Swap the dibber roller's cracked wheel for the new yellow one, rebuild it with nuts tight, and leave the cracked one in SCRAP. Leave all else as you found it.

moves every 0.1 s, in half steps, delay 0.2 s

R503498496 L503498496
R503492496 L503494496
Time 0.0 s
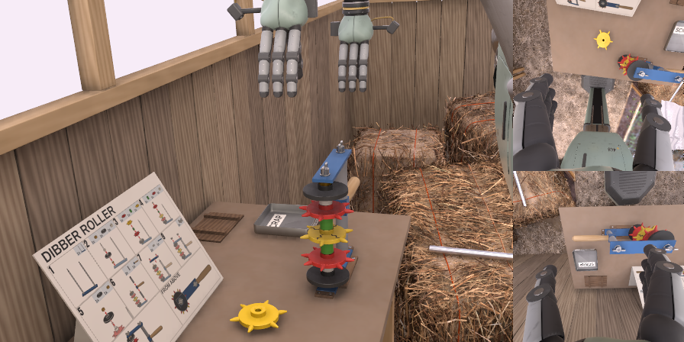C519 R553561593499600499472499404126t500425645i523574647m500574647r477574647e630484592 L510543501500600499528501596126t500576645i523426647m500426647r477426647e559473436

R503480496e496482499 L503482496e497484504
R503464496e496464501 L503464496e497466504
R503452496e496454499 L503450496e499456504
R503446496e495454495 L503446496e505456509
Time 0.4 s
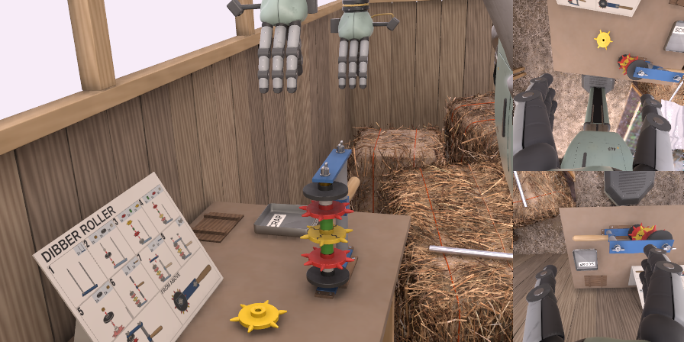C519 R553557593499600499472499404126t500425645i523574647m500574647r477574647e630480592 L510539501500600499528501596126t500576645i523426647m500426647r477426647e560469437

R500450498e495456495 L503452496e503460506
R500456498e494458499 L500458498e497462504
R501458496e496458501 L501460496e496460503
R503464496e496462503 L501464496e494462501
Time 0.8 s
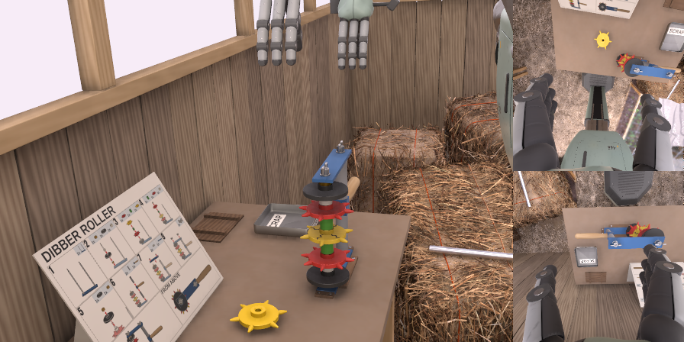C519 R553548593499600499472499404126t500425645i523574647m500574647r477574647e630473591 L510529501500600499528501596126t500576645i523426647m500426647r477426647e561462437

R503474496e495468507 L503474496e490468497
hold
hold
hold
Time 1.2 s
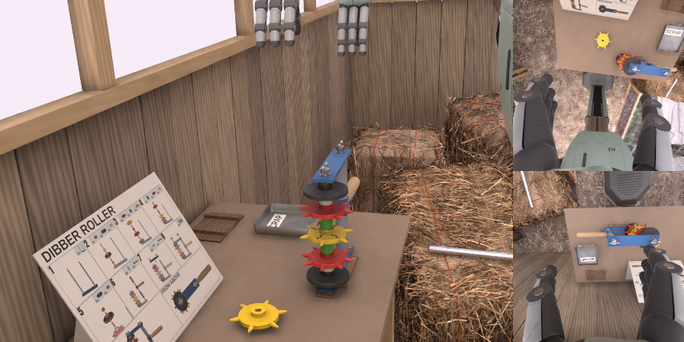C519 R553541593499600499472499404126t500425645i523574647m500574647r477574647e630464592 L510523501500600499528501596126t500576645i523426647m500426647r477426647e559453436

hold
hold
B499498500
B495492500
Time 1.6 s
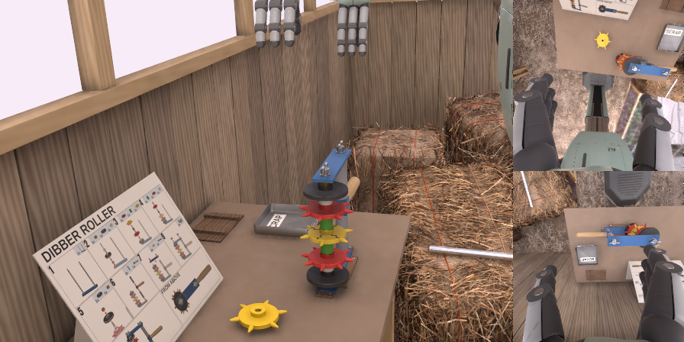C519 R553542593499600499472499404126t500425645i523574647m500574647r477574647e630464592 L510523501500600499528501596126t500576645i523426647m500426647r477426647e559453436

B490482501
B484472501
B478462502
B474455502
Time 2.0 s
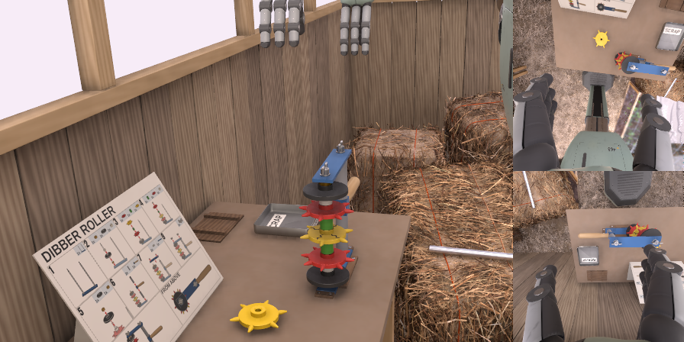C519 R557541597500600500473500404126t500425645i523574647m500574647r477574647e636464598 L514524505501600500527500596126t500576645i523426647m500426647r477426647e565453442

B470448502
B469446502
B469446502
B469446502
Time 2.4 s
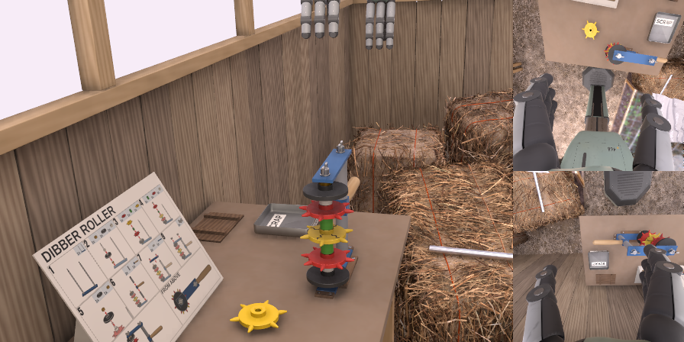C519 R574541613499600499473499404126t500425645i523574647m500574647r477574647e649465610 L532523521500600499527500596126t500576645i523426647m500426647r477426647e579453454

B470449502
B473454502
B478461502
B482468501
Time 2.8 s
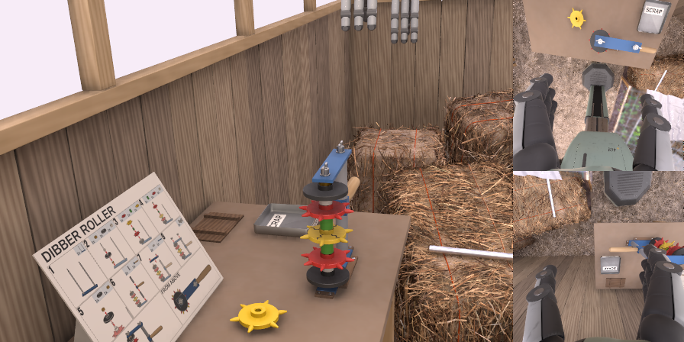C519 R594542633499600499474499404126t500425645i523574647m500574647r477574647e671464633 L552523541500600499526501597126t500576645i523426647m500426647r477426647e602453476

B488479501
B494489500
hold
hold
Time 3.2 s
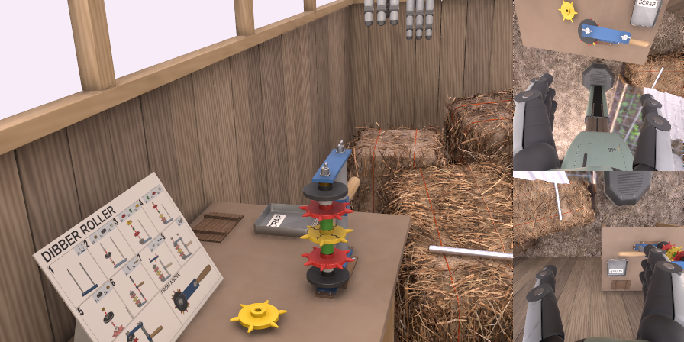C519 R602542642499600499474499403126t500425645i523574647m500574647r477574647e678464641 L561523549500600499526501597126t500576645i523426647m500426647r477426647e610453484

hold
hold
hold
hold
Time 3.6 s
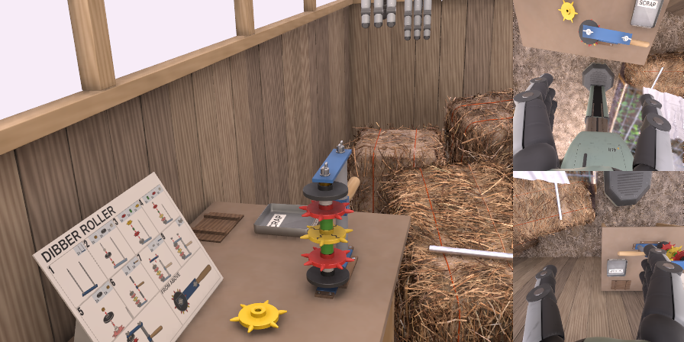C519 R600541640499600499474499403126t500425645i523574647m500574647r477574647e678464641 L559523547501600500526500597126t500576645i523426647m500426647r477426647e610453484

hold
hold
hold
hold
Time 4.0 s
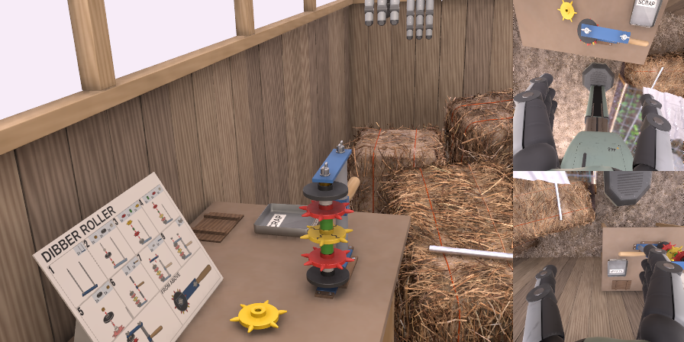C519 R602542642499600499474499403126t500425645i523574647m500574647r477574647e679464641 L561523549500600499526501597126t500576645i523426647m500426647r477426647e611453485

Li500498499r500498499
Li500490495r500490495
Li500486493r500486493
Li500480489r500480489
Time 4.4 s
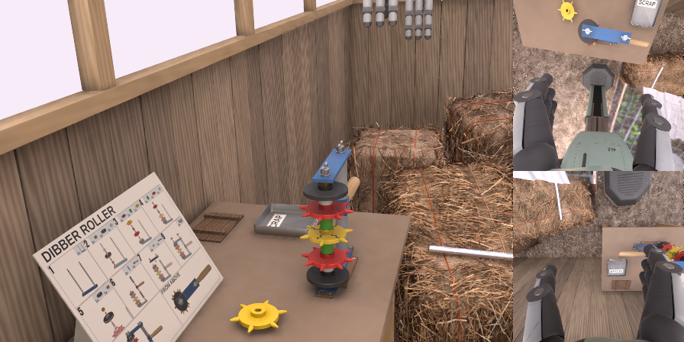C519 R601541641499600499474499403126t500425645i523574647m500574647r477574647e679464641 L560523548500600499526500597126t500576645i523423645m500426647r477423645e611453485

Li500485491r500485491
Li500487491r500487491
Li500491493r500491493
hold
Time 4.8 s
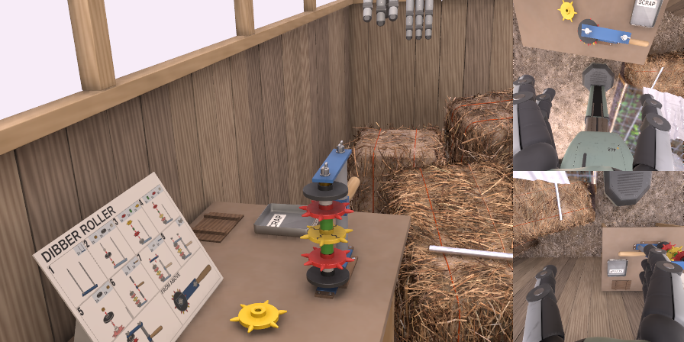C519 R602542641499600499474499403126t500425645i523574647m500574647r477574647e679464641 L560523549500600499526501597126t500576645i523405635m500426647r477405635e611453485

hold
R504500497500498502500 L503502496500498500500t500496500m500504500
R504504497497494504500 L497508496500492500500t500493500m500508500
R505508495497488510500 L489518492500486500500t500490500m500510500e468516500
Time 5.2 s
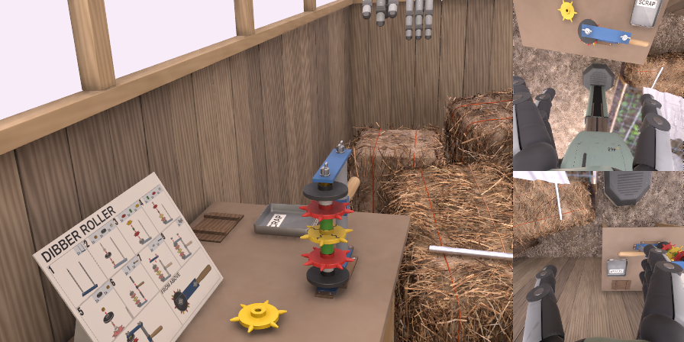C519 R602542641499600499474499403126t500425645i523574647m500574647r477574647e679465642 L560523548500600499525501597126t500575645i523398630m500427647r477398630e610453485

R507512493494482513500 L483528490500478500500t500489500m500510500
R507518491494478517500 L478538487500472500500t500491500m500510500
R509520491491474521500 L474544484500466500500t500492500m500511500
R512522489491470523500 L472548484500462500500t500494500m500511500
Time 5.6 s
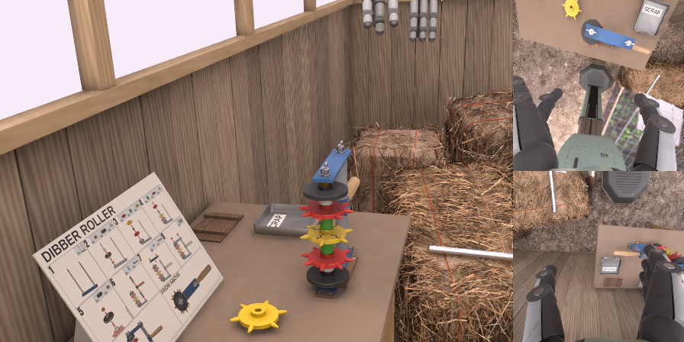C519 R602544640492600495485494401126t500425645i523574647m500574647r477574647e684468646 L557528547500600499513501599108t500564646i523398630m500438647r477398630e605455484

R511524491491470521500 L472546486500464502500t500494500m500511500
R510524489491470523500 L470548484500464502500t500494499m500511500
R510522489491472523500 L468548484502462500500t500493499m500511500
R510524489491470521500e541566526 L468550484502462500500t500492499m500512500
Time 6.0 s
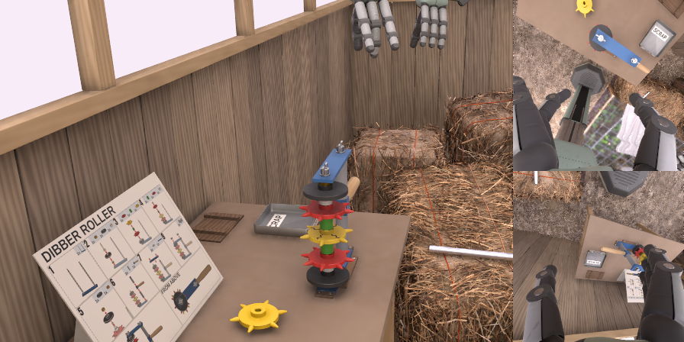C519 R604549639477596485508486401126t500425645i523574647m500574647r477574647e695482655 L550539545500600499485501599087t500557646i523398630m500451647r477398630e596461481

R509524491491470521500e538562517 L470548484500464500500t500491500m500505500
R512524489491472521500e534572519 L472548482500464500500t500491500m500505500
R510524489491470523500e530568514 L472548484500462500500t500491500
R509522491491470523500 L472546486500462502500t500491500
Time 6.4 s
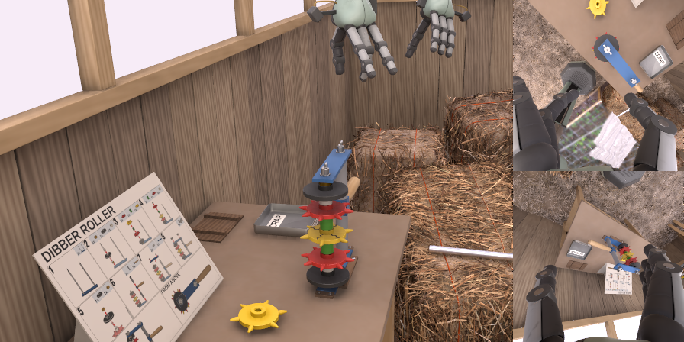C519 R605555637466590472533483407126t500425645i523574647m500574647r477574647e704498661 L543550542501600500458501591068t500549645i523398630m500462647r477398630e587467479

R511524491491470523500 L470548484500462502500t500501500m500502500
R512526489491472521500 L470548484502464500500t500495500i500501501m500512498r500501501
R510524489489472521500 L472548486502464500500t500499500i500500499m500501500r500500499
R508524489491470521500 L475552491500464500500t500495500
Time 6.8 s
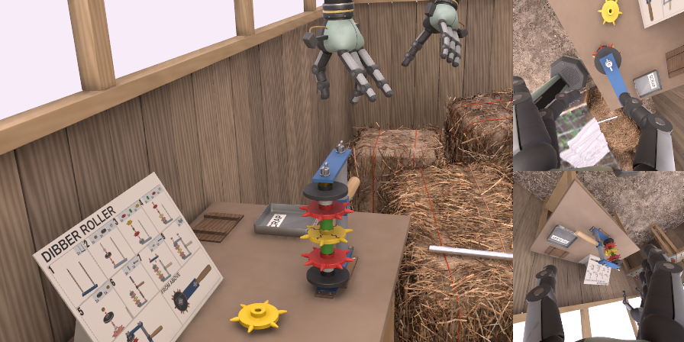C519 R607561635459579455558485420126t500425645i523574647m500574647r477574647e714508661 L535562539501600500431500573057t500542645i523398630m500467647r477398630e579477477

R504524488493472519500 L478558495500466502500t500496500i500498498
R490518483498474514500t500503500i500496500m500496500r500496500 L484560502500468502500r500496496
R476514471505474509500t500507500i500493500m500493500r500493500 L487564506500470500500r500496496
R465510463512478504500t500510500i500490500m500490500r500490500 L491556505500476500500r500496496
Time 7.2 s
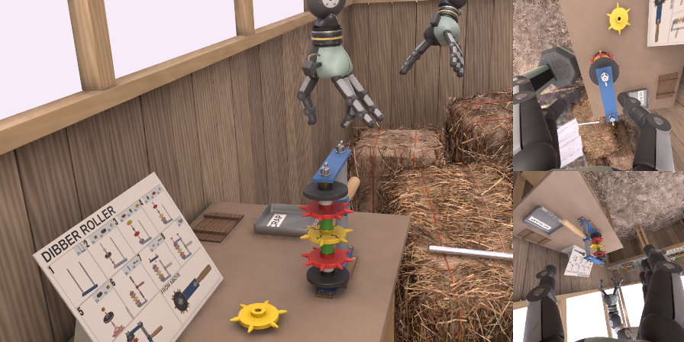C519 R607566633460571443576491435126t500425645i523573647m500573647r477573647e714510662 L530575538500600500415500552054t500538645i523400631m500466647r477401633e573485477

R462504465514486498500t500511500i500490500m500490500r500490500 L494538501500484500500
R464498465517490496500t500509500i500490500m500490500r500490500 L498526502500488500500
R466498467515492496500t500507499i500490499m500490499r500490499e380626538 L500522502502488502500
R475500473513492496500t500506499i500489499m500489499r500489499e390598524 L502516500502492502500r500496496
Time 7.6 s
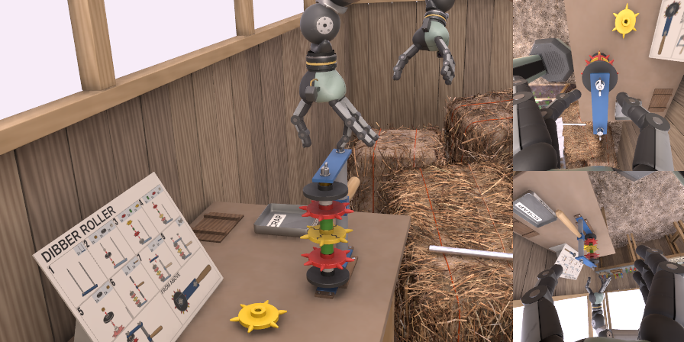C519 R599568626466576444583496444108t500436646i523561647m500561647r477561647e703518668 L528584540501600500408501540053t500537645i523399631m500466647r477402633e570491479

R483498478511494495500t500506500i500489500m500489500r500489500e426536508 L502508500
R486496482508496497500t500507500i500489500m500489500r500489500e453498506 L502502498500498500500
R488498482506496497500t500508499i500489500m500489500r500489500e463488503 L503500494
R486498484506496499500t500509500i500488500m500488500r500488500e466488501 L503502496r500496496
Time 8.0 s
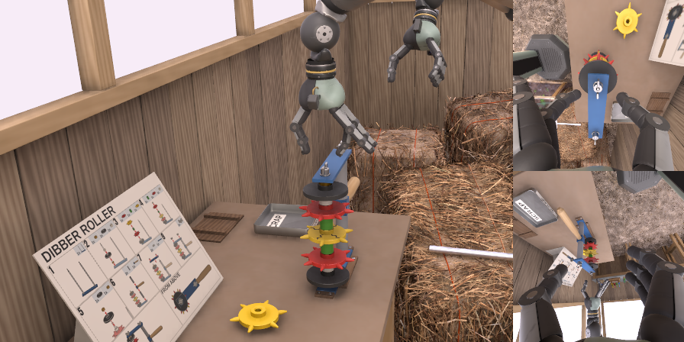C519 R593568621471581450586498449086t500444645i523547647m500547647r477547647e682534673 L528587541500600500406500535053t500537645i523399630m500466647r477402633e568493479

R484496486506496499500t500510500i500495500m500495500r500495500e466486501 L500504498500498500500
R484498486506496497500t500510500i500495500m500495500r500495500e462484497 L500504498
R484498484508496497500t500510500i500497500m500497500r500497500e462484501 L500502498r500494494
R486498484508498499500t500510500e466484495 L502502498500498500500
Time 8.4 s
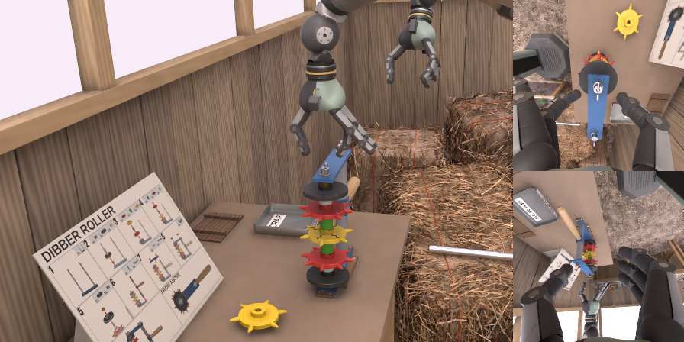C519 R590568619474584452587499451068t500452645i523538646m500538646r477538646e677531673 L528588540500600500406500534053t500537645i523399630m500466647r477402633e568494479

R486496482506496499500t500503500i500496500m500496500r500496500e466484497
R470498468513492496500i500499500m500499500r500499500e431464489 L503500496r500496496
R450500455521488493500t500502500e396442478
R435498445528486490500t500506499i500498500m500498500r500498500e374422461
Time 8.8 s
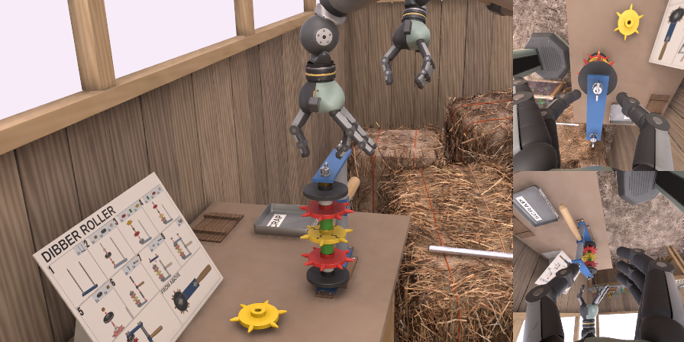C519 R585568614478588458589500455056t500460645i523534647m500534647r477534647e665525672 L528588541500600500406500533053t500537645i523399630m500466647r477401632e568494480

R426498436532484490500t500513498i500494499m500494499r500494499e365410440
R424498431532482490500t500502500i500501500m500501500r500501500e366404416 L503500496
R424498431532482488500e373398392 Lr500496496
R430502436532484490500e389404376
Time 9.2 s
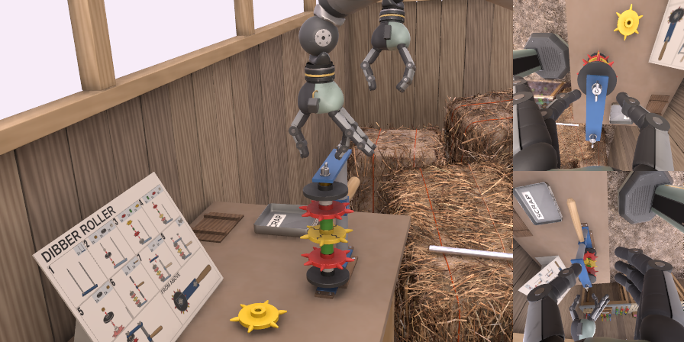C519 R569568601490597476594501467046t500468644i523531646m500531646r477531646e637506659 L527589541500600500406500533053t500537645i523399630m500466647r477402633e568494480

R433508441527486492500e407418368
R440518448521492493500e426442375
R447532457517498496500t500499500e440466391 Lr500496496
R456544466510504499500e452494421
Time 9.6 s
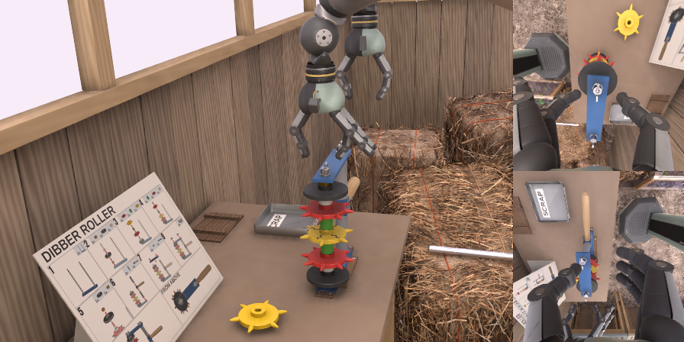C519 R554571589499600496597500476053t500464645i523535646m500535646r477535646e617488632 L528589540500600500406500533053t500537645i523399630m500466647r477402633e568494480

R465554473504508501500e458520450
R472556480500510500500
R478550485500510502500 Lr500496496
R484538486500508502500
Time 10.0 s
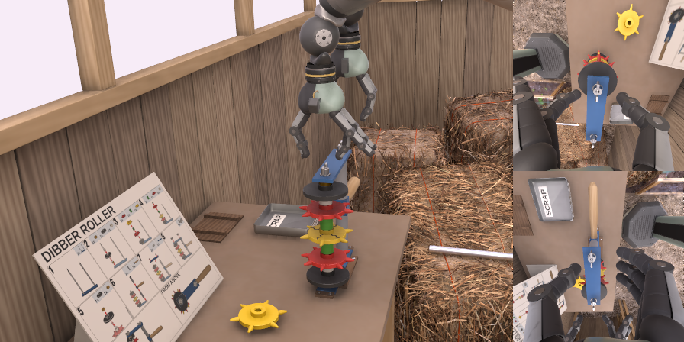C519 R545582583501600501596499471053t500464645i523535646m500535646r477535646e608490619 L528589540500600500406500533053t500537645i523399630m500466647r477402633e568494480

R489526488500506502500
R495514493
Lr500496496
hold
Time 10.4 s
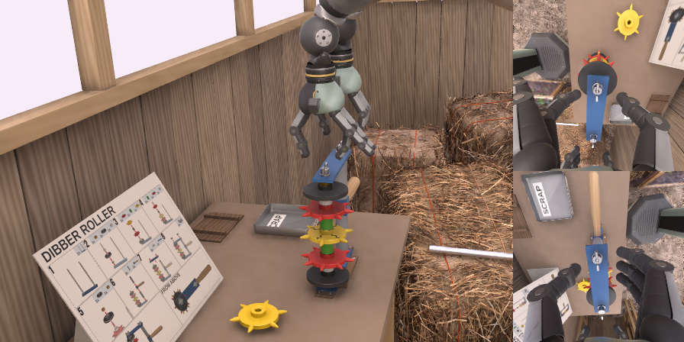C519 R542589580500600501594500467053t500464645i523535646m500535646r477535646e605494617 L528589540500600500406500533053t500537645i523399630m500466647r477402633e568494480

hold
hold
Lr500496496
hold
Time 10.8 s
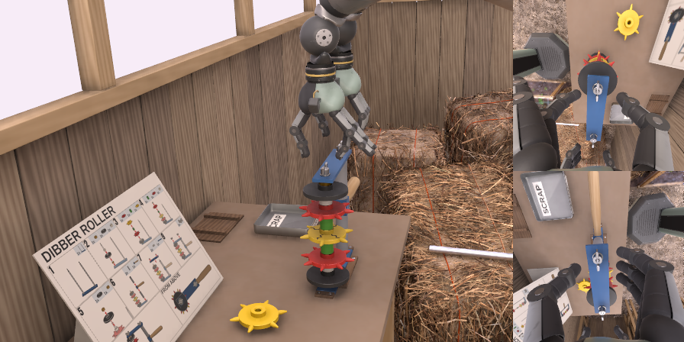C519 R542589581500600500594500467053t500464645i523535646m500535646r477535646e605495617 L528589540500600500406500533053t500537645i523399630m500466647r477403634e568494480

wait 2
Lr500496497
R506498499 L506496499
hold
Lr500496496
hold
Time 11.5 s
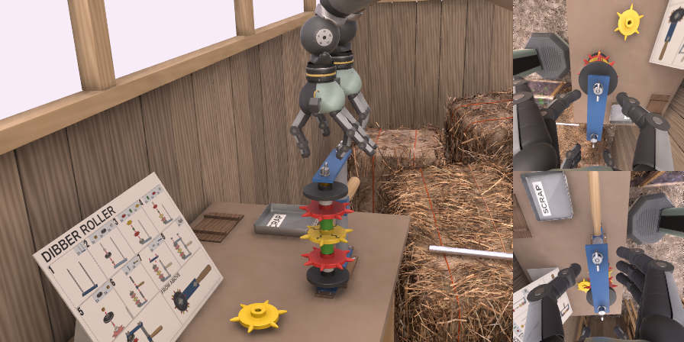C519 R542589581500600500594500467053t500464645i523535646m500535646r477535646e605494617 L528589540500600500406500533053t500537645i523399630m500466647r477401633e568494480

Lr500496497
L504500501r500497498
R499502494 L512504502r500496497
R496508487 L522512501r500499499
R496520485 L524524501
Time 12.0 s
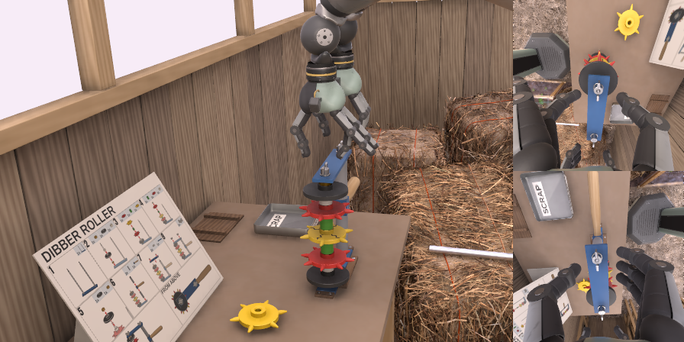C519 R542589580500600500594500467053t500464645i523535646m500535646r477535646e605494617 L528589540500600500406500533053t500537645i523399630m500466647r477399630e568494479

R499530490 L520534501
R501536496 L514532500
R502536500 L506524501
R504530501 L504512501
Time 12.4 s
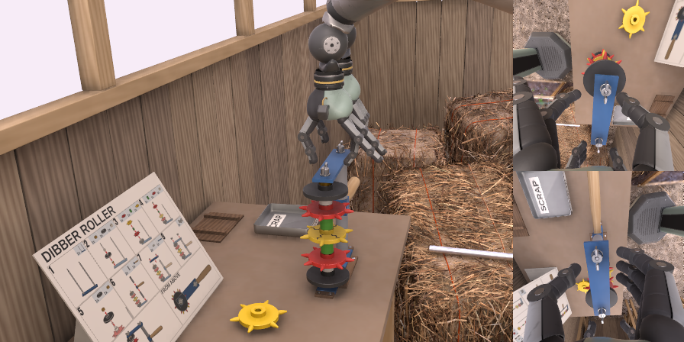C519 R541593578500600500594500467053t500464645i523535646m500535646r477535646e603497615 L532594541500600500406500533053t500537645i523399630m500466647r477398629e567497478

R504520501
R504510499
R504502499
hold
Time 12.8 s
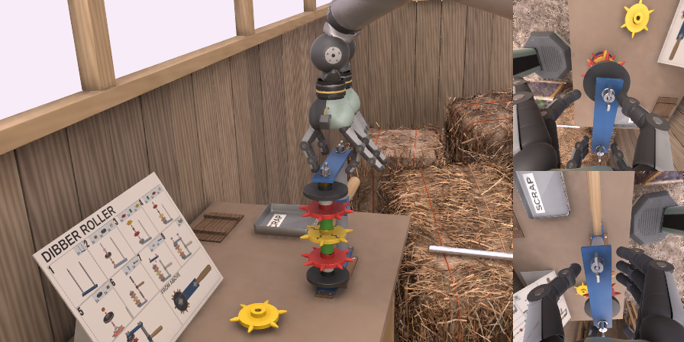C519 R541600578500600501594500467053t500464645i523535646m500535646r477535646e601501616 L533597541500600500406500533053t500537645i523399630m500466647r477398629e566499478

Rt500501500i500499500m500499500r500499500 L502498500
Rt500505500i500495500m500495500r500495500
hold
Rt500505500i500495500m500495500r500495500
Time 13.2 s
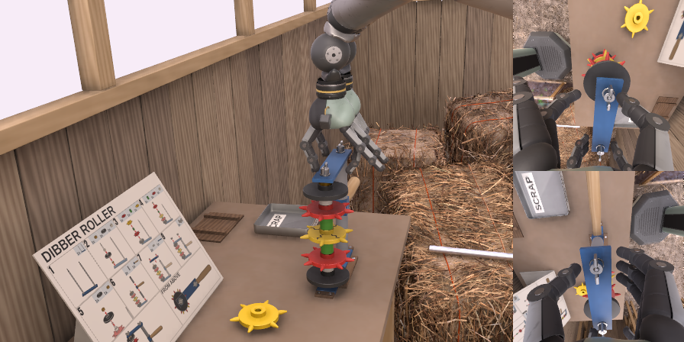C519 R541600578500600500594500467053t500464645i523535646m500535646r477535646e601501616 L533597541500600500406500533053t500537645i523399630m500466647r477398629e566498478

Rt500505500i500495500m500495500r500495500
Rt500501500i500495500m500495500r500495500
Rt500505499i500499500m500499500r500499500
Rt500512497i500496499m500496499r500496499
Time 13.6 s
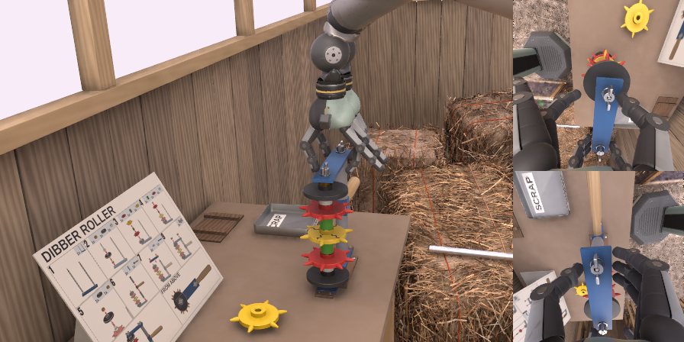C519 R541600578500600500594500467042t500468645i523528647m500528647r477528647e601501616 L533597541500600500406500533053t500537645i523399630m500466647r477398629e566499478

Rt500519494i500493498m500493498r500493498 L503498496
L502498484e501496494
Rt500518495i500491498m500491498r500491498 L504498470
Rt500517495 L515498466
Rt500516496 L526498469
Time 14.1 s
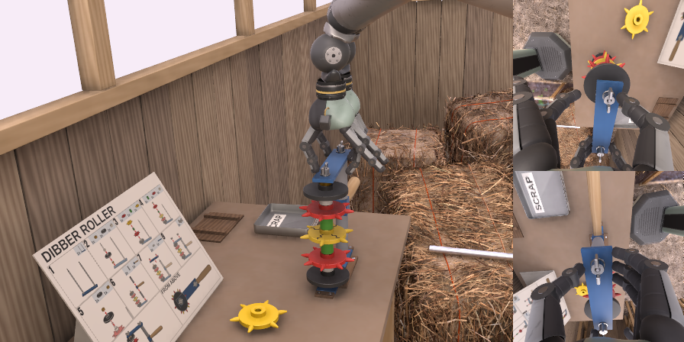C519 R541600578500600500594500467039t500471644i523528646m500527646r477527646e601501616 L533597538500600500406500533053t500537645i523399630m500466647r477398629e566497476

Rr500492498 L535498482
Rt500515496m500492498 L541498495
Ri500492498 L540498515
L536498535t500496499
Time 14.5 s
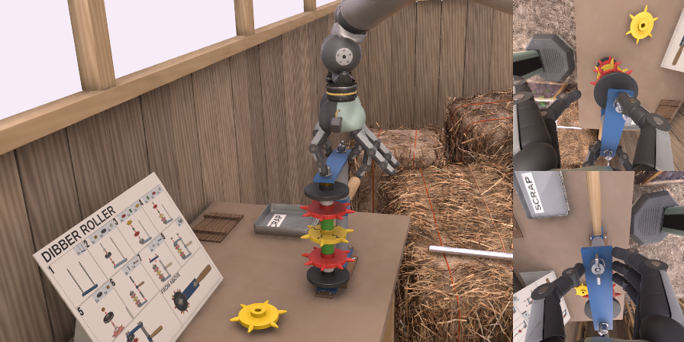C519 R541600578500600501594500467039t500471645i523528646m500527646r477527646e601501616 L538597534500600500406500533055t500539645i523399630m500466647r477398629e566497470

L518498547
L495498552t500496499
L470498540
L455498518
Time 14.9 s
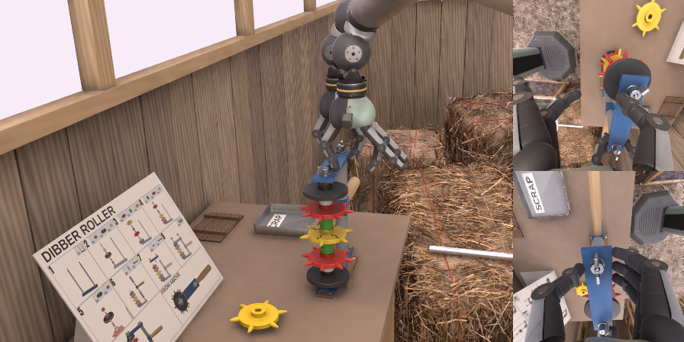C519 R541600578500600501594500467039t500471645i523527646m500527646r477527646e601502616 L542597542500600500406500533051t500534644i523399630m500466647r477398629e566497477

L455498490t500503501
L464498467t500504501
R504498499500500500500 L484498451t500505501e500494472
Rt500515496 L507500446t500504501
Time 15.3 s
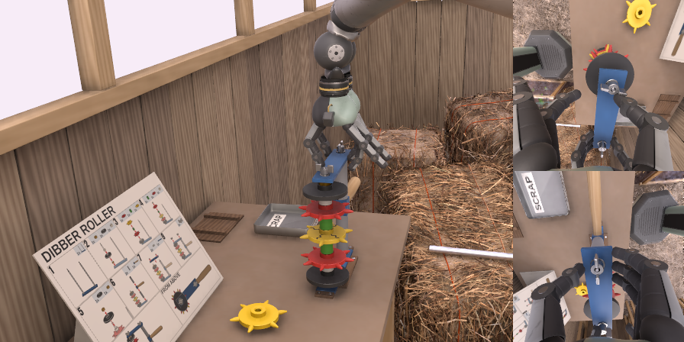C519 R541600578500600500594500467039t500471645i523527646m500527646r477527646e601502616 L534597543500600500406500534049t500533644i523399630m500466647r477398629e566498480

L532498456t500503501
R502496500500500500500 L548498474t500501500
R502496500 L550498503t500499500
R502498500 L545498526
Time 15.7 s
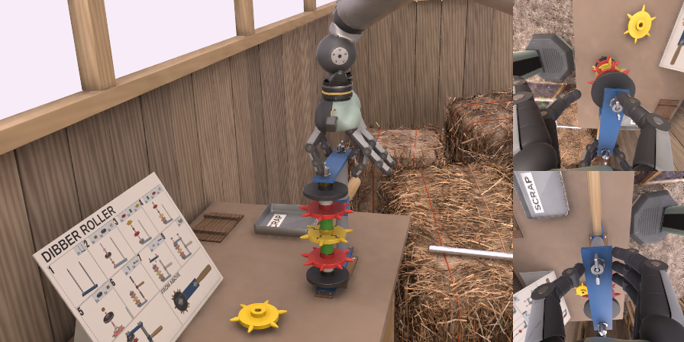C519 R541600578500600500594500467039t500471645i523527646m500527646r477527646e601501616 L538597534500600500406500533056t500540646i523398630m500466647r477398629e567496470

L526498546t500496499
L505498551t500495499
L482498544
L462498527
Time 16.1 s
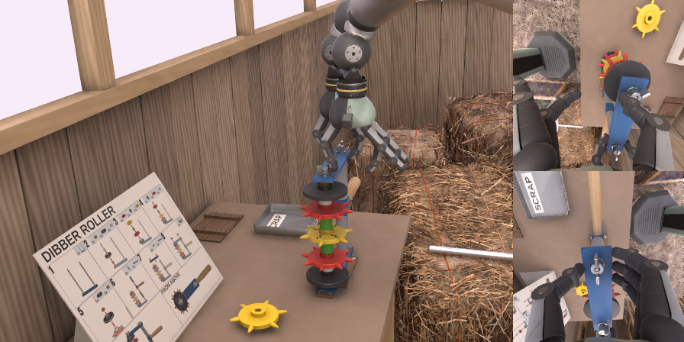C519 R541600578500600500594500467039t500471645i523527646m500527646r477527646e601502616 L543597541500600500406500533053t500536645i523398630m500466647r477398629e566497476

L453498502
L457498478
L474498456t500503501
L495500445t500504501e499494462
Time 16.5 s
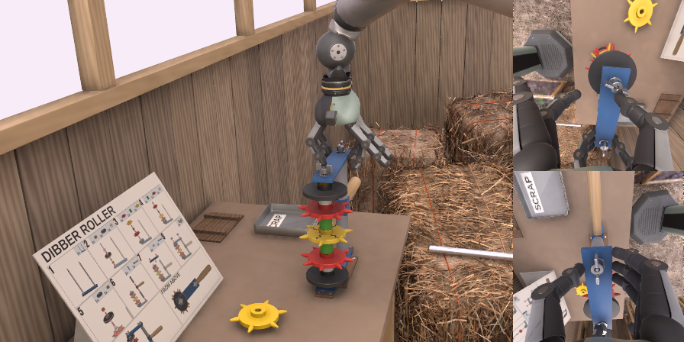C519 R541600578500600500594500467039t500471645i523527646m500527646r477527646e601502616 L534597544500600500406500534050t500533644i523398630m500466647r477398629e566498480

L521500450
L541498463t500501500
L552498489
L550498515
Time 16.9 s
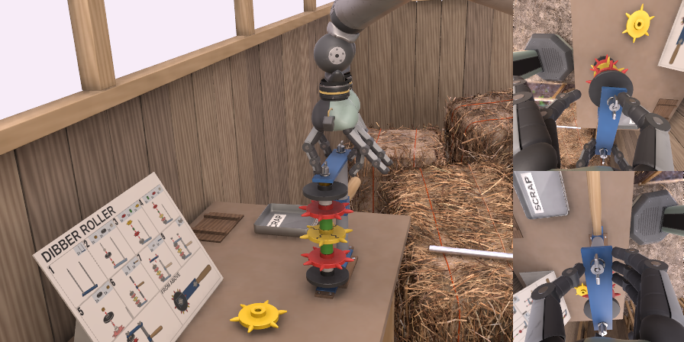C519 R541600578500600500594500467039t500471645i523527646m500527646r477527646e601501616 L535597535500600500406500534055t500539645i523398630m500466647r477398629e566497473

L535498537
L515498550t500497500
L489498549t500496500
L469498538
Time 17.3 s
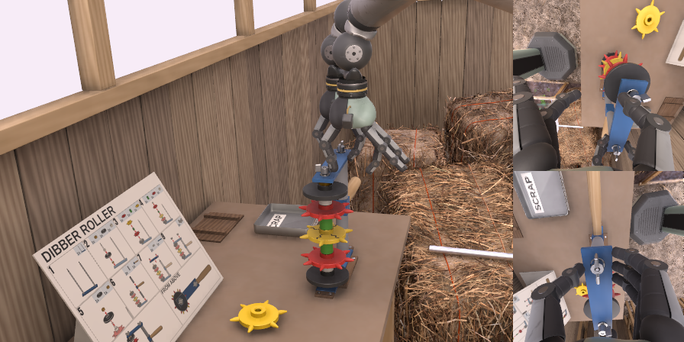C519 R541600578500600500594500467039t500471645i523527646m500527646r477527646e601502616 L543597540500600500406500533054t500538645i523398630m500466647r477398629e566496475

L456498512
L453498488t500502500
L465498463
L485498448t500504500e500494468
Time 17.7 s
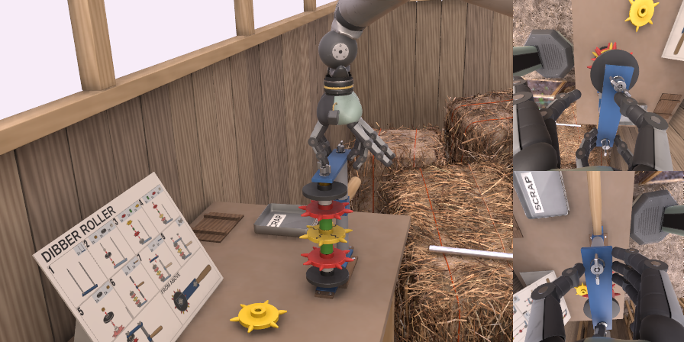C519 R541600578500600500594500467039t500471645i523527646m500527646r477527646e601502616 L535596544500600500406500533050t500533645i523398630m500466647r477398629e566498481

L509498447
L532498456t500502500
L547498478
L554498503t500499499
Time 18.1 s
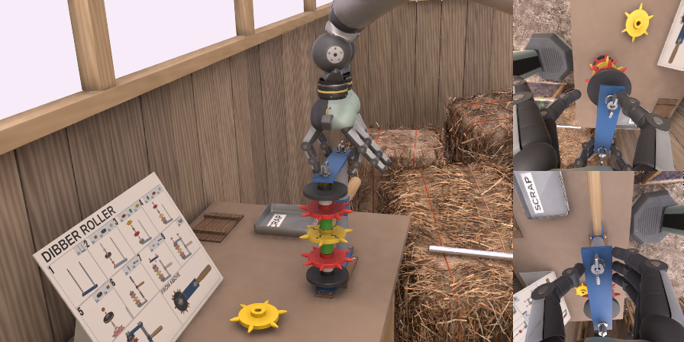C519 R541600578500600500594500467039t500471645i523527646m500527646r477527646e601502616 L535596535500600500406500534055t500539645i523398630m500466647r477398629e567496472

L543498528t500497499
L526498546
L501498551t500496500
L478498545
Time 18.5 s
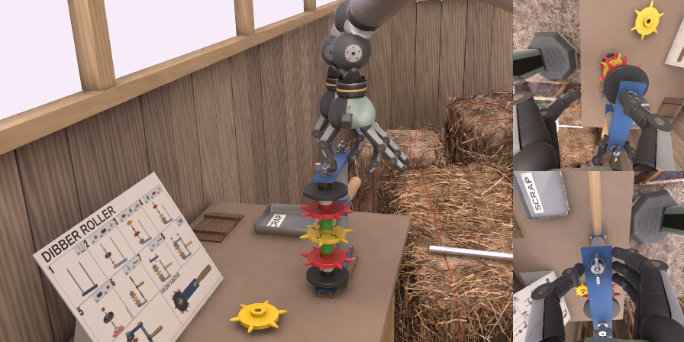C519 R541600578500600500594500467039t500470645i523527646m500527646r477527646e601502616 L543596538500600500406500533055t500539645i523398630m500466647r477398629e567496471

L461498523
L452498500
L459498474
L476500454t500504501
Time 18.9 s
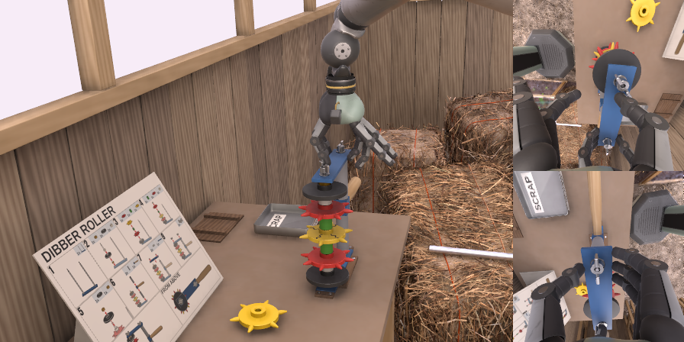C519 R541600578500600500594500467039t500471645i523527646m500527646r477527646e601502616 L536596545500600500406500533050t500533644i523398630m500466647r477398629e567497481

L499498445
L523498449t500503500e502490456
L540498471e504490470
L547498494
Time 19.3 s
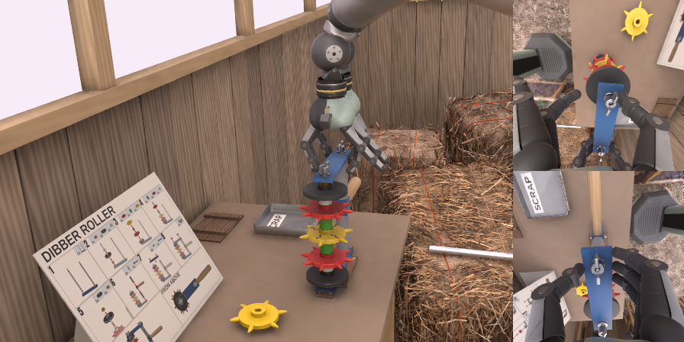C519 R541600578500600500594500467039t500471645i523527646m500527646r477527646e601502616 L533596537500600500406500534054t500538645i523398630m500466647r477398629e566497475

L526498503t500499500
L500496500
L492490497t500499500
L496478497
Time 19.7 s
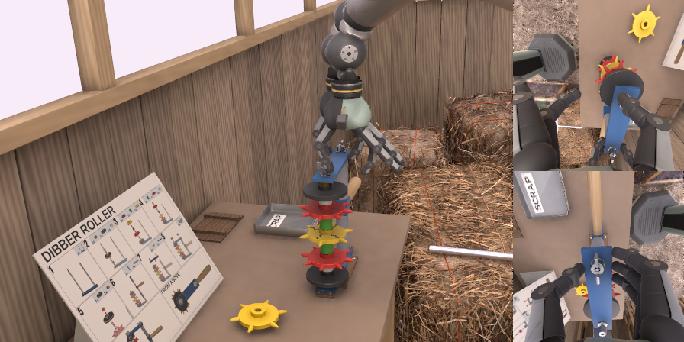C519 R541600578500600500594500467039t500471645i523527646m500527646r477527646e601502616 L540596535500600500406500533054t500538645i523398630m500466647r477398629e567495470

L495470505
L488470515
L474480527
L465490534
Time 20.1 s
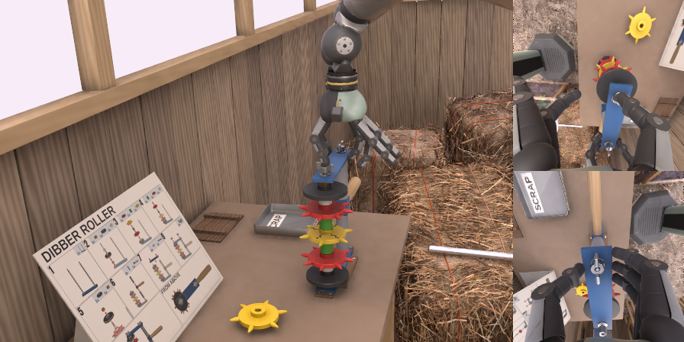C519 R541600578500600500594500467039t500470645i523527646m500527646r477527646e601502616 L537591536500600500406500533054t500537645i523398630m500466647r477398629e568493472

L468496530
L477498521
L490498511
hold
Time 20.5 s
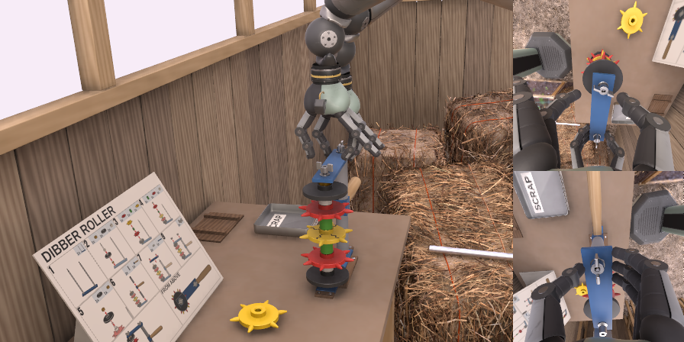C519 R541600578500600500594500467039t500471645i523527646m500527646r477527646e601502616 L529590542500600500406500533054t500537645i523398630m500466647r477398629e568494481

L502498498
L502498498
hold
hold
Rt500508498i500495499m500496499r500496499 L504508499
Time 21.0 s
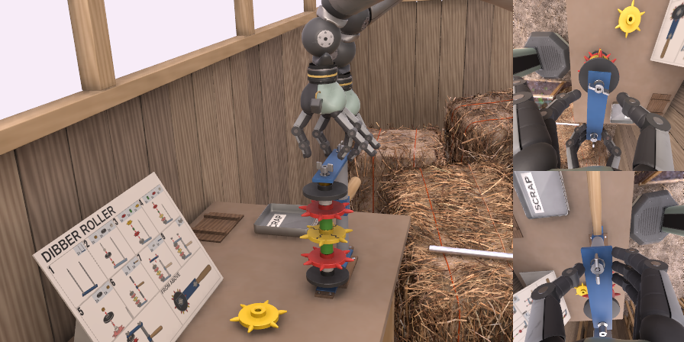C519 R541600578500600500594500467039t500471645i523527646m500527646r477527646e601502616 L529590543500600500406500533054t500537645i523398630m500466647r477398629e568495481

Rt500501500i500499500m500499500r500499500 L504518501500502500500
Rt500499500i500501500m500501500r500501500 L502526500
L502530500
Rt500499500i500501500m500501500r500501500 L502534498
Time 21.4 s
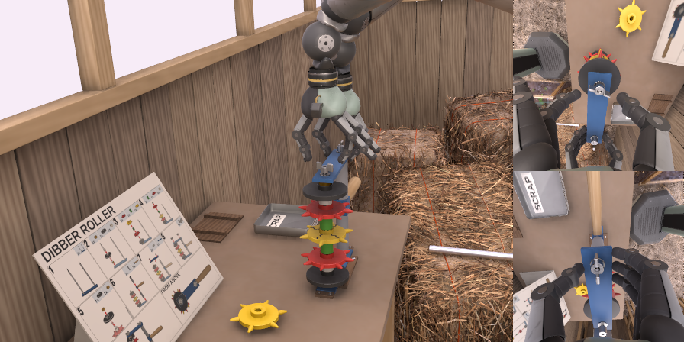C519 R541600578500600500594500467041t500469645i523528646m500528646r477528646e601502616 L529593543500600500406500534054t500537645i523398630m500466647r477398629e567497482

Ri500501500m500501500r500501500 L504534499
Rt500496500i500505500m500504500r500504500 L504528499
R504496499t500494500i500506500m500506500r500506500 L502516500t500498500i500499499m500502500
R504490499t500495500 L502508500t500495500m500505500
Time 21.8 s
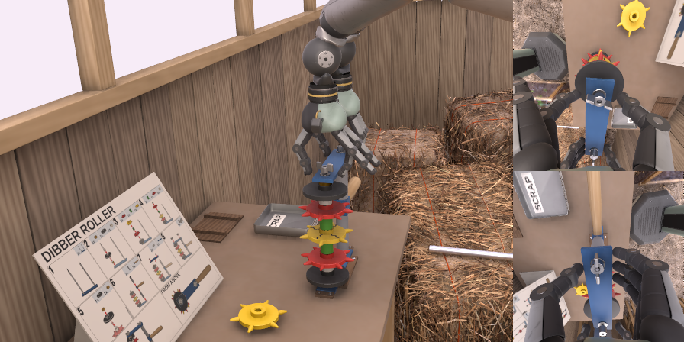C519 R541600578500600500594500467043t500468645i523529646m500529646r477529646e601502616 L529600543500600500406500534054t500537645i523398630m500466647r477398629e566500482

R504482501t500497500 Lt500491500m500505500
R510478501t500499500 Lt500495500m500505500
R518480502 Lt500495500m500506500
R522488505 Lt500498499m500504499
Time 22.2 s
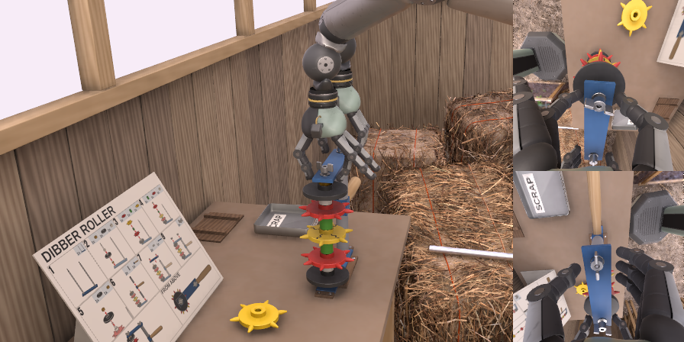C519 R542597578500600500594500467053t500463645i523535646m500534646r477534646e602500616 L529602543500600500406500534043t500532645i523399631m500470647r477398629e565502482

R522494505 Lt500491498i500501500m500513496r500503502
R516498502 Lt500485495i500504503m500522492r500506505
R506498497 Lt500482495i500506505m500525491r500506505
R502498482 Li500505504r500506505
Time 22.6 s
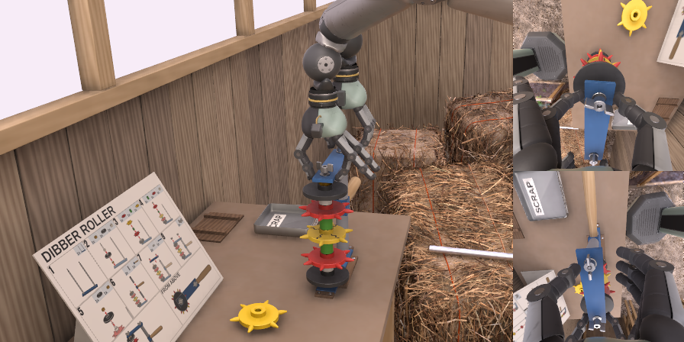C519 R545596579500600500594500467053t500463645i523535646m500535646r477534646e604498619 L529602543500600500406500534039t500530645i523401632m500473646r477400631e565502482

R502500468 Li500504503m500524492r500506505
R513500465 Lt500484496i500504502r500507505
R526498471 Li500503502m500523493r500507504
R536496485e505492505 Lt500485496i500502501m500522493r500505503
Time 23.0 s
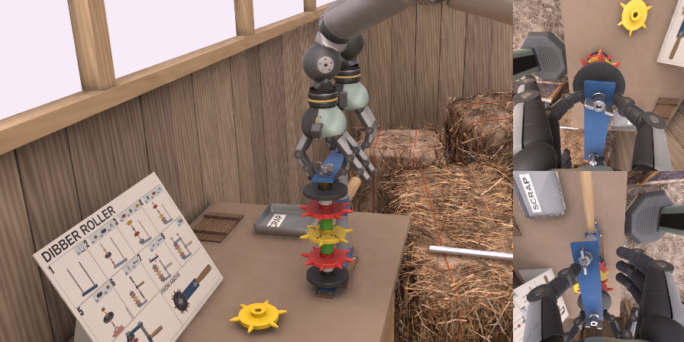C519 R546596574500600500594500467053t500463645i523535646m500535646r477534646e603499617 L529602543500600500406500534038t500529644i523409639m500473646r477407637e565502482

R543496496t500502500 Lt500486496i500505503r500506503
R542498516 Lm500522493r500507504
R538498533t500504499 Lt500487497m500521494
R515500550 Lt500488497i500503502r500506503
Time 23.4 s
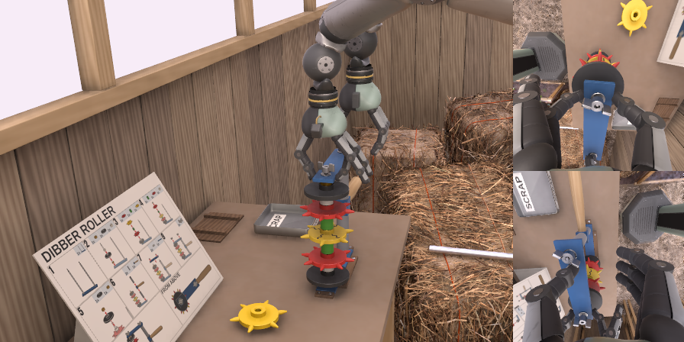C519 R553596572500600500594500467056t500460645i523535646m500535646r477534646e604497619 L529602543500600500406500534038t500529644i523413641m500473646r477414641e565501482

R491500553t500504499 L504498499i500503501m500520494
R469498538t500502500 Li500502501
R454498514t500500501 Lm500518495r500502501
R453498486t500498501 Lt500488497i500502501
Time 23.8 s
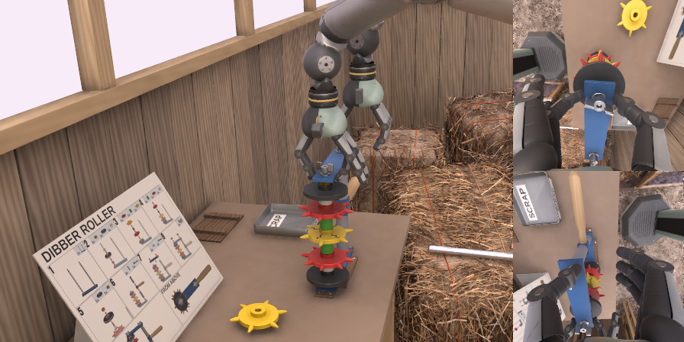C519 R552595582500600500594500467050t500467644i523535646m500535646r477534646e608497625 L529602543500600500406500534038t500529645i523418643m500473646r477421645e565502482

R465498463t500496501
R489498450t500495501
R513498447
R538498461t500497500
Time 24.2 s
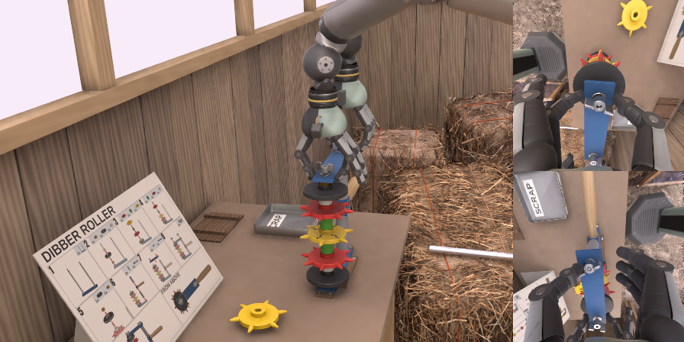C519 R545596577500600500594500466052t500465645i523535646m500535646r477534646e603499618 L529602543500600500406500534038t500529645i523419644m500473646r477422645e565501482

R551498481e510492513
R551496509t500501500
R542498532t500503500 Lt500489497i500502500m500517495
R520498549t500504500
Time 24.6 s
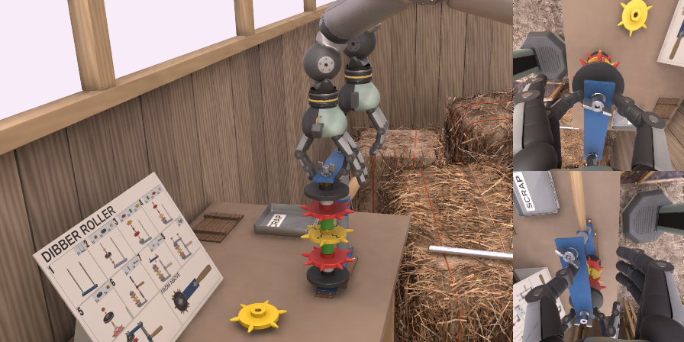C519 R553595572500600500594500467058t500459645i523535646m500535646r477534646e605497620 L529602543500600500406500534038t500529645i523419644m500473647r477422645e565502482

R495500554t500504499 Li500502501
R472500543
R455498520t500501500
R453498492t500499500
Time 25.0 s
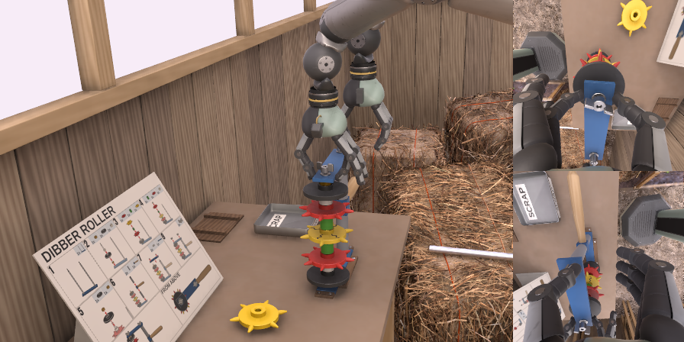C519 R554595581500600500595500467052t500465645i523535646m500535646r477534646e608497626 L529602543500600500406500534038t500529645i523421645m500473647r477422645e565502482

R462498469
R484498451t500497501
R507498446t500496501
R532498458
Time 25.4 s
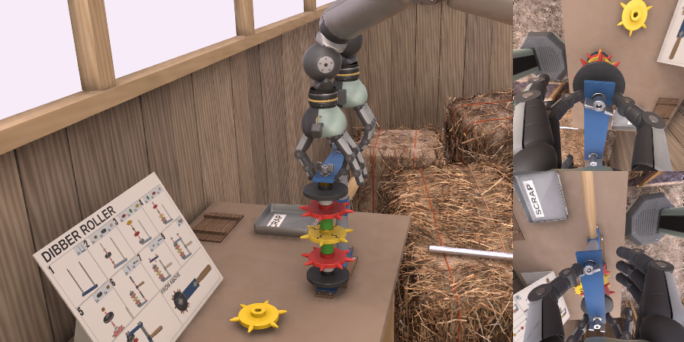C519 R545595577500600500594500467052t500465645i523535646m500535646r477534646e603499618 L529602543500600500406500534038t500529645i523422645m500473647r477422645e565502482

R550498476t500499500e507494511
R552496503e517490526
R547498526
R526498544t500504499
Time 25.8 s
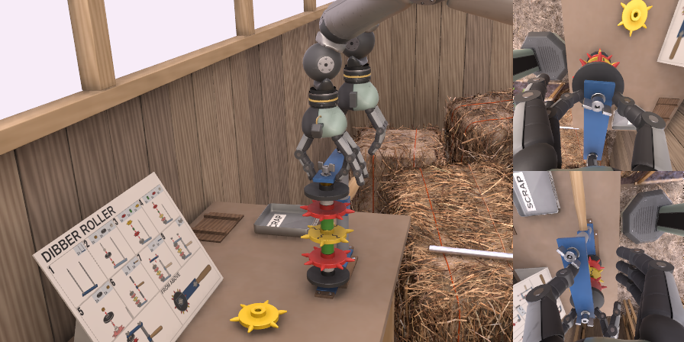C519 R553595572500600500594500467057t500460645i523535646m500535646r477534646e605497620 L529602543500600500406500534038t500529645i523422645m500473647r477422645e565501482

R501500555
R476500545t500503500
R458498527
R452498498
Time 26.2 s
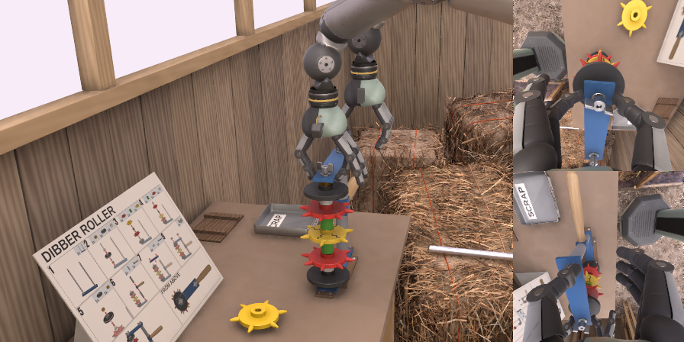C519 R555595581500600500595500467052t500464644i523535646m500535646r477534646e608497626 L529602543500600500406500534038t500529645i523422645m500473647r477422645e565502482

R457498472
R478498455t500496500
R503498448
R528498455t500497500
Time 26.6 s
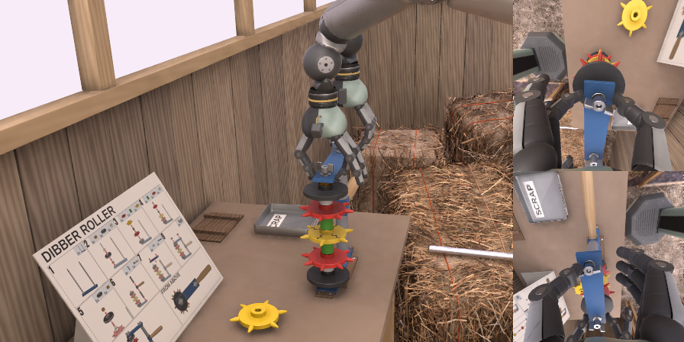C519 R545595579500600500594500467051t500466645i523535646m500535646r477534646e604498620 L529602543500600500406500534038t500529645i523422645m500473647r477422645e565502482

R546498472
R553496497
R549498523e521492537
R529498542t500504500e520494535
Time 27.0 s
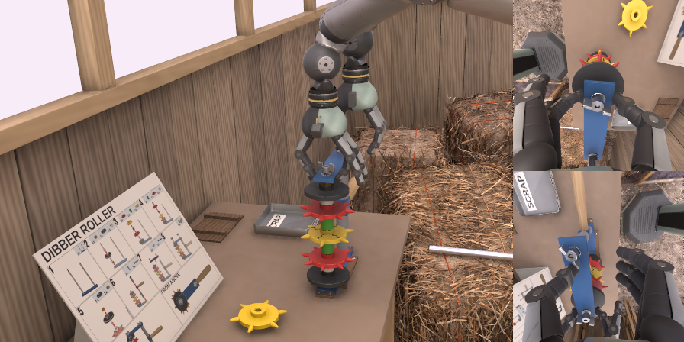C519 R551595572500600500594500467057t500460645i523535646m500535646r477534646e603498618 L529602543500600500406500534038t500529645i523422645m500473647r477422645e565501482

R507500553e516498528
R480500546t500503500
R460498531
R451498504
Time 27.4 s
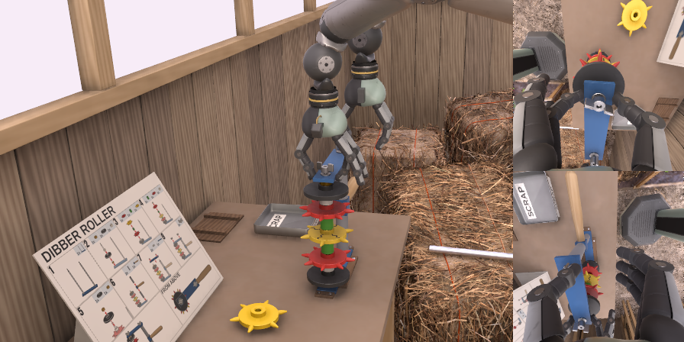C519 R554595581500600500594500467052t500465645i523535646m500535646r477534646e608497626 L529602543500600500406500534038t500529645i523422645m500473647r477422645e565502482

R457500478
R473498458t500497500
R497498447
R524498453t500497500
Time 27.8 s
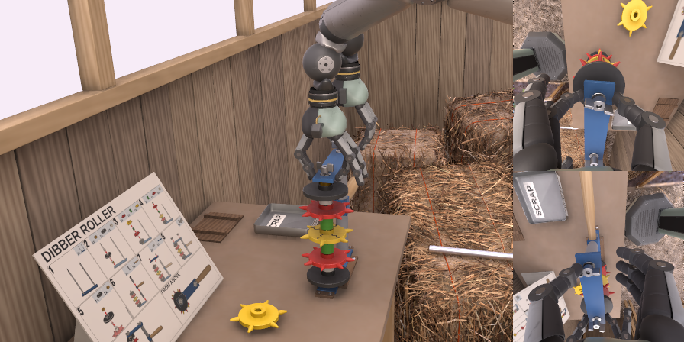C519 R545595580500600500594500467051t500466645i523535646m500535646r477534646e605498621 L529602543500600500406500534038t500529645i523422645m500473647r477422645e565502482

R545498466
R551496493
R548496519
R529498538t500501500
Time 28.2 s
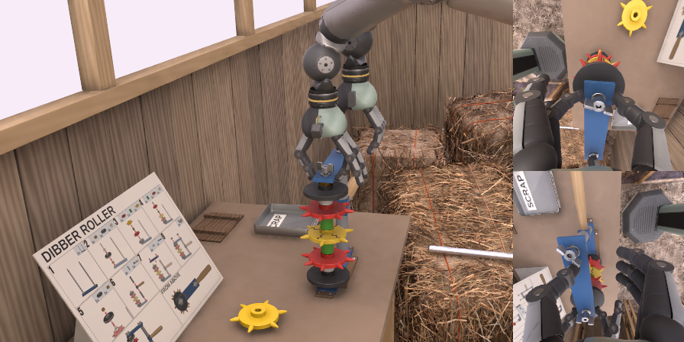C519 R551595571500600500594500467055t500462645i523535646m500535646r477534646e603498618 L529602543500600500406500534038t500529645i523422645m500473647r477422645e565501482

R508500543
R501500522
R505498495
hold
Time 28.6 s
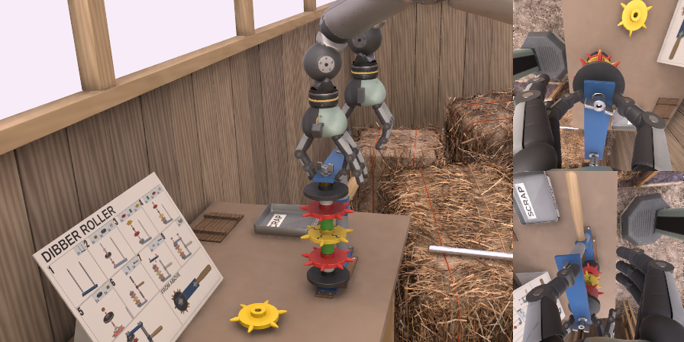C519 R555595579500600500594500467054t500463645i523535646m500535646r477534646e607498625 L529602543500600500406500534038t500529645i523422645m500473647r477422645e565502482

hold
hold
R502498498
R502496498
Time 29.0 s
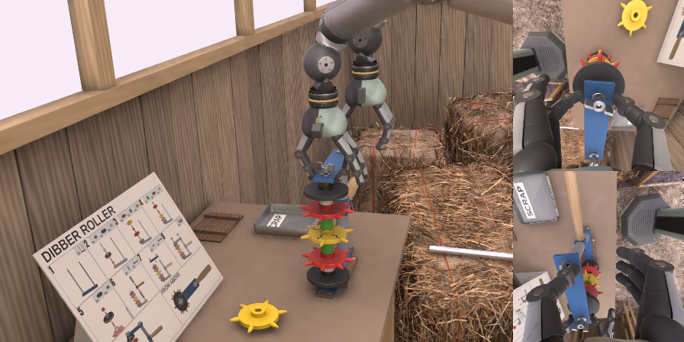C519 R556595577500600500594500467054t500463645i523535646m500535646r477534646e607498625 L529602543500600500406500534038t500529645i523422645m500473647r477422645e565501482

R502486498
R500476500e503484492
R488470502
R475472505
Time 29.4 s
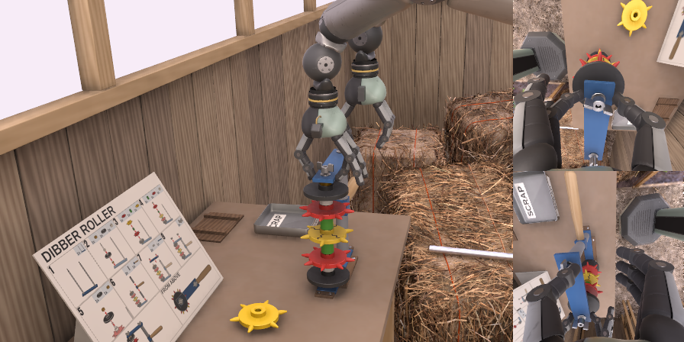C519 R556593577500600500594500467054t500463645i523535646m500535646r477534646e608497625 L529602543500600500406500534038t500529645i523422645m500473647r477422645e565502482

R457482508
R446492511
R452498510
R467498506
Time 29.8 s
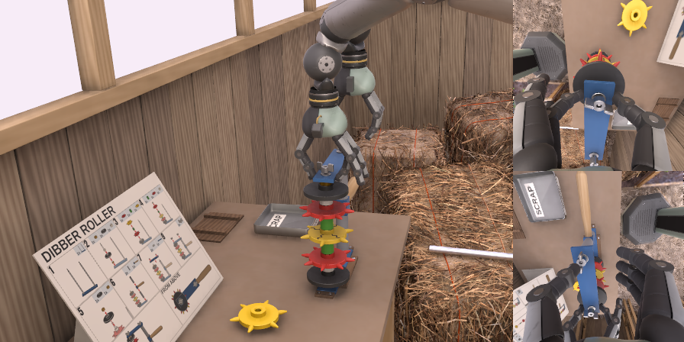C519 R546588579500600500594500467054t500463645i523535646m500535646r477534646e606495620 L529602543500600500406500534038t500529645i523422645m500473647r477422645e565501482

R486498502
R500498500
hold
R504498501
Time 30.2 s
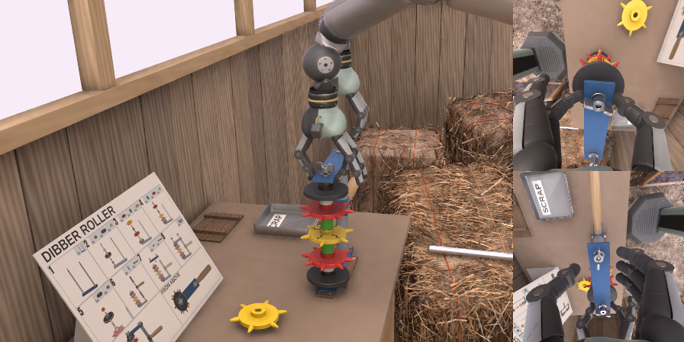C519 R541588580500600500594500467054t500463645i523535646m500535646r477534646e604495617 L529602543500600500406500534038t500529645i523422645m500473647r477422645e565501482

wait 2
Lt500495499m500509498
Lt500501500m500501500
Lm500499500
hold
Lt500501500m500499500
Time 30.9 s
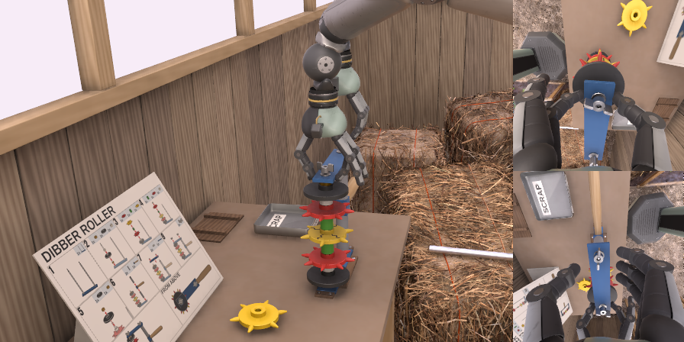C519 R541588580500600500594500467054t500463645i523535646m500535646r477534646e604495617 L529602543500600500406500534041t500531645i523422645m500472647r477422645e565501482

Lm500499500
Lt500505500i500498499m500495500r500498499
Lt500506500i500487493m500494500r500487493
Lt500505500i500483490r500486492
Li500483489r500486492
Lt500501500i500489492m500499500r500487491
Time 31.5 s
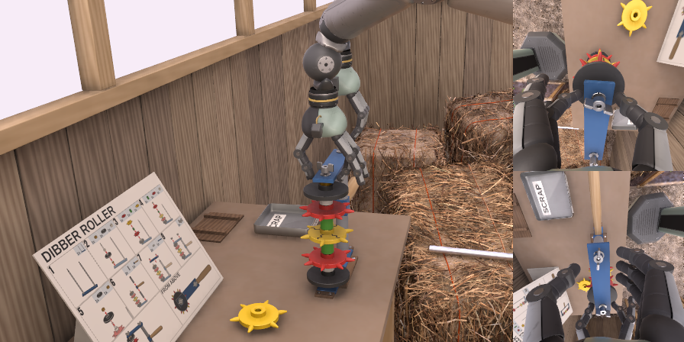C519 R541588580500600500594500467054t500463645i523535646m500535646r477534646e604495617 L529602543500600500406500534049t500534645i523419644m500467647r477419644e565501482

Li500492493r500489492
L499496492502500498500i500494495r500494495
L494494481506500497500r500496497
R499498492 L487490462515498496500r500497497
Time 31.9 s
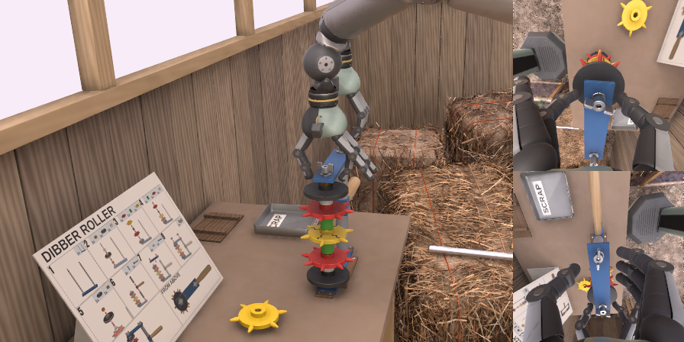C519 R542588580500600500594500467054t500463645i523535646m500535646r477534646e604495617 L529602543500600500406500534053t500536645i523401632m500465647r477401632e565501481

R495498477 L480488439523498493500e498502411
R490498456 L477492428527498492500e500512397
R484498439 L479500431532496490500e502528395
R480500435 L480510439534492488500
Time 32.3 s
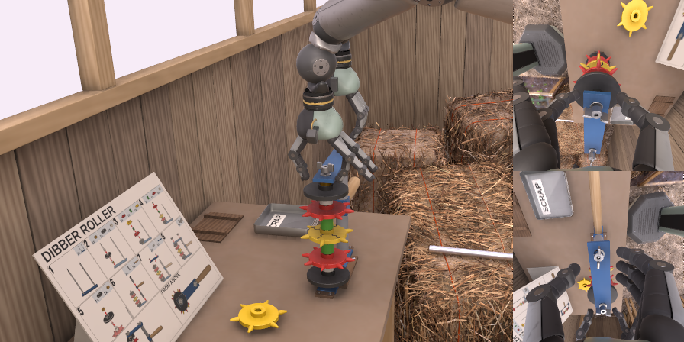C519 R541588577500600500594500467054t500463645i523535646m500535646r477534646e602496613 L525600533504599513406500533053t500536645i523397629m500465647r477398629e565502463

R482504439 L485518448536492489500
R488512456 L488520456536490491500
R495524475 L495524463536488491500
R501534492 L504526472533486492500
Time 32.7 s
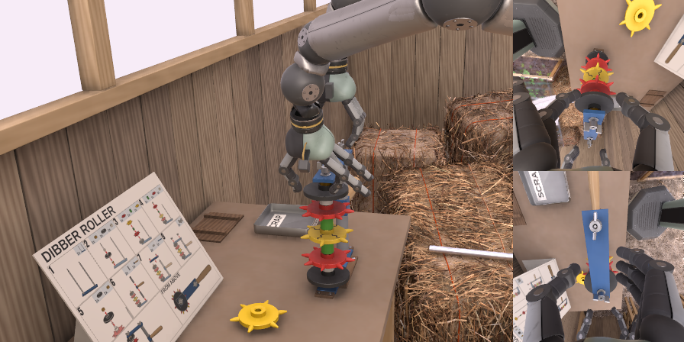C519 R537589565500600500594500467054t500463645i523535646m500535646r477534646e599498604 L522602522510593535404500529053t500536645i523397629m500465647r477397629e566509446

R504540501 L513528482533484496500
R504538503 L516528484533482496500
R504528503 L518530484533480496500
R504516503t500503500i500497500m500497500r500497500 L518532486533480496500
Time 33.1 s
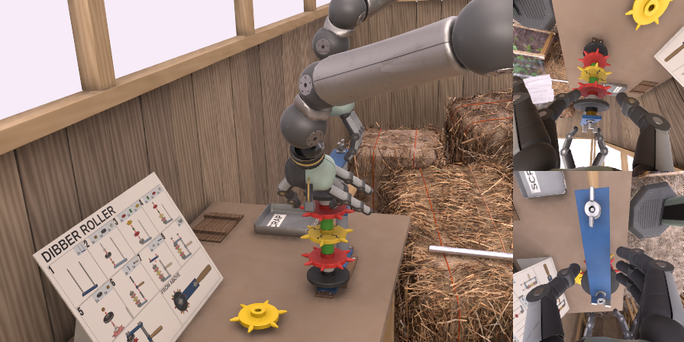C519 R535597561500600500594500467054t500463645i523535646m500535646r477534646e596504601 L522608516509578561401499517053t500536645i523397629m500465647r477397629e574524424

R504506503t500507500i500493500m500493500r500493500 L518530486533480498500
Rt500510500i500490500m500490500r500490500 L521528491534480499500t500497500m500504500
Rt500502500i500499500m500499500r500499500 L525528495534480501500t500495500m500505500
Rt500510498i500495499m500496499r500496499 L526528499532480504500t500498500m500501500
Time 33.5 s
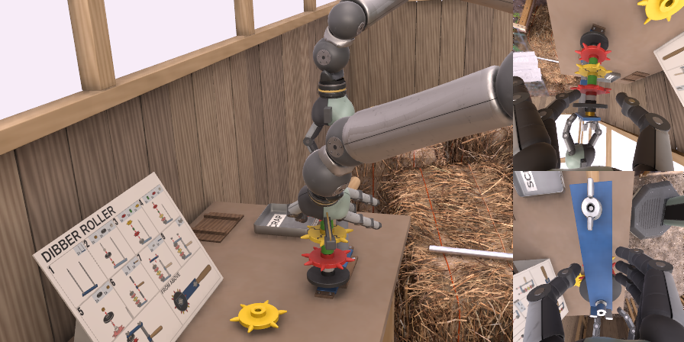C519 R535600561500600500594500467047t500466645i523531647m500531646r477531646e596505601 L525615513500561579400499501053t500536645i523397629m500465647r477397629e583537412

Rt500518495i500492498m500492498r500492498 L530526504531478506500t500494499i500501501m500509498r500502502
Rt500524492i500488497m500488497r500488497 L533524508531478506500t500499500i500500499m500502500r500500501
L533524510531478508500t500497500i500501500m500505499
R504496501t500523492i500487497m500487497r500487497 L535526511531478508500t500500501i500499499m500498501e512550504
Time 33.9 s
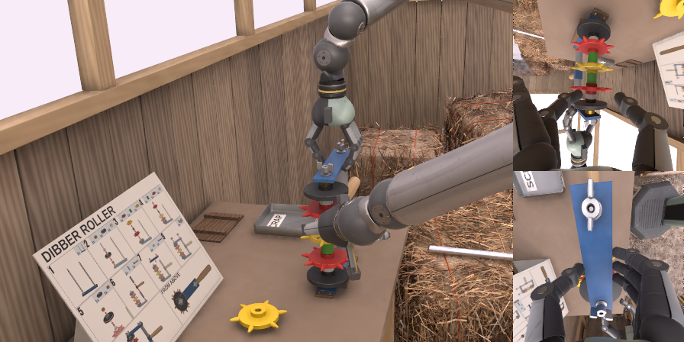C519 R535600561500600500594500467040t500471645i523528646m500528646r477528646e596505601 L529620513487543590401498487046t500533645i523398629m500469647r477398629e589544407

R504490501 L535524511531478508500i500496496
R504482501 L533522510531478510500i500496496r500499499
R504476501 L531522510529480510500i500496497
R504472501 L525516509525484507500i500498498r500498498
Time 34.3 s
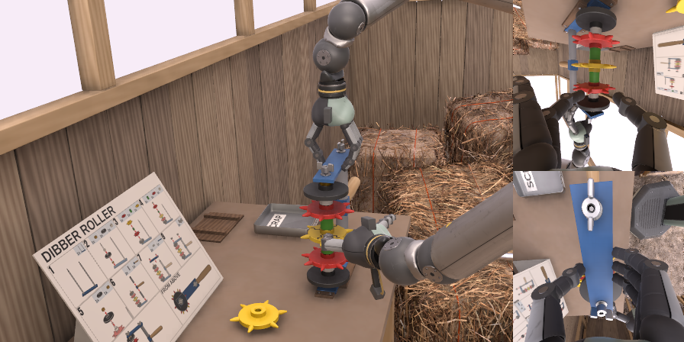C519 R535599561500600500594500467038t500471644i523528646m500527646r477527646e596504601 L536626516468517593405498468043t500532645i523400631m500471647r477399631e594558408

R504468503 L519510507518488504500i500497497
R504468503e505482493 L514504504510492503500i500499499
R504474501e503484490
R504484501 L504500503502498500500
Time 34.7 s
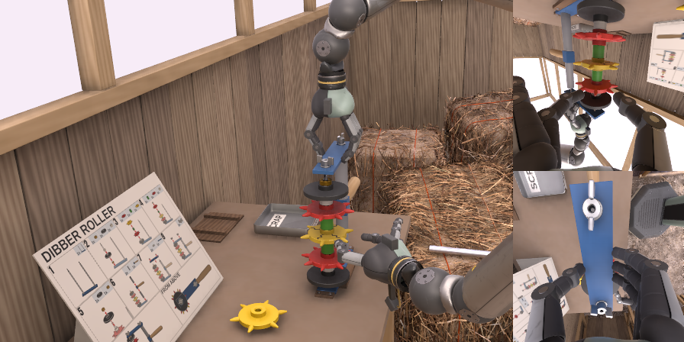C519 R535594561500600500594500467038t500471644i523527646m500527646r477527646e597501601 L541629517458501591409500458043t500532645i523398629m500470647r477399631e595568411

hold
R502496502 L502498502
hold
hold
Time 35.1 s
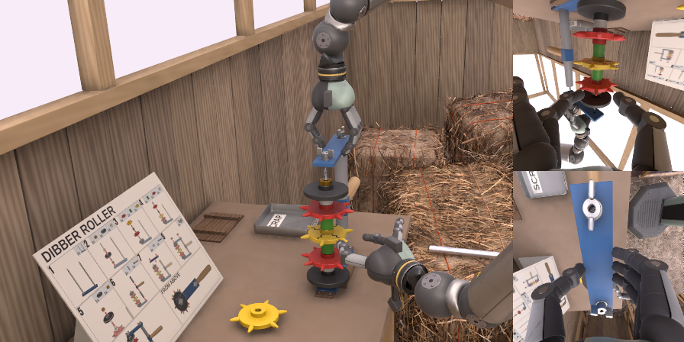C519 R535592561500600500594500467038t500471644i523527646m500527646r477527646e597500600 L541629517456500590410500456043t500532645i523397629m500470647r477399631e596569412

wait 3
R503498504 L502498502
hold
R506496503
hold
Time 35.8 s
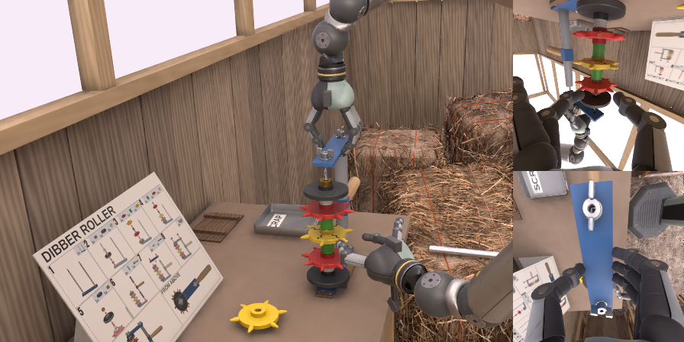C519 R535592562500600500594500467038t500471644i523527646m500527646r477527646e597500600 L541629517457500590410500457043t500532645i523397629m500470647r477399631e595569412

hold
R505496507 L500496512
R508494513 L495496524
R511494524 L488496541
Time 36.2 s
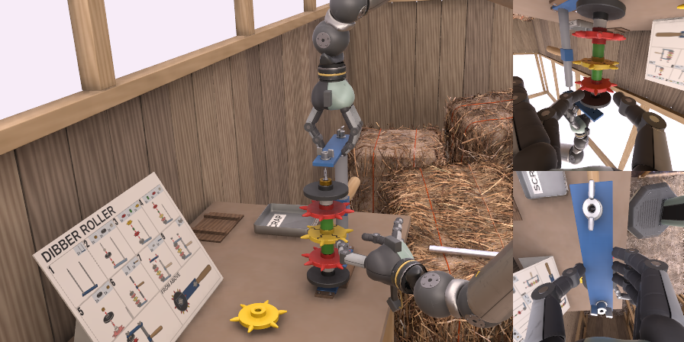C519 R536591562500600500594500467038t500471644i523527646m500527646r477527646e597499601 L541629517456500590410500456043t500532645i523397629m500470647r477399631e595569412

R516492534 L483496552
R522492543 L480496560
R527492554 L480496560
R532492565 L483496552
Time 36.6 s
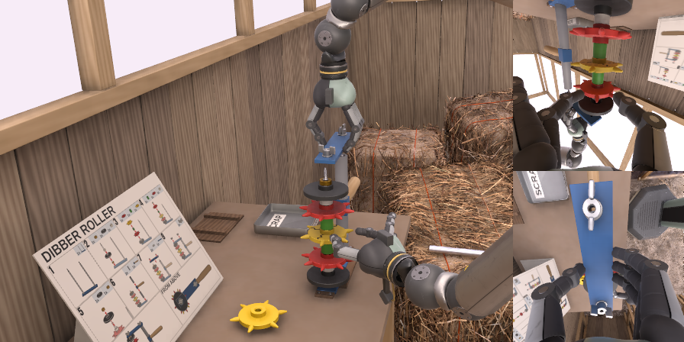C519 R538591567500600500594500467038t500471644i523527646m500527646r477527646e600498608 L537629526457500590410500457043t500532645i523397629m500470647r477399631e591572418

R537492572 L484496544
R540494576 L487496539e477508533
R542496578 L490498533e480506530
R544498581e540492560 L491498523
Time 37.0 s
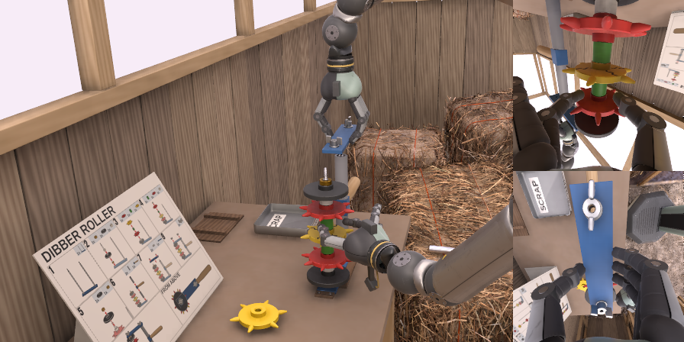C519 R543590580500600500594500467038t500471644i523527646m500527646r477527646e604496618 L533629536457500590410500457043t500532645i523397629m500470647r477399631e588575423

R544500581e541494556 L496498514
R544498581e543498556 L499498506
R546498581500502498500e545500554
R544498581e544502548
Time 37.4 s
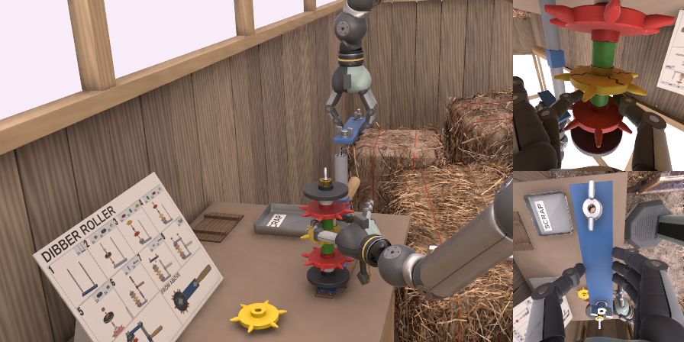C519 R553590599500600500594500467038t500471644i523527646m500527646r477527646e616495636 L531629542457500590410500457043t500532645i523397629m500470647r477399631e586575428

R542498578e546504547
R539498574e543504540
R536498563e540502534
R529498552e531504524
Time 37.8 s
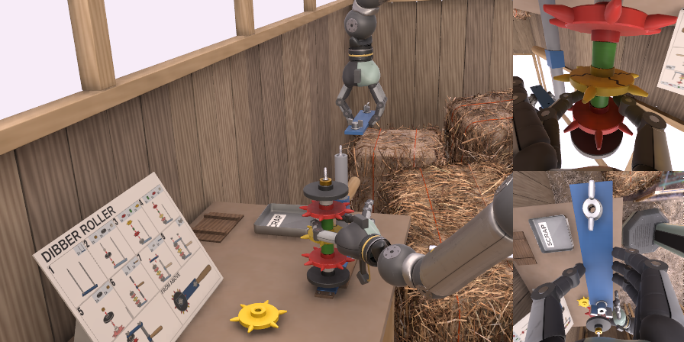C519 R560590615500600500594500466038t500471644i523527646m500527646r477527646e625495645 L531629542457500590410500457043t500532645i523397629m500470647r477399631e586576428

R523496541e524504519
R517498526e515502512
R512498518e509500507
R507496507e502500500
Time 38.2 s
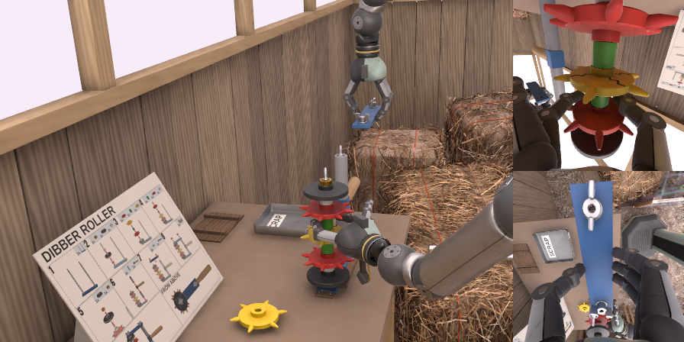C519 R566591627500600500594500466038t500471644i523527646m500527646r477527646e633496652 L531628542457500590410500457043t500532645i523397629m500470647r477399631e586576428

R504496503500500500500e498500498
hold
R502496498
hold
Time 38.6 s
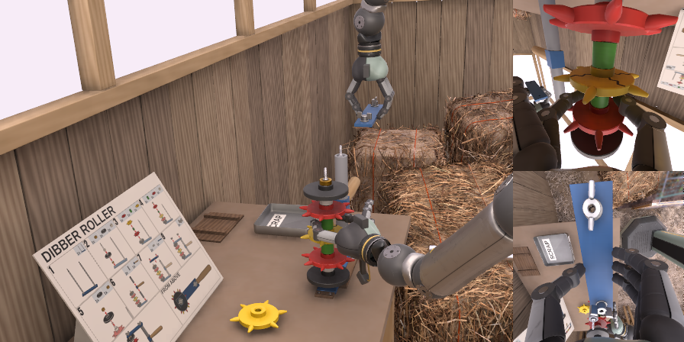C519 R567591630500600500594500466038t500471644i523527646m500527646r477527646e635496653 L531629542457500590410500457043t500532645i523397629m500470647r477399631e586576428

hold
R502496498 L502498498
R503496496
hold
L502498498
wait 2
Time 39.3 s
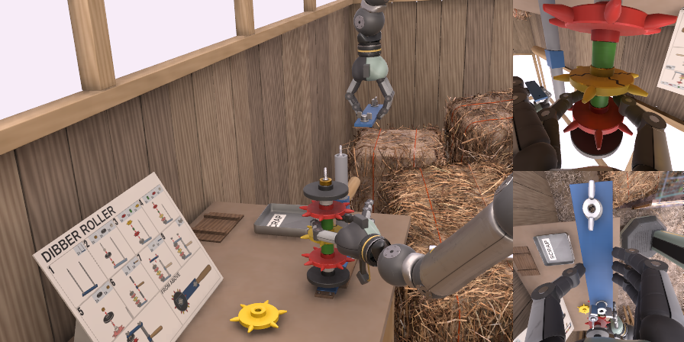C519 R567591630500600500594500466038t500471644i523527646m500527646r477527646e635496653 L531629542457500590410500457043t500532645i523397629m500470647r477399631e586576428

L502500498
L503502496t500497500m500502500r500498498
Lt500494500m500506500
R502496498
Lt500494500m500506500r500498498
Lt500494500m500506500
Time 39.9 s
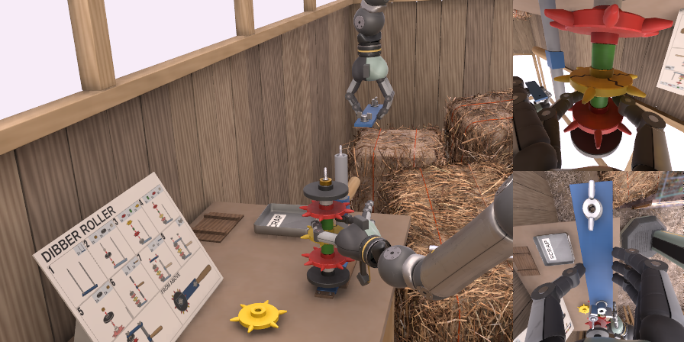C519 R567591630500600500594500466038t500471644i523527646m500527646r477527646e635496653 L531629541457500590410500457037t500529645i523397629m500474647r477399631e586576427

L502498500t500494500m500506500
Lt500494500m500506500
Lt500499500m500506500
Lt500494498i500501501m500508497r500498498
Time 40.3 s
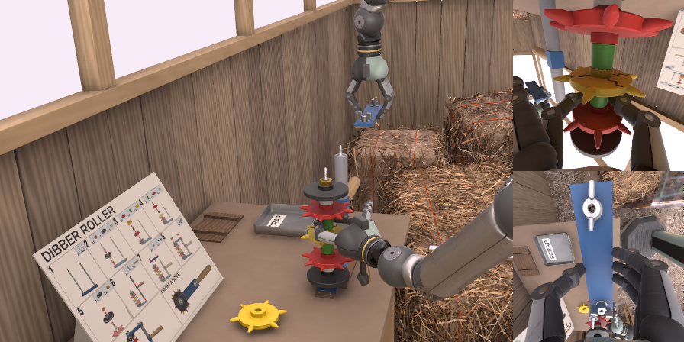C519 R567591630500600500594500466038t500471644i523527646m500527646r477527646e635496653 L531629541457500590410500457025t500523645i523397629m500480647r477400632e586576428

Lt500486494i500505504m500521491r500501500
Lt500477490i500506505m500531484r500503503
Rt500522493i500487497m500487497r500486497 Lt500476489i500506505m500533482r500505504
Lt500476490i500506505m500534482r500505504
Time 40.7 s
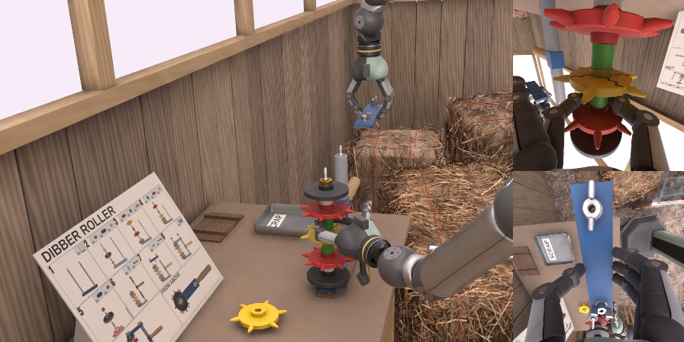C519 R567591630500600500594500466038t500471644i523527646m500527646r477527646e635496653 L531629542457500590410500457021t500521645i523400631m500482647r477402634e586576428

Li500506505r500505504
Li500507505r500505503
Li500507504
Li500504503r500503502
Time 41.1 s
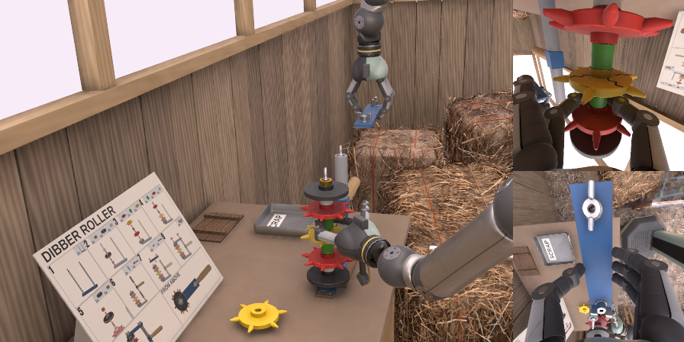C519 R567591630500600500594500466038t500471644i523527646m500527646r477527646e635496653 L530629542457500590410500457020t500520645i523408638m500482647r477409639e586576428

Li500505503r500506503
L502492498i500505503
L502484498i500502501r500504502
L502472498i500502501r500505502
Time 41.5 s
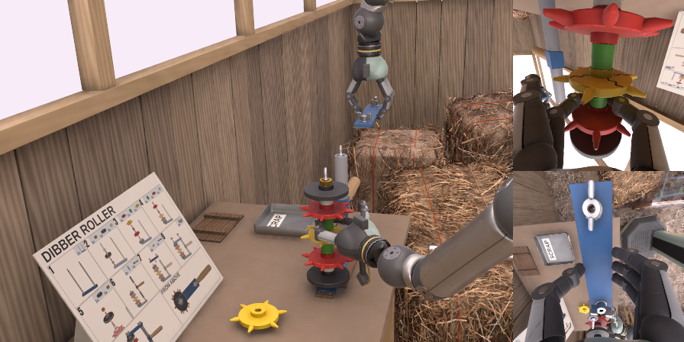C519 R567591630500600500594500466038t500471644i523527646m500527646r477527646e635496653 L530629542457500590410500457020t500520645i523413641m500482647r477414641e586576428

L504464499
L504452501i500502501r500505502
L502444500
L502436498
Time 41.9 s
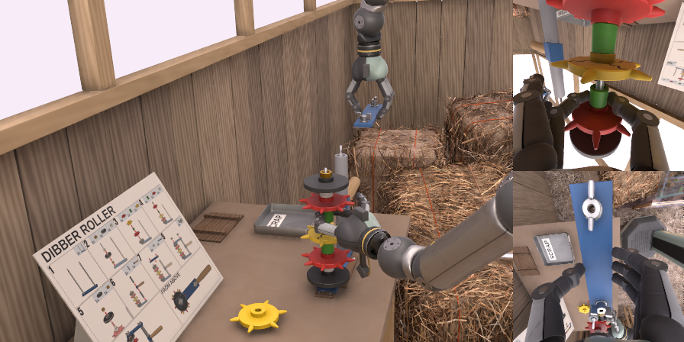C519 R567591630500600500594500466038t500471644i523527646m500527646r477527646e635496653 L531623542457500590410501457020t500520645i523416643m500482647r477420644e585573425

L502430498i500502501
L504432499
L502436498e496466485
L502440500
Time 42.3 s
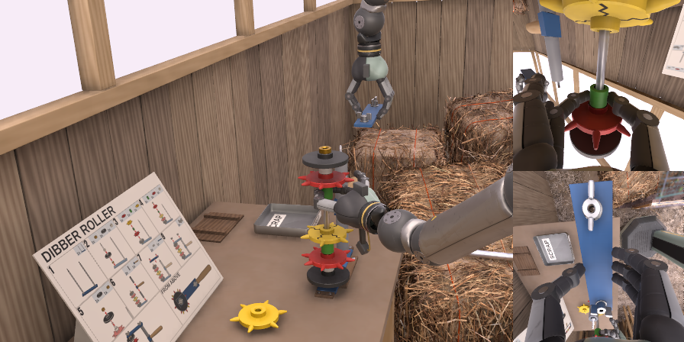C519 R567590630500600500594500466038t500471644i523527646m500527646r477527646e635496653 L530610542456500590410500456020t500520645i523417643m500482647r477421645e585566420

L502446500500502502500
L504454499
L502456500
L505466509
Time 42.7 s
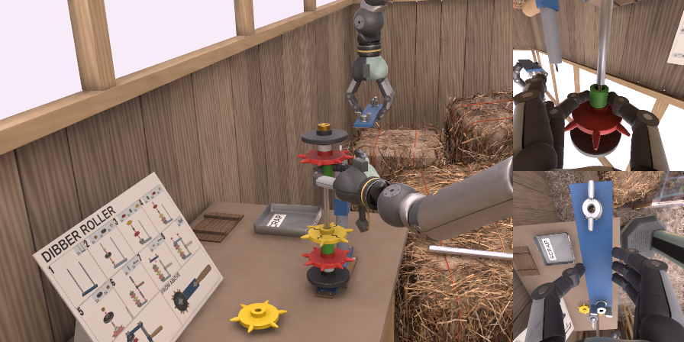C519 R567591630500600500594500466038t500471644i523527646m500527646r477527646e635496653 L531598542457500590410500457020t500520645i523418644m500482647r477422645e586559416

L510472519
L514482528
L514486532
L517490539
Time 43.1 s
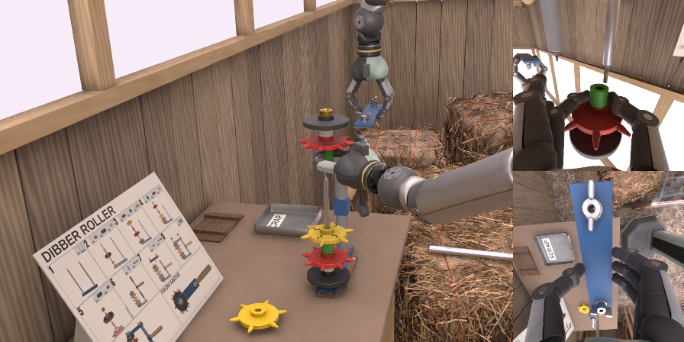C519 R567590629500600500594500466038t500471644i523527646m500527646r477527646e635496653 L532591544457500590410500457020t500520645i523418644m500482647r477422645e585557415

L520494547e475512537
L521496551
L521498551
L523500552
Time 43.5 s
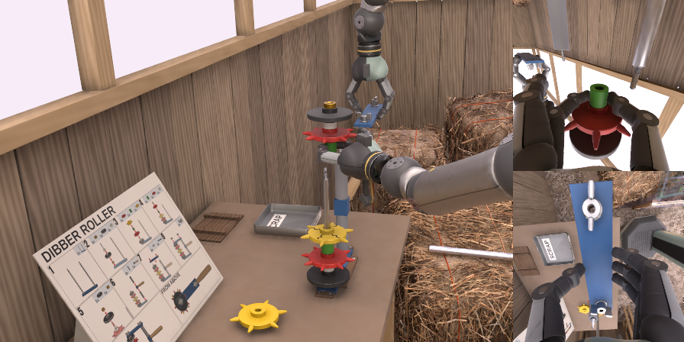C519 R567591629500600500594500466038t500471644i523527646m500527646r477527646e635496653 L535590554457500590410500457020t500520645i523418644m500482647r477422645e582558420

L522500549
L521498551
L522498549
L520498545e484514544
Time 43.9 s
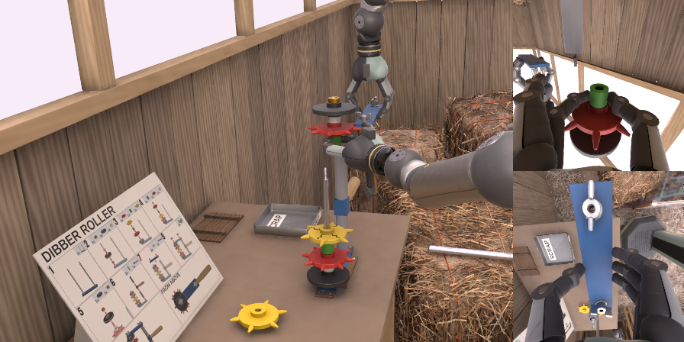C519 R567591630500600500594500466038t500471644i523527646m500527646r477527646e635496653 L539591567457500590410500457020t500520645i523418644m500482647r477422645e577564431

L517498541e485510540
L514498534e489512535
L513498526e492512527
L510496515e495506520
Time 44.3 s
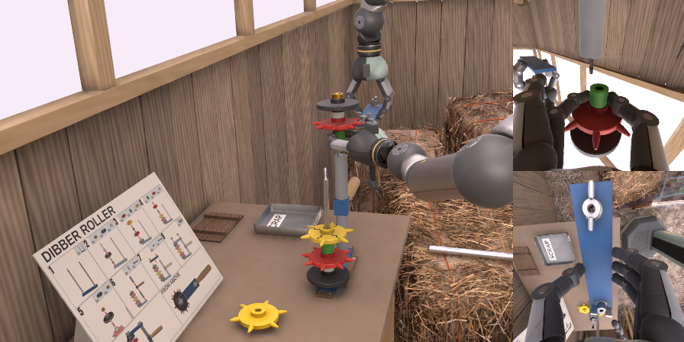C519 R567591630500600500594500466038t500471644i523527646m500527646r477527646e635496653 L543591576457500590410500457020t500520645i523418644m500482647r477422645e574567439

L507496509e496504514
L505498505e497502510
Le497500506
hold
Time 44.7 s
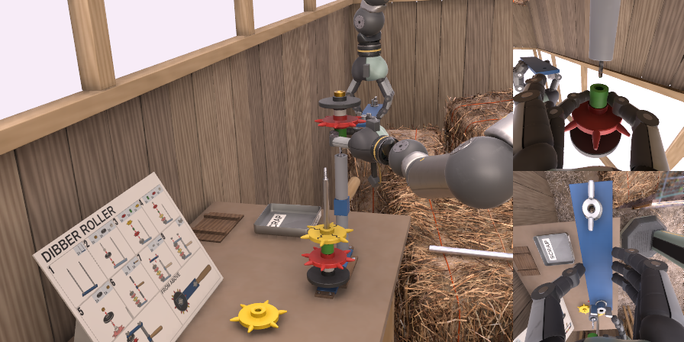C519 R567591630500600500594500466038t500471644i523527646m500527646r477527646e635496653 L544591579457500590410500457020t500520645i523418644m500482647r477422645e573568441

hold
hold
hold
hold
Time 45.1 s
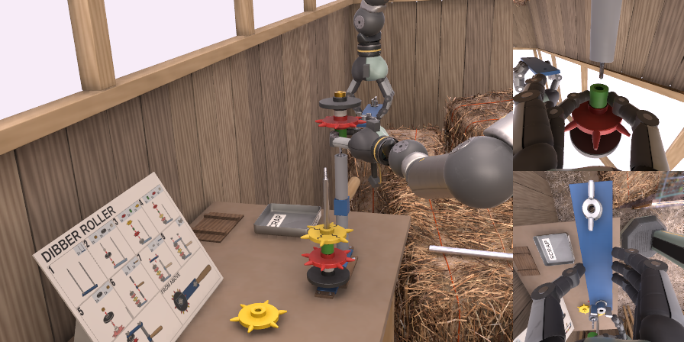C519 R567591630500600500594500466038t500471644i523527646m500527646r477527646e635496653 L544591579457500590410500457020t500520645i523418644m500482647r477422645e573568442

L503496496
hold
hold
hold
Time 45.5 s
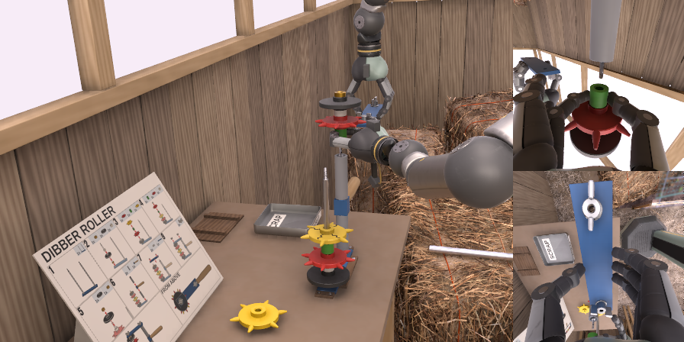C519 R567591630500600500594500466038t500471644i523527646m500527646r477527646e635496653 L544591579457500590410500457020t500520645i523418644m500482647r477422645e573568441

L502500498
L502504498
L502510498
L503516496
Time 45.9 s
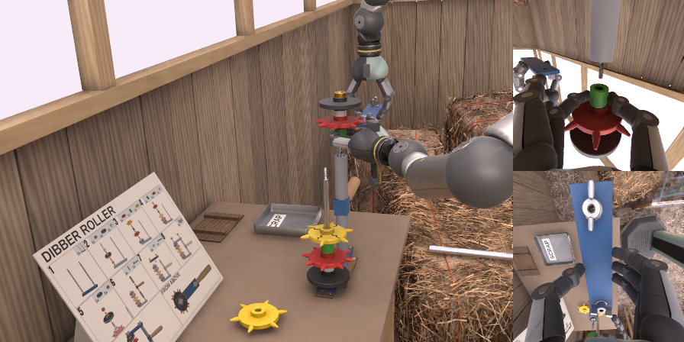C519 R567591630500600500594500466038t500471644i523527646m500527646r477527646e635496653 L544591579457500590410500457020t500520645i523418644m500482647r477422645e573568441

L503520496
L502520498
L502520498
L502518498
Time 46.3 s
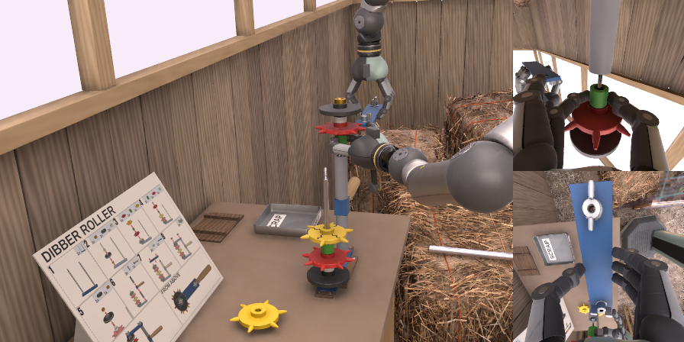C519 R567591630500600500594500466038t500471644i523527646m500527646r477527646e635496653 L544595579457500590410500457020t500520645i523418644m500482647r477422645e574570442

L502516498
L502512498t500478491i500501500m500535481
L502506498
L502504498t500483493m500527487
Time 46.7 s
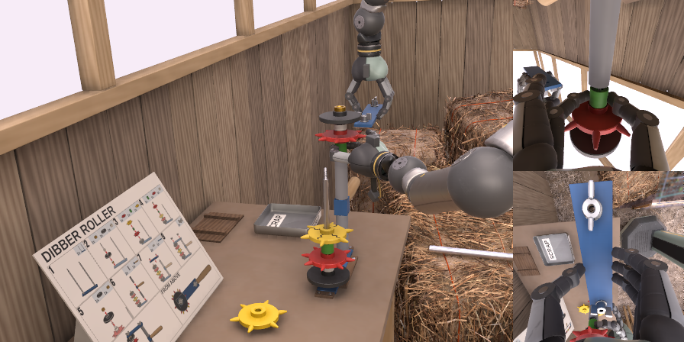C519 R567591630500600500594500466038t500471644i523527646m500527646r477527646e635496653 L544600579457500590410500457020t500520645i523419644m500482647r477422645e575573443

Lt500494498i500499500m500510497
Lt500501500m500500501
Lm500499500
Lt500501500
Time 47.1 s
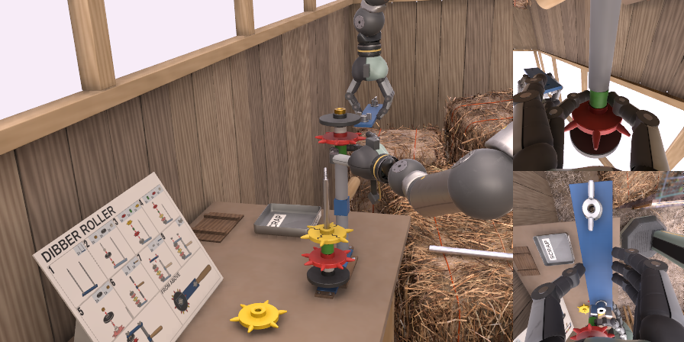C519 R567591630500600500594500466038t500471644i523527646m500527646r477527646e635496653 L544601579457500590410500457022t500521645i523418644m500481647r477422645e575573443

Lm500500499
Lt500503500m500498499
Lt500507500i500493496m500493499r500492496
Lt500510500i500489493m500490500r500487493
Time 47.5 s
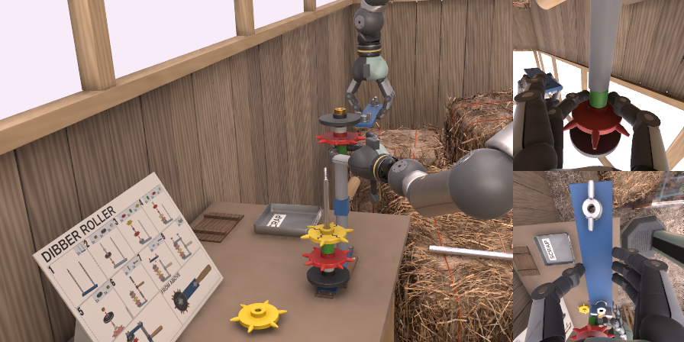C519 R567591630500600500594500466038t500471644i523527646m500527646r477527646e635496653 L544601579457500590410500457025t500523645i523418644m500479647r477422645e575573443

Lt500507500i500489493m500492500r500486492
Li500489492m500496500r500487491
Lt500501500i500490492r500489492
Li500491493r500491494
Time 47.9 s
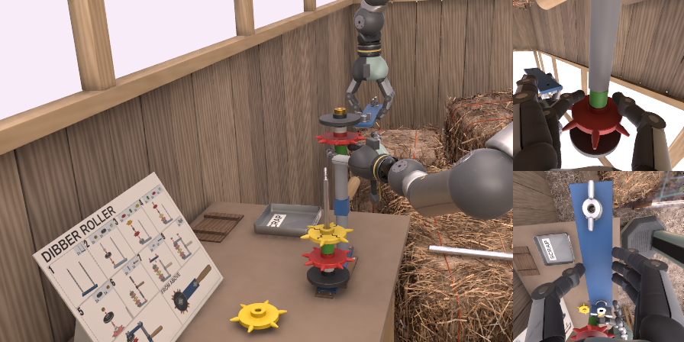C519 R567591630500600500594500466038t500471644i523527646m500527646r477527646e635496653 L544601579457500590410500457043t500531645i523407637m500470647r477407637e575573443

Rt500522494r500486496
Lr500497498
Li500499499
hold
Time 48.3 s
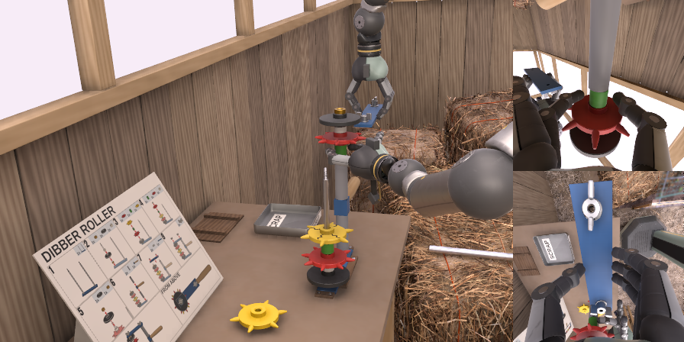C519 R567591630500600500594500466038t500471645i523527646m500527646r477527646e635496653 L544601579457500590410500457043t500531645i523398630m500470647r477399631e575573443

L504498497
Rt500521493i500489497m500489497r500487496 L508498487
L513498476i500498498
L520498458
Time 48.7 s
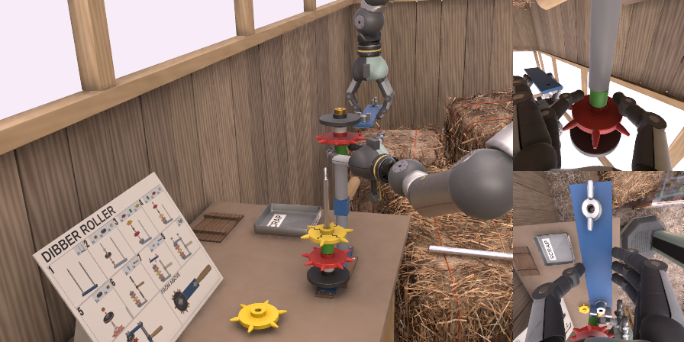C519 R567591630500600500594500466038t500471645i523527646m500527646r477527646e635496653 L544601579457500590410500457043t500531645i523399631m500470647r477398630e575573443

Rr500488496 L526500441498502498500t500502500m500498500e512482453
L526502425494506497500t500505500m500495500e515462433
L524502410488510496500t500509500m500492500
L521506402483514494500t500511500m500489500
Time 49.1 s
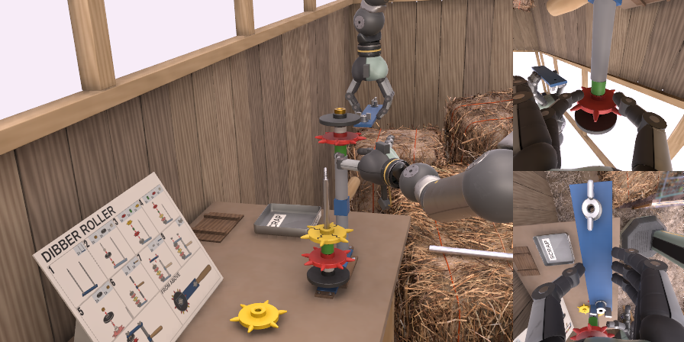C519 R567591630500600500594500466038t500471645i523527646m500527646r477526646e635496653 L548601569458502591409500458044t500532645i523399631m500469647r477398629e578571435

L517508399479518493500t500512500m500488500
L507508404477520493500t500513500m500488500
L497508417475520493500t500513500m500488500
L485508433471520494500t500513500m500488500
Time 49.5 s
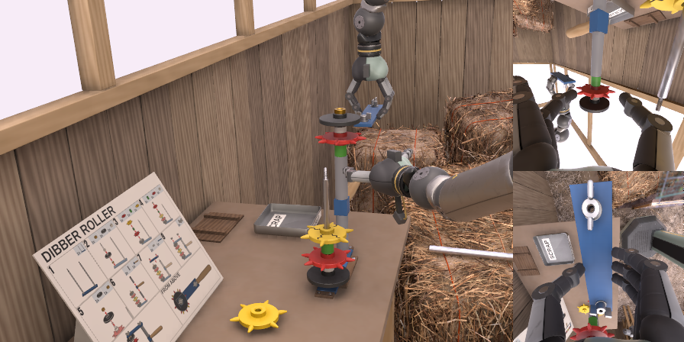C519 R567590629500600500594500466038t500471645i523527646m500527646r477526646e635496653 L552603545470518594405499470071t500545645i523399631m500456647r477398629e587554412

L470508450469520494500t500510500m500491500e500444486
L464510455466520495500
L461508458464520495500
L463508459464518495500
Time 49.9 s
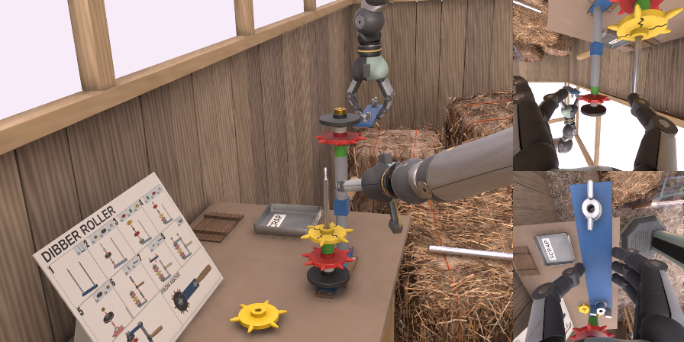C519 R567591629500600500594500466038t500471645i523527646m500527646r477526646e634496653 L547606533485540590401498485095t500557645i523399631m500444647r477398629e590542407

L465508461466518495500
L462508469468520498500
L460506481470522500500
L458508496474526501500
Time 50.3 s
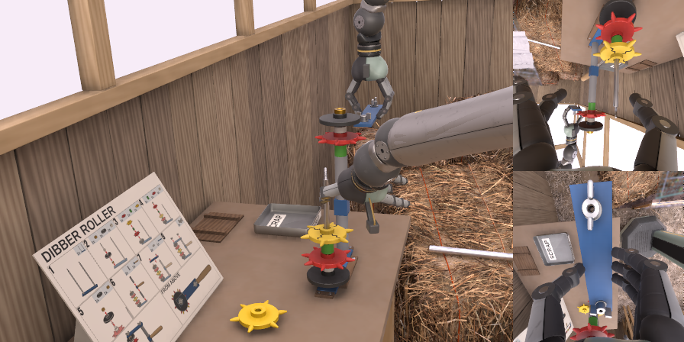C519 R567590629500600500594500466038t500471645i523527646m500527646r477526646e635496653 L539609524499562579400499500096t500558645i523399631m500444647r477398629e584535411

L454508510475530503500
L455508518479530503500
L457506520481528504500
L470506514486522502500
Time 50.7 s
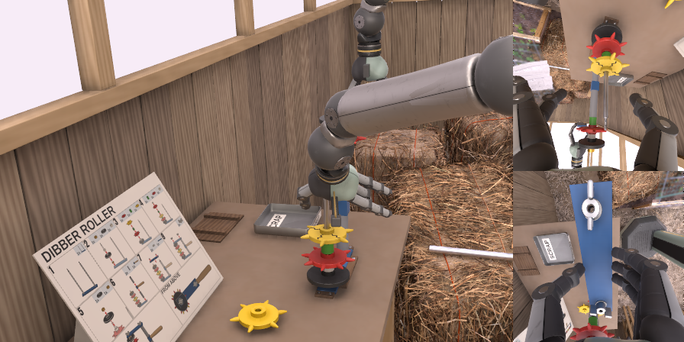C519 R567590629500600500594500466038t500471645i523527646m500527646r477526646e635496653 L530611524512574567402499519096t500558645i523399631m500444647r477398629e575531422

L483502510492514503500
L494500503
L500498500498502502500
hold
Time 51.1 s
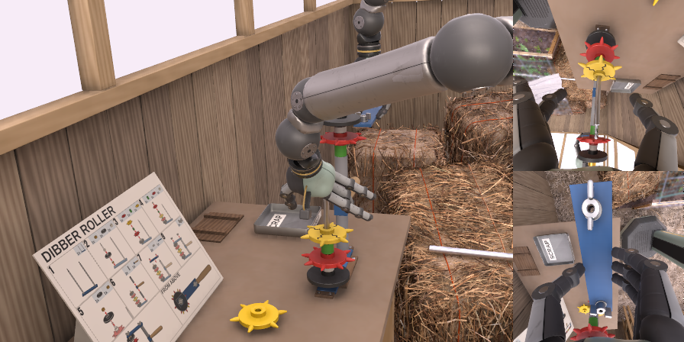C519 R567591630500600500594500466038t500471645i523527646m500527646r477526646e635496653 L524613527520579558405500533096t500558645i523399631m500444647r477398629e566527437

L502498498
hold
hold
hold
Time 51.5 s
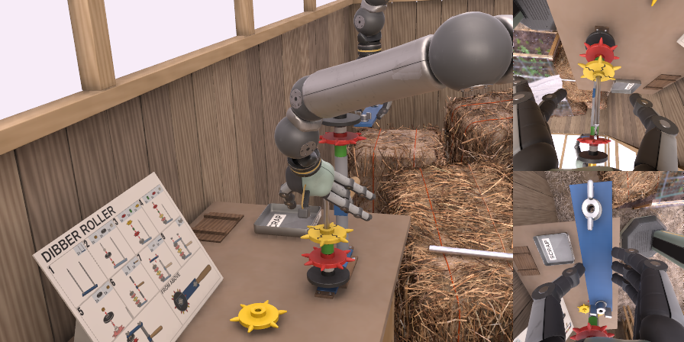C519 R567590630500600500594500466038t500471645i523527646m500527646r477526646e635496653 L524613527520580557406500533096t500558645i523399631m500444647r477398629e566526439

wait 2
L505508505
L509518511
L511532522
L512544530e490524531
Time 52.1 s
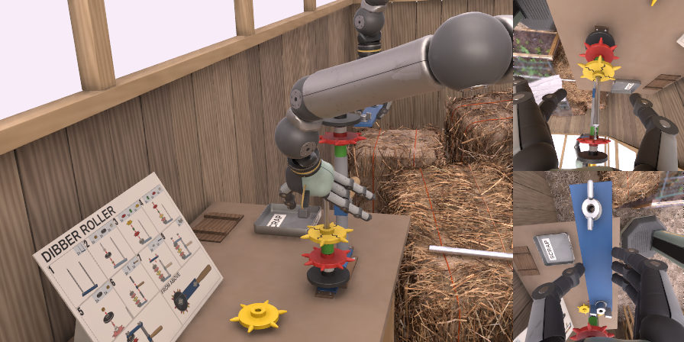C519 R567590629500600500594500466038t500471645i523527646m500527646r477526646e635496653 L524614527520580557406500533096t500558645i523399631m500444647r477398629e566527439

L516552534e487526535
L516550534
L516546532
L514540528
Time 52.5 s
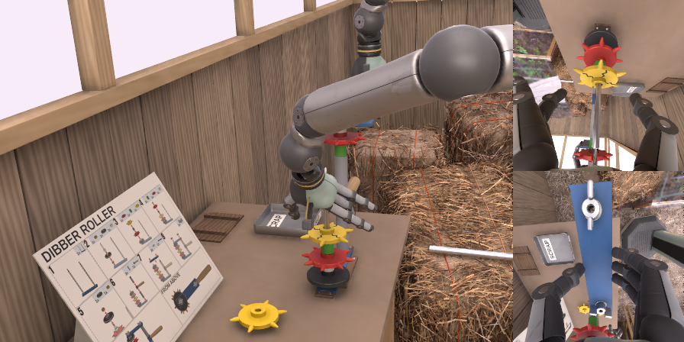C519 R567591630500600500594500466038t500471645i523527646m500527646r477526646e635496653 L526623533520580557406500533096t500558645i523399631m500444647r477398629e564531444

L511534522
L512528518
L508518513
L505510509
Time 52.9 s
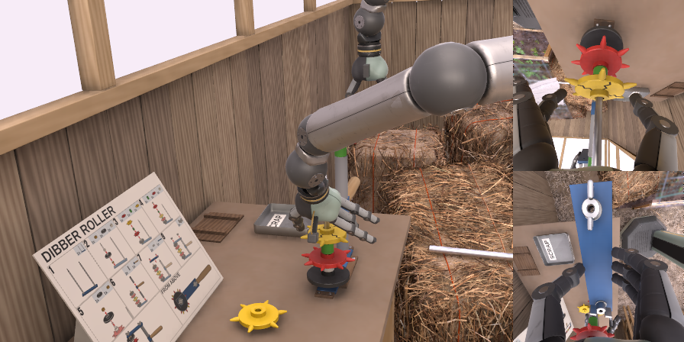C519 R567591630500600500594500466038t500471645i523527646m500527646r477526646e635496653 L529632540520580557406500533096t500558645i523399631m500444647r477398629e562537449

L504504503500502500500
hold
hold
L502498498t500497500i500498498m500501500
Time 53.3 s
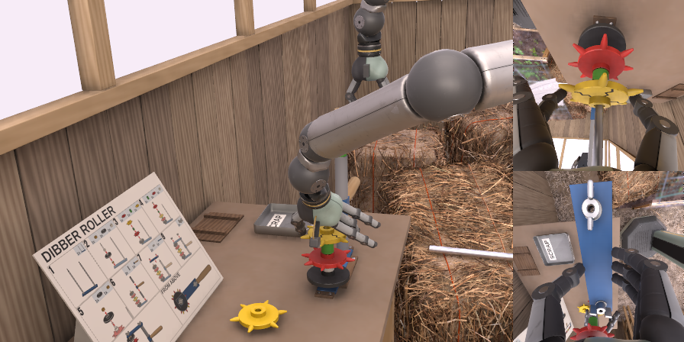C519 R567591630500600500594500466038t500471645i523527646m500527646r477526646e635496653 L530636542521580557406500534096t500558645i523399631m500444647r477398629e562539451

Lt500493500m500505500
Lt500490500m500508500
Lt500490500i500498498m500510500
Lt500495500m500510500
Lt500499500i500499499r500501501
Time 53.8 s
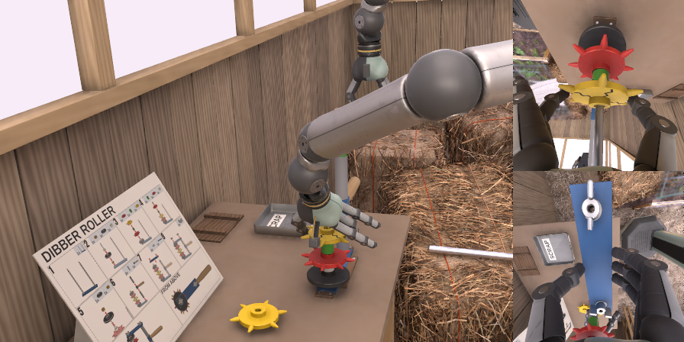C519 R567591630500600500594500466038t500471645i523527646m500527646r477526646e635496653 L530636542521580557406500534083t500551645i523399631m500451647r477398629e562539451

Lt500490500i500501501m500519499r500504503
Lt500479499i500504503m500532495r500506505
Lt500476498i500506505m500533494r500506505
Lt500470496i500507505m500537491r500506505
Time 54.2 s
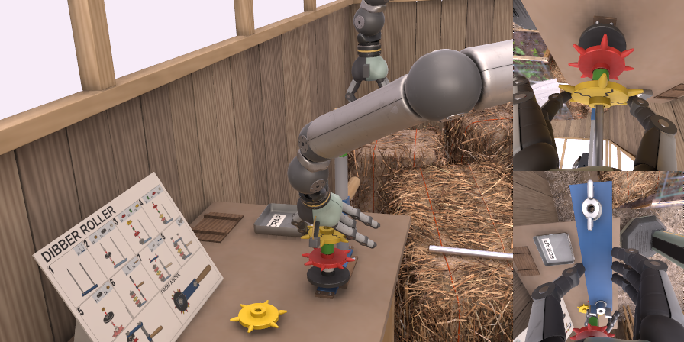C519 R567591630500600500594500466038t500471645i523527646m500527646r477526646e635496653 L530636542521580557406500534078t500552645i523401632m500455647r477400632e562539451

Lt500471496i500507505r500506505
Lt500473497i500506504m500536492r500507505
Lt500475497i500506504m500534493
Lt500477498i500506503m500532494
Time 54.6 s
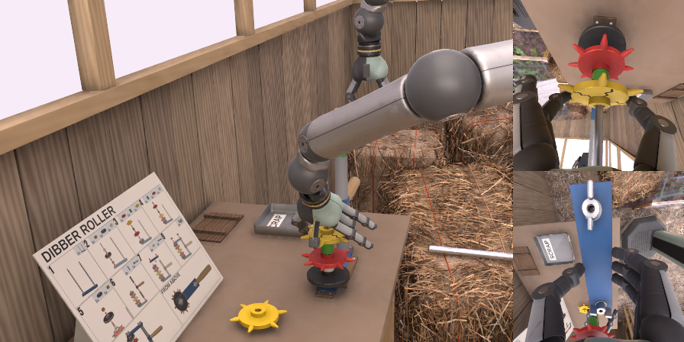C519 R567591630500600500594500466038t500471645i523527646m500527646r477526646e635496653 L530636542521580557406500534077t500550645i523409638m500455647r477407637e562539451

R502496498 Lt500478498m500530494r500503502
L502490498t500479498i500504502m500530495r500504502
L502480498i500505502m500529495r500503502
L503466496i500505503r500502501
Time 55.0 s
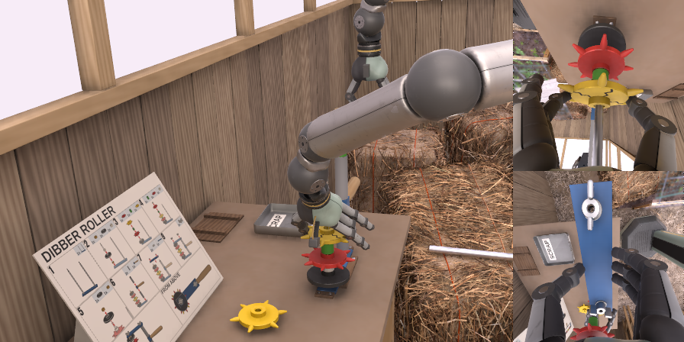C519 R567591630500600500594500466038t500471645i523527646m500527646r477526646e635496653 L530636542521580557406500534077t500550645i523416642m500455647r477412640e562539451

L503454496i500505502r500503501
L502440498r500502501
L502428498r500503501
L504422499r500504502
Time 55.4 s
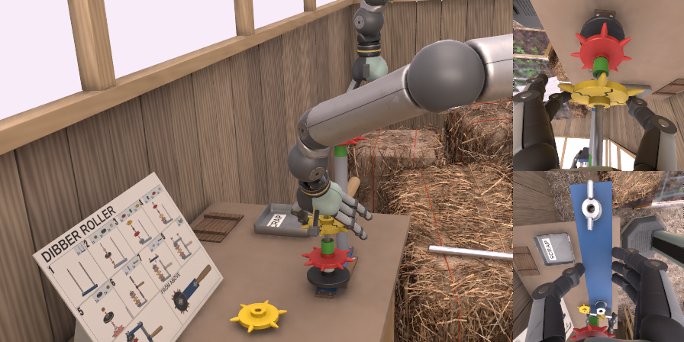C519 R567591630500600500594500466038t500471645i523527646m500527646r477526646e635496653 L530628542520580557406500534077t500550645i523421645m500455647r477416643e562536449

L504420499
L502418498t500475498m500535493r500503501
L502420498t500473497m500538491e503456492
L504426497m500539491r500502501
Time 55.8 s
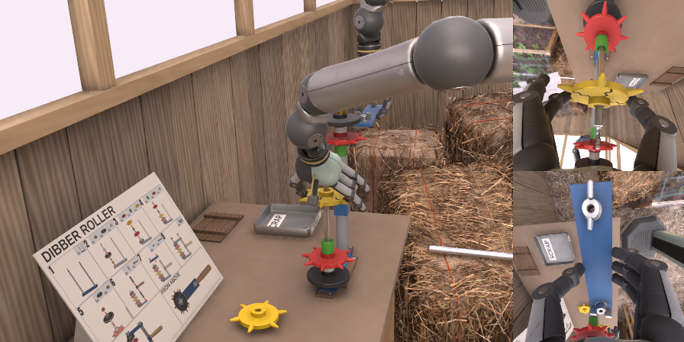C519 R567591630500600500594500466038t500471645i523527646m500527646r477526646e635496653 L530611542520580557406500534077t500550645i523422645m500455647r477420644e563528446

L506428497500498500500
L515442492500494500500
L528456486500492500500
L547476478500486498500
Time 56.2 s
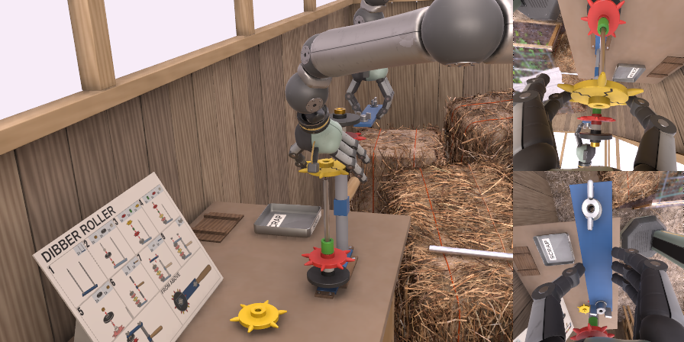C519 R567591630500600500594500466038t500471645i523527646m500527646r477526646e635496653 L531595542519580557405500531076t500549645i523422645m500455647r477422645e566518442

L560494472500480500500
L573514467500474500500
L581528466502470498500e537522432
L576540478502474498500e529522451
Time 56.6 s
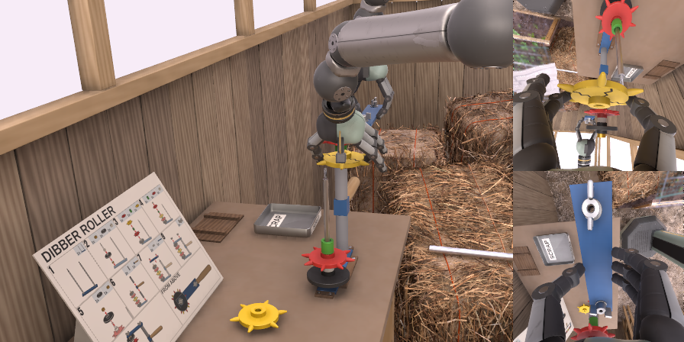C519 R567591630500600500594500466038t500471645i523527646m500527646r477526646e635496653 L543593536510580559401500517076t500549645i523422645m500455647r477422645e572520428

L566548493500476500500e514528472
L553560511498480498500
L537566527500484498500
L524576544500488498500
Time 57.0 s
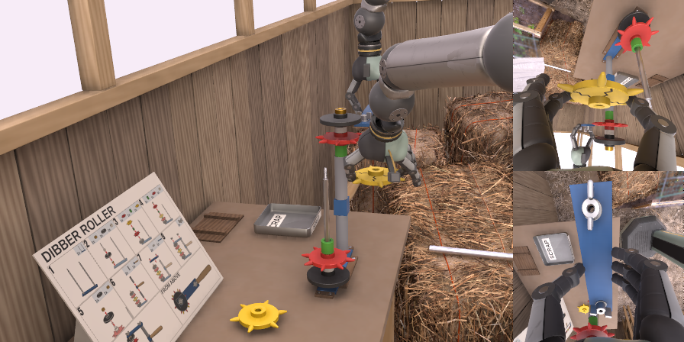C519 R567590629500600500594500466038t500471645i523527646m500527646r477526646e634495653 L557603535500580560400501498076t500549645i523422645m500455647r477422645e576526421

L515580554500490500500
L510580560500492500500e462544570
L510580560500492500500
L508578558500492500500
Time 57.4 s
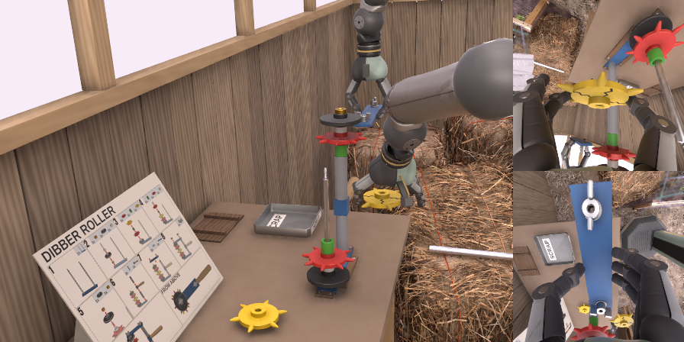C519 R567591630500600500594500466038t500471645i523527646m500527646r477526646e634495653 L560619544496580560400502490076t500549645i523422645m500455647r477422645e571533428

L507572553500492500500
L508562545500492500500
L507548537502494500500
L504534527502496500500
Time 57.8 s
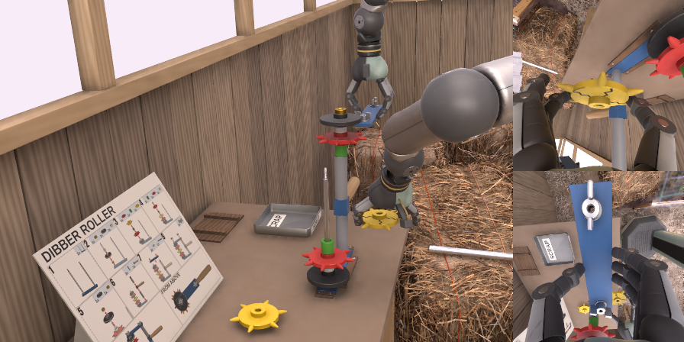C519 R567591630500600500594500466038t500471645i523527646m500527646r477526646e635496653 L561637558492580559401503484076t500549645i523422645m500455647r477422645e565547446

L504522515e497514526
L503508506
hold
hold
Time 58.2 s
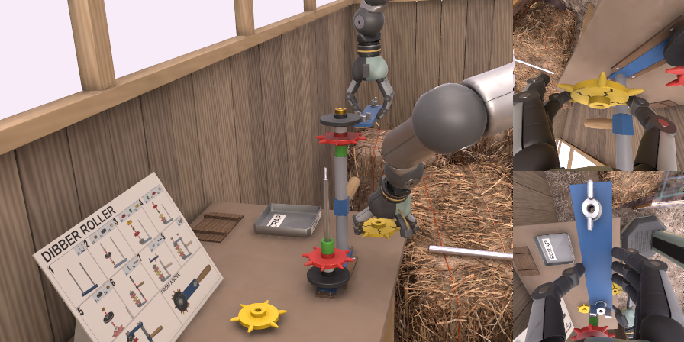C519 R567591630500600500594500466038t500471645i523527646m500527646r477526646e635496653 L562643562491580560402503482076t500549645i523422645m500455647r477422645e564551451

hold
Rt500522492i500490498r500489497
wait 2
L503508496
L503518496
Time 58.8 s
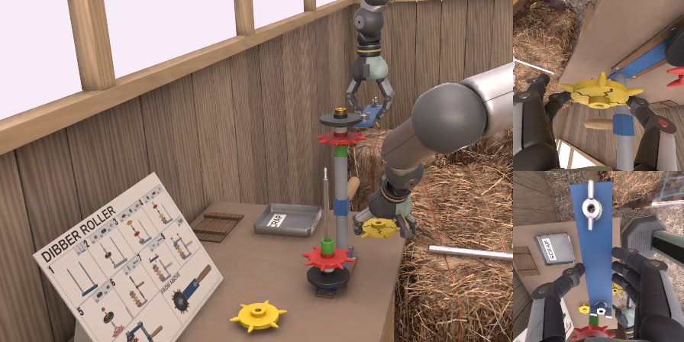C519 R567591630500600500594500466038t500471645i523527647m500527646r477527646e635496653 L562643562491580560402503482076t500549645i523422645m500455647r477422645e564551451

Ri500488497m500488497r500488497 L503534496
L504544497
L505550495
L504550497
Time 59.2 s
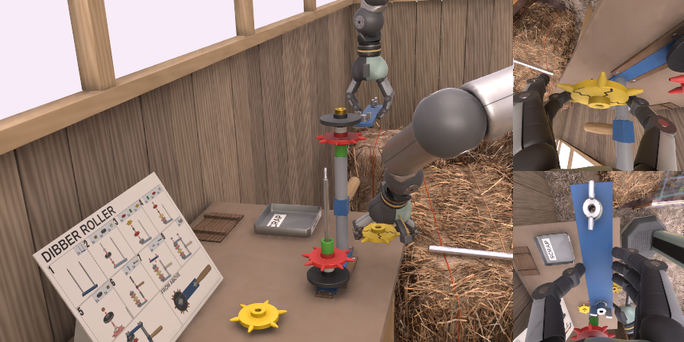C519 R567591630500600500594500466038t500471645i523527647m500527646r477527646e635496653 L562649562491580560402503482076t500549645i523422645m500455647r477422645e565555452

L503544496500498502500
L503534496e502516514
L502526498500500500500
L502522498
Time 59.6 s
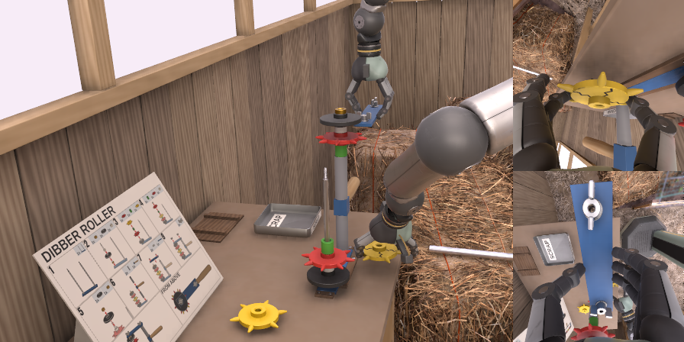C519 R567591630500600500594500466038t500471645i523527647m500527646r477527646e635496653 L562658562491580560402503482076t500549645i523422645m500455647r477422645e566561453

L503516496
L500508498t500479498m500530495
L500502498t500493500m500510500
Lt500501500m500500501
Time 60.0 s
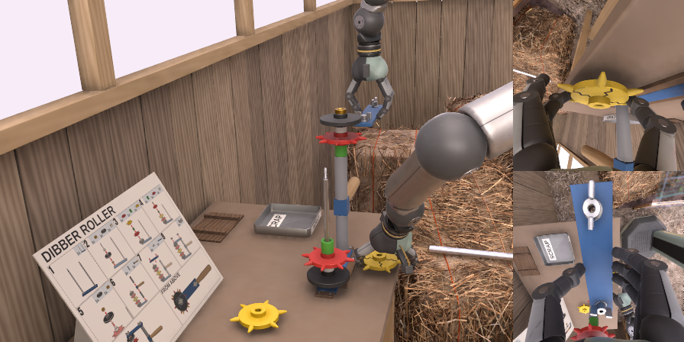C519 R567591630500600500594500466038t500471645i523527647m500527646r477527646e635496653 L562664562491580560402503482076t500549645i523422645m500455647r477422645e567563455

L502498498m500499500
Lt500501500
Lt500501500
Lt500503501m500499500
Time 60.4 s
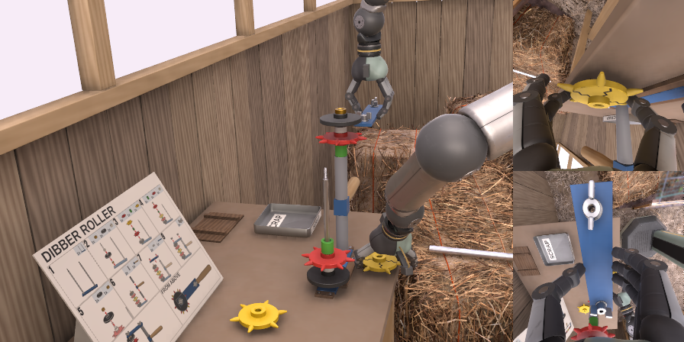C519 R567591630500600500594500466038t500471645i523527647m500527646r477527646e635496653 L562664562491580560402503482080t500551645i523422645m500452647r477422645e567563455

Lt500504501m500497500
hold
Lt500504500i500490495m500495500r500490495
Lt500504500i500486492m500494500r500486492
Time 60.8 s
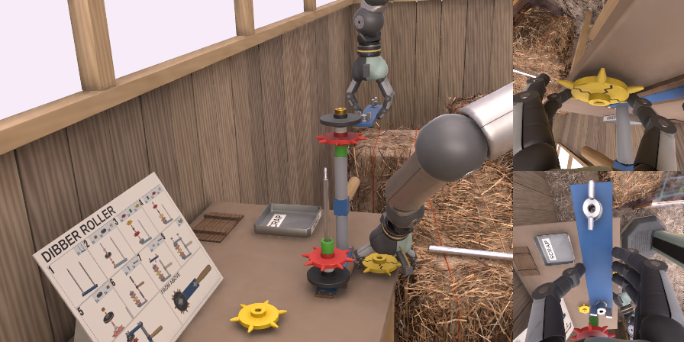C519 R567591630500600500594500466038t500471645i523527647m500527646r477527646e635496653 L562664562491580560402503482086t500554646i523422645m500451647r477422645e567563456

Lt500503499i500486492r500486492
Li500487491r500487491
Li500490493r500489491
L502490498t500499500i500492494r500491493
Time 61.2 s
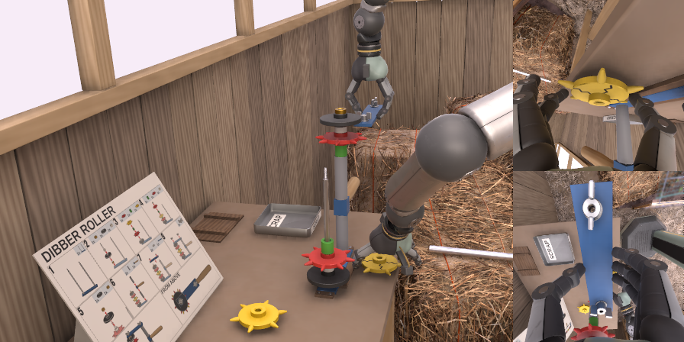C519 R567591630500600500594500466038t500471645i523527647m500527646r477527646e635496653 L562664562491580560402503482094t500558646i523410639m500446647r477410639e567563456

L502480498i500494496
L500464498t500499500
L503452496r500499499
L507440495
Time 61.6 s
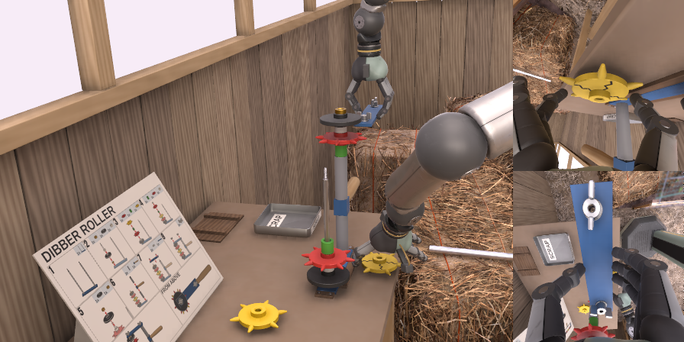C519 R567591630500600500594500466038t500471645i523527647m500527646r477527646e635496653 L562662562491580560402503481095t500558645i523399631m500445647r477398630e566562455

L513430490t500501500i500498498m500498500
L521422479500498500500e496456471
L530420470500496500500r500498498e499454462
L539420463500496500500e504456458
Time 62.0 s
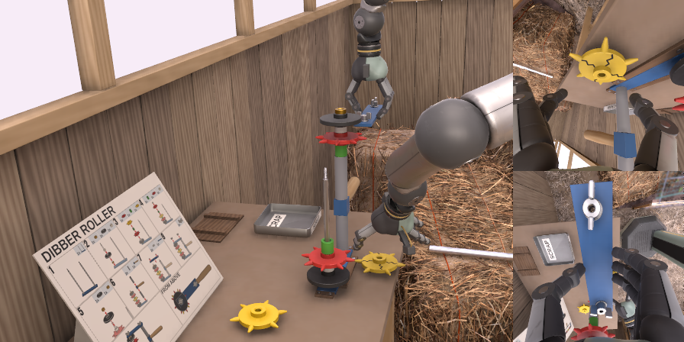C519 R567591630500600500594500466038t500471645i523527647m500527646r477527646e635496653 L564648560491580560402502481096t500558645i523399631m500444647r477399631e565553448

L542420457500496500500e506452454
L532428454500494500500
L517442452500494500500
L489466450500492500500
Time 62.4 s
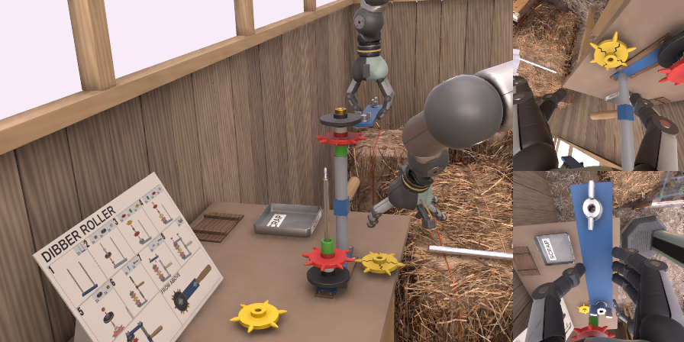C519 R567591630500600500594500466038t500471645i523527647m500527646r477527646e635496653 L572630552488580559403502478097t500558645i523399631m500443647r477399631e567543438

L463486447500488500500
L437504445500486500500
L421518445500486500500
L417524444500486500500e521498466
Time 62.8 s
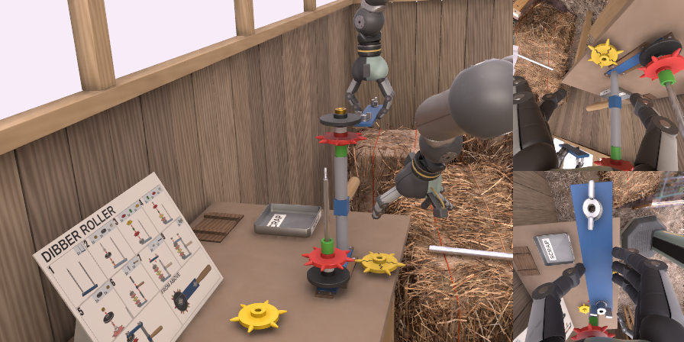C519 R567591630500600500594500466038t500471645i523527647m500527646r477527646e634496653 L569624542484580558404502471097t500558645i523399631m500443647r477399631e571540429

L417524444500486500500
L417522444500484500500
L417522444500484500500
L415522444500484500500
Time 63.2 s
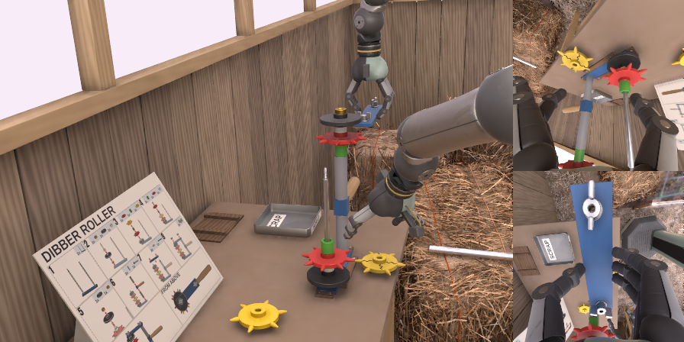C519 R567591630500600500594500466038t500471645i523527647m500527646r477527646e635496653 L548630529478580556408503460097t500558645i523399631m500443647r477399631e577540420

L417522444500484500500
L419522445500484502500e500502500
L418520447500486502500e495504507
L416520446500486500500e492506511
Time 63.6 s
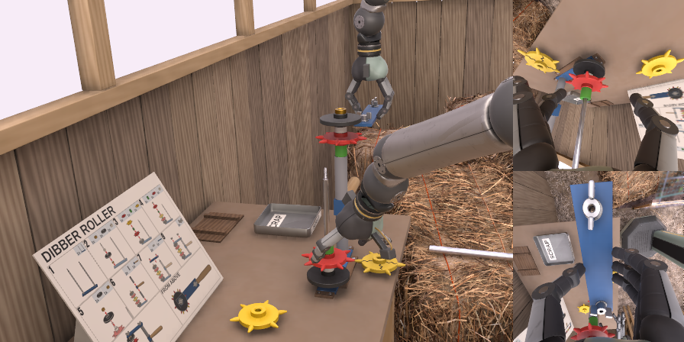C519 R567590630500600500594500466038t500471645i523527647m500527646r477527646e635496653 L531634518473580553413503451097t500558645i523399631m500443647r477399631e579541418

L420522447500484500500e490510515
L428518452500486502500e490508515
L439516460500488502500
L458510470500490500500
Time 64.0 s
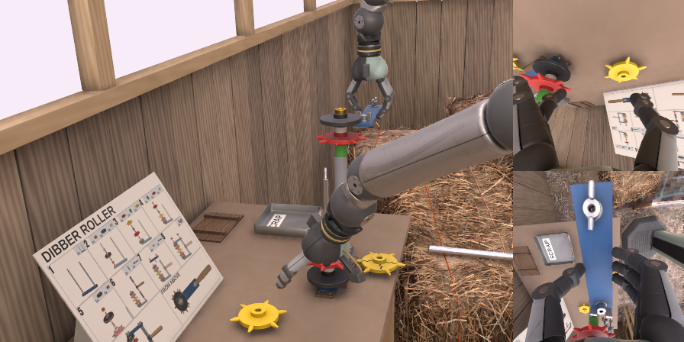C519 R567591630500600500594500466038t500471645i523527647m500527646r477527646e635496653 L511640505466580550420503440097t500558645i523399631m500443647r477399631e577542420

L474506480500494500500
L489500492
L498498498
hold
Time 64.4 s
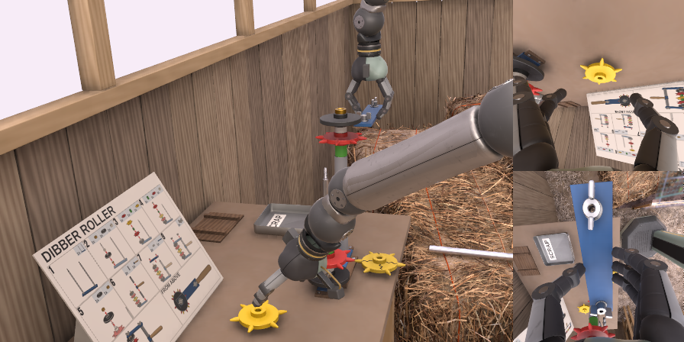C519 R567590629500600500594500466038t500471645i523527647m500527646r477527646e635496653 L502643499463580548423503436097t500558645i523399631m500443647r477399631e576544421

hold
hold
hold
L502498500
L502498502
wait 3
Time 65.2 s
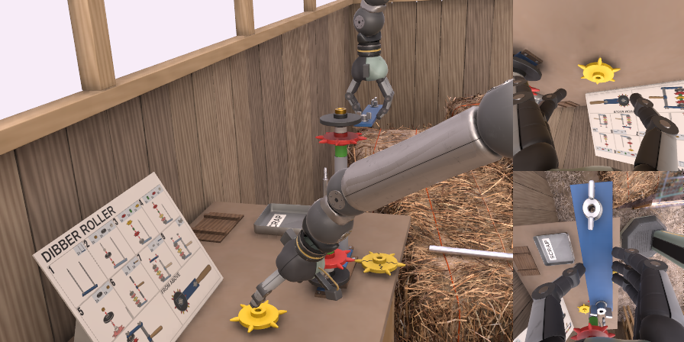C519 R567590629500600500594500466038t500471645i523527647m500527646r477527646e635496653 L501643499463580548423503436097t500558645i523399631m500443647r477399631e576544421

L499506506
L494516513
L487530522
L482544530
L479550534
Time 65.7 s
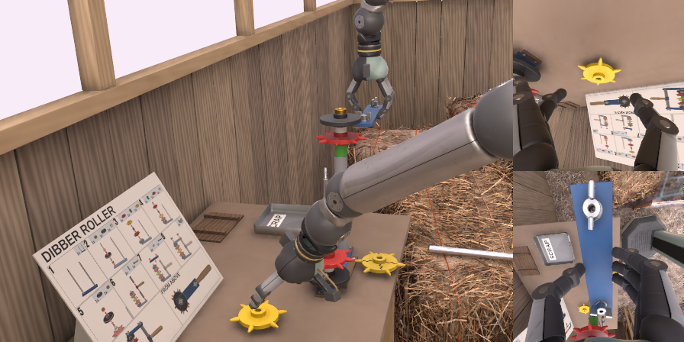C519 R567590629500600500594500466038t500471645i523527647m500527646r477527646e635496653 L501645500463580548423503436097t500558645i523399631m500443647r477399631e575545423

L479550536
L482544532
L484540526
L485534520
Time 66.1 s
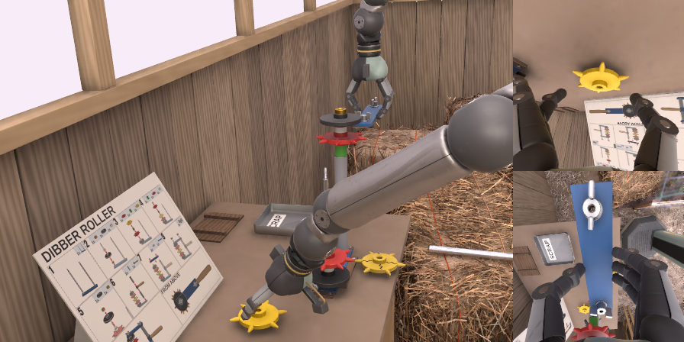C519 R567591630500600500594500466038t500471645i523527647m500527646r477527646e635496653 L496655508463580548423503436097t500558645i523399631m500443647r477399631e571552434

L490528517
L492518511
L495510507
L497502504
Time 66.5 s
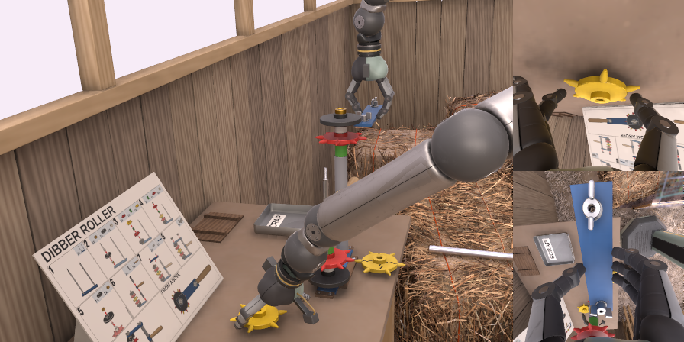C519 R567590630500600500594500466038t500471645i523527647m500527646r477527646e635496653 L492664513463580548423503436097t500558645i523399631m500443647r477399631e569559443

hold
hold
Lt500496500i500498498m500502500r500498498
Lt500493500m500506500
Lt500490500m500509500
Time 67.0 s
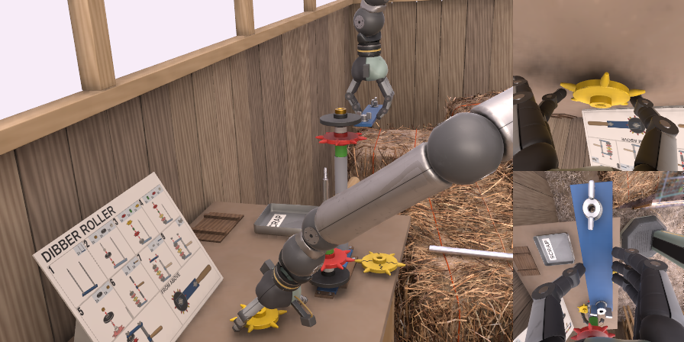C519 R567590630500600500594500466038t500471645i523527647m500527646r477527646e635496653 L491665514463580548423503436097t500558645i523399631m500443647r477399631e568560445

Lt500490500i500498498m500511500
Lm500509500
Lt500499500m500499500
Lt500497500i500499499m500513499r500499499
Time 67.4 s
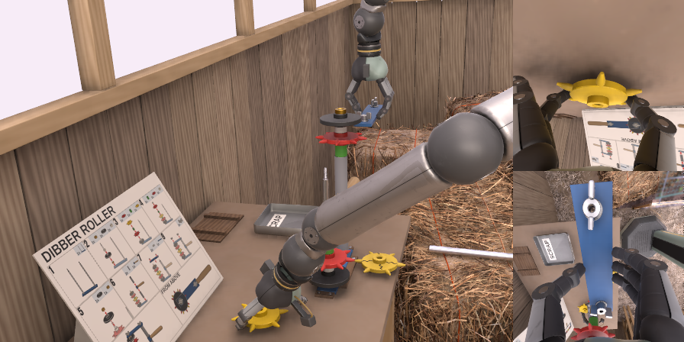C519 R567591630500600500594500466038t500471645i523527647m500527646r477527646e635496653 L491665514463580548423503436080t500550645i523400631m500452647r477400631e568560445

Lt500487500i500502501m500528497r500502502
Lt500479498i500505504m500539492r500505504
Lt500477498i500506505m500535493r500507505
Lt500472496i500505503m500537491r500507505
Lt500474497i500503502m500535492r500507505
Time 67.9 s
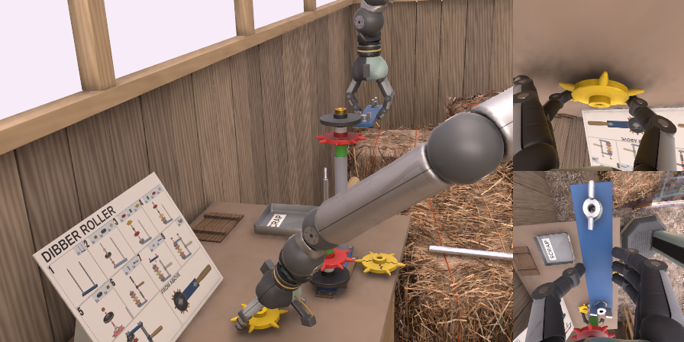C519 R567591630500600500594500466038t500471645i523527647m500527646r477527646e635496653 L491665514463580548423503436077t500551645i523404635m500456647r477402633e568560445

Lt500476497i500502502m500533493r500507504
Lt500478498i500506503m500532494r500507504
Lt500480499i500504502m500530495r500505503
L504494499t500481498i500501500m500529495r500506503
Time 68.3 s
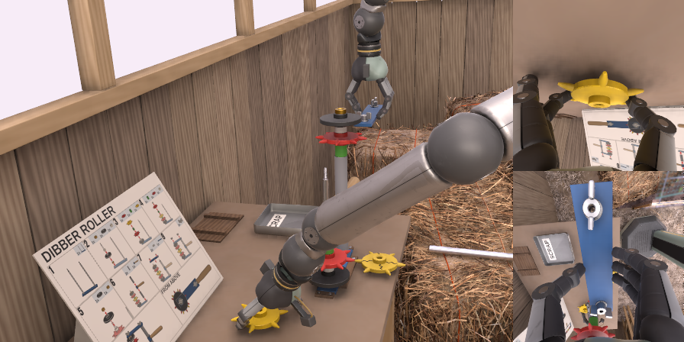C519 R567591630500600500594500466038t500471645i523527647m500527646r477527646e635496653 L491665514463580548423503436076t500550645i523409639m500455647r477412640e568560445

L504488497t500482499m500528496
L509478491
L516464486m500527496r500504502
L522448483500502500500e503460464
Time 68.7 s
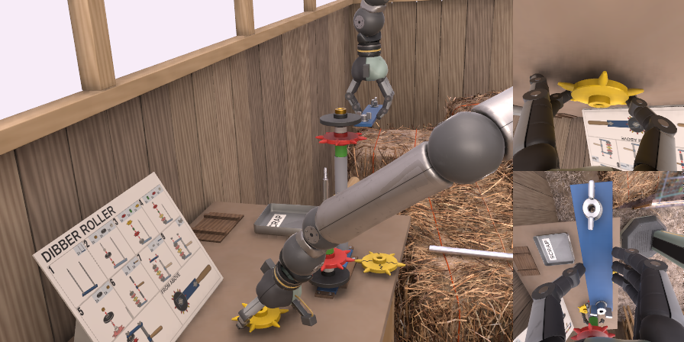C519 R567591630500600500594500466038t500471645i523527647m500527646r477527646e635496653 L491664514463580548423503436077t500550645i523416643m500455647r477418643e568560444

L528432486500504500500
L533420494500508500500
L538414505500512500500
Ri500487496r500488498 L538408517500514500500t500477498m500533494
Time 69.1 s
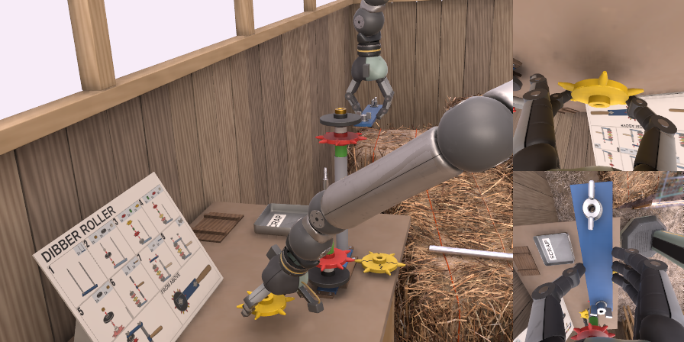C519 R567590629500600500594500466038t500471645i523527647m500527646r477527646e635496653 L495654511463580548423503437077t500550645i523416643m500455647r477422645e570551435

L538404529498516500500t500474497m500538491
L536404535498516500500t500473497m500539491e499452492
L535402539500518500500e496452497
L535402537500518500500e496452499
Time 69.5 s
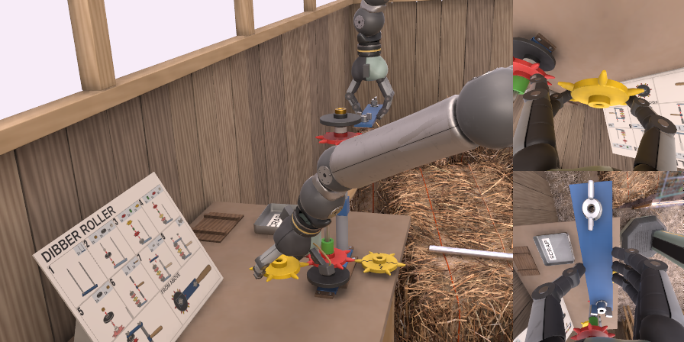C519 R567590629500600500594500466038t500471645i523527646m500527646r477527647e635496653 L503634514468580551417502445076t500549645i523416643m500455647r477422645e572541427

L535402537500516500500e498452502
L535404539500518500500
L537406537500520500500
L535412537500520500500
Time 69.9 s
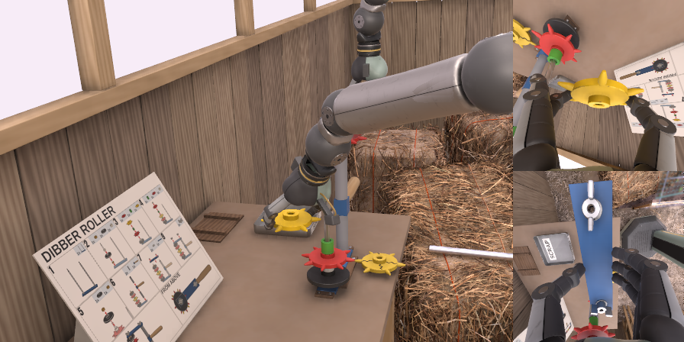C519 R567590630500600500594500466038t500471645i523527646m500527646r477527647e635496653 L511613522474580554410501456076t500549645i523416643m500455647r477422645e573530425

L535426537500522500500
L534442535500528500500
L532458533500532500500
L530472530500534500500
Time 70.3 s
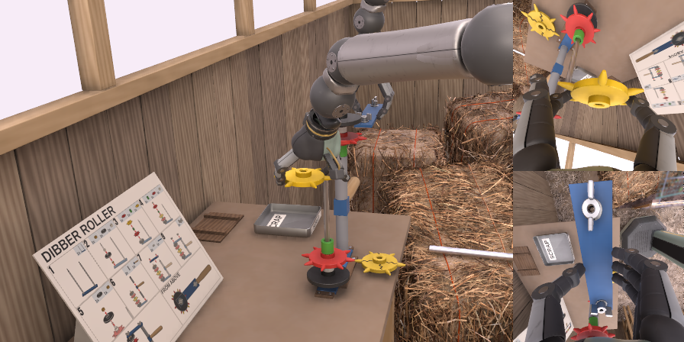C519 R567591630500600500594500466038t500471645i523527646m500527646r477527647e635496653 L518595531483580558405501470076t500549645i523416643m500455647r477422645e572522427

L530482530500536502500
L529492528502534502500e485488536
L527498524502530500500e488486533
L522500517500524500500e488494529
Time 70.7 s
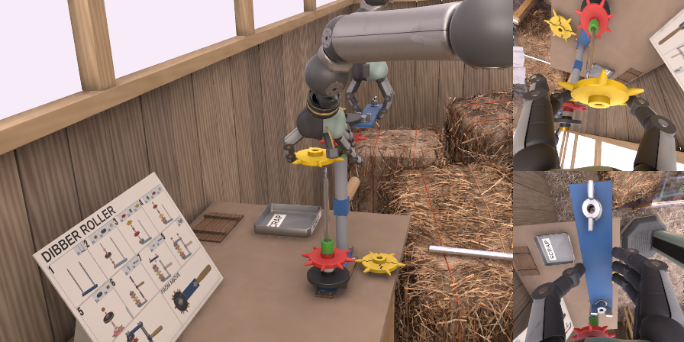C519 R567591630500600500594500466038t500471645i523527646m500527646r477527647e635496653 L525589538497580560400500495076t500549645i523416643m500455647r477422645e570518432

L517502512500518500500e489500525
L509506507500510500500
L506508503
hold
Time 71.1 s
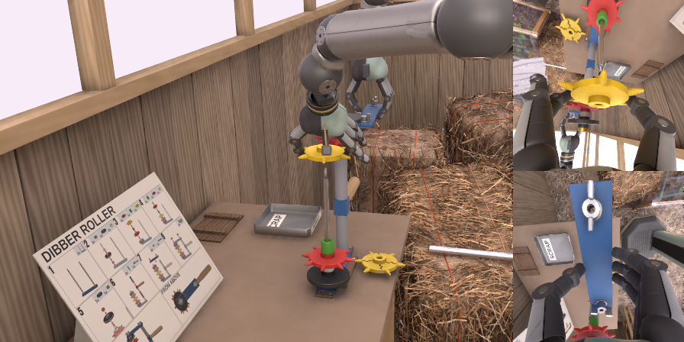C519 R567590630500600500594500466038t500471645i523527646m500527646r477527647e635496653 L530589542509580560401500514076t500549645i523416643m500455647r477422645e568516437

hold
hold
hold
L502498498
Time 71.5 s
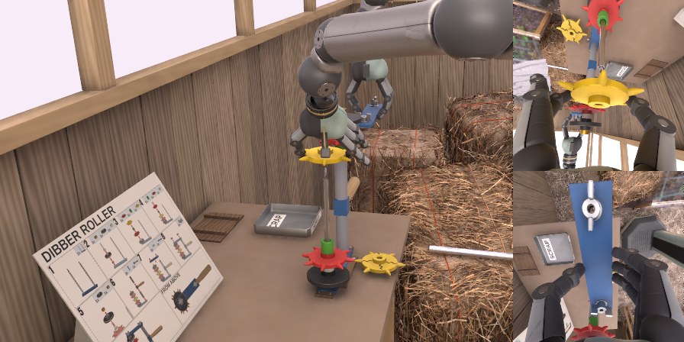C519 R567591630500600500594500466038t500471645i523527646m500527646r477527647e635496653 L530590543510580559401500516076t500549645i523416643m500455647r477422645e567517438

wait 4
L504498497
hold
hold
hold
L502504498
L502510498
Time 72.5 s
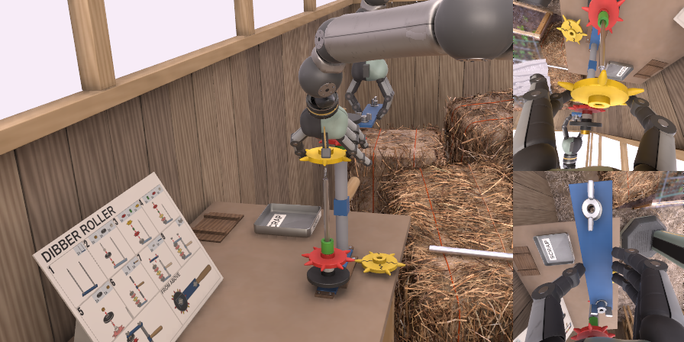C519 R567591630500600500594500466038t500471645i523527646m500527646r477527647e635496653 L530590543510580559401500516076t500549645i523416643m500455647r477422645e567517438

L502520498
L502528500
L502536500
L502538498
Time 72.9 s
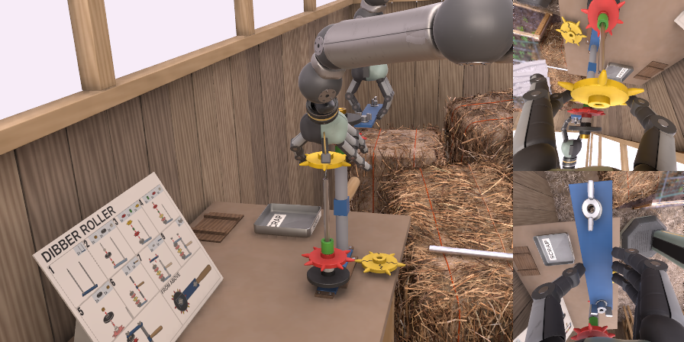C519 R567591630500600500594500466038t500471645i523527646m500527646r477527647e635496653 L530594543510580559401500516076t500549645i523416643m500455647r477422645e567518438

Rt500521493i500488497r500488496 L503542496
L502550498
L502560498
L502568498
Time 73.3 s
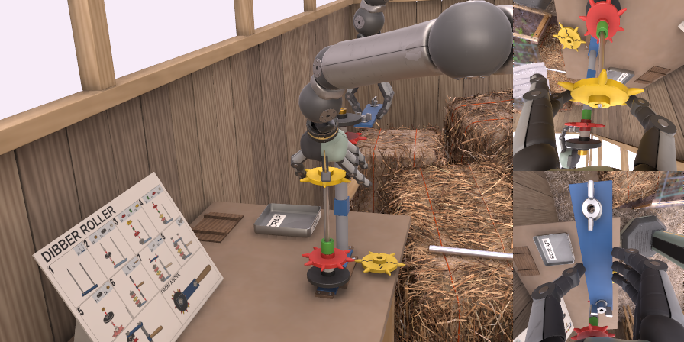C519 R567591630500600500594500466038t500471645i523527646m500527646r477527647e635496653 L530603543510580559401500516076t500549645i523416643m500455647r477422645e566523439

L502570498
L504572497e491530519
L503568496e493530519
L504568499
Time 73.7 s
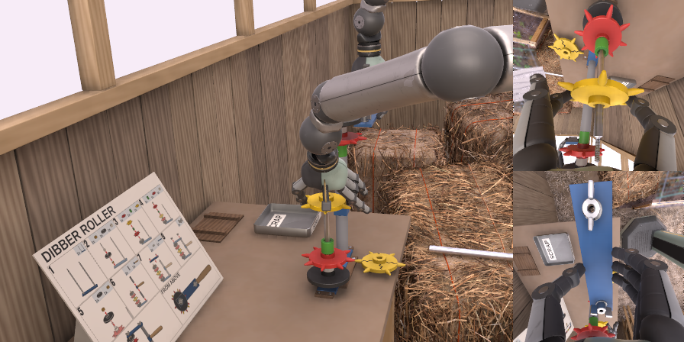C519 R567591630500600500594500466038t500471645i523527646m500527646r477527646e635496653 L530619543510580559401500516076t500549645i523416643m500455647r477422645e565530441

L502558498
L502542498
L504526497
L504512499t500480498i500496498m500530495
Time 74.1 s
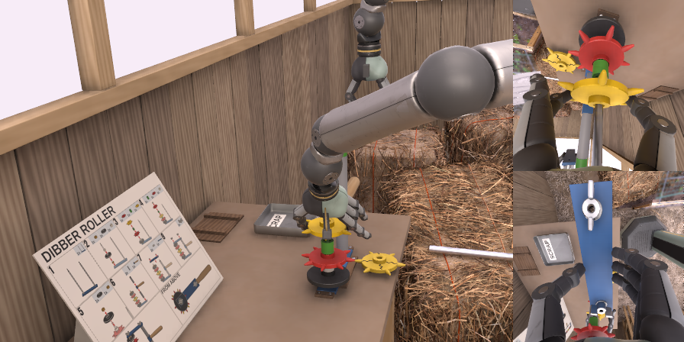C519 R567590630500600500594500466038t500471645i523527646m500527646r477527646e635496653 L530632543510580559401500516076t500549645i523416643m500455647r477422645e564537445

L502504498t500493500i500499499m500510500
Lt500501500i500500499m500499500
Li500501501
Li500499500
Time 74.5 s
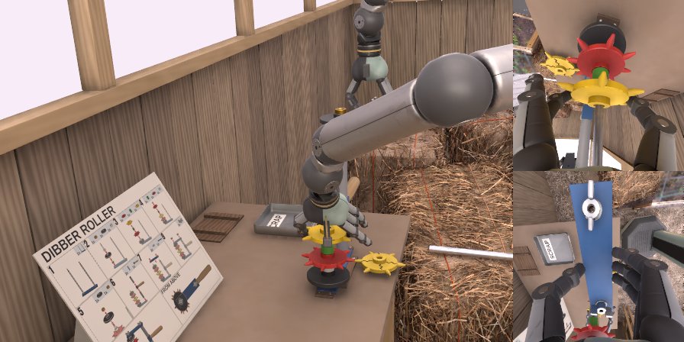C519 R567591630500600500594500466038t500471645i523527646m500527646r477527646e635496653 L530635543510580559401500516078t500551645i523416643m500454647r477422645e564540445

Lt500500501i500498499m500499500
Lt500504501i500498499m500497500r500496498
Lt500506501m500495500
L502498498t500505500m500496500r500496498
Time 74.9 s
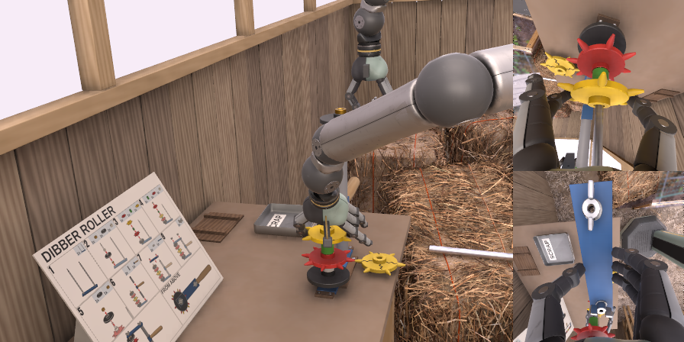C519 R567591630500600500594500466038t500471645i523527646m500527646r477527646e635496653 L530636543510580559401500516082t500553646i523415643m500452647r477422645e564540445

Lt500504500i500493495m500494500r500488493
Lt500504499i500488491m500495500r500486492
Lt500503499i500490493r500487491
Lr500489492
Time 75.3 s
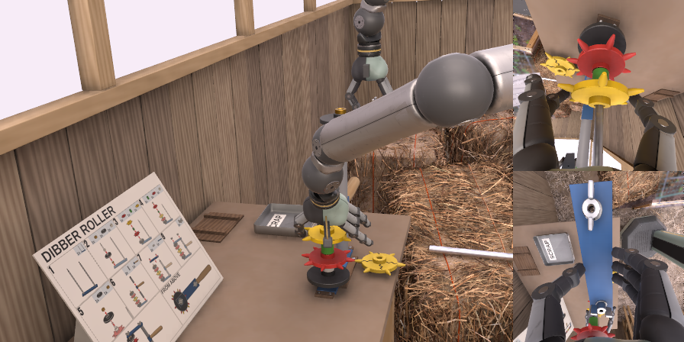C519 R567591630500600500594500466038t500471645i523527646m500527646r477527646e635496653 L530636543510580559401500516092t500557646i523412641m500447647r477413641e564540445

Lt500500499r500495496
Lt500498500i500495496
L502496498i500495496r500496496
L503490492i500495496r500496497
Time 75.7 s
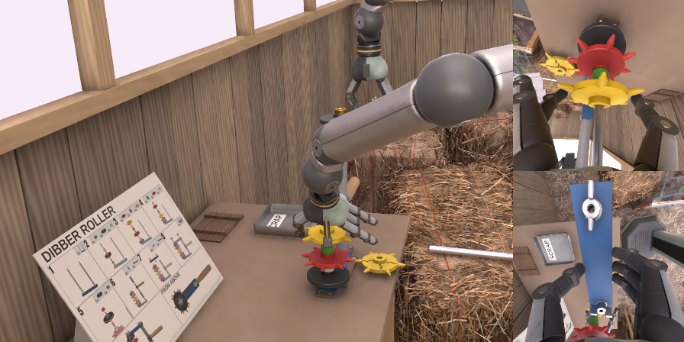C519 R567591630500600500594500466038t500471645i523527646m500527646r477527646e635496653 L530636543510580559401500516097t500560645i523403634m500445647r477401633e564540445

L500480486t500499500
L497466475i500498498
L499452464
L502444458502500500500
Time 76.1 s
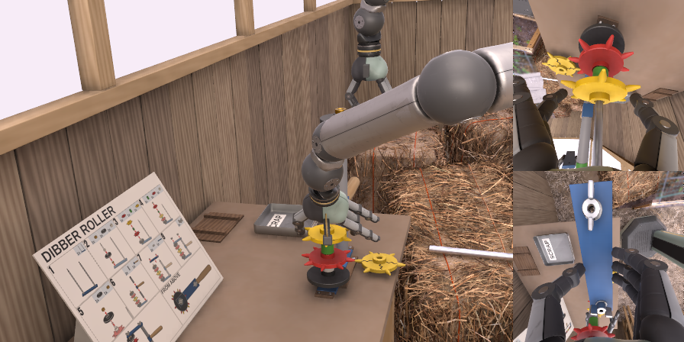C519 R567591630500600500594500466038t500471645i523527646m500527646r477527646e635496653 L529632540509580559401500516095t500558645i523398630m500445647r477398630e565537442

L506442454506500499500t500498500m500501500
L519438448514498498500t500495500m500505500
L533438446521496497500t500492500m500508500
L544444455527494497500t500489500m500511500
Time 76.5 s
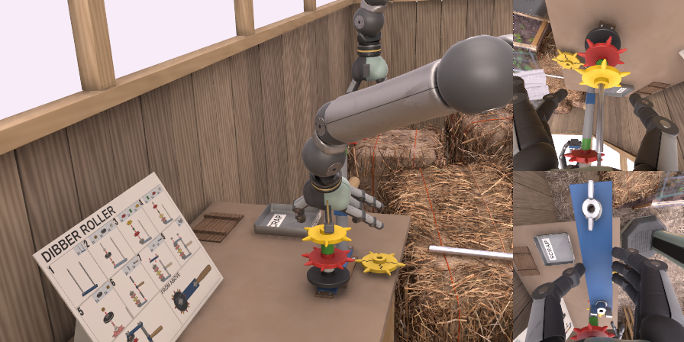C519 R567591630500600500594500466038t500471645i523527646m500527646r477527646e635496653 L531619530509577564401500515093t500556645i523398629m500446647r477398629e570532430

L546454474531490498500t500491500m500511500e554508427
L544470500530486500500t500493500m500512500e550520444
L540480521530482500500t500495500m500512500e538528461
L538486531530480500500t500494500m500512500
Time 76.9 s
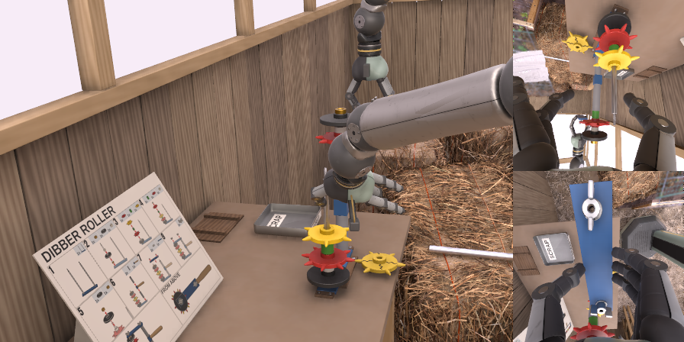C519 R567590629500600500594500466038t500471645i523527646m500527646r477527646e635496653 L540609525504561579400498507070t500547645i523398629m500459647r477397629e583534412

L538488535530478502500t500493500m500505500
L540488536530478502500t500492500m500505500
L540486536532478504500t500490500
L538486535532478504500t500498499m500505499
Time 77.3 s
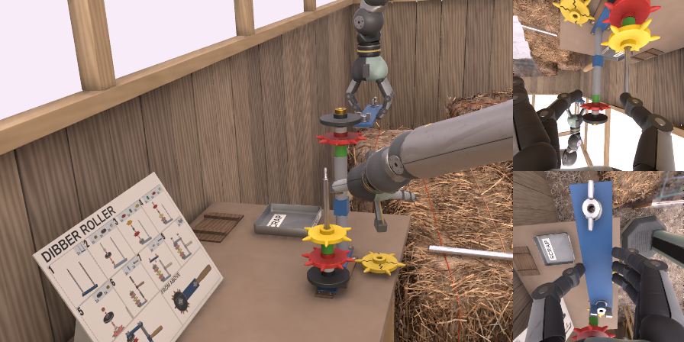C519 R567591630500600500594500466038t500471645i523527646m500527646r477527646e634496653 L546606532492545589400498492055t500541645i523398629m500468647r477397629e588539408

L535488541530478504500t500491498i500503503m500516496r500504503
L525488554529478506500t500498500i500499500m500500499r500500499
L516490565529478506500m500497500r500499499
L509490572527478508500t500498501m500492502e465572566
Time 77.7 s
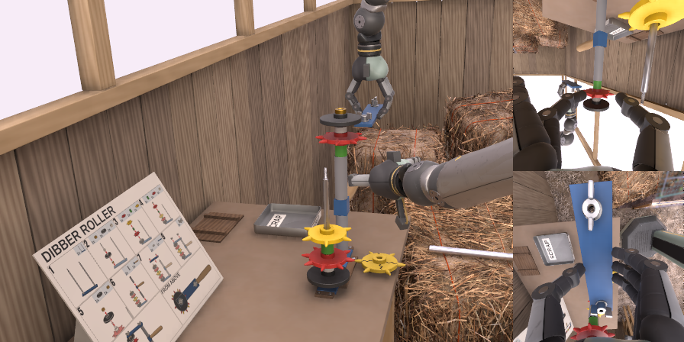C519 R567590629500600500594500466038t500471645i523527646m500527646r477527646e634496653 L553603540476524594403499475038t500534644i523398630m500477645r477400631e590548407

L502492573525478509500
L502494561519484507500
L501494538512490504500
L502494516506494503500
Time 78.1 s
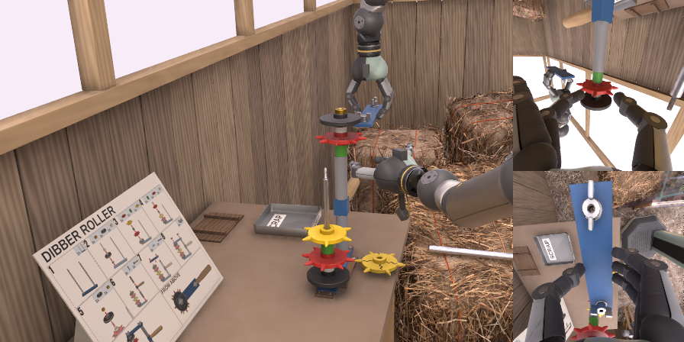C519 R567591630500600500594500466038t500471645i523527646m500527646r477527646e634496653 L554601556460504592408500460043t500532645i523398630m500471646r477397629e584563420

hold
L502498498
hold
hold
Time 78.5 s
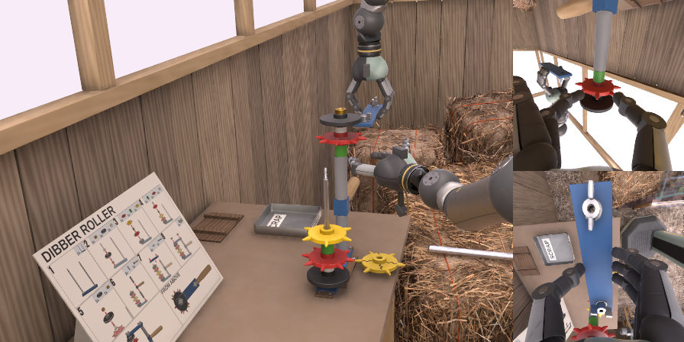C519 R567590630500600500594500466038t500471645i523527646m500527646r477527646e635496653 L553600559457500590410500457043t500531645i523398630m500471647r477397629e583569426

hold
L499498510
L491498521
L483498538
L479500550
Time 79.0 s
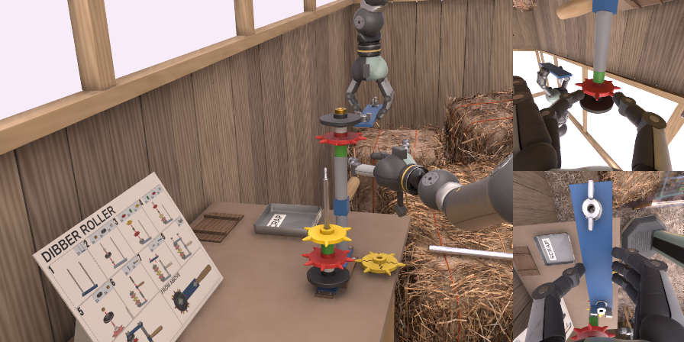C519 R567591630500600500594500466038t500471645i523527646m500527646r477527646e634496653 L553600560457500590410500457043t500531645i523398630m500471647r477397629e582569426

L477500553
L479498550e477506549
L483496540e480502544
L486498532e487504535
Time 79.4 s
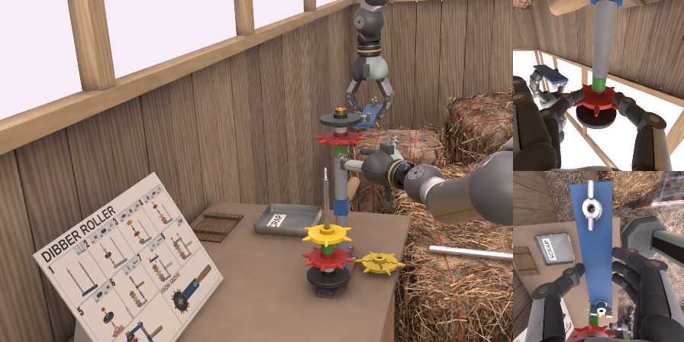C519 R567591630500600500594500466038t500471645i523527646m500527646r477527646e634496653 L548601570457500590410500457043t500531645i523398630m500471647r477397629e578572435

L491498523e492504527
L496498514e494502517
Le497500510
hold
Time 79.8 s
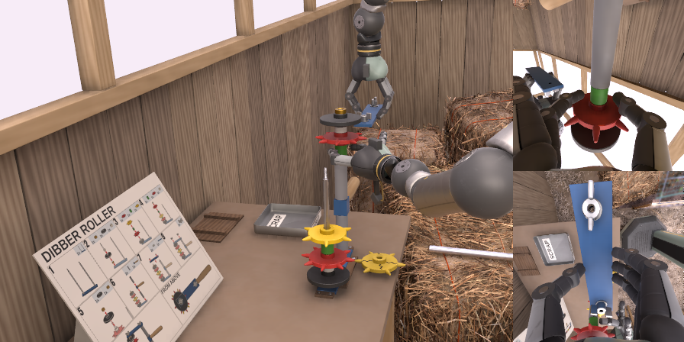C519 R567590630500600500594500466038t500471645i523527646m500527646r477527646e635496653 L545601578457500590410500457043t500531645i523398630m500471647r477397629e575573442

L502498498
hold
hold
hold
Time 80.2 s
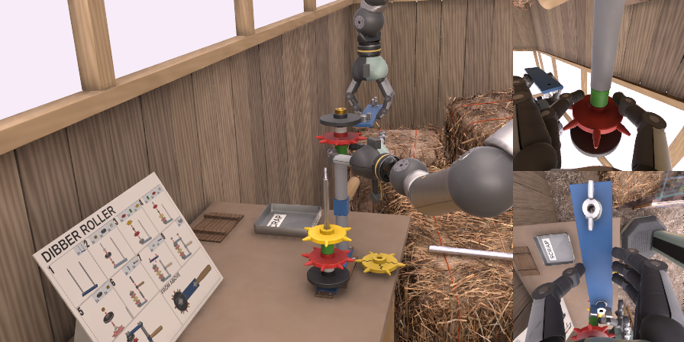C519 R567591630500600500594500466038t500471645i523527646m500527646r477527646e634496653 L544601579457500590410500457043t500531645i523398630m500471647r477397629e575573443

L500498498
L500500500t500498500m500502500
Lt500495500m500505500
Lt500495500
Lt500495500m500505500
Lt500495500m500505500
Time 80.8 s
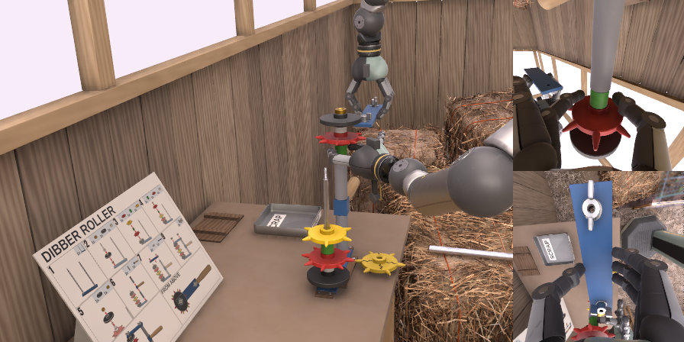C519 R567591630500600500594500466038t500471645i523527646m500527646r477527646e634496653 L544601579457500590410500457037t500529645i523398630m500473647r477397629e575573444

Lt500495500m500505500
Lt500495500m500505500
Lt500495500m500505500
Lt500500499m500505500
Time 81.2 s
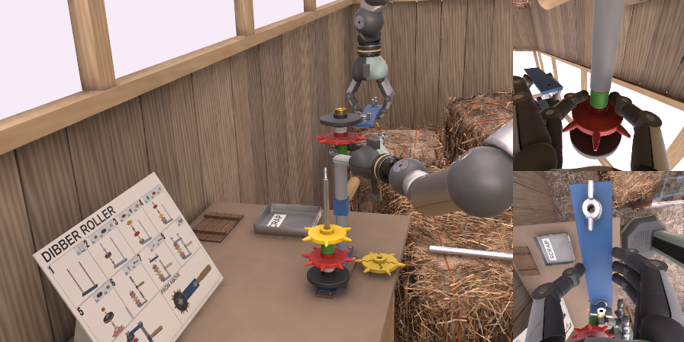C519 R567591630500600500594500466038t500471645i523527646m500527646r477527646e634496653 L544601579457500590410500457027t500524645i523398630m500479647r477397629e575573444

Lt500495498i500500499m500507497r500501501
Lt500486495i500502502m500520492r500504504
Lt500478491i500505504m500530485r500506505
Lt500476490i500506505m500532483r500506505
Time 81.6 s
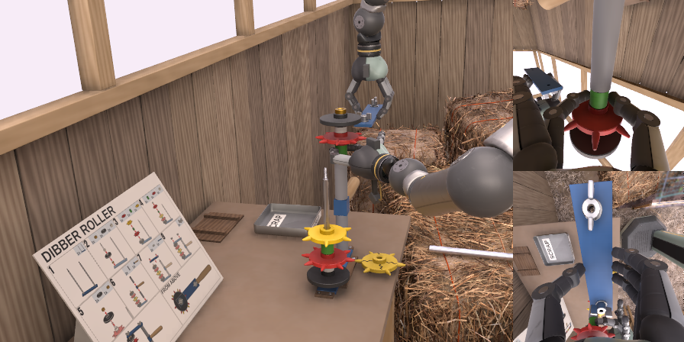C519 R567591630500600500594500466038t500471645i523527646m500527646r477527646e634496653 L544601579457500590410500457023t500522645i523400631m500482646r477398629e575573444

Li500507505m500533483r500506505
Li500506505r500506505
Li500506504r500507505
Li500506504
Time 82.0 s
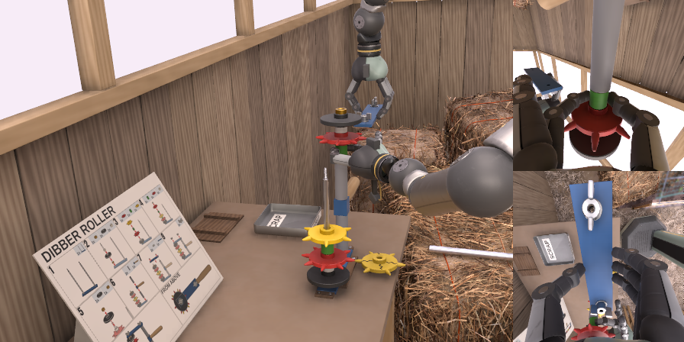C519 R567591630500600500594500466038t500471645i523527646m500527646r477527646e634496653 L544601579457500590410500457020t500520644i523407637m500482646r477404635e575573444

hold
L502494498i500504502r500505503
L502490498
L502484498i500503501r500505503
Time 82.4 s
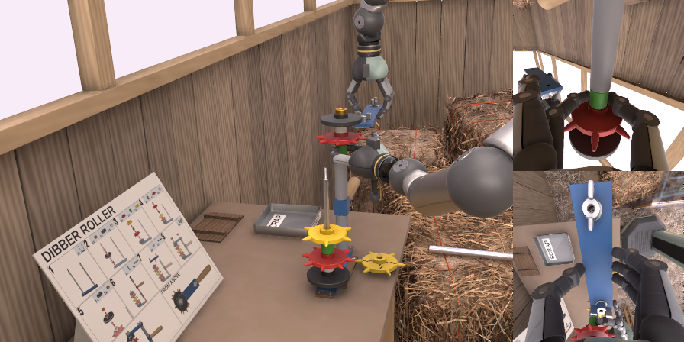C519 R567591630500600500594500466038t500471645i523527646m500527646r477527646e634496653 L544601579457500590410500457020t500520644i523412641m500482646r477411639e575573444

L502480498i500504502r500504502
L503474496i500505502
L503470496i500505502r500502501
L501470492i500504502r500503501
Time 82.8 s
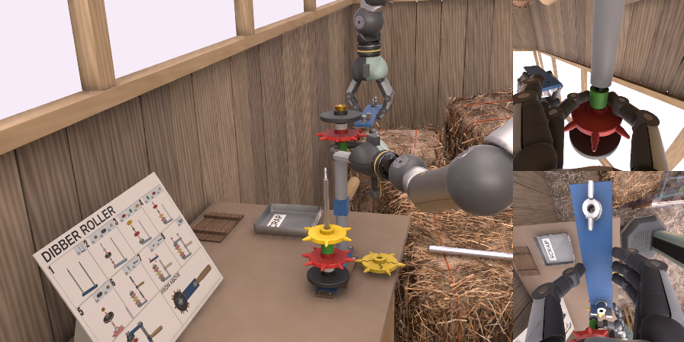C519 R567591630500600500594500466038t500471645i523527646m500527646r477527646e635496653 L544598580457501590410500457020t500520644i523417643m500482646r477416643e574571443

L498470486
L493474475
L492480469r500503501
L489486460e504480472
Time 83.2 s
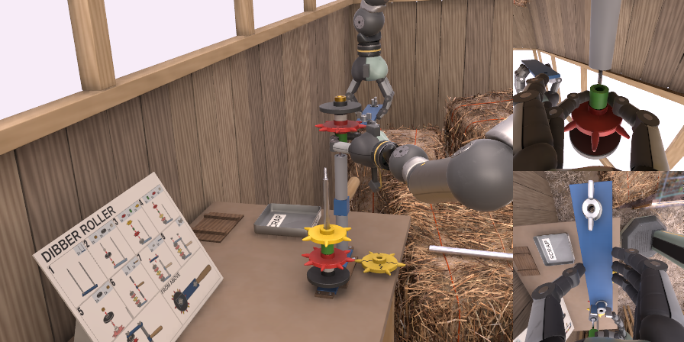C519 R567591630500600500594500466038t500471645i523527646m500527646r477527646e635496653 L544593578457501590410500457020t500520644i523421645m500482646r477419644e574569441

L486492454502500502500e506480467
L483496447e511482463
L483498445e515482460
L483498443e517482460
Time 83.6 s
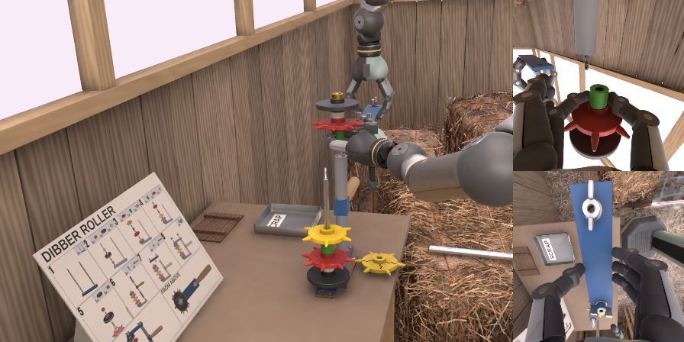C519 R567591630500600500594500466038t500471645i523527646m500527646r477527646e635496653 L540590569457500590410500457020t500520644i523422645m500482646r477422645e576563431

L483498443e517480462
L483500443
L483500445500500500500
L485500450
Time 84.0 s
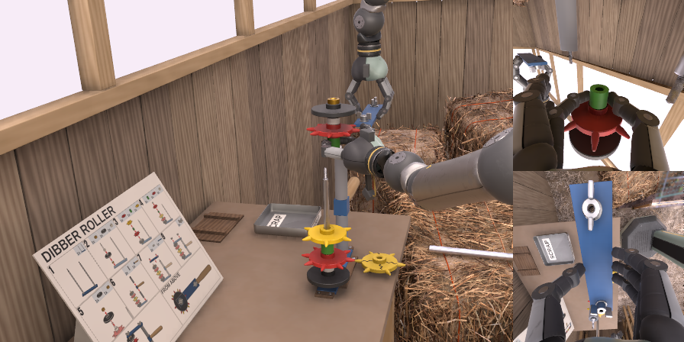C519 R567591630500600500594500466038t500471645i523527646m500527646r477527646e635496653 L537590558457500590410500457020t500520644i523422645m500482646r477422645e579560424

L486498454
L489498462
L492498471
L495498479
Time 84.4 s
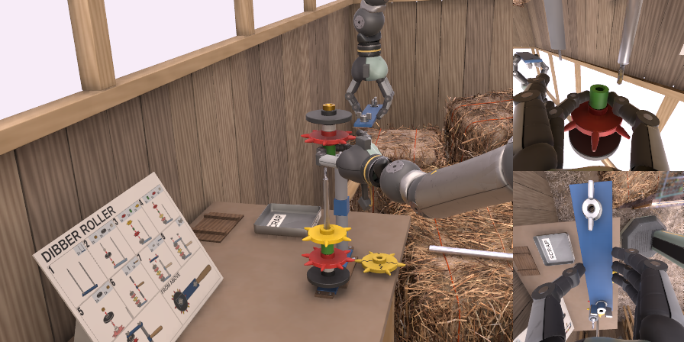C519 R567591630500600500594500466038t500471645i523527646m500527646r477527646e634496653 L532590546457500590410500457020t500520644i523422645m500482646r477422645e585556416

L498498486
hold
hold
hold
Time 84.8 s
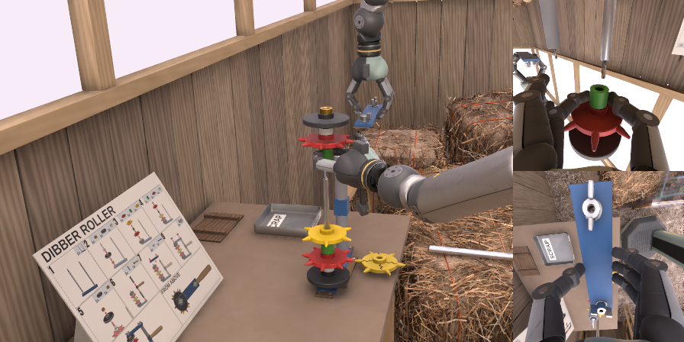C519 R567591630500600500594500466038t500471645i523527646m500527646r477527646e634496653 L531591542457500590410500457020t500520644i523422645m500482646r477422645e586555414

hold
hold
L502500498
L500504500
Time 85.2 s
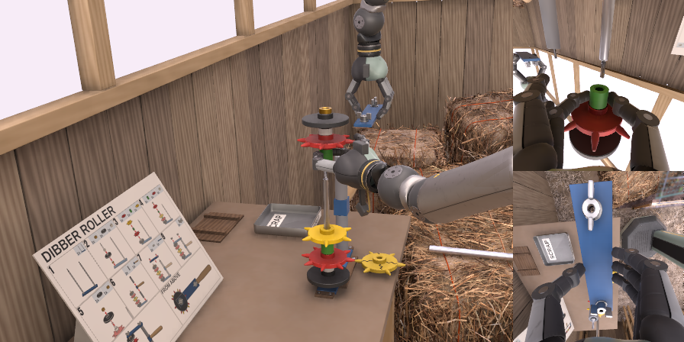C519 R567591630500600500594500466038t500471645i523527646m500527646r477527646e634496653 L531591542457500590410500457020t500520644i523422645m500482646r477422645e586555414

L500510502
L500518502
L500524500
L502526500
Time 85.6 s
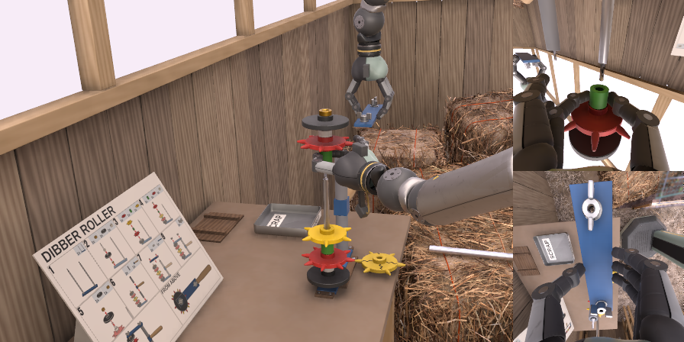C519 R567590630500600500594500466038t500471645i523527646m500527646r477527646e634496653 L530593542457500590410500457020t500520644i523422645m500482646r477422645e586557415

L502526498e492510513
L502528498
L502530498
L504532501
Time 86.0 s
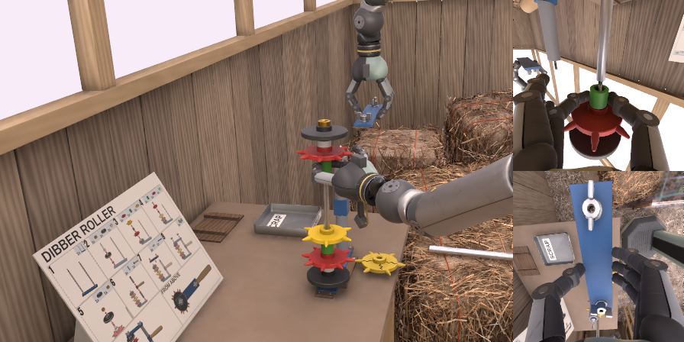C519 R567591630500600500594500466038t500471645i523527646m500527646r477527646e634496653 L530599542457500590410500457020t500520644i523422645m500482646r477422645e585560417

L504538501
L502540500
L502548502
L502550500
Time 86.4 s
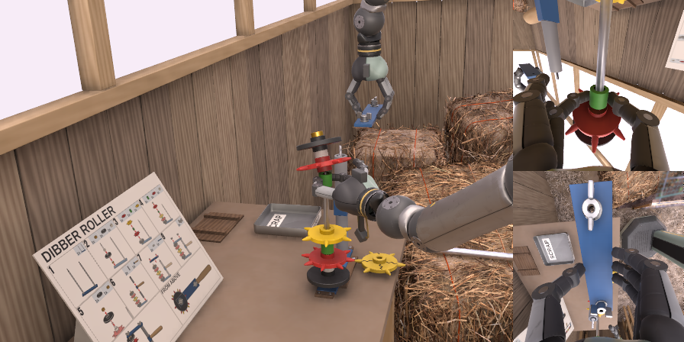C519 R567590629500600500594500466038t500471645i523527646m500527646r477527646e634496653 L530607542457500590410500457020t500520644i523422645m500482646r477422645e585564420

R501498494 L502550500
R498496486 L502550500e495526526
R496496473 L502546500
R493496465 L502542500
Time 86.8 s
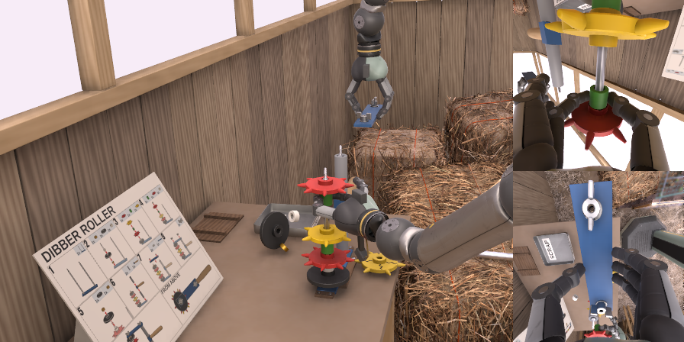C519 R567591629500600500594500466038t500471645i523527646m500527646r477527646e634496653 L530617542457500590410500457020t500520644i523422645m500482646r477422645e585569423

R490498454 L502534500
R487498444 L502526500
R484498435 L502516498
R481496431 L502508498t500483493m500526488
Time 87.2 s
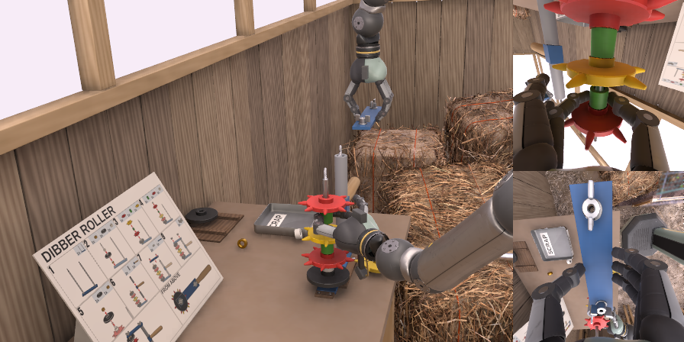C519 R565591622500600500594500466038t500471645i523527646m500527646r477527646e630496650 L530626542457500590410500457020t500520644i523422645m500482646r477422645e585574427

R482496427e457494458 L502502500t500494498m500509497
R482498427e457494456 Lt500501500m500500501
R482498427e458498454 Lm500499500
R481498429 Lt500501500
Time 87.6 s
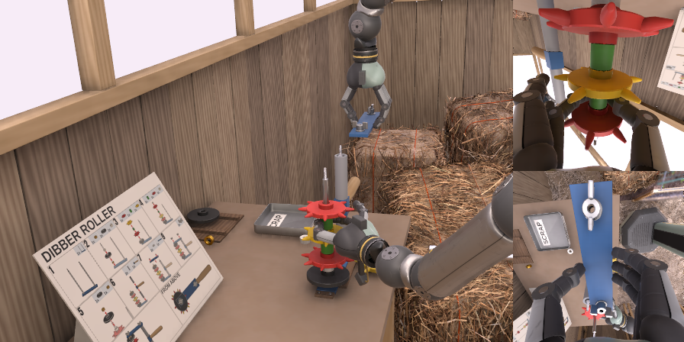C519 R560591605501600500594500466038t500471645i523527646m500527646r477527646e620494640 L530629542457500590410500457022t500521644i523422645m500481646r477422645e585576428

R482498427 Lt500501500m500500499
R481496429500500502500 L502498500t500503500m500498500
R482496427 Lt500507500i500492496m500493500r500492496
R481498429 Lt500509500i500486492m500490500r500486492
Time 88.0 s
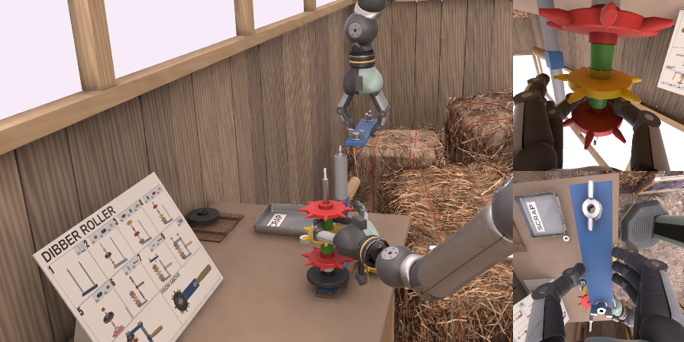C519 R556591591501600500594499466038t500471645i523527646m500527646r477527646e613495632 L530629542457500590410500457025t500522645i523422645m500479647r477422645e585576428

R482498427 Lt500506500i500486492m500493500r500486492
R481498431 L504498499i500487491r500487492
R482496435e473502442 L508498489i500488491r500490493
R486496442e477500444 L515498478t500501500r500491493
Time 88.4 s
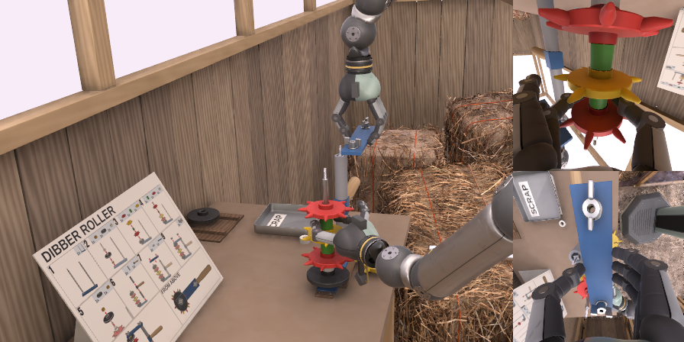C519 R551591573500600500594500466038t500471645i523527646m500527646r477527646e604496618 L530629542457500590410500457041t500530645i523409638m500471647r477409638e585576428

R490496454 L524498459i500494495r500494495
R493498463 L530498441
R495498475 L535498434r500498498
R498496486 L535498438
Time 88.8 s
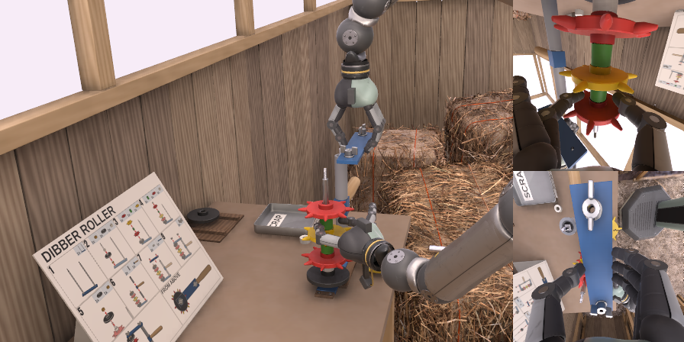C519 R548591561500600500594500466038t500471645i523527646m500527646r477527646e601496610 L532629537457500590410500457042t500531645i523399631m500471647r477400631e587574424

R503496494 L527498451r500499499
L516496472
L510498487
R502498502
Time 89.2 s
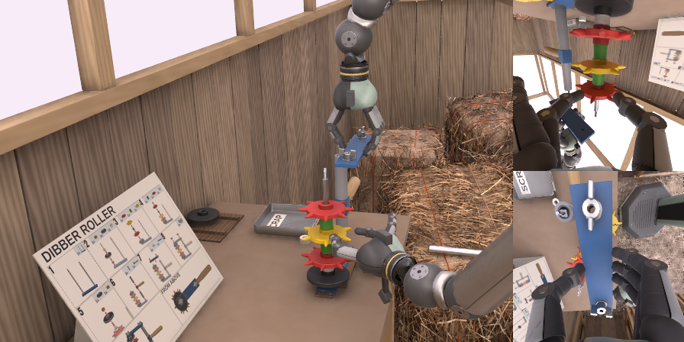C519 R547591557500600500594500466038t500471645i523527646m500527646r477527646e600497606 L539629523457500590410500457042t500531645i523398629m500471647r477398629e593571415

hold
hold
hold
hold
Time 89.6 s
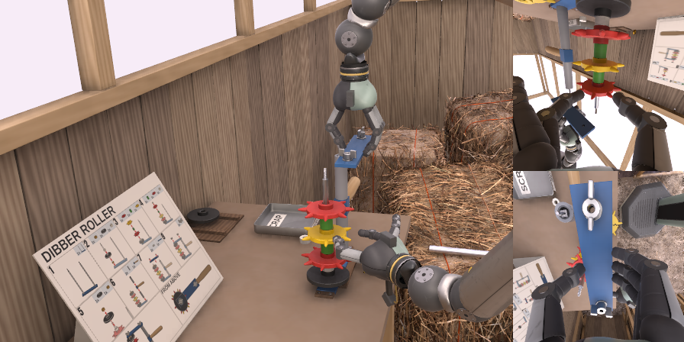C519 R547591557500600500594500466038t500471645i523527646m500527646r477527646e600497606 L540629522457500590410500457042t500531645i523398629m500471647r477398629e594570414

R504496503
R503496504 L503498504
R505496505
hold
R504496503 L502498502
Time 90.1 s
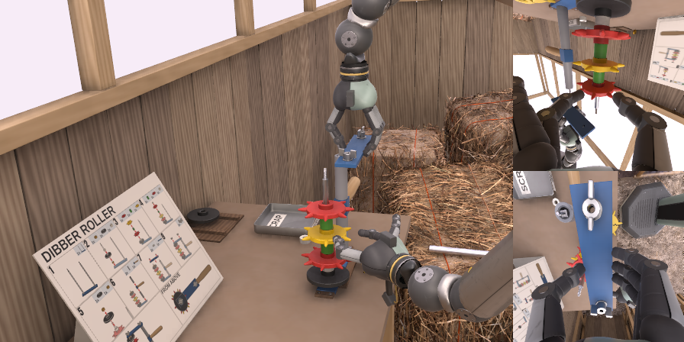C519 R547591557500600500594500466038t500471645i523527646m500527646r477527646e600497606 L540629522457500590410500457042t500531645i523398629m500471647r477398629e594570414

hold
R502498502 Lt500502500m500498500
R497498504 L498492500496504499500t500505500m500495500
R491498507 L495486495490506497500t500505500m500495500
R481498510 L487478490484512496500m500496500
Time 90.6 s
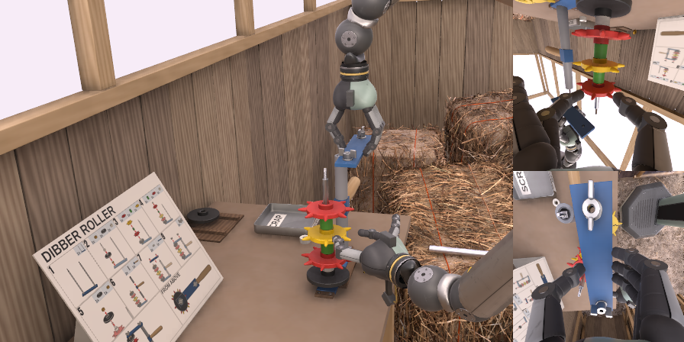C519 R546591558500600500594500466038t500471645i523527646m500527646r477527646e600497606 L539629522458501591409500458045t500532645i523398629m500469647r477398629e593569414

R472498512 L482474485479516493500
R468500514 L478470485477520493500
R468500516 L476468485475520493500t500501500
R474502515 L478466485473520492500
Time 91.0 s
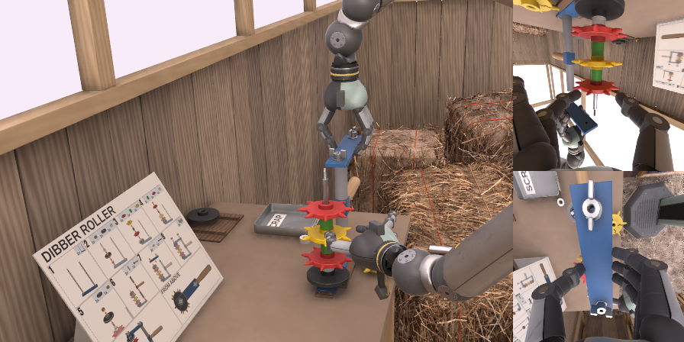C519 R541592560500600500594500466038t500471645i523527646m500527646r477527646e599498604 L536625520466513593406499466052t500536645i523398629m500466647r477398629e592561410

R485504510 L480466487473522492500e482442498
R495504505 L481464493474522495500e477448507
R502502502 L482464500474522495500
R504502503 L485466508474524497500
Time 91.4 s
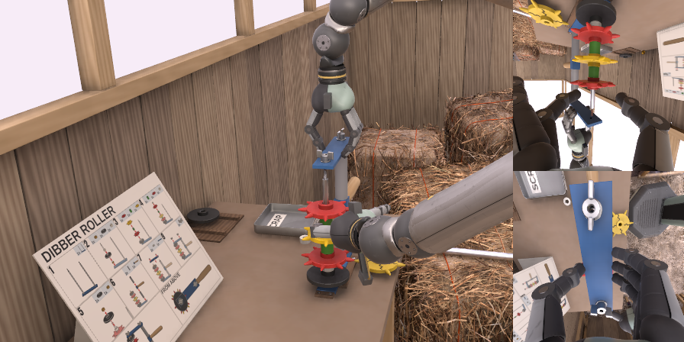C519 R535593562500600500594500466038t500471645i523527646m500527646r477527646e597500601 L531619516483533593402499482053t500536645i523398629m500465647r477398629e590548407

R504502503 L488466517476526499500
R502502498 L487464520478526501500
R503500496 L489466521478526501500
R504500499 L491466519478524501500
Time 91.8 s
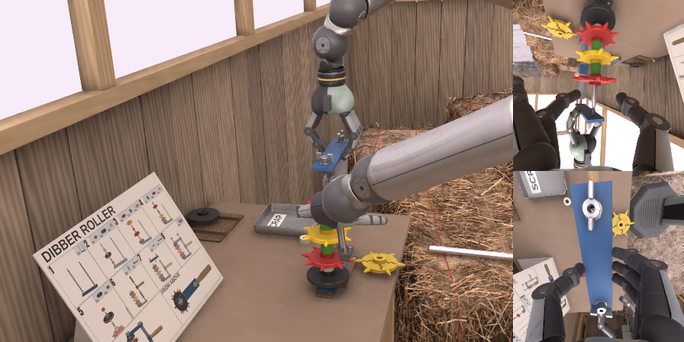C519 R535594562500600500594500466038t500471645i523527646m500527646r477527646e597501601 L528612518500549587400499501053t500536645i523398629m500465647r477398629e584539411

R504502503 L492468517480522501500
L496476514486516500500
L498484512490510501500
L501492506494506501500
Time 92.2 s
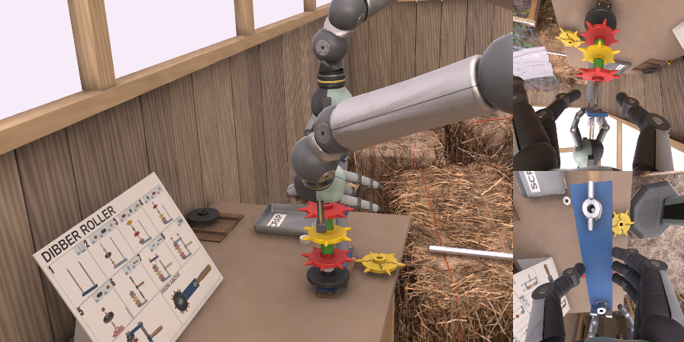C519 R535595562500600500594500466038t500471645i523527646m500527646r477527646e597501601 L525606521514562578402499518053t500536645i523398629m500465647r477398629e576530421

L502494502
R506496501
hold
R504496503
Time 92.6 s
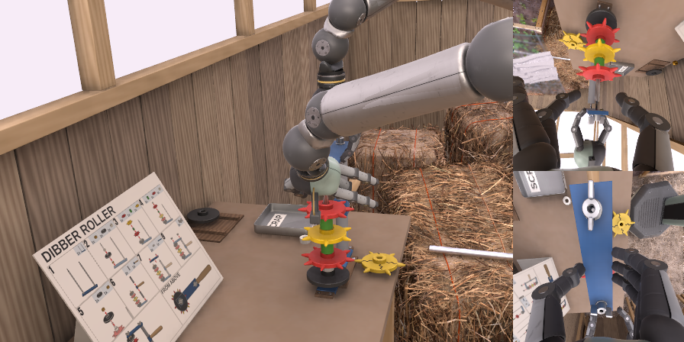C519 R535595562500600500594500466038t500471645i523527646m500527646r477527646e597501601 L525604522516564575402500522053t500536645i523398629m500465647r477398629e573527424

hold
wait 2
R504500501
R504504501
R504508503
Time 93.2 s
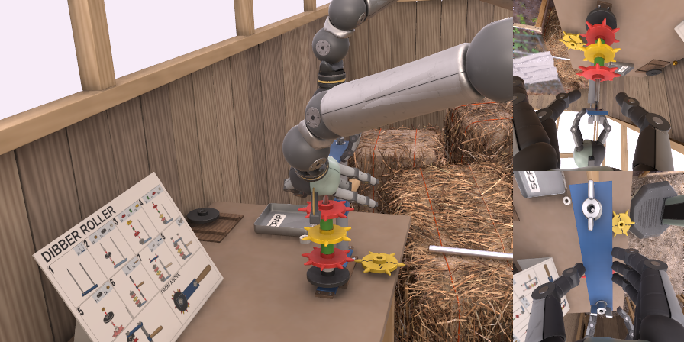C519 R535595562500600500594500466038t500471645i523527646m500527646r477527646e597501601 L525604522516564575402500522053t500536645i523398629m500465647r477398629e573527424

R504510503
R504512503
R504512501
R504508501
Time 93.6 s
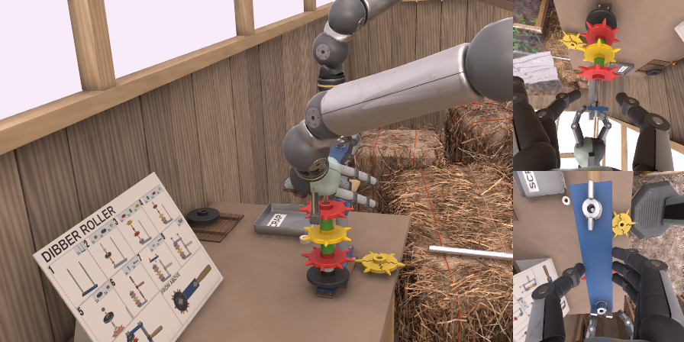C519 R535598562500600500594500466038t500471645i523527646m500527646r477527646e596503601 L525605522516564575402500522053t500536645i523398629m500465647r477398629e573527424

R504506501t500516495i500491498m500491498r500490497
Rt500506499i500497500m500497500r500497500
Rt500499500i500501500m500501500r500501500
hold
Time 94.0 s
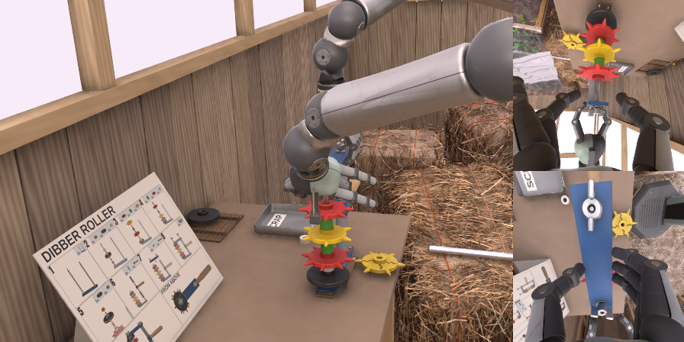C519 R535600562500600500594500466039t500471645i523527646m500527646r477527646e596504601 L525604522516564575402500522053t500536645i523398629m500465647r477398629e573527424

Ri500501500m500501500r500501500
R504498503t500500499m500501500r500501500
Rt500498500i500503500m500503500r500503500
Rt500494500i500506500m500506500r500506500
Rt500494500m500505500
Rt500496500
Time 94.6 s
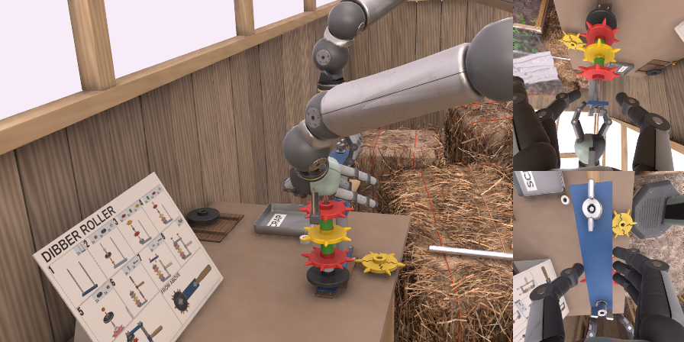C519 R535600562500600500594500466046t500467645i523531647m500531647r477531647e596504601 L525604522516564575402500522053t500536645i523398629m500465647r477398629e573527424

hold
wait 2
R504488501
R504474501
R504460503
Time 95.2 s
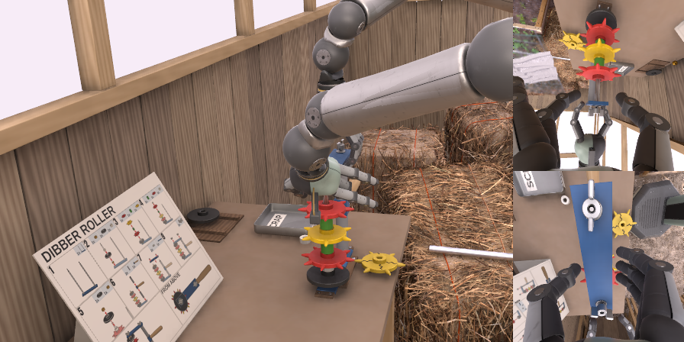C519 R535600562500600500594500466053t500464645i523535647m500534647r477535646e596504601 L525604522516564575402500522053t500536645i523398629m500465647r477398629e573527424

R504454503
R504460503
R504470503
R504484501
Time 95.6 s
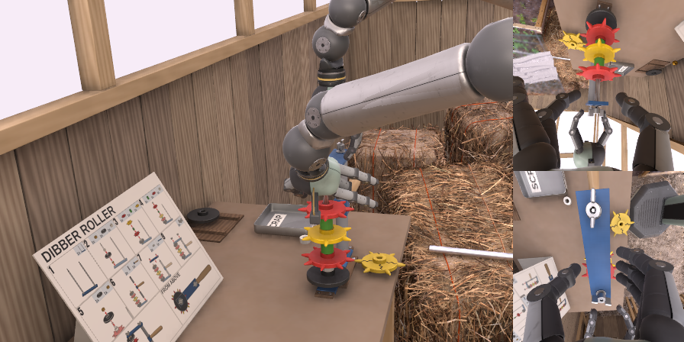C519 R535593562500600500594500466053t500464645i523535647m500534647r477535646e597500601 L525604522516564575402500522053t500536645i523398629m500465647r477398629e573527424

hold
hold
hold
Rt500498501i500504501m500503501r500504501
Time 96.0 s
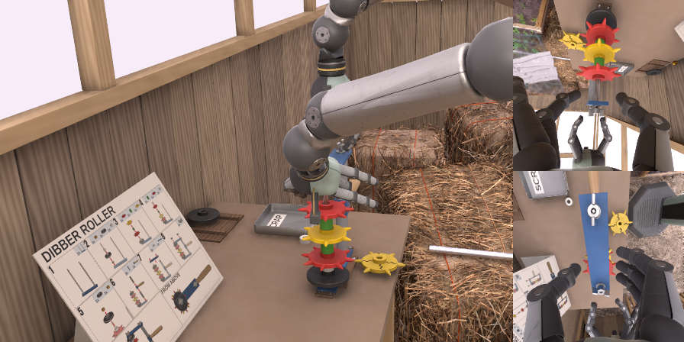C519 R535589561500600500594500466053t500464645i523535647m500534647r477535646e598498600 L525605522516564575402500522053t500536645i523398629m500465647r477398629e573527424

Rt500488503i500516501m500512502r500516501
Rt500477504i500545496m500525503r500545496
Rt500468501i500550491m500533500r500550491
Rt500471498i500548482m500527498r500548482
Ri500525487m500516497r500526487
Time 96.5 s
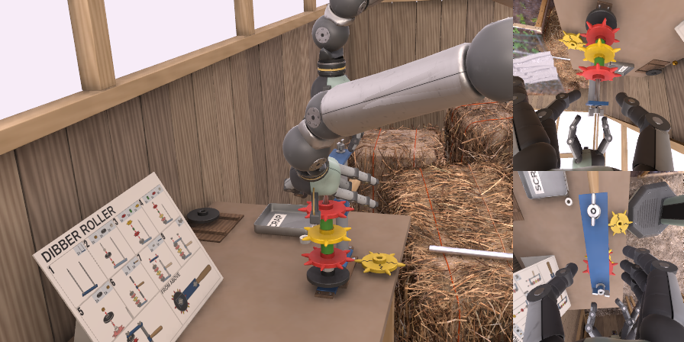C519 R535589561500600500594500466074t500454648i523552649m500546649r477552648e598498600 L525604522516564575402500522053t500536645i523398629m500465647r477398629e573527424

Rt500490497i500513491m500507498r500513491
R504498503t500495498i500507495r500506496
Ri500505496r500505496
R505498507t500502499i500503497m500497500 L504496503498500500500
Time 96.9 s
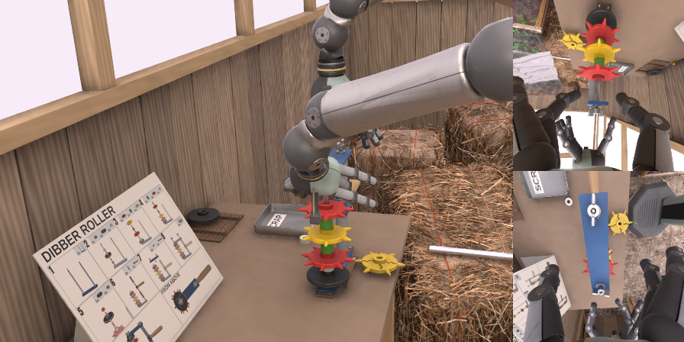C519 R535589561500600500594500466126t500427646i523598633m500573647r477598632e598498600 L525604522516564575402500522053t500536645i523398629m500465647r477398629e573527424

R508498513t500506500m500494500 L501490504492502501500
R511496526t500509500m500491500 L501482508485504504500
R517496539t500510499m500490499e509492523 L498472512477506507500
R522496547t500510499m500490499 L496468512471506508500
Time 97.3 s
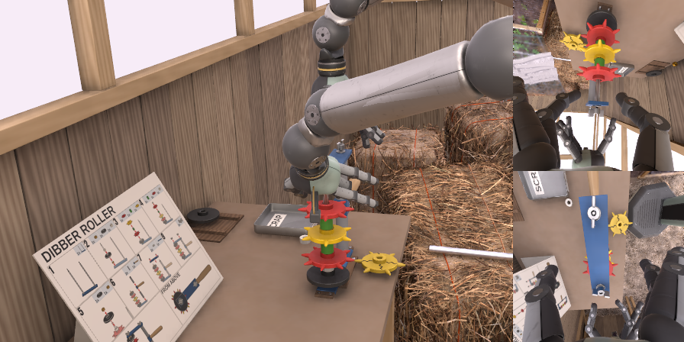C519 R536589563500600500594500466121t500429646i523599633m500569647r477601631e599498603 L524603522517567572403500522053t500536645i523398629m500465647r477398629e572524427

R521494551t500508499m500490499 L496464512466508510500
R521494553t500506500m500490500 L500464516464508509500e483430570
R522496549t500506500m500489500 L503468523464506509500
R519496541t500507500m500489500 L508474529466504510500
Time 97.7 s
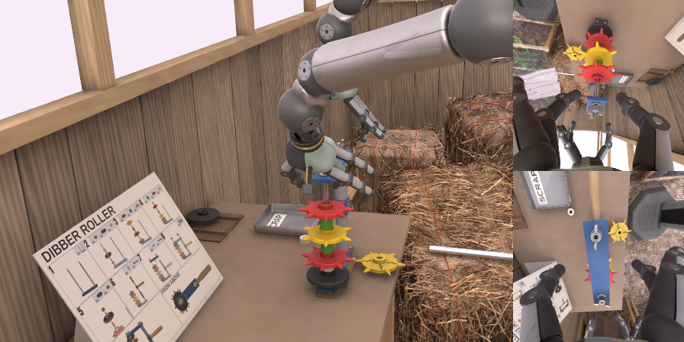C519 R539588572500600500594500466100t500439645i523598633m500557646r477600631e602496610 L523598524516580557404500527053t500536645i523398629m500465647r477398629e570515434

R512496528t500508500m500488500 L513480536466504512500
R508498515t500508500m500488500 L517482543466504512500
R505498507t500508500m500495500 L520484545466502512500
Rt500509500m500495500 L520484547466502512500
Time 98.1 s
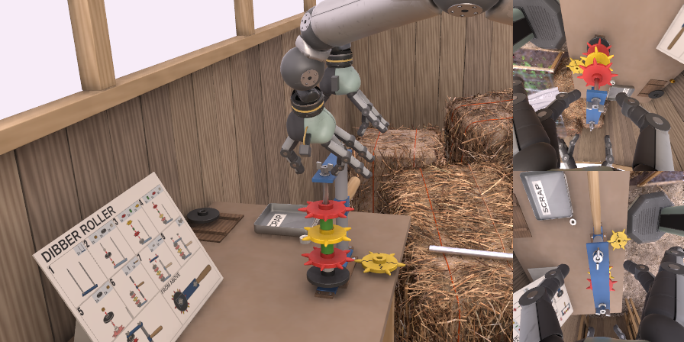C519 R542588581500600500594500466080t500446645i523598633m500544646r477600631e605495617 L524593529511593534405500531053t500536645i523398629m500465647r477398629e567502450

Rt500509500m500497500 L520486543468502510500
Rt500509500 L519486537473502508500
Rt500504500m500499500 L515490526481502508500
Rt500504499i500504497m500489498r500501499 L508494513489502505500
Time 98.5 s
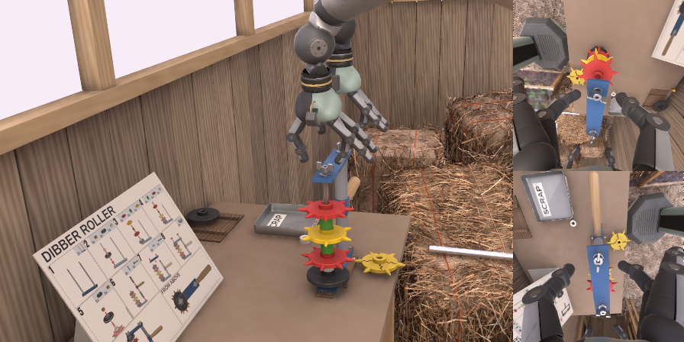C519 R542588582500600500594500466064t500455645i523598633m500537646r477600631e605494618 L527590538503599510405500532053t500536645i523398629m500465647r477398629e568494472

Rt500501500i500505496m500499500r500502498
Rt500504500
Rr500504497
hold
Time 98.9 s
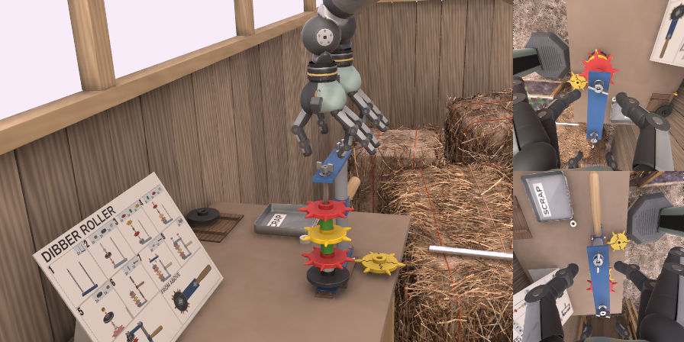C519 R542587582500600500594500466053t500460645i523601631m500531646r477600632e605494618 L529589542500600500406500534053t500536645i523398629m500465647r477398629e569492482

hold
Rr500501499
hold
L502500498
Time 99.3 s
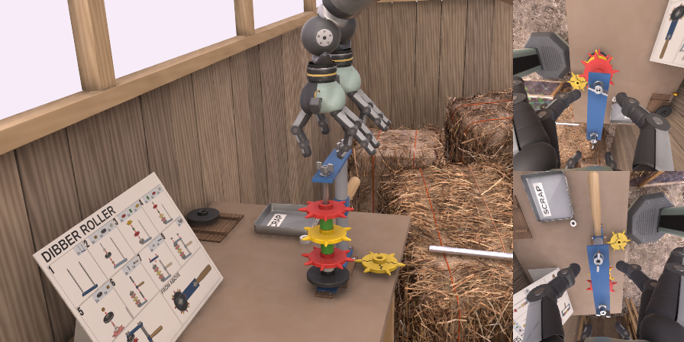C519 R542587582500600500594500466054t500463645i523602630m500535646r477603629e605494618 L529589542500600500406500534053t500536645i523398629m500465647r477398629e569492482

R502500498 L503500496
hold
R502498498 L502498498
hold
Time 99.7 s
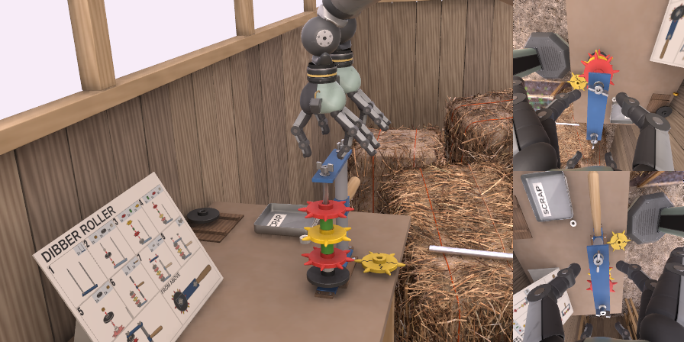C519 R542588581500600500594500466054t500463645i523602630m500535646r477603629e605495618 L529589542500600500406500534053t500536645i523398629m500465647r477398629e569492481

hold
Lt500503501i500501501m500498500r500501501
Lt500512503i500508506m500488502r500508506
Lt500523504i500518513m500479503r500518513
Lt500533501i500523515m500468501r500523515
Lt500529498i500521512m500471498r500521512
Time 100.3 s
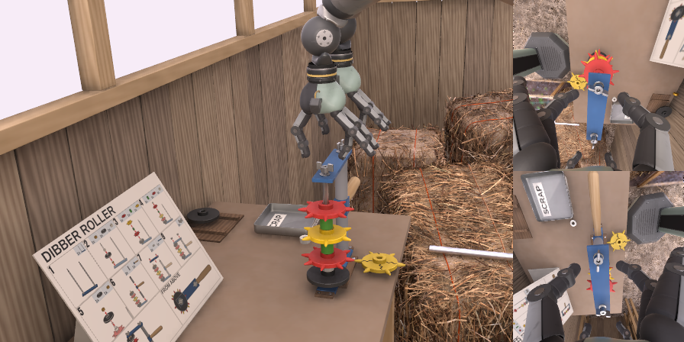C519 R542588581500600500594500466054t500463645i523602630m500535646r477603629e605495618 L529589542500600500406500534065t500542647i523402633m500459648r477402632e569492481

hold
Lt500510497
hold
Li500501500
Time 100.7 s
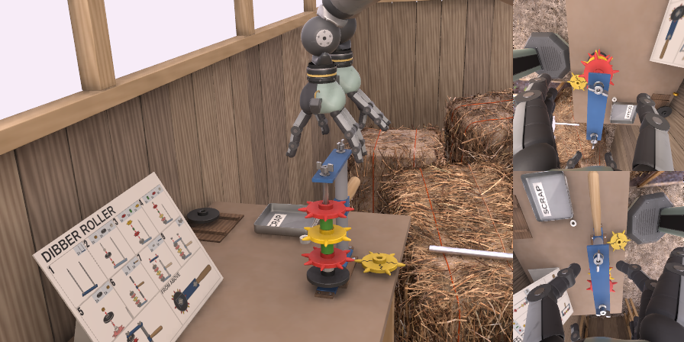C519 R542588581500600500594500466054t500463645i523602630m500535646r477603629e605495618 L529589542500600500406500534126t500573646i523425647m500427647r477425646e569492481

R505496505t500504500m500497500 L506494497t500498499i500504500m500503500r500504500
R509488511t500505500m500495500 L515486494t500494500i500507500m500507500r500508501
R515478526t500505500 L529476496t500491500i500509500m500510500r500510500
R522470543t500503499i500501499m500496499 L544468502500502500500t500490499i500510499m500510499r500510499
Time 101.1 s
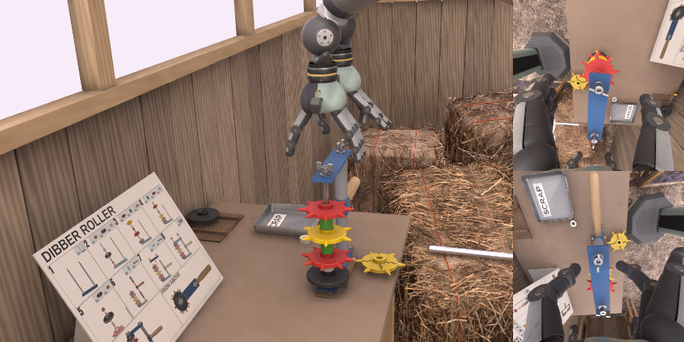C519 R542587583500600500594500466050t500465645i523602630m500533647r477603629e606494619 L530588541500600500406500534124t500572645i523430647m500430647r477430647e570491480

R532470559498498500500t500510498i500499501m500486497r500496504 L559464514500504500500t500491499i500510499m500510499r500510499
R543470572496498499500t500502500i500501499m500499500r500499500 L573464526500506500500t500492500i500510500m500510500r500510500
R550476581496498499500t500506499i500499500m500492499r500498502e551484559 L582466539500508500500t500494500i500510500m500510500r500511500e518474517
R554482582496496499500t500498501i500502498m500505502r500502498 L584472550500510500500t500494500i500511500m500511500r500511500
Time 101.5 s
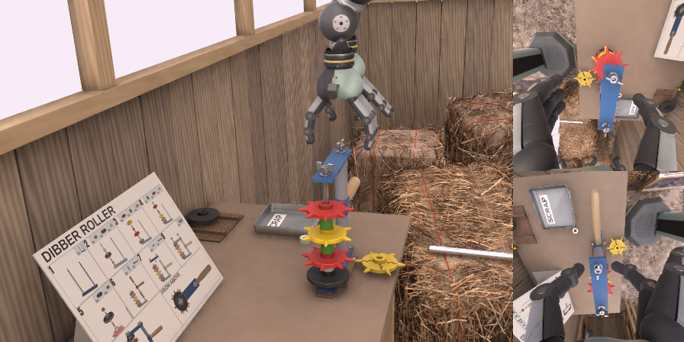C519 R548580595500600499595500467034t500472644i523601631m500524645r477601631e614490629 L541581544500600500407499536100t500561645i523442646m500443647r477442646e572486478

R558486582494496497500i500503497 L586476554500510498500t500493500i500512500m500511500r500512500
R558488582494496497500i500503498 L584480554498510498500t500492499i500512500m500511500r500512500
R552490576i500504496m500503500r500503498 L584478554500512500500t500491499i500512500m500511500r500512500
R546492567496498499500i500503497r500503498 L584478554500512500500t500491500i500505500m500505500r500505500
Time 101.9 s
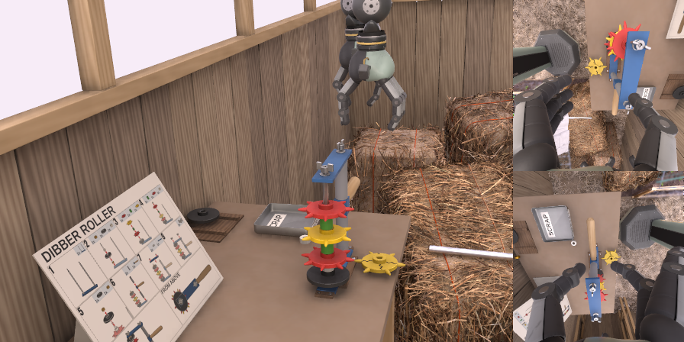C519 R560577613501600495595498470039t500471645i523600631m500528647r477600631e628489644 L559576555500600500410500543081t500554645i523456647m500456647r477456647e576481484

R536492549496498497500i500502498 L578478549500510498500t500490500i500505500m500505500r500505500
R526492532498498498500 L569482542500508498500t500490500i500503500m500504500
R514496514e510496503 L552486531502506500500t500490500i500503500
R506498503r500501499 L536490519502504500500t500498500i500503500m500503500r500503500
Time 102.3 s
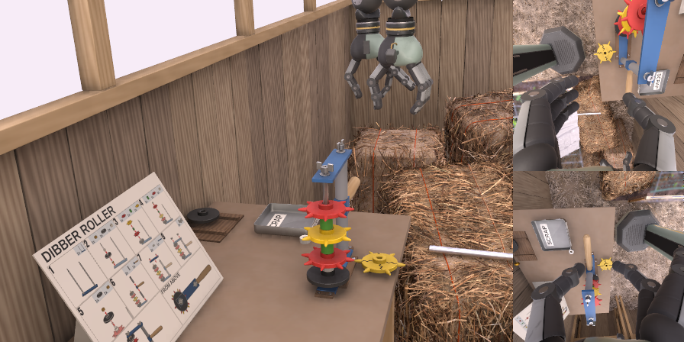C519 R567576625501600492596496472041t500470645i523603629m500529647r477602630e636490650 L574572566500600500413500549066t500546645i523462647m500462647r477463647e579479492

L521494509t500492499i500507499m500507499r500506499
L510496501500502498500t500498500i500501500m500501500r500501500
R501498496 Lt500496500i500501500m500501500r500501500
L500498498500500500500t500499500i500497500m500497500r500497500
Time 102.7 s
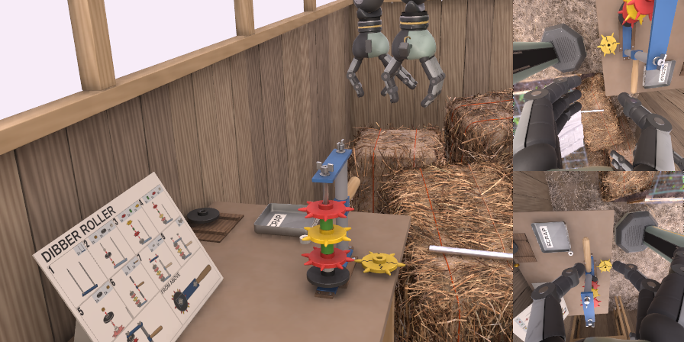C519 R568576626502600492596496472041t500470645i523603629m500529647r477601630e638489651 L581570570500600500415500552052t500537645i523468646m500468646r477468646e582478497

Li500498500r500498500
L503498496
hold
R501496494 L503498494
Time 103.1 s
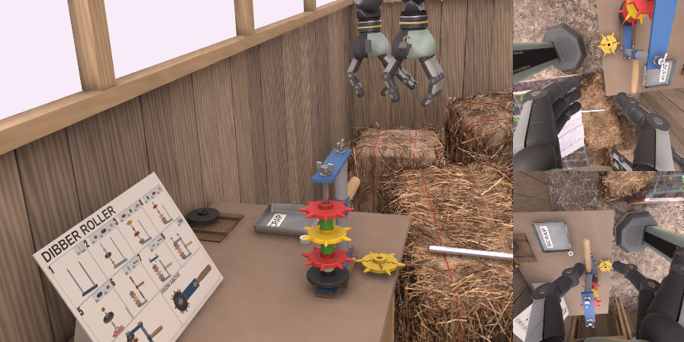C519 R568576626502600492596496472041t500470645i523603629m500529647r477601630e638489651 L581570570500600500415500552053t500537645i523466646m500465646r477466646e582478497

L501498494
hold
hold
hold
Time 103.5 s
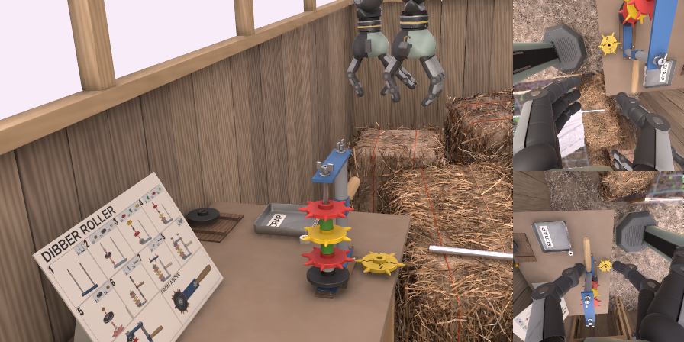C519 R568576626502600492596496472041t500470645i523603629m500529647r477601630e638489651 L581570570500600500415500552053t500536645i523465646m500465646r477465646e582478496

B502499502
B510499507
B521498515
L494502497 B532496523
B539495529
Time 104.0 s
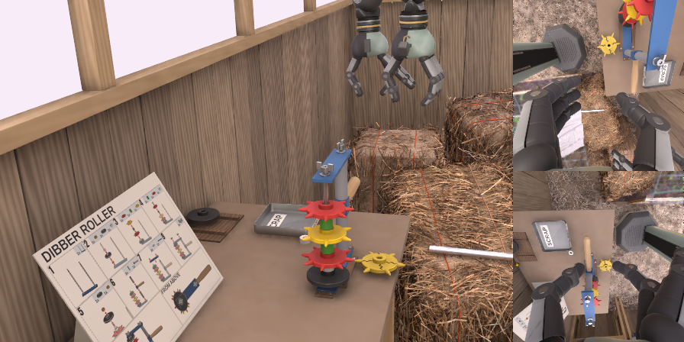C519 R567575625501600492596497473041t500470645i523603629m500529647r477601630e635489651 L580570570500600500414500551053t500536645i523465646m500465646r477465646e581478496

B544496533
B546496535
B545495534
B541496531
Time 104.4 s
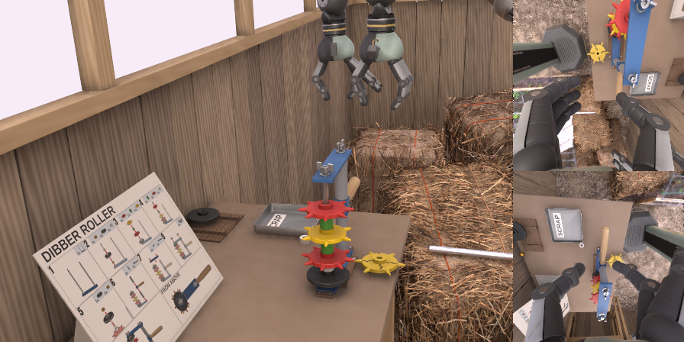C519 R538576621503600492598496482041t500470645i523603629m500529647r477601630e601489652 L556571567500600500409501542053t500536645i523465646m500465646r477465646e564478493

B534497526
B525497519
B516498512
hold
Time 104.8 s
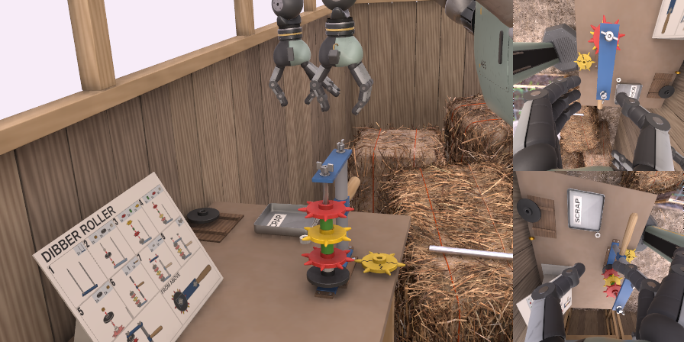C519 R516576614503600493599496490041t500470645i523603629m500529647r477601631e581489652 L539570562500600500406500535053t500536645i523465646m500465646r477465646e554478489

hold
hold
hold
hold
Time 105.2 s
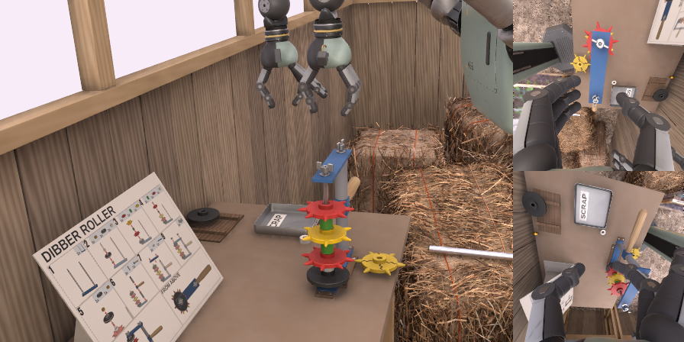C519 R511576612503600493600496492041t500470645i523603629m500529647r477601631e574489652 L535570560500600500406500533053t500536645i523465646m500465646r477465646e551478488

hold
hold
hold
hold
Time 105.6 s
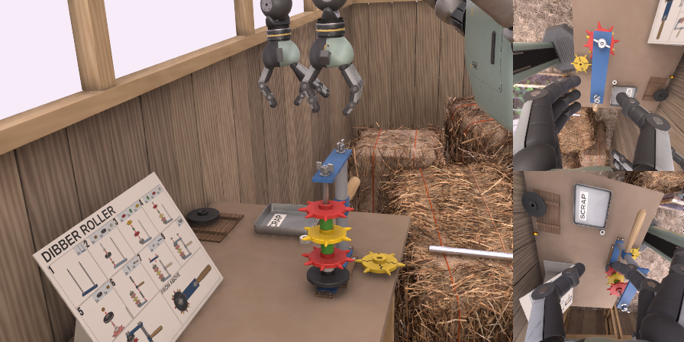C519 R511576612503600493600496492041t500470645i523603629m500529647r477601631e574489651 L535570560500600500406500533053t500536645i523465646m500465646r477465646e551478488

hold
R503500496 L503500496
R500512498e495514495 L501512496e497516504
R500528498e495532495 L500530498e499532504
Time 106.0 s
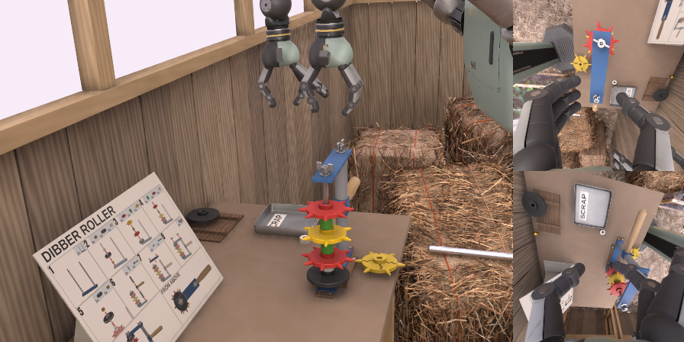C519 R511576612503600493600496492041t500470645i523603629m500529647r477601631e574489651 L535570560500600500406500533053t500536645i523465646m500465646r477465646e551478488

R502542498e494544497 L500544498e499544504
R502548498e494548499 L502548498e496548503
R502546498e494544497 L504544499e496546501
R503540496e494542497 L504542497e498544502
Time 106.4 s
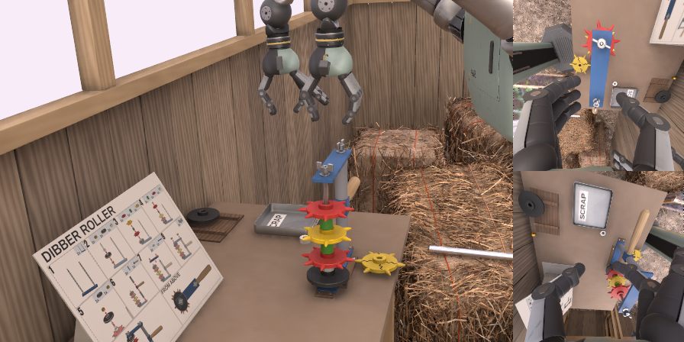C519 R511582612503600493600496492041t500470645i523603629m500529647r477601631e574495651 L535576560500600500406500533053t500536645i523465646m500465646r477465646e551484488

R503530496e497538496 L503532496e502538502
R503516496e499526494 L503516496e504526501
hold
hold
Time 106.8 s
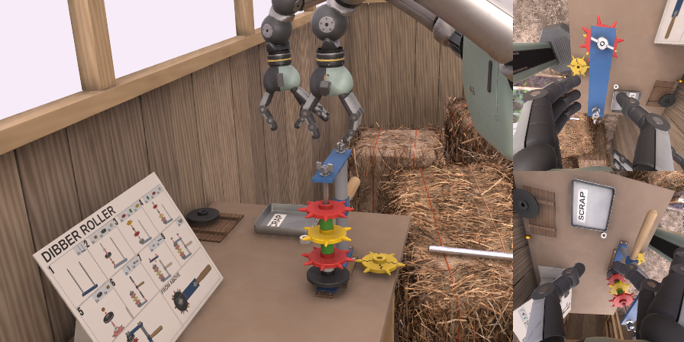C519 R511591612503600493600496492041t500470645i523603629m500529647r477601631e574504652 L535586560500600500406500533053t500536645i523465646m500465646r477465646e551493488

hold
hold
R503510496 L502512498
R503524492 L504526501
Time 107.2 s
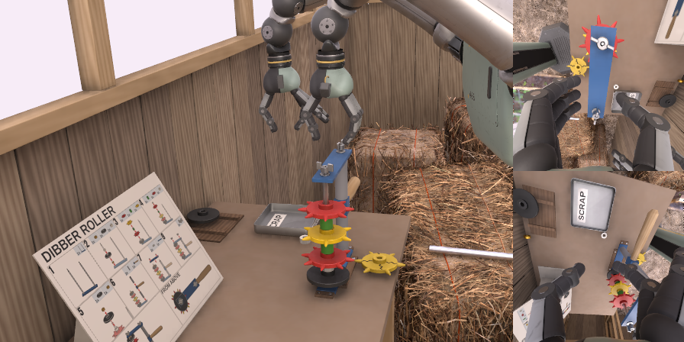C519 R511592612503600493600496492041t500470645i523603629m500529647r477601631e574505651 L535586560500600500406500533053t500536645i523465646m500465646r477465646e551494488

R502542486500498500500 L506540503500502500500
R500558482500496500500 L506548503
R501576480500496500500 L504548501
R501586476500496500500 L502540498
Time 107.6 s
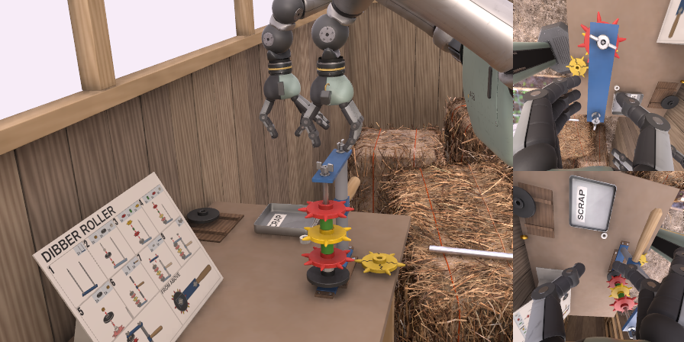C519 R511599611504600493600496493041t500470645i523603629m500529647r477601631e571509651 L536593561500600500406500534053t500536645i523465646m500465646r477465646e548498490

R501590476500496500500e464556495 L503528496
R501588478500496500500e466560495 L503518496t500498500i500501500m500502500r500501500
R502580482 L502508498t500495500i500505500m500505500r500505500
R504576484e476556497 Lt500492500i500508500m500508500r500508500
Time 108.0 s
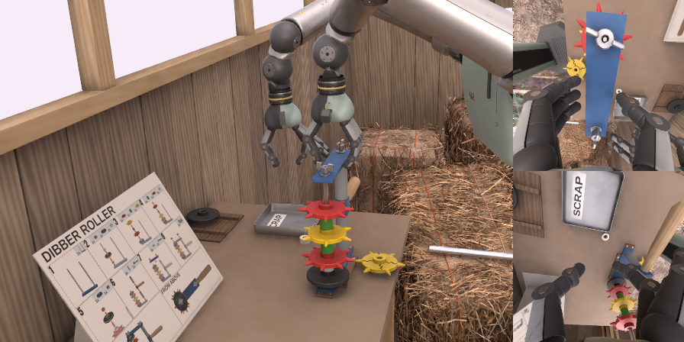C519 R510618606505600493600495496041t500470645i523603629m500529647r477601631e564521650 L536601561500600500406500534053t500536645i523465646m500465646r477465646e546502491

R507570491500498502500e482556500 Lt500490500i500510500m500510500r500510500
R507566495e486546498 Lt500494499i500503500m500503500r500502500
R507562495e486542496 Lt500487497i500505499m500505499r500504499
R509560495500500500500e487538494 Lt500479492i500509497m500509497r500508497
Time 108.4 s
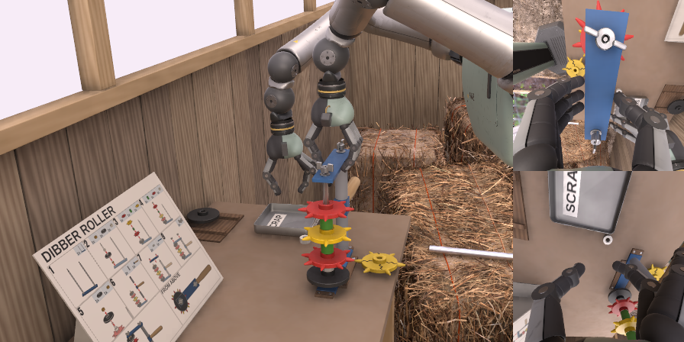C519 R511633604505600493600495497041t500470645i523603629m500529647r477601631e561529650 L536602561500600500406500534041t500531645i523472647m500472647r477472646e546503491

R506554497e485532488 L503500496t500478492i500511497m500510497r500510497
R504544497 L503498496t500477492i500514497m500513497r500513497
R506530497 L504494497i500514497
R504518499 L504488497
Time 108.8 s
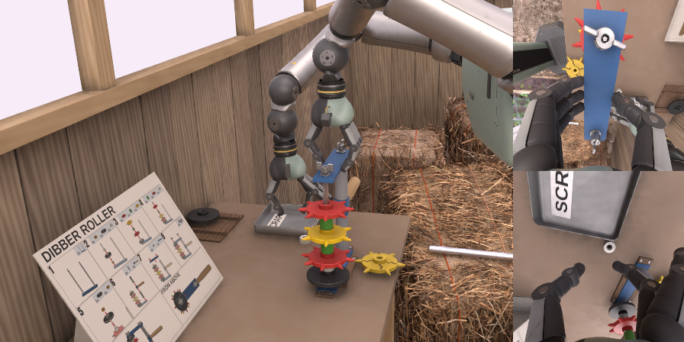C519 R512648603505600493600495498041t500470645i523603629m500529647r477601631e558538649 L536602561500600500406500534038t500528644i523472646m500472646r477472646e546503491

R504506499 L504480497
L503472496
L502464498
L502462498t500482494i500511498m500511498r500510498
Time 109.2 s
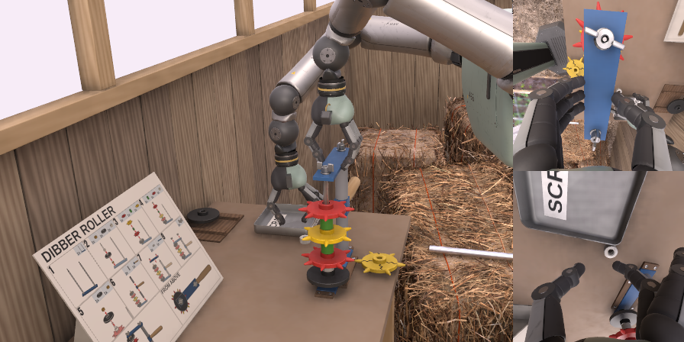C519 R512652603504600493600495498041t500470645i523603629m500529647r477601631e557540649 L536600561501600500406501534038t500528644i523472647m500472647r477473646e547501490

L503476496t500513506i500494503m500494503r500494503
R500500498 L500484498t500517507m500492503
Li500492502
hold
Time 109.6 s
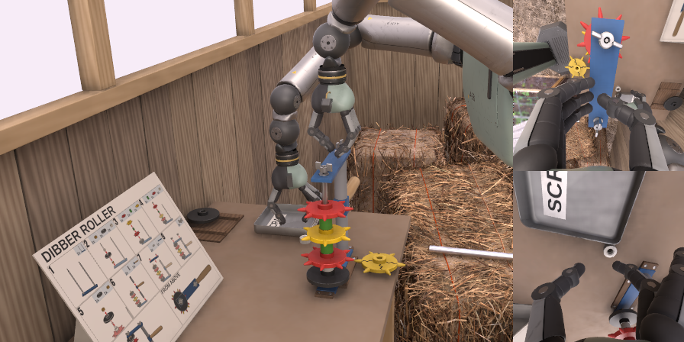C519 R512652603504600493600496498041t500470645i523603629m500529647r477601631e557540649 L536593561500600500406500534013t500513641i523482646m500482646r477482645e549498490

L503498496r500499500
hold
Li500499500
L502496498t500504500i500496500m500496500r500496500
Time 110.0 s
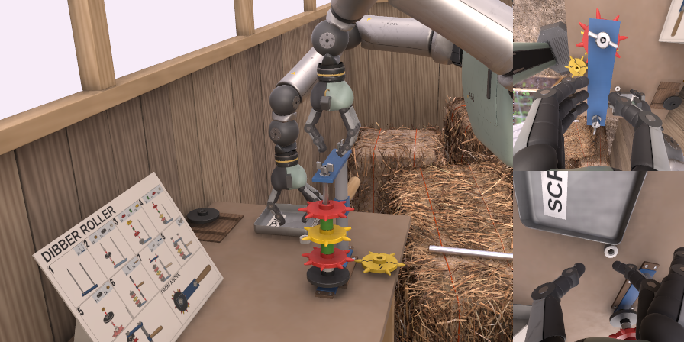C519 R512652603504600493600495498041t500470645i523603629m500529647r477601631e557540648 L536593561500600500406500534029t500524645i523477647m500477647r477477647e549498490

L502492498t500508500i500492500m500492500r500492500
L502488498t500511500i500490500m500490500r500490500
L502488498i500491500m500491500r500491500
L503492496i500495500
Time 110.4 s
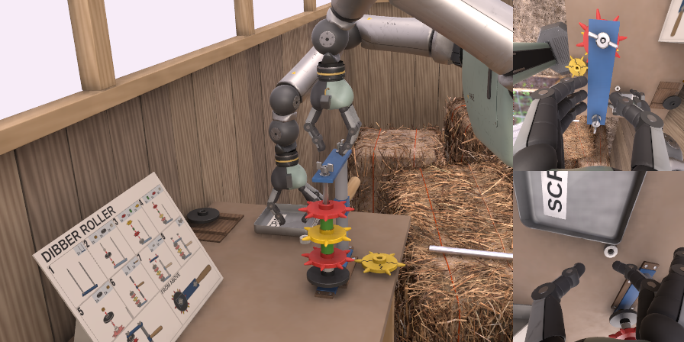C519 R512652603504600493600495498041t500470645i523603629m500529647r477601631e557540649 L536592561500600500406500534039t500529645i523472647m500472647r477472647e549498490

L503496496
L507498505m500499500r500499500
L516498518
L524500535
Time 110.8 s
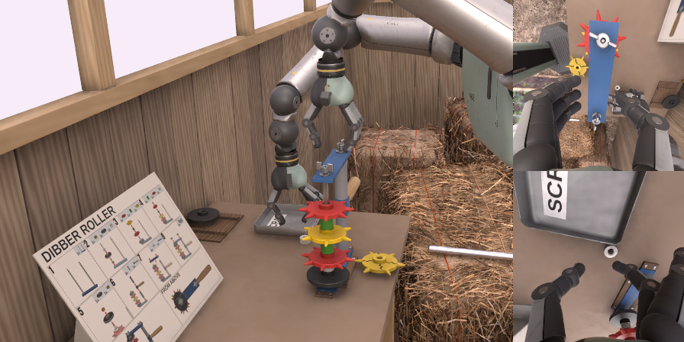C519 R512652603504600493600495498041t500470645i523603629m500529647r477601631e557540649 L536590561500600500406500534052t500536645i523466647m500465647r477465647e549497489

L532500547
L537500553
L537500553
L530508544
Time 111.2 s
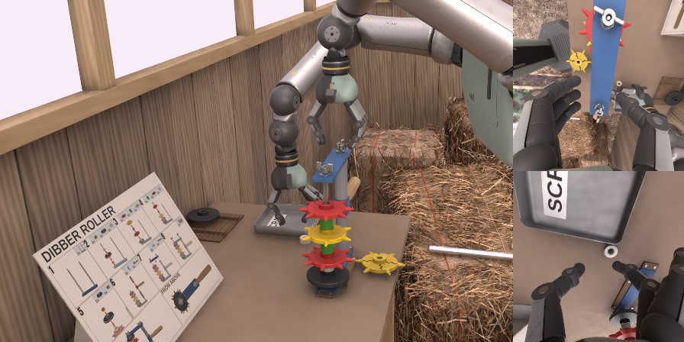C519 R512652603504600493600495498041t500470645i523603629m500529647r477601631e557540649 L541591570500600500406500534053t500536645i523466647m500465647r477465647e551498499

L522518531502498500500
L512524514
L506524503
L502516486
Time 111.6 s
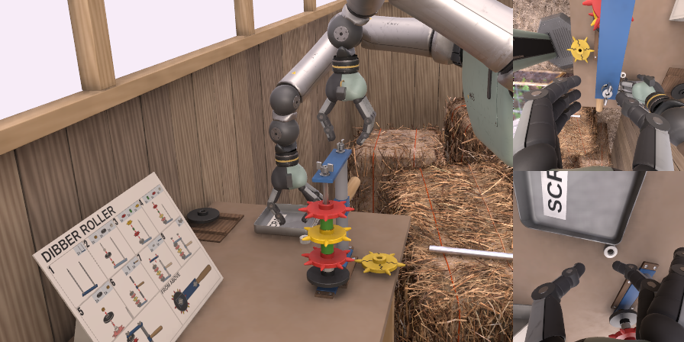C519 R512652603504600493600495498041t500470645i523603629m500529647r477601631e557540648 L546593579500600500406500533053t500536645i523466647m500465647r477465647e552500506

L500506470
L507498463
L519498464
L532498474
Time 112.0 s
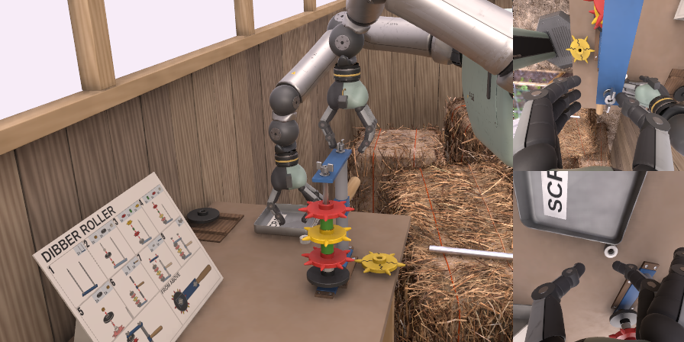C519 R512652603504600493600495498041t500470645i523603629m500529647r477601631e557540648 L546597577500600500406500533053t500536645i523466647m500465647r477465647e550502504

L538498487e504492497
L542498506
L541498524
L526500534
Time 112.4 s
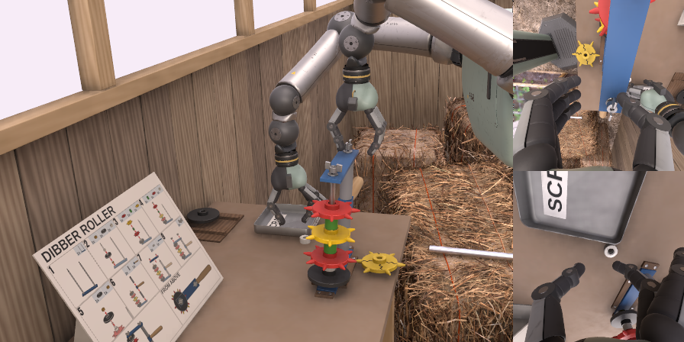C519 R512652603504600493600495498041t500470645i523603629m500529647r477601631e557540649 L552596572500600500406500533054t500538645i523466647m500465647r477465647e550500501

L503498541t500498500
L495498524t500499500
L503498496
L506490485
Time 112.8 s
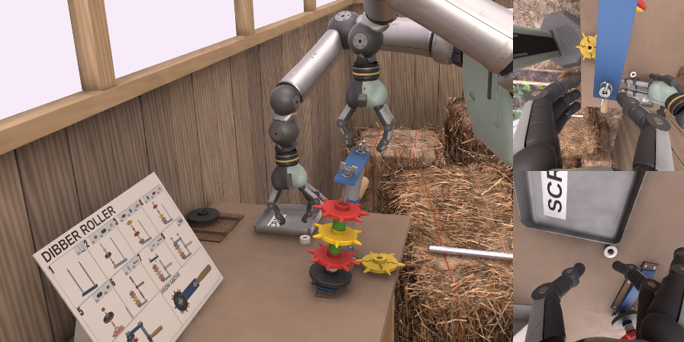C519 R512652603504600493600496498041t500470645i523603629m500529647r477601631e557540648 L556596579500600500406500533054t500537645i523466647m500465647r477465647e552501507

L504478488
L494470497
L480470501
L463478505
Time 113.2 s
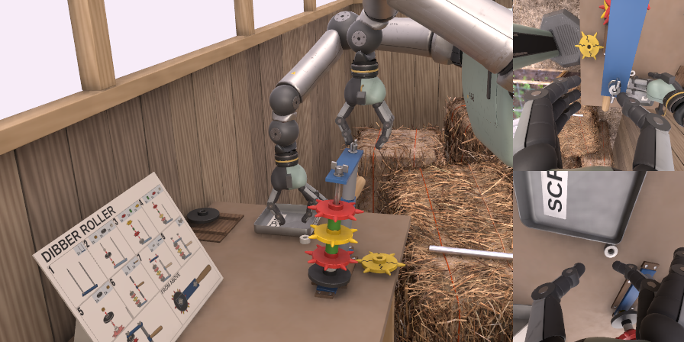C519 R512652603504600493600495498041t500470645i523603629m500529647r477601631e557540648 L556594578500600500406500533054t500537645i523466647m500465647r477465647e553499506

L449490507
L449496505
L459498503
L479498491
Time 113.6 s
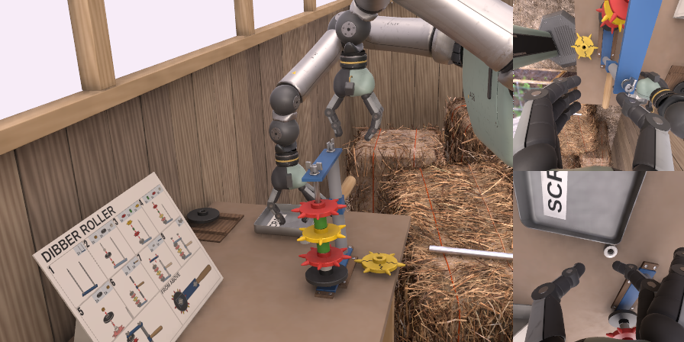C519 R512652603504600493600495498041t500470645i523603629m500529647r477601631e557540648 L548590579500600500406500533053t500537645i523466647m500465647r477465647e553498506

L496498473
L500498454
L500500439
L499500431
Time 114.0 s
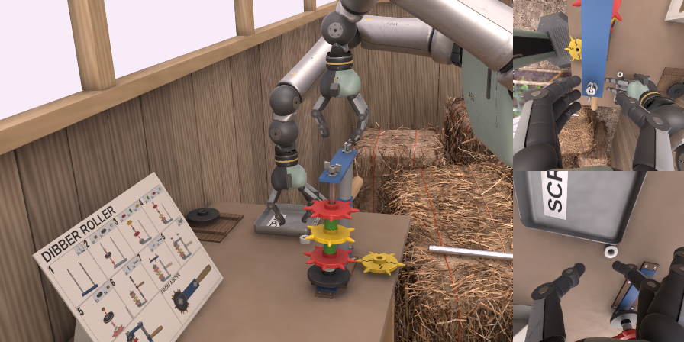C519 R512652603504600493600495498041t500470645i523603629m500529647r477601631e557540648 L542590578500600500406500533053t500537645i523466647m500465647r477465647e553498505

L499500431e492492442
L499500433
L501500432
L501502430
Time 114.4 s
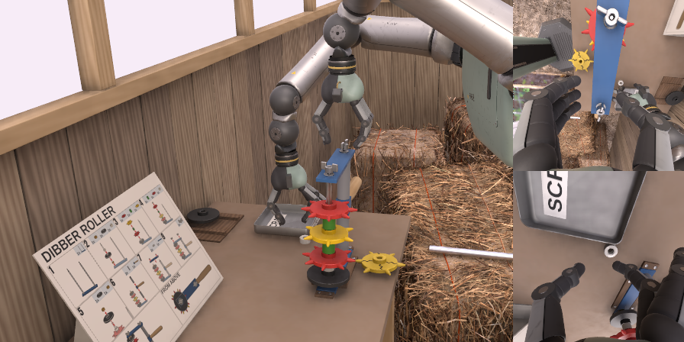C519 R512652603504600493600495498041t500470645i523603629m500529647r477601631e557540648 L542590564500600501406500533053t500537645i523466647m500465647r477465647e550497491

L499502431
L498508443
L500518458
L501526476
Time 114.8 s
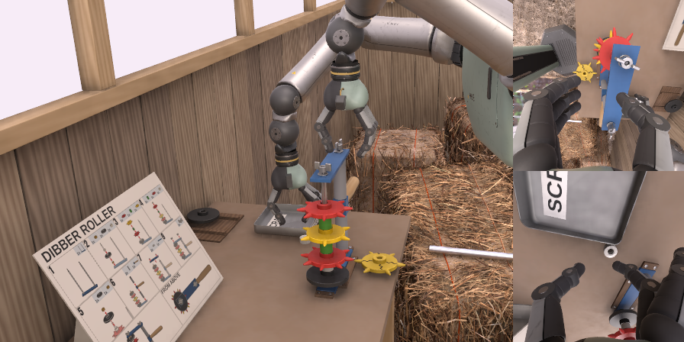C519 R512652603504600493600495498041t500470645i523603629m500529647r477601631e557540649 L541591548500600501406500533053t500537645i523466647m500465647r477465647e549497475

L501524490
L492516501
L477506507
L469500502
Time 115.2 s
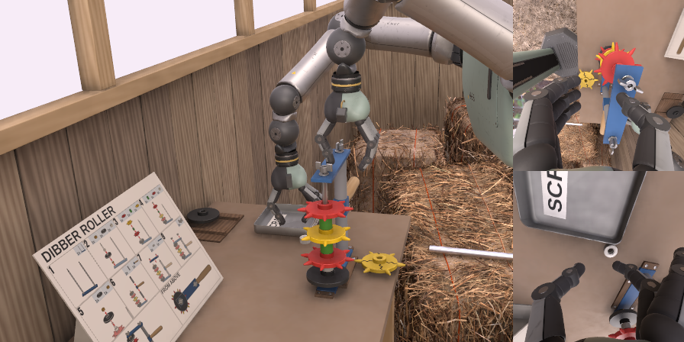C519 R512652603504600493600495498041t500470645i523603629m500529647r477601631e557540649 L541596544500600500406500533053t500537645i523466647m500465647r477465647e547500473

L467498488
L475498473e504496484
L481498459t500501500
L496498451
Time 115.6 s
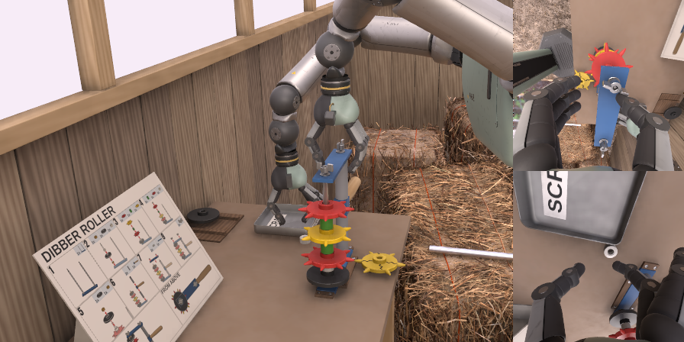C519 R512652603504600493600495498041t500470645i523603629m500529647r477601631e557540649 L534597544501600500406500534052t500536645i523466647m500465647r477465647e547500472

L513500447t500502500
L529500462
L541498483
L529500494498498500500
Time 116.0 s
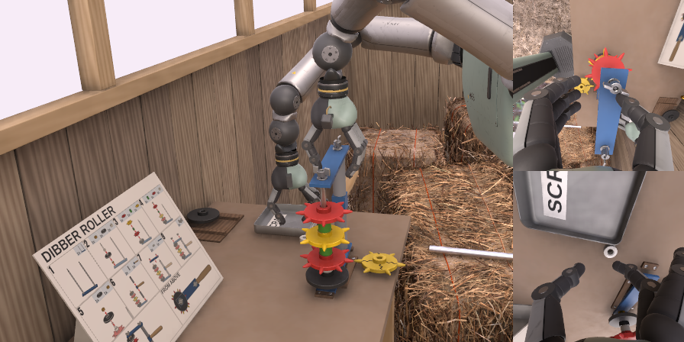C519 R512652603504600493600495498041t500470645i523603629m500529647r477601631e557540648 L535596536500600501406500534055t500538645i523466647m500465647r477465647e548500464

L505500495
L493494491t500498501
L493482489
L493472495t500497500
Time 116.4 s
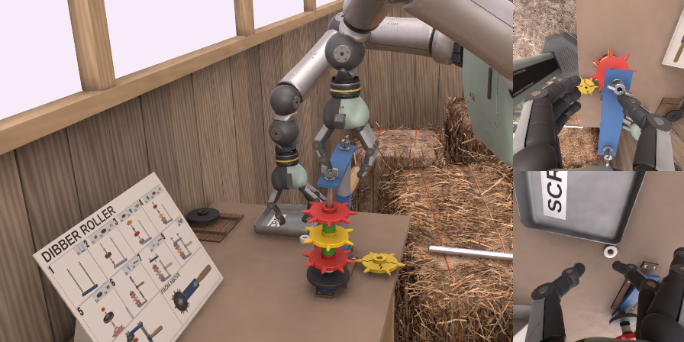C519 R512652603504600493600496498041t500470645i523603629m500529647r477601631e557540649 L539596536500600500406499534055t500539645i523466647m500465647r477465647e548499465

L489468505
L481476518
L469488532
L467494532t500500499
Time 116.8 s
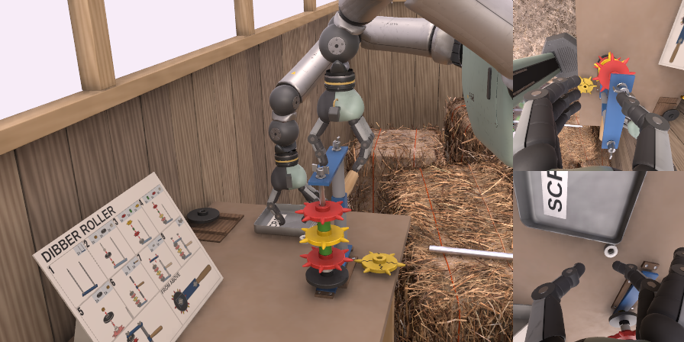C519 R512652603504600493600495498041t500470645i523603629m500529647r477601631e557540648 L536591536500600500406500534053t500537645i523466647m500465647r477465647e550497465

L476496525t500501500
L491498521t500501500
L505498521
L516500530
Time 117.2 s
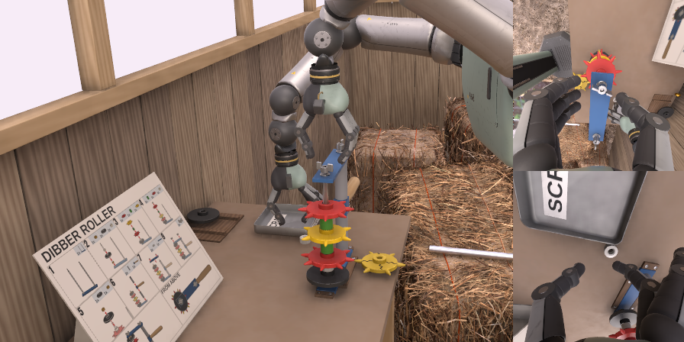C519 R512652603504600493600495498041t500470645i523603629m500529647r477601631e557540649 L529590543500600500406500533053t500536645i523466647m500465647r477465647e549497473

L520500543e500498542
L519500551
L519500553
L518502543
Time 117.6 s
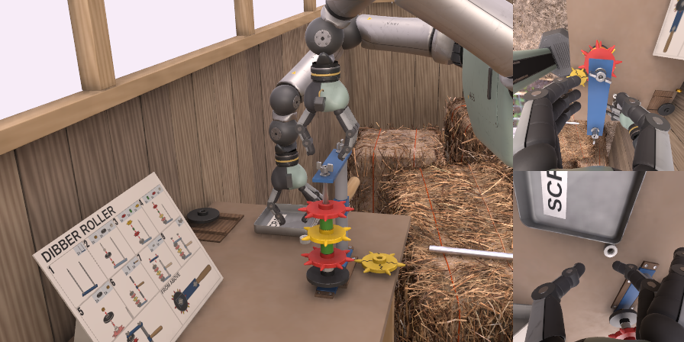C519 R512652603504600493600495498041t500470645i523603629m500529647r477601631e557540649 L532590549500600500406500533053t500537645i523466647m500465647r477465647e548497479

L516500530
L510498513
L506500503
hold
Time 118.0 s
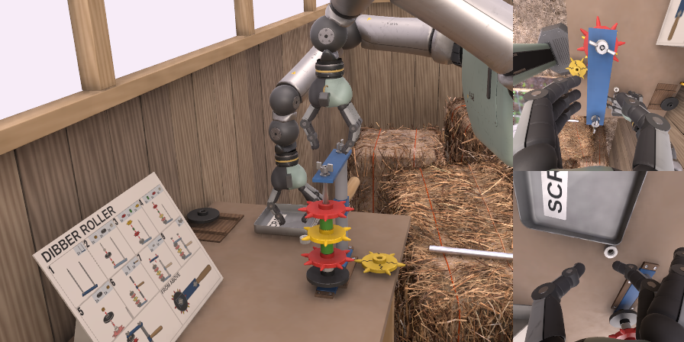C519 R512652603504600493600495498041t500470645i523603629m500529647r477601631e557540649 L535590560500600500406500533053t500537645i523466647m500465647r477465647e549498488

hold
hold
hold
hold
L501498496
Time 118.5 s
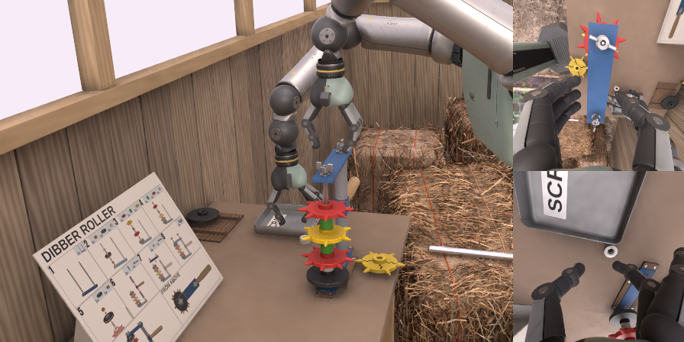C519 R512652603504600493600495498041t500470645i523603629m500529647r477601631e557540648 L535591560500600500406500533053t500537645i523466647m500465647r477465647e549498489

hold
hold
L502498498
hold
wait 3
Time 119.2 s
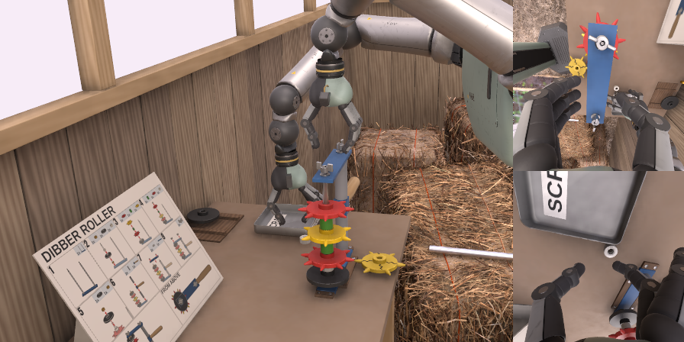C519 R512652603504600493600495498041t500470645i523603629m500529647r477601631e557540648 L535590560500600500406500533053t500537645i523466647m500465647r477465647e549498489

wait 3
L504512499
L506528501
L506540501
L504544501
L504538499
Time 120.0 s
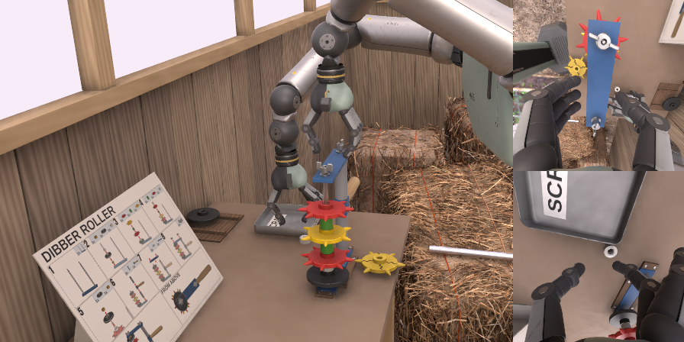C519 R512652603504600493600495498041t500470645i523603629m500529647r477601631e557540648 L535595561500600500406500533053t500537645i523466647m500465647r477465647e548499489

L504524499
L502510498
hold
hold
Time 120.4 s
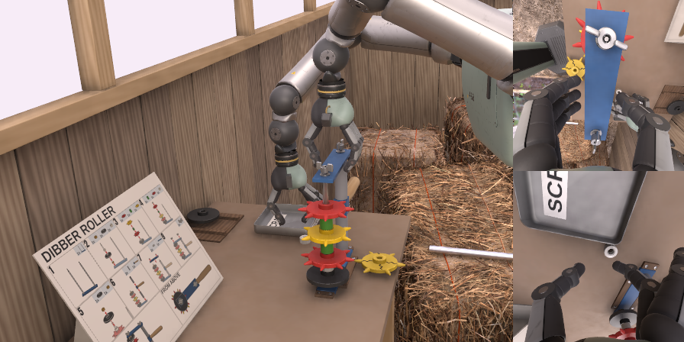C519 R512652603504600493600495498041t500470645i523603629m500529647r477601631e557540648 L536602561500600500406500533053t500537645i523466647m500465647r477465647e545504491

Lt500498500i500502500m500502500r500502500
Lt500495500i500505500m500505500r500505500
Lt500491500i500509500m500509500r500509500
Lt500489500i500505500m500507500r500510500
Lt500495500i500505500m500505500r500505500
Lt500499500i500501500m500501500r500501500
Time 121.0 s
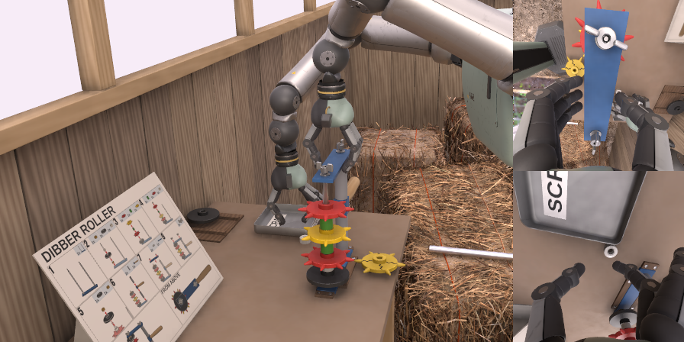C519 R512652603504600493600495498041t500470645i523603629m500529647r477601631e557540649 L536602561500600500406500533046t500533645i523470647m500469647r477469647e545504491

L503500496t500491497i500506498m500505498r500505498
Lt500481494i500510497m500510497r500510497
Lt500475491i500513496m500513496r500513496
L502496498i500512497m500512497
L502492498i500513497m500513497r500513497
L502488498
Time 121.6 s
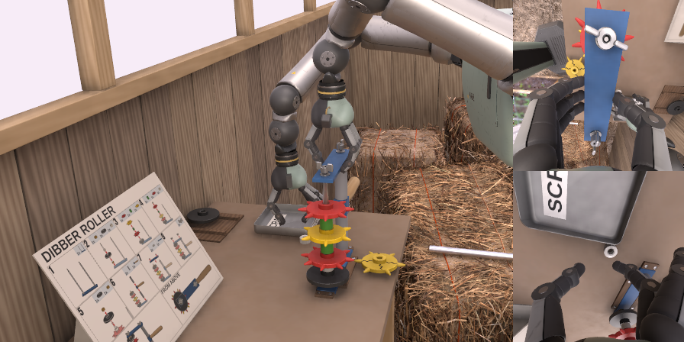C519 R512652603504600493600495498041t500470645i523603629m500529647r477601631e557540649 L536602561500600500406500533038t500529645i523473646m500473646r477473646e545504491

L503486496
L503488496
L502488498
hold
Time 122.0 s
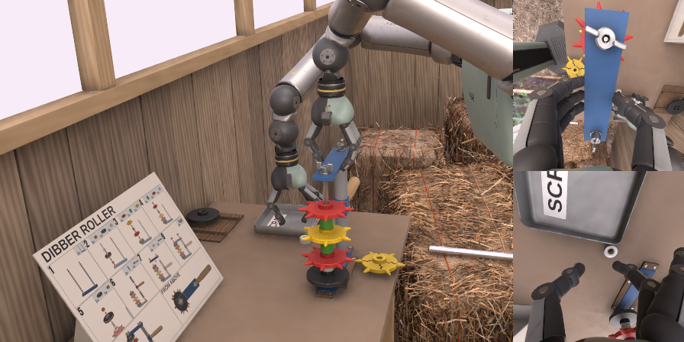C519 R512652603504600493600495498041t500470645i523603629m500529647r477601631e557540648 L536601561500600500406500533038t500529645i523473646m500473646r477473647e545504491

hold
hold
L503496496
hold
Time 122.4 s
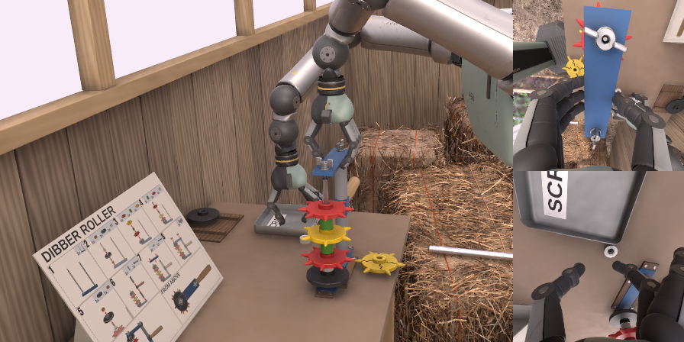C519 R512652603504600493600495498041t500470645i523603629m500529647r477601631e557540649 L536600561500600500406500533038t500529645i523473646m500473647r477473647e546503491

hold
L503498496
L503502496
L503506496
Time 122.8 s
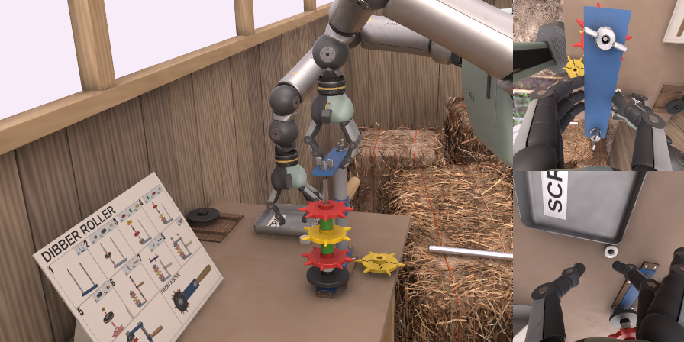C519 R512652603504600493600495498041t500470645i523603629m500529647r477601631e557540649 L536600561500600500406500533038t500529645i523473646m500473647r477473647e546503491

L503506496
L502506498
L502504498t500482495i500510498m500510498r500510498
Lt500494498i500503499m500503499r500503499
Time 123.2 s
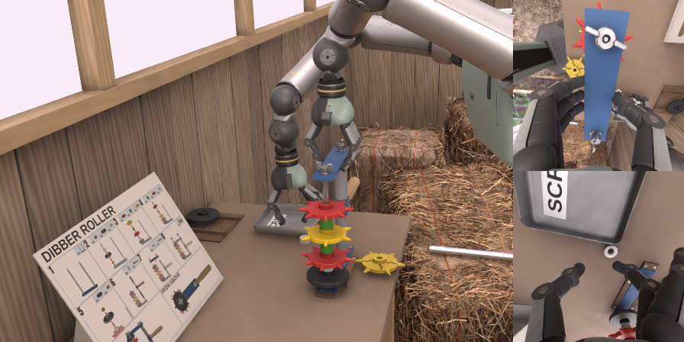C519 R512652603504600493600495498041t500470645i523603629m500529647r477601631e557540648 L536602561500600500406500533038t500529645i523473646m500473647r477473647e545504491

Lt500501500i500499500m500499500r500499500
hold
Li500499500m500499500r500499500
Lt500501500i500499500m500499500r500499500
Lt500502500i500497500m500497500r500497500
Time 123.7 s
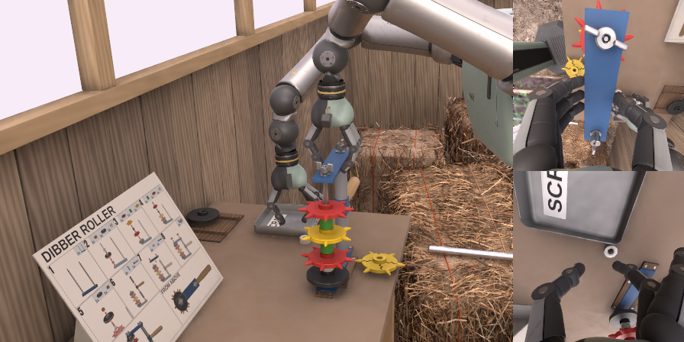C519 R512652603504600493600495498041t500470645i523603629m500529647r477601631e557540648 L536602561500600500406500533042t500531645i523471647m500471647r477471647e545504491

Lt500506500i500494500m500494500r500493500
Lt500507500r500494500
Lt500504500r500496500
hold
hold
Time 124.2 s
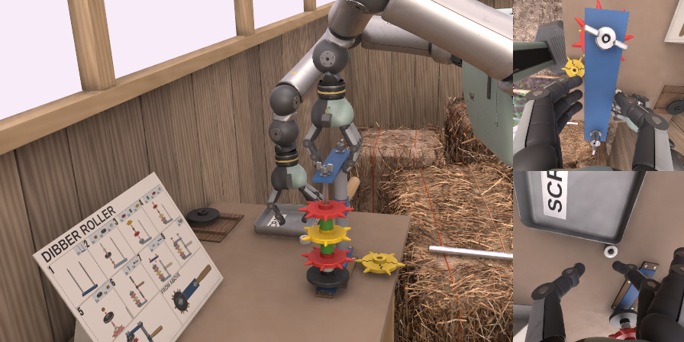C519 R512652603504600493600495498041t500470645i523603629m500529647r477601631e557540648 L536602561500600500406500533052t500536645i523466647m500466647r477466647e545504491

L503498496
L503488496
L503474496
L502460498e514476498
L502452498
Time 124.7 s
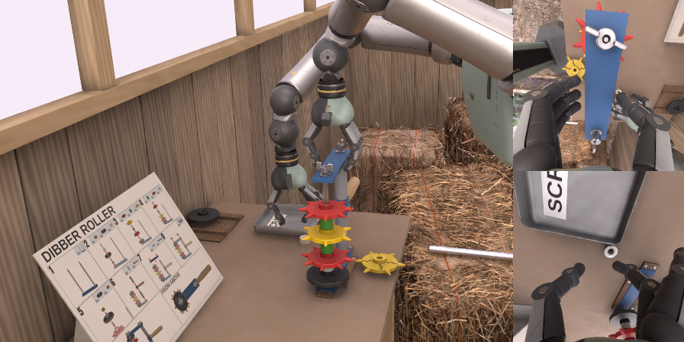C519 R512652603504600493600495498041t500470645i523603629m500529647r477601631e557540649 L536600561500600500406500533053t500537645i523465647m500465647r477465647e546503490

L504458499
L504470497
L503482496
hold
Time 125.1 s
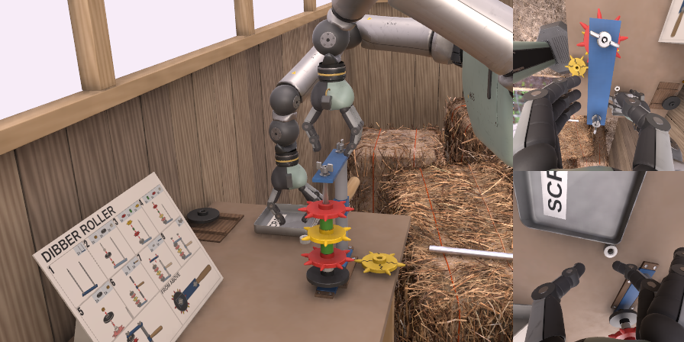C519 R512652603504600493600495498041t500470645i523603629m500529647r477601631e557540649 L536591561500600500406500533053t500537645i523465647m500465647r477465647e549498489

L502500498
hold
hold
hold
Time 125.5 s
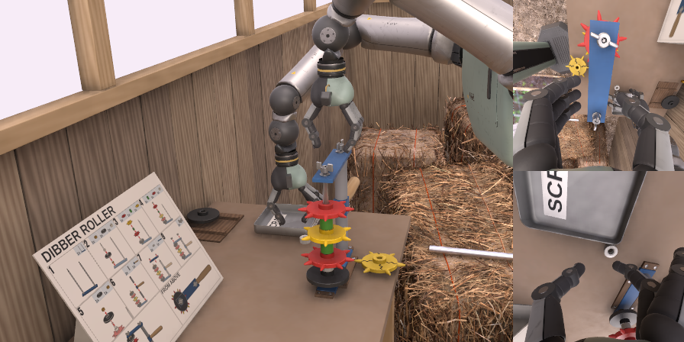C519 R512652603504600493600495498041t500470645i523603629m500529647r477601631e557540648 L536591561500600500406500533053t500537645i523465647m500465647r477465647e549498489

L509498509
L517500524
L527500540
L534500551
L535500555
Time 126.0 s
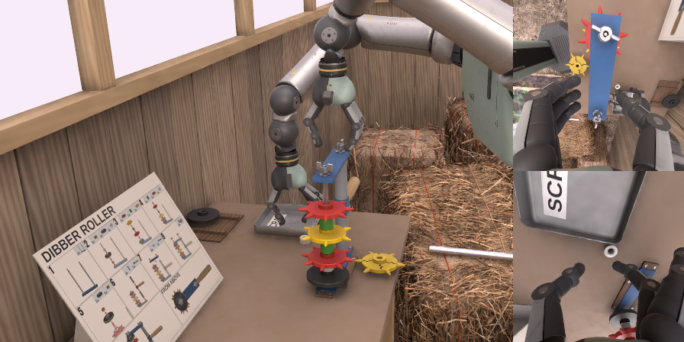C519 R512652603504600493600495498041t500470645i523603629m500529647r477601631e557540648 L537591564500600500406500533053t500537645i523465647m500465647r477465647e549498492

L534502551
L529510540
L519520525
L509524511
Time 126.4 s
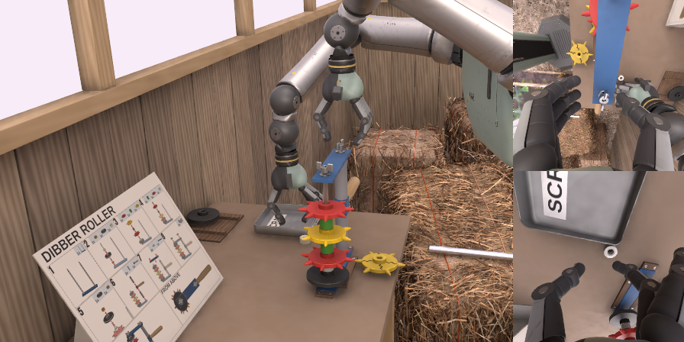C519 R512652603504600493600495498041t500470645i523603629m500529647r477601631e557540648 L544591576500600500406500533053t500537645i523465647m500465647r477465647e551499503

L502522498
L500512482
L500504468
L509498463
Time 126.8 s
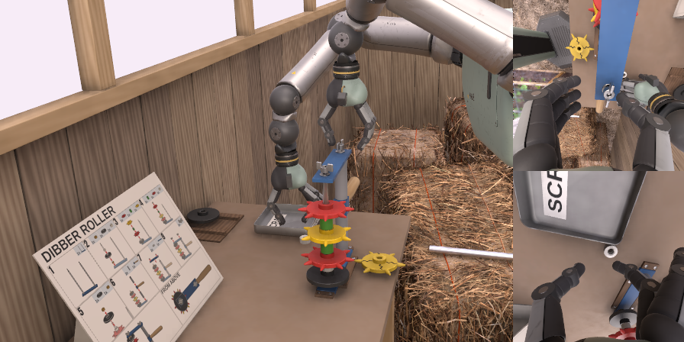C519 R512652603504600493600495498041t500470645i523603629m500529647r477601631e557540648 L546597579500600500406500533053t500537645i523465647m500465647r477465647e550502506

L521498466e497490473
L531498478e500492486
L540498489
L545498508t500498500
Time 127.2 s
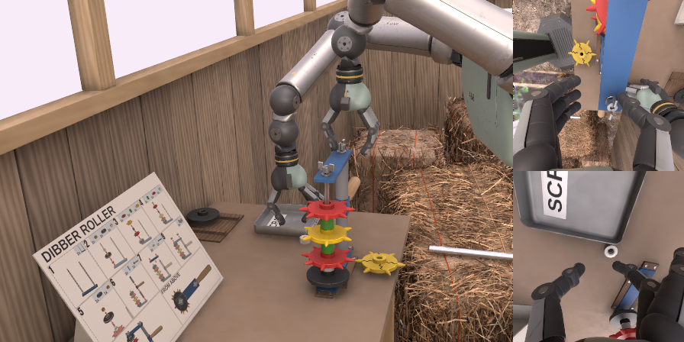C519 R512652603504600493600495498041t500470645i523603629m500529647r477601631e557540648 L548597573500600500406500533054t500538645i523465647m500465647r477465647e549501501

L541498528
L519498539
L500498546
L475498535
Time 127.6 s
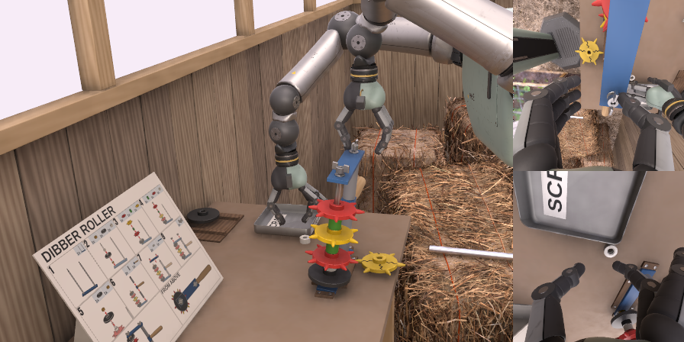C519 R512652603504600493600495498041t500470645i523603629m500529647r477601631e557540648 L556597575500600500406500533054t500538645i523465647m500465647r477465647e550501504

L459498521
L454498496
L459498474
L478498457
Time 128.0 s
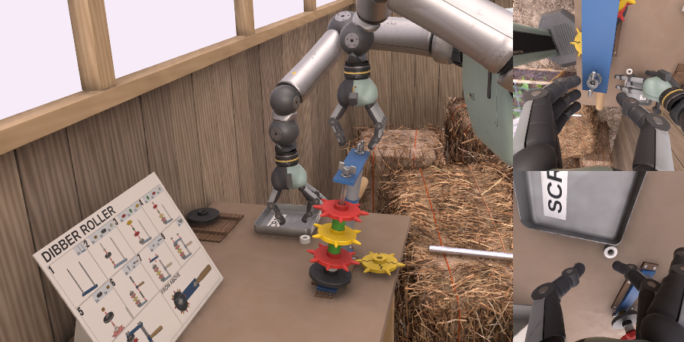C519 R512652603504600493600495498041t500470645i523603629m500529647r477601631e557540648 L551597583500600500406500533053t500537645i523465647m500465647r477465647e552502511

L499498449
L522498453
L541496467
L550498491e504494499
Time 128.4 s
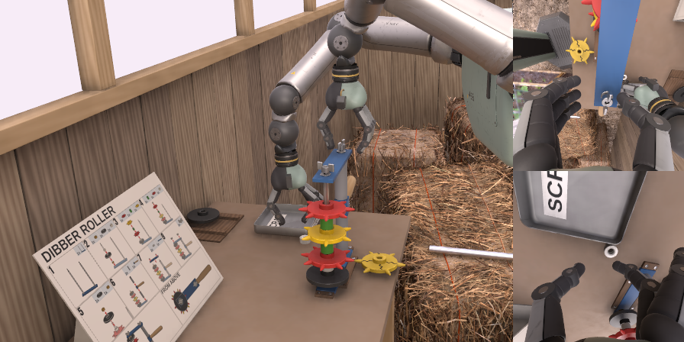C519 R512652603504600493600495498041t500470645i523603629m500529647r477601631e557540648 L546597574500600500406500533054t500537645i523465647m500465647r477465647e549502501

L549498513
L534498533t500498500
L513500538
L504500519
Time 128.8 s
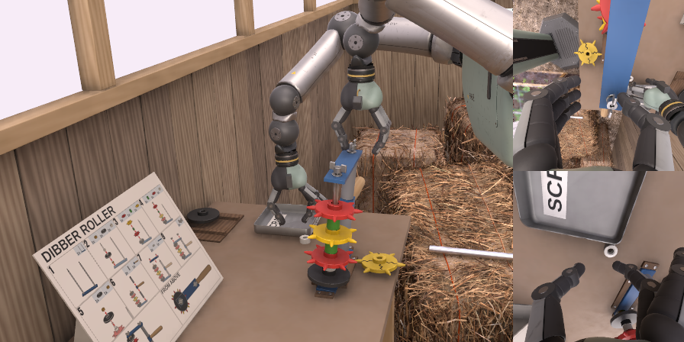C519 R512652603504600493600495498041t500470645i523603629m500529647r477601631e557540649 L554596573500600500406500533054t500538645i523465647m500465647r477465647e550501502

L503496490
L502486482
L501476490
L490470501
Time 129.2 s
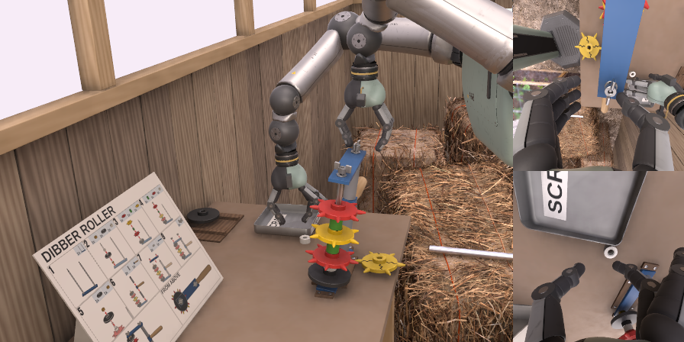C519 R512652603504600493600495498041t500470645i523603629m500529647r477601631e557540648 L556596578500600500406500533054t500537645i523465647m500465647r477465647e551501506

L473472508
L456482512
L448492513
L452496510
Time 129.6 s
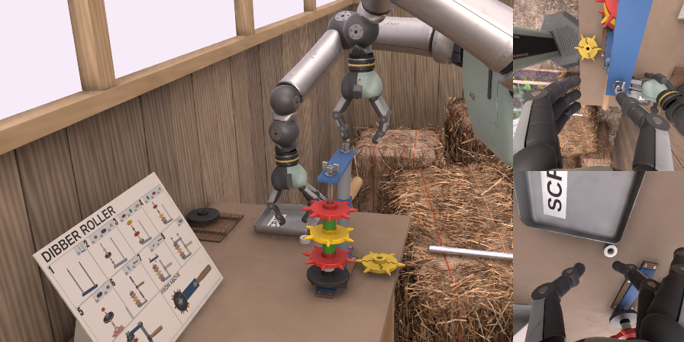C519 R512652603504600493600496498041t500470645i523603629m500529647r477601631e557540648 L553591577500600500406500533053t500537645i523465647m500465647r477465647e553498505

L467498502
L484498486
L498498469
L501500450
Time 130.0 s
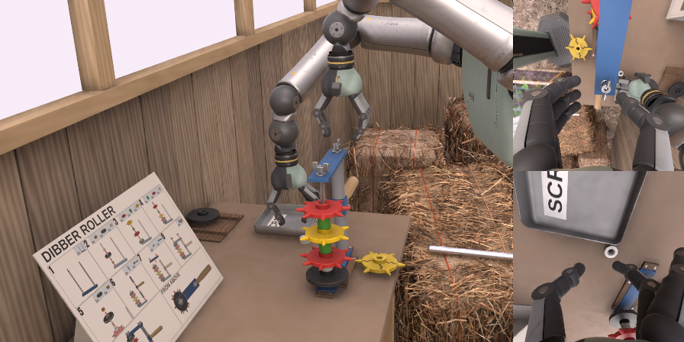C519 R512652603504600493600495498041t500470645i523603629m500529647r477601631e557540648 L542590580500600500406500533053t500537645i523465647m500465647r477465647e553499506

L501500436
L499500431e490492440
L499500431e492492440
L499500431e492496438
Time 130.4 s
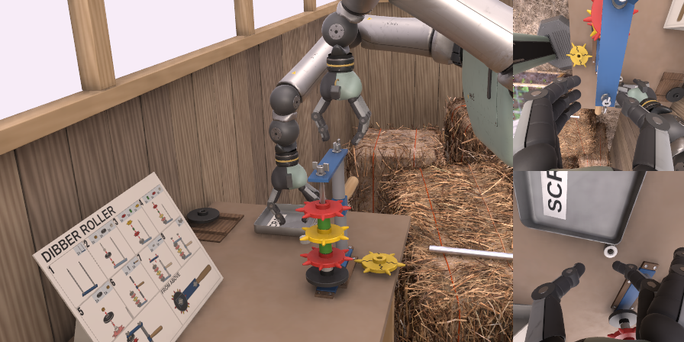C519 R512652603504600493600495498041t500470645i523603629m500529647r477601631e557540648 L542590569500600500406500533053t500537645i523465647m500465647r477465647e550498494

L501500432e492498438
L501502432e496498439
L499504433
L499512447
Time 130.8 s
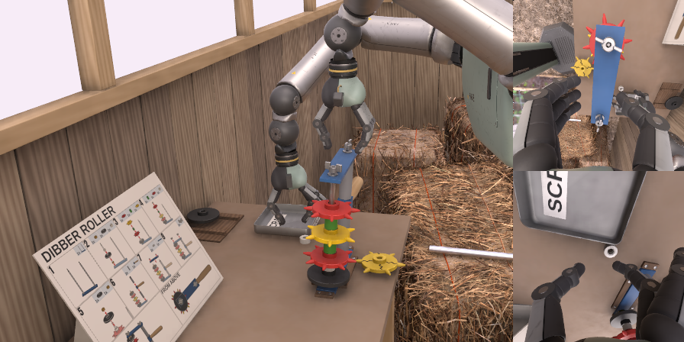C519 R512652603504600493600495498041t500470645i523603629m500529647r477601631e557540649 L541590554500600500406500533053t500537645i523465647m500465647r477465647e549497480

L501520464
L503524480
L499522494
L487514504
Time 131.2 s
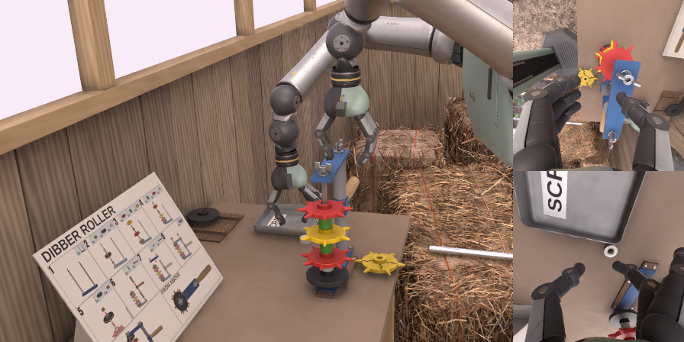C519 R512652603504600493600495498041t500470645i523603629m500529647r477601631e557540649 L541593544500600500406500533053t500537645i523465647m500465647r477465647e548498473

L475504509
L468498498
L468498484
L476498469
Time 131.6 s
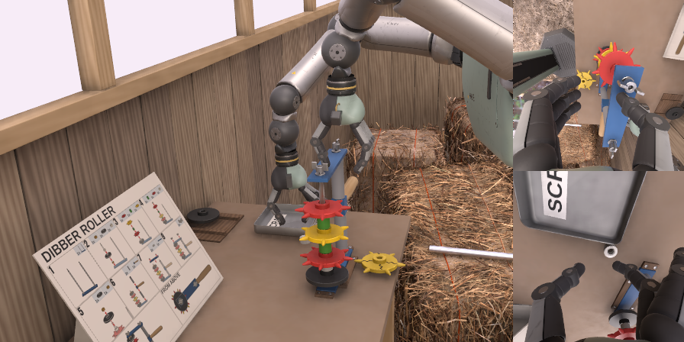C519 R512652603504600493600495498041t500470645i523603629m500529647r477601631e557540649 L538597545500600500406500533053t500537645i523465647m500465647r477465647e547500474

L489498460
L508498455
L526498457
L544498476
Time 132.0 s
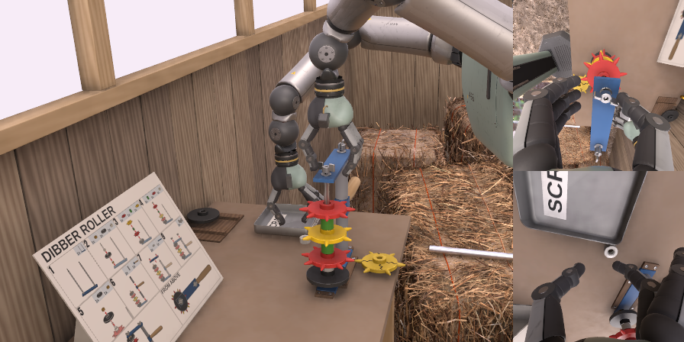C519 R512652603504600493600495498041t500470645i523603629m500529647r477601631e557540649 L532597539500600500406500533054t500537645i523465647m500465647r477465647e547500467

L553498497e506492497
L543498524
L528498544
L507498555
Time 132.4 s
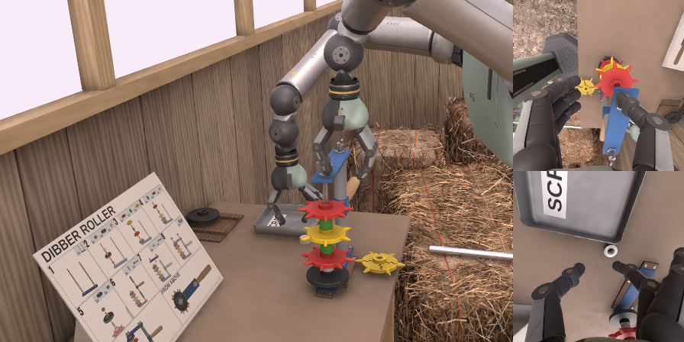C519 R512652603504600493600495498041t500470645i523603629m500529647r477601631e557540649 L541596535500600500406500533053t500537645i523465647m500465647r477465647e548499466

L485502554
L465504536500504498500
L456508512t500504501
L461510487
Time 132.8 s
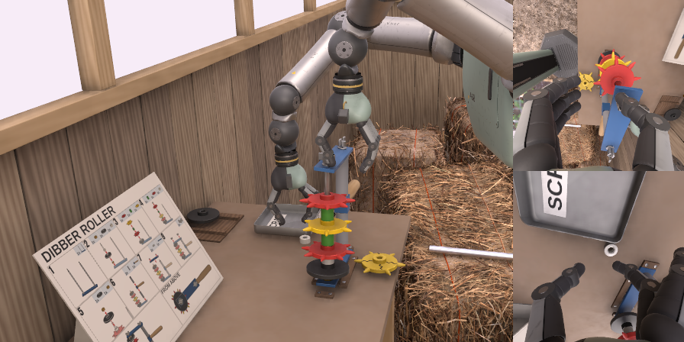C519 R512652602504600493600496498041t500470645i523603629m500529647r477601631e557540648 L539595543499600500405499531049t500532644i523465647m500465647r477465647e547499473

L476508469t500506502
L504502458t500505501
L528496459
L543494478t500501500e507492479
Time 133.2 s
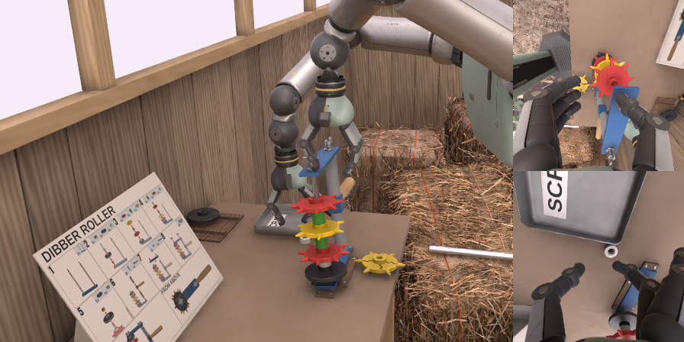C519 R512652603505600493600495498041t500470645i523603629m500529647r477601631e557540649 L532597538500600500405500532054t500537645i523465647m500465647r477465647e547500468

L545498496t500499500e504492497
L522500501
L497500496
L491500495t500498500
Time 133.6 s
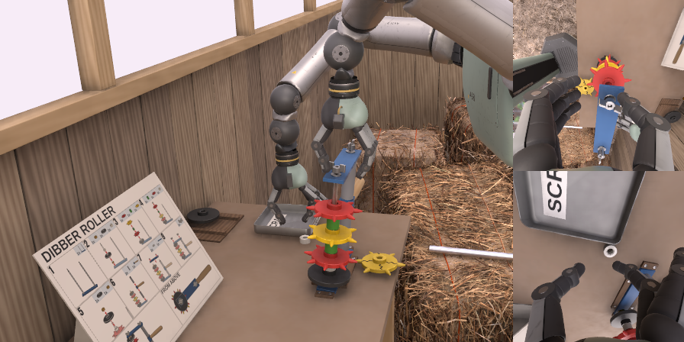C519 R512652603504600493600496498041t500470645i523603629m500529647r477601631e557540649 L539596535499600500406499533055t500538645i523465647m500465647r477465647e548499465

L499500496
hold
hold
hold
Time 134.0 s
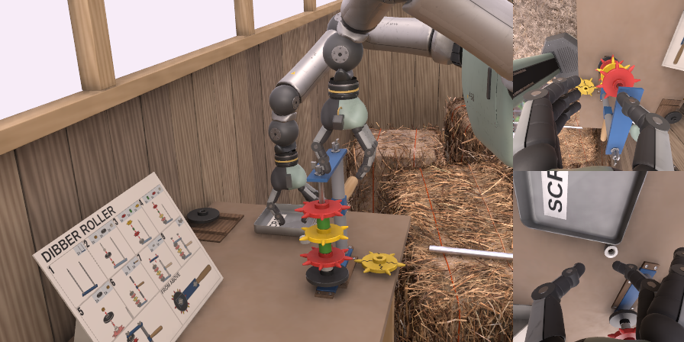C519 R512652603504600493600495498041t500470645i523603629m500529647r477601631e557540649 L538596535500600500406500533054t500537645i523465647m500465647r477465647e548499464

hold
hold
hold
hold
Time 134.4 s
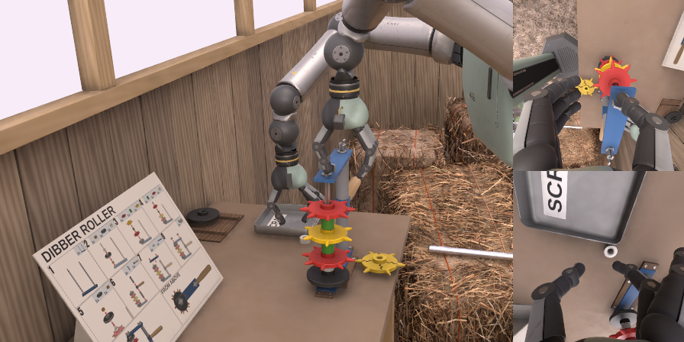C519 R512652603504600493600495498041t500470645i523603629m500529647r477601631e557540649 L539596535500600500406500533053t500537645i523465647m500465647r477465647e548499464

hold
L502488498
L502476498
L493470505
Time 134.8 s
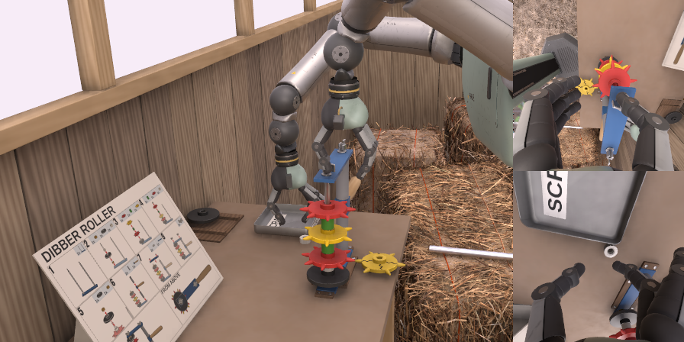C519 R512652603504600493600495498041t500470645i523603629m500529647r477601631e557540649 L539596535500600500406500533053t500537645i523465647m500465647r477465647e549499464

L484472514
L470480526
L464492531
L468498528
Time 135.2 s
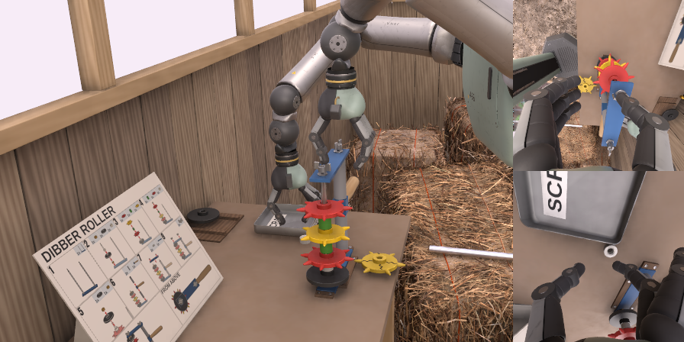C519 R512652603504600493600495498041t500470645i523603629m500529647r477601631e557540649 L537591536500600500406500533053t500537645i523465647m500465647r477465647e550497465

L477498523
L495498526
L514498534
L525500554
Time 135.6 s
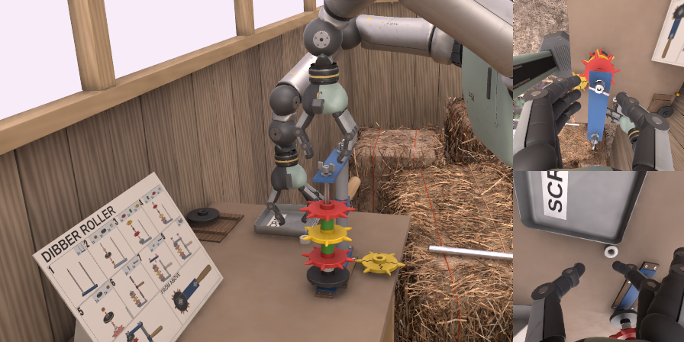C519 R512652603504600493600495498041t500470645i523603629m500529647r477601631e557540649 L529590544500600500406500533053t500537645i523465647m500465647r477465647e549497474

L529502566
L524502560e502502557
L518502543e505500541
L512500518
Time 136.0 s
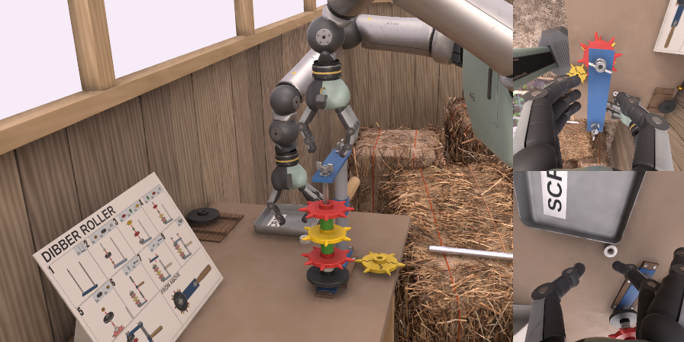C519 R512652603504600493600495498041t500470645i523603629m500529647r477601631e557540649 L534590556500600500406500534053t500537645i523465647m500465647r477465647e549497486

L506498501
hold
hold
hold
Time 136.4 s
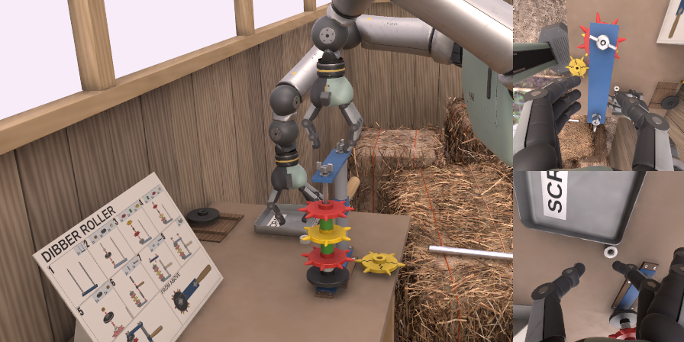C519 R512652603504600493600495498041t500470645i523603629m500529647r477601631e557540648 L535590560500600500406500533053t500537645i523465647m500465647r477465647e549497489

hold
hold
L509498509
L517500524
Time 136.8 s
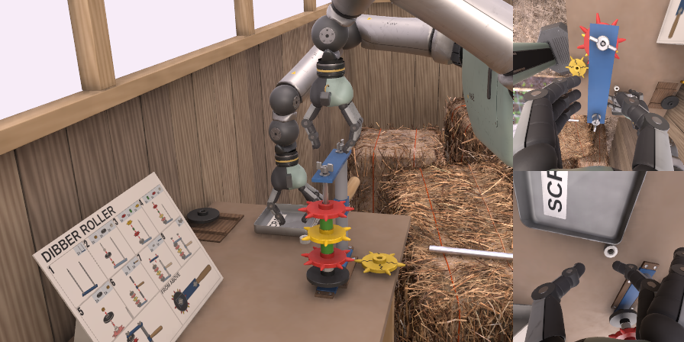C519 R512652603504600493600495498041t500470645i523603629m500529647r477601631e557540649 L535590560500600500406500533053t500537645i523465647m500465647r477465647e549497489

L527500542
L533498553
L539500558
L535502553
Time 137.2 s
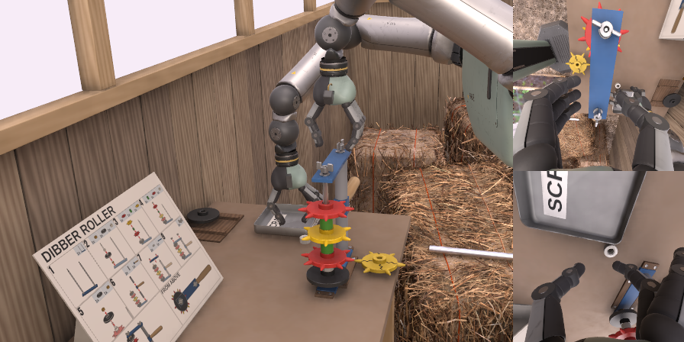C519 R512652603504600493600495498041t500470645i523603629m500529647r477601631e557540649 L538591566500600500406500533053t500537645i523465647m500465647r477465647e550498494

L529510542
L520520529
L510524513
L505524505
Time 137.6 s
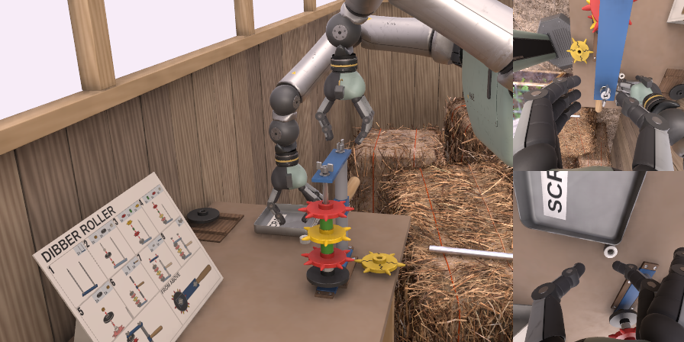C519 R512652603504600493600495498041t500470645i523603629m500529647r477601631e557540648 L546592579500600500406500533053t500537645i523465647m500465647r477465647e552500507

L515514508
L526504516
L535498511
L538498499
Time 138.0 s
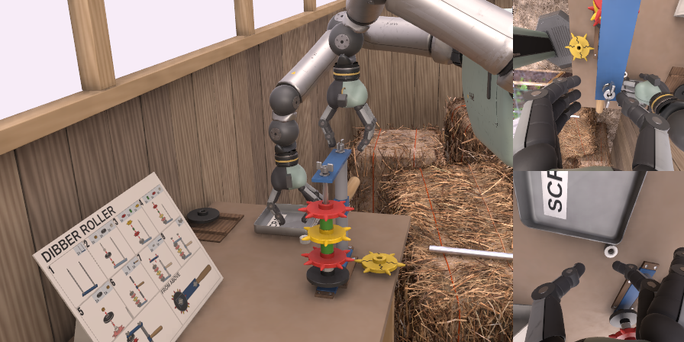C519 R512652603504600493600495498041t500470645i523603629m500529647r477601631e557540648 L548597581500600500406500533053t500537645i523465647m500465647r477465647e552503510

L537498483
L529498467t500499499
L514498455e489494464
L497500449e487494458
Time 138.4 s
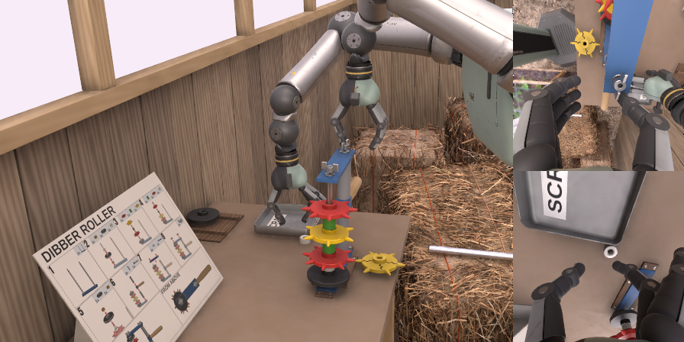C519 R512652603504600493600495498041t500470645i523603629m500529647r477601631e557540648 L555597581500600500406500533054t500537645i523465647m500465647r477465647e551502508

L472500456e489496462
L455498476
L453498506
L464500529
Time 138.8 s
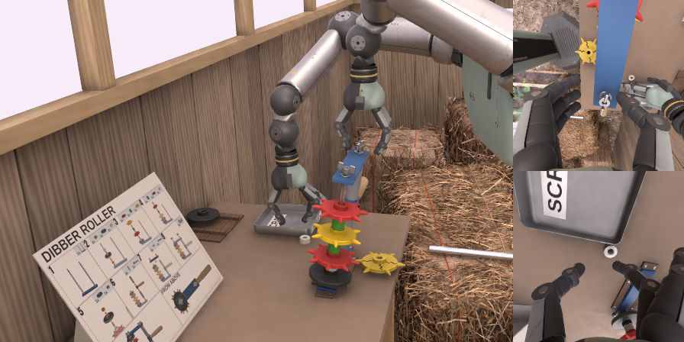C519 R512652603504600493600495498041t500470645i523603629m500529647r477601631e557540648 L552597572500600500406500534053t500537645i523465647m500465647r477465647e549501500

L488500543
L508498545
L512498528t500499500
hold
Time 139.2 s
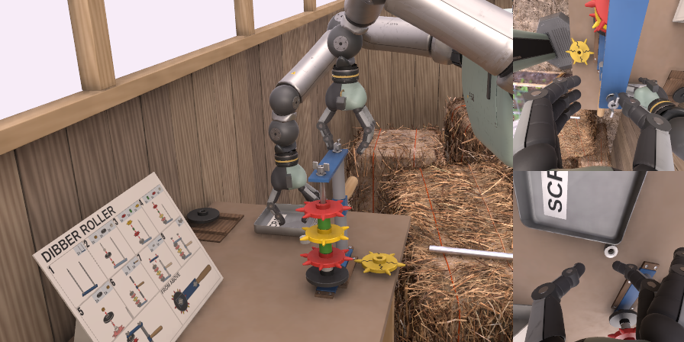C519 R512652603504600493600495498041t500470645i523603629m500529647r477601631e557540649 L546597579500600500406500533054t500537645i523465647m500465647r477465647e551503508

hold
hold
hold
hold
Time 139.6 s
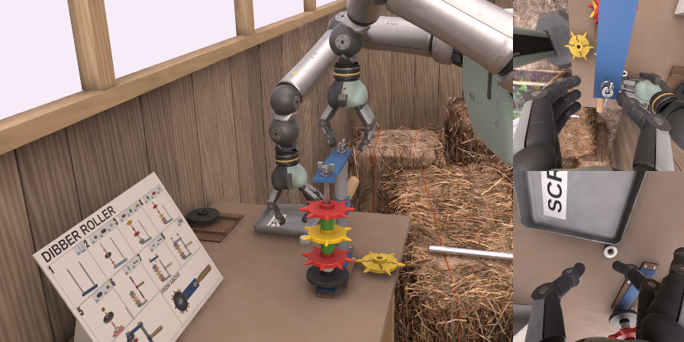C519 R512652603504600493600495498041t500470645i523603629m500529647r477601631e557540648 L546597581500600500406500533053t500537645i523465647m500465647r477465647e552503509

hold
hold
hold
L510498499
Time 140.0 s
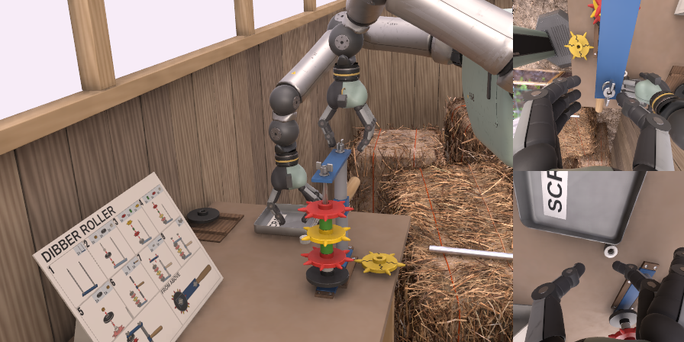C519 R512652603504600493600495498041t500470645i523603629m500529647r477601631e557540648 L546597581500600500406500533053t500537645i523465647m500465647r477465647e552503509

L518498502
L520498505
L520498503
L520500499
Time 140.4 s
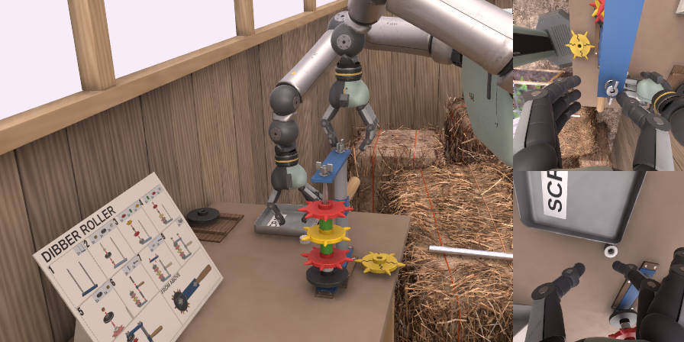C519 R512652603504600493600495498041t500470645i523603629m500529647r477601631e557540648 L549597582500600500406500533053t500537645i523465647m500465647r477465647e552503510

L519500496
L521498493
L519498490
hold
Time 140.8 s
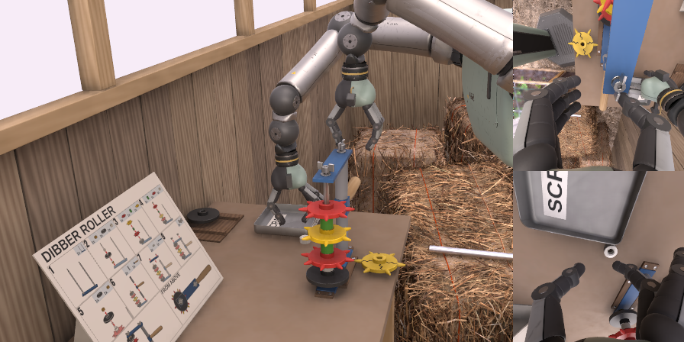C519 R512652603504600493600495498041t500470645i523603629m500529647r477601631e557540648 L552597582500600500406500533054t500538645i523465647m500465647r477465647e552503510

Lt500498500
L503498496
hold
hold
L500500500
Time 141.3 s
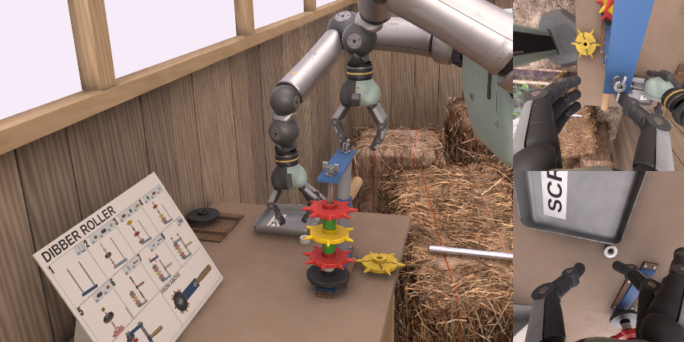C519 R512652603504600493600495498041t500470645i523603629m500529647r477601631e557540648 L554597581500600500406500533054t500537645i523465647m500465647r477465647e552502509

L497500504
L494498503t500498501
L494498501
L494498499
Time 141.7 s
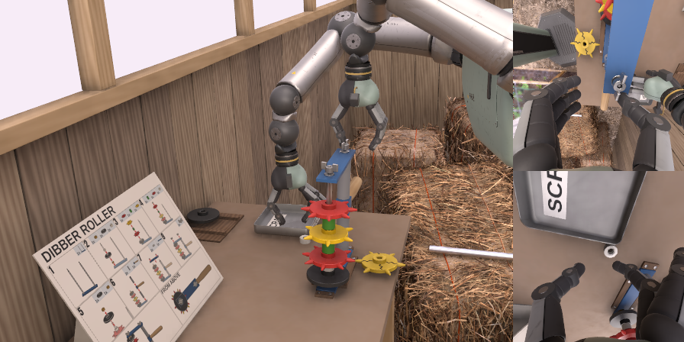C519 R512652603504600493600495498041t500470645i523603629m500529647r477601631e557540648 L553597582500600500406500533054t500537645i523465647m500465647r477465647e552503510

L492498499t500497500
L492498497
L492500497
L493500495t500498499
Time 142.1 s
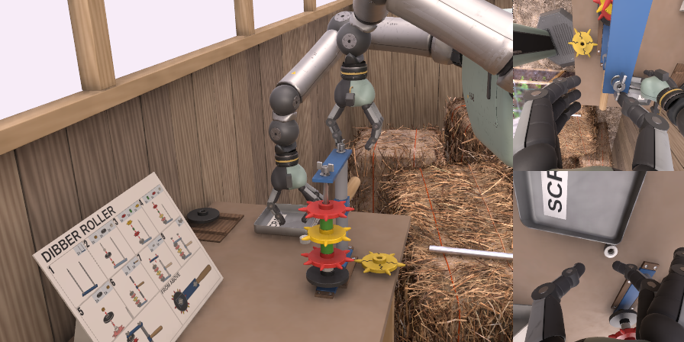C519 R512652603504600493600495498041t500470645i523603629m500529647r477601631e557540648 L551597583500600500406500533053t500537646i523465647m500465647r477465647e552503510

L493498495
L493498493t500501500
L493498493t500502500
L493498493
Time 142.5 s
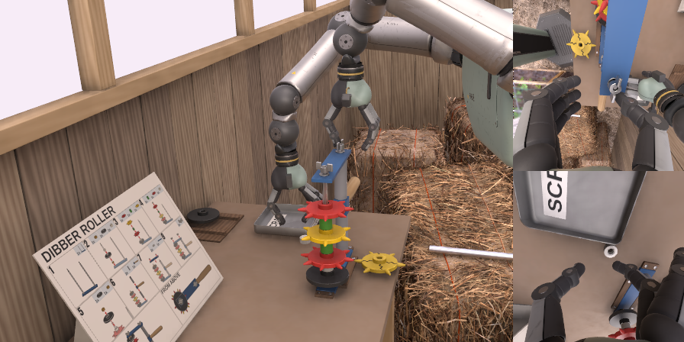C519 R512652603504600493600495498041t500470645i523603629m500529647r477601631e557540648 L549597582500600500406500533051t500535645i523465647m500465647r477465647e552503510

L493496493
L497492496
L498486498
L502478498
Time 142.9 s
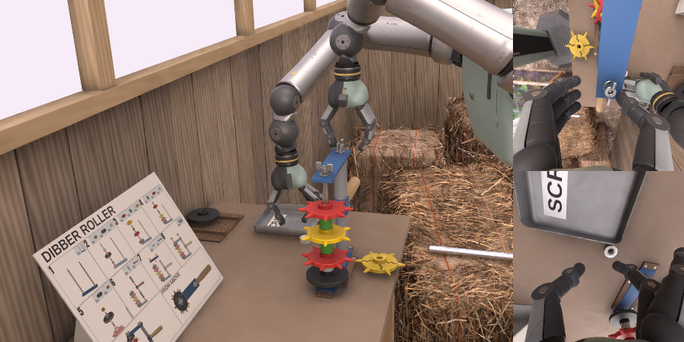C519 R512652603504600493600495498041t500470645i523603629m500529647r477601631e557540648 L547596581500600500406500533053t500536645i523465647m500465647r477465647e552503509

L504472497
L504474497
L501482494
L496490485
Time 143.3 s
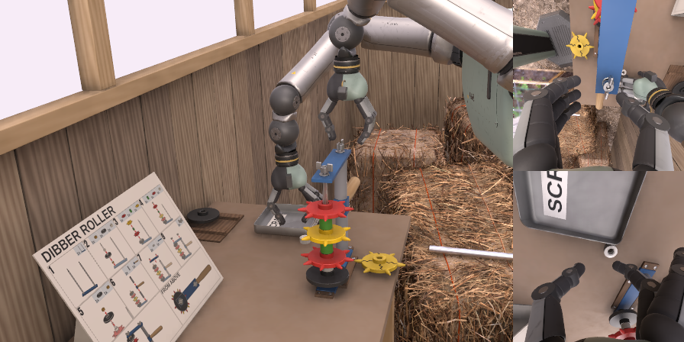C519 R512652603504600493600495498041t500470645i523603629m500529647r477601631e557540648 L547591581500600500406500533053t500536645i523465647m500465647r477465647e553500508

L490496472
L480498451
L473496432e486490440
L468496421
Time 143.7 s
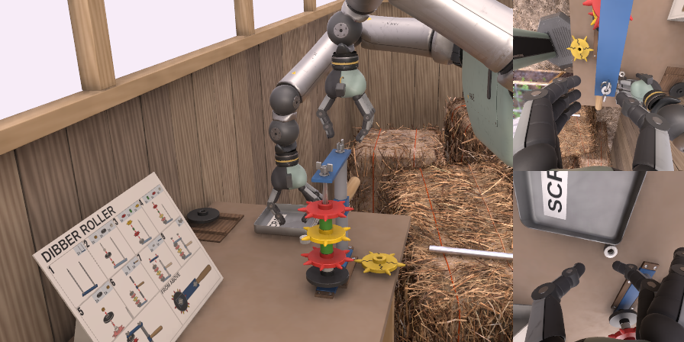C519 R512652603504600493600495498041t500470645i523603629m500529647r477601631e557540648 L545590577500600500406500533053t500536645i523465647m500465647r477465647e552499506

L466496419
L466496419
L466496419
L466496421
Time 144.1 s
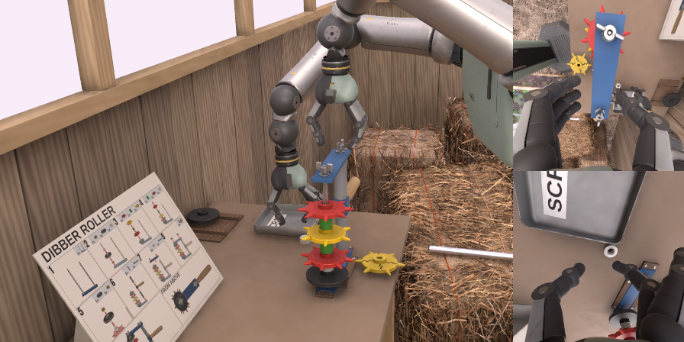C519 R512652603504600493600495498041t500470645i523603629m500529647r477601631e557540648 L536590559500600500406500533053t500536645i523465647m500465647r477465647e549497487

L469498427
L477498444
L487498464
L494498483
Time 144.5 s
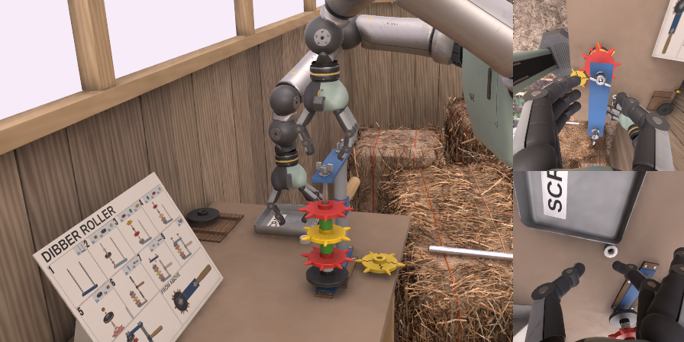C519 R512652603504600493600495498041t500470645i523603629m500529647r477601631e557540649 L530589545500600500406500533053t500536645i523465647m500465647r477465647e548498475

hold
hold
hold
hold
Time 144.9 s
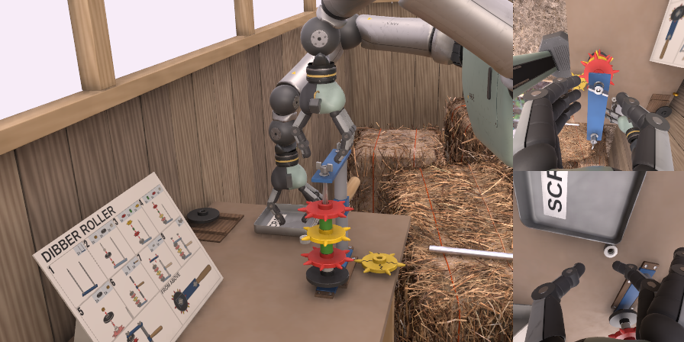C519 R512652603504600493600495498041t500470645i523603629m500529647r477601631e557540649 L528589542500600500406500533053t500536645i523465647m500465647r477465647e548498472

R500486500 L506508503
R500468502 L507518509e494506515
R497446506 L508530513e489512519
R495428507 L508536513e485520518
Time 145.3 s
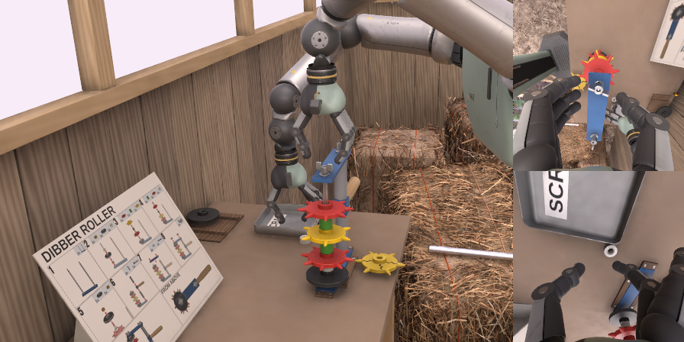C519 R512650603504600493600495498041t500470645i523603629m500529647r477601631e557540649 L529591542500600500406500533053t500536645i523465647m500465647r477465647e548498472

R497408508500502500500 L505538507e486522512
R499396510502506500500t500498500m500501500 L502532498
R505392509504512501500t500495500m500505500 L503524496
R513392508506516501500t500494500m500506500 L503518496t500498500i500502500m500502500r500502500
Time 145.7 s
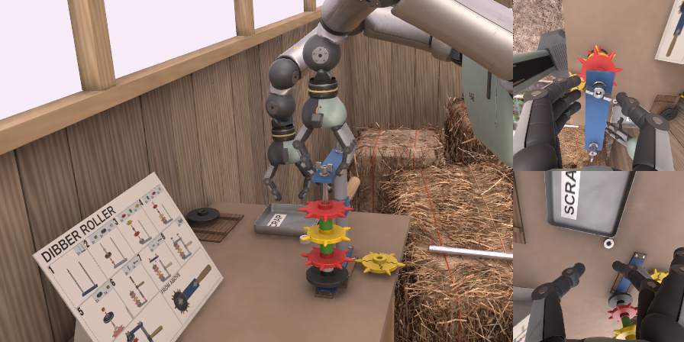C519 R511633606504600493600496496041t500470645i523603629m500529647r477601631e561531651 L529599545500600500406500533053t500536645i523465647m500465647r477465647e546501476

R519392509506522501500e529444506 Lt500495500i500505500m500505500r500505500
R523394509506526503500e533430498 L502502498r500505500
R530402502508524503500t500498500e534426490 Lt500495500i500505500m500505500r500505500
R536410489506520501500e532432486 Lt500495500i500505500m500505500r500505500
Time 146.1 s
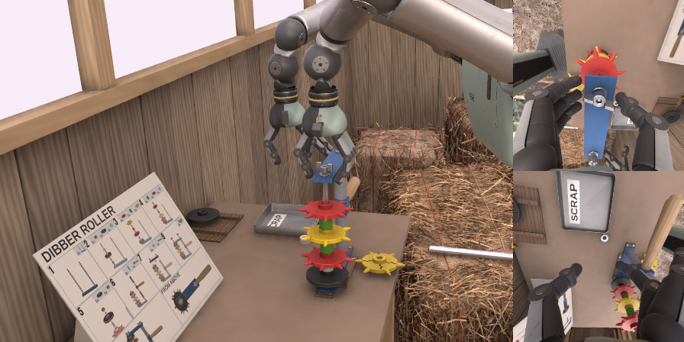C519 R513610608502600496598498482051t500465645i523603629m500534646r477601631e568520654 L529602545500600500406500533048t500534645i523468647m500468647r477468647e544503476

R546426470504516501500e528440484 Lt500499500i500501500m500501500r500501500
R554444455504512501500e523448481 Lt500493498i500503499m500503499r500503499
R563458438e515462482 Lt500485496i500506498m500507498r500507498
R568472426e504476482 Lt500480494i500510498m500510498r500510498
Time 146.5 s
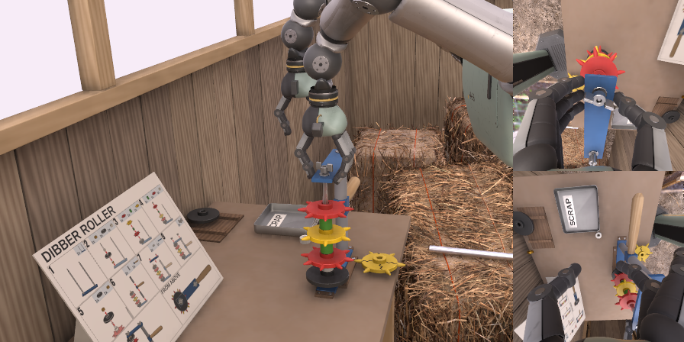C519 R522592605499600499595500468053t500464645i523603629m500535646r477601631e576505653 L529602545500600500406500533042t500531645i523471647m500471647r477471647e544504476

R564486426e494484481 Lt500482495i500509498m500509498r500509498
R557496433e489488480 Li500510498m500510498r500510498
R546502444 Lt500484495i500509498r500509498
R534508456 Lm500509498
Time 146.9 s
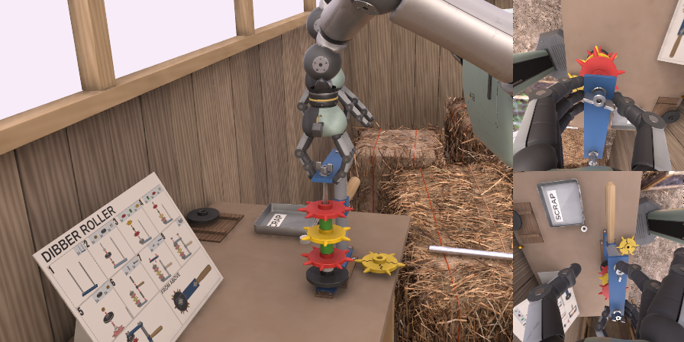C519 R536587590499600500594501467053t500464645i523603629m500535646r477601631e579498649 L529602545500600500406500533039t500529645i523472646m500472646r477472646e544504476

R524510469 Lt500485496r500508498
R515506482 Lt500486496i500508498m500508498
R507502491
hold
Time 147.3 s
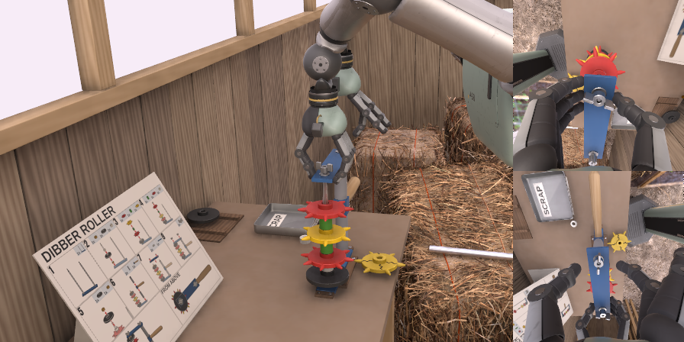C519 R543589582500600500594500467053t500464645i523603629m500535646r477601631e576497646 L529602545500600500406500533039t500529645i523472646m500472646r477472646e544504476

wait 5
R503498496
hold
hold
hold
R509500493
R515504490
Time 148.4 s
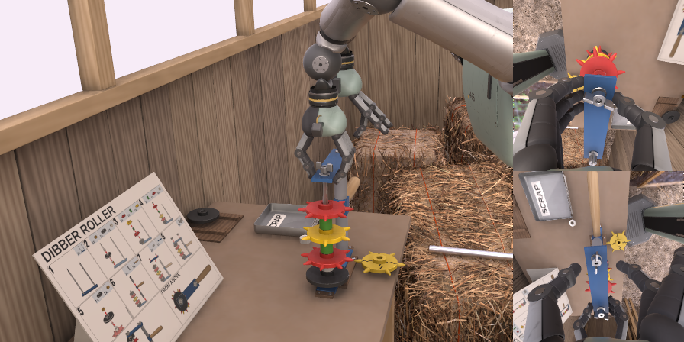C519 R543589581500600500594500467053t500464645i523603629m500535646r477601631e576497645 L529602545500600500406500533039t500529645i523472646m500472646r477472646e544504476

R517514490
R513522494
R506524497
R505518495
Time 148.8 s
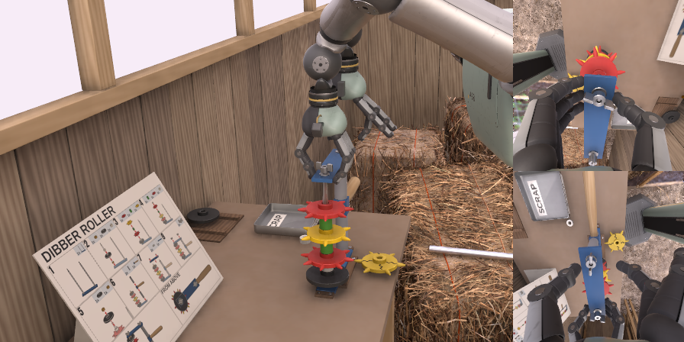C519 R545592580500600500594500467053t500464645i523603629m500535646r477601631e574498645 L529602545500600500406500533039t500529645i523472646m500472646r477472646e544504476

R500508482
R498502467
R509498463e484490472
R521498466e491488477
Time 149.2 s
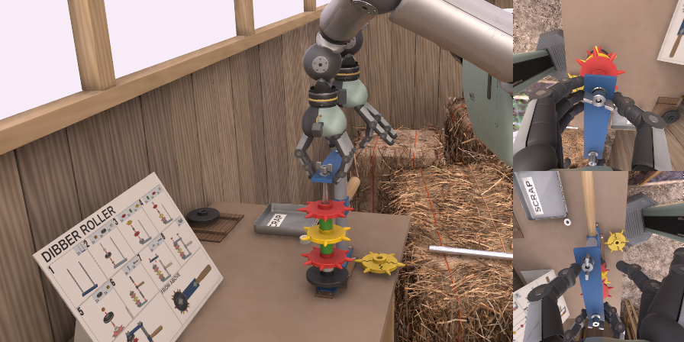C519 R545595577500600500594500467053t500464645i523603629m500535646r477601631e571499642 L529602545500600500406500533039t500529645i523472646m500472646r477472646e544504476

R533498478
R542498487
R544498504t500508499
R543500522t500513499 Li500512498m500512498r500513498
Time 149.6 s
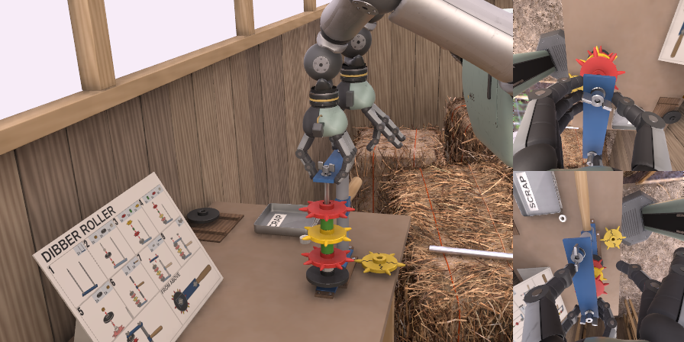C519 R549595573499600500594501466062t500455645i523603629m500535646r477601631e570497639 L530602545500600500406501534039t500527644i523471646m500471647r477471647e544504476

R533500539t500518499 L494498501502500502500i500514497m500515497r500515497
R517502551t500523499
R492506545t500524498
R473506535t500523498 L496498499
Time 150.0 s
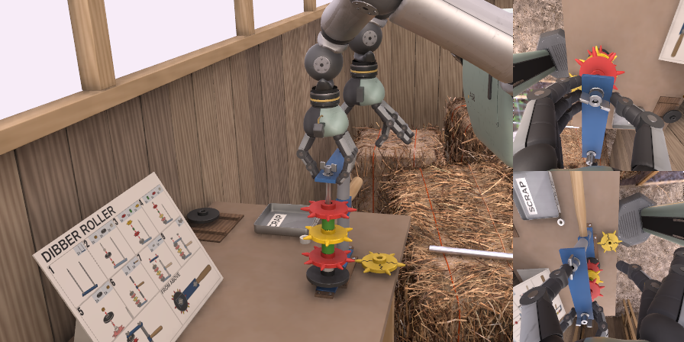C519 R554594578498600500595502468063t500454645i523603629m500535646r477601631e576498647 L530602545500600501406500534038t500527644i523470647m500470647r477470647e544504476

R457502506t500514498e489502492 Li500508498m500509498r500509498
R458498482t500499500
R475496462t500491501
R494498457t500489502
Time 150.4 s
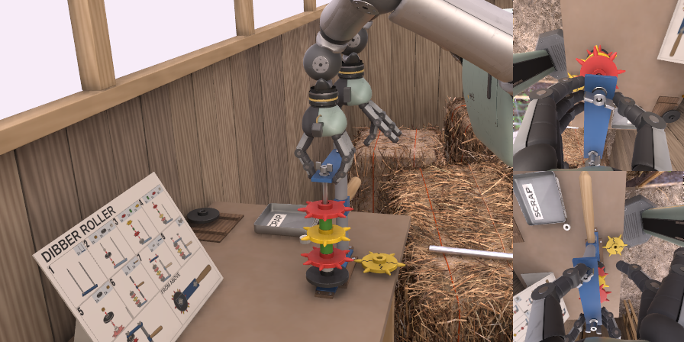C519 R547595583500600500594500467043t500474643i523603629m500535646r477601631e576500648 L529602545500600500406500534038t500530645i523473646m500473646r477473647e544504476

R503500478t500491501 Lm500507498r500507498
R502496502t500494501
R503488510
R501480504t500500501
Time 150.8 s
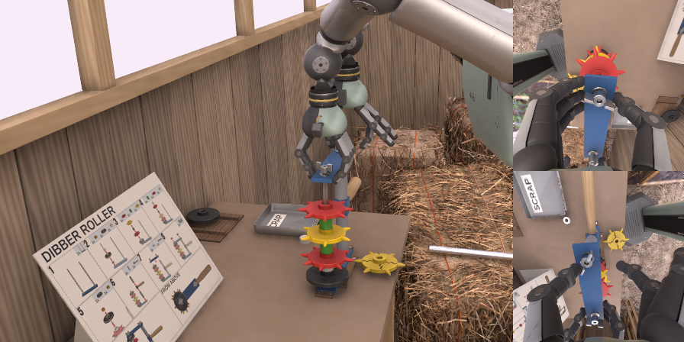C519 R545595577500600500594500467054t500463645i523603629m500535646r477601631e571499642 L529602545500600501406500534039t500530645i523473646m500473646r477473647e544504476

R496472501t500502500
R491470505
R487478508
R487490510
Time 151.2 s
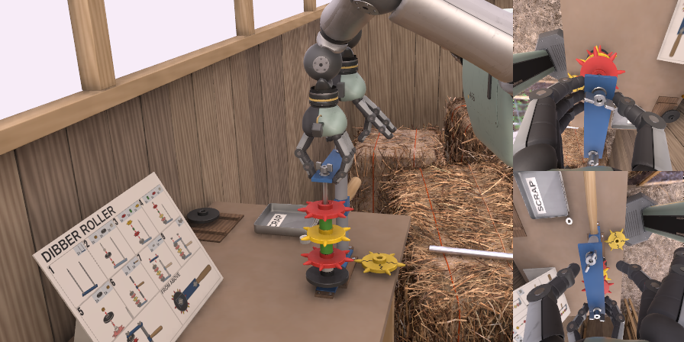C519 R544590578500600500594500467055t500462645i523603629m500535646r477601631e573498644 L529602545500600500406500534039t500529645i523473646m500473646r477473646e544504476

R491496507
hold
R502498498
hold
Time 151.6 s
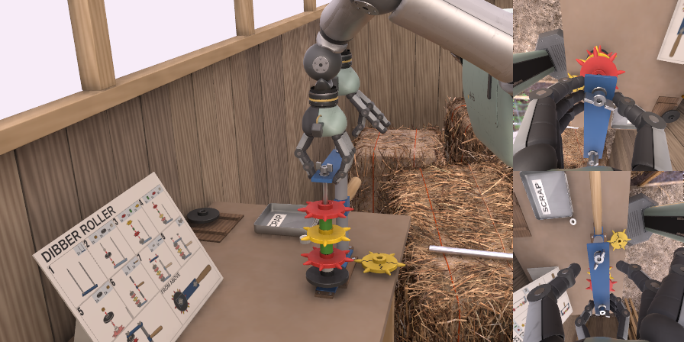C519 R541588580500600500594500467054t500463645i523603629m500535646r477601631e575497645 L529602545500600500406500534039t500529645i523473646m500473646r477473646e544504476

hold
R501506492500502500500 Lt500493498i500504499m500504499r500504499
R500514486 Lt500499500i500501500m500501500r500500501
R500524488500502500500e483506488 Lt500501500i500499500m500499500r500499500
R501532492e485508492
R503536494 Lt500501500i500499500m500499500r500499500
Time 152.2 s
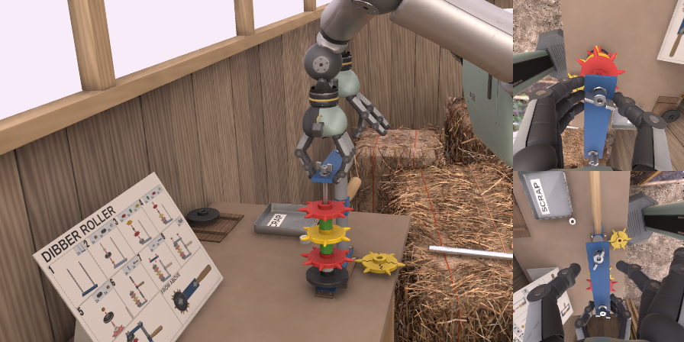C519 R541590579500600500594500466054t500463645i523603629m500535646r477601631e573498644 L530602545500600500406500534040t500530645i523472646m500472646r477472647e544504476

R502536498 Li500499500m500499500r500499500
R502528498 Lt500505500i500495500m500495500r500495500
R504520499t500502500m500498500 L502496498t500506500i500494500m500494500r500494500
Rt500505500m500495500 L502484498t500504500
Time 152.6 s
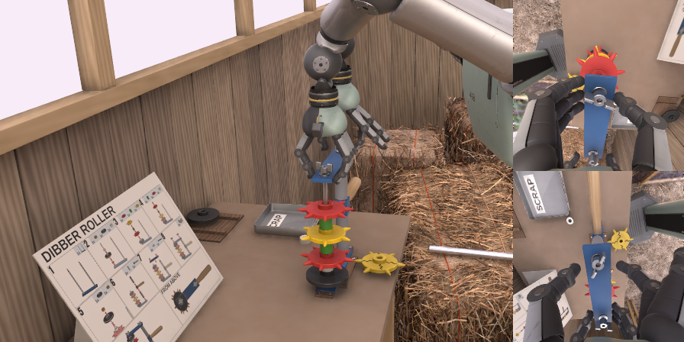C519 R541598578500600500594500466054t500463645i523603629m500535646r477601631e570501642 L529602545500600500406500534043t500532645i523471646m500471647r477471647e544504476

Rt500505500 L502470498
R502498498t500505500m500495500 L505454495
Rt500506500m500495500 L510448489
Rt500506500m500495500 L516460474
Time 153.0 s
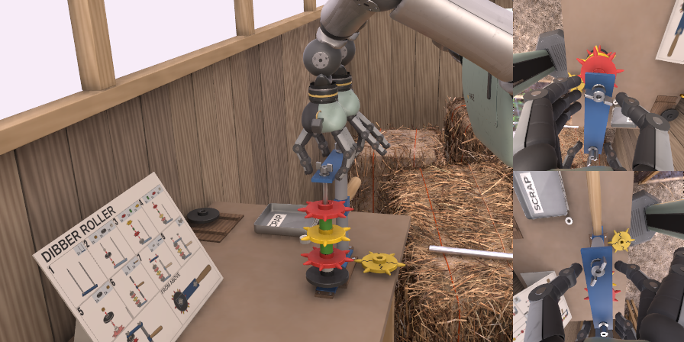C519 R541600578500600500594500466046t500467645i523603629m500531647r477601631e569502642 L529598545500600500406500534053t500536645i523466646m500466647r477465647e546501475

Rt500506498i500498502m500492498r500501499 L522480459
Rt500512496i500494505m500481494r500498502 L522504459
Rt500517495m500474491r500494505 L518520468
Rt500515495i500494505m500477492r500492506 L510526483
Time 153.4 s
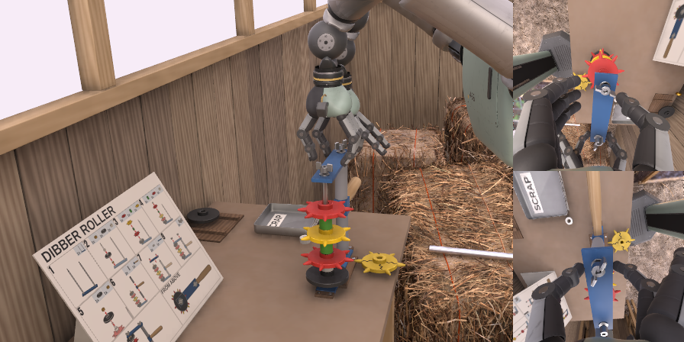C519 R541600578500600500594500466040t500470645i523602630m500528646r477601631e568502642 L533591539500600501406499534053t500536645i523465646m500465647r477465647e549498467

Rt500516496i500494505m500477493r500492506 L507522493
Rt500515496i500494505m500478493r500493505 L517512494
Rt500514496i500493505r500493504 L531504492
Ri500494504m500479493r500494504 L538498499e504494503
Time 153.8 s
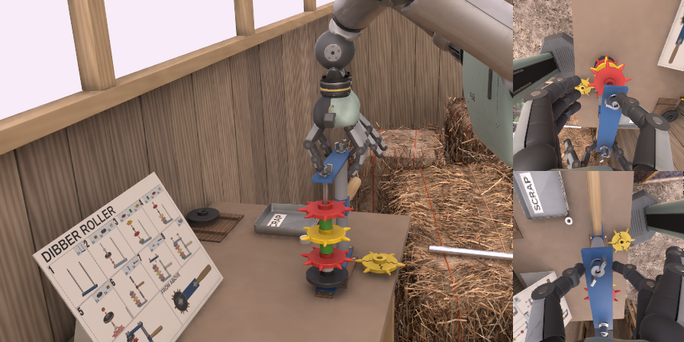C519 R541601578500600500594500466038t500471645i523595636m500527646r477593637e568502642 L535596535500600500406500534053t500536645i523465646m500465647r477465647e547501465

Rm500479494r500495503 L537498511e502492514
Ri500496502r500495503 L529498526
Rt500513497i500496502r500497502 L521498541
Ri500496502r500498501 L511500552t500497500
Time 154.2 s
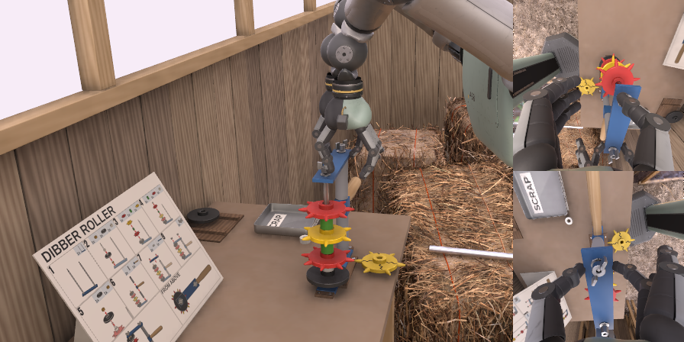C519 R541600578501600500594500466038t500471644i523588640m500527646r477586642e568502642 L541596535499600500405499533055t500539645i523465646m500465647r477465647e548499466

Ri500495502m500479494 L501502555t500497500
L489506549
Rt500513497i500495502m500482495r500499500 L479510540
Rt500513497i500496502m500484495 L473514525501508494500t500505503
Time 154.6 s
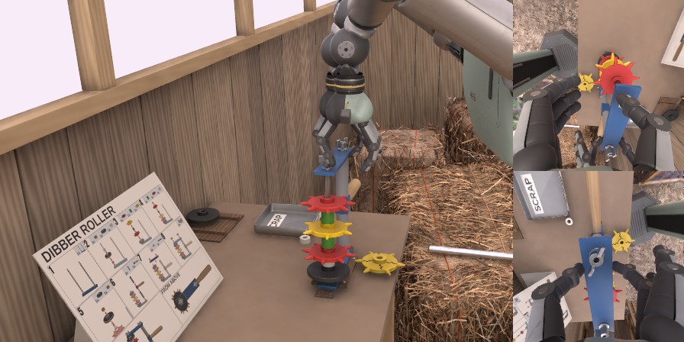C519 R541600578500600501594500465038t500470645i523584642m500526646r477583643e568502642 L541595540498600500405498530051t500534644i523465646m500465647r477465647e548499471

Rt500513497m500487496r500498501 L476514515t500510504
Rm500490497r500497501 L492512515t500515504
Rt500516496 L510508519t500520505
Rt500518496m500489497 L513498522t500523504
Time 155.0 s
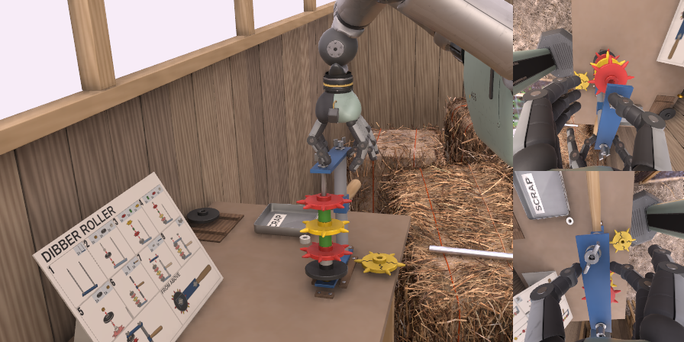C519 R540600578500600500594500465038t500466646i523578645m500523646r477582644e568502642 L535595542498600501405498531039t500523642i523465646m500465647r477465647e547500472

Rr500498501 L505486521t500525504
L487478518t500525502
L470472512t500524501
L463478505t500523500
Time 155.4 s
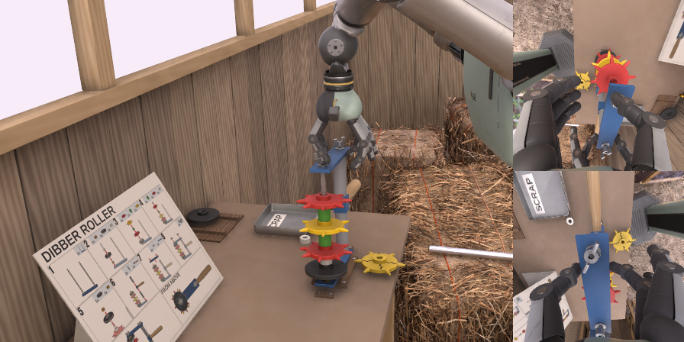C519 R541600579500600501594501465038t500466646i523578645m500522645r477579645e569502643 L537594542499600500405499532046t500529644i523465646m500465647r477465647e547499472

Rt500518495m500487496 L471490494t500511500
Rt500512497m500483495 L483496494t500493499
Rt500510497m500484495 Lt500487499
Rm500485496 Lt500488499
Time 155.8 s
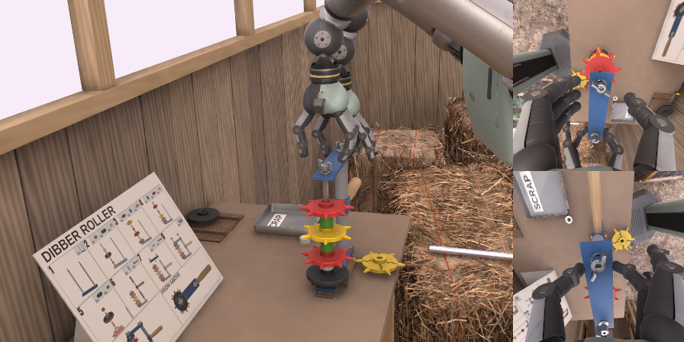C519 R541600578500600500594500466038t500471645i523578645m500527647r477577645e568502642 L530590543500600500406500533067t500550646i523465646m500465647r477465647e548498473

Rt500509498m500486496
L504500501
hold
hold
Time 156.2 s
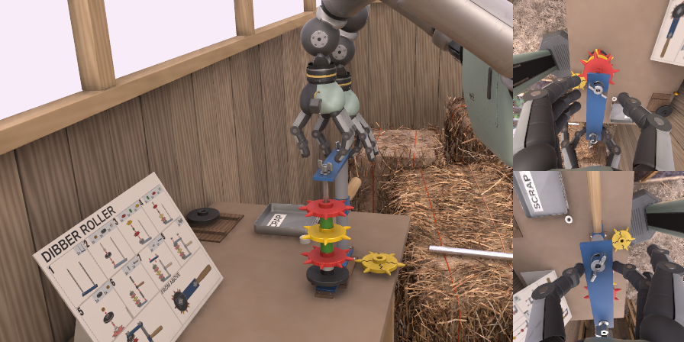C519 R541600578500600500594500466039t500471645i523578645m500527647r477577645e568502642 L529590543500600500406500533055t500538645i523465646m500465647r477465647e548498473

hold
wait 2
L504498503
L503498504
hold
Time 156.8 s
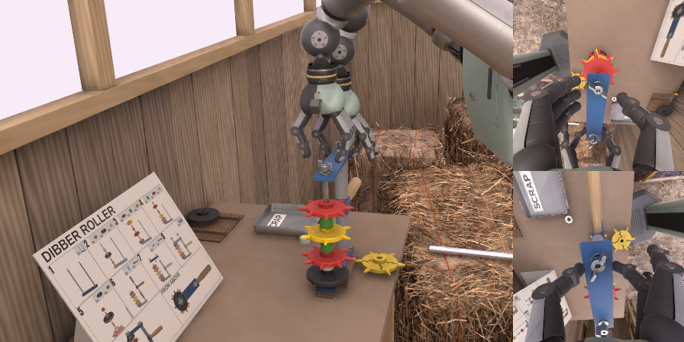C519 R541600577500600500594500466039t500471645i523578645m500527647r477577645e568502642 L529590543500600500406500533054t500537645i523465646m500465647r477465647e548498473

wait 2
Rt500505499m500493498
Rt500501500m500499500
Rt500499500m500501500
hold
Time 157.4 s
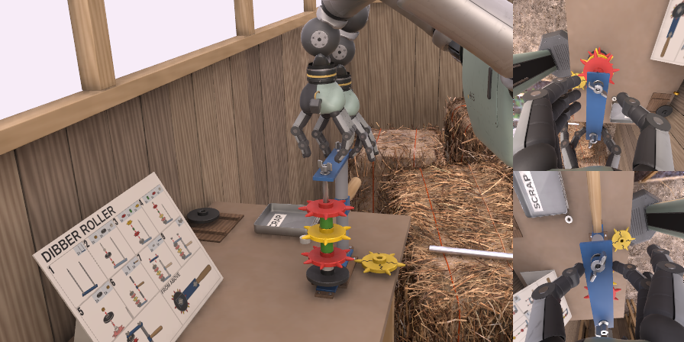C519 R541600578500600500594500466039t500470645i523578645m500528647r477577645e568502642 L529590543500600500406500533054t500537645i523465646m500465647r477465647e548498473

Rt500499500m500501500
Rt500499500
Rt500495500i500502499m500505500r500502499
Rt500493500i500513493m500506500r500513493
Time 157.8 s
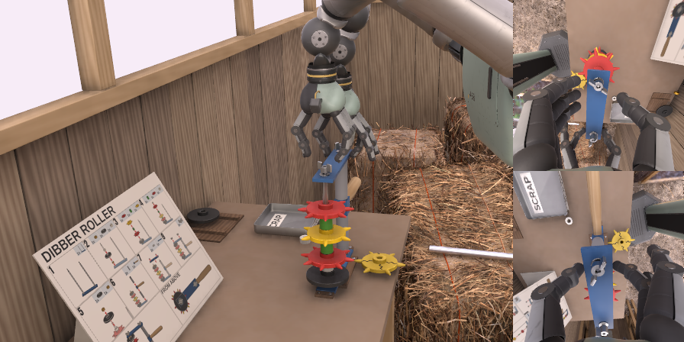C519 R541600578500600500594500466043t500469645i523578645m500530647r477577645e569502642 L529590544500600500406500534054t500537645i523465646m500465647r477465647e548498473

Rt500495500i500514492r500516490
Ri500516490r500516490
Ri500513491r500512492
Ri500510493r500508494
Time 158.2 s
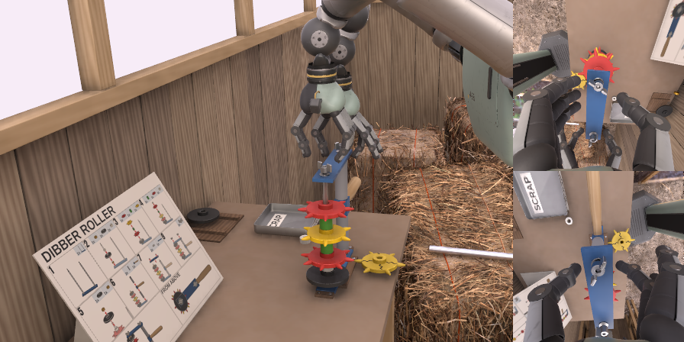C519 R541600578500600500594500466053t500464645i523589639m500535647r477589639e568502642 L529590544500600500406500533054t500537645i523465646m500465647r477465647e548498473

R502494498i500507495r500507495
R502484498
R502470498
R500456500i500502498r500501499 L504498499
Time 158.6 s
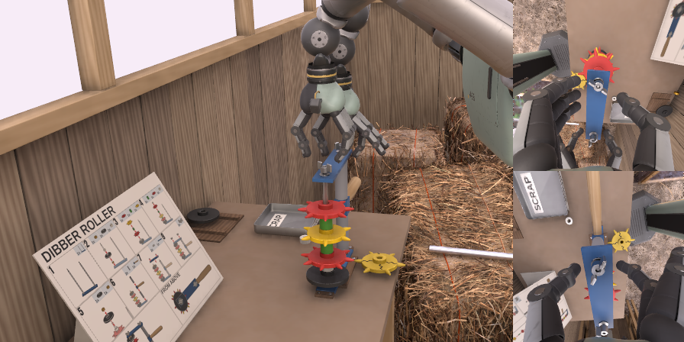C519 R541600578500600500594500466054t500463645i523601630m500535647r477601631e569502642 L529590544500600500406500533054t500537645i523465646m500465647r477465647e548498473

R492454513t500504500i500502498m500496500 Le503496504
R478460531t500505500m500495500
R463474554t500505500m500495500 L504500503
R448486572t500504499i500502499m500494499e519504523 L505500509
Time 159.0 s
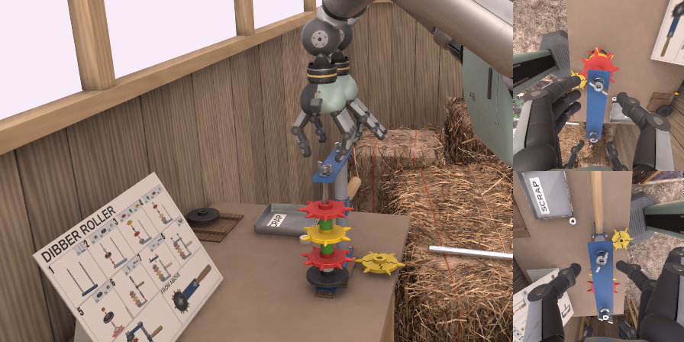C519 R538590582500600500594500466049t500465645i523601631m500533647r477602629e574499645 L529590543500600500406500534054t500537645i523465646m500465647r477465647e549497473

R440496583t500509498i500499501m500486497r500495504e515508520 L510500519
R440498585t500502499i500502498m500497499r500501500e510510517 L514500530
R445506577502496500500t500500501m500503500r500501499 L517500537
R451520562500492500500t500498501m500506501 L519500539
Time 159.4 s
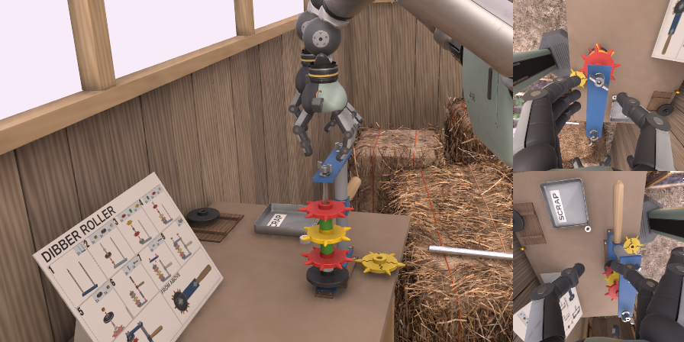C519 R527589597501600499594499466035t500471644i523601631m500524645r477600631e577500649 L530590547500600500406500533054t500537645i523465646m500465647r477465647e549497475

R458546539498488500500i500502498m500504501 L521500541
R468574514496482499500 L519500539
R474594497496478499500 L514500530
R479600489496476499500e456562498 L510500519
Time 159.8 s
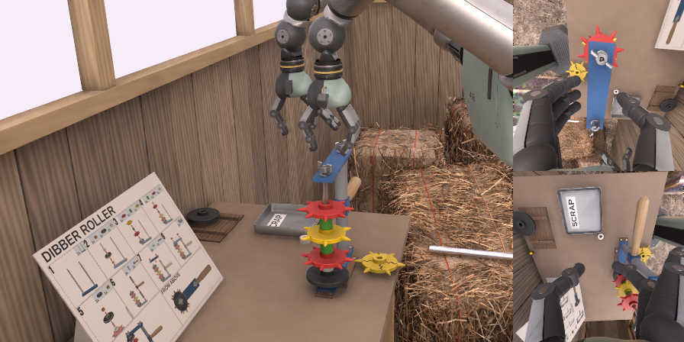C519 R517596609502600498596498473041t500470645i523601631m500528646r477602629e576504652 L534590556500600500406500533054t500537645i523465646m500465647r477465647e548498484

R483600488494476499500e458568498 L509500511
R485598488494480499500e462574501
R490592487496484501500e466568497
R498582488498490502500e474562497
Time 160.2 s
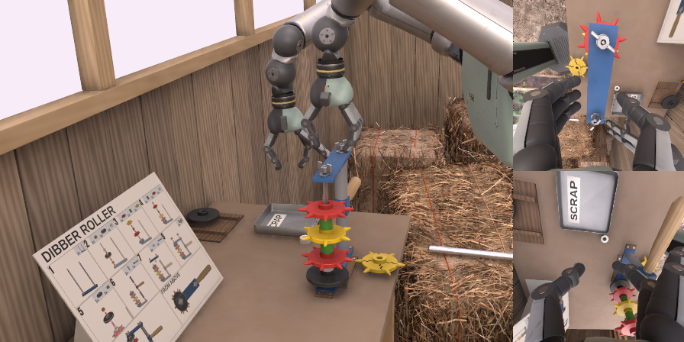C519 R511621607504600494600495492041t500470645i523601631m500529647r477602629e564521651 L535591561500600500406500533054t500537645i523465646m500465647r477465647e549498489

R504574488498494500500e480564499 L503498496
R508570489e482554496
R510566489500500502500
R510564489
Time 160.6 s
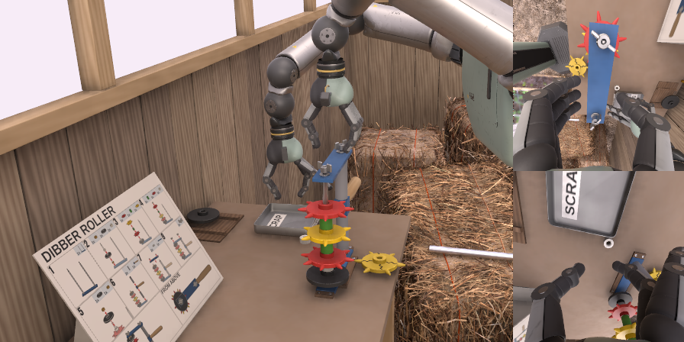C519 R511637605505600493600495497041t500470645i523601631m500529647r477602629e561531651 L535590561500600500406500533054t500537645i523465646m500465647r477465647e549498489

R507552491
R507538493
R504520497
hold
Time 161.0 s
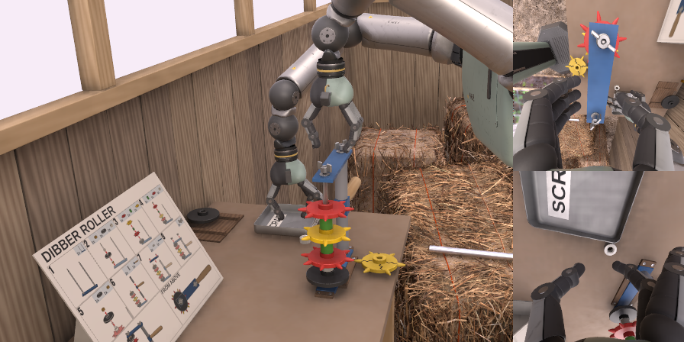C519 R512651603504600493600496497041t500470645i523601631m500529647r477602629e558540649 L535590561500600500406500533054t500537645i523465646m500465647r477465647e549498489

hold
hold
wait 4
L501498494
hold
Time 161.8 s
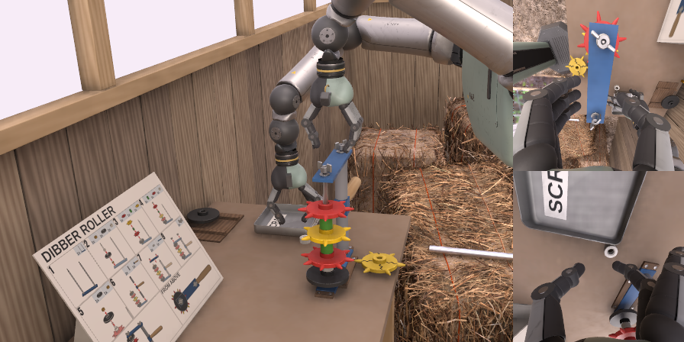C519 R512652603504600493600496497041t500470645i523601631m500529647r477602629e558541649 L535590561500600500406500533054t500537645i523465646m500465647r477465647e549498489

hold
hold
L504512501
L506528503
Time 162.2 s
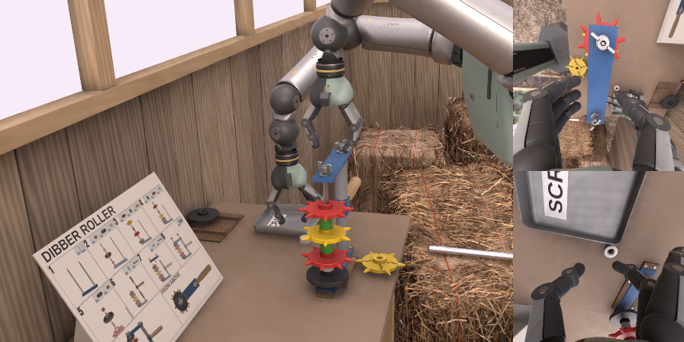C519 R512652603504600493600496497041t500470645i523601631m500529647r477602629e558541649 L535590560500600500406500533054t500537645i523465646m500465647r477465647e549498488

L506540503500502500500
L506544503
L504538501
L502524498
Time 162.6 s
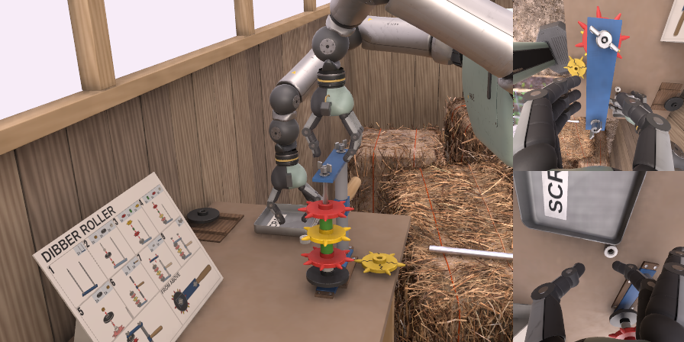C519 R512652603504600493600496497041t500470645i523601631m500529647r477602629e558541649 L536599561500600500406500534054t500537645i523465646m500465647r477465647e546503490

R503498496
hold
L503498496
Lt500497500i500503500m500503500r500504500
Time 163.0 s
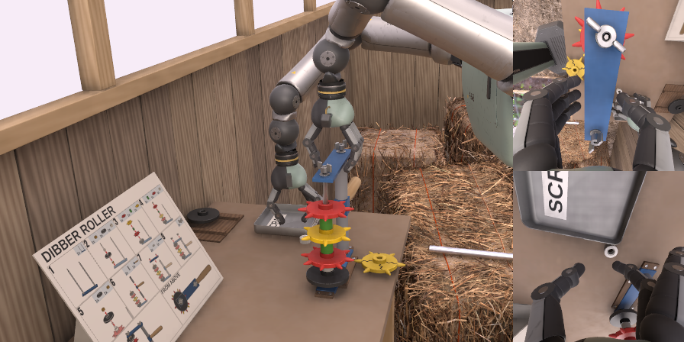C519 R512652603504600493600496497041t500470645i523601631m500529647r477602629e558541649 L536602561500600500406500534054t500537645i523465646m500465647r477465647e545505491

Lt500493500i500507500m500507500r500507500
Lt500490500i500510500m500510500r500510500
Lt500489500i500505500m500505500r500505500
Lt500495500i500505500m500505500r500506500
Lt500496499i500502499m500502499r500503499
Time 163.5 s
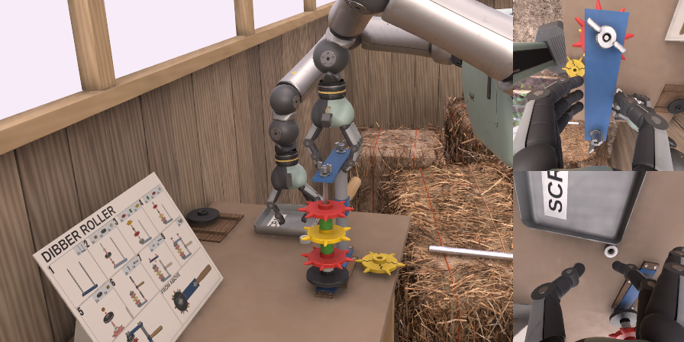C519 R512652603504600493600496497041t500470645i523601631m500529647r477602629e558541649 L536602561500600500406500534044t500532645i523471646m500471647r477471647e545505491

Lt500487496i500507498m500507498r500508498
Lt500478492i500511497m500511497r500512496
L502498498t500476491i500512497m500512497r500512496
L502494498t500476492i500513497m500513497r500513497
L502490498
L504486499
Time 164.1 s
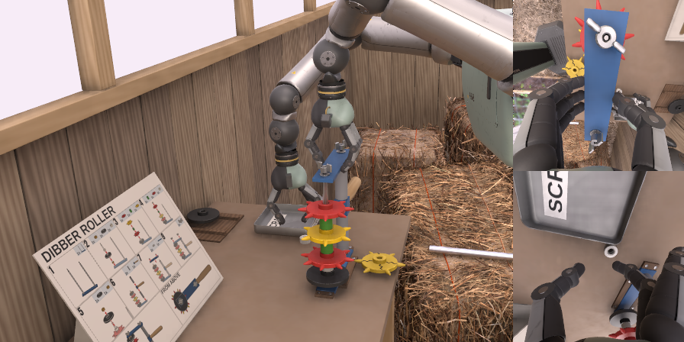C519 R512652603504600493600496497041t500470645i523601631m500529647r477602629e558541649 L536602561500600500406500534038t500529645i523473646m500473646r477473647e545505491

L504488499r500514496
L502488498
hold
L502488498500500502500
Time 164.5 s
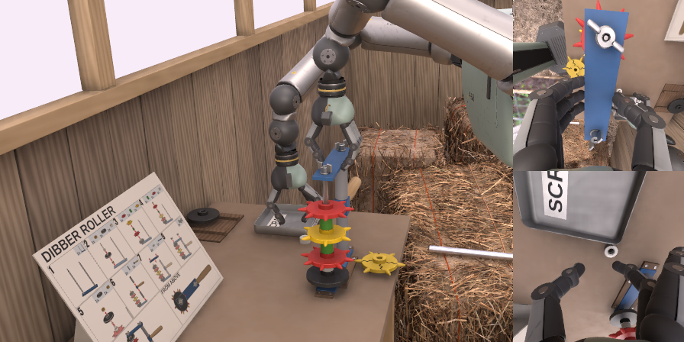C519 R512652603504600493600496497041t500470645i523601631m500529647r477602629e558541649 L536601561500600500406500534038t500529645i523473646m500473647r477473647e545504491

hold
hold
L502484498
L502482498
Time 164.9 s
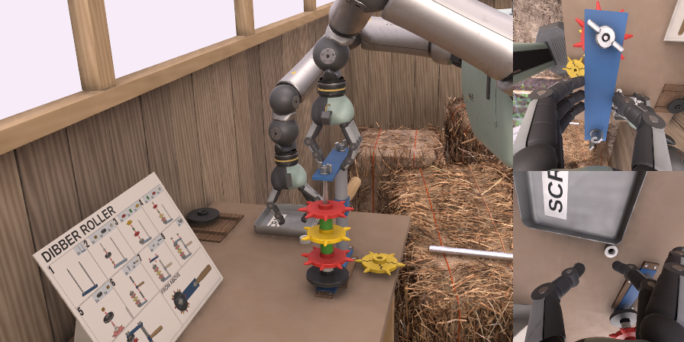C519 R512652603504600493600496497041t500470645i523601631m500529647r477602629e558541649 L536601561500600500406500534038t500529645i523473647m500473647r477473647e545504491

L504482499
hold
Lt500488496i500508499m500508499r500507499
Lt500514506i500493503m500493503r500492503
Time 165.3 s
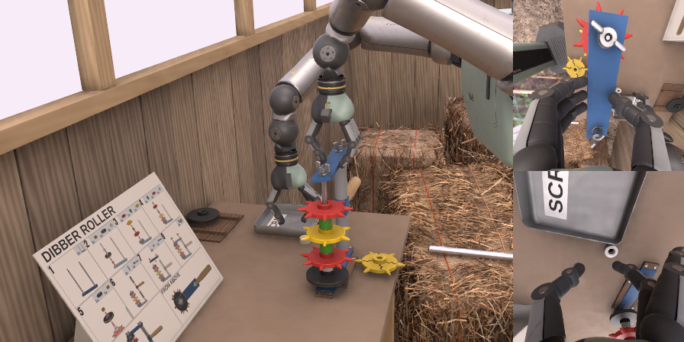C519 R512652603504600493600496497041t500470645i523601631m500529647r477602629e558541649 L536598562499600500406499534012t500513640i523483644m500483644r477483644e546502491

L501502496t500517507
hold
hold
hold
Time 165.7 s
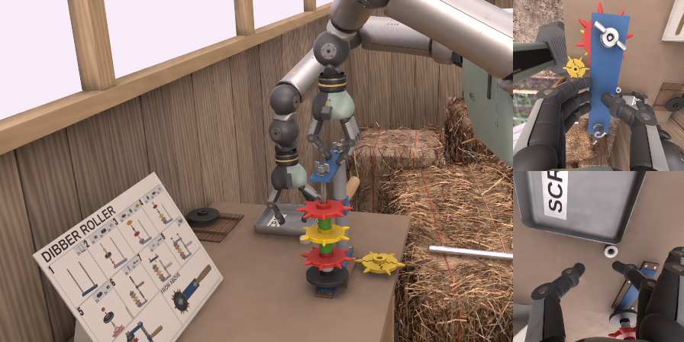C519 R512652603504600493600496497041t500470645i523601631m500529647r477602629e558541649 L536598562500600500406500534022t500519643i523479646m500479646r477479646e546503491

L502498498
hold
Lt500501500m500499500
R500490500 L503494496t500504500i500496500m500496500r500496500
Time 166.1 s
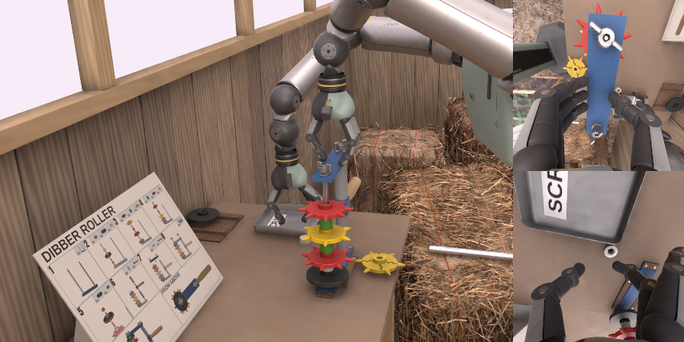C519 R512652603504600493600496497041t500470645i523601631m500529647r477602629e558541649 L536598562500600500406500534029t500524645i523477647m500477647r477477646e546503491

R500476500 L503486496t500508500i500492500m500492500r500492500
R498454502 L504474497t500511500i500489500m500490500r500489500
R497432506 L504464497i500491500m500491500r500491500
R497414508500502500500 L499464490t500506500
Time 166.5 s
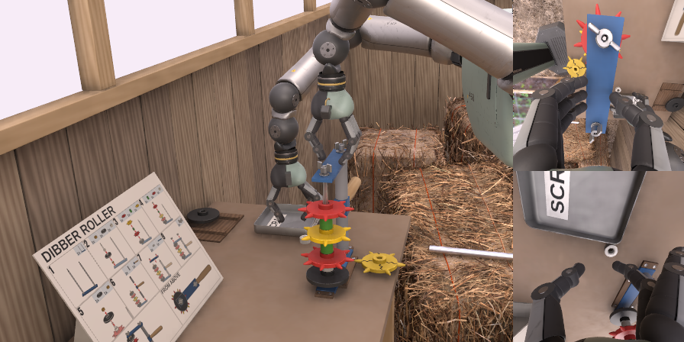C519 R512650603504600493600496497041t500470645i523601631m500529647r477602629e558540650 L536597561500600500406500534035t500527645i523474647m500474647r477474646e546502490

R499400510502504500500t500499500 L496470481
R503394510504510501500t500496500m500504500e521446507 L492480471t500502500
R509392509504514501500t500494500m500506500e525444507 L487490458
R517392508506520501500t500494500e527442506 L485496450
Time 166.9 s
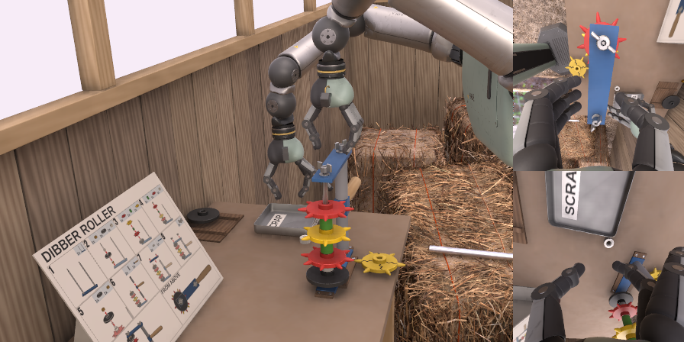C519 R511632606503600493600496496041t500470645i523601631m500529647r477602629e562531652 L535590560500600500406500534052t500535645i523466647m500466647r477466646e548498488

R523394507506524501500e530434500 L485498448500498500500
R528400504506524501500e533426492 L485498450
R533408496506522501500e534432490 L486498452
R541420479506518501500e530436484 L489498462
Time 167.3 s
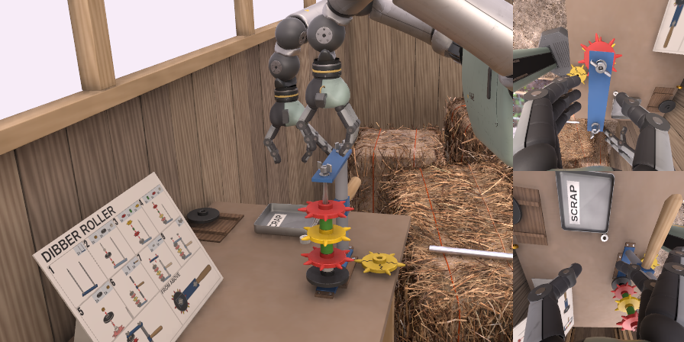C519 R514609608501600496598498481052t500464645i523601631m500534646r477602629e569517654 L532589550500600500406500534053t500536645i523465647m500465647r477465646e548498479

R548436460504514501500e522448483 L494498473
R556452443502508500500e514462484 L496498483
R564466432e507468481
R564478428e506462473
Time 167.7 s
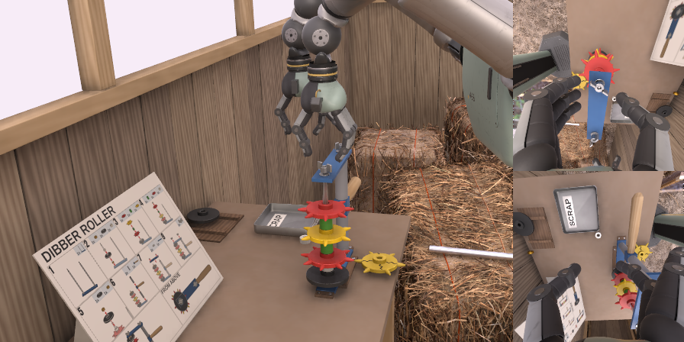C519 R524590603500600500594500467053t500464645i523601631m500534646r477602629e578502652 L529589542500600500406500534053t500536645i523465647m500465647r477465646e548497472

R558488431e500468470
R551498438
R539504451
R525506465
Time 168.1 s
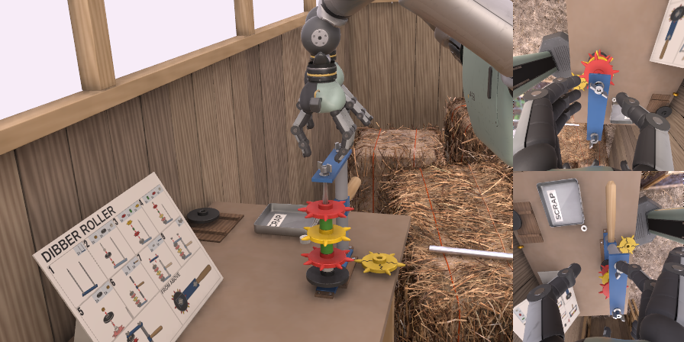C519 R536586590500600500594500466053t500463645i523601631m500535646r477602629e579496648 L529589541500600500406500534053t500536645i523465647m500465647r477465646e548497472

R517506480
R510502489
hold
hold
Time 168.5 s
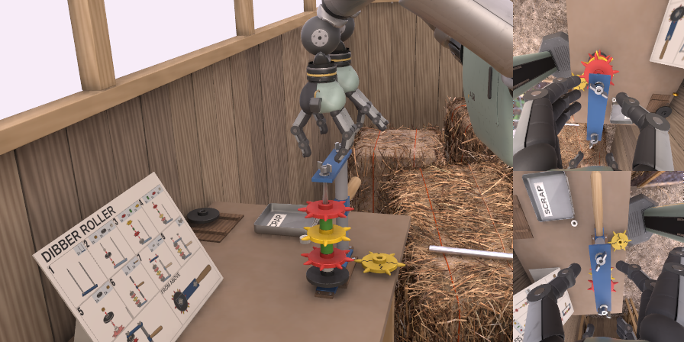C519 R542588582500600500594500467053t500463645i523601631m500535646r477602629e577495645 L528589541500600500406500534053t500536645i523465647m500465647r477465646e548497472

hold
hold
L505510505
L509520511
L508530515
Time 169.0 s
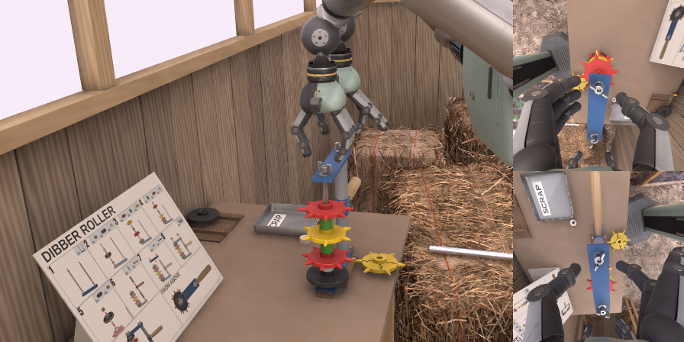C519 R542588581500600500594500467053t500463645i523601631m500535646r477602629e577495645 L529589542500600500406500533053t500536645i523465647m500465647r477465646e548498472

L508536515500502500500
L507538509
L504534501
L503526496
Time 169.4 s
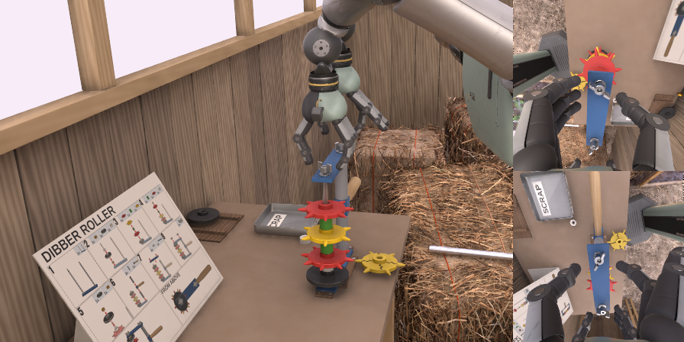C519 R542588582500600500594500467053t500463645i523601631m500535646r477602629e577495645 L530595545500600500406500534053t500536645i523465647m500465647r477465646e546501475

L503518496
L502510498
hold
hold
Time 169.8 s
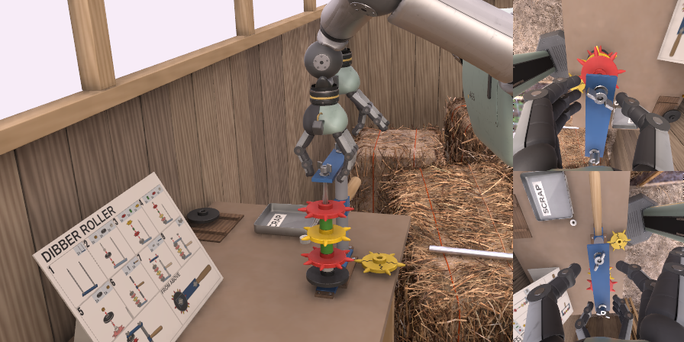C519 R542588581500600500594500467053t500463645i523601631m500535646r477602629e577495645 L530602545500600500406500534053t500536645i523465647m500465647r477465646e544505476

Lt500498500i500502500m500502500r500501500
Lt500495500i500505500m500505500r500505500
Lm500505500
Lt500495500i500505500m500505500r500505500
Lt500495500i500505500m500506500r500505500
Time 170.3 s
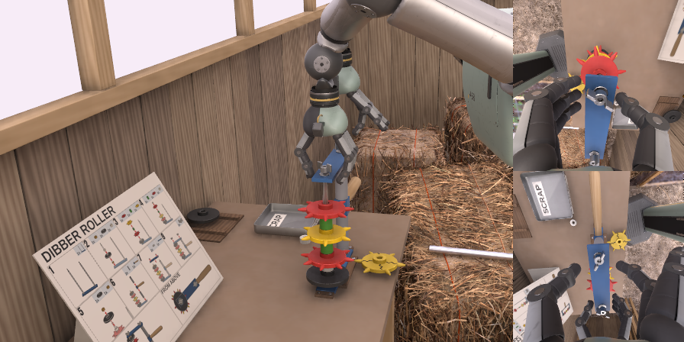C519 R542588582500600500594500467053t500463645i523601631m500535646r477602629e577495645 L530602545500600500406500534048t500534645i523468647m500468647r477468646e544505476

Lt500501500i500505500r500505500
Lt500496499i500502499m500502499r500501500
Lt500487496i500505498m500505498r500504499
Lt500478493i500508497m500509497r500508498
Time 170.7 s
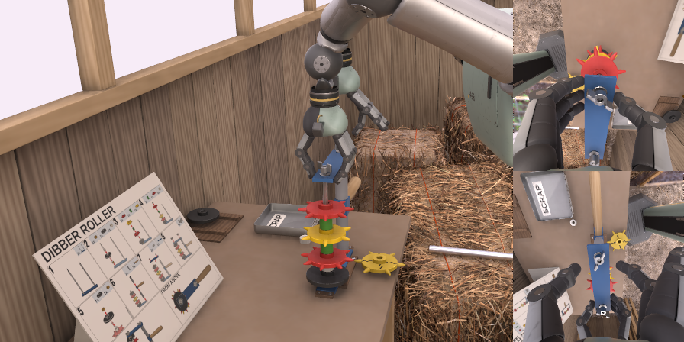C519 R542588582500600500594500467053t500463645i523601631m500535646r477602629e577495645 L530602545500600500406500534041t500531645i523472647m500472647r477472646e544505476

Lt500478493i500510497m500510497r500509497
Li500511498m500511498r500510498
Lt500480494
hold
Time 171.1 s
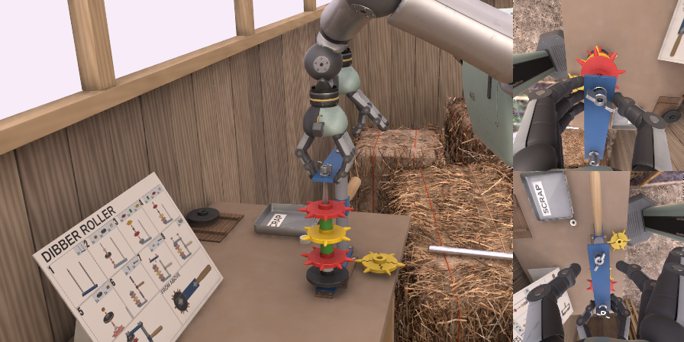C519 R542588582500600500594500467053t500463645i523601631m500535646r477602629e577495645 L530602545500600500406500534038t500529644i523472646m500473646r477473646e544505476

Lt500481495
Lt500482495r500509498
R504500497 Li500510498m500510497
R514502498 Lt500483495i500509498
R525508497 Lm500509498r500508498
R527518497 Lt500484496
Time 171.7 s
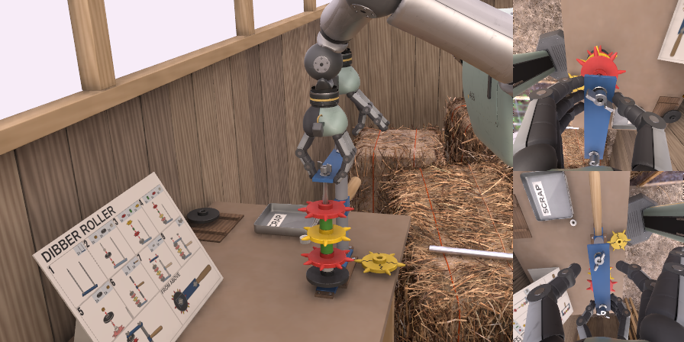C519 R542588581500600500594500467053t500463645i523601631m500535646r477602629e577495645 L530602545500600500406500534038t500529644i523473646m500473647r477473646e544505476

R525526497
R514526498
R510522499
R518512504
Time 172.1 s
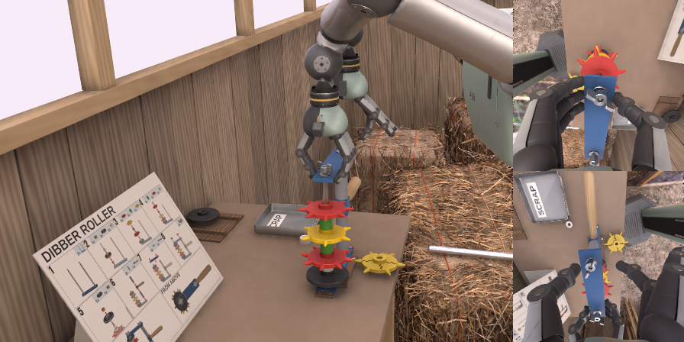C519 R547593581500600500594500467053t500463645i523601631m500535646r477602629e576497646 L530602545500600500406500534039t500529645i523473646m500473647r477473646e544505476

R531502508e515498510
R536498499
R536498485
R530498472
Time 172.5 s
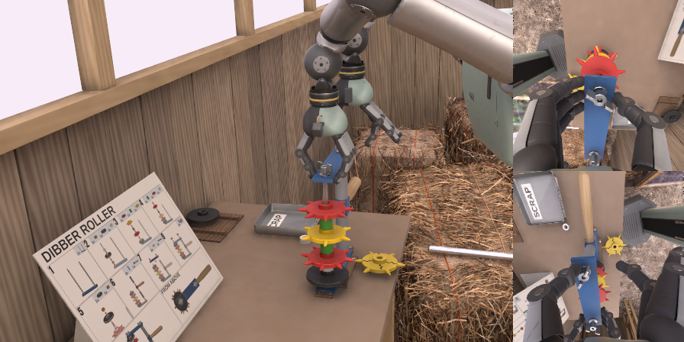C519 R550595583500600500594500467053t500463645i523601631m500535646r477602629e577498648 L530602545500600500406500534038t500529645i523473646m500473647r477473646e544505476

R519500462
R500500456500500500500t500503500 Lt500485496i500508498
R480498455
R462498469t500503499 Lm500508498
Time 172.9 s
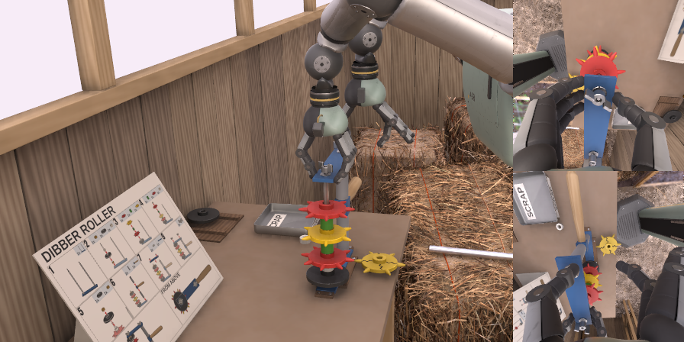C519 R556595577500600500594500466056t500461645i523601631m500535646r477602629e574496643 L530602545500600500406500534038t500529645i523473646m500473647r477473646e544505476

R453500492 Lr500507498
R457500518e499504504
R473500539
R498498548t500496501
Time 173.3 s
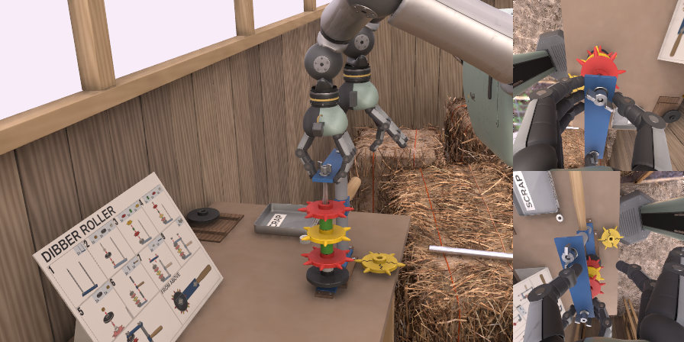C519 R549595572500600500594500466050t500466644i523601631m500535646r477602629e571496639 L530602545500600500406500534039t500529645i523473646m500473647r477473646e544505476

R520498547
R540498532t500496501
R551498509
R549500482
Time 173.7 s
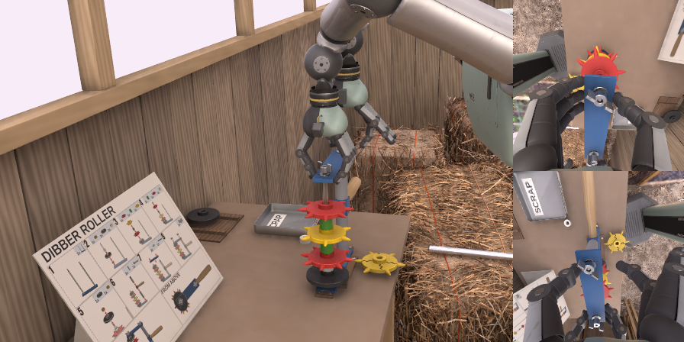C519 R547595581500600499594500467053t500464645i523601631m500535646r477602629e576498646 L530602545500600500406500534039t500529645i523473646m500473647r477473646e544505476

R538500461
R513500449t500503500e474482456
R491498448
R469498462t500504500
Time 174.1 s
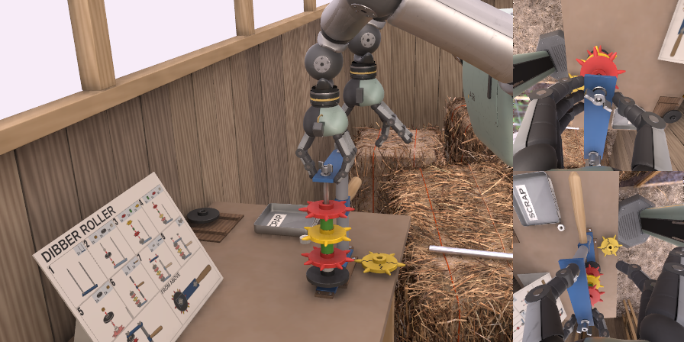C519 R556595580499600500594500467057t500460645i523601631m500535646r477602629e577497646 L530602545500600500406500534039t500529645i523473646m500473647r477473646e544505476

R454498482
R455500508
R464500531
R486500545t500497500
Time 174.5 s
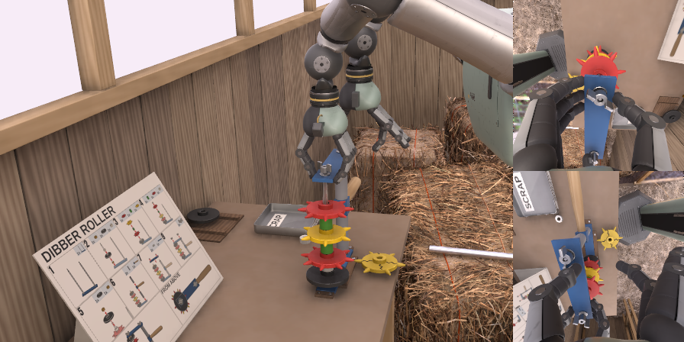C519 R549595572500600500594500466051t500466645i523601631m500535646r477602629e571496639 L530602545500600500406500534039t500529645i523473646m500473647r477473646e544505476

R510498548
R533498539t500496500e530502532
R548500521e527498524
R551498495
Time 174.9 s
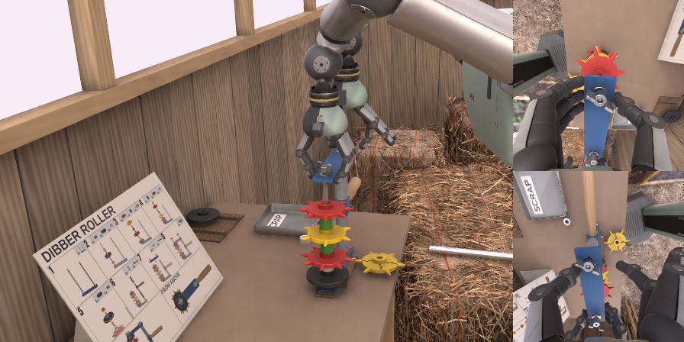C519 R546596580500600499594500467052t500465645i523601631m500535646r477602629e574498645 L530602545500600500406500534039t500529645i523473646m500473647r477473646e544505476

R544498472
R522498453
R501500446t500503499
R476500456t500504499
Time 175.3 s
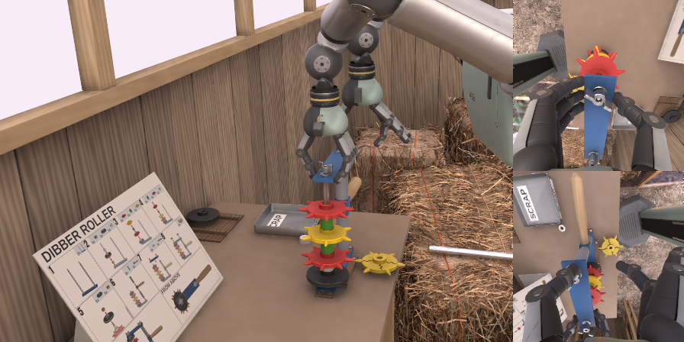C519 R555596581499600500594500467057t500460645i523601631m500535646r477602629e578497647 L530602545500600499406500534039t500529645i523473646m500473647r477473646e544505476

R458498470
R452498496e488500486
R459500521t500499501
R478500541
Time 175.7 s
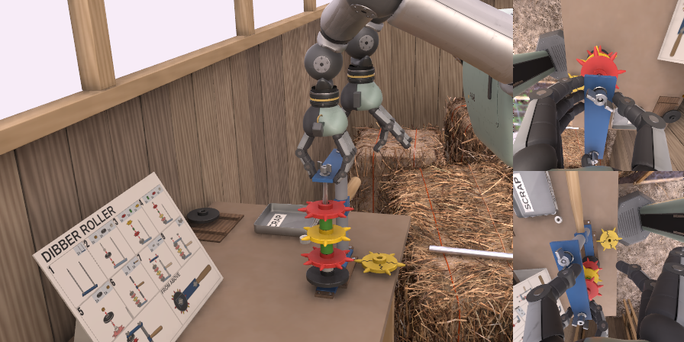C519 R550596572500600500594500466051t500466644i523601631m500535646r477602629e571495638 L530602545500600500406500534039t500529645i523473646m500473647r477473646e544505476

R499500550t500497501
R524498544t500497501
R542498530t500497500
R552498505
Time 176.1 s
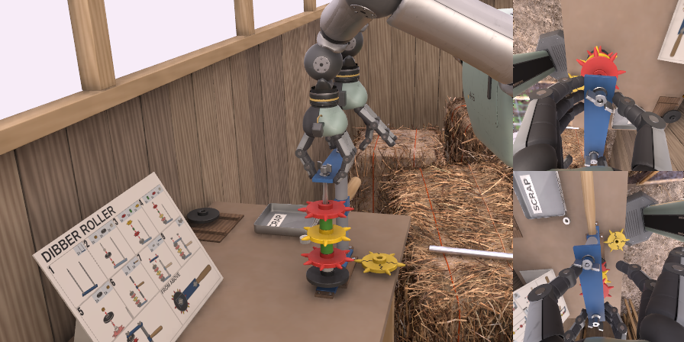C519 R545596579500600500594500467051t500465645i523601631m500535646r477602629e574497644 L530602545500600500406500534039t500529645i523473646m500473647r477473646e544505476

R549500480
R532500460t500502500e484484468
R511498449t500503500
R485498450t500504500
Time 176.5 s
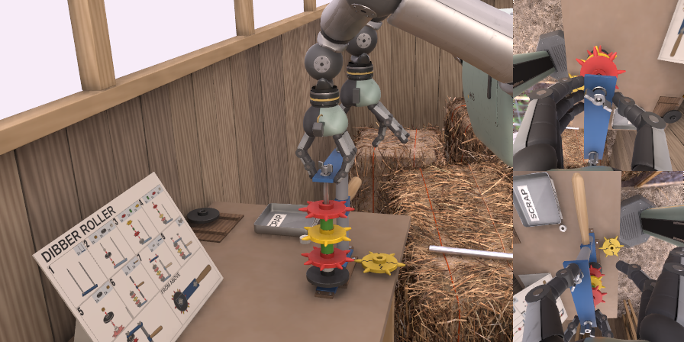C519 R555596581500600500594500467057t500460645i523601631m500535646r477602629e577496645 L530602545500600500406500534039t500529645i523473646m500473647r477473646e544505476

R465498461t500504500
R455500486
R454500512
R469500534
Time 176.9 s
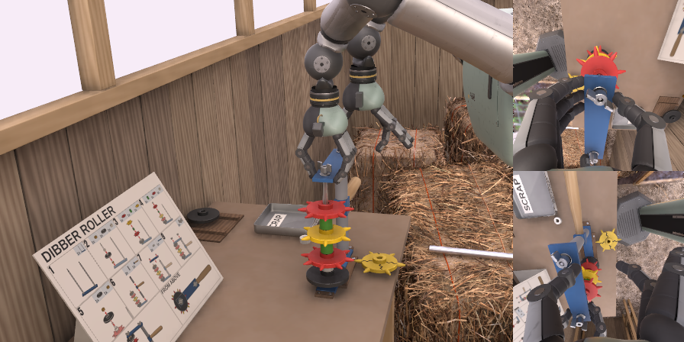C519 R553596572500600500594500466052t500465645i523601631m500535646r477602629e572495639 L530602545500600500406500534039t500529645i523473646m500473647r477473646e544505476

R488500547t500497500
R514498546t500496500e529504536
R535498537
R547498514t500497500
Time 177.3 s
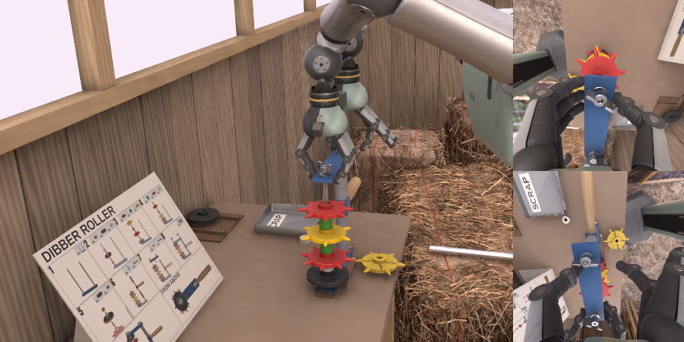C519 R545596579500600499594500467051t500466645i523601631m500535646r477602629e575497645 L530602545500600500406500534039t500529645i523473646m500473647r477473646e544505476

R545500492
R523498491t500501500
R500496500t500503500
R494488503t500504500
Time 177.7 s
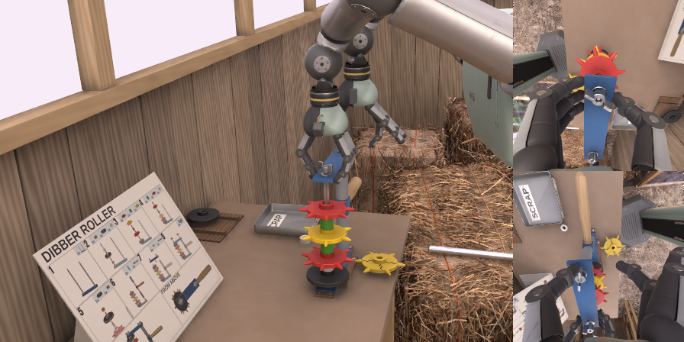C519 R553596582500600500594500467057t500460645i523601631m500535646r477602629e578497647 L530602545500600500406500534039t500529645i523473646m500473647r477473646e544505476

R496480499t500501500i500501499m500498500
R495472495t500499500m500495500
R487470494
R471480492i500502498m500495500
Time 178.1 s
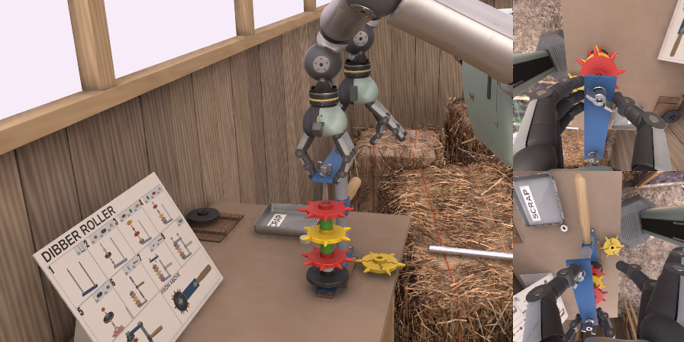C519 R552594583500600500594500467055t500462645i523601631m500534646r477602629e579496648 L530602545500600500406500534039t500529645i523473646m500473647r477473646e544505476

R457490490m500495500e483492476
R461496491t500504499i500502498m500495499r500500501
R473498492t500513498i500499500m500485496r500496504
R488498496t500503500i500503498m500499500r500499500
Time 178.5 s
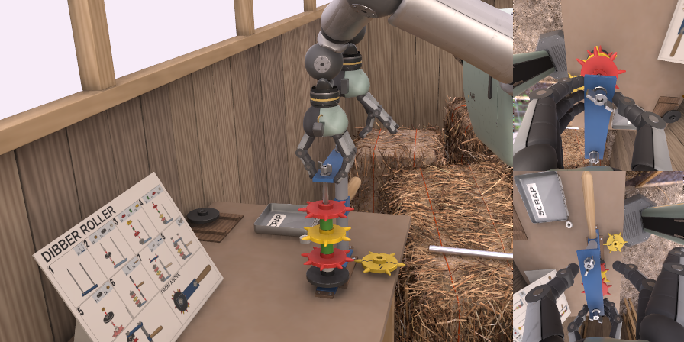C519 R545590581500600500594500467049t500461645i523600631m500528647r477602629e578494644 L530602545500600500406500534039t500529645i523473646m500473647r477473646e544505476

Rt500503500
Rt500503501
hold
Rt500504500
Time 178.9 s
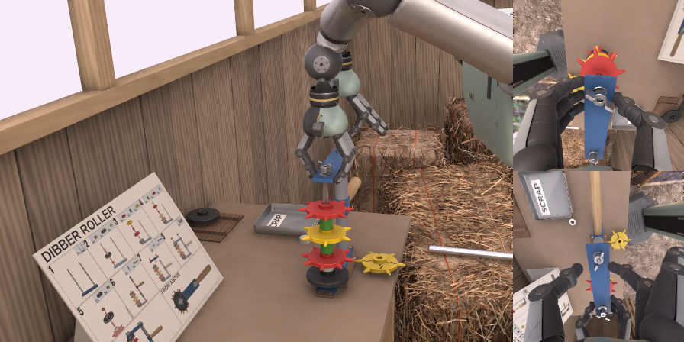C519 R542590581500600500594500467039t500467644i523599632m500523646r477599632e577494643 L530602545500600500406500534039t500529645i523473646m500473647r477473646e544505476

Rt500503499m500494499
Rt500510497i500499501m500483495r500502498
Rt500502500i500502498m500501500r500505496
Rt500498501m500508502r500504496
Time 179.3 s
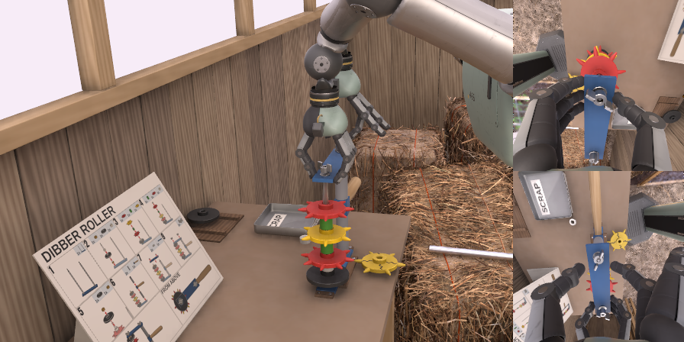C519 R542590581500600500594500467034t500471644i523601631m500523646r477598633e577494644 L530602545500600500406500534039t500529645i523473646m500473647r477473646e544505476

Rt500492502m500516503
Rt500490501m500513501r500504496
Rr500504496
Rr500504496
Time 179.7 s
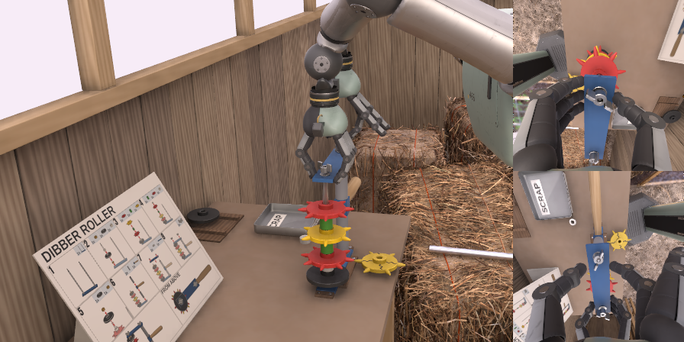C519 R542590581500600500594500467037t500471645i523601631m500526647r477598633e577494644 L530602545500600500406500534039t500529645i523473646m500473647r477473646e544505476

hold
hold
R514502498
R524506499
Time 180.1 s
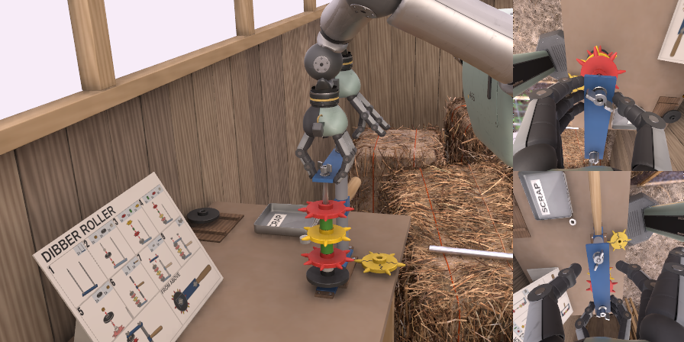C519 R542590581500600500594500467052t500464645i523601631m500535647r477598633e577494644 L530602545500600500406500534039t500529645i523473646m500473647r477473646e544505476

R526514501r500504496
R522524501
R514526500
R503520496
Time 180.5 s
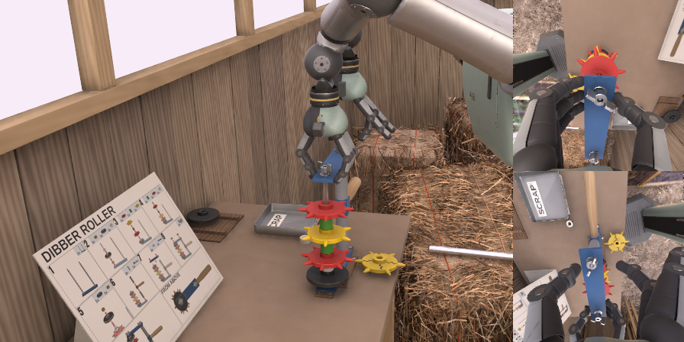C519 R546592581500600500594500467053t500464645i523601631m500535647r477598634e577495645 L530602545500600500406500534039t500529645i523473646m500473647r477473646e544505476

R494510483
R490502470r500504496
R499498464
R513498461e484488468
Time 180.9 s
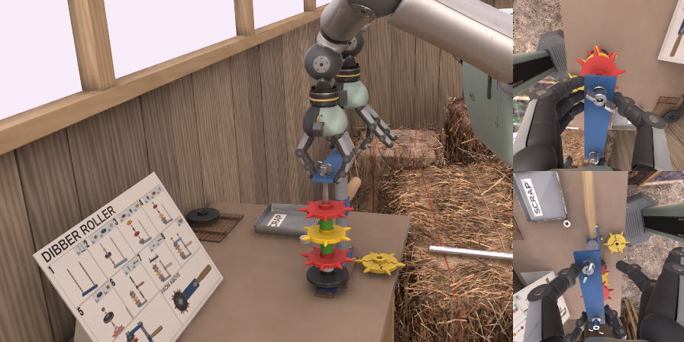C519 R546596579500600500594500467053t500464645i523601631m500535647r477597634e574497644 L530602545500600500406500534039t500529645i523473646m500473647r477473646e544505476

R526498469e491488475
R537498479r500504497e498494488
R545498496
R546498516
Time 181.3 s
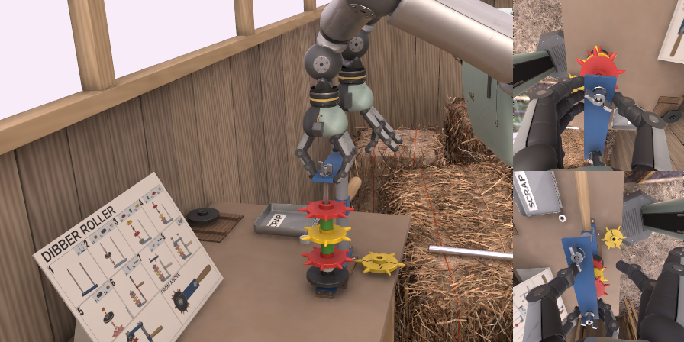C519 R549596573500600500594500466055t500461645i523601631m500535647r477597634e571495638 L530602545500600500406500534039t500529645i523473646m500473647r477473646e544505476

R531498538t500504499r500504496
R511498552
R486498547t500503500r500504497
R463498533t500501500r500502498
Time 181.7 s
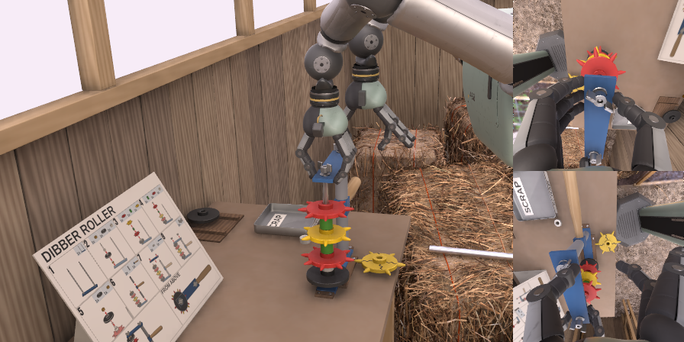C519 R556596577500600500594500467053t500464645i523601631m500535647r477600632e575495643 L530602545500600500406500534039t500529645i523473646m500473647r477473646e544505476

R453500506r500504497
R452500479t500497501e472494466
R472498456r500501499
R495496445t500496501
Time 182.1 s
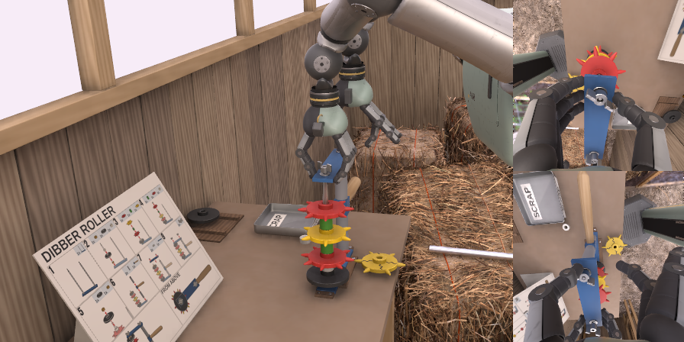C519 R547596581500600500594500466050t500467644i523601631m500535647r477603629e575497645 L530602545500600499406500534039t500529645i523473646m500473647r477473646e544505476

R521498450t500496500r500501499
R543498467
R551498493
R550498517t500502500
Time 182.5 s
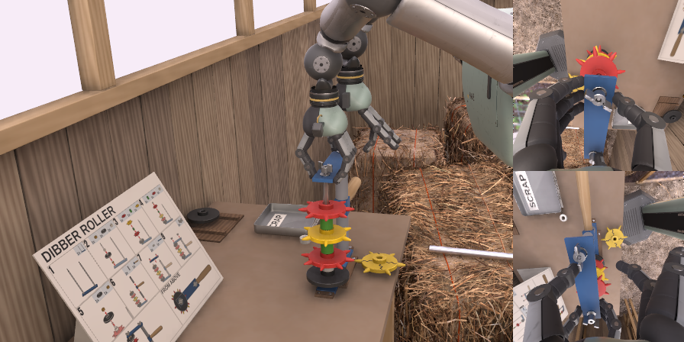C519 R548596573500600500594500466056t500461645i523601631m500535647r477601631e571496639 L530602545500600500406500534039t500529645i523473646m500473647r477473646e544505476

R533498539t500504500
R513498552e533510543
R485498548t500503500e524510531
R463500533t500502500e506510515
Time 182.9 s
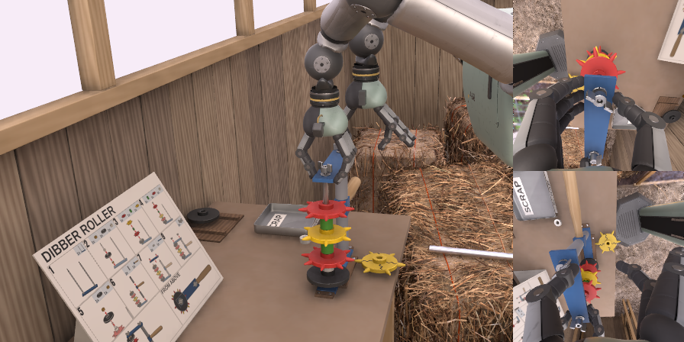C519 R556596577500600500594500467055t500462645i523601631m500535647r477601631e575496643 L530602545500600500406500534039t500529645i523472646m500473647r477473646e544505476

R451500506
R452498479t500499500
R471498458t500497500
R495498447t500496500
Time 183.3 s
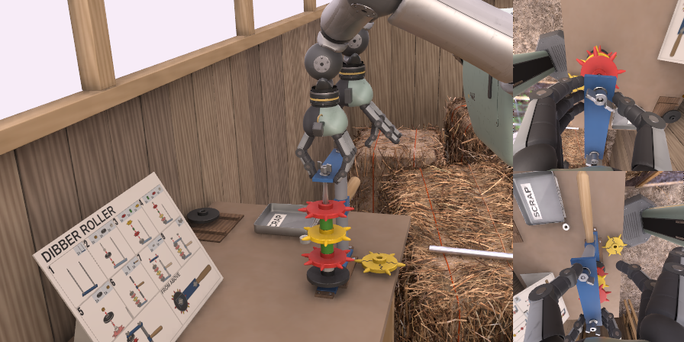C519 R548596582500600499594500467050t500467645i523601631m500535647r477601631e577497647 L530602545500600499406500534039t500529645i523472646m500473647r477473646e544505476

R523498451
R543498465t500498500
R552498491
R550498517t500502500e523496521
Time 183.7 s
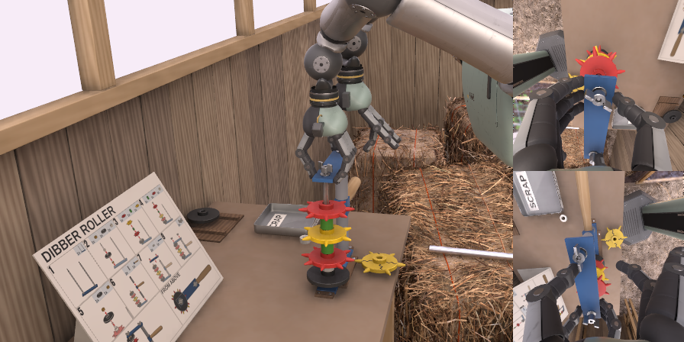C519 R548596573500600500594500466056t500461645i523601631m500535647r477601631e571496639 L530602545500600500406500534039t500529645i523473646m500473647r477473646e544505476

R533498539t500504500
R513498552
R486498547t500503500
R463500533t500502500
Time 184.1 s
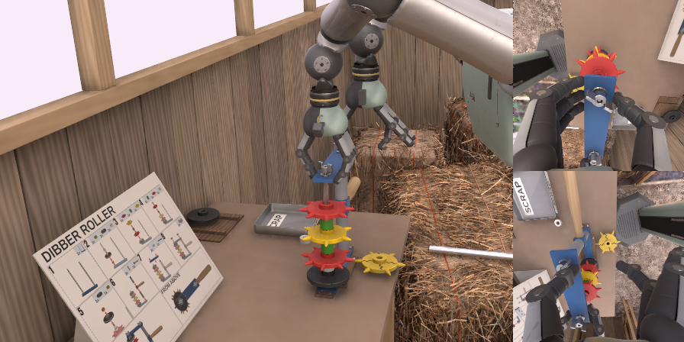C519 R556595577500600500594500467054t500462645i523601631m500535647r477601631e575495643 L530602545500600500406500534039t500529645i523472646m500473647r477473646e544505476

R451500508
R452500479t500498500
R472498456
R495496447t500496500e472486452
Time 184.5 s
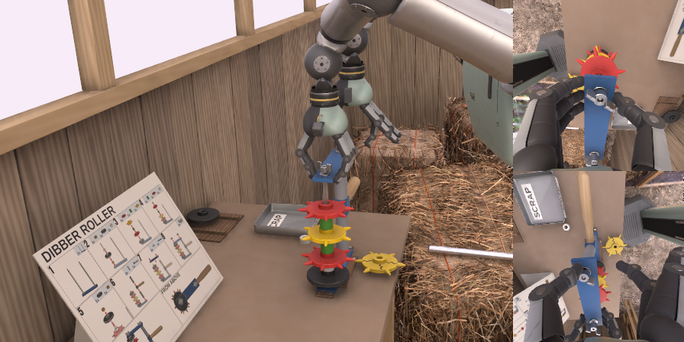C519 R548595582500600500594500467050t500467645i523601631m500535647r477601631e577498648 L530602545500600499406500534039t500529645i523472646m500473647r477473646e544505476

R522498453
R543498467
R554498491
R550498517
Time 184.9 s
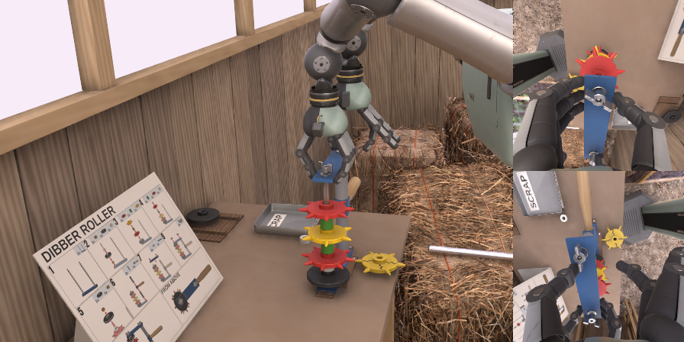C519 R549595572500600500594500466056t500461645i523601631m500535647r477601631e571496639 L530602545500600500406500534039t500529645i523472646m500473647r477473646e544505476

R533498539t500503500
R511498550t500504500
R486498547
R463500533e506508513
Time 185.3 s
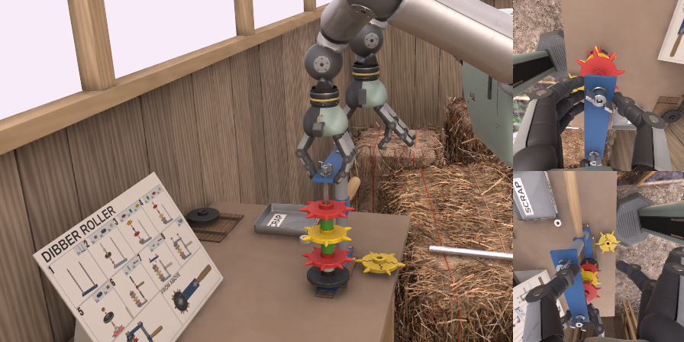C519 R556595577500600500594500467054t500462645i523601631m500535647r477601631e575496644 L530602545500600500406500534039t500529645i523472646m500473647r477473646e544505476

R453500506
R452498479t500498500
R471498458 L503498496
R493498447t500497500
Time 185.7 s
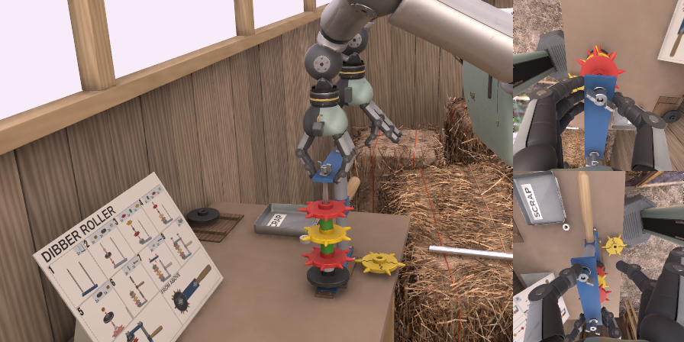C519 R547595581500600500594500466051t500466645i523601631m500535647r477601631e575498646 L530602545500600500406500534039t500529645i523472646m500473647r477473646e544505476

R521498450t500497500
R541496465
R552498491
R550498517t500501500e523496521
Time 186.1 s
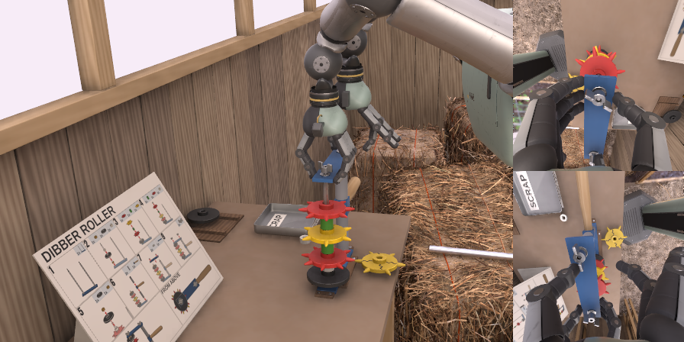C519 R548595573500600500594500466054t500463645i523601631m500535647r477601631e571497640 L530602545500600500406500534039t500529645i523472646m500473647r477473646e544505476

R529498536r500502498
R511498542
R503500521
R503498494
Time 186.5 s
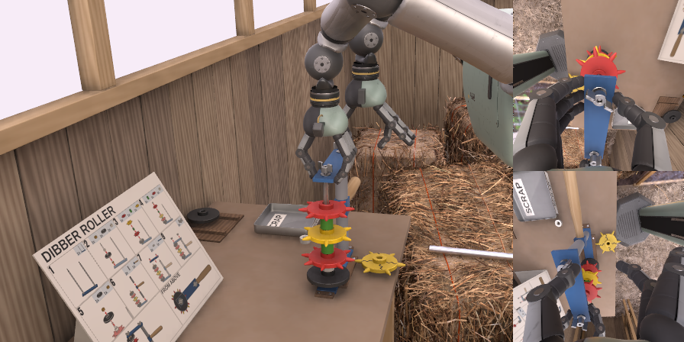C519 R556595577500600500594500467054t500463645i523601631m500535647r477601631e575496643 L530602545500600500406500534039t500529645i523472646m500473647r477473646e544505476

R504486486
R501474492
R490470501
R475472507r500503497
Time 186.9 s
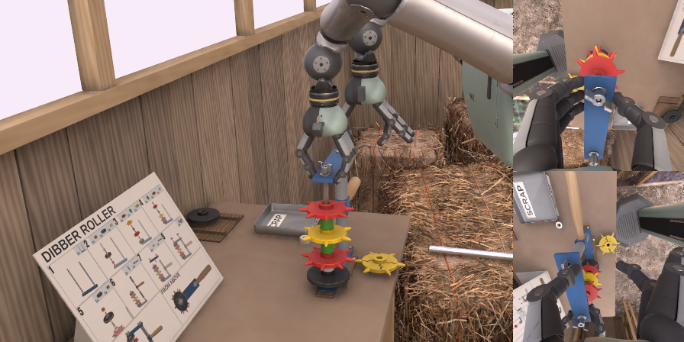C519 R555592578500600500594500467054t500463645i523601631m500535647r477601631e577496646 L530602545500600500406500534039t500529645i523472646m500473647r477473646e544505476

R457482508
R446494509
R453498508502500500500e488498486
R465498505
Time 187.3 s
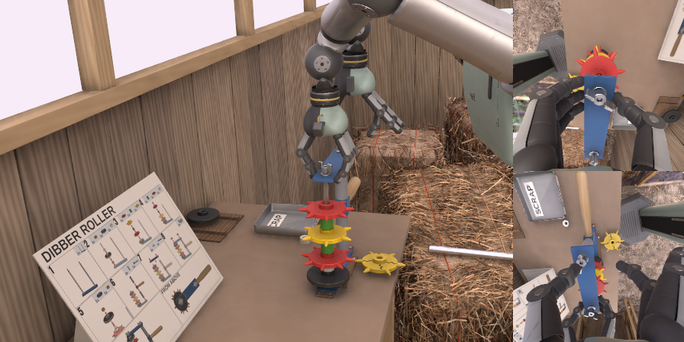C519 R547589580500600500594500467054t500463645i523601631m500535647r477601631e577496645 L530602545500600500406500534039t500529645i523473646m500473647r477473646e544505476

R486498502
hold
hold
R503498496
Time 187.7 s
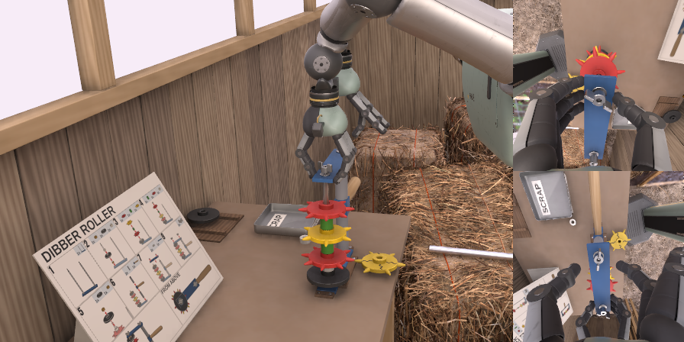C519 R542589581500600500594500467054t500463645i523601631m500535647r477601631e576495644 L530602545500600500406500534039t500529645i523472646m500473647r477473646e544505476

hold
R502498498
hold
hold
R501504492 Lt500488497i500506499m500507499r500506499
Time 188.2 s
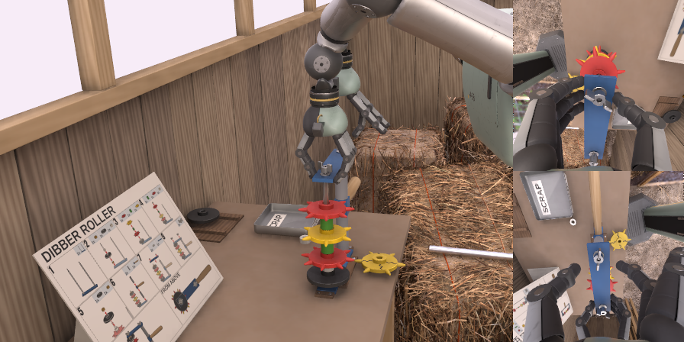C519 R542588581500600500594500467054t500463645i523601631m500535647r477601631e576495644 L530602545500600500406500534039t500529645i523472646m500473647r477473646e544505476

R502512486 Lt500496499i500502500m500502500r500502500
R502524488 Lt500501500i500499500m500499500r500499500
R501532492500502500500
R503534496 Lt500501500i500499500m500499500r500499500
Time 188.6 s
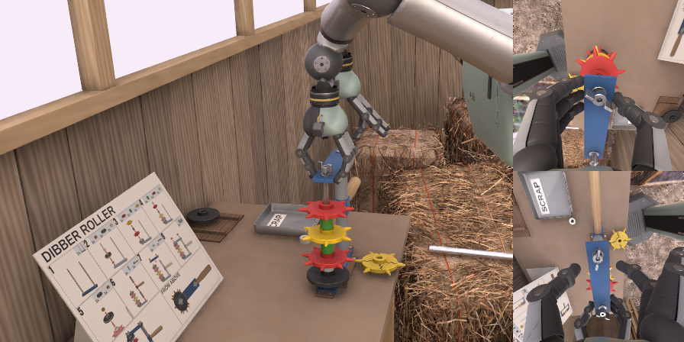C519 R542592579500600500594500467054t500463645i523601631m500535647r477601631e574496642 L530602545500600500406500534041t500530645i523472647m500472647r477472646e544505476

R502534498 Li500499500m500499500r500499500
R502528498 Lt500503500i500497500m500497500r500497500
R502520498t500502500m500498500r500502498 L502496498t500506500i500495500m500494500r500494500
R502508498t500505500m500495500 L502484498i500495500r500495500
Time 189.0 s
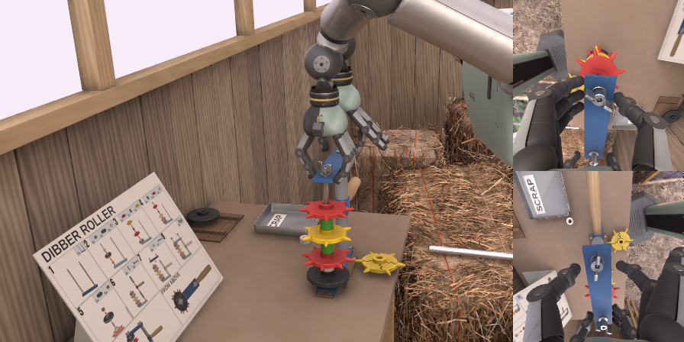C519 R541598579500600500594500466054t500463645i523601631m500535647r477601631e571499642 L530602545500600500406500534043t500531645i523470647m500470647r477471646e544505476

L503470496t500504500
R504498499t500505500m500495500 L505456495
Rt500505500m500495500 L507448491e520470489
Rt500505500m500495500 L511462477e517476476
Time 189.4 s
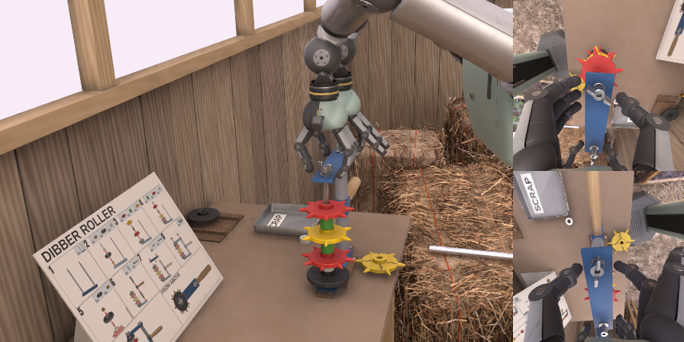C519 R541600579500600500594500466045t500467645i523601631m500530647r477600632e569501642 L530596545500600500406500534053t500537645i523466647m500465647r477466646e545502475

Rt500502499i500501499m500497499 L517480462500498500500
Rt500509498i500499500m500486496r500500499 L517504460
Rt500516496i500496503m500476492r500497502 L514520470
Rt500517495i500494505m500475491r500495504 L508526485
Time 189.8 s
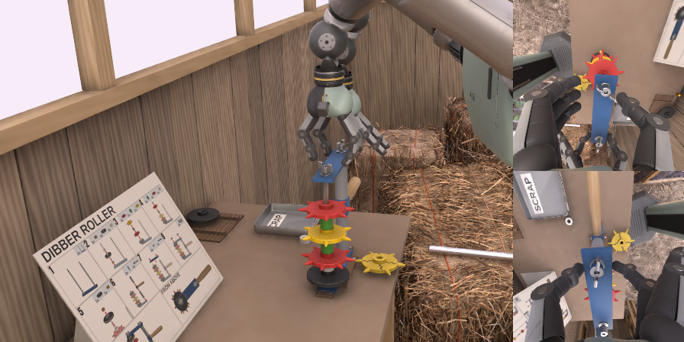C519 R542600579500600500594500466041t500469645i523601631m500528647r477600632e569501642 L532591539499600500406500534054t500537645i523465647m500465647r477466646e548498470

Rt500518495i500495504r500495504 L504522497
Rt500516495i500496503m500477492r500496503 L498512514
Rt500515496i500496502m500479493 L496504530
Ri500497502m500480494r500498501 L505500535
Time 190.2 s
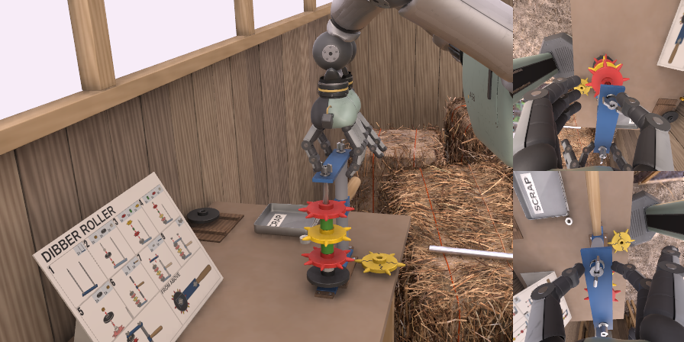C519 R541600579500600500594500466038t500470645i523593638m500526646r477592638e569501642 L533596538500600500406500533054t500537645i523465647m500465647r477466646e547501468

Rt500514497i500498501r500498501 L518498531
Rt500513497i500495503m500481494 L529498522
Ri500496503r500496502 L539498511t500499500
Ri500496502m500482495r500495503 L545498494
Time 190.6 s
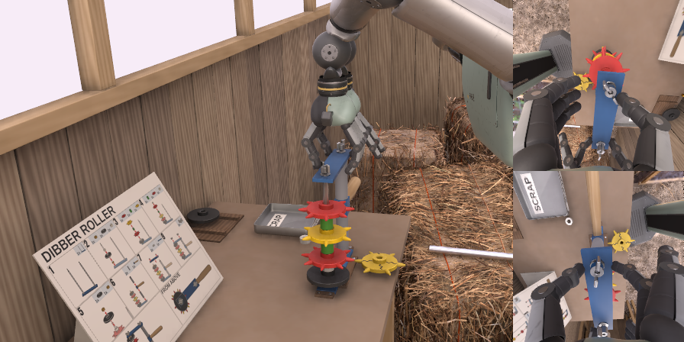C519 R541600579500600500594500466038t500470645i523588640m500526646r477589640e569501642 L535597544500600500406500533055t500538645i523465647m500465647r477466646e546501474

Rt500512497r500495503 L544498474
Ri500500499r500496502 L526498457t500497500e505496460
Ri500498501m500482495 L503500448t500496500e506498452
Rt500511497i500496502m500483495r500498501 L478500453t500496500e505502460
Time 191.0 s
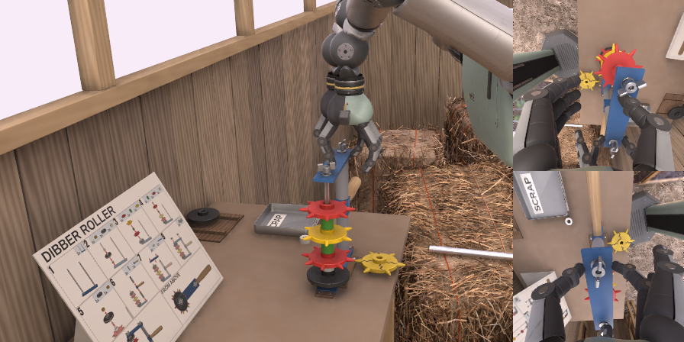C519 R542600579500600500594500466038t500471645i523584642m500527647r477584643e569501642 L543596541500600500406500534056t500539645i523465647m500465647r477465646e547501470

Ri500495503r500498501 L460500468e501506476
Rm500484495r500497501 L452500494e496506501
Rr500498501 L455500518e493504525
L473500539t500502500
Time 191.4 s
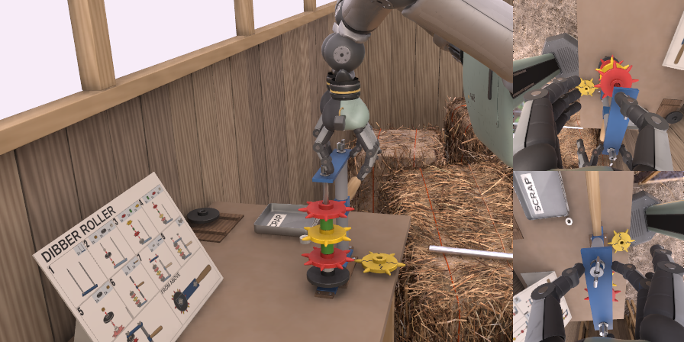C519 R541600579500600500594500466038t500470645i523580644m500527647r477581644e569501642 L536597535500600500406500534050t500533645i523465647m500465647r477465646e547501465

Ri500500499m500483495r500498501 L497500550t500503500
L522498545t500504500
L542498532t500504500
Ri500499501r500499500 L552498507t500503500
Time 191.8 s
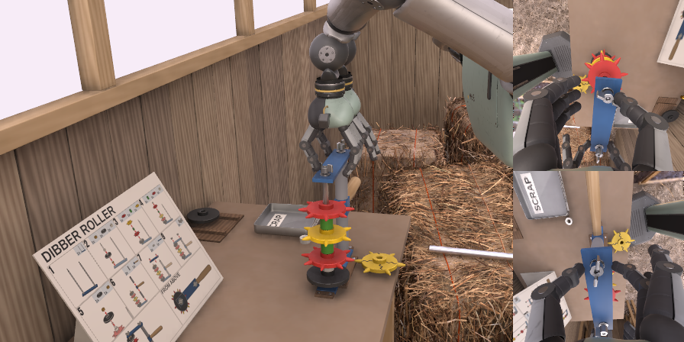C519 R541600579500600500594500466038t500470645i523579645m500527647r477579645e569501642 L534597543500600500406500533052t500535645i523465647m500465647r477465646e546501473

L551498483
L533498462t500499500
L515500450t500497500
L489500450t500496500
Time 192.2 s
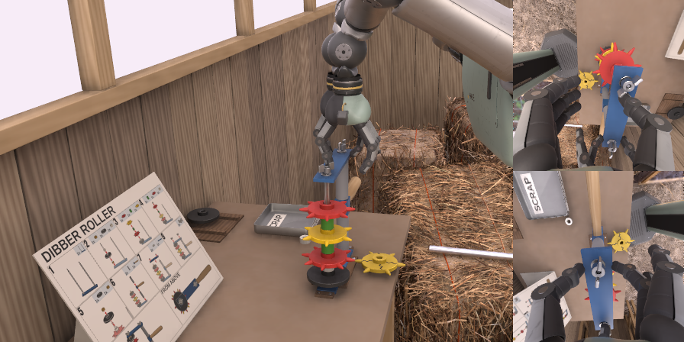C519 R542600579500600500594500466038t500470645i523579645m500527647r477577645e569501642 L542597543500600500406500534058t500541645i523465647m500465647r477465646e546501473

L465500457t500496500
L452500481t500497500e501500490
L451500508
L465498532t500501500
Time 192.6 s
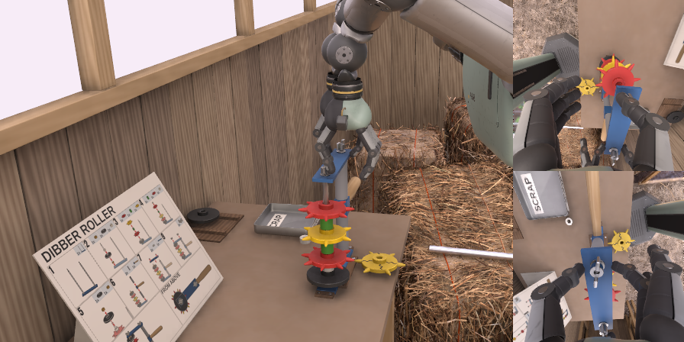C519 R541600579500600500594500466038t500470645i523578645m500526647r477577645e569501642 L537597534500600500406500534052t500535645i523465647m500465647r477465646e547502464

L486500547
L512500546t500503500
L535498539t500504500
L548498517
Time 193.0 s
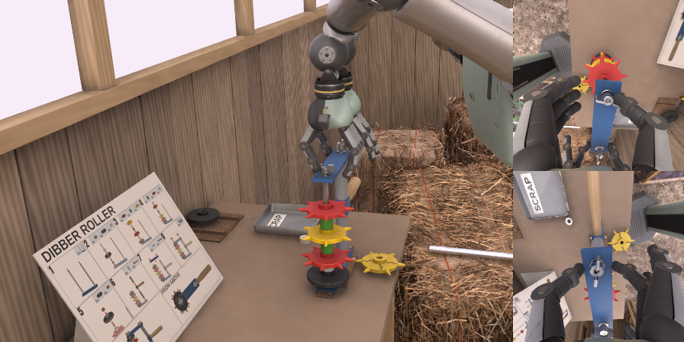C519 R541600579500600500594500466038t500470645i523578645m500527647r477577645e569501642 L533597542500600500406500533052t500535645i523465647m500465647r477465646e545502473

L551498495
L540500469
L524500453t500498500
L499500447t500497500
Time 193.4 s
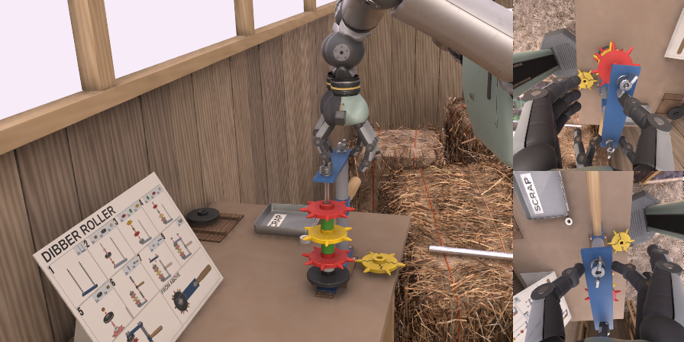C519 R542600579500600500594500466038t500470645i523578645m500527647r477577645e569501642 L542597543499600500406500534057t500540645i523465647m500465647r477465646e546502472

L474500452t500496500e505500460
L457500472e503500480
L452498496e497502504
L459498523500498500500
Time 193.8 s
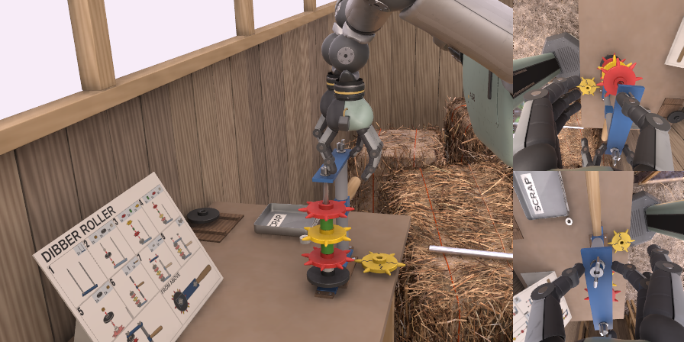C519 R542600579500600500594500466038t500470645i523578645m500526647r477577645e569501642 L540597535500600500406500534053t500536645i523465647m500465647r477465646e547502465

L474500541t500502500
L500500548t500503500
L524498546
L543498528t500503500
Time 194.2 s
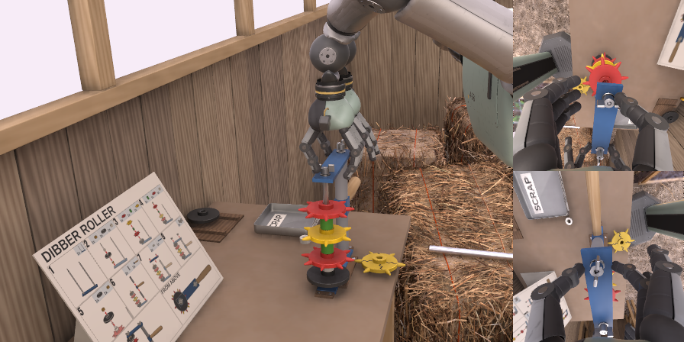C519 R541600579500600500594500466038t500470645i523578645m500527647r477577645e569501642 L532597540500600500406500533051t500534645i523465647m500465647r477465646e546502469

L554498505
L547500478
L534500460
L509500449t500497500
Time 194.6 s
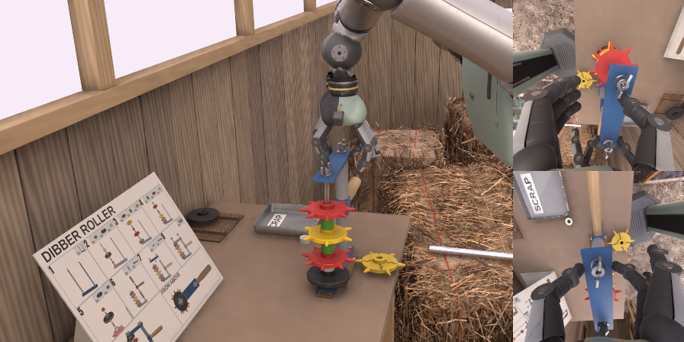C519 R542600579500600500594500466038t500470645i523578645m500527647r477577645e569501642 L541597545500600500406500533056t500539645i523465647m500465647r477465646e545502474

L485500450e506500456
L465500463t500496500e506498471
L452500483
L452498510
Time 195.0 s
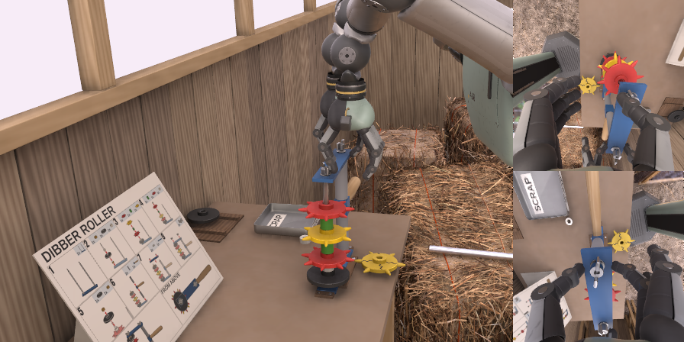C519 R542600579500600500594500466038t500470645i523578645m500526647r477577645e569501642 L541597536500600500406500534053t500536645i523465647m500465647r477465646e546502465

L467498532
L492500543t500503501
L513500542
L511498522t500504501
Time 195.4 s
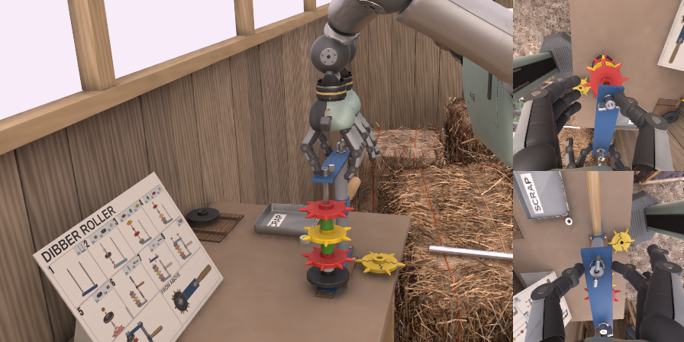C519 R541600579500600500594500466038t500470645i523578645m500527647r477577645e569501642 L533598540500600500406500533051t500534645i523465647m500465647r477465646e545503470

L502496498t500503500
L499488492
L499480494t500500499i500502500m500502500r500501500
L496472499i500505500m500505500r500505501
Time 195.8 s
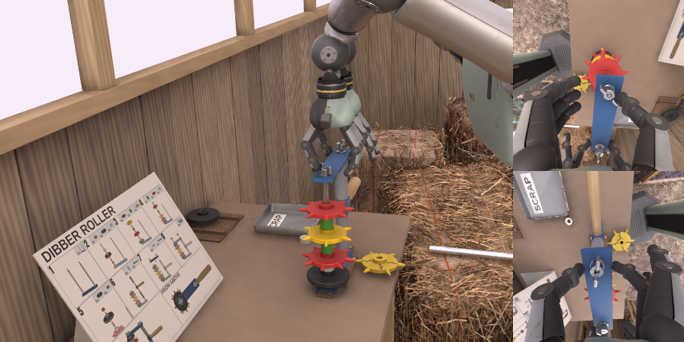C519 R541600579500600500594500466038t500470645i523578645m500527647r477577645e569501642 L533597542500600500406500533055t500538645i523465647m500465647r477465646e545502472

L492470503m500505500r500505500e515474506
L485478504i500505500m500505500r500505500e517472510
L483488504i500505500m500506500r500505500e513482512
L490496501t500494499i500503499m500503499r500503499
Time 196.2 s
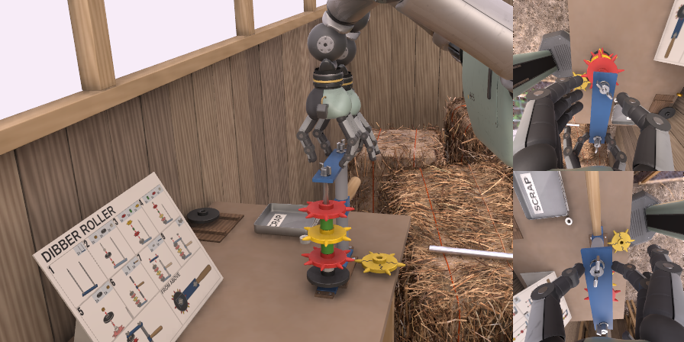C519 R541600579500600500594500466038t500470645i523578645m500527647r477577645e569501642 L531592542500600500406500533050t500537645i523469647m500469647r477469647e547499472

Lt500499500i500501500m500501500r500501500
R502498498 Lt500496500i500502500m500501500r500502500
Lt500496500m500501500
Li500501500r500501500
Lt500496500
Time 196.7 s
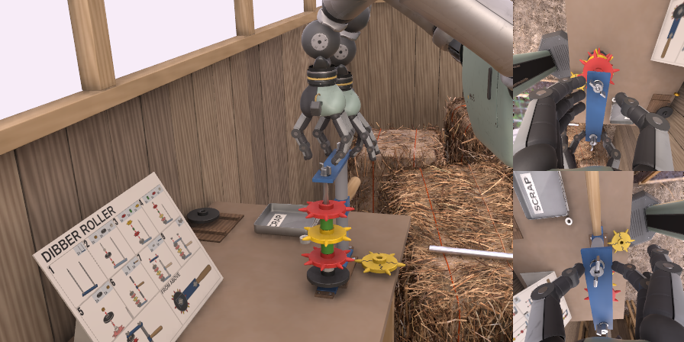C519 R541600579500600500594500466038t500470645i523578645m500527647r477577645e569501642 L529591543500600500406500533043t500534644i523473646m500473647r477473646e549497473

Lt500496500
Li500502500m500502500r500502500
Lt500490498i500506499m500507499r500506499
Lt500499500i500500501m500501500r500500501
Li500498500m500499500r500498500
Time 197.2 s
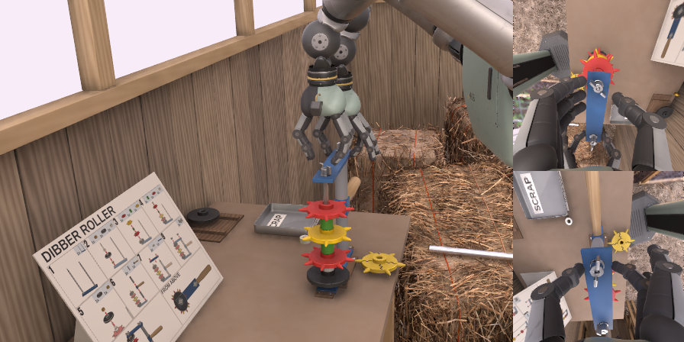C519 R541600579500600500594500466038t500470645i523578645m500527647r477577645e569501642 L529591543500600500406500533038t500529644i523474646m500474647r477474646e549497473

Lt500502501
hold
hold
Lt500502500i500498500m500497500r500498500
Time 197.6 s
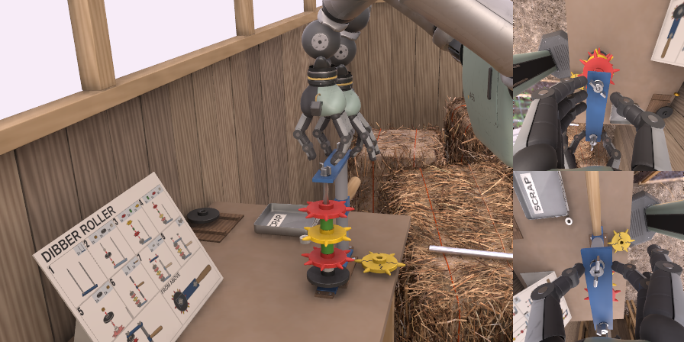C519 R541600579500600500594500466038t500470645i523578645m500527647r477577645e569501642 L529591543500600500406500533034t500527644i523474646m500475646r477474646e549497473

Lt500506500i500494500m500494500r500494500
Lt500509500i500491500m500491500r500491500
Li500493500r500493500
hold
hold
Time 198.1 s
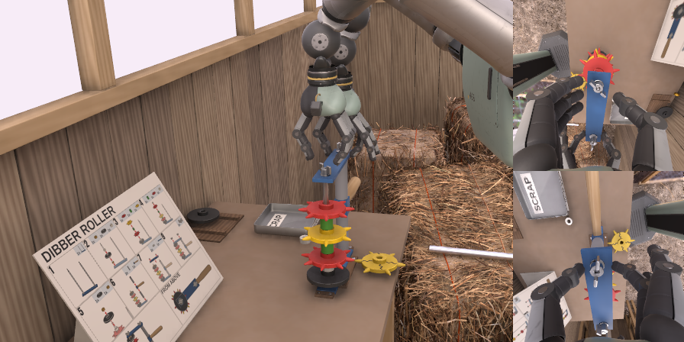C519 R541600579500600500594500466038t500470645i523578645m500527647r477577645e569501642 L529591543500600500406500533047t500533645i523468646m500468646r477468646e549497473

L504498497
L512500487
L519504478
L522514475
L520524474
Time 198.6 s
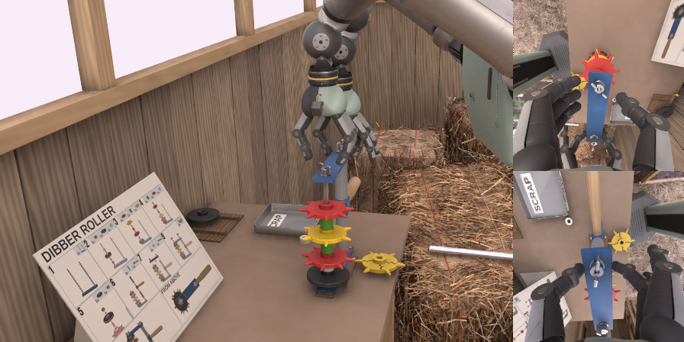C519 R541600579500600500594500466038t500470645i523578645m500527647r477577645e569501642 L530591542500600500406500533052t500536645i523465646m500466646r477465646e549497472

L512526483
L507524491
L514514488
L525504479
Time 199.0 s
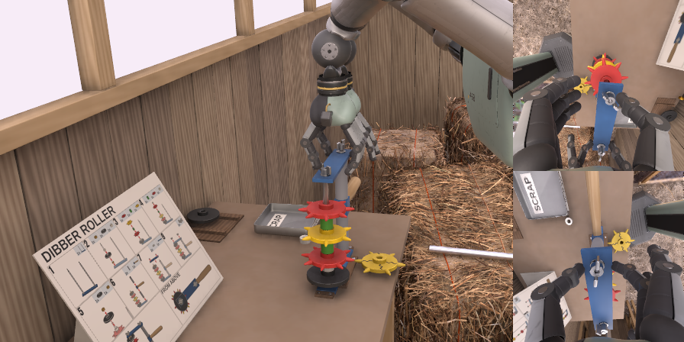C519 R541600579500600500594500466038t500470645i523578645m500527647r477577645e569501642 L533596537500600500406500533053t500536645i523465646m500466646r477465646e548499468

L534498484
L539496495
L537498513
L533498527t500498500
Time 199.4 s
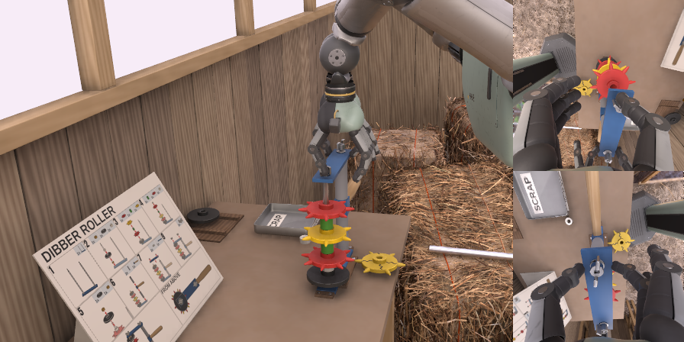C519 R542600579500600500594500466038t500470645i523578645m500527647r477577645e569501642 L538598534500600500406500533054t500537645i523465646m500466646r477465646e548500465

Rt500512497i500500499m500482494 L519498541e497494540
L501498551t500497500e498496548
L478498543
L460498525
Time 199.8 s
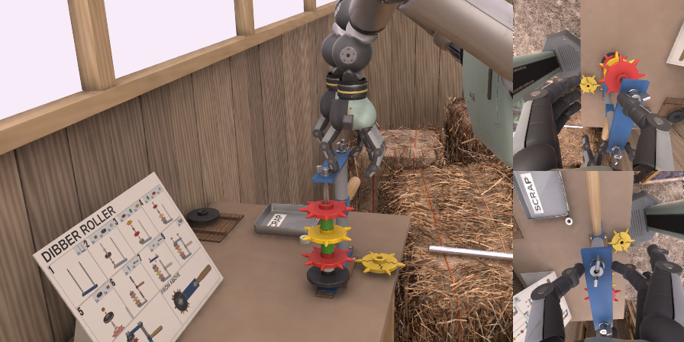C519 R541600578500600500594500466038t500470645i523578645m500526646r477577645e569501642 L543597541500600500405500533053t500536645i523465646m500466646r477465646e548499472

L454498496
L457500472t500503500
L476500454
Rt500513497i500500501m500481494 L499498445t500504501
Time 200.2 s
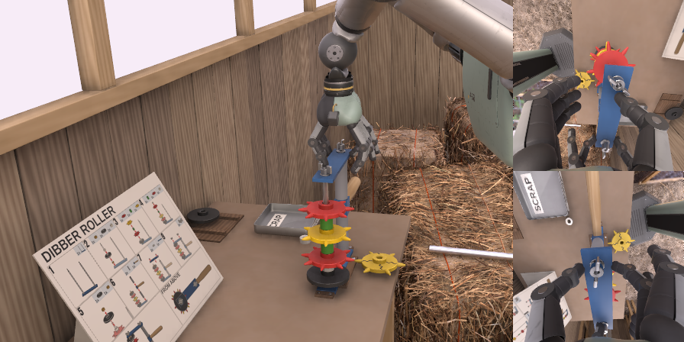C519 R541600579500600500594500466038t500470645i523578645m500526646r477577645e569501642 L536597545500600500406500533050t500534645i523465646m500466646r477465646e547499475

L526498453
L544498470
Ri500499500 L551498495e504492497
L548498521t500498500
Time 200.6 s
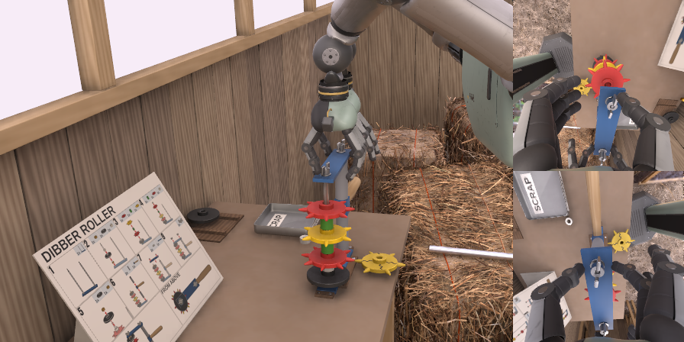C519 R541600579500600500594500466038t500470645i523579645m500526646r477577645e569501642 L535597536500600500406500533055t500539645i523465646m500466646r477465646e548500466

L531498540t500497499
L509498552t500496499
L484500546
L464500531
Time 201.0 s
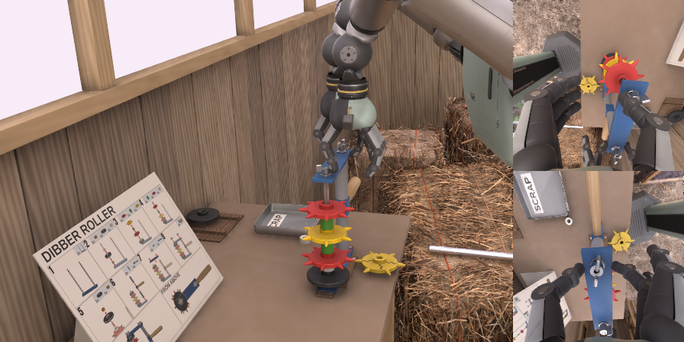C519 R541600578500600500594500466038t500470645i523577645m500526646r477577645e569501642 L543597540500600500406500533054t500538645i523465646m500466646r477465646e548498471

Rt500512497m500482495 L453498504
L454498480
L471498460
L493498447t500503500
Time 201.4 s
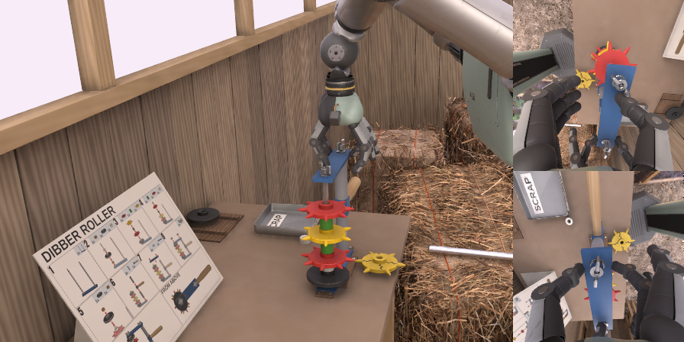C519 R541600579500600500594500466038t500470645i523578645m500526646r477577645e569501642 L537597545500600500406500533050t500534644i523465646m500466646r477465646e547499475

L519498450e510494457
L539498463t500502500e510492467
L552498489e506494489
L553498513
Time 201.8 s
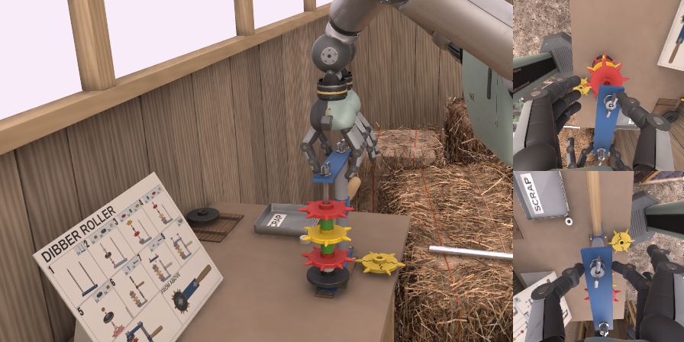C519 R541600579500600500594500466038t500470645i523578645m500527646r477577645e569501642 L534597536500600500406500533054t500538645i523465646m500466646r477465646e548499467

L536500535t500497500
L515500550t500496500
Rt500511497m500483495 L489498549t500496500
L469498538
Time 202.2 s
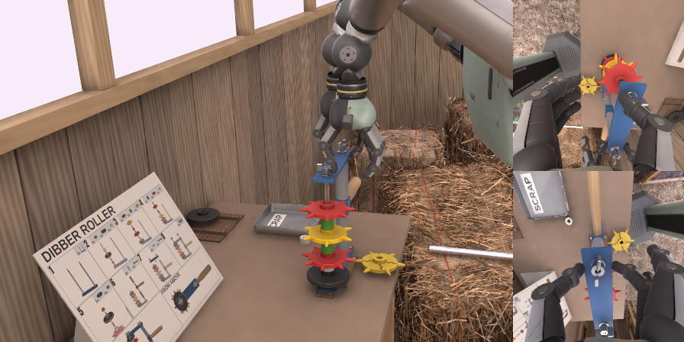C519 R541600578500600500594500466038t500470645i523578645m500527647r477577645e569501642 L543597539500600500405500533055t500538645i523465646m500466646r477465646e548498470

L456498512t500500501
L453498488
L465498463t500503501
L485500448
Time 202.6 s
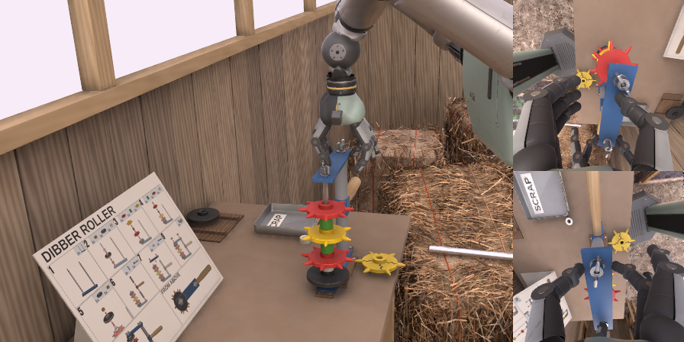C519 R541600579500600500594500466038t500470645i523578645m500527647r477577645e569501642 L537597545500600500406500533050t500534645i523465646m500466646r477465646e547499475

L511498447t500503500e508494455
L536498458t500502500e511492463
L549498480
L552498507
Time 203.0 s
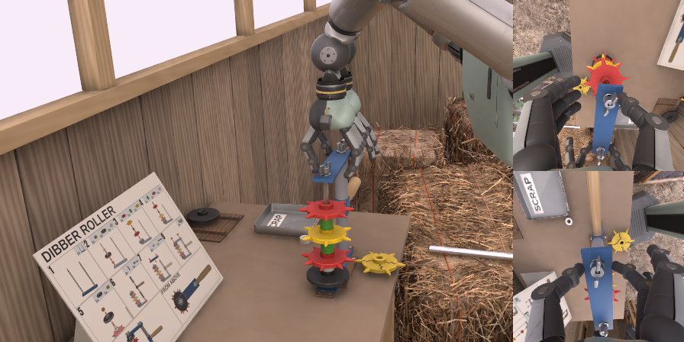C519 R541600579500600500594500466038t500470645i523578645m500527647r477577645e569501642 L533597537500600500406500533054t500537646i523465646m500466646r477465646e548499467

L540498532t500497499
L524498546
L497498550t500496499
L474498543
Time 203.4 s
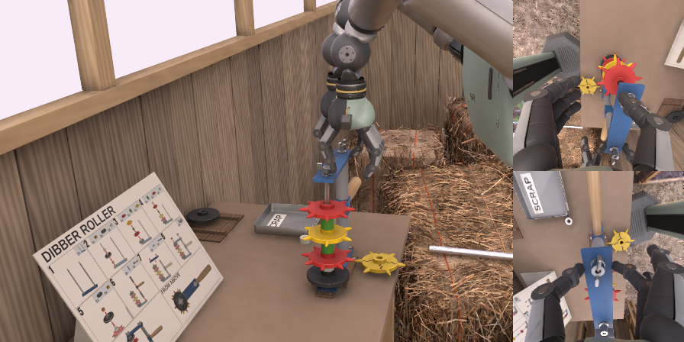C519 R541600578500600500594500466038t500470645i523578645m500527647r477577645e569501642 L543597538500600500406500533055t500538645i523465646m500466646r477465646e548498470

L459500519
L452500494
L462498469t500503500e501500480
L478498453t500503501e505496464
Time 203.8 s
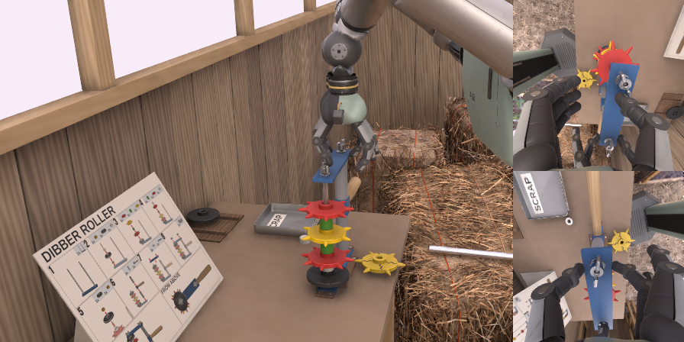C519 R541600579500600500594500466038t500470645i523578645m500527647r477577645e569501642 L537597545500600500406500533050t500534644i523465646m500466646r477465646e547499475

L505498448t500504501
L529498451
L544498472
L553498497
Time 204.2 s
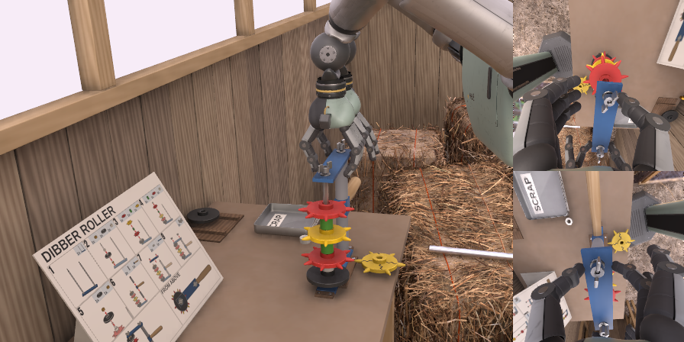C519 R541600579500600500594500466038t500470645i523578645m500527647r477577645e569501642 L533596538500600500406500533054t500537645i523465646m500466646r477465646e548498468

L545498524t500497500
Rm500482494 L530500544
L502498549
L480498542
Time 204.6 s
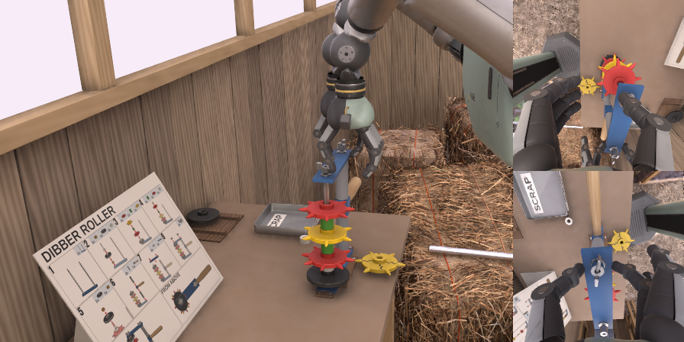C519 R541600578500600500594500466038t500470645i523578645m500527647r477577645e569501642 L542596536500600500406500533056t500539645i523465646m500466646r477465646e549498467

L463498519e499500524
Rt500512497m500481494 L460500499
L480498495
L508496499
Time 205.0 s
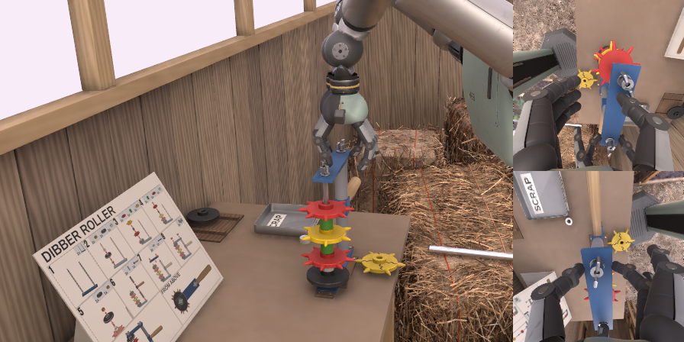C519 R541600579500600500594500466038t500470645i523578645m500527646r477577645e569501642 L537596545500600500406500533054t500537645i523465646m500466646r477465646e548498475

L514486502
L504474501
L487470494
L471472490
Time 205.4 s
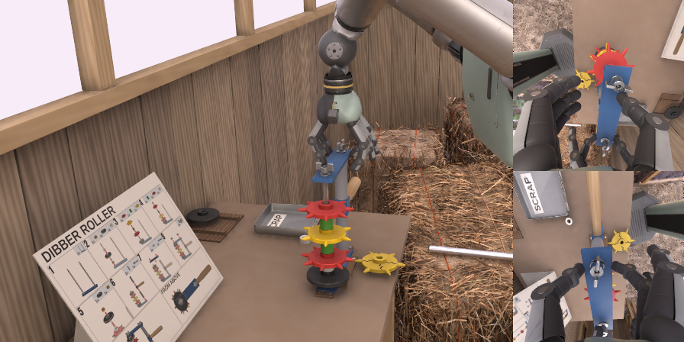C519 R541600579500600500594500466038t500470645i523578645m500526646r477577645e569501642 L537595545500600500406500533054t500537645i523465646m500466646r477465646e548497475

L465482487
L469492490
L483498494
L497498496
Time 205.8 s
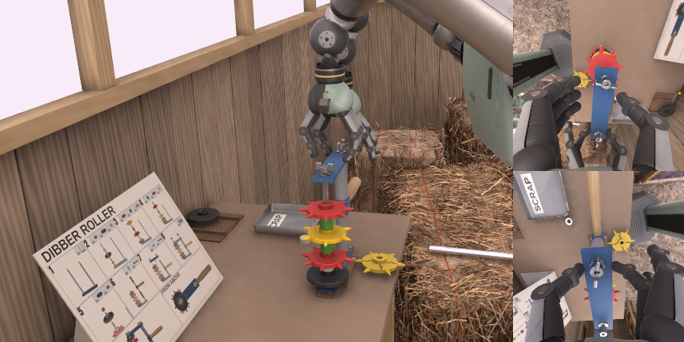C519 R541600579500600500594500466038t500470645i523578645m500527646r477577645e569501642 L531590543500600500406500533054t500537645i523465646m500466646r477465646e550495473

hold
hold
hold
Rt500509498m500486496
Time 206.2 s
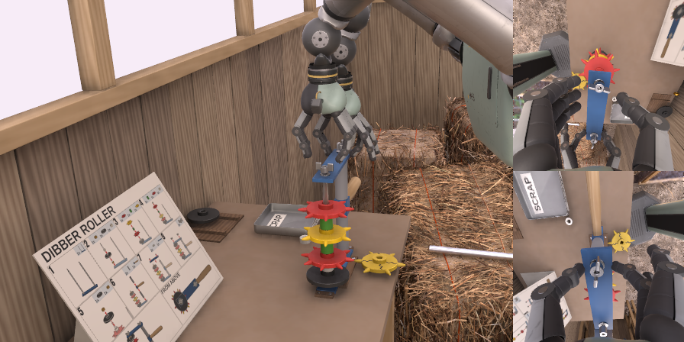C519 R541600579500600500594500466038t500470645i523578645m500526646r477577645e569501642 L529590543500600500406500533054t500537645i523465646m500466646r477465646e550495473

Rt500503499m500495499
Rt500499500m500501500
hold
Rt500499500
Rt500499500m500501500
Rt500497500m500503500
Rt500494500i500508496m500507500r500508496
Ri500516491m500506500r500516491
Rt500497500i500517490r500517490
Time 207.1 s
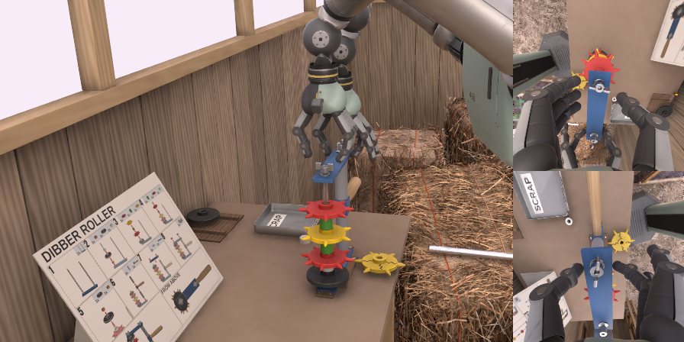C519 R541600579500600500594500466047t500466645i523579644m500531647r477579645e569501642 L529590543500600500406500533054t500537645i523465646m500466646r477465646e550495473

R502498498i500516490r500515490
R502490498i500510493r500510492
R502478498i500507494r500507494e510486497
R500462500r500505496
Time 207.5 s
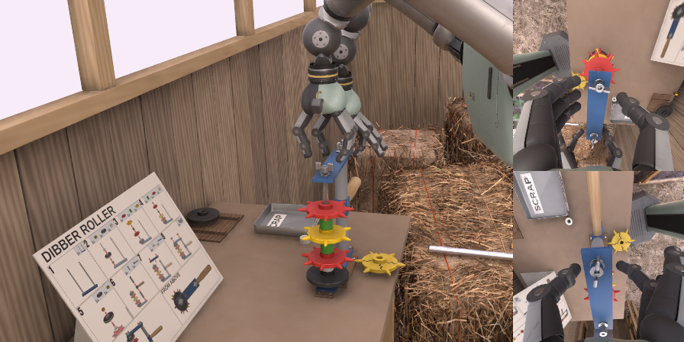C519 R542600579500600500594500466053t500464645i523597634m500535647r477596634e569501642 L529590543500600500406500533054t500537645i523465646m500466646r477465646e550495473

R497452506t500502500i500502498m500498500
R485456520t500505500m500495500
R470466540 L502500500
R453480562t500501500i500503497m500499500 L503500506
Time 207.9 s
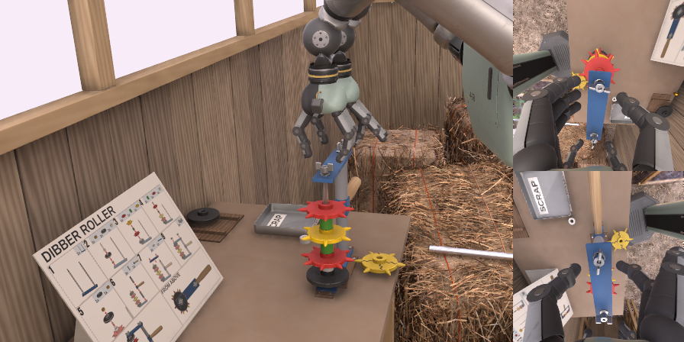C519 R540591581500600500594500466051t500465645i523599632m500533647r477603629e574497644 L529590543500600500406500533054t500537645i523465646m500466646r477465646e550495473

R443492579t500506499i500501499m500491498r500498502e515508524 L506500515
R438498585500498500500t500501500i500502498m500499500r500500499e511508520 L511500526
R438500585t500503500m500495500r500499500 L515500536
R446514569500496500500t500500501i500504496m500502501r500501499 L519500541
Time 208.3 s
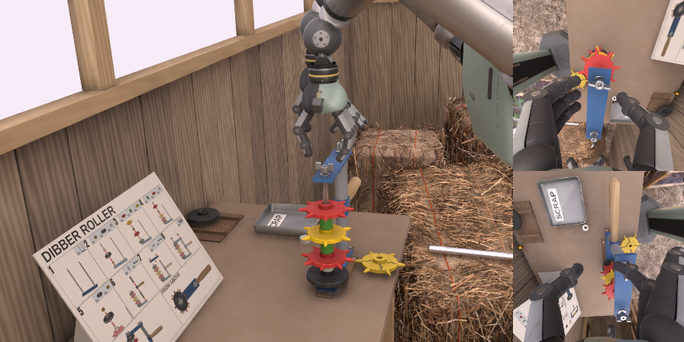C519 R529588594500600500594500466042t500469644i523599632m500528646r477602630e578498648 L530590545500600500406500533054t500537645i523465646m500466646r477465646e550496475

R455532550500492500500 L519500541
R464560525498486500500i500503498 L517500541
R471584502496480499500 L515500536
R477598491496476499500i500504497e453566502 L513500526
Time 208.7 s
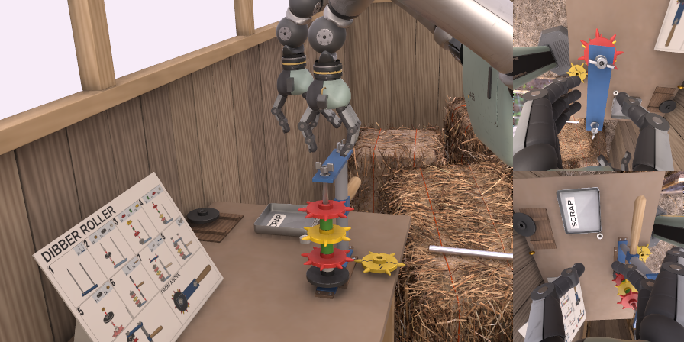C519 R517594609501600498596499471041t500469645i523599632m500528647r477603629e577502651 L533590555500600500406500533054t500537645i523465646m500466646r477465646e549496483

R481602489496476499500i500502498e453582506 L508500515
R483600488494478499500e457578502 L505498507
R485596488494480499500e464578501
R494588487496486499500i500502498
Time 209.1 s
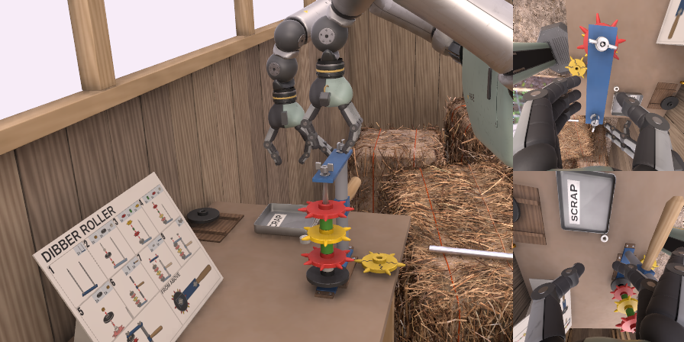C519 R512616607503600495599496488042t500469645i523602630m500529647r477603629e568515651 L535591560500600500406500533054t500537645i523465646m500466646r477465646e550497489

R502582488498492502500i500503497
R506572489
R510568489
R510566487500500500500e486554498
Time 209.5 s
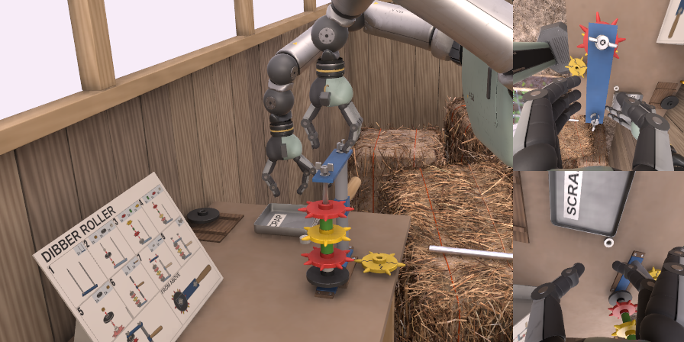C519 R510637605504600493600496497042t500469645i523600631m500529647r477603629e560531650 L535590560500600500406500533054t500537645i523465646m500466646r477465646e550497489

R508560489
R507544493
R505528495
R505512495
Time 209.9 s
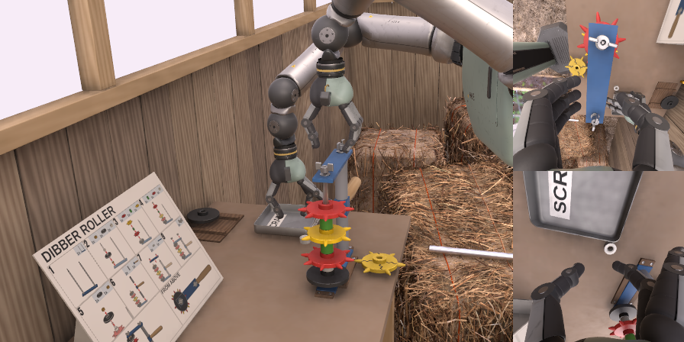C519 R512650603505600493600495497042t500469645i523600631m500529647r477603629e558540649 L535590561500600500406500533054t500537645i523465646m500466646r477465646e550497489

hold
hold
hold
hold
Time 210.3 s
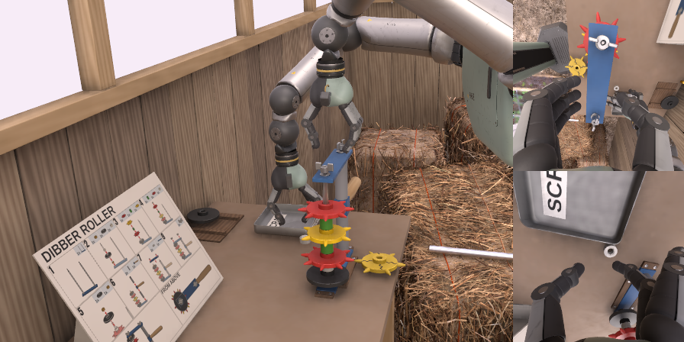C519 R512652603504600493600496497042t500469645i523600631m500529647r477603629e558541649 L535590560500600500406500533054t500537645i523465646m500466646r477465646e550497489

hold
L506512501500502500500
L508528503
L508540503
L506544503e488522511
L504538501e493518509
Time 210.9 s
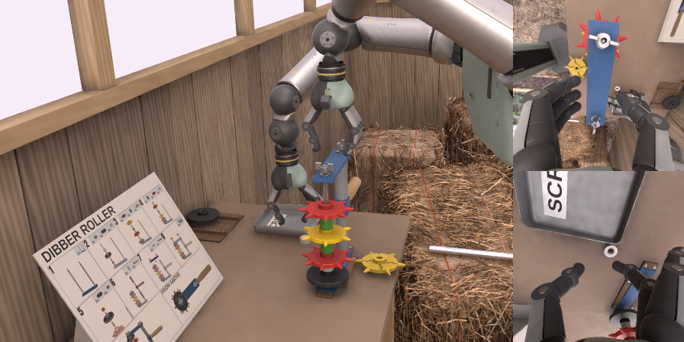C519 R512652603504600493600496497042t500469645i523600631m500529647r477603629e558541649 L536593561500600500406500534054t500537645i523465646m500466646r477465646e549498490

L502524498
L503510496
L503502496
hold
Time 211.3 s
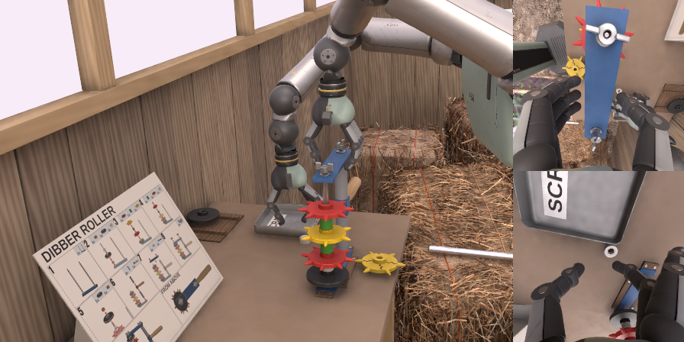C519 R512652603504600493600496497042t500469645i523600631m500529647r477603629e558542649 L536602562500600500406500534054t500537645i523465646m500466646r477465646e547502492

Lt500498499i500502500m500501500r500501500
L502498498t500494499i500505500m500505500r500505500
L502498498500502500500t500491499i500508500m500508500r500508500
Lt500489500i500510500m500510500r500511500
Lt500494500i500503500m500502500r500502500
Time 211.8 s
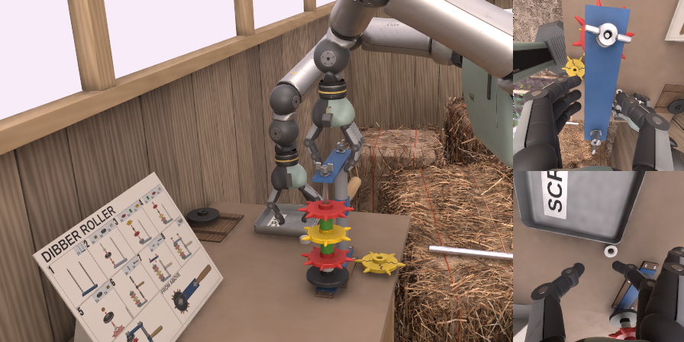C519 R512652603504600493600496497042t500469645i523600631m500529647r477603629e558542649 L536602562500600500406500534051t500535645i523467646m500467646r477466646e547502492

Lt500487497i500506499m500505499r500505499
Lt500479492i500510497m500509497r500509497
Lt500477492i500511497m500511497r500511497
Lt500476492i500514497m500513497r500513497
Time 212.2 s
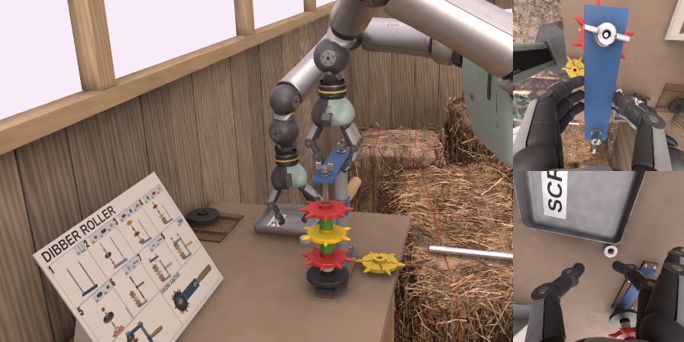C519 R512652603504600493600496497042t500469645i523600631m500529647r477603629e558542649 L536602562500600500406500535039t500529645i523472647m500472646r477472646e547502492

L504494497t500477492
L504488497
L504486497i500514496
L502486498
hold
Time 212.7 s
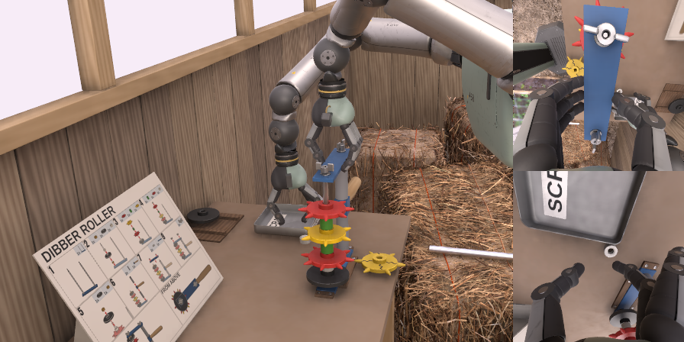C519 R512652603504600493600495497042t500469645i523600631m500529647r477603629e558542649 L536601562500600500406500535038t500529644i523472647m500473646r477473646e547502492

hold
hold
L504494497
L504492497
R502498498 L503486496
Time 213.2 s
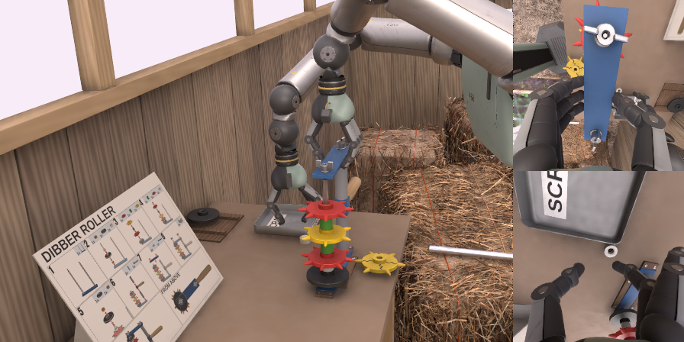C519 R512652603504600493600496497042t500469645i523600631m500529647r477603629e558541649 L536600562500600500406500535038t500529644i523473647m500473646r477473646e547501492

L502480498
L504478499
L503478494
L496476481
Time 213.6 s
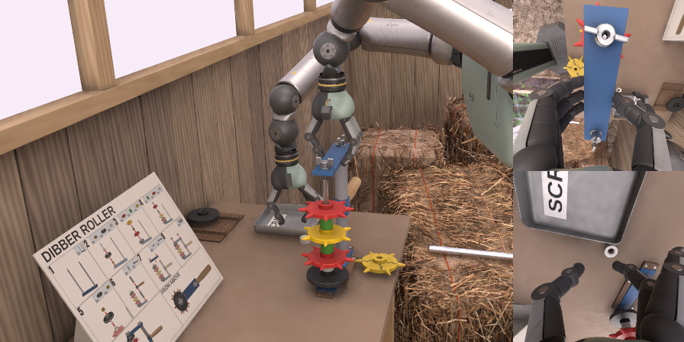C519 R512652603504600493600496497042t500469645i523600631m500529647r477603629e558542649 L536598562500600500406500535038t500529644i523473647m500473646r477473646e548500491

L490476466
L486480452
L485486446
L480490439
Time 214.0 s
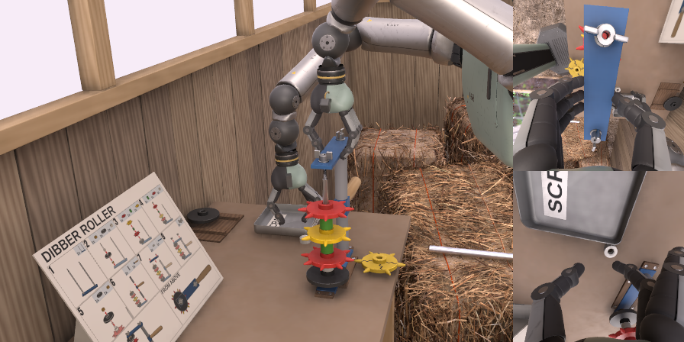C519 R512652603504600493600496497042t500469645i523600631m500529647r477603629e558542649 L535593557500600500406500535038t500529644i523473647m500473646r477473646e549497485

L477492432
L476494424e504494438
L476496422e506496438
L472496420e508500439
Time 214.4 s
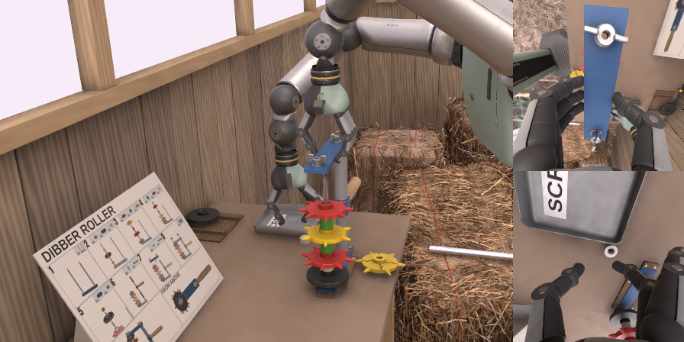C519 R512652603504600493600496497042t500469645i523600631m500529647r477603629e558542649 L530591546500600500406500535038t500529644i523473647m500473646r477473646e549497476

L472496420e510502441
L472496420e512502441
L473498418e514504443
L473498418e515504448
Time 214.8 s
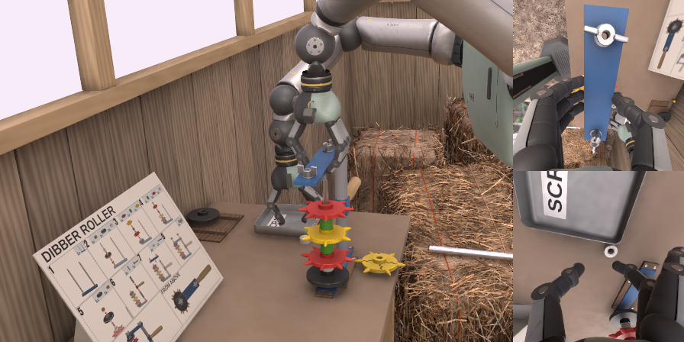C519 R512652603504600493600495497042t500469645i523600631m500529647r477603629e558541649 L524591529500600500406500535038t500529644i523473647m500473646r477473646e551496462

L472496420e515506450
L472496420e516506454
L474498420e516506458
L472496420e515506460
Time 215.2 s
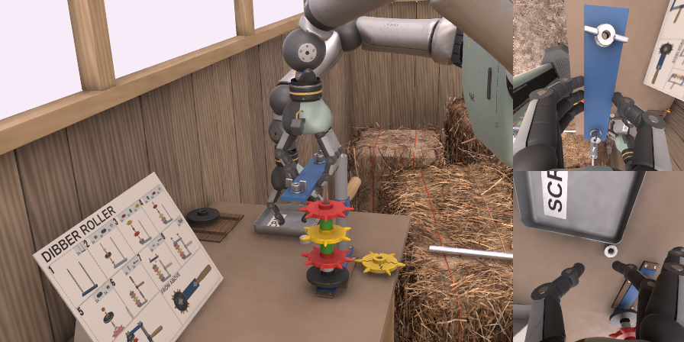C519 R512652603504600493600496497042t500469645i523600631m500529647r477603629e558541649 L517591511500600500406500535038t500529644i523473647m500473646r477473646e555497449

L472496420e515508462
L476496426e514508470
L478496437e511506477
L483496449e508504483
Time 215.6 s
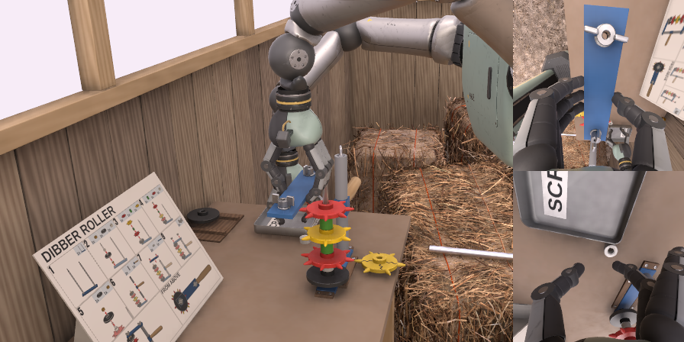C519 R512652603504600493600496497042t500469645i523600631m500529647r477603629e558542649 L510591491500600500406500535038t500529644i523473647m500473646r477473646e560499437

L487496458e506504487
L494498471e503502494
R502498500 L495498479
hold
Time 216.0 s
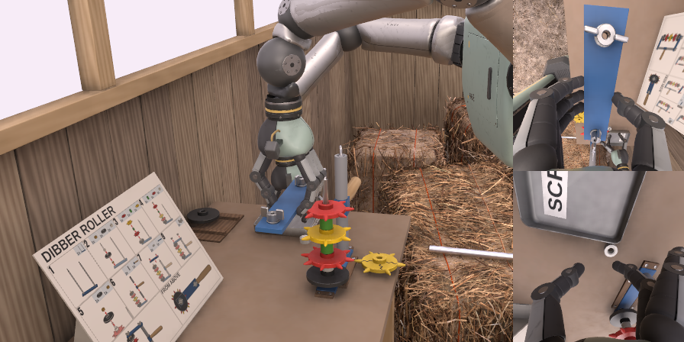C519 R512652603504600493600496497042t500469645i523600631m500529647r477603629e558541649 L506591481500600500406500535038t500529644i523473647m500473646r477473646e562500433

L502496498
hold
hold
hold
hold
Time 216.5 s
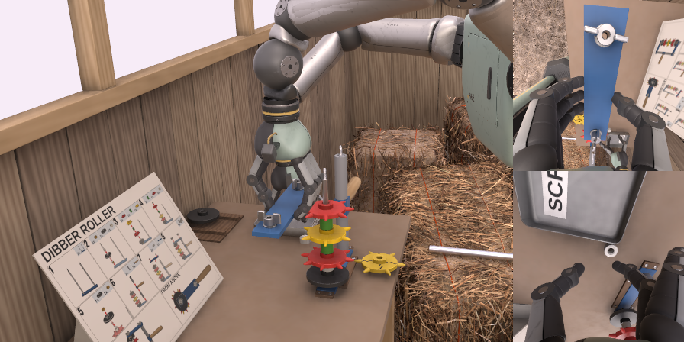C519 R512652603504600493600496497042t500469645i523600631m500529647r477603629e558541649 L506591479500600500406500535038t500529644i523473647m500473646r477473646e562500433

hold
L504496503
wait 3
R506502501 L502498500
R512508500
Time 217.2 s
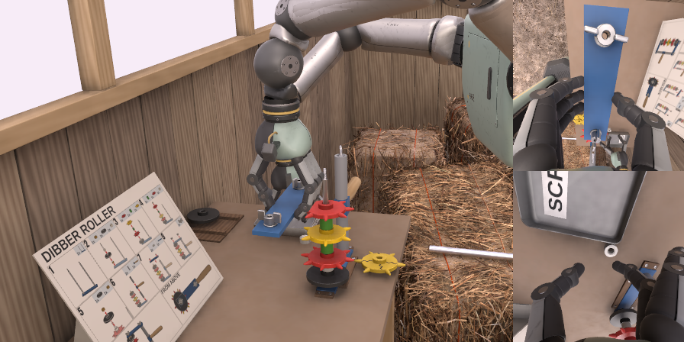C519 R512652603504600493600496497042t500469645i523600631m500529647r477603629e558541649 L506591479500600500406500535038t500529644i523473647m500473646r477473646e562500433

R518516498
R524520499 L504496501
R526522499
R526522499
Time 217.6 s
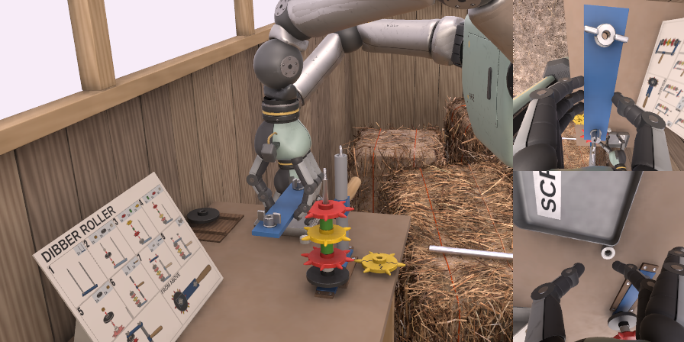C519 R514655603504600493600496497042t500469645i523600631m500529647r477603629e558543650 L506591479500600500406500535038t500529644i523473647m500473646r477473646e562500433

R520518501
R514512500
hold
hold
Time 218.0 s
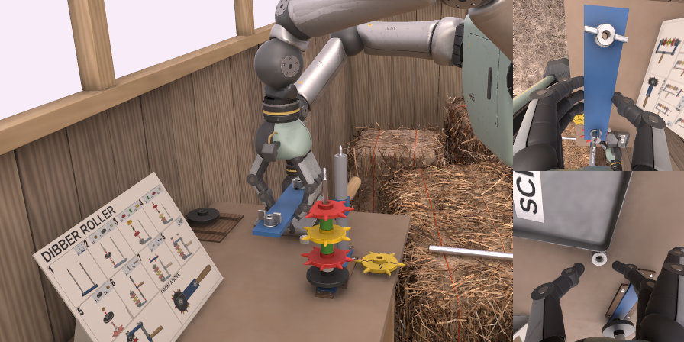C519 R519659603504600493600496497042t500469645i523600631m500529647r477603629e559545652 L506591479500600500406500535038t500529644i523473647m500473646r477473646e562500433

hold
hold
hold
R502498502
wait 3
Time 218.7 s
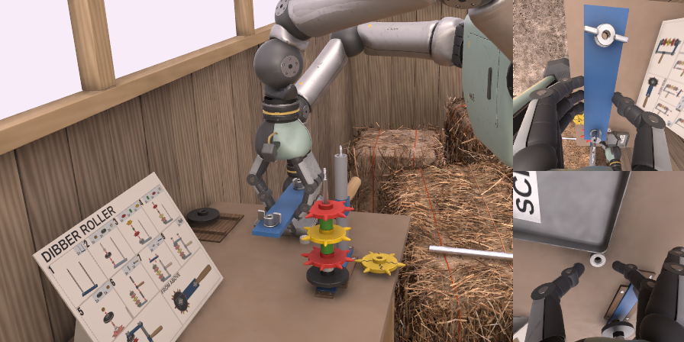C519 R519660603504600493600496497042t500469645i523600631m500529647r477603629e559546652 L506591479500600500406500535038t500529644i523473647m500473646r477473646e562500433

R504504501
R504510501
R504516501
R502518498
R502518498
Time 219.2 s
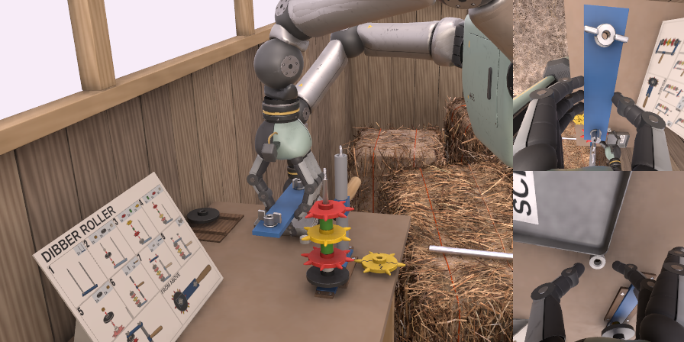C519 R519661603504600493600495497042t500469645i523600631m500529647r477603629e559546652 L506591479500600500406500535038t500529644i523473647m500473646r477473646e562500433

R502514500
R502510500
R502506500
R504506501
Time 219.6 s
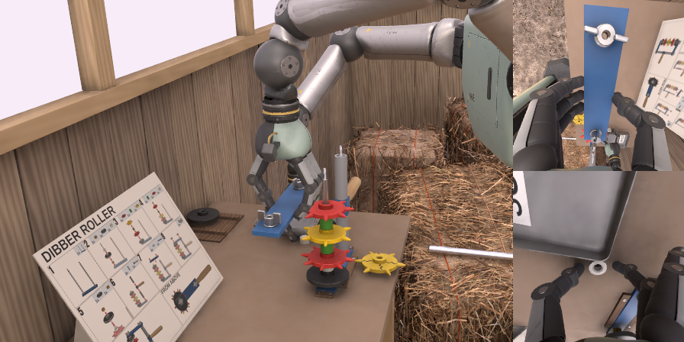C519 R519665603504600493600496497041t500470645i523600631m500529647r477603629e559549651 L506591479500600500406500535038t500529644i523473647m500473646r477473646e562500433

Rt500499500
hold
Rt500503500i500502498m500496500
Rt500507500m500493500
Rt500510500m500490500
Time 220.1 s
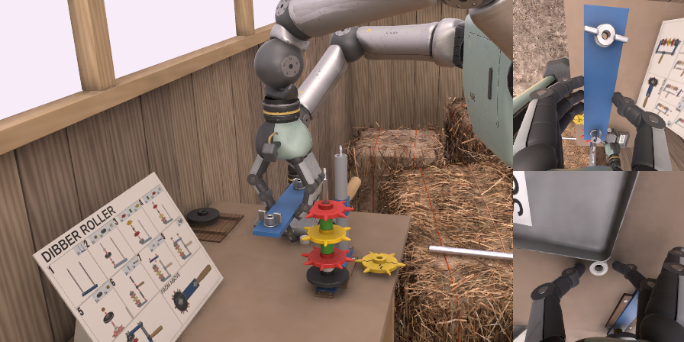C519 R519665603503600493600497497040t500470645i523600631m500529647r477603629e559549651 L506591479500600500406500535038t500529644i523473647m500473646r477473646e562500433

Rt500511500m500489500
Rt500510500i500503497m500495500
Rt500500501m500499500
Rt500507497i500502498m500486494r500497502
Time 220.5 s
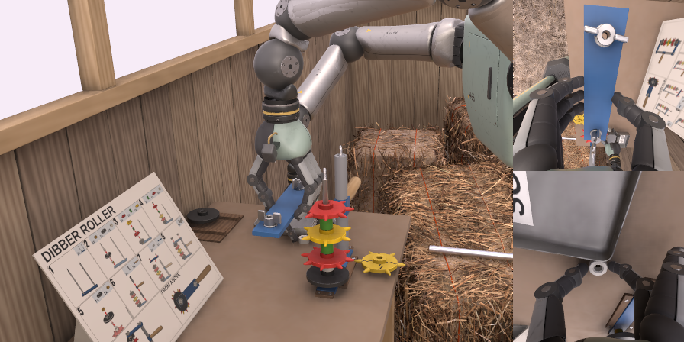C519 R518665603503600493600497497026t500476645i523599632m500520647r477603629e559549651 L506591479500600500406500535038t500529644i523473647m500473646r477473646e562500433

Rt500516493i500499501m500473487r500494505
Rt500523490i500496503m500466482r500494505
Rt500523490i500494504m500469484r500494505
Ri500494505r500494505
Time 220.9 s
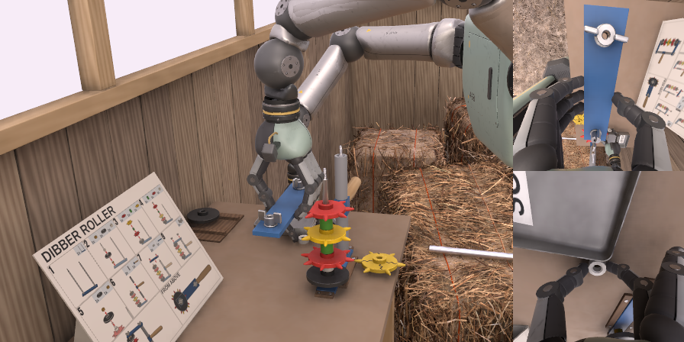C519 R519665603503600493600497497022t500477645i523598633m500517646r477600631e559549651 L506591479500600500406500535038t500529644i523473647m500473646r477473646e562500433

Rt500522491i500493504r500493505
Ri500493504r500493504
Ri500493504r500493504
Ri500493504r500493504
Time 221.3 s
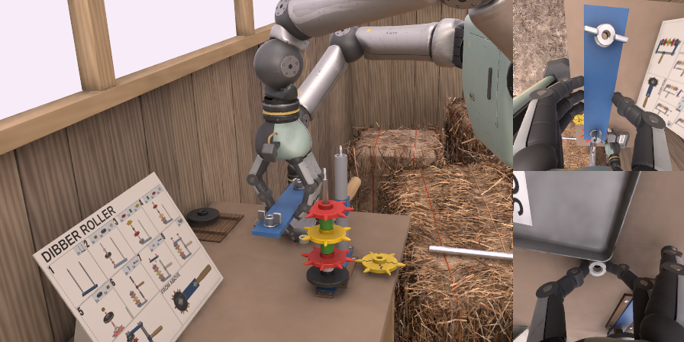C519 R519665603503600493600497497021t500478644i523591638m500517645r477593637e559549651 L506591479500600500406500535038t500529644i523473647m500473646r477473646e562500433

R508500501i500493504r500493504
R508496501i500494503r500493504
R504490501r500494503
R502480500
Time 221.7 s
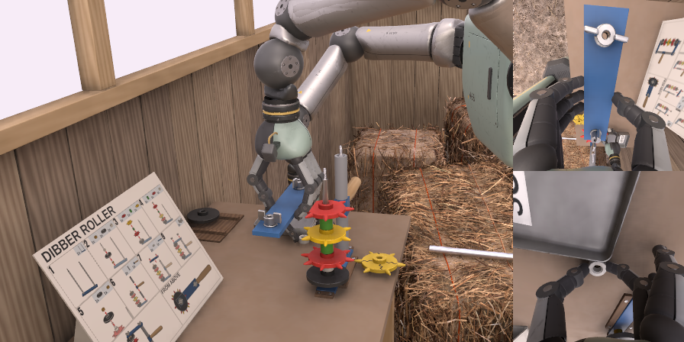C519 R519665603504600493600496497021t500478644i523582644m500517645r477583643e559549651 L506591479500600500406500535038t500529644i523473647m500473646r477473646e562500433

R498470500
R494464499i500498501r500498501e497476494
R490462499
R486460498
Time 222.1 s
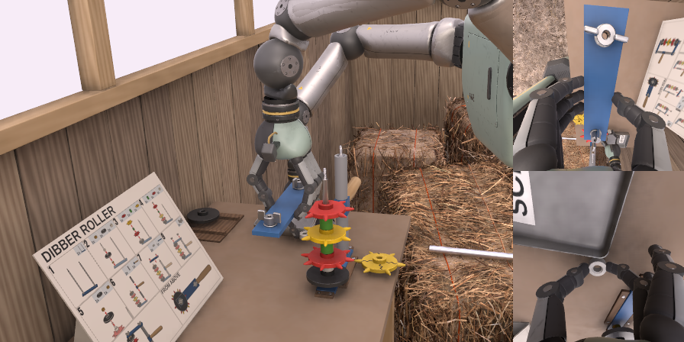C519 R519661603504600493600496497021t500478644i523579645m500517645r477579645e559546652 L506591479500600500406500535038t500529644i523473647m500473646r477473646e562499433

R488466498
R490474499
R496486499
hold
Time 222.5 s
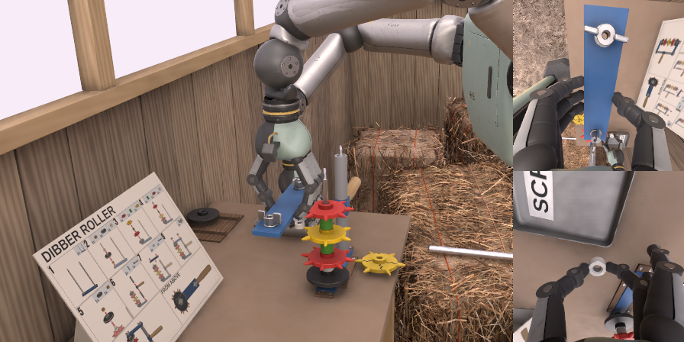C519 R516653603504600493600496497021t500478644i523578645m500517645r477577645e559542651 L506591479500600500406500535038t500529644i523473647m500473646r477473646e562499433

hold
hold
R498488498
R496474497
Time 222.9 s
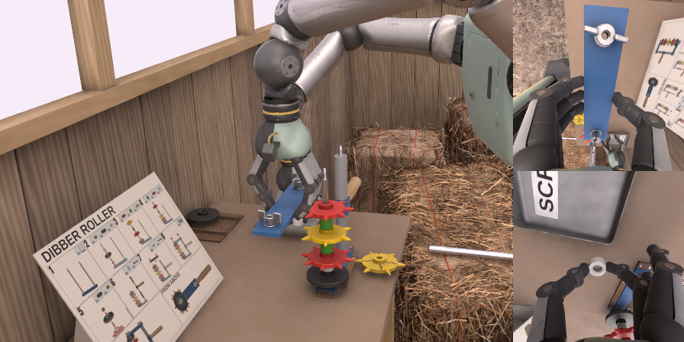C519 R515652603504600493600495497021t500478644i523578645m500517645r477577645e559541651 L506591479500600500406500535038t500529644i523473647m500473646r477473646e562499433

R492456499
R488442498
R485424494500502500500
R481410489500504500500
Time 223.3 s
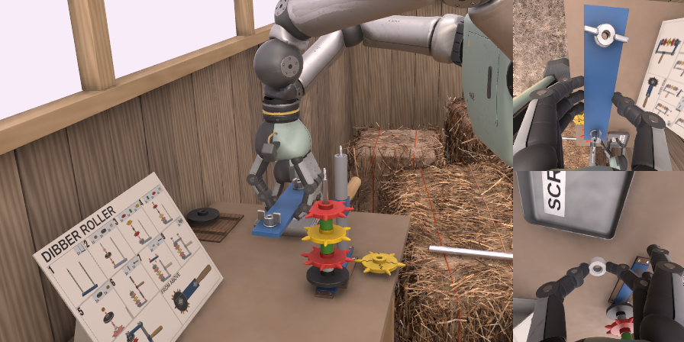C519 R514646602504600493600496497021t500478644i523578645m500517645r477577645e559539651 L506591479500600500406500535038t500529644i523473647m500473646r477473646e562499433

R482410485500510500500e498454484
R483412478500516500500
R488416470502524500500
R491420462502530500500
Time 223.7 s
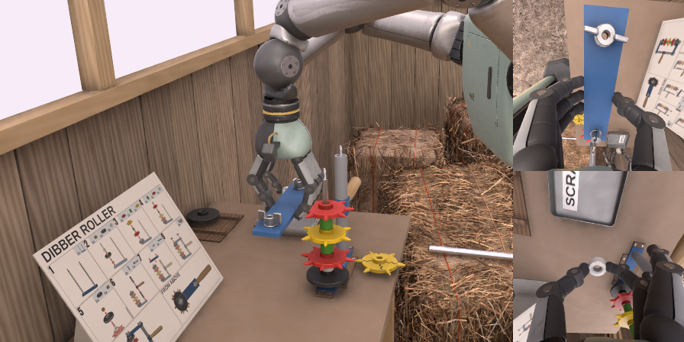C519 R509627600504600492600496492021t500478644i523578645m500517645r477577645e560530650 L506591479500600500406500535038t500529644i523473647m500473646r477473646e562500433

R493426459500532500500e494450467
R492426457500534500500e495444463
R496428455500536500500e497446461
R500434454500536500500e497456463
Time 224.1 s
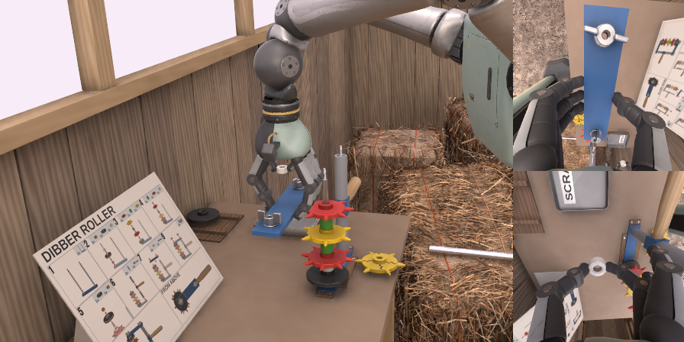C519 R507610591502600492595496470021t500478644i523578645m500517645r477577645e560520645 L506591479500600500406500535038t500529644i523473647m500473646r477473646e562500433

R507442448500536500500e497462465
R516450444500536500500e499462464
R524462439500536500500e498470467
R533470434500534502500e494480469
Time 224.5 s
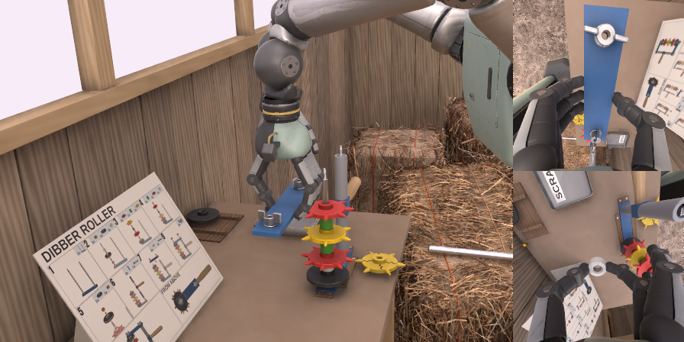C519 R507596580500600492583496445021t500478644i523578645m500517645r477577645e560510638 L506591479500600500406500535038t500529644i523473647m500473646r477473646e562500433

R535474432500534502500e497474465
R537478432500536500500e495474461
R542482429500536498500e491484458
R544486427500536498500e485494458
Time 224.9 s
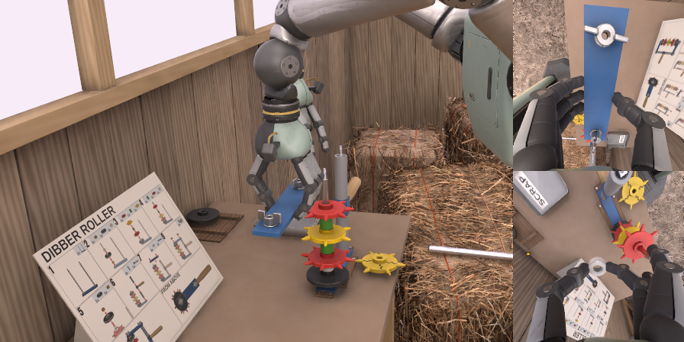C519 R514590566497600493566497425021t500478644i523578645m500517645r477577645e560503631 L506591479500600500406500535038t500529644i523473647m500473646r477473646e562500433

R545494433500532498500e483498459
R545500437500528498500
R537506450500522498500
R529508464500516498500
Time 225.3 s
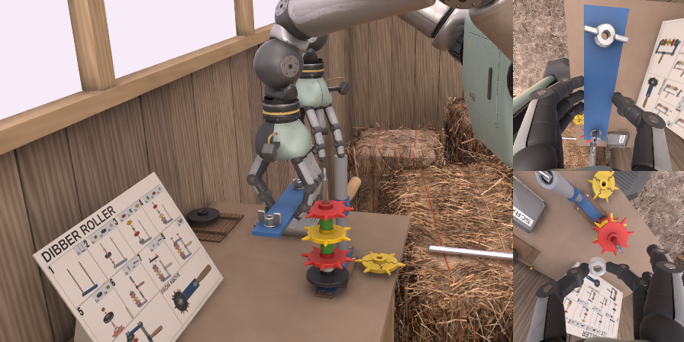C519 R523588550497600494545496411021t500478644i523578645m500517645r477577645e558500622 L506591479500600500406500535038t500529644i523473647m500473646r477473646e562500433

R519506480500510498500
R511504493t500522490m500470485
R506502499498502500500
hold
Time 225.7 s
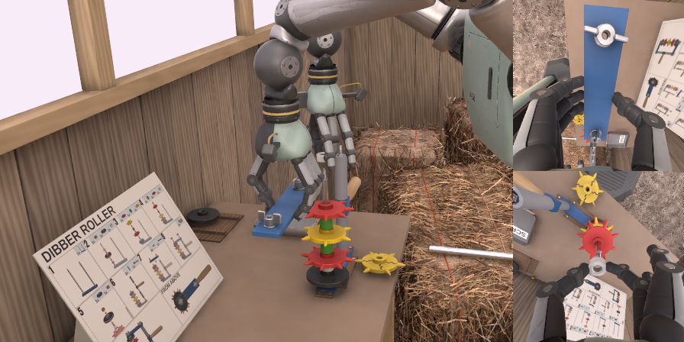C519 R528590543498600495535496406021t500478644i523578645m500517645r477577645e555501615 L506591479500600500406500535038t500529644i523473647m500473646r477473646e562500433

hold
hold
R502498502
hold
hold
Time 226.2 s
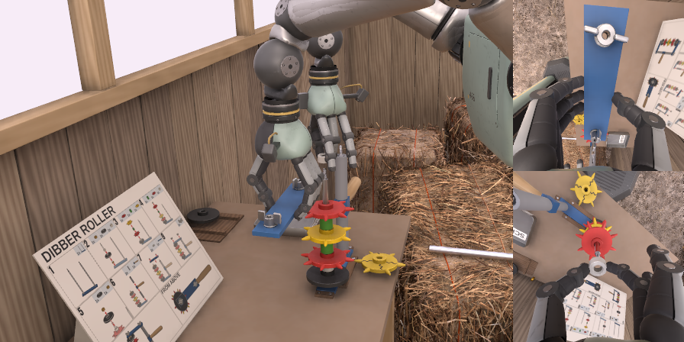C519 R528590543498600495535496406021t500479644i523578645m500517646r477577645e555502615 L506591479500600500406500535038t500529644i523473647m500473646r477473646e562500433

hold
hold
hold
R503498504
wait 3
R504502501
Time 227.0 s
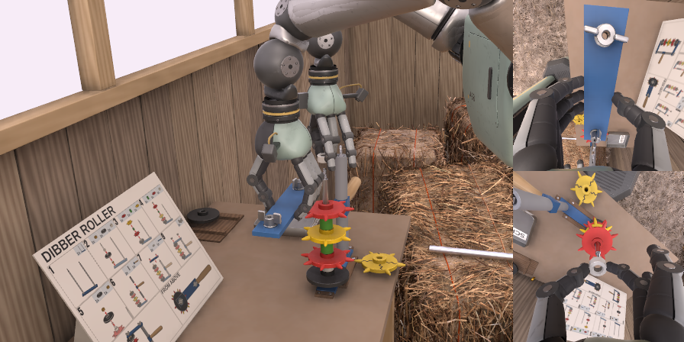C519 R528590543498600495535496406021t500479644i523578645m500517646r477577645e555502616 L506591479500600500406500535038t500529644i523473647m500473646r477473646e562500433

R504506501
R504512501
R504516501
R504518501
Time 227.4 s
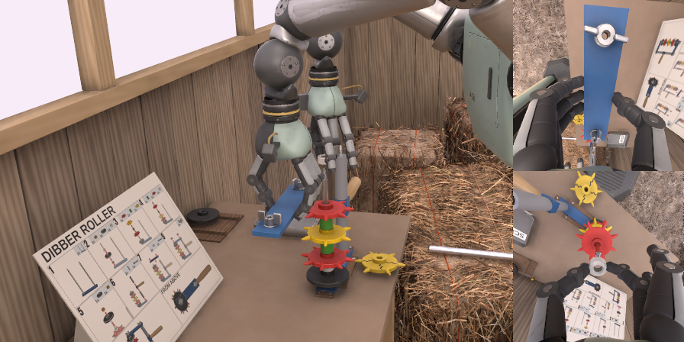C519 R529591543498600495535496406021t500479644i523578645m500517646r477577645e554503615 L506591479500600500406500535038t500529644i523473647m500473646r477473646e562500433

R502518500
R502520500
R504520503
R504518503
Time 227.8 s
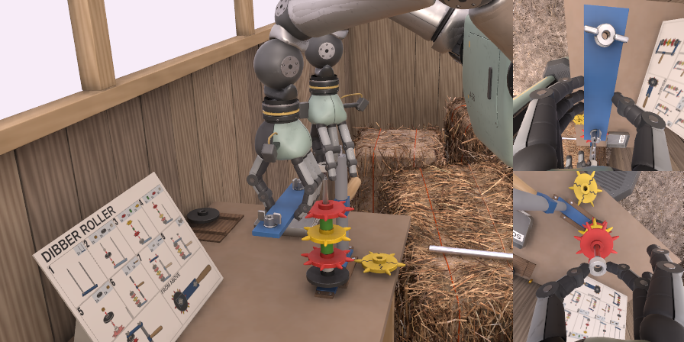C519 R529595542498600495535496406021t500479644i523578645m500517646r477577645e553504615 L506591479500600500406500535038t500529644i523473647m500473646r477473646e562500433

R504516503
R504514503
R502512502
R502510502 Lt500478493i500515495
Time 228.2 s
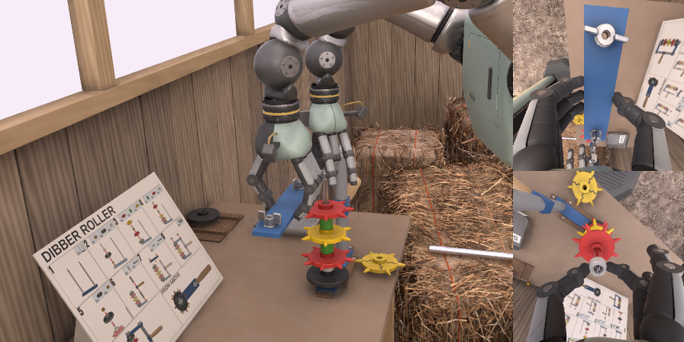C519 R529600542498600495535496406021t500479644i523578645m500517646r477577645e551507615 L506591479500600500406500535038t500529644i523473647m500473646r477473646e562500433

R504506503
R504502503
hold
hold
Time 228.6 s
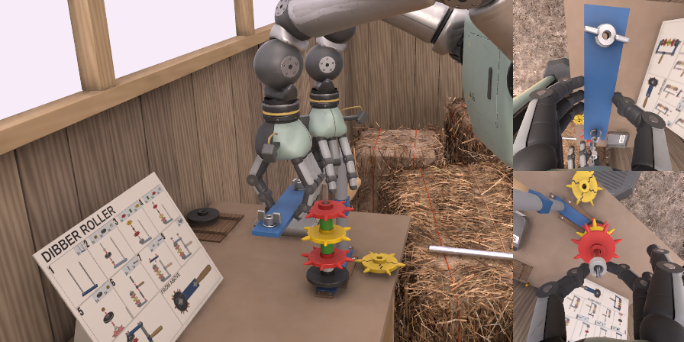C519 R528602542498600495535496406021t500479643i523578645m500517646r477577645e551508615 L506591479500600500406500535038t500529645i523473646m500473646r477473646e562500433

hold
R504504503e501498496
R504512503
R504522503
R504530503
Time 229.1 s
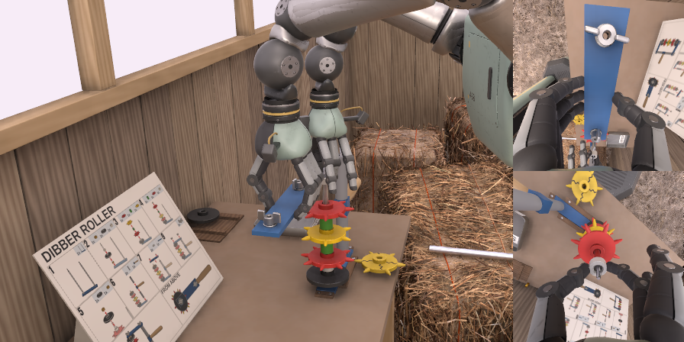C519 R528602542498600495535496406021t500479643i523578645m500518646r477577645e551508615 L506591479500600500406500535038t500529645i523473646m500473646r477473646e562500433

R504532503
R504530503
R504526503
R504518503
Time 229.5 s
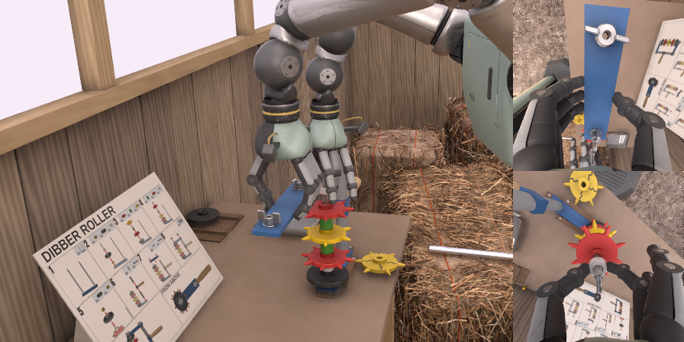C519 R528609542498600495535496406021t500479643i523578645m500518646r477577645e548512614 L506591479500600500406500535038t500529645i523473646m500473646r477473646e562500433

R504512503
R504506503
hold
hold
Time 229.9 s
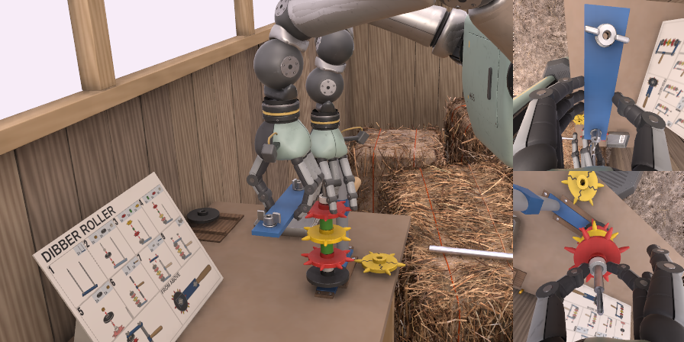C519 R528613542498600495535496406021t500479643i523578645m500518646r477577645e547514613 L506591479500600500406500535038t500529645i523473646m500473646r477473646e562500433

hold
Rt500511497m500483494
Rt500501500m500499500
Rt500499500m500501500
hold
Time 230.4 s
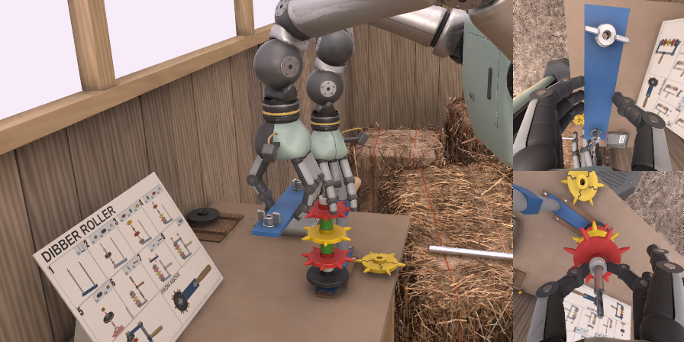C519 R528613542498600495535496406022t500479644i523578645m500518646r477577645e547514613 L506591479500600500406500535038t500529645i523473646m500473646r477473646e562500433

Rt500499499m500500499
hold
Rt500495500i500502499m500504500r500502499
Rt500490501i500513493m500511500r500513493
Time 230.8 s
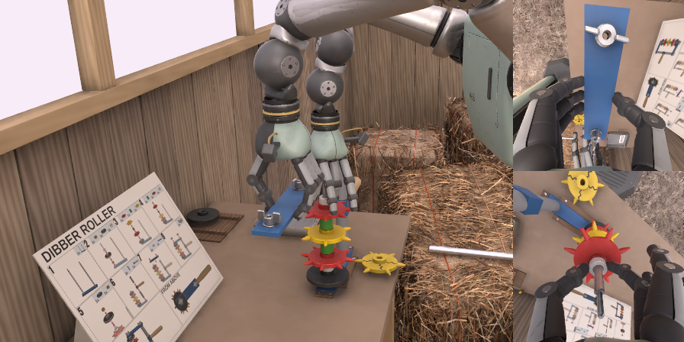C519 R529613542498600495535496406026t500477644i523578645m500520646r477577645e547514614 L506591479500600500406500535038t500529645i523473646m500473646r477473646e562500433

Ri500516491r500516491
Rt500494501i500515491m500506500r500516490
Rt500498500i500513491r500513491
Ri500510492r500510492
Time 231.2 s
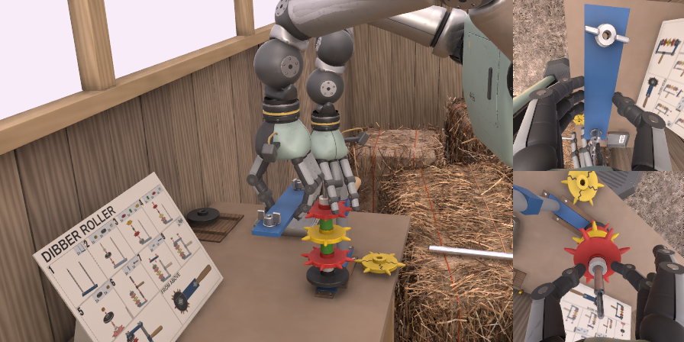C519 R529613542498600495535496406042t500469644i523590639m500529646r477590639e547514613 L506591479500600500406500535038t500529645i523473646m500473646r477473646e562500433

R502494502
R502484502i500503497r500504497
R502468502i500504497
R504452501
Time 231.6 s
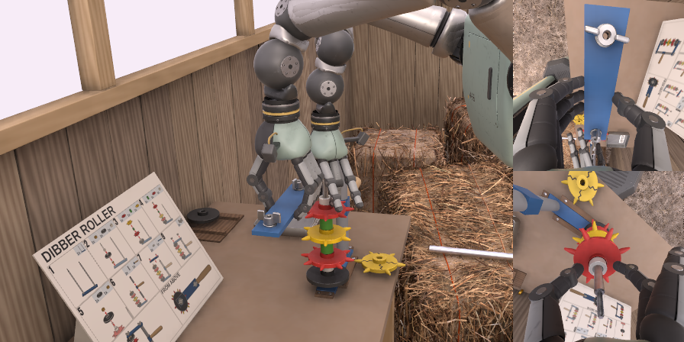C519 R528613542498600495535496406044t500468644i523600632m500530646r477601631e548514614 L506591479500600500406500535038t500529645i523473646m500473646r477473646e562500433

R504440501i500503497e518464500
R504430503500500502500i500501499
R494432513499504504500t500498500m500502500
R475446533499508506500
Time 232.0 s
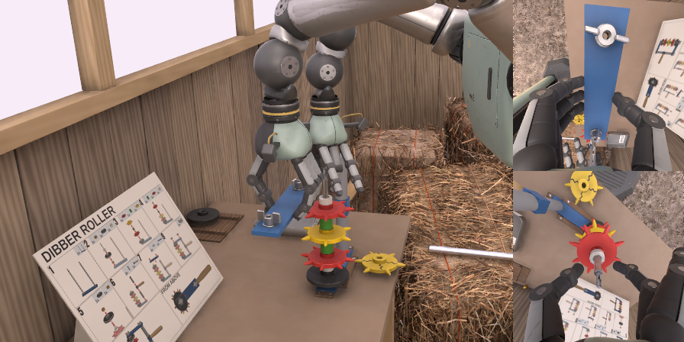C519 R529602542498600495535496406044t500468644i523603629m500530646r477603629e552506615 L506591479500600500406500535038t500529645i523473646m500473646r477473646e562500433

R458462555499510508500
R448478570499514510500
R441488579496518514500
R439494583496518514500t500500501e521506553
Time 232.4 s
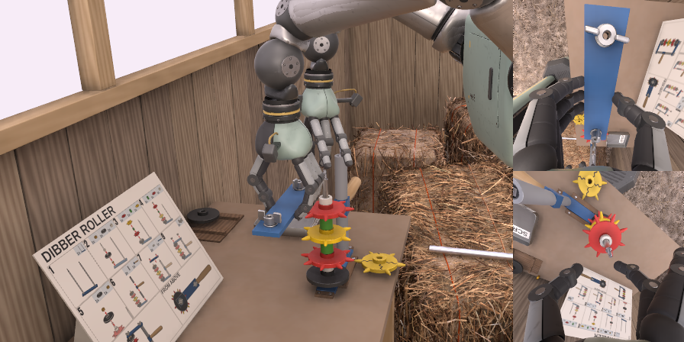C519 R523592549493600494530497405047t500467644i523603629m500531646r477603629e556503621 L506591479500600500406500535038t500529645i523473646m500473646r477473646e562500433

R440502585498518514500
R442514583500516512500
R446528584501516510500
R449538582501516508500
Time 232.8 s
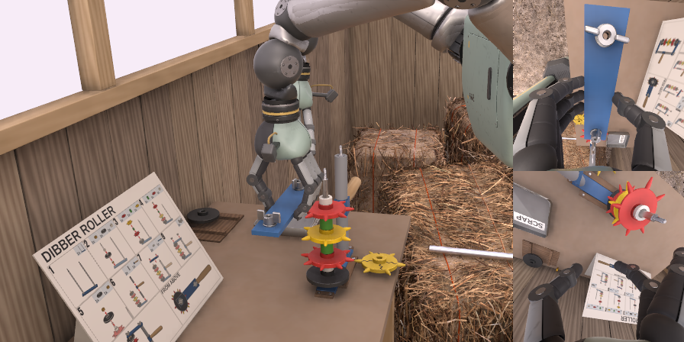C519 R509590566483598493518496402047t500466645i523603629m500532646r477603629e560504633 L506591479500600500406500535038t500529645i523473646m500473646r477473646e562500433

R450544584501514508500
R452548584501514508500e504532531
R453546582501514508500e503530525
R453546580501514506500e499534522
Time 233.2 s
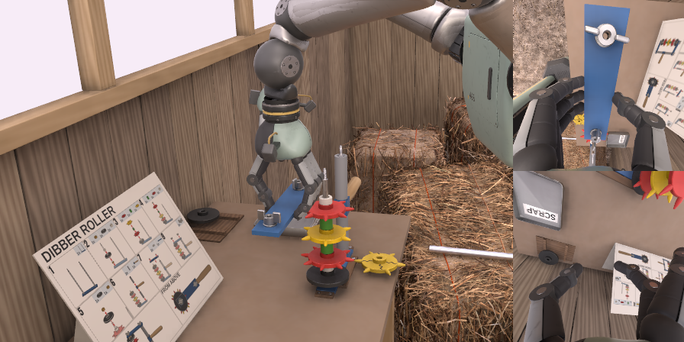C519 R496598584476597496506497400047t500467645i523603629m500532646r477603629e561512641 L506591479500600500406500535038t500529645i523473646m500473646r477473646e562500433

R455548581501514506500e497536520
R453548580501514508500e496536516
R453548582501514508500e494536511
R453548582499514506500e491538507
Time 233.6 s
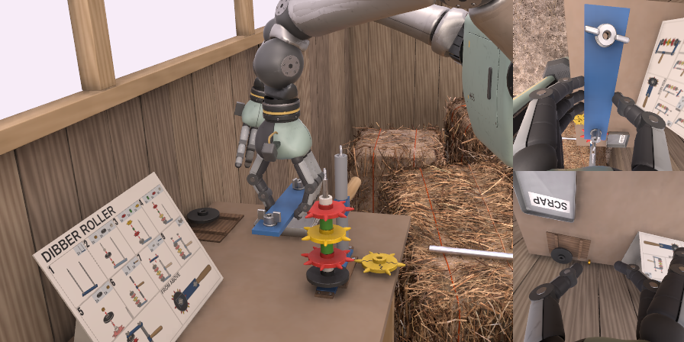C519 R485609602472596499496498400047t500467645i523603629m500532646r477603629e562518647 L506591479500600500406500535038t500529645i523473646m500473646r477473646e562500433

R453546580499514506500e490536503
R453546580501514506500e488542500 Li500513496
R453546577501512508500e484554500
R456548575501512508500e482556496
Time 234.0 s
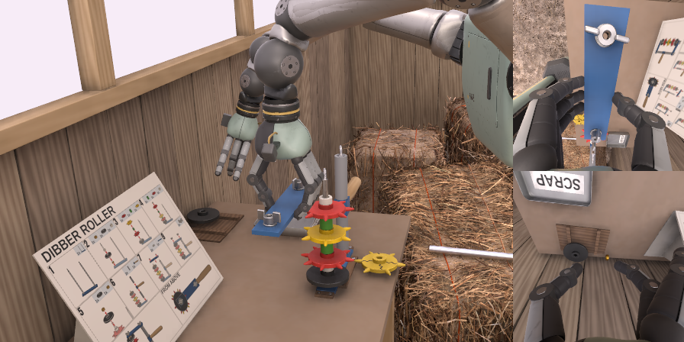C519 R472621623467594502484497401047t500467645i523603629m500532646r477603629e560528649 L506591479500600500406500535038t500529645i523473646m500473646r477473646e562500433

R459548565501510506500
R461548551501508504500
R467546534501506504500
R477542519
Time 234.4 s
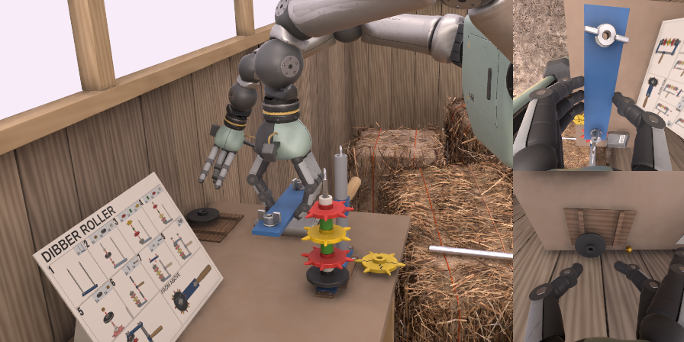C519 R463631637464593505476497403047t500467645i523603629m500532646r477603629e558537649 L506591479500600500406500535038t500529645i523473646m500473646r477473646e562500433

R485532510
R491522505
R498512502
hold
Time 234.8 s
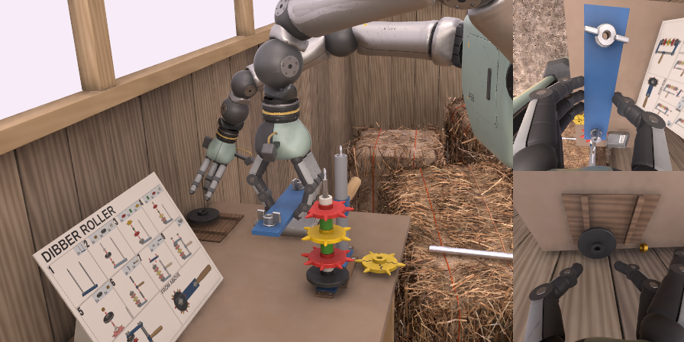C519 R456641643463593507474497404047t500467645i523603629m500532646r477603629e553545643 L506591479500600500406500535038t500529645i523473646m500473646r477473646e562500433

hold
R502496498
hold
hold
hold
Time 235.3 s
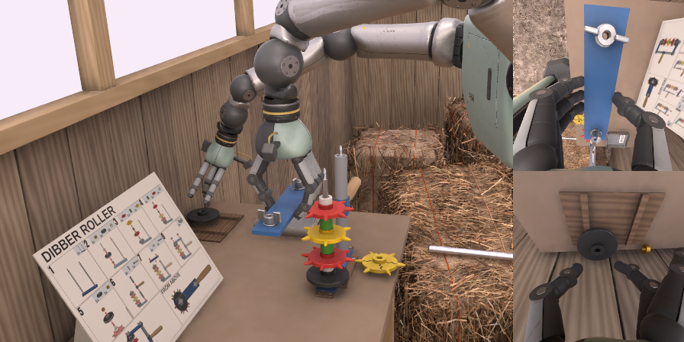C519 R456643643463593507474497404047t500467645i523603629m500532646r477603629e553546643 L506591479500600500406500535038t500529645i523473646m500473646r477473646e562500433

hold
hold
R504496499
hold
hold
R502498498
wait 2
R500504500t500501500m500499501
R498510502
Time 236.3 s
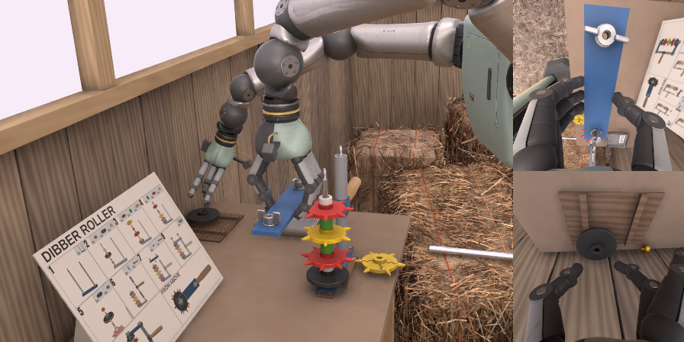C519 R456643643463593507474497404047t500467645i523603629m500532646r477603629e553546643 L506591479500600500406500535038t500529645i523473646m500473646r477473646e562500433

R492520503m500499500
R487528506
R485534504
R485530504
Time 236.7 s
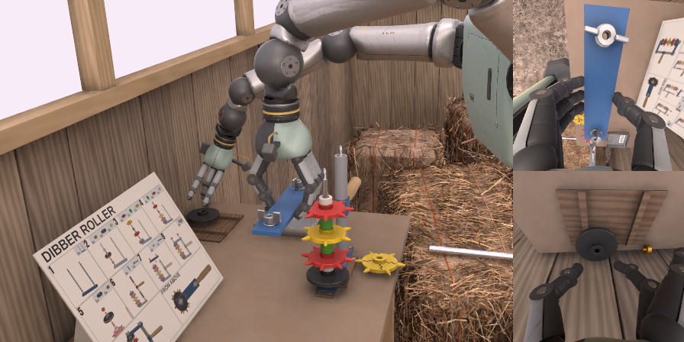C519 R454646643463593507474497404046t500467645i523603629m500531647r477603629e550550639 L506591479500600500406500535038t500529645i523473646m500473646r477473646e562500433

R490522503
R494512501
hold
hold
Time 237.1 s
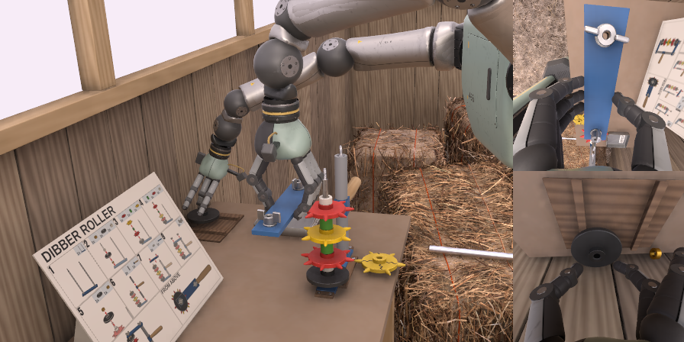C519 R451652644463593507474497404045t500467645i523603629m500530646r477603629e548556634 L506591479500600500406500535038t500529645i523473646m500473646r477473646e562500433

R506498501
hold
hold
hold
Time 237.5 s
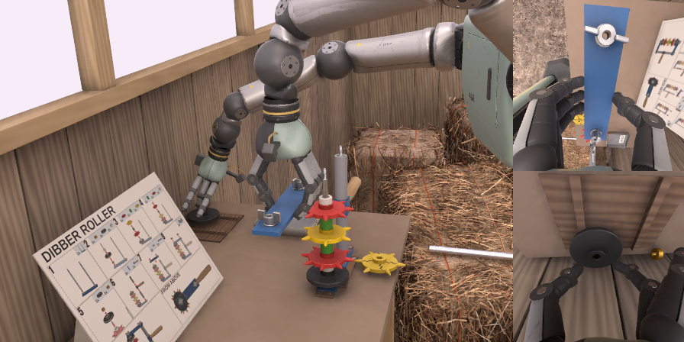C519 R450653644463593507474497404045t500467645i523603629m500531646r477603629e548557633 L506591479500600500406500535038t500529645i523473646m500473646r477473646e563500433

R502502500
R502508502
R502514502
R500518500
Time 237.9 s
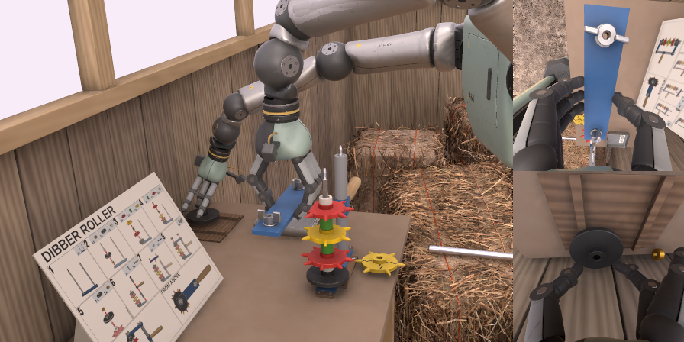C519 R450654644463593507474497404045t500467645i523603629m500531646r477603629e548557632 L506591479500600500406500535038t500529645i523473646m500473646r477473646e562500433

R500514500
R504512501
R504508499
R506506499
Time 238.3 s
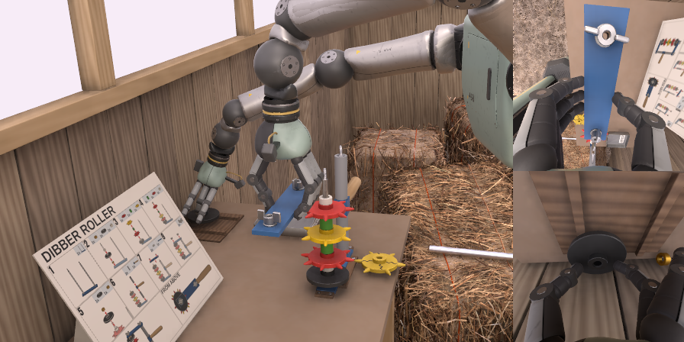C519 R449658645463593507474497404045t500467645i523603629m500531646r477603629e546562628 L506591479500600500406500535038t500529645i523473646m500473646r477473646e562500433

hold
hold
hold
Rt500502500m500498500
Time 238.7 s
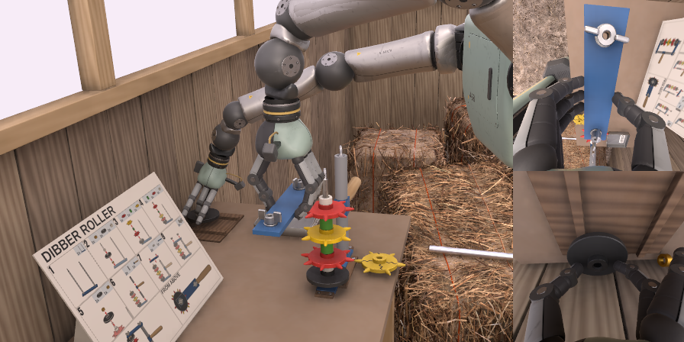C519 R449659645463592507474497404045t500467645i523603629m500531646r477603629e546563628 L506591479500600500406500535038t500529645i523473646m500473646r477473646e562500433

Rt500505500m500495500
Rt500509500m500492500
Rt500512500m500490500
Rt500512500m500490500
Rt500503499i500499501m500494498r500499501
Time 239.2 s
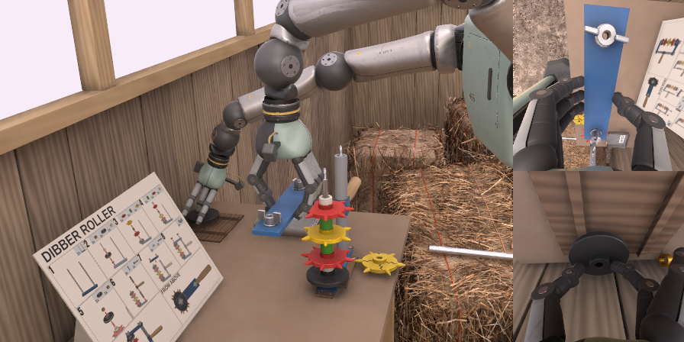C519 R449659645463592508474497404034t500473645i523603629m500525647r477603629e546563627 L506591479500600500406500535038t500529645i523473646m500473646r477473646e562500433

Rt500509496i500495504m500482493r500496503
Rt500517492i500494505m500471486r500494505
Rt500519491i500494505m500470485r500494505
Rt500521491i500494505m500468485r500494505
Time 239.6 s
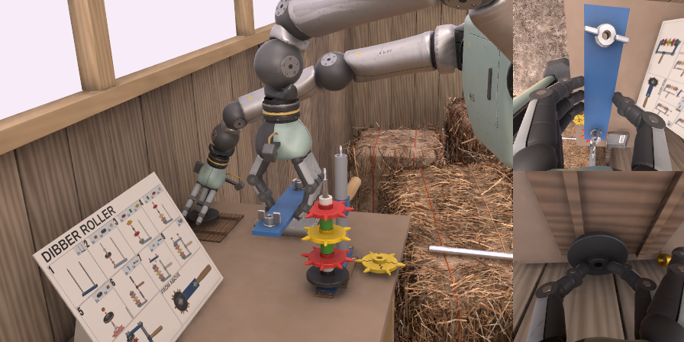C519 R449659645463592507474497404025t500477644i523599632m500520645r477599632e546563627 L506591479500600500406500535038t500529645i523473646m500473646r477473646e562500433

Rt500521492i500494505r500494505
Ri500493505m500469486r500493505
Ri500493504r500494504
hold
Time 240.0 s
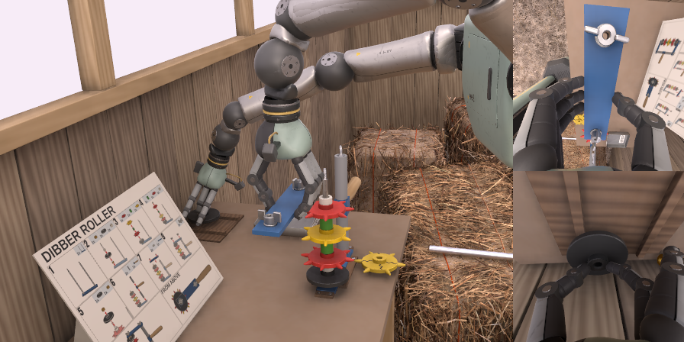C519 R449659645463592507474497404023t500478643i523592638m500519645r477592638e546563628 L506591479500600500406500535038t500529645i523473646m500473646r477473646e562500433

R506500499i500495503r500496502
R508496499i500493504r500496502
R508490501i500493504r500496502
R510490501i500496502m500475487r500495502
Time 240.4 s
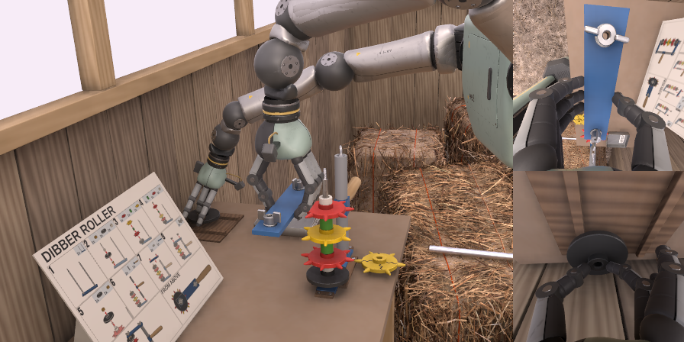C519 R449658645463592507474497404022t500479644i523586641m500518645r477587641e546563628 L506591479500600500406500535038t500529645i523473646m500473646r477473646e562500433

R508480499
R510472497t500515494i500498501m500476488r500495502
R517464496t500512495i500498501m500481491r500495502
R519460494t500506498i500497501m500490496r500495502
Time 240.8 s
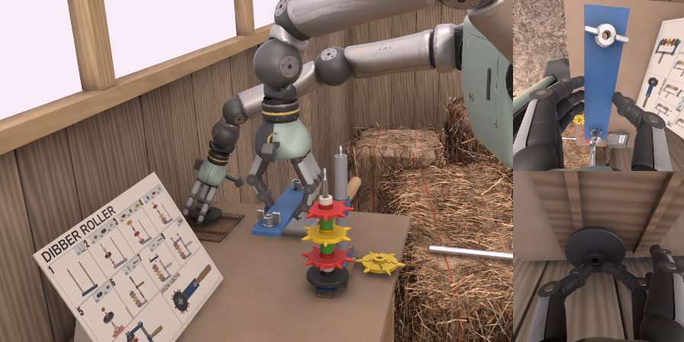C519 R450655645463593507474497404011t500483643i523581644m500511644r477581644e547558632 L506591479500600500406500535038t500529645i523473646m500473646r477473646e562500433

R519458494m500491496r500497501
R519462494t500507498m500490496r500499501
R515470496t500508497i500499500m500489495
R513480496t500509496m500487494r500501500
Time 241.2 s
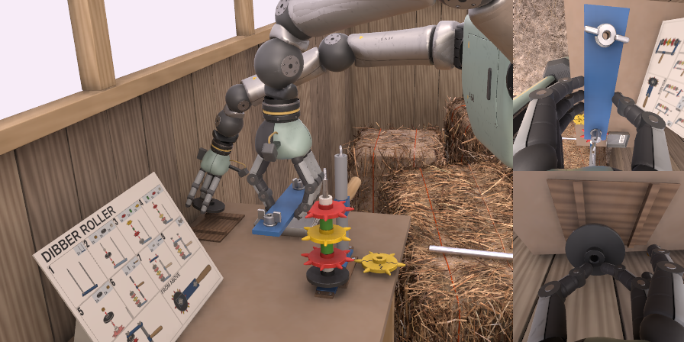C519 R453648644463592507474497404010t500482643i523578645m500511643r477576645e550552638 L506591479500600500406500535038t500529645i523473646m500473646r477473646e563500433

R508490497t500510497m500489496
Rt500495504i500526484m500513507r500525484
Rt500494504i500521488m500514507
Ri500517489
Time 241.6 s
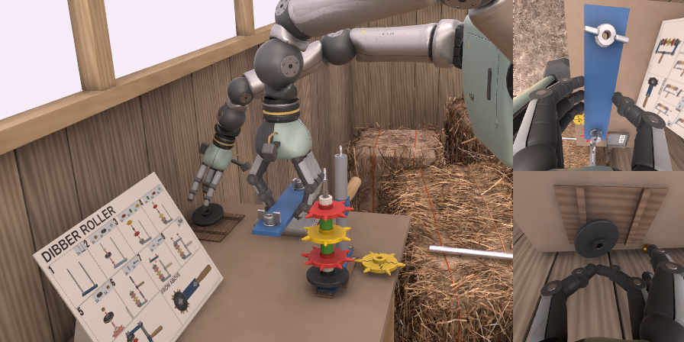C519 R454644643463593507474497404000t500488642i523582643m500504642r477582643e552549641 L506591479500600500406500535038t500529645i523473646m500473646r477473646e562500433

Ri500508493
Rr500503497
Rt500496500m500504500
R502502498500498500500t500493500m500507500
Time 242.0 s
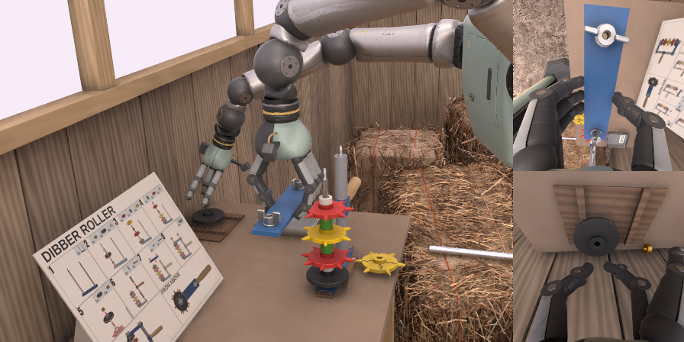C519 R454644643463593507474497404015t500483645i523601631m500515647r477602630e552549641 L506591479500600500406500535038t500529645i523473646m500473646r477473646e562500433

R502510498500496500500t500490500m500509500
R502518500500494500500t500489500m500511500
R500522500500494500500t500488500m500511500
R500524498500494500500t500488500m500512500
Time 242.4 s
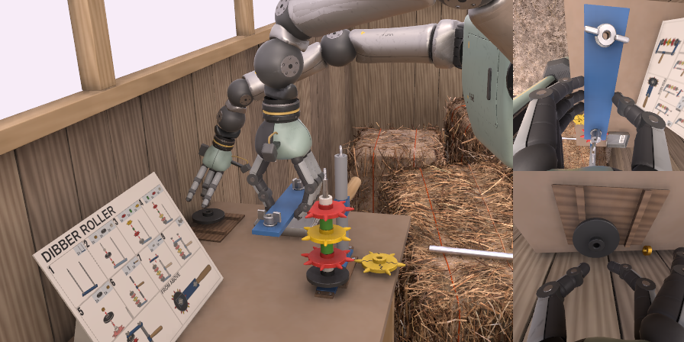C519 R454647643463593506476497403032t500474645i523602629m500524647r477602629e551550640 L506591479500600500406500535038t500529645i523473646m500473646r477473646e562500433

R500522500500492500500t500487500m500512500
R500522500500492498500t500487500m500512500
R500516498500494500500t500487500m500512500
R502512498500496500500t500487500m500512500
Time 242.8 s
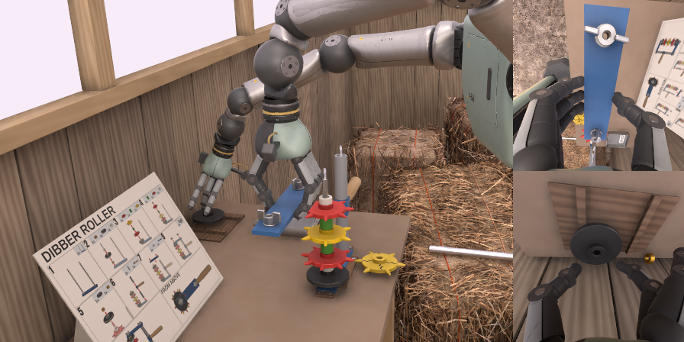C519 R453652643463593504481497402056t500463645i523602629m500536647r477602629e550554638 L506591479500600500406500535038t500529645i523473646m500473646r477473646e562500433

R504506501t500487500m500512500
Rt500487500m500512500
Rt500487500m500512500
Rt500490500m500512500
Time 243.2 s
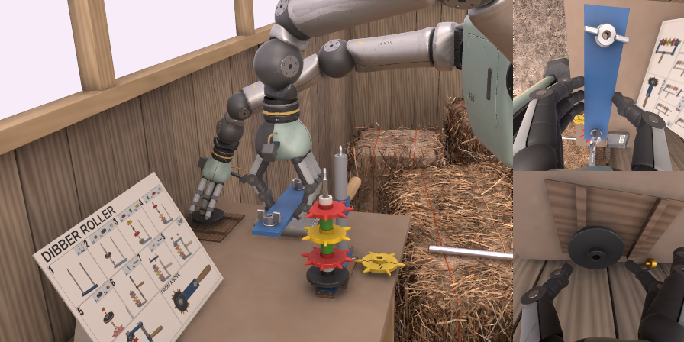C519 R453654643463593503483497401088t500447645i523602629m500552647r477603629e549556636 L506591479500600500406500535038t500529645i523473646m500473646r477473646e562500433

Rt500491499m500508499
hold
Rt500496500
Rt500498500
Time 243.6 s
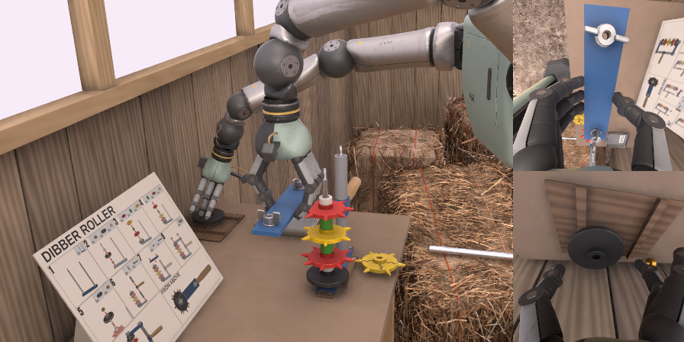C519 R453654643463593503483497401109t500436645i523602629m500563647r477603629e549556636 L506591479500600500406500535038t500529645i523473646m500473646r477473646e562500433

hold
R504502499
R504510501
R504518501
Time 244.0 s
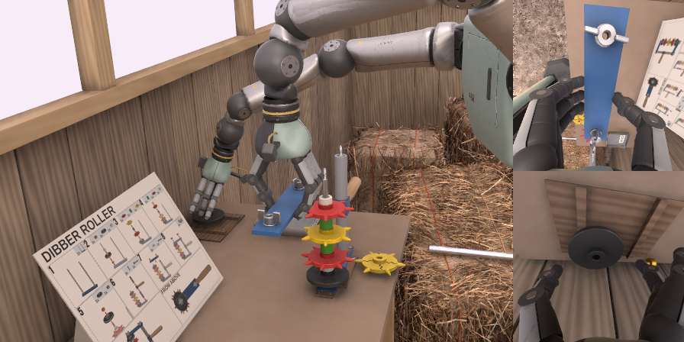C519 R453655643463593503483497401112t500434645i523602629m500564646r477603629e549556636 L506591479500600500406500535038t500529645i523473646m500473646r477473646e562500433

R506526501
R506528501
R506522501
R504516499
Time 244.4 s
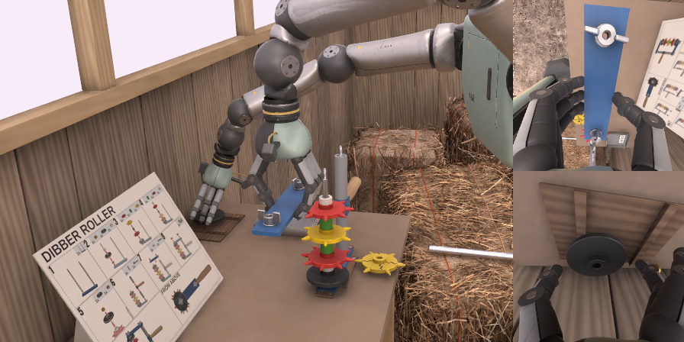C519 R453660643464593503483497401112t500434645i523602629m500564646r477603629e549559635 L506591479500600500406500535038t500529645i523473646m500473646r477473646e562500433

R504508499
R504506499
R504502499
Rm500502500
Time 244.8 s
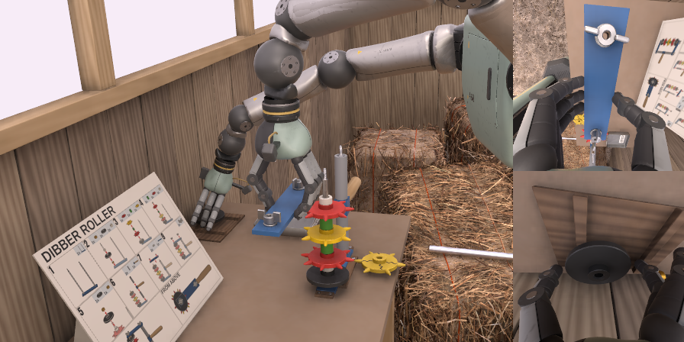C519 R453663643463593503483497401111t500434645i523602629m500563646r477603629e549563633 L506591479500600500406500535038t500529645i523473646m500473646r477473646e562500433

Rt500503500m500498500
Rt500506500m500494500
Rt500509500m500491500
Rt500511500m500495500
Rm500495500
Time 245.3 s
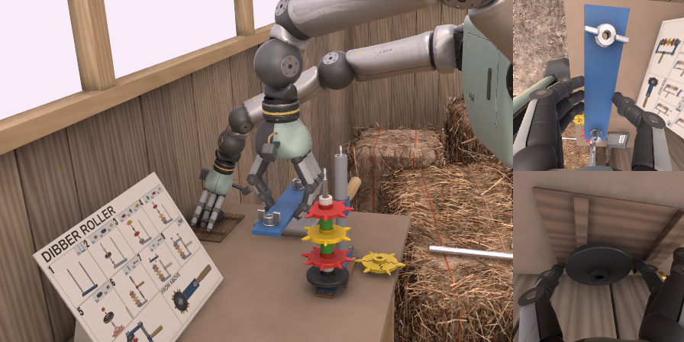C519 R453664643463593503483497401104t500438645i523602629m500559647r477603629e549563633 L506591479500600500406500535038t500529645i523473646m500473646r477473646e562500433

Rt500501500m500498500 Lt500477492i500513497
Rt500501501i500498502m500488501r500498502
Rt500511501i500496503m500473499r500497503
Rt500522500i500494505m500460494r500494505
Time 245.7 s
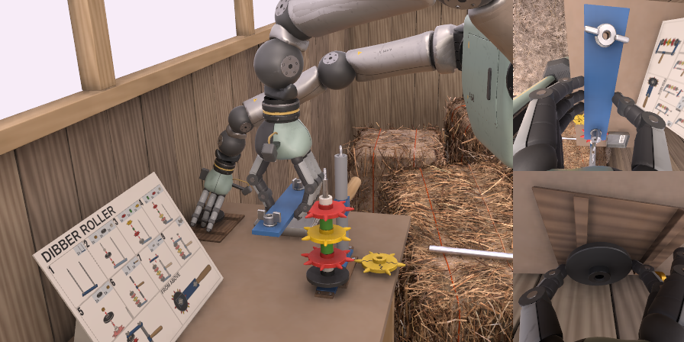C519 R453664643463593503483497401092t500445645i523602629m500555646r477603629e549563633 L506591479500600500406500535038t500529645i523473646m500473646r477473646e562500433

Ri500494505m500467495r500494505
Rt500522499i500494505m500471496r500494505
Rt500516500i500493505m500479498r500494505
Rt500512500i500493504m500485499r500493505
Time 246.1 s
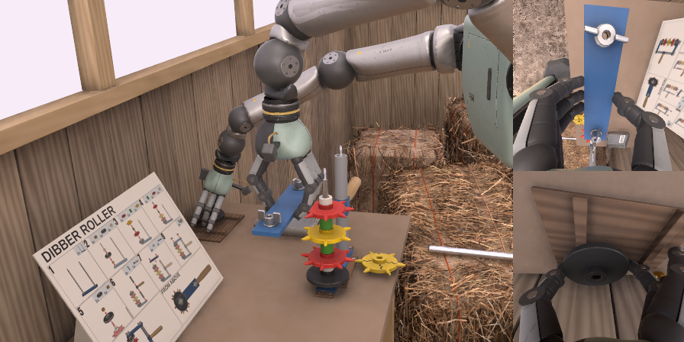C519 R453664643463593503483497401086t500444645i523596634m500548647r477597634e549563633 L506591479500600500406500535038t500529645i523473646m500473646r477473646e562500433

Rt500508501i500493504m500488500r500493504
Rt500506501i500493504m500491500r500493504
Rt500504500i500496503m500494500r500497502
R504496501t500502500i500499500m500498500r500502499
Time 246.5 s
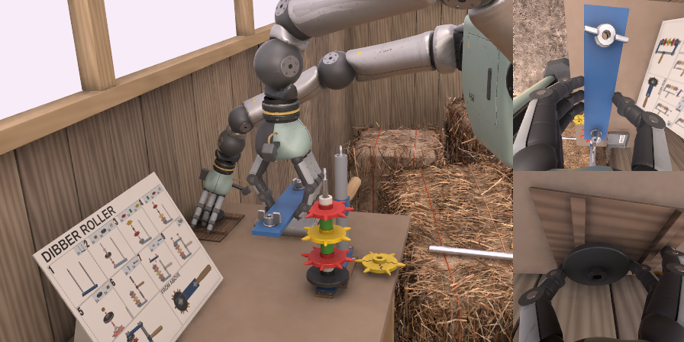C519 R453664643463593503483497401087t500444645i523591638m500550647r477590639e549563633 L506591479500600500406500535038t500529645i523473646m500473646r477473646e562500433

R504492501t500505500i500513491m500497500r500516489
R504486501t500509500i500510493m500489500r500512491
R504482499t500514500i500502499m500481499r500503498
R506480499t500518500i500494505m500474498
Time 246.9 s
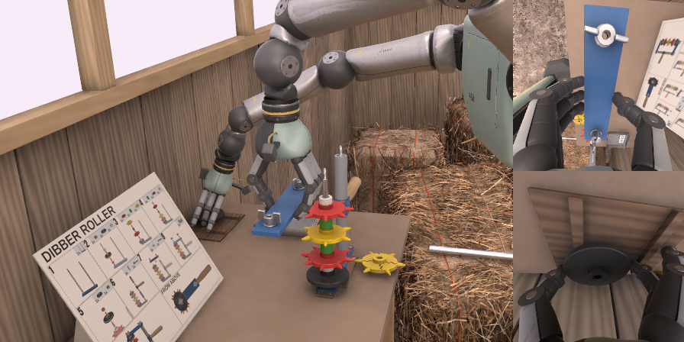C519 R453662643463593503483497401089t500444645i523598633m500551647r477598633e549562633 L506591479500600500406500535038t500529645i523473646m500473646r477473646e562500433

R506478499r500496503
R510472497t500516500i500493505m500475498r500497502
R515468496i500496503m500477498r500497502
R517468494t500515500i500497502m500479499
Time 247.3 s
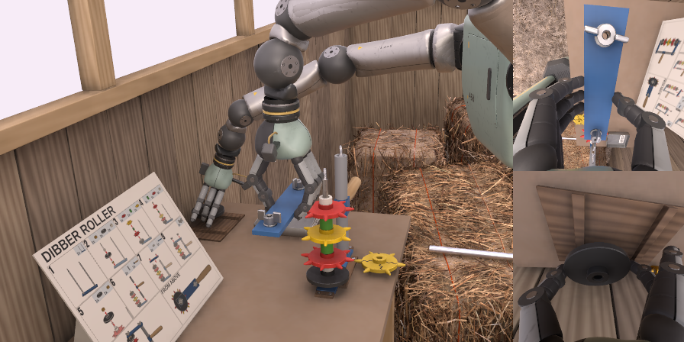C519 R454658643463593503483497401087t500445645i523592638m500550646r477591639e550559636 L506591479500600500406500535038t500529645i523473646m500473646r477473646e562500433

R517468496t500514500i500497502m500480499
R513474496t500513500i500498501m500481499r500501499
R511482495498500500500i500498501m500482499
Rt500512501i500498501
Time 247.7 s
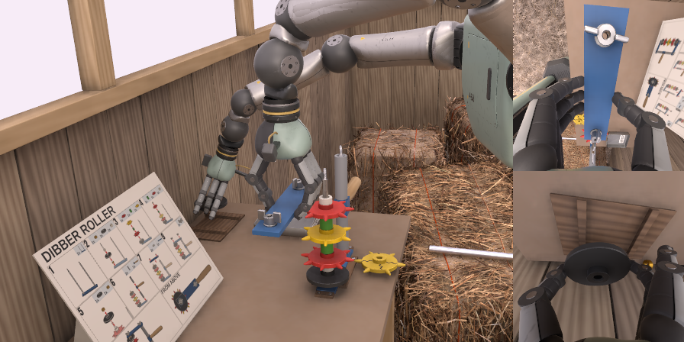C519 R456652642463593503483497401087t500445645i523588640m500550646r477587642e552553642 L506591479500600500406500535038t500529645i523473646m500473646r477473646e562500433

R504494501i500497502m500483500
Ri500496502
hold
Rm500481499
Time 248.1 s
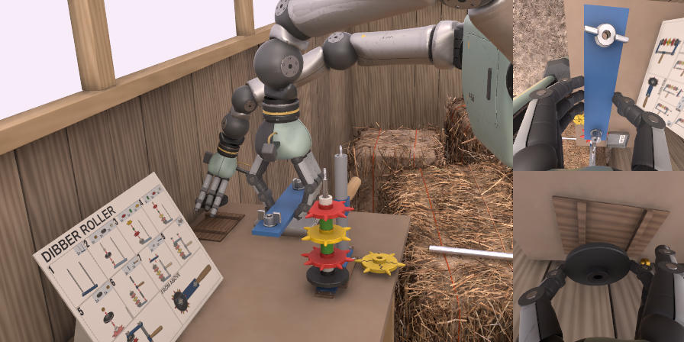C519 R457651642463593503483496401087t500445645i523586642m500550646r477584643e553552643 L506591479500600500406500535038t500529645i523473646m500473646r477473646e562500433

Rt500513500i500498501m500479499
R504496499i500497501m500478499
R507490493500498500500t500514500m500477499
R510482487t500520500m500469497r500505497
R515472480500496500500t500526498i500498501m500460493e503476506 Le495500505
R522462473500494500500t500527498i500498501m500459492
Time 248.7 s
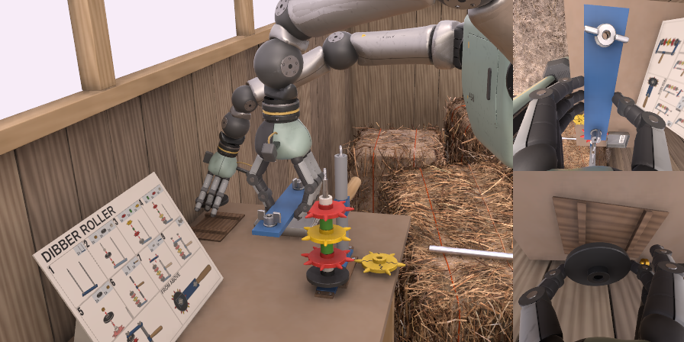C519 R457650641464593502484496401087t500446645i523580644m500550647r477584643e553551644 L506591479500600500406500535038t500529645i523473646m500473646r477473646e562500433

R529450462500494500500t500528498m500459492
R532442454500492500500
R535434450500490500500
R535432448500490500500
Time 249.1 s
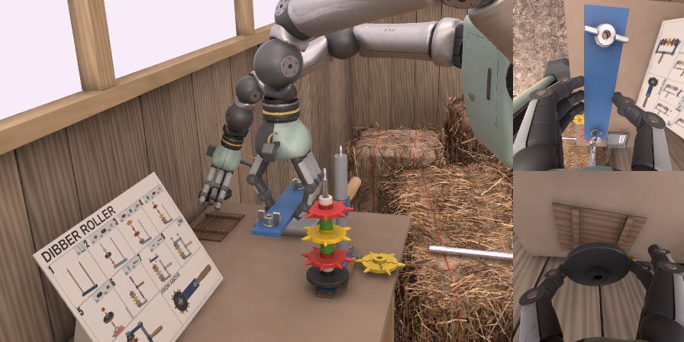C519 R462641634463593501488496401086t500446645i523579645m500550646r477589640e557543649 L506591479500600500406500535038t500529645i523473646m500473646r477473646e562500433

R535432446500490500500
R537434446500490500500t500527498i500499500m500461493e510460503
R537436446500490498500
R540438443500490498500t500526498m500462494
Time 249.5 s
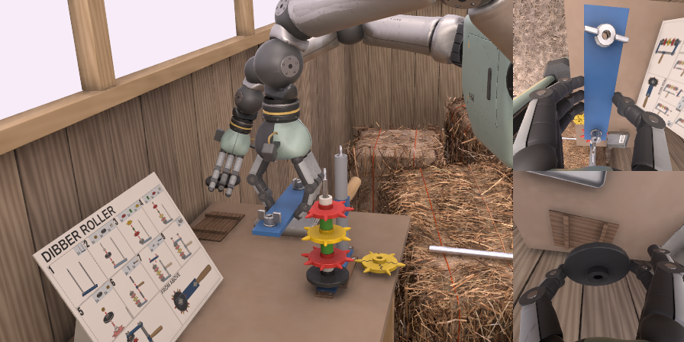C519 R468629624463593499495497400086t500446645i523578645m500550646r477589640e561536652 L506591479500600500406500535038t500529645i523473646m500473646r477473646e562500433

R543440437500488500500
R547446436500486500500
R549448432498486498500t500525498m500463494
R550450430500484498500e502466488
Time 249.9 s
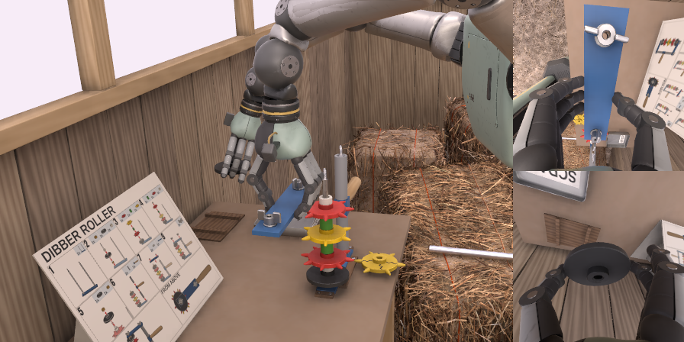C519 R477616612463593496503497400086t500446645i523577645m500550646r477589640e564528653 L506591479500600500406500535038t500529645i523473646m500473646r477473646e562500433

R550452426500484500500
R550452426500484500500
R550454430500484498500
R552454430500484498500
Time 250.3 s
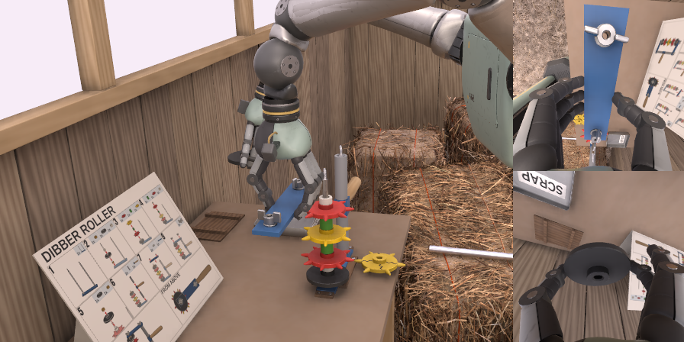C519 R487605596464593492515497401086t500446645i523577645m500550646r477589640e565522652 L506591479500600500406500535038t500529645i523473646m500473646r477473646e562500433

R552454428500484498500m500464495
R552456428500486500500e492466469
R551464432500488500500
R551468432500490500500
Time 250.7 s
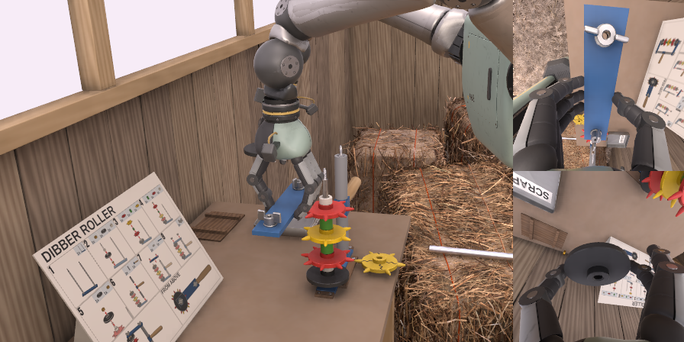C519 R500594578466593488528498404086t500446645i523577645m500550646r477589640e565513647 L506591479500600500406500535038t500529645i523473646m500473646r477473646e562500433

R551478434500492498500
R551486436
R552492440498498500500m500463494
R554498443e485482460
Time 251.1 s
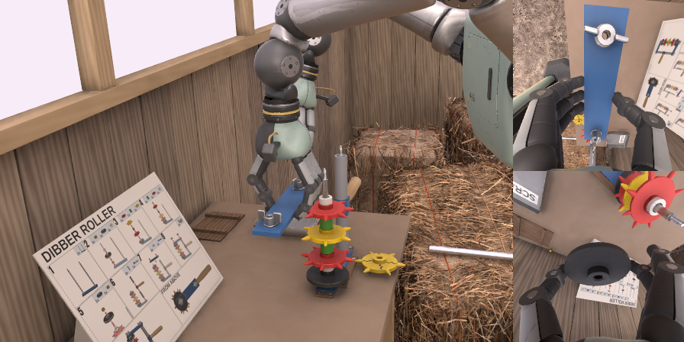C519 R510589565467593486534498406086t500446645i523577645m500550647r477589640e563509642 L506591479500600500406500535038t500529645i523473646m500473646r477473646e562500433

R552500444
R547502450
R538504457500500500500
R533504464
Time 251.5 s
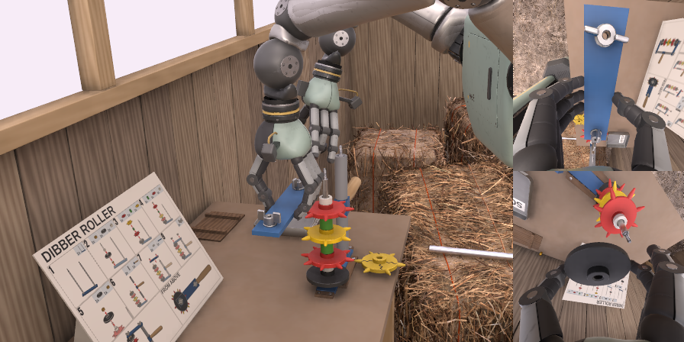C519 R522588551467593485535497406086t500446645i523577645m500550646r477589640e559505630 L506591479500600500406500535038t500529645i523473646m500473646r477473646e562500433

R526506475
R518506484
R511504491
R509502495
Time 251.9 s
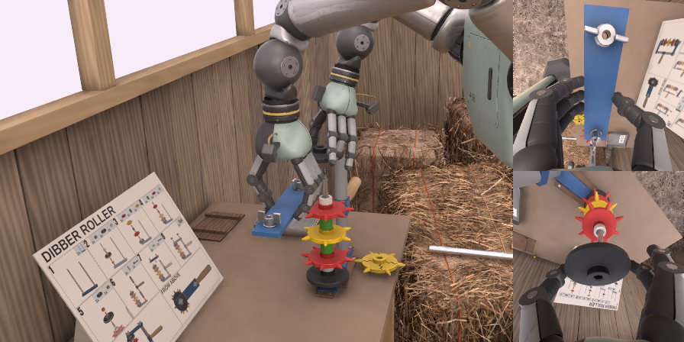C519 R528590544467593486535498406086t500446645i523577645m500550646r477589640e557504625 L506591479500600500406500535038t500529645i523473646m500473646r477473646e562500433

hold
hold
hold
hold
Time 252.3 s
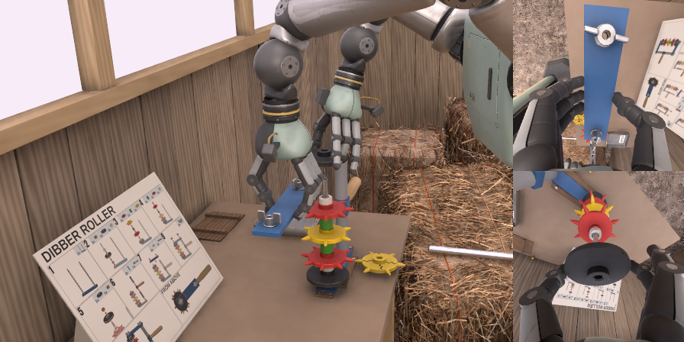C519 R529591542467593485535498406086t500446645i523577645m500550646r477589640e556504623 L506591479500600500406500535038t500529645i523473646m500473646r477473646e562500433

hold
hold
hold
R503498504
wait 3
R502500502
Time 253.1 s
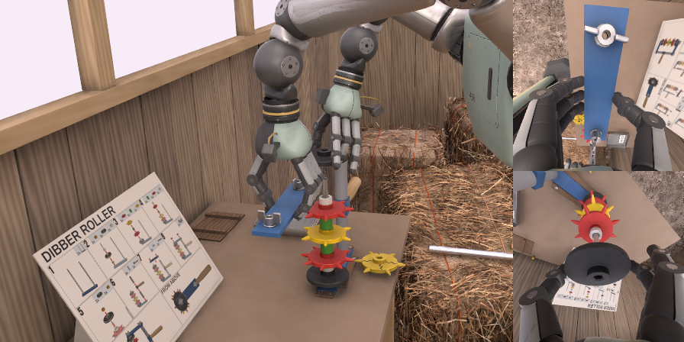C519 R529591543468593485535498406086t500446645i523577645m500550646r477589640e556504624 L506591479500600500406500535038t500529645i523473646m500473646r477473646e562500433

R502504502
R504510503
R504514503
R504516503
R504518503
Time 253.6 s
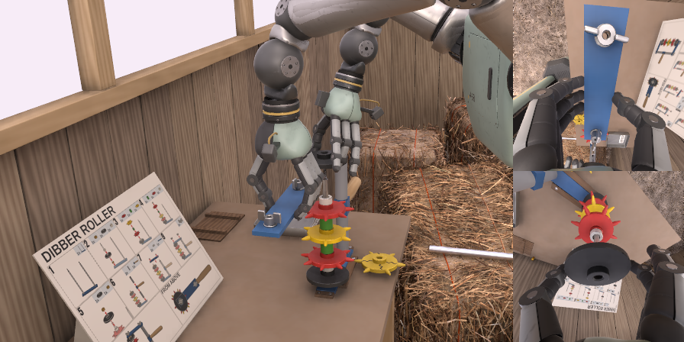C519 R529593543468593485535498406086t500446645i523577645m500550646r477589640e556505623 L506591479500600500406500535038t500529645i523473646m500473646r477473646e562500433

R504518501
R504518501
R504516503
R502514502
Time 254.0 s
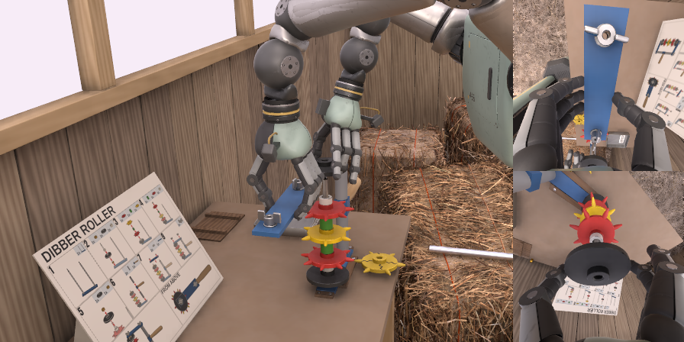C519 R529598543468593485535498406086t500446645i523577645m500550646r477589640e554508623 L506591479500600500406500535038t500529645i523473646m500473646r477473646e562500433

R504512503e498504498
R504510503
R504508503
R504506503
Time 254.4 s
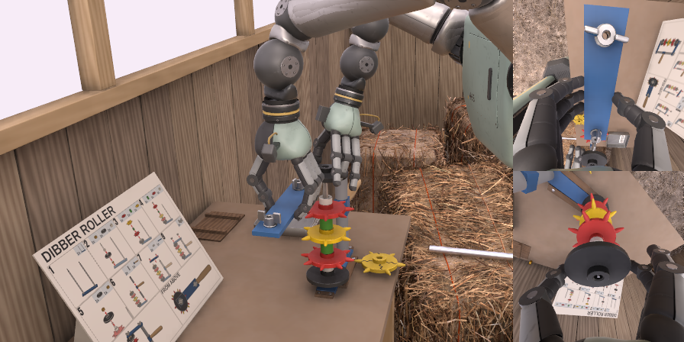C519 R529601543467593485535497406086t500446645i523577645m500550646r477589640e553509622 L506591479500600500406500535038t500529645i523473646m500473646r477473646e562500433

R504502503
hold
hold
R504502503
R504508503
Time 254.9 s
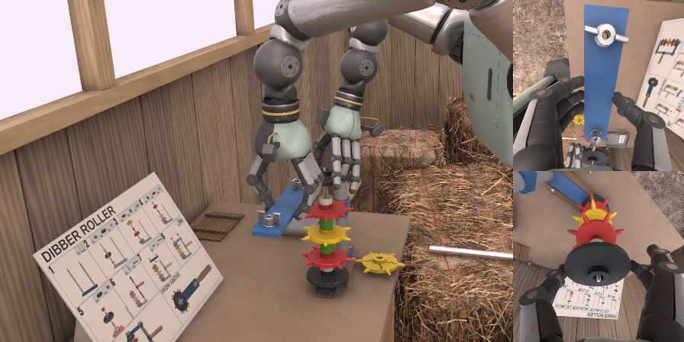C519 R529602543467593485535498406086t500446645i523577645m500550646r477589640e553509622 L506591479500600500406500535038t500529645i523473646m500473646r477473646e562500433

R504514503
R504518503
R504520503
R504520503
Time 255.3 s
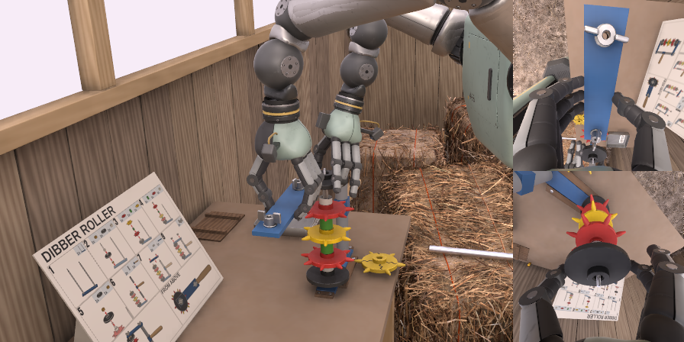C519 R529604543467593485535498406086t500446645i523577645m500550646r477589640e552511622 L506591479500600500406500535038t500529645i523473646m500473646r477473646e562500433

R504518503
R504512503
R504508503
R504504503
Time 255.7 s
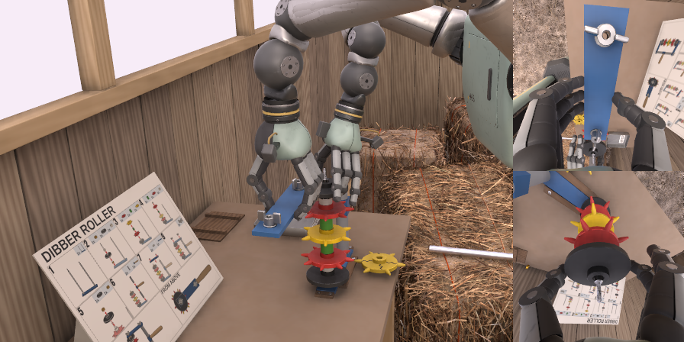C519 R529609543467593486535498406086t500446645i523577645m500550646r477589640e550514621 L506591479500600500406500535038t500529645i523473646m500473646r477473646e562500433

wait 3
Rt500512500m500481499
Rt500501500m500500501
Rt500499500m500501500
hold
Rt500499500m500499500
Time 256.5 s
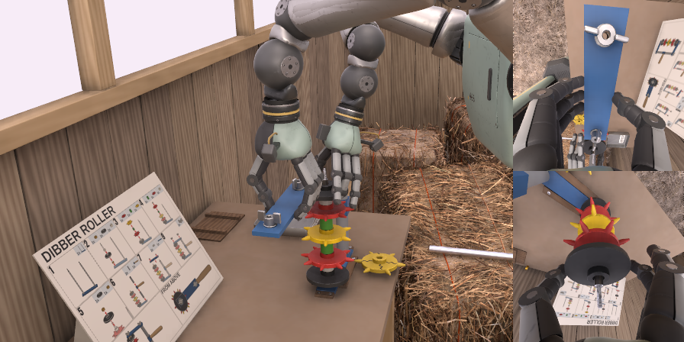C519 R529610543467593485535498406089t500445645i523577645m500552647r477589640e550515621 L506591479500600500406500535038t500529645i523473646m500473646r477473646e562500433

Rt500499500m500499500
Rt500495500i500502499m500504500r500501499
Rt500489500i500512494m500511500r500507495
Ri500514492m500511500r500509493
Rt500494500i500517490m500506500r500508494
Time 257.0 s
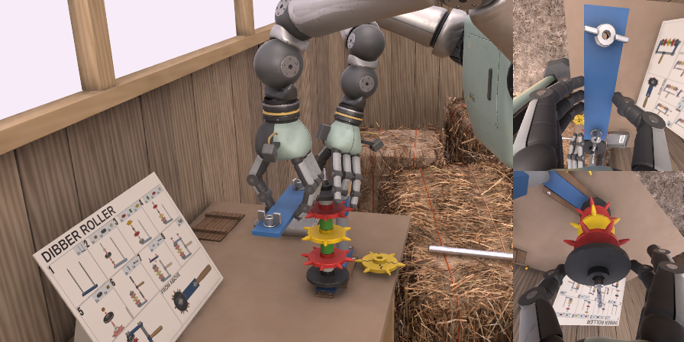C519 R529610543468593485535498406095t500442645i523578645m500555647r477588640e550515621 L506591479500600500406500535038t500529645i523473646m500473646r477473646e562500433

Rt500499500i500515490r500504497
Rt500501500i500511492r500504497
R504494503r500504497
R504488503t500501500i500502498r500504496
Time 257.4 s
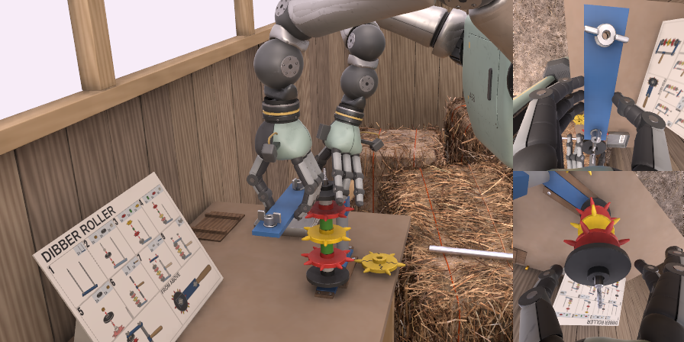C519 R529610543467593485535498406111t500435645i523600631m500563647r477595636e550515621 L506591479500600500406500535038t500529645i523473646m500473646r477473646e562500433

R502476502i500502498r500504496
R502462500i500503497
R504452501r500508493
R504450503e519468507
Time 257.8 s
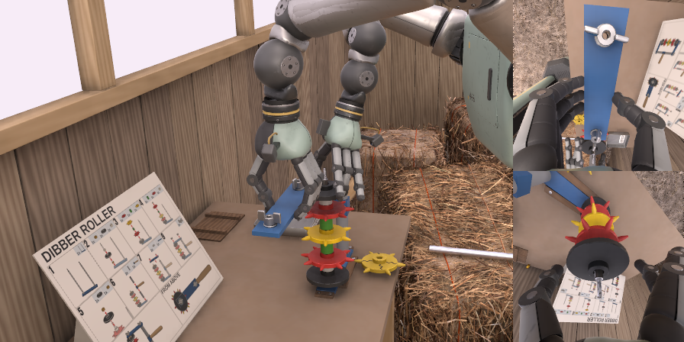C519 R529605543467593485535497406109t500436645i523600631m500563647r477596635e551512622 L506591479500600500406500535038t500529645i523473646m500473646r477473646e562500433

R502448502r500506494
R502448500r500502498
R502458500
R502470502
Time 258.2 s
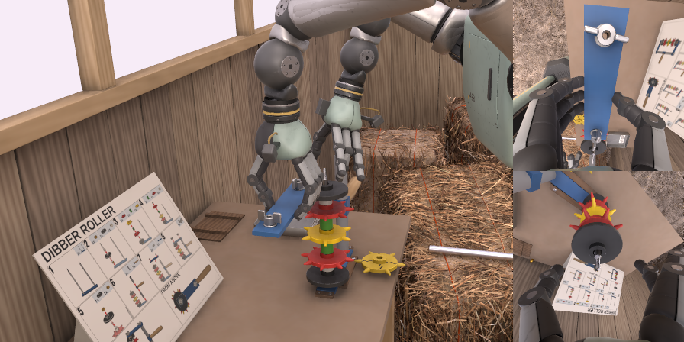C519 R529594543467593485535497406109t500436645i523600631m500563647r477603629e555505623 L506591479500600500406500535038t500529645i523473646m500473646r477473646e562500433

R502482502
hold
hold
hold
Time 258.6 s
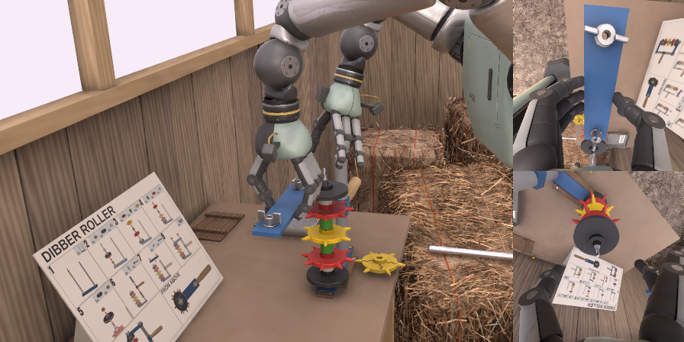C519 R529590543468593485535498406109t500436645i523600631m500563647r477603629e557503624 L506591479500600500406500535038t500529645i523473646m500473646r477473646e562500433

R495500507500502502500t500503500i500502498m500497500
R486502516500504502500t500507500m500493500
R474504527498506502500t500510500m500490500
R461506535497508504500t500510500i500503497m500489500
R447508547497512506500m500489500
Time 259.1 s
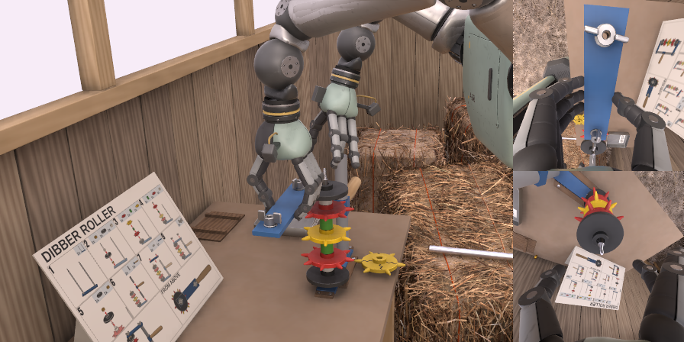C519 R525590546466593486532497405098t500441645i523599632m500557647r477603629e557505626 L506591479500600500406500535038t500529645i523473646m500473646r477473646e562500433

R438510556497514508500t500506500m500489500e507520539
R434510560497514508500t500506500m500489500e509522540
R431514561497516508500t500507500m500488500e505528537
R434522560495516507500t500508500m500488500e503532535
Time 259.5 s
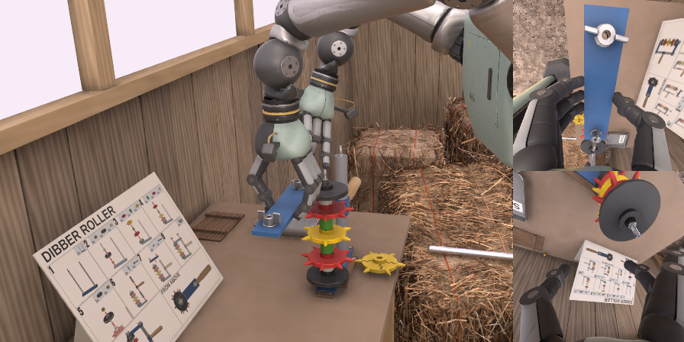C519 R513592555461591487525497403080t500448645i523599632m500545647r477603629e558508633 L506591479500600500406500535038t500529645i523473646m500473646r477473646e562500433

R434528560497514510500t500509500m500488500e504534533
R438538558497512510500t500509500m500488500e501538526
R440546559499512510500t500508500m500488500
R444550557499512508500t500509500m500495500
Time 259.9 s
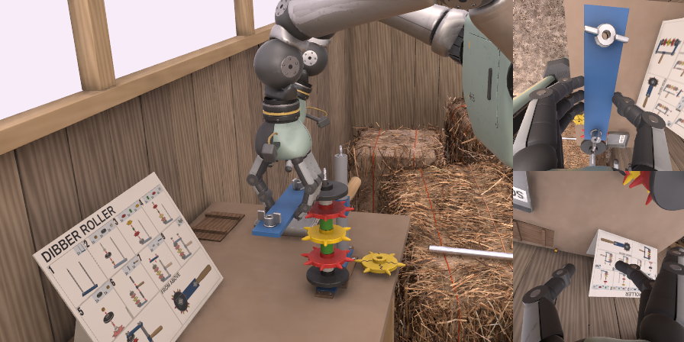C519 R498598568455589489514495401058t500456645i523599632m500532647r477603629e559514640 L506591479500600500406500535038t500529645i523473646m500473646r477473646e562500433

R446554555497510508500t500510500m500495500
R446556553497510510500t500512500
R446556553499510510500t500512500
R444556553499510508500t500503499i500503497m500494499r500499501e493538505
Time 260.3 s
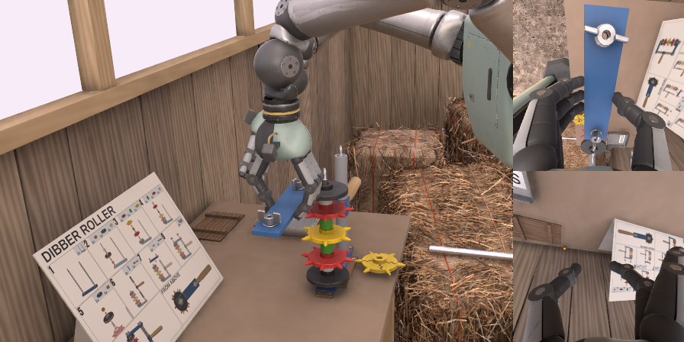C519 R484610581449586492506493400039t500466645i523599632m500523647r477603629e559524646 L506591479500600500406500535038t500529645i523473646m500473646r477473646e562500433

R444556553499512508500t500509497i500501499m500484495r500495504
R444556553497512510500t500503500i500504497m500501500r500499500
R446556553497510508500t500503500m500499500
R446556555499510508500t500501501m500508502r500503498
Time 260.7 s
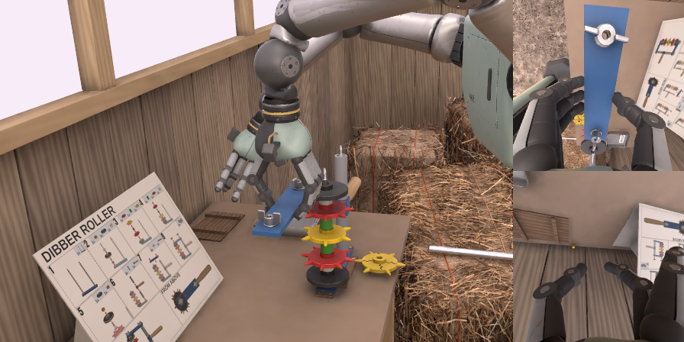C519 R471623593444583496497493400021t500475644i523598633m500513644r477601631e558532648 L506591479500600500406500535038t500529645i523473646m500473646r477473646e562500433

R445556551499510510500r500501500
R447556551499510510500r500501500e486542484
R447552547497510508500t500501500e481540477
R450548540497508506500
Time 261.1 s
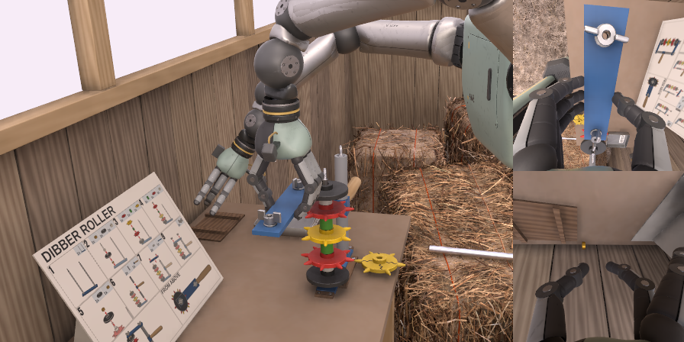C519 R458636605439579499490491401025t500477645i523602629m500520646r477603629e556543647 L506591479500600500406500535038t500529645i523473646m500473646r477473646e563500433

R455548532499506506500
R463542523499504506500
R468536514
R477526507500502502500
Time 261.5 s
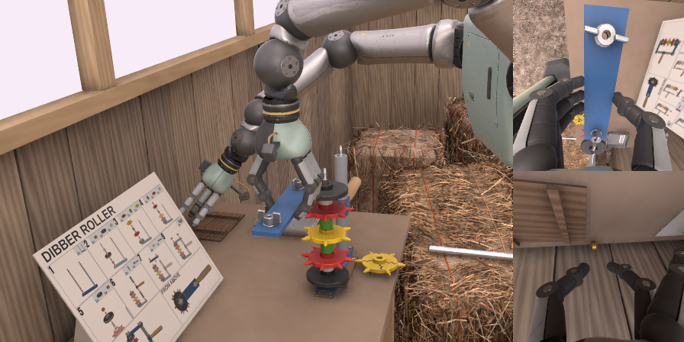C519 R447647613436577502485489402026t500477645i523603629m500520646r477602630e553551642 L506591479500600500406500535038t500529645i523473646m500473646r477473646e562499433

R484518502
R490512499
R494506499
R500502500
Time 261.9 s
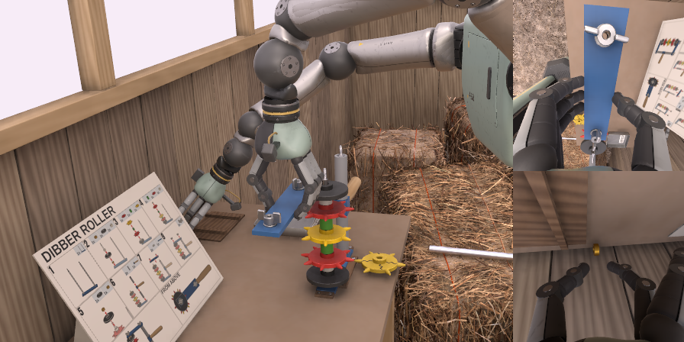C519 R441653615435576502484489402025t500477645i523603629m500520646r477602630e550559636 L506591479500600500406500535038t500529645i523473646m500473646r477473646e562499433

hold
hold
hold
hold
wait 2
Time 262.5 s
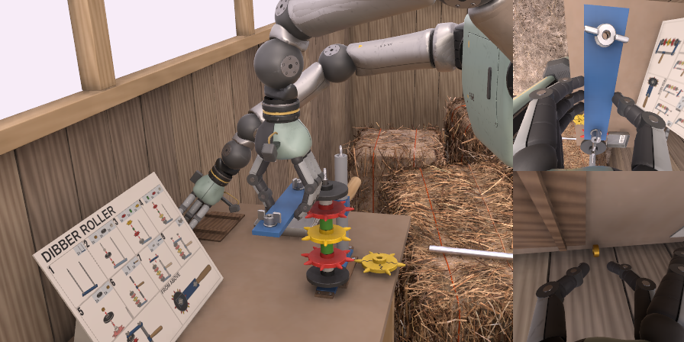C519 R440654615435576502484489402025t500477645i523603629m500520646r477602630e549559635 L506591479500600500406500535038t500529645i523473646m500473646r477473646e562499433

R502496498
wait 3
R500502500500502500500
R498506500500504500500
R496512501500508500500
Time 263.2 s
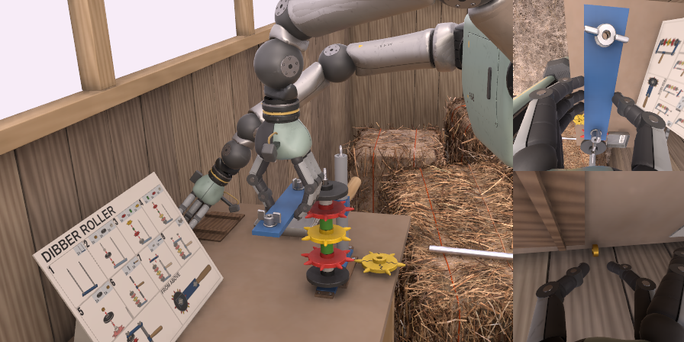C519 R440654614435576502483489402025t500477645i523603629m500520646r477602630e549559635 L506591479500600500406500535038t500529645i523473646m500473646r477473646e562499433

R492514501500510500500
R490518499500510500500
R492518501500510500500
R496512499502508502500
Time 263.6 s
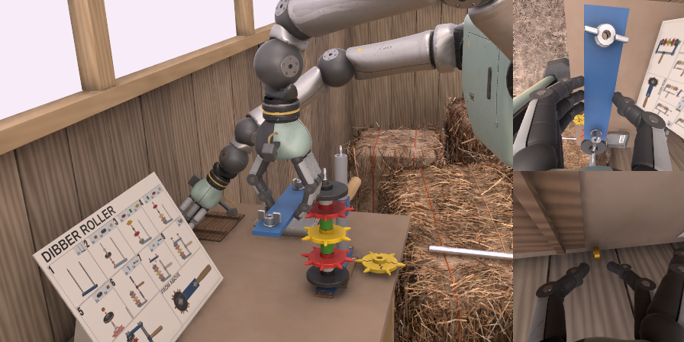C519 R438657614436576506478488403025t500477645i523603629m500521646r477602630e547563630 L506591479500600500406500535038t500529645i523473646m500473646r477473646e562499433

R498506500502506502500
R500502500500504500500
hold
hold
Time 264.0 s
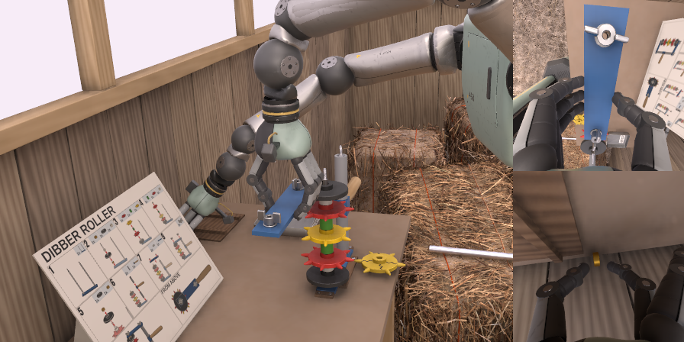C519 R437660614436576510473489404025t500477645i523603629m500521646r477602630e547566627 L506591479500600500406500535038t500529645i523473646m500473646r477473646e562499433

hold
R502500502
R500502502
R496506501
R496508501
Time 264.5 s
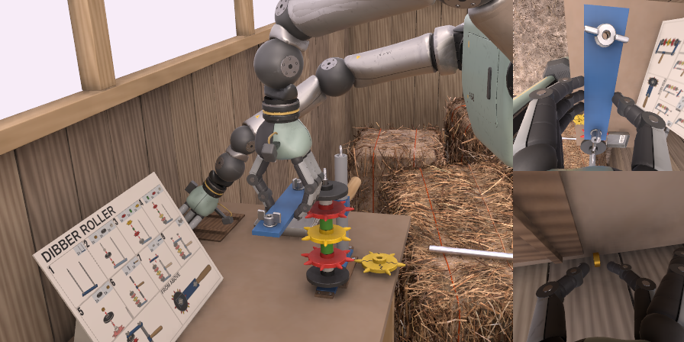C519 R437661615436576510472489405025t500477645i523603629m500521646r477602630e546566626 L506591479500600500406500535038t500529645i523473646m500473646r477473646e562499433

R496508503
R494506503
R496506503
R499506504
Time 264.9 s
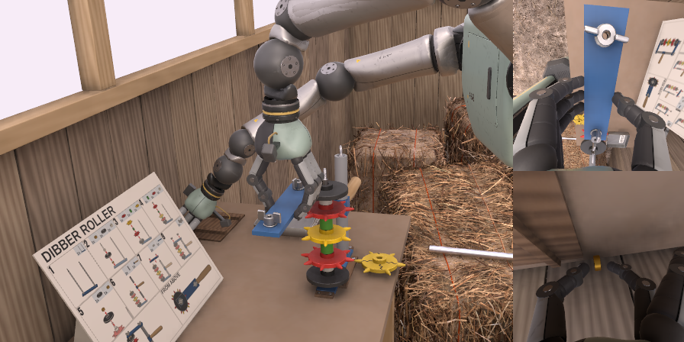C519 R435663615436576510472489405025t500477645i523603629m500521646r477602630e546570621 L506591479500600500406500535038t500529645i523473646m500473646r477473646e562499433

hold
hold
hold
R504496501
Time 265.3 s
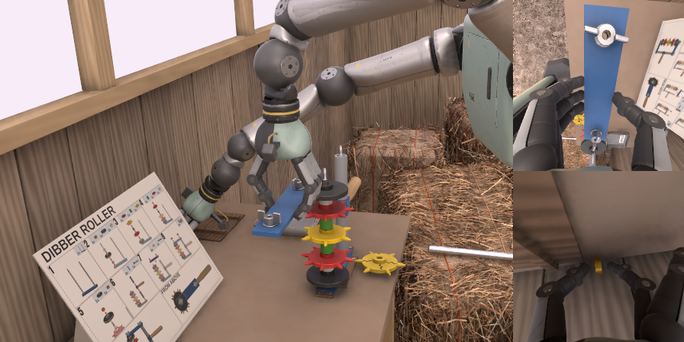C519 R434664616436576510472489405025t500477645i523603629m500521646r477602630e546571620 L506591479500600500406500535038t500529645i523473646m500473646r477473646e562499433

Rt500501500m500499500
Rt500505500m500496500
hold
Rt500505500m500496500
Rt500505500m500496500
Rt500505500m500496500
Rt500505500m500496500
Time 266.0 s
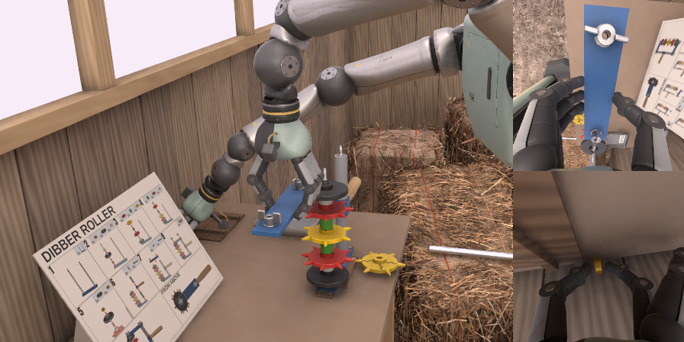C519 R434664616436576510472489405017t500482645i523603629m500516646r477602630e546571620 L506591479500600500406500535038t500529645i523473646m500473646r477473646e562499433

Rt500505500m500496500
Rt500505500m500496500
Rt500505500m500496500
Rt500505500m500495500
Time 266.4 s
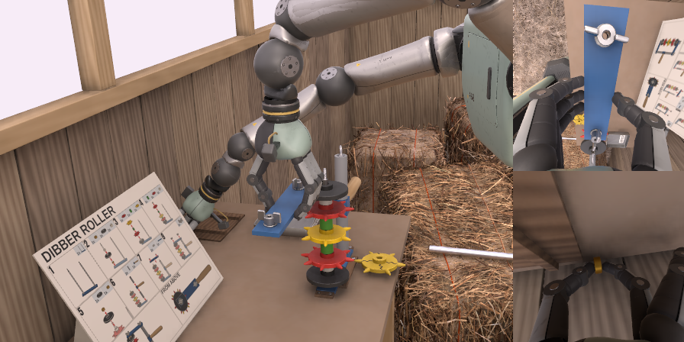C519 R434664616436576510472489405008t500487645i523603629m500513646r477602630e546571620 L506591479500600500406500535038t500529645i523473646m500473646r477473646e562499433

Rt500502499i500499501m500496498
Rt500504497i500496503m500492496r500498502
Rt500502498i500494505m500495497r500494505
Rt500504498i500494505m500495498r500493506
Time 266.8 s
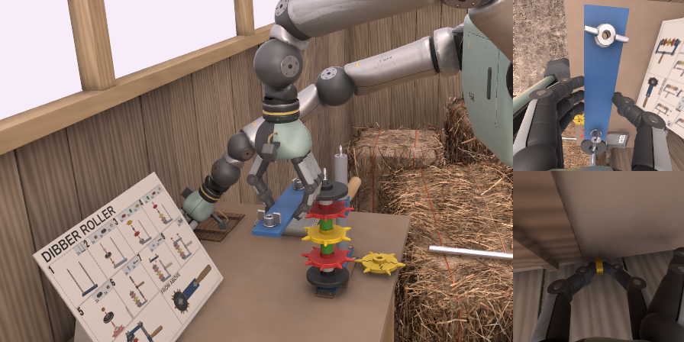C519 R434664616436576510472489405000t500491645i523602629m500508646r477602630e546571620 L506591479500600500406500535038t500529645i523473646m500473646r477473646e562499433

Rt500504499i500494505r500494505
Ri500494505m500495498r500495504
Ri500493505
Ri500496503m500494498
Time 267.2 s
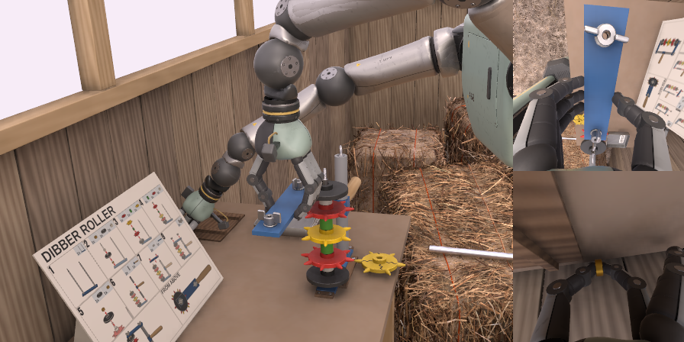C519 R434664616436576510472489405000t500492644i523595635m500507645r477595635e546571620 L506591479500600500406500535038t500529645i523473646m500473646r477473646e562499433

Ri500499501r500498501
R504494499i500499501
R506490499i500500499r500499501
R512482500r500496502
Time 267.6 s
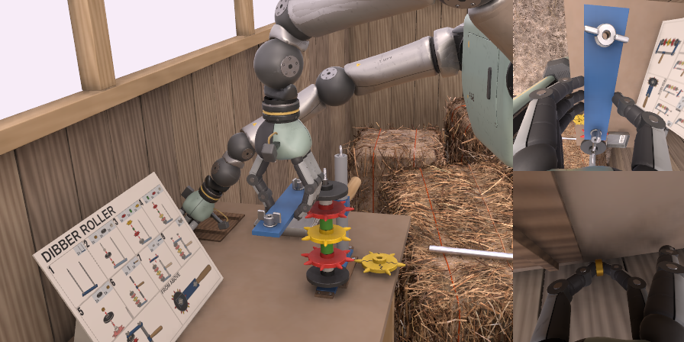C519 R434664616436576510472489405000t500492644i523591638m500507645r477591638e546571620 L506591479500600500406500535038t500529645i523473646m500473646r477473646e562499433

R516478498
R519474494r500497502
R521472493r500496502e500472518
R519476496i500504497r500496502
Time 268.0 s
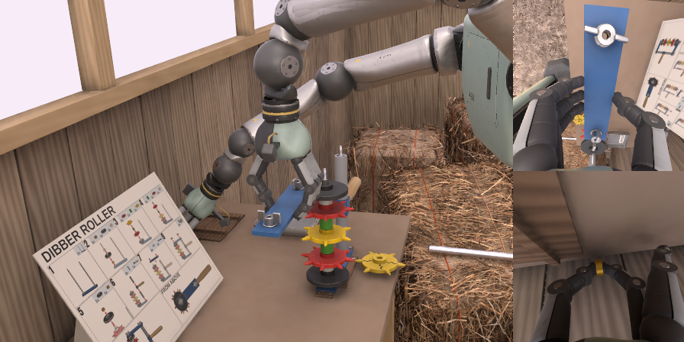C519 R435662615436576510472489405000t500492644i523587641m500507645r477588640e546568624 L506591479500600500406500535038t500529645i523473646m500473646r477473646e562499433

R512482498r500497501
R508490499r500497501
hold
hold
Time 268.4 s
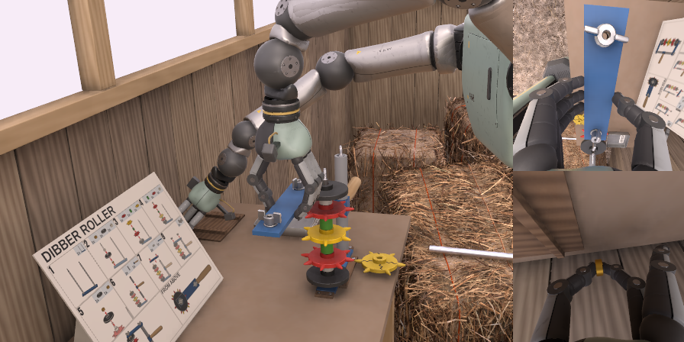C519 R438657614436576510472489405000t500492644i523586642m500507645r477584642e547562629 L506591479500600500406500535038t500529645i523473646m500473646r477473646e562500433

hold
R509494493500504498500
R518492488501508496500
R531488478499512494500
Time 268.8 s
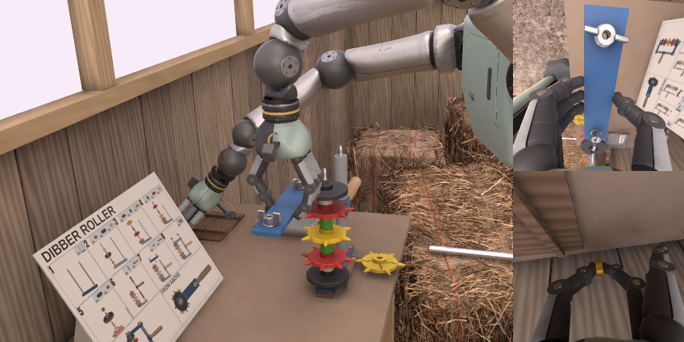C519 R439657614436576510471489405000t500492644i523586642m500507645r477582643e547562629 L506591479500600500406500535038t500529645i523473646m500473646r477473646e562500433

R542484471499518492500
R549478464499524490500t500504498m500493497
R556476459500528486500t500505498i500504497r500498501
R554482461500530486500t500506497m500491496r500497502
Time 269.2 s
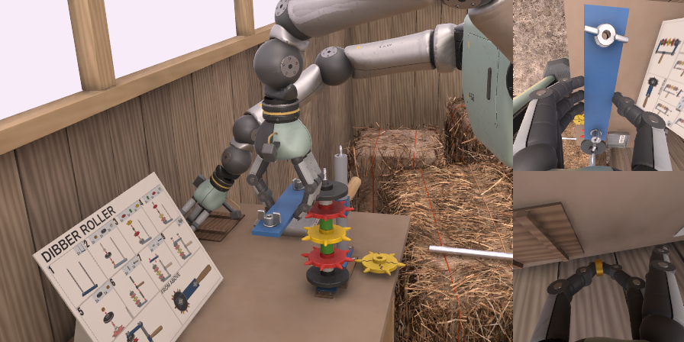C519 R447654608443580518458490410000t500492644i523586642m500507645r477582643e546559629 L506591479500600500406500535038t500529645i523473646m500473646r477473646e562500433

R549488464498530486500t500507497i500504498m500489495
R542498469494532487500t500508497m500488495r500498501e484504451
R537504477491532489500m500487494r500498501
R533506480489532488500t500505498i500501499m500491496
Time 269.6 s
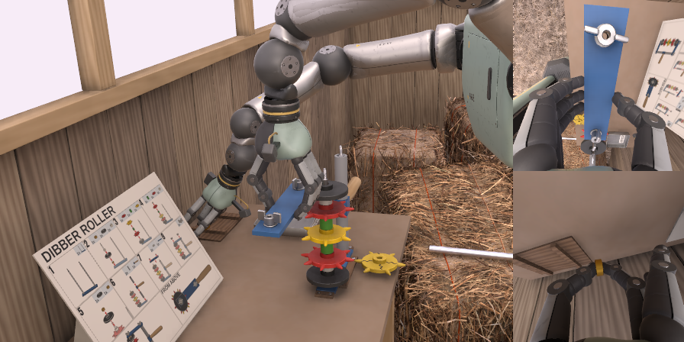C519 R457651601455585526441494420000t500492644i523587642m500507645r477580644e544558624 L506591479500600500406500535038t500529645i523473646m500473646r477473646e562500433

R531510482489532488500t500502499m500495498r500500499
R529510482489534490500r500503499
R529510482489532490500i500499500r500504498
R528510484489532490500r500504498
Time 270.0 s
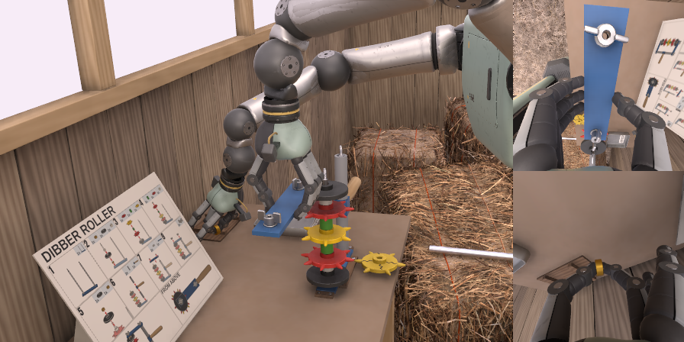C519 R464654596471591529420494440000t500492644i523588640m500507646r477579644e542561614 L506591479500600500406500535038t500529645i523473646m500473646r477473646e562500433

R528510484487532490500
R528510484487532490500i500497501r500502499
R528510484489532490500
R526508485491528491500
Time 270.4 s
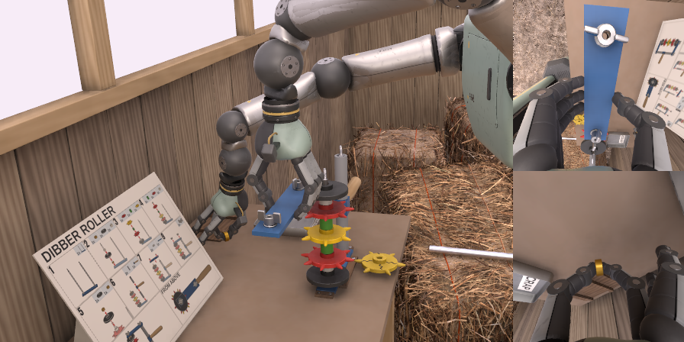C519 R470657592484595526409496459000t500492644i523587641m500507646r477582643e541563609 L506591479500600500406500535038t500529645i523473646m500473646r477473646e562500433

R524506489493522493500
R519504494495518495500
R513502496494512497500
R508500499
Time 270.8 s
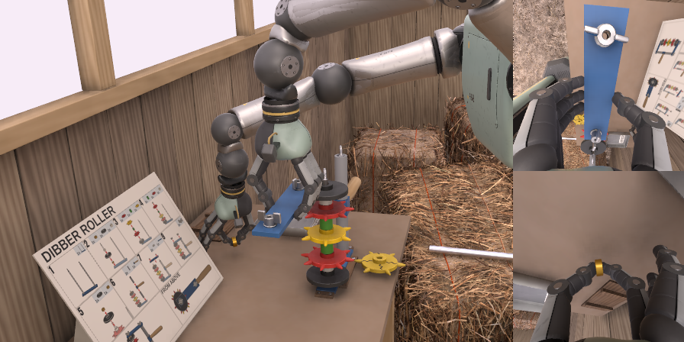C519 R475659589495598522402500479000t500492644i523584642m500507646r477584642e541566602 L506591479500600500406500535038t500529645i523473646m500473646r477473646e563500433

hold
hold
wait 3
R506496503
hold
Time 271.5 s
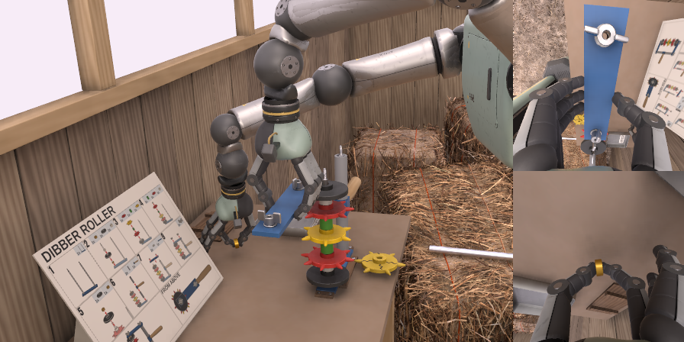C519 R475660588496598520402500482000t500492644i523584642m500507646r477584642e541566602 L506591479500600500406500535038t500529645i523473646m500473646r477473646e563500433

hold
R504498503
hold
R504500501
R506504501
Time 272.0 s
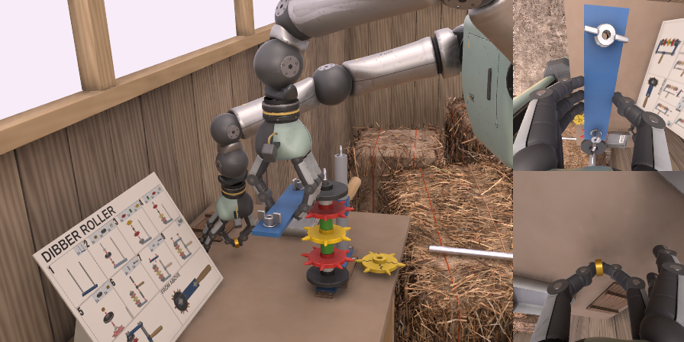C519 R475659589496598520402500482000t500492644i523584642m500507646r477584642e541566603 L506591479500600500406500535038t500529645i523473646m500473646r477473646e563500433

R506508501
R506512499
R506514499
R506512501
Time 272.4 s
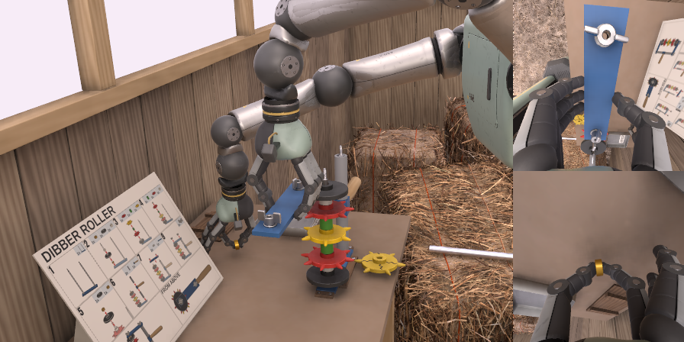C519 R476661588496598520402500481000t500492644i523584642m500507646r477584642e541567602 L506591479500600500406500535038t500529645i523473646m500473646r477473646e563500433

R504508501
R504504501
hold
hold
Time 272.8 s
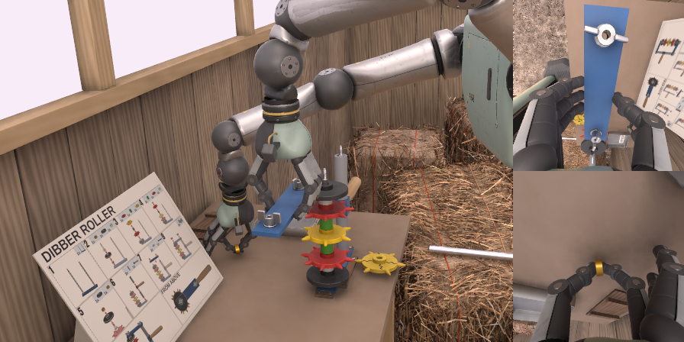C519 R476664588496598520402500482000t500492644i523584642m500507646r477584642e542569601 L506591479500600500406500535038t500529645i523473646m500473646r477473646e563500433

Rt500502499m500494497r500501500
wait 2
Rt500501500m500497499
Rt500501500m500500501r500499500
Rt500499500m500501500
Rm500501500
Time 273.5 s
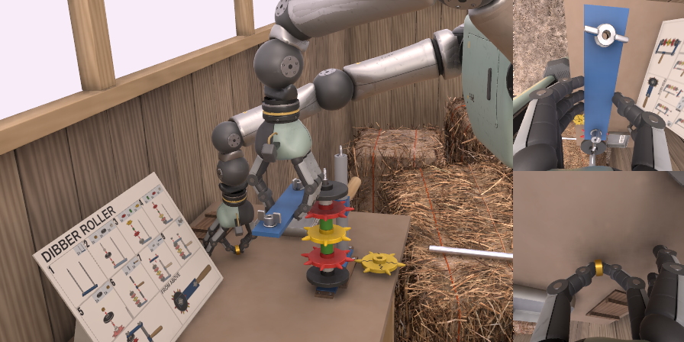C519 R476664588496598520402500482000t500491644i523584642m500507645r477585642e542569601 L506591479500600500406500535038t500529645i523473646m500473646r477473646e563500433

Rm500501499
Rt500498500m500502500
Rt500495500i500501499m500506500r500502499
Rt500491500i500509495m500509500r500510494
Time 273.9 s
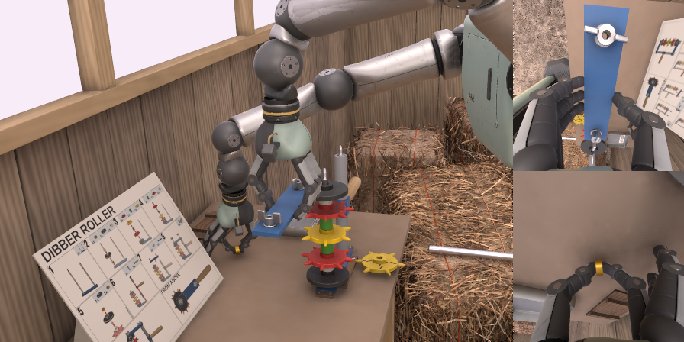C519 R476664588496598520402500482000t500490644i523584642m500508646r477584642e542569601 L506591479500600500406500535038t500529645i523473646m500473646r477473646e563500433

Rt500488500i500511493m500512500r500512492
Rt500489501i500511493m500510501r500512491
Rt500492500i500509493r500510493
Rt500496500i500508494r500508494
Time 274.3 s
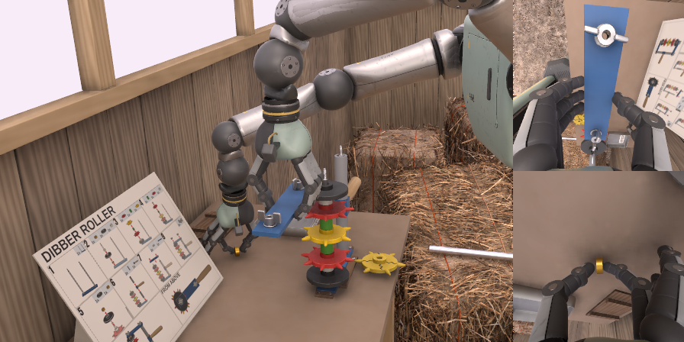C519 R476664588496598520402500482015t500483645i523591638m500516646r477591638e542569601 L506591479500600500406500535038t500529645i523473646m500473646r477473646e563500433

hold
Ri500504497
Rt500497500m500503500r500502498
R506492501t500493500m500507500
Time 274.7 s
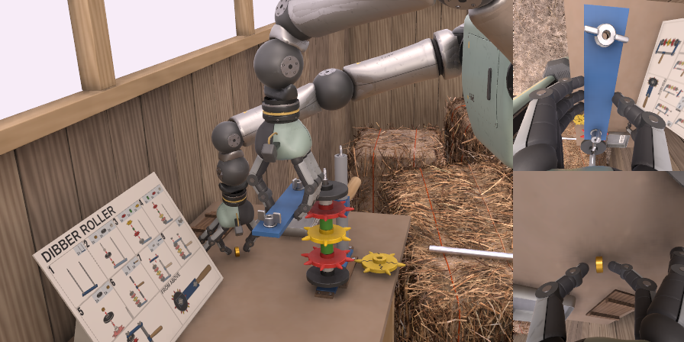C519 R476664588496598520402500482029t500476645i523601630m500522647r477601631e542569601 L506591479500600500406500535038t500529645i523473646m500473646r477473646e563500433

R506486501
R504478503
R504474503
R506474503r500503497
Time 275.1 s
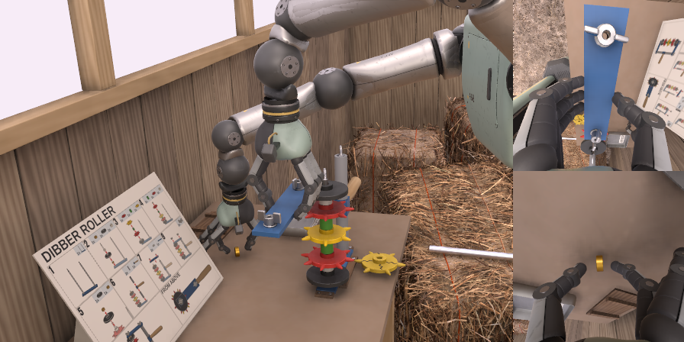C519 R476662588496598520402500481040t500470645i523603629m500528647r477600631e541568602 L506591479500600500406500535038t500529645i523473646m500473646r477473646e563500433

R506478503
R504482503
R504488501 Li500512498r500513496
hold
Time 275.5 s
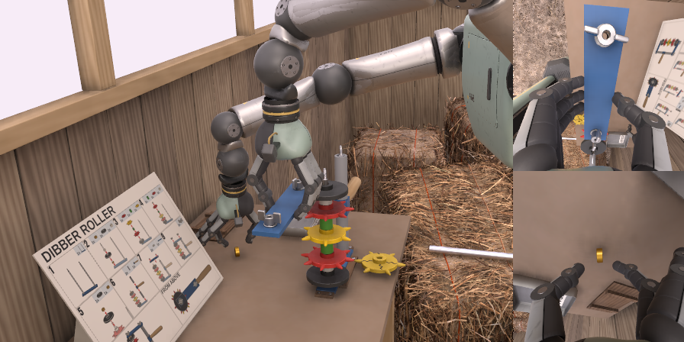C519 R476658588496598520402500481042t500469645i523603629m500529647r477600631e541565604 L506591479500600500406500535038t500529645i523473646m500473646r477473646e563500433

hold
hold
R504498501502496502500
R506498501502488502500e499492506
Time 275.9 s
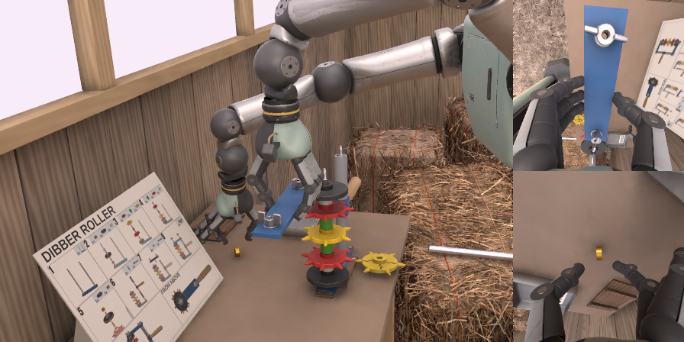C519 R476657588496598520402500482042t500469645i523603629m500529647r477600631e541565604 L506591479500600500406500535038t500529645i523473647m500473646r477473646e562500433

R508498503503478504500
R506496503505470505500
R506496503505466507500
R506496501505464507500
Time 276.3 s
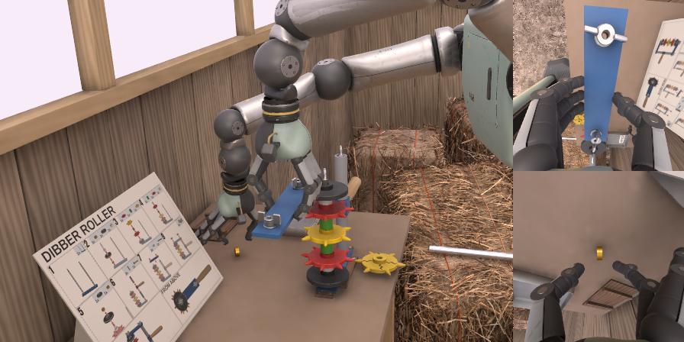C519 R476657588492597522404498473042t500469645i523603629m500529647r477600631e541564608 L506591479500600500406500535038t500529645i523473647m500473646r477473646e562500433

R506496503505464507500
R506496503505464507500
R506496503505464507500
R506498501505464507500e505488525
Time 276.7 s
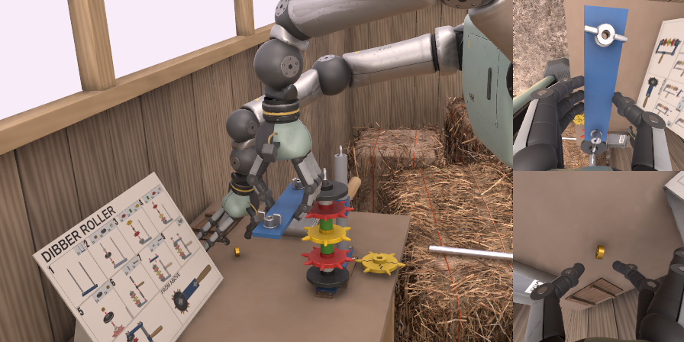C519 R476656588480595522416495445043t500469645i523603629m500529647r477600631e543562618 L506591479500600500406500535038t500529645i523473647m500473646r477473646e562500433

R506498501505464507500
R506496501505464507500
R506496503505464509500
R506498503505464509500
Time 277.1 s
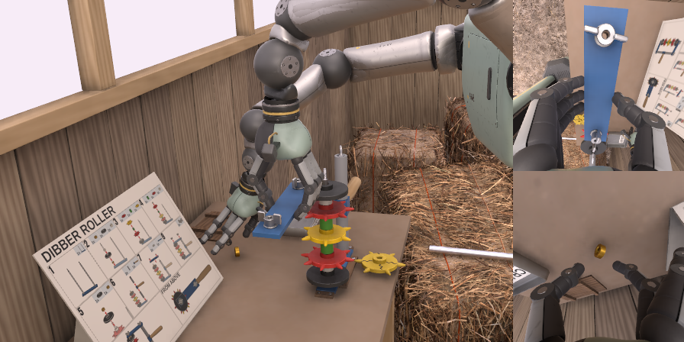C519 R477656588469593519435494424043t500469645i523603629m500529647r477600631e545560625 L506591479500600500406500535038t500529645i523473647m500473646r477473646e562500433

R504498503503464508500
R504500503501464510500
R504502503499464510500
R506502503497464510500 Li500513496
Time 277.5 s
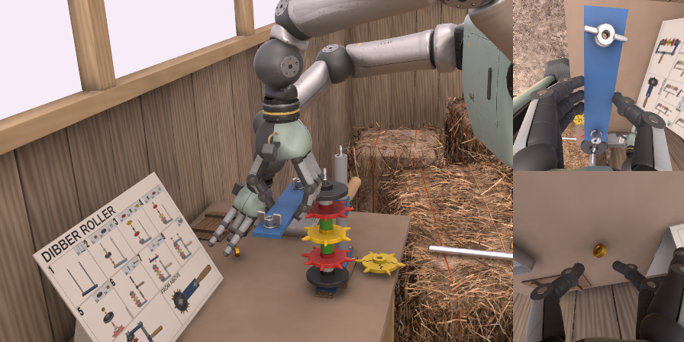C519 R477655588459590513459494409043t500469645i523603629m500529647r477600631e549558634 L506591479500600500406500535038t500529645i523473647m500473646r477473646e562500433

R504502503497466510500
R504502503499466510500e521492537
R504502503498464512500
R504502503498464512500
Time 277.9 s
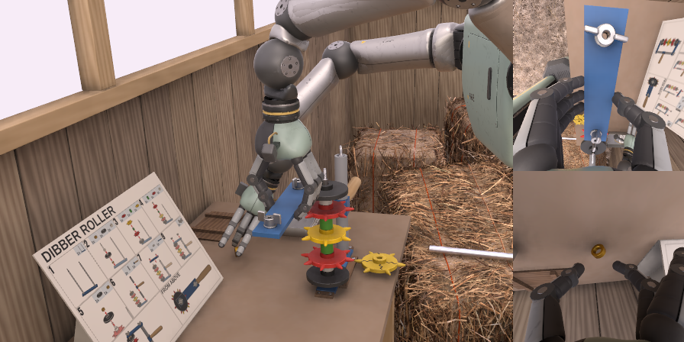C519 R477656589450587499485490402043t500469645i523603629m500529647r477600631e554557644 L506591479500600500406500535038t500529645i523473647m500473646r477473646e562500433

R504504503499468510500
R502506502499474508500
R504512501499482504500
R504516501498490502500
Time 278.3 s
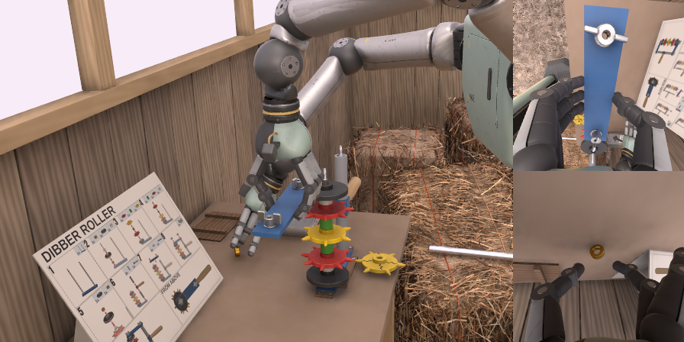C519 R477657589445582486511490401043t500469645i523603629m500529647r477600631e559558650 L506591479500600500406500535038t500529645i523473647m500473646r477473646e562500433

R502516500
R502510500
hold
R502500500
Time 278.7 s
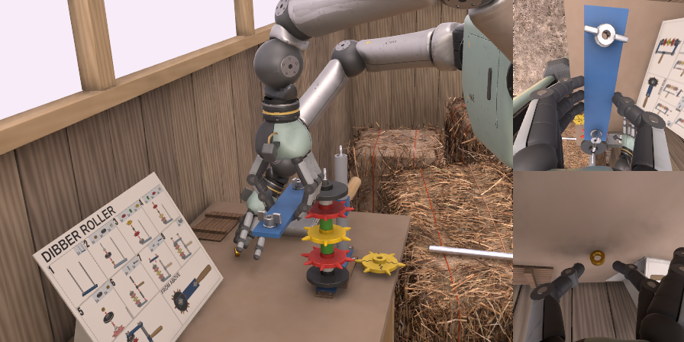C519 R477660589445582481518489402043t500469645i523603629m500529647r477600631e559560650 L506591479500600500406500535038t500529645i523473647m500473646r477473646e562500433

hold
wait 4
R502498498
hold
hold
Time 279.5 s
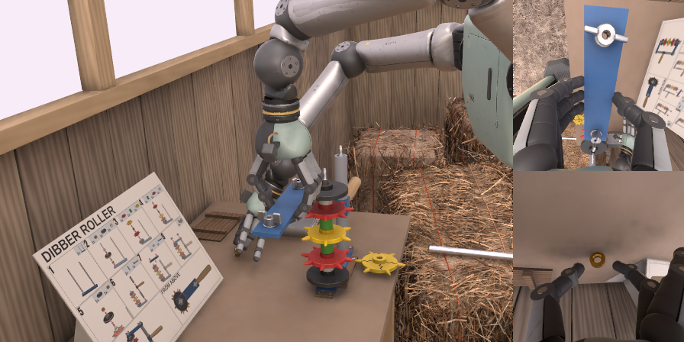C519 R477661589445582481517489402043t500469645i523603629m500529647r477600631e559560650 L506591479500600500406500535038t500529645i523473647m500473646r477473646e562500433

hold
R500500500m500499500r500502498
R498504498t500504499i500499501m500493498
R498506498t500501500i500499500m500498500
R498508498t500503500m500496500
R500508500t500508499i500496503m500490498r500501499
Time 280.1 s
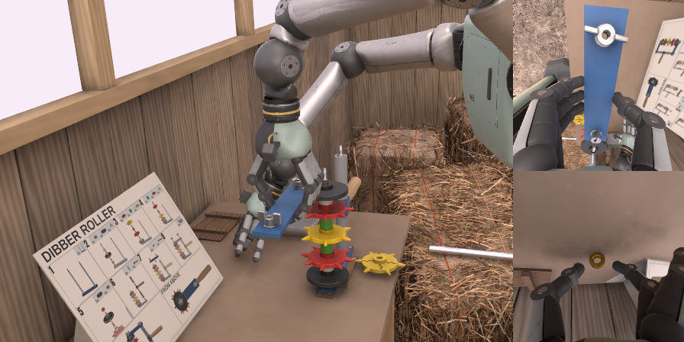C519 R476662588445582481517489402041t500469645i523603629m500528646r477600632e559560650 L506591479500600500406500535038t500529645i523473647m500473646r477473646e562500433

R502506500t500501500i500501499m500499500r500503497
R502504500i500501500m500503501r500504496
R502504500i500502499r500504496
Ri500501499
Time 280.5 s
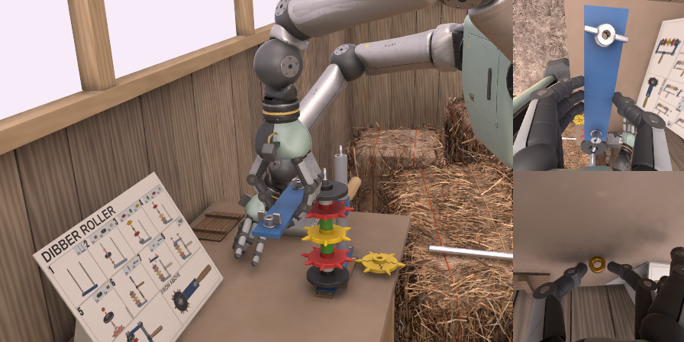C519 R476664588445582481517489402028t500474644i523600631m500521645r477599633e558562649 L506591479500600500406500535038t500529645i523473647m500473646r477473646e562500433

hold
hold
Rt500503501m500496500
Rt500504501m500494500
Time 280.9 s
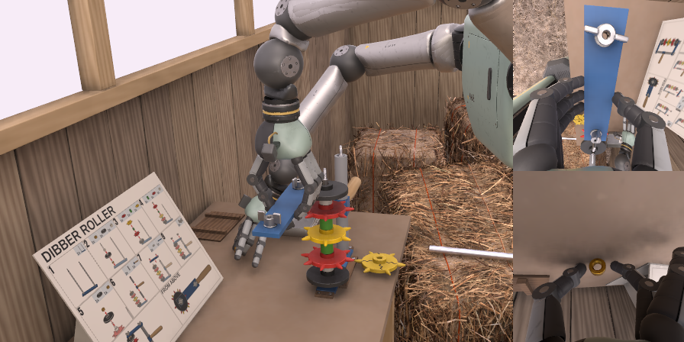C519 R476664588445582481517489402036t500472644i523602630m500526647r477598633e558562649 L506591479500600500406500535038t500529645i523473647m500473646r477473646e562500433

Rt500504500
Rt500505500m500494500
Rt500506500m500494500
Rm500494500
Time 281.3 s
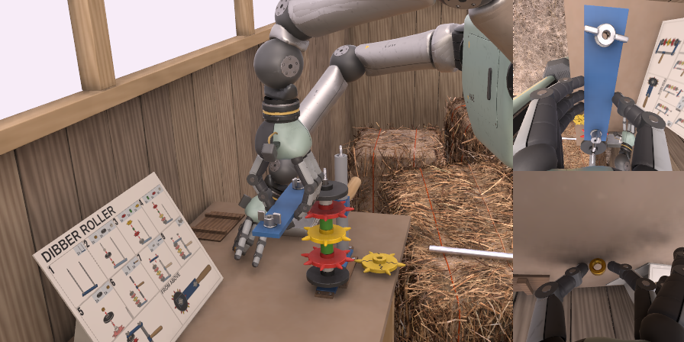C519 R476664588445582481517489402028t500475645i523602629m500521647r477598633e558562649 L506591479500600500406500535038t500529645i523473647m500473646r477473646e562500433

Rt500501500m500498500
Rt500504498i500499502m500492497r500503497
Rt500509497i500496503m500485494r500501500
Rt500512495i500494505m500481491r500497502
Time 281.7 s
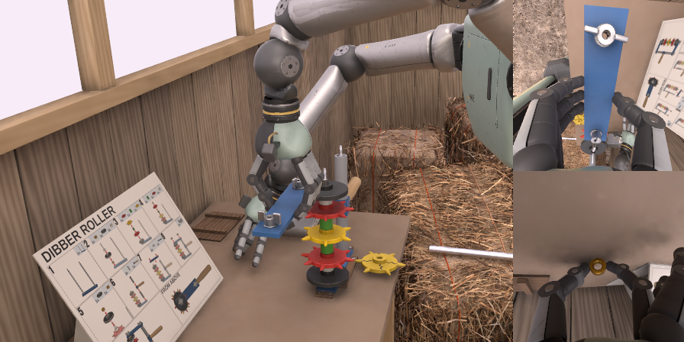C519 R476664588445582481517489402022t500478645i523603629m500518647r477598633e558562649 L506591479500600500406500535038t500529645i523473647m500473646r477473646e562500433

Ri500494505m500482493r500495504
Rt500513496i500494505m500482493r500494505
Ri500494505r500493505
Rt500512496i500493505
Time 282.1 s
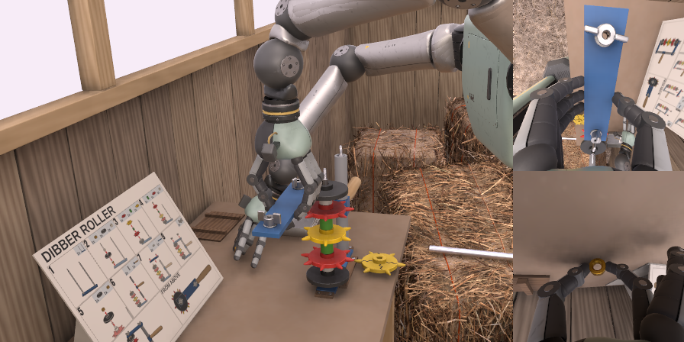C519 R476664588445582481517489402019t500479645i523596634m500517646r477594636e558562649 L506591479500600500406500535038t500529645i523473647m500473646r477473646e562500433

Ri500493504
R502496500i500493504r500496502
R502494500i500493504r500496502
R502490500i500493504r500496502
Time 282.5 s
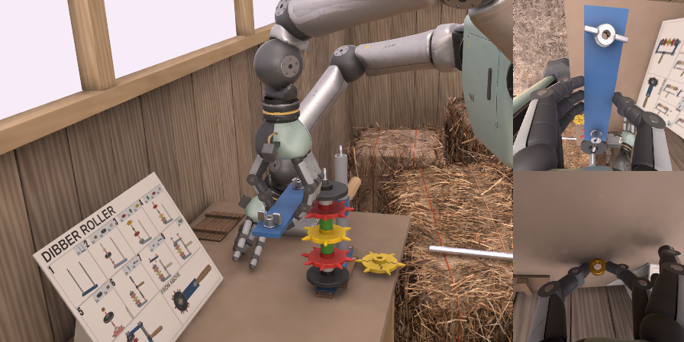C519 R476664588445582481517489402019t500479645i523588640m500517647r477589640e558562649 L506591479500600500406500535038t500529645i523473647m500473646r477473646e562500433

R502486500i500493504r500495502
R502480498e496488497
R502474498i500496502r500495502e496482499
R502470500r500496502
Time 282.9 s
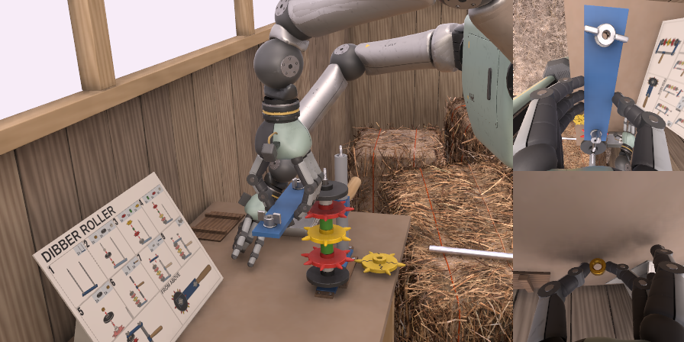C519 R476662588445582481517489402019t500479645i523581644m500517647r477583643e559561649 L506591479500600500406500535038t500529645i523473647m500473646r477473646e562500433

R502470500
R502472498
R502478500
R502486502
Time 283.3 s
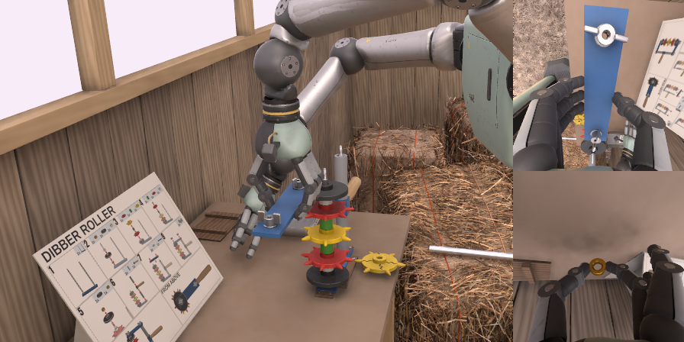C519 R476657588445581481517489402019t500479645i523578645m500517647r477578645e559557650 L506591479500600500406500535038t500529645i523473647m500473646r477473646e562500433

hold
hold
hold
R504490499500502498500
R506480497501504494500 Li500513496r500512497
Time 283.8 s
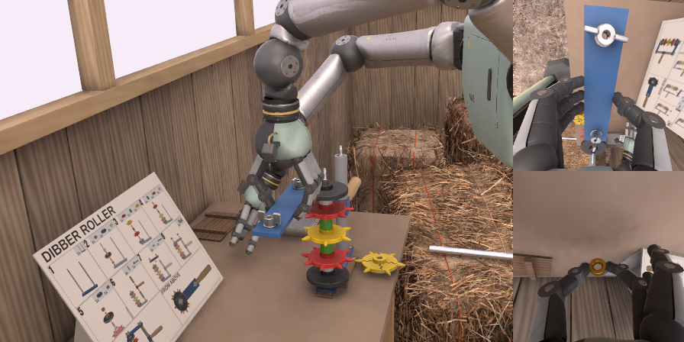C519 R476654588445582481517489402019t500479645i523578645m500517647r477578645e559556651 L506591479500600500406500535038t500529645i523473647m500473646r477473646e562500433

R507468493502506488500
R509460491502510482500
R512446489503514476500
R514436488504516472500e469452460 Le496500503
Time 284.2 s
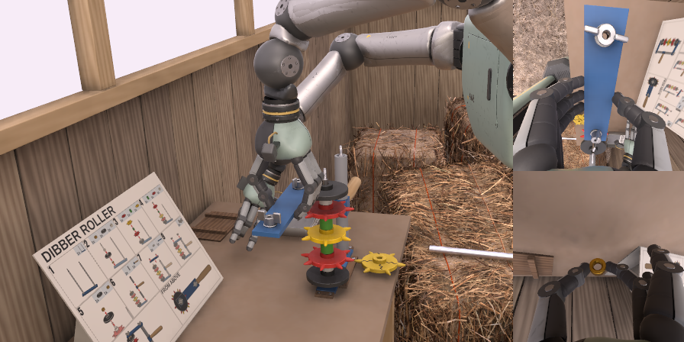C519 R477650587450585484513489401019t500479645i523578645m500517647r477578645e557552649 L506591479500600500406500535038t500529645i523473647m500473646r477473646e562500433

R516430488504518468500
R516426488505518466500
R518428486503518466500
R520432485502518468500
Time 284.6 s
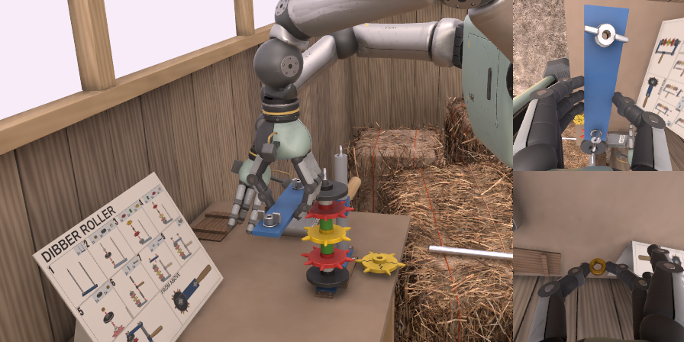C519 R480637585468594491499490401019t500479645i523578645m500517647r477578645e552542640 L506591479500600500406500535038t500529645i523473647m500473646r477473646e562500433

R523432481500518468500e476446436
R525438477498518467500e481438433
R530442474494518467500e486446438
R534446472492518467500e490454442
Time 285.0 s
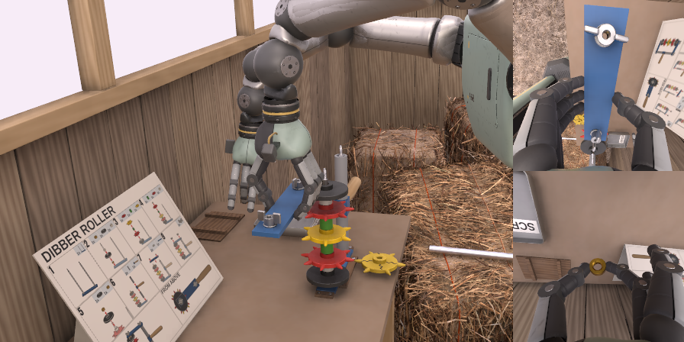C519 R485622581491599494483492402019t500479645i523578645m500517647r477578645e547530629 L506591479500600500406500535038t500529645i523473647m500473646r477473646e562500433

R534450472492518469500e493460445
R534452470490516470500e495464447
R536452469488516470500e496470451
R536452469488518468500e497472449
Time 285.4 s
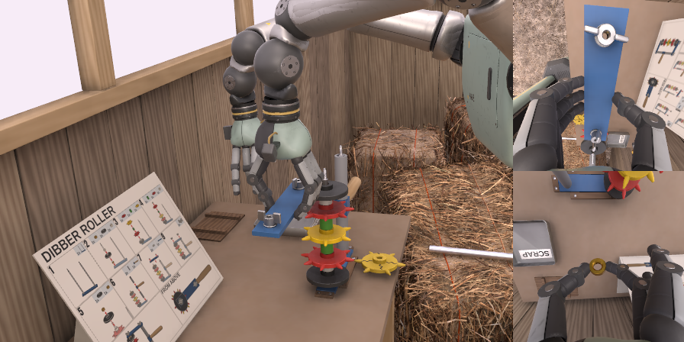C519 R491612575511599489470493405019t500479645i523578645m500517647r477578645e546523621 L506591479500600500406500535038t500529645i523473647m500473646r477473646e562500433

R536454469488518468500e498476453
R539454467488518468500e498482457
R538456469490516470500e499488466
R540458469490516470500e498492469
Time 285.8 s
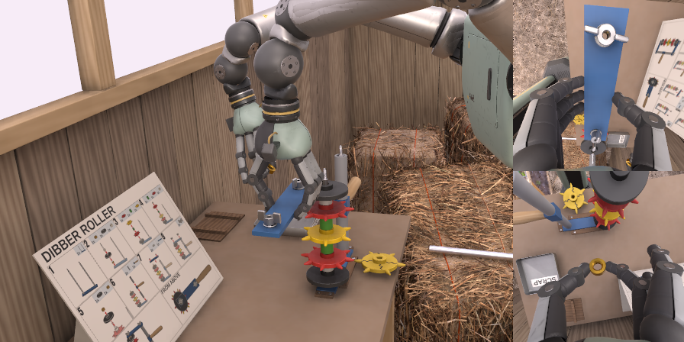C519 R500601567534591477455494411019t500479645i523578645m500517647r477578645e547514610 L506591479500600500406500535038t500529645i523473647m500473646r477473646e562500433

R543464467488516470500e498498486
R545472464486514472500e499506506
R549480462485512476500
R551488462487512478500
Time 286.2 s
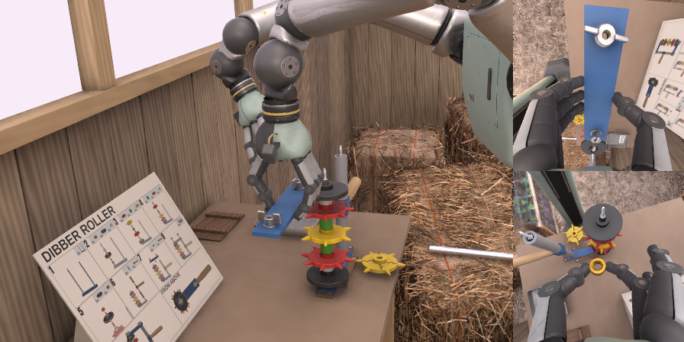C519 R509592559550579465444498417019t500479645i523578645m500517647r477578645e547513610 L506591479500600500406500535038t500529645i523473647m500473646r477473646e562500433

R550496460487510480500e496538546
R550502460486508482500
R545504466488508486500
R536506475489508488500
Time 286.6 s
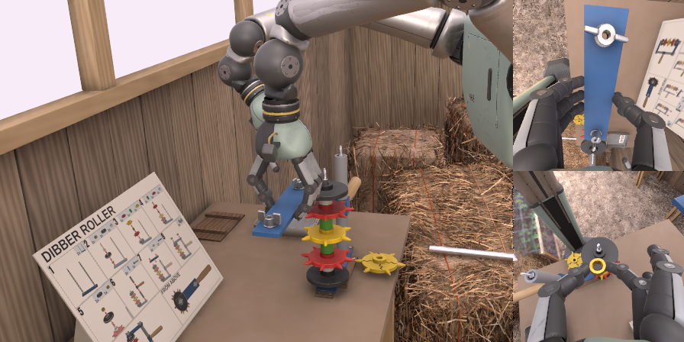C519 R519590550558566453437500422019t500479645i523578645m500517647r477578645e547521620 L506591479500600500406500535038t500529645i523473647m500473646r477473646e562500433

R524508483493504491500
R516508488495502495500
R509506493
R506506499
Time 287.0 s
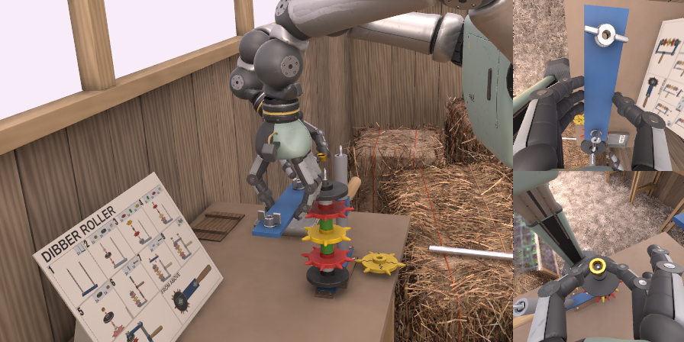C519 R525591544561558447434501425019t500479645i523578645m500517647r477578645e546530626 L506591479500600500406500535038t500529645i523473647m500473646r477473646e562500433

hold
hold
hold
hold
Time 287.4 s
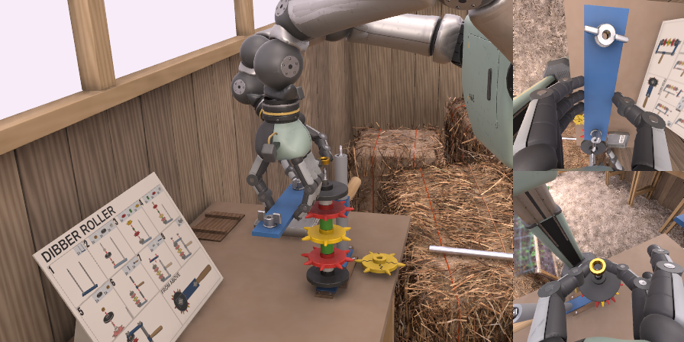C519 R526592544561558446434500425019t500479645i523578645m500517647r477578645e546531627 L506591479500600500406500535038t500529645i523473647m500473646r477473646e562500433

hold
hold
hold
R506498503
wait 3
R504502501
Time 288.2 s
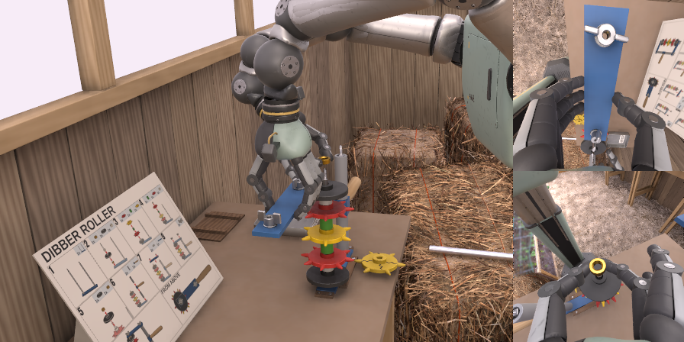C519 R526592544561558446434500425019t500479645i523578645m500517647r477578645e547531627 L506591479500600500406500535038t500529645i523473647m500473646r477473646e562500433

R504506503
R504508503
R504512503
R504516503
R504516503
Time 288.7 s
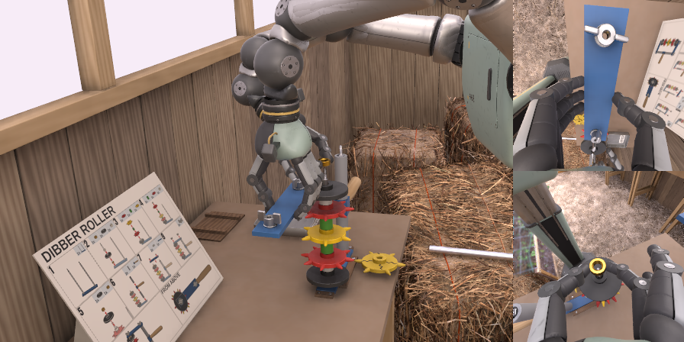C519 R526593544561558446434500425019t500479645i523578645m500517647r477578645e546532627 L506591479500600500406500535038t500529645i523473647m500473646r477473646e562500433

R504516501
R504514501
R504510501
R504506503
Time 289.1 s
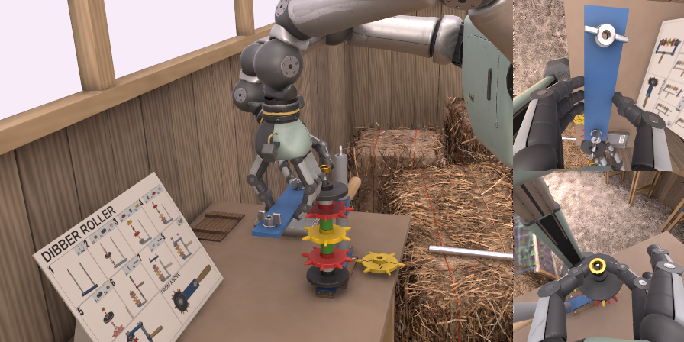C519 R526597544561558446434500425019t500479645i523578645m500517647r477578645e546534627 L506591479500600500406500535038t500529645i523473647m500473646r477473646e562500433

R504502503
R504500501
hold
hold
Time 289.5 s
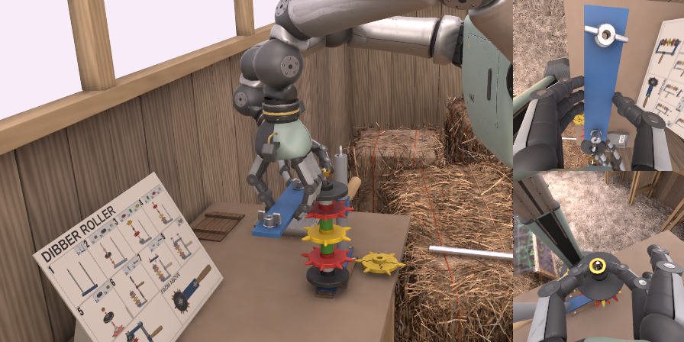C519 R526599544561558446434500425019t500479645i523578645m500517647r477578645e546535627 L506591479500600500406500535038t500529645i523473647m500473646r477473646e562500433

hold
R502500500
R502504502
R504506503
R504508501
R504508501
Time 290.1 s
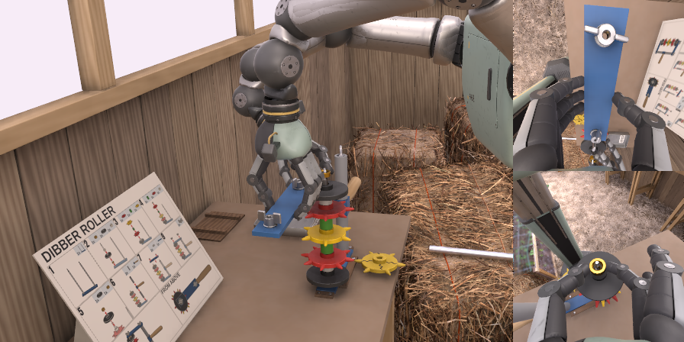C519 R526600544561558446434500425019t500479645i523578645m500517647r477578645e546535627 L506591479500600500406500535038t500529645i523473647m500473646r477473646e562500433

R504508501
R502510500
R502510500
R504508503
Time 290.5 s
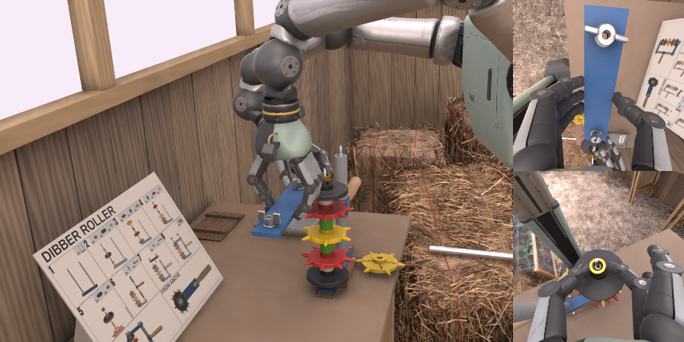C519 R526602544561558446434500425019t500479645i523578645m500517647r477578645e545537627 L506591479500600500406500535038t500529645i523473647m500473646r477473646e562500433

R504504503
hold
hold
hold
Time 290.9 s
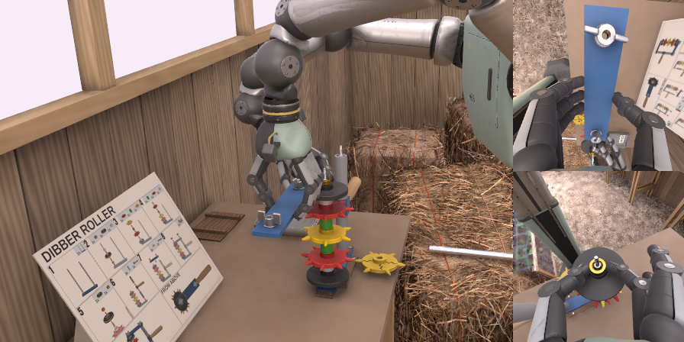C519 R526604544561558446434500425019t500479645i523578645m500517647r477578645e545538626 L506591479500600500406500535038t500529645i523473647m500473646r477473646e562500433

R502500502t500506498m500491497
Rt500499500m500499500
Rm500501500
hold
Rt500499500m500501500
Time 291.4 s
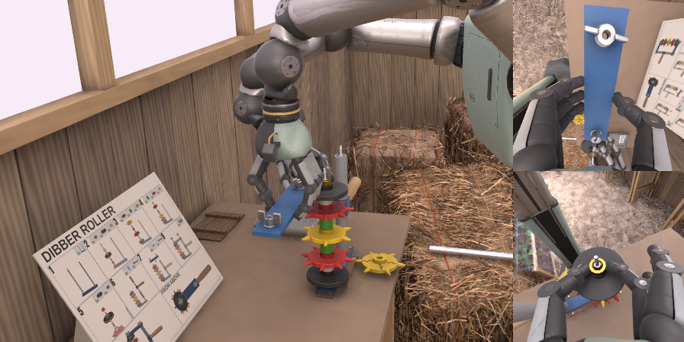C519 R526604544561558446434500425022t500478645i523578645m500518647r477578645e545538626 L506591479500600500406500535038t500529645i523473647m500473646r477473646e562500433

hold
Rt500495500i500502499m500505500r500502499
Rt500491499i500513493m500510499r500513493
Rt500492500i500515491m500510499r500514492
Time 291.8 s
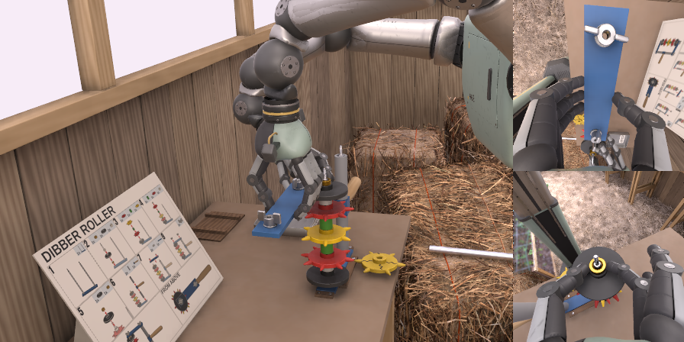C519 R526604544561558446434500425024t500477645i523578645m500519647r477578645e545538626 L506591479500600500406500535038t500529645i523473647m500473646r477473646e562500433

Rt500496500i500515491m500505500r500514492
Rt500500501i500512491m500501500r500513491
Rt500501500i500510492r500511492
R504494501i500505496m500499500r500507494
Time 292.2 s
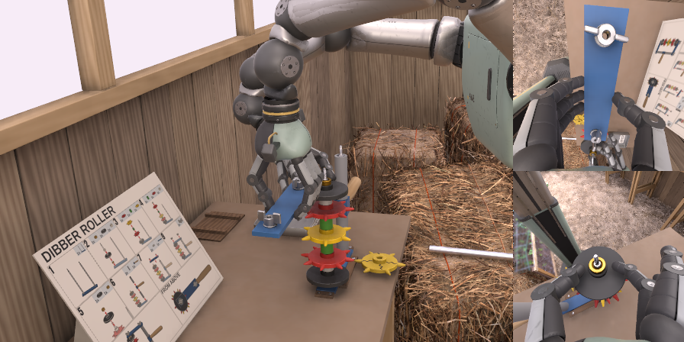C519 R526604544561558446434500425040t500470645i523594636m500528646r477593637e545538626 L506591479500600500406500535038t500529645i523473647m500473646r477473646e562500433

R504486501i500507494
R504474501i500504496r500501499
R504464501i500502498r500504497
R504456501
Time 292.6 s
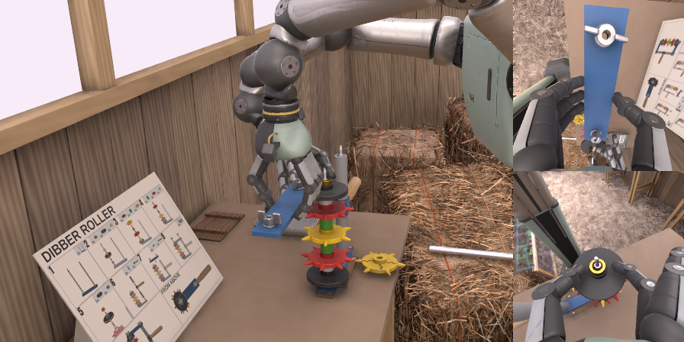C519 R526602544561558446434500425039t500471645i523602630m500527646r477599632e545537626 L506591479500600500406500535038t500529645i523473647m500473646r477473646e562500433

R504454501r500502498
R504460501
R504470501
R504484501
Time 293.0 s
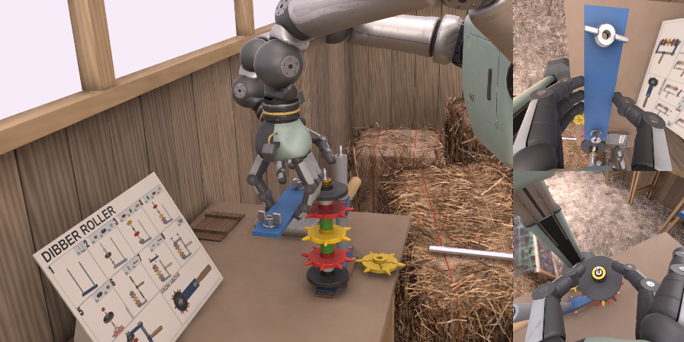C519 R526592544561558446434500425038t500471645i523602629m500527646r477602629e546532627 L506591479500600500406500535038t500529645i523473647m500473646r477473646e562500433

hold
hold
R504498503
hold
hold
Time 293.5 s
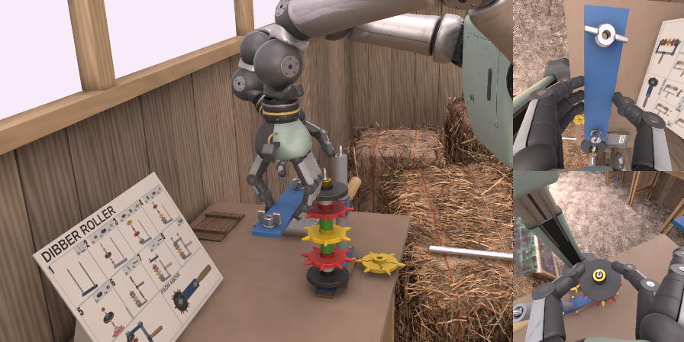C519 R526590544561558446434500425038t500471645i523602629m500527646r477602629e547531627 L506591479500600500406500535038t500529645i523473647m500473646r477473646e562500433

R504498501
R504498503500498502500t500496500m500504500
R503498508497496504500t500493500m500507500
R502496516497490508500t500493500m500507500
R501494524496484514500
R500492532493480519500
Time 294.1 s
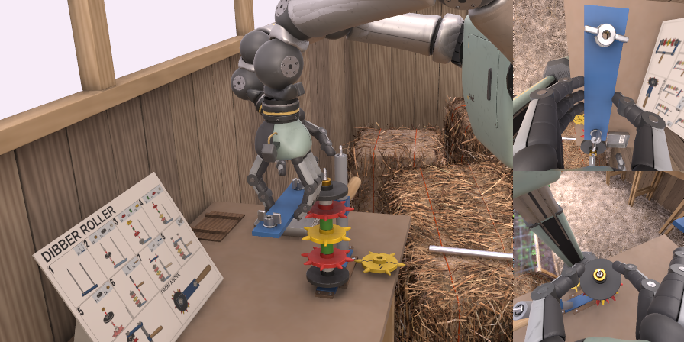C519 R526590545561558446435499424044t500469645i523602629m500530646r477602629e547530627 L506591479500600500406500535038t500529645i523473647m500473646r477473646e562500433

R501492538493476523500
R500490542493472525500
R500490542493472525500e516442484
R500490542493472525500
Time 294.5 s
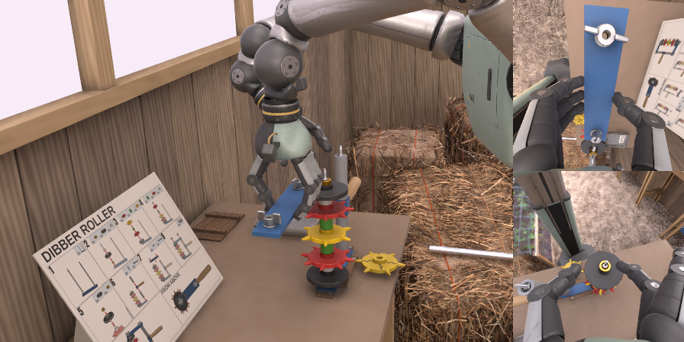C519 R525589551560564453448487416052t500464645i523602629m500534646r477602629e549521626 L506591479500600500406500535038t500529645i523473647m500473646r477473646e562500433

R500492542493472525500
R500492542493472525500
R500492544493472525500
R500492544493472525500 L503496504
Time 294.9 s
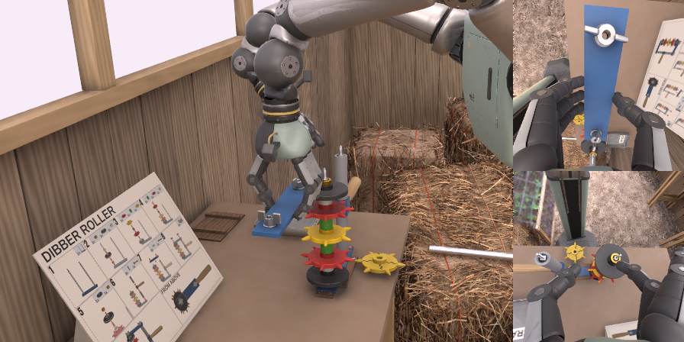C519 R524588560556573461471473408053t500464645i523602629m500534646r477602629e553510625 L506591479500600500406500535038t500529645i523473647m500473646r477473646e562500433

R502492543493472525500 L505496509
R507494541493472525500 L510496515
R511496540493472525500e523486525 L513496524
R515500536491472525500e519502537 L516496534
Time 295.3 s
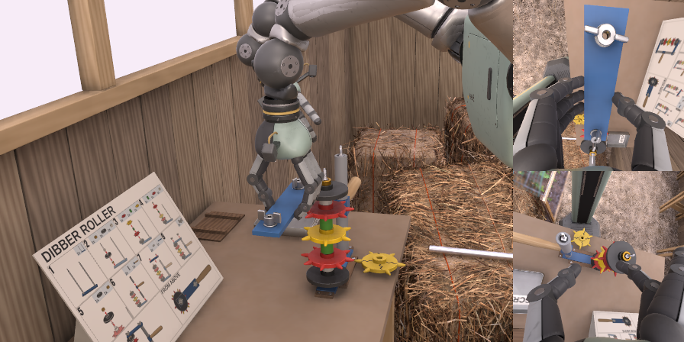C519 R524586571548582468500464407053t500464645i523602629m500534646r477602629e561501629 L506591480500600500406500535038t500529645i523473647m500473646r477473646e562500434

R520502533491472525500e520512545 L517496541
R524504533493472525500e524512548 L520498547
R526506534493472525500 L521496553
R524506533493472525500 L523496556
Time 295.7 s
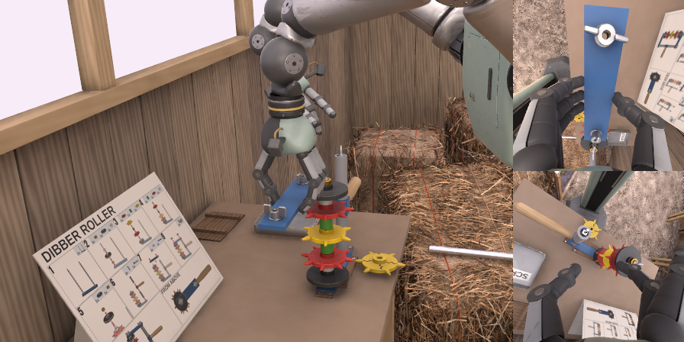C519 R526587578539587471523460411053t500464645i523602629m500534646r477602629e565502637 L509591486500600500406500535038t500529645i523473647m500473646r477473646e561499436

R524504531493472525500e534510547 L525496558
R524504531493474523500e532520549 L525496556
R524506531493472525500 L525498558
R524506531493472525500 L523498557
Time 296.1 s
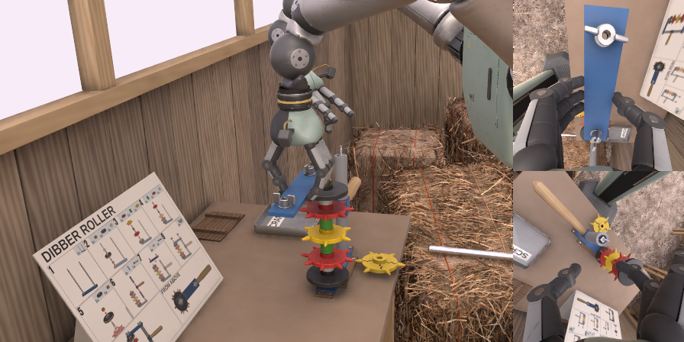C519 R530588585528592473549463421053t500464645i523602629m500534646r477602629e573503648 L513591498500600500406500535038t500529645i523473647m500473646r477473646e558498441

R524506531491472525500e542526548 L523496556
R524506531491472525500e543538552 L525496556
R526506532493472523500 L525498556
R525508527493472525500 L523498554
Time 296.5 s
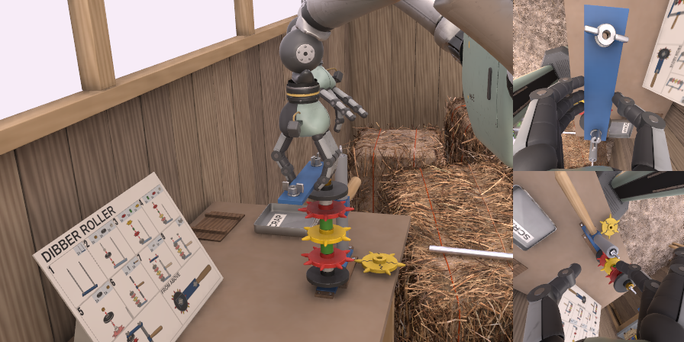C519 R534590592515595472571470436053t500464645i523602629m500534646r477602629e583507660 L517591511500600500406500535038t500529645i523473647m500473646r477473646e555497449

R525512524493472525500 L523496554e490494545
R528518514493474523500 L523496556i500514496r500511498e492494545
R532524504493474523500e543560538 L523496554e490498545
R531528498493474523500 L525498554e490502545
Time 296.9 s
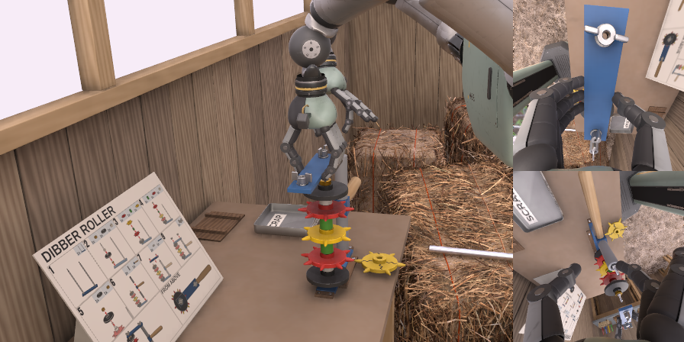C519 R539592599503595468587481455053t500464645i523602629m500534646r477602629e595516670 L522591523500600500406500535038t500529645i523473647m500473646r477473646e552496458

R527528494493478521500 L523498554e492500547
R523524491494484515500 L523498554e494500548
R517516490497488510500 L523496552
R511510493499494506500 L523498552
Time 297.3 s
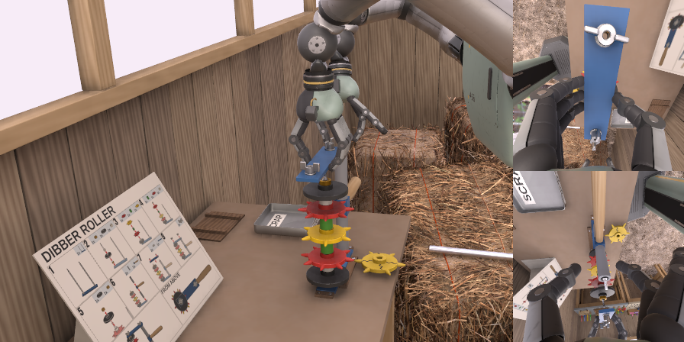C519 R545599600493592462597497474053t500464645i523602629m500534646r477602629e606529678 L527591537500600499406500535038t500529645i523473647m500473646r477473647e550496470

R506502497500498502500 L522498549
L522498547
L520500543
L517502537
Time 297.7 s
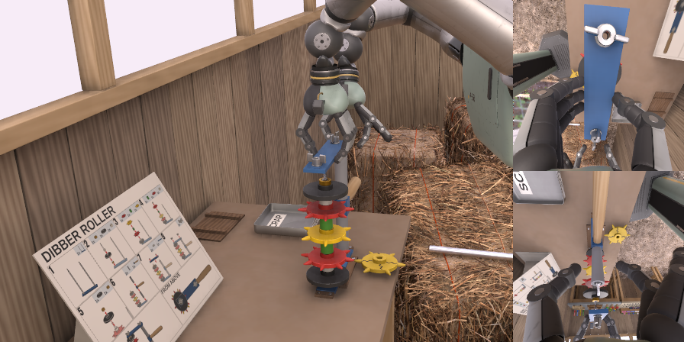C519 R547601599491591460598500478053t500464645i523602629m500534646r477602629e607531679 L531591548500600500406500535038t500529645i523473647m500473646r477473647e549496478

L516502530
L513502526
L510504519
L508504515
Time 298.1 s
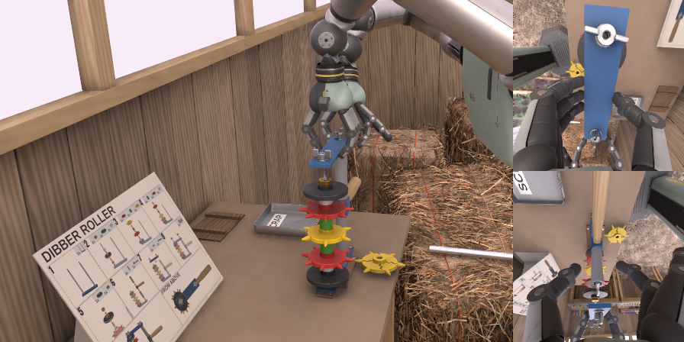C519 R547601599491591460598500478053t500464645i523602629m500534646r477602629e607531679 L535592557500600500406500535038t500529645i523473647m500473646r477473647e549497486

L507502511
L507500507
L505500505
hold
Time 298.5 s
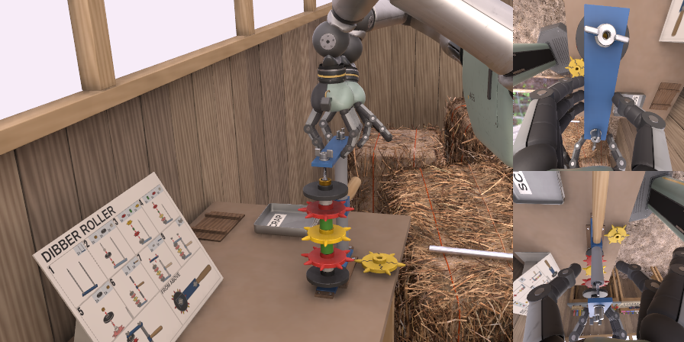C519 R547601599491591460598500478053t500464645i523602629m500534646r477602629e607531679 L536594561500600500406500535038t500529645i523473647m500473646r477473647e549498490

hold
hold
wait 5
R501498494 L503496496
L503496494
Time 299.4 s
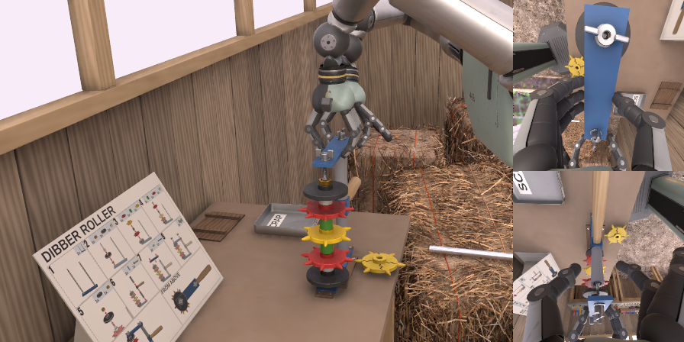C519 R547601599491591460598500478053t500464645i523602629m500534646r477602629e607531679 L536594562500600500406500535038t500529645i523473647m500473646r477473647e549499491

hold
hold
hold
L502498498
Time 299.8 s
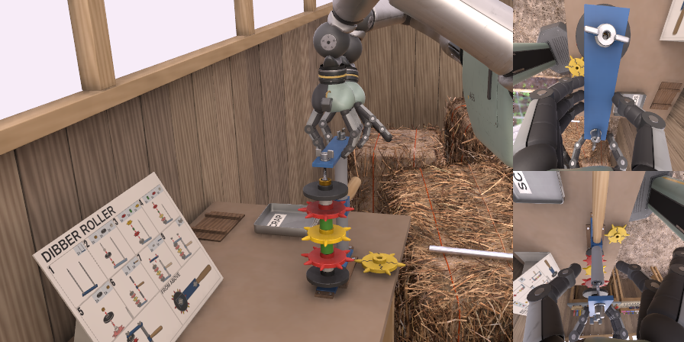C519 R547601599491591460598500478053t500464645i523602629m500534646r477602629e607531679 L536594562500600500406500535038t500529645i523473647m500473646r477473647e549499490

L502500498
L500502498500498500500
L501502496r500512496
L501502496
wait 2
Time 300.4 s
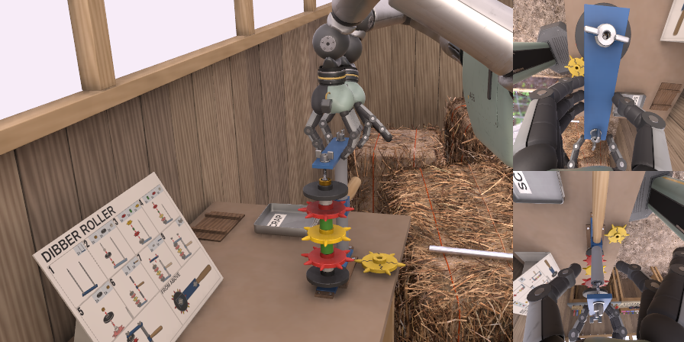C519 R547601599491591460598500478053t500464645i523602629m500534646r477602629e607531679 L536595562500600500406500534038t500529645i523473647m500473646r477473647e548499491

hold
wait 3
L502500498
L502502500
L502504500
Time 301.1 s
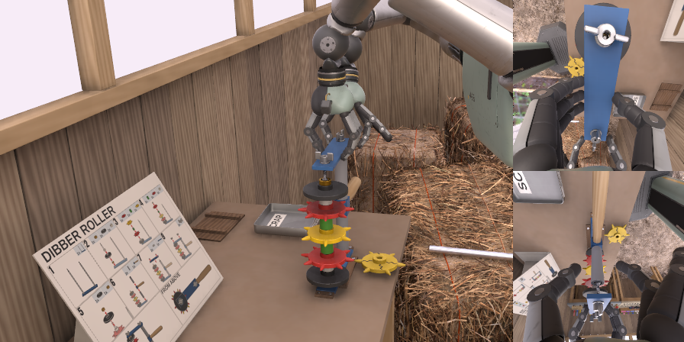C519 R547601599491591460598500478053t500464645i523602629m500534646r477602629e607531679 L536595562500600500406500534038t500529645i523473647m500473646r477473646e548499491

L502502498
L503502496
L503502494
L503502494
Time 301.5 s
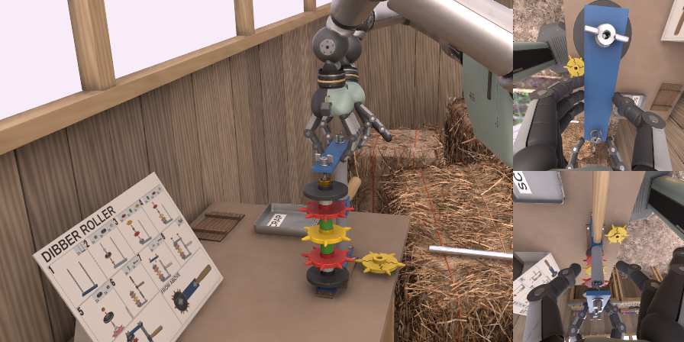C519 R547601599491591460598500478053t500464645i523602629m500534646r477602629e607531679 L536596562500600500406500534038t500529645i523473647m500473646r477473646e548500491

L503502496
hold
L502498498
hold
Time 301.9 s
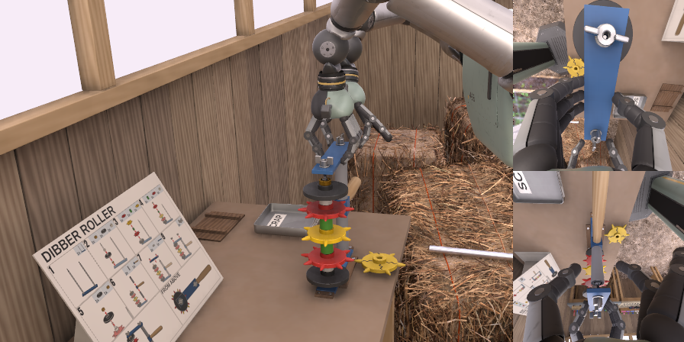C519 R547601599491591460598500478053t500464645i523602629m500534646r477602629e607531679 L536598562500600500406500534038t500529645i523473647m500473646r477473646e547501491

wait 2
L502500498
L502504498
L503508496
L503510496e499502504
L502510498
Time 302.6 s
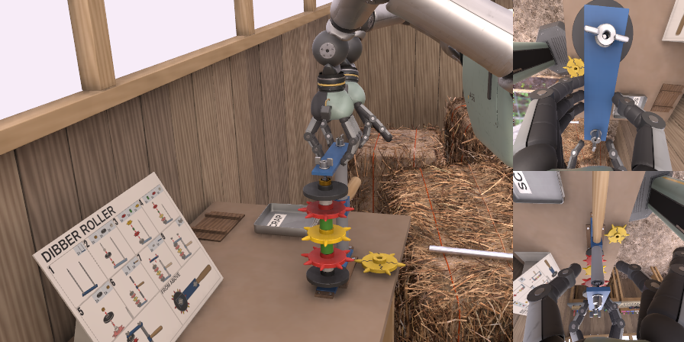C519 R547601599491591460598500478053t500464645i523602629m500534646r477602629e607531679 L536598562500600500406500534038t500529645i523473647m500473646r477473646e547501491

L502508498
L502508498
L503506496
hold
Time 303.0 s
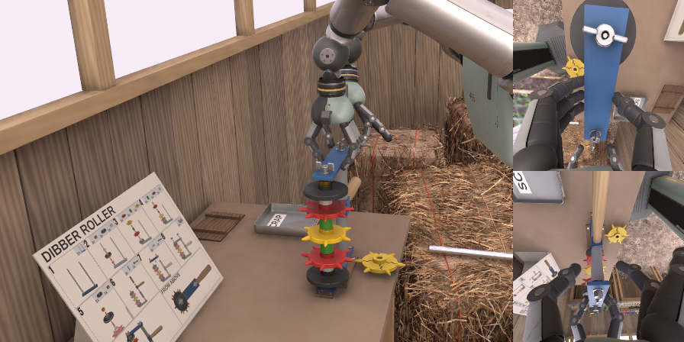C519 R547601599491591460598500478053t500464645i523602629m500534646r477602629e607531679 L536601562500600500406500534038t500529645i523473647m500473646r477473646e547502492

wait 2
L502500498t500488497i500507498m500506499r500506499
Lt500499500i500501500m500501500r500501500
Lt500501500i500499500m500499500r500499500
hold
Lt500500499i500499500m500499500r500499500
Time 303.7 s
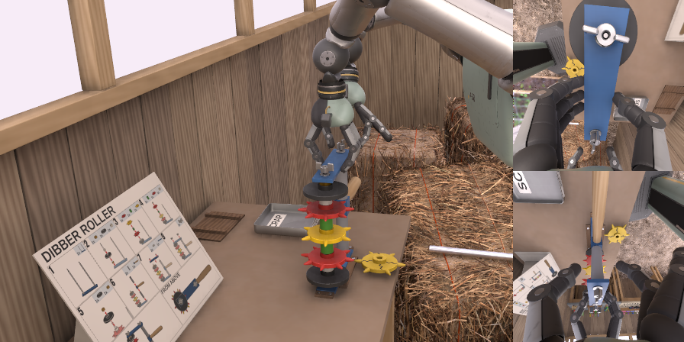C519 R547601599491591460598500478053t500464645i523602629m500534646r477602629e607531679 L536602562500600500406500534042t500531645i523471647m500471647r477471646e546503492

Lt500501500i500499500m500499500r500499500
Lt500505500i500495500m500495500r500495500
Lt500507500i500493500m500493500r500493500
Lt500505500i500495500m500495500r500495500
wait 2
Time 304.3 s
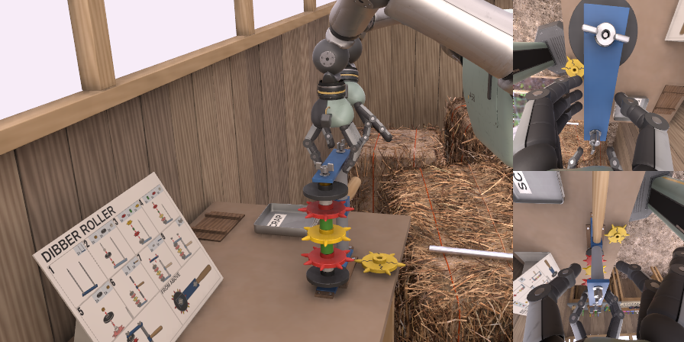C519 R547601599491591460598500478053t500464645i523602629m500534646r477602629e607531679 L536602562500600500406500534051t500535645i523466647m500466647r477466646e546503492

hold
L503492496
L503480496
L504466499
L502454498
L502452498
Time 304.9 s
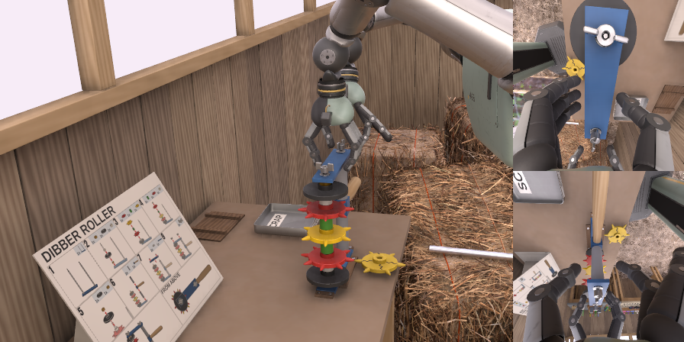C519 R547601599491591460598500478053t500464645i523602629m500534646r477602629e607531679 L536600562500600500406500534053t500537645i523465647m500465647r477465646e547501491

L503460496
L503476496
L502488498
hold
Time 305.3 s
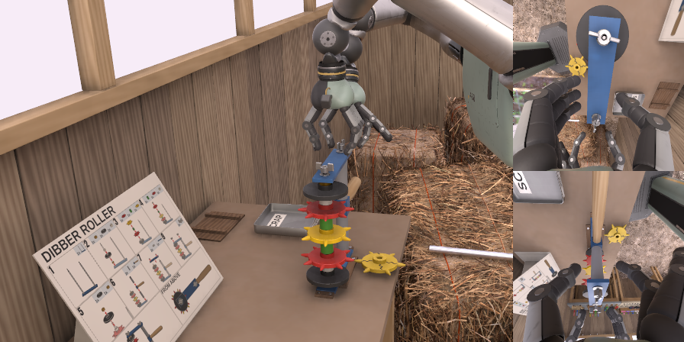C519 R547601599491591460598500478053t500464645i523602629m500534646r477602629e607531679 L536591562500600500406500534053t500537645i523465647m500465647r477465646e550497490

hold
hold
Lt500502501i500496501m500498501r500496501
Lt500511503i500484501m500488502r500482502
Lt500522504i500455496m500475503r500461499
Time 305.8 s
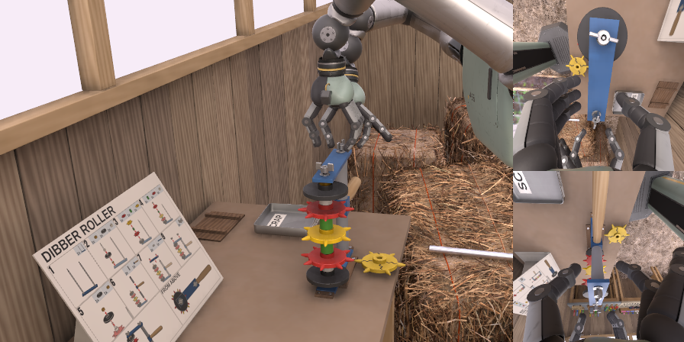C519 R547601599491591460598500478053t500464645i523602629m500534646r477602629e607531679 L536590562500600500406500534053t500537645i523465647m500465647r477465646e550497490

Lt500532501i500450491m500467500r500446488
Lt500529498i500452482m500473497r500452482
Li500475487m500484497r500476488
Lt500510497i500487491m500493498r500488492
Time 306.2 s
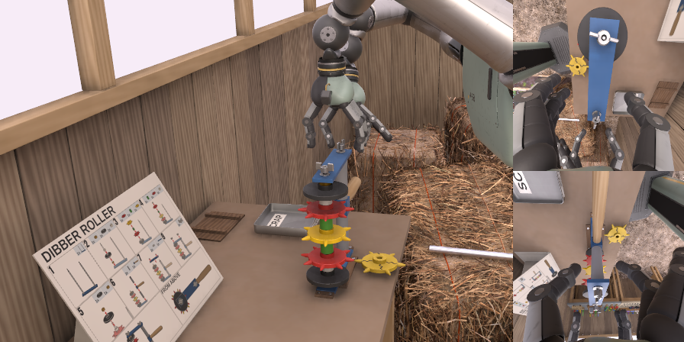C519 R547601599491591460598500478053t500464645i523602629m500534646r477602629e607531679 L536590562500600500406500534095t500555649i523427646m500442650r477429647e550497490

Lt500506498i500493495r500493494
Lt500503499i500495496r500494495
L501498494t500498499m500503500r500496497
L498498486t500493500m500507500
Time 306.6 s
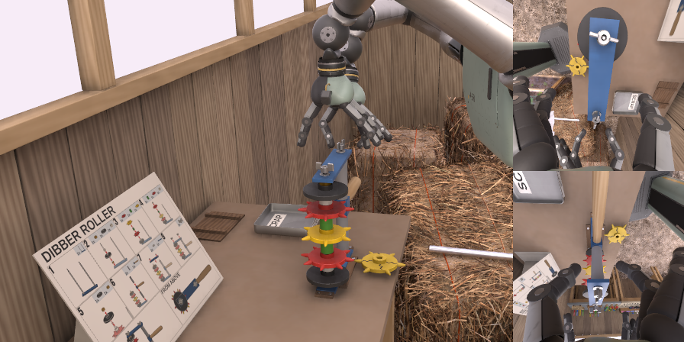C519 R547601599491591460598500478053t500464645i523602629m500534646r477602629e607531679 L536590562500600500406500534126t500575645i523399631m500427647r477400631e550497490

R501494496502500500500 L494498473t500490500m500509500
R501486494506502499500 L489498460t500490500m500510500
R499472490512504498500 L485496450t500491499m500510499
R498458484519506494500 L483496445t500492499m500511499e501494460
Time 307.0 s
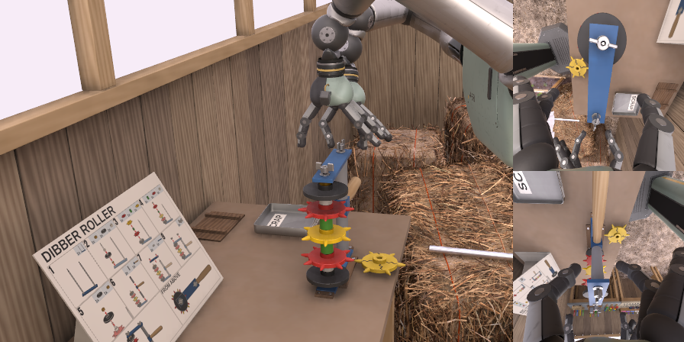C519 R547601599491592461598500478053t500464645i523602629m500534646r477602629e606530679 L535590559500600500406500534117t500569645i523401632m500433647r477397629e550496488

R495450479521506493500 L483496445t500494500m500511500e503494460
R493452475523506493500 L485496450t500494500m500510500e501496462
R492464469523506493500 L487496458t500493500m500511500e502498470
R491478460523508493500 L494496471t500492500m500511500
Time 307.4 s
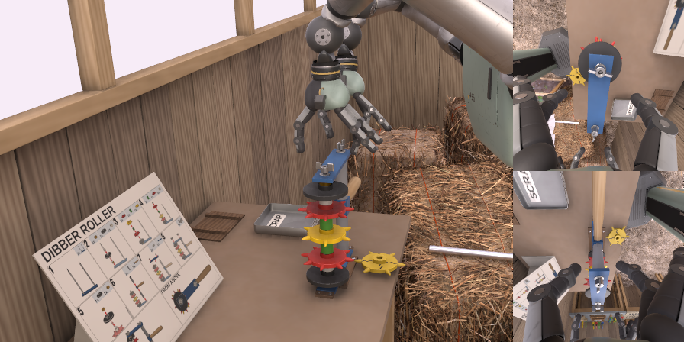C519 R546593596493596472597499475053t500464645i523602629m500534646r477602629e598519673 L531590548500600500406500534094t500559645i523401632m500446646r477397629e550495478

R490488454523508495500 L498498484t500491500m500512500
R490494452521506495500 L499498492t500491500m500505500
R493498459517504496500e447458426 Lt500491500m500505500
R496500469512504498500 Lt500491500m500503500
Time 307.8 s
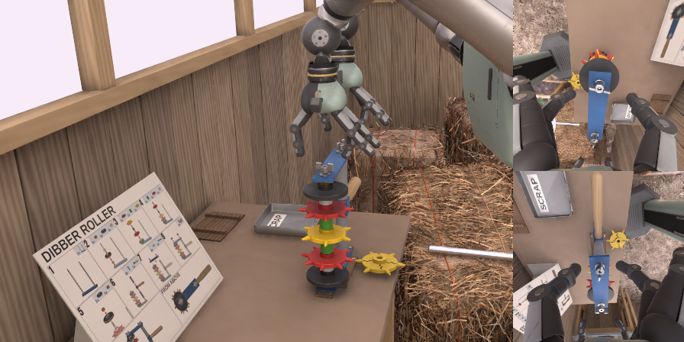C519 R544588588497599490595500469053t500464645i523602629m500534646r477602629e585504658 L529589542500600500406500534074t500552645i523401632m500459647r477397629e550495473

R500498484506502499500 Lt500492500m500503500
R503498494502500498500 Lt500501500
Lt500496499i500498498m500511498r500501501
Lt500499500i500496497m500501500r500500499
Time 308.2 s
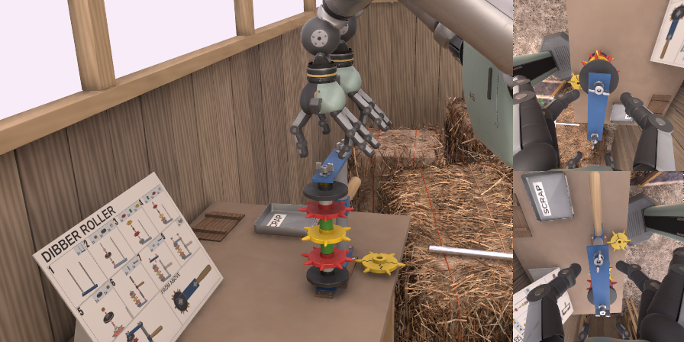C519 R542588582500600500594500467053t500464645i523602629m500534646r477602629e576497646 L529589541500600500406500534059t500541645i523401632m500464647r477397629e550495473

Lt500495499
Lt500496500
Lr500496496
Lr500496496
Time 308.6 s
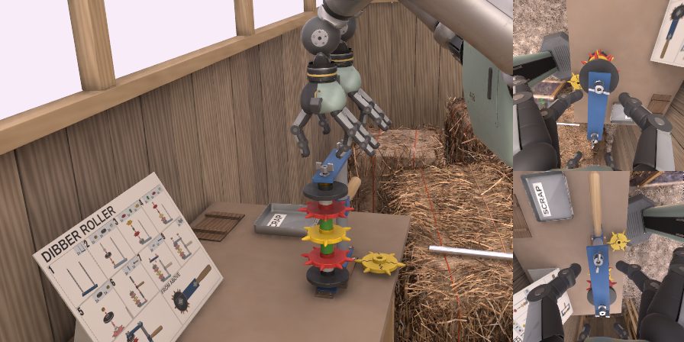C519 R542588582500600500594500467053t500464645i523602629m500534646r477602629e576497646 L529589542500600500406500534055t500540645i523399631m500467646r477400631e550495473

hold
R507502495 L504504501
R515506492 L504512503
R519514490 L504522503
R517524490 L504532501
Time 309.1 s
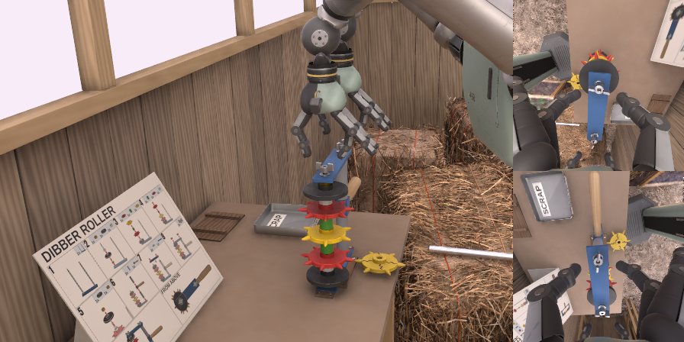C519 R543588582500600500594500467053t500464645i523602629m500534646r477602629e576497646 L529590542500600500406500534053t500537645i523397629m500466647r477401632e550495473

R513526492 L504536499
R507524495 L502536498
R504516499 L502532498
L502524498
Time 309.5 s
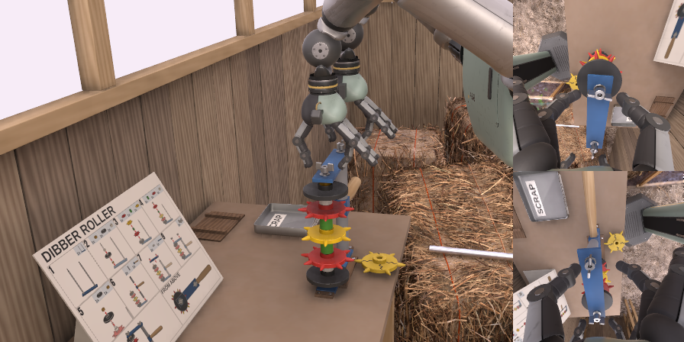C519 R546593580500600500594500467053t500464645i523602629m500534646r477602629e574499645 L529596543500600500406500534053t500537645i523397629m500466647r477401632e548499474

L502514498
hold
hold
Lt500498500m500502500r500497497
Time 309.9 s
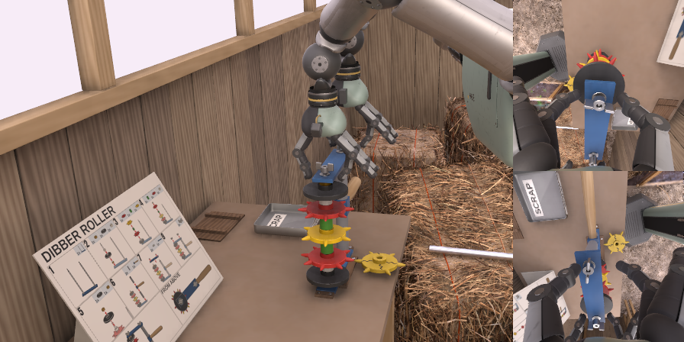C519 R546595580500600500594500467053t500464645i523602629m500534646r477602629e573500646 L529602543500600500406500534053t500537645i523397629m500466647r477401632e545502475

Lt500495500m500505500
Lr500496497
Lt500495500m500505500
Lt500495500m500505500
Lt500495500
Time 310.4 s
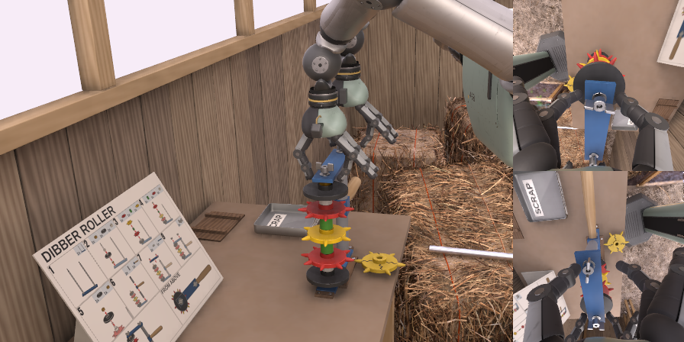C519 R546595580500600500594500467053t500464645i523602629m500534646r477602629e573500646 L529602543500600500406500534046t500533645i523397629m500470647r477400632e545502475

Lt500496499m500505499
Lt500489497i500504504m500518495r500503503
R504498499 Lt500482494i500506505m500529489r500506505
R515498508 Li500506505m500527490r500506505
R526500516 Li500506505m500525491r500506505
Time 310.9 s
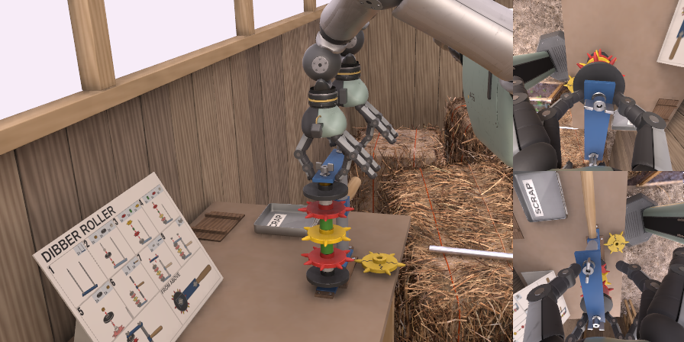C519 R546595580500600500594500467053t500464645i523602629m500534646r477602629e573500646 L529602543500600500406500534039t500530645i523399631m500473646r477399630e545502475

R535500511 Lt500484496i500506505m500523492r500506505
R539498497 Lt500485496i500507505m500522493r500506505
R537498481e501488490 Lt500486496i500506504m500521493r500506504
R528498469 Lt500487497
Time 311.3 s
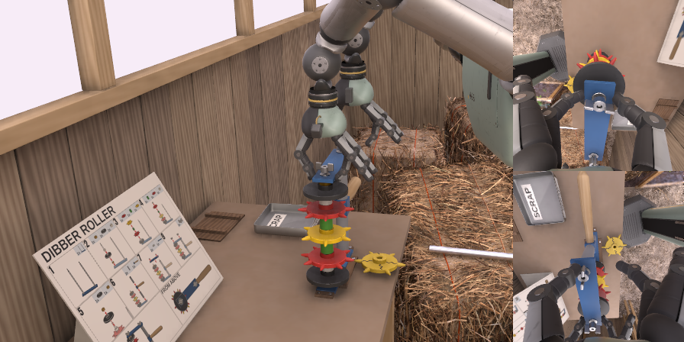C519 R551595583500600500594500467053t500463645i523602629m500534646r477602629e576501649 L529602543500600500406500534038t500529644i523405636m500474646r477405636e545502475

R512498455 L503498496i500504503m500520494r500503502
R495500449t500503500 Li500505503r500504502
R473500460 Li500504502
R457498478t500502500 Lt500487497i500501500m500519494r500503502
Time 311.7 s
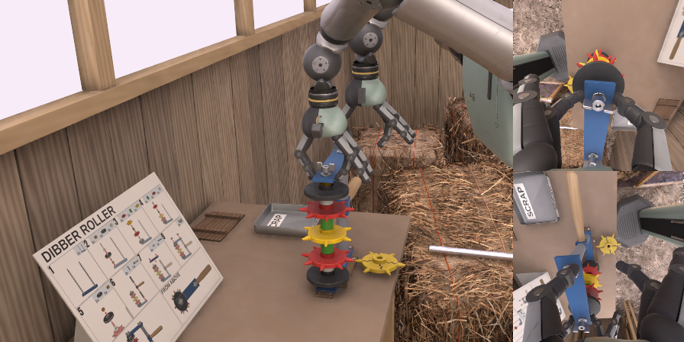C519 R556595576500600500594500466055t500462645i523602629m500534646r477602629e572497642 L529602543500600500406500534038t500530645i523412640m500474646r477411640e546502475

R453498504 Li500501500r500504502
R460500527 Li500503502
R484500544t500497500e518506529 Li500505502m500518495r500502501
R508500549 Lr500502501
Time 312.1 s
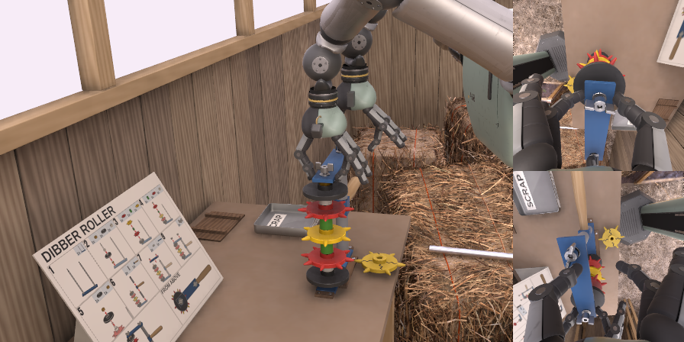C519 R547595573500600500594500467050t500467645i523602629m500534646r477602629e570499641 L529602542500600500406500534038t500530645i523415642m500474646r477416643e546502475

R529498540t500496500
R547500524t500497500 Lt500488497i500503501
R551498499
R546498474 Lm500518495r500502500
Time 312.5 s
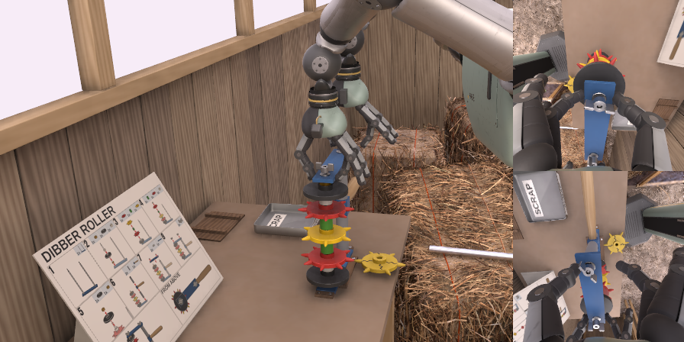C519 R547595582500600500594500467053t500463645i523602629m500534646r477602629e575500647 L529602542500600500406500534038t500530645i523420644m500473646r477418644e545502475

R526498455t500502500 Lt500489497m500517495
R505500446t500503500e472484454 Lr500502501
R480500453t500504500 Lr500502501
R462498467
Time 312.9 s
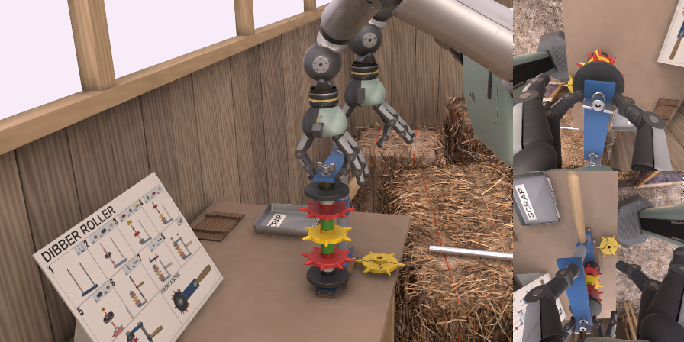C519 R556595577500600500594500466056t500460645i523602629m500534646r477602629e573497643 L529602543500600500406500534038t500530645i523422645m500473647r477421644e545502475

R453498492t500502500
R455500518
R473500539t500498500
R498500548
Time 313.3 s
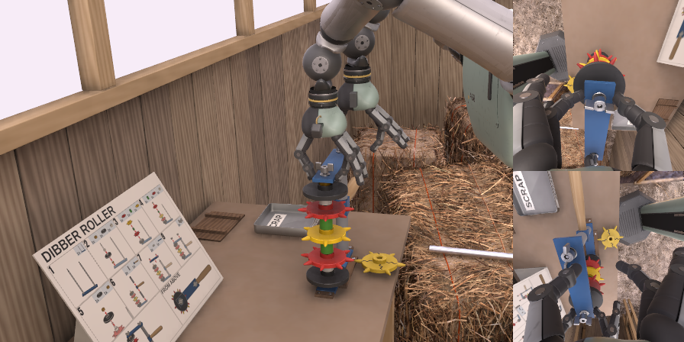C519 R549595572500600500594500467051t500466645i523602629m500534646r477602629e570497639 L529602542500600500406500534038t500530645i523422645m500473646r477422645e546502475

R520498545t500496500
R540498534e530502532
R551498509e520494515
R550498485
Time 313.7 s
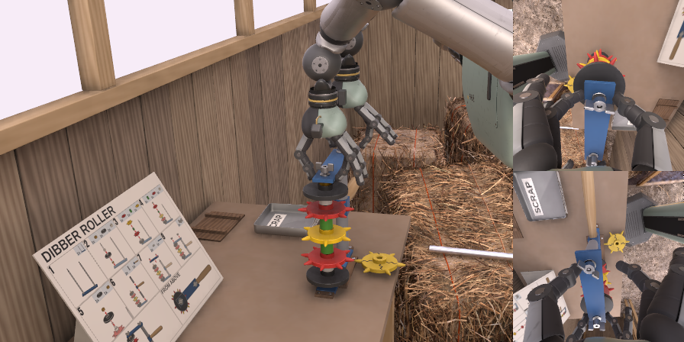C519 R547596582500600500594500467053t500463645i523602629m500534646r477602629e576500648 L529602543500600500406500534038t500530645i523422645m500473646r477422645e546502474

R535500462t500501500
R515500448t500502500
R489498448t500503500
R467498459t500504500
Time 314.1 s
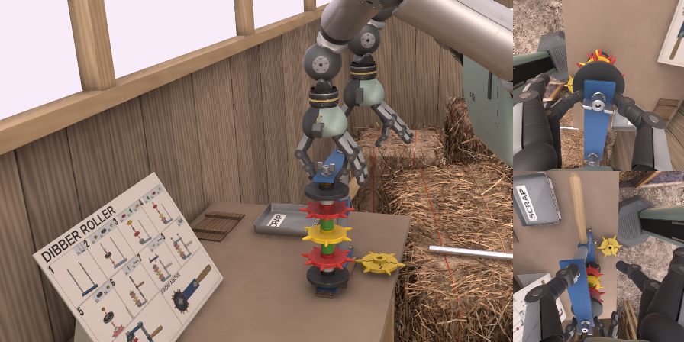C519 R556596580500600500594500467056t500460645i523602629m500534646r477602629e576498647 L530602543500600500406500534038t500530645i523422645m500473647r477422645e546502475

R456500482
R453500506t500501501e493504495 Lt500488497m500518494
R466500530t500499501
R484498544t500497501
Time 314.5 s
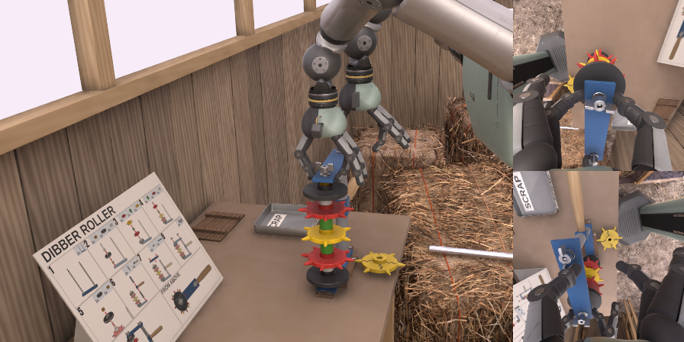C519 R549596572500600500594500466050t500466645i523602629m500534646r477602629e570498639 L529602542500600500406500534038t500530645i523422645m500473646r477422645e545502475

R510498548
R533500541t500496500
R548500521t500497500
R551498497
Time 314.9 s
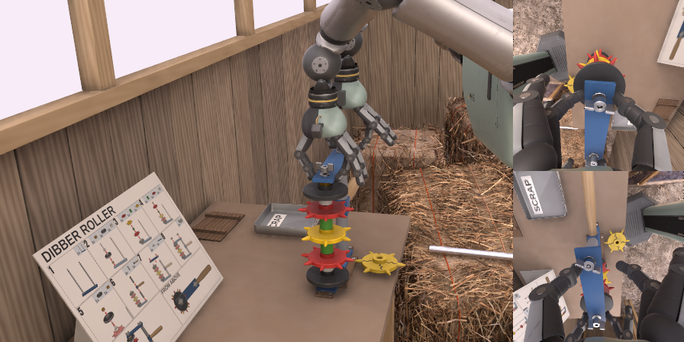C519 R546596580500600500594500467052t500465645i523602629m500534646r477602629e573499645 L529602542500600500406500534038t500530645i523422645m500474646r477422645e546502475

R542498471e496486483
R526498453t500502499 Lt500487497m500519494
R501498448t500503499
R476500452t500504499
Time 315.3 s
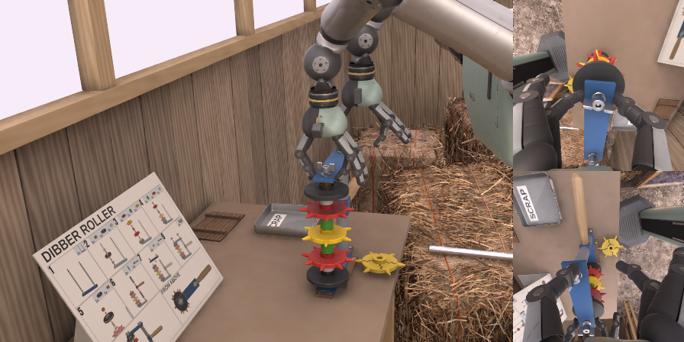C519 R555596581500600500594500467056t500460646i523602629m500534646r477602629e576499647 L529602543500600500406500534038t500530645i523422645m500473646r477422645e546502475

R460500470t500503499
R452498496t500502500
R459498521
R474500541t500498501
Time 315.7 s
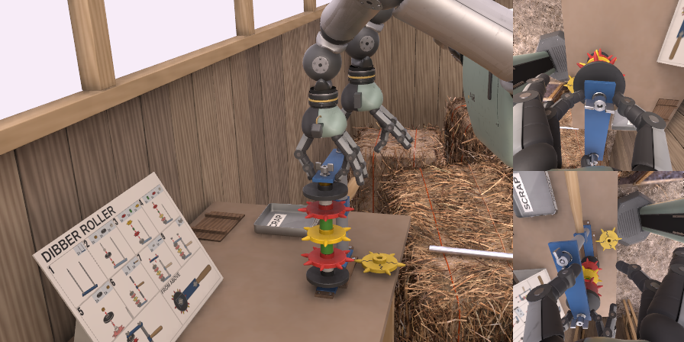C519 R552596572500600500594500466052t500465644i523602629m500534646r477602629e570497639 L529602543500600500406500534038t500530645i523422645m500474646r477422645e546502475

R500500548e525506536
R522500543t500496501
R541498526t500496500
R546498506t500498500
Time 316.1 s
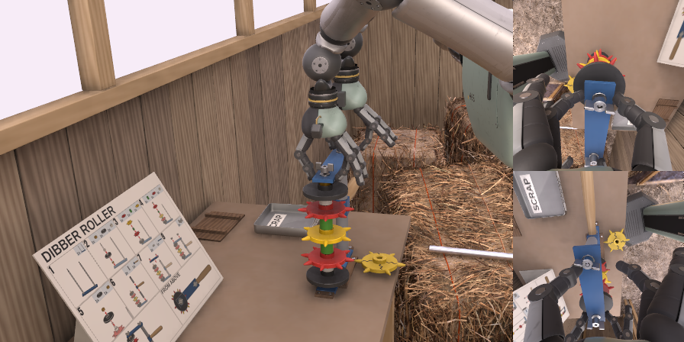C519 R545596579500600500594500467051t500466645i523602629m500534646r477602629e573499644 L529602542500600500406500534038t500530645i523422645m500474646r477422645e546502475

R524498499
R498496500
R490486499t500503500
R494474497t500500499m500498500
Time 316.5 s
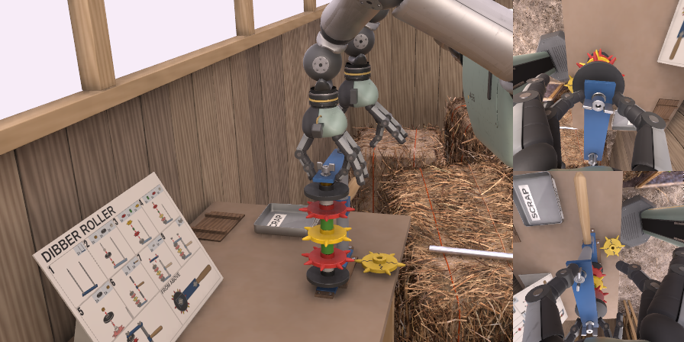C519 R552596582500600500594500467056t500460645i523602629m500534646r477602629e577499648 L529602543500600500406500534038t500530645i523422645m500474646r477422645e546502475

R483470494t500499500m500495500
R467472490
R461482487m500495500e487488476
R465494489m500495500
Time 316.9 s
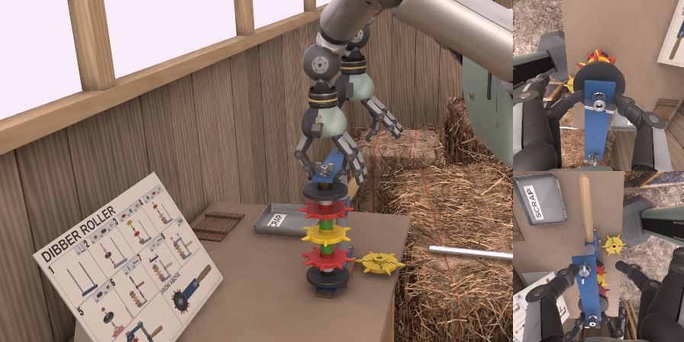C519 R549592582500600500594500467054t500461645i523602629m500533646r477602629e578498648 L529602543500600500406500534038t500530645i523422645m500474646r477422645e546502475

R481498493t500504499m500495499
Rt500513498i500496503m500485496r500496504
Rt500503500i500501500m500499500r500501500
Rt500503500 Lt500488497m500518495
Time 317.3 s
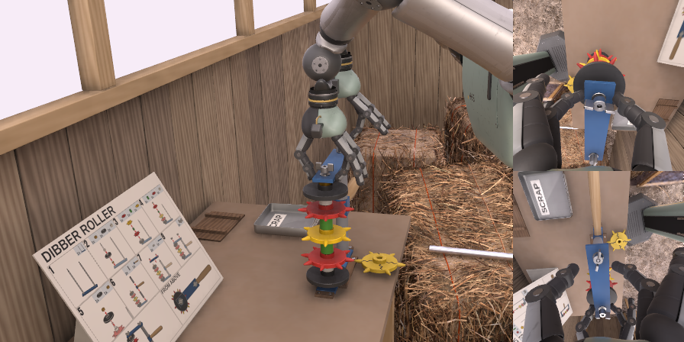C519 R542590580500600500594500467046t500462645i523602629m500526646r477602629e575496644 L529602543500600500406500534038t500530645i523422645m500474646r477422645e546502475

Rt500503501
hold
Rt500504500
Rt500503499m500494499r500500499
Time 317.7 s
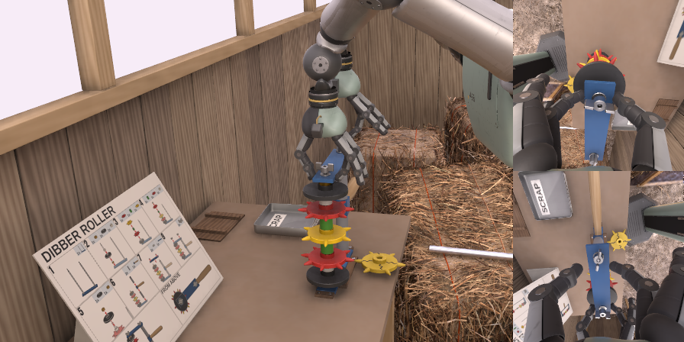C519 R542590580500600500594500467040t500467644i523602629m500525646r477602630e575496644 L529602543500600500406500534038t500530645i523422645m500473646r477422645e546502475

R502498498500494500500t500501500m500501500r500501499
R502498498500460500500t500502500m500498500r500501499
R502498498500426500500m500503501
R504500499500410500500r500503497e503490492
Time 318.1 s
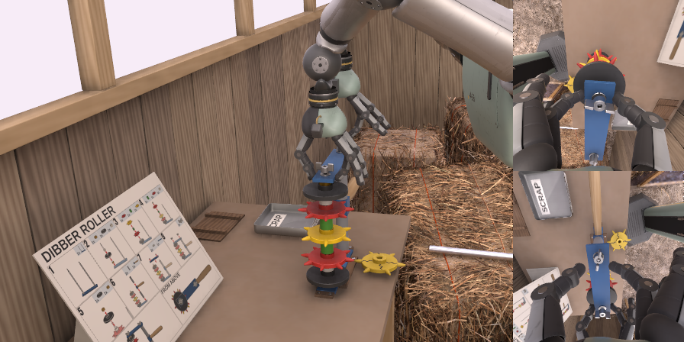C519 R542589580500600500595500468034t500471644i523602629m500523646r477600631e575496644 L529602543500600500406500534038t500530645i523422645m500473646r477422645e546502475

R504500499500406500500
R503498496500408500500
R503498496500408500500e503492492
R502498498500408500500
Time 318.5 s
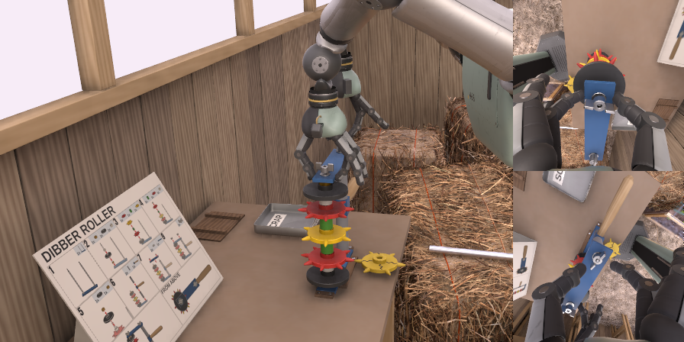C519 R542590580500600500592500539036t500472644i523602629m500526647r477600631e576494643 L529602543500600500406500534038t500530645i523422645m500473646r477422645e545502475

R502498498500406500500r500504497
R502498498500406500500e503492494
R502498498500406500500r500502498
R502498498500406500500
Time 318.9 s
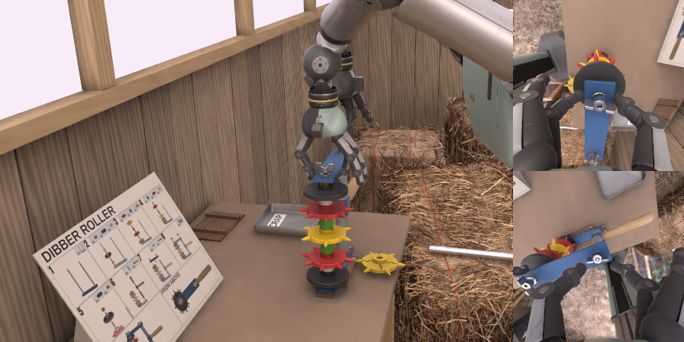C519 R542590580500600500546500589036t500472644i523602629m500526647r477602630e578493642 L529602543500600500406500534038t500530645i523422645m500473646r477422645e546502475

R502500498500412500500e503492492
R502506498500446500500
R502514498
R502524500500498500500
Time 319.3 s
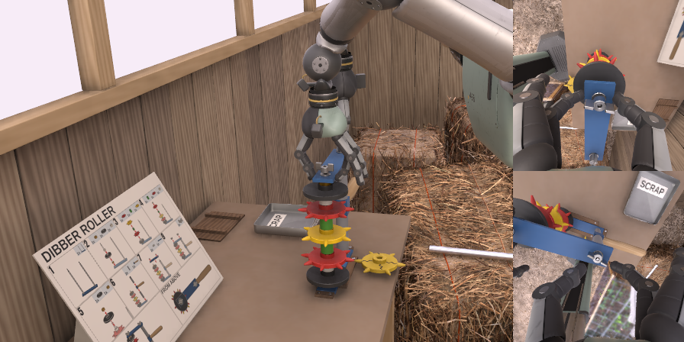C519 R542590580500600500482500598036t500472644i523602629m500526647r477603629e579491641 L529602543500600500406500534038t500530645i523422645m500473646r477422645e546502475

R502528500
R502524498
R502516498
R504508499
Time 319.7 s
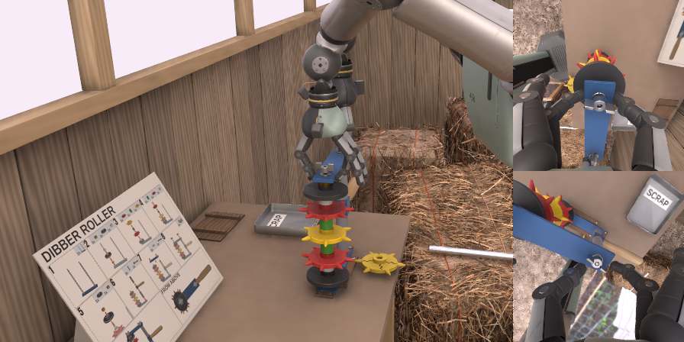C519 R542595581500600500478500598036t500472644i523602629m500526647r477603629e576493641 L529602543500600500406500534038t500530645i523422645m500473646r477422645e546502475

R504502499
hold
Rm500498500
Rt500504501m500495500
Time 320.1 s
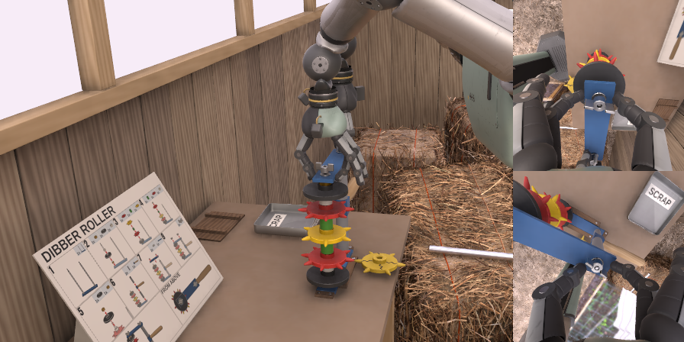C519 R542597581500600500479500598036t500472644i523602629m500526647r477603629e575494641 L529602543500600500406500534038t500530645i523422645m500473646r477422645e546502475

Rm500495500
Rt500504500m500495500
Rt500505500m500495500
Rt500506500m500495500
Rm500495500
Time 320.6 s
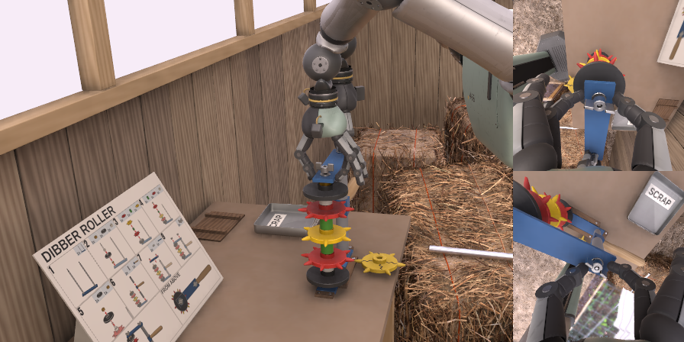C519 R542597581500600500479500598025t500476645i523602629m500520647r477603629e575494641 L529602543500600500406500534038t500530645i523422645m500473646r477422645e546502475

Rt500505500m500495500
Rt500506500m500495500
Rt500500499m500494500
Rm500497500
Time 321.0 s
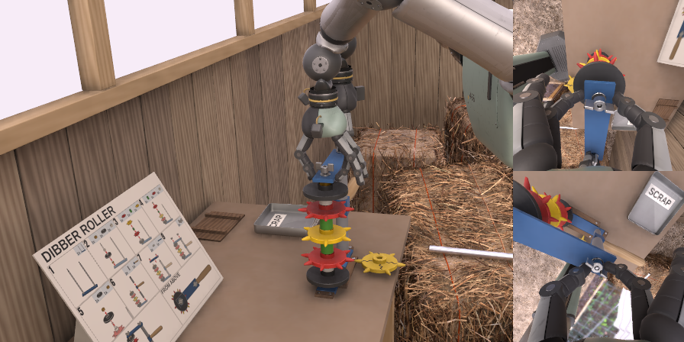C519 R542597581500600500479500598015t500481645i523602629m500514647r477603629e575494641 L529602543500600500406500534038t500530645i523422645m500473646r477422645e546502475

Rt500510496i500498502m500487494r500498502
Rt500519493i500495504m500476487r500494505
Rt500525489i500494505m500468480
R502498498500508500500i500494505r500494505
R502498498500544500500i500494505r500494505
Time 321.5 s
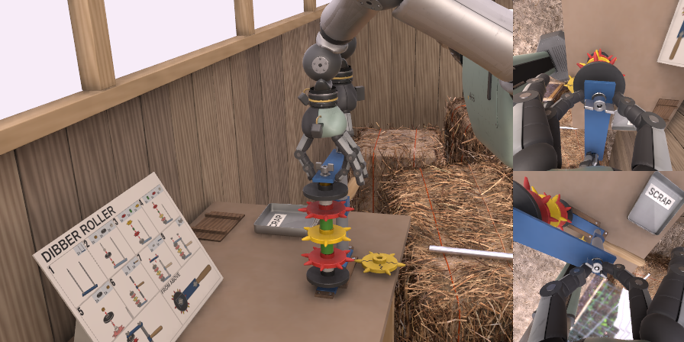C519 R542597581500600500479500598011t500482645i523600632m500511646r477599632e575494641 L529602543500600500406500534038t500530645i523422645m500473646r477422645e546502475

R502496498500584500500i500493505r500494505e494506501
R502496498500604500500i500493505r500493505
R502498498502606502500i500493504
R502498498502608502500i500493504e494508501
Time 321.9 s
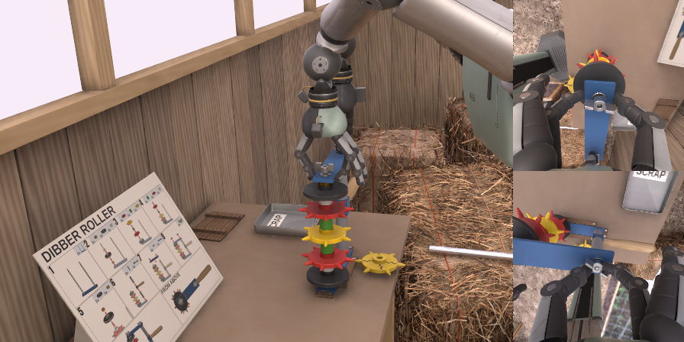C519 R542597581500600500521500598011t500483645i523592637m500511646r477593637e574495642 L529602543500600500406500534038t500530645i523422645m500473646r477422645e546502475

R500496500500608500500i500493504r500497502
R500496500500608500500i500493504r500497502
R500498500500610502500e494508503
R502498500502610502500
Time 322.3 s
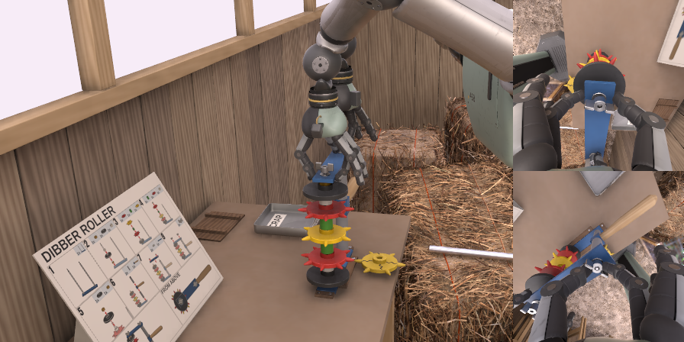C519 R542597580500600500590500544011t500483645i523583643m500511646r477588641e573498643 L529602543500600500406500534038t500530645i523422645m500474646r477422645e546502475

R502496502502608500500
R502496502500608500500e497510504 Lt500488497m500517495
R502498502500602502500
R501498504502566502500
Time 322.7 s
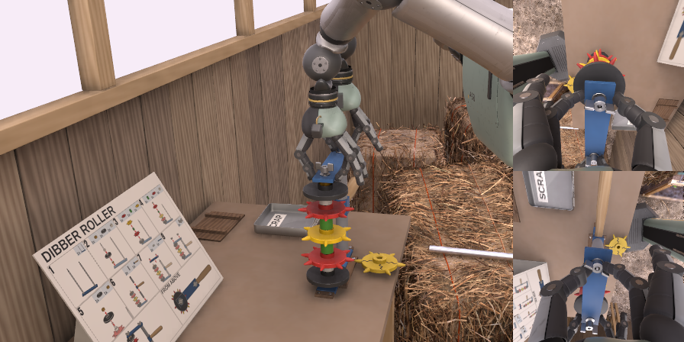C519 R542597580500600500597500476011t500483645i523580644m500512646r477586642e572499644 L529602543500600500406500534038t500530645i523422645m500474646r477422645e545502475

hold
R502496502500508500500
hold
hold
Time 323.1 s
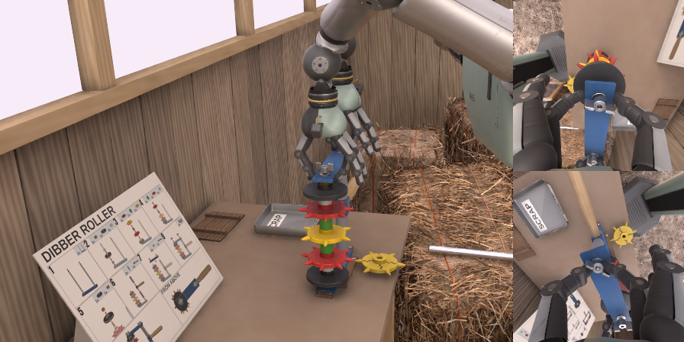C519 R542597580500600500581500442012t500484644i523580644m500513646r477586642e572500644 L529602543500600500406500534038t500530645i523422645m500474646r477422645e546502475

hold
Lt500491498m500513497
Lt500497499m500504499
Lt500501500m500499500
hold
Lm500499500
Lt500500499m500499500
Lt500502500m500497500
Lt500506500i500492496m500493500r500492496
Lt500506500i500486492r500486492
Lt500504500i500486492r500486492
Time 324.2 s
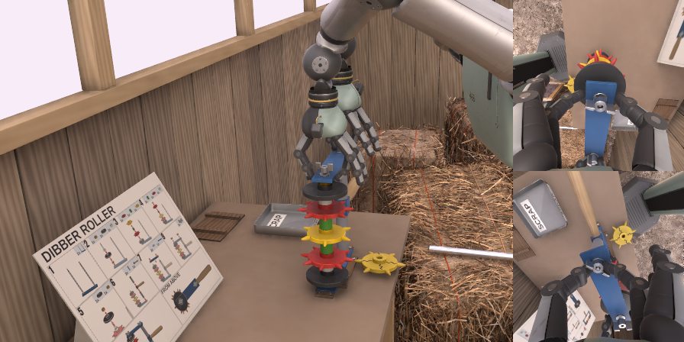C519 R542597580500600499581500442011t500484644i523580644m500513646r477586642e572501644 L529602542500600500406500534045t500534645i523422645m500471647r477422645e546502475

Lt500501500i500487492r500487491
R503498504 Lt500499500i500490493r500489493
L502496500i500491494m500499500r500491494
L502484500i500493495r500494495
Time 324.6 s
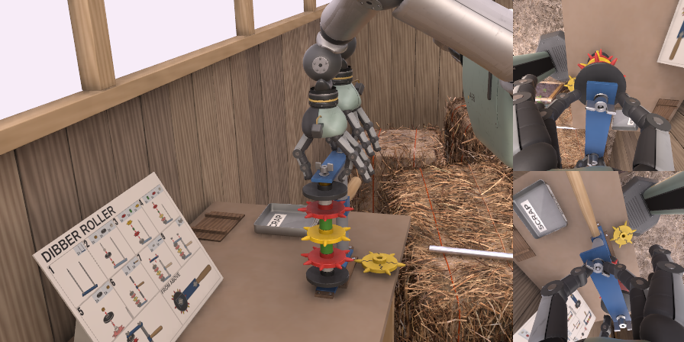C519 R542597580500600500581500441011t500484644i523580644m500513646r477586642e572501644 L529602542500600500406500534054t500538645i523408637m500466646r477408637e546502475

L502470500r500497497
L504456499
L509448493i500499499
L521460479e520476474
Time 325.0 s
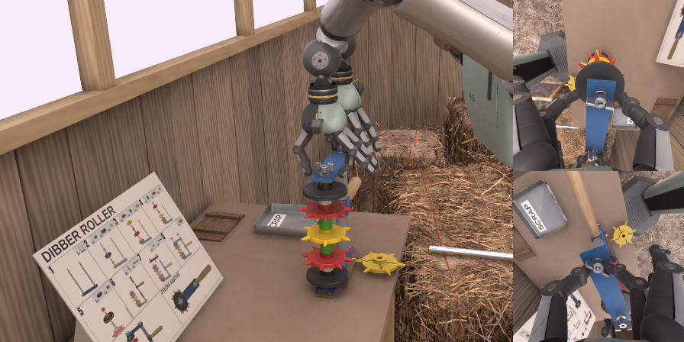C519 R542597580500600499581500441011t500484644i523580644m500513646r477586642e572501645 L529598542500600500406500534054t500537645i523398630m500465646r477399630e547499474

L529482466e515484464
L527504467
L521518477
L514524488
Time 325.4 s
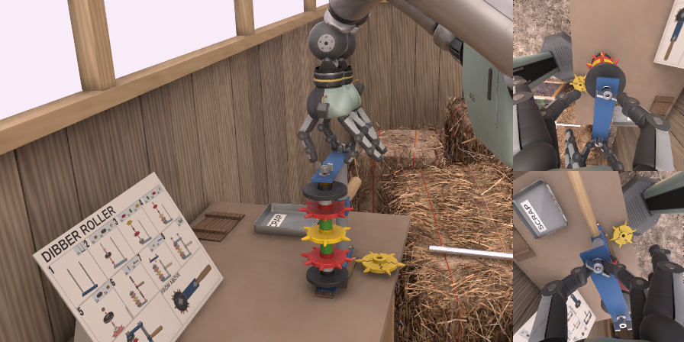C519 R542597580500600499581500441011t500484644i523580644m500513646r477586642e572501645 L533591537500600500406500534054t500537645i523399631m500465646r477398629e551496467

Rt500521490i500498500m500466480 L504522499500498500500
L490514513
L483504524
L492498533
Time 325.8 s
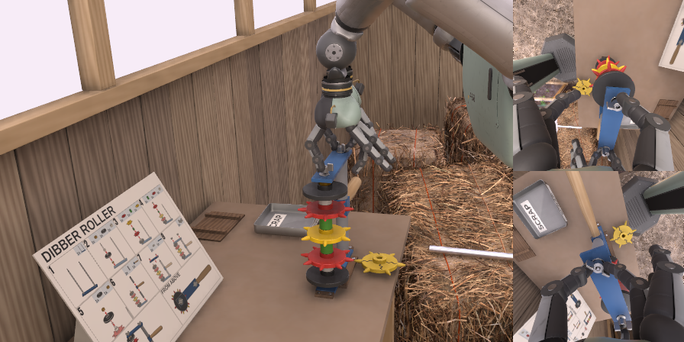C519 R542597580500600499581500441011t500484644i523579645m500513646r477586642e572501645 L535596535500600500406500533054t500537645i523399631m500465646r477398629e549498466

L503498537
L518500535
L531500528
L545498514
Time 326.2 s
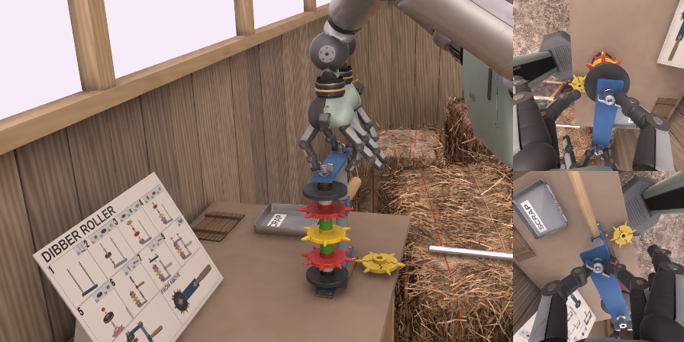C519 R542597580500600499581500441011t500484644i523578644m500513646r477586642e572501645 L533597542500600500406500533054t500537645i523399631m500465646r477398629e548499474

L551498495
L542498473t500497500
L524500455e508494459
L500500452t500496499
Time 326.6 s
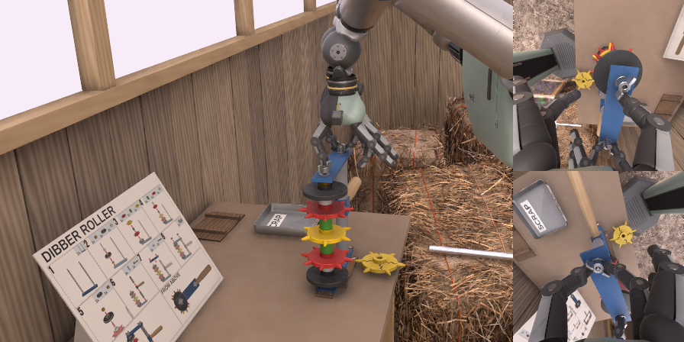C519 R542597580500600499581500441011t500484644i523578644m500513646r477586642e572501645 L540597544500600500406500533056t500540645i523399631m500465646r477398629e548498474

L478498457t500496499
L459498474t500497500
L452500498
L458500525t500501500
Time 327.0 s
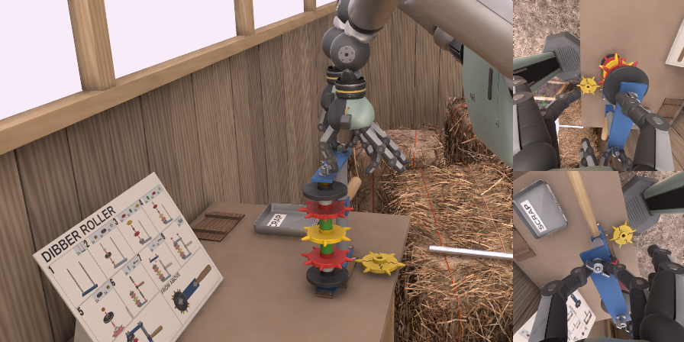C519 R542597580500600499581500441011t500484644i523578644m500513646r477586642e572501645 L541597535500600500406500534052t500535644i523399631m500465646r477398629e549498465

L476500545
L501500551t500504500
L524498546t500505501
L544498530t500504501
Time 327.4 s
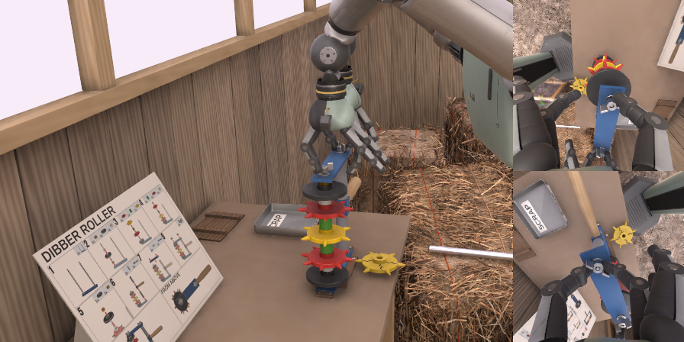C519 R542597580500600500581500441011t500484644i523578644m500513646r477586642e572501645 L532597540500600500406500533049t500533644i523399631m500465646r477398629e547499472

L554498507t500502501
L549498482
L533498462t500498500e507494465
L511500451t500496499e508496457
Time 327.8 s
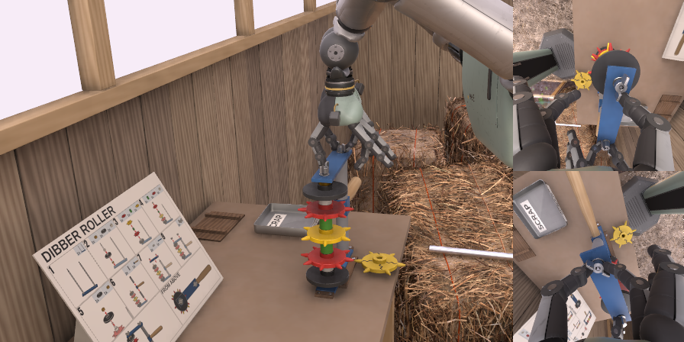C519 R542597580500600499581500441011t500484644i523578644m500513646r477586642e572501645 L540597544500600500406500533057t500540646i523399631m500465646r477398629e548499473

L487500450
L464500465t500496499
L453500486t500498500
L456500514
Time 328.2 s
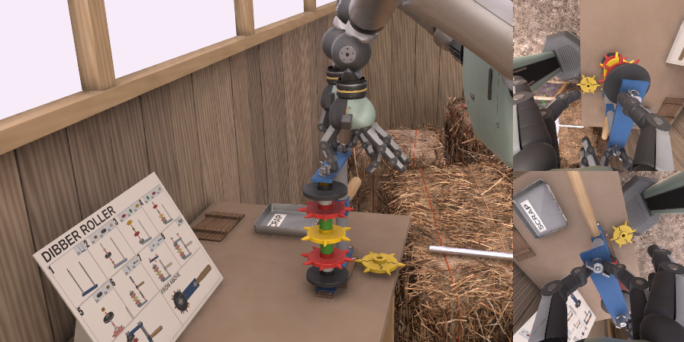C519 R542597580500600499581500441011t500484644i523578644m500513646r477586642e572501645 L542597536500600500406500534054t500537645i523399631m500465646r477398629e549498466

L467498538
L489498549t500502500
L516500549t500503500
L537498537t500504500
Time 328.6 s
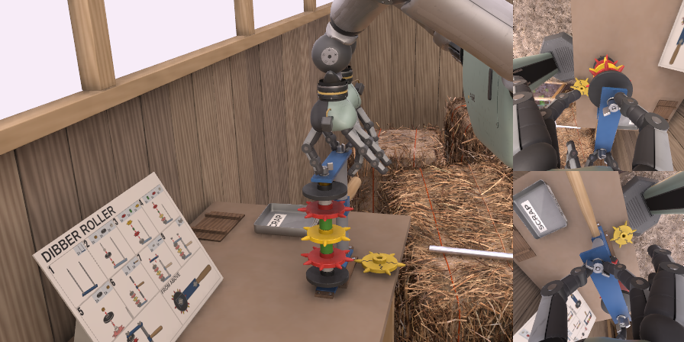C519 R542597580500600500581500441011t500484644i523578644m500513646r477586642e572501645 L532597537500600500406500533050t500533645i523399631m500465646r477398629e548499469

L550498519
L551498493
L542500469t500498500e506494471
L522500455
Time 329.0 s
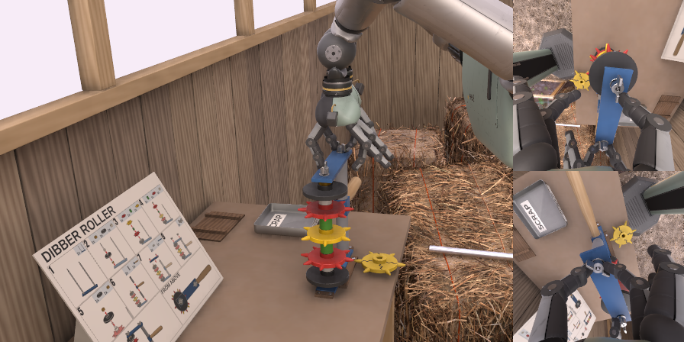C519 R542597580500600499581500441011t500484644i523578644m500513646r477586642e572501645 L538597545500600500406500533056t500539645i523399631m500465646r477398629e547500475

L499498449t500496500
L473498458t500496500
L457500474
L453500502t500499501
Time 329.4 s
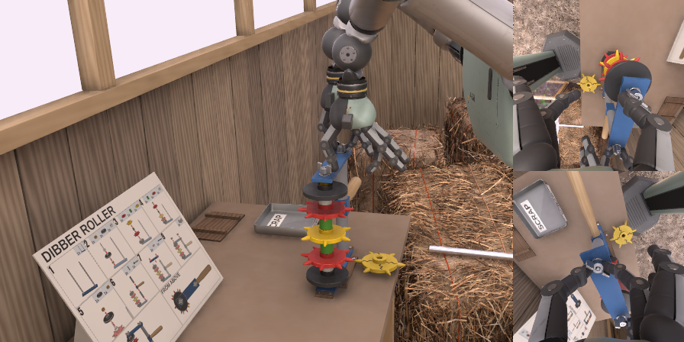C519 R542597580500600499581500441011t500484644i523578644m500513646r477586642e572501645 L542597536500600500406500534054t500537645i523399631m500465646r477398629e549499465

L460500527
L480500546
L503500551t500503500
L529498542
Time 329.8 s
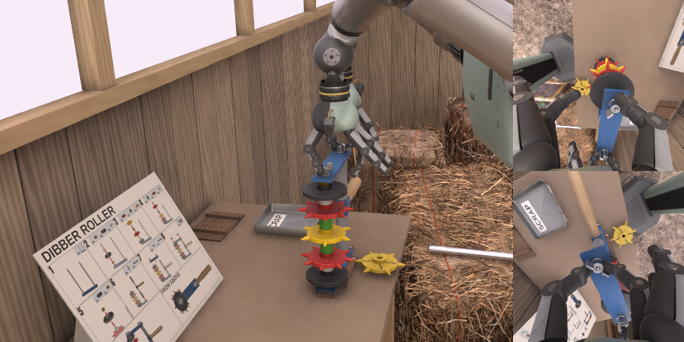C519 R542597580500600500581500441011t500484644i523578644m500513646r477586642e572501645 L533597536500600500406500533050t500533645i523399631m500465646r477398629e547500467

L547498528t500503500e503494523
L552498503
L549498480
L530500460
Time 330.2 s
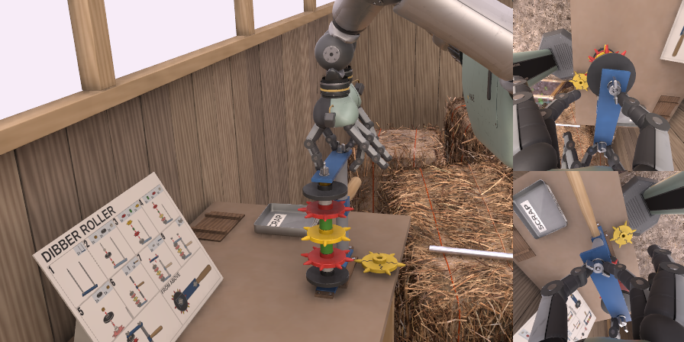C519 R542597580500600499581500441011t500484644i523578644m500513646r477586642e572501645 L538597545500600500406500533056t500539645i523399631m500465646r477398629e547499474

L509500449t500497499
Rt500521491i500499501m500465479 L482500453t500496499
L462498467
L453500492t500498500
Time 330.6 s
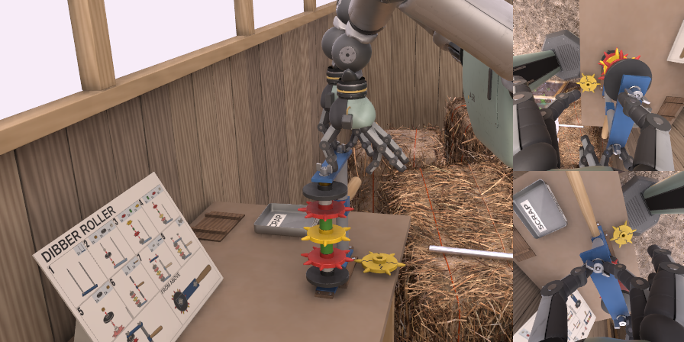C519 R542597580500600499581500441011t500484644i523578644m500513646r477586642e572501645 L543597537500600500406500534055t500538645i523399631m500465646r477398629e548499466

L455500518
L475500537t500501500
R503498504 L496498544t500503500
L503498523
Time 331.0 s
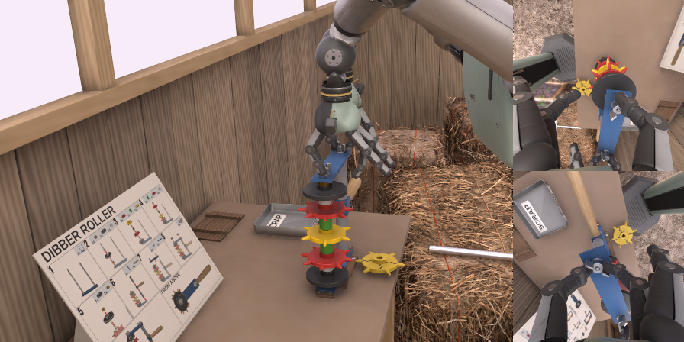C519 R542597580500600500581500441011t500483645i523577645m500513646r477586642e572501645 L534598535500600500406500533050t500534644i523399631m500465646r477398629e547501466

L502496498t500503500
L501488490t500502501e507490493
L503480496t500499501m500502500
L497472506t500496500m500505500
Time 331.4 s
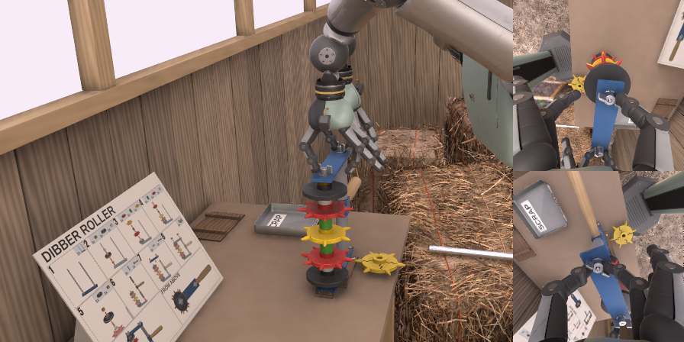C519 R542597580500600499581500441011t500484645i523577645m500513646r477586642e572501644 L532597540500600500406500533053t500536644i523399631m500465646r477398629e547500470

L492470511t500495500
L488478515t500495500m500505500
L486490514t500495500m500505500
L491496509t500495500
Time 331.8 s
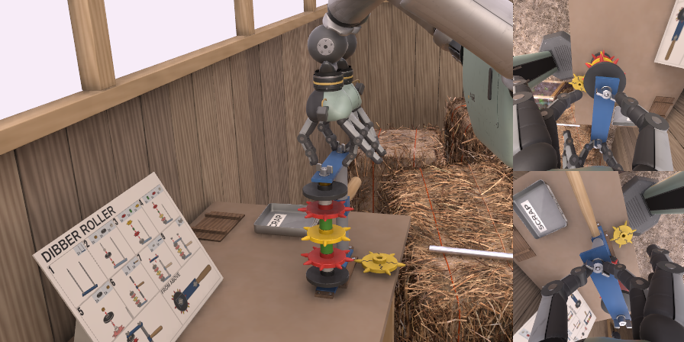C519 R542597580500600500581500441011t500484645i523577645m500513646r477586642e572501644 L531592540500600500406500533047t500534645i523399631m500469646r477398629e549498471

Lt500494499i500499499m500508498r500501501
Lt500499500m500501500r500499500
Lt500497499m500504499r500500501
Lt500500501i500498498m500498501r500500499
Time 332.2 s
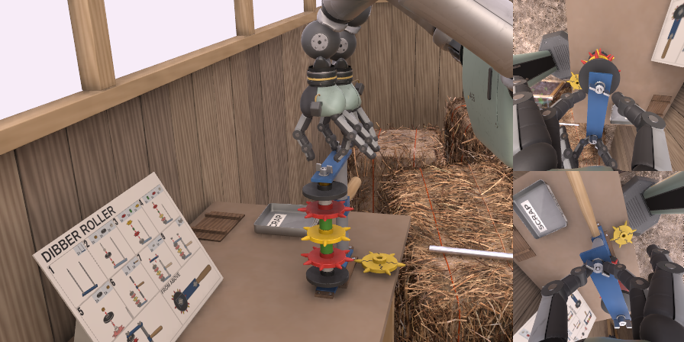C519 R542597580500600499581500441011t500484645i523577645m500513646r477586642e572501644 L529591542500600500406500533037t500529645i523399631m500474646r477398629e549497473

Lr500501500
Li500497497r500499499
hold
Lt500500499
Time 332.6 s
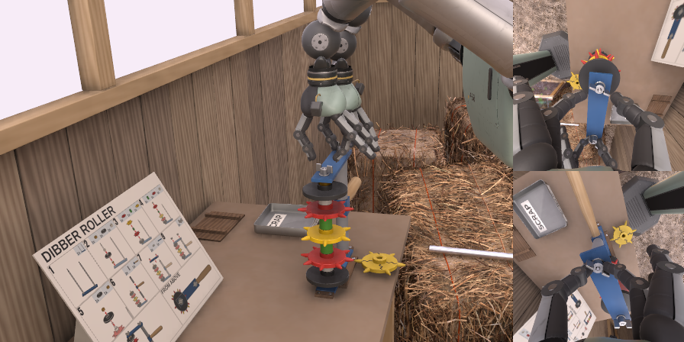C519 R542597580500600500581500441011t500484645i523577645m500513646r477586642e572501644 L529591542500600500406500533035t500528645i523400631m500475646r477399630e549497473

hold
L502498502
L501500504
L504500503
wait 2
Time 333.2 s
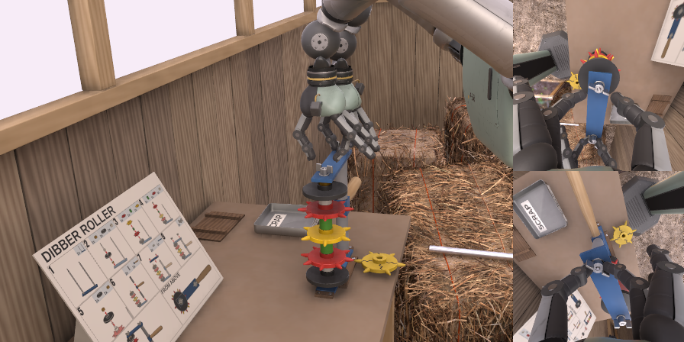C519 R542597580500600499581500441011t500484645i523577645m500513646r477586642e572501644 L529591543500600500406500533035t500528645i523399631m500474646r477397629e549497474

hold
L502500500500494500500
L502502500500484500500
L504506501500474500500
L504510501500468500500
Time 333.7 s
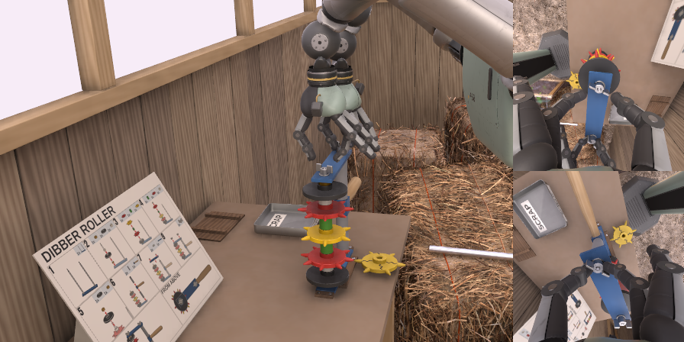C519 R542597580500600499581500441011t500484645i523577645m500513646r477586642e572501644 L529591543500600500404500528035t500528644i523399631m500474646r477397629e548498473

L504510501500466500500
L504510503500464500500
L504514503500470500500
L502518500500476500500
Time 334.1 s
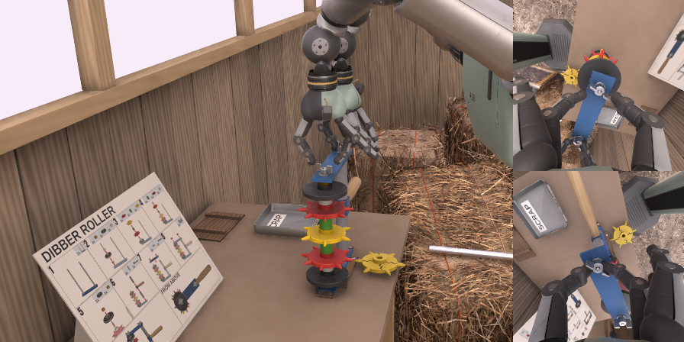C519 R542597580500600500581500441011t500484645i523577645m500513646r477586642e572501644 L529594543500600500400500502035t500528644i523399631m500474646r477397629e546501473

L502520500
L502518500500496500500
L504512501
hold
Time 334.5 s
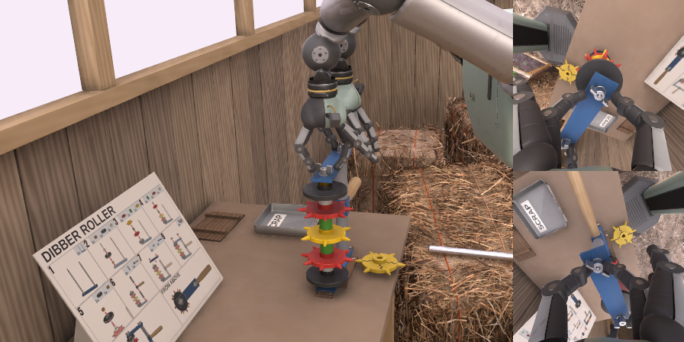C519 R542597580500600500581500441011t500484645i523577645m500513646r477586642e572501644 L529598543500600500400500491035t500528644i523399631m500474646r477397629e545503473

hold
Lt500499500i500498498m500501500
Lt500496500m500505500
hold
Lt500501500m500501500
Lt500492498i500499499m500513496r500502502
Lt500484495i500501501m500525490r500506505
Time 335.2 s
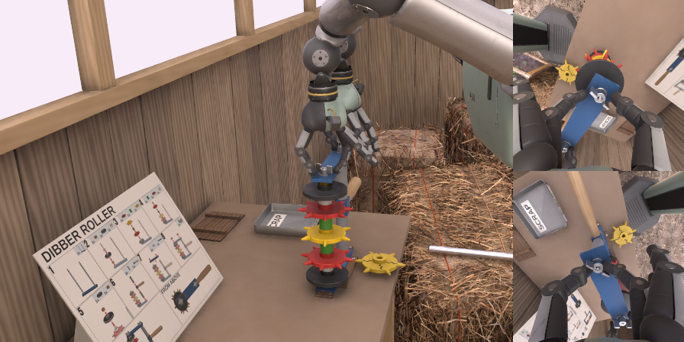C519 R542597580500600500581500441011t500484645i523577645m500513646r477586642e572501644 L529599543500600500400500491033t500527645i523400632m500476647r477397629e544504474

L502498500500506502500t500477492i500505504m500534484
L502498500500542502500t500481493i500506505m500527487r500506505e507486505
L502498500500580500500t500482493i500506505m500523489r500506505
L502498500500596500500t500482493i500505504m500524489r500506505
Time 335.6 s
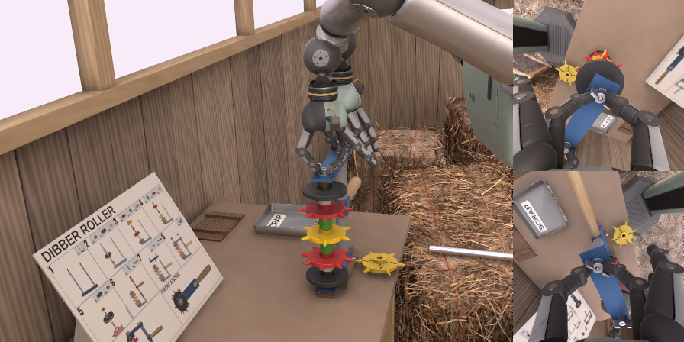C519 R542597580500600500581500441011t500484645i523577645m500513646r477586642e572501645 L529599543500600500400500497011t500518643i523403634m500489642r477402633e544504474

L502498500500598500500t500482493i500504503m500525488r500507505
L504498501500600500500i500503502m500526487r500507504e515478510
L504498503500600500500m500527486r500505503
L504498503500598502500r500505503
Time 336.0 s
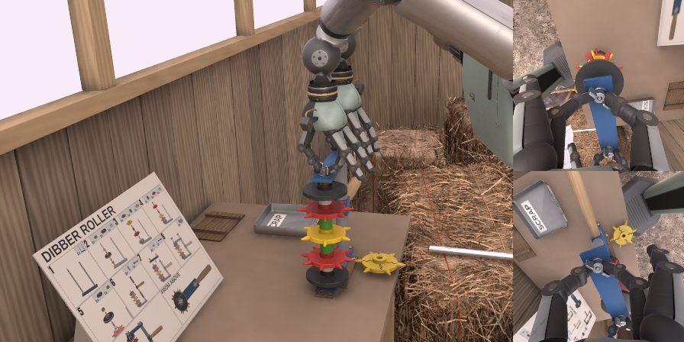C519 R542597580500600500581500441011t500484645i523577645m500513646r477586642e572501645 L529599543500600500423500563011t500517643i523409639m500488644r477409639e546500475

L504498503502598502500i500501501r500506503
L504498503500600500500e517480512
L503498504500602500500
L505498505500602500500r500504502
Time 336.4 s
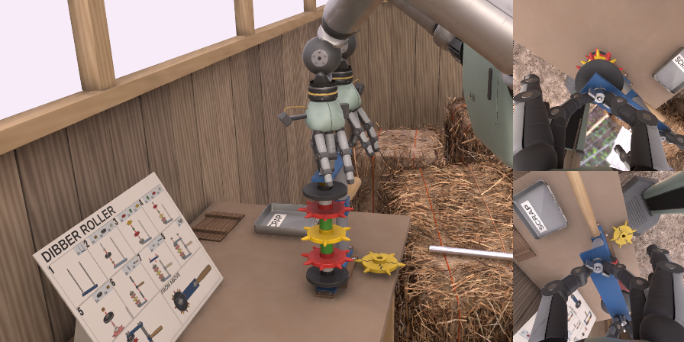C519 R542597580500600500581500441011t500484645i523577645m500513646r477586642e572501645 L529599543500600500495500600011t500517643i523411640m500488644r477418643e551494477

L506498503500594500500
L506498503500560500500
hold
hold
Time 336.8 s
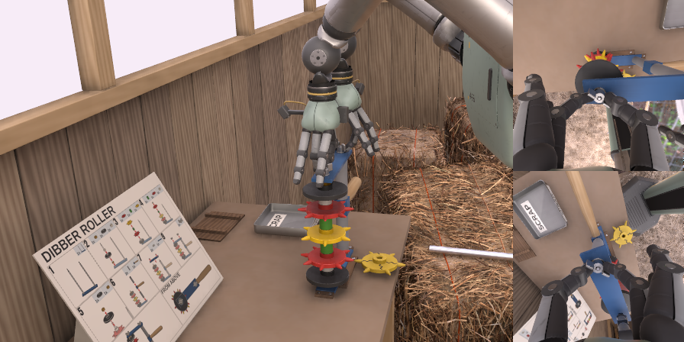C519 R542597580500600500581500441011t500484645i523577645m500513646r477586642e572501645 L529599543500600500552501586012t500517643i523413641m500487644r477421645e554491479

L506500503502504500500
hold
L508498503
Rt500516493m500473485 Lt500487495m500521490r500501500
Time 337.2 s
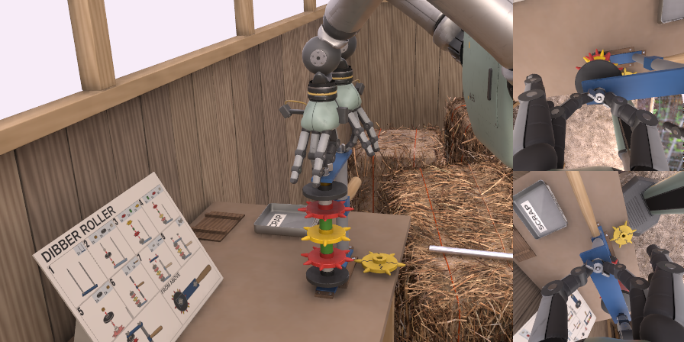C519 R542597580500600500581500441011t500484645i523577645m500513646r477586642e572501645 L529599543499600500555500584012t500517643i523413641m500487644r477421645e554491479

Rt500506498m500490496 Lt500495498m500508497
Rt500499500m500500501 Lt500501500i500499500m500501500r500499500
Rm500500499 Lm500500499r500499500
Rt500499500m500500499 Lt500502500m500500499
Rt500498500m500500499 Lm500500499
Rt500496500m500502500 L504500501t500504500i500501501m500499500
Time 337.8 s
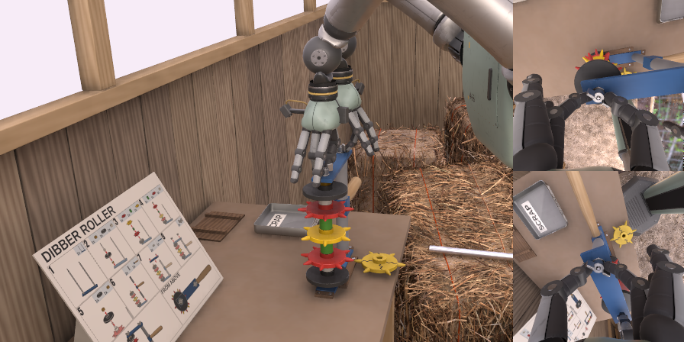C519 R542597580500600500580500441015t500483645i523577645m500516647r477586642e572501645 L529599543499600500555500583016t500518643i523413641m500484645r477421645e554491479

Rt500492500i500508496m500507500r500505496 Lt500508501i500495497m500494501r500492496
Rt500488500i500514492m500511500r500509494 Lt500510501i500490493m500492502r500486492
Rt500488499i500517490m500510499r500510493 Lt500510501i500489492m500491502r500486492
Rt500492499i500513491m500504500r500510492 Lt500504501i500492493m500492502r500488492
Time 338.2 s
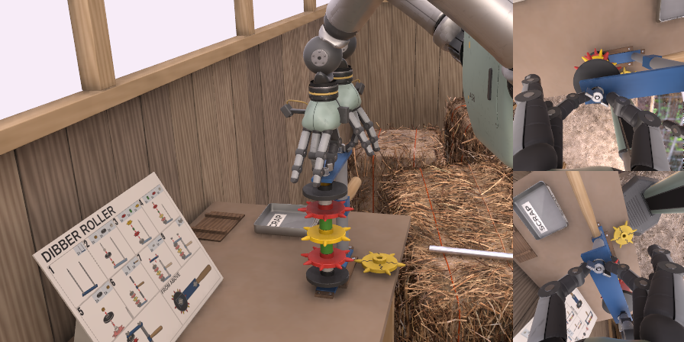C519 R542597580500600500580500440024t500478645i523581644m500520647r477588640e572501645 L529599543500600500556500583024t500523644i523410640m500481645r477417643e554491479

Rt500499500i500511492 Lt500500501i500493494m500497501r500491493
Rt500503500i500508494 Li500496497m500501500
Rm500499500 Li500494494m500501500r500496497
Rt500503500i500504497r500505496 Lt500499500i500496497r500496497
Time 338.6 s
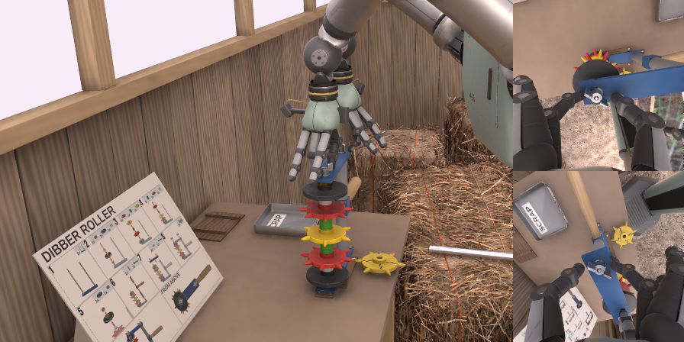C519 R542597581500600500580500440038t500470645i523599632m500526647r477596635e572501645 L529599544500600500556500583036t500528645i523401633m500474647r477403634e554491479

Lm500501500
L502498498r500497497
Rr500504496 L502492498r500497497
R502496498r500503497 L503484496r500496497
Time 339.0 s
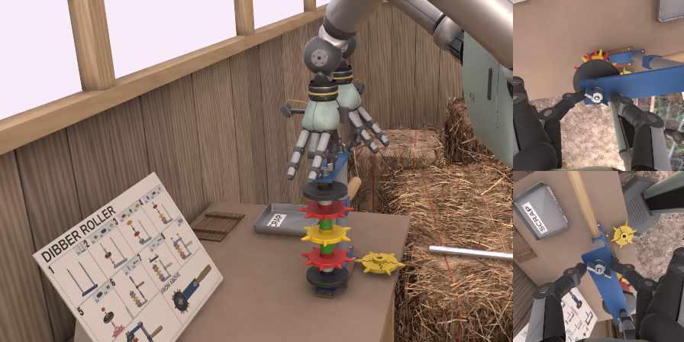C519 R542597581500600500580500440035t500473645i523603629m500525647r477600632e572501645 L529599544500600500556500583034t500527645i523397629m500475647r477400632e554491479

R502492498r500503497 L501472494500498500500
R503486496r500503498 L502462488500494500500t500501500m500498500
R503474496 L499458474500488500500t500505500m500495500r500499499e519478476
R501464496t500498500m500502500r500503497 L498458457500482500500t500508500m500491500
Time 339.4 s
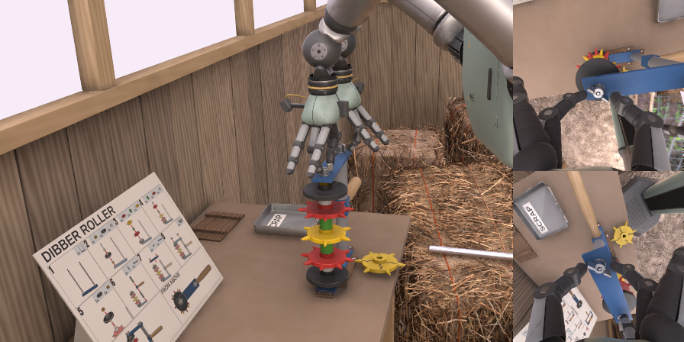C519 R542596581500600500580500440034t500473645i523603629m500525647r477600632e572500645 L529593542500600500554500584034t500527645i523397629m500475647r477398629e556488477

R501458492t500494500m500505500 L496460439500476500500t500511500m500489500
R499456490t500491500m500509500r500501499 L492464424500470500500t500512500m500489500
R498460488t500489500m500511500 L491468418500466498500t500512500m500488500
R498466488t500488500m500512500e506480483 L491468418500464498500t500513500m500488500
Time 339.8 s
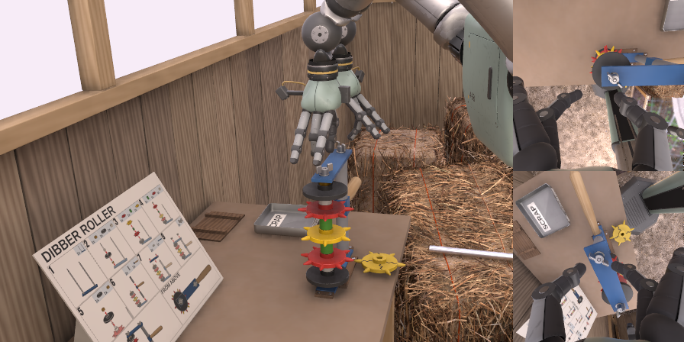C519 R542589580500600500580500440040t500470645i523603629m500528647r477602629e575497645 L528586533499600500541500591051t500535645i523397629m500466647r477397629e560485470

R499476490t500487500m500512500 L492470420500464500500
R501484494t500487500m500511500 L492468420498464500500
Rt500491500m500508500 L492468420498466500500
L492468420498466500500e520512442
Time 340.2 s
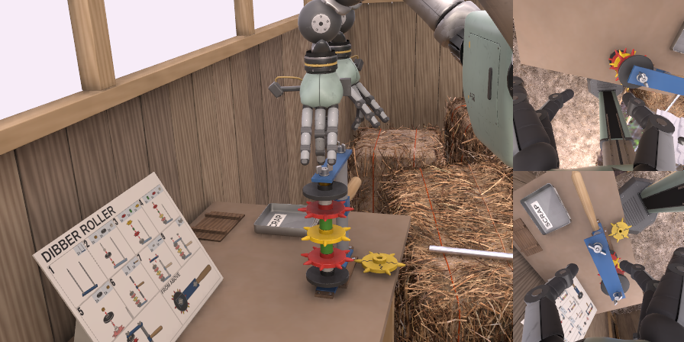C519 R541582578500600500580500440066t500458645i523603629m500542647r477603629e577493642 L526579515500600501515499599076t500548645i523397629m500454647r477397629e565484454

L492468420500464500500
L491470420500464500500
R502498498 L492468420498466500500
L494470425498466500500
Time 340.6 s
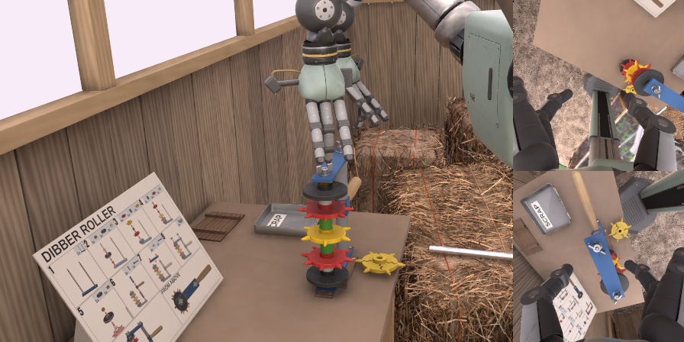C519 R541582578500600500580500440079t500451645i523603629m500548647r477603629e577493642 L523572495500600501485499599079t500549645i523397629m500453647r477397629e573486438

L493472432498468500500e527496477
L494476443498474500500e526490487
L497482459500482500500e517494492
L499488476500488500500
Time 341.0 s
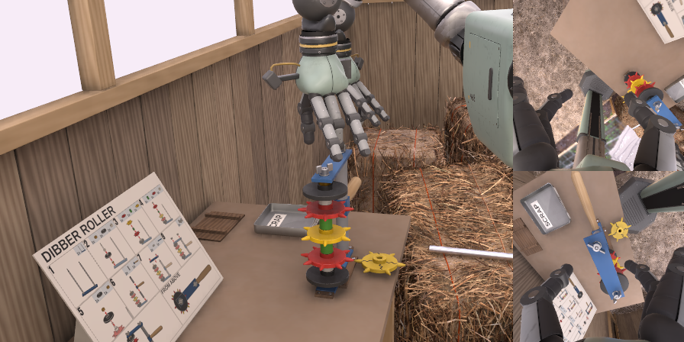C519 R541582577500600500580500440079t500451645i523603629m500548647r477603629e577493642 L521566480500600500462500592079t500549645i523397629m500453647r477397629e580486432

L500494488
hold
hold
hold
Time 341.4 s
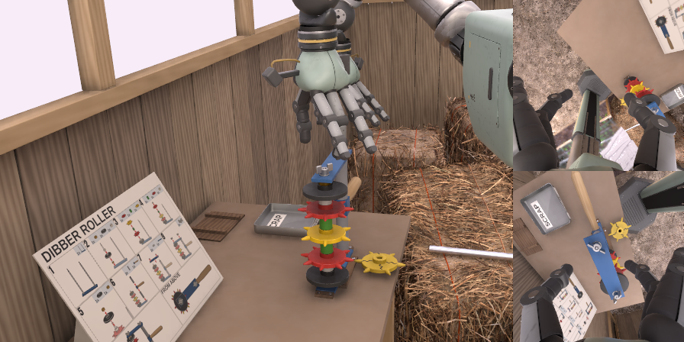C519 R541582578500600500580500440079t500451645i523603629m500548647r477603629e577493642 L521564476500600501457499590079t500549645i523397629m500453647r477397629e581486431

L504498501
hold
R504498503
hold
hold
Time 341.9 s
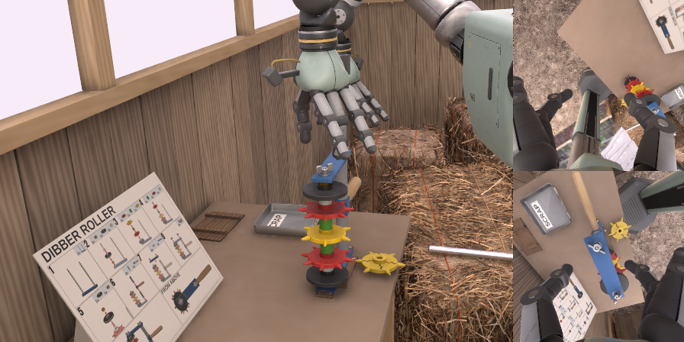C519 R541582578500600500580500440079t500451645i523603629m500548647r477603629e577493642 L521564476500600500457500590079t500549645i523397629m500453647r477397629e581486431

hold
B496501497
B486502488
B471505475
B457507464
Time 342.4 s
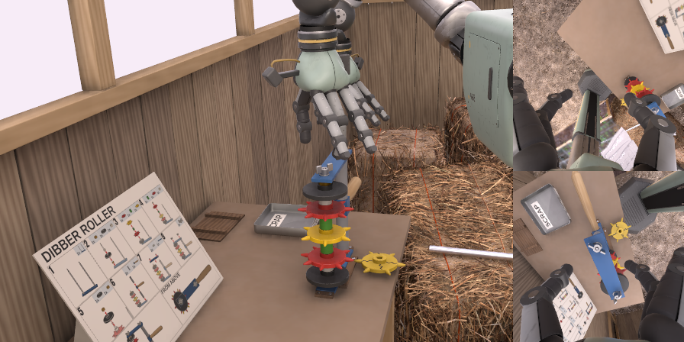C519 R542582578500600500580500440079t500451645i523603629m500548647r477603629e581493643 L521565477501600500458500591079t500549645i523397629m500453647r477397629e582486431

B448509457
B445510455
R500500500 B445510455
B452509460
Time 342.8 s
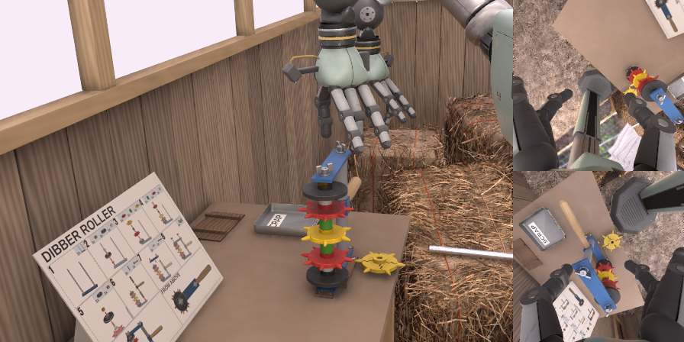C519 R563582584500600500574500433079t500451645i523603629m500548647r477603629e605493644 L532564485500600500466500594079t500549645i523397629m500453647r477397629e588485432

B465507469
B480504481
hold
hold
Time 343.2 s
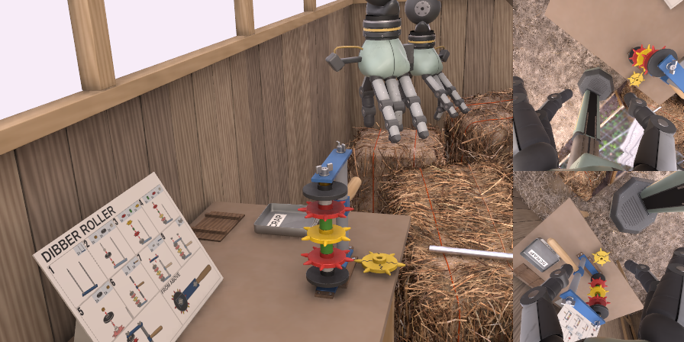C519 R591581587499600500565501424079t500451645i523603629m500548647r477603629e638493642 L549564492500600500478500598079t500549645i523397629m500453647r477397629e596486435

hold
hold
hold
L513494496500500502500
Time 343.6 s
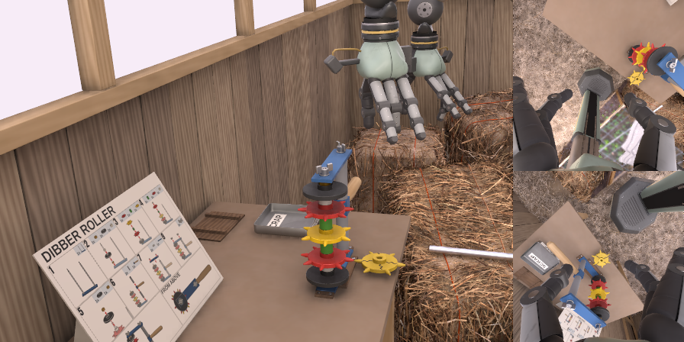C519 R590582588500600500564500423079t500451645i523603629m500548647r477603629e641493642 L547565494501600500479500598079t500549645i523397629m500453647r477397629e596486435

hold
L500500502
hold
hold
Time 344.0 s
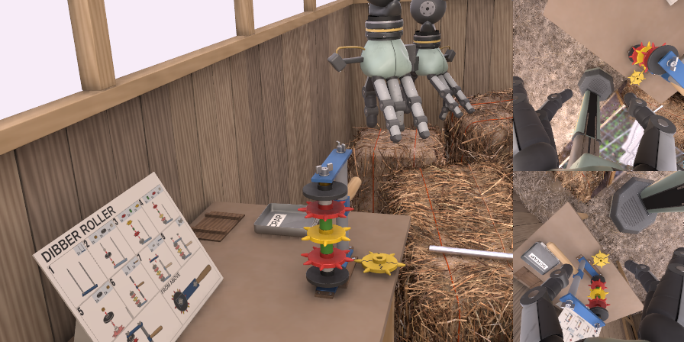C519 R592581587499600500564500423079t500451645i523603629m500548647r477603629e642493642 L549564493500600500479500598079t500549645i523397629m500453647r477397629e597485435

R501506496500504502500t500498500m500502500
R497516492499508504500t500494500m500505500
R490530487499516508500t500491500m500509500
R480542481498522512500
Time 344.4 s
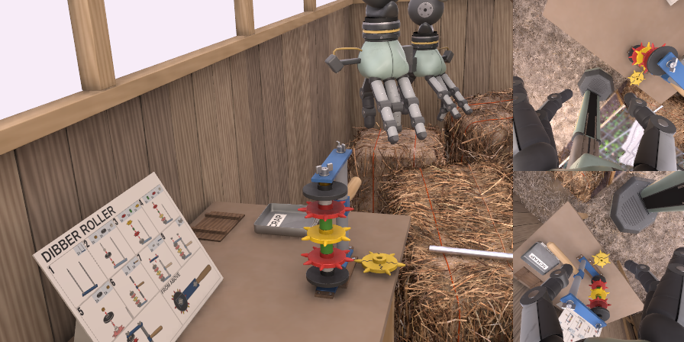C519 R591583587499600500563501422081t500450645i523603629m500549647r477603629e640494642 L548564493500600500479500598079t500549645i523397629m500453647r477397629e597485435

R473554476498526514500
R469564472498532516500
R470564470496534518500e452528483
R472564470496532518500e451528477
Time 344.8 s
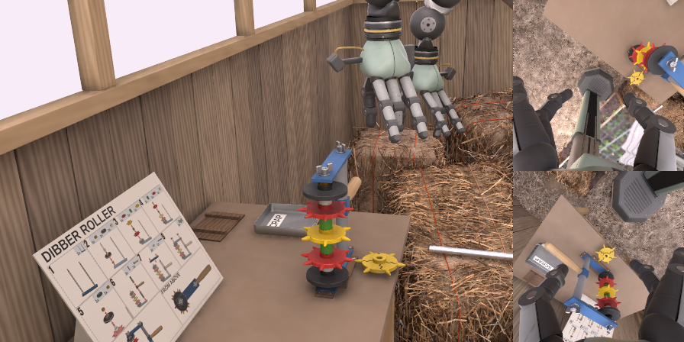C519 R585593583491600500548504412096t500443645i523603629m500556647r477603629e632500640 L548564493500600500479500598079t500549645i523397629m500453647r477397629e597485435

R471564472498532518500
R471566472498532518500
R469566472496532516500
R469564472496532516500
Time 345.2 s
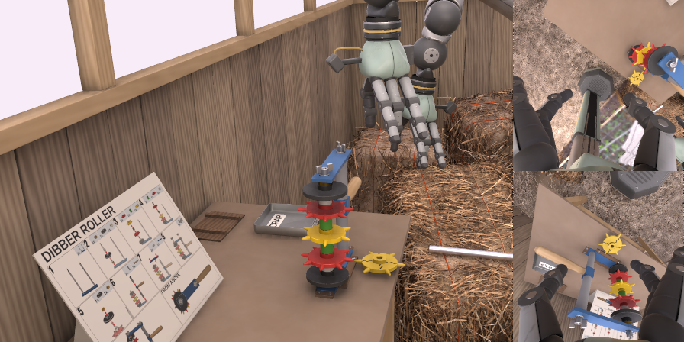C519 R578608576478598502523507403097t500442645i523603629m500557647r477603629e620506634 L548564493500600500479500598079t500549645i523397629m500453647r477397629e597485435

R470564470498534518500e440540448
R470564470498534518500e443542442
R470564470498532518500e447550442
R469564472498532518500e449556441
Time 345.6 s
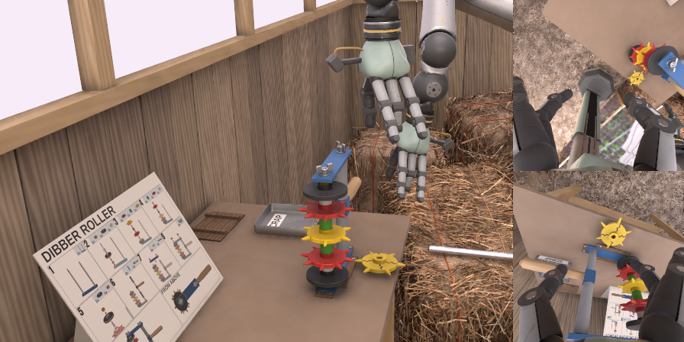C519 R570623570468595506497505400097t500442645i523603629m500557647r477603629e607516623 L548564493500600500479500598079t500549645i523397629m500453647r477397629e597485435

R473558476498528516500e459552446
R478548481498524512500e468544449
R486534486499518510500
R491520491499510508500
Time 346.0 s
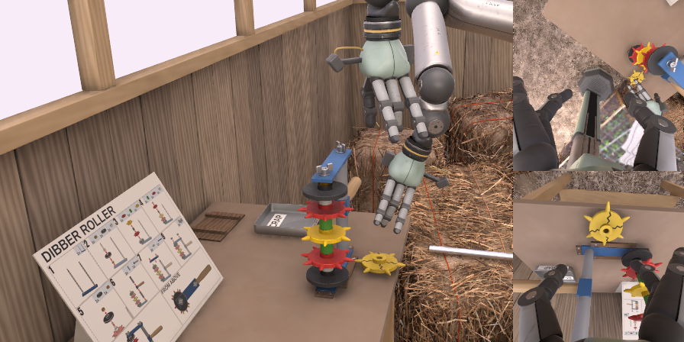C519 R563637564460591513474502404097t500442645i523603629m500557647r477603629e598527610 L548564493500600500479500598079t500549645i523397629m500453647r477397629e597485435

R499510496499504504500
hold
hold
hold
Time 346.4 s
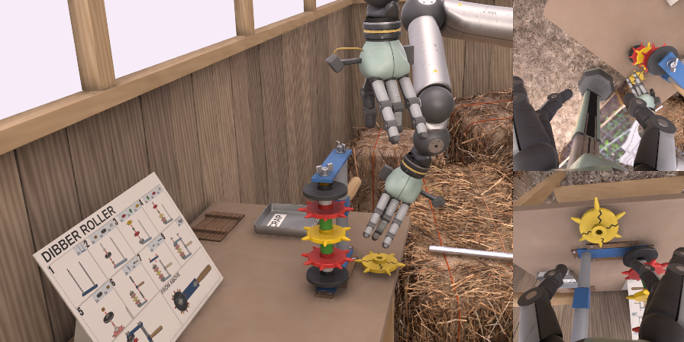C519 R561641562457589515467500406097t500442645i523603629m500557647r477603629e596530607 L548564493500600500479500598079t500549645i523397629m500453647r477397629e597485435

hold
hold
hold
R502498502
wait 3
R504510501
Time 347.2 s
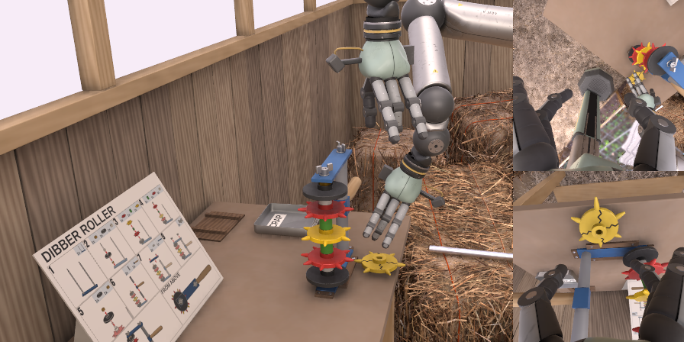C519 R561641562457589515467500406097t500442645i523603629m500557647r477603629e596530607 L548564493500600500479500598079t500549645i523397629m500453647r477397629e597485435

R504524501
R502544498498498500500
R503558496
R504564497500498500500e491546489
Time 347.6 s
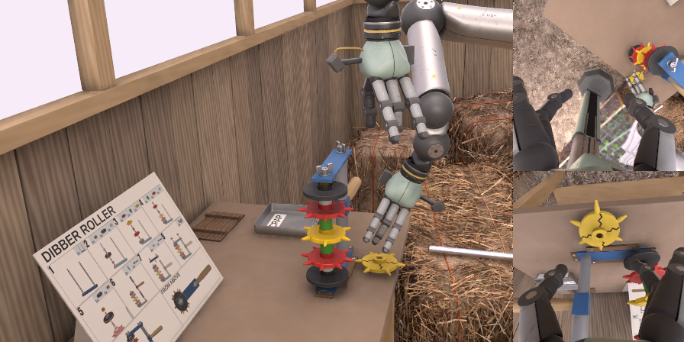C519 R561646561457589515467500405097t500442645i523603629m500557647r477603629e595534607 L548564493500600500479500598079t500549645i523397629m500453647r477397629e597485435

R504562497500496500500e490546485
R502552498
R502542500e497546506
R504526501e500538512
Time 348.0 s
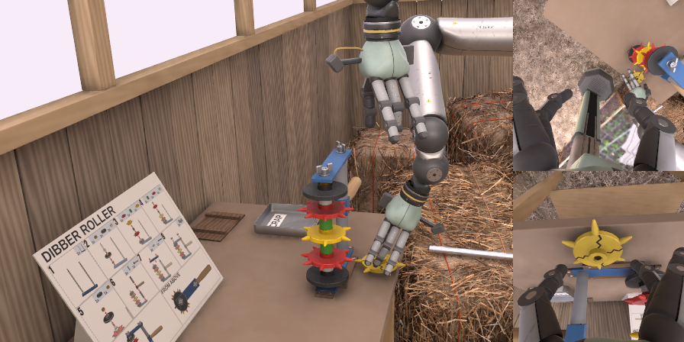C519 R561659561457589514469500405097t500442645i523603629m500557647r477603629e594542604 L548564493500600500479500598079t500549645i523397629m500453647r477397629e597485435

R504516503e502528512
Re503514506
hold
R502498498
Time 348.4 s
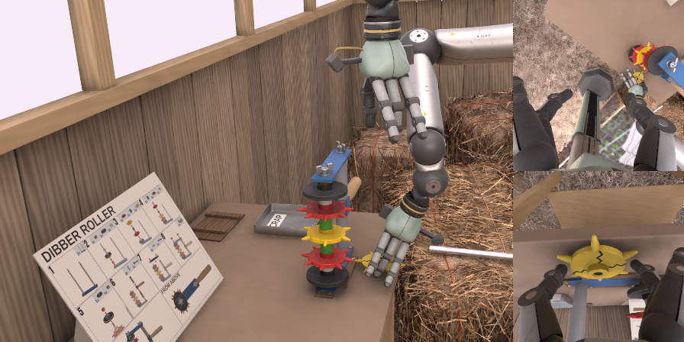C519 R561664561457589514469500405097t500442645i523603629m500557647r477603629e594550606 L548564493500600500479500598079t500549645i523397629m500453647r477397629e597486435

Rt500503500m500499500
Rt500507500m500496500
Rt500510500m500492500
Rt500510500m500490500
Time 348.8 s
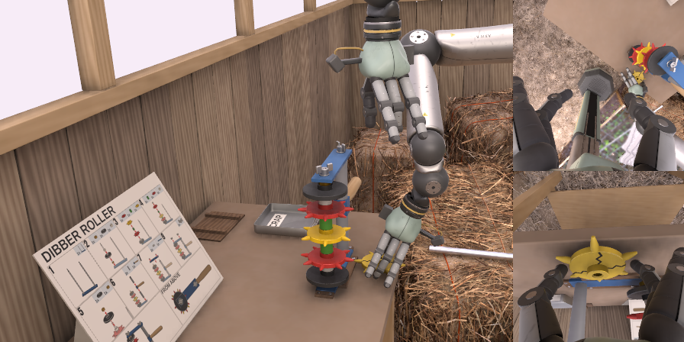C519 R561664560457589514469500405094t500444645i523603629m500556647r477603629e594550606 L548564493500600500479500598079t500549645i523397629m500453647r477397629e597486435

Rt500499500m500497500
Rt500506501i500498502m500486500r500496503
Rt500516499i500495504m500472497r500494505
Rt500524498i500493506m500464494r500494505
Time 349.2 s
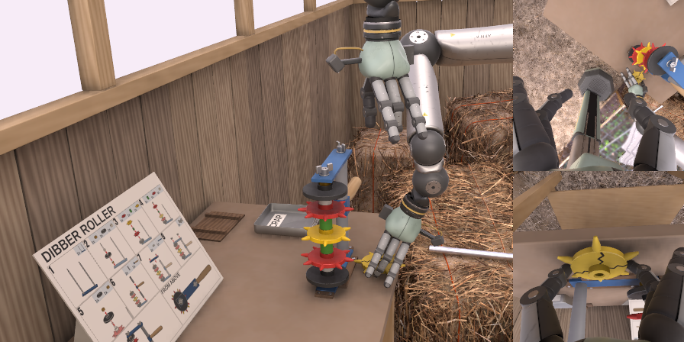C519 R561664561457589514469500405082t500449645i523603629m500548647r477602630e594550606 L548564493500600500479500598079t500549645i523397629m500453647r477397629e597486435

Rt500524498i500494505r500494505
Rt500527496i500494505m500464492r500494505
Rt500525497i500494505m500466493r500493505
Rt500523498i500494504m500469495r500493504
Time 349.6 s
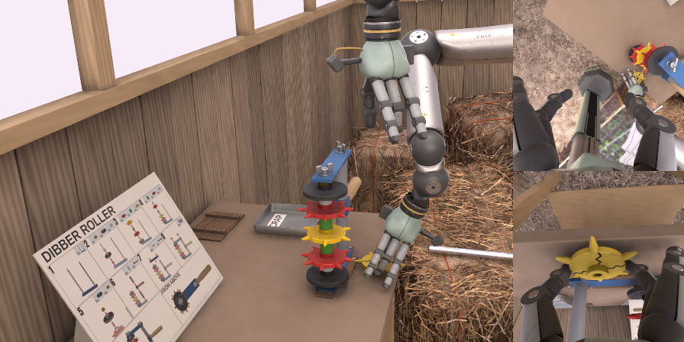C519 R561664561457589514469500405077t500450645i523596635m500546647r477595635e594550606 L548564493500600500479500598079t500549645i523397629m500453647r477397629e597486435

Rt500520498m500472495r500493504
Rt500517499i500496502m500475497r500493504
R504492503t500516499i500495503m500477497r500493504
R504486503t500519498i500495503m500473496r500493504
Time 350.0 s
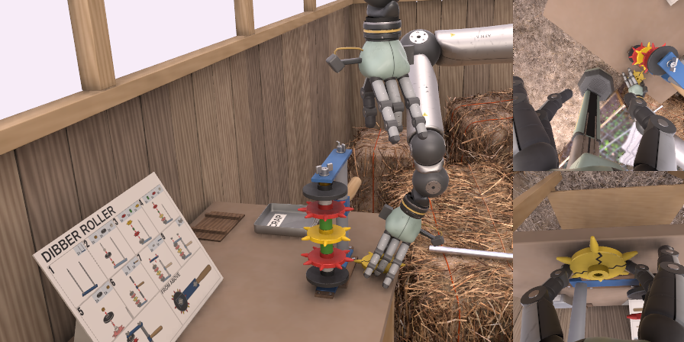C519 R561664561457589514469500405077t500451645i523589640m500546647r477586641e594550606 L548564493500600500479500598079t500549645i523397629m500453647r477397629e597486435

R502472500t500524497i500495503m500465493
R502458500t500525497m500464493r500497501
R504444503i500497501
R505438507r500498500
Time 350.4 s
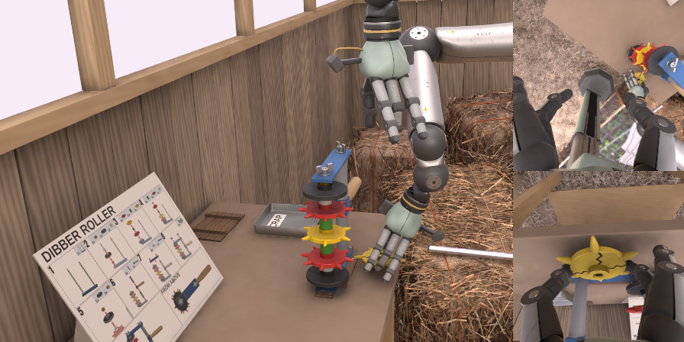C519 R561660561457589514469500405077t500451645i523584643m500546647r477580644e594548607 L548564493500600500479500598079t500549645i523397629m500453647r477397629e597486435

R513440520i500498501
R526446534i500497501
R539454554t500526497i500496501m500461492e524458550
R545462569e532460563
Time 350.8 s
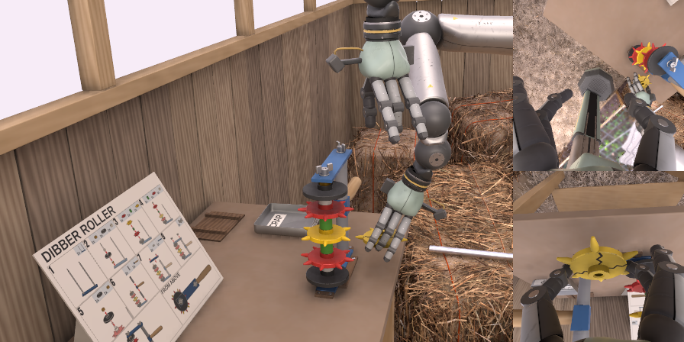C519 R564646564457589514469500405077t500452645i523581644m500547647r477577645e597537613 L548564493500600500479500598079t500549645i523397629m500453647r477397629e597486435

R544464579e544466579
R537462586e557470588
R526458590e570468594
R518454591e582468594
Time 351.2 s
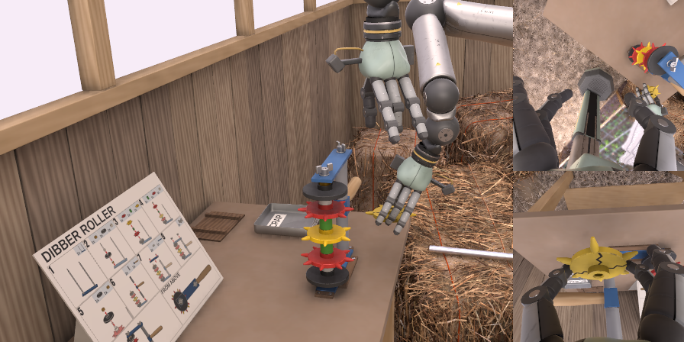C519 R573638581457589514469500405077t500452645i523577645m500546647r477577645e606529630 L548565493500600500479500598079t500549645i523397629m500453647r477397629e597486435

R514452591e596486598
R510450592e608504599
R502452589
R491458582
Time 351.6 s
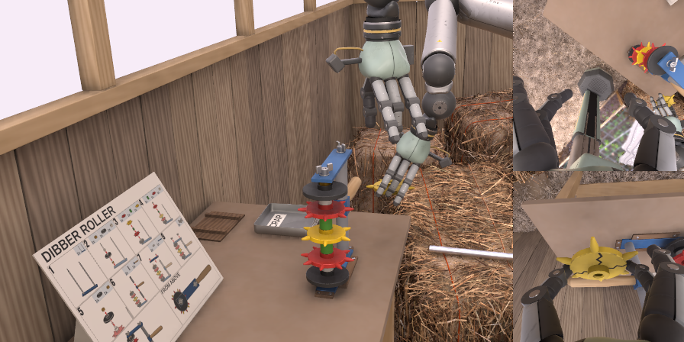C519 R575628602457589514470500405077t500452645i523577645m500546647r477577645e627526652 L548564493500600500479500598079t500549645i523397629m500453647r477397629e597486435

R467466568500502500500
R444478555
R424488542e491498495
R407496534e462498479
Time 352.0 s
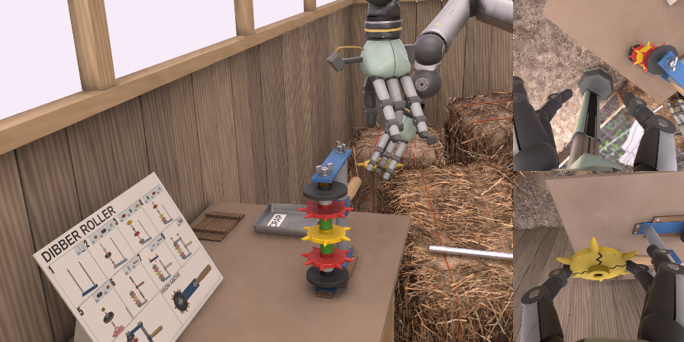C519 R568621617457589514469499405077t500452645i523577645m500546647r477577645e641526660 L549564494500600500479500598079t500549645i523397629m500453647r477397629e597485435

R402498527e451502473
R400498527e446506469
R402498527
R402498527
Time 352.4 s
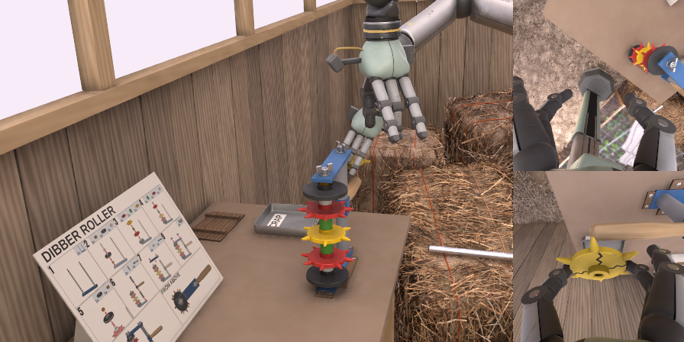C519 R550620623457589514469500405077t500452645i523577645m500546647r477577645e635526657 L548564493500600500479500598079t500549645i523397629m500453647r477397629e597485435

R410504524
R417512519498500502500
R434528513496500503500e456528468
R448544509493500505500e465534475
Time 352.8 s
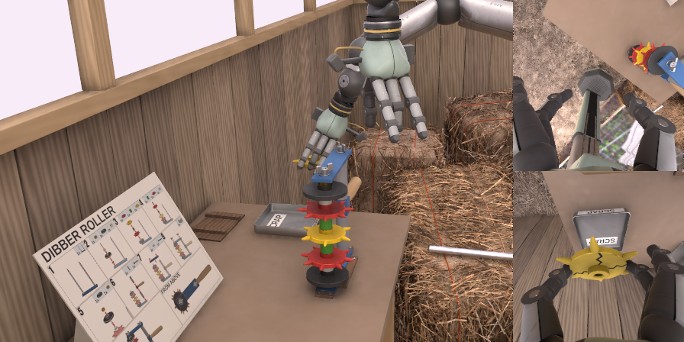C519 R526622630457589513469499405077t500452645i523577645m500546647r477577645e621530648 L548564493500600500479500598079t500549645i523397629m500453647r477397629e597485435

R463558503491500505500
R474564499489500505500
R480564497489500505500
R484554498491500505500
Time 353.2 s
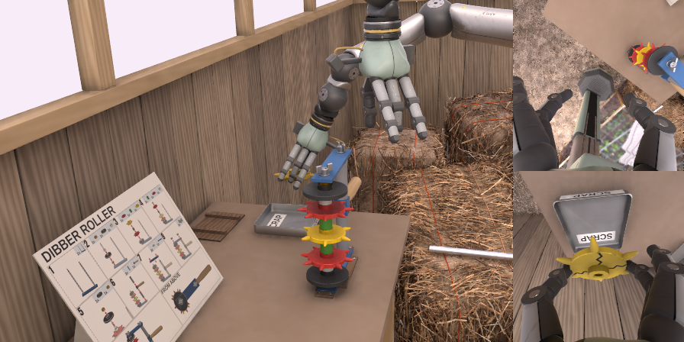C519 R516634630455589507469492405077t500452645i523577645m500546647r477577645e615539644 L548564493500600500479500598079t500549645i523397629m500453647r477397629e597485435

R490538497494500503500
R494522497
hold
R502500498500500502500
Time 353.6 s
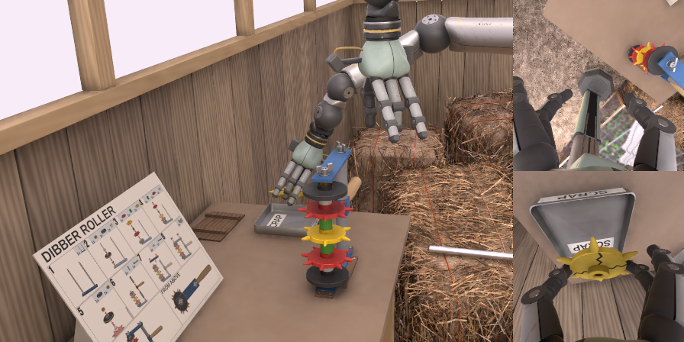C519 R513643630454589503469487406077t500452645i523577645m500546647r477577645e613545643 L548564493500600500479500598079t500549645i523397629m500453647r477397629e597485435

hold
R504498501
hold
hold
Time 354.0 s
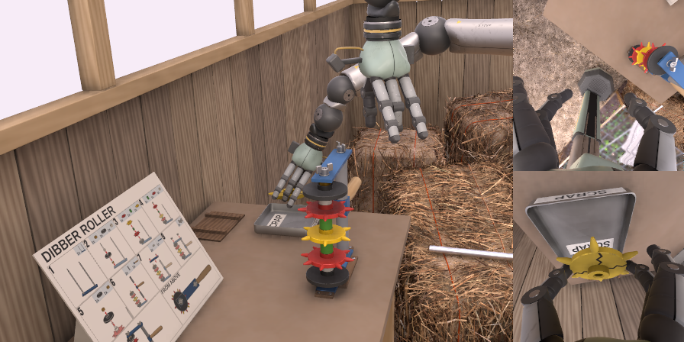C519 R512644630453588502469486406077t500452645i523577645m500546647r477577645e613547642 L548564493500600500479500598079t500549645i523397629m500453647r477397629e597485435

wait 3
R502496498
hold
hold
R502498498
hold
R502500498498500500500
R500508498496500501500
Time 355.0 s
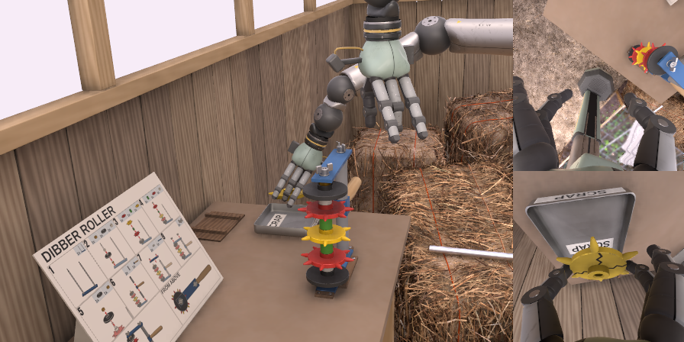C519 R512644630453588502469486406077t500452645i523577645m500546647r477577645e613546642 L548564493500600500479500598079t500549645i523397629m500453647r477397629e597485435

R498518498494500501500
R496532497492500503500
R493542495487500504500
R496546497489500505500e493538491
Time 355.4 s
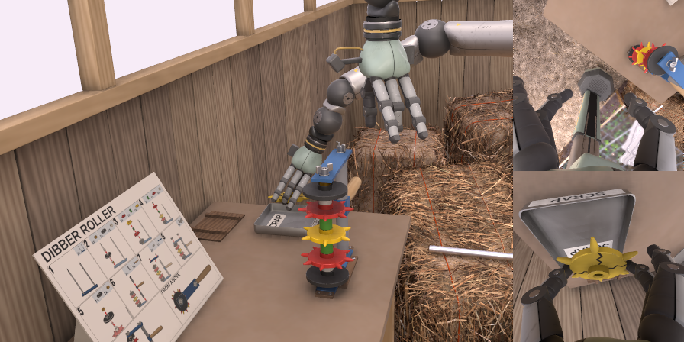C519 R511648629452588498470481407077t500452645i523577645m500546647r477577645e613550642 L548564493500600500479500598079t500549645i523397629m500453647r477397629e597485435

R498540498494500503500e492530487
R500534498
R502530498
R504522499
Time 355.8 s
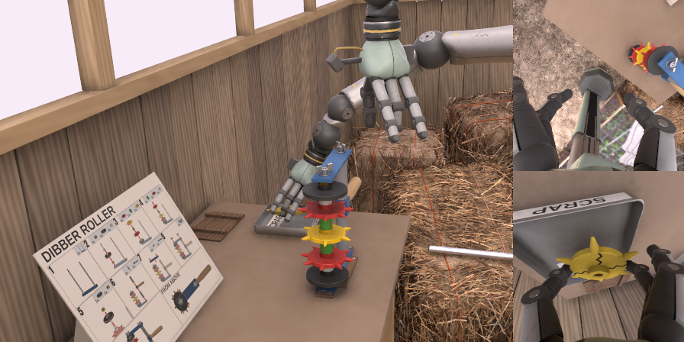C519 R510657629451587493470476408077t500452645i523577645m500546647r477577645e612556641 L548564493500600500479500598079t500549645i523397629m500453647r477397629e597486435

R502512498t500520498m500470495
R502506500t500507500m500490500
Rt500499500m500500501
Rm500501500
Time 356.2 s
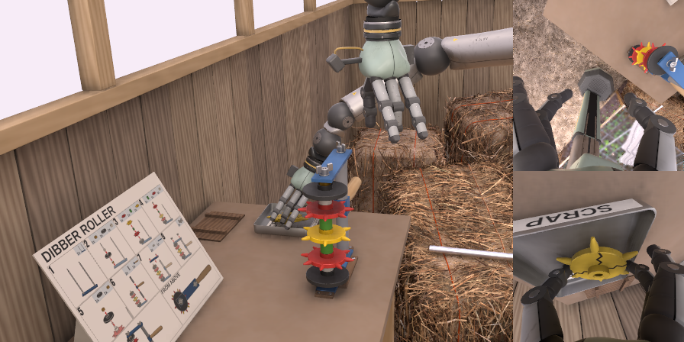C519 R510661629450587494470476408077t500451645i523577645m500547647r477577645e612559640 L548564493500600500479500598079t500549645i523397629m500453647r477397629e597485435

Rt500499500
Rt500498501m500499500
Rt500492500i500525485m500497500r500524485
Rt500496501i500521488m500491500r500520488
Rt500501501i500508495m500486500r500509495
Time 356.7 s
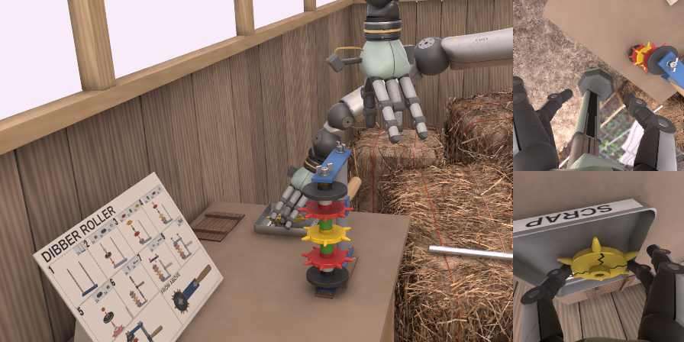C519 R510661629450587494470476408082t500451645i523577645m500550647r477577645e611559639 L548564493500600500479500598079t500549645i523397629m500453647r477397629e597485435

Rt500503501i500495504m500490500r500496503
R504502501t500495499i500507494m500511500r500508494
R504496501
R504486501t500492498r500509493
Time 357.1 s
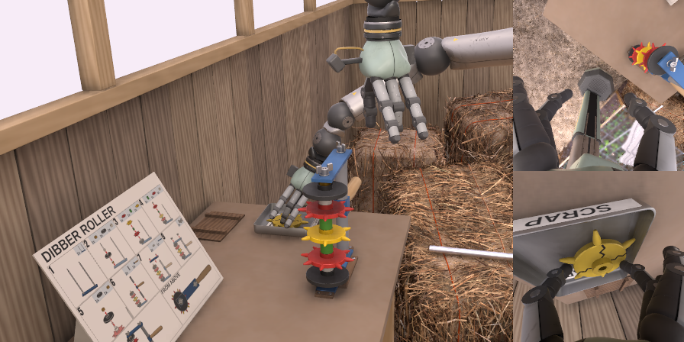C519 R510661629450587494470476408071t500450646i523593637m500539647r477593636e611559639 L548564493500600500479500598079t500549645i523397629m500453647r477397629e597485435

R504468501t500496499i500507494
R504452501t500499500
R502442500t500501500i500504496
R504434499i500501499
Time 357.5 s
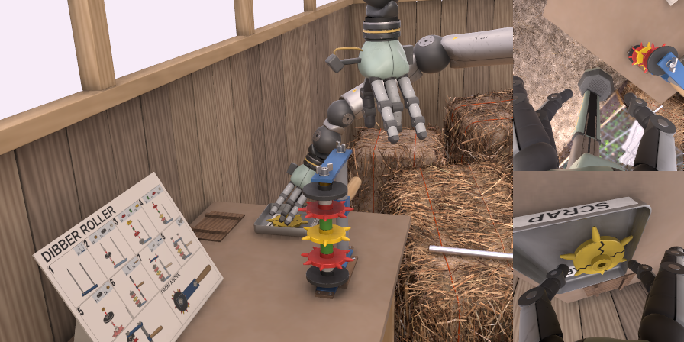C519 R510658629450587494470476408091t500444645i523599633m500553647r477602630e612557641 L548564493500600500479500598079t500549645i523397629m500453647r477397629e597485435

R506428497e507456511
R513424496e512450514
R521418493e518450517
R527414492e524452519
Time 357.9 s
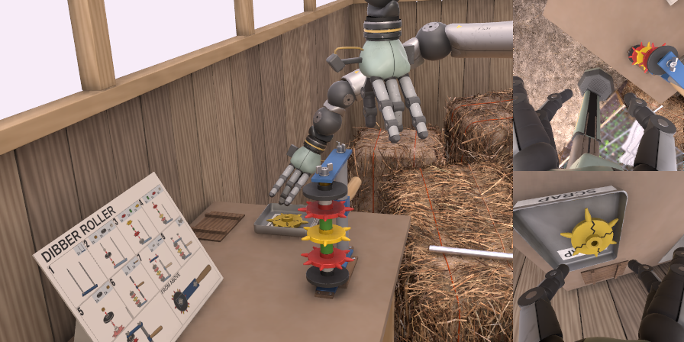C519 R511642628450586494470476408091t500445645i523603629m500553647r477602629e616546645 L548564493500600500479500598079t500549645i523397629m500453647r477397629e597485435

R532408490e530448520
R534408488
R530418488
R526430489
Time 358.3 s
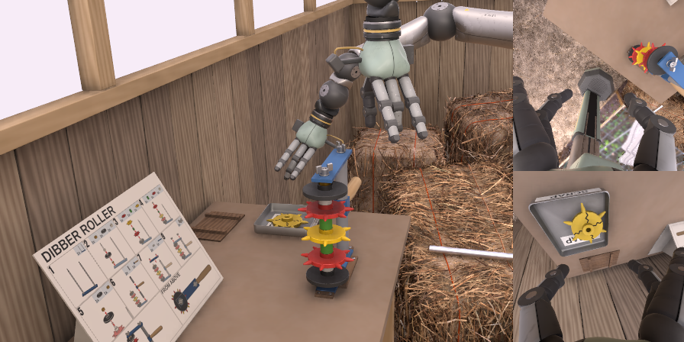C519 R516626627450586494470476408091t500445645i523603629m500553647r477602629e621537649 L548564493500600500479500598079t500549645i523397629m500453647r477397629e597485435

R519452494
R513468496
R506484497
hold
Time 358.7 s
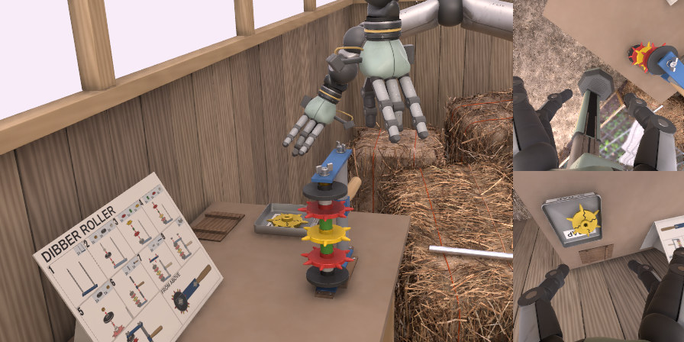C519 R522610625450586494470476408091t500445645i523603629m500553647r477602629e627529653 L548564493500600500479500598079t500549645i523397629m500453647r477397629e597486435

hold
hold
hold
hold
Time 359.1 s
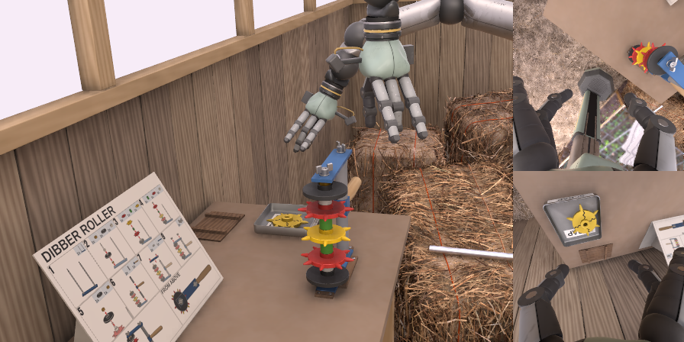C519 R522609625450587493470476408091t500445645i523603629m500553647r477602629e627529653 L548564493500600500479500598079t500549645i523397629m500453647r477397629e597486435

hold
hold
hold
hold
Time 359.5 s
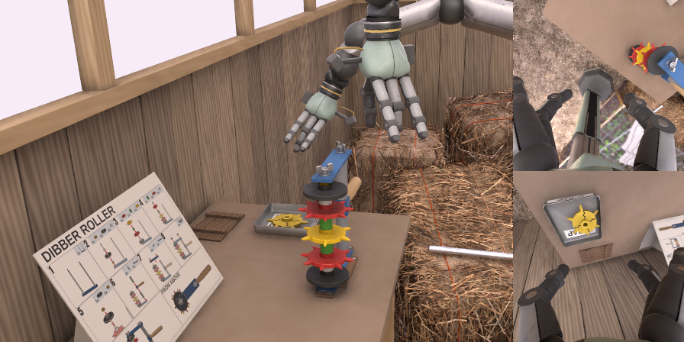C519 R522609625450587493470476408091t500445645i523603629m500553647r477602629e627529653 L548564493500600500479500598079t500549645i523397629m500453647r477397629e597486435

hold
hold
hold
hold
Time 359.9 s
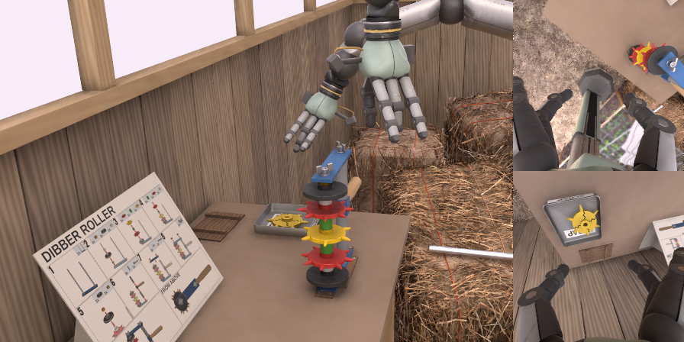C519 R522609625450587493470476408091t500445645i523603629m500553647r477602629e627529653 L548564493500600500479500598079t500549645i523397629m500453647r477397629e597486435

done
